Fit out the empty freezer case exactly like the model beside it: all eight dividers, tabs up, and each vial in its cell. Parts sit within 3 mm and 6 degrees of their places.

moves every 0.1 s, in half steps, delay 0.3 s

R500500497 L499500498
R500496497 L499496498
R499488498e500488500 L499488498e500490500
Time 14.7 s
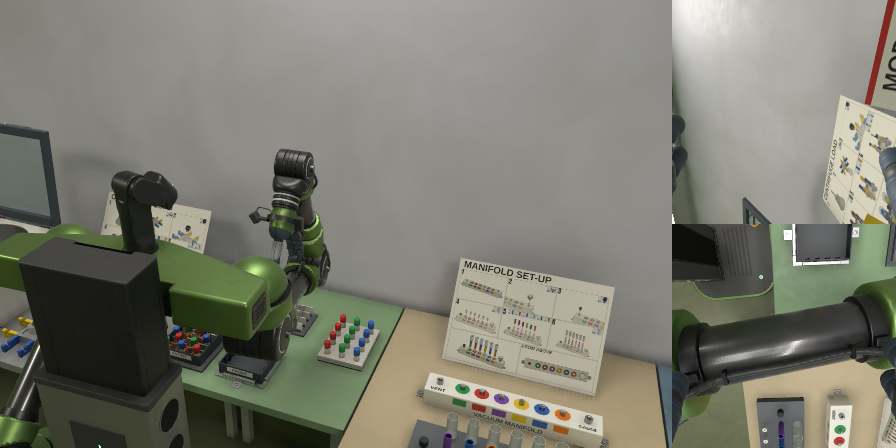C528 R473692549500600500530500595126t500425646i512574647m488574647e485718592 L375768591524437574519578560126t500575646i512426647m488426647e334757463

R499476498e500476500 L500476497e498476501
R499462498e500462500 L500462497e498462501
R499450496e500450500 L500450497e500452500
R499438496e501438502 L499436498e500444497
R500434497e501434502 L499434498e500442497
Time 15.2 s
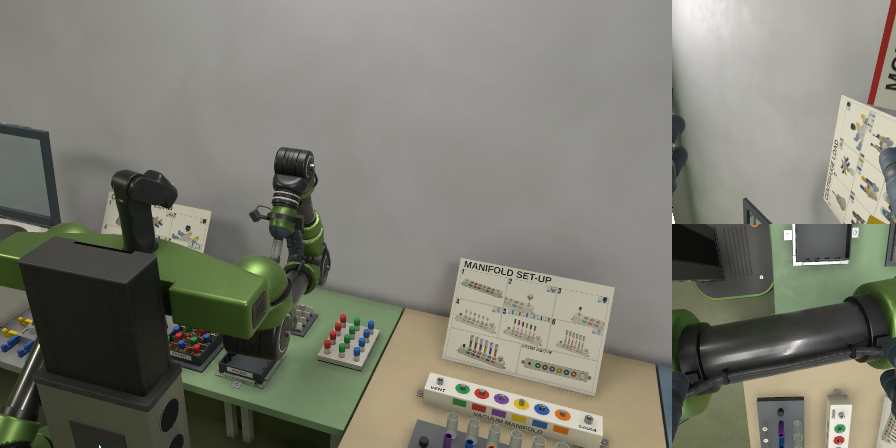C528 R473691549500600500530500595126t500425646i512574647m488574647e485716592 L375767591524438574519578560126t500575646i512426647m488426647e334756463

R500438497e500438500 L499438498e499442498
R499442498e500442500 L500442497e500444500
R499444498e500444500 L500444497e500444500
R499442498e500442500 L500442497e500444500
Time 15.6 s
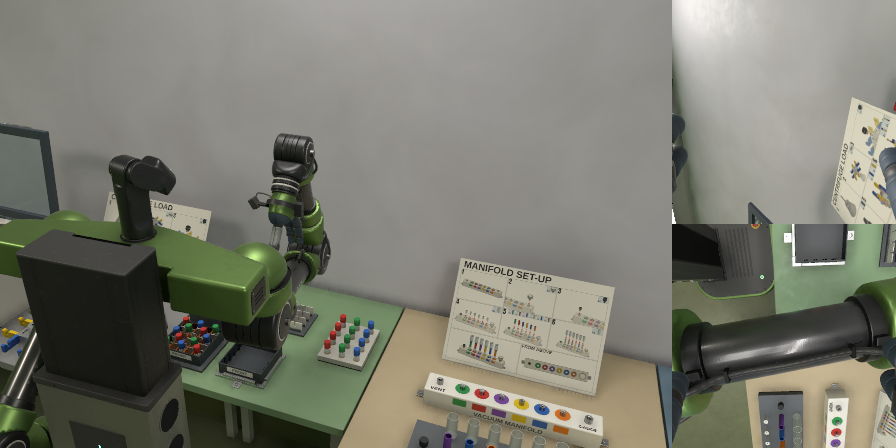C528 R473682549500600500530500595126t500425646i512574647m488574647e485707592 L375758591524437574519578560126t500575646i512426647m488426647e334748462

R500444497e500444500 L499444498e500446500
R500446497e500446500 L499446498e500448500
R500448497e500450500 L499448498e500450500
R500450497e500450500 L499450498e500450500
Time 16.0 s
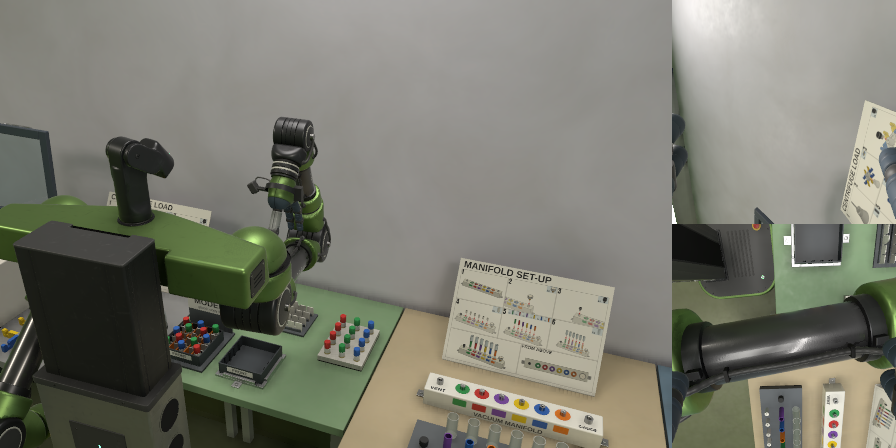C528 R473673549500600500530500595126t500425646i512574647m488574647e485698593 L375748591524438574519578560126t500575646i512426647m488426647e334739462

R499450498e500450500 L500450497e501450502
R497448497e500448500 L500448497e500448500
R497450497e500450500 L500448497e500448503
R499446496e500446500 L499446498e498446501
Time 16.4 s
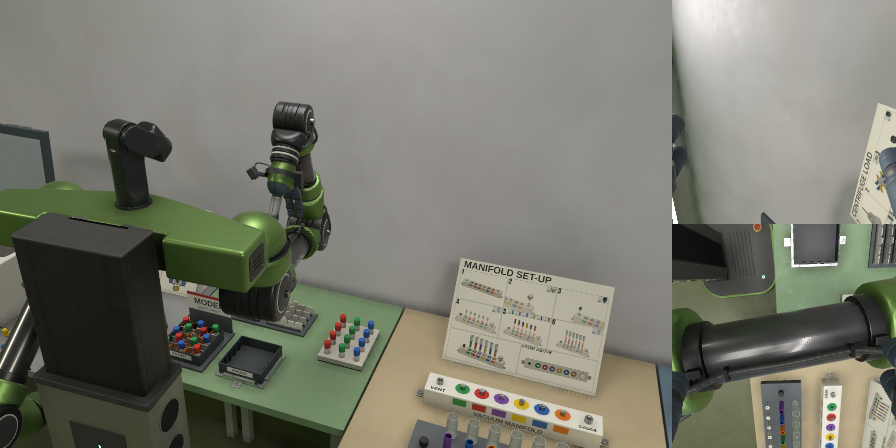C528 R474664549500600500530500595126t500425646i512574647m488574647e486690593 L375740591524438574519578560126t500575646i512426647m488426647e334730462

R500446497e500448500 L499446498e500446503
R500444497e500444500 L499444498e501444502
R500442497e500442500 L500442497e500444500
R500446497e500446500 L500444497e500446500
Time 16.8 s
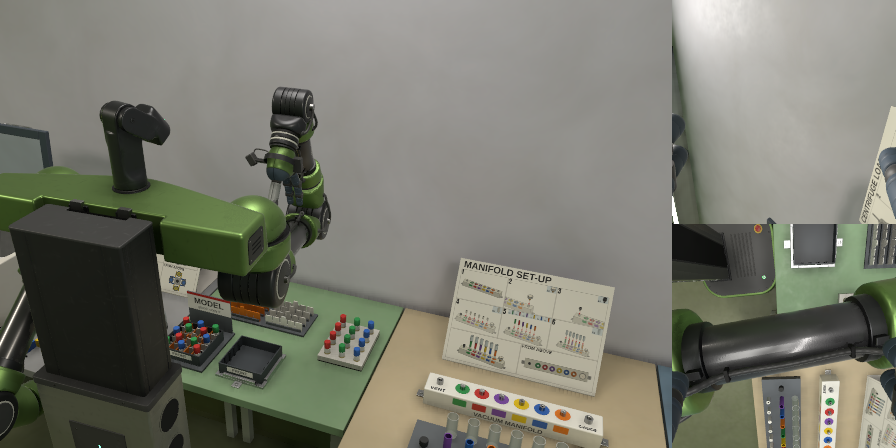C528 R473656549500600500530500595126t500425646i512574647m488574647e485682593 L375732591524438574519578560126t500575646i512426647m488426647e334722462

R500450497e500450500 L500450497e501448502
R499458498e499460498 L499458498e501450504
R499468498 L499470498e501462504
hold
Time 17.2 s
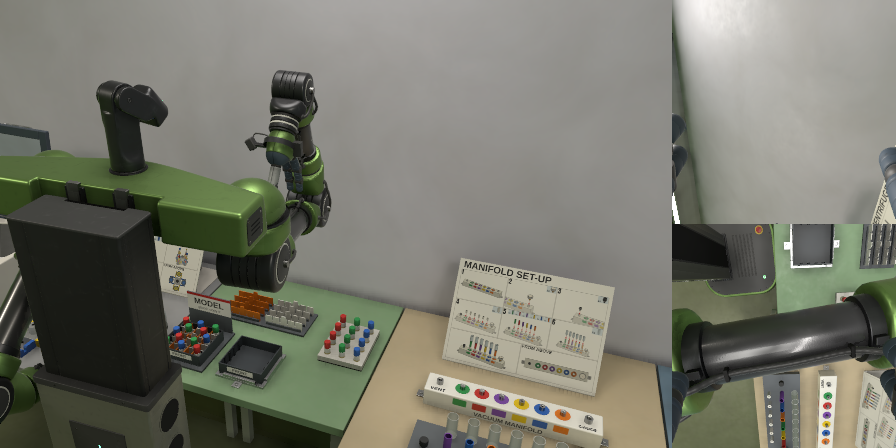C528 R473647549500600500530500595126t500425646i512574647m488574647e485673593 L375723591524437574519578560126t500575646i512426647m488426647e334713462

hold
hold
L500496497
hold
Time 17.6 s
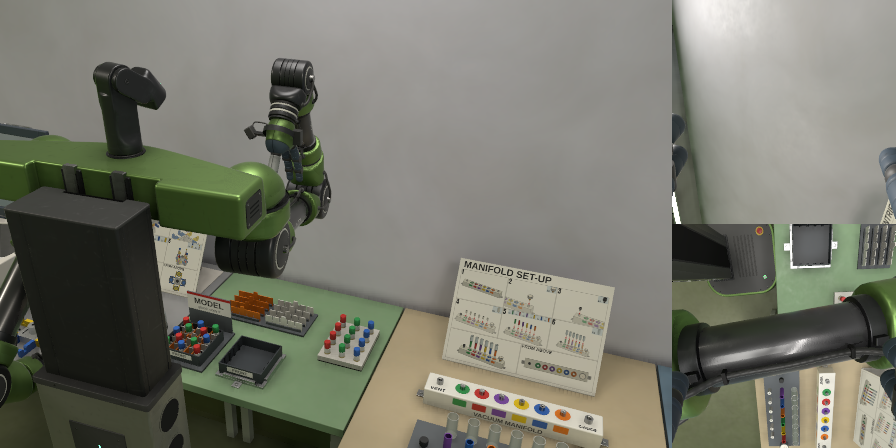C528 R473642549500600500530500595126t500425646i512574647m488574647e485667592 L375718591524438574519578560126t500575646i512426647m488426647e334707463

R499498496
hold
L499496498
R500492497e500492500 L499492498e503494500
R500482497e500482500 L499482498e503484500
R500468497e500468500 L500468497e500470500
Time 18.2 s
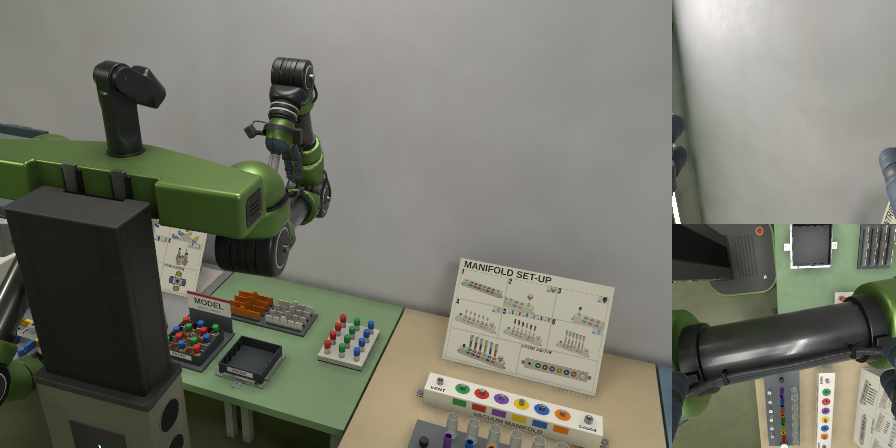C528 R473641549500600500530500595126t500425646i512574647m488574647e485667592 L375717591524438574519578560126t500575646i512426647m488426647e334706463

R499456496e500456500 L500454497e500458500
R499442496e501442502 L500442497e499448498
R499436496e501436502 L499436498e499444498
R499436498e501436502 L499436498e499442498
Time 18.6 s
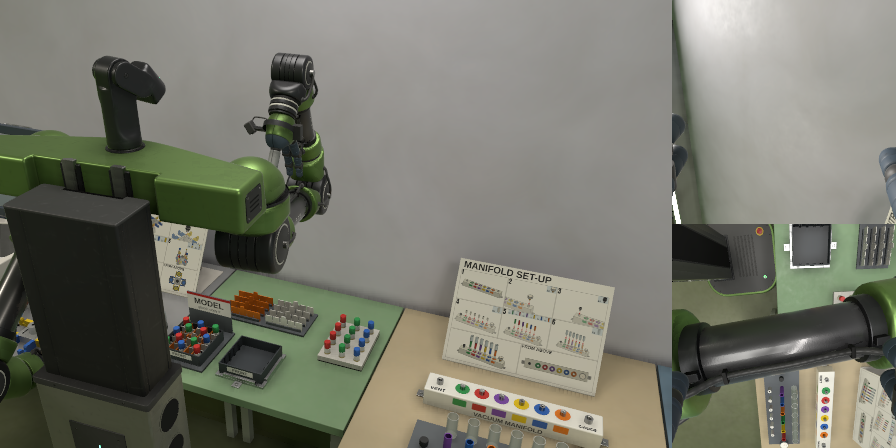C528 R474638549500600500530500595126t500425646i512574647m488574647e485665592 L375714591524437574519578560126t500575646i512426647m488426647e334704463

R499440498e500440500 L500440497e500442500
R499442498e500442500 L500442497e500442500
R500442497e500442500 L500442497e500442500
R500442497e500442500 L499442498e500442500
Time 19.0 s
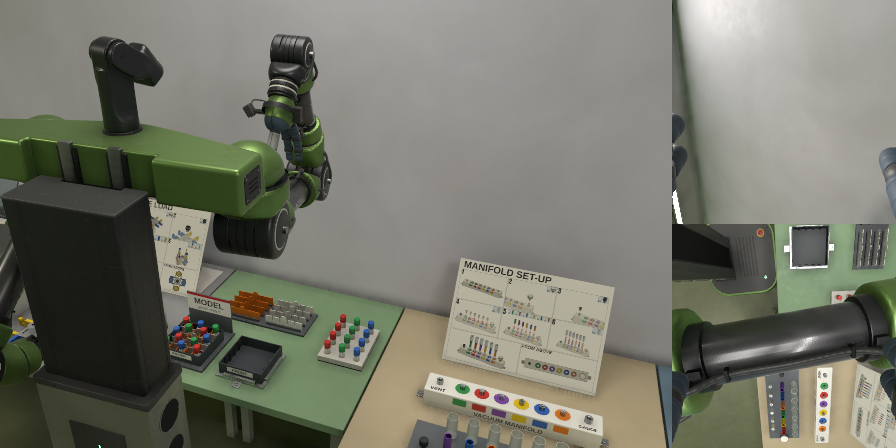C528 R473629549500600500530500595126t500425646i512574647m488574647e486655593 L375704591524437574519578560126t500575646i512426647m488426647e334696462

R500440497e500440500 L499440498e500442500
R499442496e500444500 L499442498e500444500
R499442496e500444500 L500442497e500444500
R499442496e500444500 L500442497e500444500
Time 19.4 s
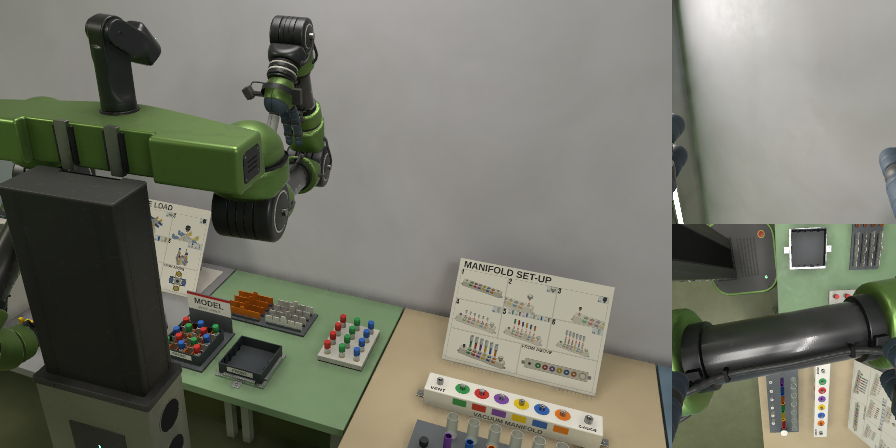C528 R473619549500600500530500595126t500425646i512574647m488574647e485646593 L375695591524438574519578560126t500575646i512426647m488426647e334686462

R499442498e500442500 L500442497e500444500
R499446498e500446500 L500446497e500446500
R500448497e500448500 L500448497e500446500
R499446496e500448500 L499446498e500446500
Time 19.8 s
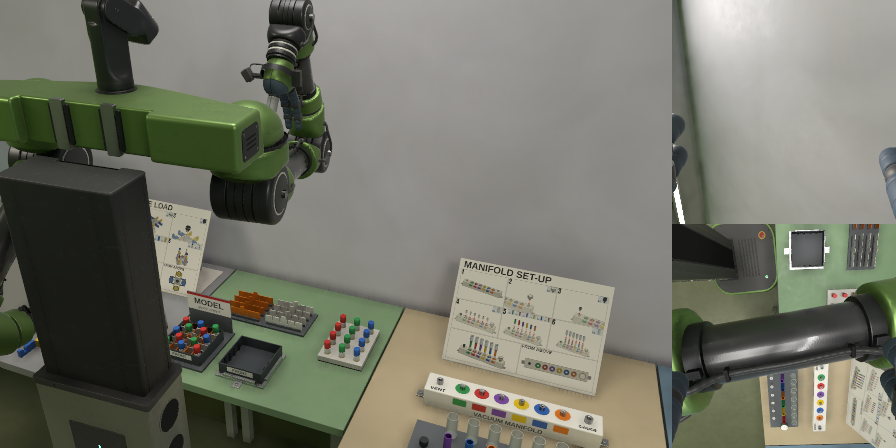C528 R473610549500600500530500595126t500425646i512574647m488574647e486637593 L375686591524438574519578560126t500575646i512426647m488426647e334677462

R499446496e500446500 L499446498e500444500
R499444496e500444500 L497442497e500442500
R500444497e500444500 L499444496e500442500
R500448497e500448500 L499448496e501444502
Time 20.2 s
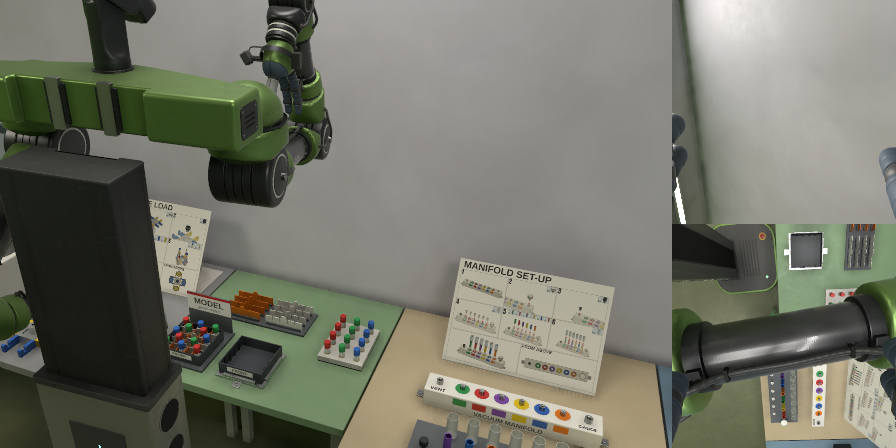C528 R473602549500600500530500595126t500425646i512574647m488574647e485628593 L375678591524438574519578559126t500575646i512426647m488426647e334669462

R500458497e499458498 L500458497e503450503
R499470496 L500470497e503466503
Le501482502
hold
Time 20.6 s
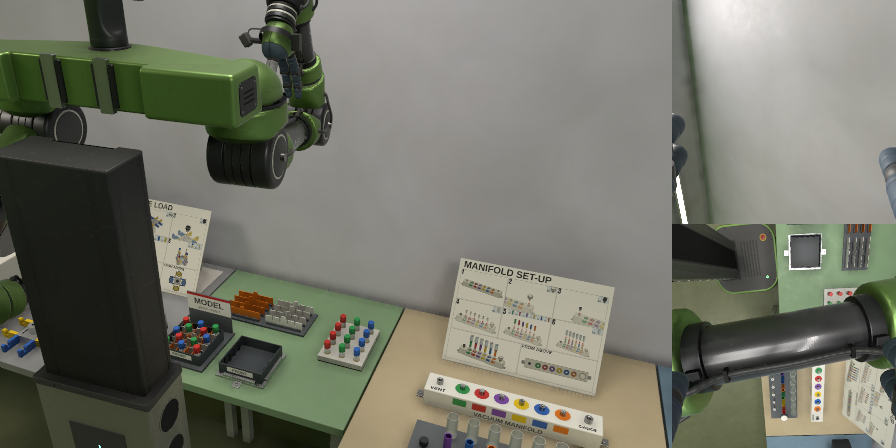C528 R474593549500600500530500595126t500425646i512574647m488574647e485620592 L375669591524438574519578559126t500575646i512426647m488426647e334660462

R499496498
hold
hold
hold
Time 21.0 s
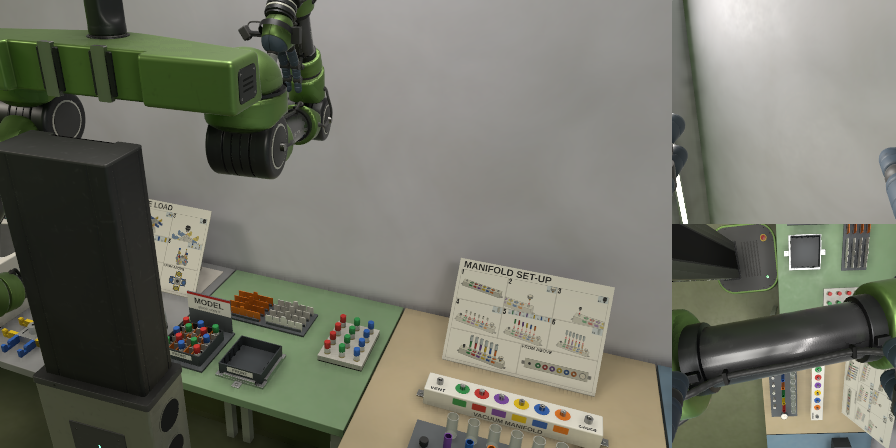C528 R473591549500600500530500595126t500425646i512574647m488574647e485616592 L375666591524438574519578560126t500575646i512426647m488426647e334655463

L505512509496502501500t500498500i500502500m500502500
L513530521493502504500t500489500i500511500m500511500
L525556542484504506500t500488500i500512500m500512500
L536578556478506508500t500489499i500511499m500511499
L545594570472508511500t500490499i500510499m500510499
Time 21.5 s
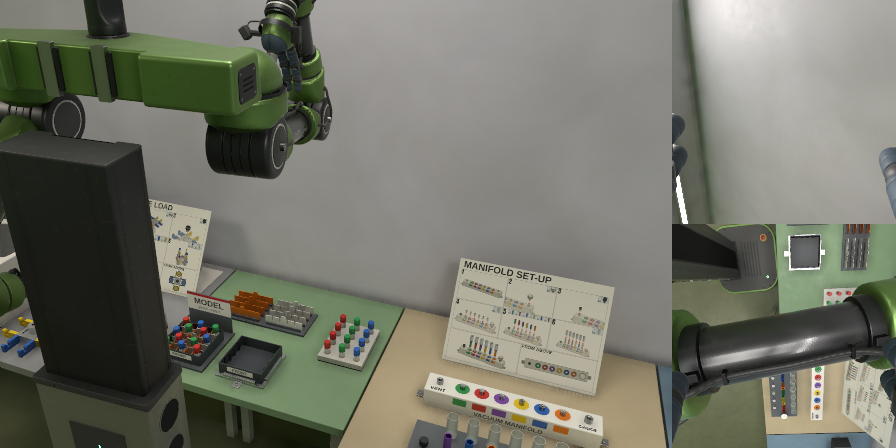C528 R473591549500600500530500595126t500425646i512574647m488574647e485616592 L375667591524438575519578559126t500574646i512427647m488427647e334656463

L551602575471510512500t500489500i500511500m500511500
L557604578468510512500t500488500i500512500m500512500
L560604578466510513500t500488500i500513500m500513500
L567600574469512519500t500488500i500512500m500512500
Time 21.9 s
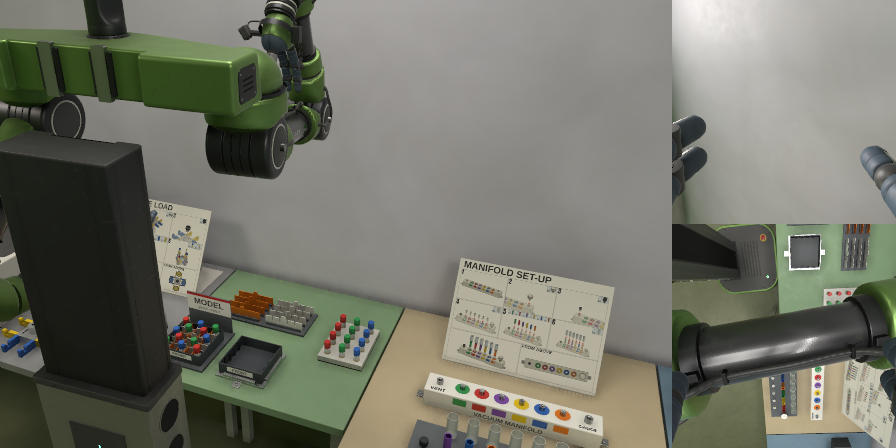C528 R473590549500600500530500595126t500425646i512574647m488574647e485616592 L380678600529446580517584551101t500560645i512442647m488442647e334664470

L570596569471514525500t500488500i500512500m500512500
L572586556479516534500t500488500i500512500m500512500
L569574543487520540500t500488500i500512500m500512500
L566560530494522545500t500488500i500512500m500512500
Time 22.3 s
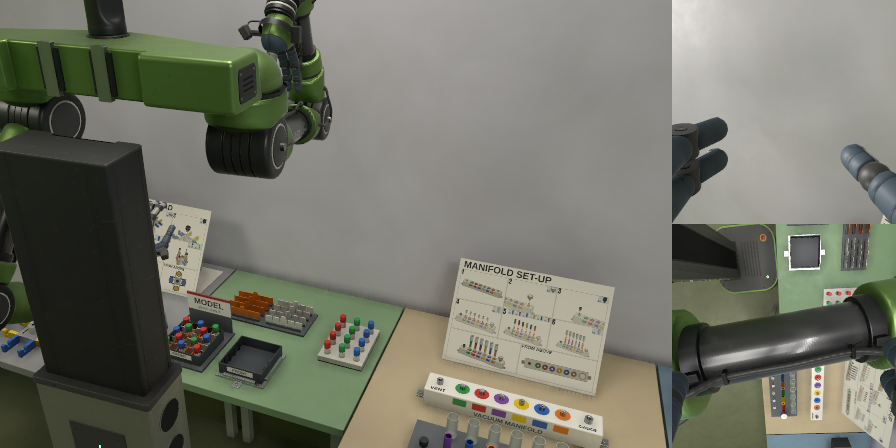C528 R473590549500600500530500595126t500425646i512574647m488574647e485616592 L390695613536463585513593535073t500546645i512456646m488456646e335675482

L560552520497524545500t500488500i500512500m500512500
L556546513501526547500t500488500i500512500m500512500
L552542508504528544500t500488500i500512500m500512500
L548540503507528544500t500496499i500503499m500503499
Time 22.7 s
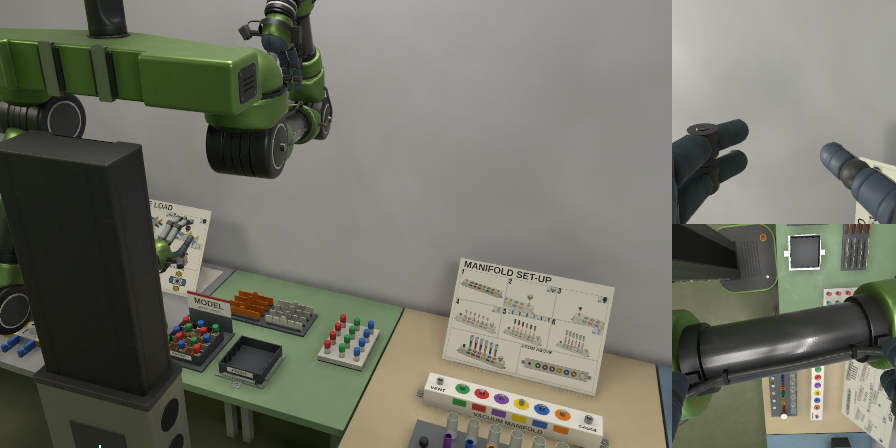C528 R473590549500600500530500595126t500425646i512574647m488574647e485616592 L401708621550479584497597526045t500532646i512470647m488470647e338683494

L544540499507528544500t500487495i500510497m500510497
L540538497507528544500t500498499i500502499m500502499
L536538496508528543500t500488496i500510497m500510497
L533538495508528543500t500503503i500500502m500500502
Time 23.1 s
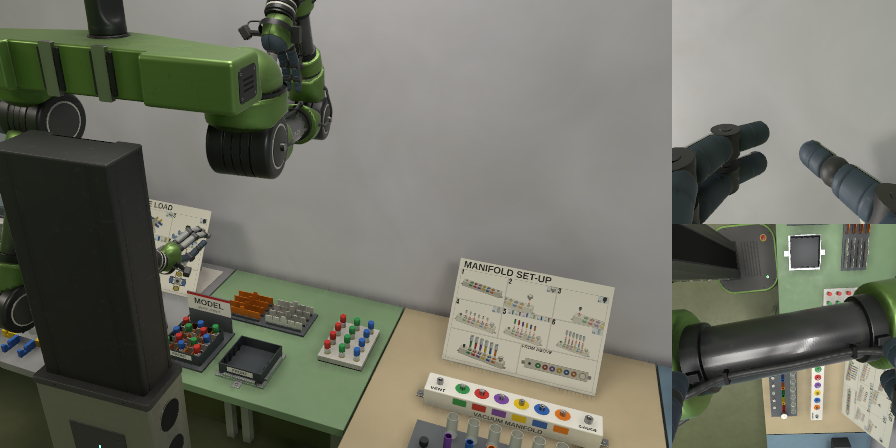C528 R473590549500600500530500595126t500425646i512574647m488574647e485616592 L410716623566493575477593529019t500519645i512482647m488482647e340686500

L530538492510530542500t500496499i500503499m500503499
L528538492510530542500t500488494i500510496m500510496
L523538490510530542500t500503501i500498501m500498501
L521536490508530540500
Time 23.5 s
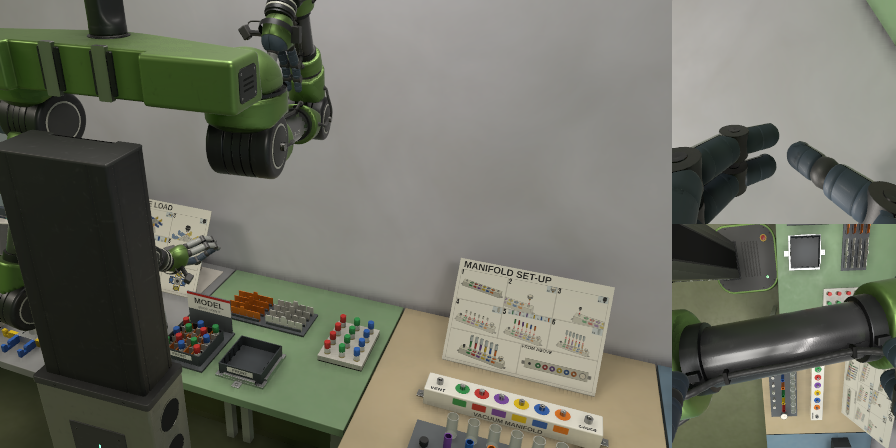C528 R473590549500600500530500595126t500425646i512574647m488574647e485616592 L417723622577507564461584538004t500510643i512489644m488489644e341688505

L518536490508530540500t500510505
L515538490508532540500
L512538490510532542500
L509538489508532540500
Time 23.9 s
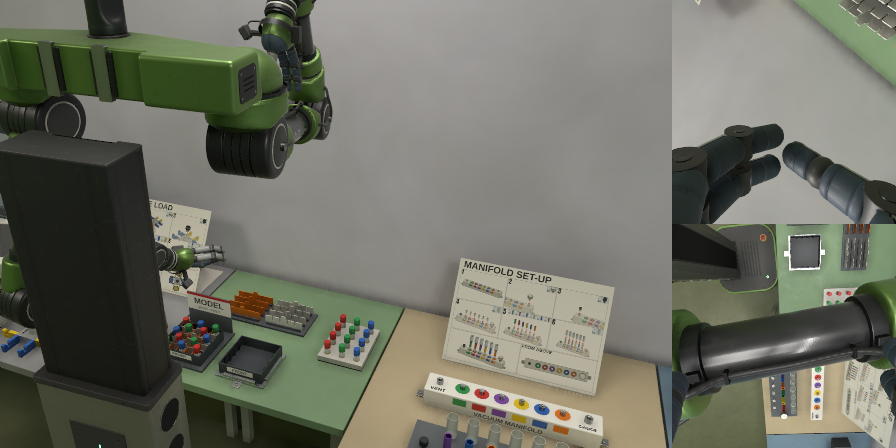C528 R473590549500600500530500595126t500425646i512574647m488574647e485616592 L421729621583522551450571549004t500511643i512489645m488489645e343690509

L506536489508532540500
L504536489508532540500
L501536489507532542500
L498536489508532540500
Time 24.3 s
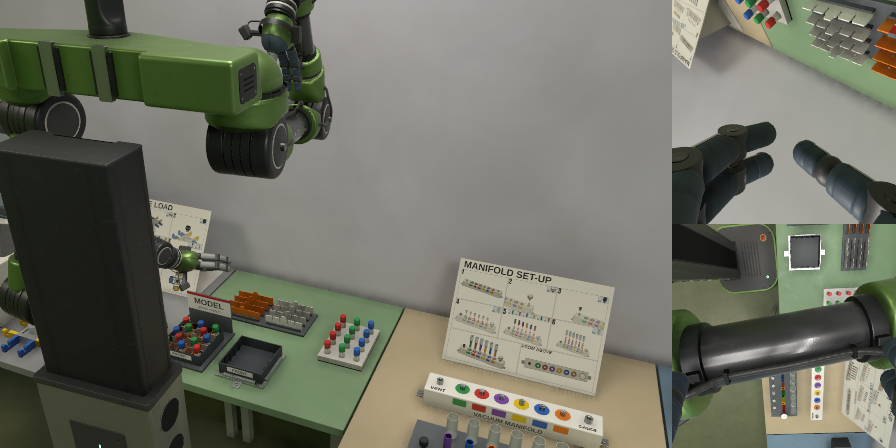C528 R473590549500600500530500595126t500425646i512574647m488574647e485616592 L423736619584539538445557561012t500515645i512486646m488486646e345691512

L495534491507532539500
L492532491507534539500
L491530492506534540500
L489528494506534540500
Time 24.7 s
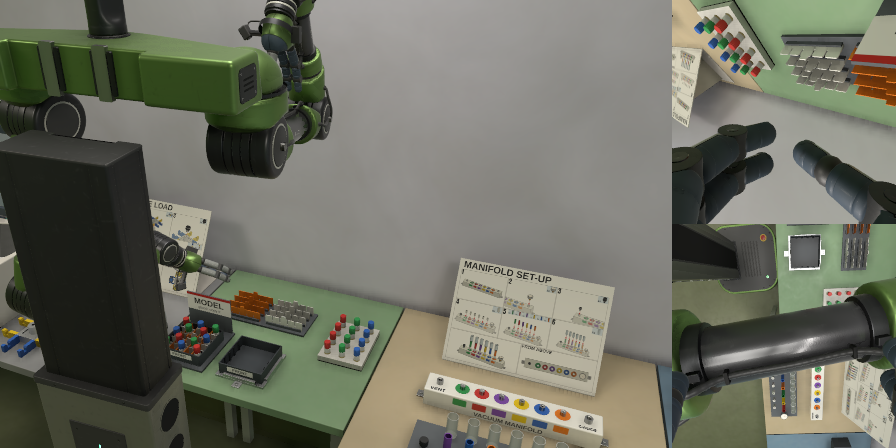C528 R473590549500600500530500595126t500425646i512574647m488574647e485616592 L424742618579556526446542573012t500515645i512486646m488486646e346692516

L485528495506534540500
L483526496507534539500
L482524497506534537500
L479522497504534539500
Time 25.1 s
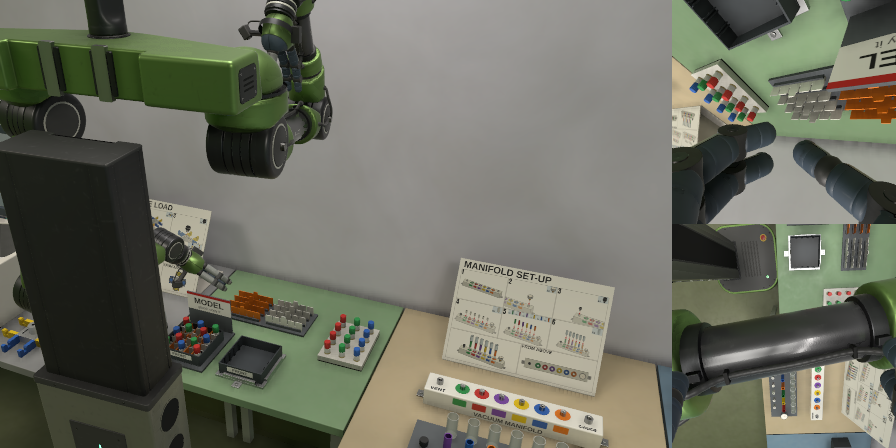C528 R473590549500600500530500595126t500425646i512574647m488574647e485616592 L422748616568572514454528584012t500515645i512486646m488486646e348693520

L477520498504536539500
L476518500504536539500
L474516501504536539500
L474512504503536537500
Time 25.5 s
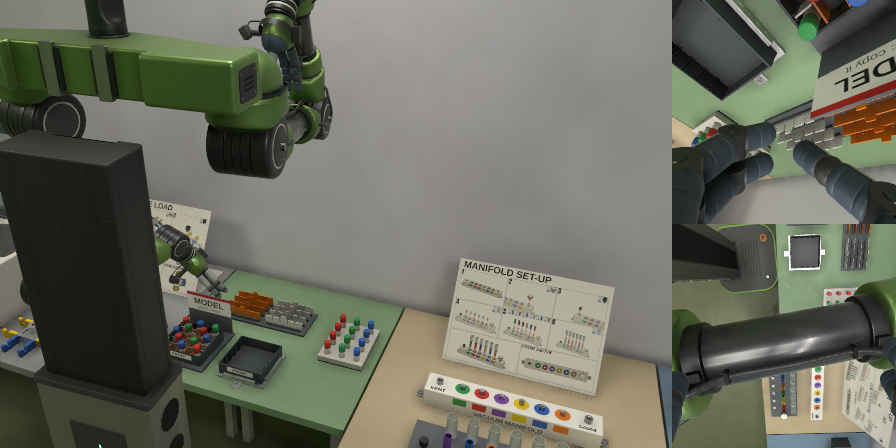C528 R473590549500600500530500595126t500425646i512574647m488574647e485616592 L419753616554584505466517592012t500515645i512486646m488486646e350694523

L473510505503536537500
L471506506501536538500
L471504506501536538500
L472502508500534534500
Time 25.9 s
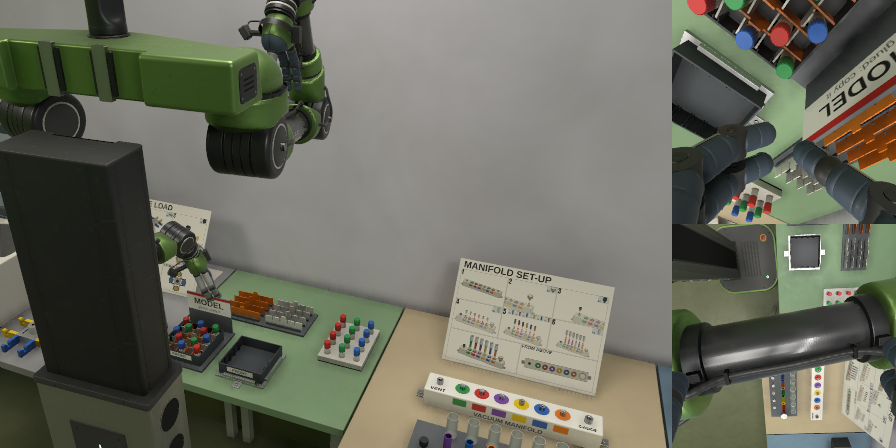C528 R473590549500600500530500595126t500425646i512574647m488574647e485616592 L415756616535594498482509598012t500515645i512486646m488486646e352694527

L475500508501530531500
L478498508501526526500
L481498506500522521500
L487498503500514513500
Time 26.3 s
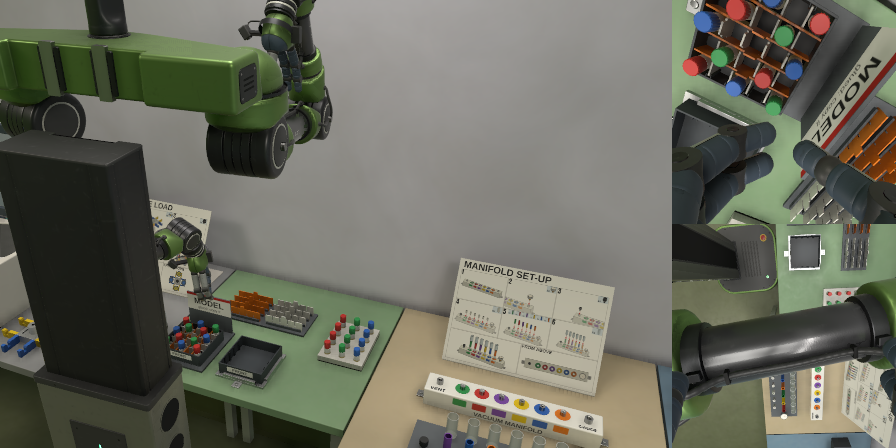C528 R473590549500600500530500595126t500425646i512574647m488574647e485616592 L410757617514599494500506600012t500515645i512486646m488486646e354695531

hold
hold
hold
L500498497501500502500
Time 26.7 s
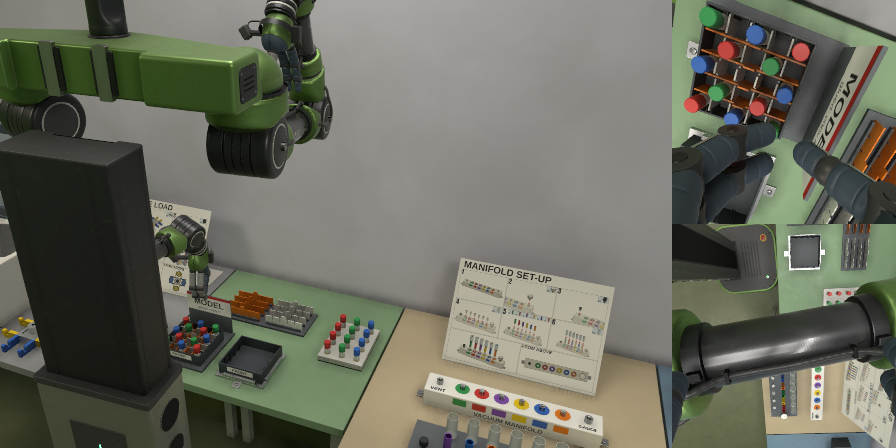C528 R474590549500600500530500595126t500425646i512574647m488574647e485616592 L407757618501600493512507599012t500515645i512486646m488486646e356695533

hold
hold
hold
L499500498
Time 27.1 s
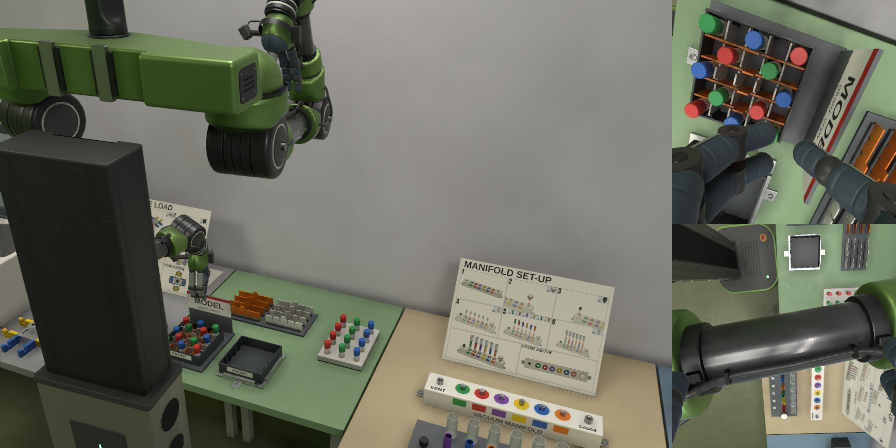C528 R473590549500600500530500595126t500425646i512574647m488574647e485616592 L406757618499600493513507599012t500515645i512486646m488486646e356695533

hold
hold
L497498497
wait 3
B501499499
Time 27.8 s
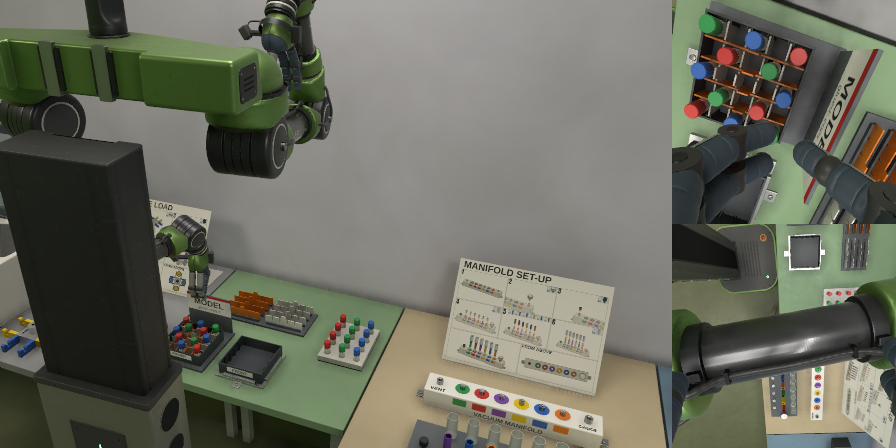C528 R473590549500600500530500595126t500425646i512574647m488574647e485616592 L406757618499600493513507599012t500515645i512486646m488486646e356695533

B507495490
B519488474
B531480458
B538474448
L515504505 B540472444
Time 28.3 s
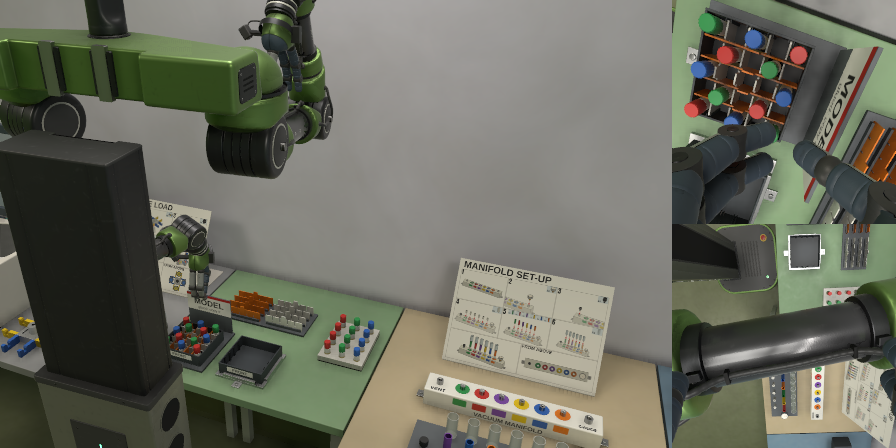C528 R474590549500600500531500595126t500425646i512574647m488574647e487616592 L408757619499600494514507599012t500515645i512486646m488486646e357695534

B537474449
B529480460
B516489478
hold
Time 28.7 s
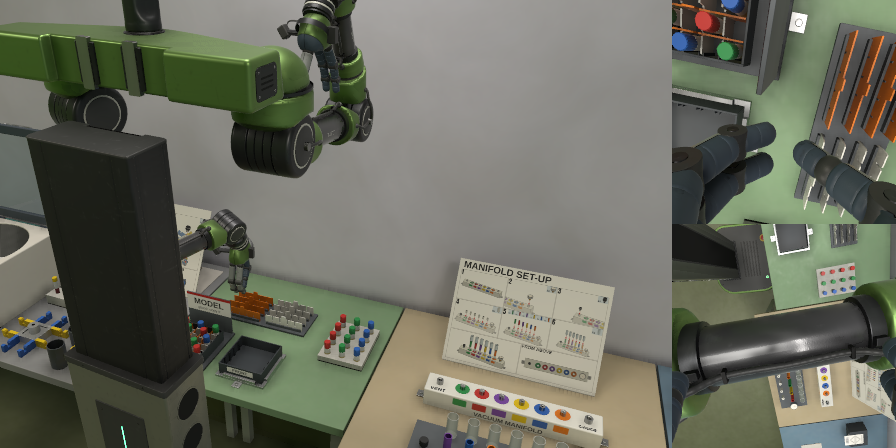C528 R496591550500600500545500590126t500425646i512574647m488574647e515616590 L440757628498600494528507596012t500515645i512486646m488486646e377695552

hold
hold
hold
hold
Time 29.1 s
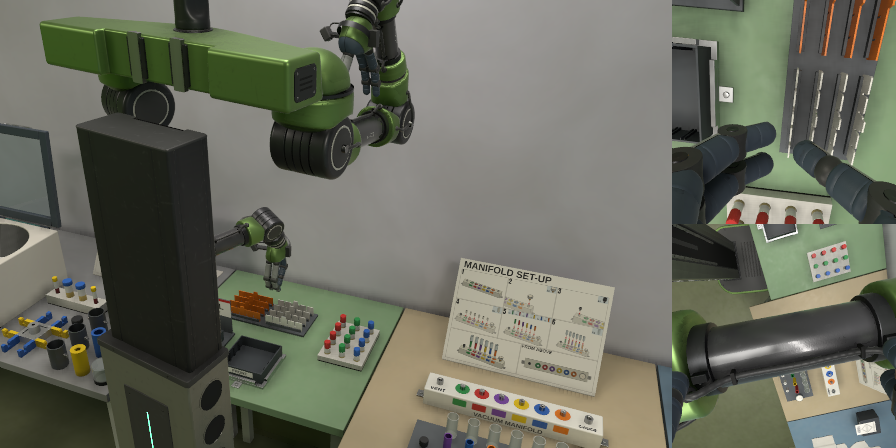C528 R510591548499600500551500586126t500425646i512574647m488574647e528615588 L459757631497600494536507593012t500515645i512486646m488486646e388695559

hold
hold
hold
hold
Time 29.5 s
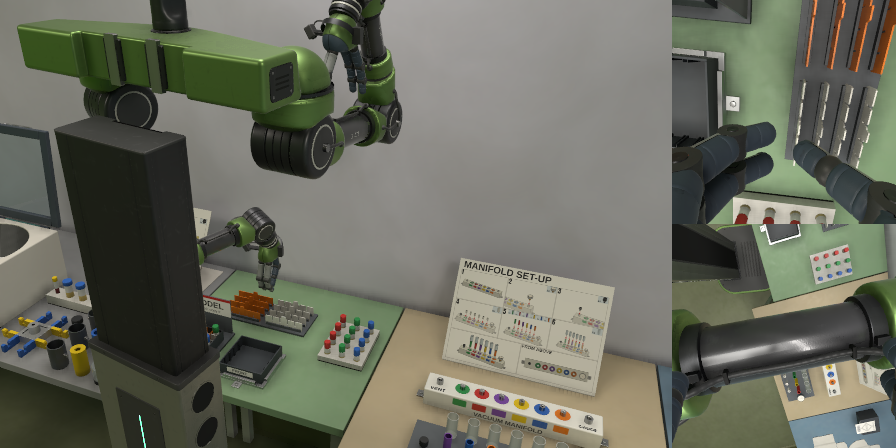C528 R505590548500600500551500586126t500425646i512574647m488574647e528616587 L456757630498600494535506593012t500515645i512486646m488486646e388695559

hold
hold
hold
hold
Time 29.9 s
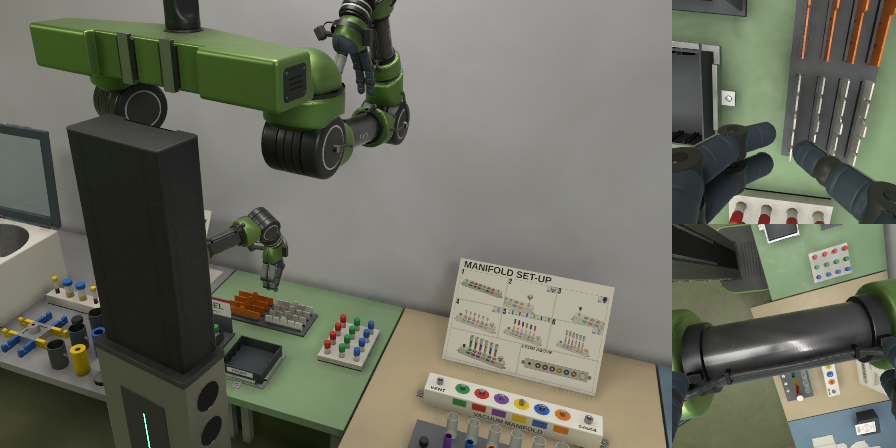C528 R508591548500600500551500586126t500425646i512574647m488574647e528615587 L458757631497600494535507593012t500515645i512486646m488486646e388695559

L503514500
L503530500
L503556503
L504576507
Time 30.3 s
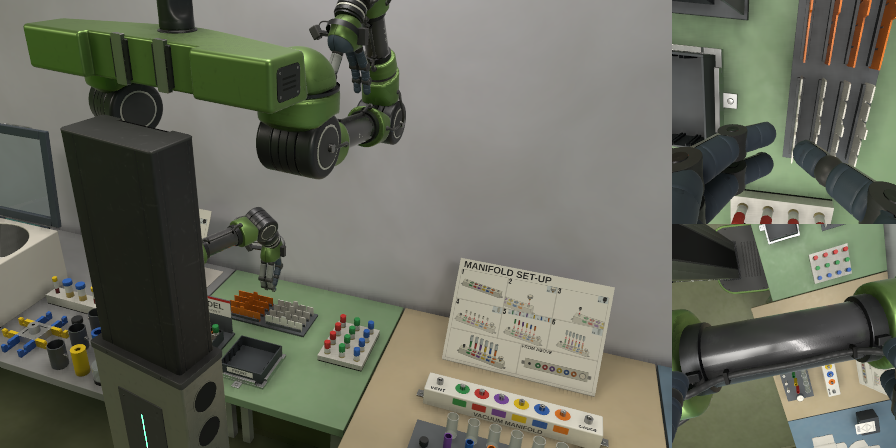C528 R506590548500600500551500586126t500425646i512574647m488574647e528616587 L457757631498600494535507593012t500515645i512486646m488486646e389695559

L504592510
L505594512
L505580509500500500500
L504560505
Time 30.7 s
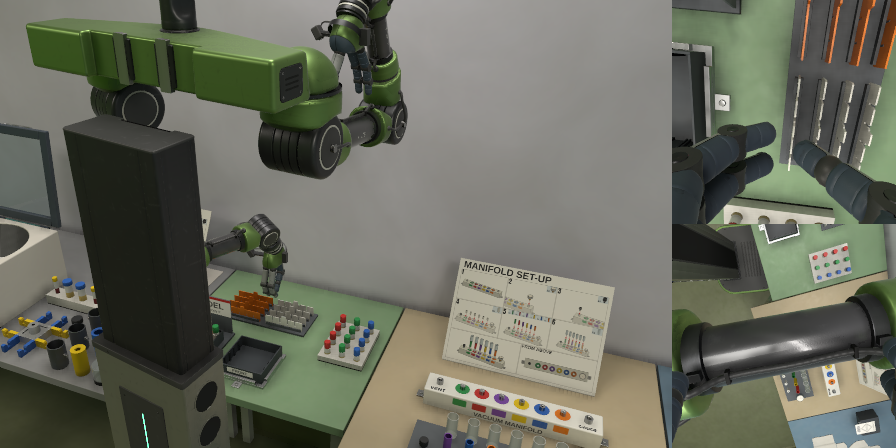C528 R507590548500600500551500586126t500425646i512574647m488574647e528616587 L458764631497600494536507593012t500515645i512486646m488486646e390695560

L501534502
hold
L499504498
hold
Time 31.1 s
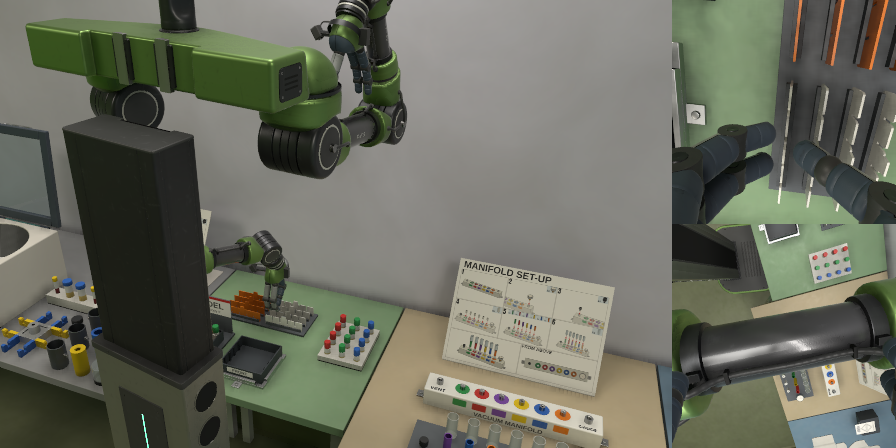C528 R507590548500600500551500586126t500425646i512574647m488574647e528616587 L459778633497600493535507593012t500515645i512486646m488486646e394695564

hold
hold
hold
hold
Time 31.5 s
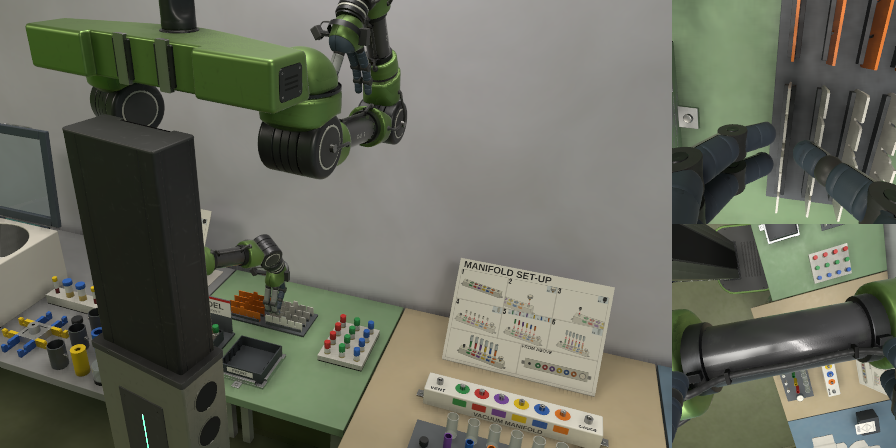C528 R507590548500600500551500586126t500425646i512574647m488574647e528616587 L459780633497600493535507593012t500515645i512486646m488486646e394695564

hold
L500498497
hold
hold
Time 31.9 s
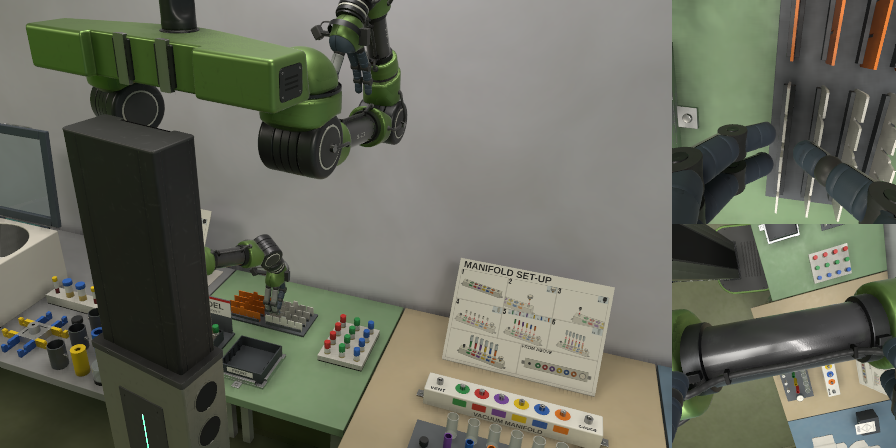C528 R507590548500600500551500586126t500425646i512574647m488574647e528616587 L459780633497600493535507593012t500515645i512486646m488486646e394695565

L499498498
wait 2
L496510498
L496522498
L495532497499500498500
L497534497
L497532497
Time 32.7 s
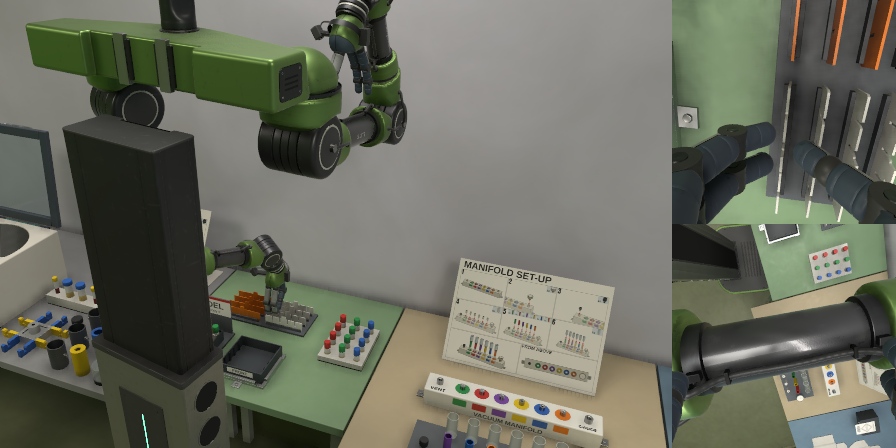C528 R507590548500600500551500586126t500425646i512574647m488574647e528616587 L459781633497600493535507593012t500515645i512486646m488486646e394695564

L499528498
L499520498
hold
hold
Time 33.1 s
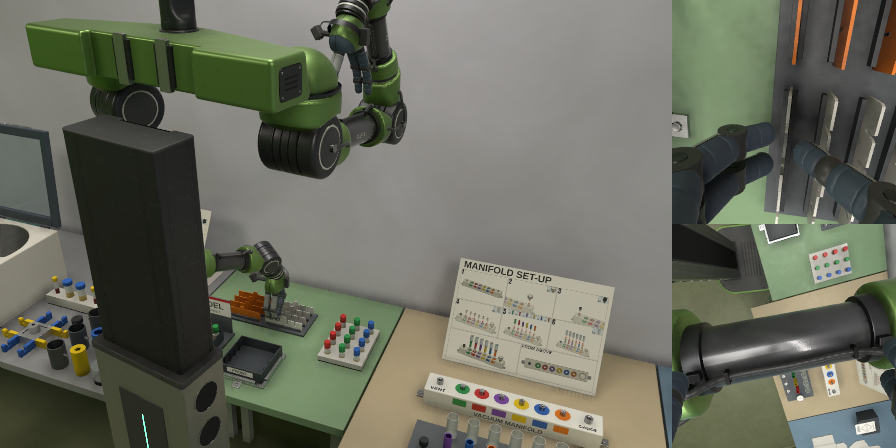C528 R507590548500600500551500586126t500425646i512574647m488574647e528616587 L458786633498600493535508593012t500515645i512486646m488486646e396695566

Lt500496500i500504500m500504500
Lt500495500
Lt500495500i500505500m500505500
Lt500495500i500505500m500505500
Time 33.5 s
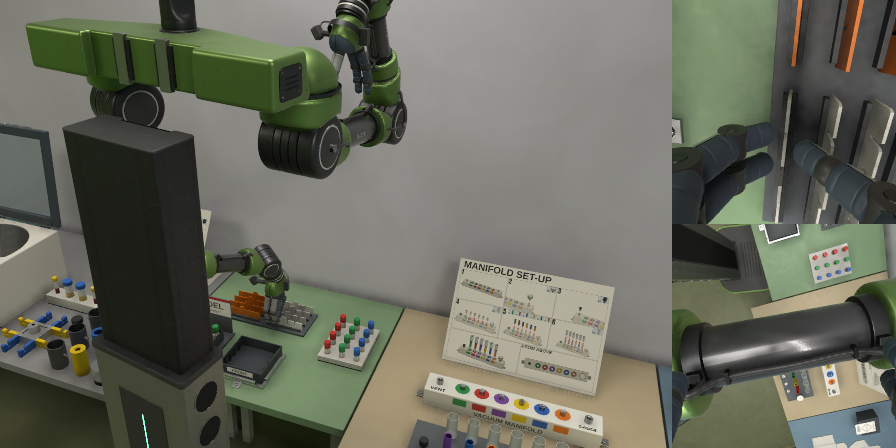C528 R507590548500600500551500586126t500425646i512574647m488574647e528616587 L458788633498600493535508593012t500515645i512486646m488486646e396695566

Lt500495500i500505500m500505500
Lt500496500i500505500m500505500
Lt500497499i500502499m500502499
Lt500493496i500505497m500505497
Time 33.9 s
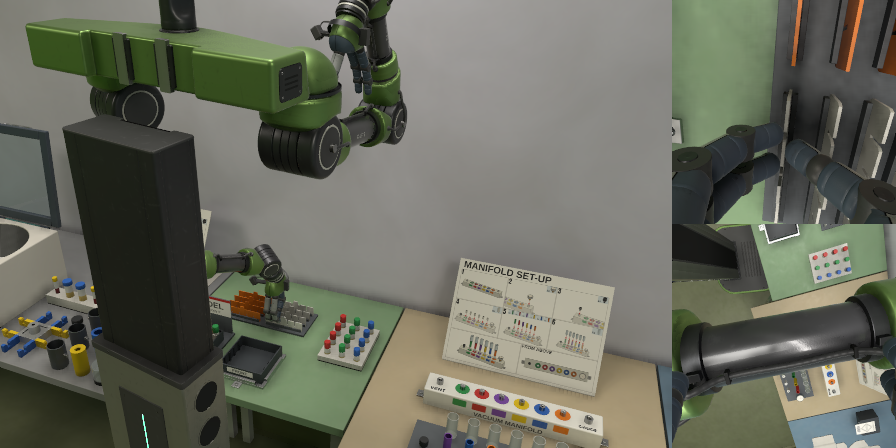C528 R507590548500600500551500586126t500425646i512574647m488574647e528616587 L458788633498600493535507593001t500509646i512491647m488491647e396695566

Lt500488493i500508495m500508495
Li500509496m500509496
L499496498t500488494i500509496m500510496
L499482498t500489495
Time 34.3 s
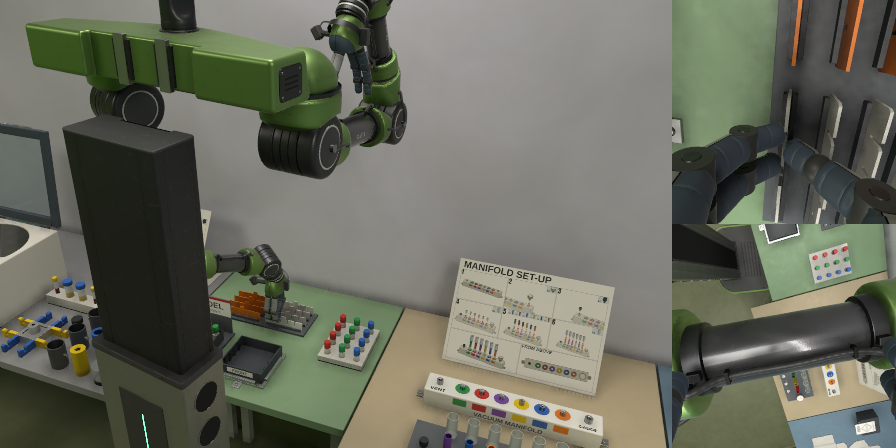C528 R507590548500600500551500586126t500425646i512574647m488574647e528616587 L458788633498600493535507593000t500507645i512492646m488492646e396695566

L497466497
L496440495
L491424484
L478432453
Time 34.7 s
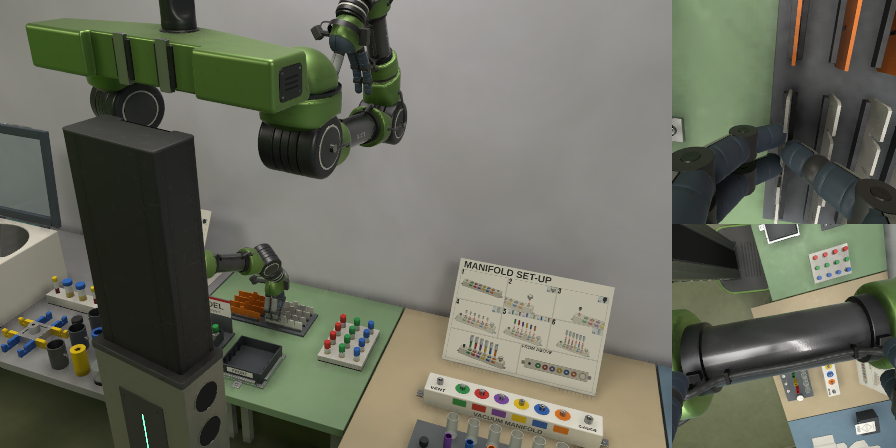C528 R507590548500600500551500586126t500425646i512574647m488574647e528616587 L458787633498600493535507593000t500507645i512493646m488493646e396695566

L459452416497500497500
L444474387
L435488373498500494500
L436496371498500494500
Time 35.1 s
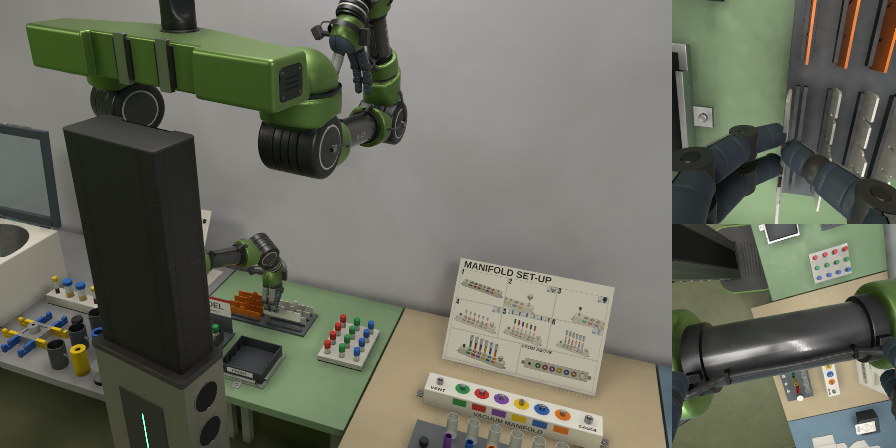C528 R507590548500600500551500586126t500425646i512574647m488574647e528616587 L457777629498600493536507593000t500507645i512493646m488493646e392695562

L439500378
L452508404496500495500
L467514434
L481514463
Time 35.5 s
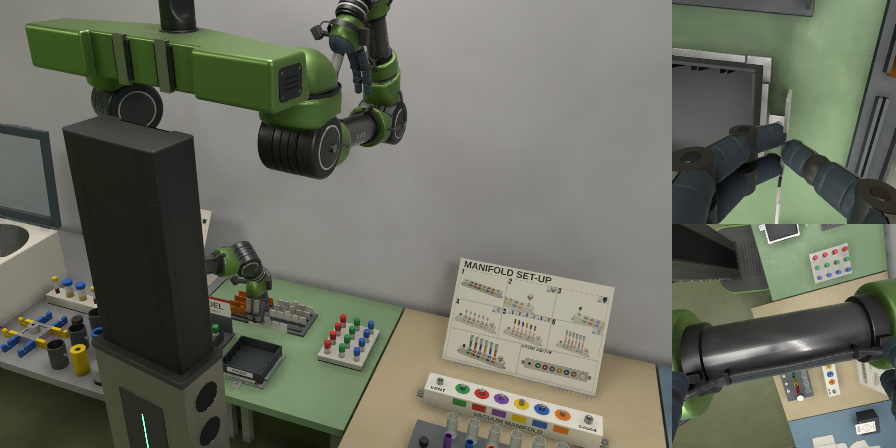C528 R507590548500600500551500586126t500425646i512574647m488574647e528616587 L447775610501600492536507593000t500507645i512493646m488493646e376693550

hold
hold
hold
hold
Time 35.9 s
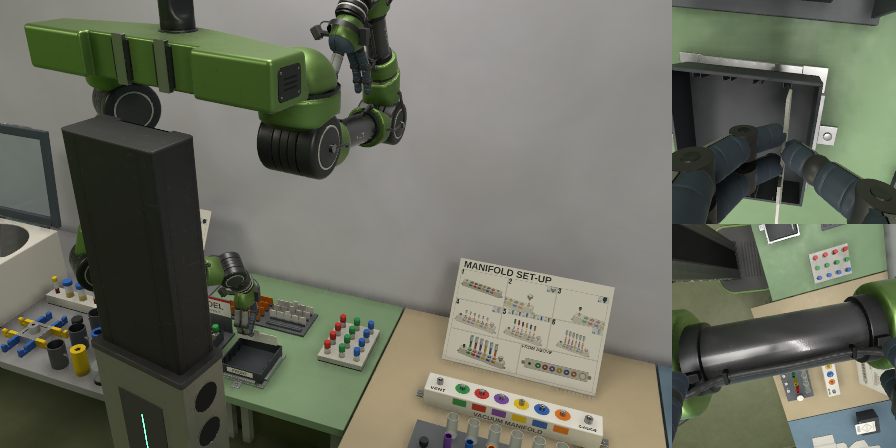C528 R507590548500600500551500586126t500425646i512574647m488574647e528616587 L442776599502600491536508593000t500507645i512493646m488493646e365690546

hold
L499500498
L499506498498502501500
L499510498496504501500
L500512497
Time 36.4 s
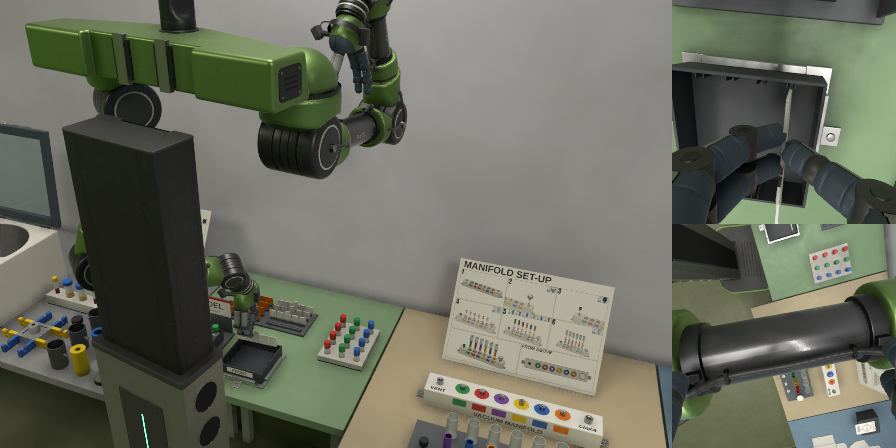C528 R507590548500600500551500586126t500425646i512574647m488574647e528616587 L442777599502600490536508593000t500507645i512493646m488493646e365690545

L500514497
L499512498
L494512500
L494512500501500502500
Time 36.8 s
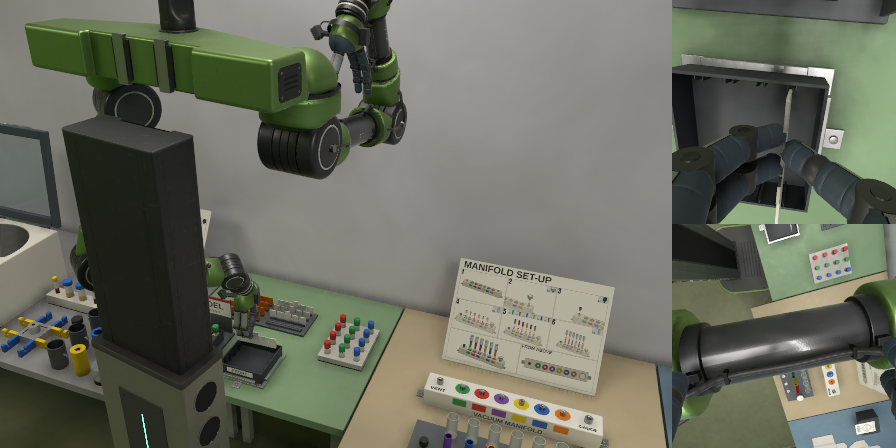C528 R507590548500600500551500586126t500425646i512574647m488574647e528616587 L442778599502599489537510592000t500507645i512493646m488493646e366690546

L499512498503500503500
L502514499502500506500
L503514497502500506500
L503514497502500506500
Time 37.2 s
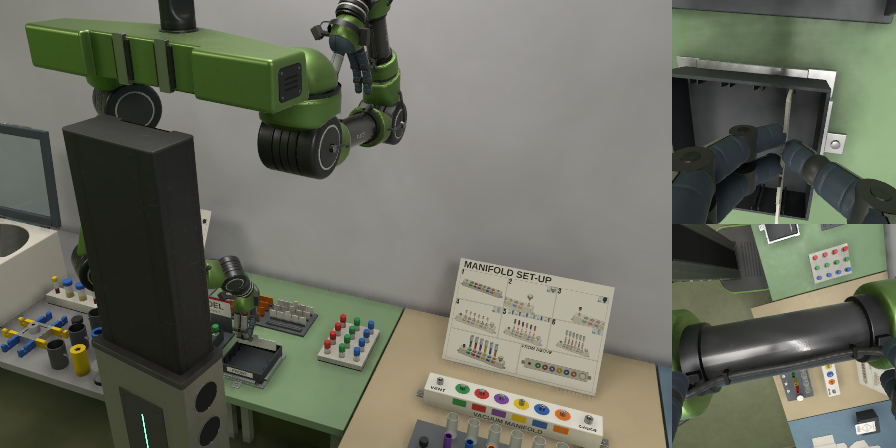C528 R507590548500600500551500586126t500425646i512574647m488574647e528616587 L441780599502599488537510592000t500507645i512493646m488493646e367690546

L503514497502500506500
L502514499
L500516497
L499514498
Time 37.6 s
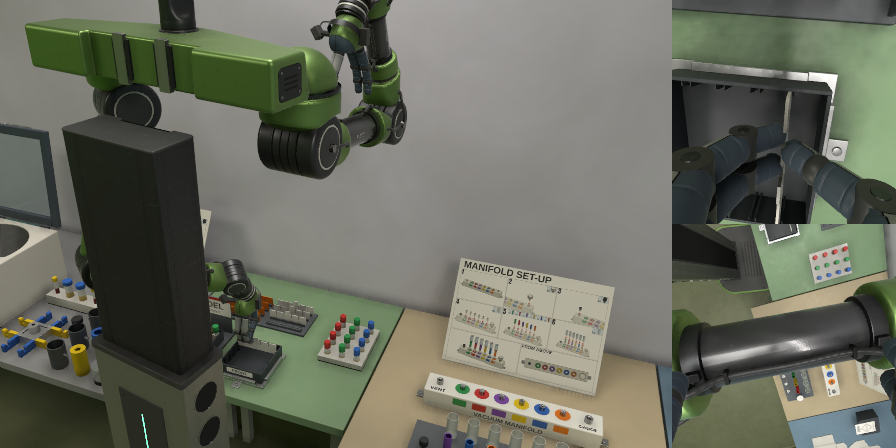C528 R507590548500600500551500586126t500425646i512574647m488574647e528616587 L442783599498599490537510592000t500507645i512493646m488493646e368691548

L497516497
L499514498
L499512498
hold
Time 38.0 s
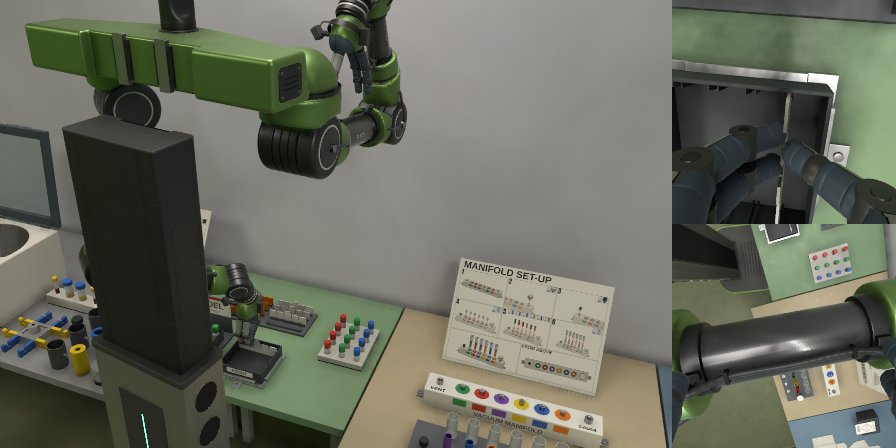C528 R507590548500600500551500586126t500425646i512574647m488574647e528616587 L442785599497599490537510592000t500507645i512493646m488493646e369691549

hold
hold
hold
Lt500495498i500505498m500505498
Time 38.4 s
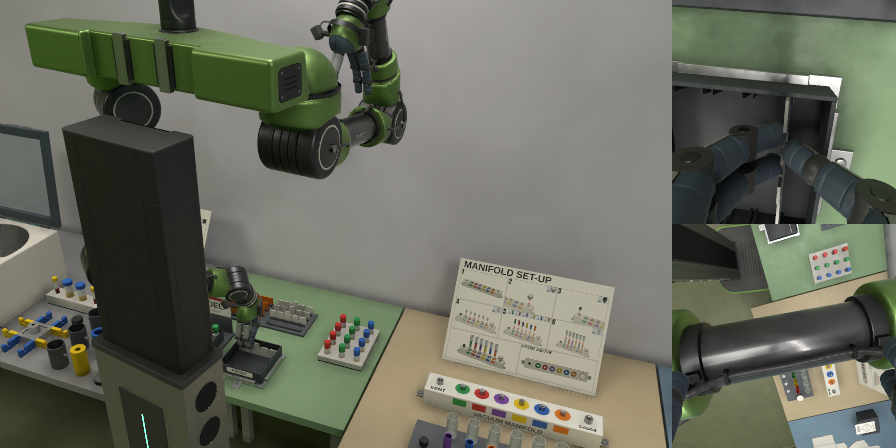C528 R507590548500600500551500586126t500425646i512574647m488574647e528616587 L442787599497599490537510592000t500507645i512493646m488493646e370692549

Lt500501500i500501500m500501500
Lt500501500i500498500m500498500
Lt500502500i500497500m500497500
Lt500503500i500496500m500496500
hold
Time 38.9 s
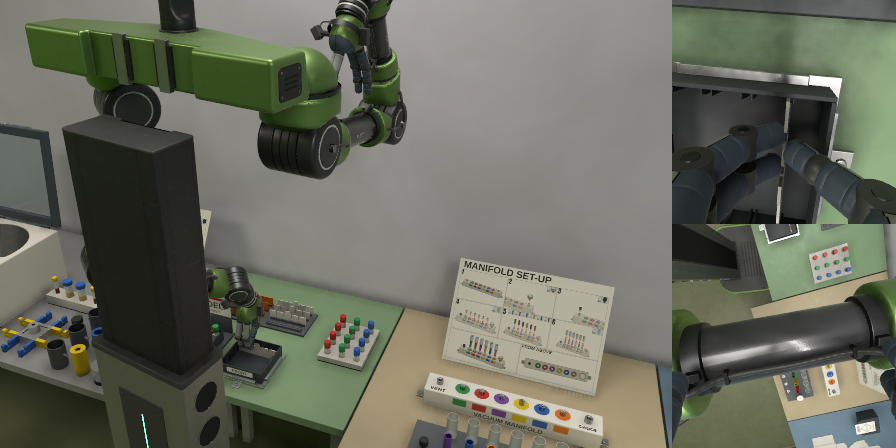C528 R507590548500600500551500586126t500425646i512574647m488574647e528616587 L442787599497599490537510592000t500509645i512492646m488493646e370692549

hold
hold
L499490498t500501500
L499472498
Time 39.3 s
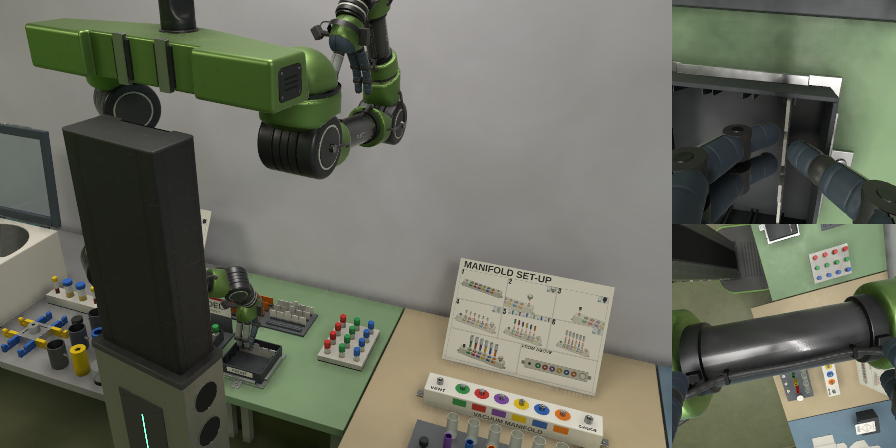C528 R507590548500600500551500586126t500425646i512574647m488574647e528616587 L442787599497599490537510592005t500511645i512488646m488489647e370692549

L506458513t500503500i500499500m500498500
L517454535i500498500
L532462568502500499500
L546478595503500500500
L557490618
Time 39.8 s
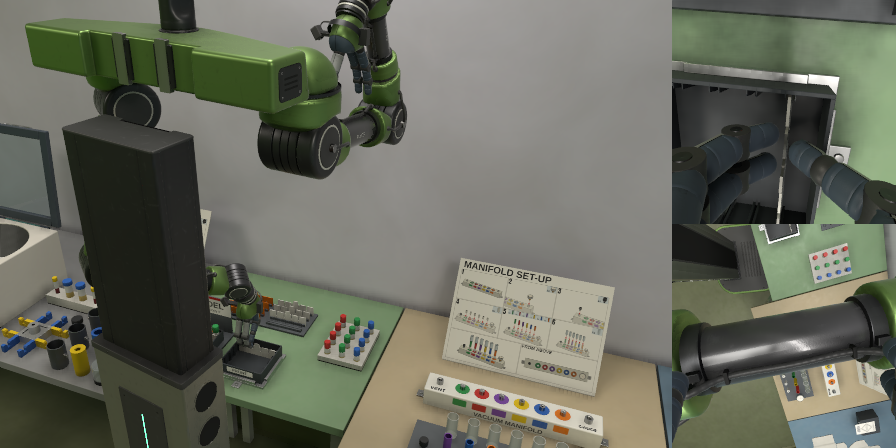C528 R507590548500600500551500586126t500425646i512574647m488574647e528616587 L442784599497599490537510592007t500512645i512488646m488488647e369691549

L560496628504498499500
L561498629504498499500
L559498626
L550498610
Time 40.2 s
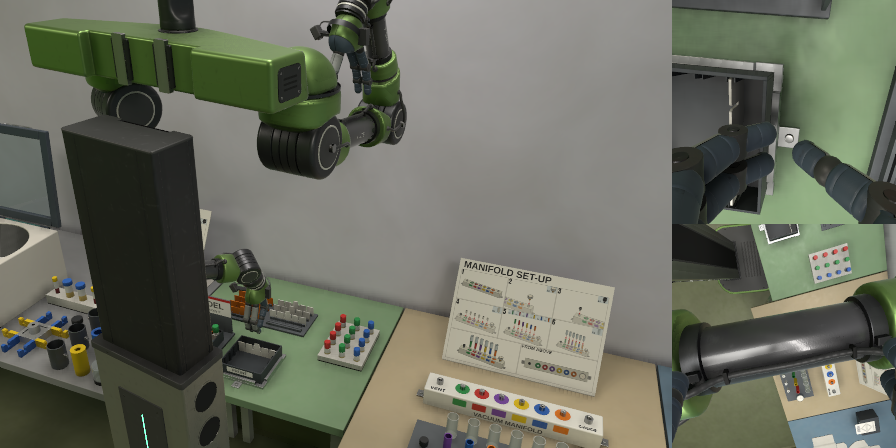C528 R507590548500600500551500586126t500425646i512574647m488574647e528616587 L448780612497600491537510593011t500514645i512486646m488487647e378694552

L539498588504500499500
L526498557
L513498531
hold
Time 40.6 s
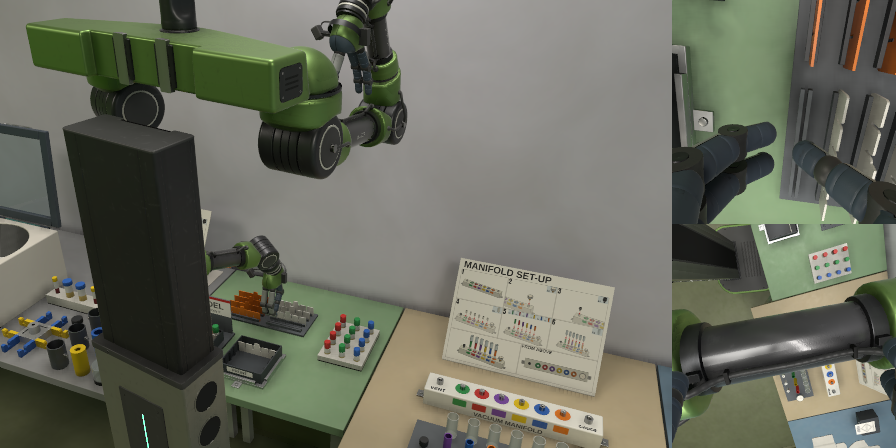C528 R507590548500600500551500586126t500425646i512574647m488574647e528616587 L458780632497600492536508593011t500515645i512486646m488487647e394695564

hold
hold
hold
hold
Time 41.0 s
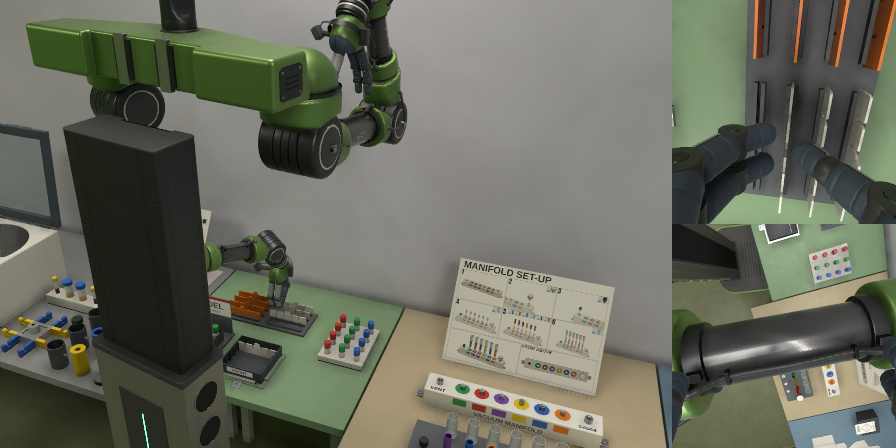C528 R507590548500600500551500586126t500425646i512574647m488574647e528616587 L461780640498600493536507593011t500515645i512486646m488487647e398694569

L499512498500498500500
L499524498
L499532498
L499534498
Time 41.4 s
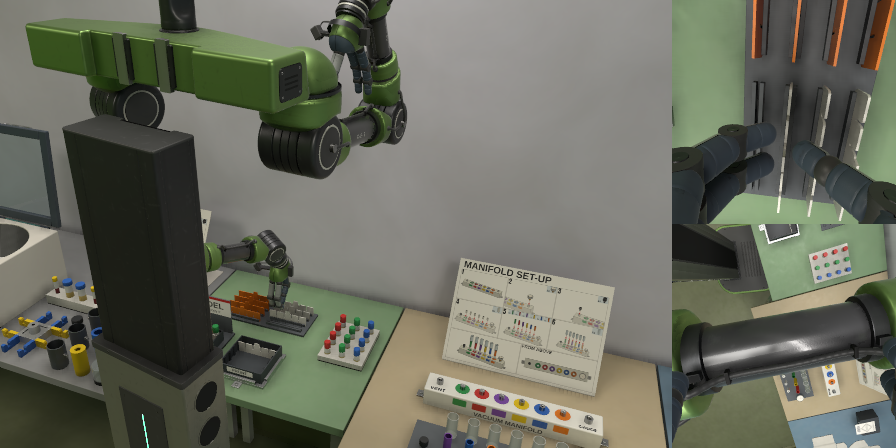C528 R507590548500600500551500586126t500425646i512574647m488574647e528616587 L461780640498600494536507593011t500515645i512486646m488487647e399694569

L499532498
L499530498
L499520498500500500500
hold
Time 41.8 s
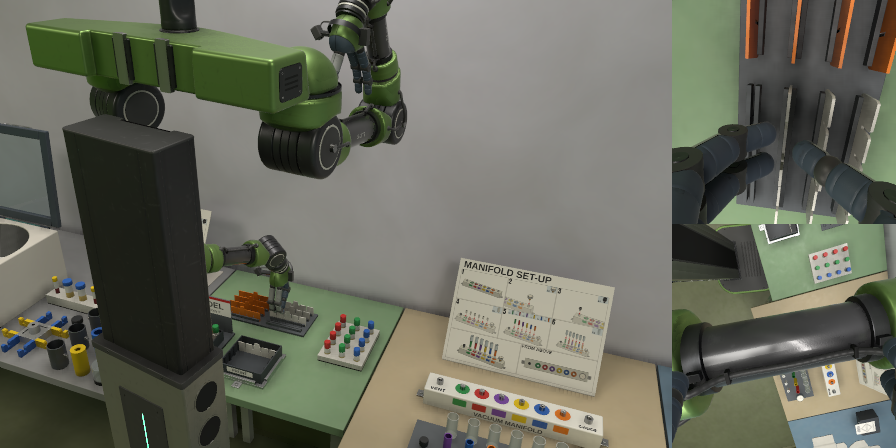C528 R507590548500600500551500586126t500425646i512574647m488574647e528616587 L461785640498600494535507593011t500515645i512486646m488487647e400694570

hold
Lt500497500i500504500m500504500
Lt500496500m500505500
Lt500496500i500505500m500505500
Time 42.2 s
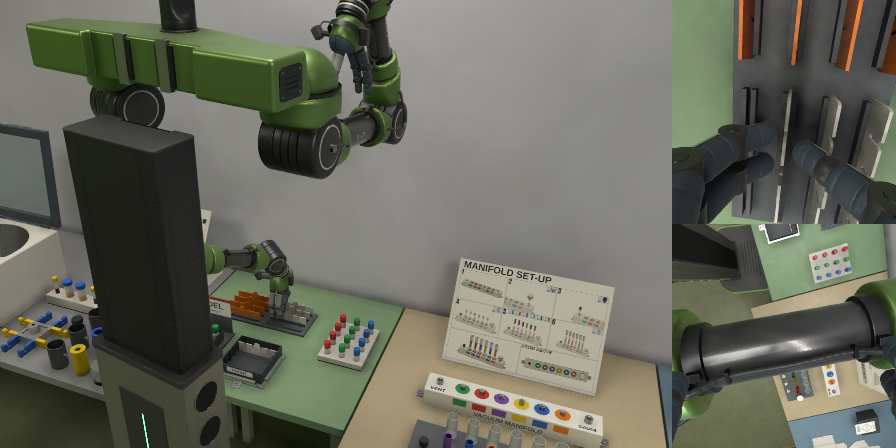C528 R507590548500600500551500586126t500425646i512574647m488574647e528616587 L461788640498600493535507593011t500515645i512486646m488487647e401694572

Lt500496500i500505500m500505500
Lt500496500i500505500m500505500
Lt500496500i500505500
Lt500498499i500501499m500502499
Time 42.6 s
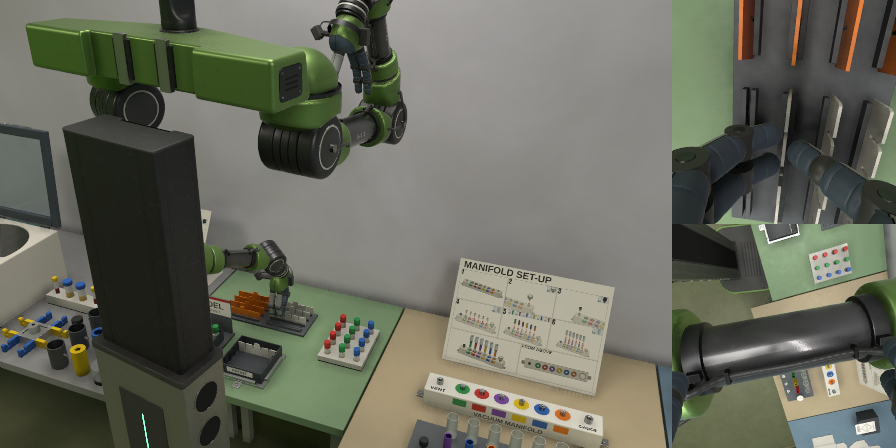C528 R507590548500600500551500586126t500425646i512574647m488574647e528616587 L461788640498600493535507593003t500511645i512490646m488491647e401694572

Lt500494496i500504497m500505497
Lt500489494i500508496m500509495
Lt500489494i500509496m500510495
L499496498m500509496
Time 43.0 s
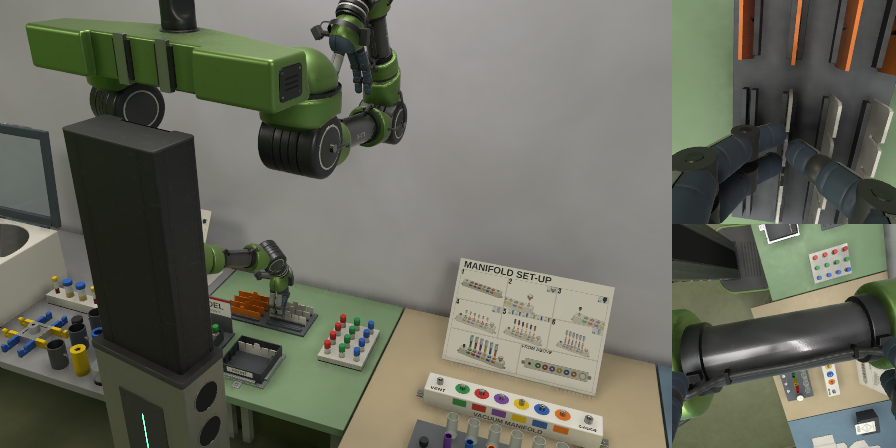C528 R507590548500600500551500586126t500425646i512574647m488574647e528616587 L461788640498600493535507593000t500509646i512493647m488493647e401694572

L499484498
L499470498t500490496
L499448498
L496432493
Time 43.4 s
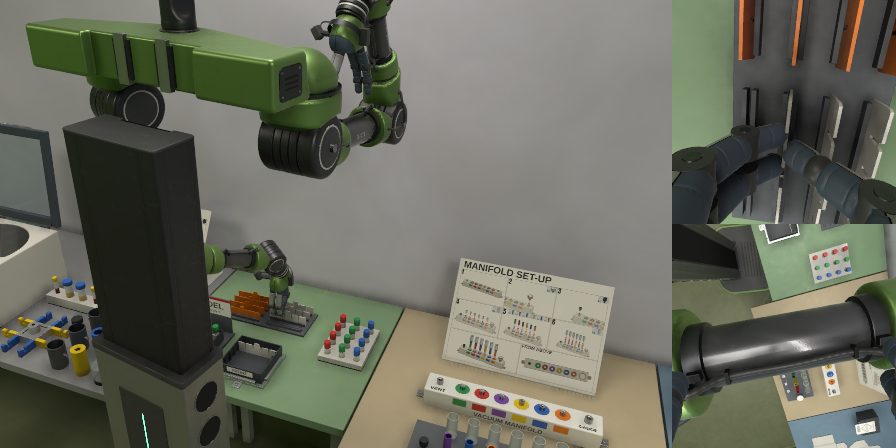C528 R507590548500600500551500586126t500425646i512574647m488574647e528616587 L461788640497600493535507593000t500508644i512494646m488494646e401694572

L485434468
L470446438499500498500
L458466409497500497500
L448482391
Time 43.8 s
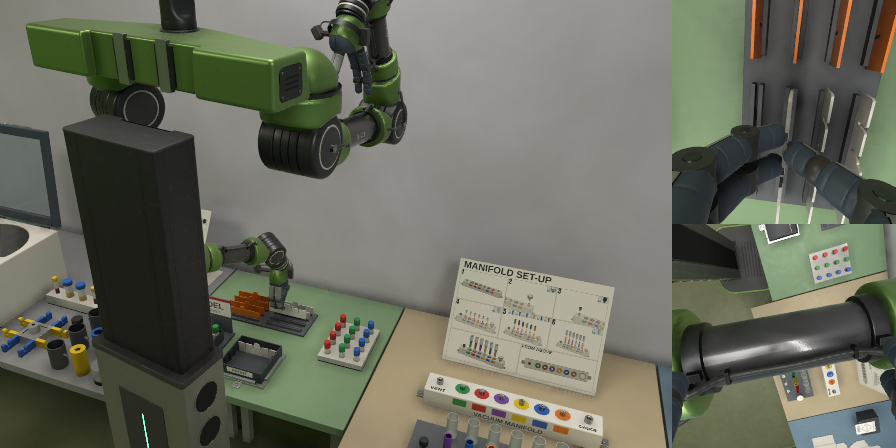C528 R507590548500600500551500586126t500425646i512574647m488574647e528616587 L461780640498600494535507593000t500508644i512494646m488494646e399694569

L445492381497500497500
L442496378497500497500
L444498377497500497500
L444500377497500497500
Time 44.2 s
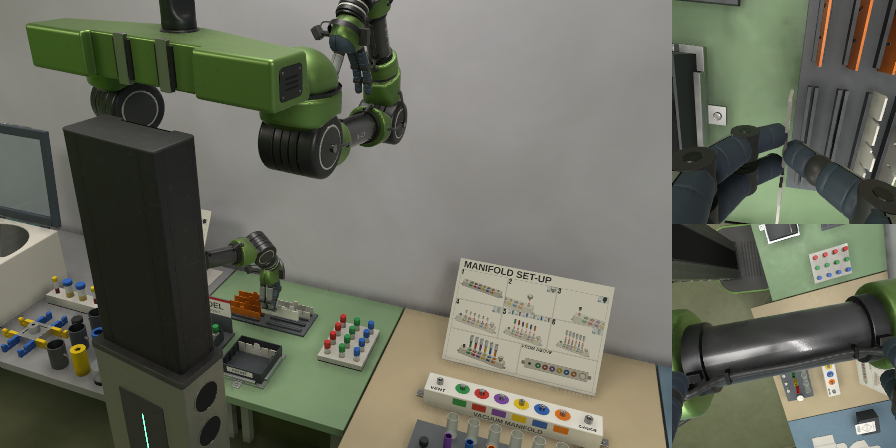C528 R507590548500600500551500586126t500425646i512574647m488574647e528616587 L455775626499600493535507593000t500508644i512494646m488494646e389695559

L445500384497500497500
L450500393497500497500
L461508418497500497500
L473514444
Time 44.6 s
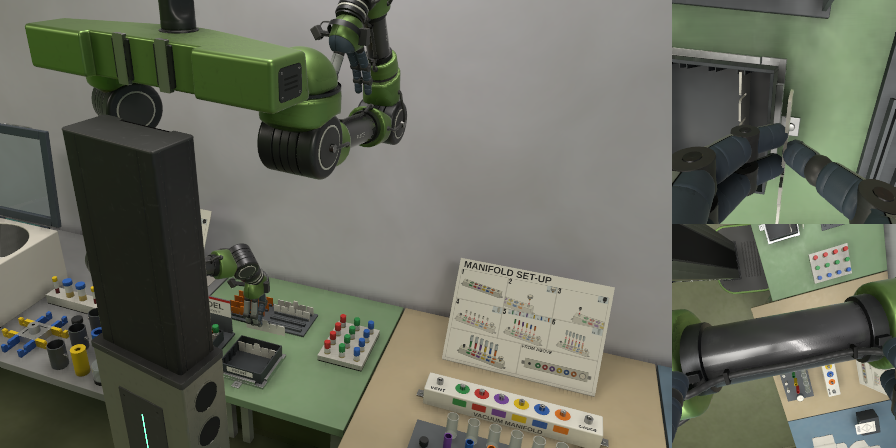C528 R507590548500600500551500586126t500425646i512574647m488574647e528616587 L446775606500600492535507593000t500508644i512494646m488494646e373692549

L485514468
L494510484
hold
hold
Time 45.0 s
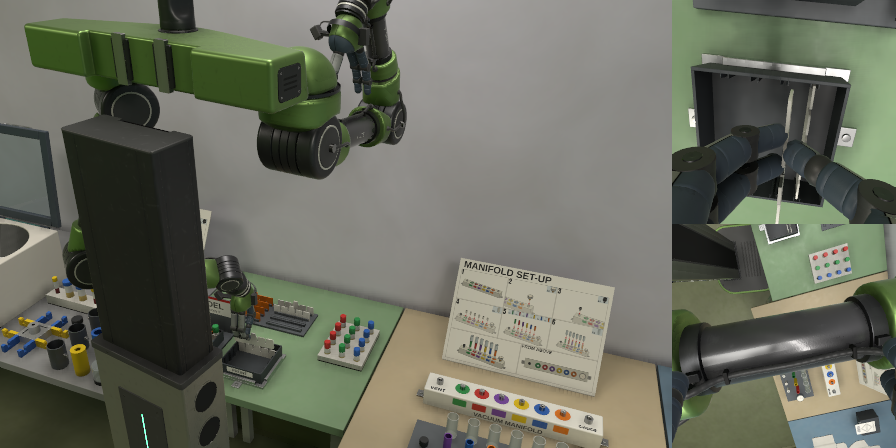C528 R507590548500600500551500586126t500425646i512574647m488574647e528616587 L440776594502600491535508593000t500508644i512494646m488494646e361689546

hold
hold
L499502498499500498500
L497506500497502500500
L497510500
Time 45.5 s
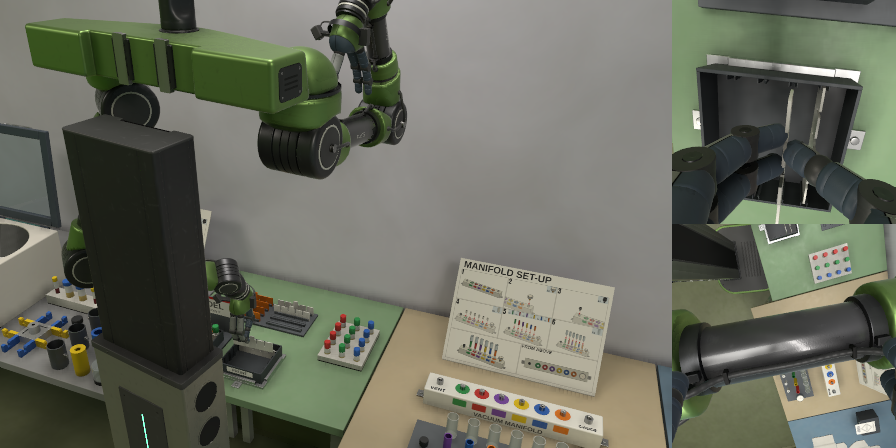C528 R507590548500600500551500586126t500425646i512574647m488574647e528616587 L440777593502600491535508593000t500508644i512494646m488494646e360688546

L499512498
L499514498
L497512500
L496512501
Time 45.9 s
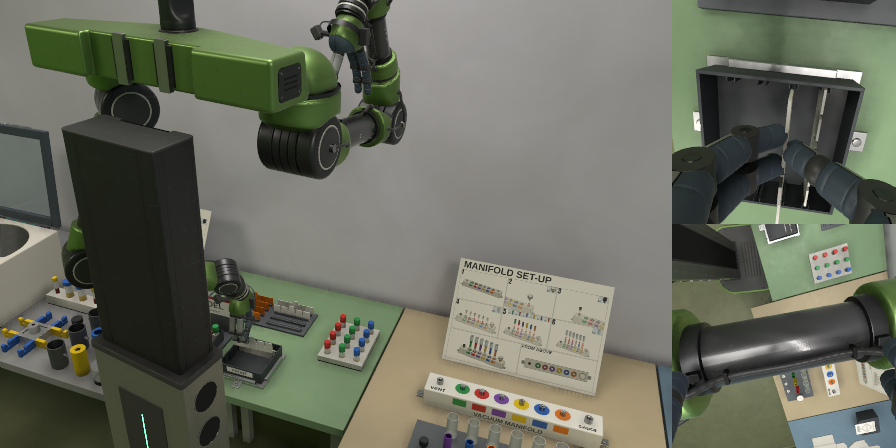C528 R507590548500600500551500586126t500425646i512574647m488574647e528616587 L439778593502599490536509593000t500508644i512494646m488494646e360688546

L497512500501500502500
L499512498503500503500
L503514497502500506500
L503514497502500506500
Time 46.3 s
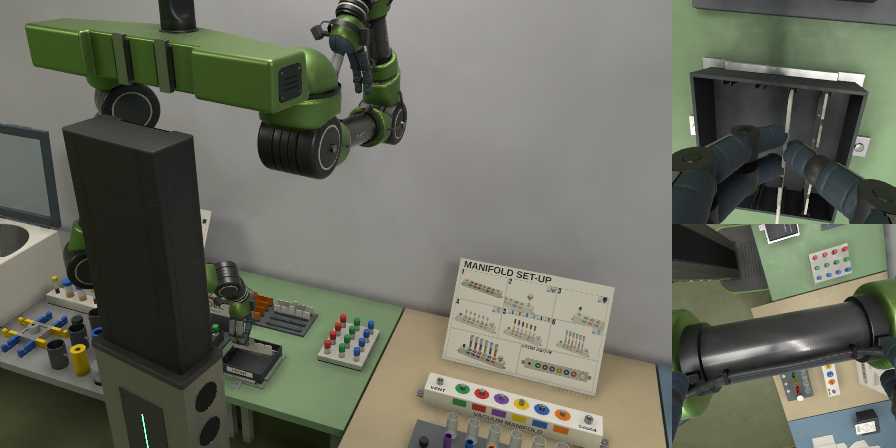C528 R507590548500600500551500586126t500425646i512574647m488574647e528616587 L439780593502599489536509593000t500508644i512494646m488494646e361689546

L503514497502500506500
L503514497502500506500
L500516497
L499516498
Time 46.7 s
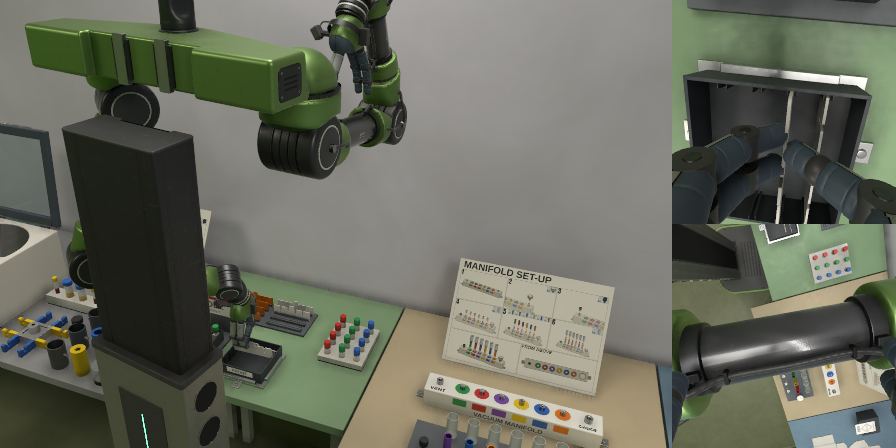C528 R507590548500600500551500586126t500425646i512574647m488574647e528616587 L439782593499600490536509593000t500508644i512494646m488494646e362689548

L499514498
L500514497
L500512497
L499510498
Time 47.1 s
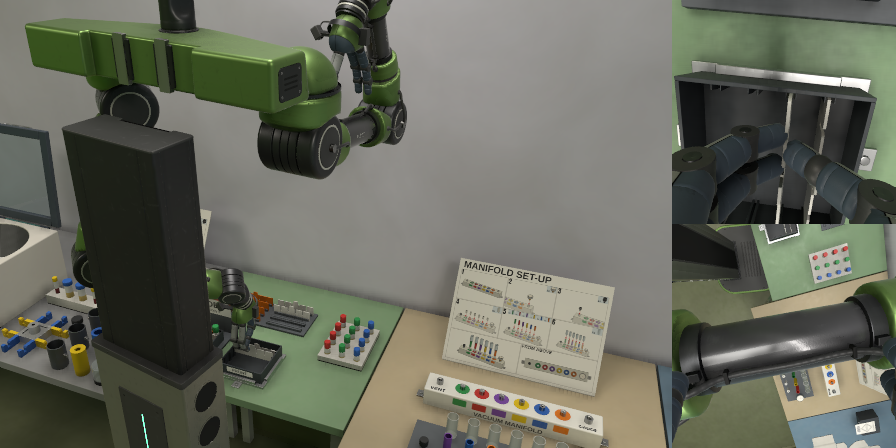C528 R507590548500600500551500586126t500425646i512574647m488574647e528616587 L439785593497600491536509593000t500508644i512494646m488494646e364690549

L499506498
hold
hold
Lt500491496i500507497
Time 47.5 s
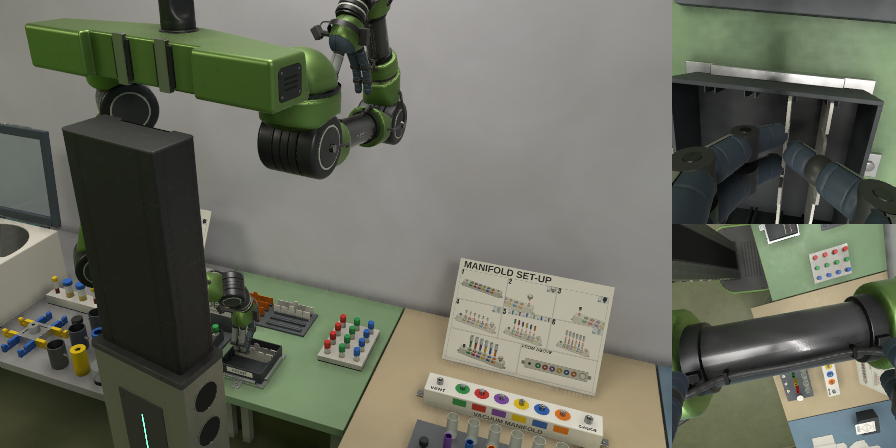C528 R507590548500600500551500586126t500425646i512574647m488574647e528616587 L439787593497600491536509593000t500508644i512494646m488494646e365690550

Lt500496498i500504498m500504498
Lt500501500i500499500m500499500
Lt500502500i500498500m500498500
Lt500503500i500497500m500497500
Li500497500m500497500
Lm500498500
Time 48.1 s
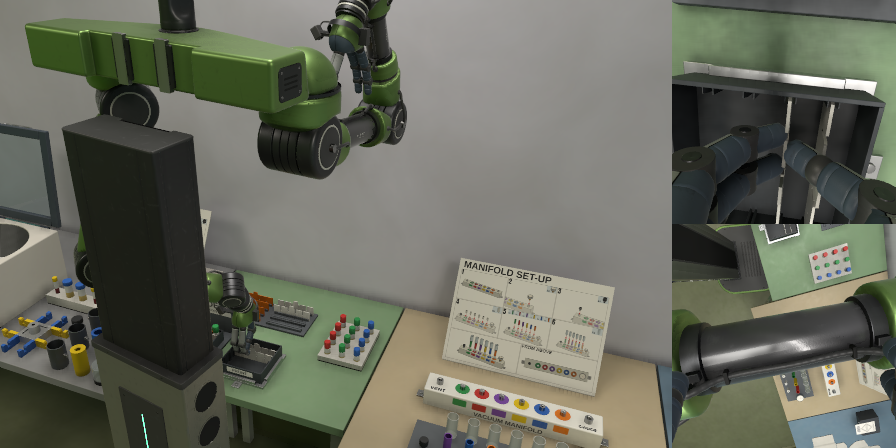C528 R507590548500600500551500586126t500425646i512574647m488574647e528616587 L439787593497600491536509593000t500509645i512493646m488493646e365690550

Lt500501500i500498500m500497500
Lt500501500i500498500
L499488498
L499474498t500502500i500498500m500498500
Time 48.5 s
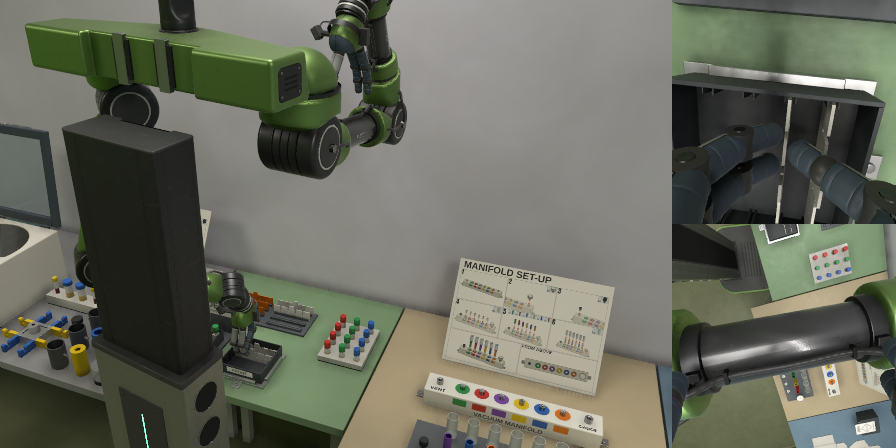C528 R507590548500600500551500586126t500425646i512574647m488574647e528616587 L439787593497600491536509593005t500512645i512489646m488490646e365690550

L504460510t500503500
L511454525t500502501i500498500
L525460553m500499500
L538474581t500501501
L546488603502500499500
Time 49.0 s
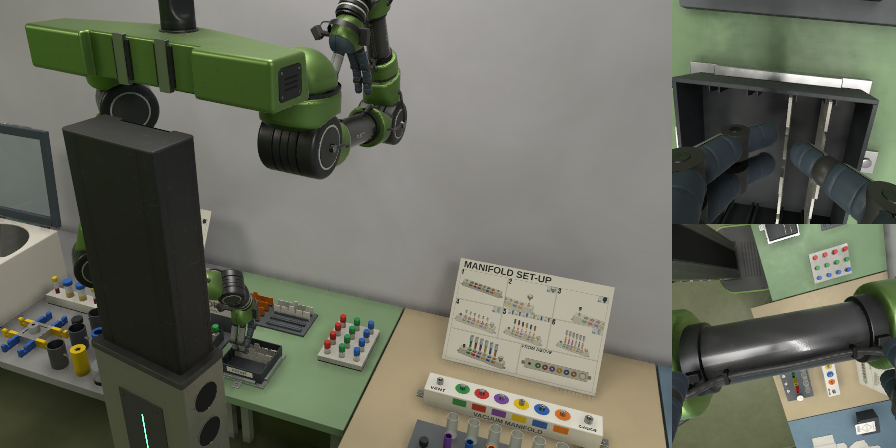C528 R507590548500600500551500586126t500425646i512574647m488574647e528616587 L439784593497600491536509593009t500513645i512487646m488487646e364690549

L551496614
L552500619
L552500621
L552498621503500500500
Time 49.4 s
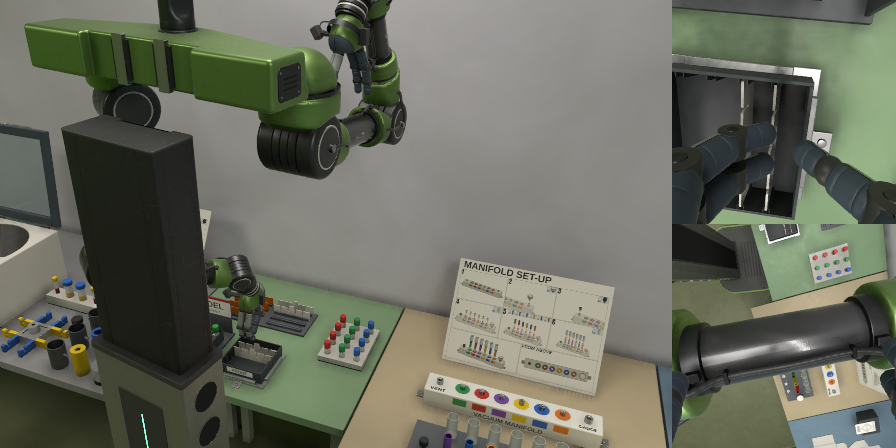C528 R507590548500600500551500586126t500425646i512574647m488574647e528616587 L444780604497600491536509593011t500515646i512486646m488486646e372692549

L551498620
L550498616
L547498610
L541498594504500499500
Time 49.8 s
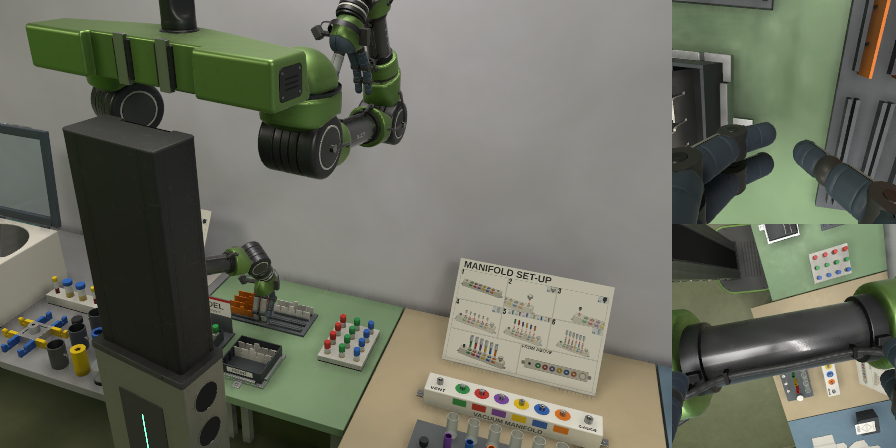C528 R507590548500600500551500586126t500425646i512574647m488574647e528616587 L453780623497600491536509593012t500515646i512486646m488486646e387695557

L530498572
L521498545
L510498523
hold
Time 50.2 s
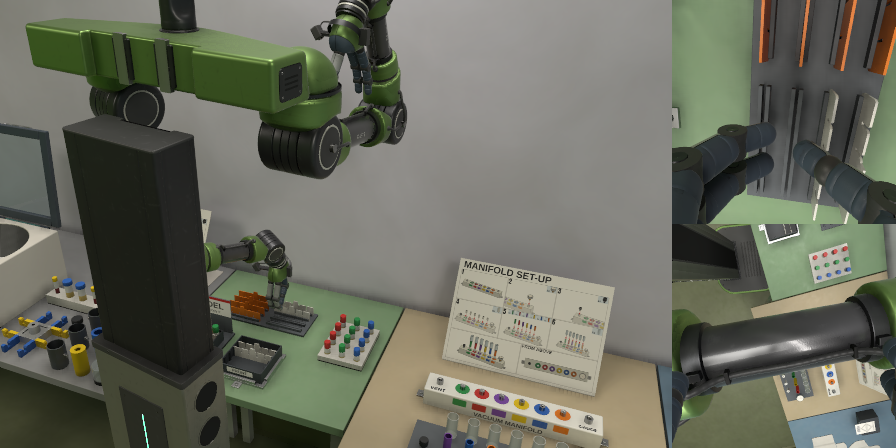C528 R507590548500600500551500586126t500425646i512574647m488574647e528616587 L461780641497600492536508593012t500515646i512486646m488486646e399694570

hold
hold
hold
L500500500
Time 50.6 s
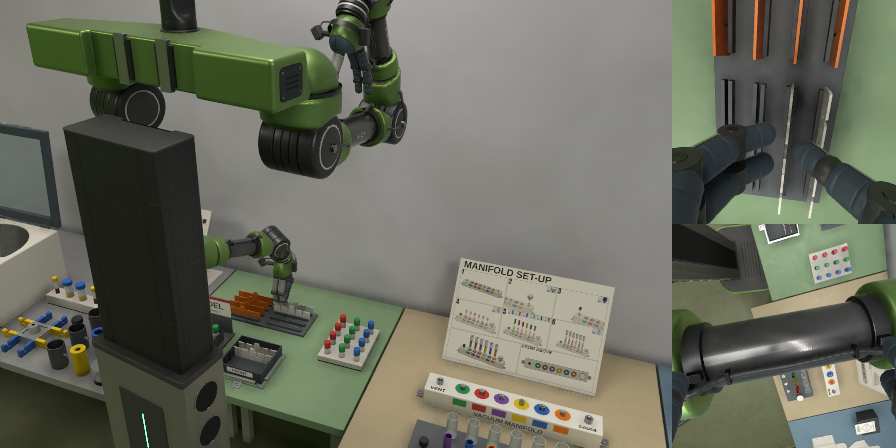C528 R507590548500600500551500586126t500425646i512574647m488574647e528616587 L464780647497600493536507593012t500515646i512486646m488486646e403693574

L502510499
L502522499
L500532497499498498500
L499534498
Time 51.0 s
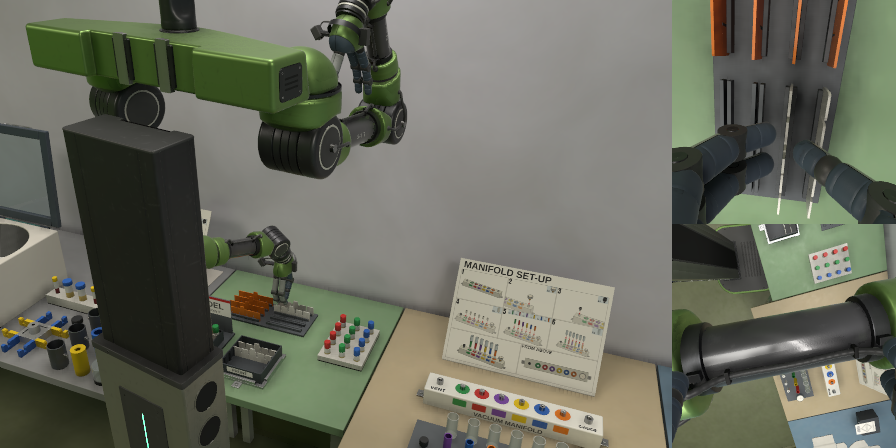C528 R507590548500600500551500586126t500425646i512574647m488574647e528616587 L464780647498600494536507593012t500515646i512486646m488486646e403693575

L499532498
L499528498500500500500
L499520498
hold
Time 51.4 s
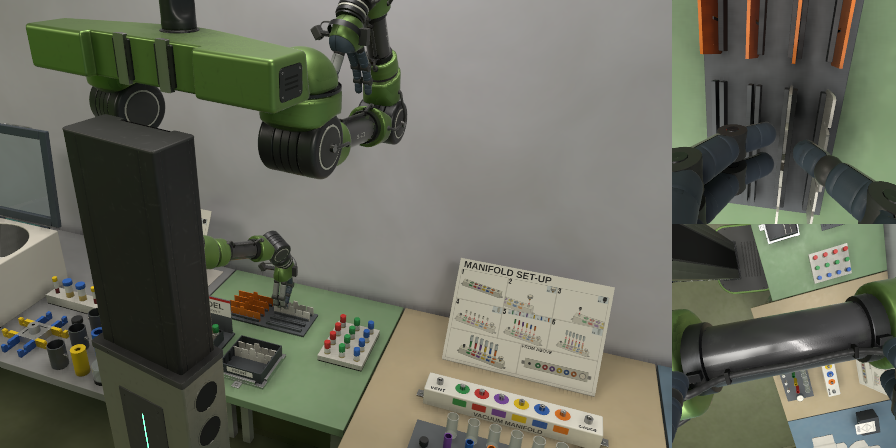C528 R507590548500600500551500586126t500425646i512574647m488574647e528616587 L464785647498600493535507593012t500515646i512486646m488486646e405693576

hold
Lt500495500i500503500m500504500
Li500504500
Lt500495500m500504501
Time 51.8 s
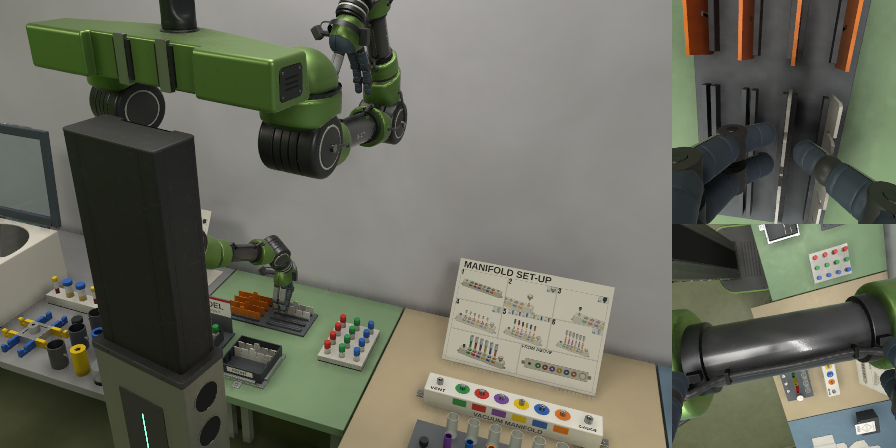C528 R507590548500600500551500586126t500425646i512574647m488574647e528616587 L464788647498600493535507593012t500515646i512486646m488486646e406692578

Lt500494500i500504500m500505500
Lt500495500i500504501m500505500
Li500504501m500505500
Lt500500499i500502500m500501499
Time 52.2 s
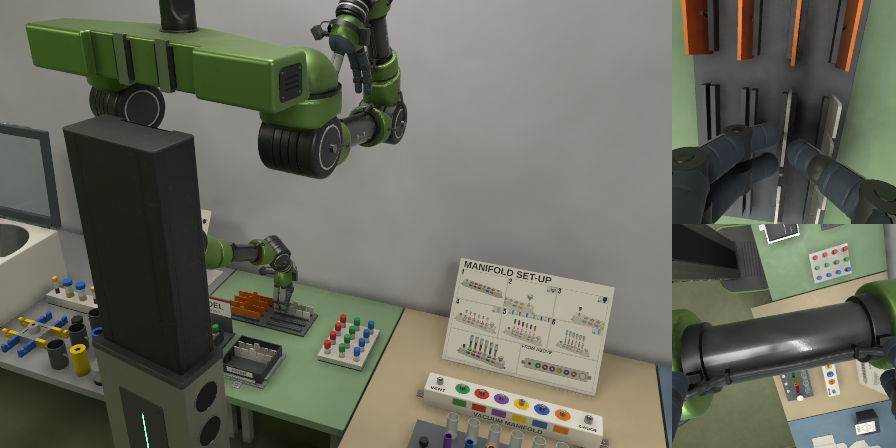C528 R507590548500600500551500586126t500425646i512574647m488574647e528616587 L464788647498600493535507593003t500510646i512489646m488490647e406692578

Lt500494497i500503498m500505498
Lt500489494i500506496m500508496
Lt500485493i500509495m500511495
L499496498t500487494
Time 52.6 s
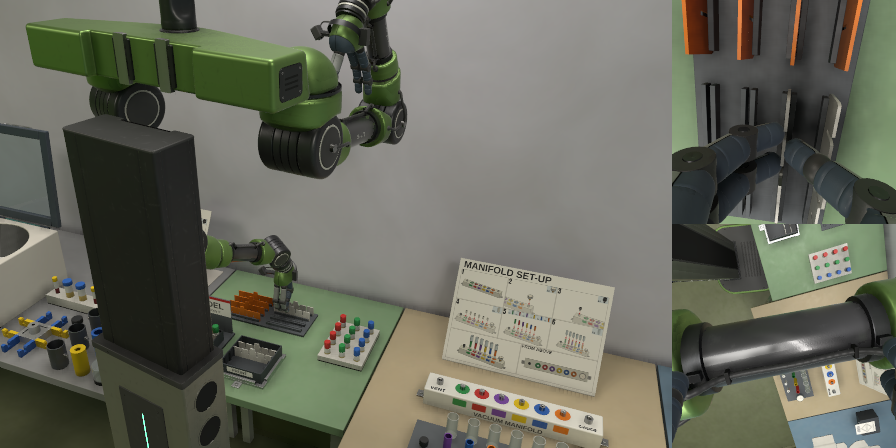C528 R507590548500600500551500586126t500425646i512574647m488574647e528616587 L464788647498600493535507593000t500508646i512492647m488492647e406692578

L499484498
L499468498
L499446498
L495430491
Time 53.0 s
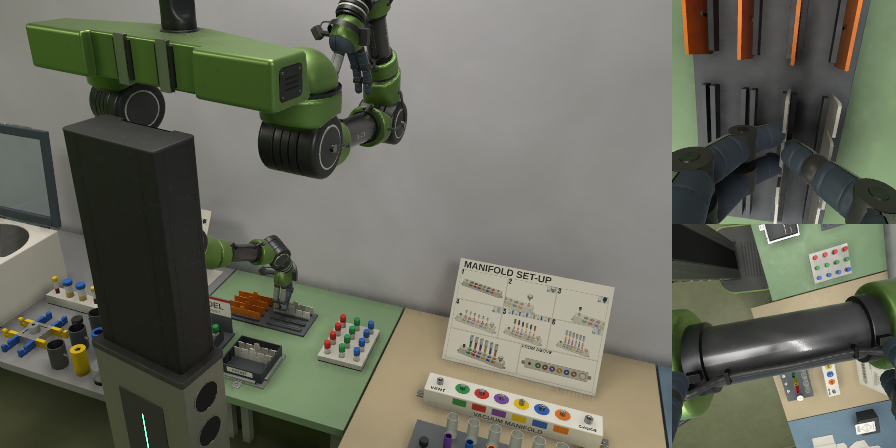C528 R507590548500600500551500586126t500425646i512574647m488574647e528616587 L464788647498600493535507593000t500506645i512492646m488492647e406692578

L484432463
L470446431499500498500
L456468400
L447484384497500497500
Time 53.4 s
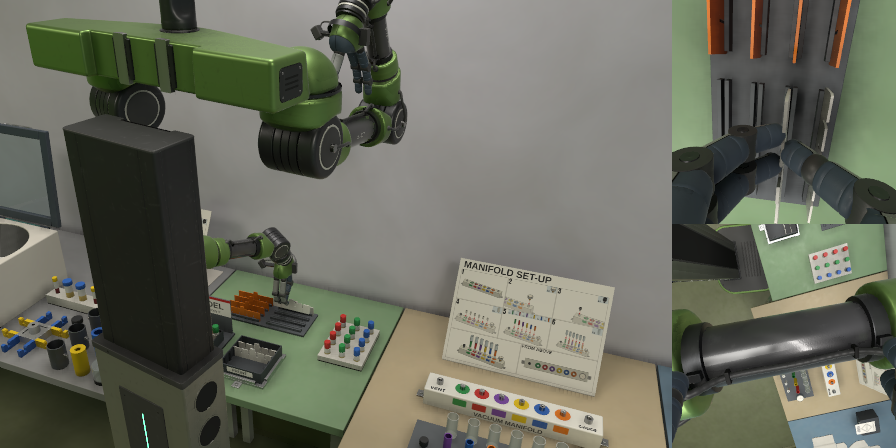C528 R507590548500600500551500586126t500425646i512574647m488574647e528616587 L464780647498600493535507593000t500506645i512492646m488492647e404693575

L442494375
L441498374497500497500
L443498372
L443498372497500497500
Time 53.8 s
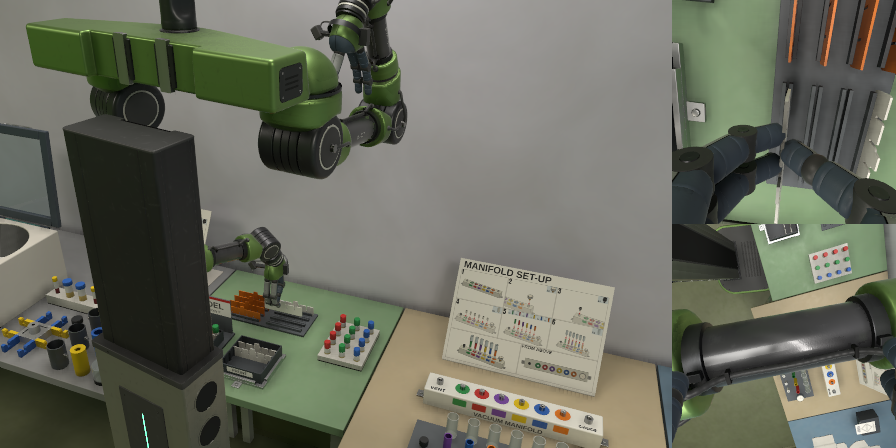C528 R507590548500600500551500586126t500425646i512574647m488574647e528616587 L457775632499600493535507593000t500506645i512492646m488492647e393695563

L443498372
L443500372497500497500
L444500377497500497500
L449500388
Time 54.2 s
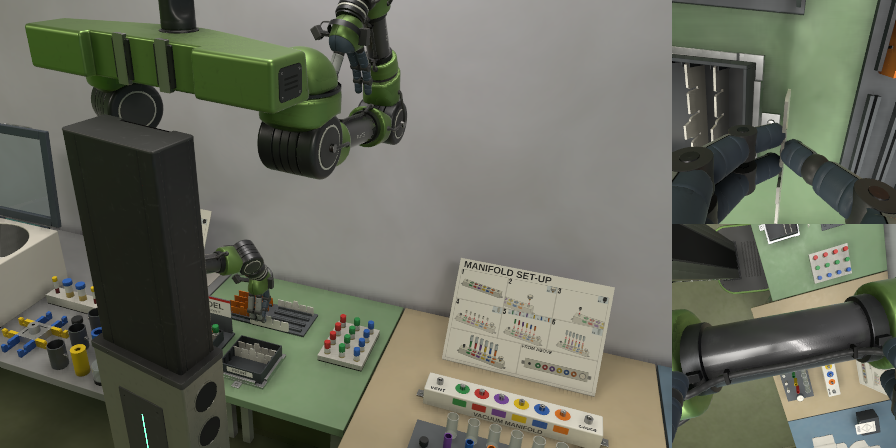C528 R507590548500600500551500586126t500425646i512574647m488574647e528616587 L448775612500600492535507593000t500506645i512492646m488492647e378693551

L460508413
L473514441499500498500
L485514468
hold
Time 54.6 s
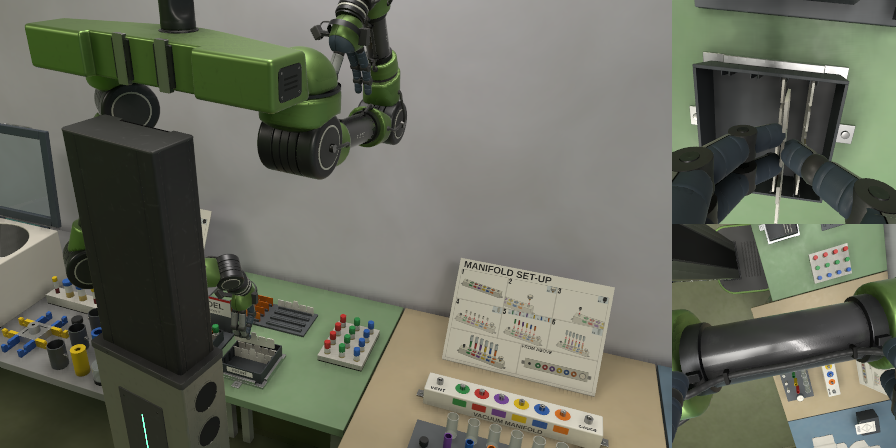C528 R507590548500600500551500586126t500425646i512574647m488574647e528616587 L440775593502600491535508593000t500506645i512492646m488492647e361689546

hold
hold
L499500496
hold
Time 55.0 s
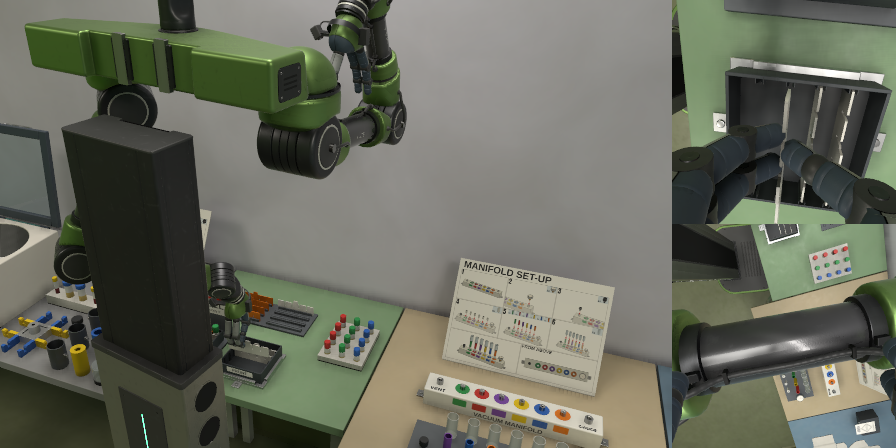C528 R507590548500600500551500586126t500425646i512574647m488574647e528616587 L437777587502600491535508593000t500506645i512492646m488492647e355687548

hold
L499500498
L500504500499502498500
L498508501497504497500
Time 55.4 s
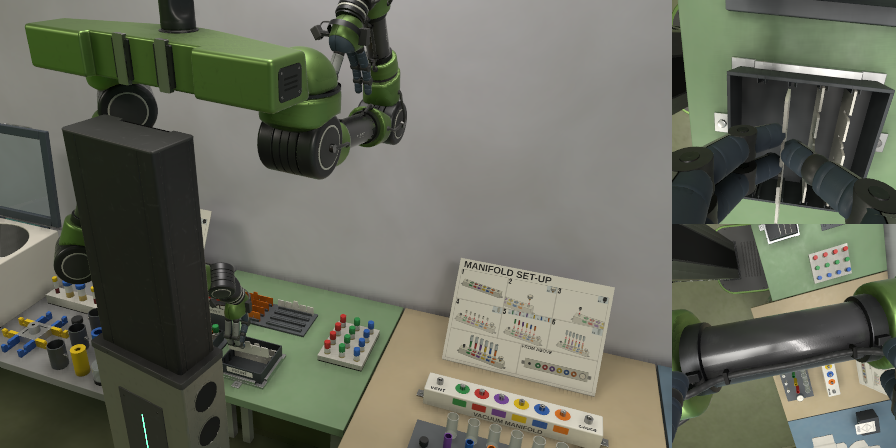C528 R507590548500600500551500586126t500425646i512574647m488574647e528616587 L437777587502600491535508593000t500506645i512492646m488492647e355687548

L498512501496504495500
L498514501
L497514500499502498500
L497512500
L496512498500500503500
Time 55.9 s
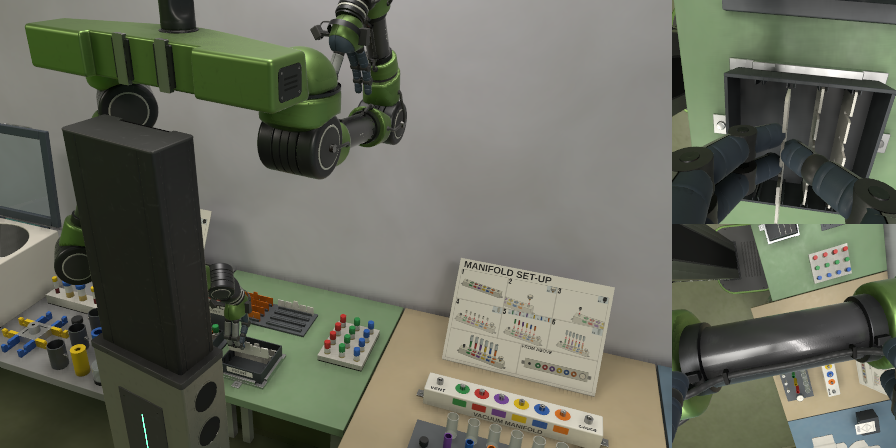C528 R507590548500600500551500586126t500425646i512574647m488574647e528616587 L437778587503599489537509593000t500506645i512492646m488492647e355687547

L499512498501500504500t500489495m500512494
L502514499
L502514499502500506500
L502514496502500506500
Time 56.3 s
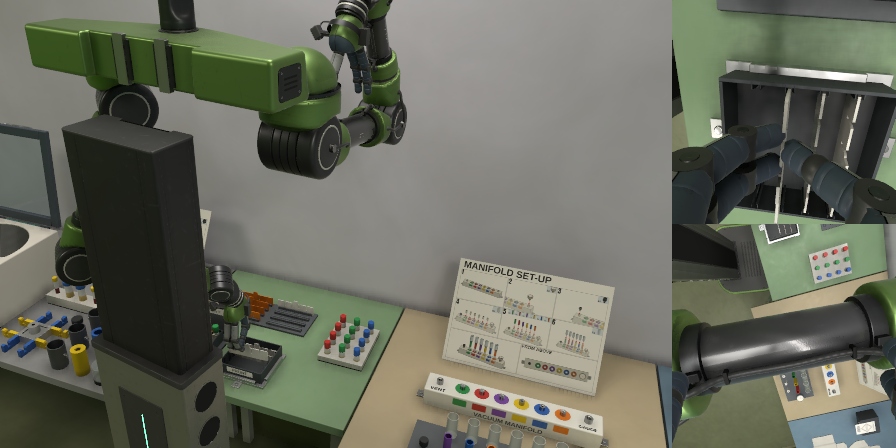C528 R507590548500600500551500586126t500425646i512574647m488574647e528616587 L437780587503599489538509592000t500506645i512492646m488492647e356687546

L502514496502500506500
L502514496502500506500
L502516499
L500514497
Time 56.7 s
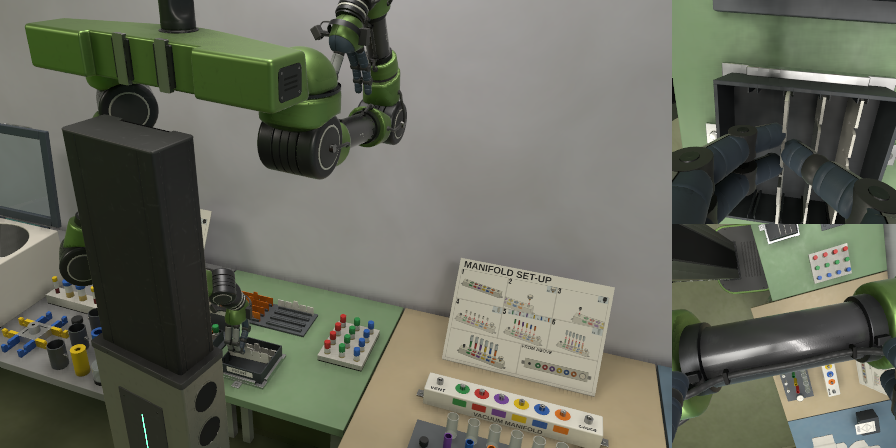C528 R507590548500600500551500586126t500425646i512574647m488574647e528616587 L437782587501599489537510592000t500506645i512492646m488493646e358688548

L499516498
L499514498
L499514498
hold
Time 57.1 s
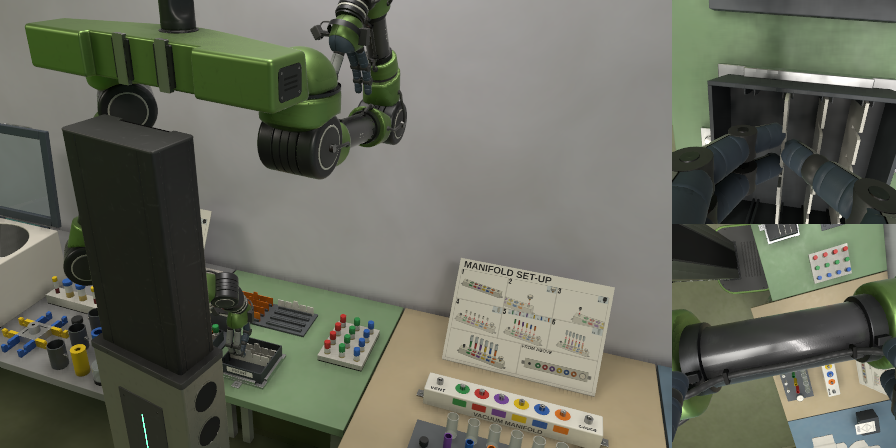C528 R507590548500600500551500586126t500425646i512574647m488574647e528616587 L437785587498600490537510592000t500506645i512492646m488493646e359689550

hold
hold
hold
Lt500493497i500506497m500507497
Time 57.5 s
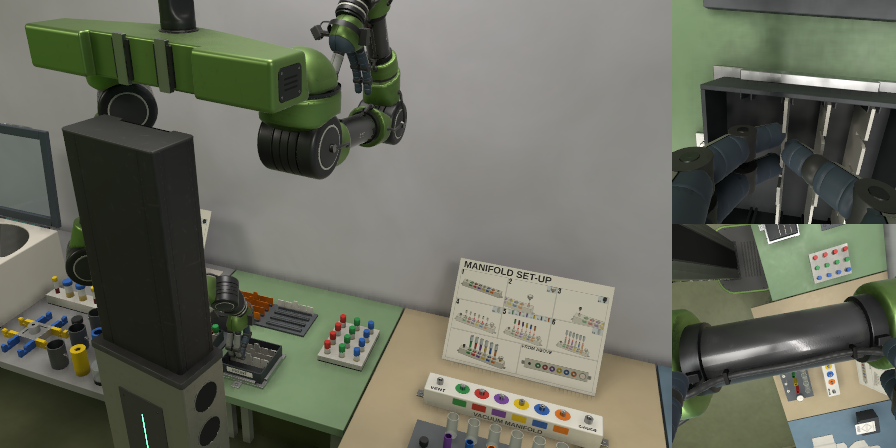C528 R507590548500600500551500586126t500425646i512574647m488574647e528616587 L437787587498600490537510592000t500506645i512492646m488493646e360689550

Lt500498499i500501499m500502499
Lt500501500i500499500m500499500
Lt500502500i500498500m500498500
Lt500503500i500497500m500497500
Lt500504500i500497500m500497500
Lt500503500
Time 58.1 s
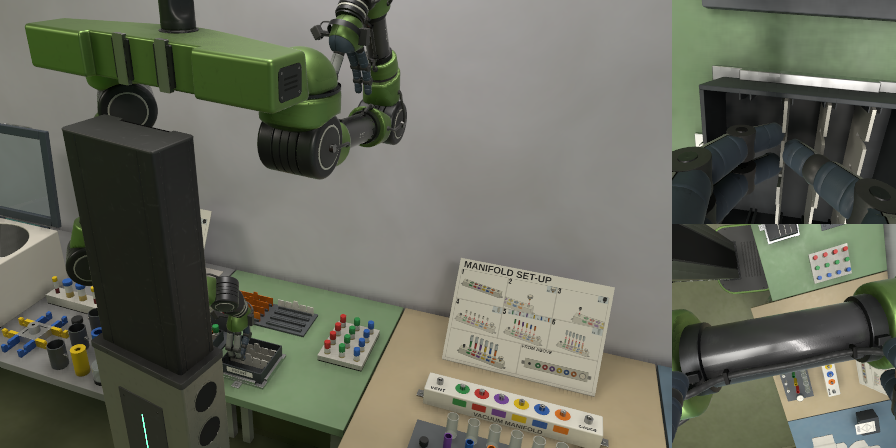C528 R507590548500600500551500586126t500425646i512574647m488574647e528616587 L437787587498600490537510592000t500508645i512491646m488491647e360689550

Lt500503500i500499500
L502494499t500503500
L502480499t500504500
L504464505t500505500i500499500m500498499
L508456522t500503501m500498500
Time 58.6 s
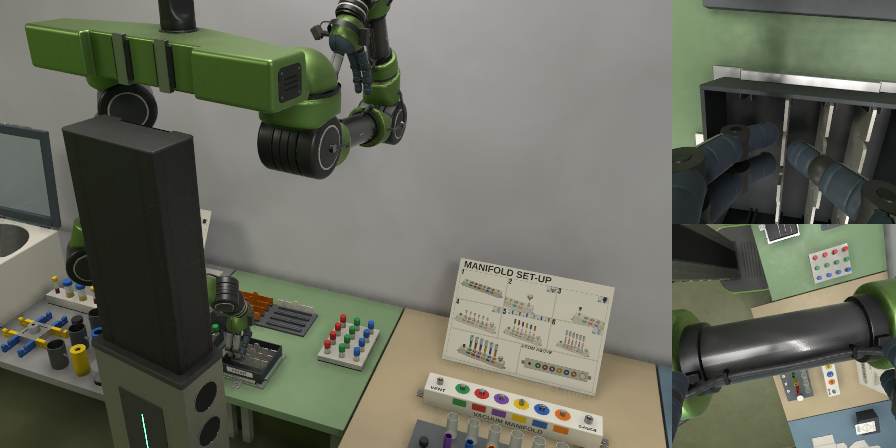C528 R507590548500600500551500586126t500425646i512574647m488574647e528616587 L437787587498600490537510592005t500511645i512488646m488488647e360689550

L518458545
L532470573i500499500
L544484600503500500500
L550494616t500499500
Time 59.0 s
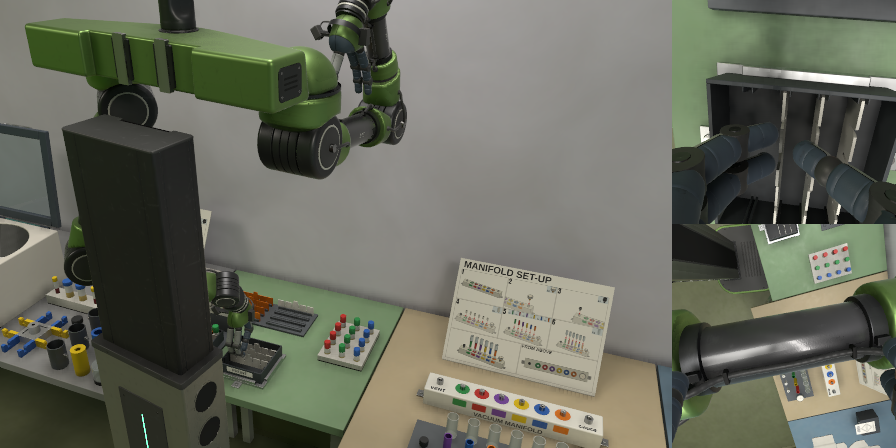C528 R507590548500600500551500586126t500425646i512574647m488574647e528616587 L438783588498600490537510592011t500515645i512487646m488487646e360689549

L553498623
L553498626503498500500
L553498626
L552498624503498500500
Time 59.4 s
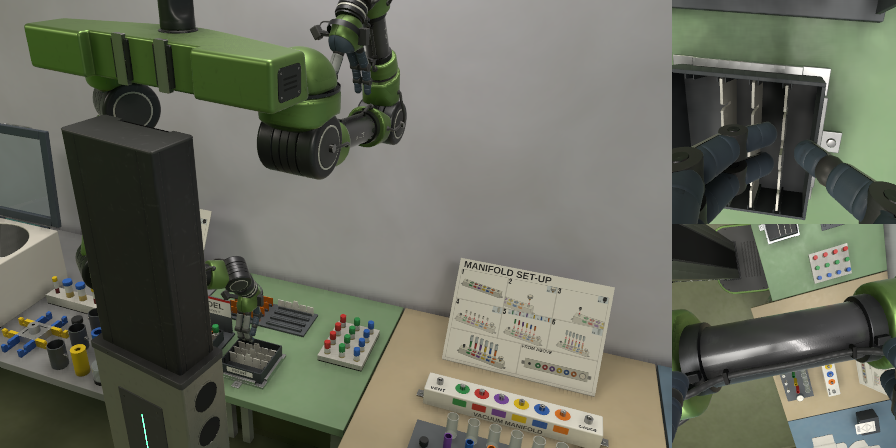C528 R507590548500600500551500586126t500425646i512574647m488574647e528616587 L444780602498600491537509592012t500516646i512486646m488486647e370692548

L553498623
L553498623
L553498623503500500500
L551498617
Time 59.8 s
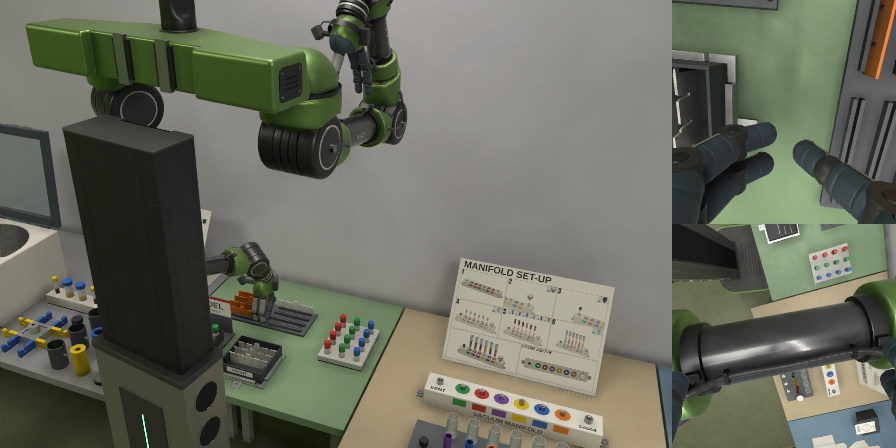C528 R507590548500600500551500586126t500425646i512574647m488574647e528616587 L453780622498600491536509593011t500515646i512486646m488486647e386695557

L545498607503498500500
L535496583
L524496558
L513496534503500500500
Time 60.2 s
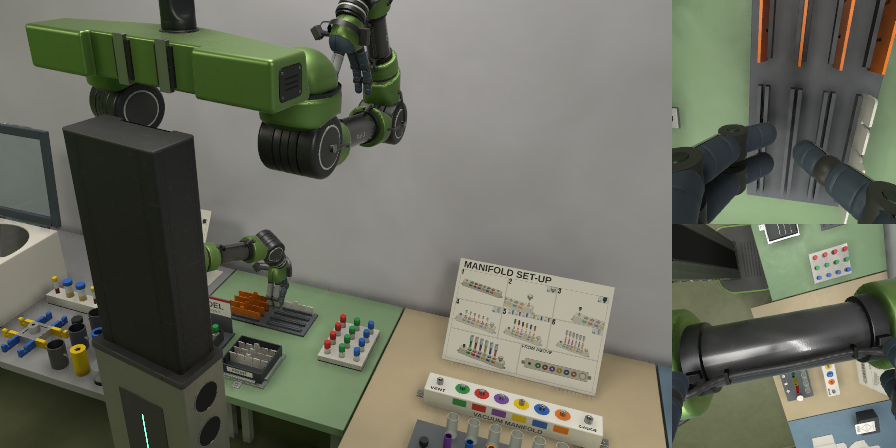C528 R507590548500600500551500586126t500425646i512574647m488574647e528616587 L461780642498600492536508593011t500515646i512486646m488486647e400694571

hold
hold
hold
hold
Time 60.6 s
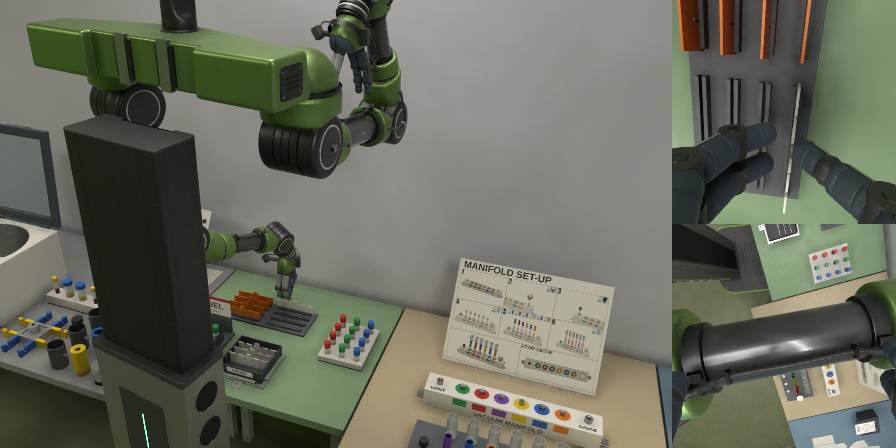C528 R507590548500600500551500586126t500425646i512574647m488574647e528616587 L466780653498600493535508593011t500515646i512486646m488486647e408691580

L502512499
L502524499
L502534499
L499536498
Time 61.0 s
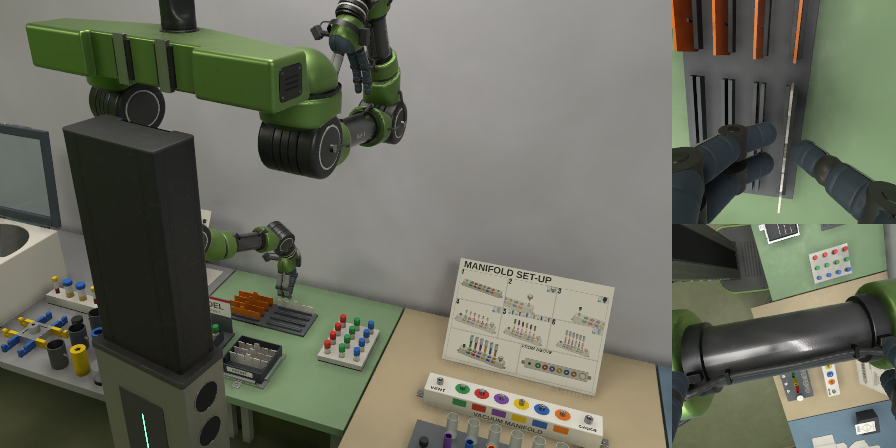C528 R507590548500600500551500586126t500425646i512574647m488574647e528616587 L466780654497600493536507593011t500515646i512486646m488486647e408691581

L499534498
L499528498
L499518498
hold
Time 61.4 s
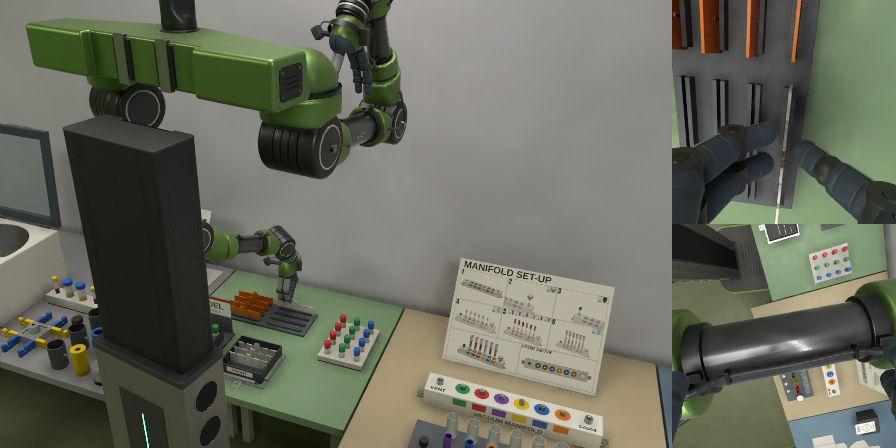C528 R507590548500600500551500586126t500425646i512574647m488574647e528616587 L467784654497600493536507593011t500515646i512486646m488486647e410690583

hold
L499500498t500495500i500503501m500505500
Li500504501
Lt500494500i500505500m500506500
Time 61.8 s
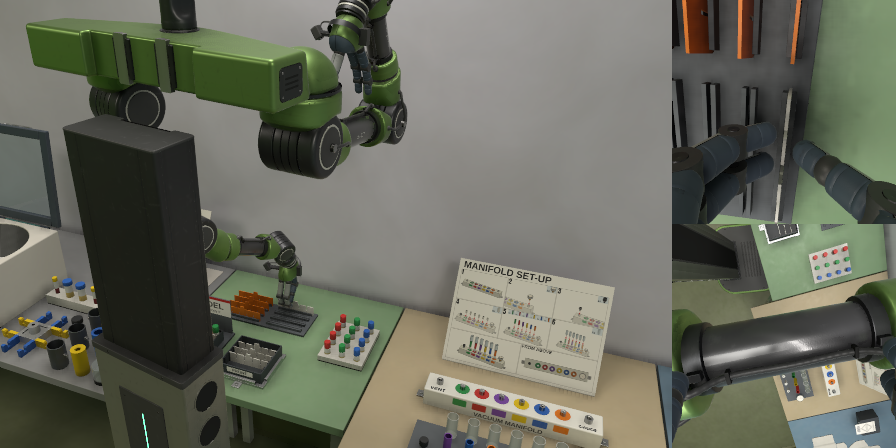C528 R507590548500600500551500586126t500425646i512574647m488574647e528616587 L467788654497600493536507593011t500515646i512486646m488486647e411690584

Lt500494500i500506500m500506500
L499496498i500506500m500505500
L499484498t500497499i500502499m500502499
L499468498t500493496i500505497m500506497
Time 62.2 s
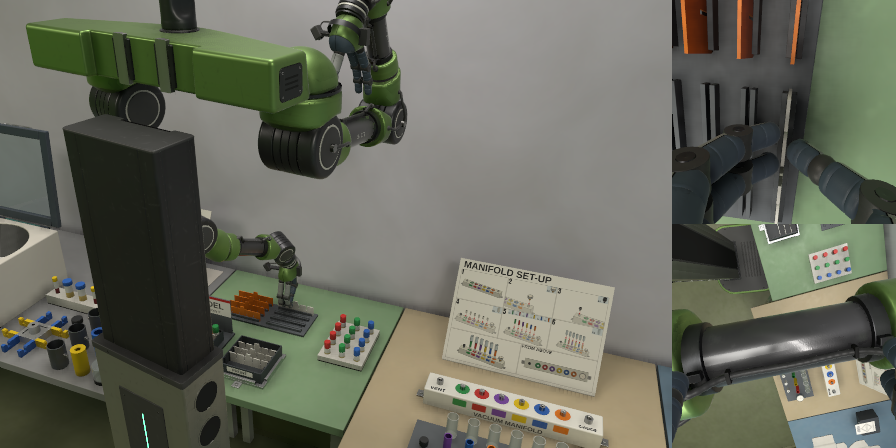C528 R507590548500600500551500586126t500425646i512574647m488574647e528616587 L467789654497600493536507593003t500510646i512490647m488491647e411690584

L497442497t500488493i500508495m500509495
L494426487t500488493i500509496m500510495
L482432460500500497500t500488494i500510496m500511495
L467450425
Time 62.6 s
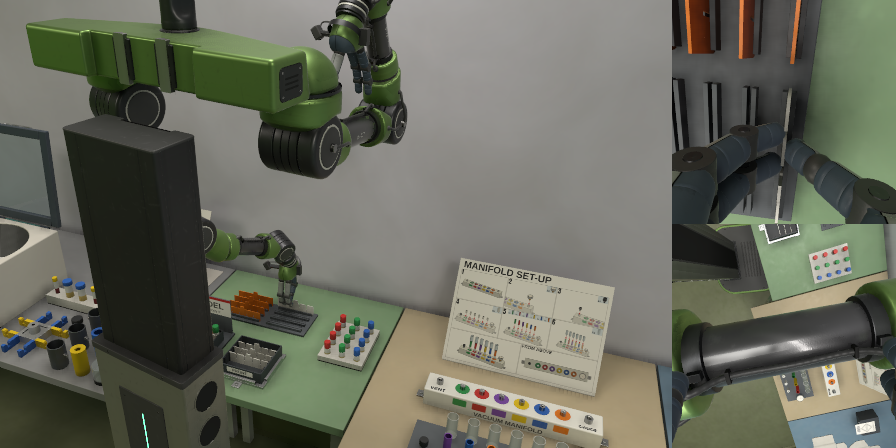C528 R507590548500600500551500586126t500425646i512574647m488574647e528616587 L467787654497600493536507593000t500508646i512492647m488492647e411690584

L455472396
L446486380499500498500
L441494371497500497500
L442498368
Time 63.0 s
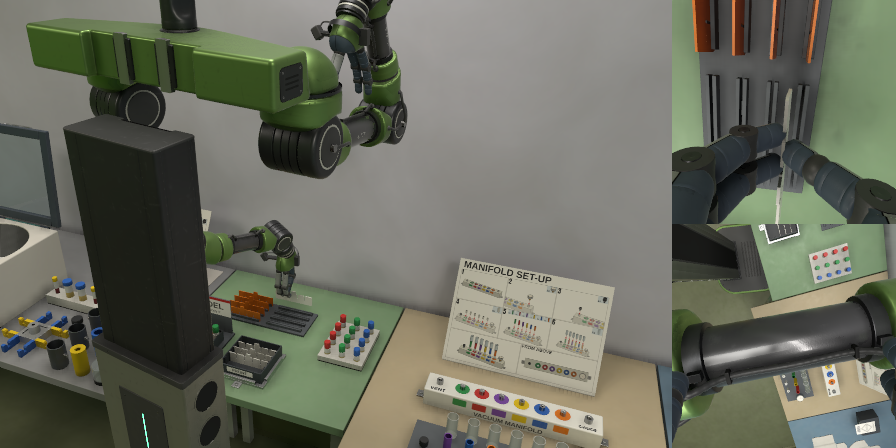C528 R507590548500600500551500586126t500425646i512574647m488574647e528616587 L465777650498600494536507593000t500507645i512493646m488493646e404693575

L442500368
L443500370499500498500
L442500368497500497500
L442498368
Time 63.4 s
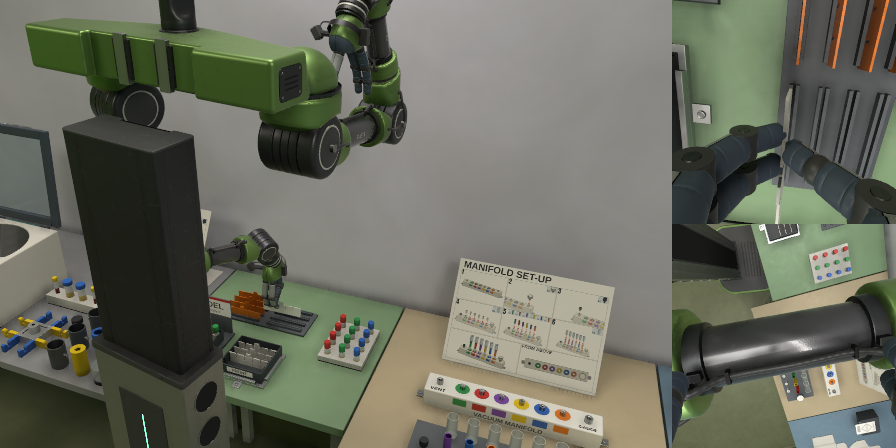C528 R507590548500600500551500586126t500425646i512574647m488574647e528616587 L456775630500600493536507593000t500507645i512493646m488493646e390695560

L442500368497500497500
L441500371
L442500375497500497500
L447500384
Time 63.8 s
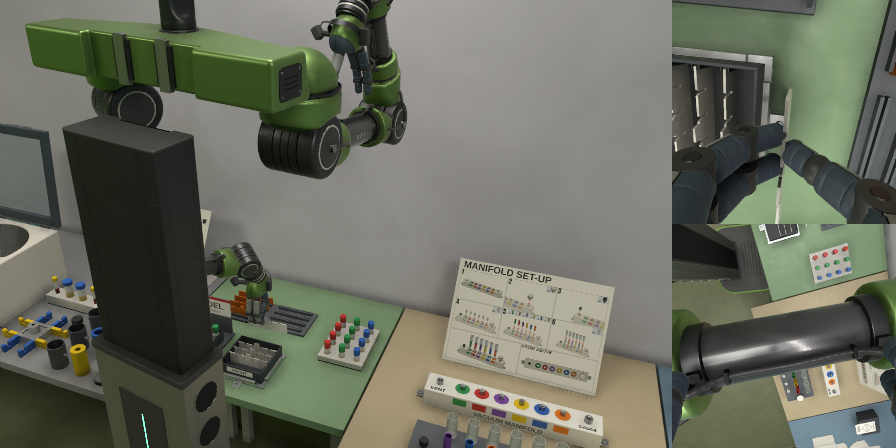C528 R507590548500600500551500586126t500425646i512574647m488574647e528616587 L447775609501600493536507593000t500507645i512493646m488493646e373692549

L458508409
L472516437
L484514466
hold
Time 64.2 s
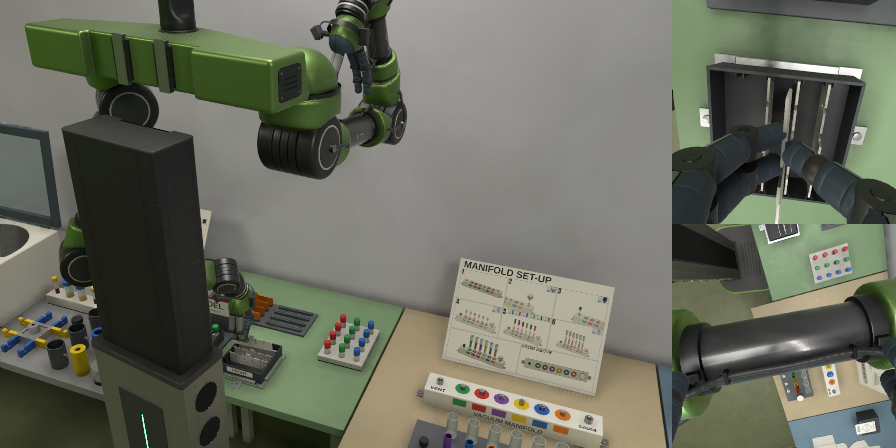C528 R507590548500600500551500586126t500425646i512574647m488574647e528616587 L438775589502600492536507593000t500507645i512493646m488493646e356687548

hold
L499502496
hold
hold
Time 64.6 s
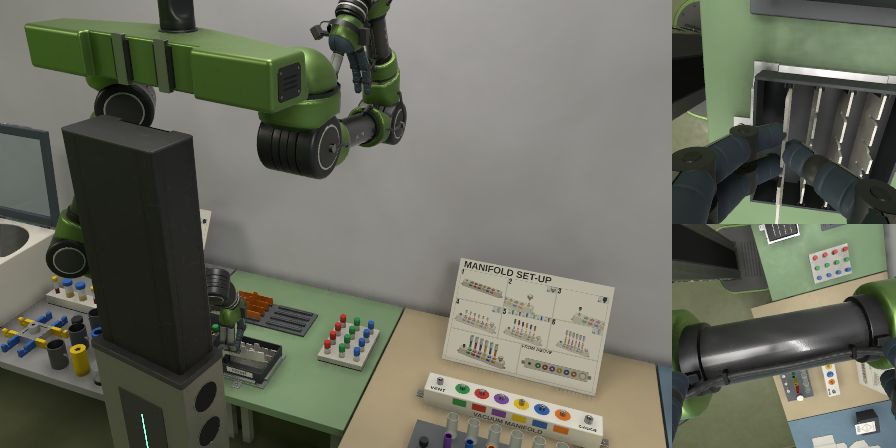C528 R507590548500600500551500586126t500425646i512574647m488574647e528616587 L435777581502600491536507593000t500507645i512493646m488493646e350685552

L500500497497502500500
L502504499496502501500
L502508499493504501500
L502512499
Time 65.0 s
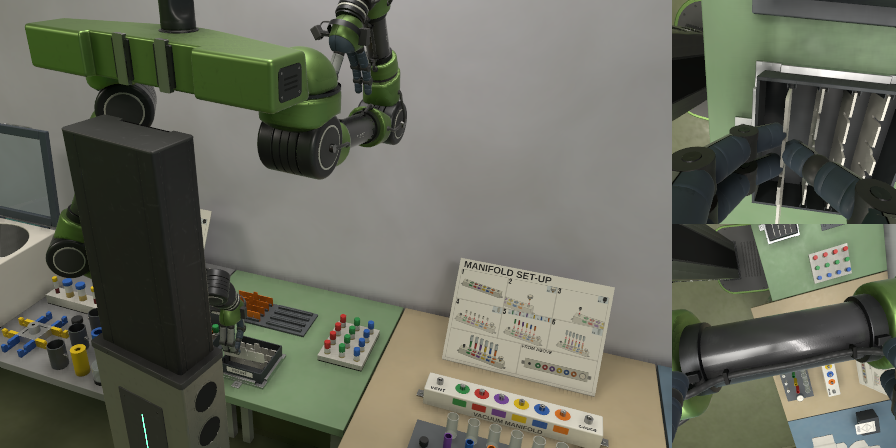C528 R507590548500600500551500586126t500425646i512574647m488574647e528616587 L435777581502600491536507593000t500507645i512493646m488493646e350685552

L500514500496502501500
L499512498
L497512500
L496512498501500502500
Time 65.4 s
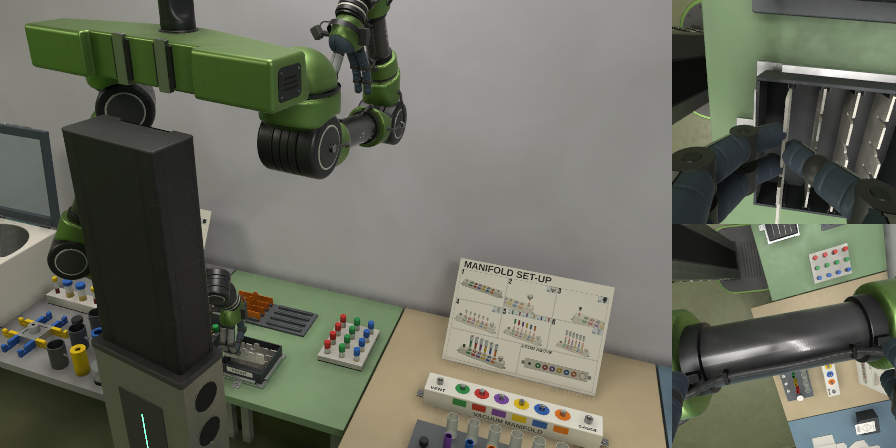C528 R507590548500600500551500586126t500425646i512574647m488574647e528616587 L435779581502599488537510592000t500507645i512493646m488493646e352686551

L499512498503500503500
L500512497502500506500
L503514497502500506500
L503514497502500506500
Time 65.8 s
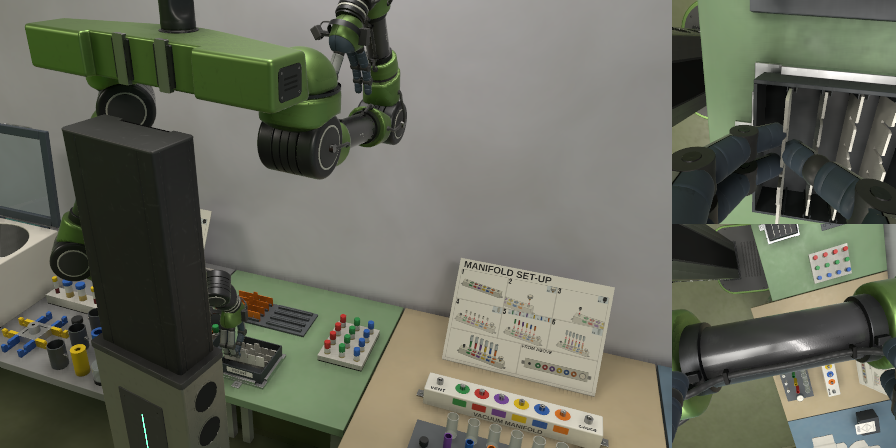C528 R507590548500600500551500586126t500425646i512574647m488574647e528616587 L435781581501599487537511592000t500507645i512493646m488493646e353686550

L503514497502502506500
L503514497
L500516497
L499516498
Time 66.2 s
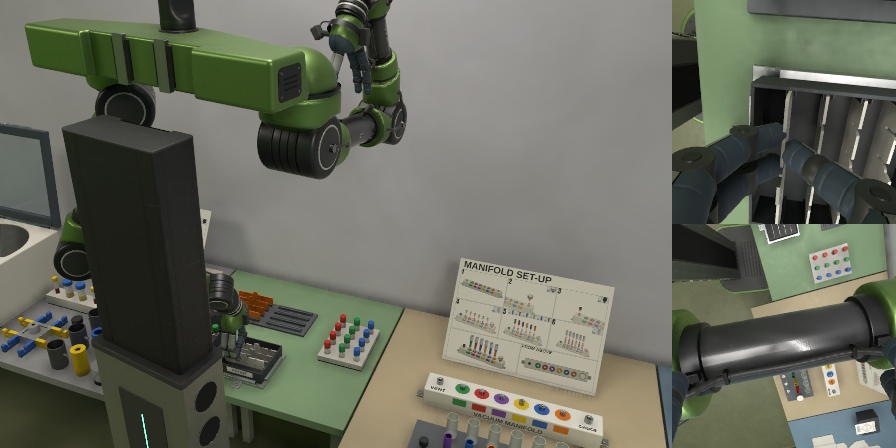C528 R507590548500600500551500586126t500425646i512574647m488574647e528616587 L435783581498599489537511592000t500507645i512493646m488493646e354687552

L499516498
L499514498
L500510497
L500506497
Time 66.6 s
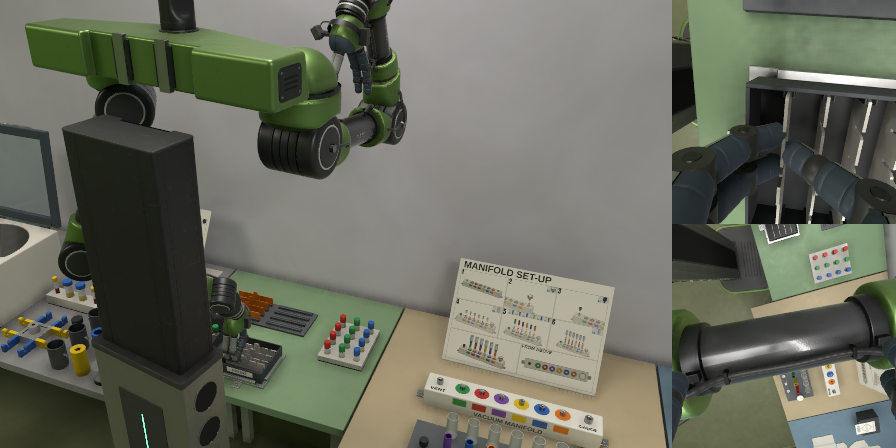C528 R507590548500600500551500586126t500425646i512574647m488574647e528616587 L435785581496599489538511592000t500507645i512493646m488493646e356688553

Lt500489495m500511495
hold
hold
Lt500493497i500507497m500507497
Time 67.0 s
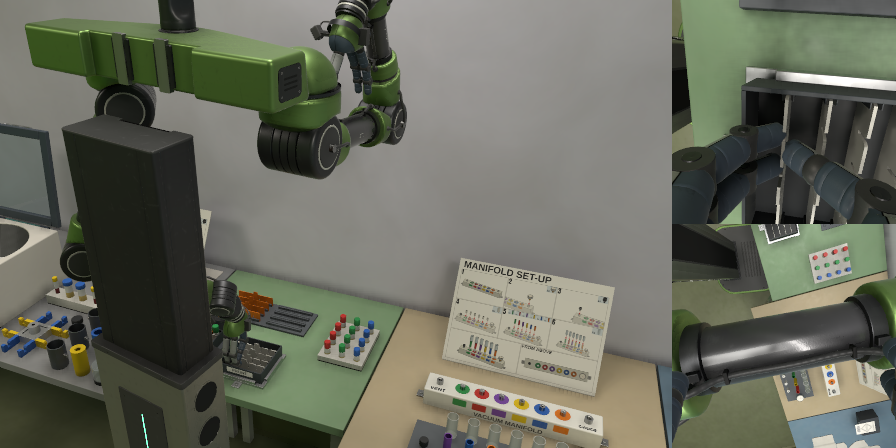C528 R507590548500600500551500586126t500425646i512574647m488574647e528616587 L435787581496599489538511592000t500507645i512493646m488493646e357688553

Lt500498499i500502499m500502499
Lt500501500i500499500m500499500
Lt500502500i500497500m500497500
Lt500503500i500496500m500496500
Lt500503500
hold
Lt500503500
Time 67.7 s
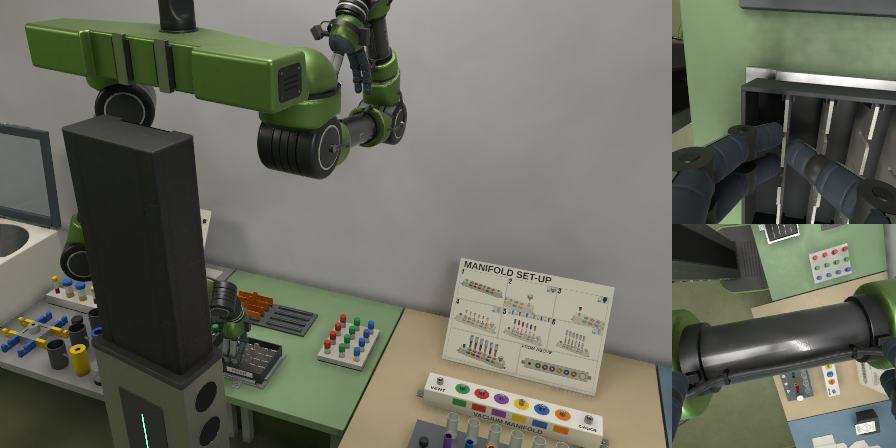C528 R507590548500600500551500586126t500425646i512574647m488574647e528616587 L435788581496599489538511592000t500509645i512491647m488492647e357688554

L499496498t500503500
L499482498t500503500
L500464500
L500442500m500499500
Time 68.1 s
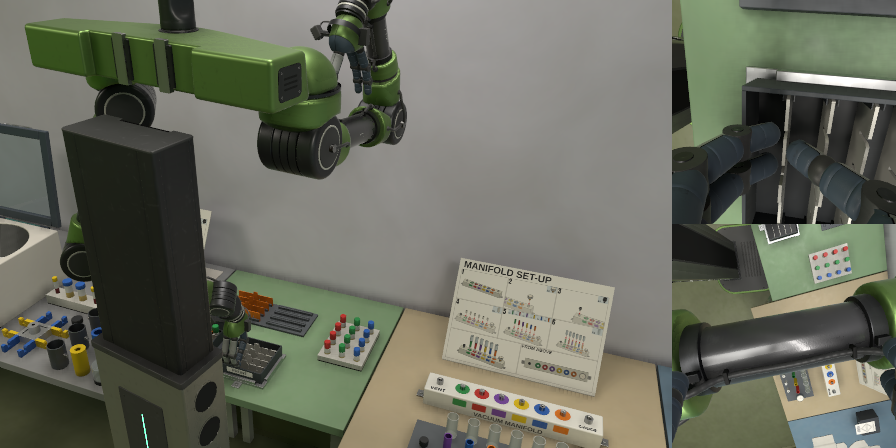C528 R507590548500600500551500586126t500425646i512574647m488574647e528616587 L435788581496599489538511592004t500511645i512489646m488489647e357688554

L502436499500496500500t500502500i500498500m500498500
L503450500496486498500t500501501m500498500
L505472503492476497500t500501501m500498500
L509488508489466494500
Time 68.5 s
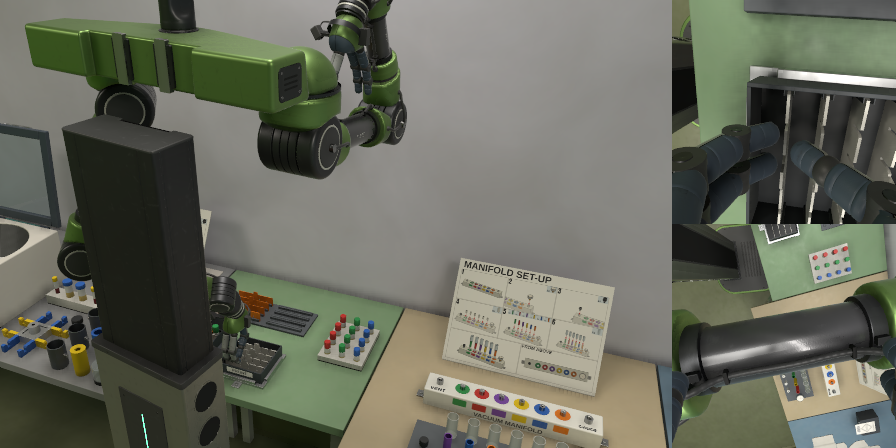C528 R507590548500600500551500586126t500425646i512574647m488574647e528616587 L435783581496599489538511592008t500513645i512488647m488489647e355687553

L513496512488460492500
L515498514486454493500
L515498514486452493500
L514498517486452493500
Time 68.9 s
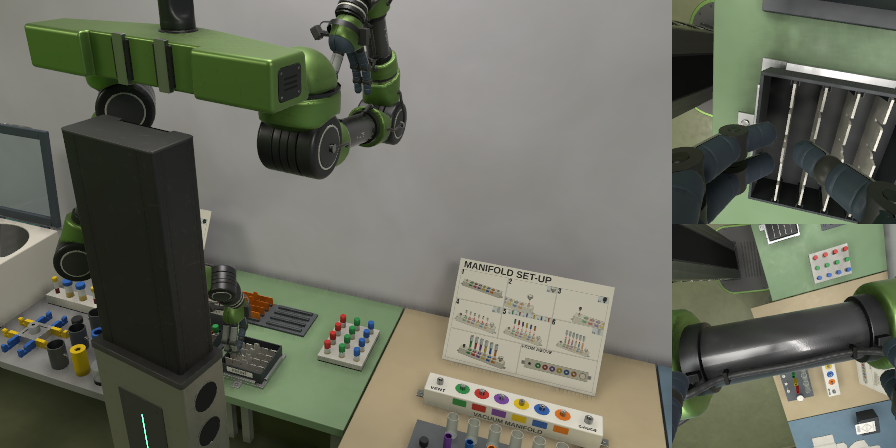C528 R507590548500600500551500586126t500425646i512574647m488574647e528616587 L436777582499599486528514595011t500515646i512486647m488486647e354687551

L514498517488452492500
L514498519489452494500
L514498519489452494500
L515498521489452494500
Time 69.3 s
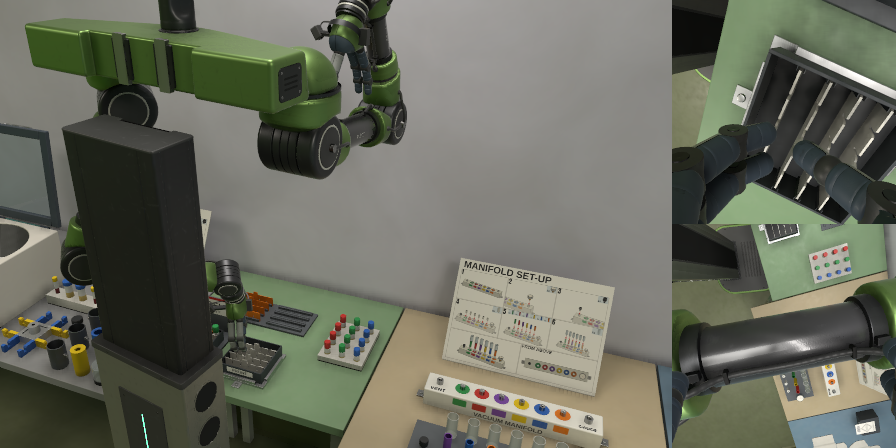C528 R507590548500600500551500586126t500425646i512574647m488574647e528616587 L439777584508597479504521598011t500515646i512486647m488486647e358688549

L515498524489452494500
L514498525489452494500
L514498525490450495500
L514498528490450495500
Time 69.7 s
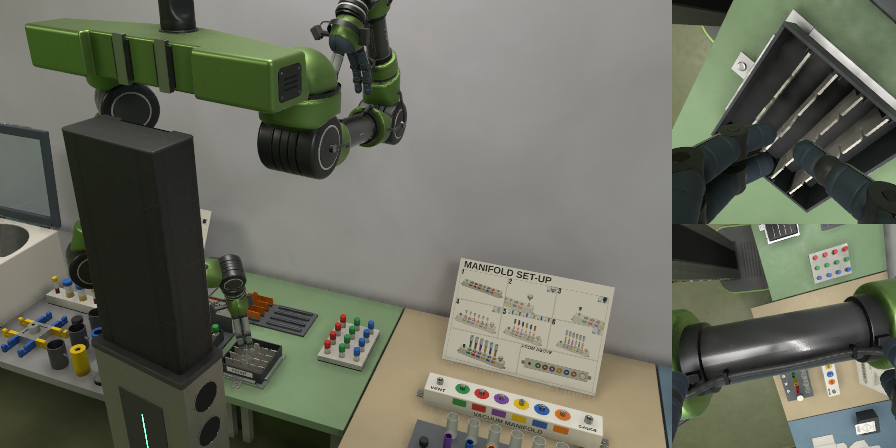C528 R507590548500600500551500586126t500425646i512574647m488574647e528616587 L441776587518595476479527594011t500515646i512486647m488486647e363689547

L514498528490450495500
L512498529490450495500
L511498531492452497500
L509498532492450497500
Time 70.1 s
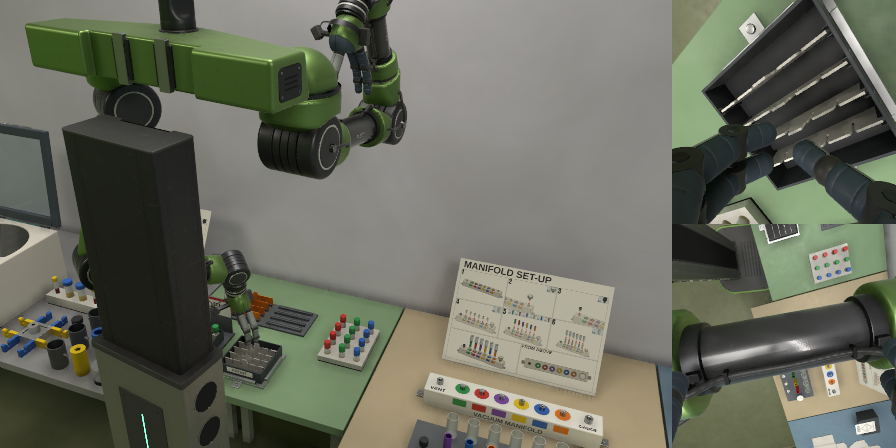C528 R507590548500600500551500586126t500425646i512574647m488574647e528616587 L444776592528593477456534583011t500515646i512486647m488486647e367691547

L509500532492450497500
L509500535493450498500
L507500536493450498500
L504500536493450498500
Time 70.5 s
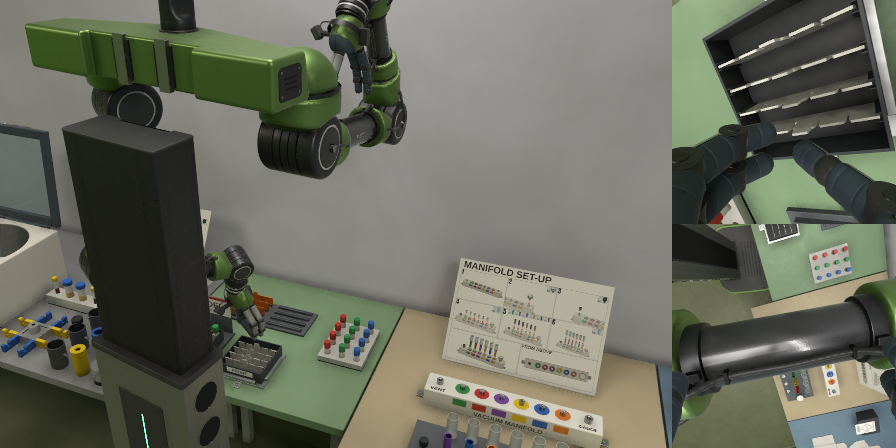C528 R507590548500600500551500586126t500425646i512574647m488574647e528616587 L446776597536591481436539566011t500515646i512486647m488486647e371692547

L504500536493450498500
L504500536493450498500
L503500537493450501500
L501500538493450501500
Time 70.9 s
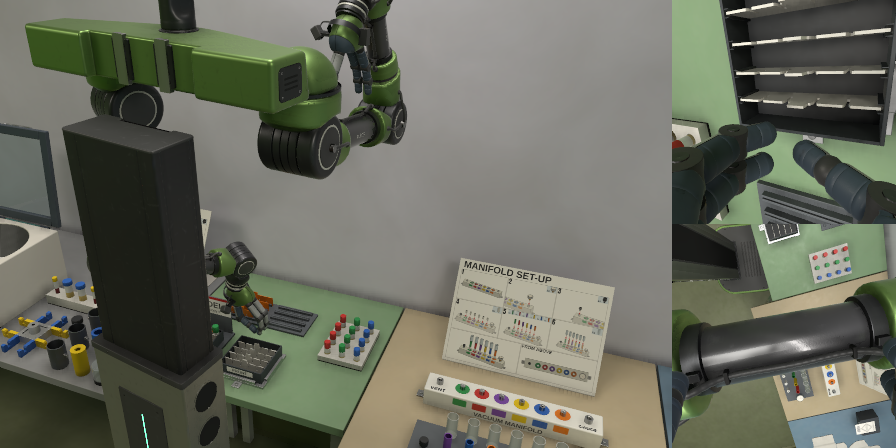C528 R507590548500600500551500586126t500425646i512574647m488574647e528616587 L448776603541590488421542544011t500515646i512486647m488486647e375693548

L499500538493450501500
L497502539494450502500
L497502539494450502500
L494502539494452502500
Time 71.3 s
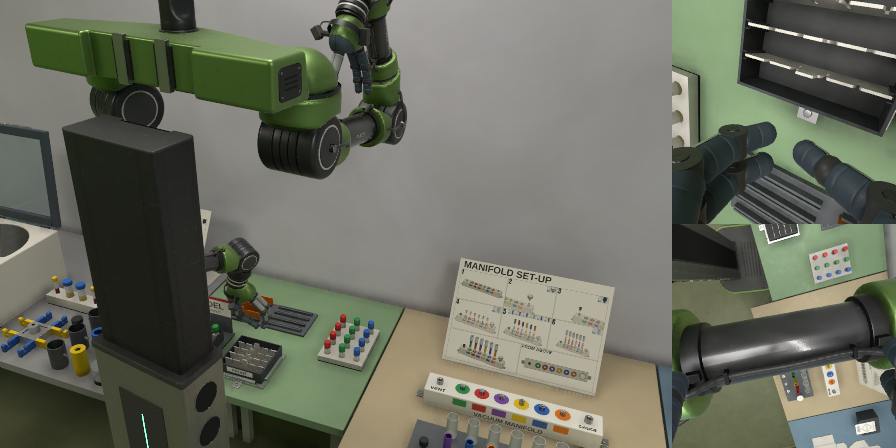C528 R507590548500600500551500586126t500425646i512574647m488574647e528616587 L449776609544590496412544519011t500515646i512486647m488486647e380694550

L494502539494452502500
L491502539493450504500
L491502539494450505500
L489504539494450505500
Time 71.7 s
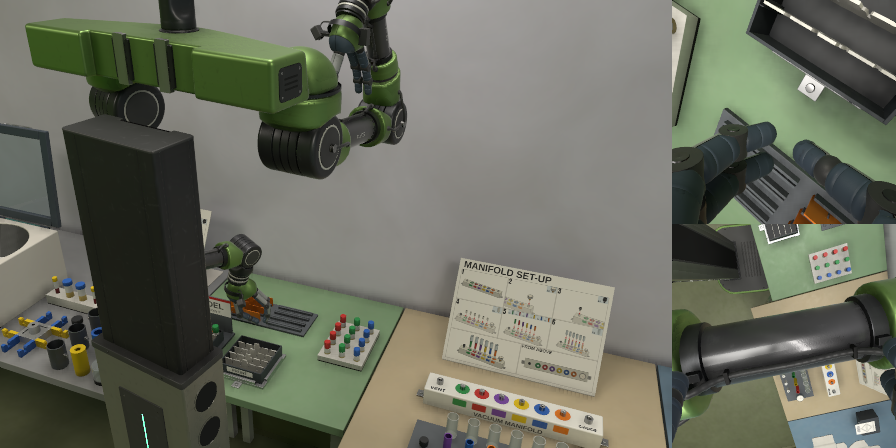C528 R507590548500600500551500586126t500425646i512574647m488574647e528616587 L448777616543590505410543493011t500515646i512486647m488486647e383694553

L489504539492450507500
L486504539492450507500
L486502539492450507500
L483504538492452507500
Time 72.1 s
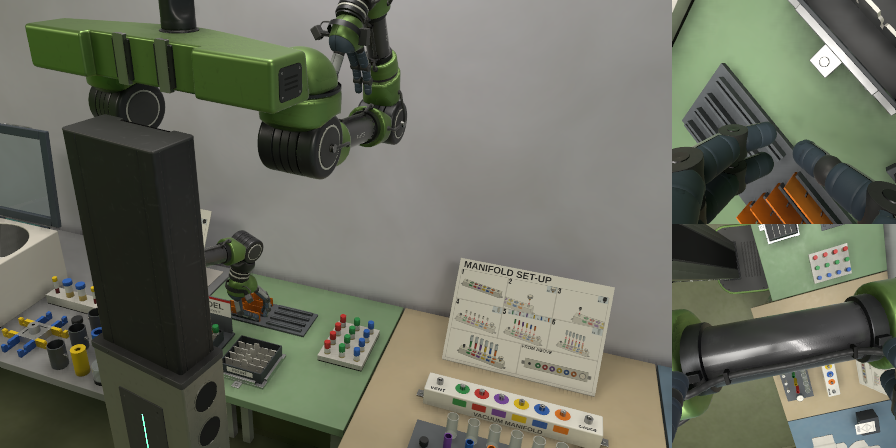C528 R507590548500600500551500586126t500425646i512574647m488574647e528616587 L447777622538591513415541467011t500515646i512486647m488486647e387695557

L482504537494452508500
L480504535492452509500
L479504534491450511500
L479502534491450511500
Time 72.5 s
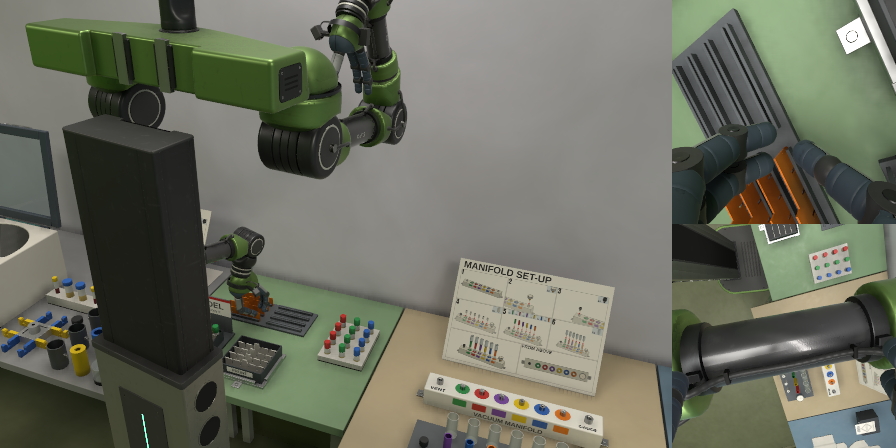C528 R507590548500600500551500586126t500425646i512574647m488574647e528616587 L445778629531593519426536443011t500515646i512486647m488486647e391695562

L479504534491452511500
L478504530491456511500
L481502527492460509500
L483502520494468508500
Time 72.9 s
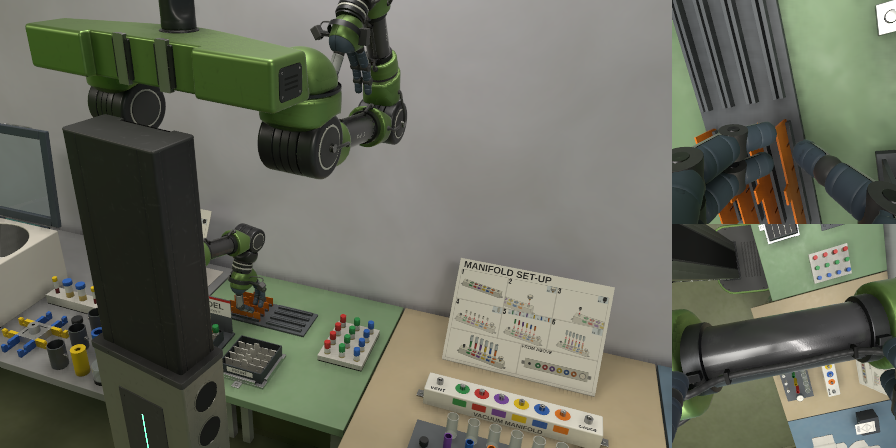C528 R507590548500600500551500586126t500425646i512574647m488574647e528616587 L441779635520596521442529424011t500515646i512486647m488486647e395695567

L486500515495474507500
L491500508
hold
hold
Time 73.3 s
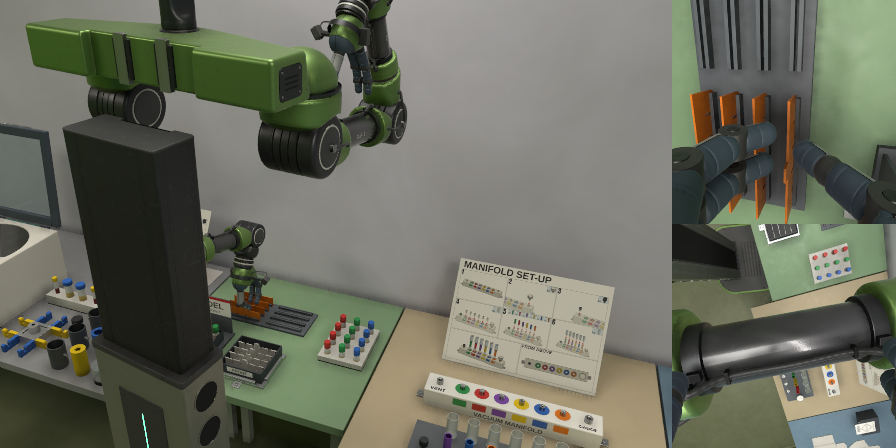C528 R507590548500600500551500586126t500425646i512574647m488574647e528616587 L438780640510597520460523411011t500515646i512486647m488486647e398694573

hold
L500512497
L500524497
L502532499
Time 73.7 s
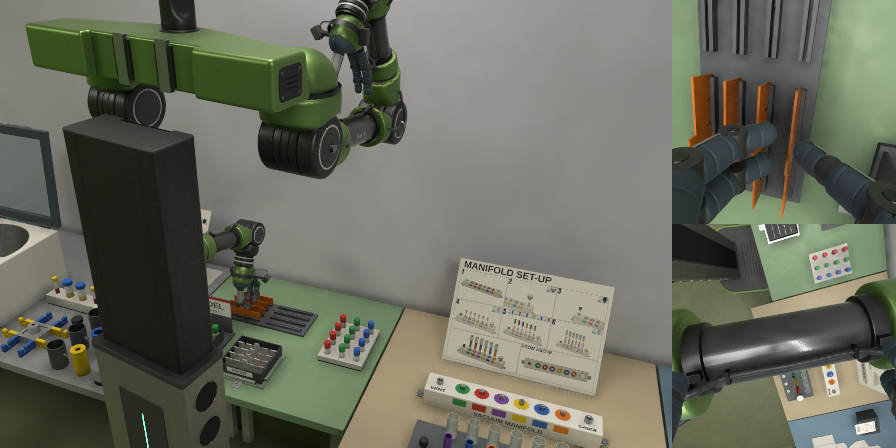C528 R507590548500600500551500586126t500425646i512574647m488574647e528616587 L437780641507598520466521408011t500515646i512486647m488486647e398694575

L502534499
L502532499
L500528497
L499520498
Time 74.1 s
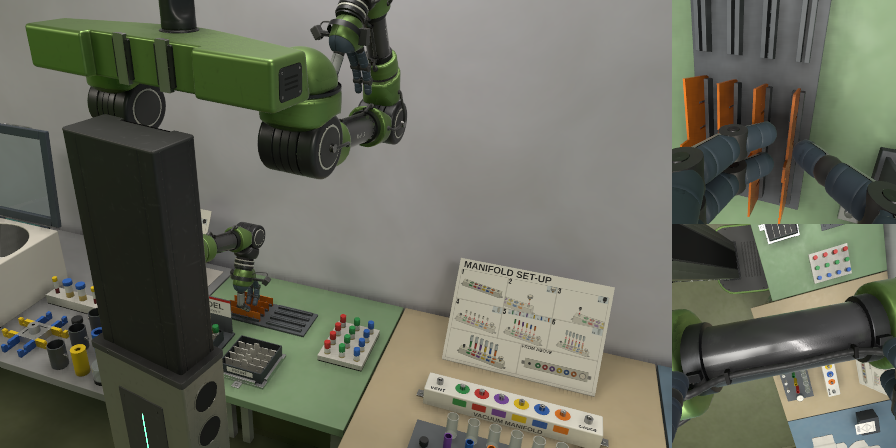C528 R507590548500600500551500586126t500425646i512574647m488574647e528616587 L437783641507598519466521408011t500515646i512486647m488486647e399693576

hold
hold
Lt500495500i500504500m500504500
Li500505500m500505500
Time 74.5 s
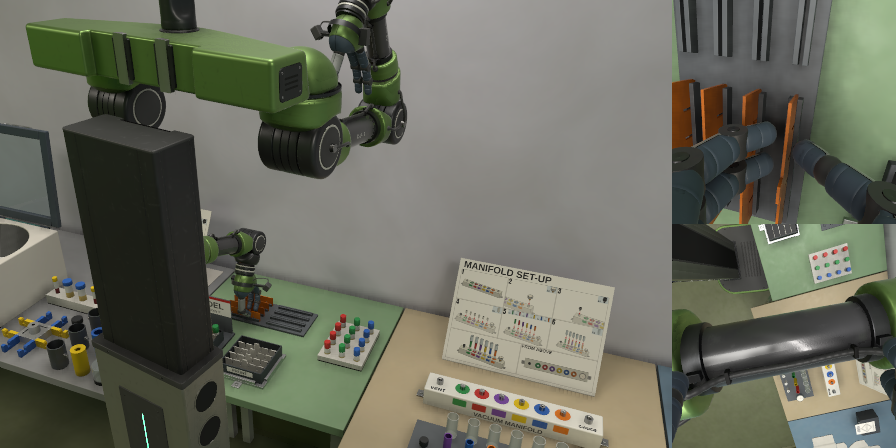C528 R507590548500600500551500586126t500425646i512574647m488574647e528616587 L437788641507598519466521408011t500515646i512486647m488486647e400693578

Lt500494500i500505500m500505500
L500498497t500494500i500505500m500505500
Li500505500m500505500
Lt500498499i500502499m500502499
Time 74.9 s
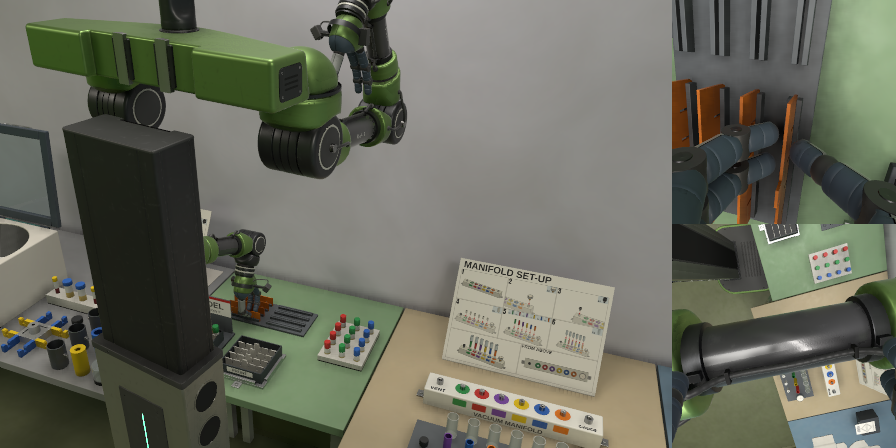C528 R507590548500600500551500586126t500425646i512574647m488574647e528616587 L437789641507598520466521408006t500512646i512489647m488489647e400693578

Lt500493496i500505497m500505497
Lt500488494i500508496m500508496
L499496498t500487493i500509496m500509496
L499484498i500509496m500509496
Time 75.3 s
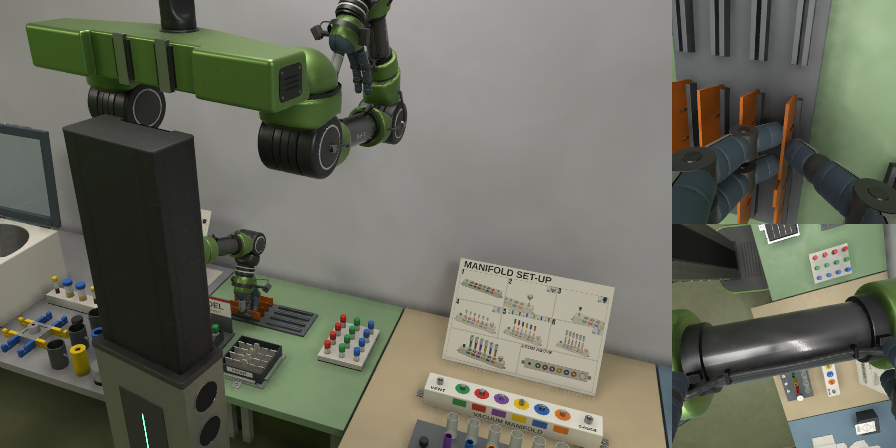C528 R507590548500600500551500586126t500425646i512574647m488574647e528616587 L437788641507598520466521408000t500508646i512492647m488492647e400693578

L499468498m500510496
L500444497t500489495
L505428493
L525432471
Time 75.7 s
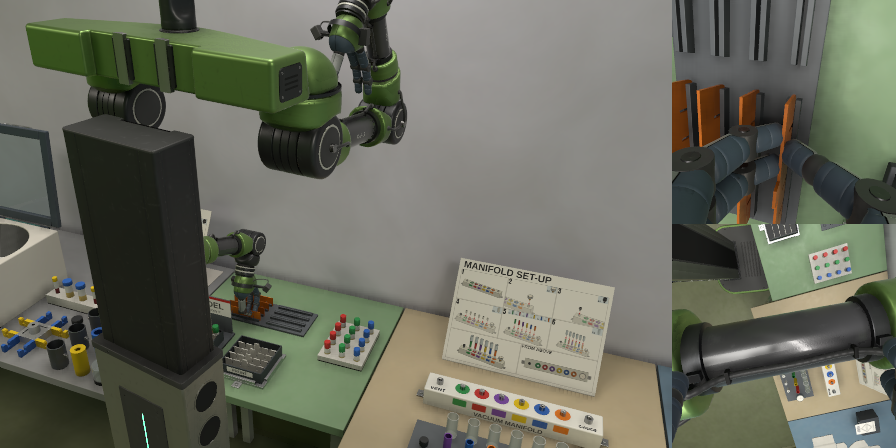C528 R507590548500600500551500586126t500425646i512574647m488574647e528616587 L437788641507598519466521408000t500506645i512492646m488492646e400693578

L545448442
L557470419500494500500
L556484412499486498500
L542494424497474500500
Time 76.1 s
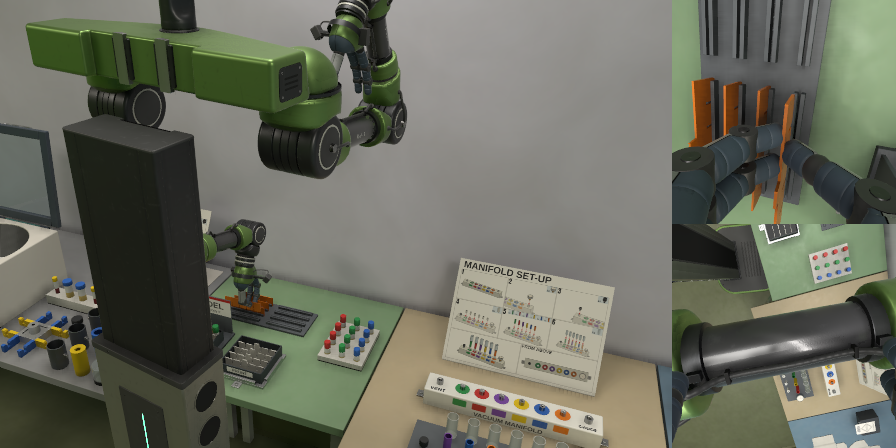C528 R507590548500600500551500586126t500425646i512574647m488574647e528616587 L438778640507598520466521408000t500507645i512493646m488493646e398694574

L529498438497464500500
L519498452497456500500
L514498459497452500500
L513500460497452500500
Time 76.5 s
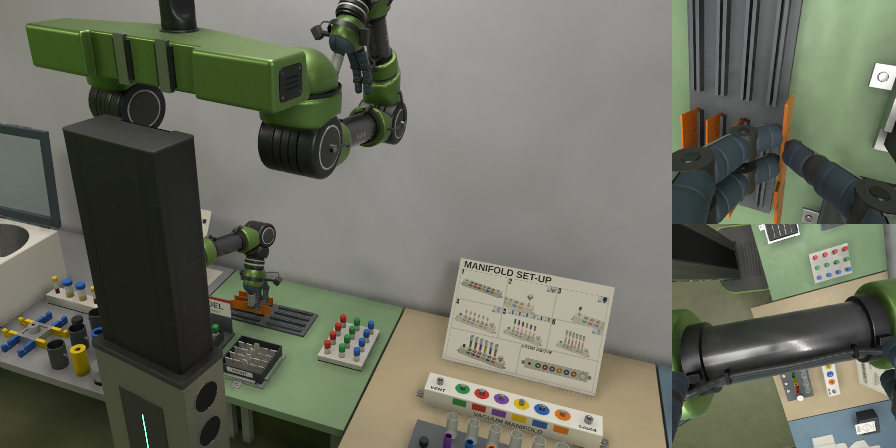C528 R507590548500600500551500586126t500425646i512574647m488574647e528616587 L447775627506598520471521406000t500507645i512493646m488493646e396694567

L511500461498450501500
L511498461500450500500
L510498460500450500500
L510498460499452498500
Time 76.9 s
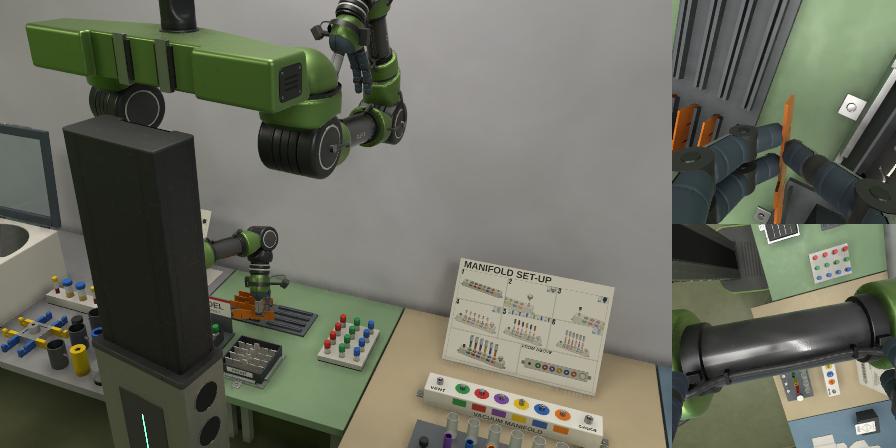C528 R507590548500600500551500586126t500425646i512574647m488574647e528616587 L450775620500598519495519402000t500507645i512493646m488493646e394695565

L510498460499452498500
L509500458499452498500
L507500459499450498500
L507500459497450500500
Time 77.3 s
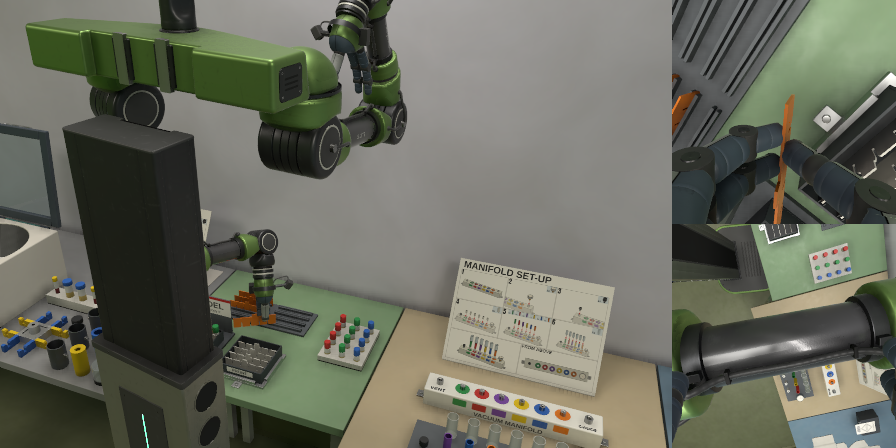C528 R507590548500600500551500586126t500425646i512574647m488574647e528616587 L452775614495598519522519404000t500507645i512493646m488493646e391695562

L507498459497450500500
L507498459499452498500
L506498458499452498500
L506498458499452498500
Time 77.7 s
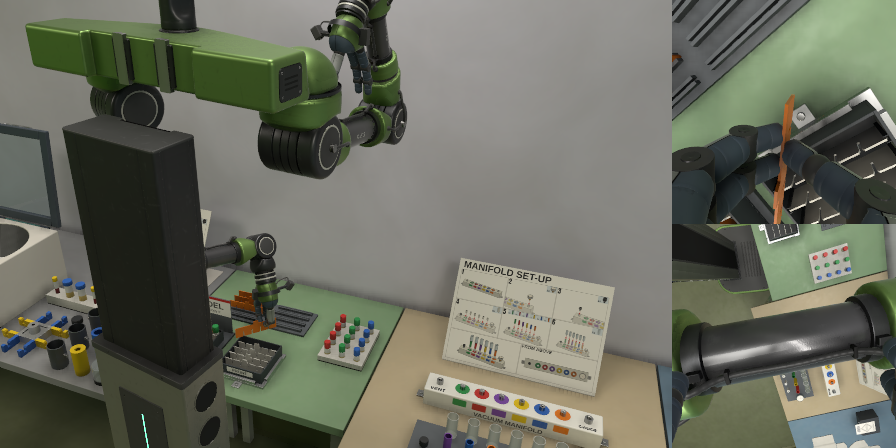C528 R507590548500600500551500586126t500425646i512574647m488574647e528616587 L453775608490598516547519414000t500507645i512493646m488493646e388695558

L506498458499450498500
L506500458499450498500
L506500458499452498500
L506500461499454498500
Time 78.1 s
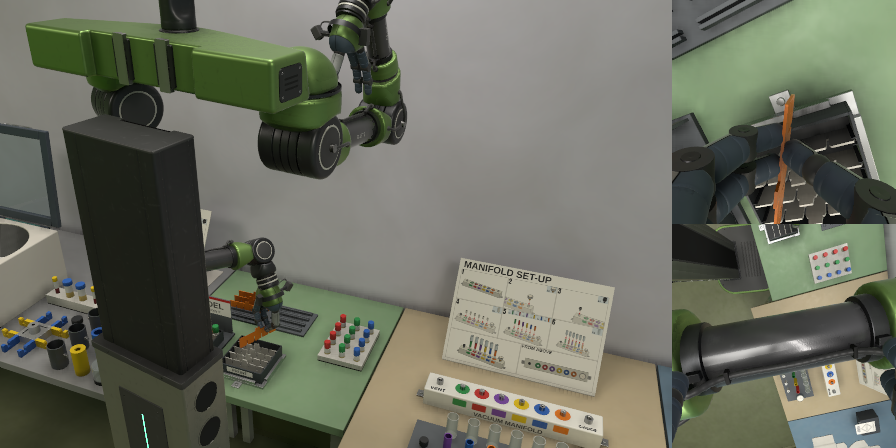C528 R507590548500600500551500586126t500425646i512574647m488574647e528616587 L454775601486598512569518429000t500507645i512493646m488493646e384694556

L505502466500456497500
L503508473500466497500
L501514480500478497500
L501512489499488498500
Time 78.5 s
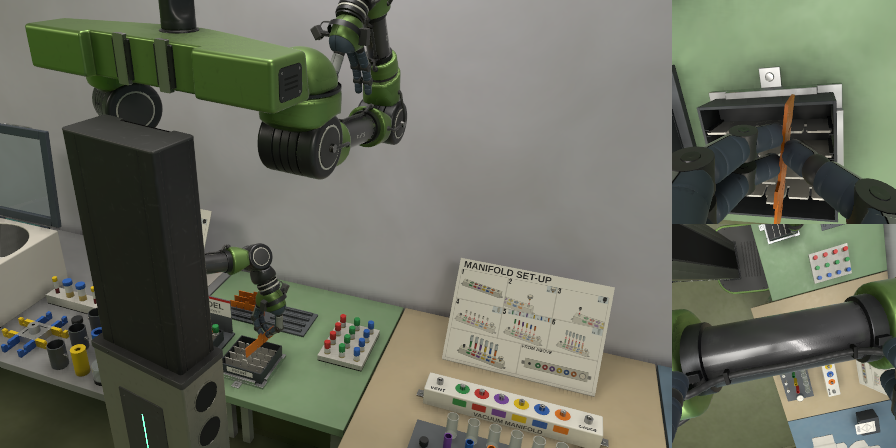C528 R507590548500600500551500586126t500425646i512574647m488574647e528616587 L455775595484598507585517450000t500507645i512493646m488493646e379694554

L499508493
hold
hold
hold
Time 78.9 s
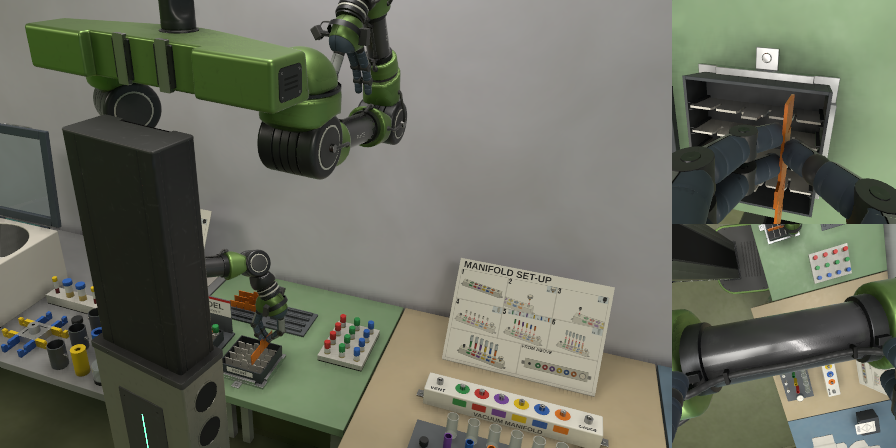C528 R507590548500600500551500586126t500425646i512574647m488574647e528616587 L456776591484599504592516464000t500507645i512493646m488493646e377693553

hold
L500504497500500503500
L500508497500502503500
L502512496498502504500
L500514497
L500514497
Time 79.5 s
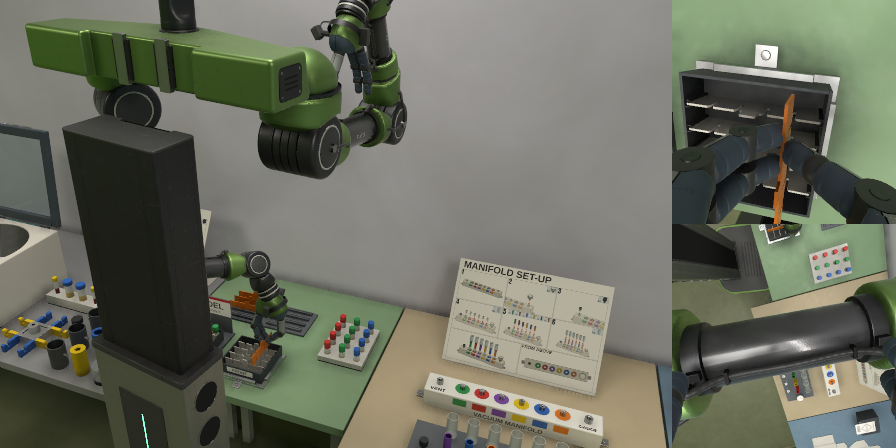C528 R507590548500600500551500586126t500425646i512574647m488574647e528616587 L456777591484599504592516465000t500507645i512493646m488493646e377693553

L499514498
L499514498
L499514498503500500500
L497516497504500499500
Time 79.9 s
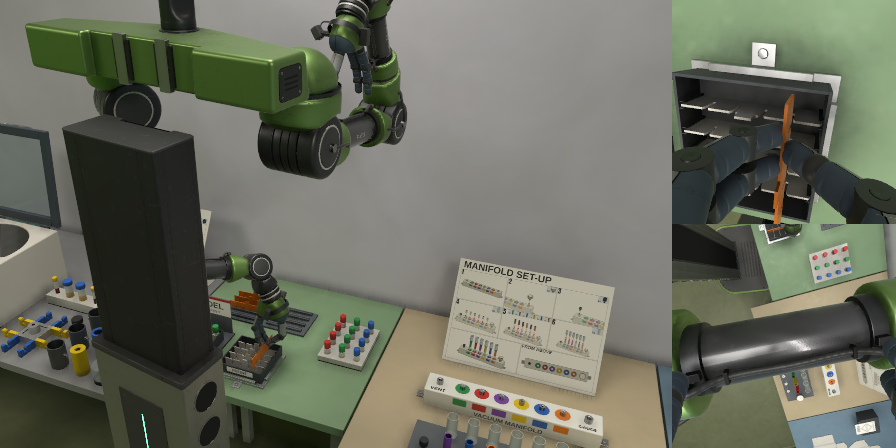C528 R507590548500600500551500586126t500425646i512574647m488574647e528616587 L456779591482598503592518464000t500507645i512493646m488493646e379694554

L499514496
L499514496504500499500
L497514497t500491496i500508496m500508496
L499510498t500497499i500503499m500503499
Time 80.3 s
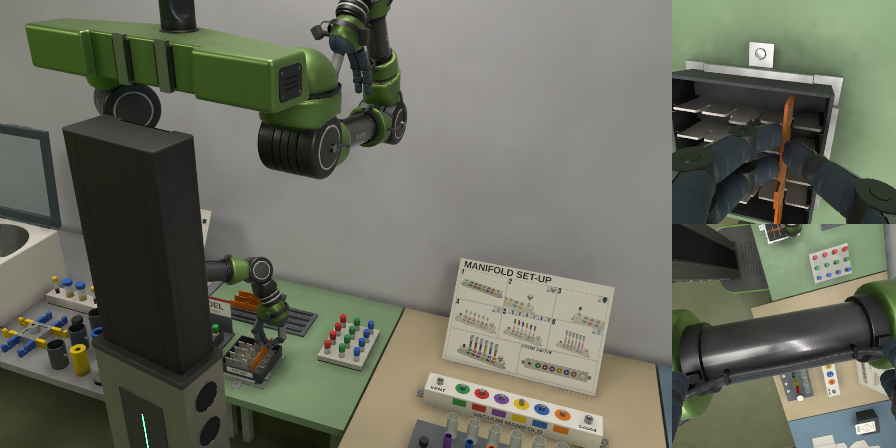C528 R507590548500600500551500586126t500425646i512574647m488574647e528616587 L456782591482598504592518464000t500507645i512493646m488493646e379694555

Lt500501500i500499500m500499500
Lt500502500i500498500m500498500
Lt500503500i500497500m500497500
Lt500503500i500496500m500496500
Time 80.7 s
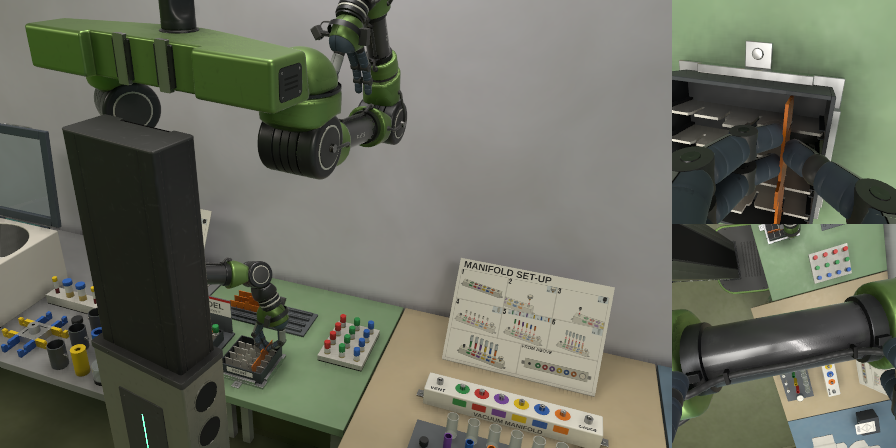C528 R507590548500600500551500586126t500425646i512574647m488574647e528616587 L456784590482598506592518464000t500507645i512492646m488493646e379694555

Li500497500m500498500
Lt500503500m500498500
hold
hold
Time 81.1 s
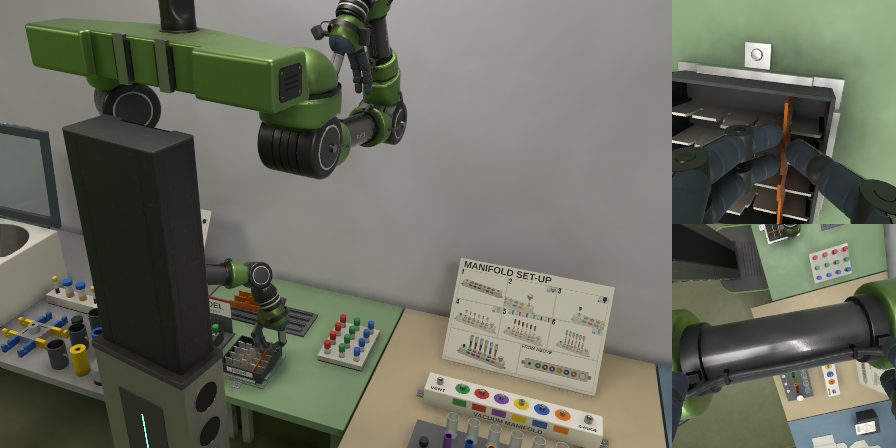C528 R507590548500600500551500586126t500425646i512574647m488574647e528616587 L456784591483598506592518464004t500510645i512489646m488490646e379694555

hold
L498482501t500502500i500498500m500498500
L497468505500504500500
L494466518500516500500
L489478530500528500500
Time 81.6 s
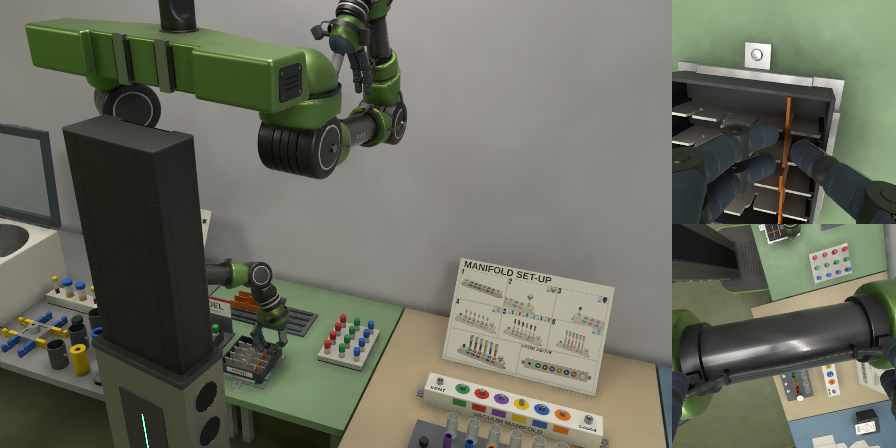C528 R507590548500600500551500586126t500425646i512574647m488574647e528616587 L456784591483598506592518464008t500513645i512488646m488488646e379694555

L487488546500540500500
L486496554500546500500
L484498558500550500500
L484500561500550500500
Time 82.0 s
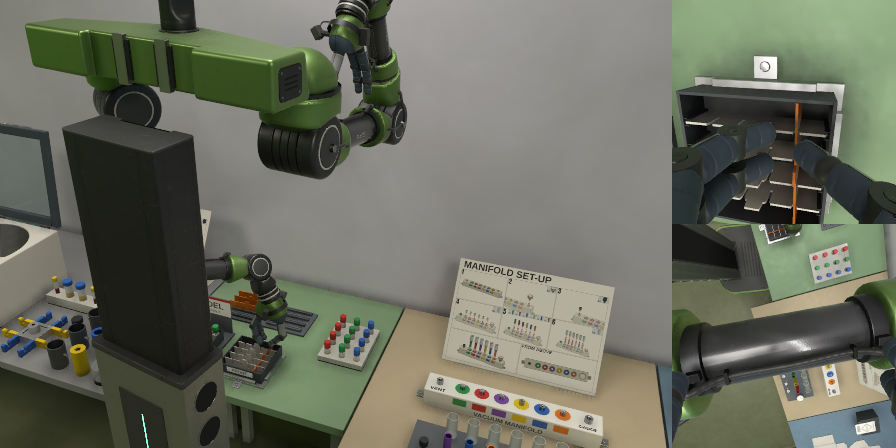C528 R507590548500600500551500586126t500425646i512574647m488574647e528616587 L455780594483598507588518456012t500515645i512486646m488486646e379694554

L483500560501550502500
L483500560501550502500
L483500560501550502500
L483498563503550500500
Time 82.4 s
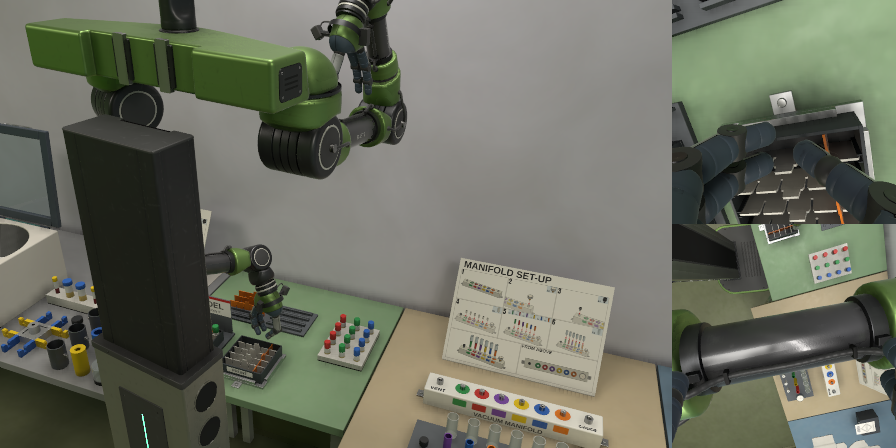C528 R507590548500600500551500586126t500425646i512574647m488574647e528616587 L453780603486598511573518434012t500515645i512486646m488486646e384694556

L483498563502550499500
L484500561500550500500
L483500560501550502500
L483500560501550502500
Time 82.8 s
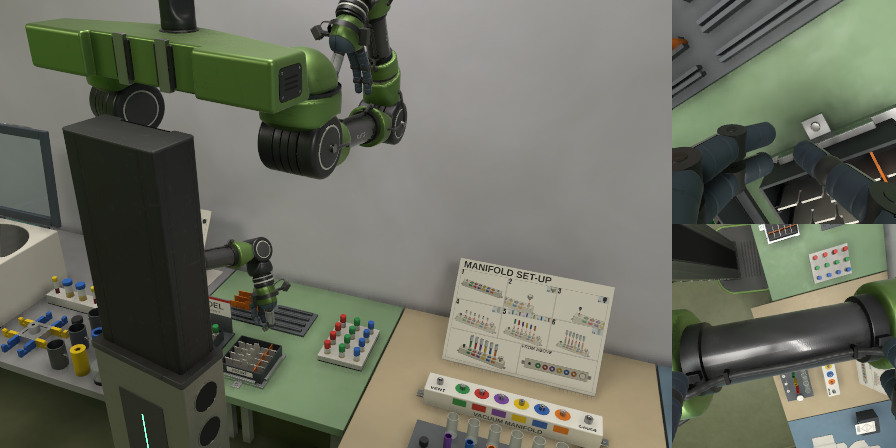C528 R507590548500600500551500586126t500425646i512574647m488574647e528616587 L450780614490598516552519417012t500515645i512486646m488486646e389695559

L481498561503550500500
L481498561502550499500
L481500561500550500500
L484500561501550502500
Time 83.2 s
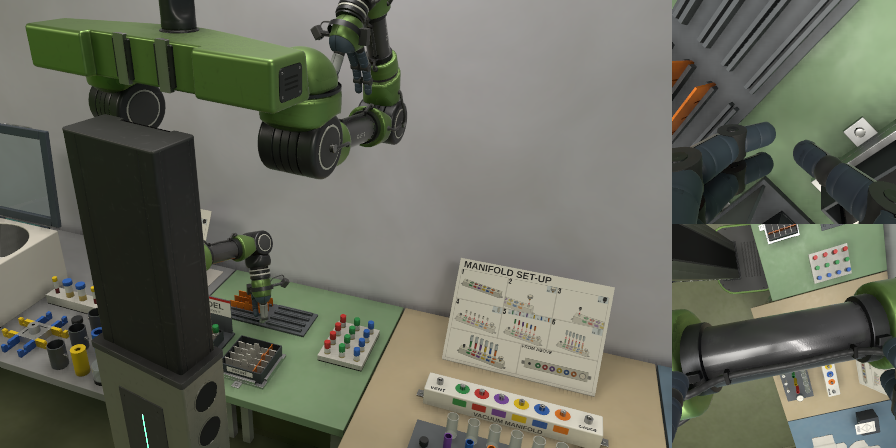C528 R507590548500600500551500586126t500425646i512574647m488574647e528616587 L448780624495598518527519406012t500515645i512486646m488486646e394695565

L484500561501552502500
L484498561503550500500
L483498560502548499500
L483500554500546500500
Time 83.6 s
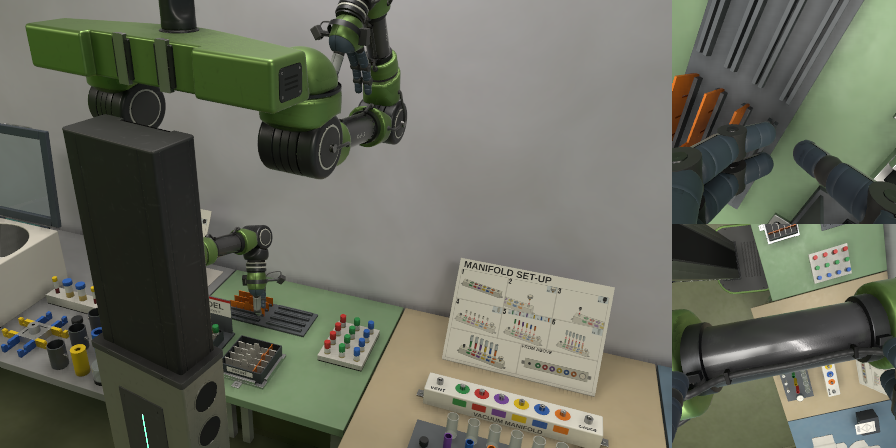C528 R507590548500600500551500586126t500425646i512574647m488574647e528616587 L445780634500598520500520402012t500515645i512486646m488486646e398694571

L485498544500538500500
L491498532501528502500
L493498519501516502500
hold
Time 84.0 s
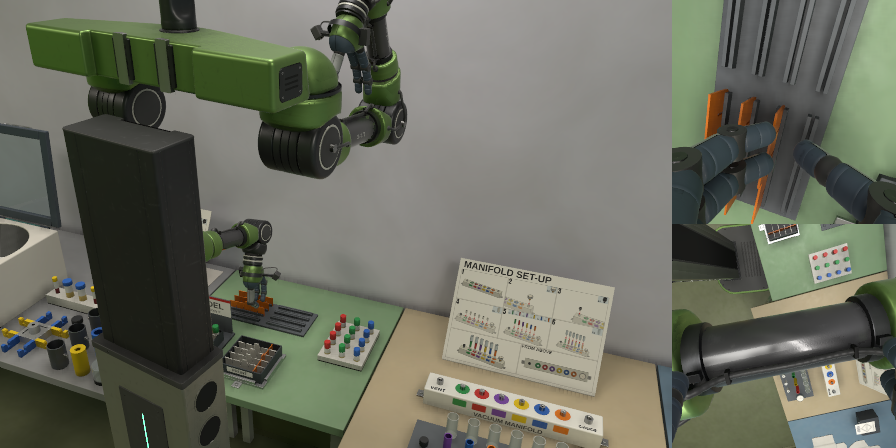C528 R507590548500600500551500586126t500425646i512574647m488574647e528616587 L443780643506598519475520405012t500515645i512486646m488486646e401693578

hold
hold
hold
L500512497
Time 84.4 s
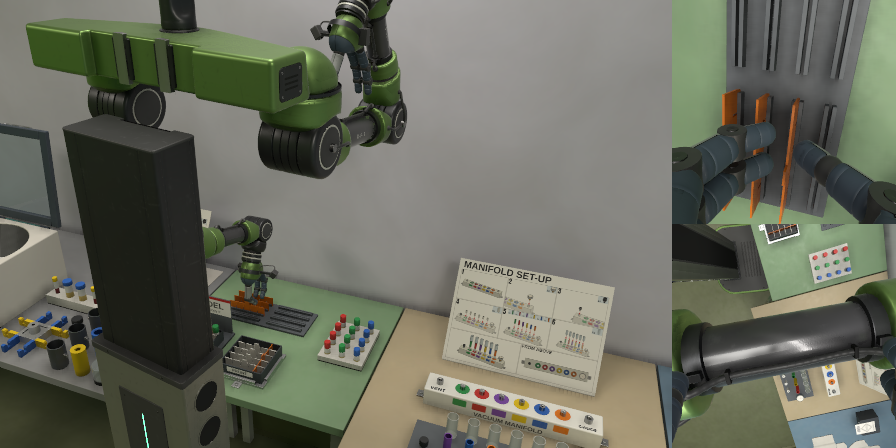C528 R507590548500600500551500586126t500425646i512574647m488574647e528616587 L442780647507598519466520408012t500515645i512486646m488486646e403692582

L500524497502502499500
L500532497
L499534498
L499532498
L500528500
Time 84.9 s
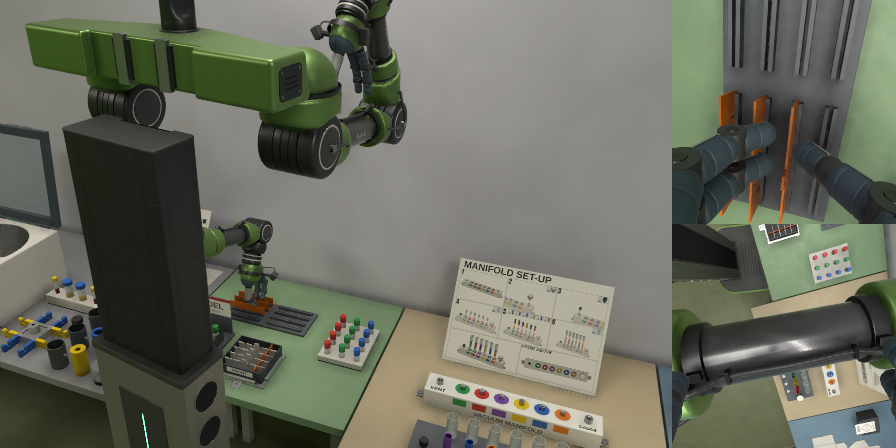C528 R507590548500600500551500586126t500425646i512574647m488574647e528616587 L442782647508598519465521409012t500515645i512486646m488486646e403692583

L500518500
hold
hold
Lt500496500i500503500m500504500
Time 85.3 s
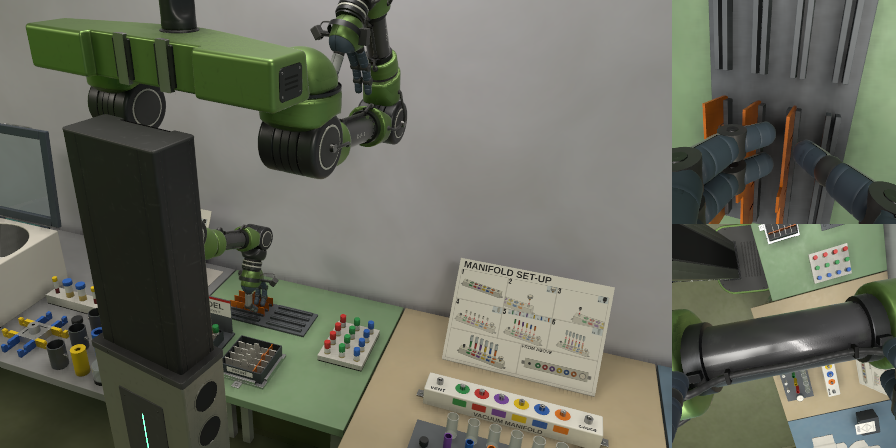C528 R507590548500600500551500586126t500425646i512574647m488574647e528616587 L442788647508598519465521409012t500515645i512486646m488486646e405691585

Lt500495500i500504500m500505500
Lt500495500i500504500
Lt500495500i500504500m500505500
Lt500495500i500504500m500505500
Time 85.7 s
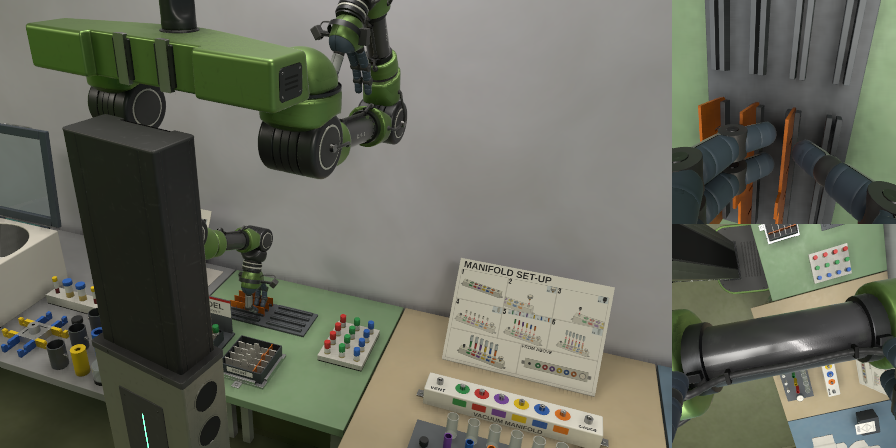C528 R507590548500600500551500586126t500425646i512574647m488574647e528616587 L442788647508598519465521409009t500513645i512487646m488487647e405691585

Lt500495500i500504500m500505500
Lt500501500i500505500m500500499
Lt500496498i500502499m500503498
Lt500491496i500505498m500507497
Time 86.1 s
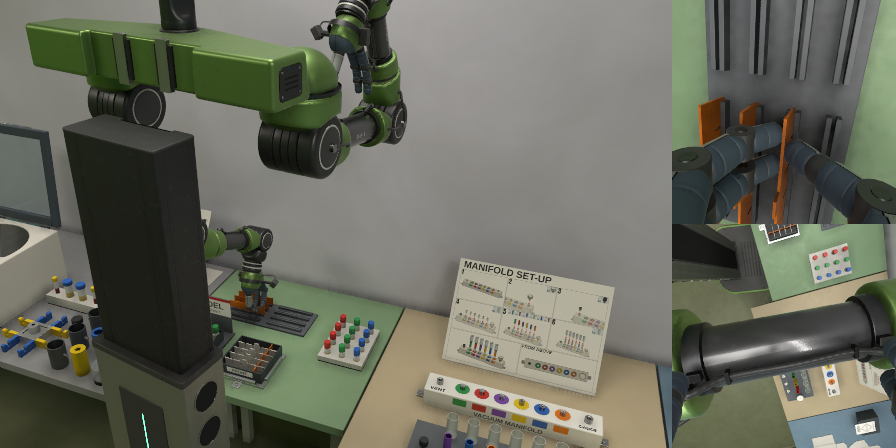C528 R507590548500600500551500586126t500425646i512574647m488574647e528616587 L442788647508598519465521409000t500508646i512491647m488492647e405691585

L499500498t500486493i500507496m500510496
Li500509496m500510496
Lt500487494m500511496
Li500509496
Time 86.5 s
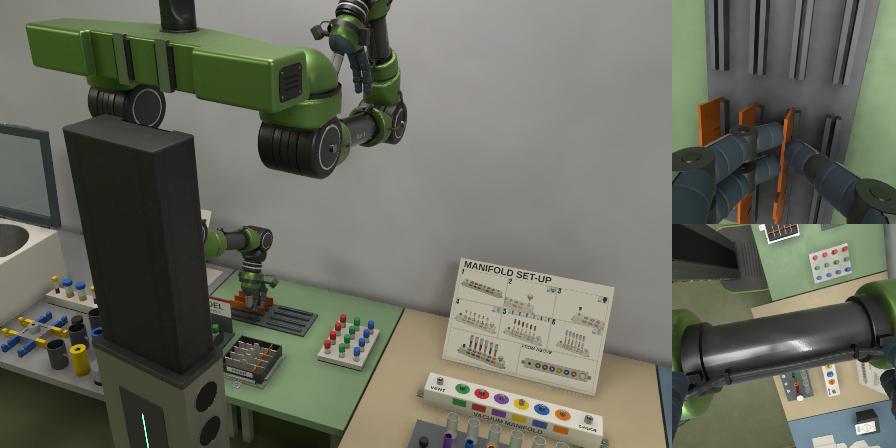C528 R507590548500600500551500586126t500425646i512574647m488574647e528616587 L442788647508598519465521409000t500507646i512492647m488492646e405691585

hold
L499496498
L499484498
L500466497
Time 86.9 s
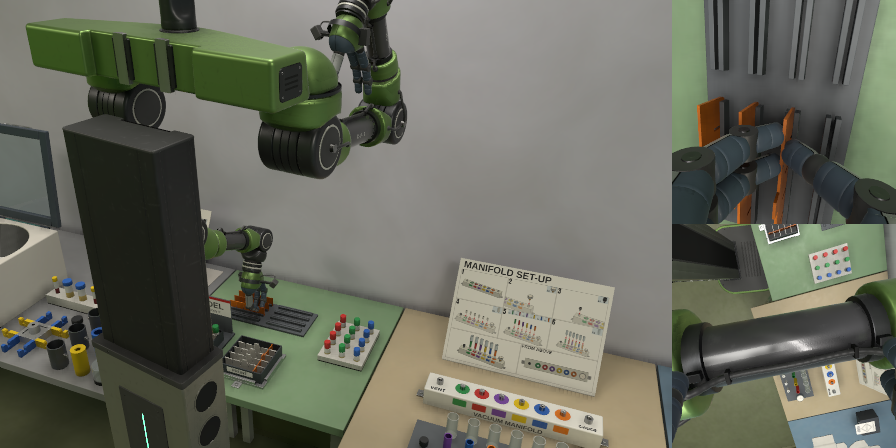C528 R507590548500600500551500586126t500425646i512574647m488574647e528616587 L442789647508598519465521409000t500507645i512493646m488493647e405691585

L502440496
L505424490500496500500
L514432480500484500500
L522452468498472501500
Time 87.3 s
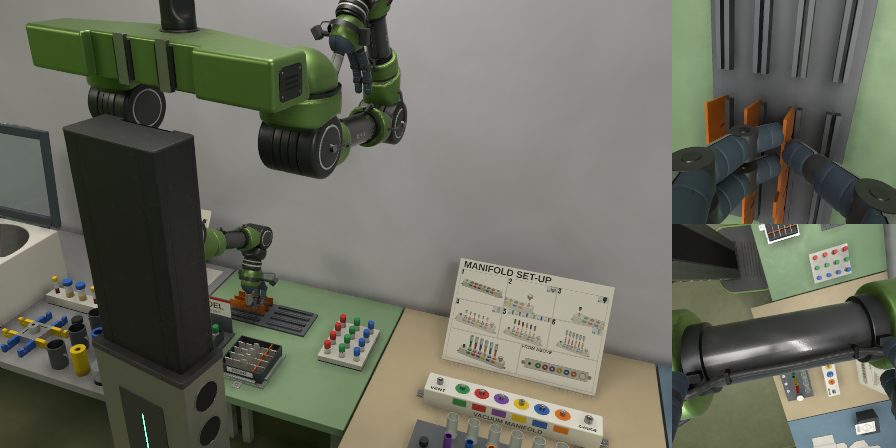C528 R507590548500600500551500586126t500425646i512574647m488574647e528616587 L442786647508598519465521409000t500507645i512493646m488493647e404691584

L530474458498460501500
L535488451498454501500
L536496447498450501500
L535498446499448498500
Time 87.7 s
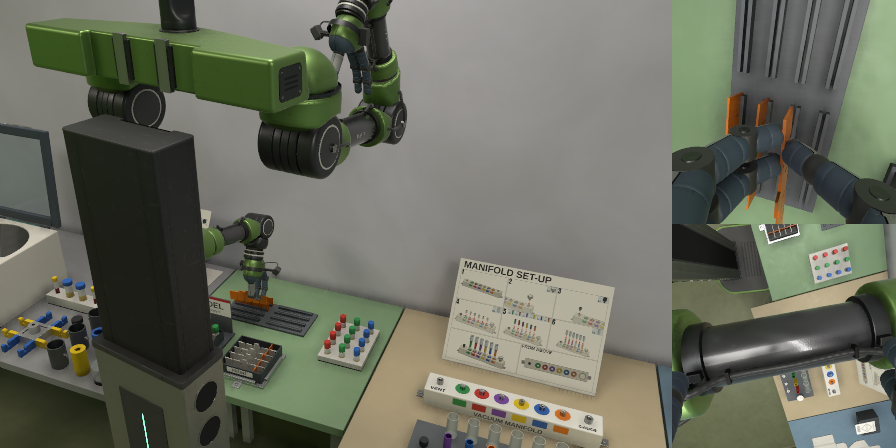C528 R507590548500600500551500586126t500425646i512574647m488574647e528616587 L445776644506598520473521406000t500507645i512493646m488493647e402692579

L530498443497448500500
L527498442499448498500
L524498442497448500500
L520500440497448500500
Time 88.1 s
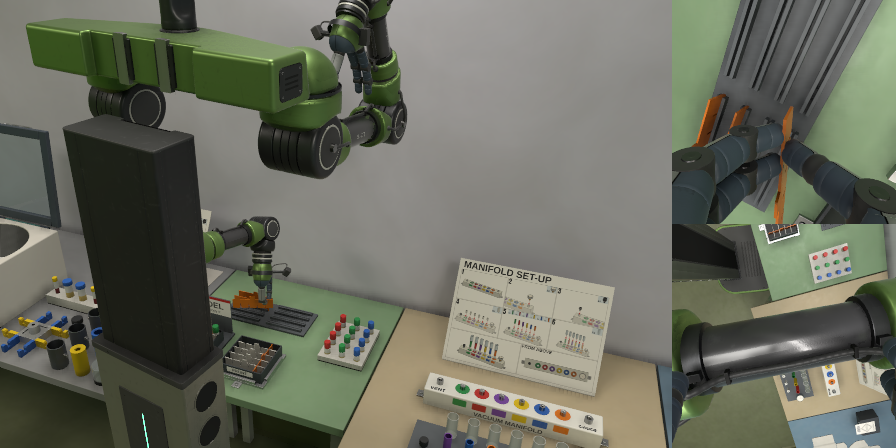C528 R507590548500600500551500586126t500425646i512574647m488574647e528616587 L450775636499598520500520402000t500507645i512493646m488493647e401693575

L516498442499448498500
L511498440499450498500
L509498440499450498500
L506500439499450498500
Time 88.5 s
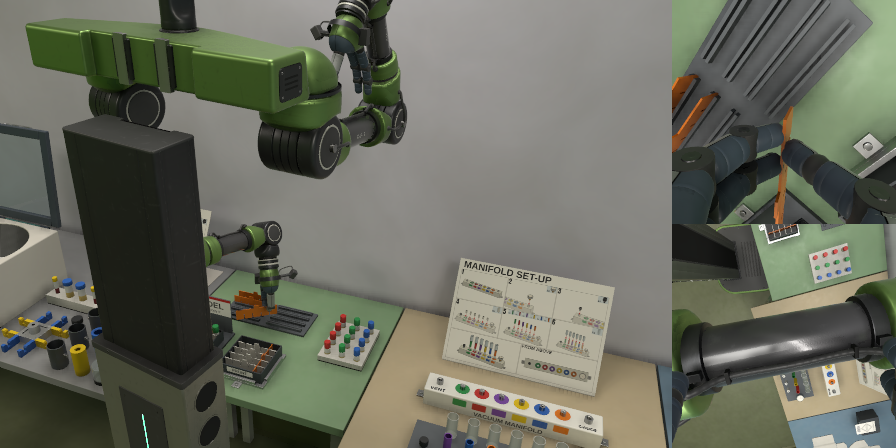C528 R507590548500600500551500586126t500425646i512574647m488574647e528616587 L454775627494598518528519406000t500507645i512493646m488493647e399694571

L502500438499448498500
L497498439499448498500
L495498439499448498500
L492498438497448497500
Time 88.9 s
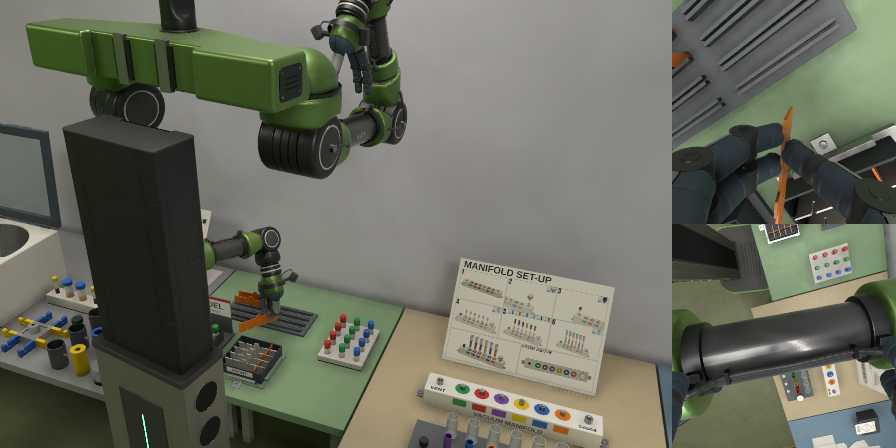C528 R507590548500600500551500586126t500425646i512574647m488574647e528616587 L456775617489598515553519417000t500507645i512493646m488493647e394695565

L486500438497448497500
L482500436499450498500
L480500438499452498500
L480500443499454498500
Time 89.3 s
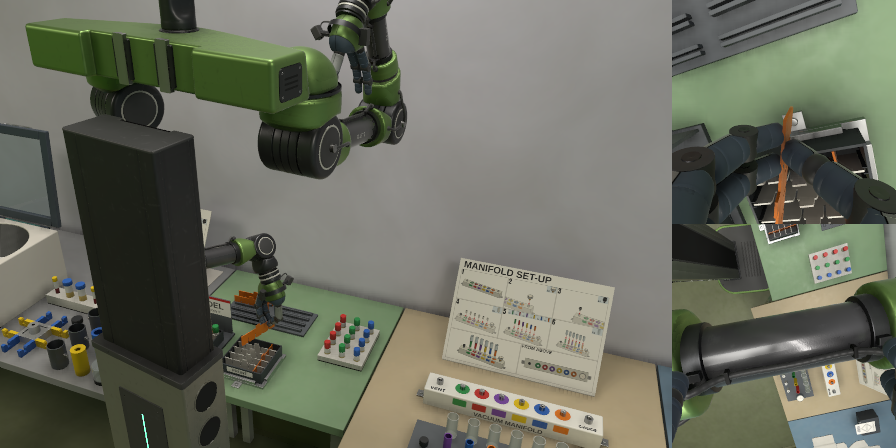C528 R507590548500600500551500586126t500425646i512574647m488574647e528616587 L455775608486598511574518435000t500507645i512493646m488493647e388695558

L483508456499464498500
L487514469499476498500
L493514482
L496508490500494500500
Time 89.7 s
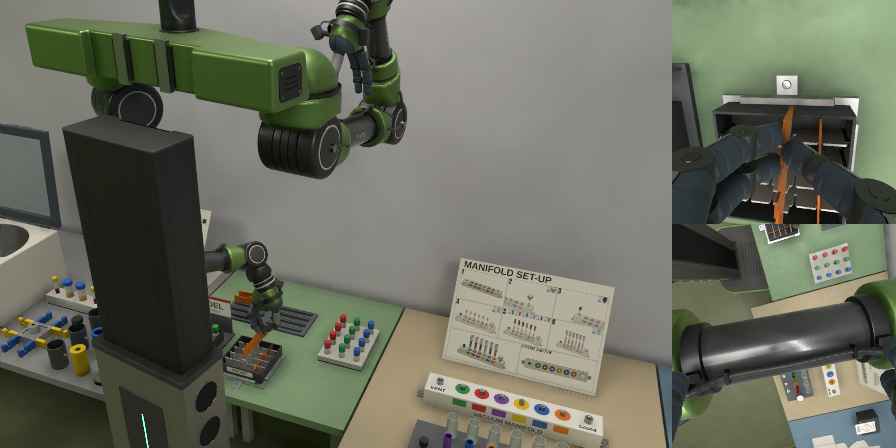C528 R507590548500600500551500586126t500425646i512574647m488574647e528616587 L452775598484599506589517457000t500507645i512493646m488493647e380694553

L499504496
hold
hold
hold
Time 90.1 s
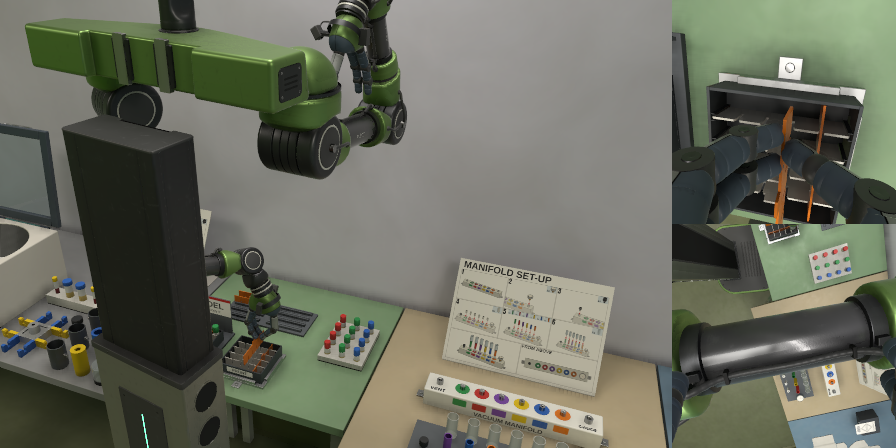C528 R507590548500600500551500586126t500425646i512574647m488574647e528616587 L451777595484599504592516464000t500507645i512493646m488493647e376693551

hold
L499504498498502501500
L502508499495504504500
L502512499
L502514499495502504500
L500514500
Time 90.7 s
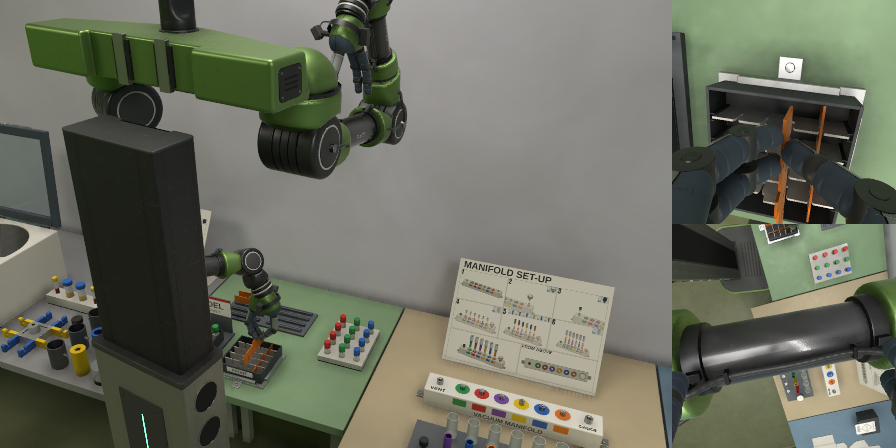C528 R507590548500600500551500586126t500425646i512574647m488574647e528616587 L451777595484599504592517464000t500507645i512493646m488493647e377693551

L500514500500500500500
L499514498
L499514496503500497500t500489495m500511495
L498514494504500499500
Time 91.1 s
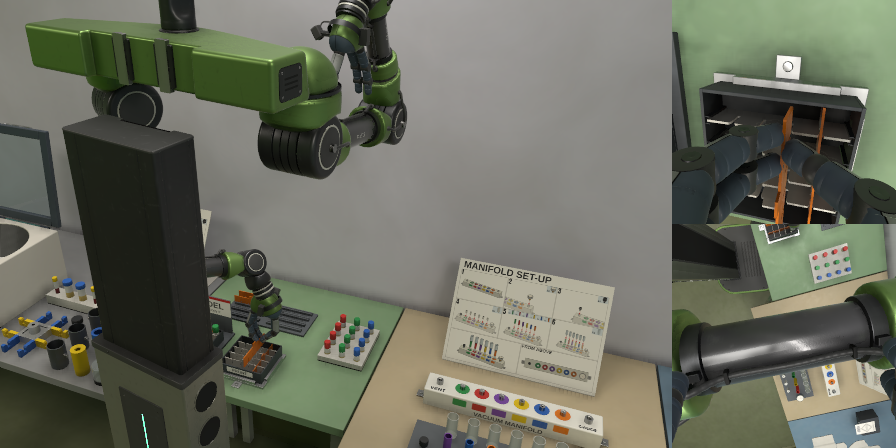C528 R507590548500600500551500586126t500425646i512574647m488574647e528616587 L451780595482598502591518463000t500507645i512493646m488493647e379694552

L498514494
L497514497m500510495
L499512498502500499500t500495498i500504498m500505498
Lt500501500i500499500m500499500
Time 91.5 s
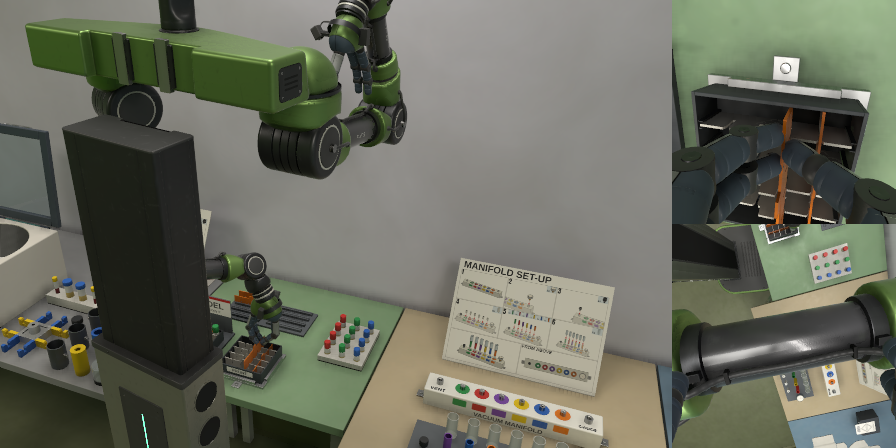C528 R507590548500600500551500586126t500425646i512574647m488574647e528616587 L451782595483598503591517463000t500507645i512493646m488493647e379694553

Lt500502500i500498500m500498500
Lt500503500i500497500m500497500
Lt500504500i500497500m500497500
Lt500504500i500497500m500497500
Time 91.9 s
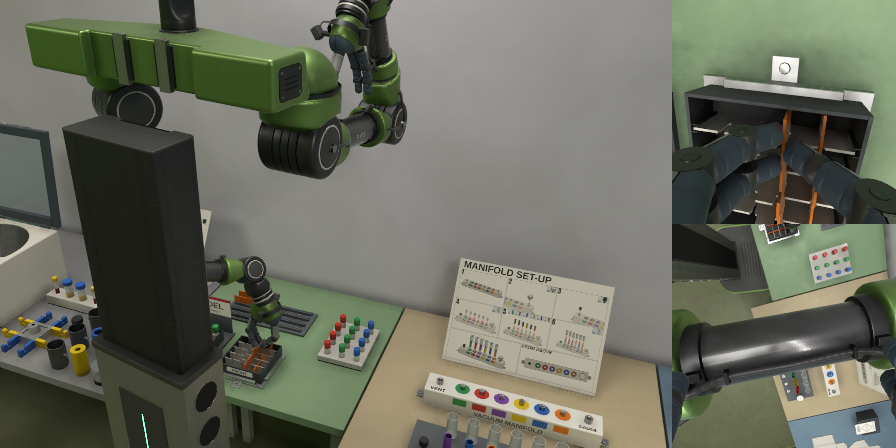C528 R507590548500600500551500586126t500425646i512574647m488574647e528616587 L451784595483598504591518463000t500508645i512492646m488493647e379694553

Lt500505500i500499500
hold
Lt500504501m500499500
hold
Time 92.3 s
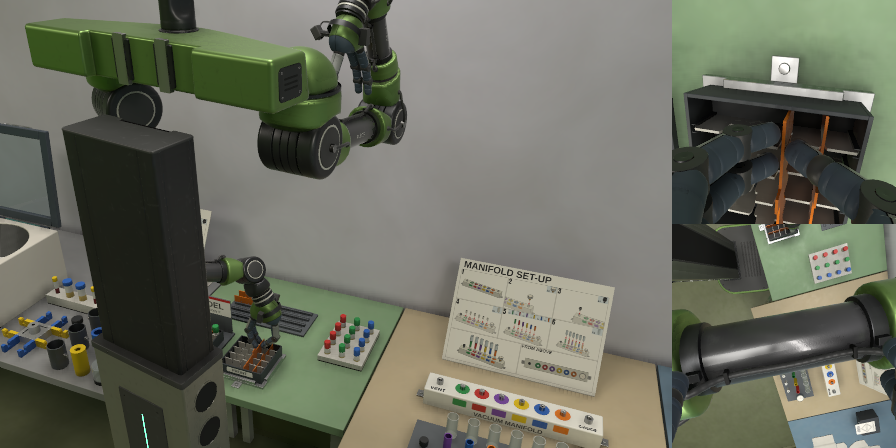C528 R507590548500600500551500586126t500425646i512574647m488574647e528616587 L451784595483598505591517463004t500510645i512488647m488489647e379694553

hold
L498486501t500505501i500498500m500498500
L498472507500504500500
L497470521500516500500
L493478535500530500500t500499500
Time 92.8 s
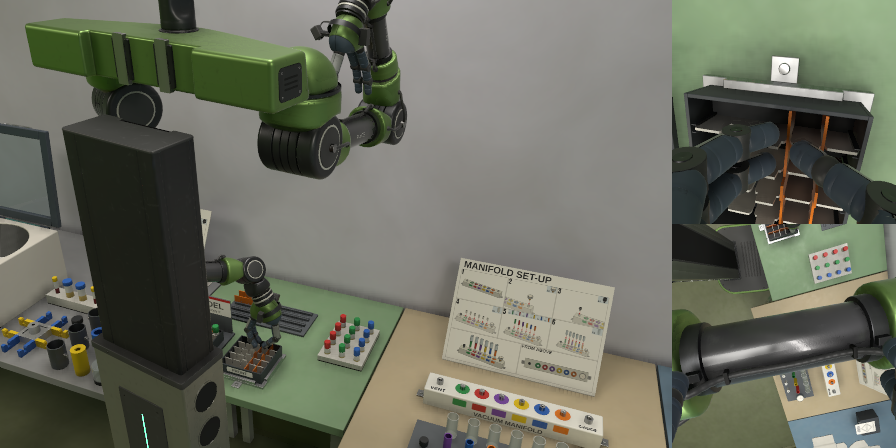C528 R507590548500600500551500586126t500425646i512574647m488574647e528616587 L451784595483598505591517463008t500513645i512488646m488488647e379694553

L492488549500540500500
L492494558500546500500
L490498562500548500500
L490498564502550499500
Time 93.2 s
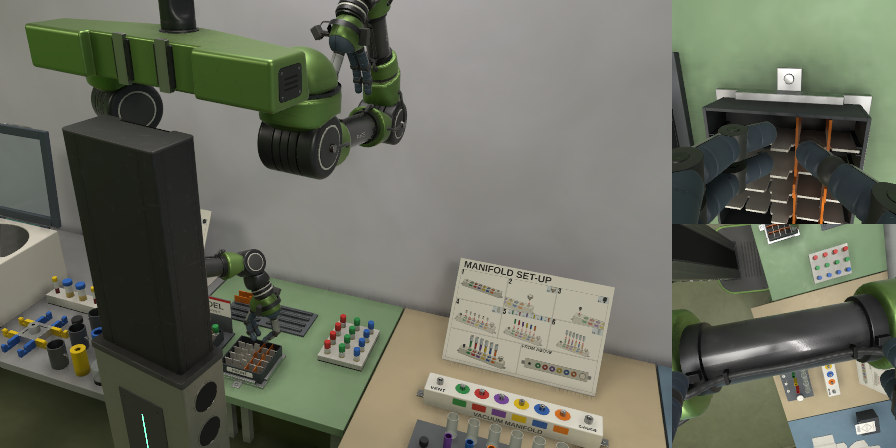C528 R507590548500600500551500586126t500425646i512574647m488574647e528616587 L450780599484598506587517454013t500516645i512486647m488486647e379694552

L490500564502550499500
L490500564502550499500
L490500564500550500500
L490500564500550500500
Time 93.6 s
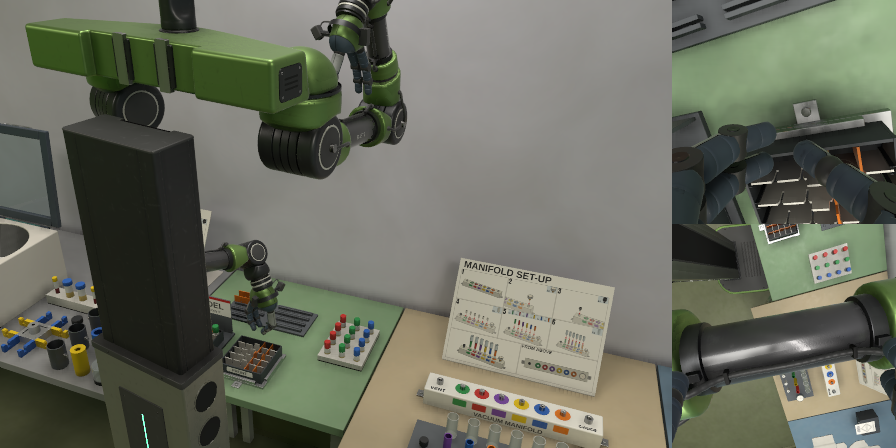C528 R507590548500600500551500586126t500425646i512574647m488574647e528616587 L449780609486599510572517433012t500515645i512486647m488486647e385695556

L490498564500550500500
L490498564500550500500
L488498566501550502500
L490500564500550500500
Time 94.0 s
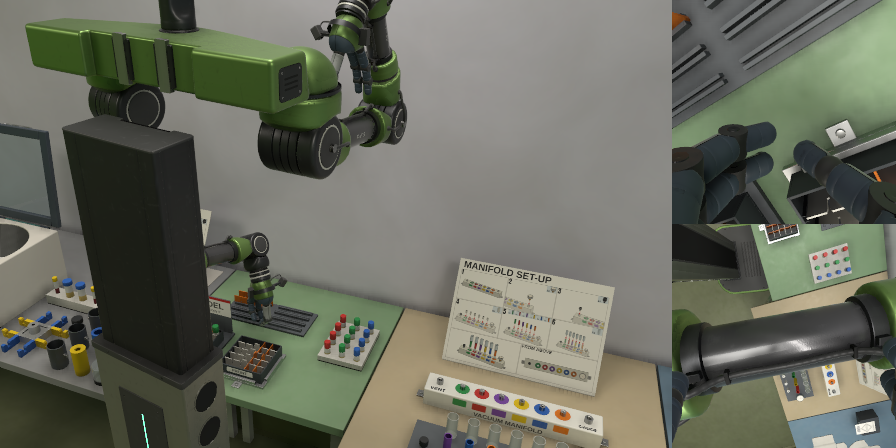C528 R507590548500600500551500586126t500425646i512574647m488574647e528616587 L448780620490599514551517416012t500515645i512486647m488486647e391695562

L490500564500550500500
L490498564500550500500
L488498566500550500500
L488498566500550500500
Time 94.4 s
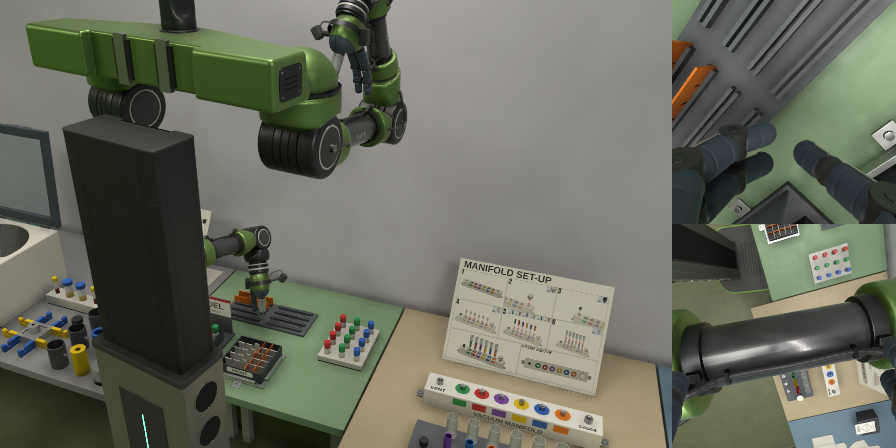C528 R507590548500600500551500586126t500425646i512574647m488574647e528616587 L446780630495599516526517405012t500515645i512486647m488486647e397694570

L488498566502550499500
L488498563500548500500
L490498562500548500500
L490498556500544500500
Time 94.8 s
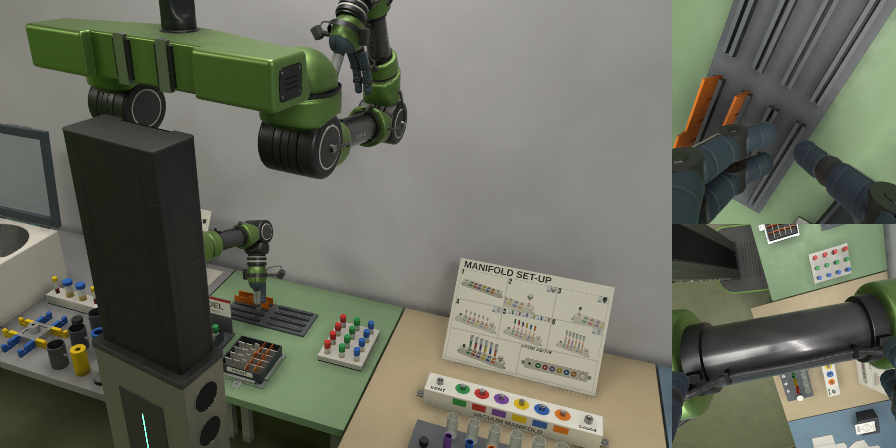C528 R507590548500600500551500586126t500425646i512574647m488574647e528616587 L445780641500599517499517401012t500515645i512486647m488486647e402693579

L492498546500536500500
L493498535500528500500
L497498521
hold
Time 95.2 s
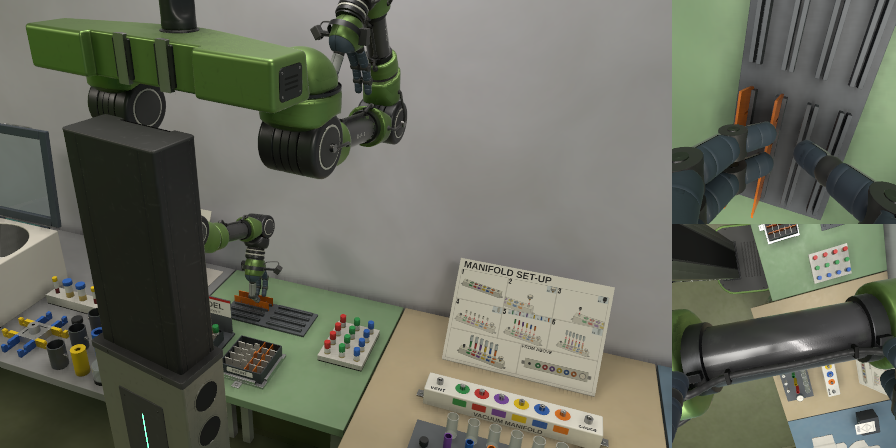C528 R507590548500600500551500586126t500425646i512574647m488574647e528616587 L443780651505599516474517405012t500515645i512486647m488486647e406690588

hold
hold
hold
L497512497503500500500
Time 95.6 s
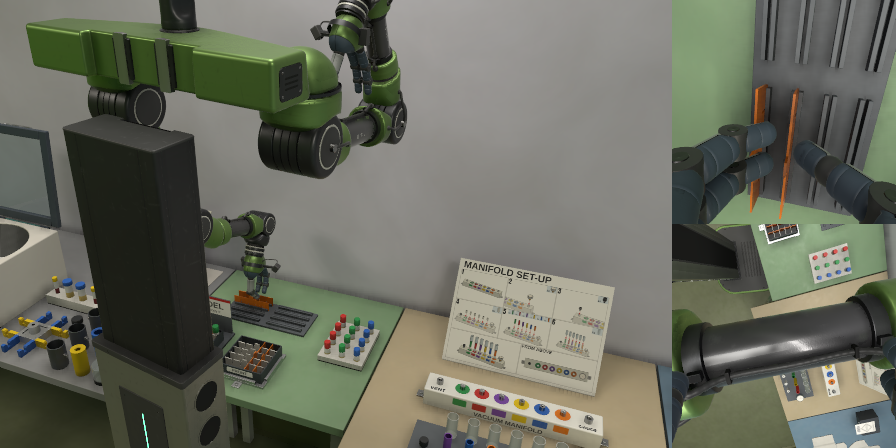C528 R507590548500600500551500586126t500425646i512574647m488574647e528616587 L443780655506599515465517408012t500515645i512486647m488486647e407688592

L497524497
L499532498
L499532498
L499532498
L499528498
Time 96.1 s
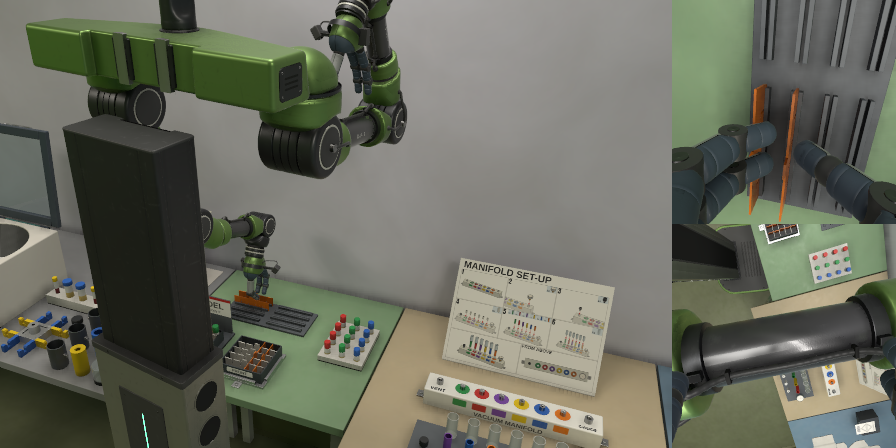C528 R507590548500600500551500586126t500425646i512574647m488574647e528616587 L442782655506598516465517408012t500515645i512486647m488486647e408688592

L499518498
hold
hold
Lt500496500i500504500m500505500
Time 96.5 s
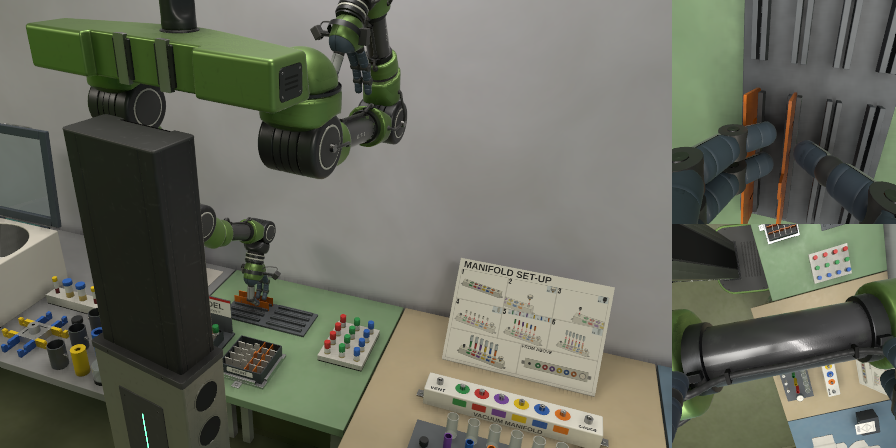C528 R507590548500600500551500586126t500425646i512574647m488574647e528616587 L443787655506598517465518408012t500515645i512486647m488486647e409687595

Lt500495500i500505500m500506500
Lt500495500i500505500
Lt500495500i500505500m500506500
Lt500495500i500505500m500505500
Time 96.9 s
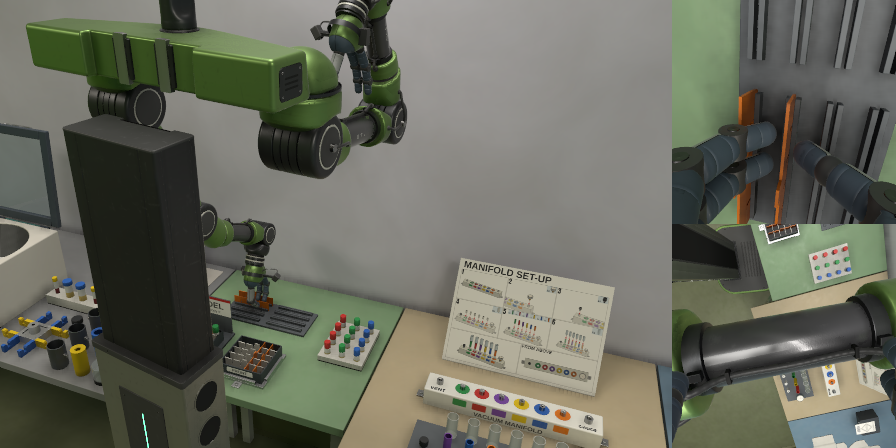C528 R507590548500600500551500586126t500425646i512574647m488574647e528616587 L442789655506598517465518408011t500515645i512487647m488487647e410686596

Lt500497500i500502500m500502499
Lt500496497i500503498m500504497
Lt500491495i500506496m500508496
Lt500488493i500509495m500510495
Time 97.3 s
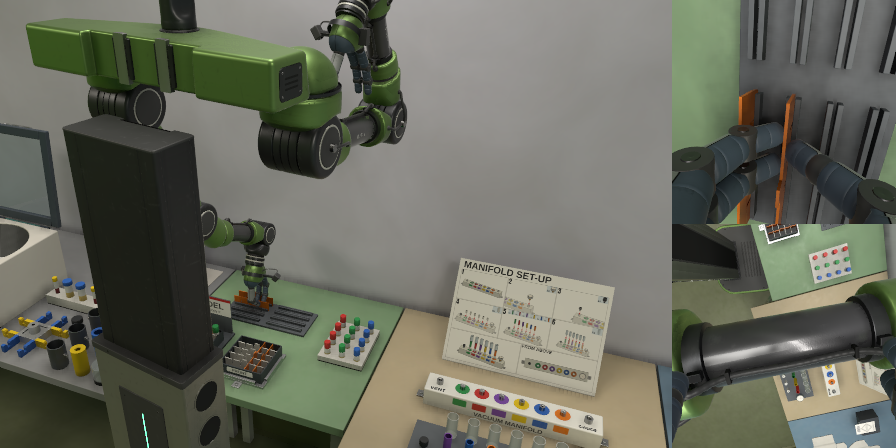C528 R507590548500600500551500586126t500425646i512574647m488574647e528616587 L442788655506598517465518408000t500509646i512492647m488493648e410686596

Lt500489495
L499496498i500508497
L499482498
L500466497
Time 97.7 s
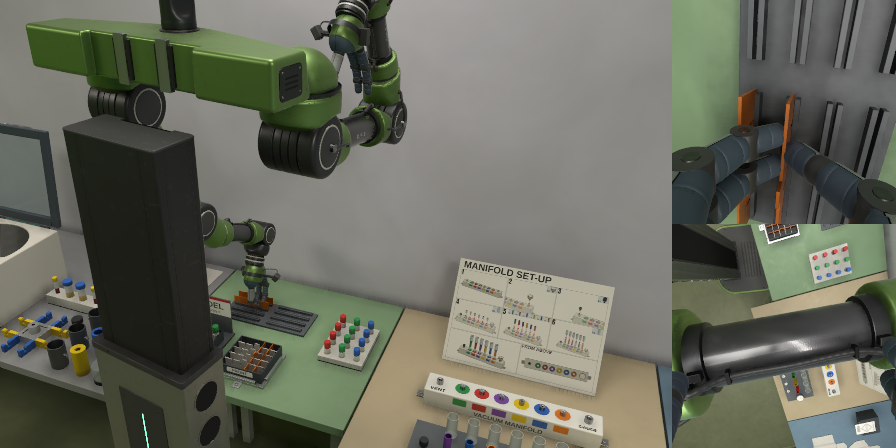C528 R507590548500600500551500586126t500425646i512574647m488574647e528616587 L442789655506598517465518408000t500508644i512493646m488493646e410686596

L500440494
L502424490500498500500
L509430477500486500500
L514452461500472500500
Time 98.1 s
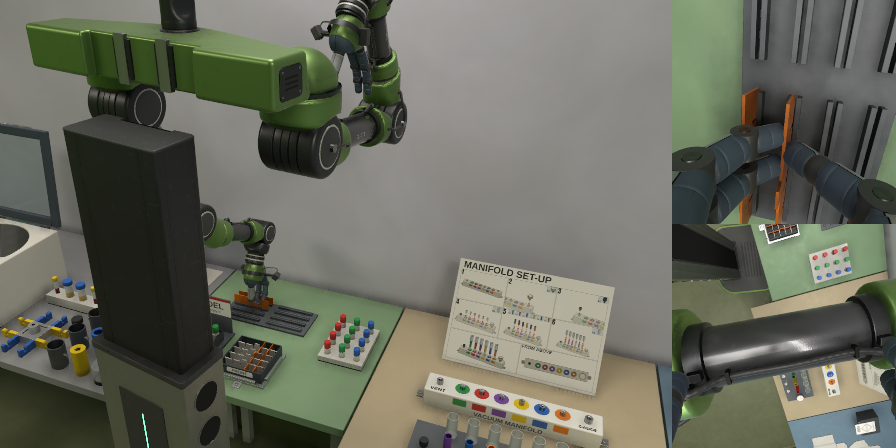C528 R507590548500600500551500586126t500425646i512574647m488574647e528616587 L442787655506598517465518408000t500508644i512493646m488494646e409687595

L518474447500460500500
L520488440500452500500
L519496436500450500500
L516498433500448500500
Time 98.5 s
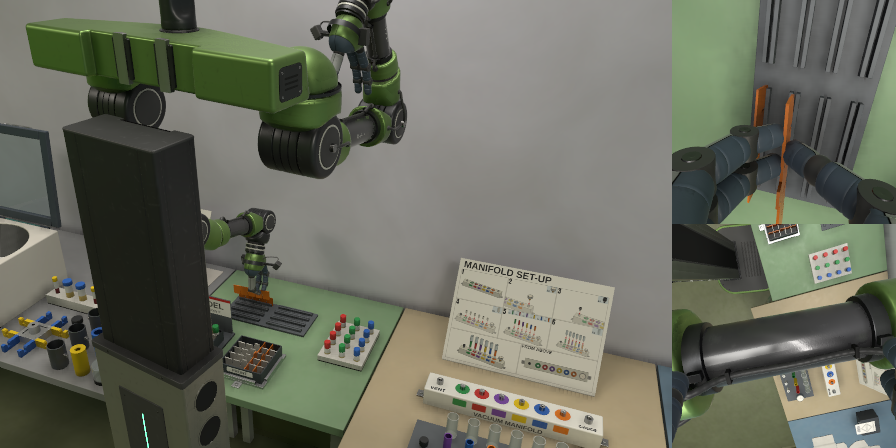C528 R507590548500600500551500586126t500425646i512574647m488574647e528616587 L444776652505598517470518406000t500508644i512493646m488494646e406690588

L511500433499448498500
L509498431499448498500
L506500431499448498500
L504500431497450500500
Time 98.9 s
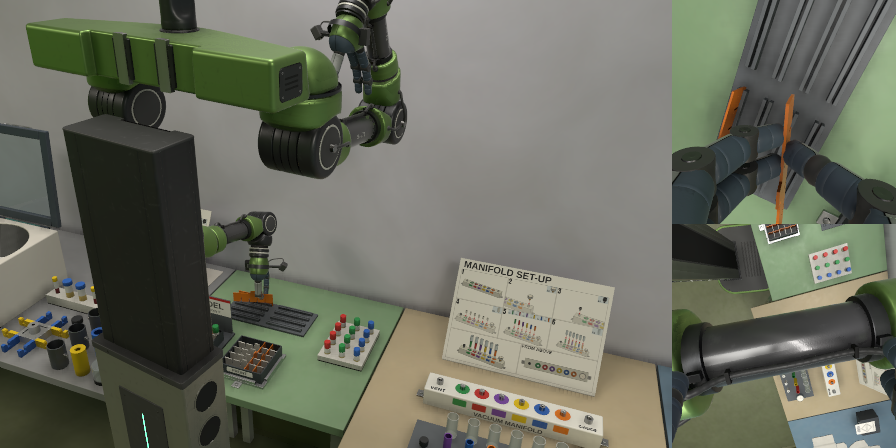C528 R507590548500600500551500586126t500425646i512574647m488574647e528616587 L447775643500598518496518402000t500508644i512493646m488494646e403692580

L501500431497450500500
L498498430499448498500
L495498430500448500500
L495498430500448500500
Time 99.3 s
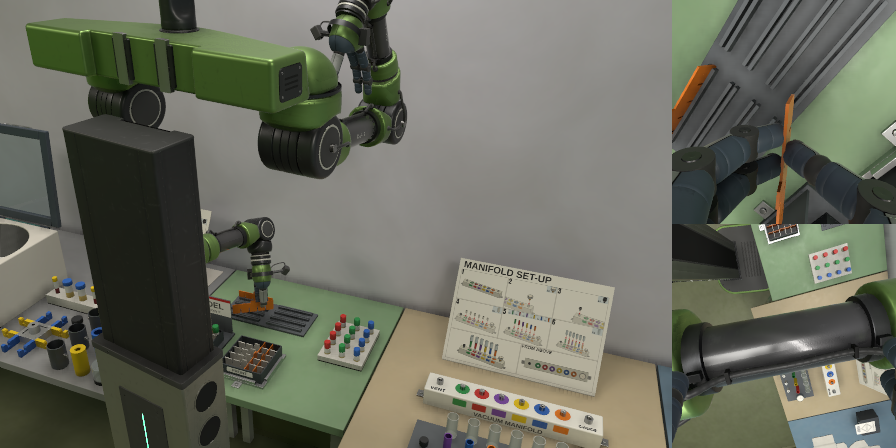C528 R507590548500600500551500586126t500425646i512574647m488574647e528616587 L448775632495598517524517405000t500508644i512493646m488494646e398694571

L492500430499450498500
L492500430499450498500
L490500430499448498500
L490498430499448498500
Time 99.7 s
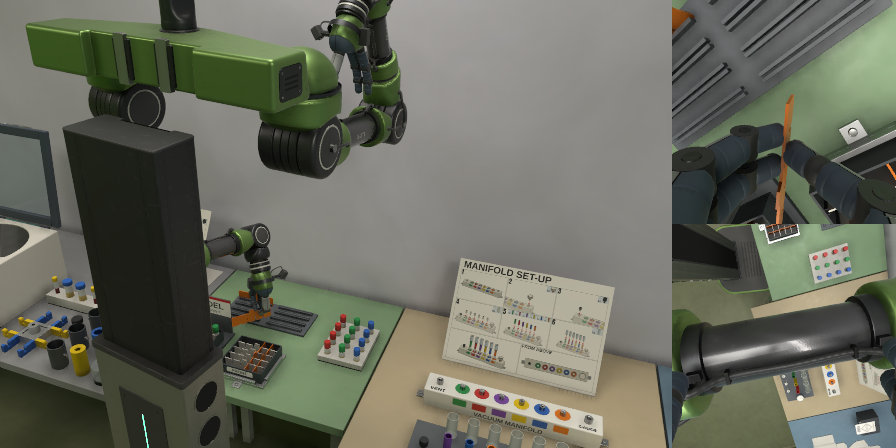C528 R507590548500600500551500586126t500425646i512574647m488574647e528616587 L448775621490598514550517415000t500508644i512493646m488494646e392695563

L488498431499448498500
L488498431499450498500
L489500433499450498500
L489502435500454500500
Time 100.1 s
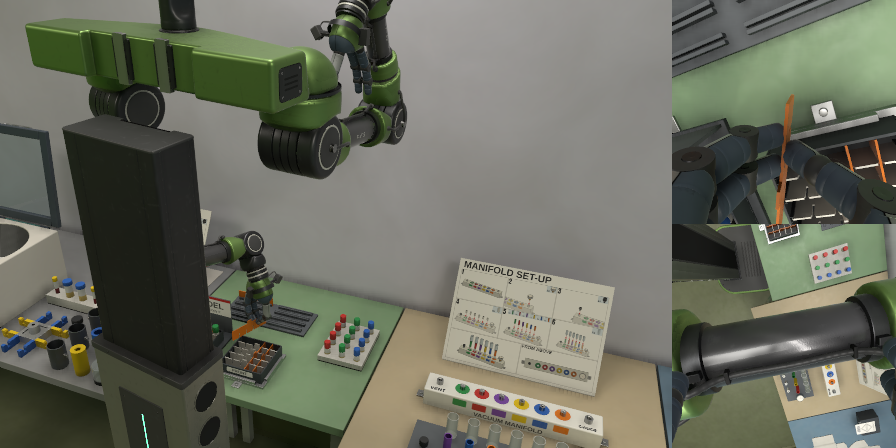C528 R507590548500600500551500586126t500425646i512574647m488574647e528616587 L446775610487599510572517433000t500508644i512493646m488494646e385694554

L491508450500464500500
L494514466502476499500
L496514483
hold
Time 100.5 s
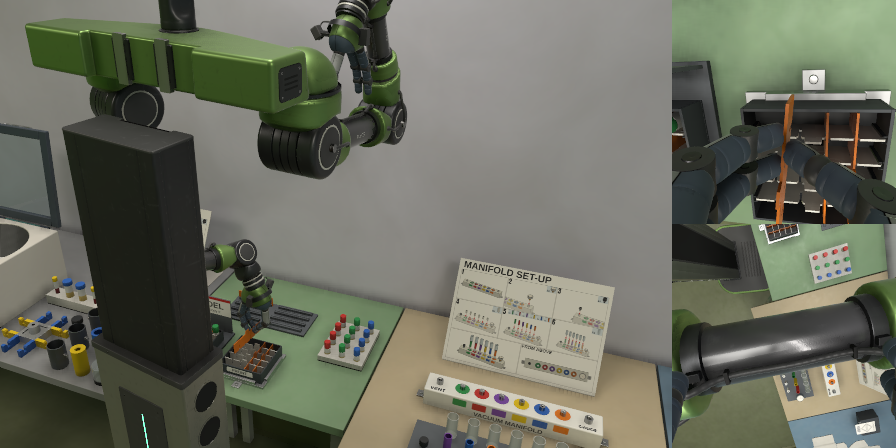C528 R507590548500600500551500586126t500425646i512574647m488574647e528616587 L445775600485599506588516455000t500508644i512493646m488494646e376693548

hold
hold
hold
L500500497
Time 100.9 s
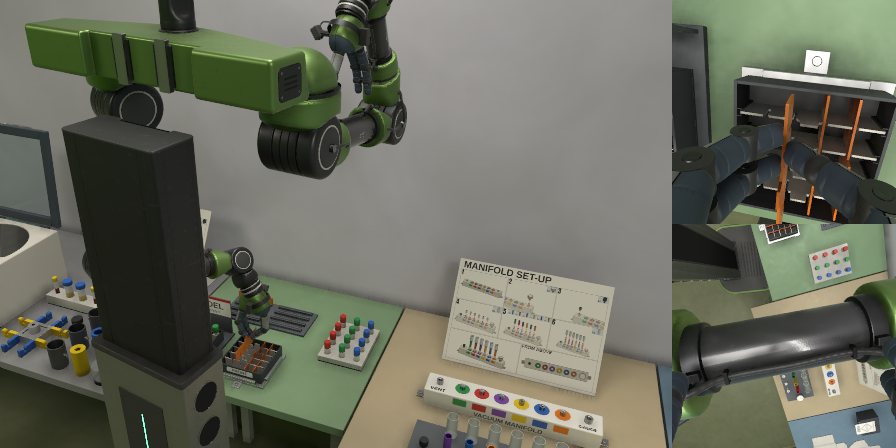C528 R507590548500600500551500586126t500425646i512574647m488574647e528616587 L444777596485599505592516464000t500508644i512493646m488494646e373692546

L500504497497500500500
L500508497497502500500
L500512497497504500500i500509496
L500514497
L500516497
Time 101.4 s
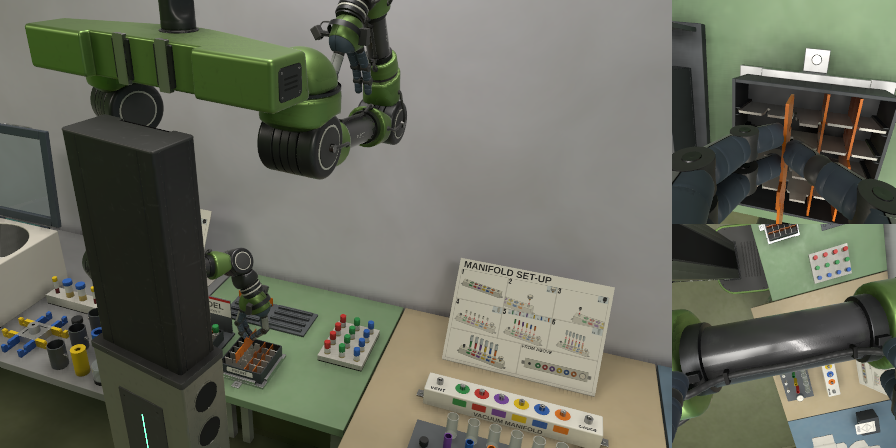C528 R507590548500600500551500586126t500425646i512574647m488574647e528616587 L444778595485599504592516464000t500508644i512493646m488494646e373692547

L499514498
L499514498
L499514498502500499500
L499514496504500499500
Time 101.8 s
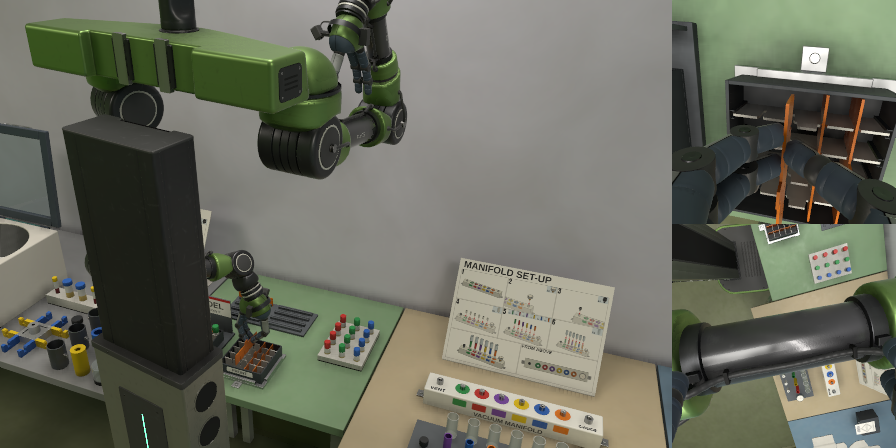C528 R507590548500600500551500586126t500425646i512574647m488574647e528616587 L444780595485599504591515463000t500508644i512493646m488494646e374692547

L499514496
L497514497t500491495
L499512498502500499500t500495498i500504498m500504498
Lt500501500i500499500m500499500
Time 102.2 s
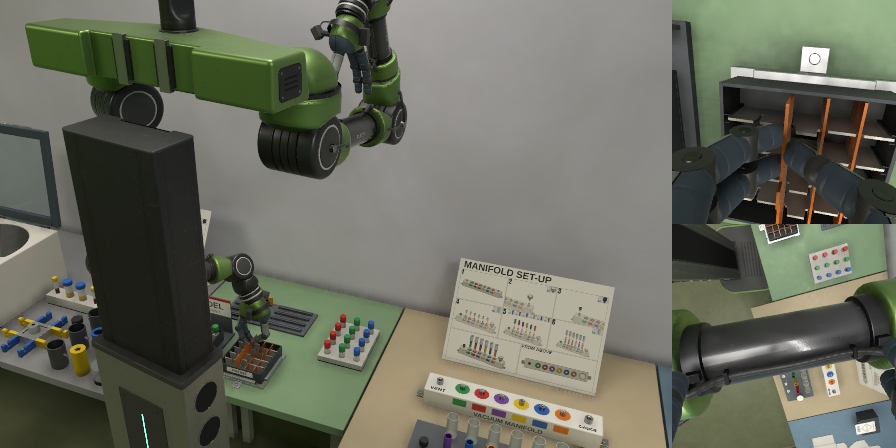C528 R507590548500600500551500586126t500425646i512574647m488574647e528616587 L444782595485599505591515463000t500508644i512493646m488494646e374692548

Lt500501500i500498500m500498500
Lt500503500i500497500m500497500
Li500497500
Lt500502500m500498500
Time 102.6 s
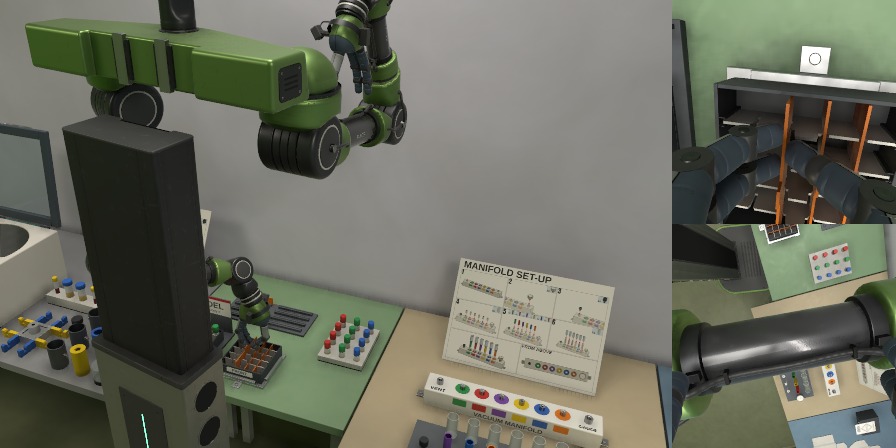C528 R507590548500600500551500586126t500425646i512574647m488574647e528616587 L444784595486599506592515463000t500509645i512492646m488492646e374692548

Lt500502500i500498500m500497500
hold
Lt500502500i500499500
Lt500501501
Lt500501501
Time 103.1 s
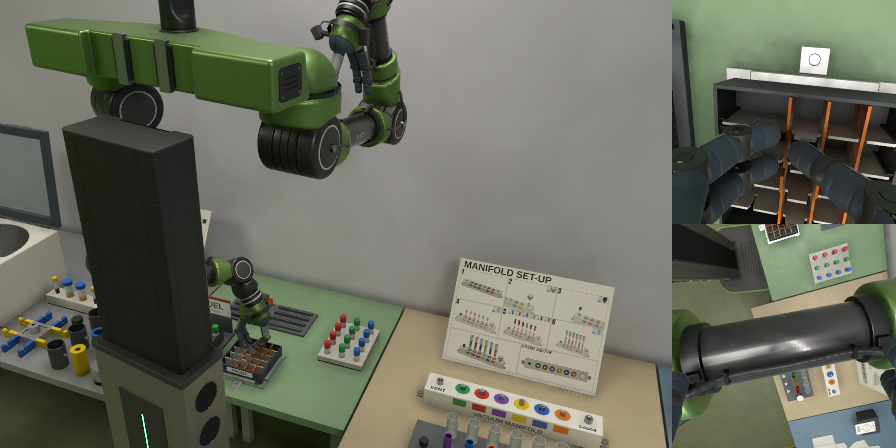C528 R507590548500600500551500586126t500425646i512574647m488574647e528616587 L444784595486599506592515463006t500512645i512489646m488489646e374692548

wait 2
L498482501t500502500i500498500m500498500
L500468506500502500500
L500466521500514500500t500501500
L500476537501528502500
L500488555501540502500
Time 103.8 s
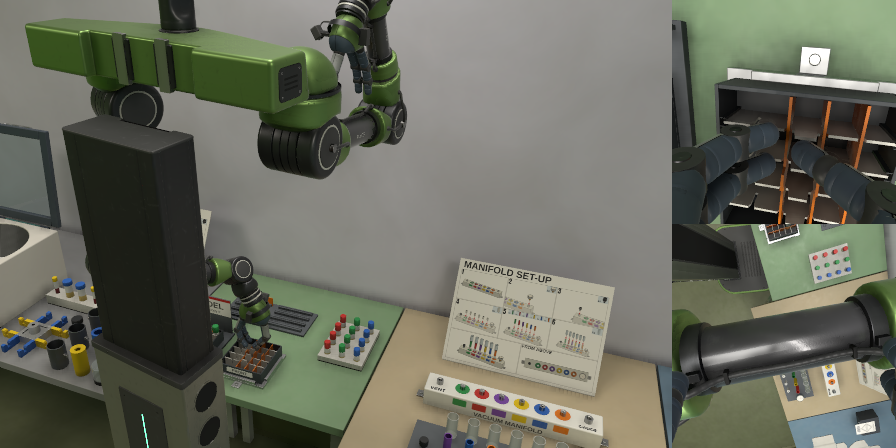C528 R507590548500600500551500586126t500425646i512574647m488574647e528616587 L444783595486599506592515463010t500514646i512487646m488487646e374692548

L501496565501546502500
L499498569501548502500
L499498572501550502500
L499498572501550502500
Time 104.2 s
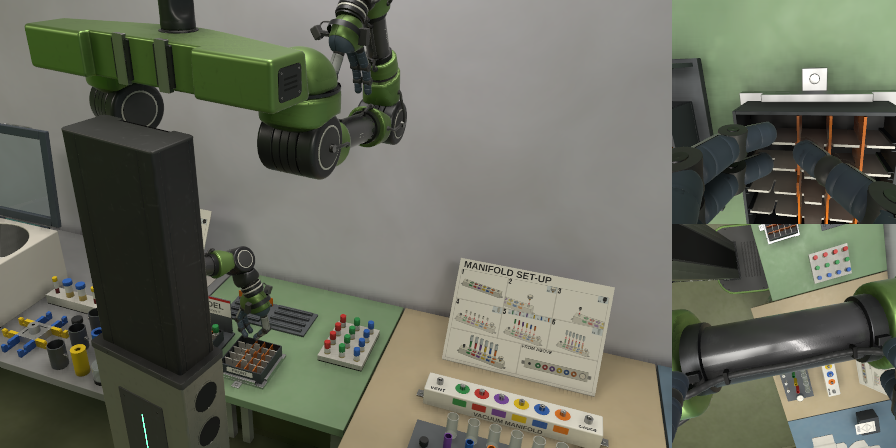C528 R507590548500600500551500586126t500425646i512574647m488574647e528616587 L444780601486599508585516450012t500515646i512486646m488486646e377693548

L499500572501550502500
L502500572501550502500
L500500574501550502500
L500498574501550502500
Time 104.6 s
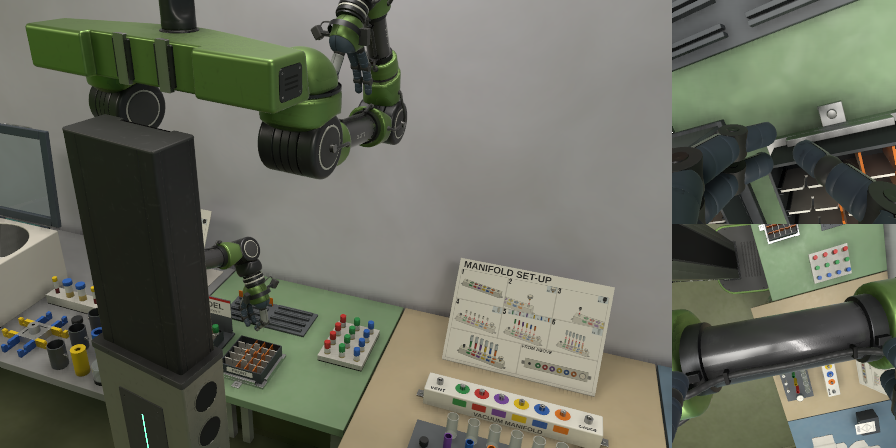C528 R507590548500600500551500586126t500425646i512574647m488574647e528616587 L444780613489599512568517429012t500515645i512486646m488486646e385694554

L499498572501550502500
L499498572501550502500
L499498572501550502500
L499498572501550502500
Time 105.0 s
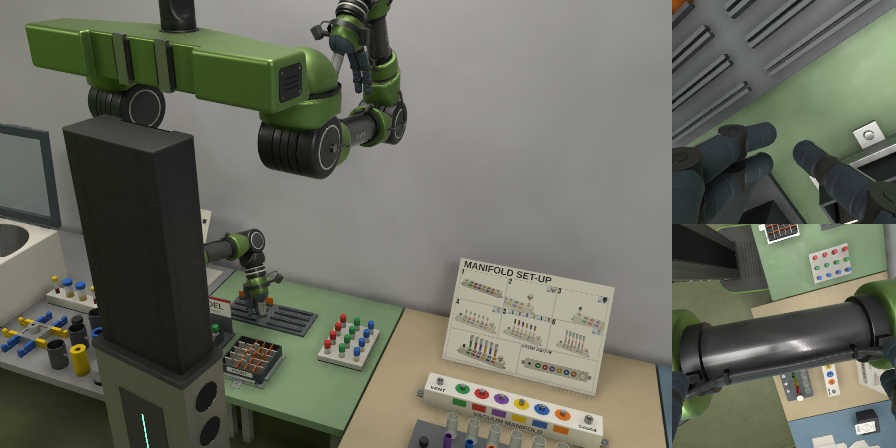C528 R507590548500600500551500586126t500425646i512574647m488574647e528616587 L444780625492598516546517413012t500515645i512486646m488486646e392695563

L499500572503550500500
L499500572503550500500
L502500572503550500500
L500498574503550500500
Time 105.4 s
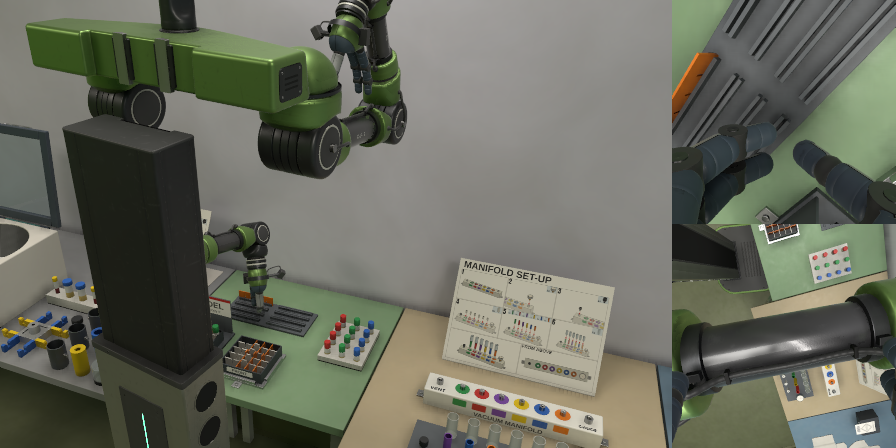C528 R507590548500600500551500586126t500425646i512574647m488574647e528616587 L445780637496598518520518404012t500515645i512486646m488486646e399694573

L500498574503548500500
L499498569503548500500
L500498564501544502500
L499498551501536502500
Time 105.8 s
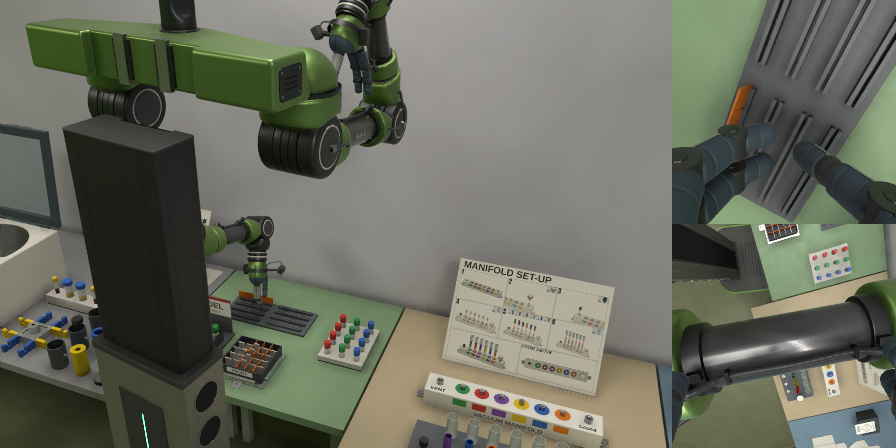C528 R507590548500600500551500586126t500425646i512574647m488574647e528616587 L445780649502598520493520402012t500515645i512486646m488486646e404691584

L500498540501528502500
L498498523
hold
hold
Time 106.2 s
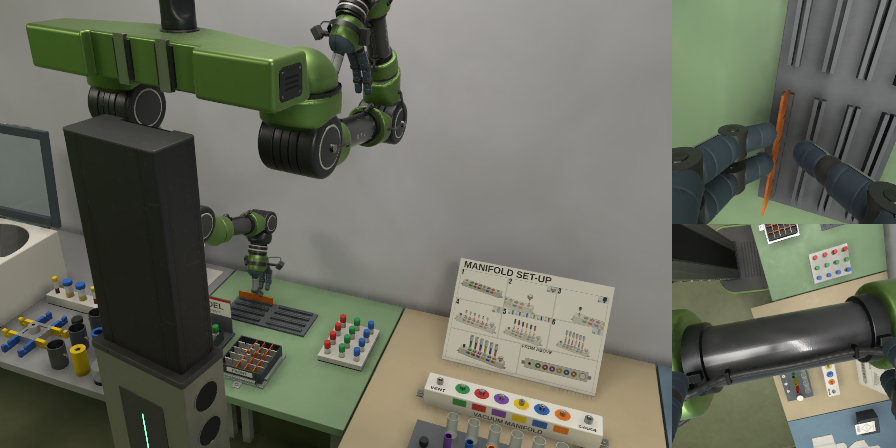C528 R507590548500600500551500586126t500425646i512574647m488574647e528616587 L445780659506598519470520407012t500515645i512486646m488486646e409687594

L499498498
hold
hold
L500510500
L500522500502502499500
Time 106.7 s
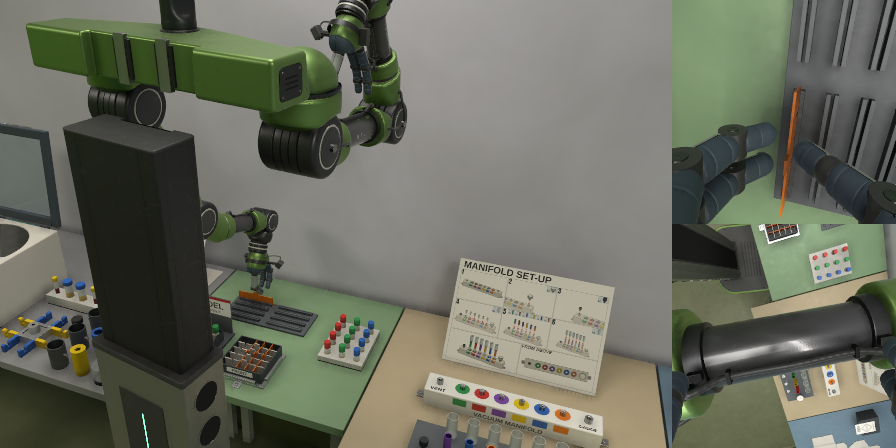C528 R507590548500600500551500586126t500425646i512574647m488574647e528616587 L445780662507598519466521408012t500515645i512486646m488486646e410686597

L502532499
L502534499
L500532500
L499528498
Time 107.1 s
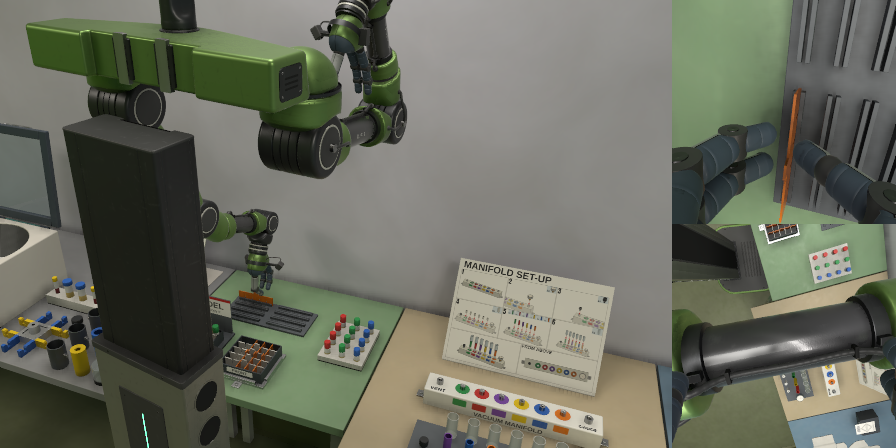C528 R507590548500600500551500586126t500425646i512574647m488574647e528616587 L445782662507598519465521409012t500515645i512486646m488486646e411685598

L499518498
hold
hold
Lt500496500i500503500m500504500
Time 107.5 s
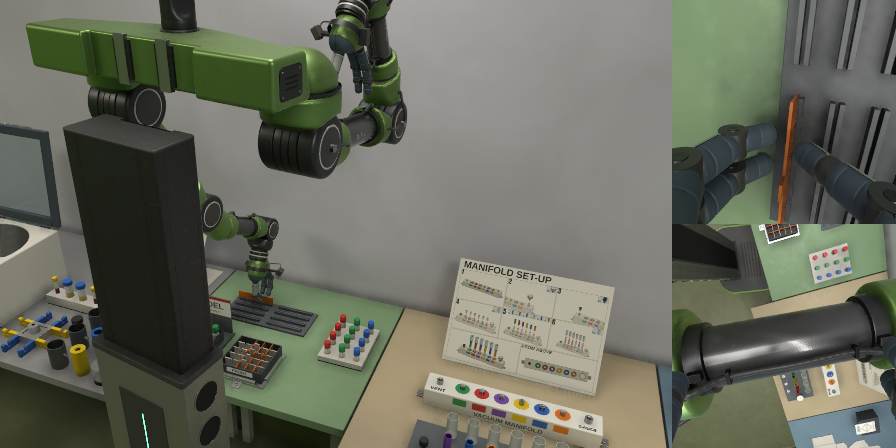C528 R507590548500600500551500586126t500425646i512574647m488574647e528616587 L445788662508598520465521409012t500515645i512486646m488486646e413683602

Lt500495500i500504500
Lt500495500m500504500
Lt500495500i500504500m500505500
Lt500495500i500504500
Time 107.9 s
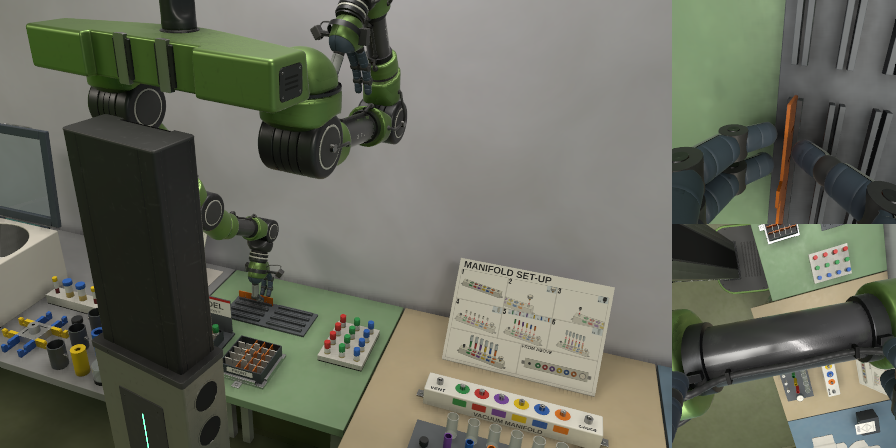C528 R507590548500600500551500586126t500425646i512574647m488574647e528616587 L445789662508598520465521409009t500513646i512487646m488487646e413682603

Lt500496500i500504500m500505500
Lt500499500i500499500m500501500
Lt500494497i500503498m500504498
Lt500490495i500507497m500507497
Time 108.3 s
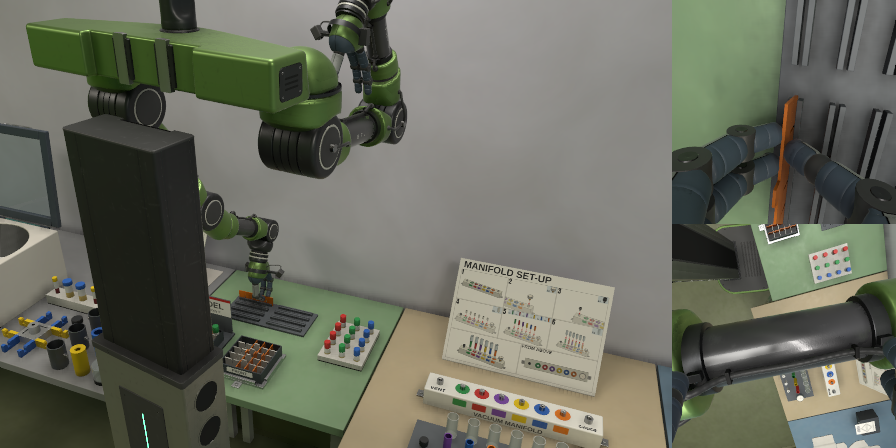C528 R507590548500600500551500586126t500425646i512574647m488574647e528616587 L445788662508598520465521409000t500508646i512491647m488491647e413682603

Lt500487493i500510496m500510495
hold
Lm500510495
hold
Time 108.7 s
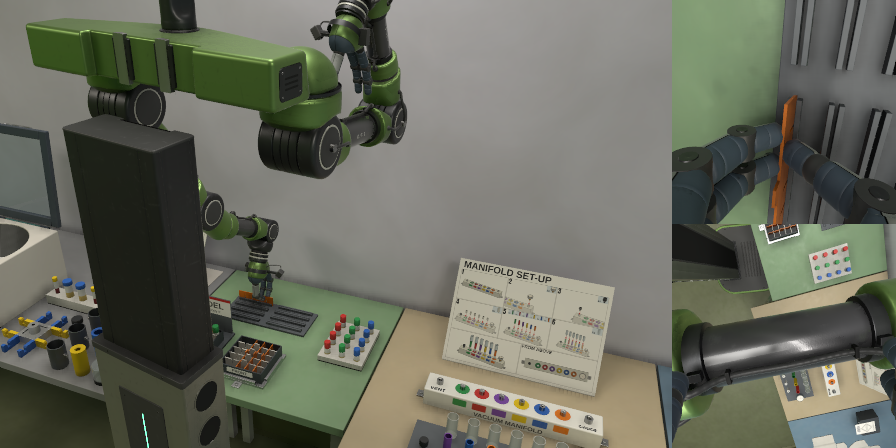C528 R507590548500600500551500586126t500425646i512574647m488574647e528616587 L445789662508598520465521409000t500507645i512492646m488492647e413682603

Lm500510496
L499496498
L499484498
L500466497
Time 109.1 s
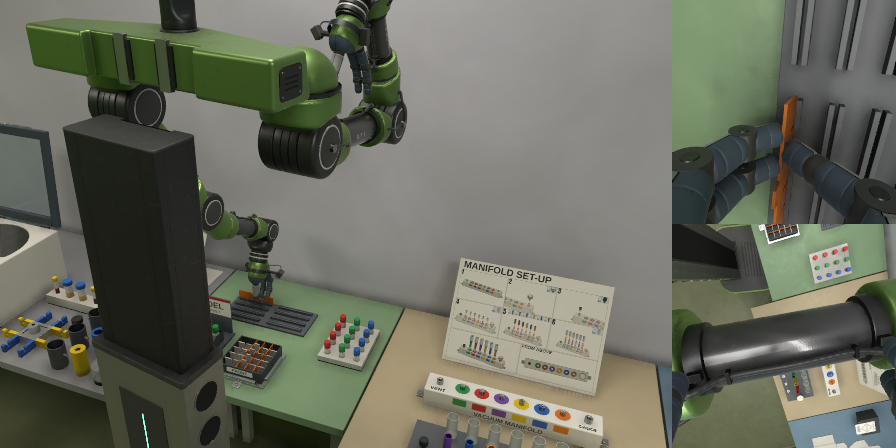C528 R507590548500600500551500586126t500425646i512574647m488574647e528616587 L445789662508598520465521409000t500507645i512492646m488492646e413682603

L499442496
L499426490500498500500
L499432480500486500500
L499450469497472500500
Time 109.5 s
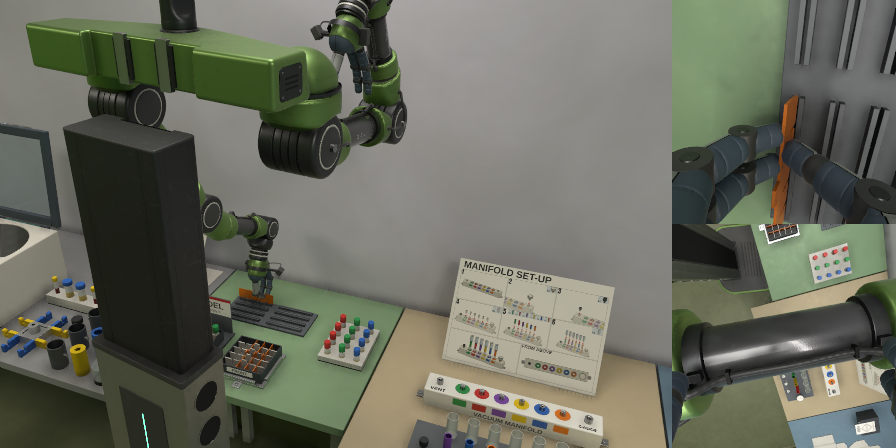C528 R507590548500600500551500586126t500425646i512574647m488574647e528616587 L445786662508598520465521409000t500507645i512492646m488493646e412683602

L502472459497460500500
L502486453497454500500
L502494451498452501500
L502496448498450501500
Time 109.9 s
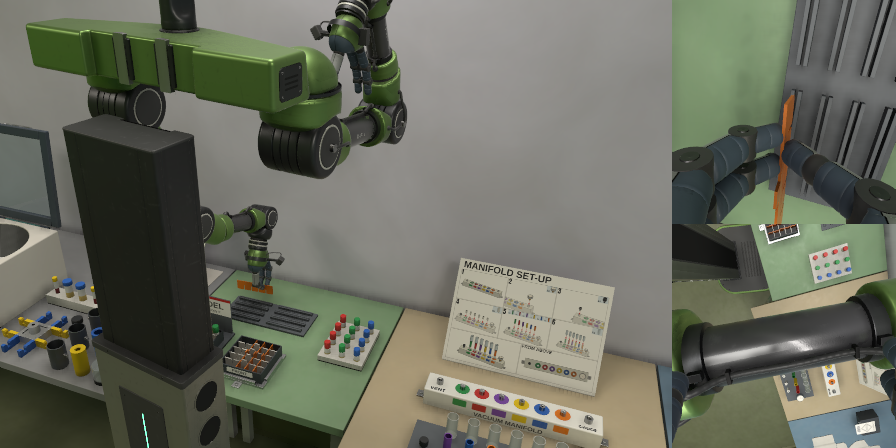C528 R507590548500600500551500586126t500425646i512574647m488574647e528616587 L445776659506598520473521406000t500507645i512492646m488493646e408687594

L502498448498450501500
L501498446497450500500
L502498448499450498500
L504498446499450498500
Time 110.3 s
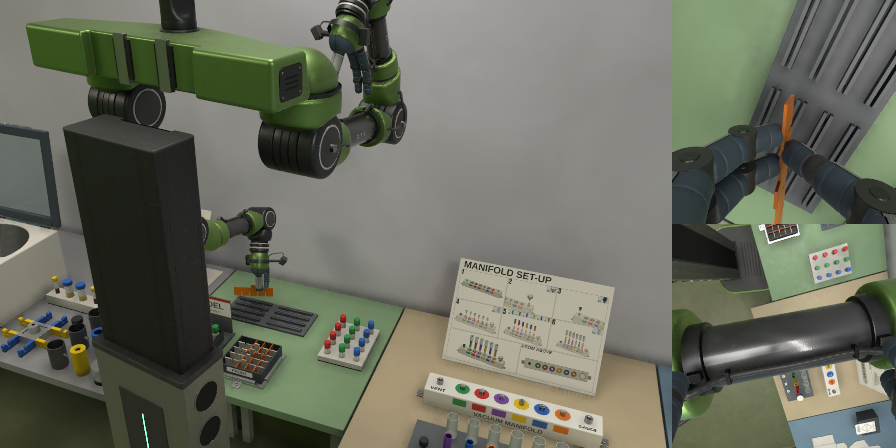C528 R507590548500600500551500586126t500425646i512574647m488574647e528616587 L446775652500598520499520402000t500507645i512492646m488493646e405690587

L504500446499450498500
L502498448497450500500
L501498449497450500500
L501498449497450500500
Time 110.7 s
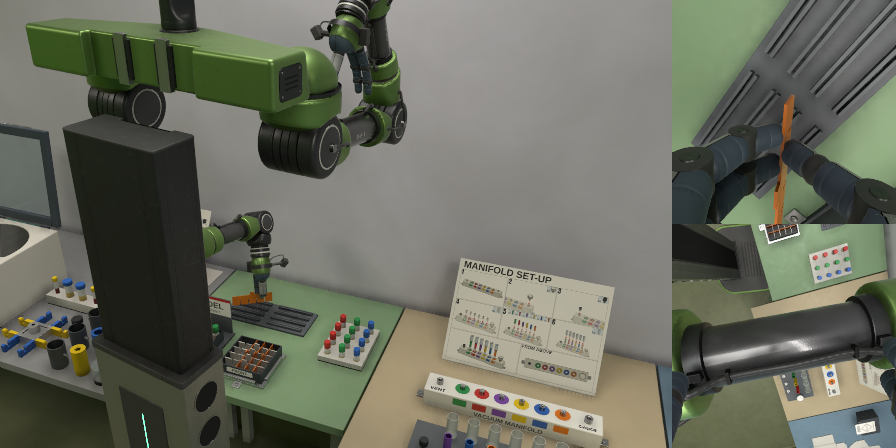C528 R507590548500600500551500586126t500425646i512574647m488574647e528616587 L446775643495598518526519405000t500507645i512492646m488493646e402692580

L500500448499450498500
L500500448499450498500
L497500447499450498500
L497498450499450498500
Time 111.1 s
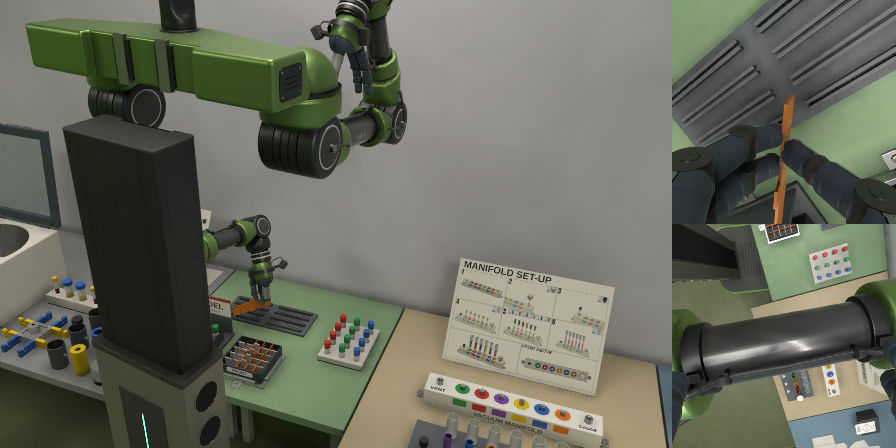C528 R507590548500600500551500586126t500425646i512574647m488574647e528616587 L447775635490598515551518416000t500507645i512492646m488493646e398694573

L497498450499450498500
L495498451499450498500
L494498450499450498500
L491498447499452498500
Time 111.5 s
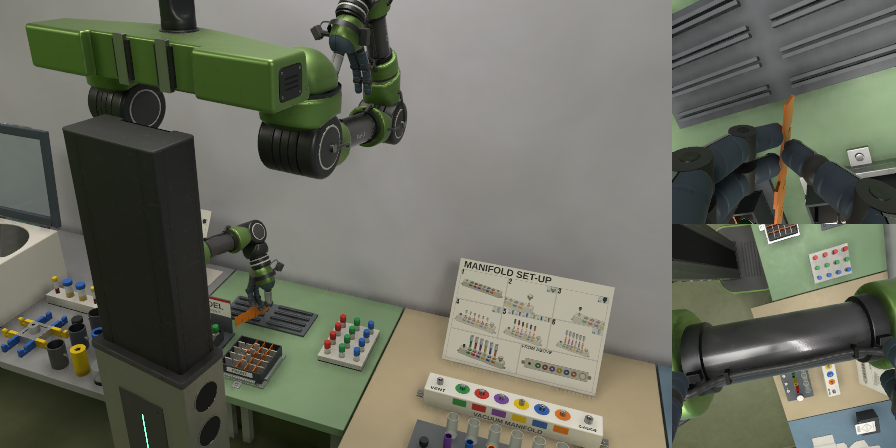C528 R507590548500600500551500586126t500425646i512574647m488574647e528616587 L446775627487599511572517433000t500507645i512492646m488493646e394695565

L485500431499460498500
L478500413499470498500
L468500396500482500500
L462500392
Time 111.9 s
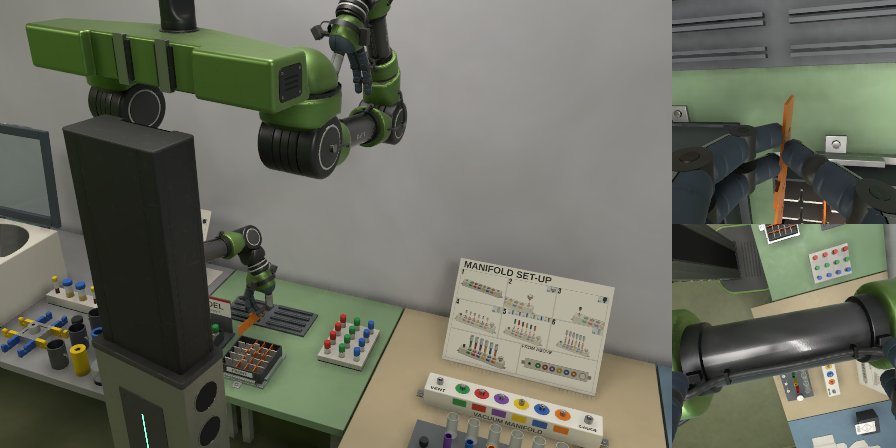C528 R507590548500600500551500586126t500425646i512574647m488574647e528616587 L445775619485599506588516455000t500507645i512492646m488493646e388695558

L464508409
L472514437
L483514465
hold
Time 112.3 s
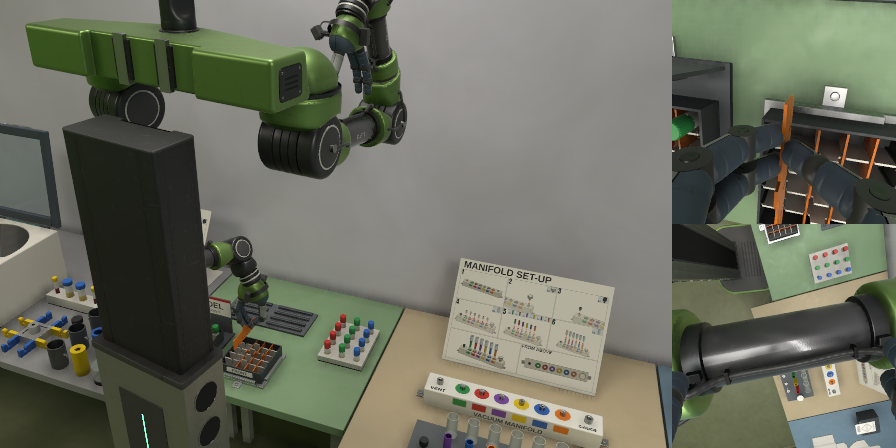C528 R507590548500600500551500586126t500425646i512574647m488574647e528616587 L441775604484599504592516464000t500507645i512492646m488493646e379693548

hold
hold
hold
Lt500489495i500510496m500510495
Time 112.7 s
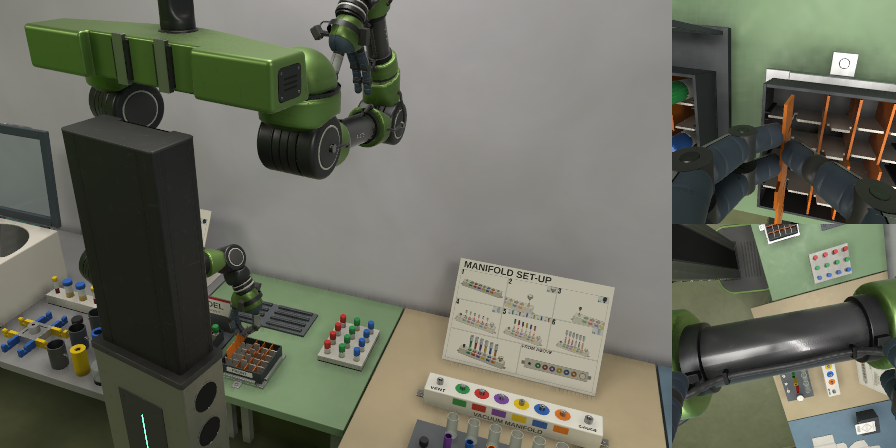C528 R507590548500600500551500586126t500425646i512574647m488574647e528616587 L438777598484599504592516464000t500507645i512492646m488493646e373691543

L500500497
L500504497
L500508497500502503500
L502512496
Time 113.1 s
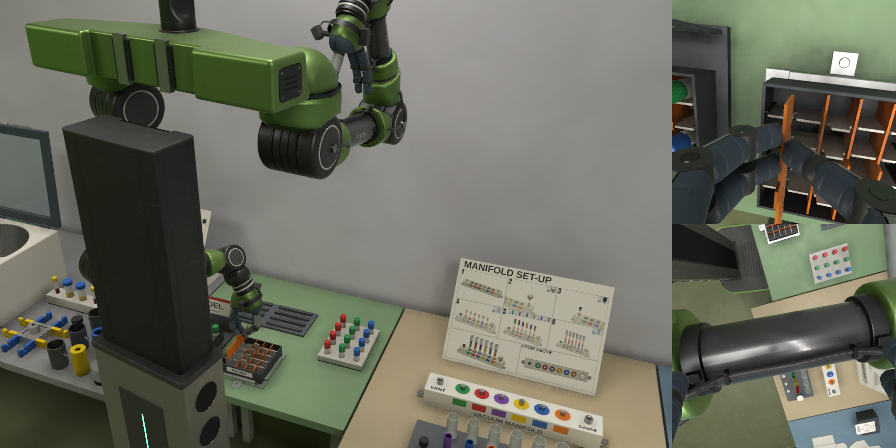C528 R507590548500600500551500586126t500425646i512574647m488574647e528616587 L438777598484599504592516464000t500507645i512492646m488493646e373691543

L502514496501502504500
L502516499
L500514500
L499514498
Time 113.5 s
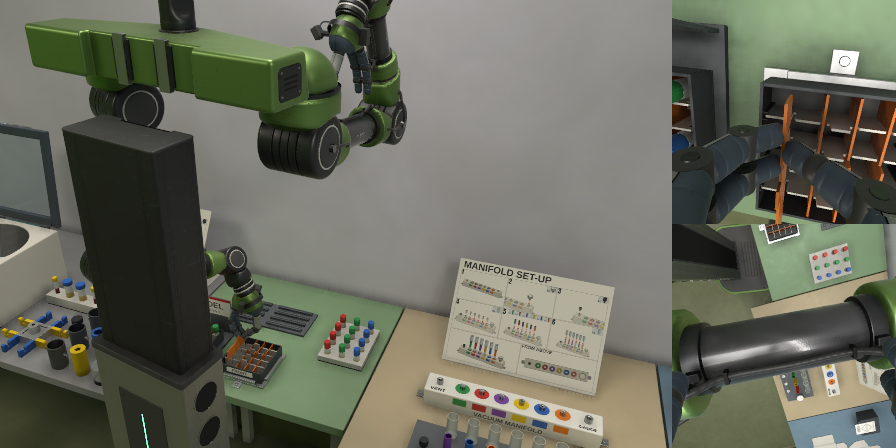C528 R507590548500600500551500586126t500425646i512574647m488574647e528616587 L438778597483598504591517463000t500507645i512493646m488493646e373692544

L499514498502500499500
L499514496503500497500
L499514496504500499500
L499516496
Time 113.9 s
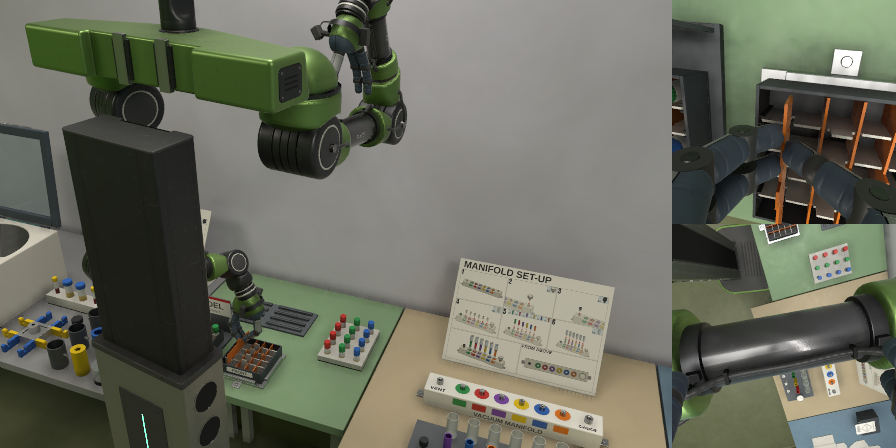C528 R507590548500600500551500586126t500425646i512574647m488574647e528616587 L438781597482598505591519463000t500507645i512493646m488493646e374692545

L497514497t500492496i500507497m500507497
L499510498t500498499i500502499m500502499
Lt500501500i500499500m500499500
Lt500502500i500498500m500498500
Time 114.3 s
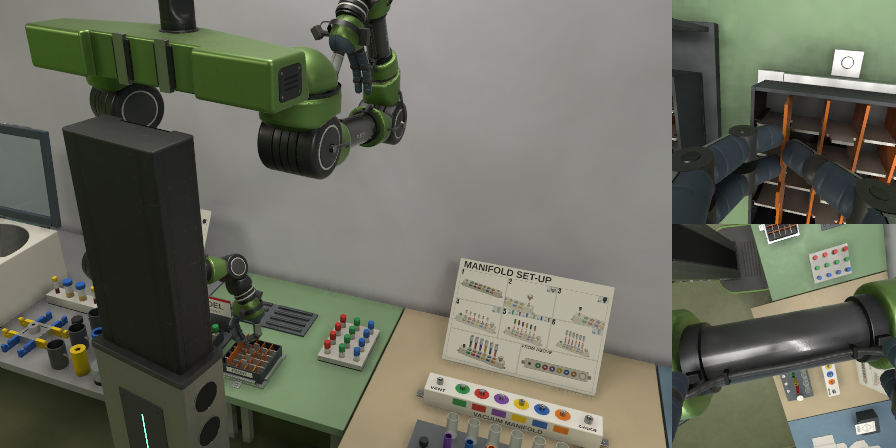C528 R507590548500600500551500586126t500425646i512574647m488574647e528616587 L438783597483598507591519464000t500507645i512493646m488493646e374692545

Lt500503500i500497500m500497500
Lt500503500i500497500m500497500
Lt500503500
hold
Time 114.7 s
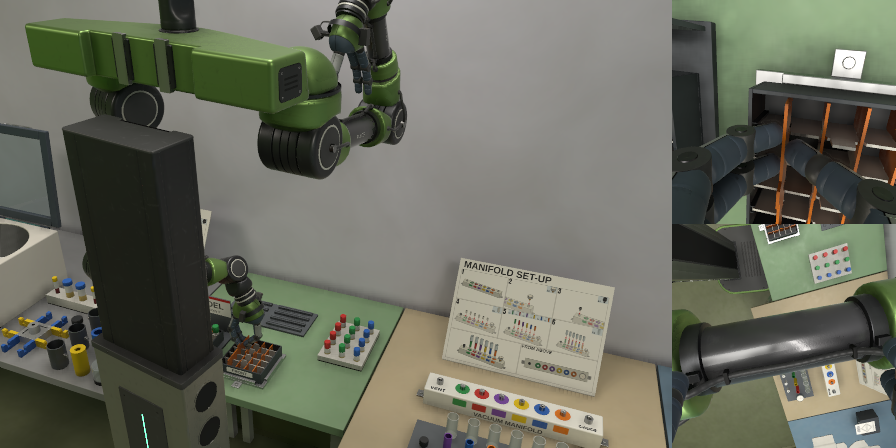C528 R507590548500600500551500586126t500425646i512574647m488574647e528616587 L438784597483598507591519464001t500509645i512491646m488491646e374692545

Lt500502500m500499500
Lm500499500
Li500499500
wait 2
L500482497
L506468498t500505500i500496500m500495500
L533454498500500497500t500508500i500493500m500492500
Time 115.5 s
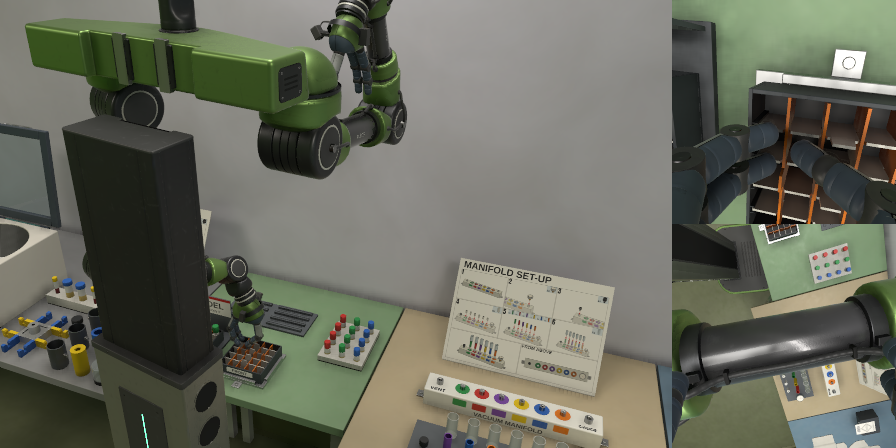C528 R507590548500600500551500586126t500425646i512574647m488574647e528616587 L438784597483598507591519464008t500513645i512488646m488488646e374692545

L565450499498500494500t500507500
L595450500498500491500
L612452498496498490500
L621452499496498490500
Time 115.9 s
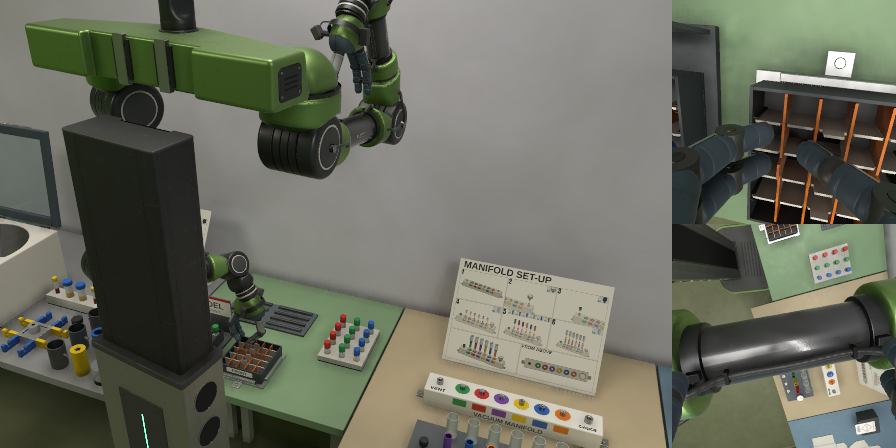C528 R507590548500600500551500586126t500425646i512574647m488574647e528616587 L441780597483598507591518464018t500519645i512483646m488483646e373692545

L623452499496498490500
L625454498496500490500
L625454498496500490500
L625452498496500490500
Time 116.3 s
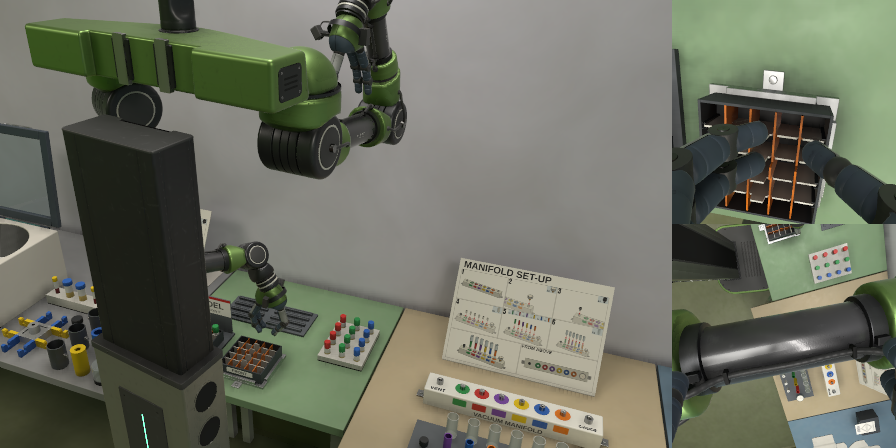C528 R507590548500600500551500586126t500425646i512574647m488574647e528616587 L458772597488599505592513464024t500521645i512481646m488480646e378694552

L623452499495498488500
L618454499
L609458501495498491500
L589466499496500493500
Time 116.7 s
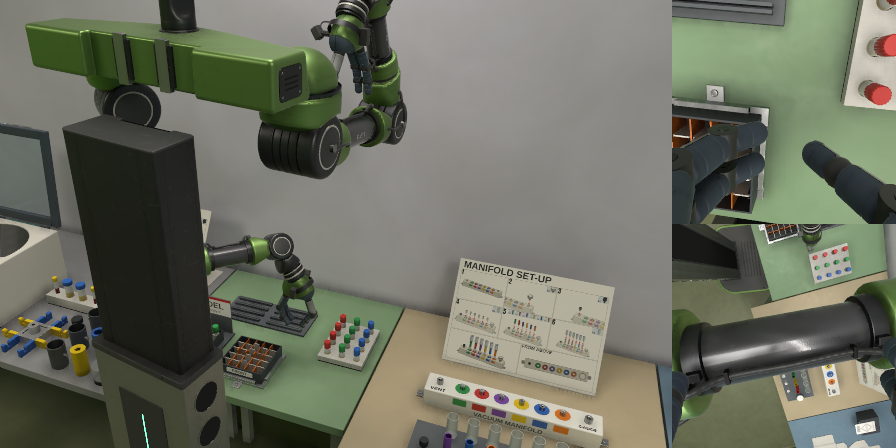C528 R507590548500600500551500586126t500425646i512574647m488574647e528616587 L479765597493600503593508464024t500521645i512480646m488480646e389695560

L565474499
L537484497499500496500
L517490498
hold
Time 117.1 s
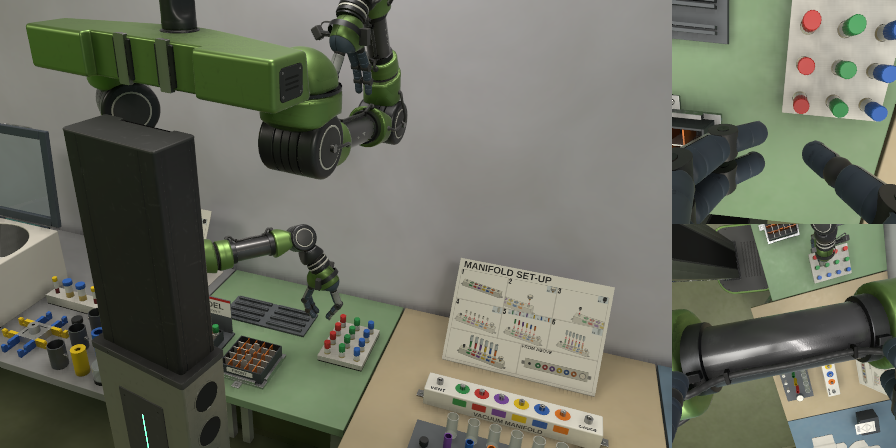C528 R507590548500600500551500586126t500425646i512574647m488574647e528616587 L496759597497600501593503465024t500521645i512480646m488480646e401694566

hold
hold
hold
L499500498
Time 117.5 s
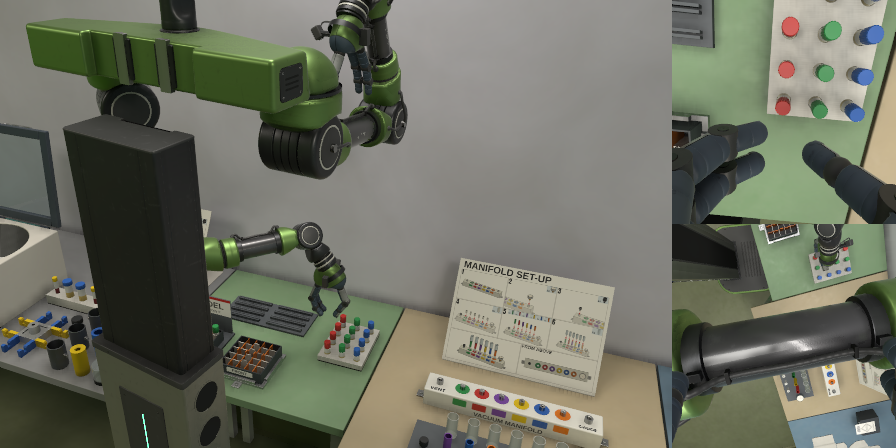C528 R507590548500600500551500586126t500425646i512574647m488574647e528616587 L499757597499600501594502465024t500521645i512480646m488480646e405694568

R497508497e500512500 L499508498e501508502
R497524497e500528500 L499524498e501524502
R497544497e500548500 L499544498e501540502
R496500498e501502502 L499498498e501516502
Re500486500 Le501486502
hold
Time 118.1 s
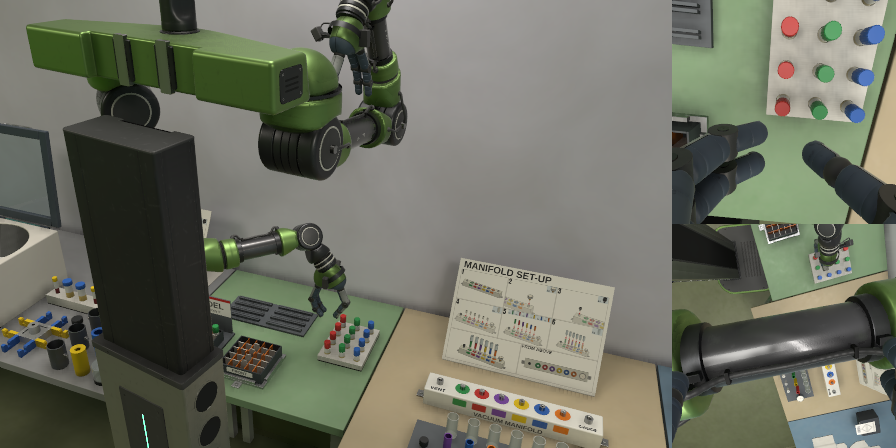C528 R507592548500600500551500586126t500425646i512574647m488574647e528617587 L499759597499600501594502465024t500521645i512480646m488480646e405695568

hold
R497498497
R499498498
L497512500
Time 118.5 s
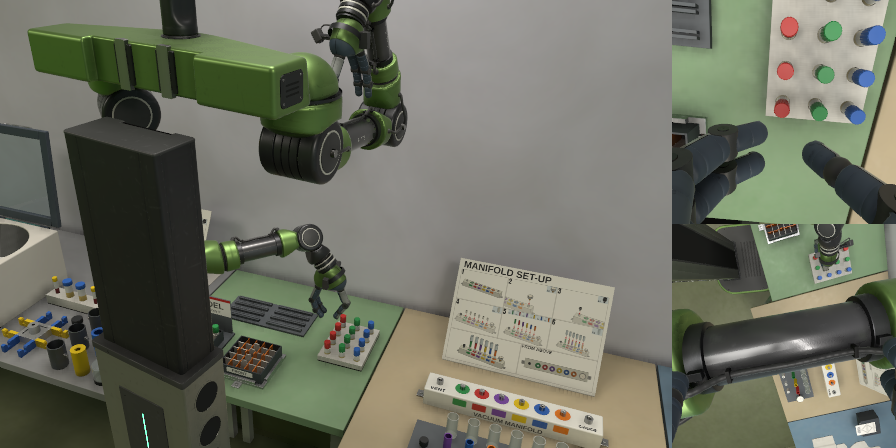C528 R507592548500600500551500586126t500425646i512574647m488574647e528617588 L500759597499600501594502465024t500521645i512480646m488480646e405695568

L497530500
L497558500
L497584500
L497592500
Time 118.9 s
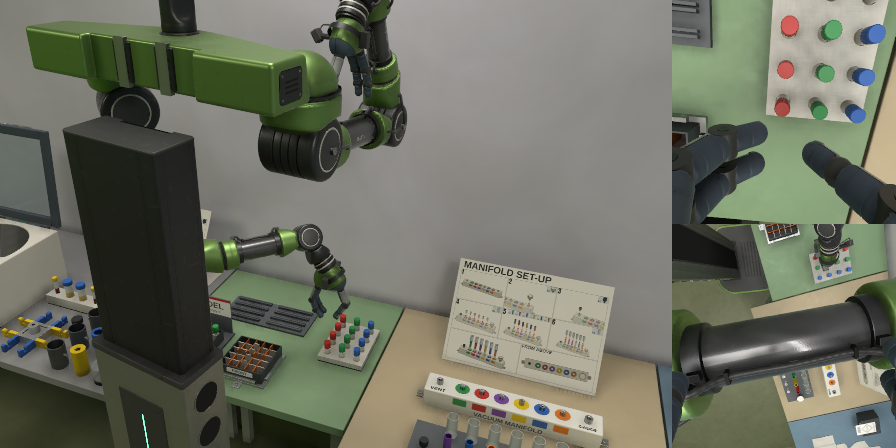C528 R507592548500600500551500586126t500425646i512574647m488574647e528617587 L499759597499600501594502465024t500521645i512480646m488480646e405695568

L497582500
L498556501
L497530500
L497512500
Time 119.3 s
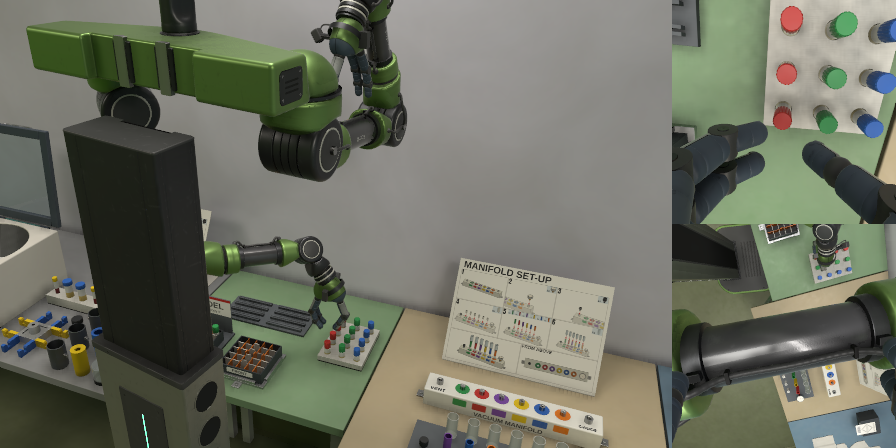C528 R507592548500600500551500586126t500425646i512574647m488574647e528617587 L499770597498600501594502465024t500521645i512480646m488480646e407694568

L497502500500500500500
hold
hold
L499500498
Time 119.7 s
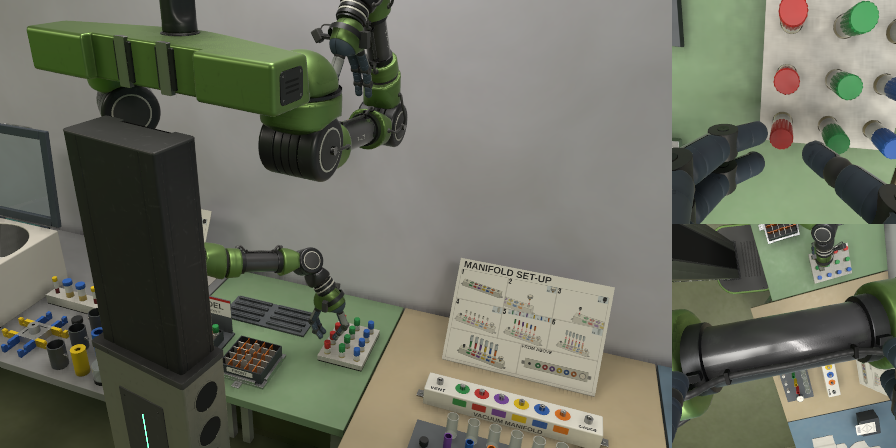C528 R507592548500600500551500586126t500425646i512574647m488574647e528617587 L499777598499600501594502465024t500521645i512480646m488480646e409694569

L499512496
L500524494t500496500i500504500m500504500
L500532494t500495500
L500530497t500495500i500504500m500504500
L497522497t500495500i500504500m500504500
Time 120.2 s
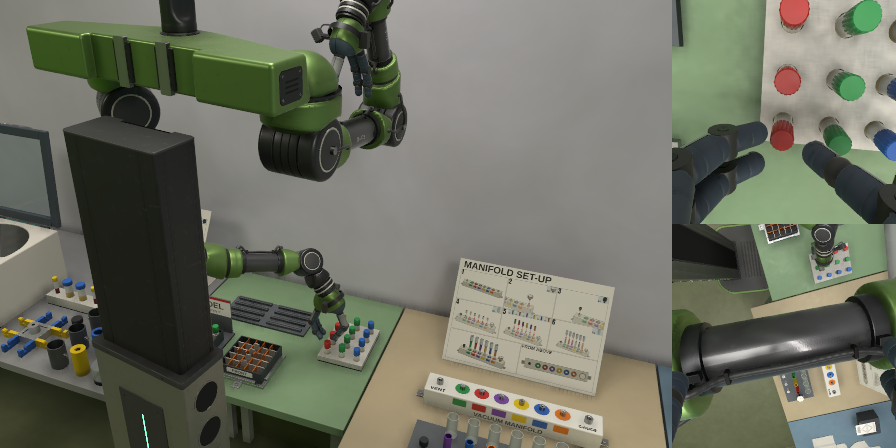C528 R507592548500600500551500586126t500425646i512574647m488574647e528617587 L499779598498600501594502465024t500521645i512481646m488480646e409694569

Lt500495500i500504500m500504500
Lt500495500i500504500m500504500
Lt500499500i500501500m500501500
L499500498t500496498i500503499m500502499
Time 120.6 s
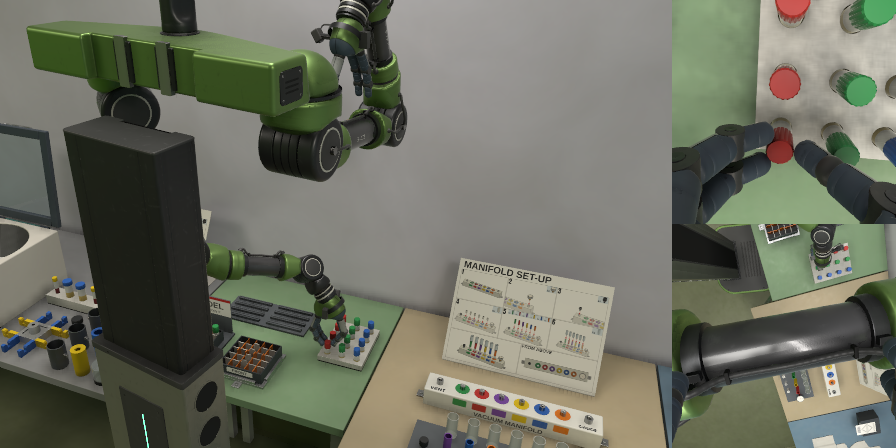C528 R507592548500600500551500586126t500425646i512574647m488574647e528617587 L499783597498600501594502465013t500515646i512485646m488485646e411693570

L499498498t500493497i500505498m500505498
L499482498t500492496i500506497m500506497
L499460498
L499430498t500492497i500507498m500507498
L493410495
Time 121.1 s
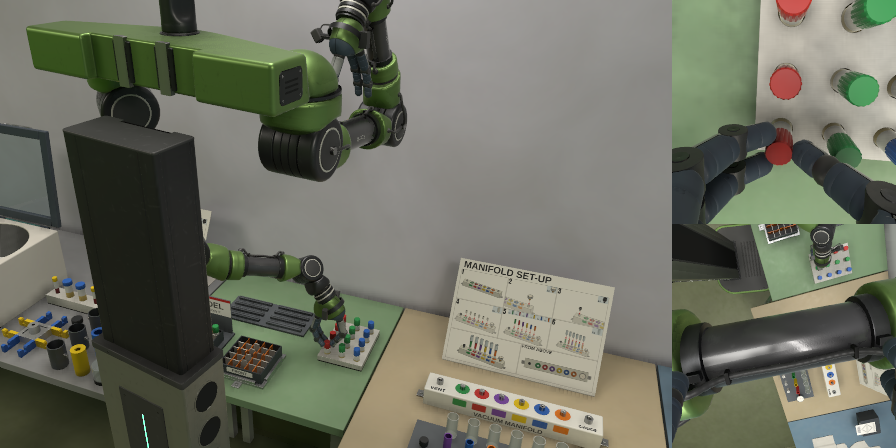C528 R507592548500600500551500586126t500425646i512574647m488574647e528617587 L499783597498600501594502465010t500513645i512486647m488486646e411693570

L470410484
L440426467
L409454449
L390476437500500503500
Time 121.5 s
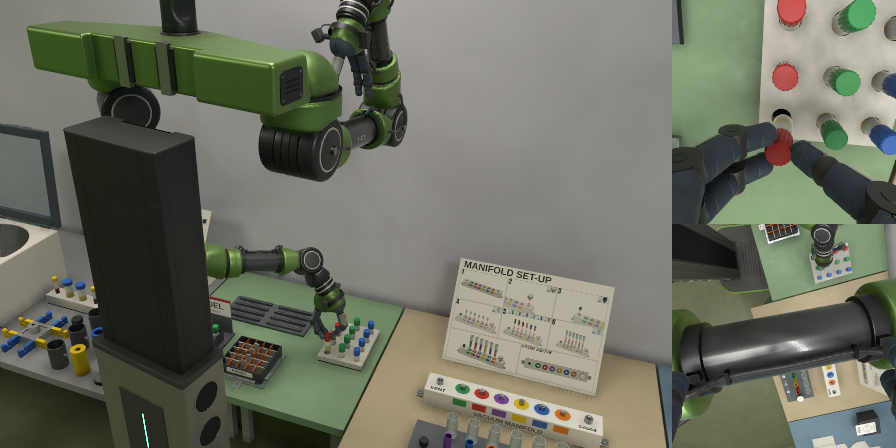C528 R507592548500600500551500586126t500425646i512574647m488574647e528617587 L499775597499600501594502465009t500513645i512487646m488486646e408694569

L379490430
L375496428
L373498430500500503500
L373500430
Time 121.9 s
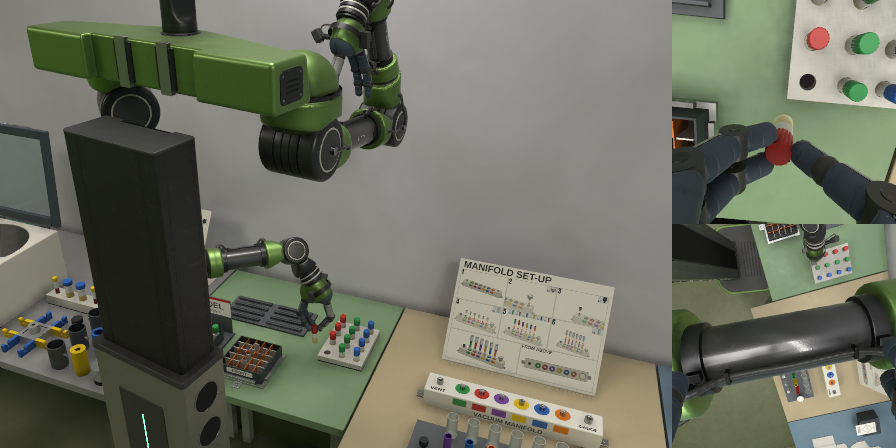C528 R507592548500600500551500586126t500425646i512574647m488574647e528617587 L488766591498600501594502465009t500513645i512487647m488486646e394696562

L377502432
L387506436501500502500
L417518453
L450528469
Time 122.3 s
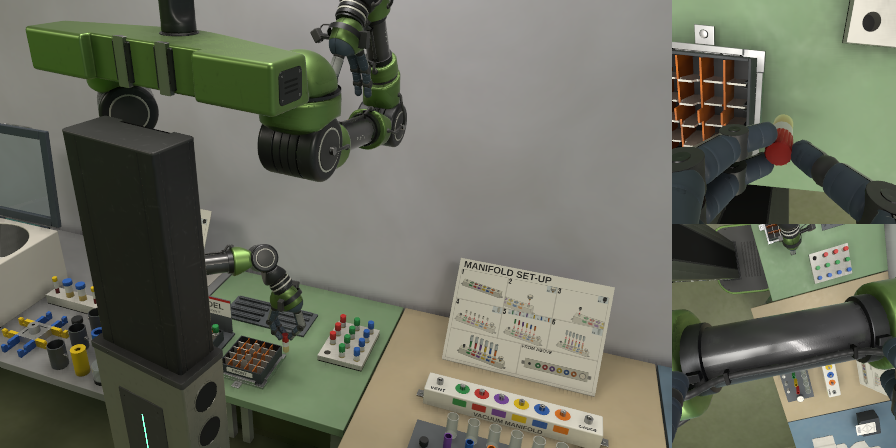C528 R507592548500600500551500586126t500425646i512574647m488574647e528617587 L468765579497600501593503465009t500513645i512487647m488486646e374694555

L477526486
hold
hold
hold
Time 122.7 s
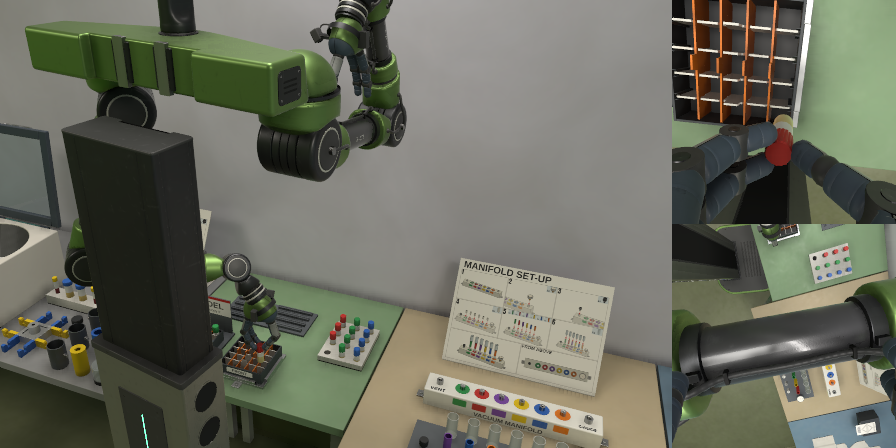C528 R507592548500600500551500586126t500425646i512574647m488574647e528617587 L453767571497600501593504465009t500513645i512487647m488486646e359690551

hold
hold
L497520497500500503500
L499542496501500504500
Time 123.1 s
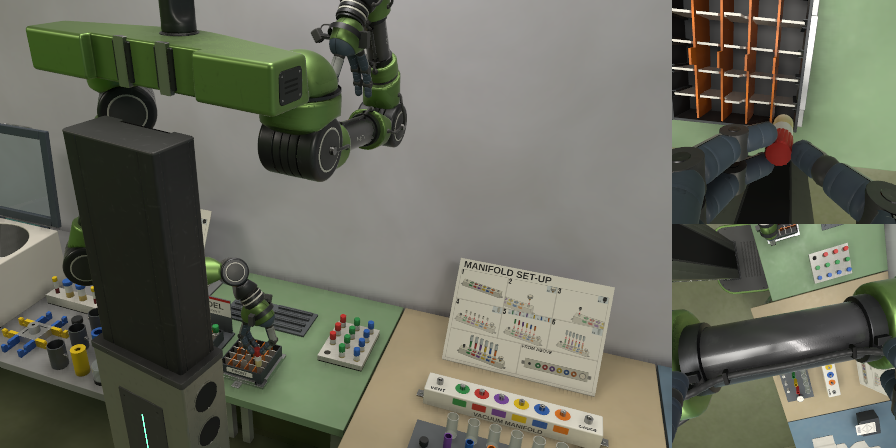C528 R507592548500600500551500586126t500425646i512574647m488574647e528617587 L452769571496600501593504465009t500513645i512487647m488486646e358690551

L500562497
L502566499
L500554500
L499538498
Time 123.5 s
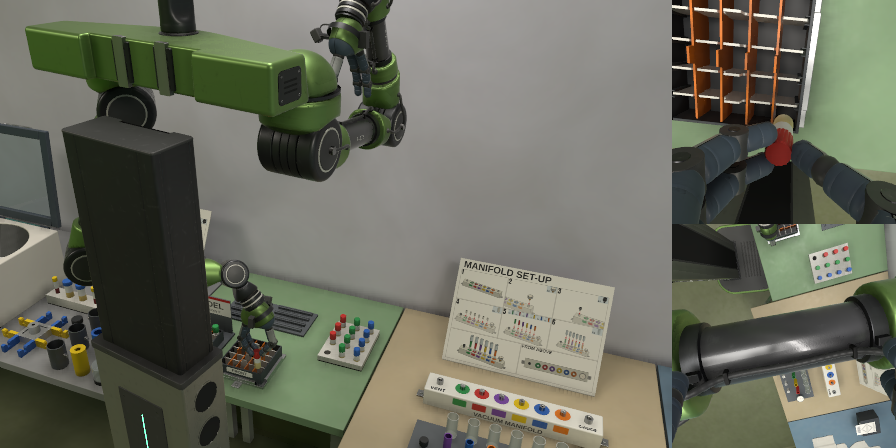C528 R507592548500600500551500586126t500425646i512574647m488574647e528617587 L452772570495600501593505465009t500513645i512487647m488486646e359690552

hold
Lt500495498i500505498m500505498
Lt500498499i500502499m500502499
Lt500501500i500499500m500499500
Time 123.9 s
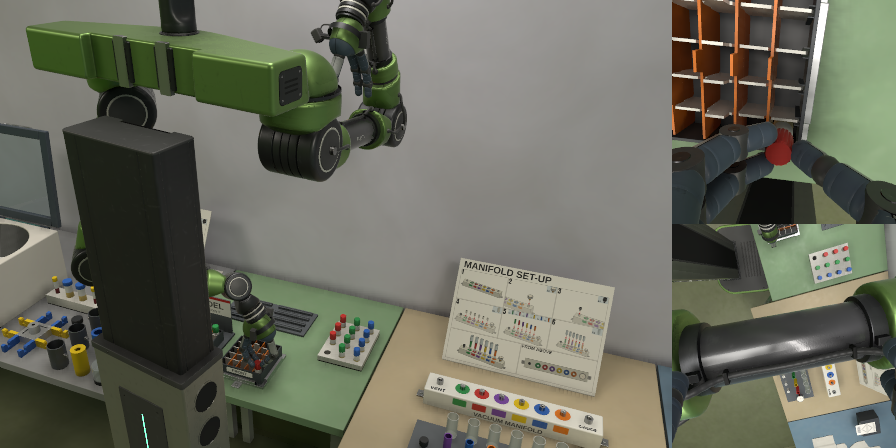C528 R507592548500600500551500586126t500425646i512574647m488574647e528617587 L452781571494600502593506465009t500513645i512487647m488486646e362691553

Lt500502500i500498500m500498500
Lt500504500i500496500m500497500
Lt500504500i500496500m500496500
Lt500506500i500495500m500495500
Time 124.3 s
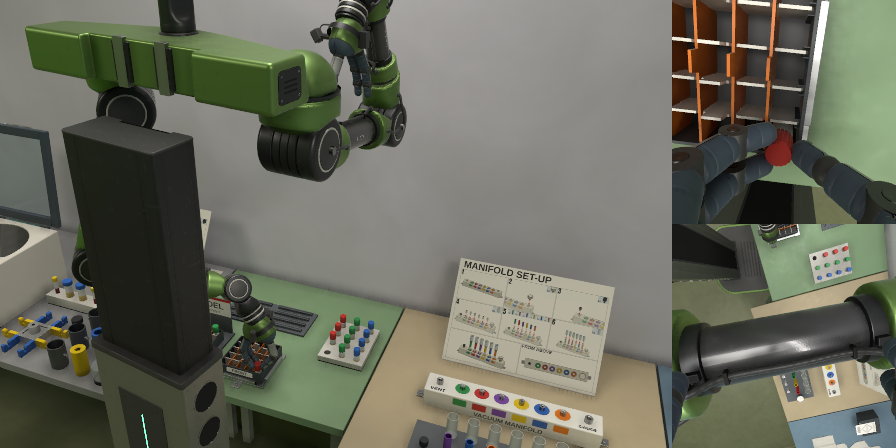C528 R507592548500600500551500586126t500425646i512574647m488574647e528617587 L452782570495600502593506465010t500513645i512486646m488486646e363691553

Li500497500m500497500
hold
hold
hold
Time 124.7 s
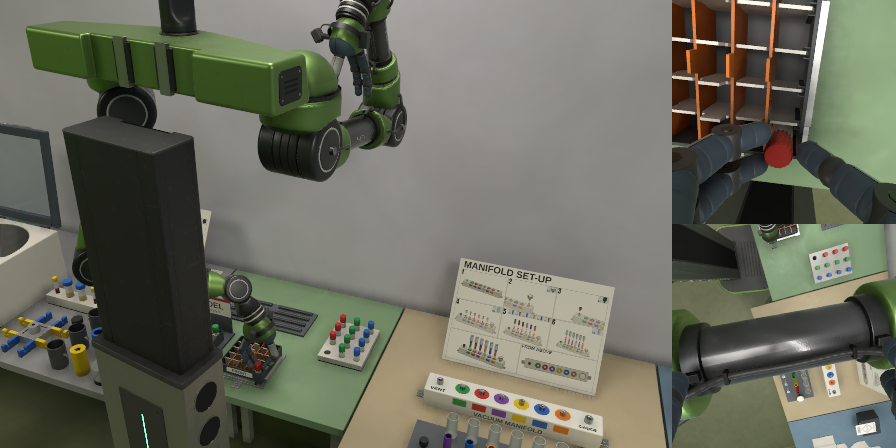C528 R507592548500600500551500586126t500425646i512574647m488574647e528617587 L452782571494600502593506465019t500518645i512482647m488482646e363691553

hold
L499480498
L504464499
L529456506
L563464514
L599478526500500497500
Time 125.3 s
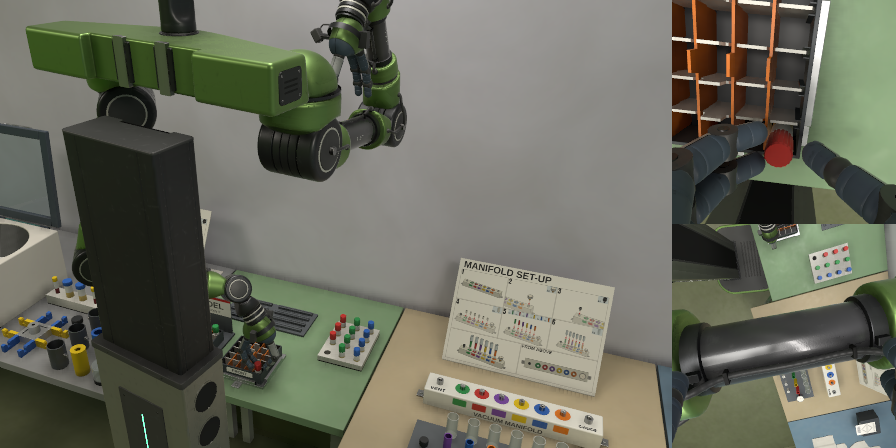C528 R507592548500600500551500586126t500425646i512574647m488574647e528617587 L452782570494600502593506465023t500521645i512480647m488480646e363691553

L621490533
L635498537
L641502537499500498500
L643502537
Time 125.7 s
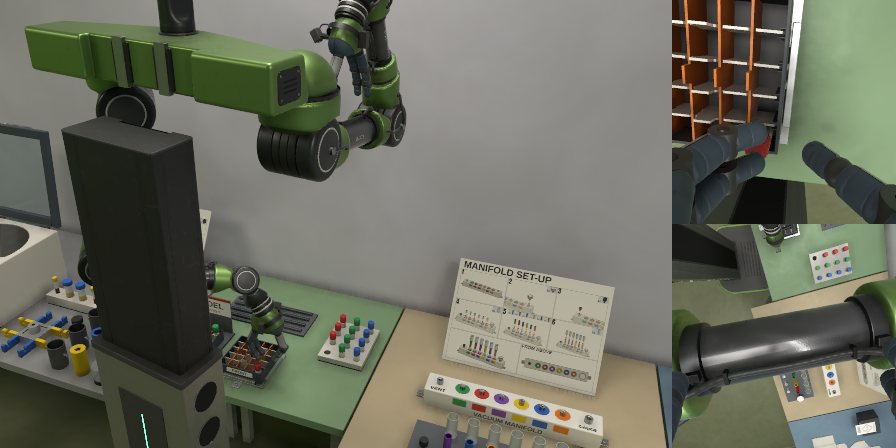C528 R506592548500600500551500586126t500425646i512574647m488574647e528617587 L460776572495600502593505465024t500521645i512480647m488480646e368693554

L643502537499500496500
L642502539
L639502538
L636502538500500497500
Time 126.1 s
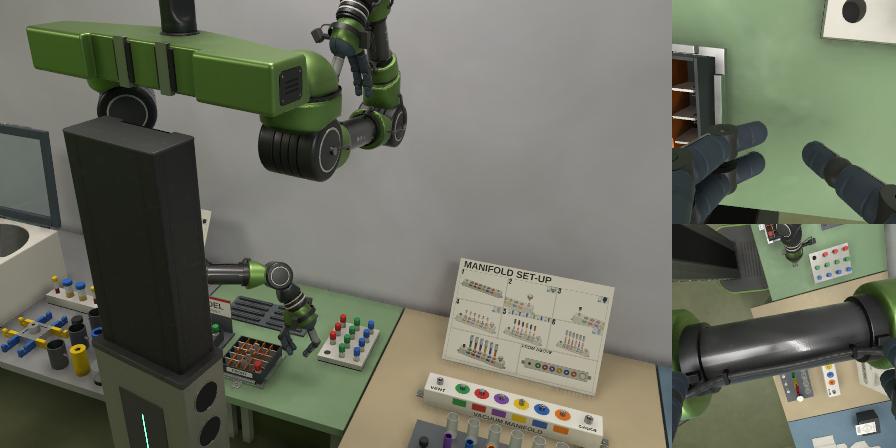C528 R507592548500600500551500586126t500425646i512574647m488574647e528617587 L482777579495600501593505465024t500521645i512480647m488480646e388696560

L628500535
L606500528500500497500
L578498520
L545498512
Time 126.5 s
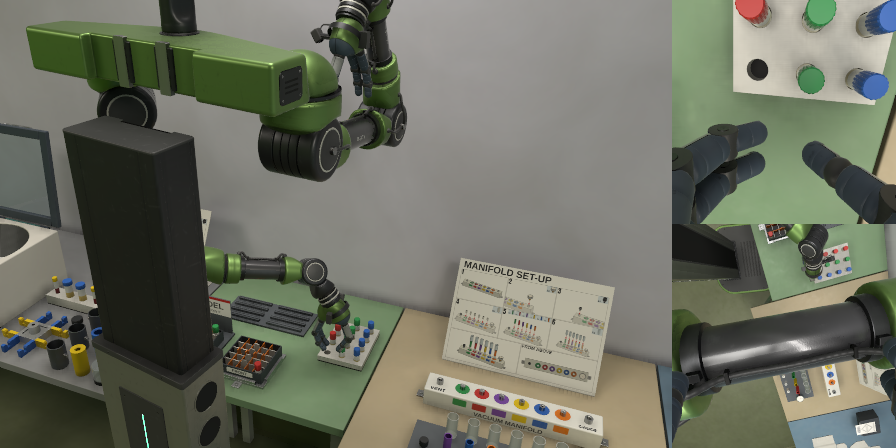C528 R507592548500600500551500586126t500425646i512574647m488574647e528617587 L505777585497600501593503465024t500521645i512480647m488480646e411694567

hold
hold
hold
hold
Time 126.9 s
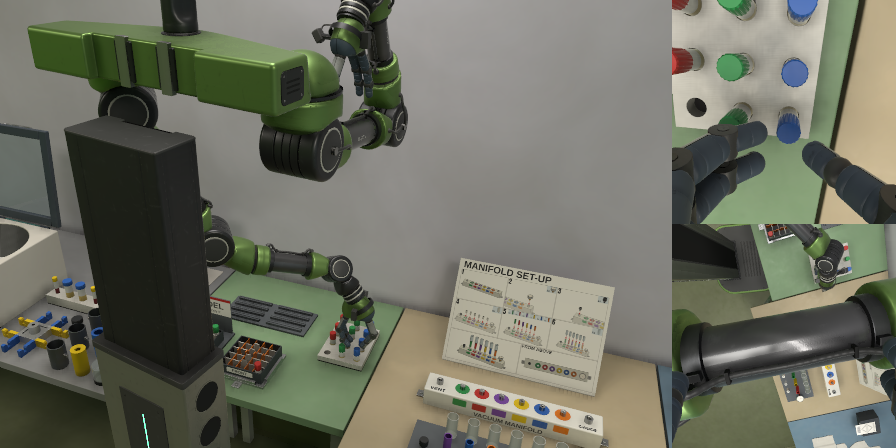C528 R507592548500600500551500586126t500425646i512574647m488574647e528617587 L519778589497600501593503465024t500521645i512480647m488480646e427688572

L500498500
hold
hold
L499510498499502498500
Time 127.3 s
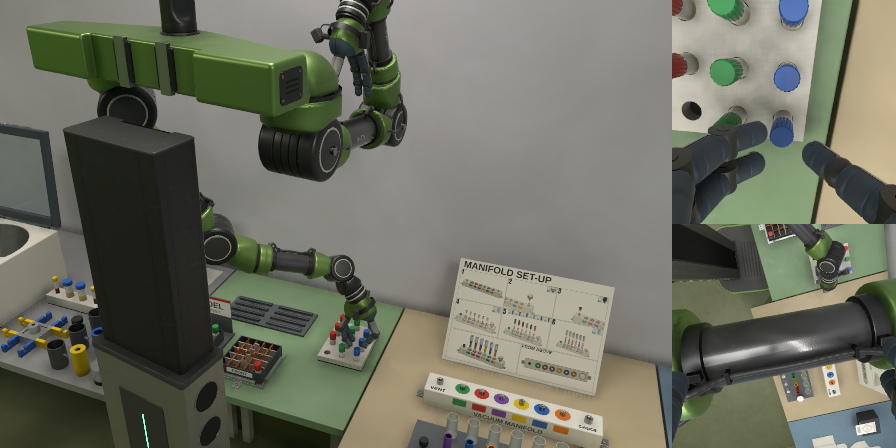C528 R507592548500600500551500586126t500425646i512574647m488574647e528617587 L520778589498600501593502465024t500521645i512480647m488480646e428687572

L499524498t500497500i500504500m500504500
L499532498t500496500i500505500
L499532498m500504500
L496522498t500496500i500505500m500505500
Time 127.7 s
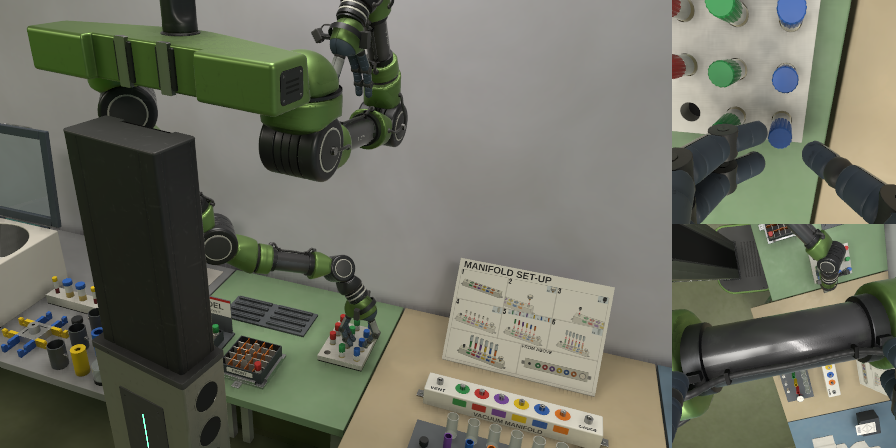C528 R507592548500600500551500586126t500425646i512574647m488574647e528617587 L521778589498600501593502464024t500521645i512480647m488480646e429687572

Lt500496500i500505500
Li500505500m500505500
Lt500501500i500501500m500501500
Lt500498499i500502499m500502499
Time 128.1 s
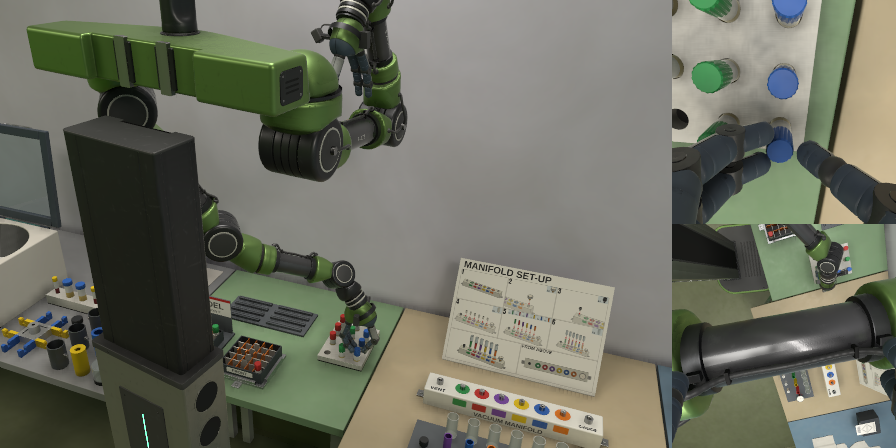C528 R507592548500600500551500586126t500425646i512574647m488574647e528617587 L521783589498600500593502464015t500517645i512485647m488485646e432686573

L497498500t500494498i500504498m500504498
L497482500t500491497i500506498m500505498
L499460498t500492497i500505498m500505498
L499432498i500506498m500506498
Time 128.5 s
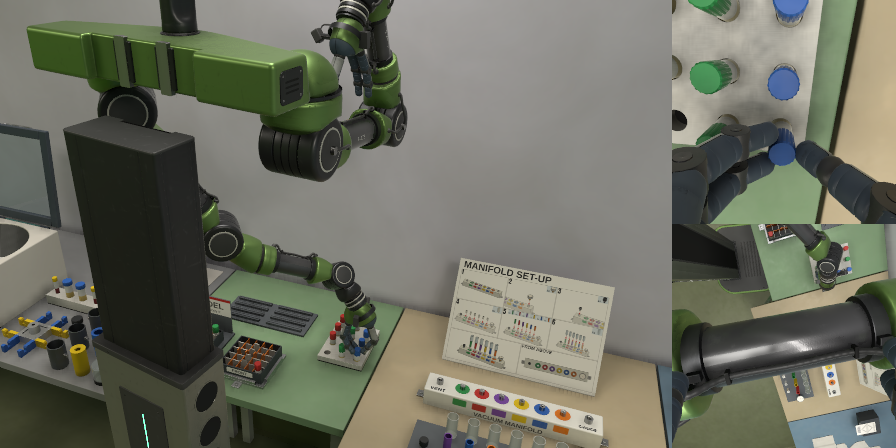C528 R507592548500600500551500586126t500425646i512574647m488574647e528617587 L520783589498600500593502464012t500516645i512488647m488487647e432686573

L493410498
L465410496
L434424494
L399452490
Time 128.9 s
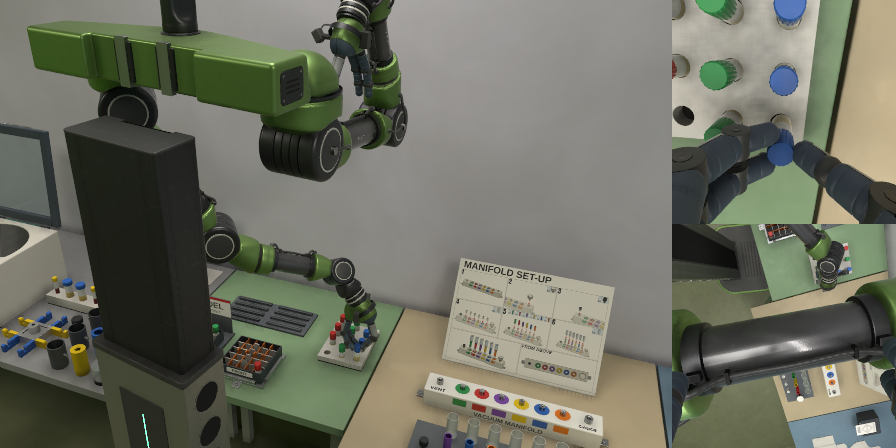C528 R507592548500600500551500586126t500425646i512574647m488574647e528617587 L521779589499600500593501464009t500514645i512488646m488487646e429687573

L376476488
L361492486
L357498484500500503500
L357498484
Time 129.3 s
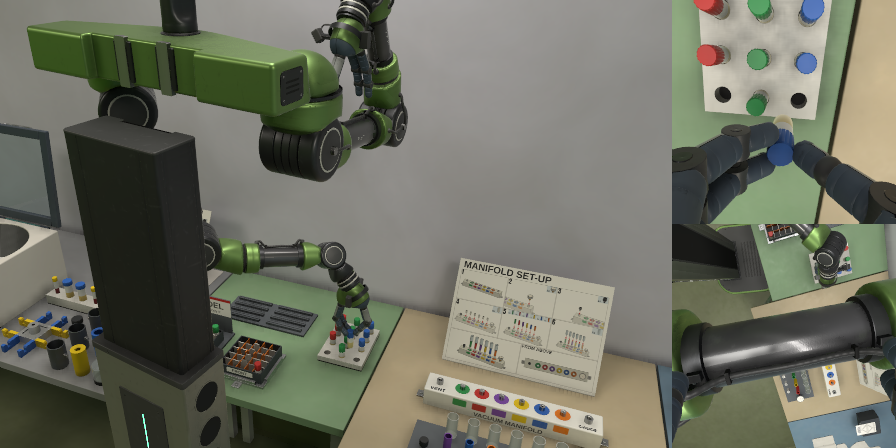C528 R507592548500600500551500586126t500425646i512574647m488574647e528617587 L513766588499600500593501464009t500514644i512488646m488487646e416692569

L357500484501500504500
L357500484
L358500483
L364502483
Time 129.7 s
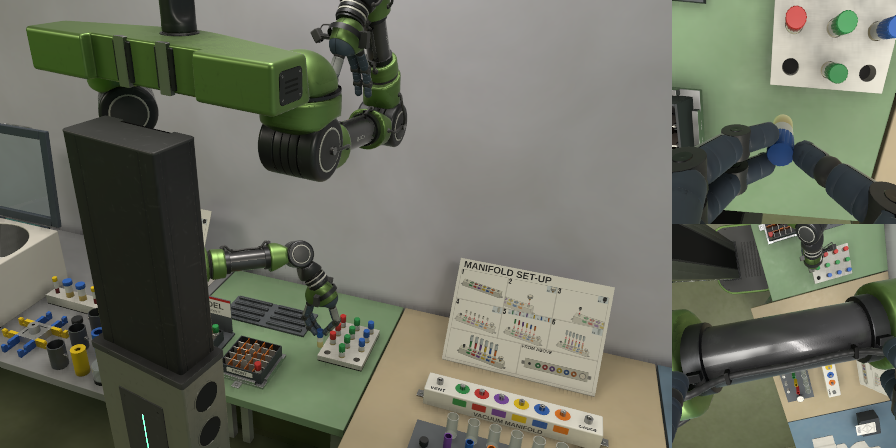C528 R507592548500600500551500586126t500425646i512574647m488574647e528617587 L491765586498600500593502464009t500514644i512488646m488487646e395696563

L375506487
L409518489501500502500
L445528492
L475526495
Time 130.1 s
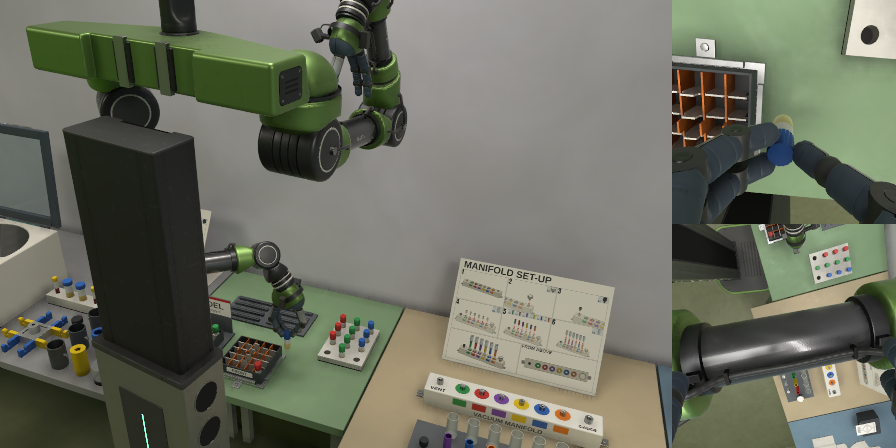C528 R507592548500600500551500586126t500425646i512574647m488574647e528617587 L469765584497600501593503464009t500514644i512488646m488487646e376695555

hold
hold
hold
hold
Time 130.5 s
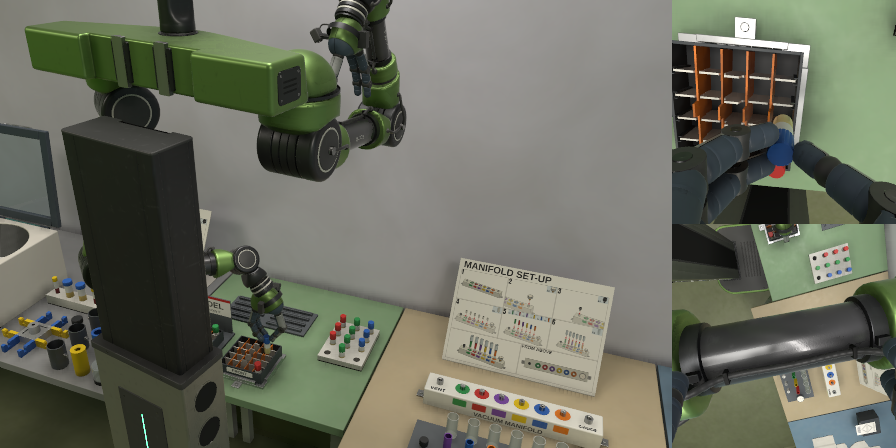C528 R507592548500600500551500586126t500425646i512574647m488574647e528617587 L457769583497600501593503464009t500514644i512488646m488487646e368692549

hold
L499520498
L499542498499500498500
L499560498
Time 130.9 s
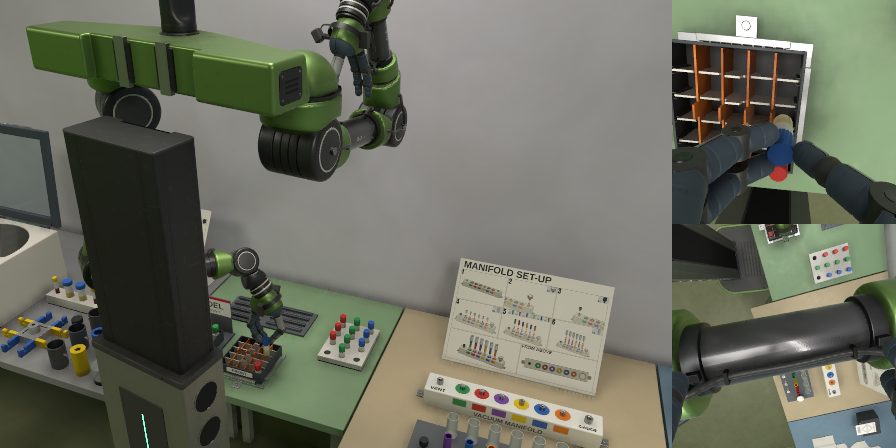C528 R507592548500600500551500586126t500425646i512574647m488574647e528617587 L457770583497600501593504464009t500514644i512488646m488487646e368692549

L499566498
L499554498
L499536498
hold
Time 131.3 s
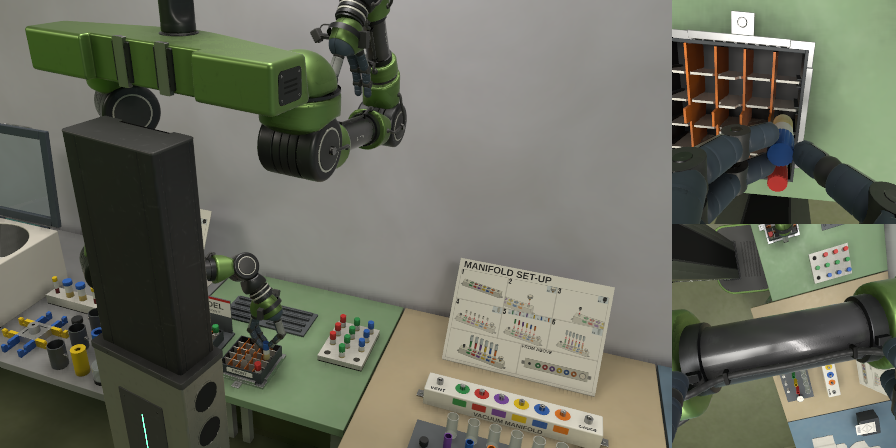C528 R507592548500600500551500586126t500425646i512574647m488574647e528617587 L457775583497600501593503464009t500514644i512488646m488487646e369693550

Lt500495498i500505498m500505498
Lt500499500i500502500m500502500
Lt500501500i500499500m500499500
L499502498t500502500i500498500m500498500
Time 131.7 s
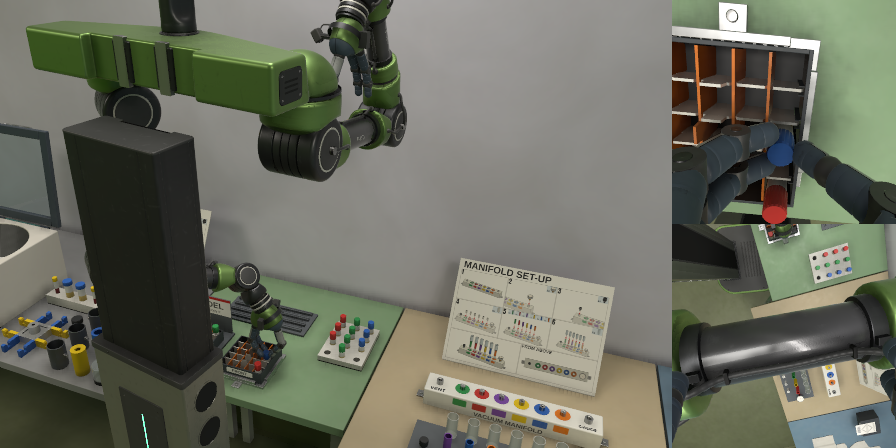C528 R507592548500600500551500586126t500425646i512574647m488574647e528617587 L457782583497600501593503464009t500514644i512488646m488487646e371693551

Lt500503500i500496500m500496500
Lt500504500i500495500m500495500
hold
Lt500501500
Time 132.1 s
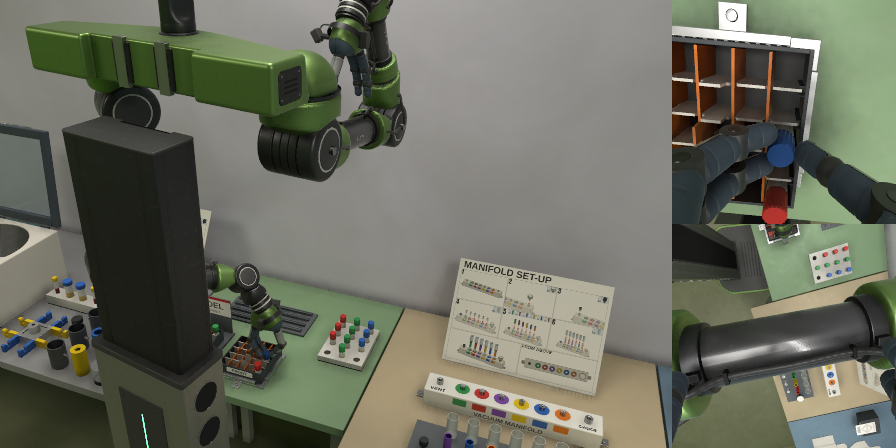C528 R507592548500600500551500586126t500425646i512574647m488574647e528617587 L456782583497600501593503464013t500516645i512486647m488486646e371693551

Li500499500m500497500
hold
hold
L499482498t500501500i500498500
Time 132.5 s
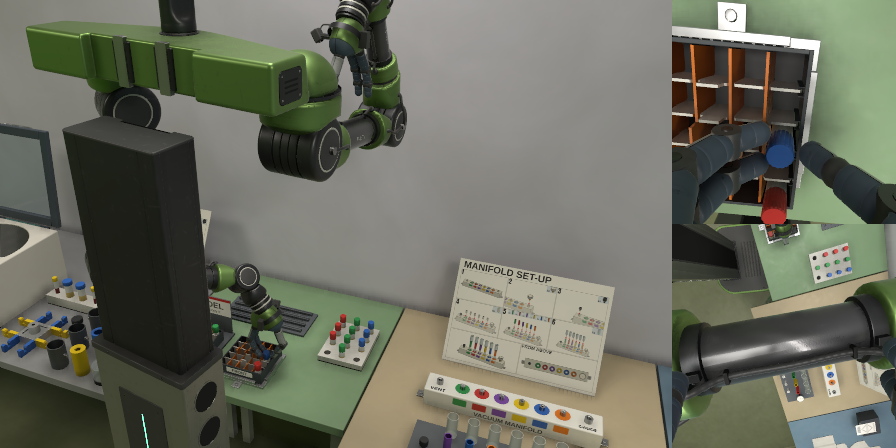C528 R507592548500600500551500586126t500425646i512574647m488574647e528617587 L457782583497600501593503464020t500519645i512482647m488482646e371693551

L503466500
L525458505t500502501
L553462510
L588476516502498499500
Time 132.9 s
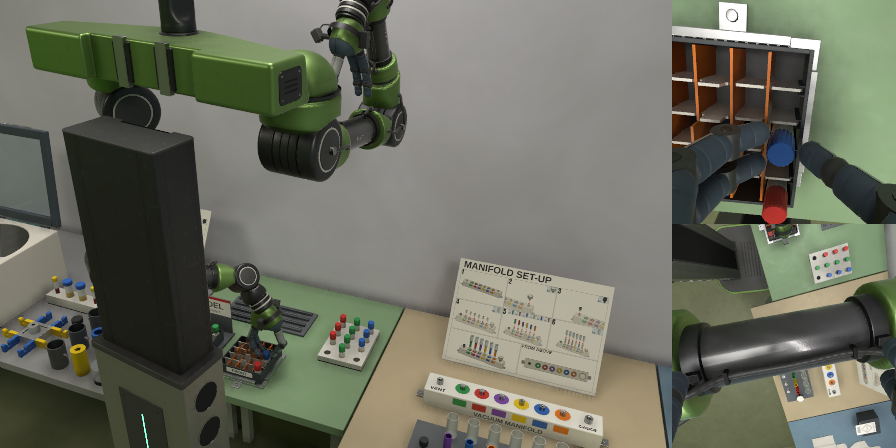C528 R507592548500600500551500586126t500425646i512574647m488574647e528617587 L457781583497600501593503464021t500519645i512481647m488480646e371693551

L613490521
L630498525
L637502527
L637502527499500498500
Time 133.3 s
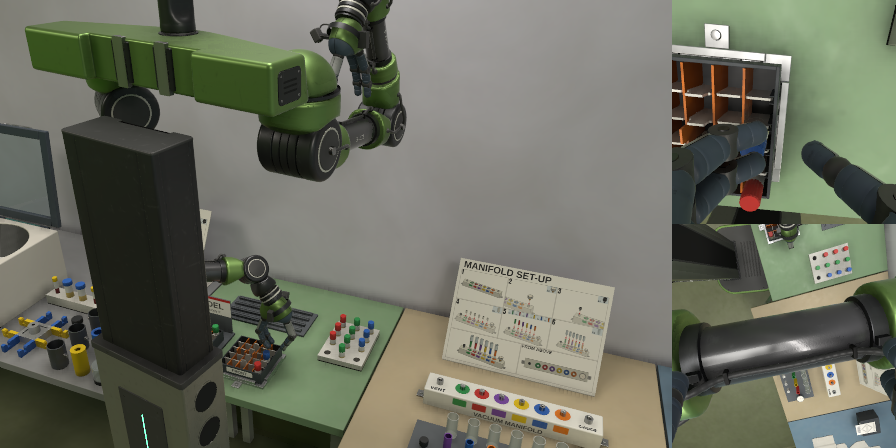C528 R507592548500600500551500586126t500425646i512574647m488574647e528617587 L465776584497600501593503464023t500521646i512480647m488480646e374694553

L636502525
L630502525
L620502523500500497500
L598502518
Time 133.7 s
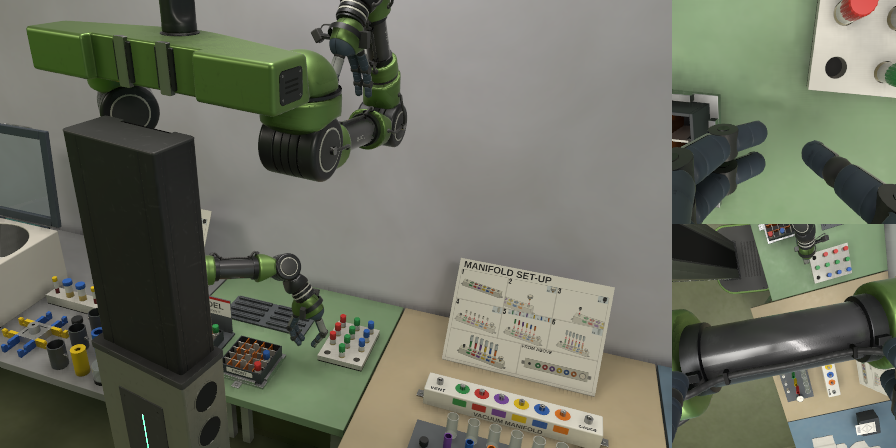C528 R507592548500600500551500586126t500425646i512574647m488574647e528617587 L487777589497600501593503464023t500521646i512480647m488480646e393696562

L573500514
L543500507
hold
hold
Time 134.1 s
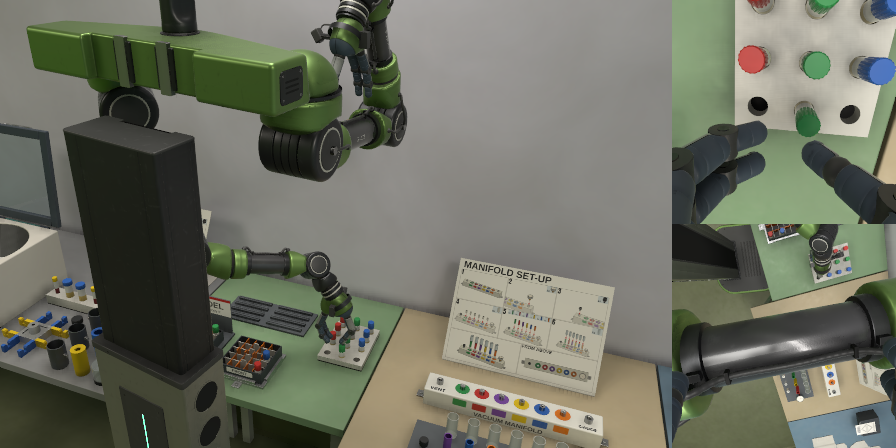C528 R507592548500600500551500586126t500425646i512574647m488574647e528617587 L506777593498600501593502464023t500521646i512480647m488480646e412693569

hold
hold
L497498500
L497500500
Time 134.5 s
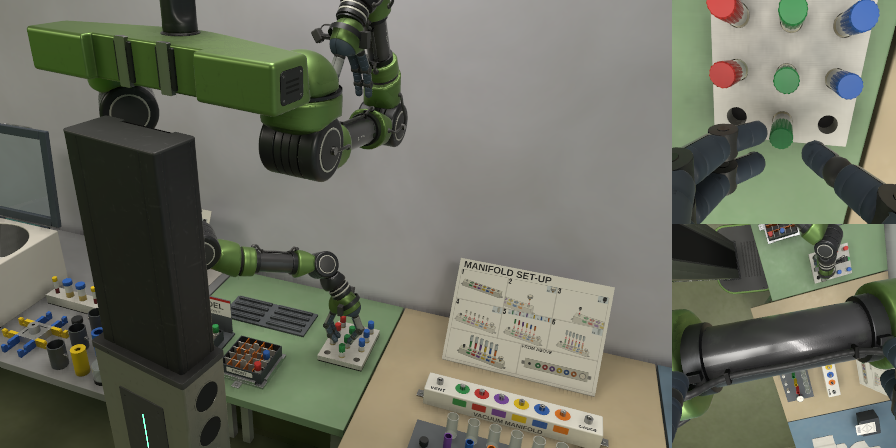C528 R507592548500600500551500586126t500425646i512574647m488574647e528617587 L510778594498600501593502465023t500521646i512480647m488480646e418692571

L499512498
L497524497t500496500i500505500m500503501
L500532497t500495500m500504501
L499530498t500495500i500505500m500505500
L499522498t500495500i500506500m500506500
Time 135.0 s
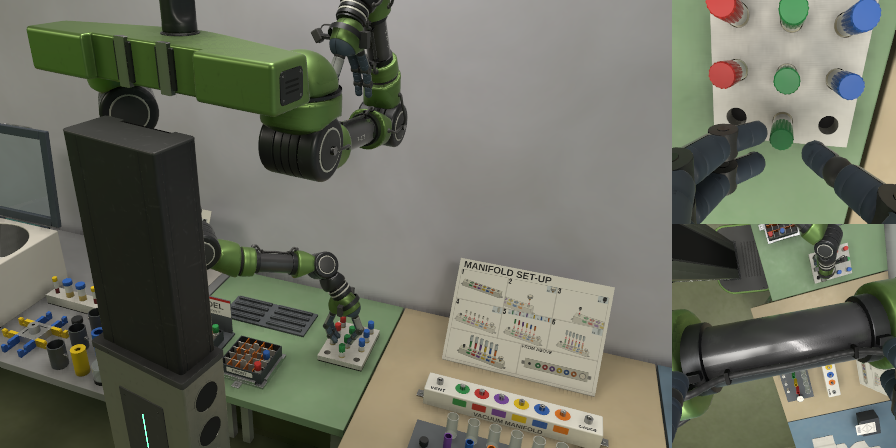C528 R507592548500600500551500586126t500425646i512574647m488574647e528617587 L510779594499600500593502465023t500521646i512480647m488480646e418692571

Lt500495500i500505500m500506500
Lt500497500i500506500m500506500
Lt500497499i500502499m500502499
Lt500494497i500504498m500504498
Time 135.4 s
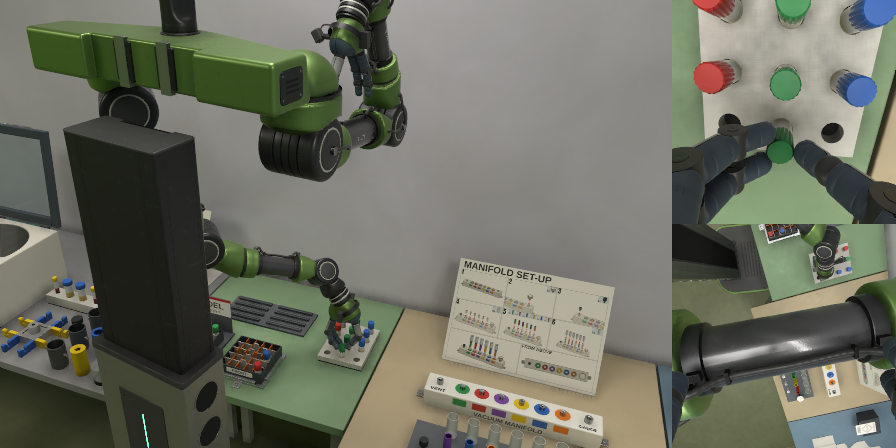C528 R507592548500600500551500586126t500425646i512574647m488574647e528617587 L510783593498600501593502465012t500515646i512486647m488486647e420691572

L496498498t500490496i500506497m500506497
L499484498t500491496m500507497
L499464498i500508497m500508497
L499436498
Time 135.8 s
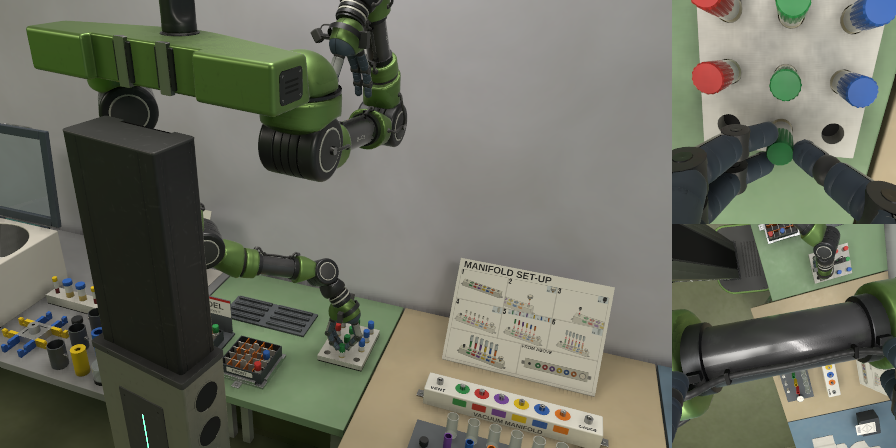C528 R507592548500600500551500586126t500425646i512574647m488574647e528617587 L510783593499600501593502465010t500514645i512487647m488486647e420691572

L493416498
L472412498
L445420500
L412448502500498503500
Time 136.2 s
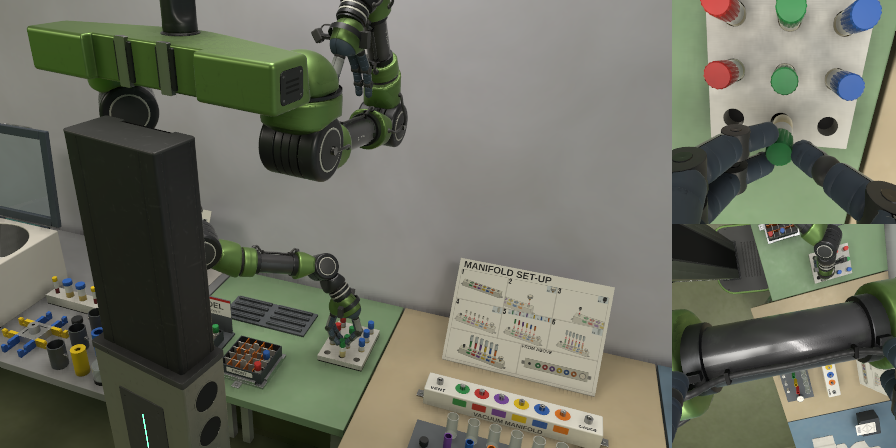C528 R507592548500600500551500586126t500425646i512574647m488574647e528617587 L510777593499600501593501464009t500513645i512488647m488487647e418691571

L386472503
L371488503
L364496501501500502500
L362498500503500503500
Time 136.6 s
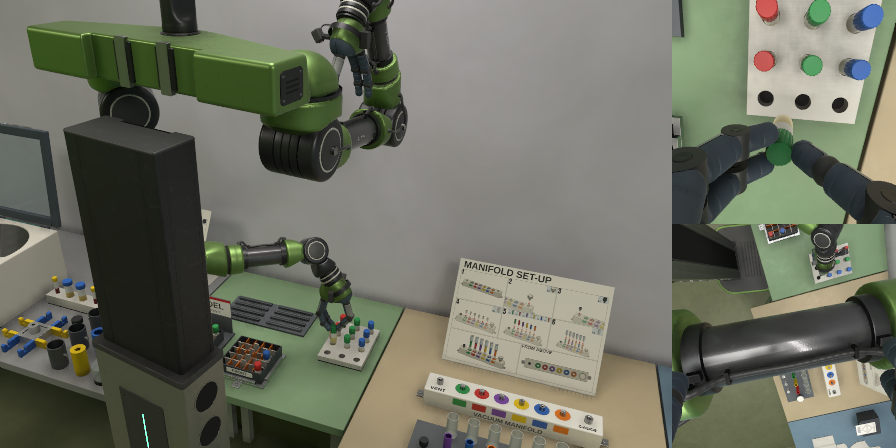C528 R507592548500600500551500586126t500425646i512574647m488574647e528617587 L501766594499600501594502465009t500513645i512488647m488487647e408694568

L364500501
L371502501501500504500
L384506500
L415518499
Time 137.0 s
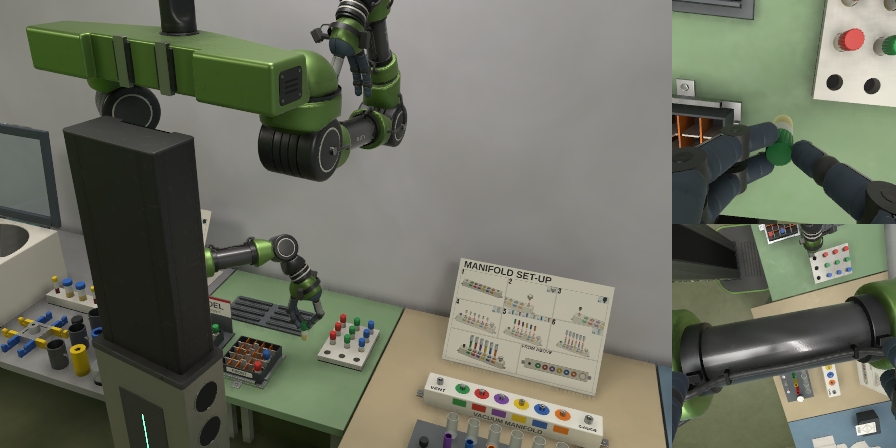C528 R507592548500600500551500586126t500425646i512574647m488574647e528617587 L480765594498600501594503465009t500513645i512488647m488487647e391696561

L449528499
L477526498
hold
hold
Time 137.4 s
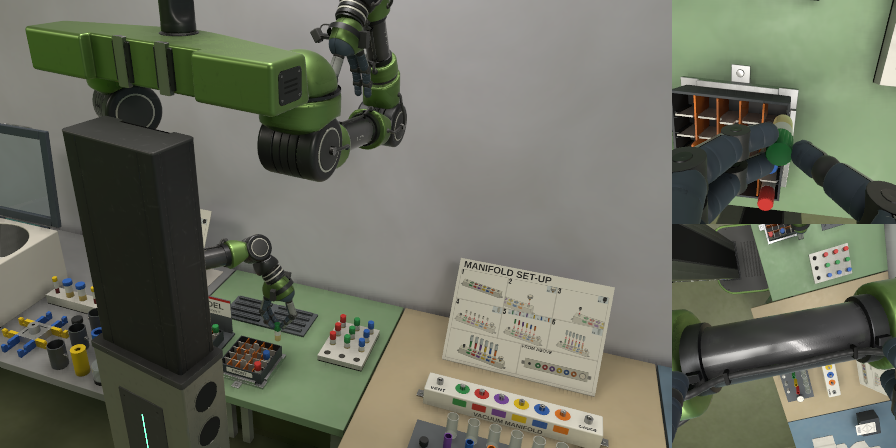C528 R507592548500600500551500586126t500425646i512574647m488574647e528617587 L463767594497600501594504465009t500513645i512488647m488487647e378695553

hold
hold
L497520497
L497542497
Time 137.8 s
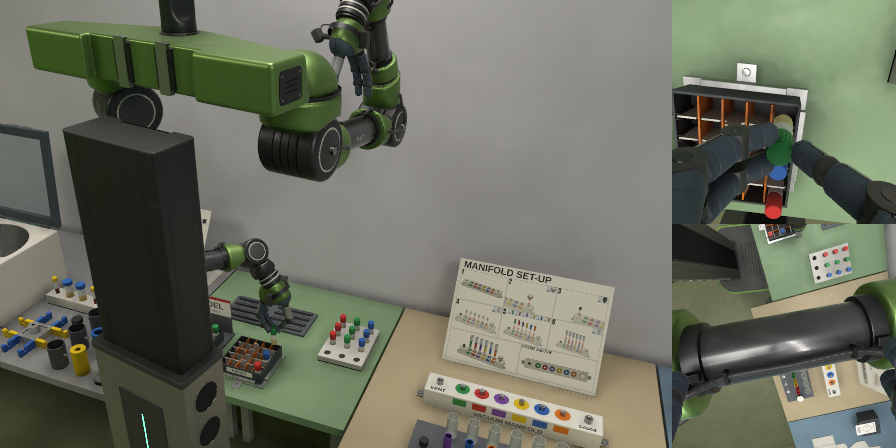C528 R507592548500600500551500586126t500425646i512574647m488574647e528617587 L461769594496600501594504465009t500513645i512488647m488487647e377695552

L499560498
L499566498
L500554497
L499536498
L499518498
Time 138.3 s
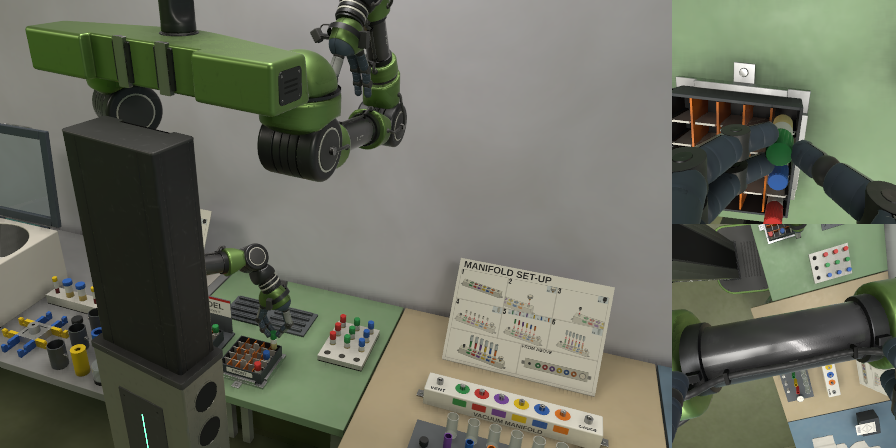C528 R507592548500600500551500586126t500425646i512574647m488574647e528617587 L461775594496600501594504465009t500513645i512488647m488487647e378695552

L499508498t500494498i500506498m500506497
Lt500498499i500502499m500502499
Lt500501500i500499500m500499500
Lt500502500i500498500m500498500
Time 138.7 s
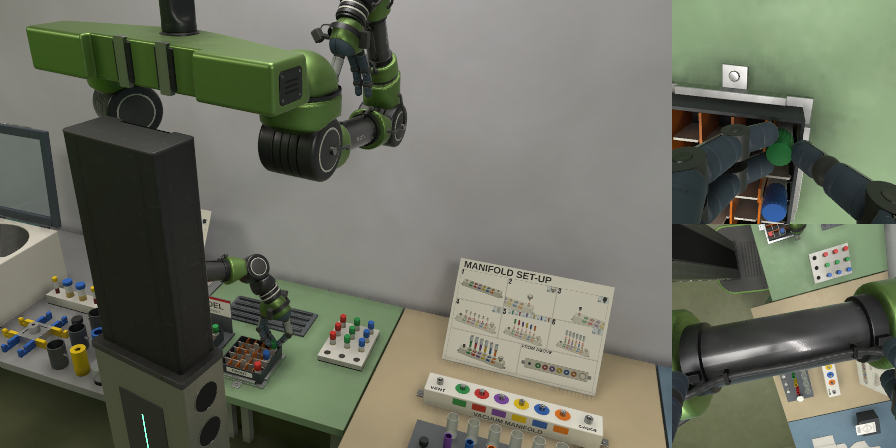C528 R507592548500600500551500586126t500425646i512574647m488574647e528617587 L461782594496600501594504465008t500513645i512488647m488487647e380695554

Lt500503500i500496500m500497500
Lt500504500i500495500m500496500
Lt500506500i500494500m500495500
Lt500504500i500496500
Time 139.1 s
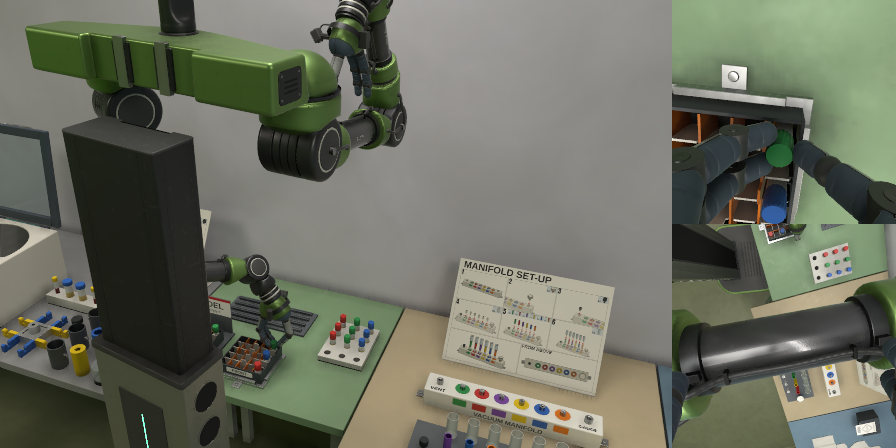C528 R507592548500600500551500586126t500425646i512574647m488574647e528617587 L461782594496600502594504465012t500515645i512486647m488485647e380695554

Lm500498500
hold
hold
hold
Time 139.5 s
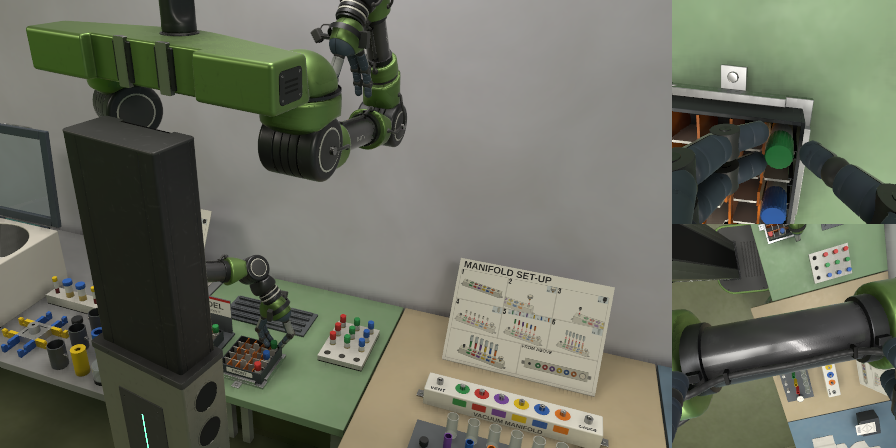C528 R507592548500600500551500586126t500425646i512574647m488574647e528617587 L461782594496600501594504465022t500520645i512481647m488481647e380695554

L499480498
L503464500
L526458506
L556464515
L590478528500502497500
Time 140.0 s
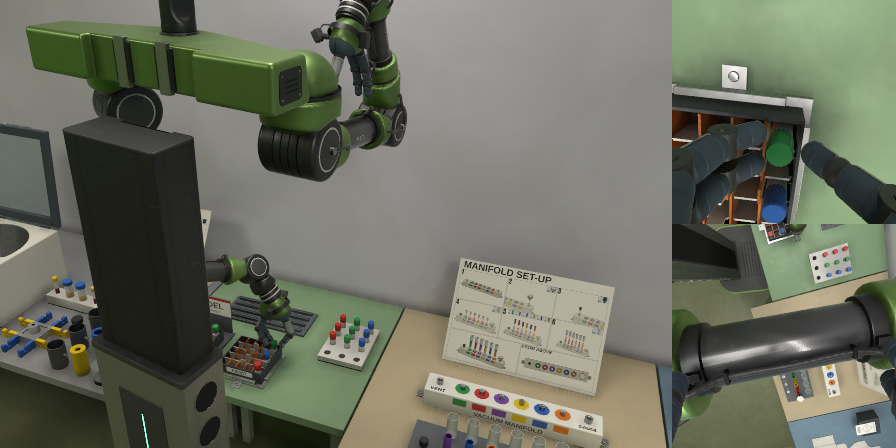C528 R507592548500600500551500586126t500425646i512574647m488574647e528617587 L461781594496600501594504465023t500520645i512480647m488480647e380695554

L614490537
L628500540
L632504542
L629504539500500497500
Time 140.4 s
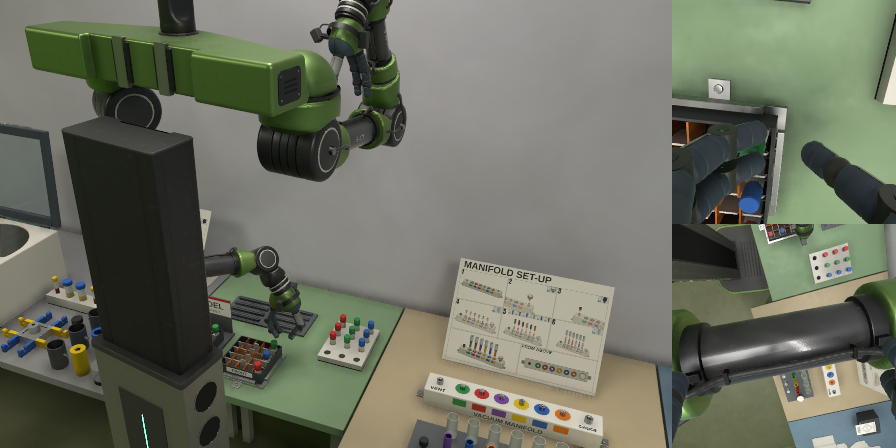C528 R507592548500600500551500586126t500425646i512574647m488574647e528617587 L470776597497600502593504465023t500520645i512480647m488480647e384696557

L621502536
L597502530
L572500522
L543500513499500498500
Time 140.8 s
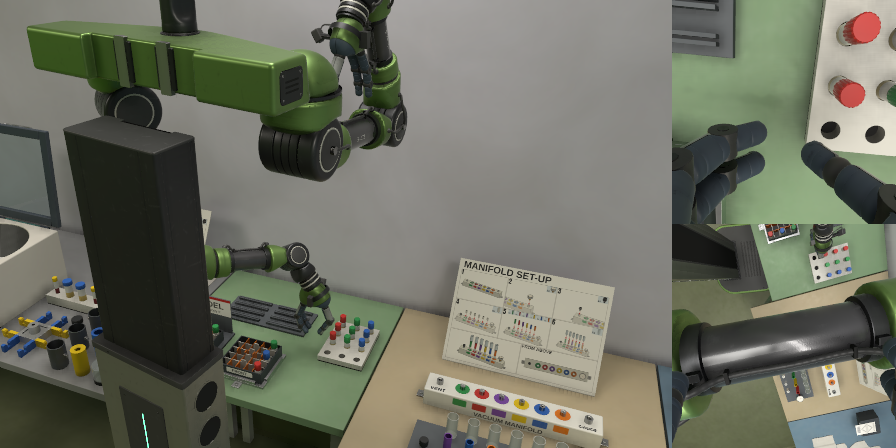C528 R507592548500600500551500586126t500425646i512574647m488574647e528617587 L491777604497600501593503464023t500520645i512480647m488480647e402695567

hold
hold
hold
hold
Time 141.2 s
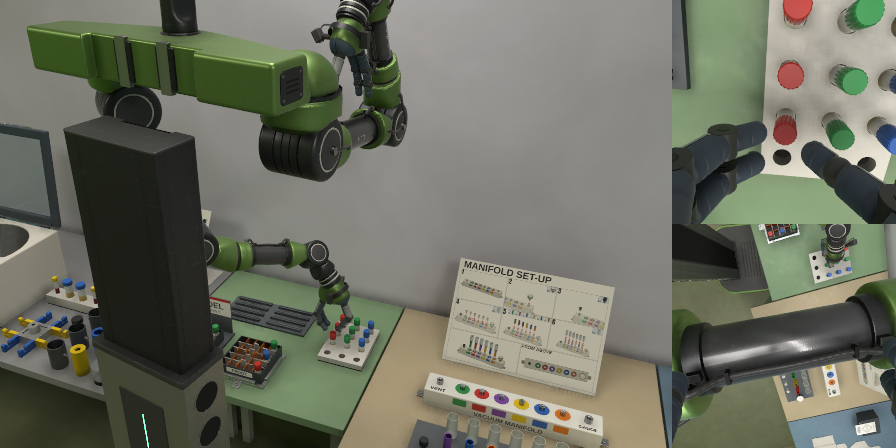C528 R507592548500600500551500586126t500425646i512574647m488574647e528617587 L503777608498600501593503464023t500520645i512480647m488480647e415692574

hold
L497512500
L497524500500500497500t500497501i500505500m500505500
L499532498t500496501
L499532498t500496500i500505500m500505500
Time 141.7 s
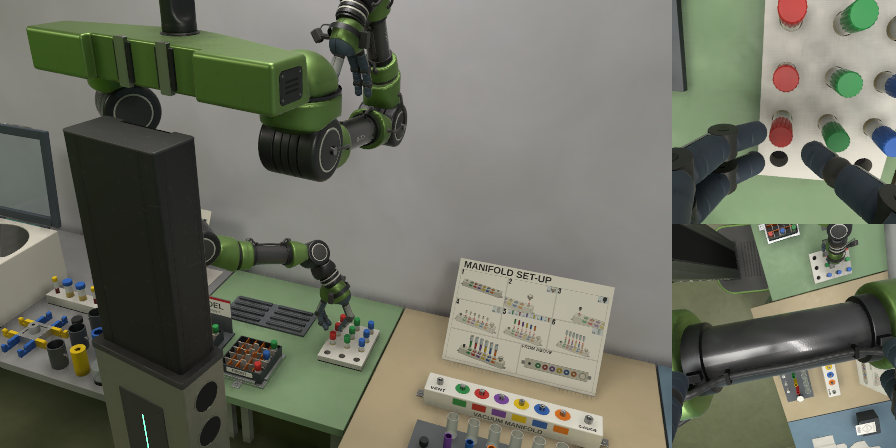C528 R507592548500600500551500586126t500425646i512574647m488574647e528617587 L503777608498600501593502464023t500520645i512480647m488480647e416692575

L499522498t500494500i500506500m500506500
L496512498t500494500i500505500m500505500
Lt500495500i500506500m500506500
Lt500498499i500502499m500502499
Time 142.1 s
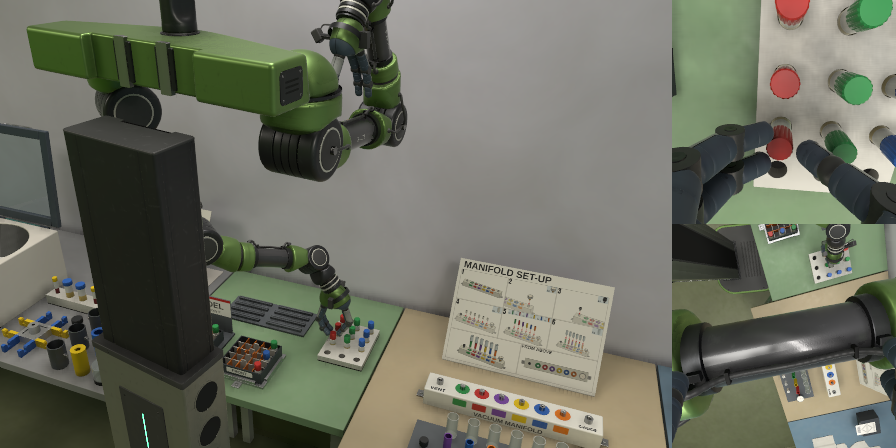C528 R507592548500600500551500586126t500425646i512574647m488574647e528617587 L503782608499600501593501464015t500517646i512485647m488485647e418691576

Lt500495497i500505498m500505498
L499498498t500491495i500507496m500507496
L499482498i500506497m500506497
L499462498t500491496i500507497m500507497
L499432498t500491497
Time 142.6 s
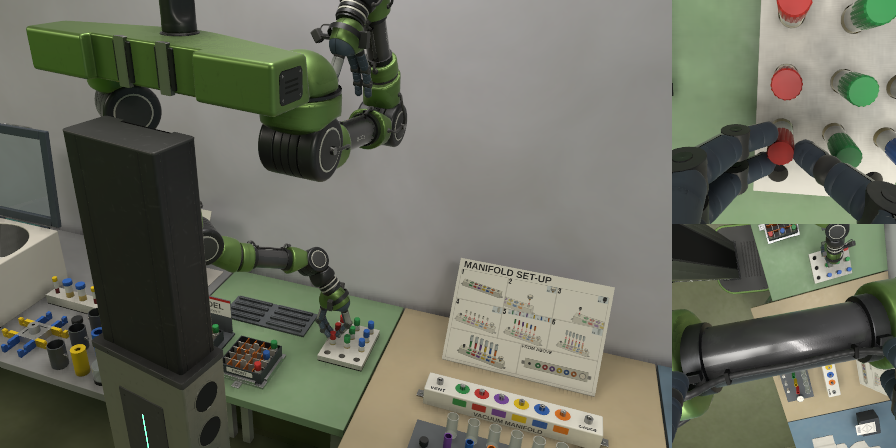C528 R507592548500600500551500586126t500425646i512574647m488574647e528617587 L503783608499600501593501464010t500514646i512487647m488487647e418691576

L493410495t500492497
L468410488
L436426478500500503500
L404454469
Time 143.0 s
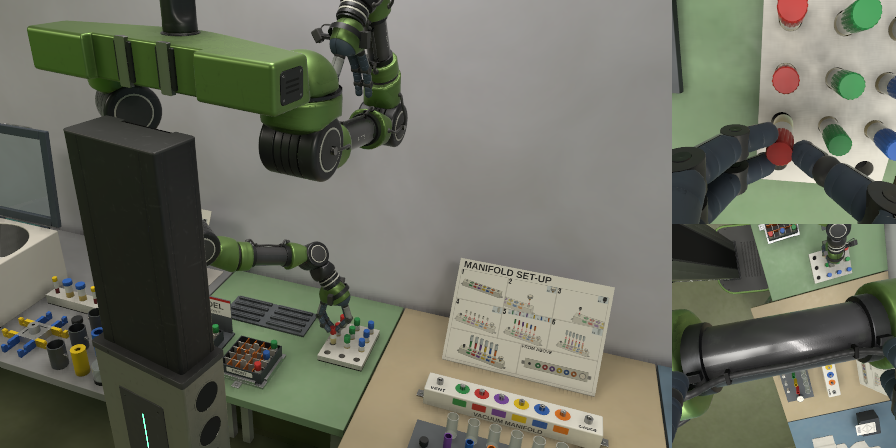C528 R507592548500600500551500586126t500425646i512574647m488574647e528617587 L503777608499600501593501464009t500513645i512487646m488487646e416692575

L382476462
L369490455500500503500
L364496453
L363498452
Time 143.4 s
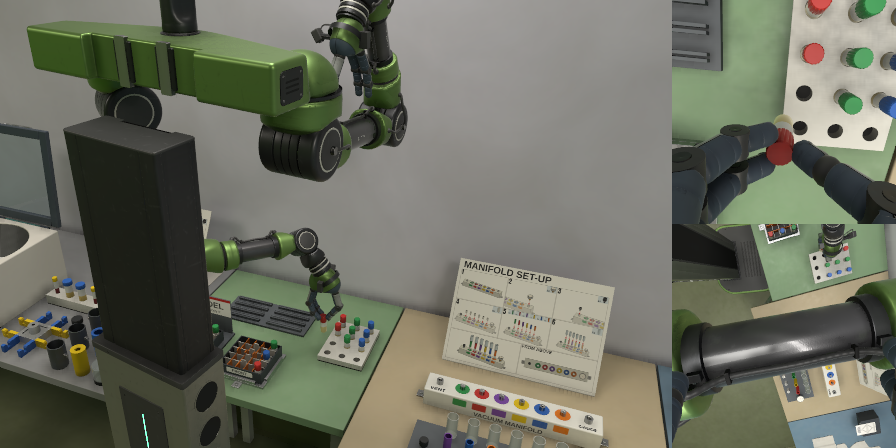C528 R507592548500600500551500586126t500425646i512574647m488574647e528617587 L494766605499600501593502464009t500513645i512487646m488487646e406694569

L364500453501500502500
L369502455503500503500
L381506457
L412518468
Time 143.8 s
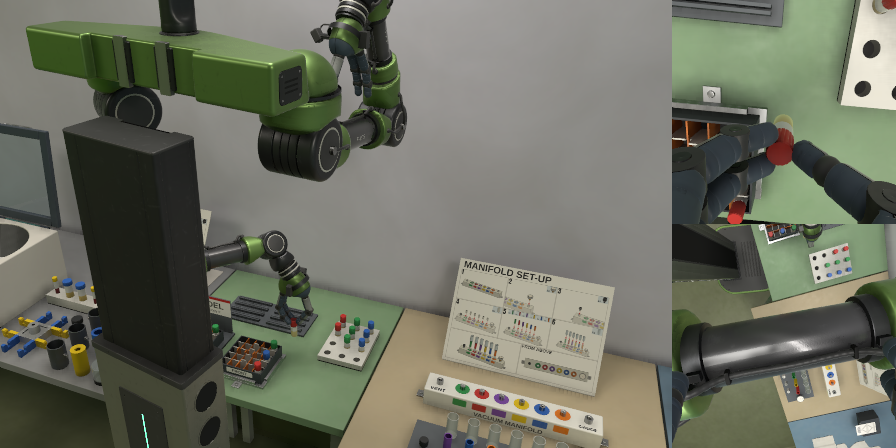C528 R507592548500600500551500586126t500425646i512574647m488574647e528617587 L472765597498600501593502464009t500513645i512487646m488487646e387696559

L448528479
L477526491
L492518497
hold
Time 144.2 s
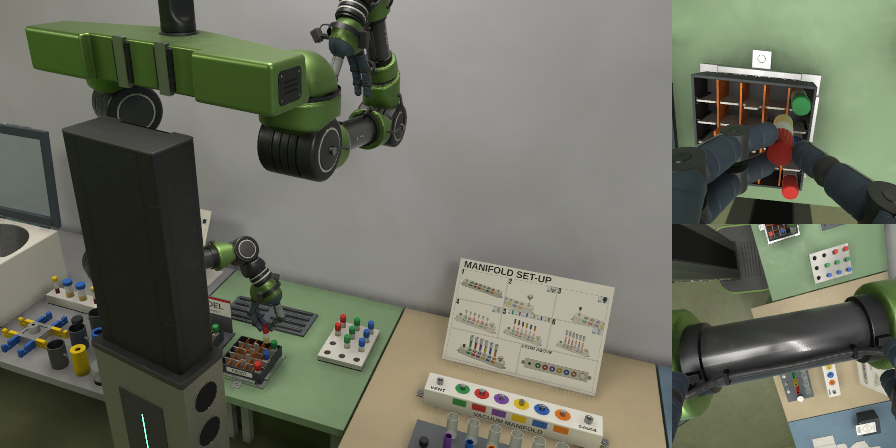C528 R507592548500600500551500586126t500425646i512574647m488574647e528617587 L455767591497600502593503464009t500513645i512487646m488487646e372693548

hold
hold
hold
L499518496
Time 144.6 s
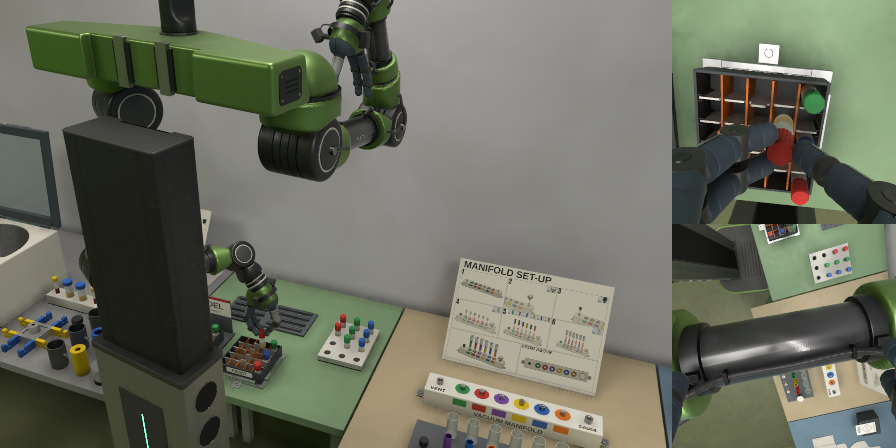C528 R507592548500600500551500586126t500425646i512574647m488574647e528617587 L453770591497600502593504464009t500513645i512487646m488487646e371693546

L498540494498500501500
L499558496
L499564498
L499554498
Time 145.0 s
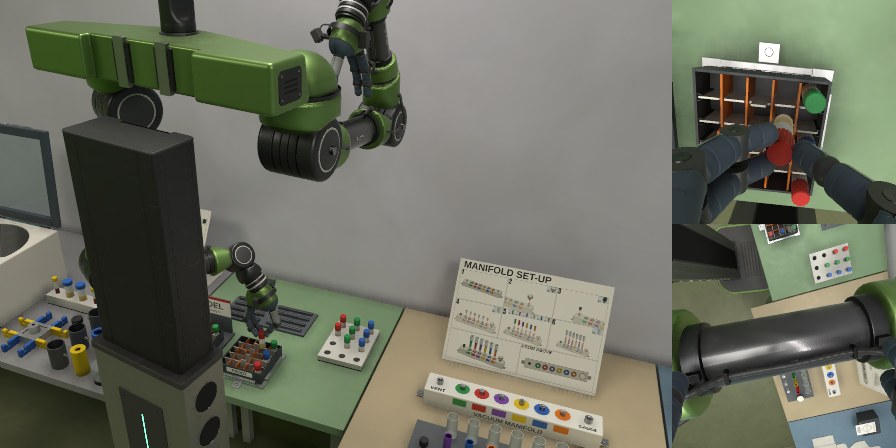C528 R507592548500600500551500586126t500425646i512574647m488574647e528617587 L453771591497600502593504464009t500513645i512487646m488487646e371693546

L499536498
L499518498
Lt500494498i500506498m500506498
Lt500498499i500502499m500502499
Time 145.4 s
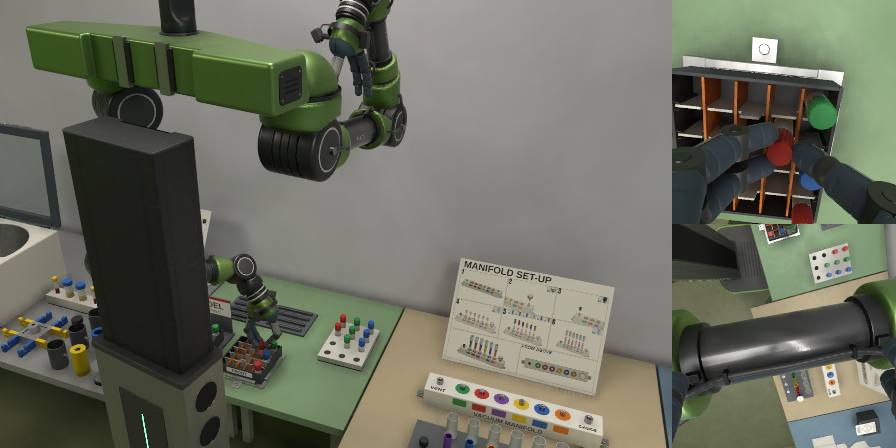C528 R507592548500600500551500586126t500425646i512574647m488574647e528617587 L453781590496600501593504464009t500513645i512487646m488487646e373693548

L499502498t500501500i500499500m500499500
Lt500502500i500498500m500498500
Lt500503500i500496500m500496500
Lt500504500i500496500m500496500
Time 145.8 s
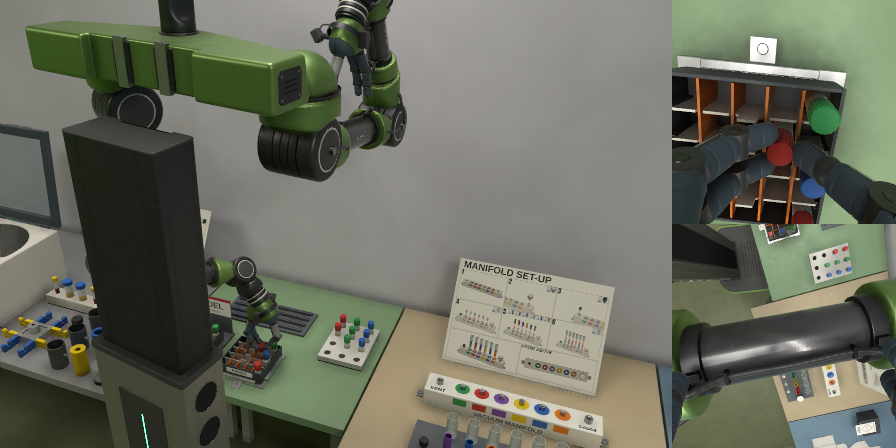C528 R507592548500600500551500586126t500425646i512574647m488574647e528617587 L453782590496600501593504464010t500514645i512487646m488487646e373693549

Lt500505500i500495500m500495500
hold
hold
hold
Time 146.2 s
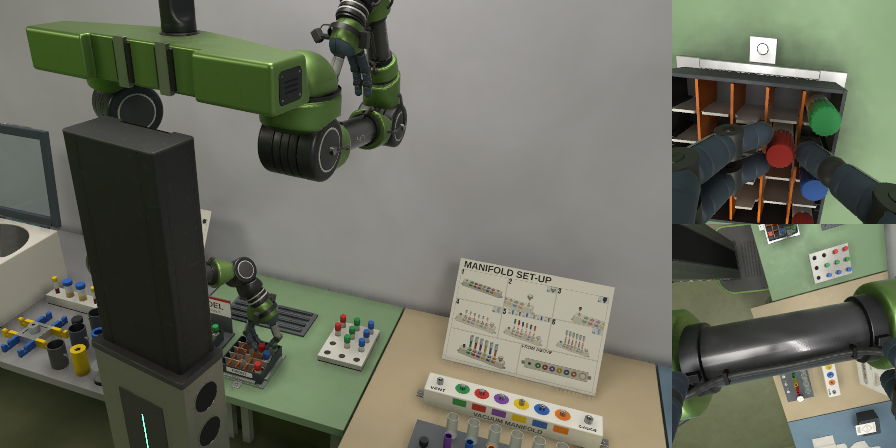C528 R507592548500600500551500586126t500425646i512574647m488574647e528617587 L453782590496600501593504464017t500518645i512483646m488483646e374694549

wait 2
L499484498
L504468499
L524458503
L549460508
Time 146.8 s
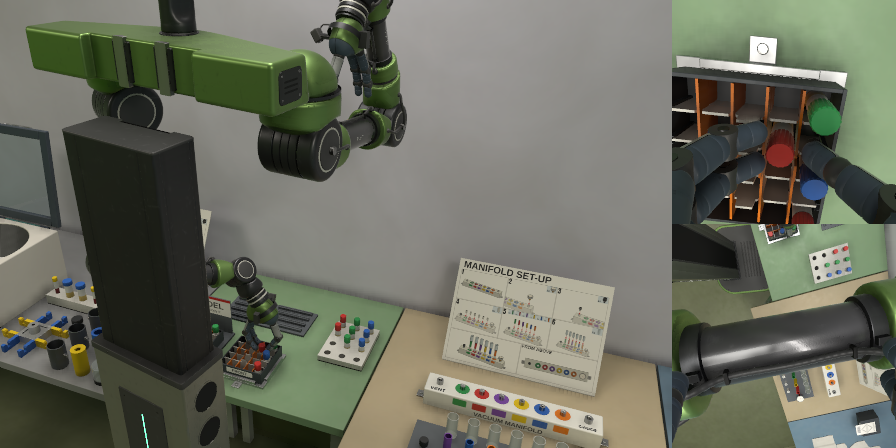C528 R507592548500600500551500586126t500425646i512574647m488574647e528617587 L453782590496600501593504464023t500521645i512480647m488480647e374694549

L581474517
L606488522
L623498526
L631502527500500497500
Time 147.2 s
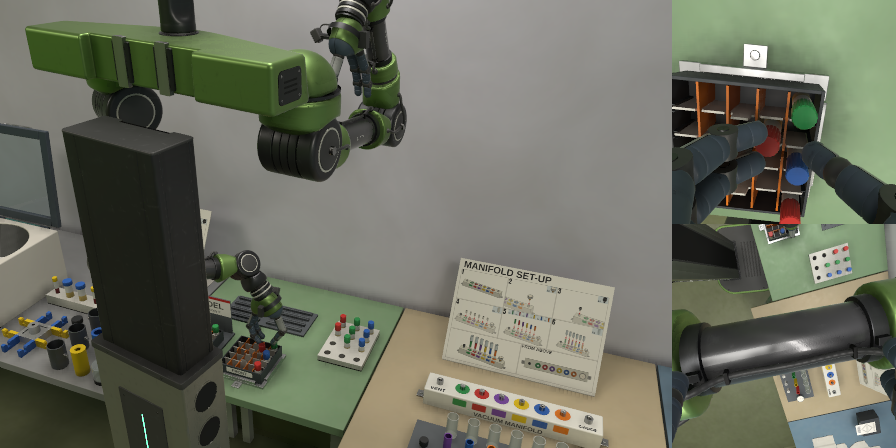C528 R507592548500600500551500586126t500425646i512574647m488574647e528617587 L457776591496600501593504464023t500521645i512480647m488480647e374694549

L631502527
L631502527
L630502525500502497500
L630502528
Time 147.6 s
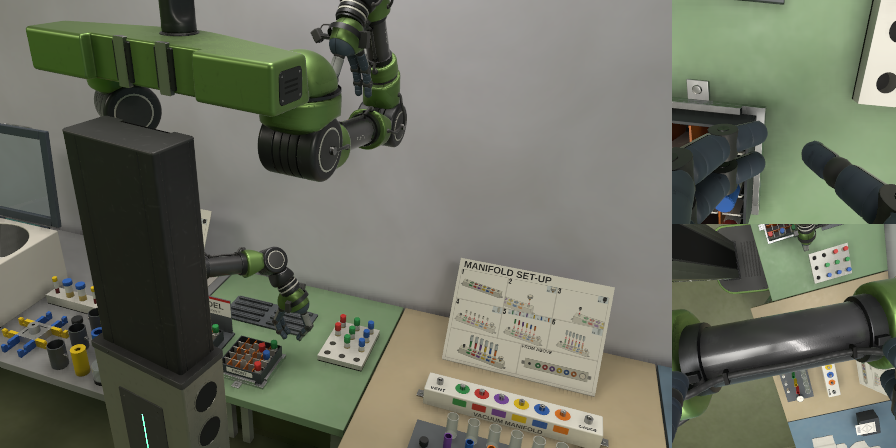C528 R507592548500600500551500586126t500425646i512574647m488574647e528617587 L476776596496600501593504464023t500521645i512480647m488480647e387696559

L624502525
L616502524500500497500
L594500520
L568500515
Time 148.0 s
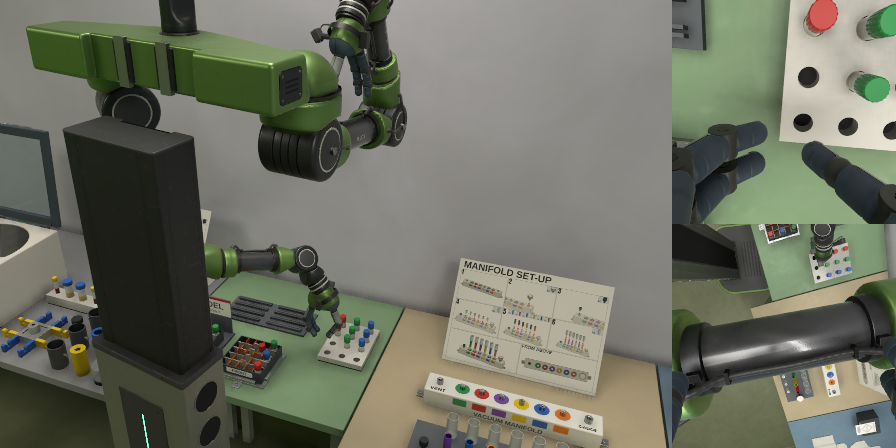C528 R507592548500600500551500586126t500425646i512574647m488574647e528617587 L497777600497600501593503464023t500521645i512480647m488480647e406695569

L539498509
hold
hold
hold
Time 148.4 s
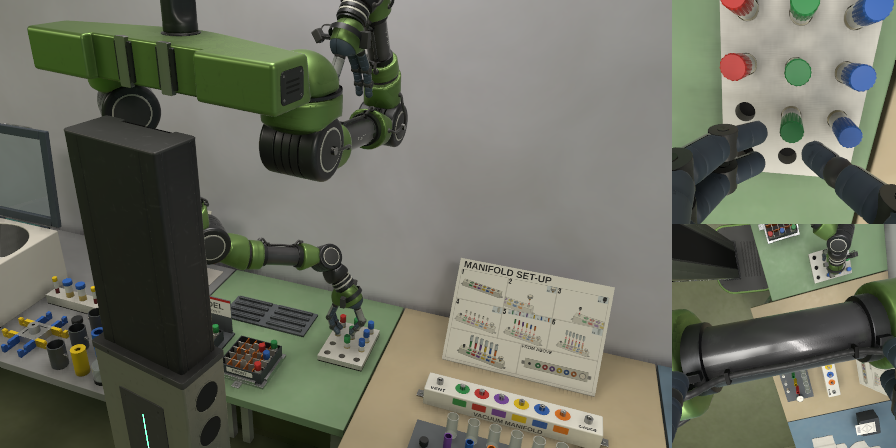C528 R507592548500600500551500586126t500425646i512574647m488574647e528617587 L512778603498600501593503464023t500521645i512480647m488480647e423689576

hold
hold
L499512498499500498500
L497524500t500497500i500504500m500504500
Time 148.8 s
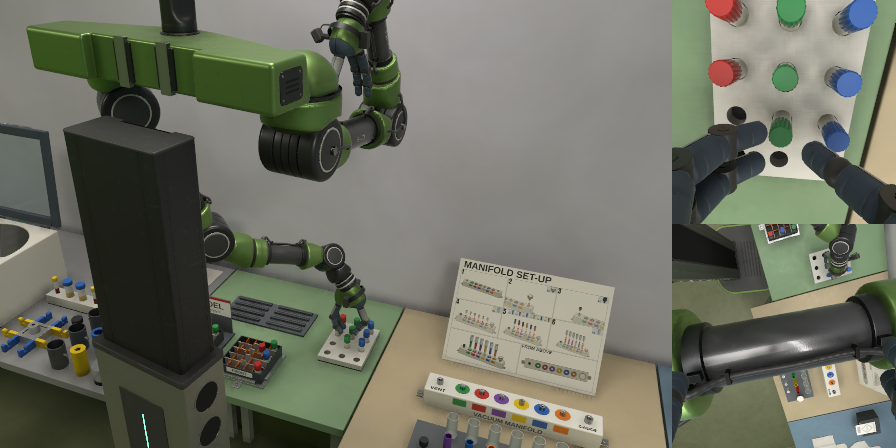C528 R507592548500600500551500586126t500425646i512574647m488574647e528617587 L514777604498600501593502464023t500521645i512480647m488480647e425688577

L497534500499498498500t500496500i500505500m500505500
L497532500m500505500
L499522498t500496500i500505500m500505500
Lt500496500i500505500m500505500
Li500505500m500505500
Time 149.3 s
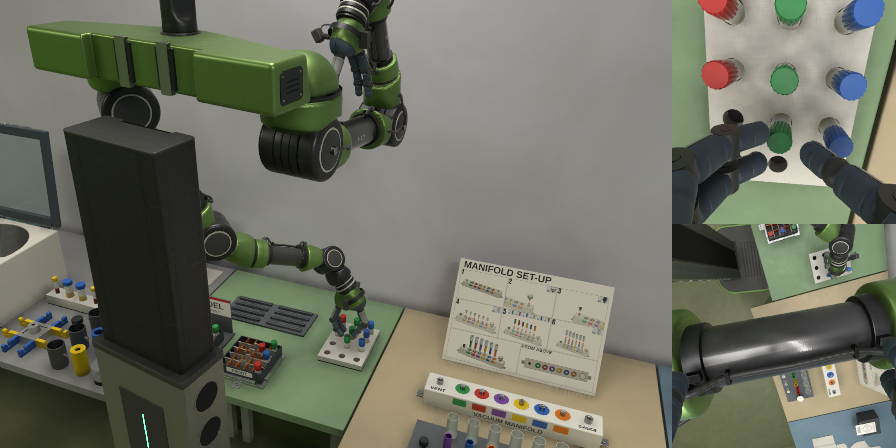C528 R507592548500600500551500586126t500425646i512574647m488574647e528617587 L514781604499600501593502464019t500519645i512483647m488483647e427687577

Lt500501500i500501500m500501500
Lt500497499i500502499m500503499
L497498500t500493497i500505497m500505497
L497482500t500491496i500506497
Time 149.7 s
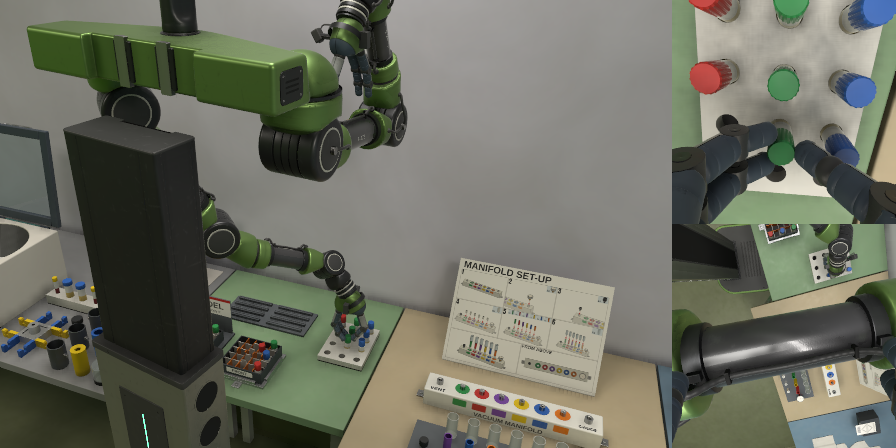C528 R507592548500600500551500586126t500425646i512574647m488574647e528617587 L514783604499600501594501465011t500515645i512487647m488487647e428687578

L497458500t500492497m500505498
L496426498i500506498m500506498
L490404495
L460410484
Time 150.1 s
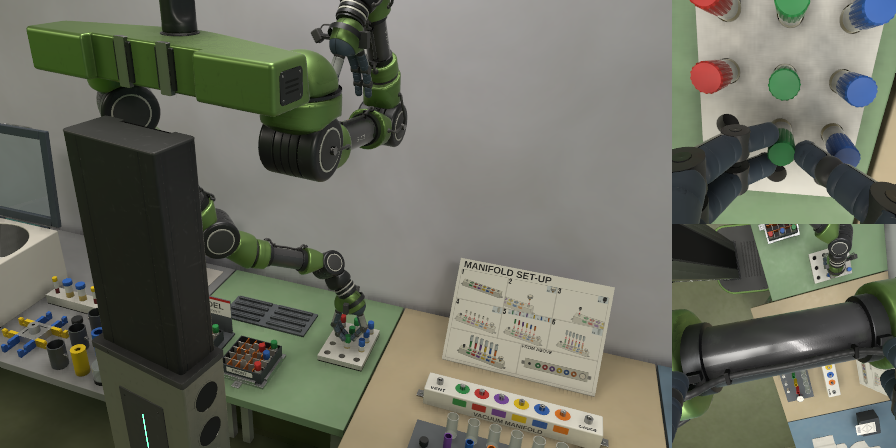C528 R507592548500600500551500586126t500425646i512574647m488574647e528617587 L514783604499600501594501465009t500515645i512488646m488488646e428687578

L425428472
L391458459500500503500
L372478452
L361492446
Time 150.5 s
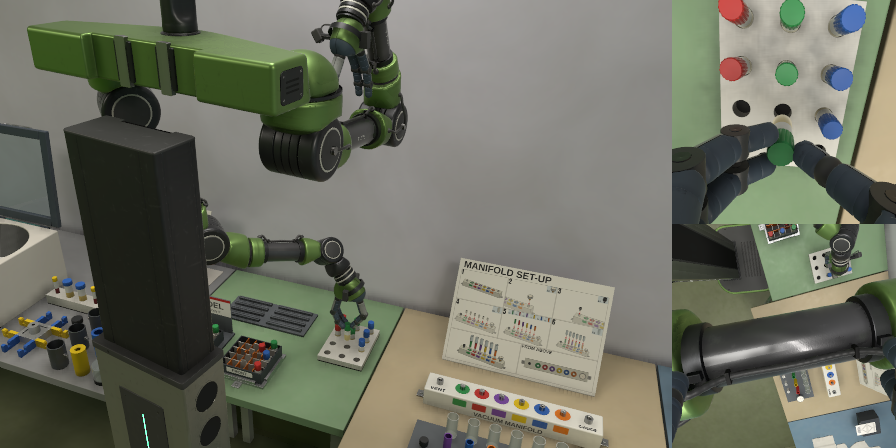C528 R507592548500600500551500586126t500425646i512574647m488574647e528617587 L513771603499600501593501465009t500514644i512488646m488488646e421690575

L357498444500500503500
L357500444
L358500446
L359500444
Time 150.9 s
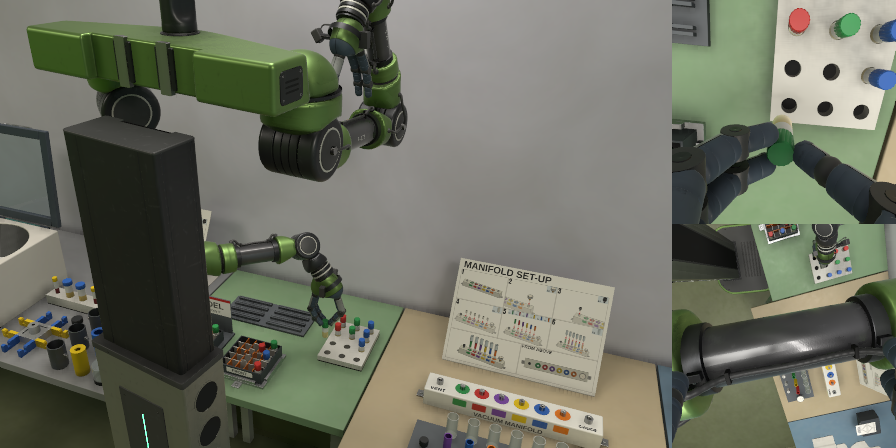C528 R507592548500600500551500586126t500425646i512574647m488574647e528617587 L495765597498600501593502465009t500514644i512488646m488488646e401695566

L359500444500500503500
L362500445
L372504450
L405516463501500502500
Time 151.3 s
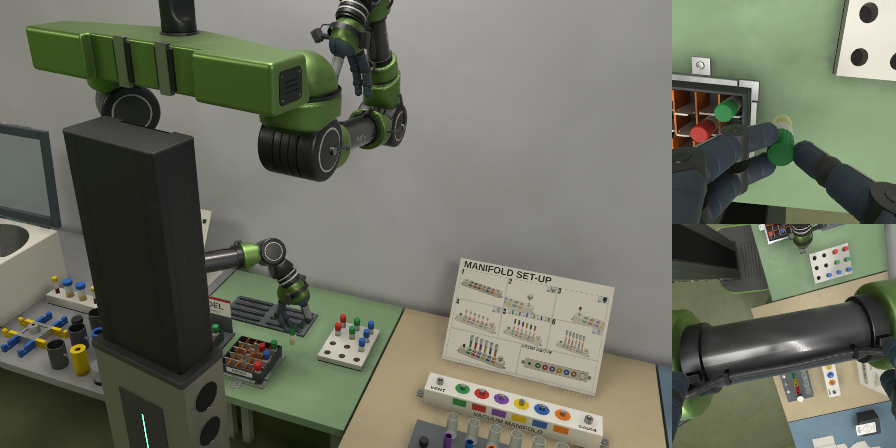C528 R507592548500600500551500586126t500425646i512574647m488574647e528617587 L472765588498600501594502465009t500514644i512488646m488488646e380695556

L442528476
L474526488
L490518495
hold
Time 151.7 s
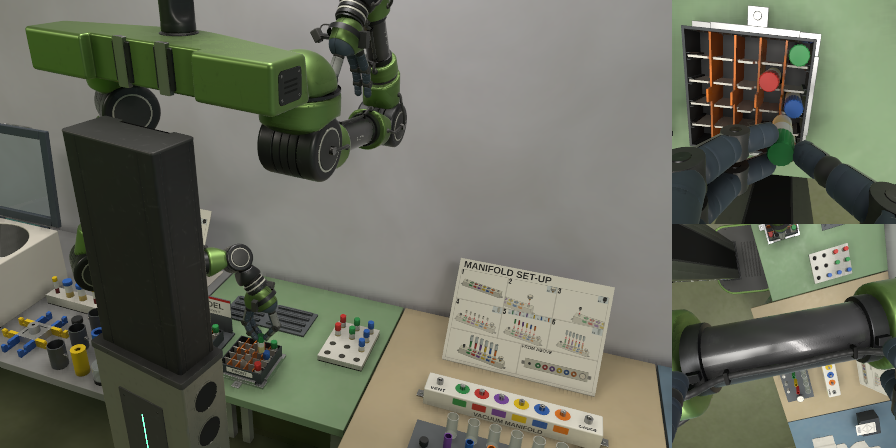C528 R507592548500600500551500586126t500425646i512574647m488574647e528617587 L452766580497600501594503465009t500514644i512488646m488488646e363690546

hold
hold
hold
L496520498500500497500
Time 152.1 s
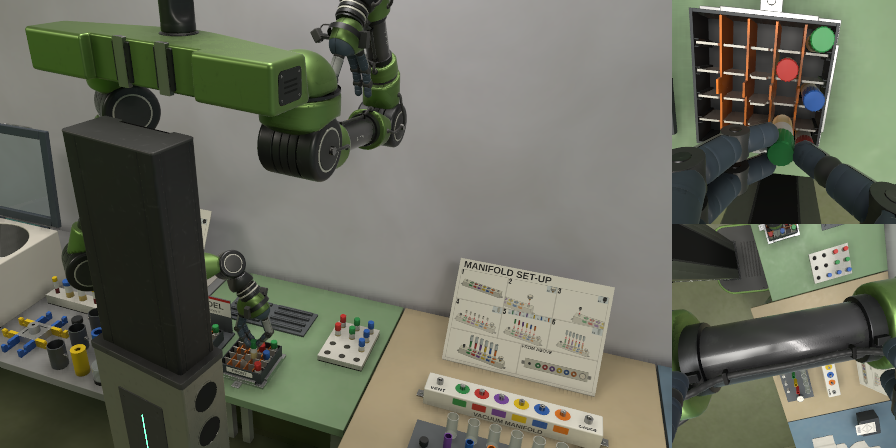C528 R507592548500600500551500586126t500425646i512574647m488574647e528617587 L449770579497600501593504465009t500514644i512488646m488488646e361690545

L496542498500500494500
L496560498
L497566500
L497554500
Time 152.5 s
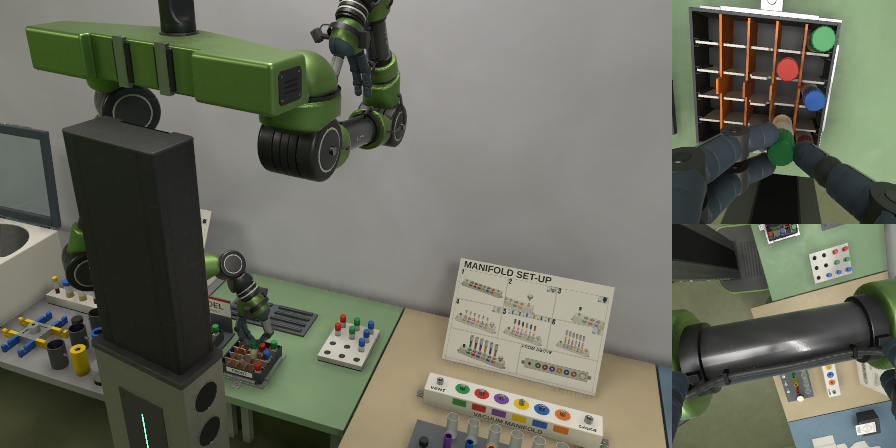C528 R507592548500600500551500586126t500425646i512574647m488574647e528617587 L448770579497600501593503465009t500514644i512488646m488488646e361690545

L499536498
L499518498
Lt500495498i500505498m500505498
Lt500498500i500502500m500502500
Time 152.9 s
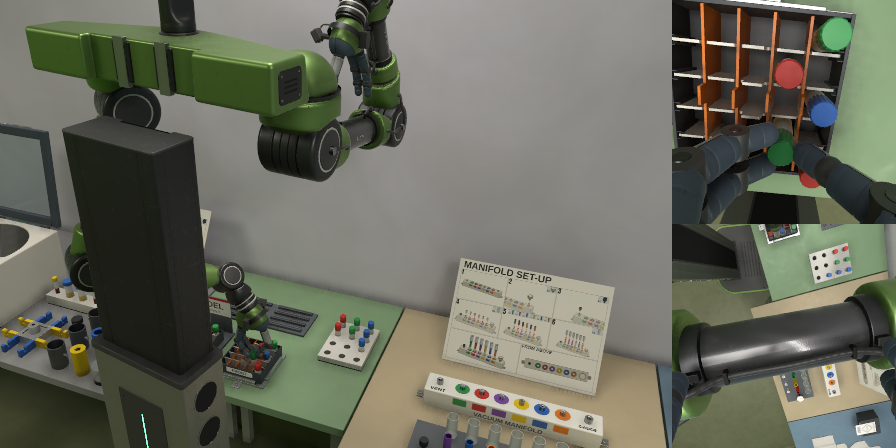C528 R507592548500600500551500586126t500425646i512574647m488574647e528617587 L448780579499600501594502465009t500514644i512488646m488488646e363690546

Lt500501500i500499500m500499500
Lt500502500i500498500m500498500
Lt500503500i500496500m500496500
Lt500504500i500496500m500496500
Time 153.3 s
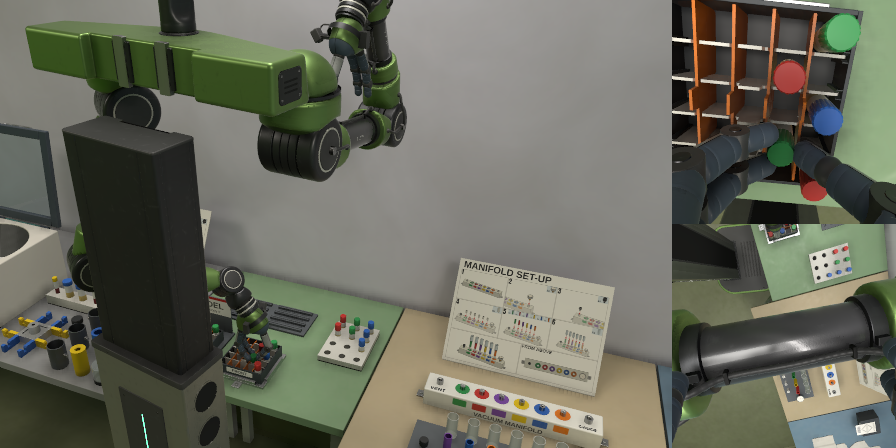C528 R507592548500600500551500586126t500425646i512574647m488574647e528617587 L448782579499600501594501465009t500514644i512488646m488488646e363691546

hold
Li500496500m500496500
hold
Lt500501501
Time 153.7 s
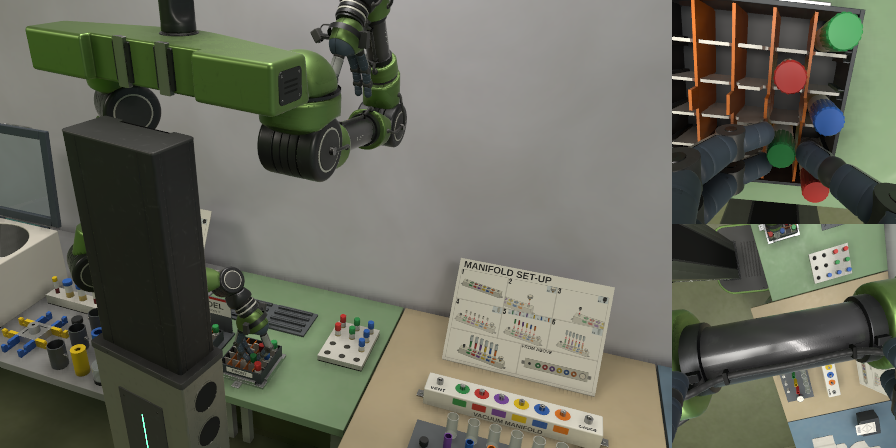C528 R507592548500600500551500586126t500425646i512574647m488574647e528617587 L448782579499600501594501465016t500518645i512484646m488484646e363691546

hold
hold
L502482499t500501500
L506464500
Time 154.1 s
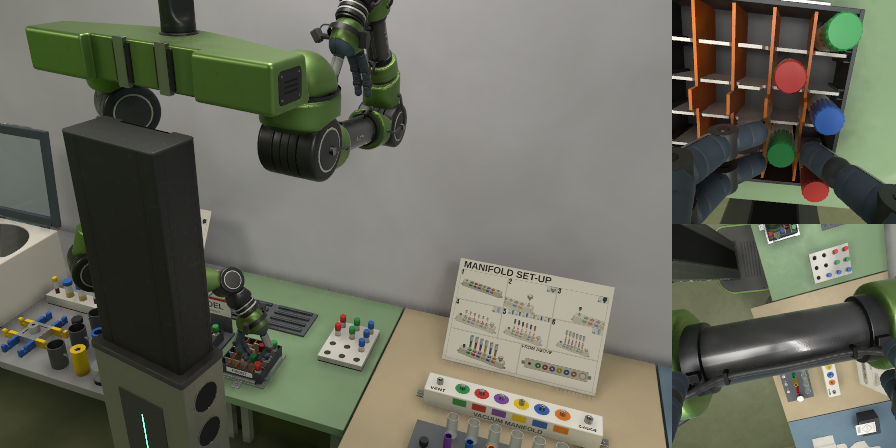C528 R507592548500600500551500586126t500425646i512574647m488574647e528617587 L448782579499600501594501465022t500520645i512480646m488481646e363691546

L528458505500498500500
L557462514500496500500
L592476524500492500500
L615488532500488500500
L631498535500486500500
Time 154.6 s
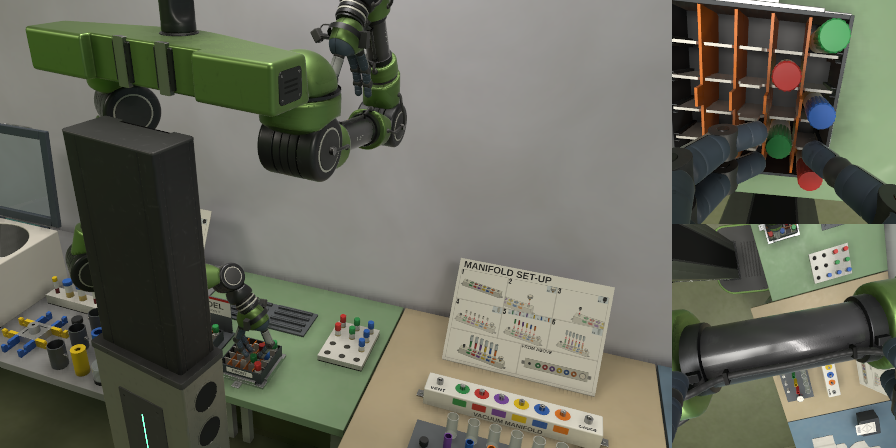C528 R507592548500600500551500586126t500425646i512574647m488574647e528617587 L449778579499600501594501465023t500521645i512480646m488481646e363690546

L638500537500486500500
L639502536500486500500
L639500536499486498500
L636500535499488498500
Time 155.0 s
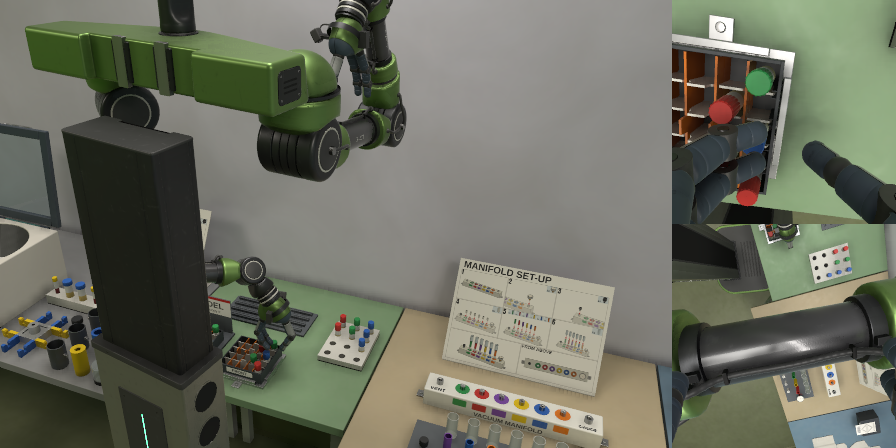C528 R507592548500600500551500586126t500425646i512574647m488574647e528617587 L465776584499600501595502470023t500521645i512480646m488481646e374694554

L636500535499488498500
L636502535500488500500
L638502537500486500500
L632500537502486499500
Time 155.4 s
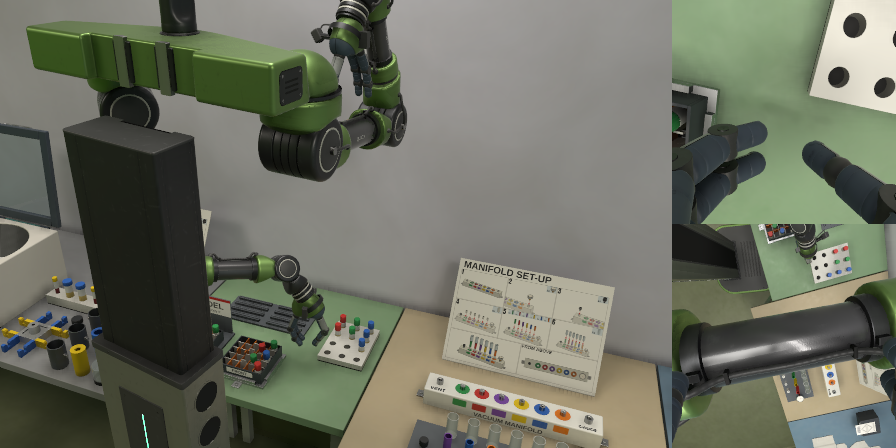C528 R507592548500600500551500586126t500425646i512574647m488574647e528617587 L488777590498600500597502477023t500521645i512480646m488481646e394696563

L624500533502488499500
L600498527502490499500
L574498518
L542496512
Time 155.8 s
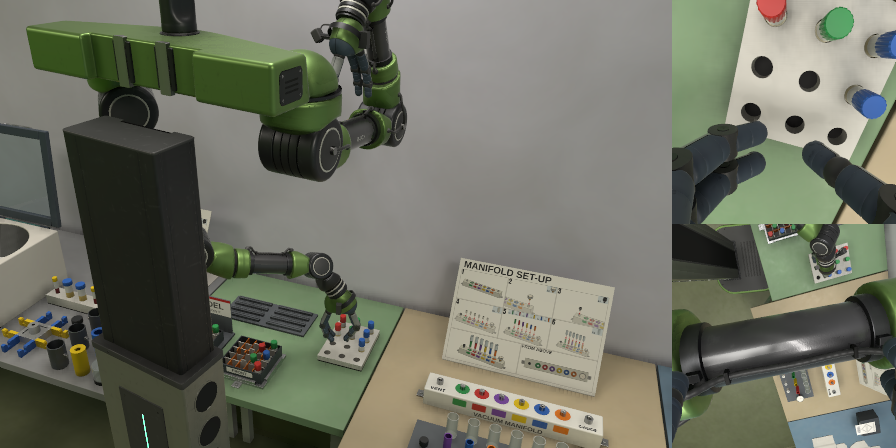C528 R507592548500600500551500586126t500425646i512574647m488574647e528617587 L510777596498600500599502484024t500521645i512480646m488481646e417692571

hold
L504498502
hold
hold
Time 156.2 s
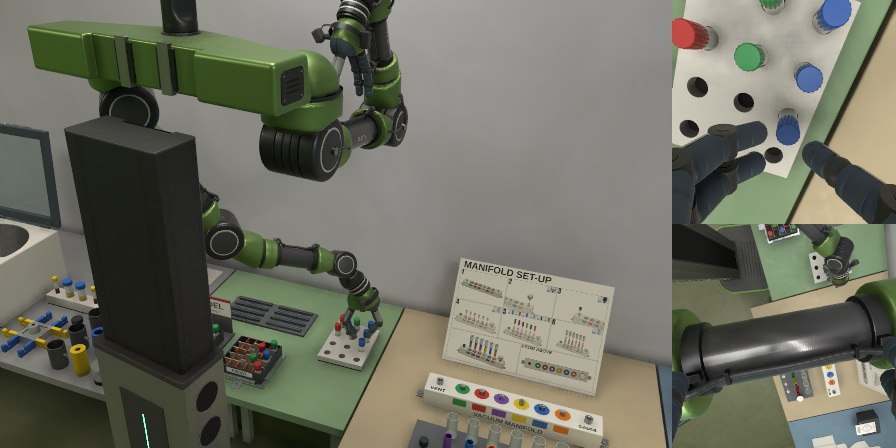C528 R507592548500600500551500586126t500425646i512574647m488574647e528617587 L524777600498600500599502489024t500521645i512480646m488481646e433685576

L499498498500498500500
hold
hold
hold
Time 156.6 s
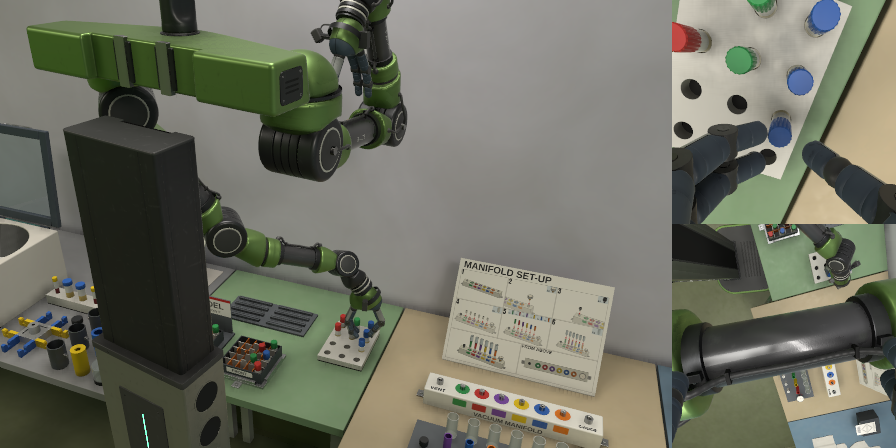C528 R507592548500600500551500586126t500425646i512574647m488574647e528617587 L525777600498600500599502489024t500521645i512480646m488481646e434684576

L496512498
L494524500499500498500t500496500i500504500m500504500
L494534500t500495500i500505500m500505500
L497532500t500495500
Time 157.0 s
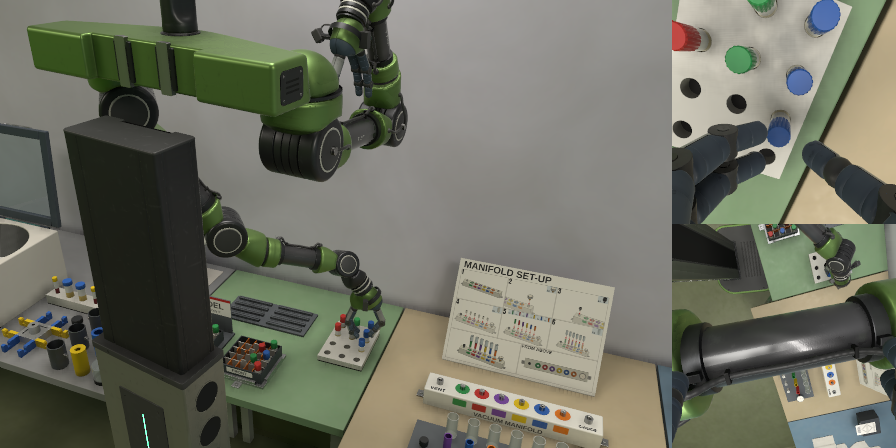C528 R507592548500600500551500586126t500425646i512574647m488574647e528617587 L525777600498600500599502490024t500521645i512480646m488481646e434684576

L497522500t500495500i500505500m500505500
Lt500495500i500505500m500505500
Lt500495500i500505500m500505500
Lt500498499i500501499m500501499
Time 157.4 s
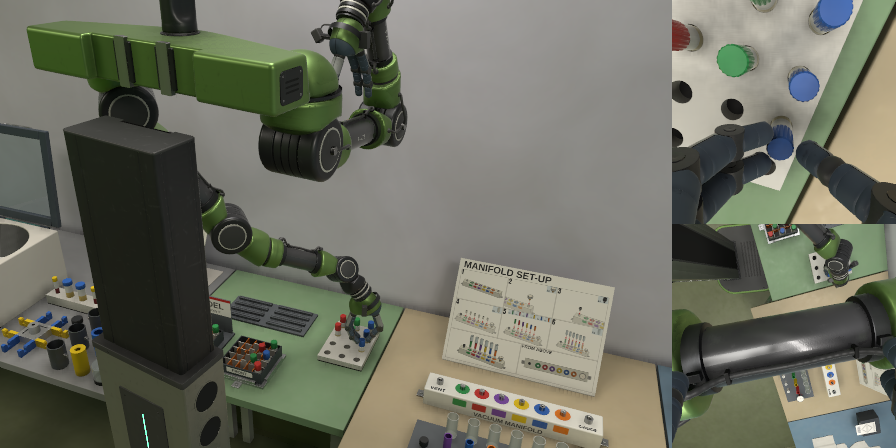C528 R507592548500600500551500586126t500425646i512574647m488574647e528617587 L525782600499600500599501490014t500516645i512485646m488485647e437683577

Lt500495497i500503498m500503498
L497498497t500492496i500506497m500506497
L499480498
L499460498
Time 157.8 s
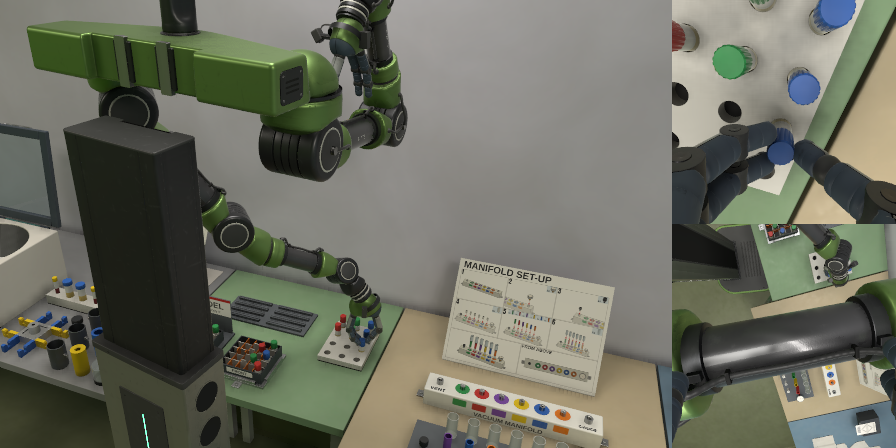C528 R507592548500600500551500586126t500425646i512574647m488574647e528617587 L524783600499600500599501490011t500514646i512486647m488487647e438682578

L497430500
L490410498
L465410490500502500500
L433424481501506502500
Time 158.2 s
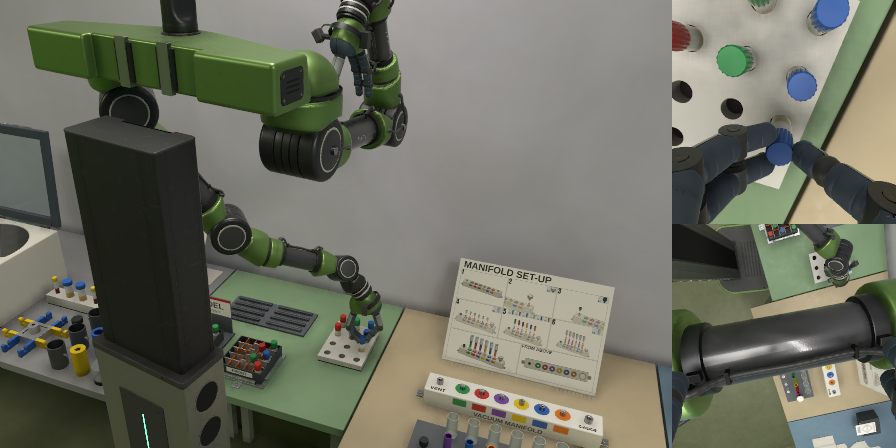C528 R507592548500600500551500586126t500425646i512574647m488574647e528617587 L525780600499600500599501490009t500513645i512487646m488487646e436683577

L400452470501508502500
L378474466501510502500
L365492460500512503500
L361498459498512501500
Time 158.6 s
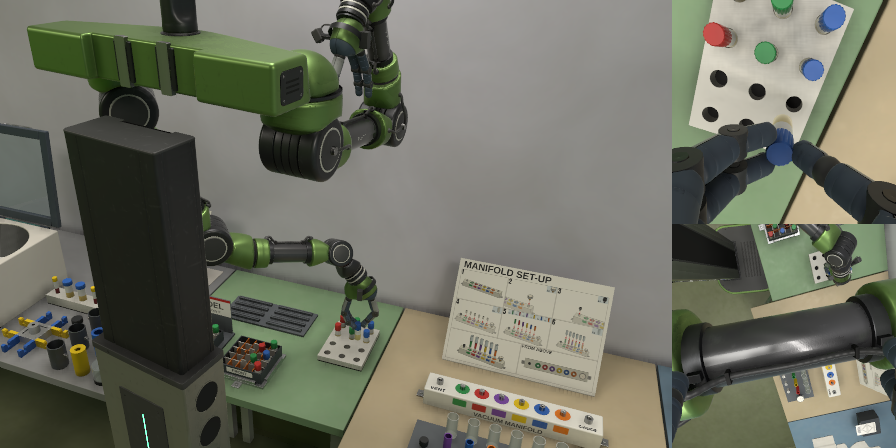C528 R507592548500600500551500586126t500425646i512574647m488574647e528617587 L519767598499600500599501488009t500513645i512487646m488487646e425689573

L360500457500512503500
L360500457500512503500
L360500457500512503500
L361500459500512503500
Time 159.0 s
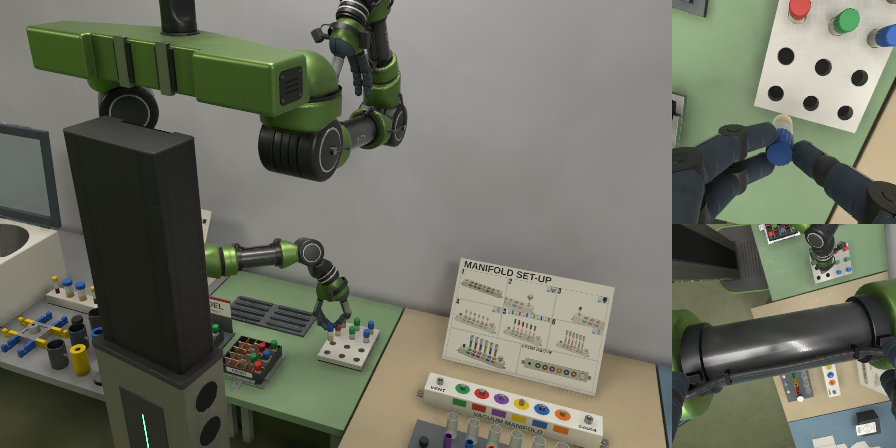C528 R507592548500600500551500586126t500425646i512574647m488574647e528617587 L498765593498600500598502482009t500513645i512487646m488487646e405695566

L361500459500512503500
L361500459501514502500
L361500459500514500500
L361500459500512500500
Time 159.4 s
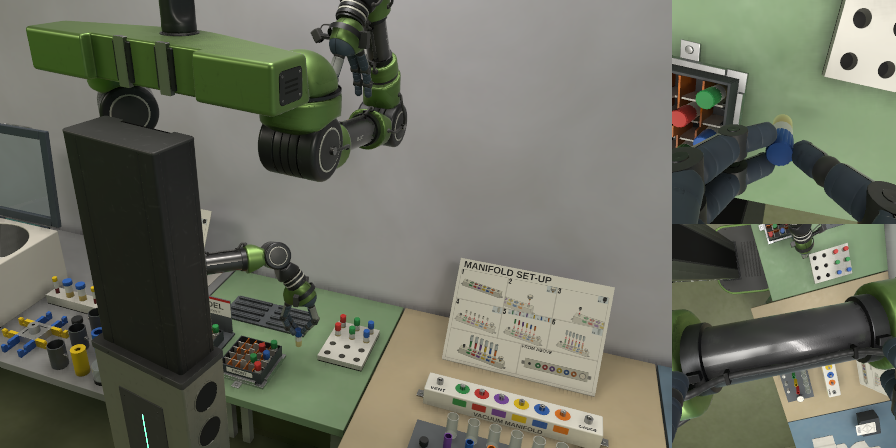C528 R507592548500600500551500586126t500425646i512574647m488574647e528617587 L476765586497600501597503475009t500513645i512487646m488487646e384696559

L367500459500512503500
L378504463500510503500
L411518471500508503500
L446530480
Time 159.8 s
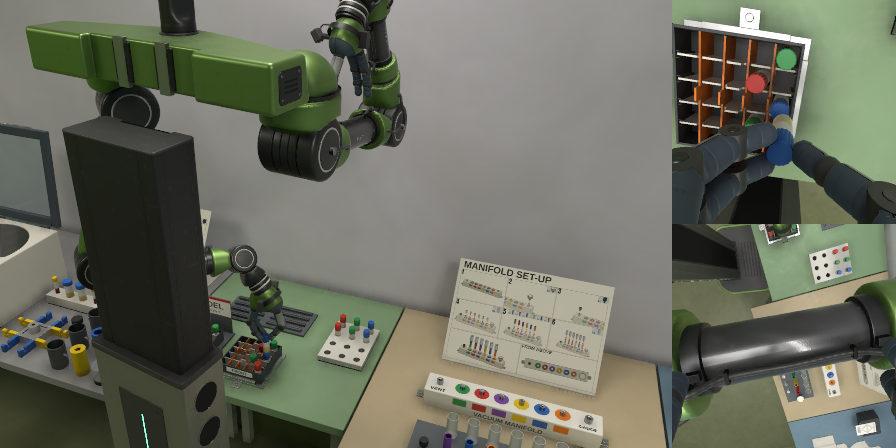C528 R507592548500600500551500586126t500425646i512574647m488574647e528617587 L454765580497600501595503468009t500513645i512487646m488487646e365692549

L477526491
hold
hold
hold
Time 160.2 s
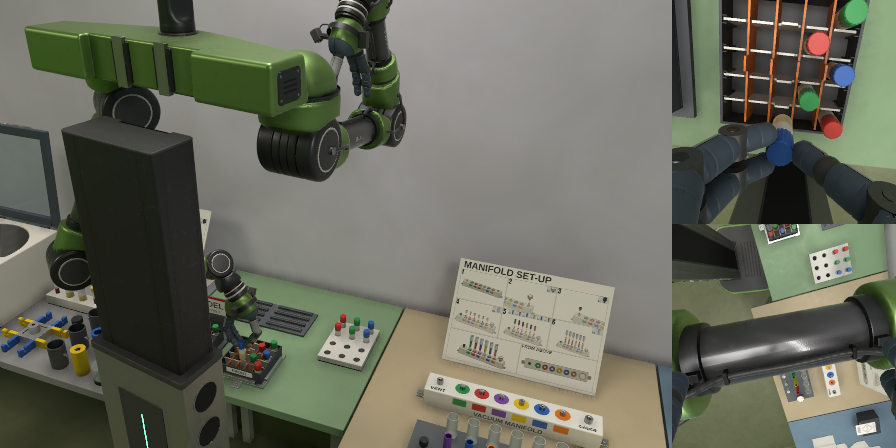C528 R507592548500600500551500586126t500425646i512574647m488574647e528617587 L441768575496600501593504465009t500513645i512487646m488487646e354686541

hold
L499522496502500499500
L499542496500500497500
L499562496
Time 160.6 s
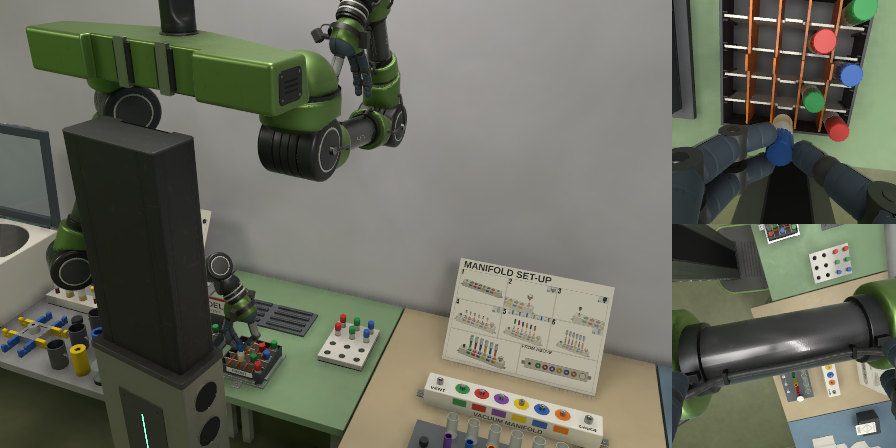C528 R507592548500600500551500586126t500425646i512574647m488574647e528617587 L440770575496600501593504464009t500513645i512487646m488487646e354686541

L500566497
L502554499
L500536497
L499518498
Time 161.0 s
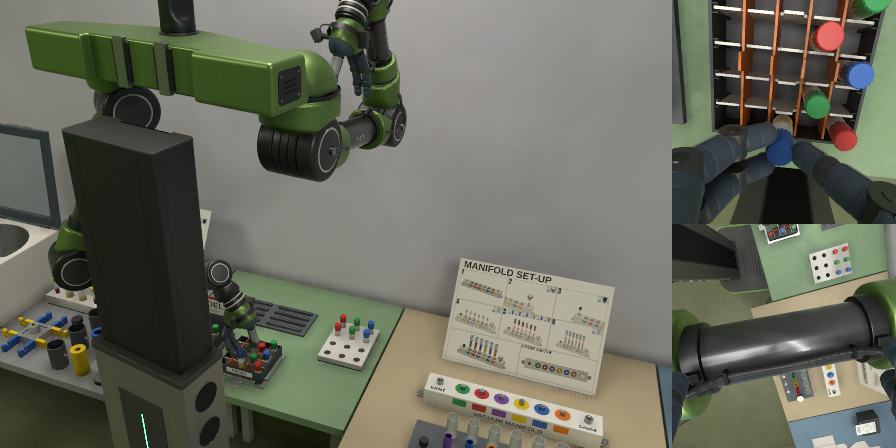C528 R507592548500600500551500586126t500425646i512574647m488574647e528617587 L440776575497600501593503464009t500513645i512487646m488487646e355687541

L499508498t500495498i500505498m500505498
Lt500499500i500502500m500502500
Lt500501500i500499500m500499500
Lt500502500i500497500m500497500
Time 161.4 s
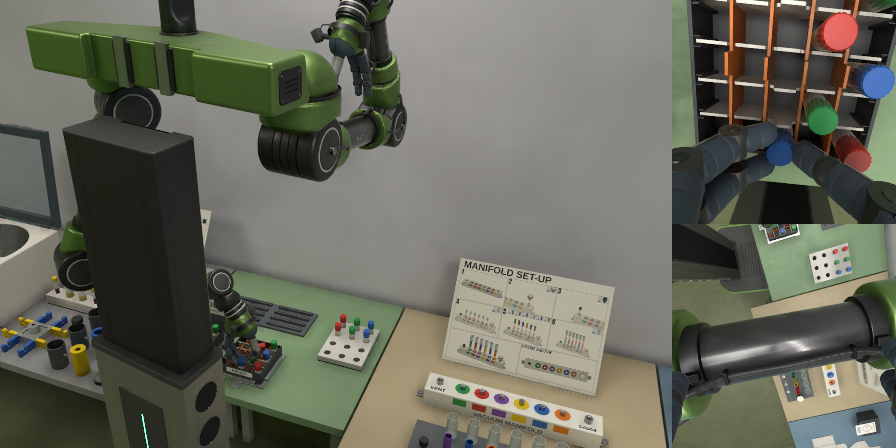C528 R507592548500600500551500586126t500425646i512574647m488574647e528617587 L440782575497600501593503464009t500513645i512487646m488487646e358688543

Lt500503500i500496500m500496500
Lt500504500i500495500m500495500
Li500497500
Lt500503500i500498500m500497500
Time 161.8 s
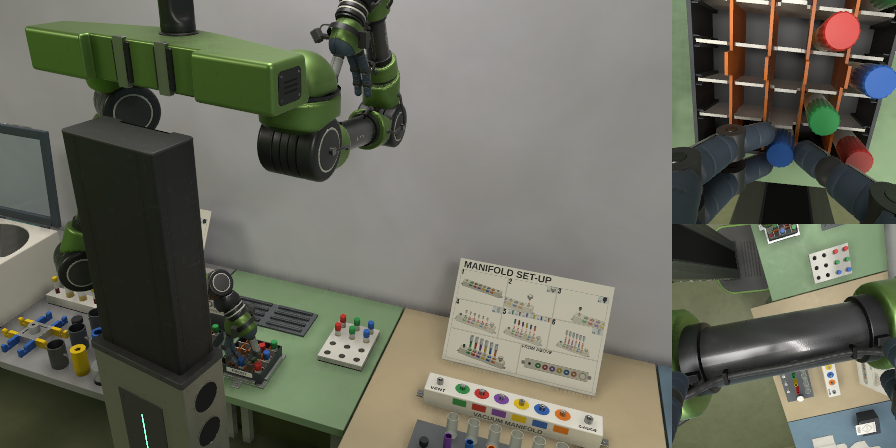C528 R507592548500600500551500586126t500425646i512574647m488574647e528617587 L440782575497600501593503464013t500515645i512485646m488485646e358688543

Lt500503500i500499500
hold
hold
hold
L499480498
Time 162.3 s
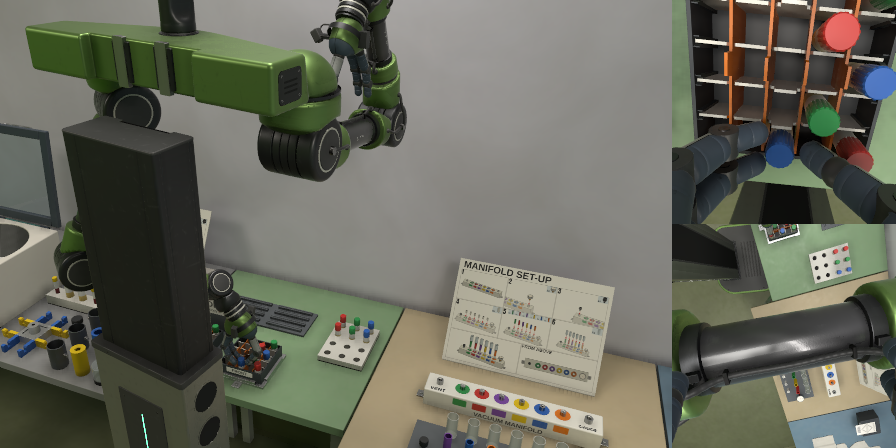C528 R507592548500600500551500586126t500425646i512574647m488574647e528617587 L440782575497600501593503464022t500520645i512481646m488481646e358688543

L506462500
L529456509502496499500
L561462521502490499500
L595478537502484499500
L620488547500480497500
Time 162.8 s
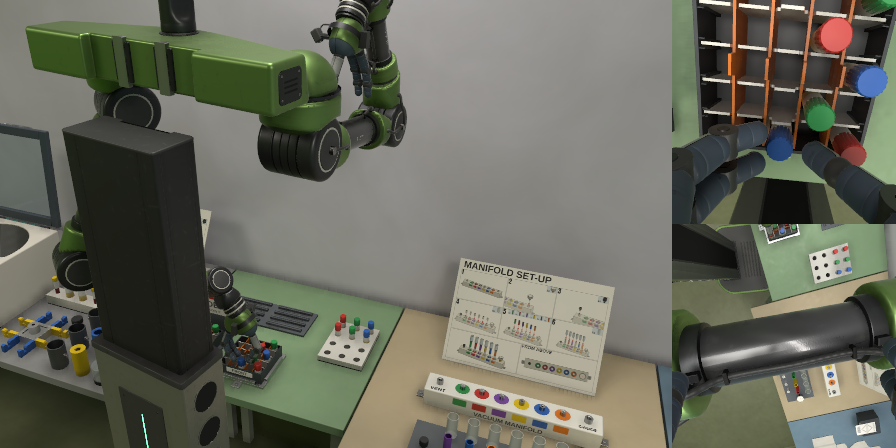C528 R507592548500600500551500586126t500425646i512574647m488574647e528617587 L441779575497600501593503465023t500521645i512481646m488480646e357688542

L632498552502478496500
L636500554502476496500
L636500554503476497500
L638500553503476497500
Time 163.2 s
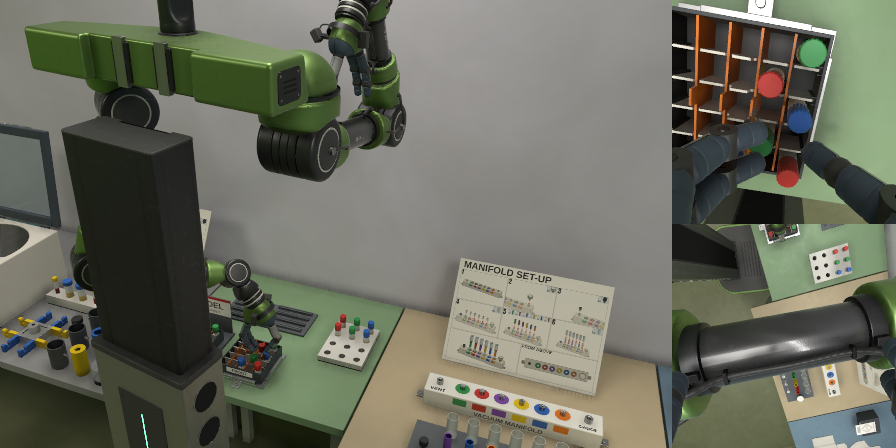C528 R507592548500600500551500586126t500425646i512574647m488574647e528617587 L455776581498600501596502473023t500521645i512481646m488480646e364691548

L636500554503476497500
L638500553505476496500
L636500554505476496500
L636500554505476496500
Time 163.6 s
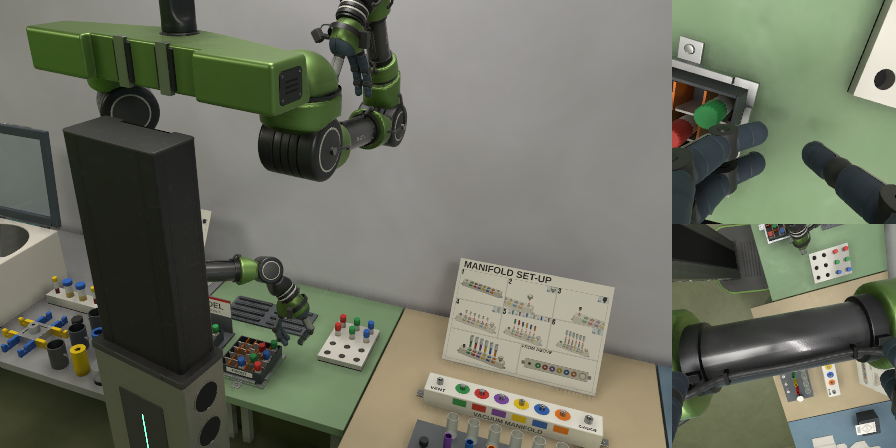C528 R507592548500600500551500586126t500425646i512574647m488574647e528617587 L477776590499600502599501486023t500521645i512481646m488480646e382695557

L636500554503478497500
L636500554503478497500
L632500552503478497500
L624500549503478497500
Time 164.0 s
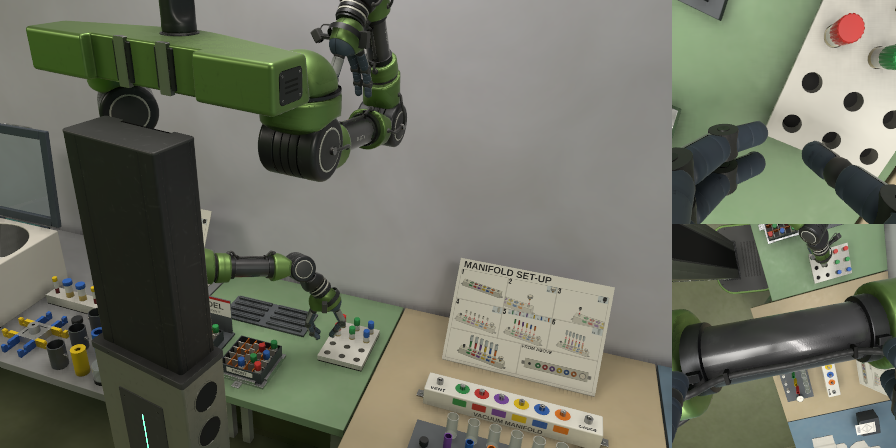C528 R507592548500600500551500586126t500425646i512574647m488574647e528617587 L499777599500600504600500499023t500521645i512481646m488480646e402695566

L602498539503482497500
L575496528503486497500
L543496516
hold
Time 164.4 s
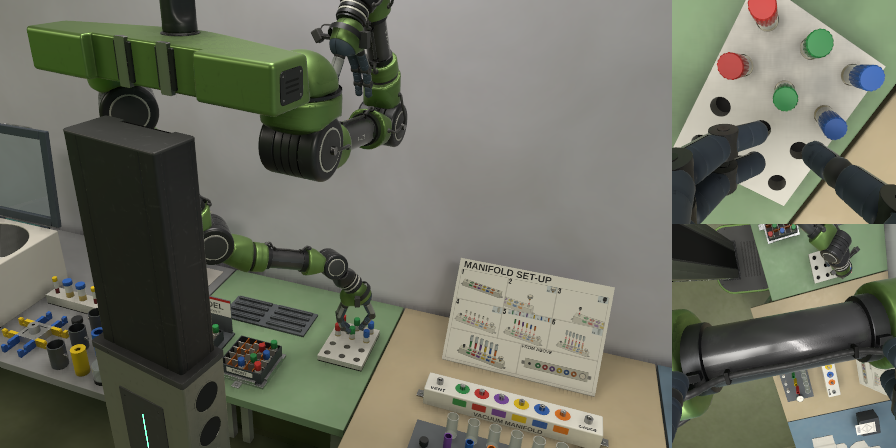C528 R507592548500600500551500586126t500425646i512574647m488574647e528617587 L521778608500600505599499511023t500521645i512481646m488480646e426688574

L504498502
hold
hold
hold
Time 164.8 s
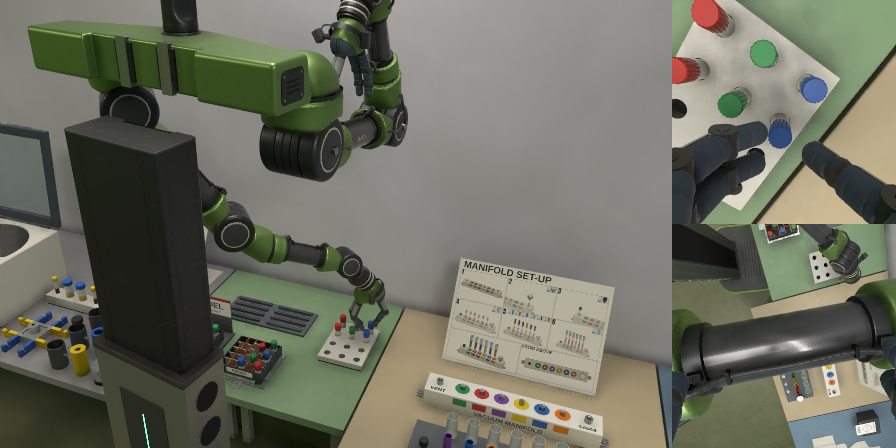C528 R507592548500600500551500586126t500425646i512574647m488574647e528617587 L528777611500600506599499516023t500521645i512481646m488480646e438682578

L500512500499500498500
L500524500t500497500i500504500m500504500
L499534498
L496532498t500496500i500504500m500504500
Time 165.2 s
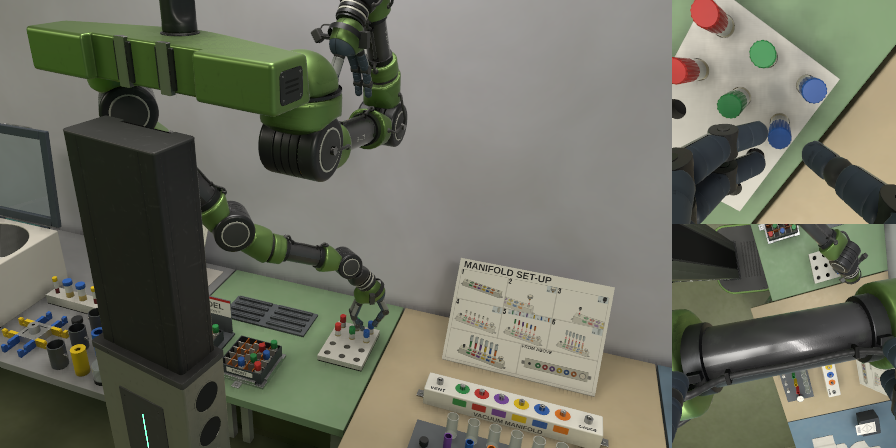C528 R507592548500600500551500586126t500425646i512574647m488574647e528617587 L528777611501600507599498516023t500521645i512481646m488480646e438681578

L496522498t500496500i500505500m500504500
Lm500504500
Lt500496500i500505500m500504500
Lt500501500i500500501m500502500
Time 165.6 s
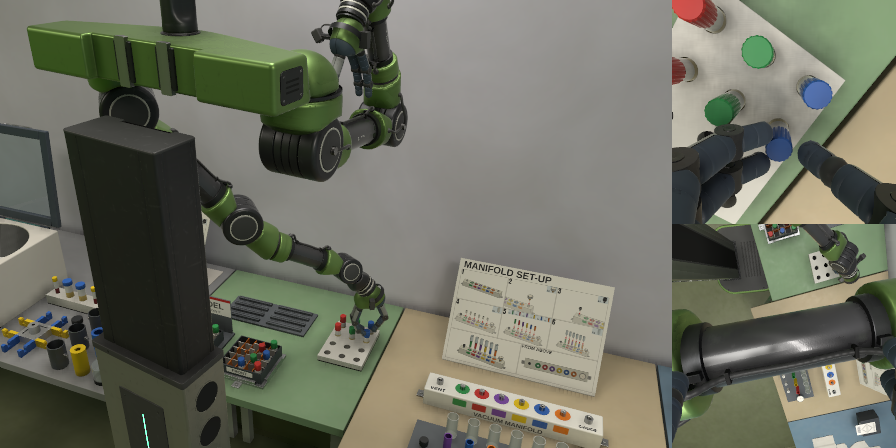C528 R507592548500600500551500586126t500425646i512574647m488574647e528617587 L529783611501600506599498516016t500518645i512484646m488484646e443678580

Lt500498499i500502499
L496496498t500495498i500504498m500504498
L497480500t500492497i500506497m500505498
L497458500m500505498
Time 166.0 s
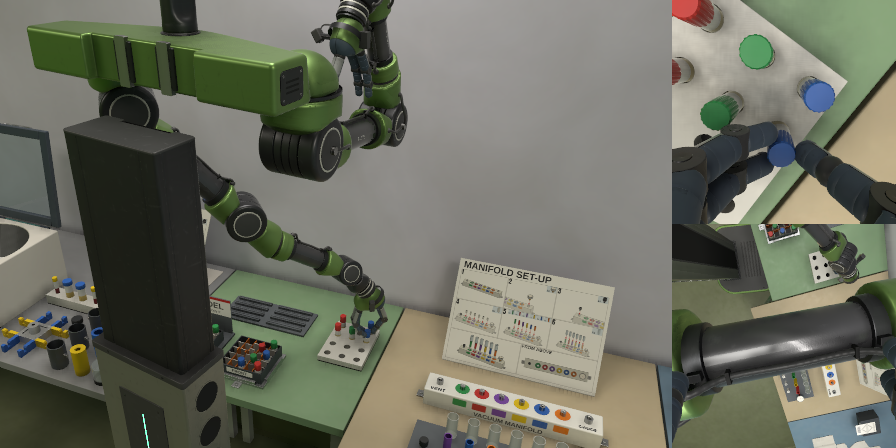C528 R507592548500600500551500586126t500425646i512574647m488574647e528617587 L529784611501600506599498516012t500516645i512487647m488487647e445676581

L497426500m500506498
L489404496
L459406493500506500500
L423426487500512500500
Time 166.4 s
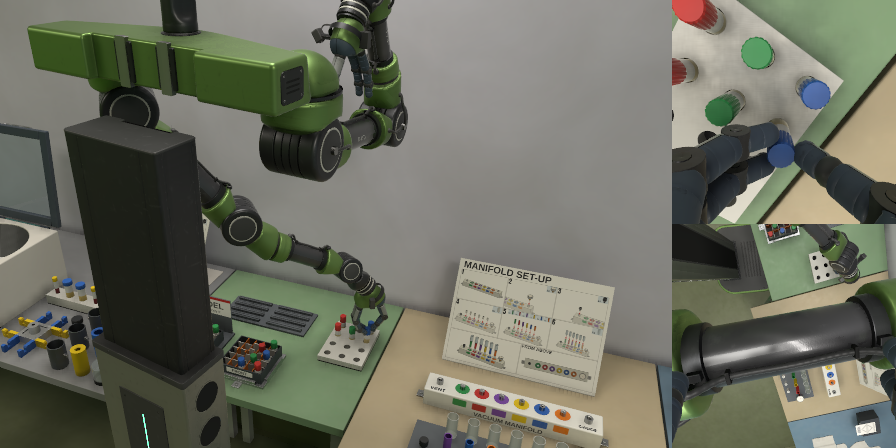C528 R507592548500600500551500586126t500425646i512574647m488574647e528617587 L529780611501600506599498516010t500514644i512488646m488487646e442678580

L388456483498520501500
L367478480498524501500
L355492480500528503500
L353496477500528503500
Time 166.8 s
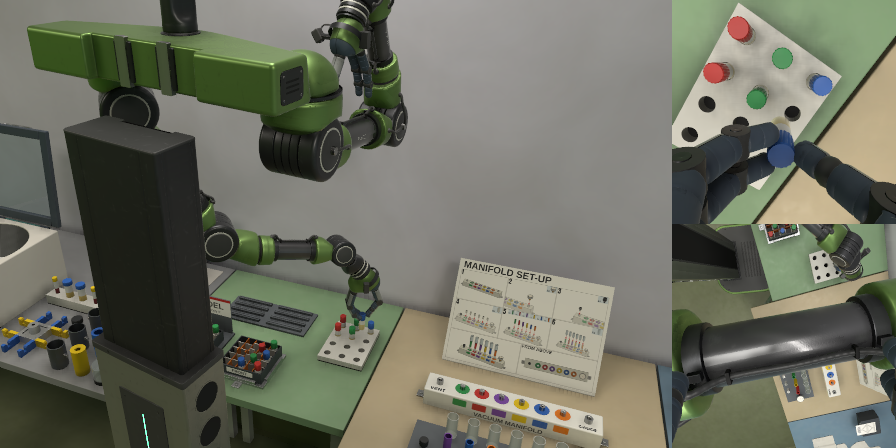C528 R507592548500600500551500586126t500425646i512574647m488574647e528617587 L522767610501600506599498512009t500514644i512488646m488487646e428687575

L351498478500528503500
L353500477498528501500
L353500477498528501500
L353500477500528503500
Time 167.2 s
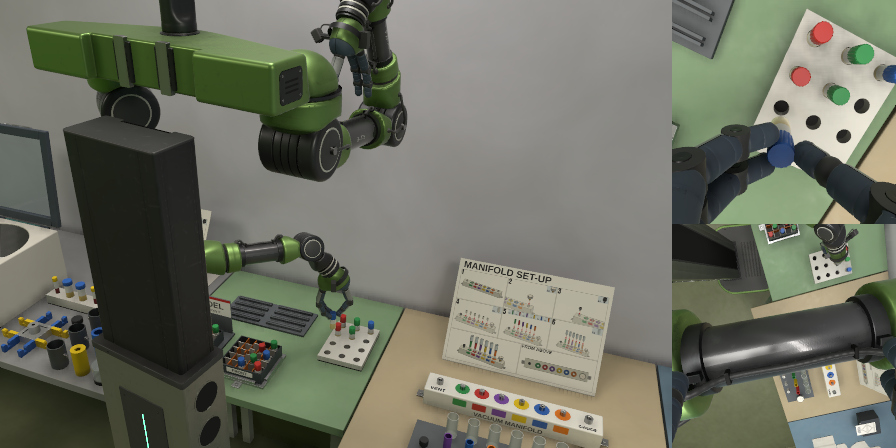C528 R507592548500600500551500586126t500425646i512574647m488574647e528617587 L500765607501600506600499498009t500514644i512488646m488487646e407694569

L353500477500528503500
L354500475500528503500
L358502477500528503500
L370504478500526503500
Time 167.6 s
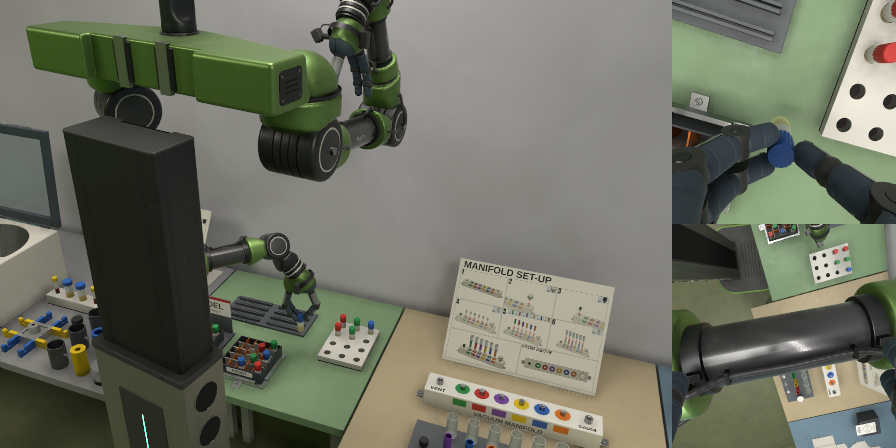C528 R507592548500600500551500586126t500425646i512574647m488574647e528617587 L477765603501600505598499482009t500514644i512488646m488487646e388696559

L403518483500518503500
L441528487
L474526494
L490516498501502502500
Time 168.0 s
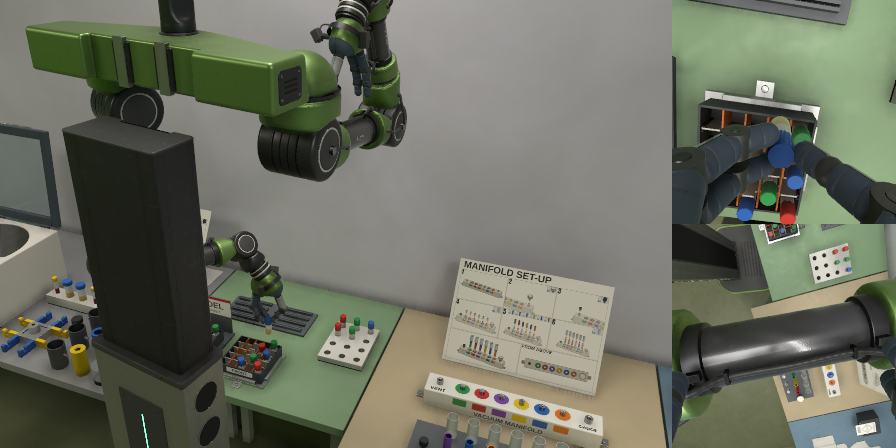C528 R507592548500600500551500586126t500425646i512574647m488574647e528617587 L454766600501600505595500468009t500514644i512488646m488487646e375694548

L496508498
hold
hold
hold
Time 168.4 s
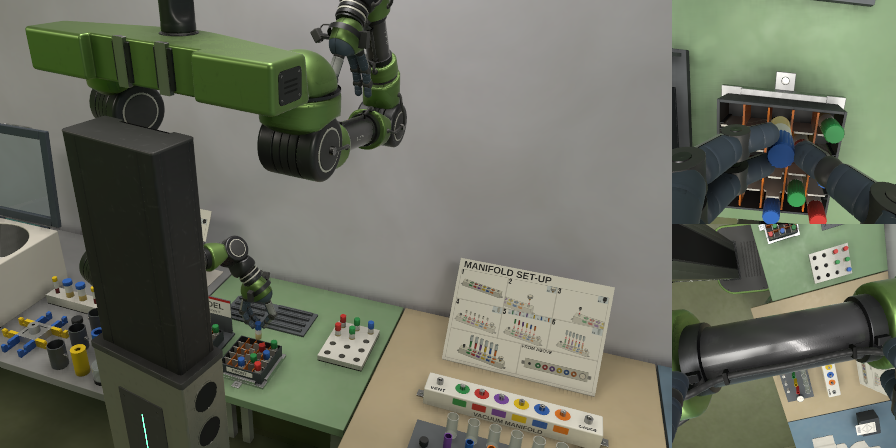C528 R507592548500600500551500586126t500425646i512574647m488574647e528617587 L449770599501600505594501465009t500514644i512488646m488487646e373693544

L499520498496500495500
L497540500492500494500
L497560500492500494500
L497566500
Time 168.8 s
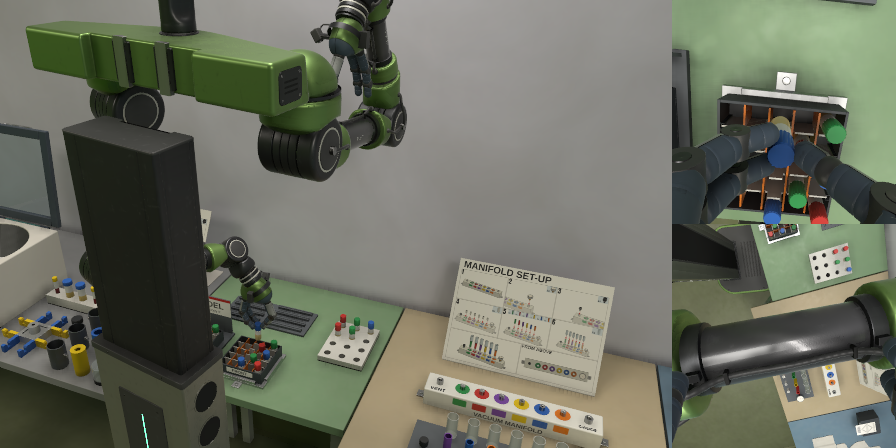C528 R507592548500600500551500586126t500425646i512574647m488574647e528617587 L449770599500600505594501465009t500514644i512488646m488487646e373693543

L499554498
L499536498
L499518498
Lt500495499i500504499m500505499
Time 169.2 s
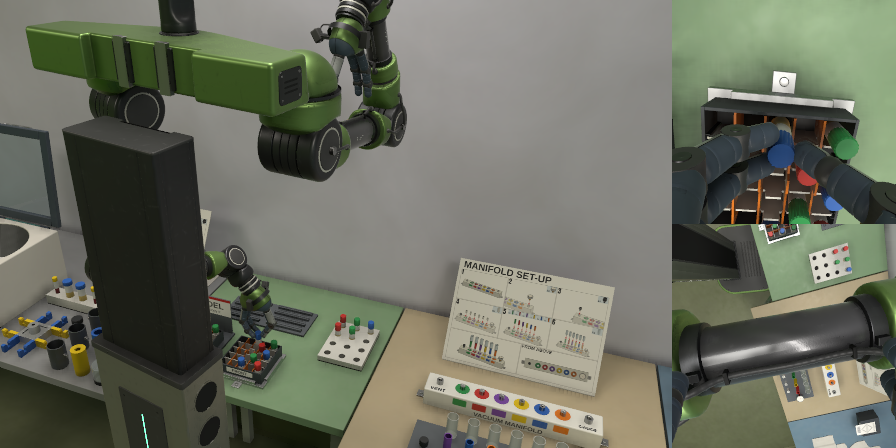C528 R507592548500600500551500586126t500425646i512574647m488574647e528617587 L449779599503600501594497465009t500514644i512488646m488487646e376693545

Lt500498500i500501500m500502500
Lt500501500i500499500m500499500
Lt500502500i500498500m500498500
Lt500503500i500497500m500496500
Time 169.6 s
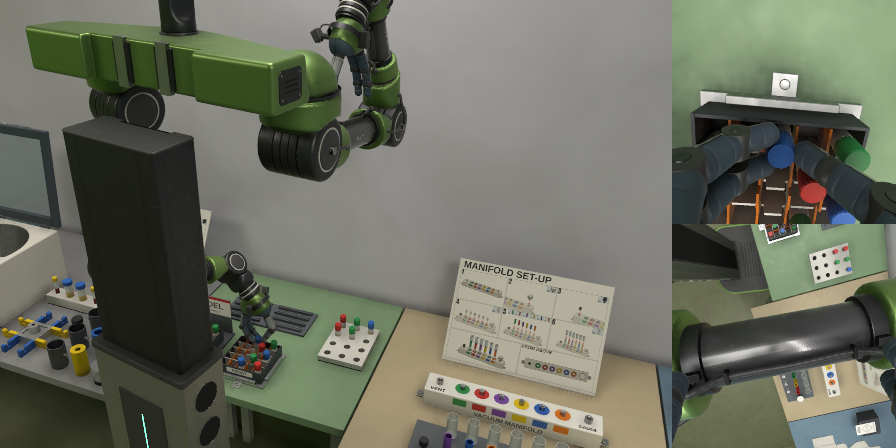C528 R507592548500600500551500586126t500425646i512574647m488574647e528617587 L449782599504600501594497465010t500514645i512488646m488487646e377694546

Lt500504500i500496500m500496500
hold
Li500496500m500497500
Lm500497500
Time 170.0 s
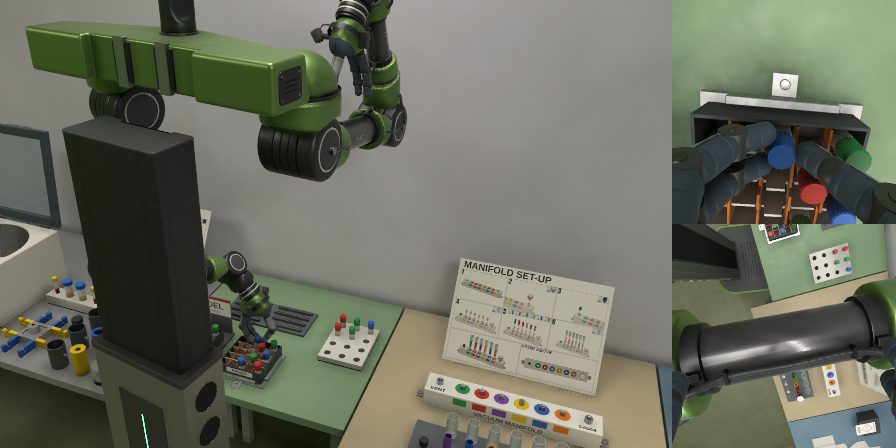C528 R507592548500600500551500586126t500425646i512574647m488574647e528617587 L449783599503600501594497465015t500517645i512486646m488485647e377694546

Li500497500
Lt500501501
hold
hold
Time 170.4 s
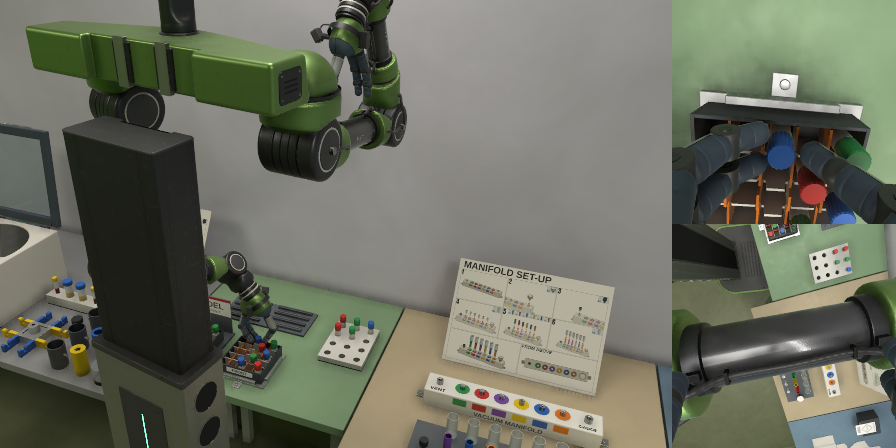C528 R507592548500600500551500586126t500425646i512574647m488574647e528617587 L449782599503600501594497465022t500520645i512481646m488481647e377694546

L499480498
L504464499
L530456504500496500500
L563462512500494500500
L598476521501490502500
L624490527500486503500
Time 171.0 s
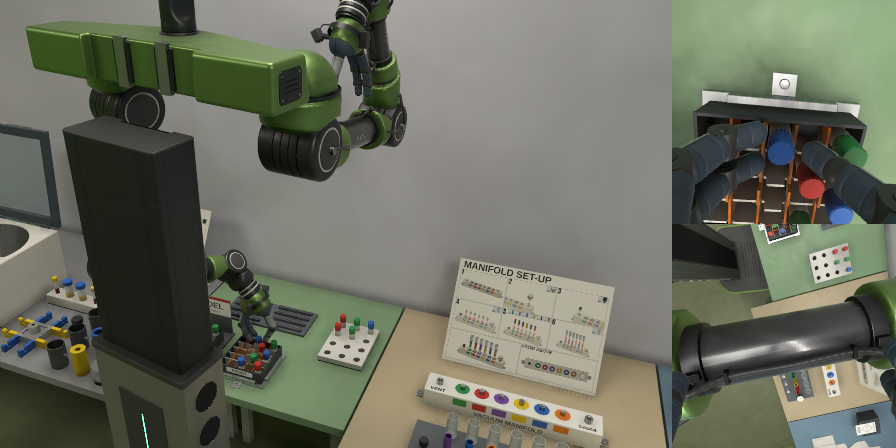C528 R507592548500600500551500586126t500425646i512574647m488574647e528617587 L449780599504600501593497465023t500521646i512480646m488480647e376693545

L637498530500484503500
L644500529498484501500
L644500529498484501500
L644500529498484501500
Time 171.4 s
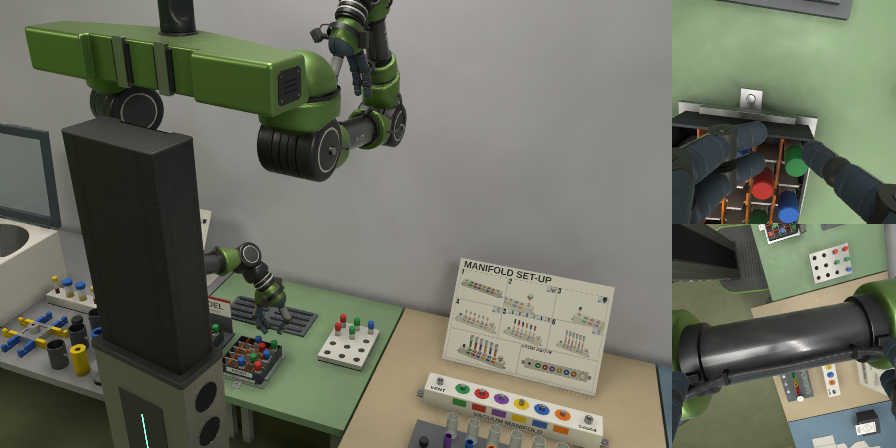C528 R507592548500600500551500586126t500425646i512574647m488574647e528617587 L462776602502600501595498469023t500521646i512480646m488480647e381695553

L644500529500484503500
L642500530501486502500
L640502530501486502500
L630500528500486500500
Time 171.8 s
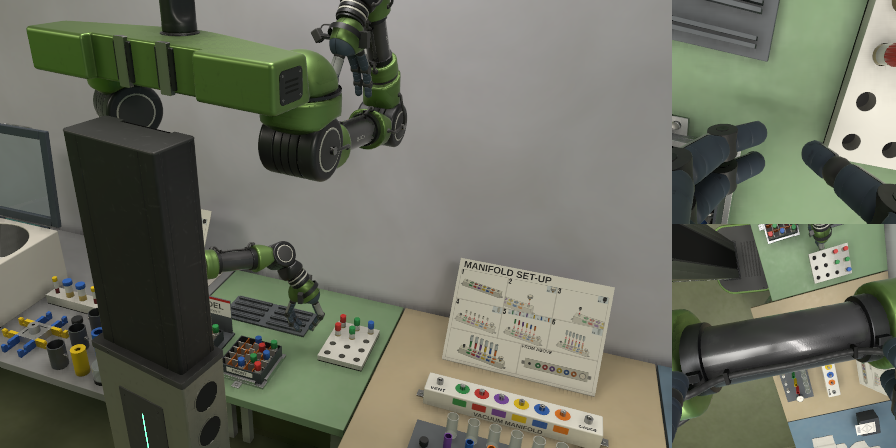C528 R507592548500600500551500586126t500425646i512574647m488574647e528617587 L485777607500600501597500478023t500521646i512480646m488480647e397696566

L607500523500488500500
L578498517500492500500
L545498509
L521496503500498500500
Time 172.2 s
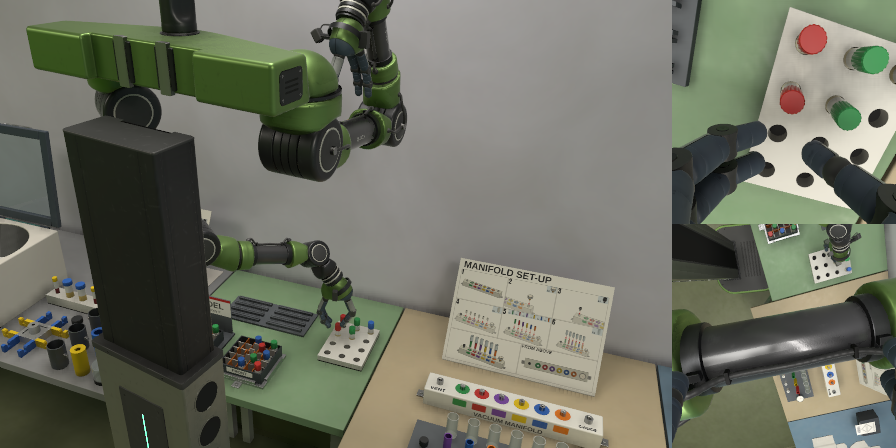C528 R507592548500600500551500586126t500425646i512574647m488574647e528617587 L507777612499600501599501486023t500521646i512480646m488480647e419691576

hold
hold
hold
hold
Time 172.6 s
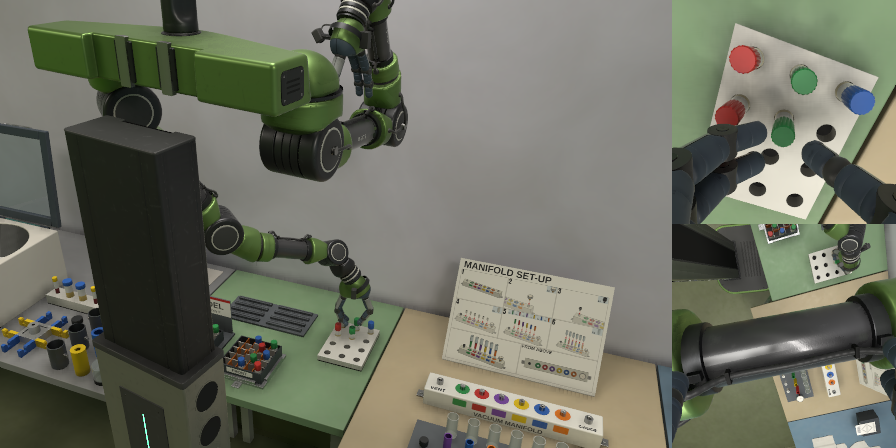C528 R507592548500600500551500586126t500425646i512574647m488574647e528617587 L518777614498600500599502489023t500521646i512480646m488480647e430685581

L498512501
L498526501500498500500t500495500i500504500m500504500
L498534501t500494500m500505500
L497534500t500494500i500504500m500505500
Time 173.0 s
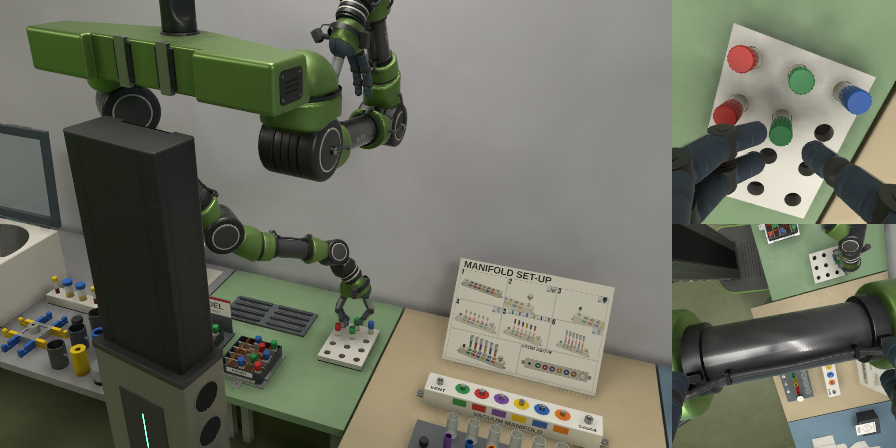C528 R507592548500600500551500586126t500425646i512574647m488574647e528617587 L518777614498600500599502489023t500521646i512480646m488480647e431685581

L496524498t500494500i500505500m500505500
Lt500494500m500505500
Lt500499500i500501500m500501500
Lt500497498i500502499m500503499
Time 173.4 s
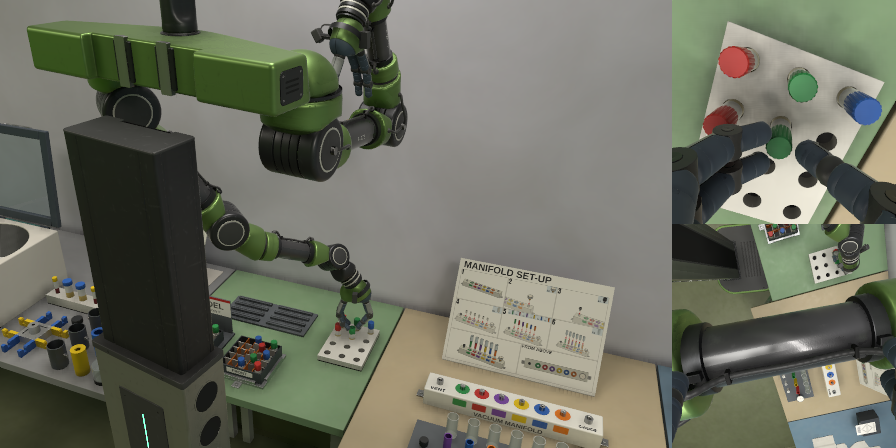C528 R507592548500600500551500586126t500425646i512574647m488574647e528617587 L518782615498600500599502490015t500516646i512484646m488484647e434683583

Lt500493496i500504498m500505497
L499496498t500491496i500506498m500507497
L499480498
L499458498i500506498
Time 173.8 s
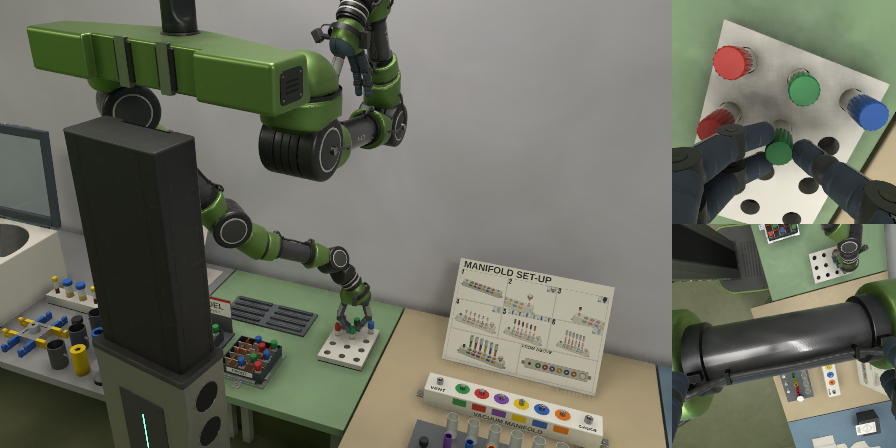C528 R507592548500600500551500586126t500425646i512574647m488574647e528617587 L518784615498600500600502490011t500514646i512485647m488486647e435682583

L496428498
L489406496
L461408489500504500500
L428426481500506500500
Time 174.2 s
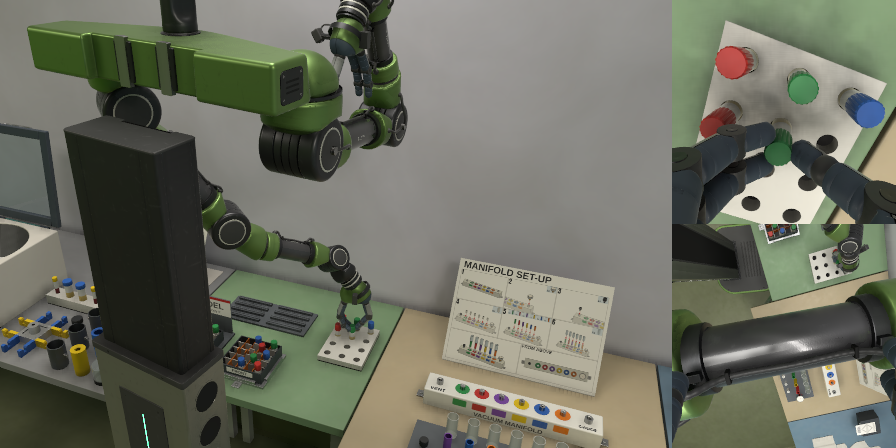C528 R507592548500600500551500586126t500425646i512574647m488574647e528617587 L518781615498600500600502490009t500512645i512486646m488486646e433683582

L393456474500510500500
L372478468500512500500
L361492464500514503500
L357498463500514503500
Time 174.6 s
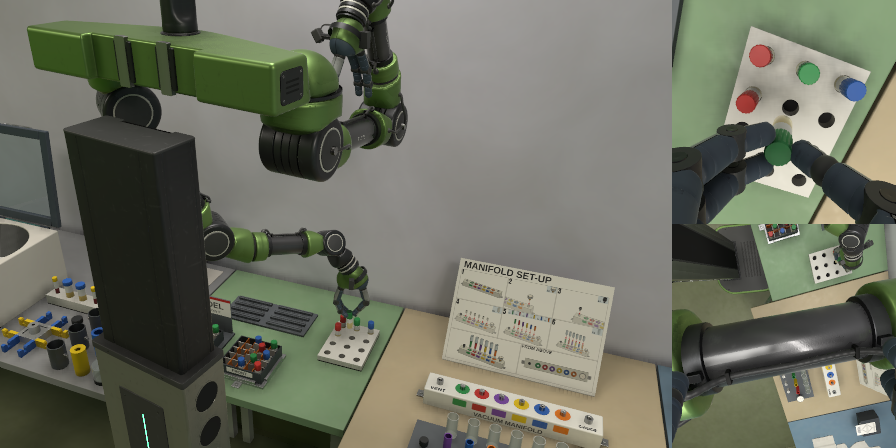C528 R507592548500600500551500586126t500425646i512574647m488574647e528617587 L514768614499600500599501489009t500512645i512486646m488486646e422689577

L355500461500514503500
L355500461500514503500
L355500461500514503500
L357500463500514503500
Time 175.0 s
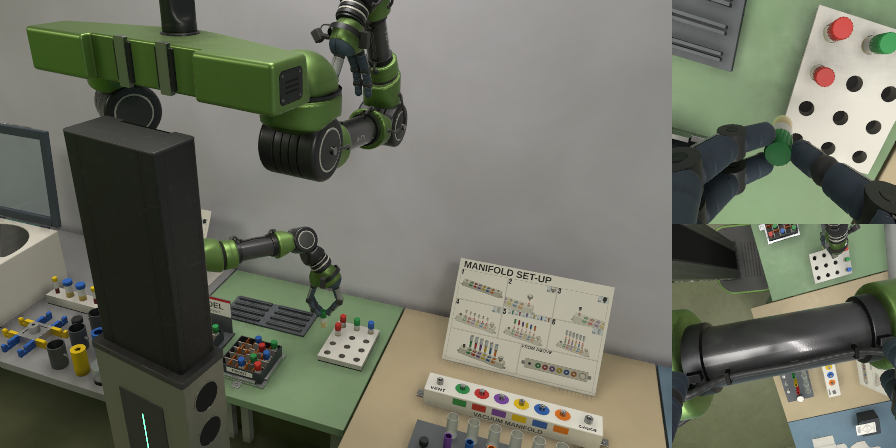C528 R507592548500600500551500586126t500425646i512574647m488574647e528617587 L493765609498600501598502482009t500512645i512486646m488486646e403695568

L357500463500514503500
L358500461501514502500
L364502462501514502500
L374504464501512502500
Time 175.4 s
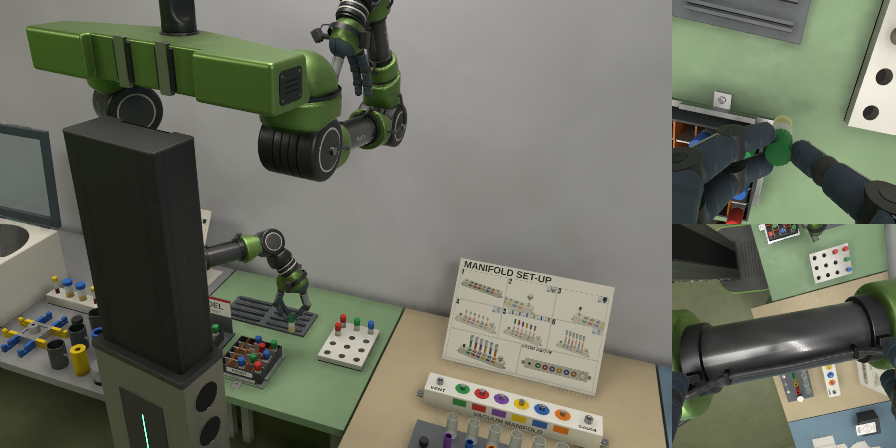C528 R507592548500600500551500586126t500425646i512574647m488574647e528617587 L470765603497600501597503474009t500512645i512486646m488486646e385696557

L406516473500510503500
L443528483
L475528493
hold
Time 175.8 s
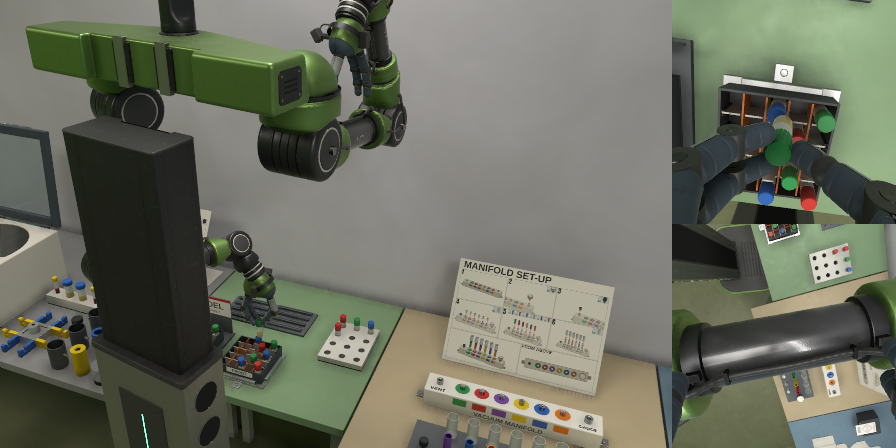C528 R507592548500600500551500586126t500425646i512574647m488574647e528617587 L448766597497600502594503467009t500512645i512486646m488486646e372692543

hold
hold
hold
hold
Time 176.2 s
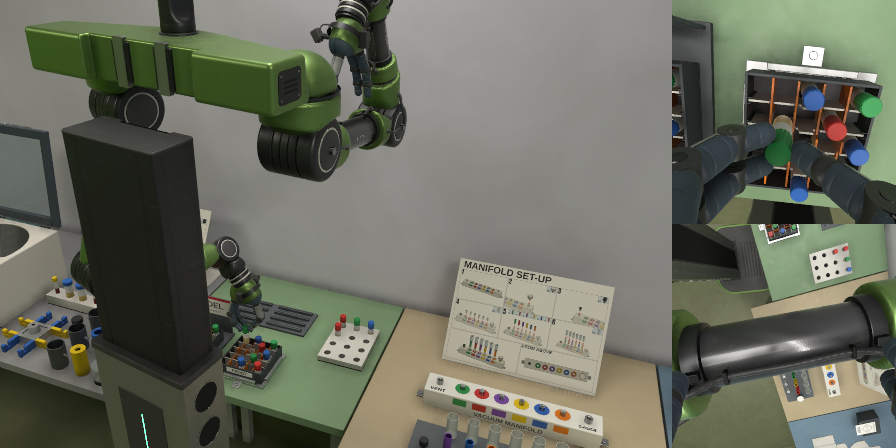C528 R507592548500600500551500586126t500425646i512574647m488574647e528617587 L441770595496600501593504465009t500512645i512486646m488486646e370691539

L499520496503500500500
L499540496504500499500
L499560496
L500564497503500500500
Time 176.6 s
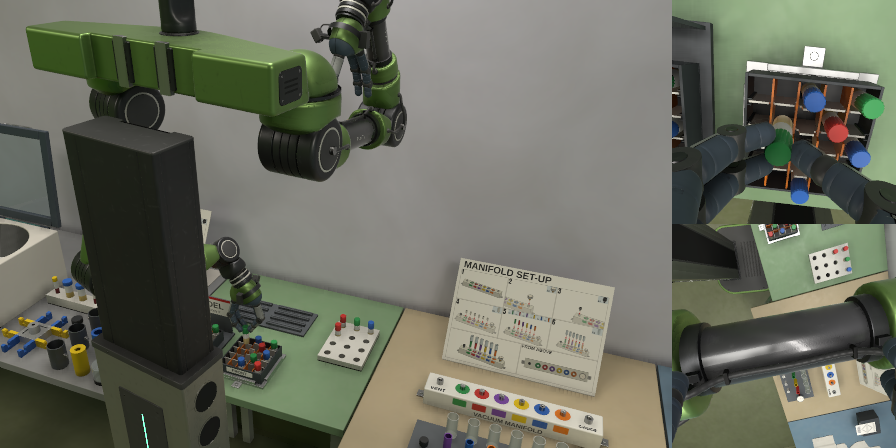C528 R507592548500600500551500586126t500425646i512574647m488574647e528617587 L441770595496600501593504465009t500512645i512486646m488486646e370691539

L500552497
L499536498
hold
L499508498t500495498i500505498m500505498
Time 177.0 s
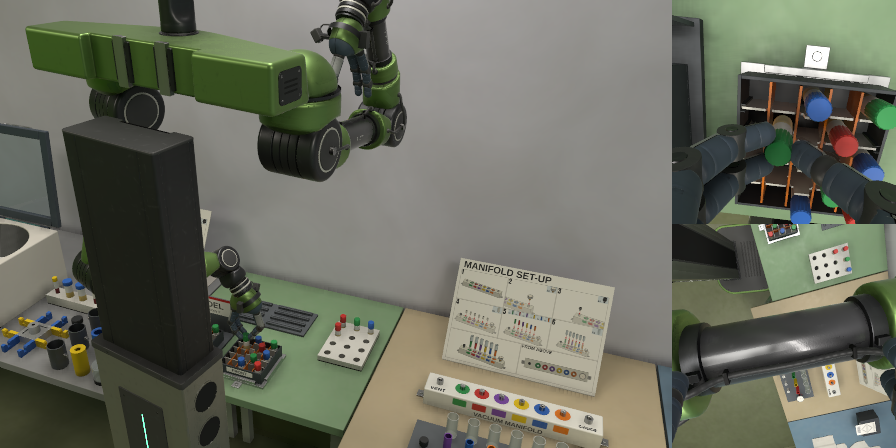C528 R507592548500600500551500586126t500425646i512574647m488574647e528617587 L441778595496600503593505465009t500512645i512486646m488486646e371691540

Lt500498499i500502499m500502499
Lt500501500i500499500m500499500
Lt500502500i500498500m500498500
Lt500503500i500496500m500497500
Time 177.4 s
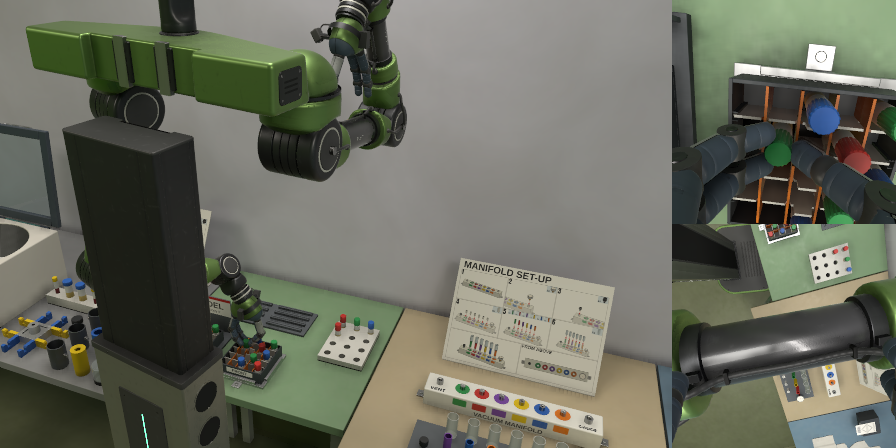C528 R507592548500600500551500586126t500425646i512574647m488574647e528617587 L441782595496600503593505465009t500512645i512486646m488486646e372692541

Lt500504500i500495500m500495500
Lt500506500i500495500m500495500
Li500498500
Lm500498500
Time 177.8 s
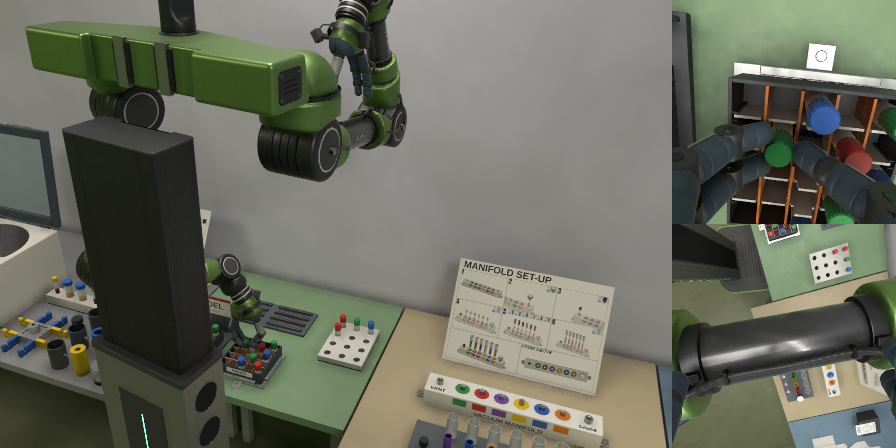C528 R507592548500600500551500586126t500425646i512574647m488574647e528617587 L441782595496600503593505465014t500515645i512483646m488484646e372692542

hold
hold
L499480498
L506464500
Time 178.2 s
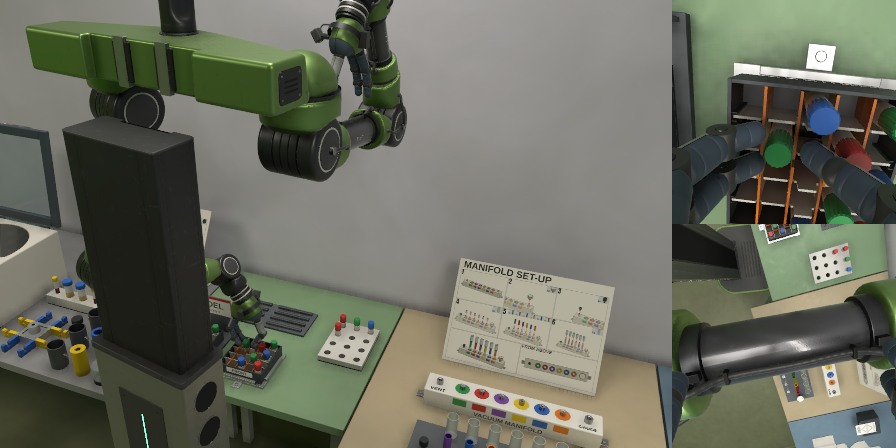C528 R507592548500600500551500586126t500425646i512574647m488574647e528617587 L441782595496600503593505465023t500520645i512480646m488480646e372692542

L529456509
L560464520
L594478532499500498500
L618490541
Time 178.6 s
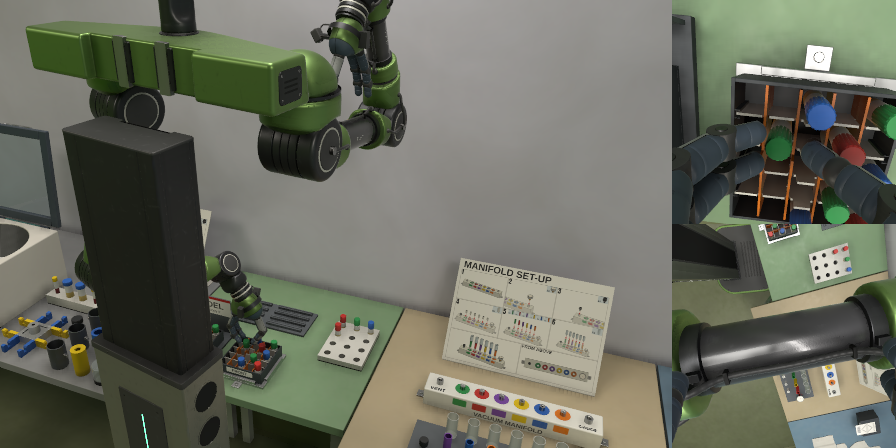C528 R507592548500600500551500586126t500425646i512574647m488574647e528617587 L442779595496600503593505465024t500520645i512480646m488480646e371692541

L631498545497500497500
L637500548
L638500547
L638500547
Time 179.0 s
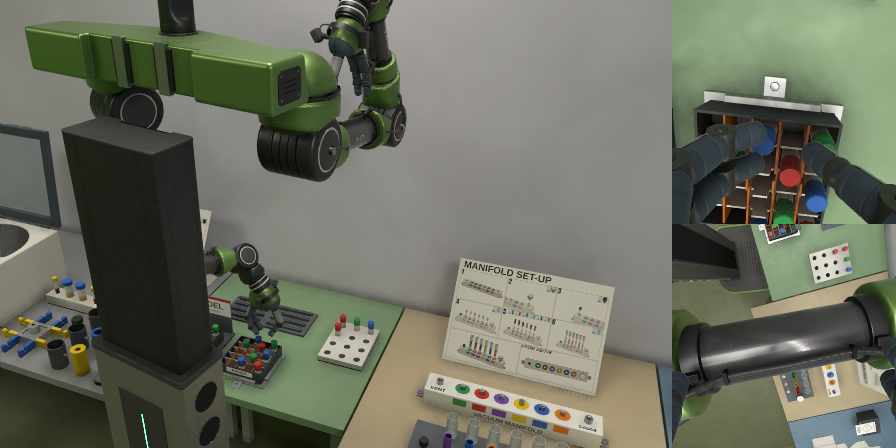C528 R507592548500600500551500586126t500425646i512574647m488574647e528617587 L456776600496600503593505465024t500520645i512480646m488480646e377694549

L638502547499500498500
L636502547497500497500
L633502547
L624500543
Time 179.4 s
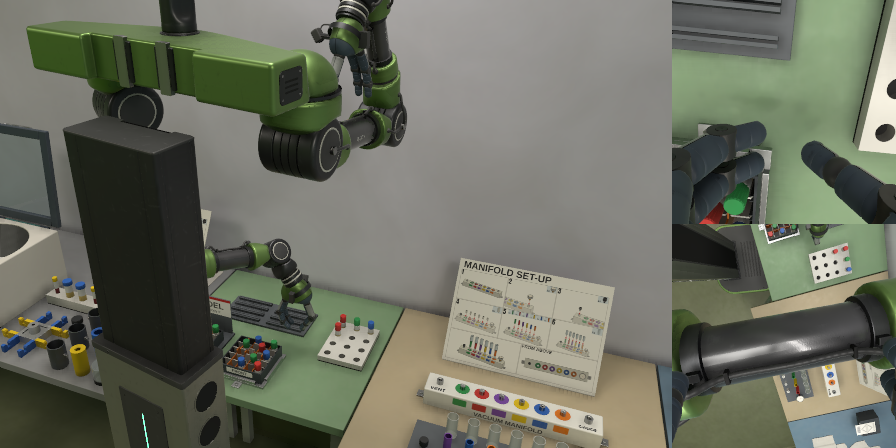C528 R507592548500600500551500586126t500425646i512574647m488574647e528617587 L478777608497600502593504465024t500520645i512480646m488480646e393696563

L602498536
L576498527500500497500
L544498515
hold
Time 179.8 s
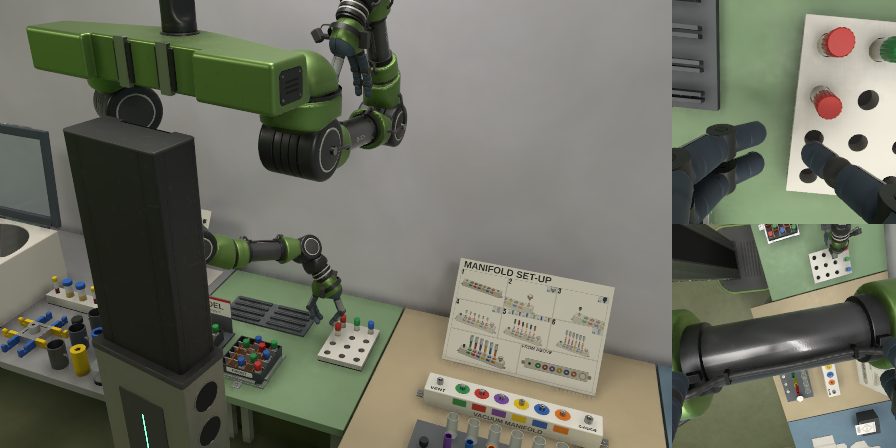C528 R507592548500600500551500586126t500425646i512574647m488574647e528617587 L499777616497600501594503465024t500520645i512480646m488480646e413692576

hold
hold
hold
hold
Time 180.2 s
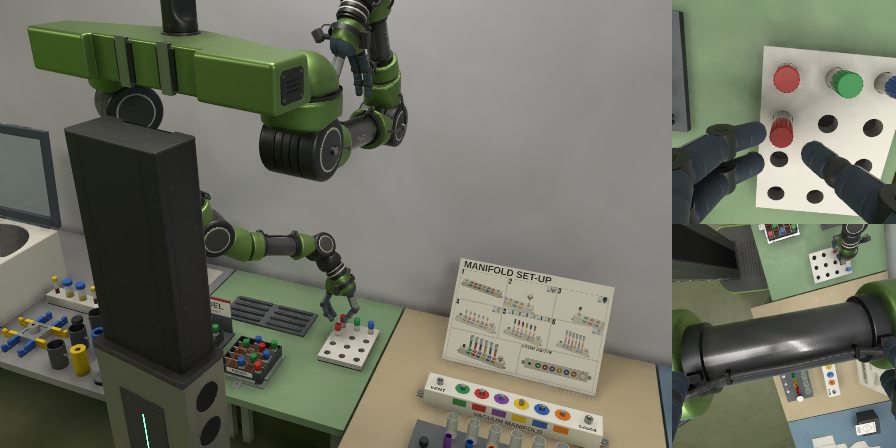C528 R507592548500600500551500586126t500425646i512574647m488574647e528617587 L507777618498600501594502465024t500520645i512480646m488480646e423688582

L499512498
L499526498497502500500t500497500i500503500m500503500
L497534497t500496500i500504500m500504500
L499532498
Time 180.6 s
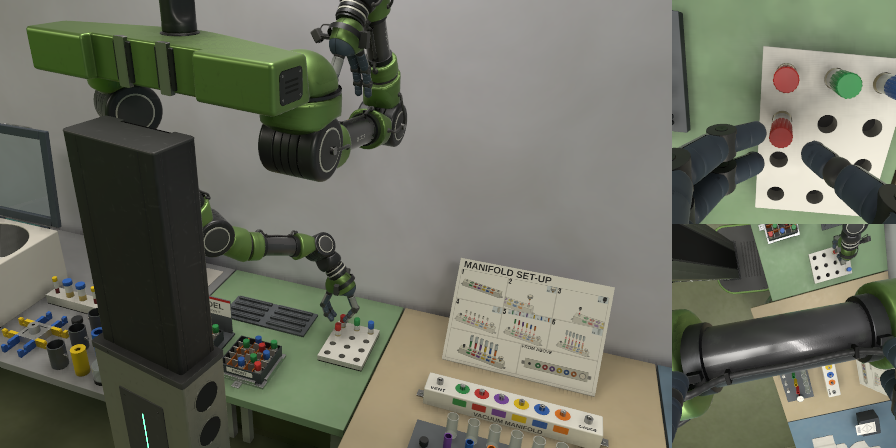C528 R507592548500600500551500586126t500425646i512574647m488574647e528617587 L507777618498600501594502465024t500520645i512480646m488480646e424688582

L499522498t500496500i500504500m500504500
L497512500t500496500i500504500m500504500
Lt500496500i500504500m500504500
Lt500496500i500504500m500504500
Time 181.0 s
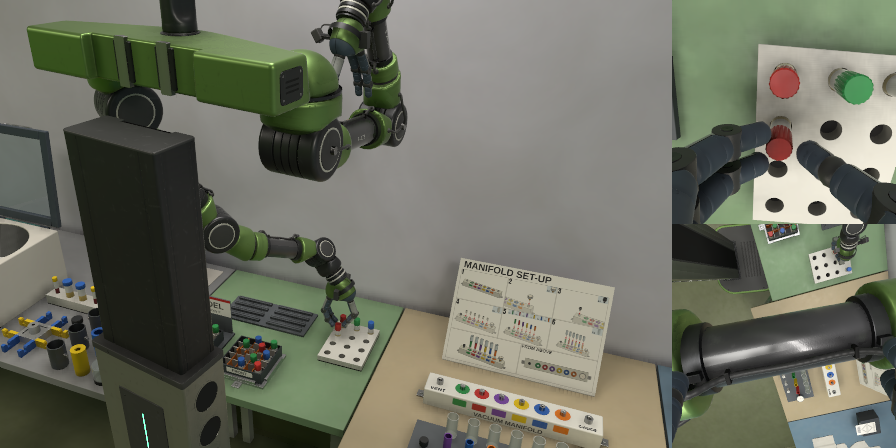C528 R507592548500600500551500586126t500425646i512574647m488574647e528617587 L507783618498600500593501464017t500517645i512483646m488483646e426686584

Lt500499500i500501500m500501500
L497496497t500496498i500502499m500503499
L497480497t500493497i500505498m500505498
L499460498t500492497m500506498
L499428498t500492497i500507498m500507498
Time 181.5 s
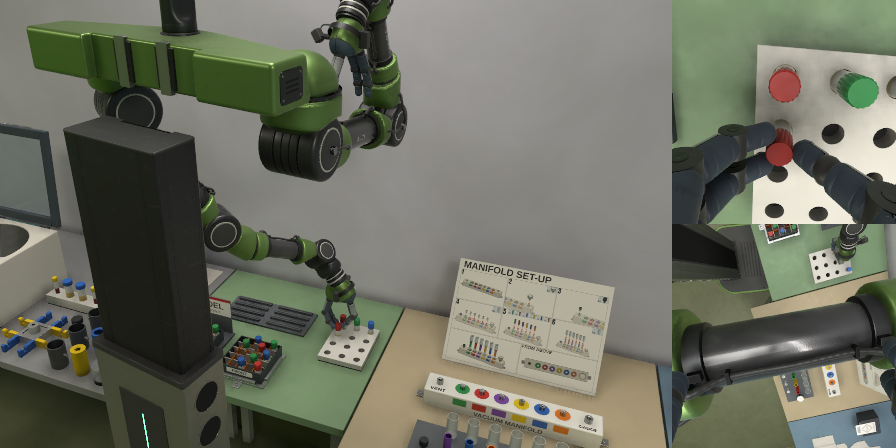C528 R507592548500600500551500586126t500425646i512574647m488574647e528617587 L507784618498600500593501464011t500514646i512486647m488486647e427685584

L492408497
L464410483
L434426467m500507497
L403454452501500502500
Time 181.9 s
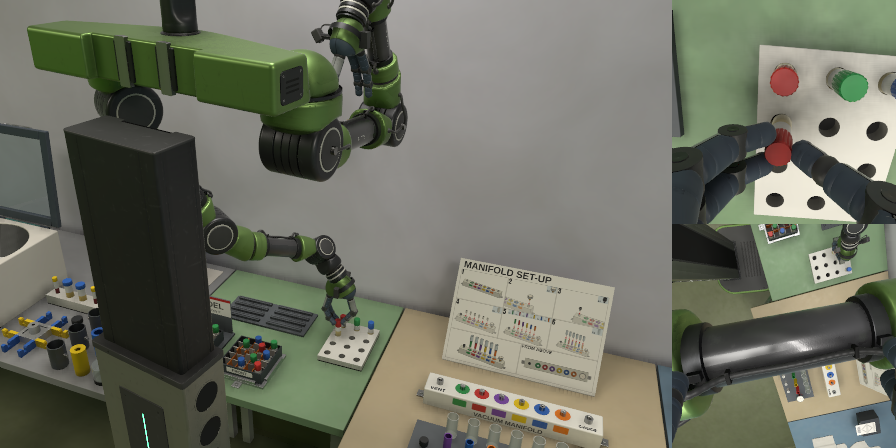C528 R507592548500600500551500586126t500425646i512574647m488574647e528617587 L507779618499600500593501464009t500513645i512486646m488486647e425687582

L382476443
L371492437
L366498434
L366500434500500503500
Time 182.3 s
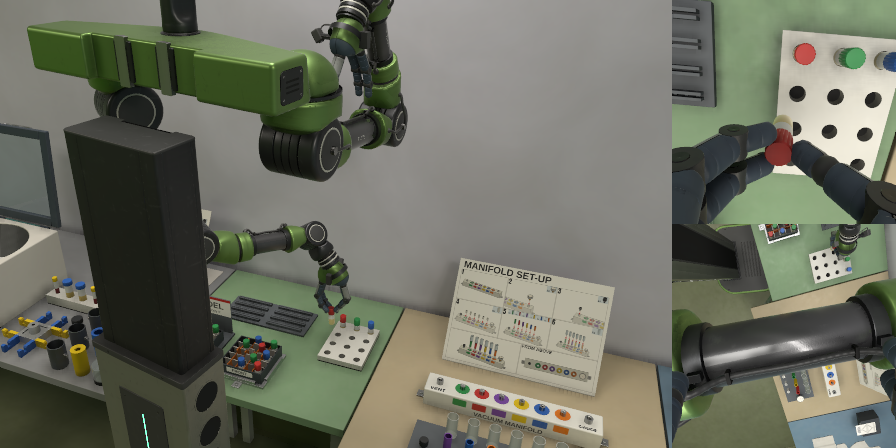C528 R507592548500600500551500586126t500425646i512574647m488574647e528617587 L500766615499600500593501464009t500513645i512487646m488487646e412692575

L366500434
L369498434
L369498434500500503500
L369498434
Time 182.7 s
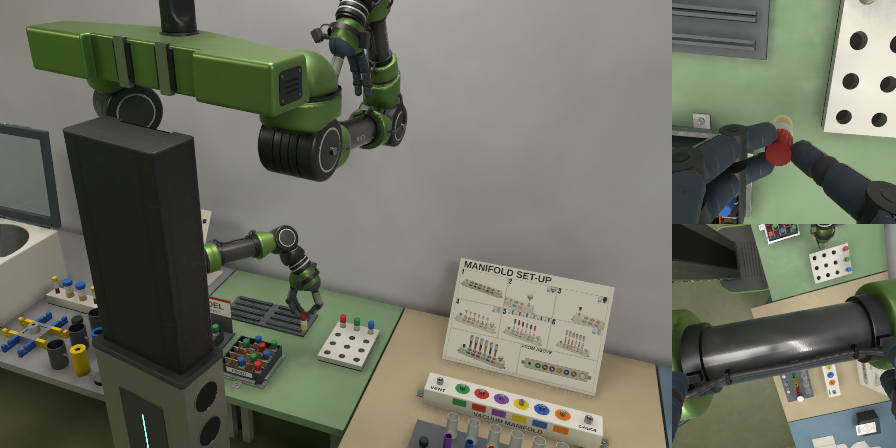C528 R507592548500600500551500586126t500425646i512574647m488574647e528617587 L479765605498600501593502464009t500513645i512487646m488487646e393696563

L369500434
L373502435501500502500
L382504440
L414516455
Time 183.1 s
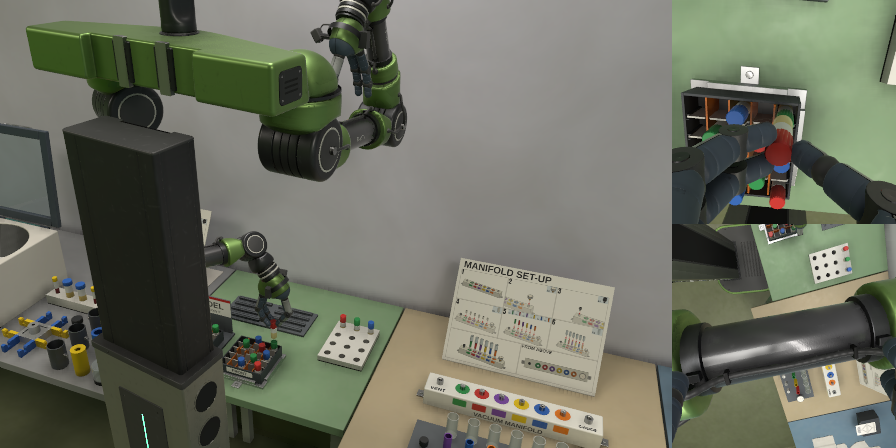C528 R507592548500600500551500586126t500425646i512574647m488574647e528617587 L458765594497600501593503464009t500513645i512487646m488487646e375694549

L447528472
L475526487
L490518495500500503500
hold
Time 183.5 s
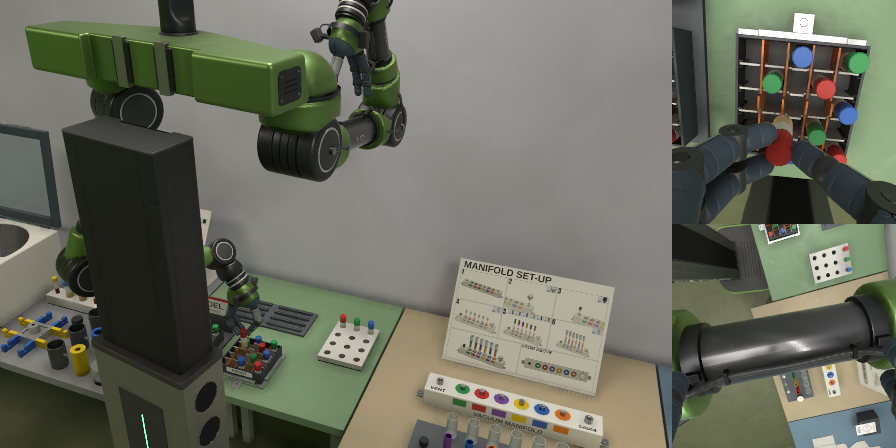C528 R507592548500600500551500586126t500425646i512574647m488574647e528617587 L440766585497600501593503464009t500513645i512487646m488487646e362688536

hold
hold
hold
L499520496502500499500
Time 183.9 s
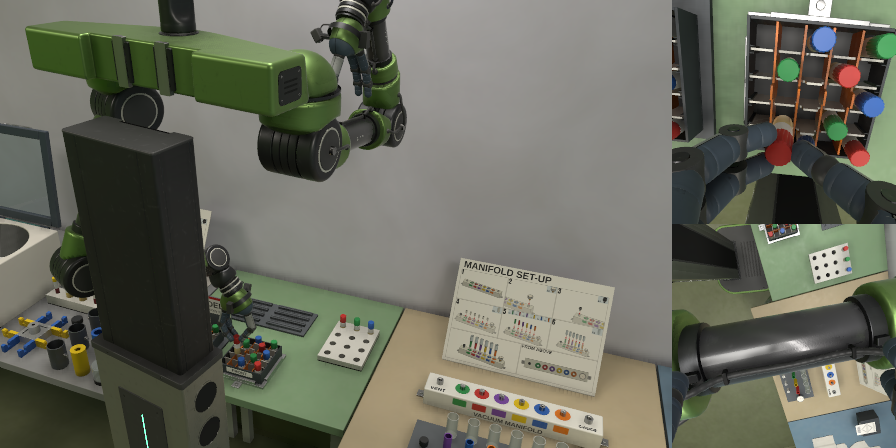C528 R507592548500600500551500586126t500425646i512574647m488574647e528617587 L437769584496600501593504464009t500513645i512487646m488487646e361687534

L500542494504500499500
L500562494
L500566497
L499554498
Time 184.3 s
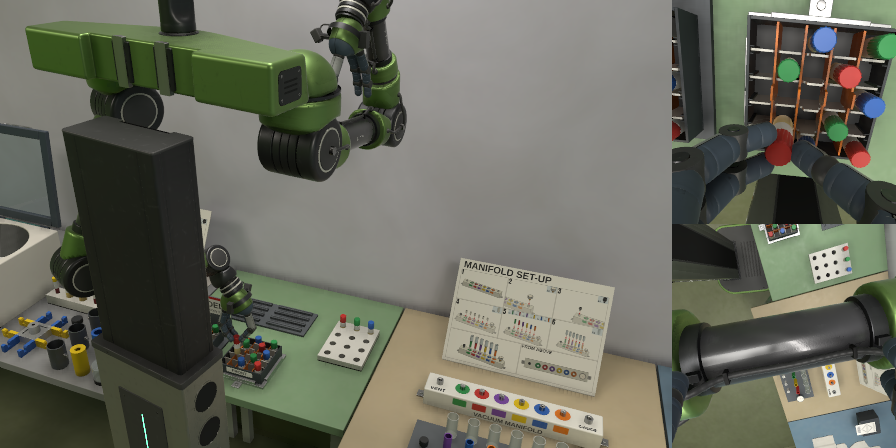C528 R507592548500600500551500586126t500425646i512574647m488574647e528617587 L437770584496600501593504464009t500513645i512487646m488487646e361687535

L499536498
L499520498
Lt500495498i500505498m500505498
Lt500498499i500502499m500502499
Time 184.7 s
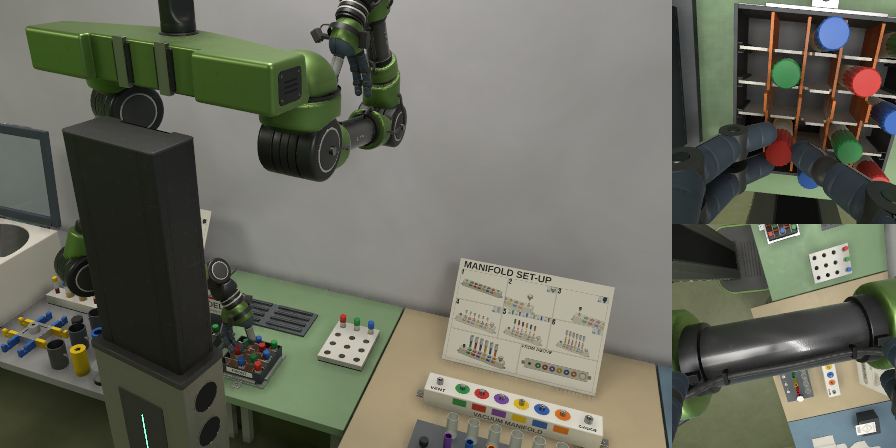C528 R507592548500600500551500586126t500425646i512574647m488574647e528617587 L437780583496600503593505464009t500513645i512487646m488487646e362688537

L497502497t500501500i500499500m500499500
Lt500502500i500498500m500498500
Lt500503500i500496500m500497500
Lt500504500i500495500m500496500
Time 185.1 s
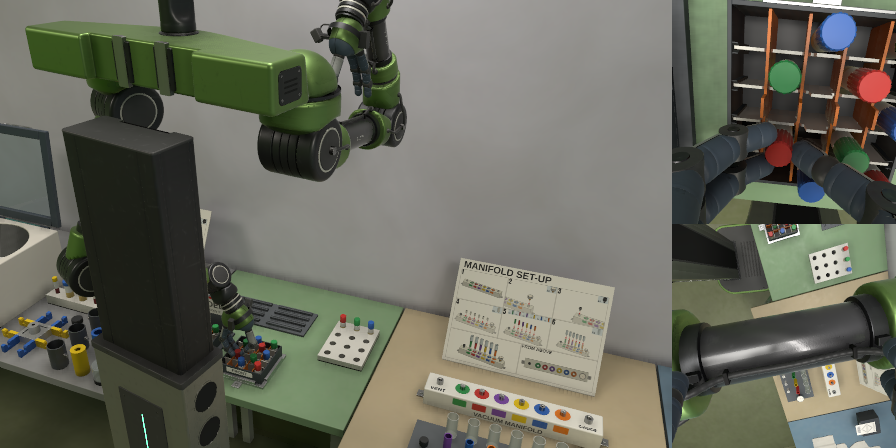C528 R507592548500600500551500586126t500425646i512574647m488574647e528617587 L437782583496600503593504464009t500513645i512486646m488486646e363689537

Lt500505500i500495500m500495500
Li500497500m500497500
Lt500503500
hold
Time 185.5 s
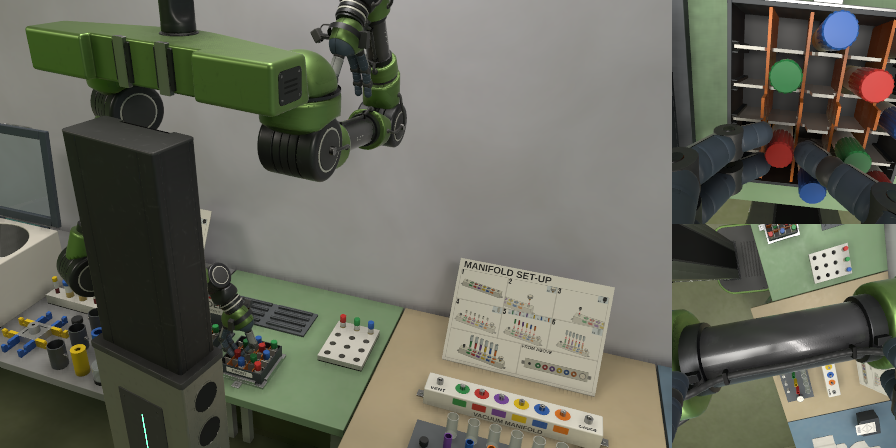C528 R507592548500600500551500586126t500425646i512574647m488574647e528617587 L437782583496600503593504464016t500516645i512483646m488484646e363689537

hold
L500480500
L506462500500498500500
L529456512500494500500
L559462528502490499500
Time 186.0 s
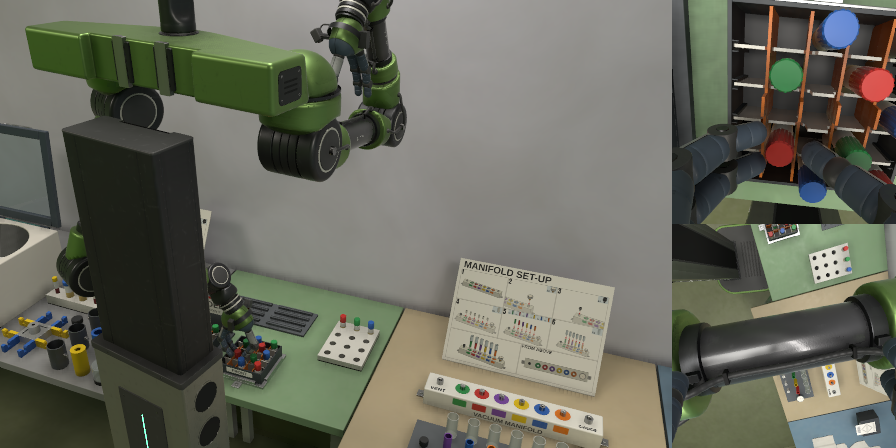C528 R507592548500600500551500586126t500425646i512574647m488574647e528617587 L437782583496600503593504464023t500521645i512480646m488481646e363689537

L592478545500484497500
L614490555500480497500
L627498562500478497500
L632500563502476496500
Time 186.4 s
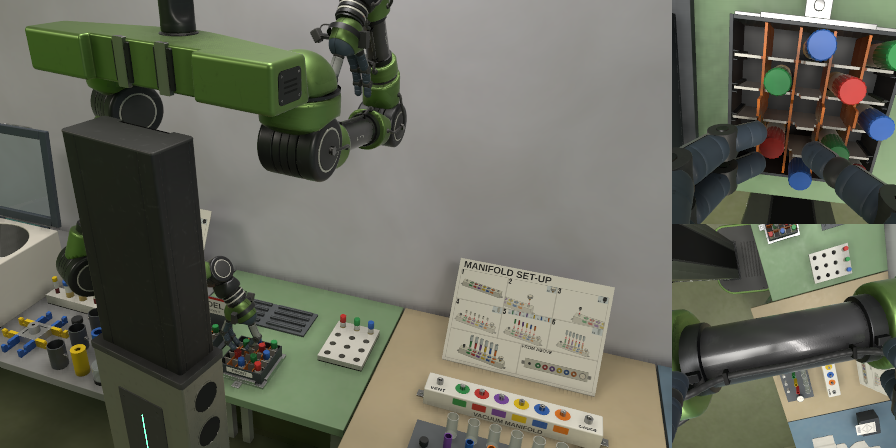C528 R507592548500600500551500586126t500425646i512574647m488574647e528617587 L440777585496600503594504466023t500521645i512480646m488481646e363689539

L634502564502476496500
L633502562502476496500
L634502564502476496500
L632500563502476496500
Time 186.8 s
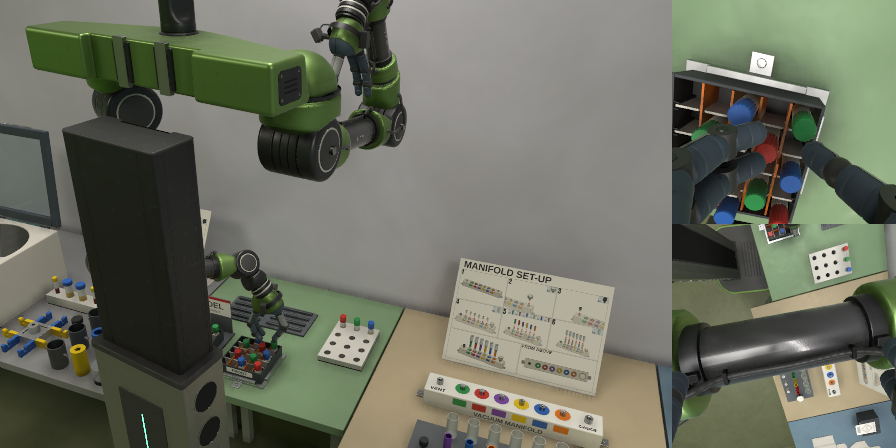C528 R507592548500600500551500586126t500425646i512574647m488574647e528617587 L459776595497600503597503477023t500521645i512480646m488481646e375694551

L633500565503476495500
L633500565505478496500
L633500565505478496500
L632500563503476497500
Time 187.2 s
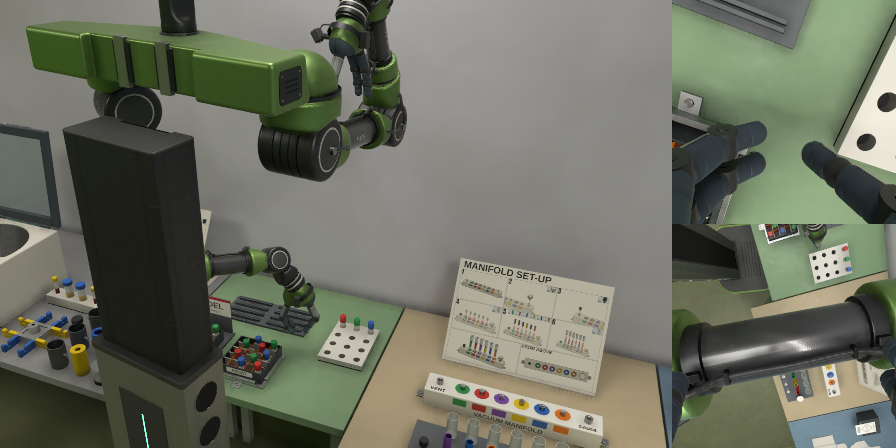C528 R507592548500600500551500586126t500425646i512574647m488574647e528617587 L480777605499600503600502491023t500521645i512480646m488481646e393696562

L627500562503478497500
L621500557503478497500
L597498545502482496500
L571498534502486496500
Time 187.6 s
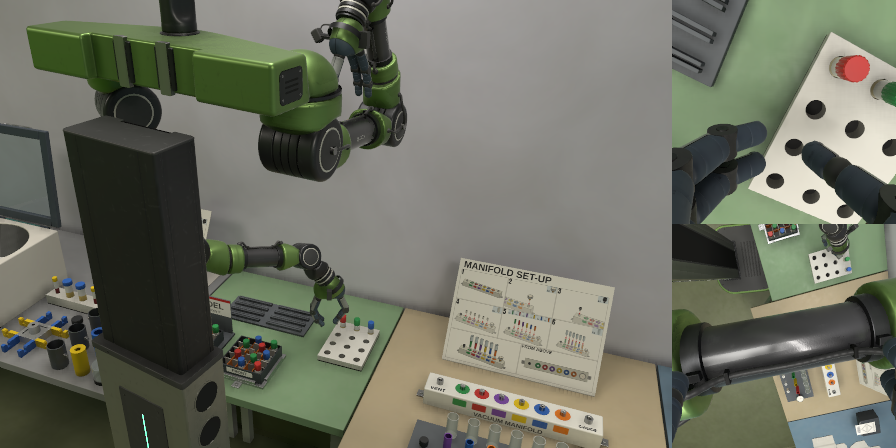C528 R507592548500600500551500586126t500425646i512574647m488574647e528617587 L502778616499600505600500503023t500521645i512480646m488481646e413693573

L540498518
hold
L504498502
hold
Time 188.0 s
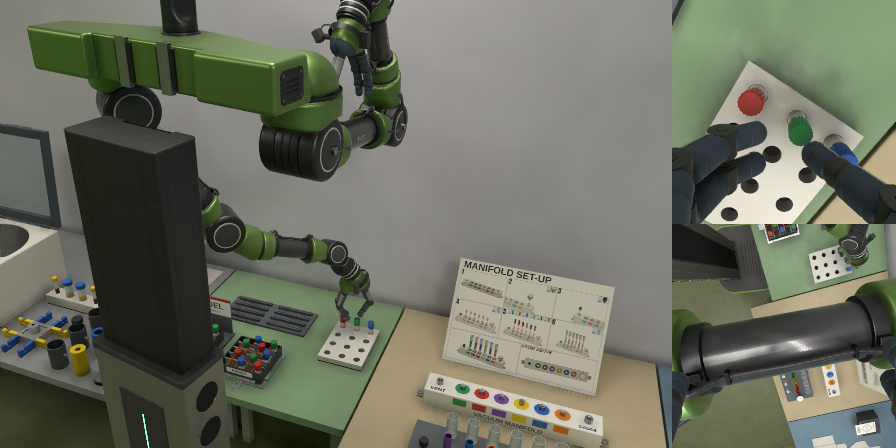C528 R507592548500600500551500586126t500425646i512574647m488574647e528617587 L519778624500600505599499514023t500521645i512480646m488481646e432684583

hold
hold
L499510498
L499522498t500497500i500504500m500503500
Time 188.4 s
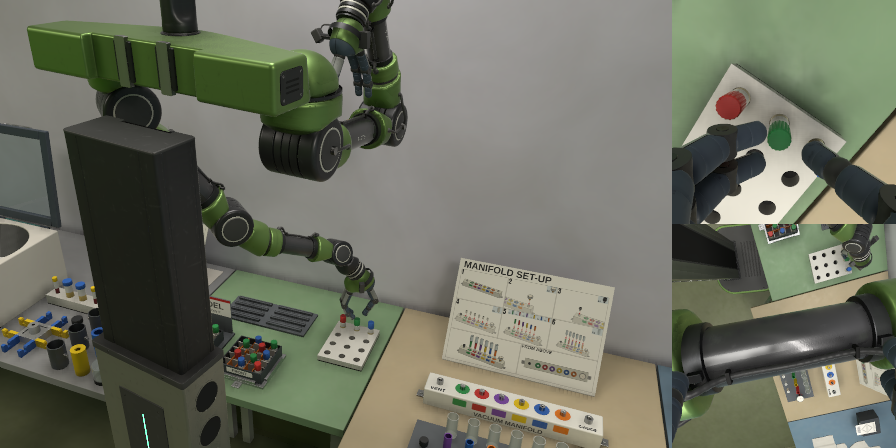C528 R507592548500600500551500586126t500425646i512574647m488574647e528617587 L522778625501600506599498516023t500521645i512480646m488481646e436681584

L499530498i500505500m500504500
L496530498t500496500
L496520498t500496500i500505500m500504500
Li500505500m500504500
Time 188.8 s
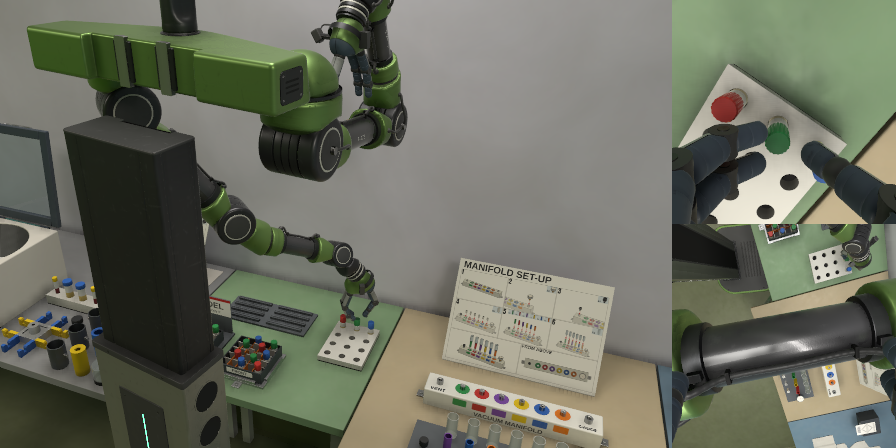C528 R507592548500600500551500586126t500425646i512574647m488574647e528617587 L522780625501600506599498516021t500519645i512481646m488482646e437680585

Lt500496500i500505500m500504500
Lt500501500i500502500m500504500
Lt500498499i500501499m500501499
L497494497t500495498i500504498m500503498
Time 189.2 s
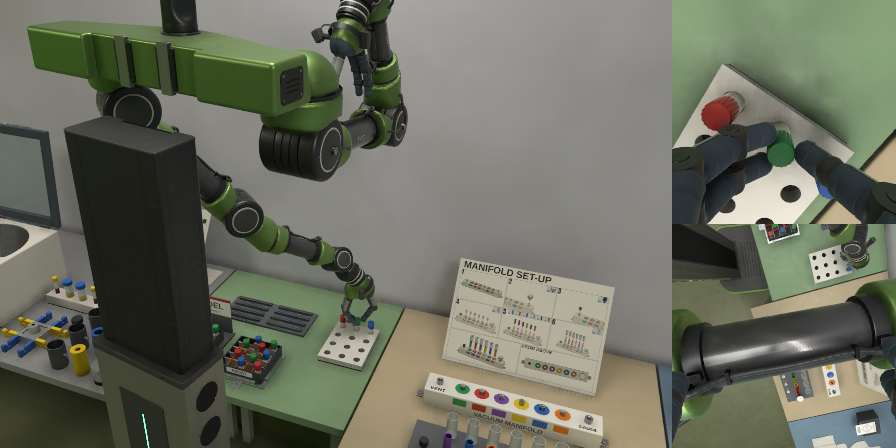C528 R507592548500600500551500586126t500425646i512574647m488574647e528617587 L522784625501600506599498516012t500516645i512487647m488486646e442677587

L499478498t500491497i500505498m500504498
L499456498t500494498m500504499
L496426498t500494498
L488406495m500505498
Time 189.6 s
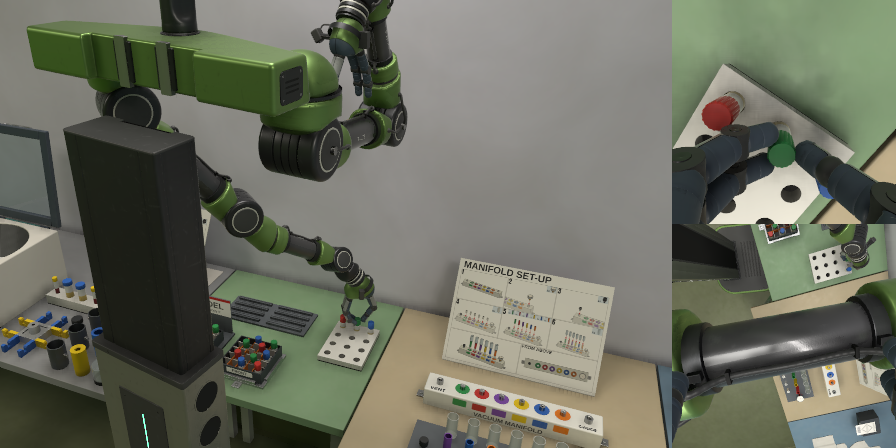C528 R507592548500600500551500586126t500425646i512574647m488574647e528617587 L522784625501600506599498516011t500515645i512488646m488487646e442677587

L460408482501504502500i500506498
L429426466501510502500t500493498m500506498
L400454452500516503500
L379476443498520501500
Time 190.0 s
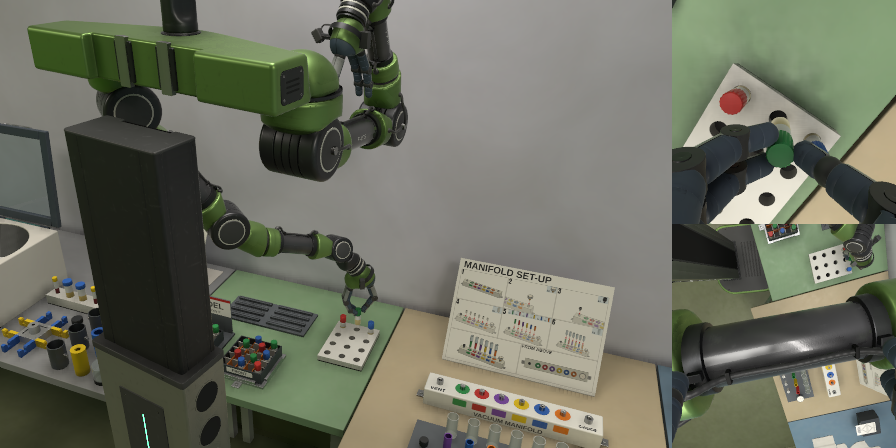C528 R507592548500600500551500586126t500425646i512574647m488574647e528617587 L522773625501600506599498515010t500514645i512488646m488487646e434683583

L368492437498520501500
L364498435498522501500
L363500433500522503500
L364500435500522503500
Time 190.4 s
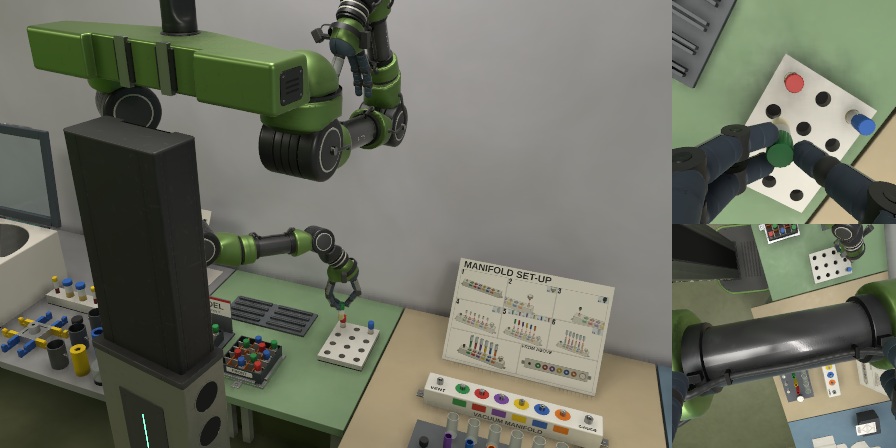C528 R507592548500600500551500586126t500425646i512574647m488574647e528617587 L507765618501600506600499507009t500514645i512488646m488487646e416692574

L366500434500522503500
L366498434498522501500
L366498434498522501500
L366498434498522501500
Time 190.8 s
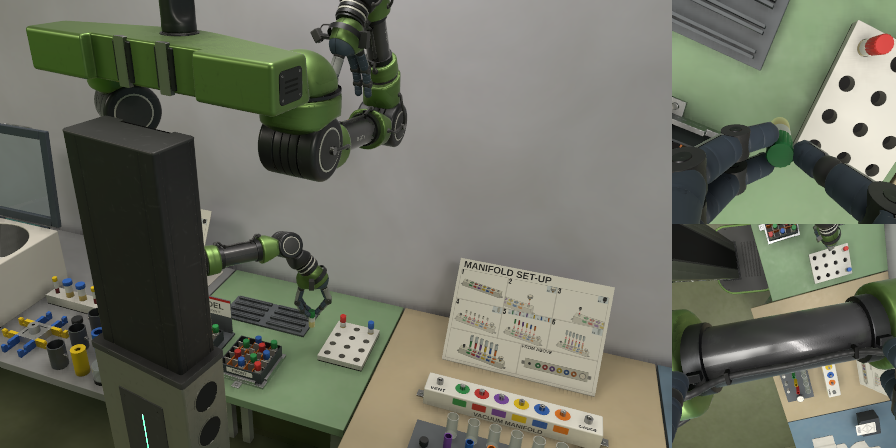C528 R507592548500600500551500586126t500425646i512574647m488574647e528617587 L485765608501600506600500495009t500514645i512488646m488487646e395696564

L366500434500520503500
L366500434500520503500
L366500434500520503500
L367500432500522503500
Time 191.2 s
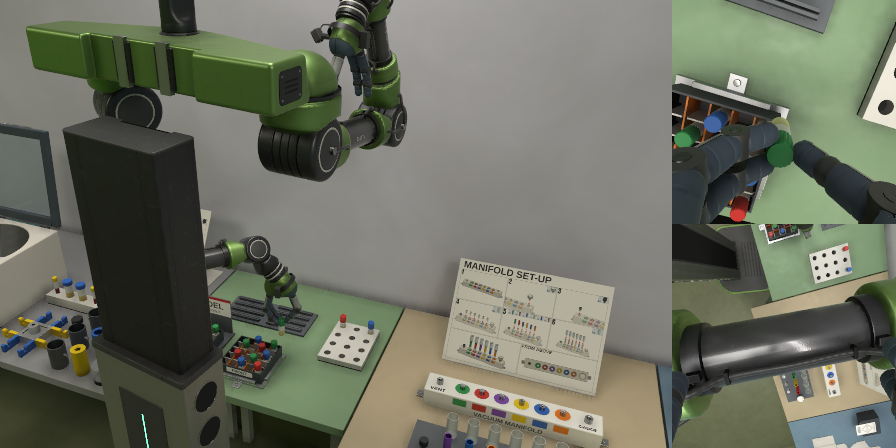C528 R507592548500600500551500586126t500425646i512574647m488574647e528617587 L464765597501600505599500483009t500514645i512488646m488487646e377694552

L372500434500522503500
L381504439500520503500
L412516457498514501500
L447528472500508500500
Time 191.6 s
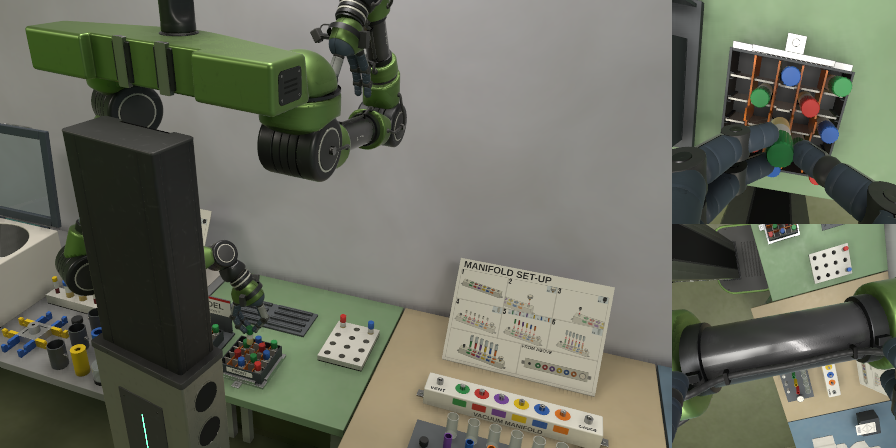C528 R507592548500600500551500586126t500425646i512574647m488574647e528617587 L442765587500600505596501472009t500514645i512488646m488487646e361688539

L475526487
hold
hold
hold
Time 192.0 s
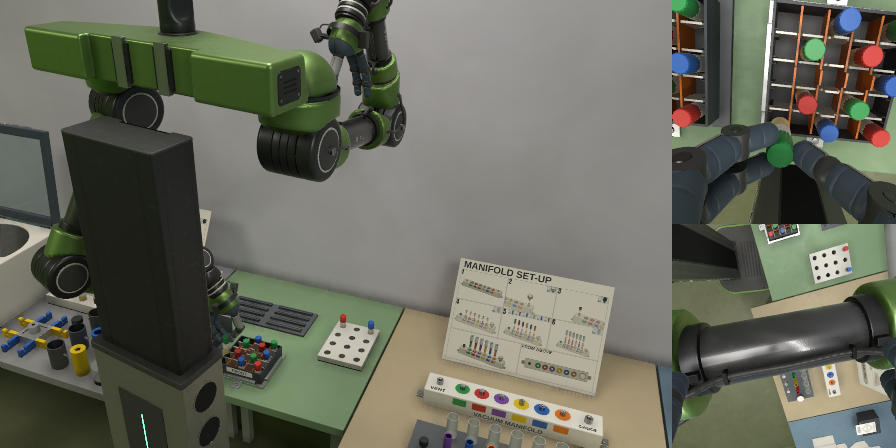C528 R507592548500600500551500586126t500425646i512574647m488574647e528617587 L429768580500600505594501465009t500514645i512488646m488487646e356682526

hold
L497524497497500497500
L496546495495500494500
L497566497
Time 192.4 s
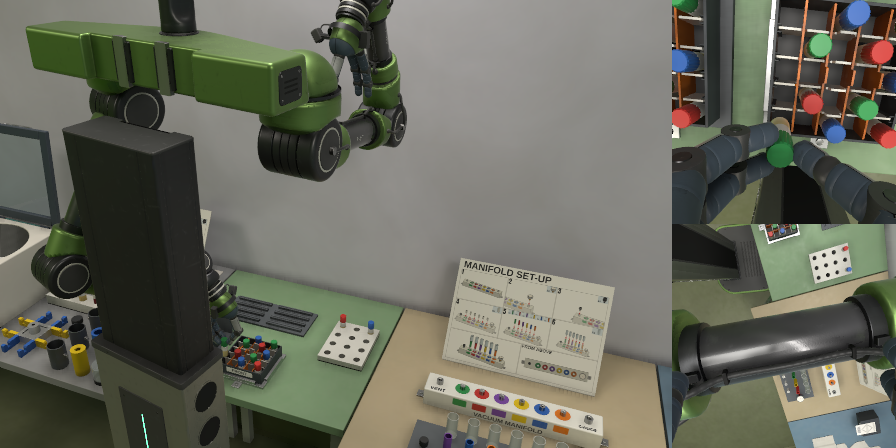C528 R507592548500600500551500586126t500425646i512574647m488574647e528617587 L428769580500600505593502464009t500514645i512488646m488487646e356682525

L499568498
L500554500
L499536498
L499520498
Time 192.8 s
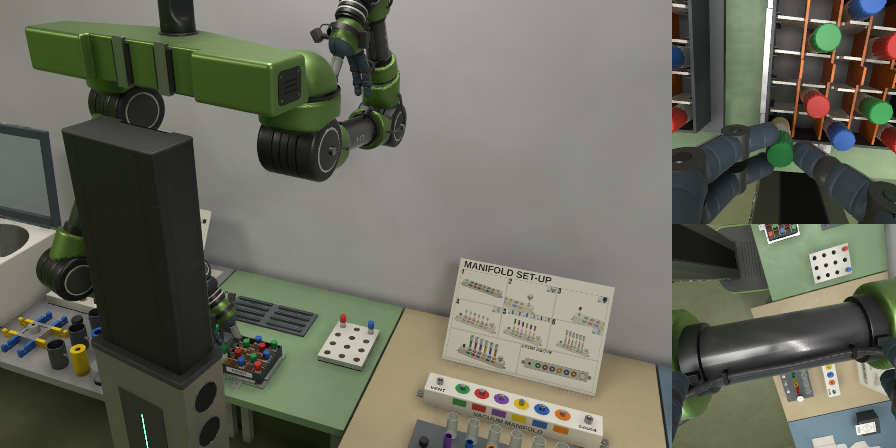C528 R507592548500600500551500586126t500425646i512574647m488574647e528617587 L428776580503600503593499464009t500514645i512488646m488487646e360683524

Lt500495498i500505498m500505498
Lt500498499i500502499m500502499
Lt500501500i500499500m500499500
Lt500502500i500497500m500498500
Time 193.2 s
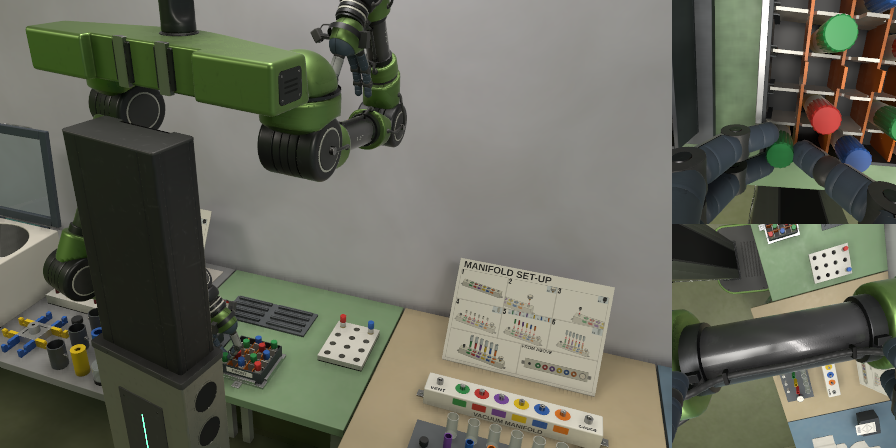C528 R507592548500600500551500586126t500425646i512574647m488574647e528617587 L428782580503600503593498464009t500514645i512488646m488487646e362684526

Lt500503500i500496500m500496500
Lt500504500i500495500m500495500
Lt500505500i500495500m500495500
hold
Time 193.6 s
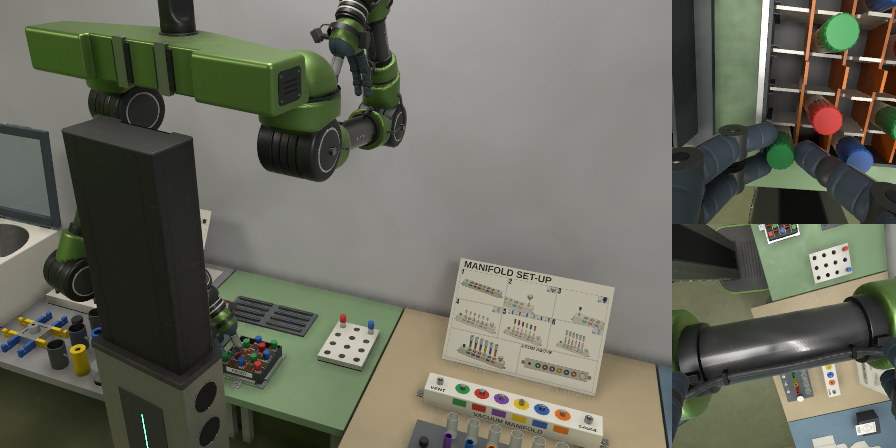C528 R507592548500600500551500586126t500425646i512574647m488574647e528617587 L428783580503600503593498464013t500516645i512486646m488485646e362684526

L499498496
hold
hold
hold
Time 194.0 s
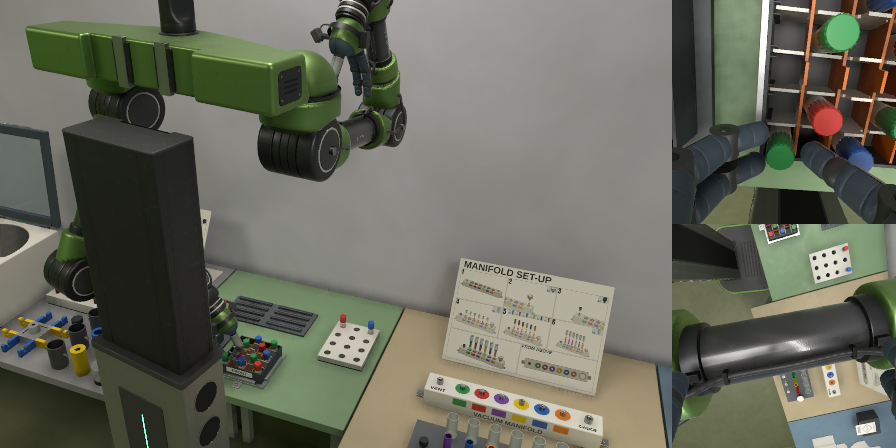C528 R507592548500600500551500586126t500425646i512574647m488574647e528617587 L428783580503600503593498464023t500520645i512481646m488480646e362685526

L500482500
L504466502
L525458510502496499500
L552462521502492499500
L584474533502488499500
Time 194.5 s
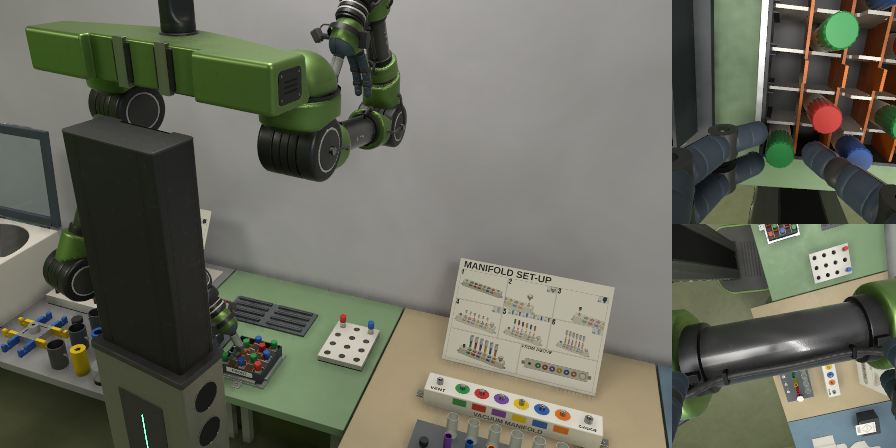C528 R507592548500600500551500586126t500425646i512574647m488574647e528617587 L428782580503600503593498464023t500521645i512481646m488480646e362684526

L610486542503484497500
L626494547502482496500
L633498549502482496500
L633500549502482496500
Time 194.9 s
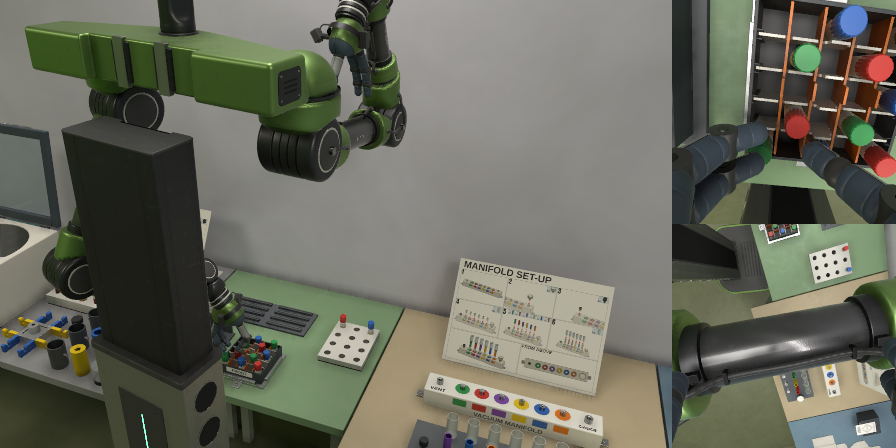C528 R507592548500600500551500586126t500425646i512574647m488574647e528617587 L435776582503600504595498468023t500521645i512481646m488480646e360685531

L633500549503480497500
L631500548503480497500
L633500549503480497500
L633500549503482497500
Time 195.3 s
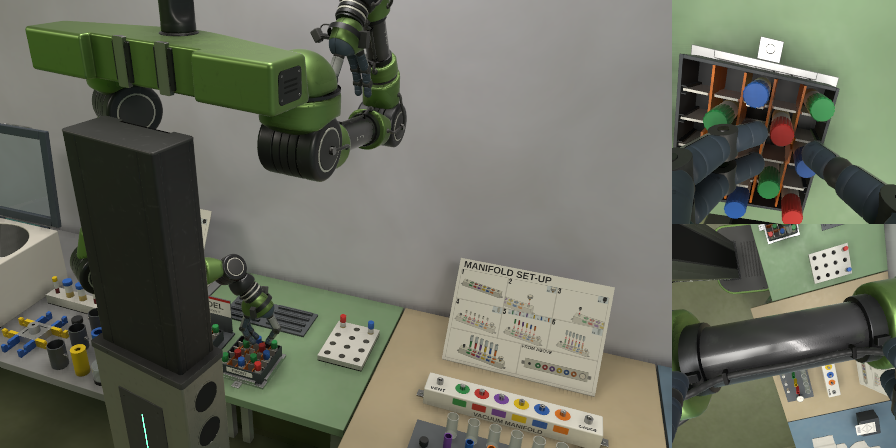C528 R507592548500600500551500586126t500425646i512574647m488574647e528617587 L455776591504600505597497477023t500521645i512481646m488480646e368692546

L631500551503482497500
L631498551503482497500
L631498551503480497500
L631498551503480497500
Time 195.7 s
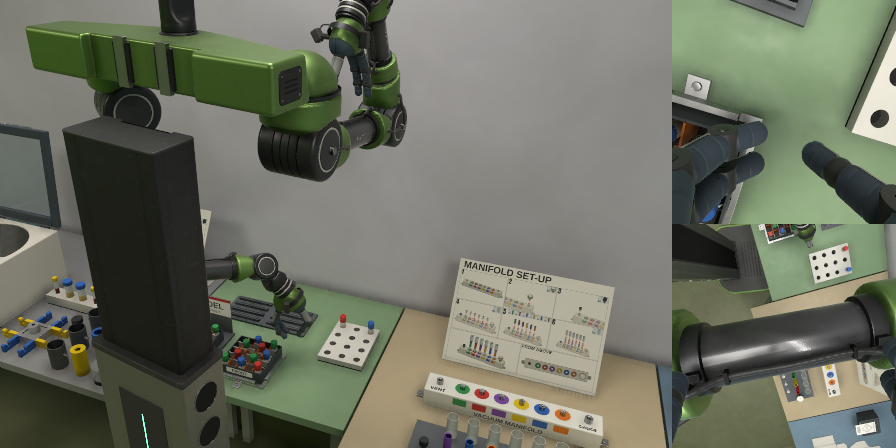C528 R507592548500600500551500586126t500425646i512574647m488574647e528617587 L476777599504600507599497488023t500521645i512481646m488480646e384696557

L631500551506480498500
L631500551506482498500
L630498549504482499500
L624498549503482497500
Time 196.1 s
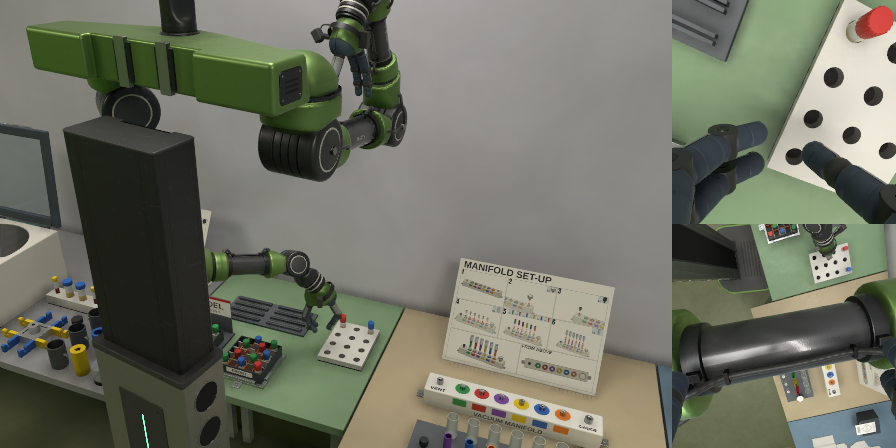C528 R507592548500600500551500586126t500425646i512574647m488574647e528617587 L497777607504600508600496498023t500521645i512481646m488480646e403695567

L616498545503484497500
L595498537503486497500
L570496526502490499500
L539496514502494499500
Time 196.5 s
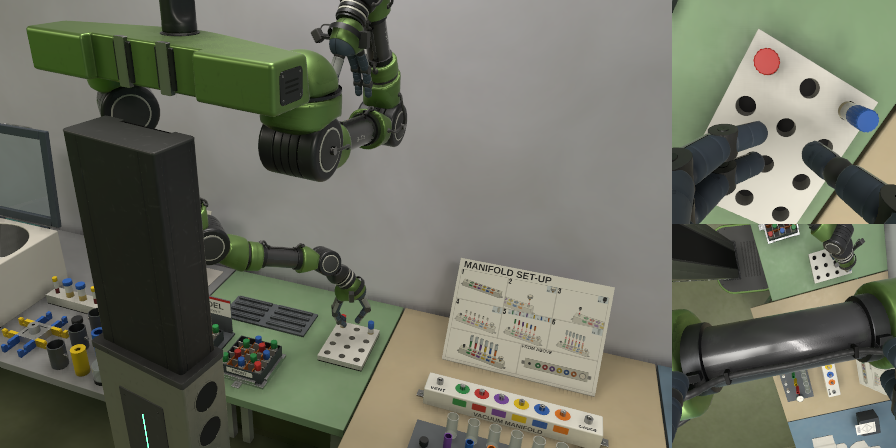C528 R507592548500600500551500586126t500425646i512574647m488574647e528617587 L518777616504599511600495508023t500521645i512481646m488480646e426688576

hold
hold
hold
hold
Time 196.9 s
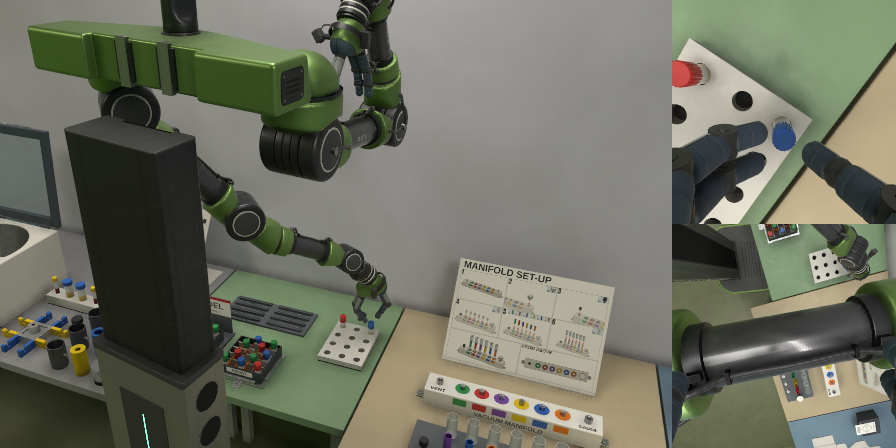C528 R507592548500600500551500586126t500425646i512574647m488574647e528617587 L532777621504599512599495515023t500521645i512481646m488480646e445676584

hold
hold
hold
hold
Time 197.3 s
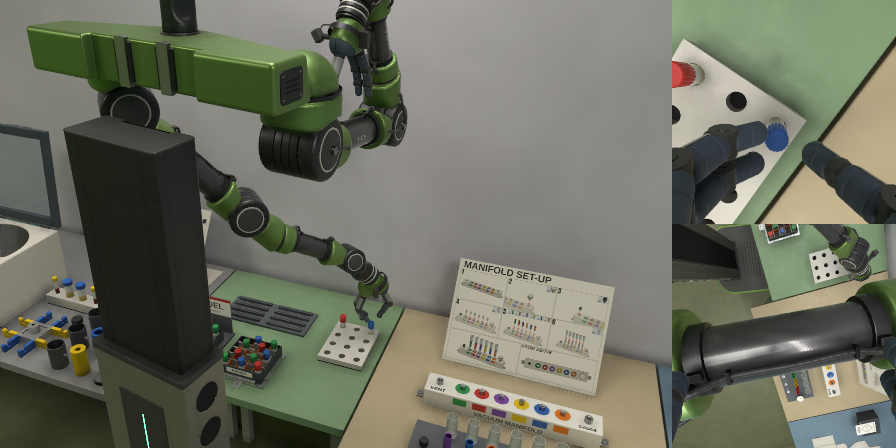C528 R507592548500600500551500586126t500425646i512574647m488574647e528617587 L532777621504599513599494515023t500521645i512481646m488480646e446675584

hold
L493496498
hold
hold
hold
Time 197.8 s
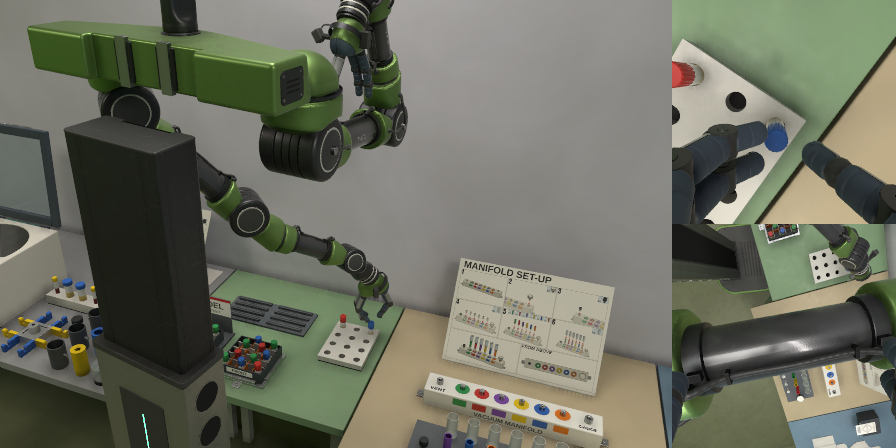C528 R507592548500600500551500586126t500425646i512574647m488574647e528617587 L532777621504599513599494515023t500521645i512481646m488480646e446675584

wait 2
R496504498 Le500504500
R496514498e500518500 L499496498e489522496
R496524498e500530500 Le478544493
R496534498e500538500 Le471560488
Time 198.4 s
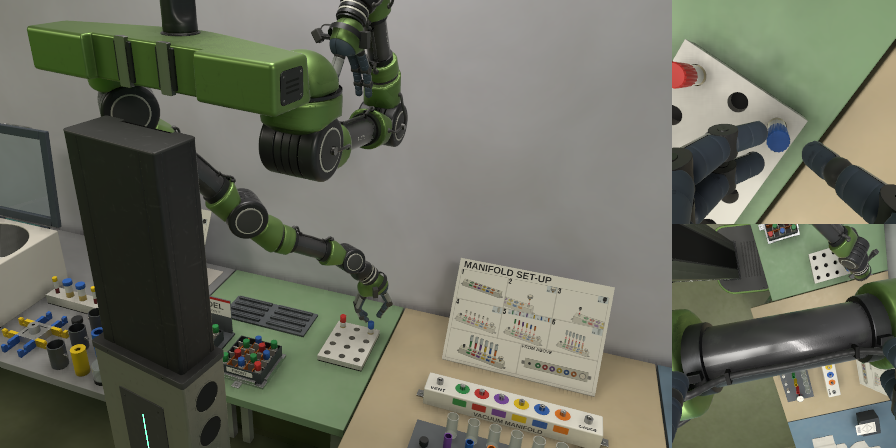C528 R507592548500600500551500586126t500425646i512574647m488574647e528617587 L532777621504599513599494515023t500521645i512481646m488480646e445675584

R496540498e500544500 Le468568488
R496544498e500548500 L496496498e472566489
R496542498e500546500 Le477560491
R496536498e500542500 L496498498e483550493
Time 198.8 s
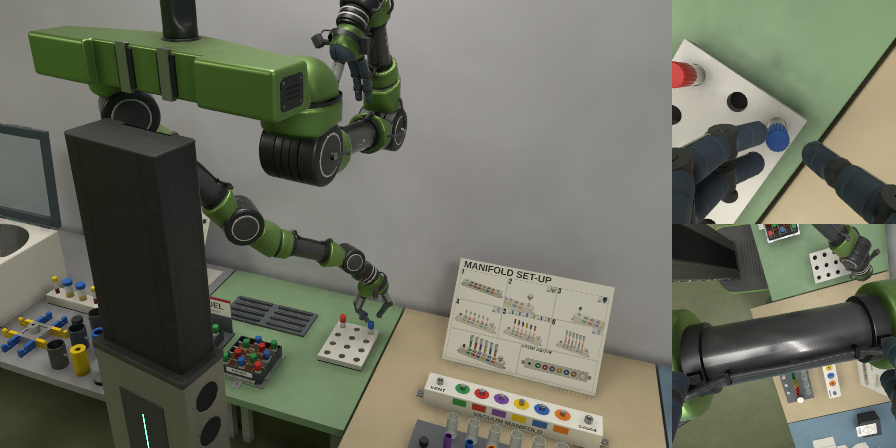C528 R507595548500600500551500586126t500425646i512574647m488574647e528620587 L532777621504599513599494515023t500521645i512481646m488480646e442681582

R496528498 Le490536498
hold
hold
hold
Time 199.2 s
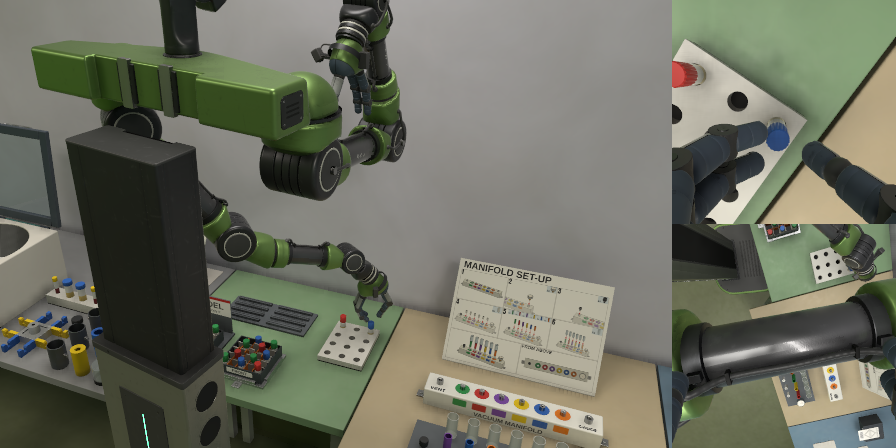C528 R507602548500600500551500586126t500425646i512574647m488574647e528627587 L532777621504599513599494515023t500521645i512481646m488480646e438691580

hold
L497500500496500501500
L498500501493500504500
L498500501487498506500
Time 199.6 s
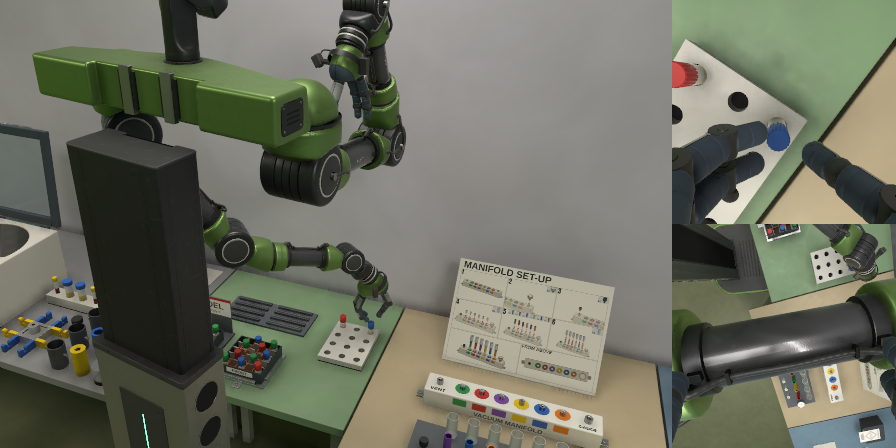C528 R507604548500600500551500586126t500425646i512574647m488574647e528629587 L532777621504599513599494515023t500521645i512481646m488480646e437694580

L500500503482498507500
L497498500500500500500
hold
hold
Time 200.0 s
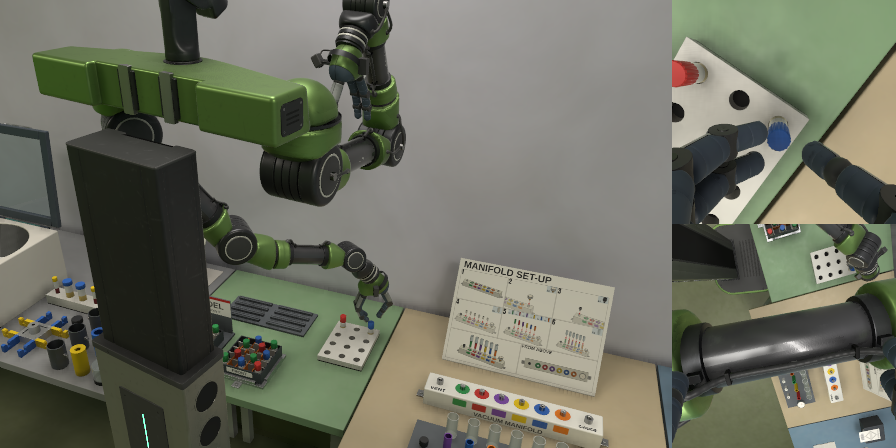C528 R507604548500600500551500586126t500425646i512574647m488574647e528629587 L532777621502600508599497516023t500521645i512481646m488480646e438693581

L497496497
hold
hold
L499502498497500500500
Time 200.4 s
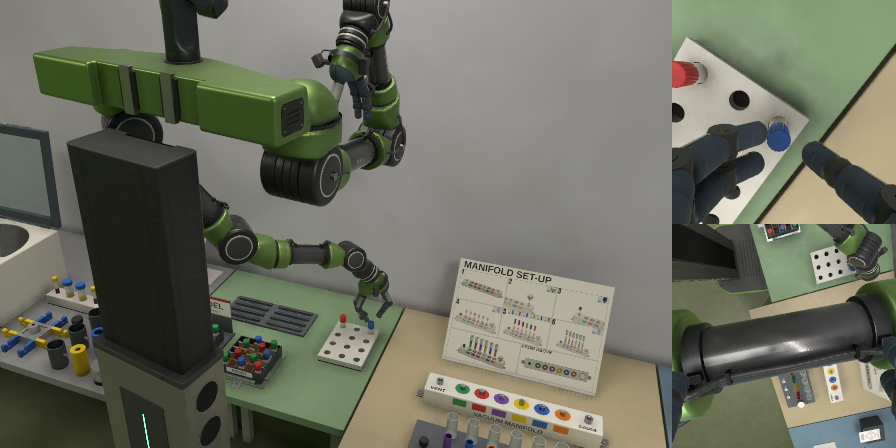C528 R507604548500600500551500586126t500425646i512574647m488574647e528629587 L532777622502600509599497515023t500521645i512481646m488480646e438693582

L500508500491500502500
L500514500487500506500
L500518500484500506500
L499524498485500505500t500497500i500504500m500504500
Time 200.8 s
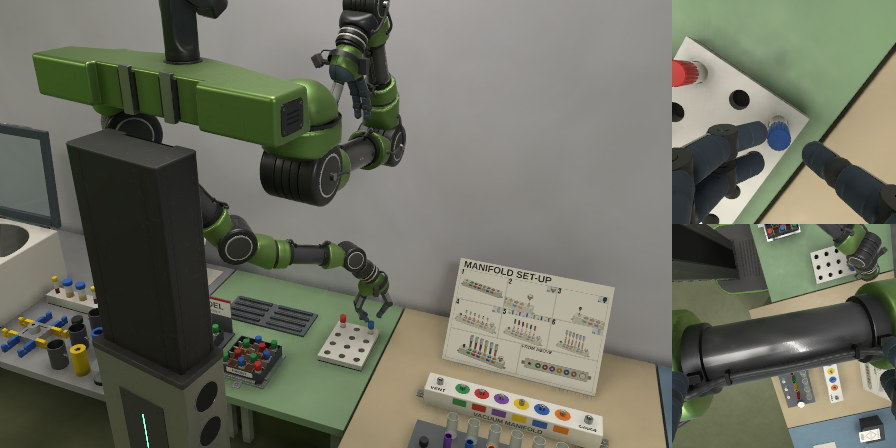C528 R507604548500600500551500586126t500425646i512574647m488574647e528629587 L532778621502600509599497515023t500521645i512481646m488480646e439693581

L499526498
L497522500t500497500i500504500
Lt500497500i500504500m500504500
L496504498t500497500i500504500m500504500
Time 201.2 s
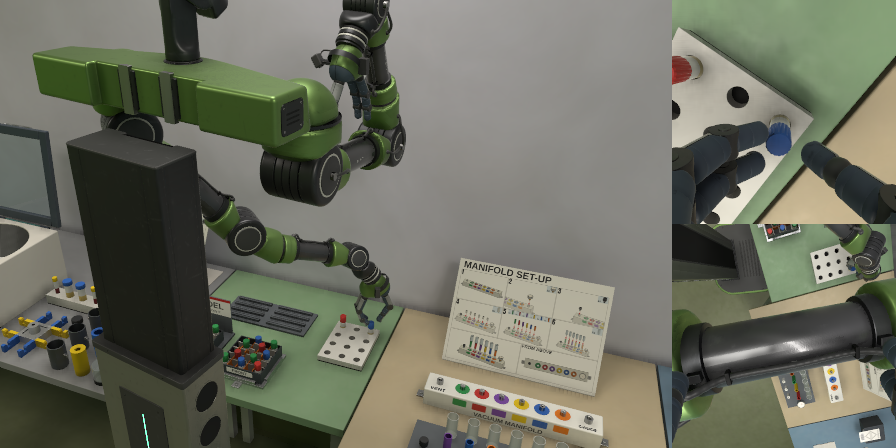C528 R507604548500600500551500586126t500425646i512574647m488574647e528629587 L533781621499600501599501516021t500520645i512482646m488481646e444688585

Lt500497500i500504500m500504500
Lt500497500i500504500m500504500
Lt500501500i500500501m500501500
L496486498t500498499i500502499m500501499
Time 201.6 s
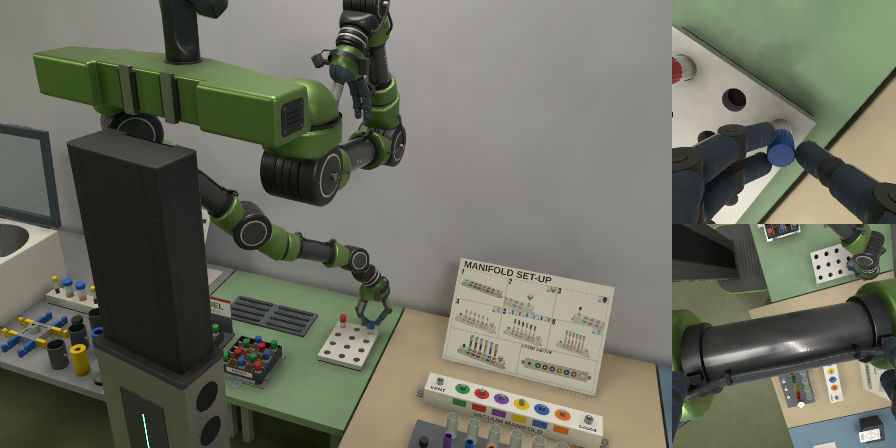C528 R507604548500600500551500586126t500425646i512574647m488574647e528629587 L532784621499600500599501516013t500516645i512486646m488486646e447685587

L497468500t500495498i500504498m500504498
L496440498t500492497i500506497m500505498
L494412500m500505498
L474404491500502500500m500506498
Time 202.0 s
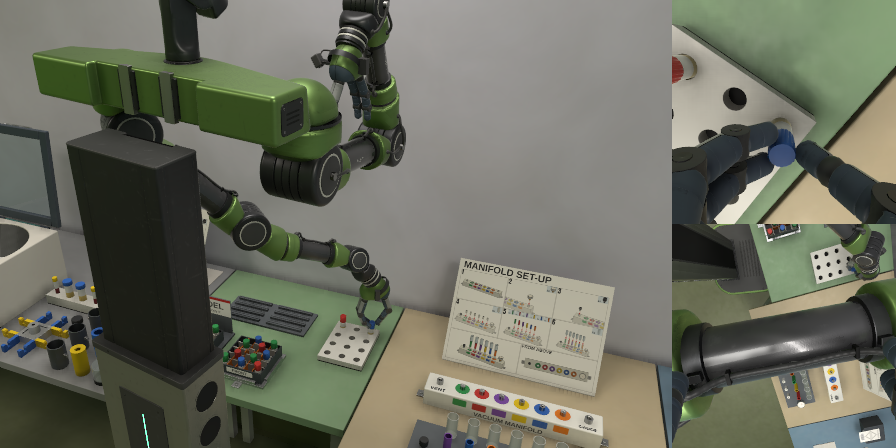C528 R507604548500600500551500586126t500425646i512574647m488574647e528629587 L533783621499600500599501516012t500516645i512488647m488487646e447686587

L440416483501508502500
L404444472500514503500
L378470463500518503500
L363488457498520501500
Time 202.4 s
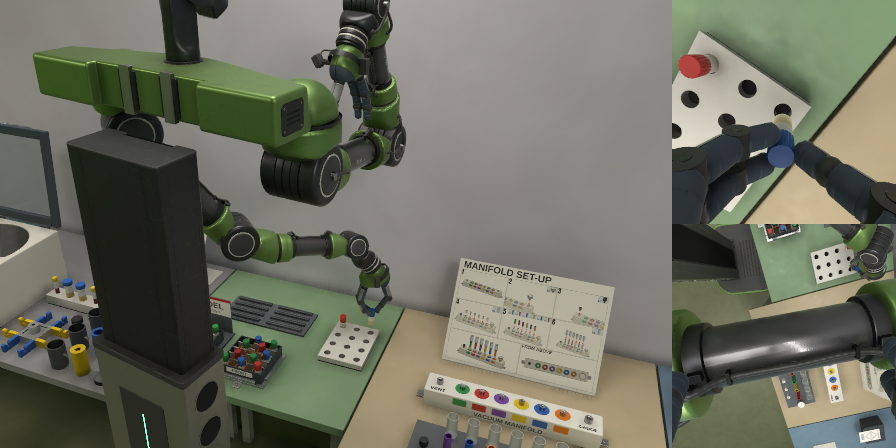C528 R507604548500600500551500586126t500425646i512574647m488574647e528629587 L531770621499600500599501515009t500514644i512489646m488487646e439692584

L356496455498522501500
L354500457498522501500
L356500455500522503500
L356500455500522503500
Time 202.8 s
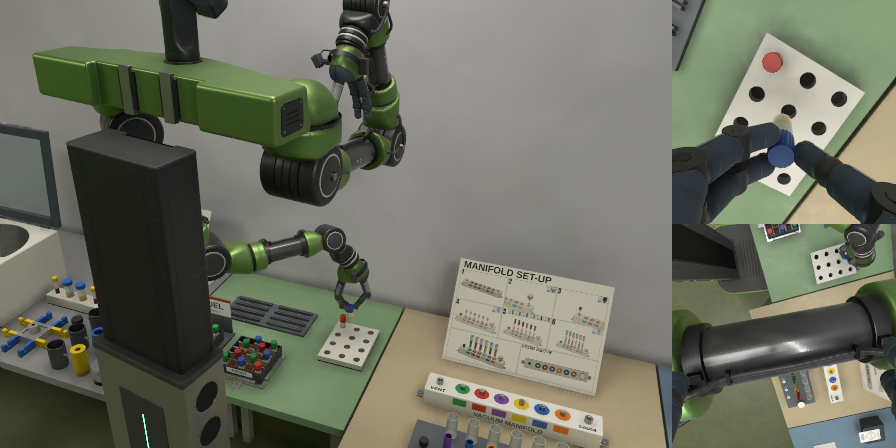C528 R507604548500600500551500586126t500425646i512574647m488574647e528629587 L513765615498600500600502506009t500514644i512489646m488487646e422702576

L356500455500522503500
L356500455500522503500
L357500457501522502500
L357500457501522502500
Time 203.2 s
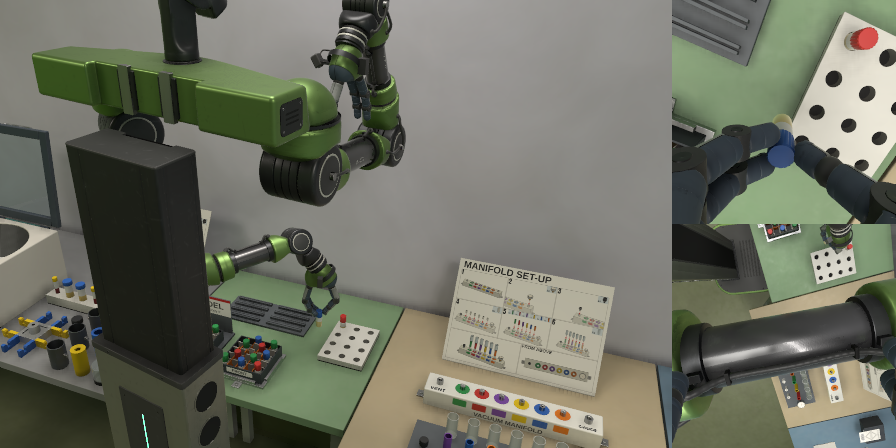C528 R507604548500600500551500586126t500425646i512574647m488574647e528629587 L490765609498600500600502493009t500514644i512489646m488487646e401707567

L359500456500522503500
L359500456500522503500
L359500456500520503500
L361500456498520501500
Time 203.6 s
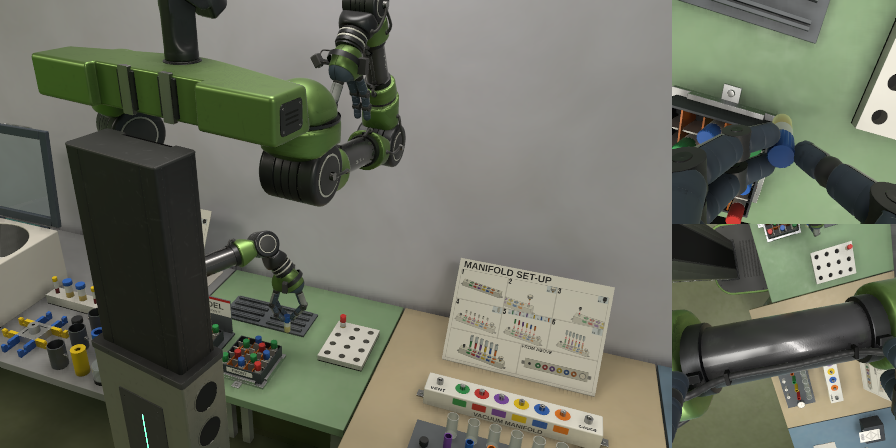C528 R507604548500600500551500586126t500425646i512574647m488574647e528630587 L467765602497600501598503481009t500514644i512489646m488487646e383708556

L367502456498520501500
L392512464501516502500
L429526476501512502500
L464528486
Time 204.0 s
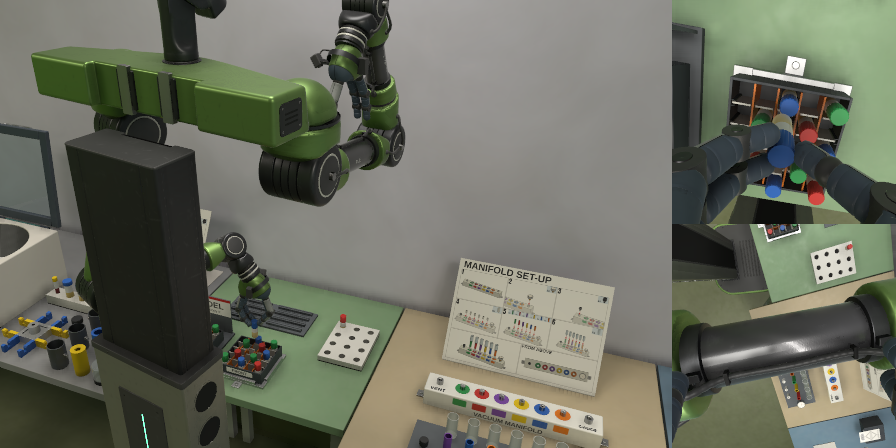C528 R507604548500600500551500586126t500425646i512574647m488574647e528630587 L445766595497600501595503470009t500514644i512489646m488487646e370703541

L485520495
hold
hold
hold
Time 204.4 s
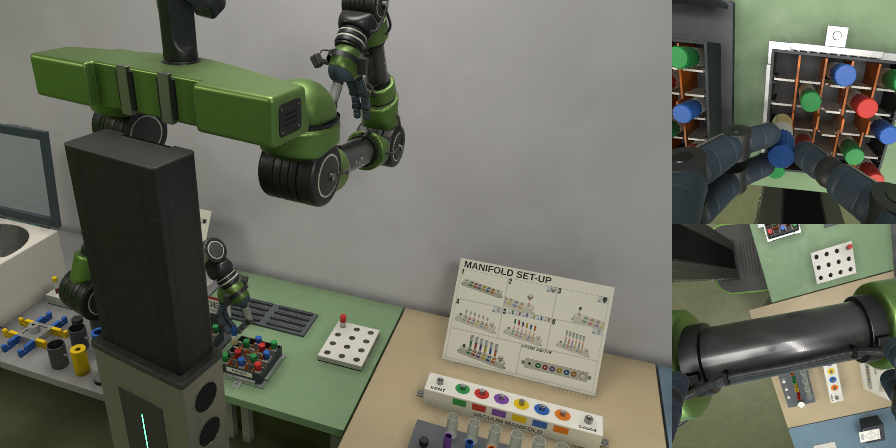C528 R507604548500600500551500586126t500425646i512574647m488574647e528630587 L433769592497600502593504464009t500514644i512489646m488487646e366699530

hold
hold
hold
L502502499
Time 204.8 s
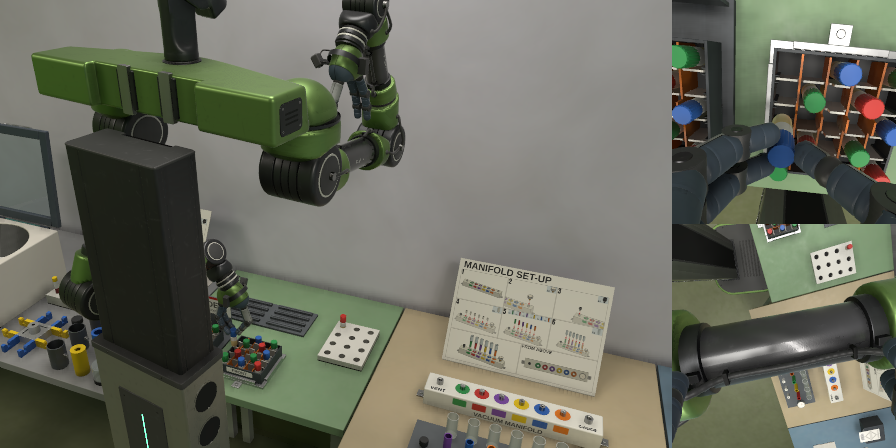C528 R507604548500600500551500586126t500425646i512574647m488574647e528630587 L433770592496600502593504464009t500514644i512489646m488487646e366699530

hold
hold
L502500499
hold
hold
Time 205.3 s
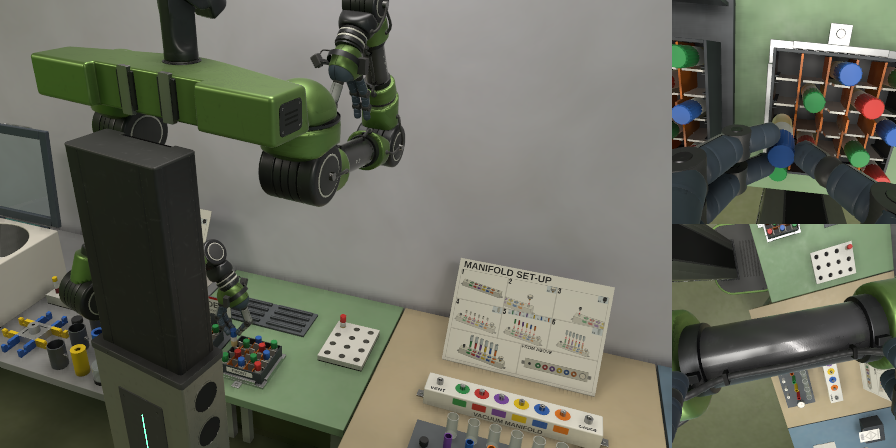C528 R507604548500600500551500586126t500425646i512574647m488574647e528630587 L433770592496600502593504464009t500514644i512489646m488487646e366699530

hold
L497518500495500497500
L494540500489500494500
L493560501
L496566501
L497554500
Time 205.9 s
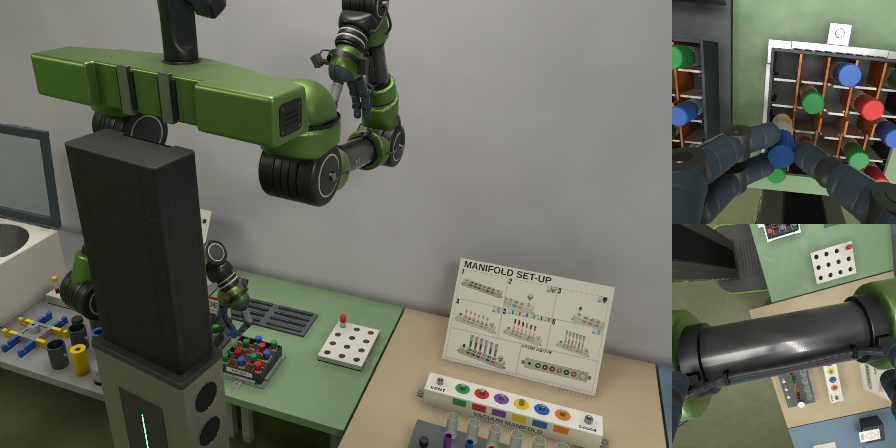C528 R507604548500600500551500586126t500425646i512574647m488574647e528630587 L433771592497600500593503464009t500514644i512489646m488487646e367699530

L499536498
hold
Lt500496499i500504499m500504499
Lt500499500i500501500m500501500
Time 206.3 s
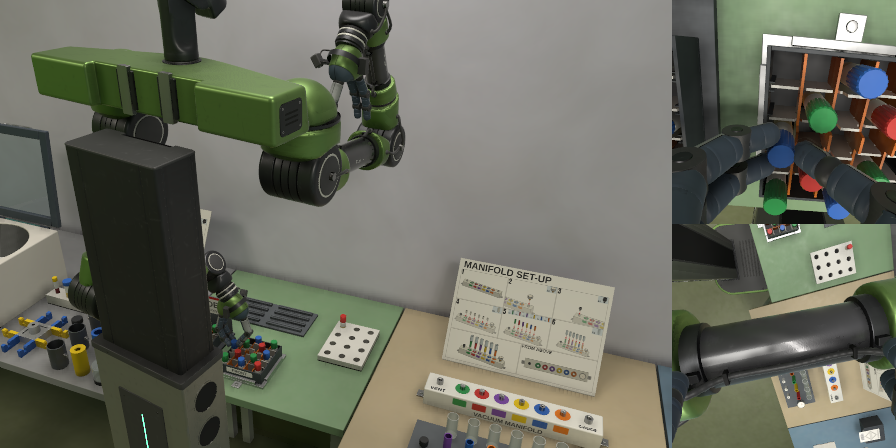C528 R507604548500600500551500586126t500425646i512574647m488574647e528630587 L433781592499600497593500464009t500514644i512489646m488487646e371701531

Lt500501500i500499500m500499500
Lt500502500i500498500m500498500
Lt500503500i500496500m500497500
Lt500503500i500496500m500496500
hold
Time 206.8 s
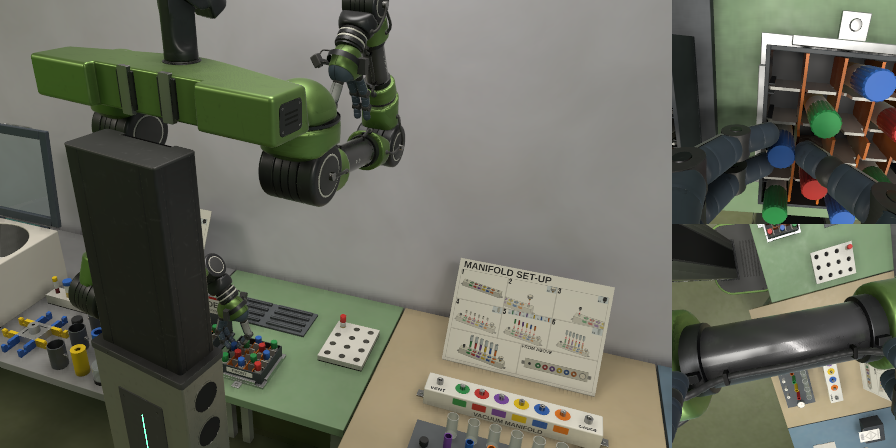C528 R507604548500600500551500586126t500425646i512574647m488574647e528630587 L433782592499600497593500464011t500516645i512488646m488486646e371701531

Lt500502500i500496500m500497500
Li500496500m500498500
Lt500502500m500498500
Lt500501501
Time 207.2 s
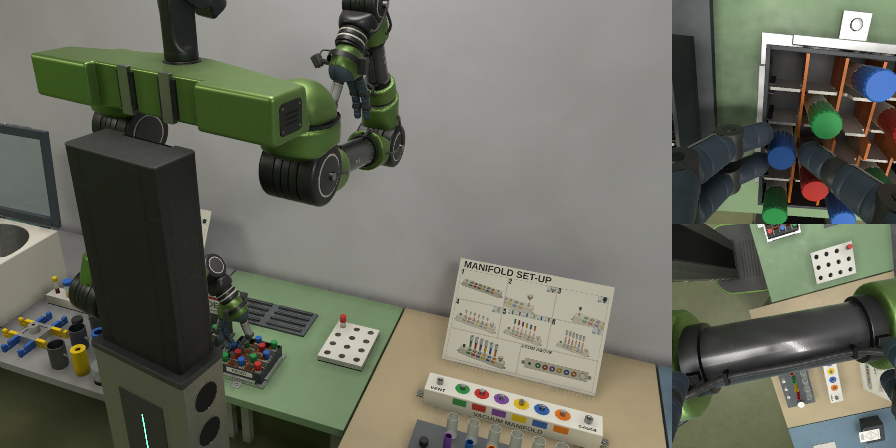C528 R507604548500600500551500586126t500425646i512574647m488574647e528630587 L433782592499600497593500464018t500519645i512484646m488483646e371701531

Lt500501501
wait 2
L499484498
L503468500
L523458509
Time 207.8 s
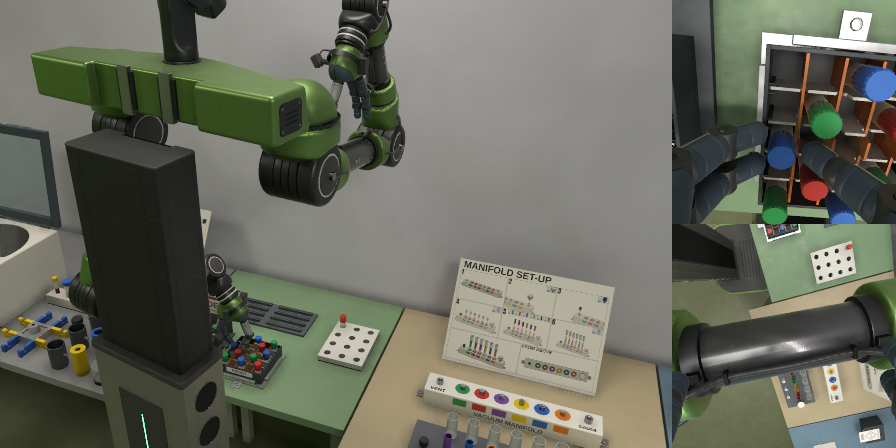C528 R507604548500600500551500586126t500425646i512574647m488574647e528630587 L433782592499600497593500464023t500521646i512480646m488480646e371701531

L549460523
L580474537
L603488549
L618496554503500500500
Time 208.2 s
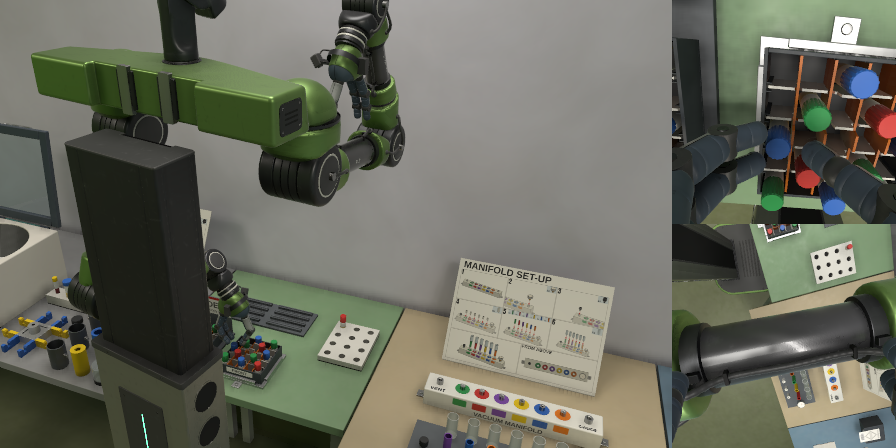C528 R507604548500600500551500586126t500425646i512574647m488574647e528630587 L434778592499600497593500464023t500521646i512480646m488480646e370701531

L623500557
L626500557
L625502556
L625502556502498499500
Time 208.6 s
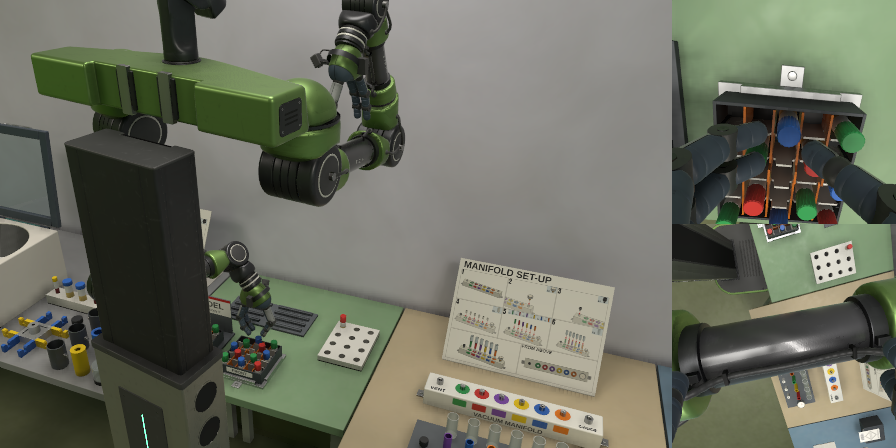C528 R507604548500600500551500586126t500425646i512574647m488574647e528630587 L450776600498600498593501464023t500521646i512480646m488480646e375705544

L623502557
L625500559
L625500559502500499500
L625500559
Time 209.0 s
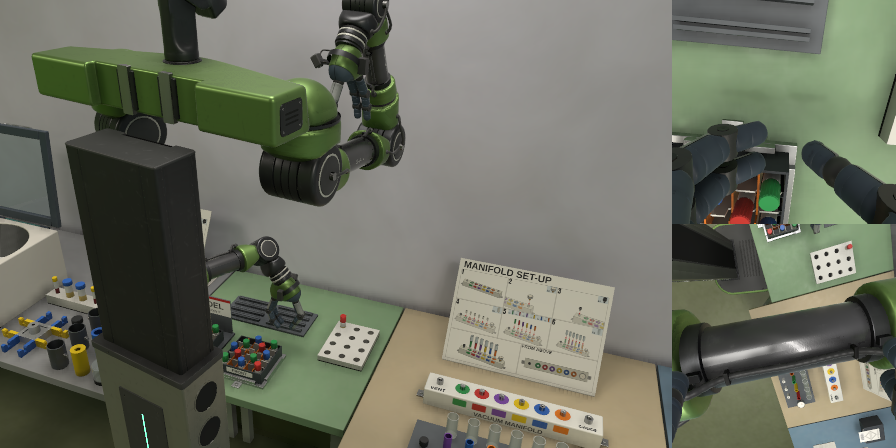C528 R507604548500600500551500586126t500425646i512574647m488574647e528630587 L470777610498600498593501464023t500521646i512480646m488480646e388708559

L623500557504500499500
L618500554
L610500551
L589500542
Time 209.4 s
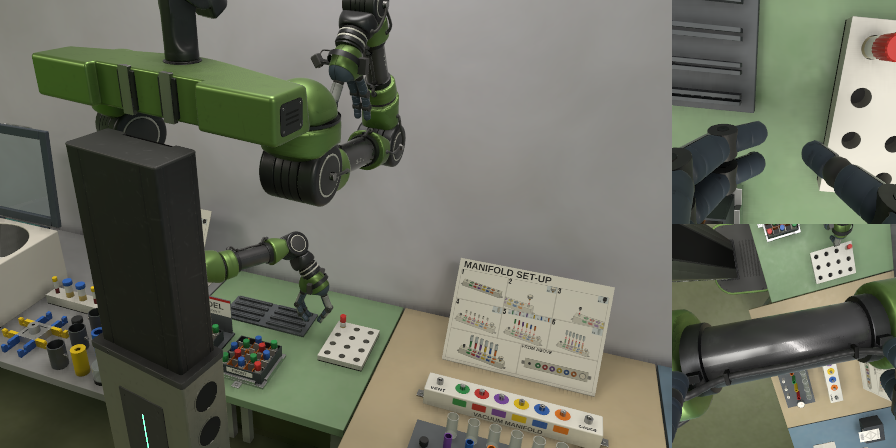C528 R507604548500600500551500586126t500425646i512574647m488574647e528629587 L490777620498600499593501465023t500521646i512480646m488480646e405706573

L566498530
L538498517
hold
hold
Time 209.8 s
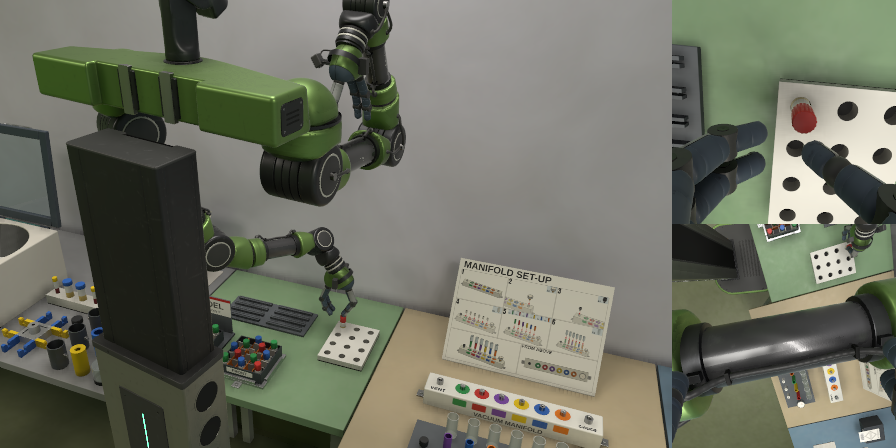C528 R507604548500600500551500586126t500425646i512574647m488574647e528629587 L507778628498600500593502465023t500521646i512480646m488480646e422700584

hold
hold
hold
L499510498
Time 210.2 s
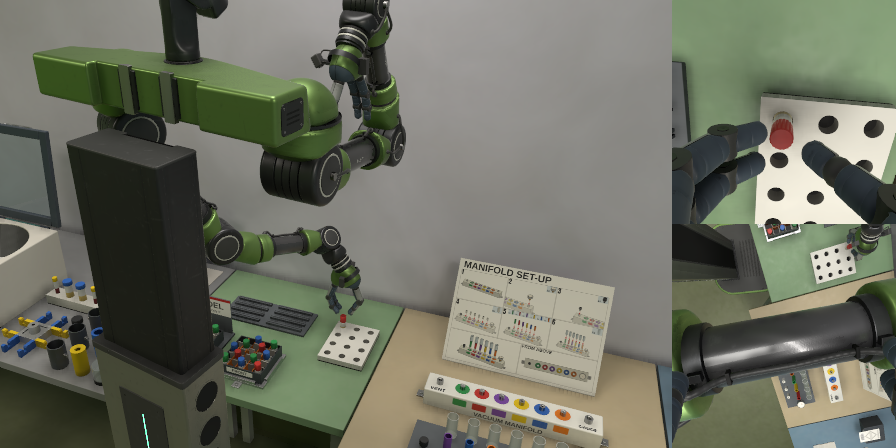C528 R507604548500600500551500586126t500425646i512574647m488574647e528629587 L511778629498600500593502465023t500521646i512480646m488480646e428697587

L497522497t500496500i500503500m500503500
L497530497t500495500i500504500m500504500
L497530497t500495500
L499522498t500495500i500504500m500504500
Lt500495500i500504500m500504500
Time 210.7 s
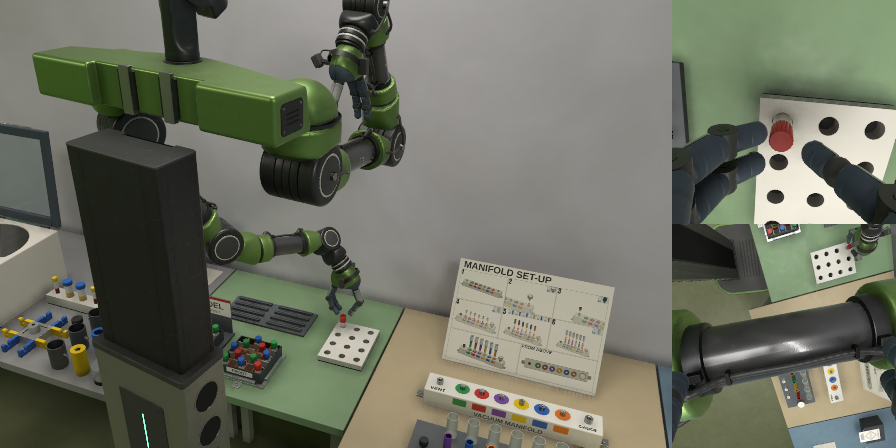C528 R507604548500600500551500586126t500425646i512574647m488574647e528629587 L511779629498600500594502465022t500520646i512481646m488481646e428696587

Lt500495500i500504500m500504500
Lt500499499i500499500m500499500
Lt500496498i500502499m500502499
L496496498t500493497i500505498m500505498
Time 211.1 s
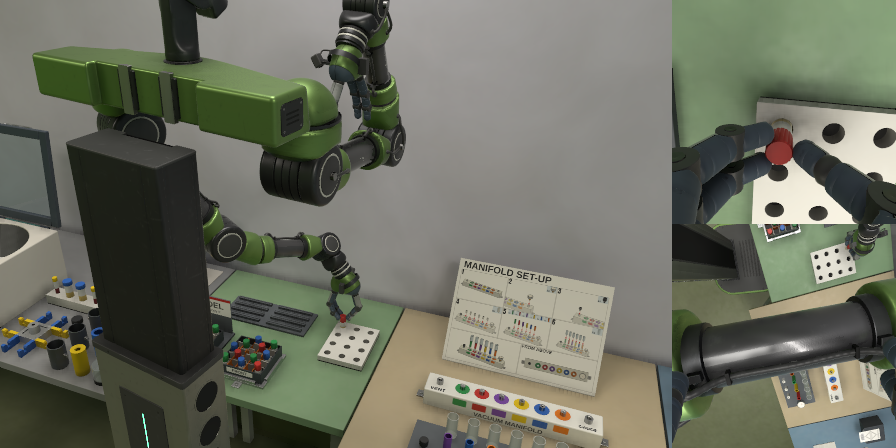C528 R507604548500600500551500586126t500425646i512574647m488574647e528629587 L511783629498600500593502465012t500514646i512485646m488485646e429695588

L499480498t500492497i500507498m500507498
L499458498
L499430498m500507498
L490410495t500492497
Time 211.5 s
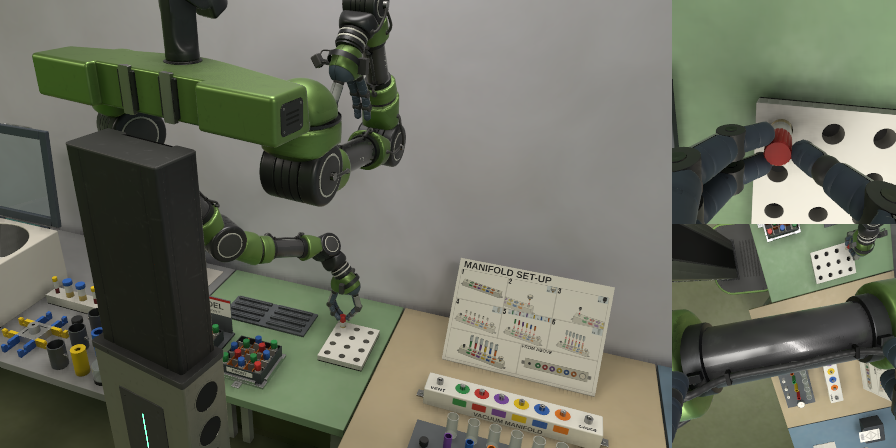C528 R507604548500600500551500586126t500425646i512574647m488574647e528629587 L511783629498600500593502465010t500513645i512485646m488485646e429695588

L465410488
L434426475501500502500
L399454466
L378476457
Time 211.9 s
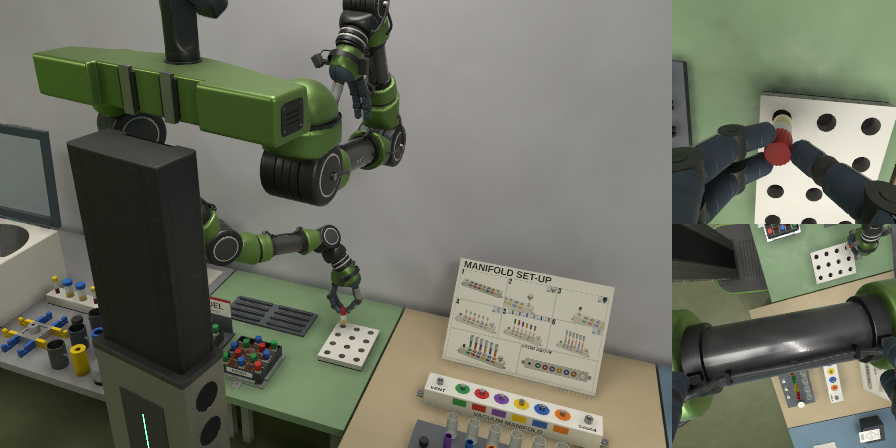C528 R507604548500600500551500586126t500425646i512574647m488574647e528629587 L511775629499600500593501465009t500512645i512486646m488486646e426698586

L364490453
L360498452500500503500
L360500452
L362500450
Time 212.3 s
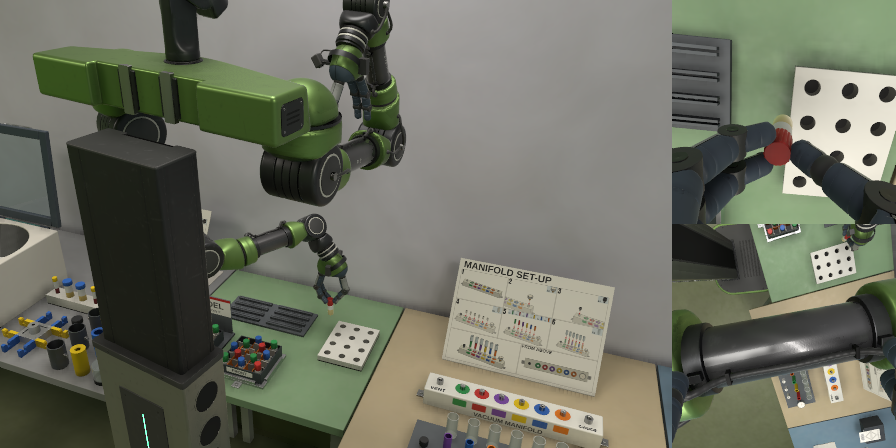C528 R507604548500600500551500586126t500425646i512574647m488574647e528629587 L499765625498600501593502465009t500512645i512486646m488486646e414704578

L362500450
L362500450500500503500
L362500450
L365500450
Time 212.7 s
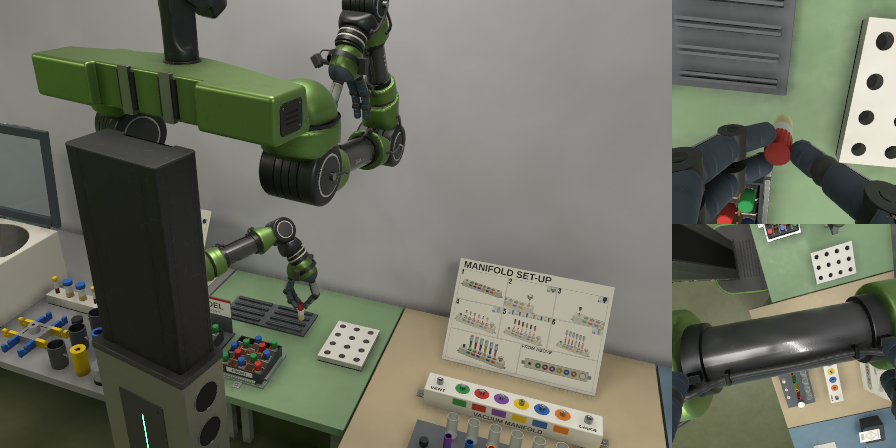C528 R507604548500600500551500586126t500425646i512574647m488574647e528629587 L476765617498600501593502465009t500512645i512486646m488486646e396708566

L367500451
L379504454501500502500
L410516467
L445528479
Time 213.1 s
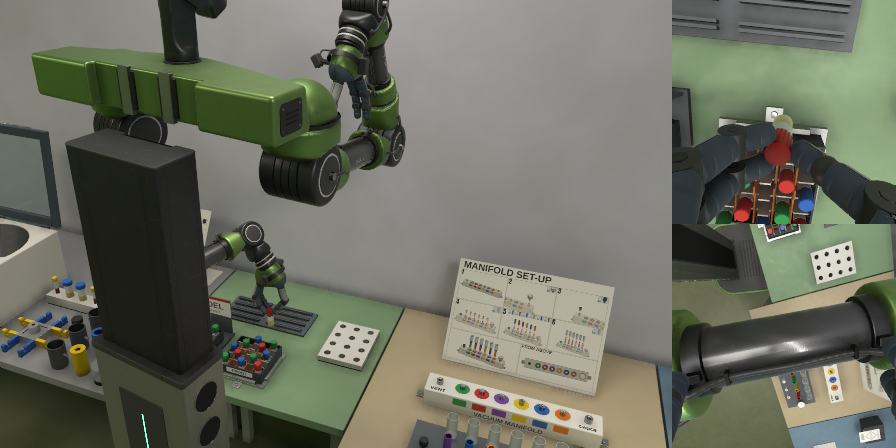C528 R507604548500600500551500586126t500425646i512574647m488574647e528630587 L455765610497600501593503465009t500512645i512486646m488486646e382707551

L475526490
L490518495500500503500
hold
L499502498
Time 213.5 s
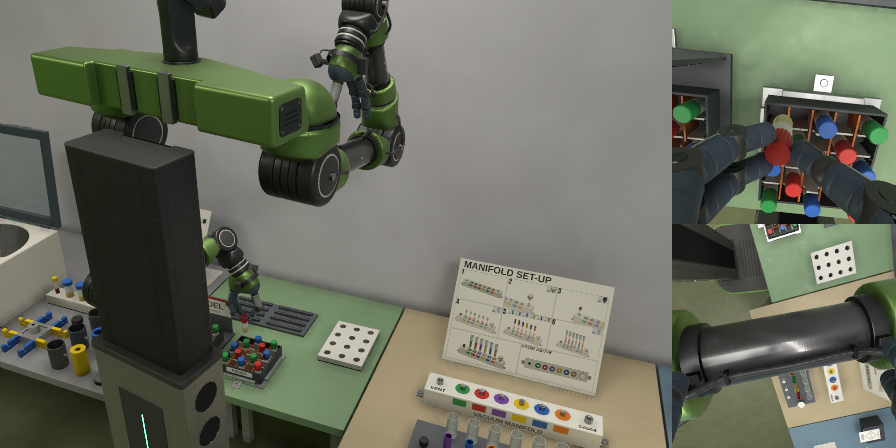C528 R507604548500600500551500586126t500425646i512574647m488574647e528630587 L439767604497600502593503465009t500512645i512486646m488486646e375704538

hold
L499498498
L499502498
L500520497501500502500
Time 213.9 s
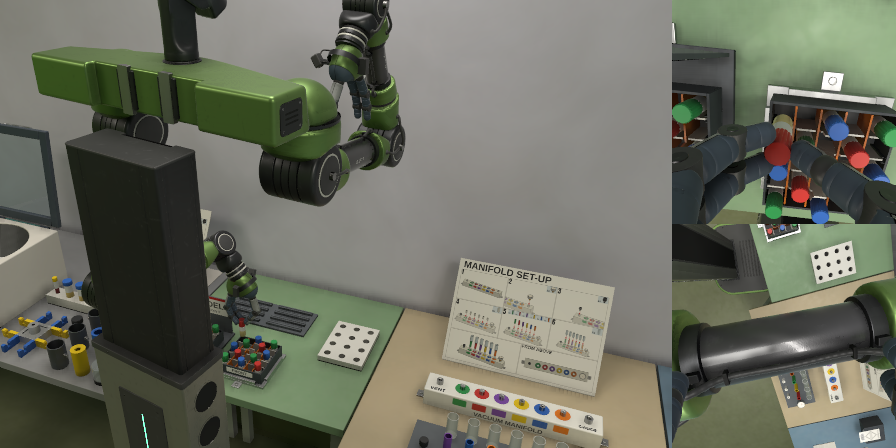C528 R507604548500600500551500586126t500425646i512574647m488574647e528630587 L438770603496600501593504465009t500512645i512486646m488486646e375704538

L503540497503500503500
L502558496t500493497i500507497m500507497
L500564497
L499554498
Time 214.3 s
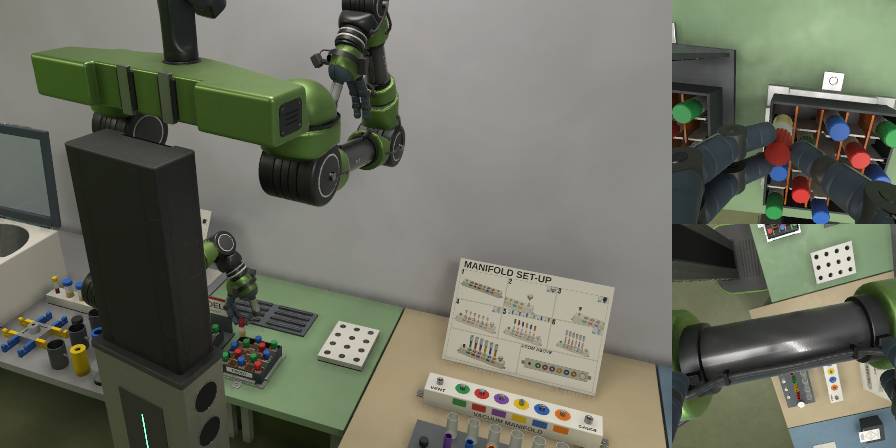C528 R507604548500600500551500586126t500425646i512574647m488574647e528630587 L437770603496600501593505465009t500512645i512486646m488486646e375704538

L499536498
L500518500
Lt500495498i500504498m500505498
Lt500498500i500501500m500502500
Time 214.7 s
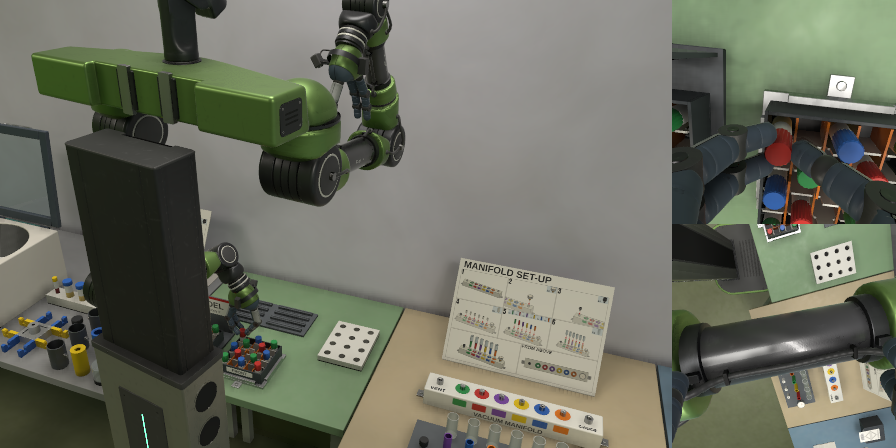C528 R507604548500600500551500586126t500425646i512574647m488574647e528630587 L438780603494600502593506465009t500513645i512487646m488486646e375704539

Lt500501500i500499500m500499500
Lt500502500i500498500m500498500
Lt500503500i500497500m500497500
Lt500504500i500496500m500496500
Lt500506500i500495500m500495500
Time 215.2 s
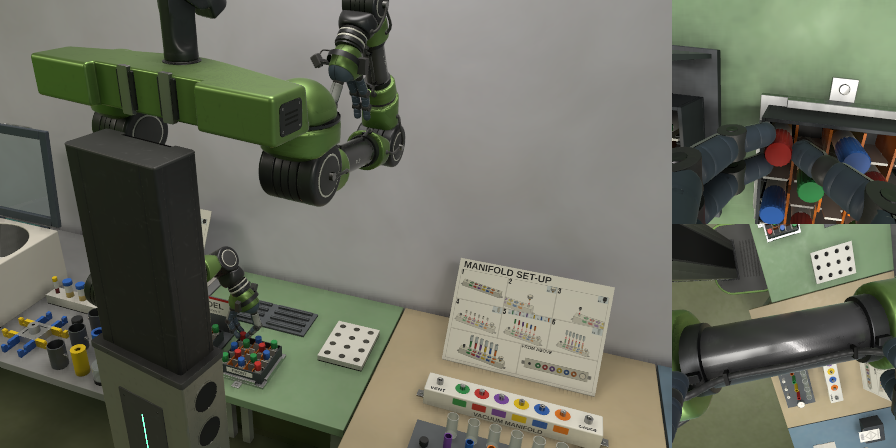C528 R507604548500600500551500586126t500425646i512574647m488574647e528630587 L438782603494600502593506465010t500513645i512486646m488486646e376704540

Li500497500m500497500
hold
hold
hold
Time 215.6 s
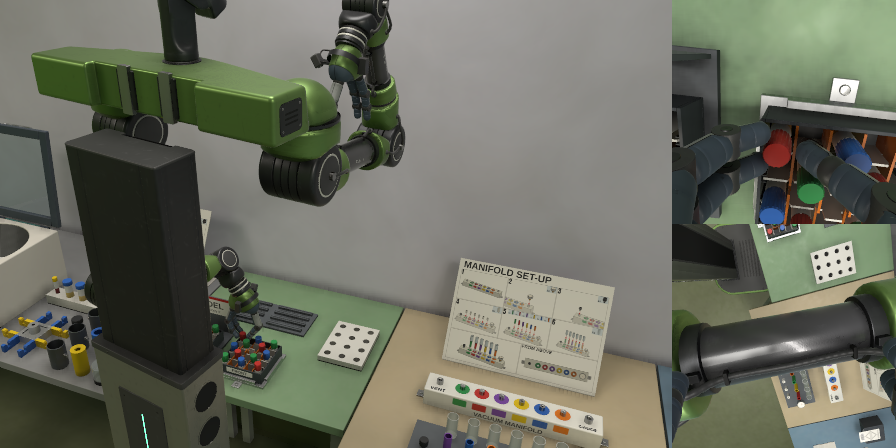C528 R507604548500600500551500586126t500425646i512574647m488574647e528630587 L438782603494600502593506465019t500518645i512482646m488482646e376704540

hold
L499482498
L499464498t500505500i500495500m500495500
L498438510500500497500t500508500i500492500m500492500
L500420524499500496500
L500408540496500493500
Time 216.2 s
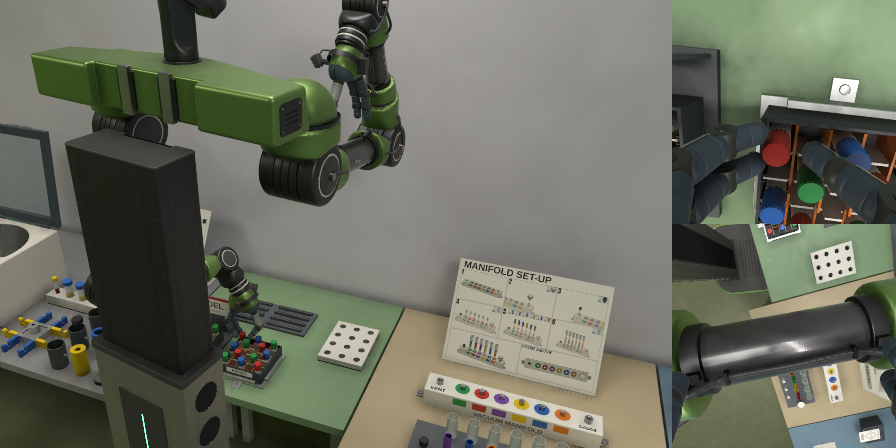C528 R507604548500600500551500586126t500425646i512574647m488574647e528630587 L438782603494600502593506465023t500521645i512480646m488480646e376704540

L502406551496500493500
L499418548496500493500
L499438538
L498462523
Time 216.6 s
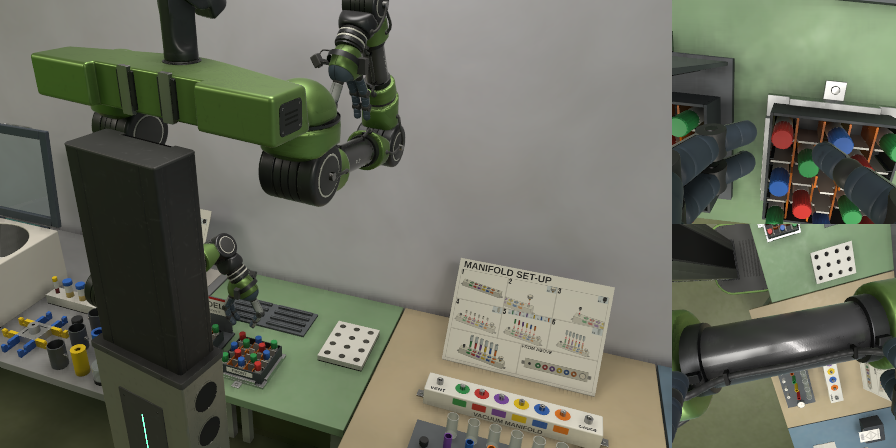C528 R507604548500600500551500586126t500425646i512574647m488574647e528630587 L438771606497600502593504465038t500528645i512473646m488473646e377704539

hold
hold
hold
L499498498
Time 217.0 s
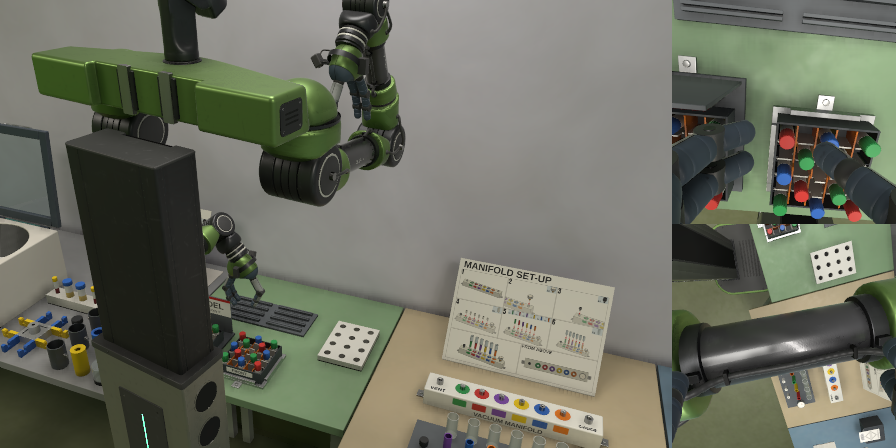C528 R507604548500600500551500586126t500425646i512574647m488574647e528630587 L438760613500600500593500465039t500529645i512472646m488472646e381706543

hold
hold
hold
hold
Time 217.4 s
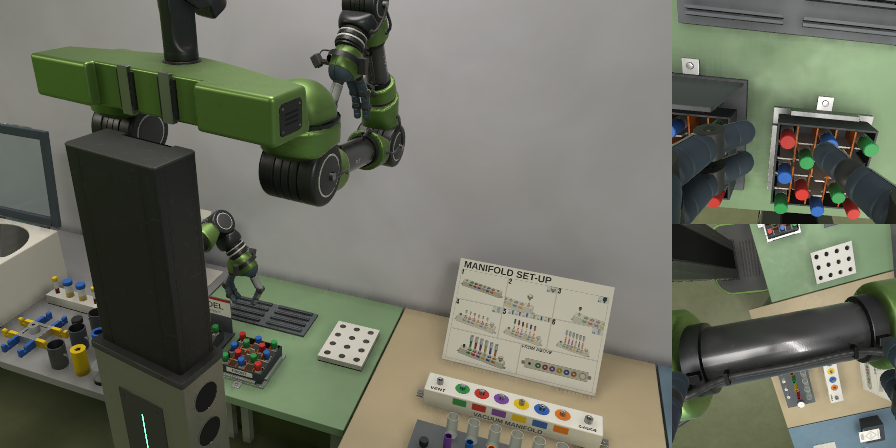C528 R507604548500600500551500586126t500425646i512574647m488574647e528630587 L438759614500600500593500464039t500529645i512472646m488472646e381706543

hold
hold
hold
hold
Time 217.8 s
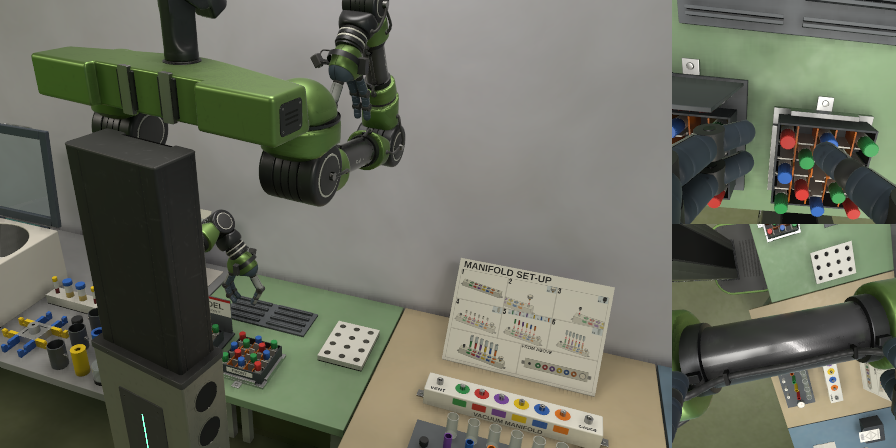C528 R507604548500600500551500586126t500425646i512574647m488574647e528630587 L438759614500600500593500465039t500529645i512472646m488472646e381706543

hold
hold
hold
hold
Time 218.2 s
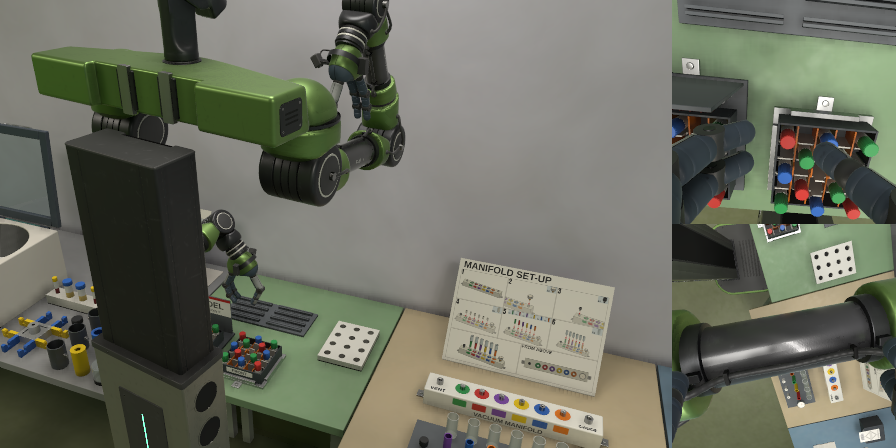C528 R507604548500600500551500586126t500425646i512574647m488574647e528630587 L438759614500600500593500465039t500529645i512472646m488472646e381706543

done
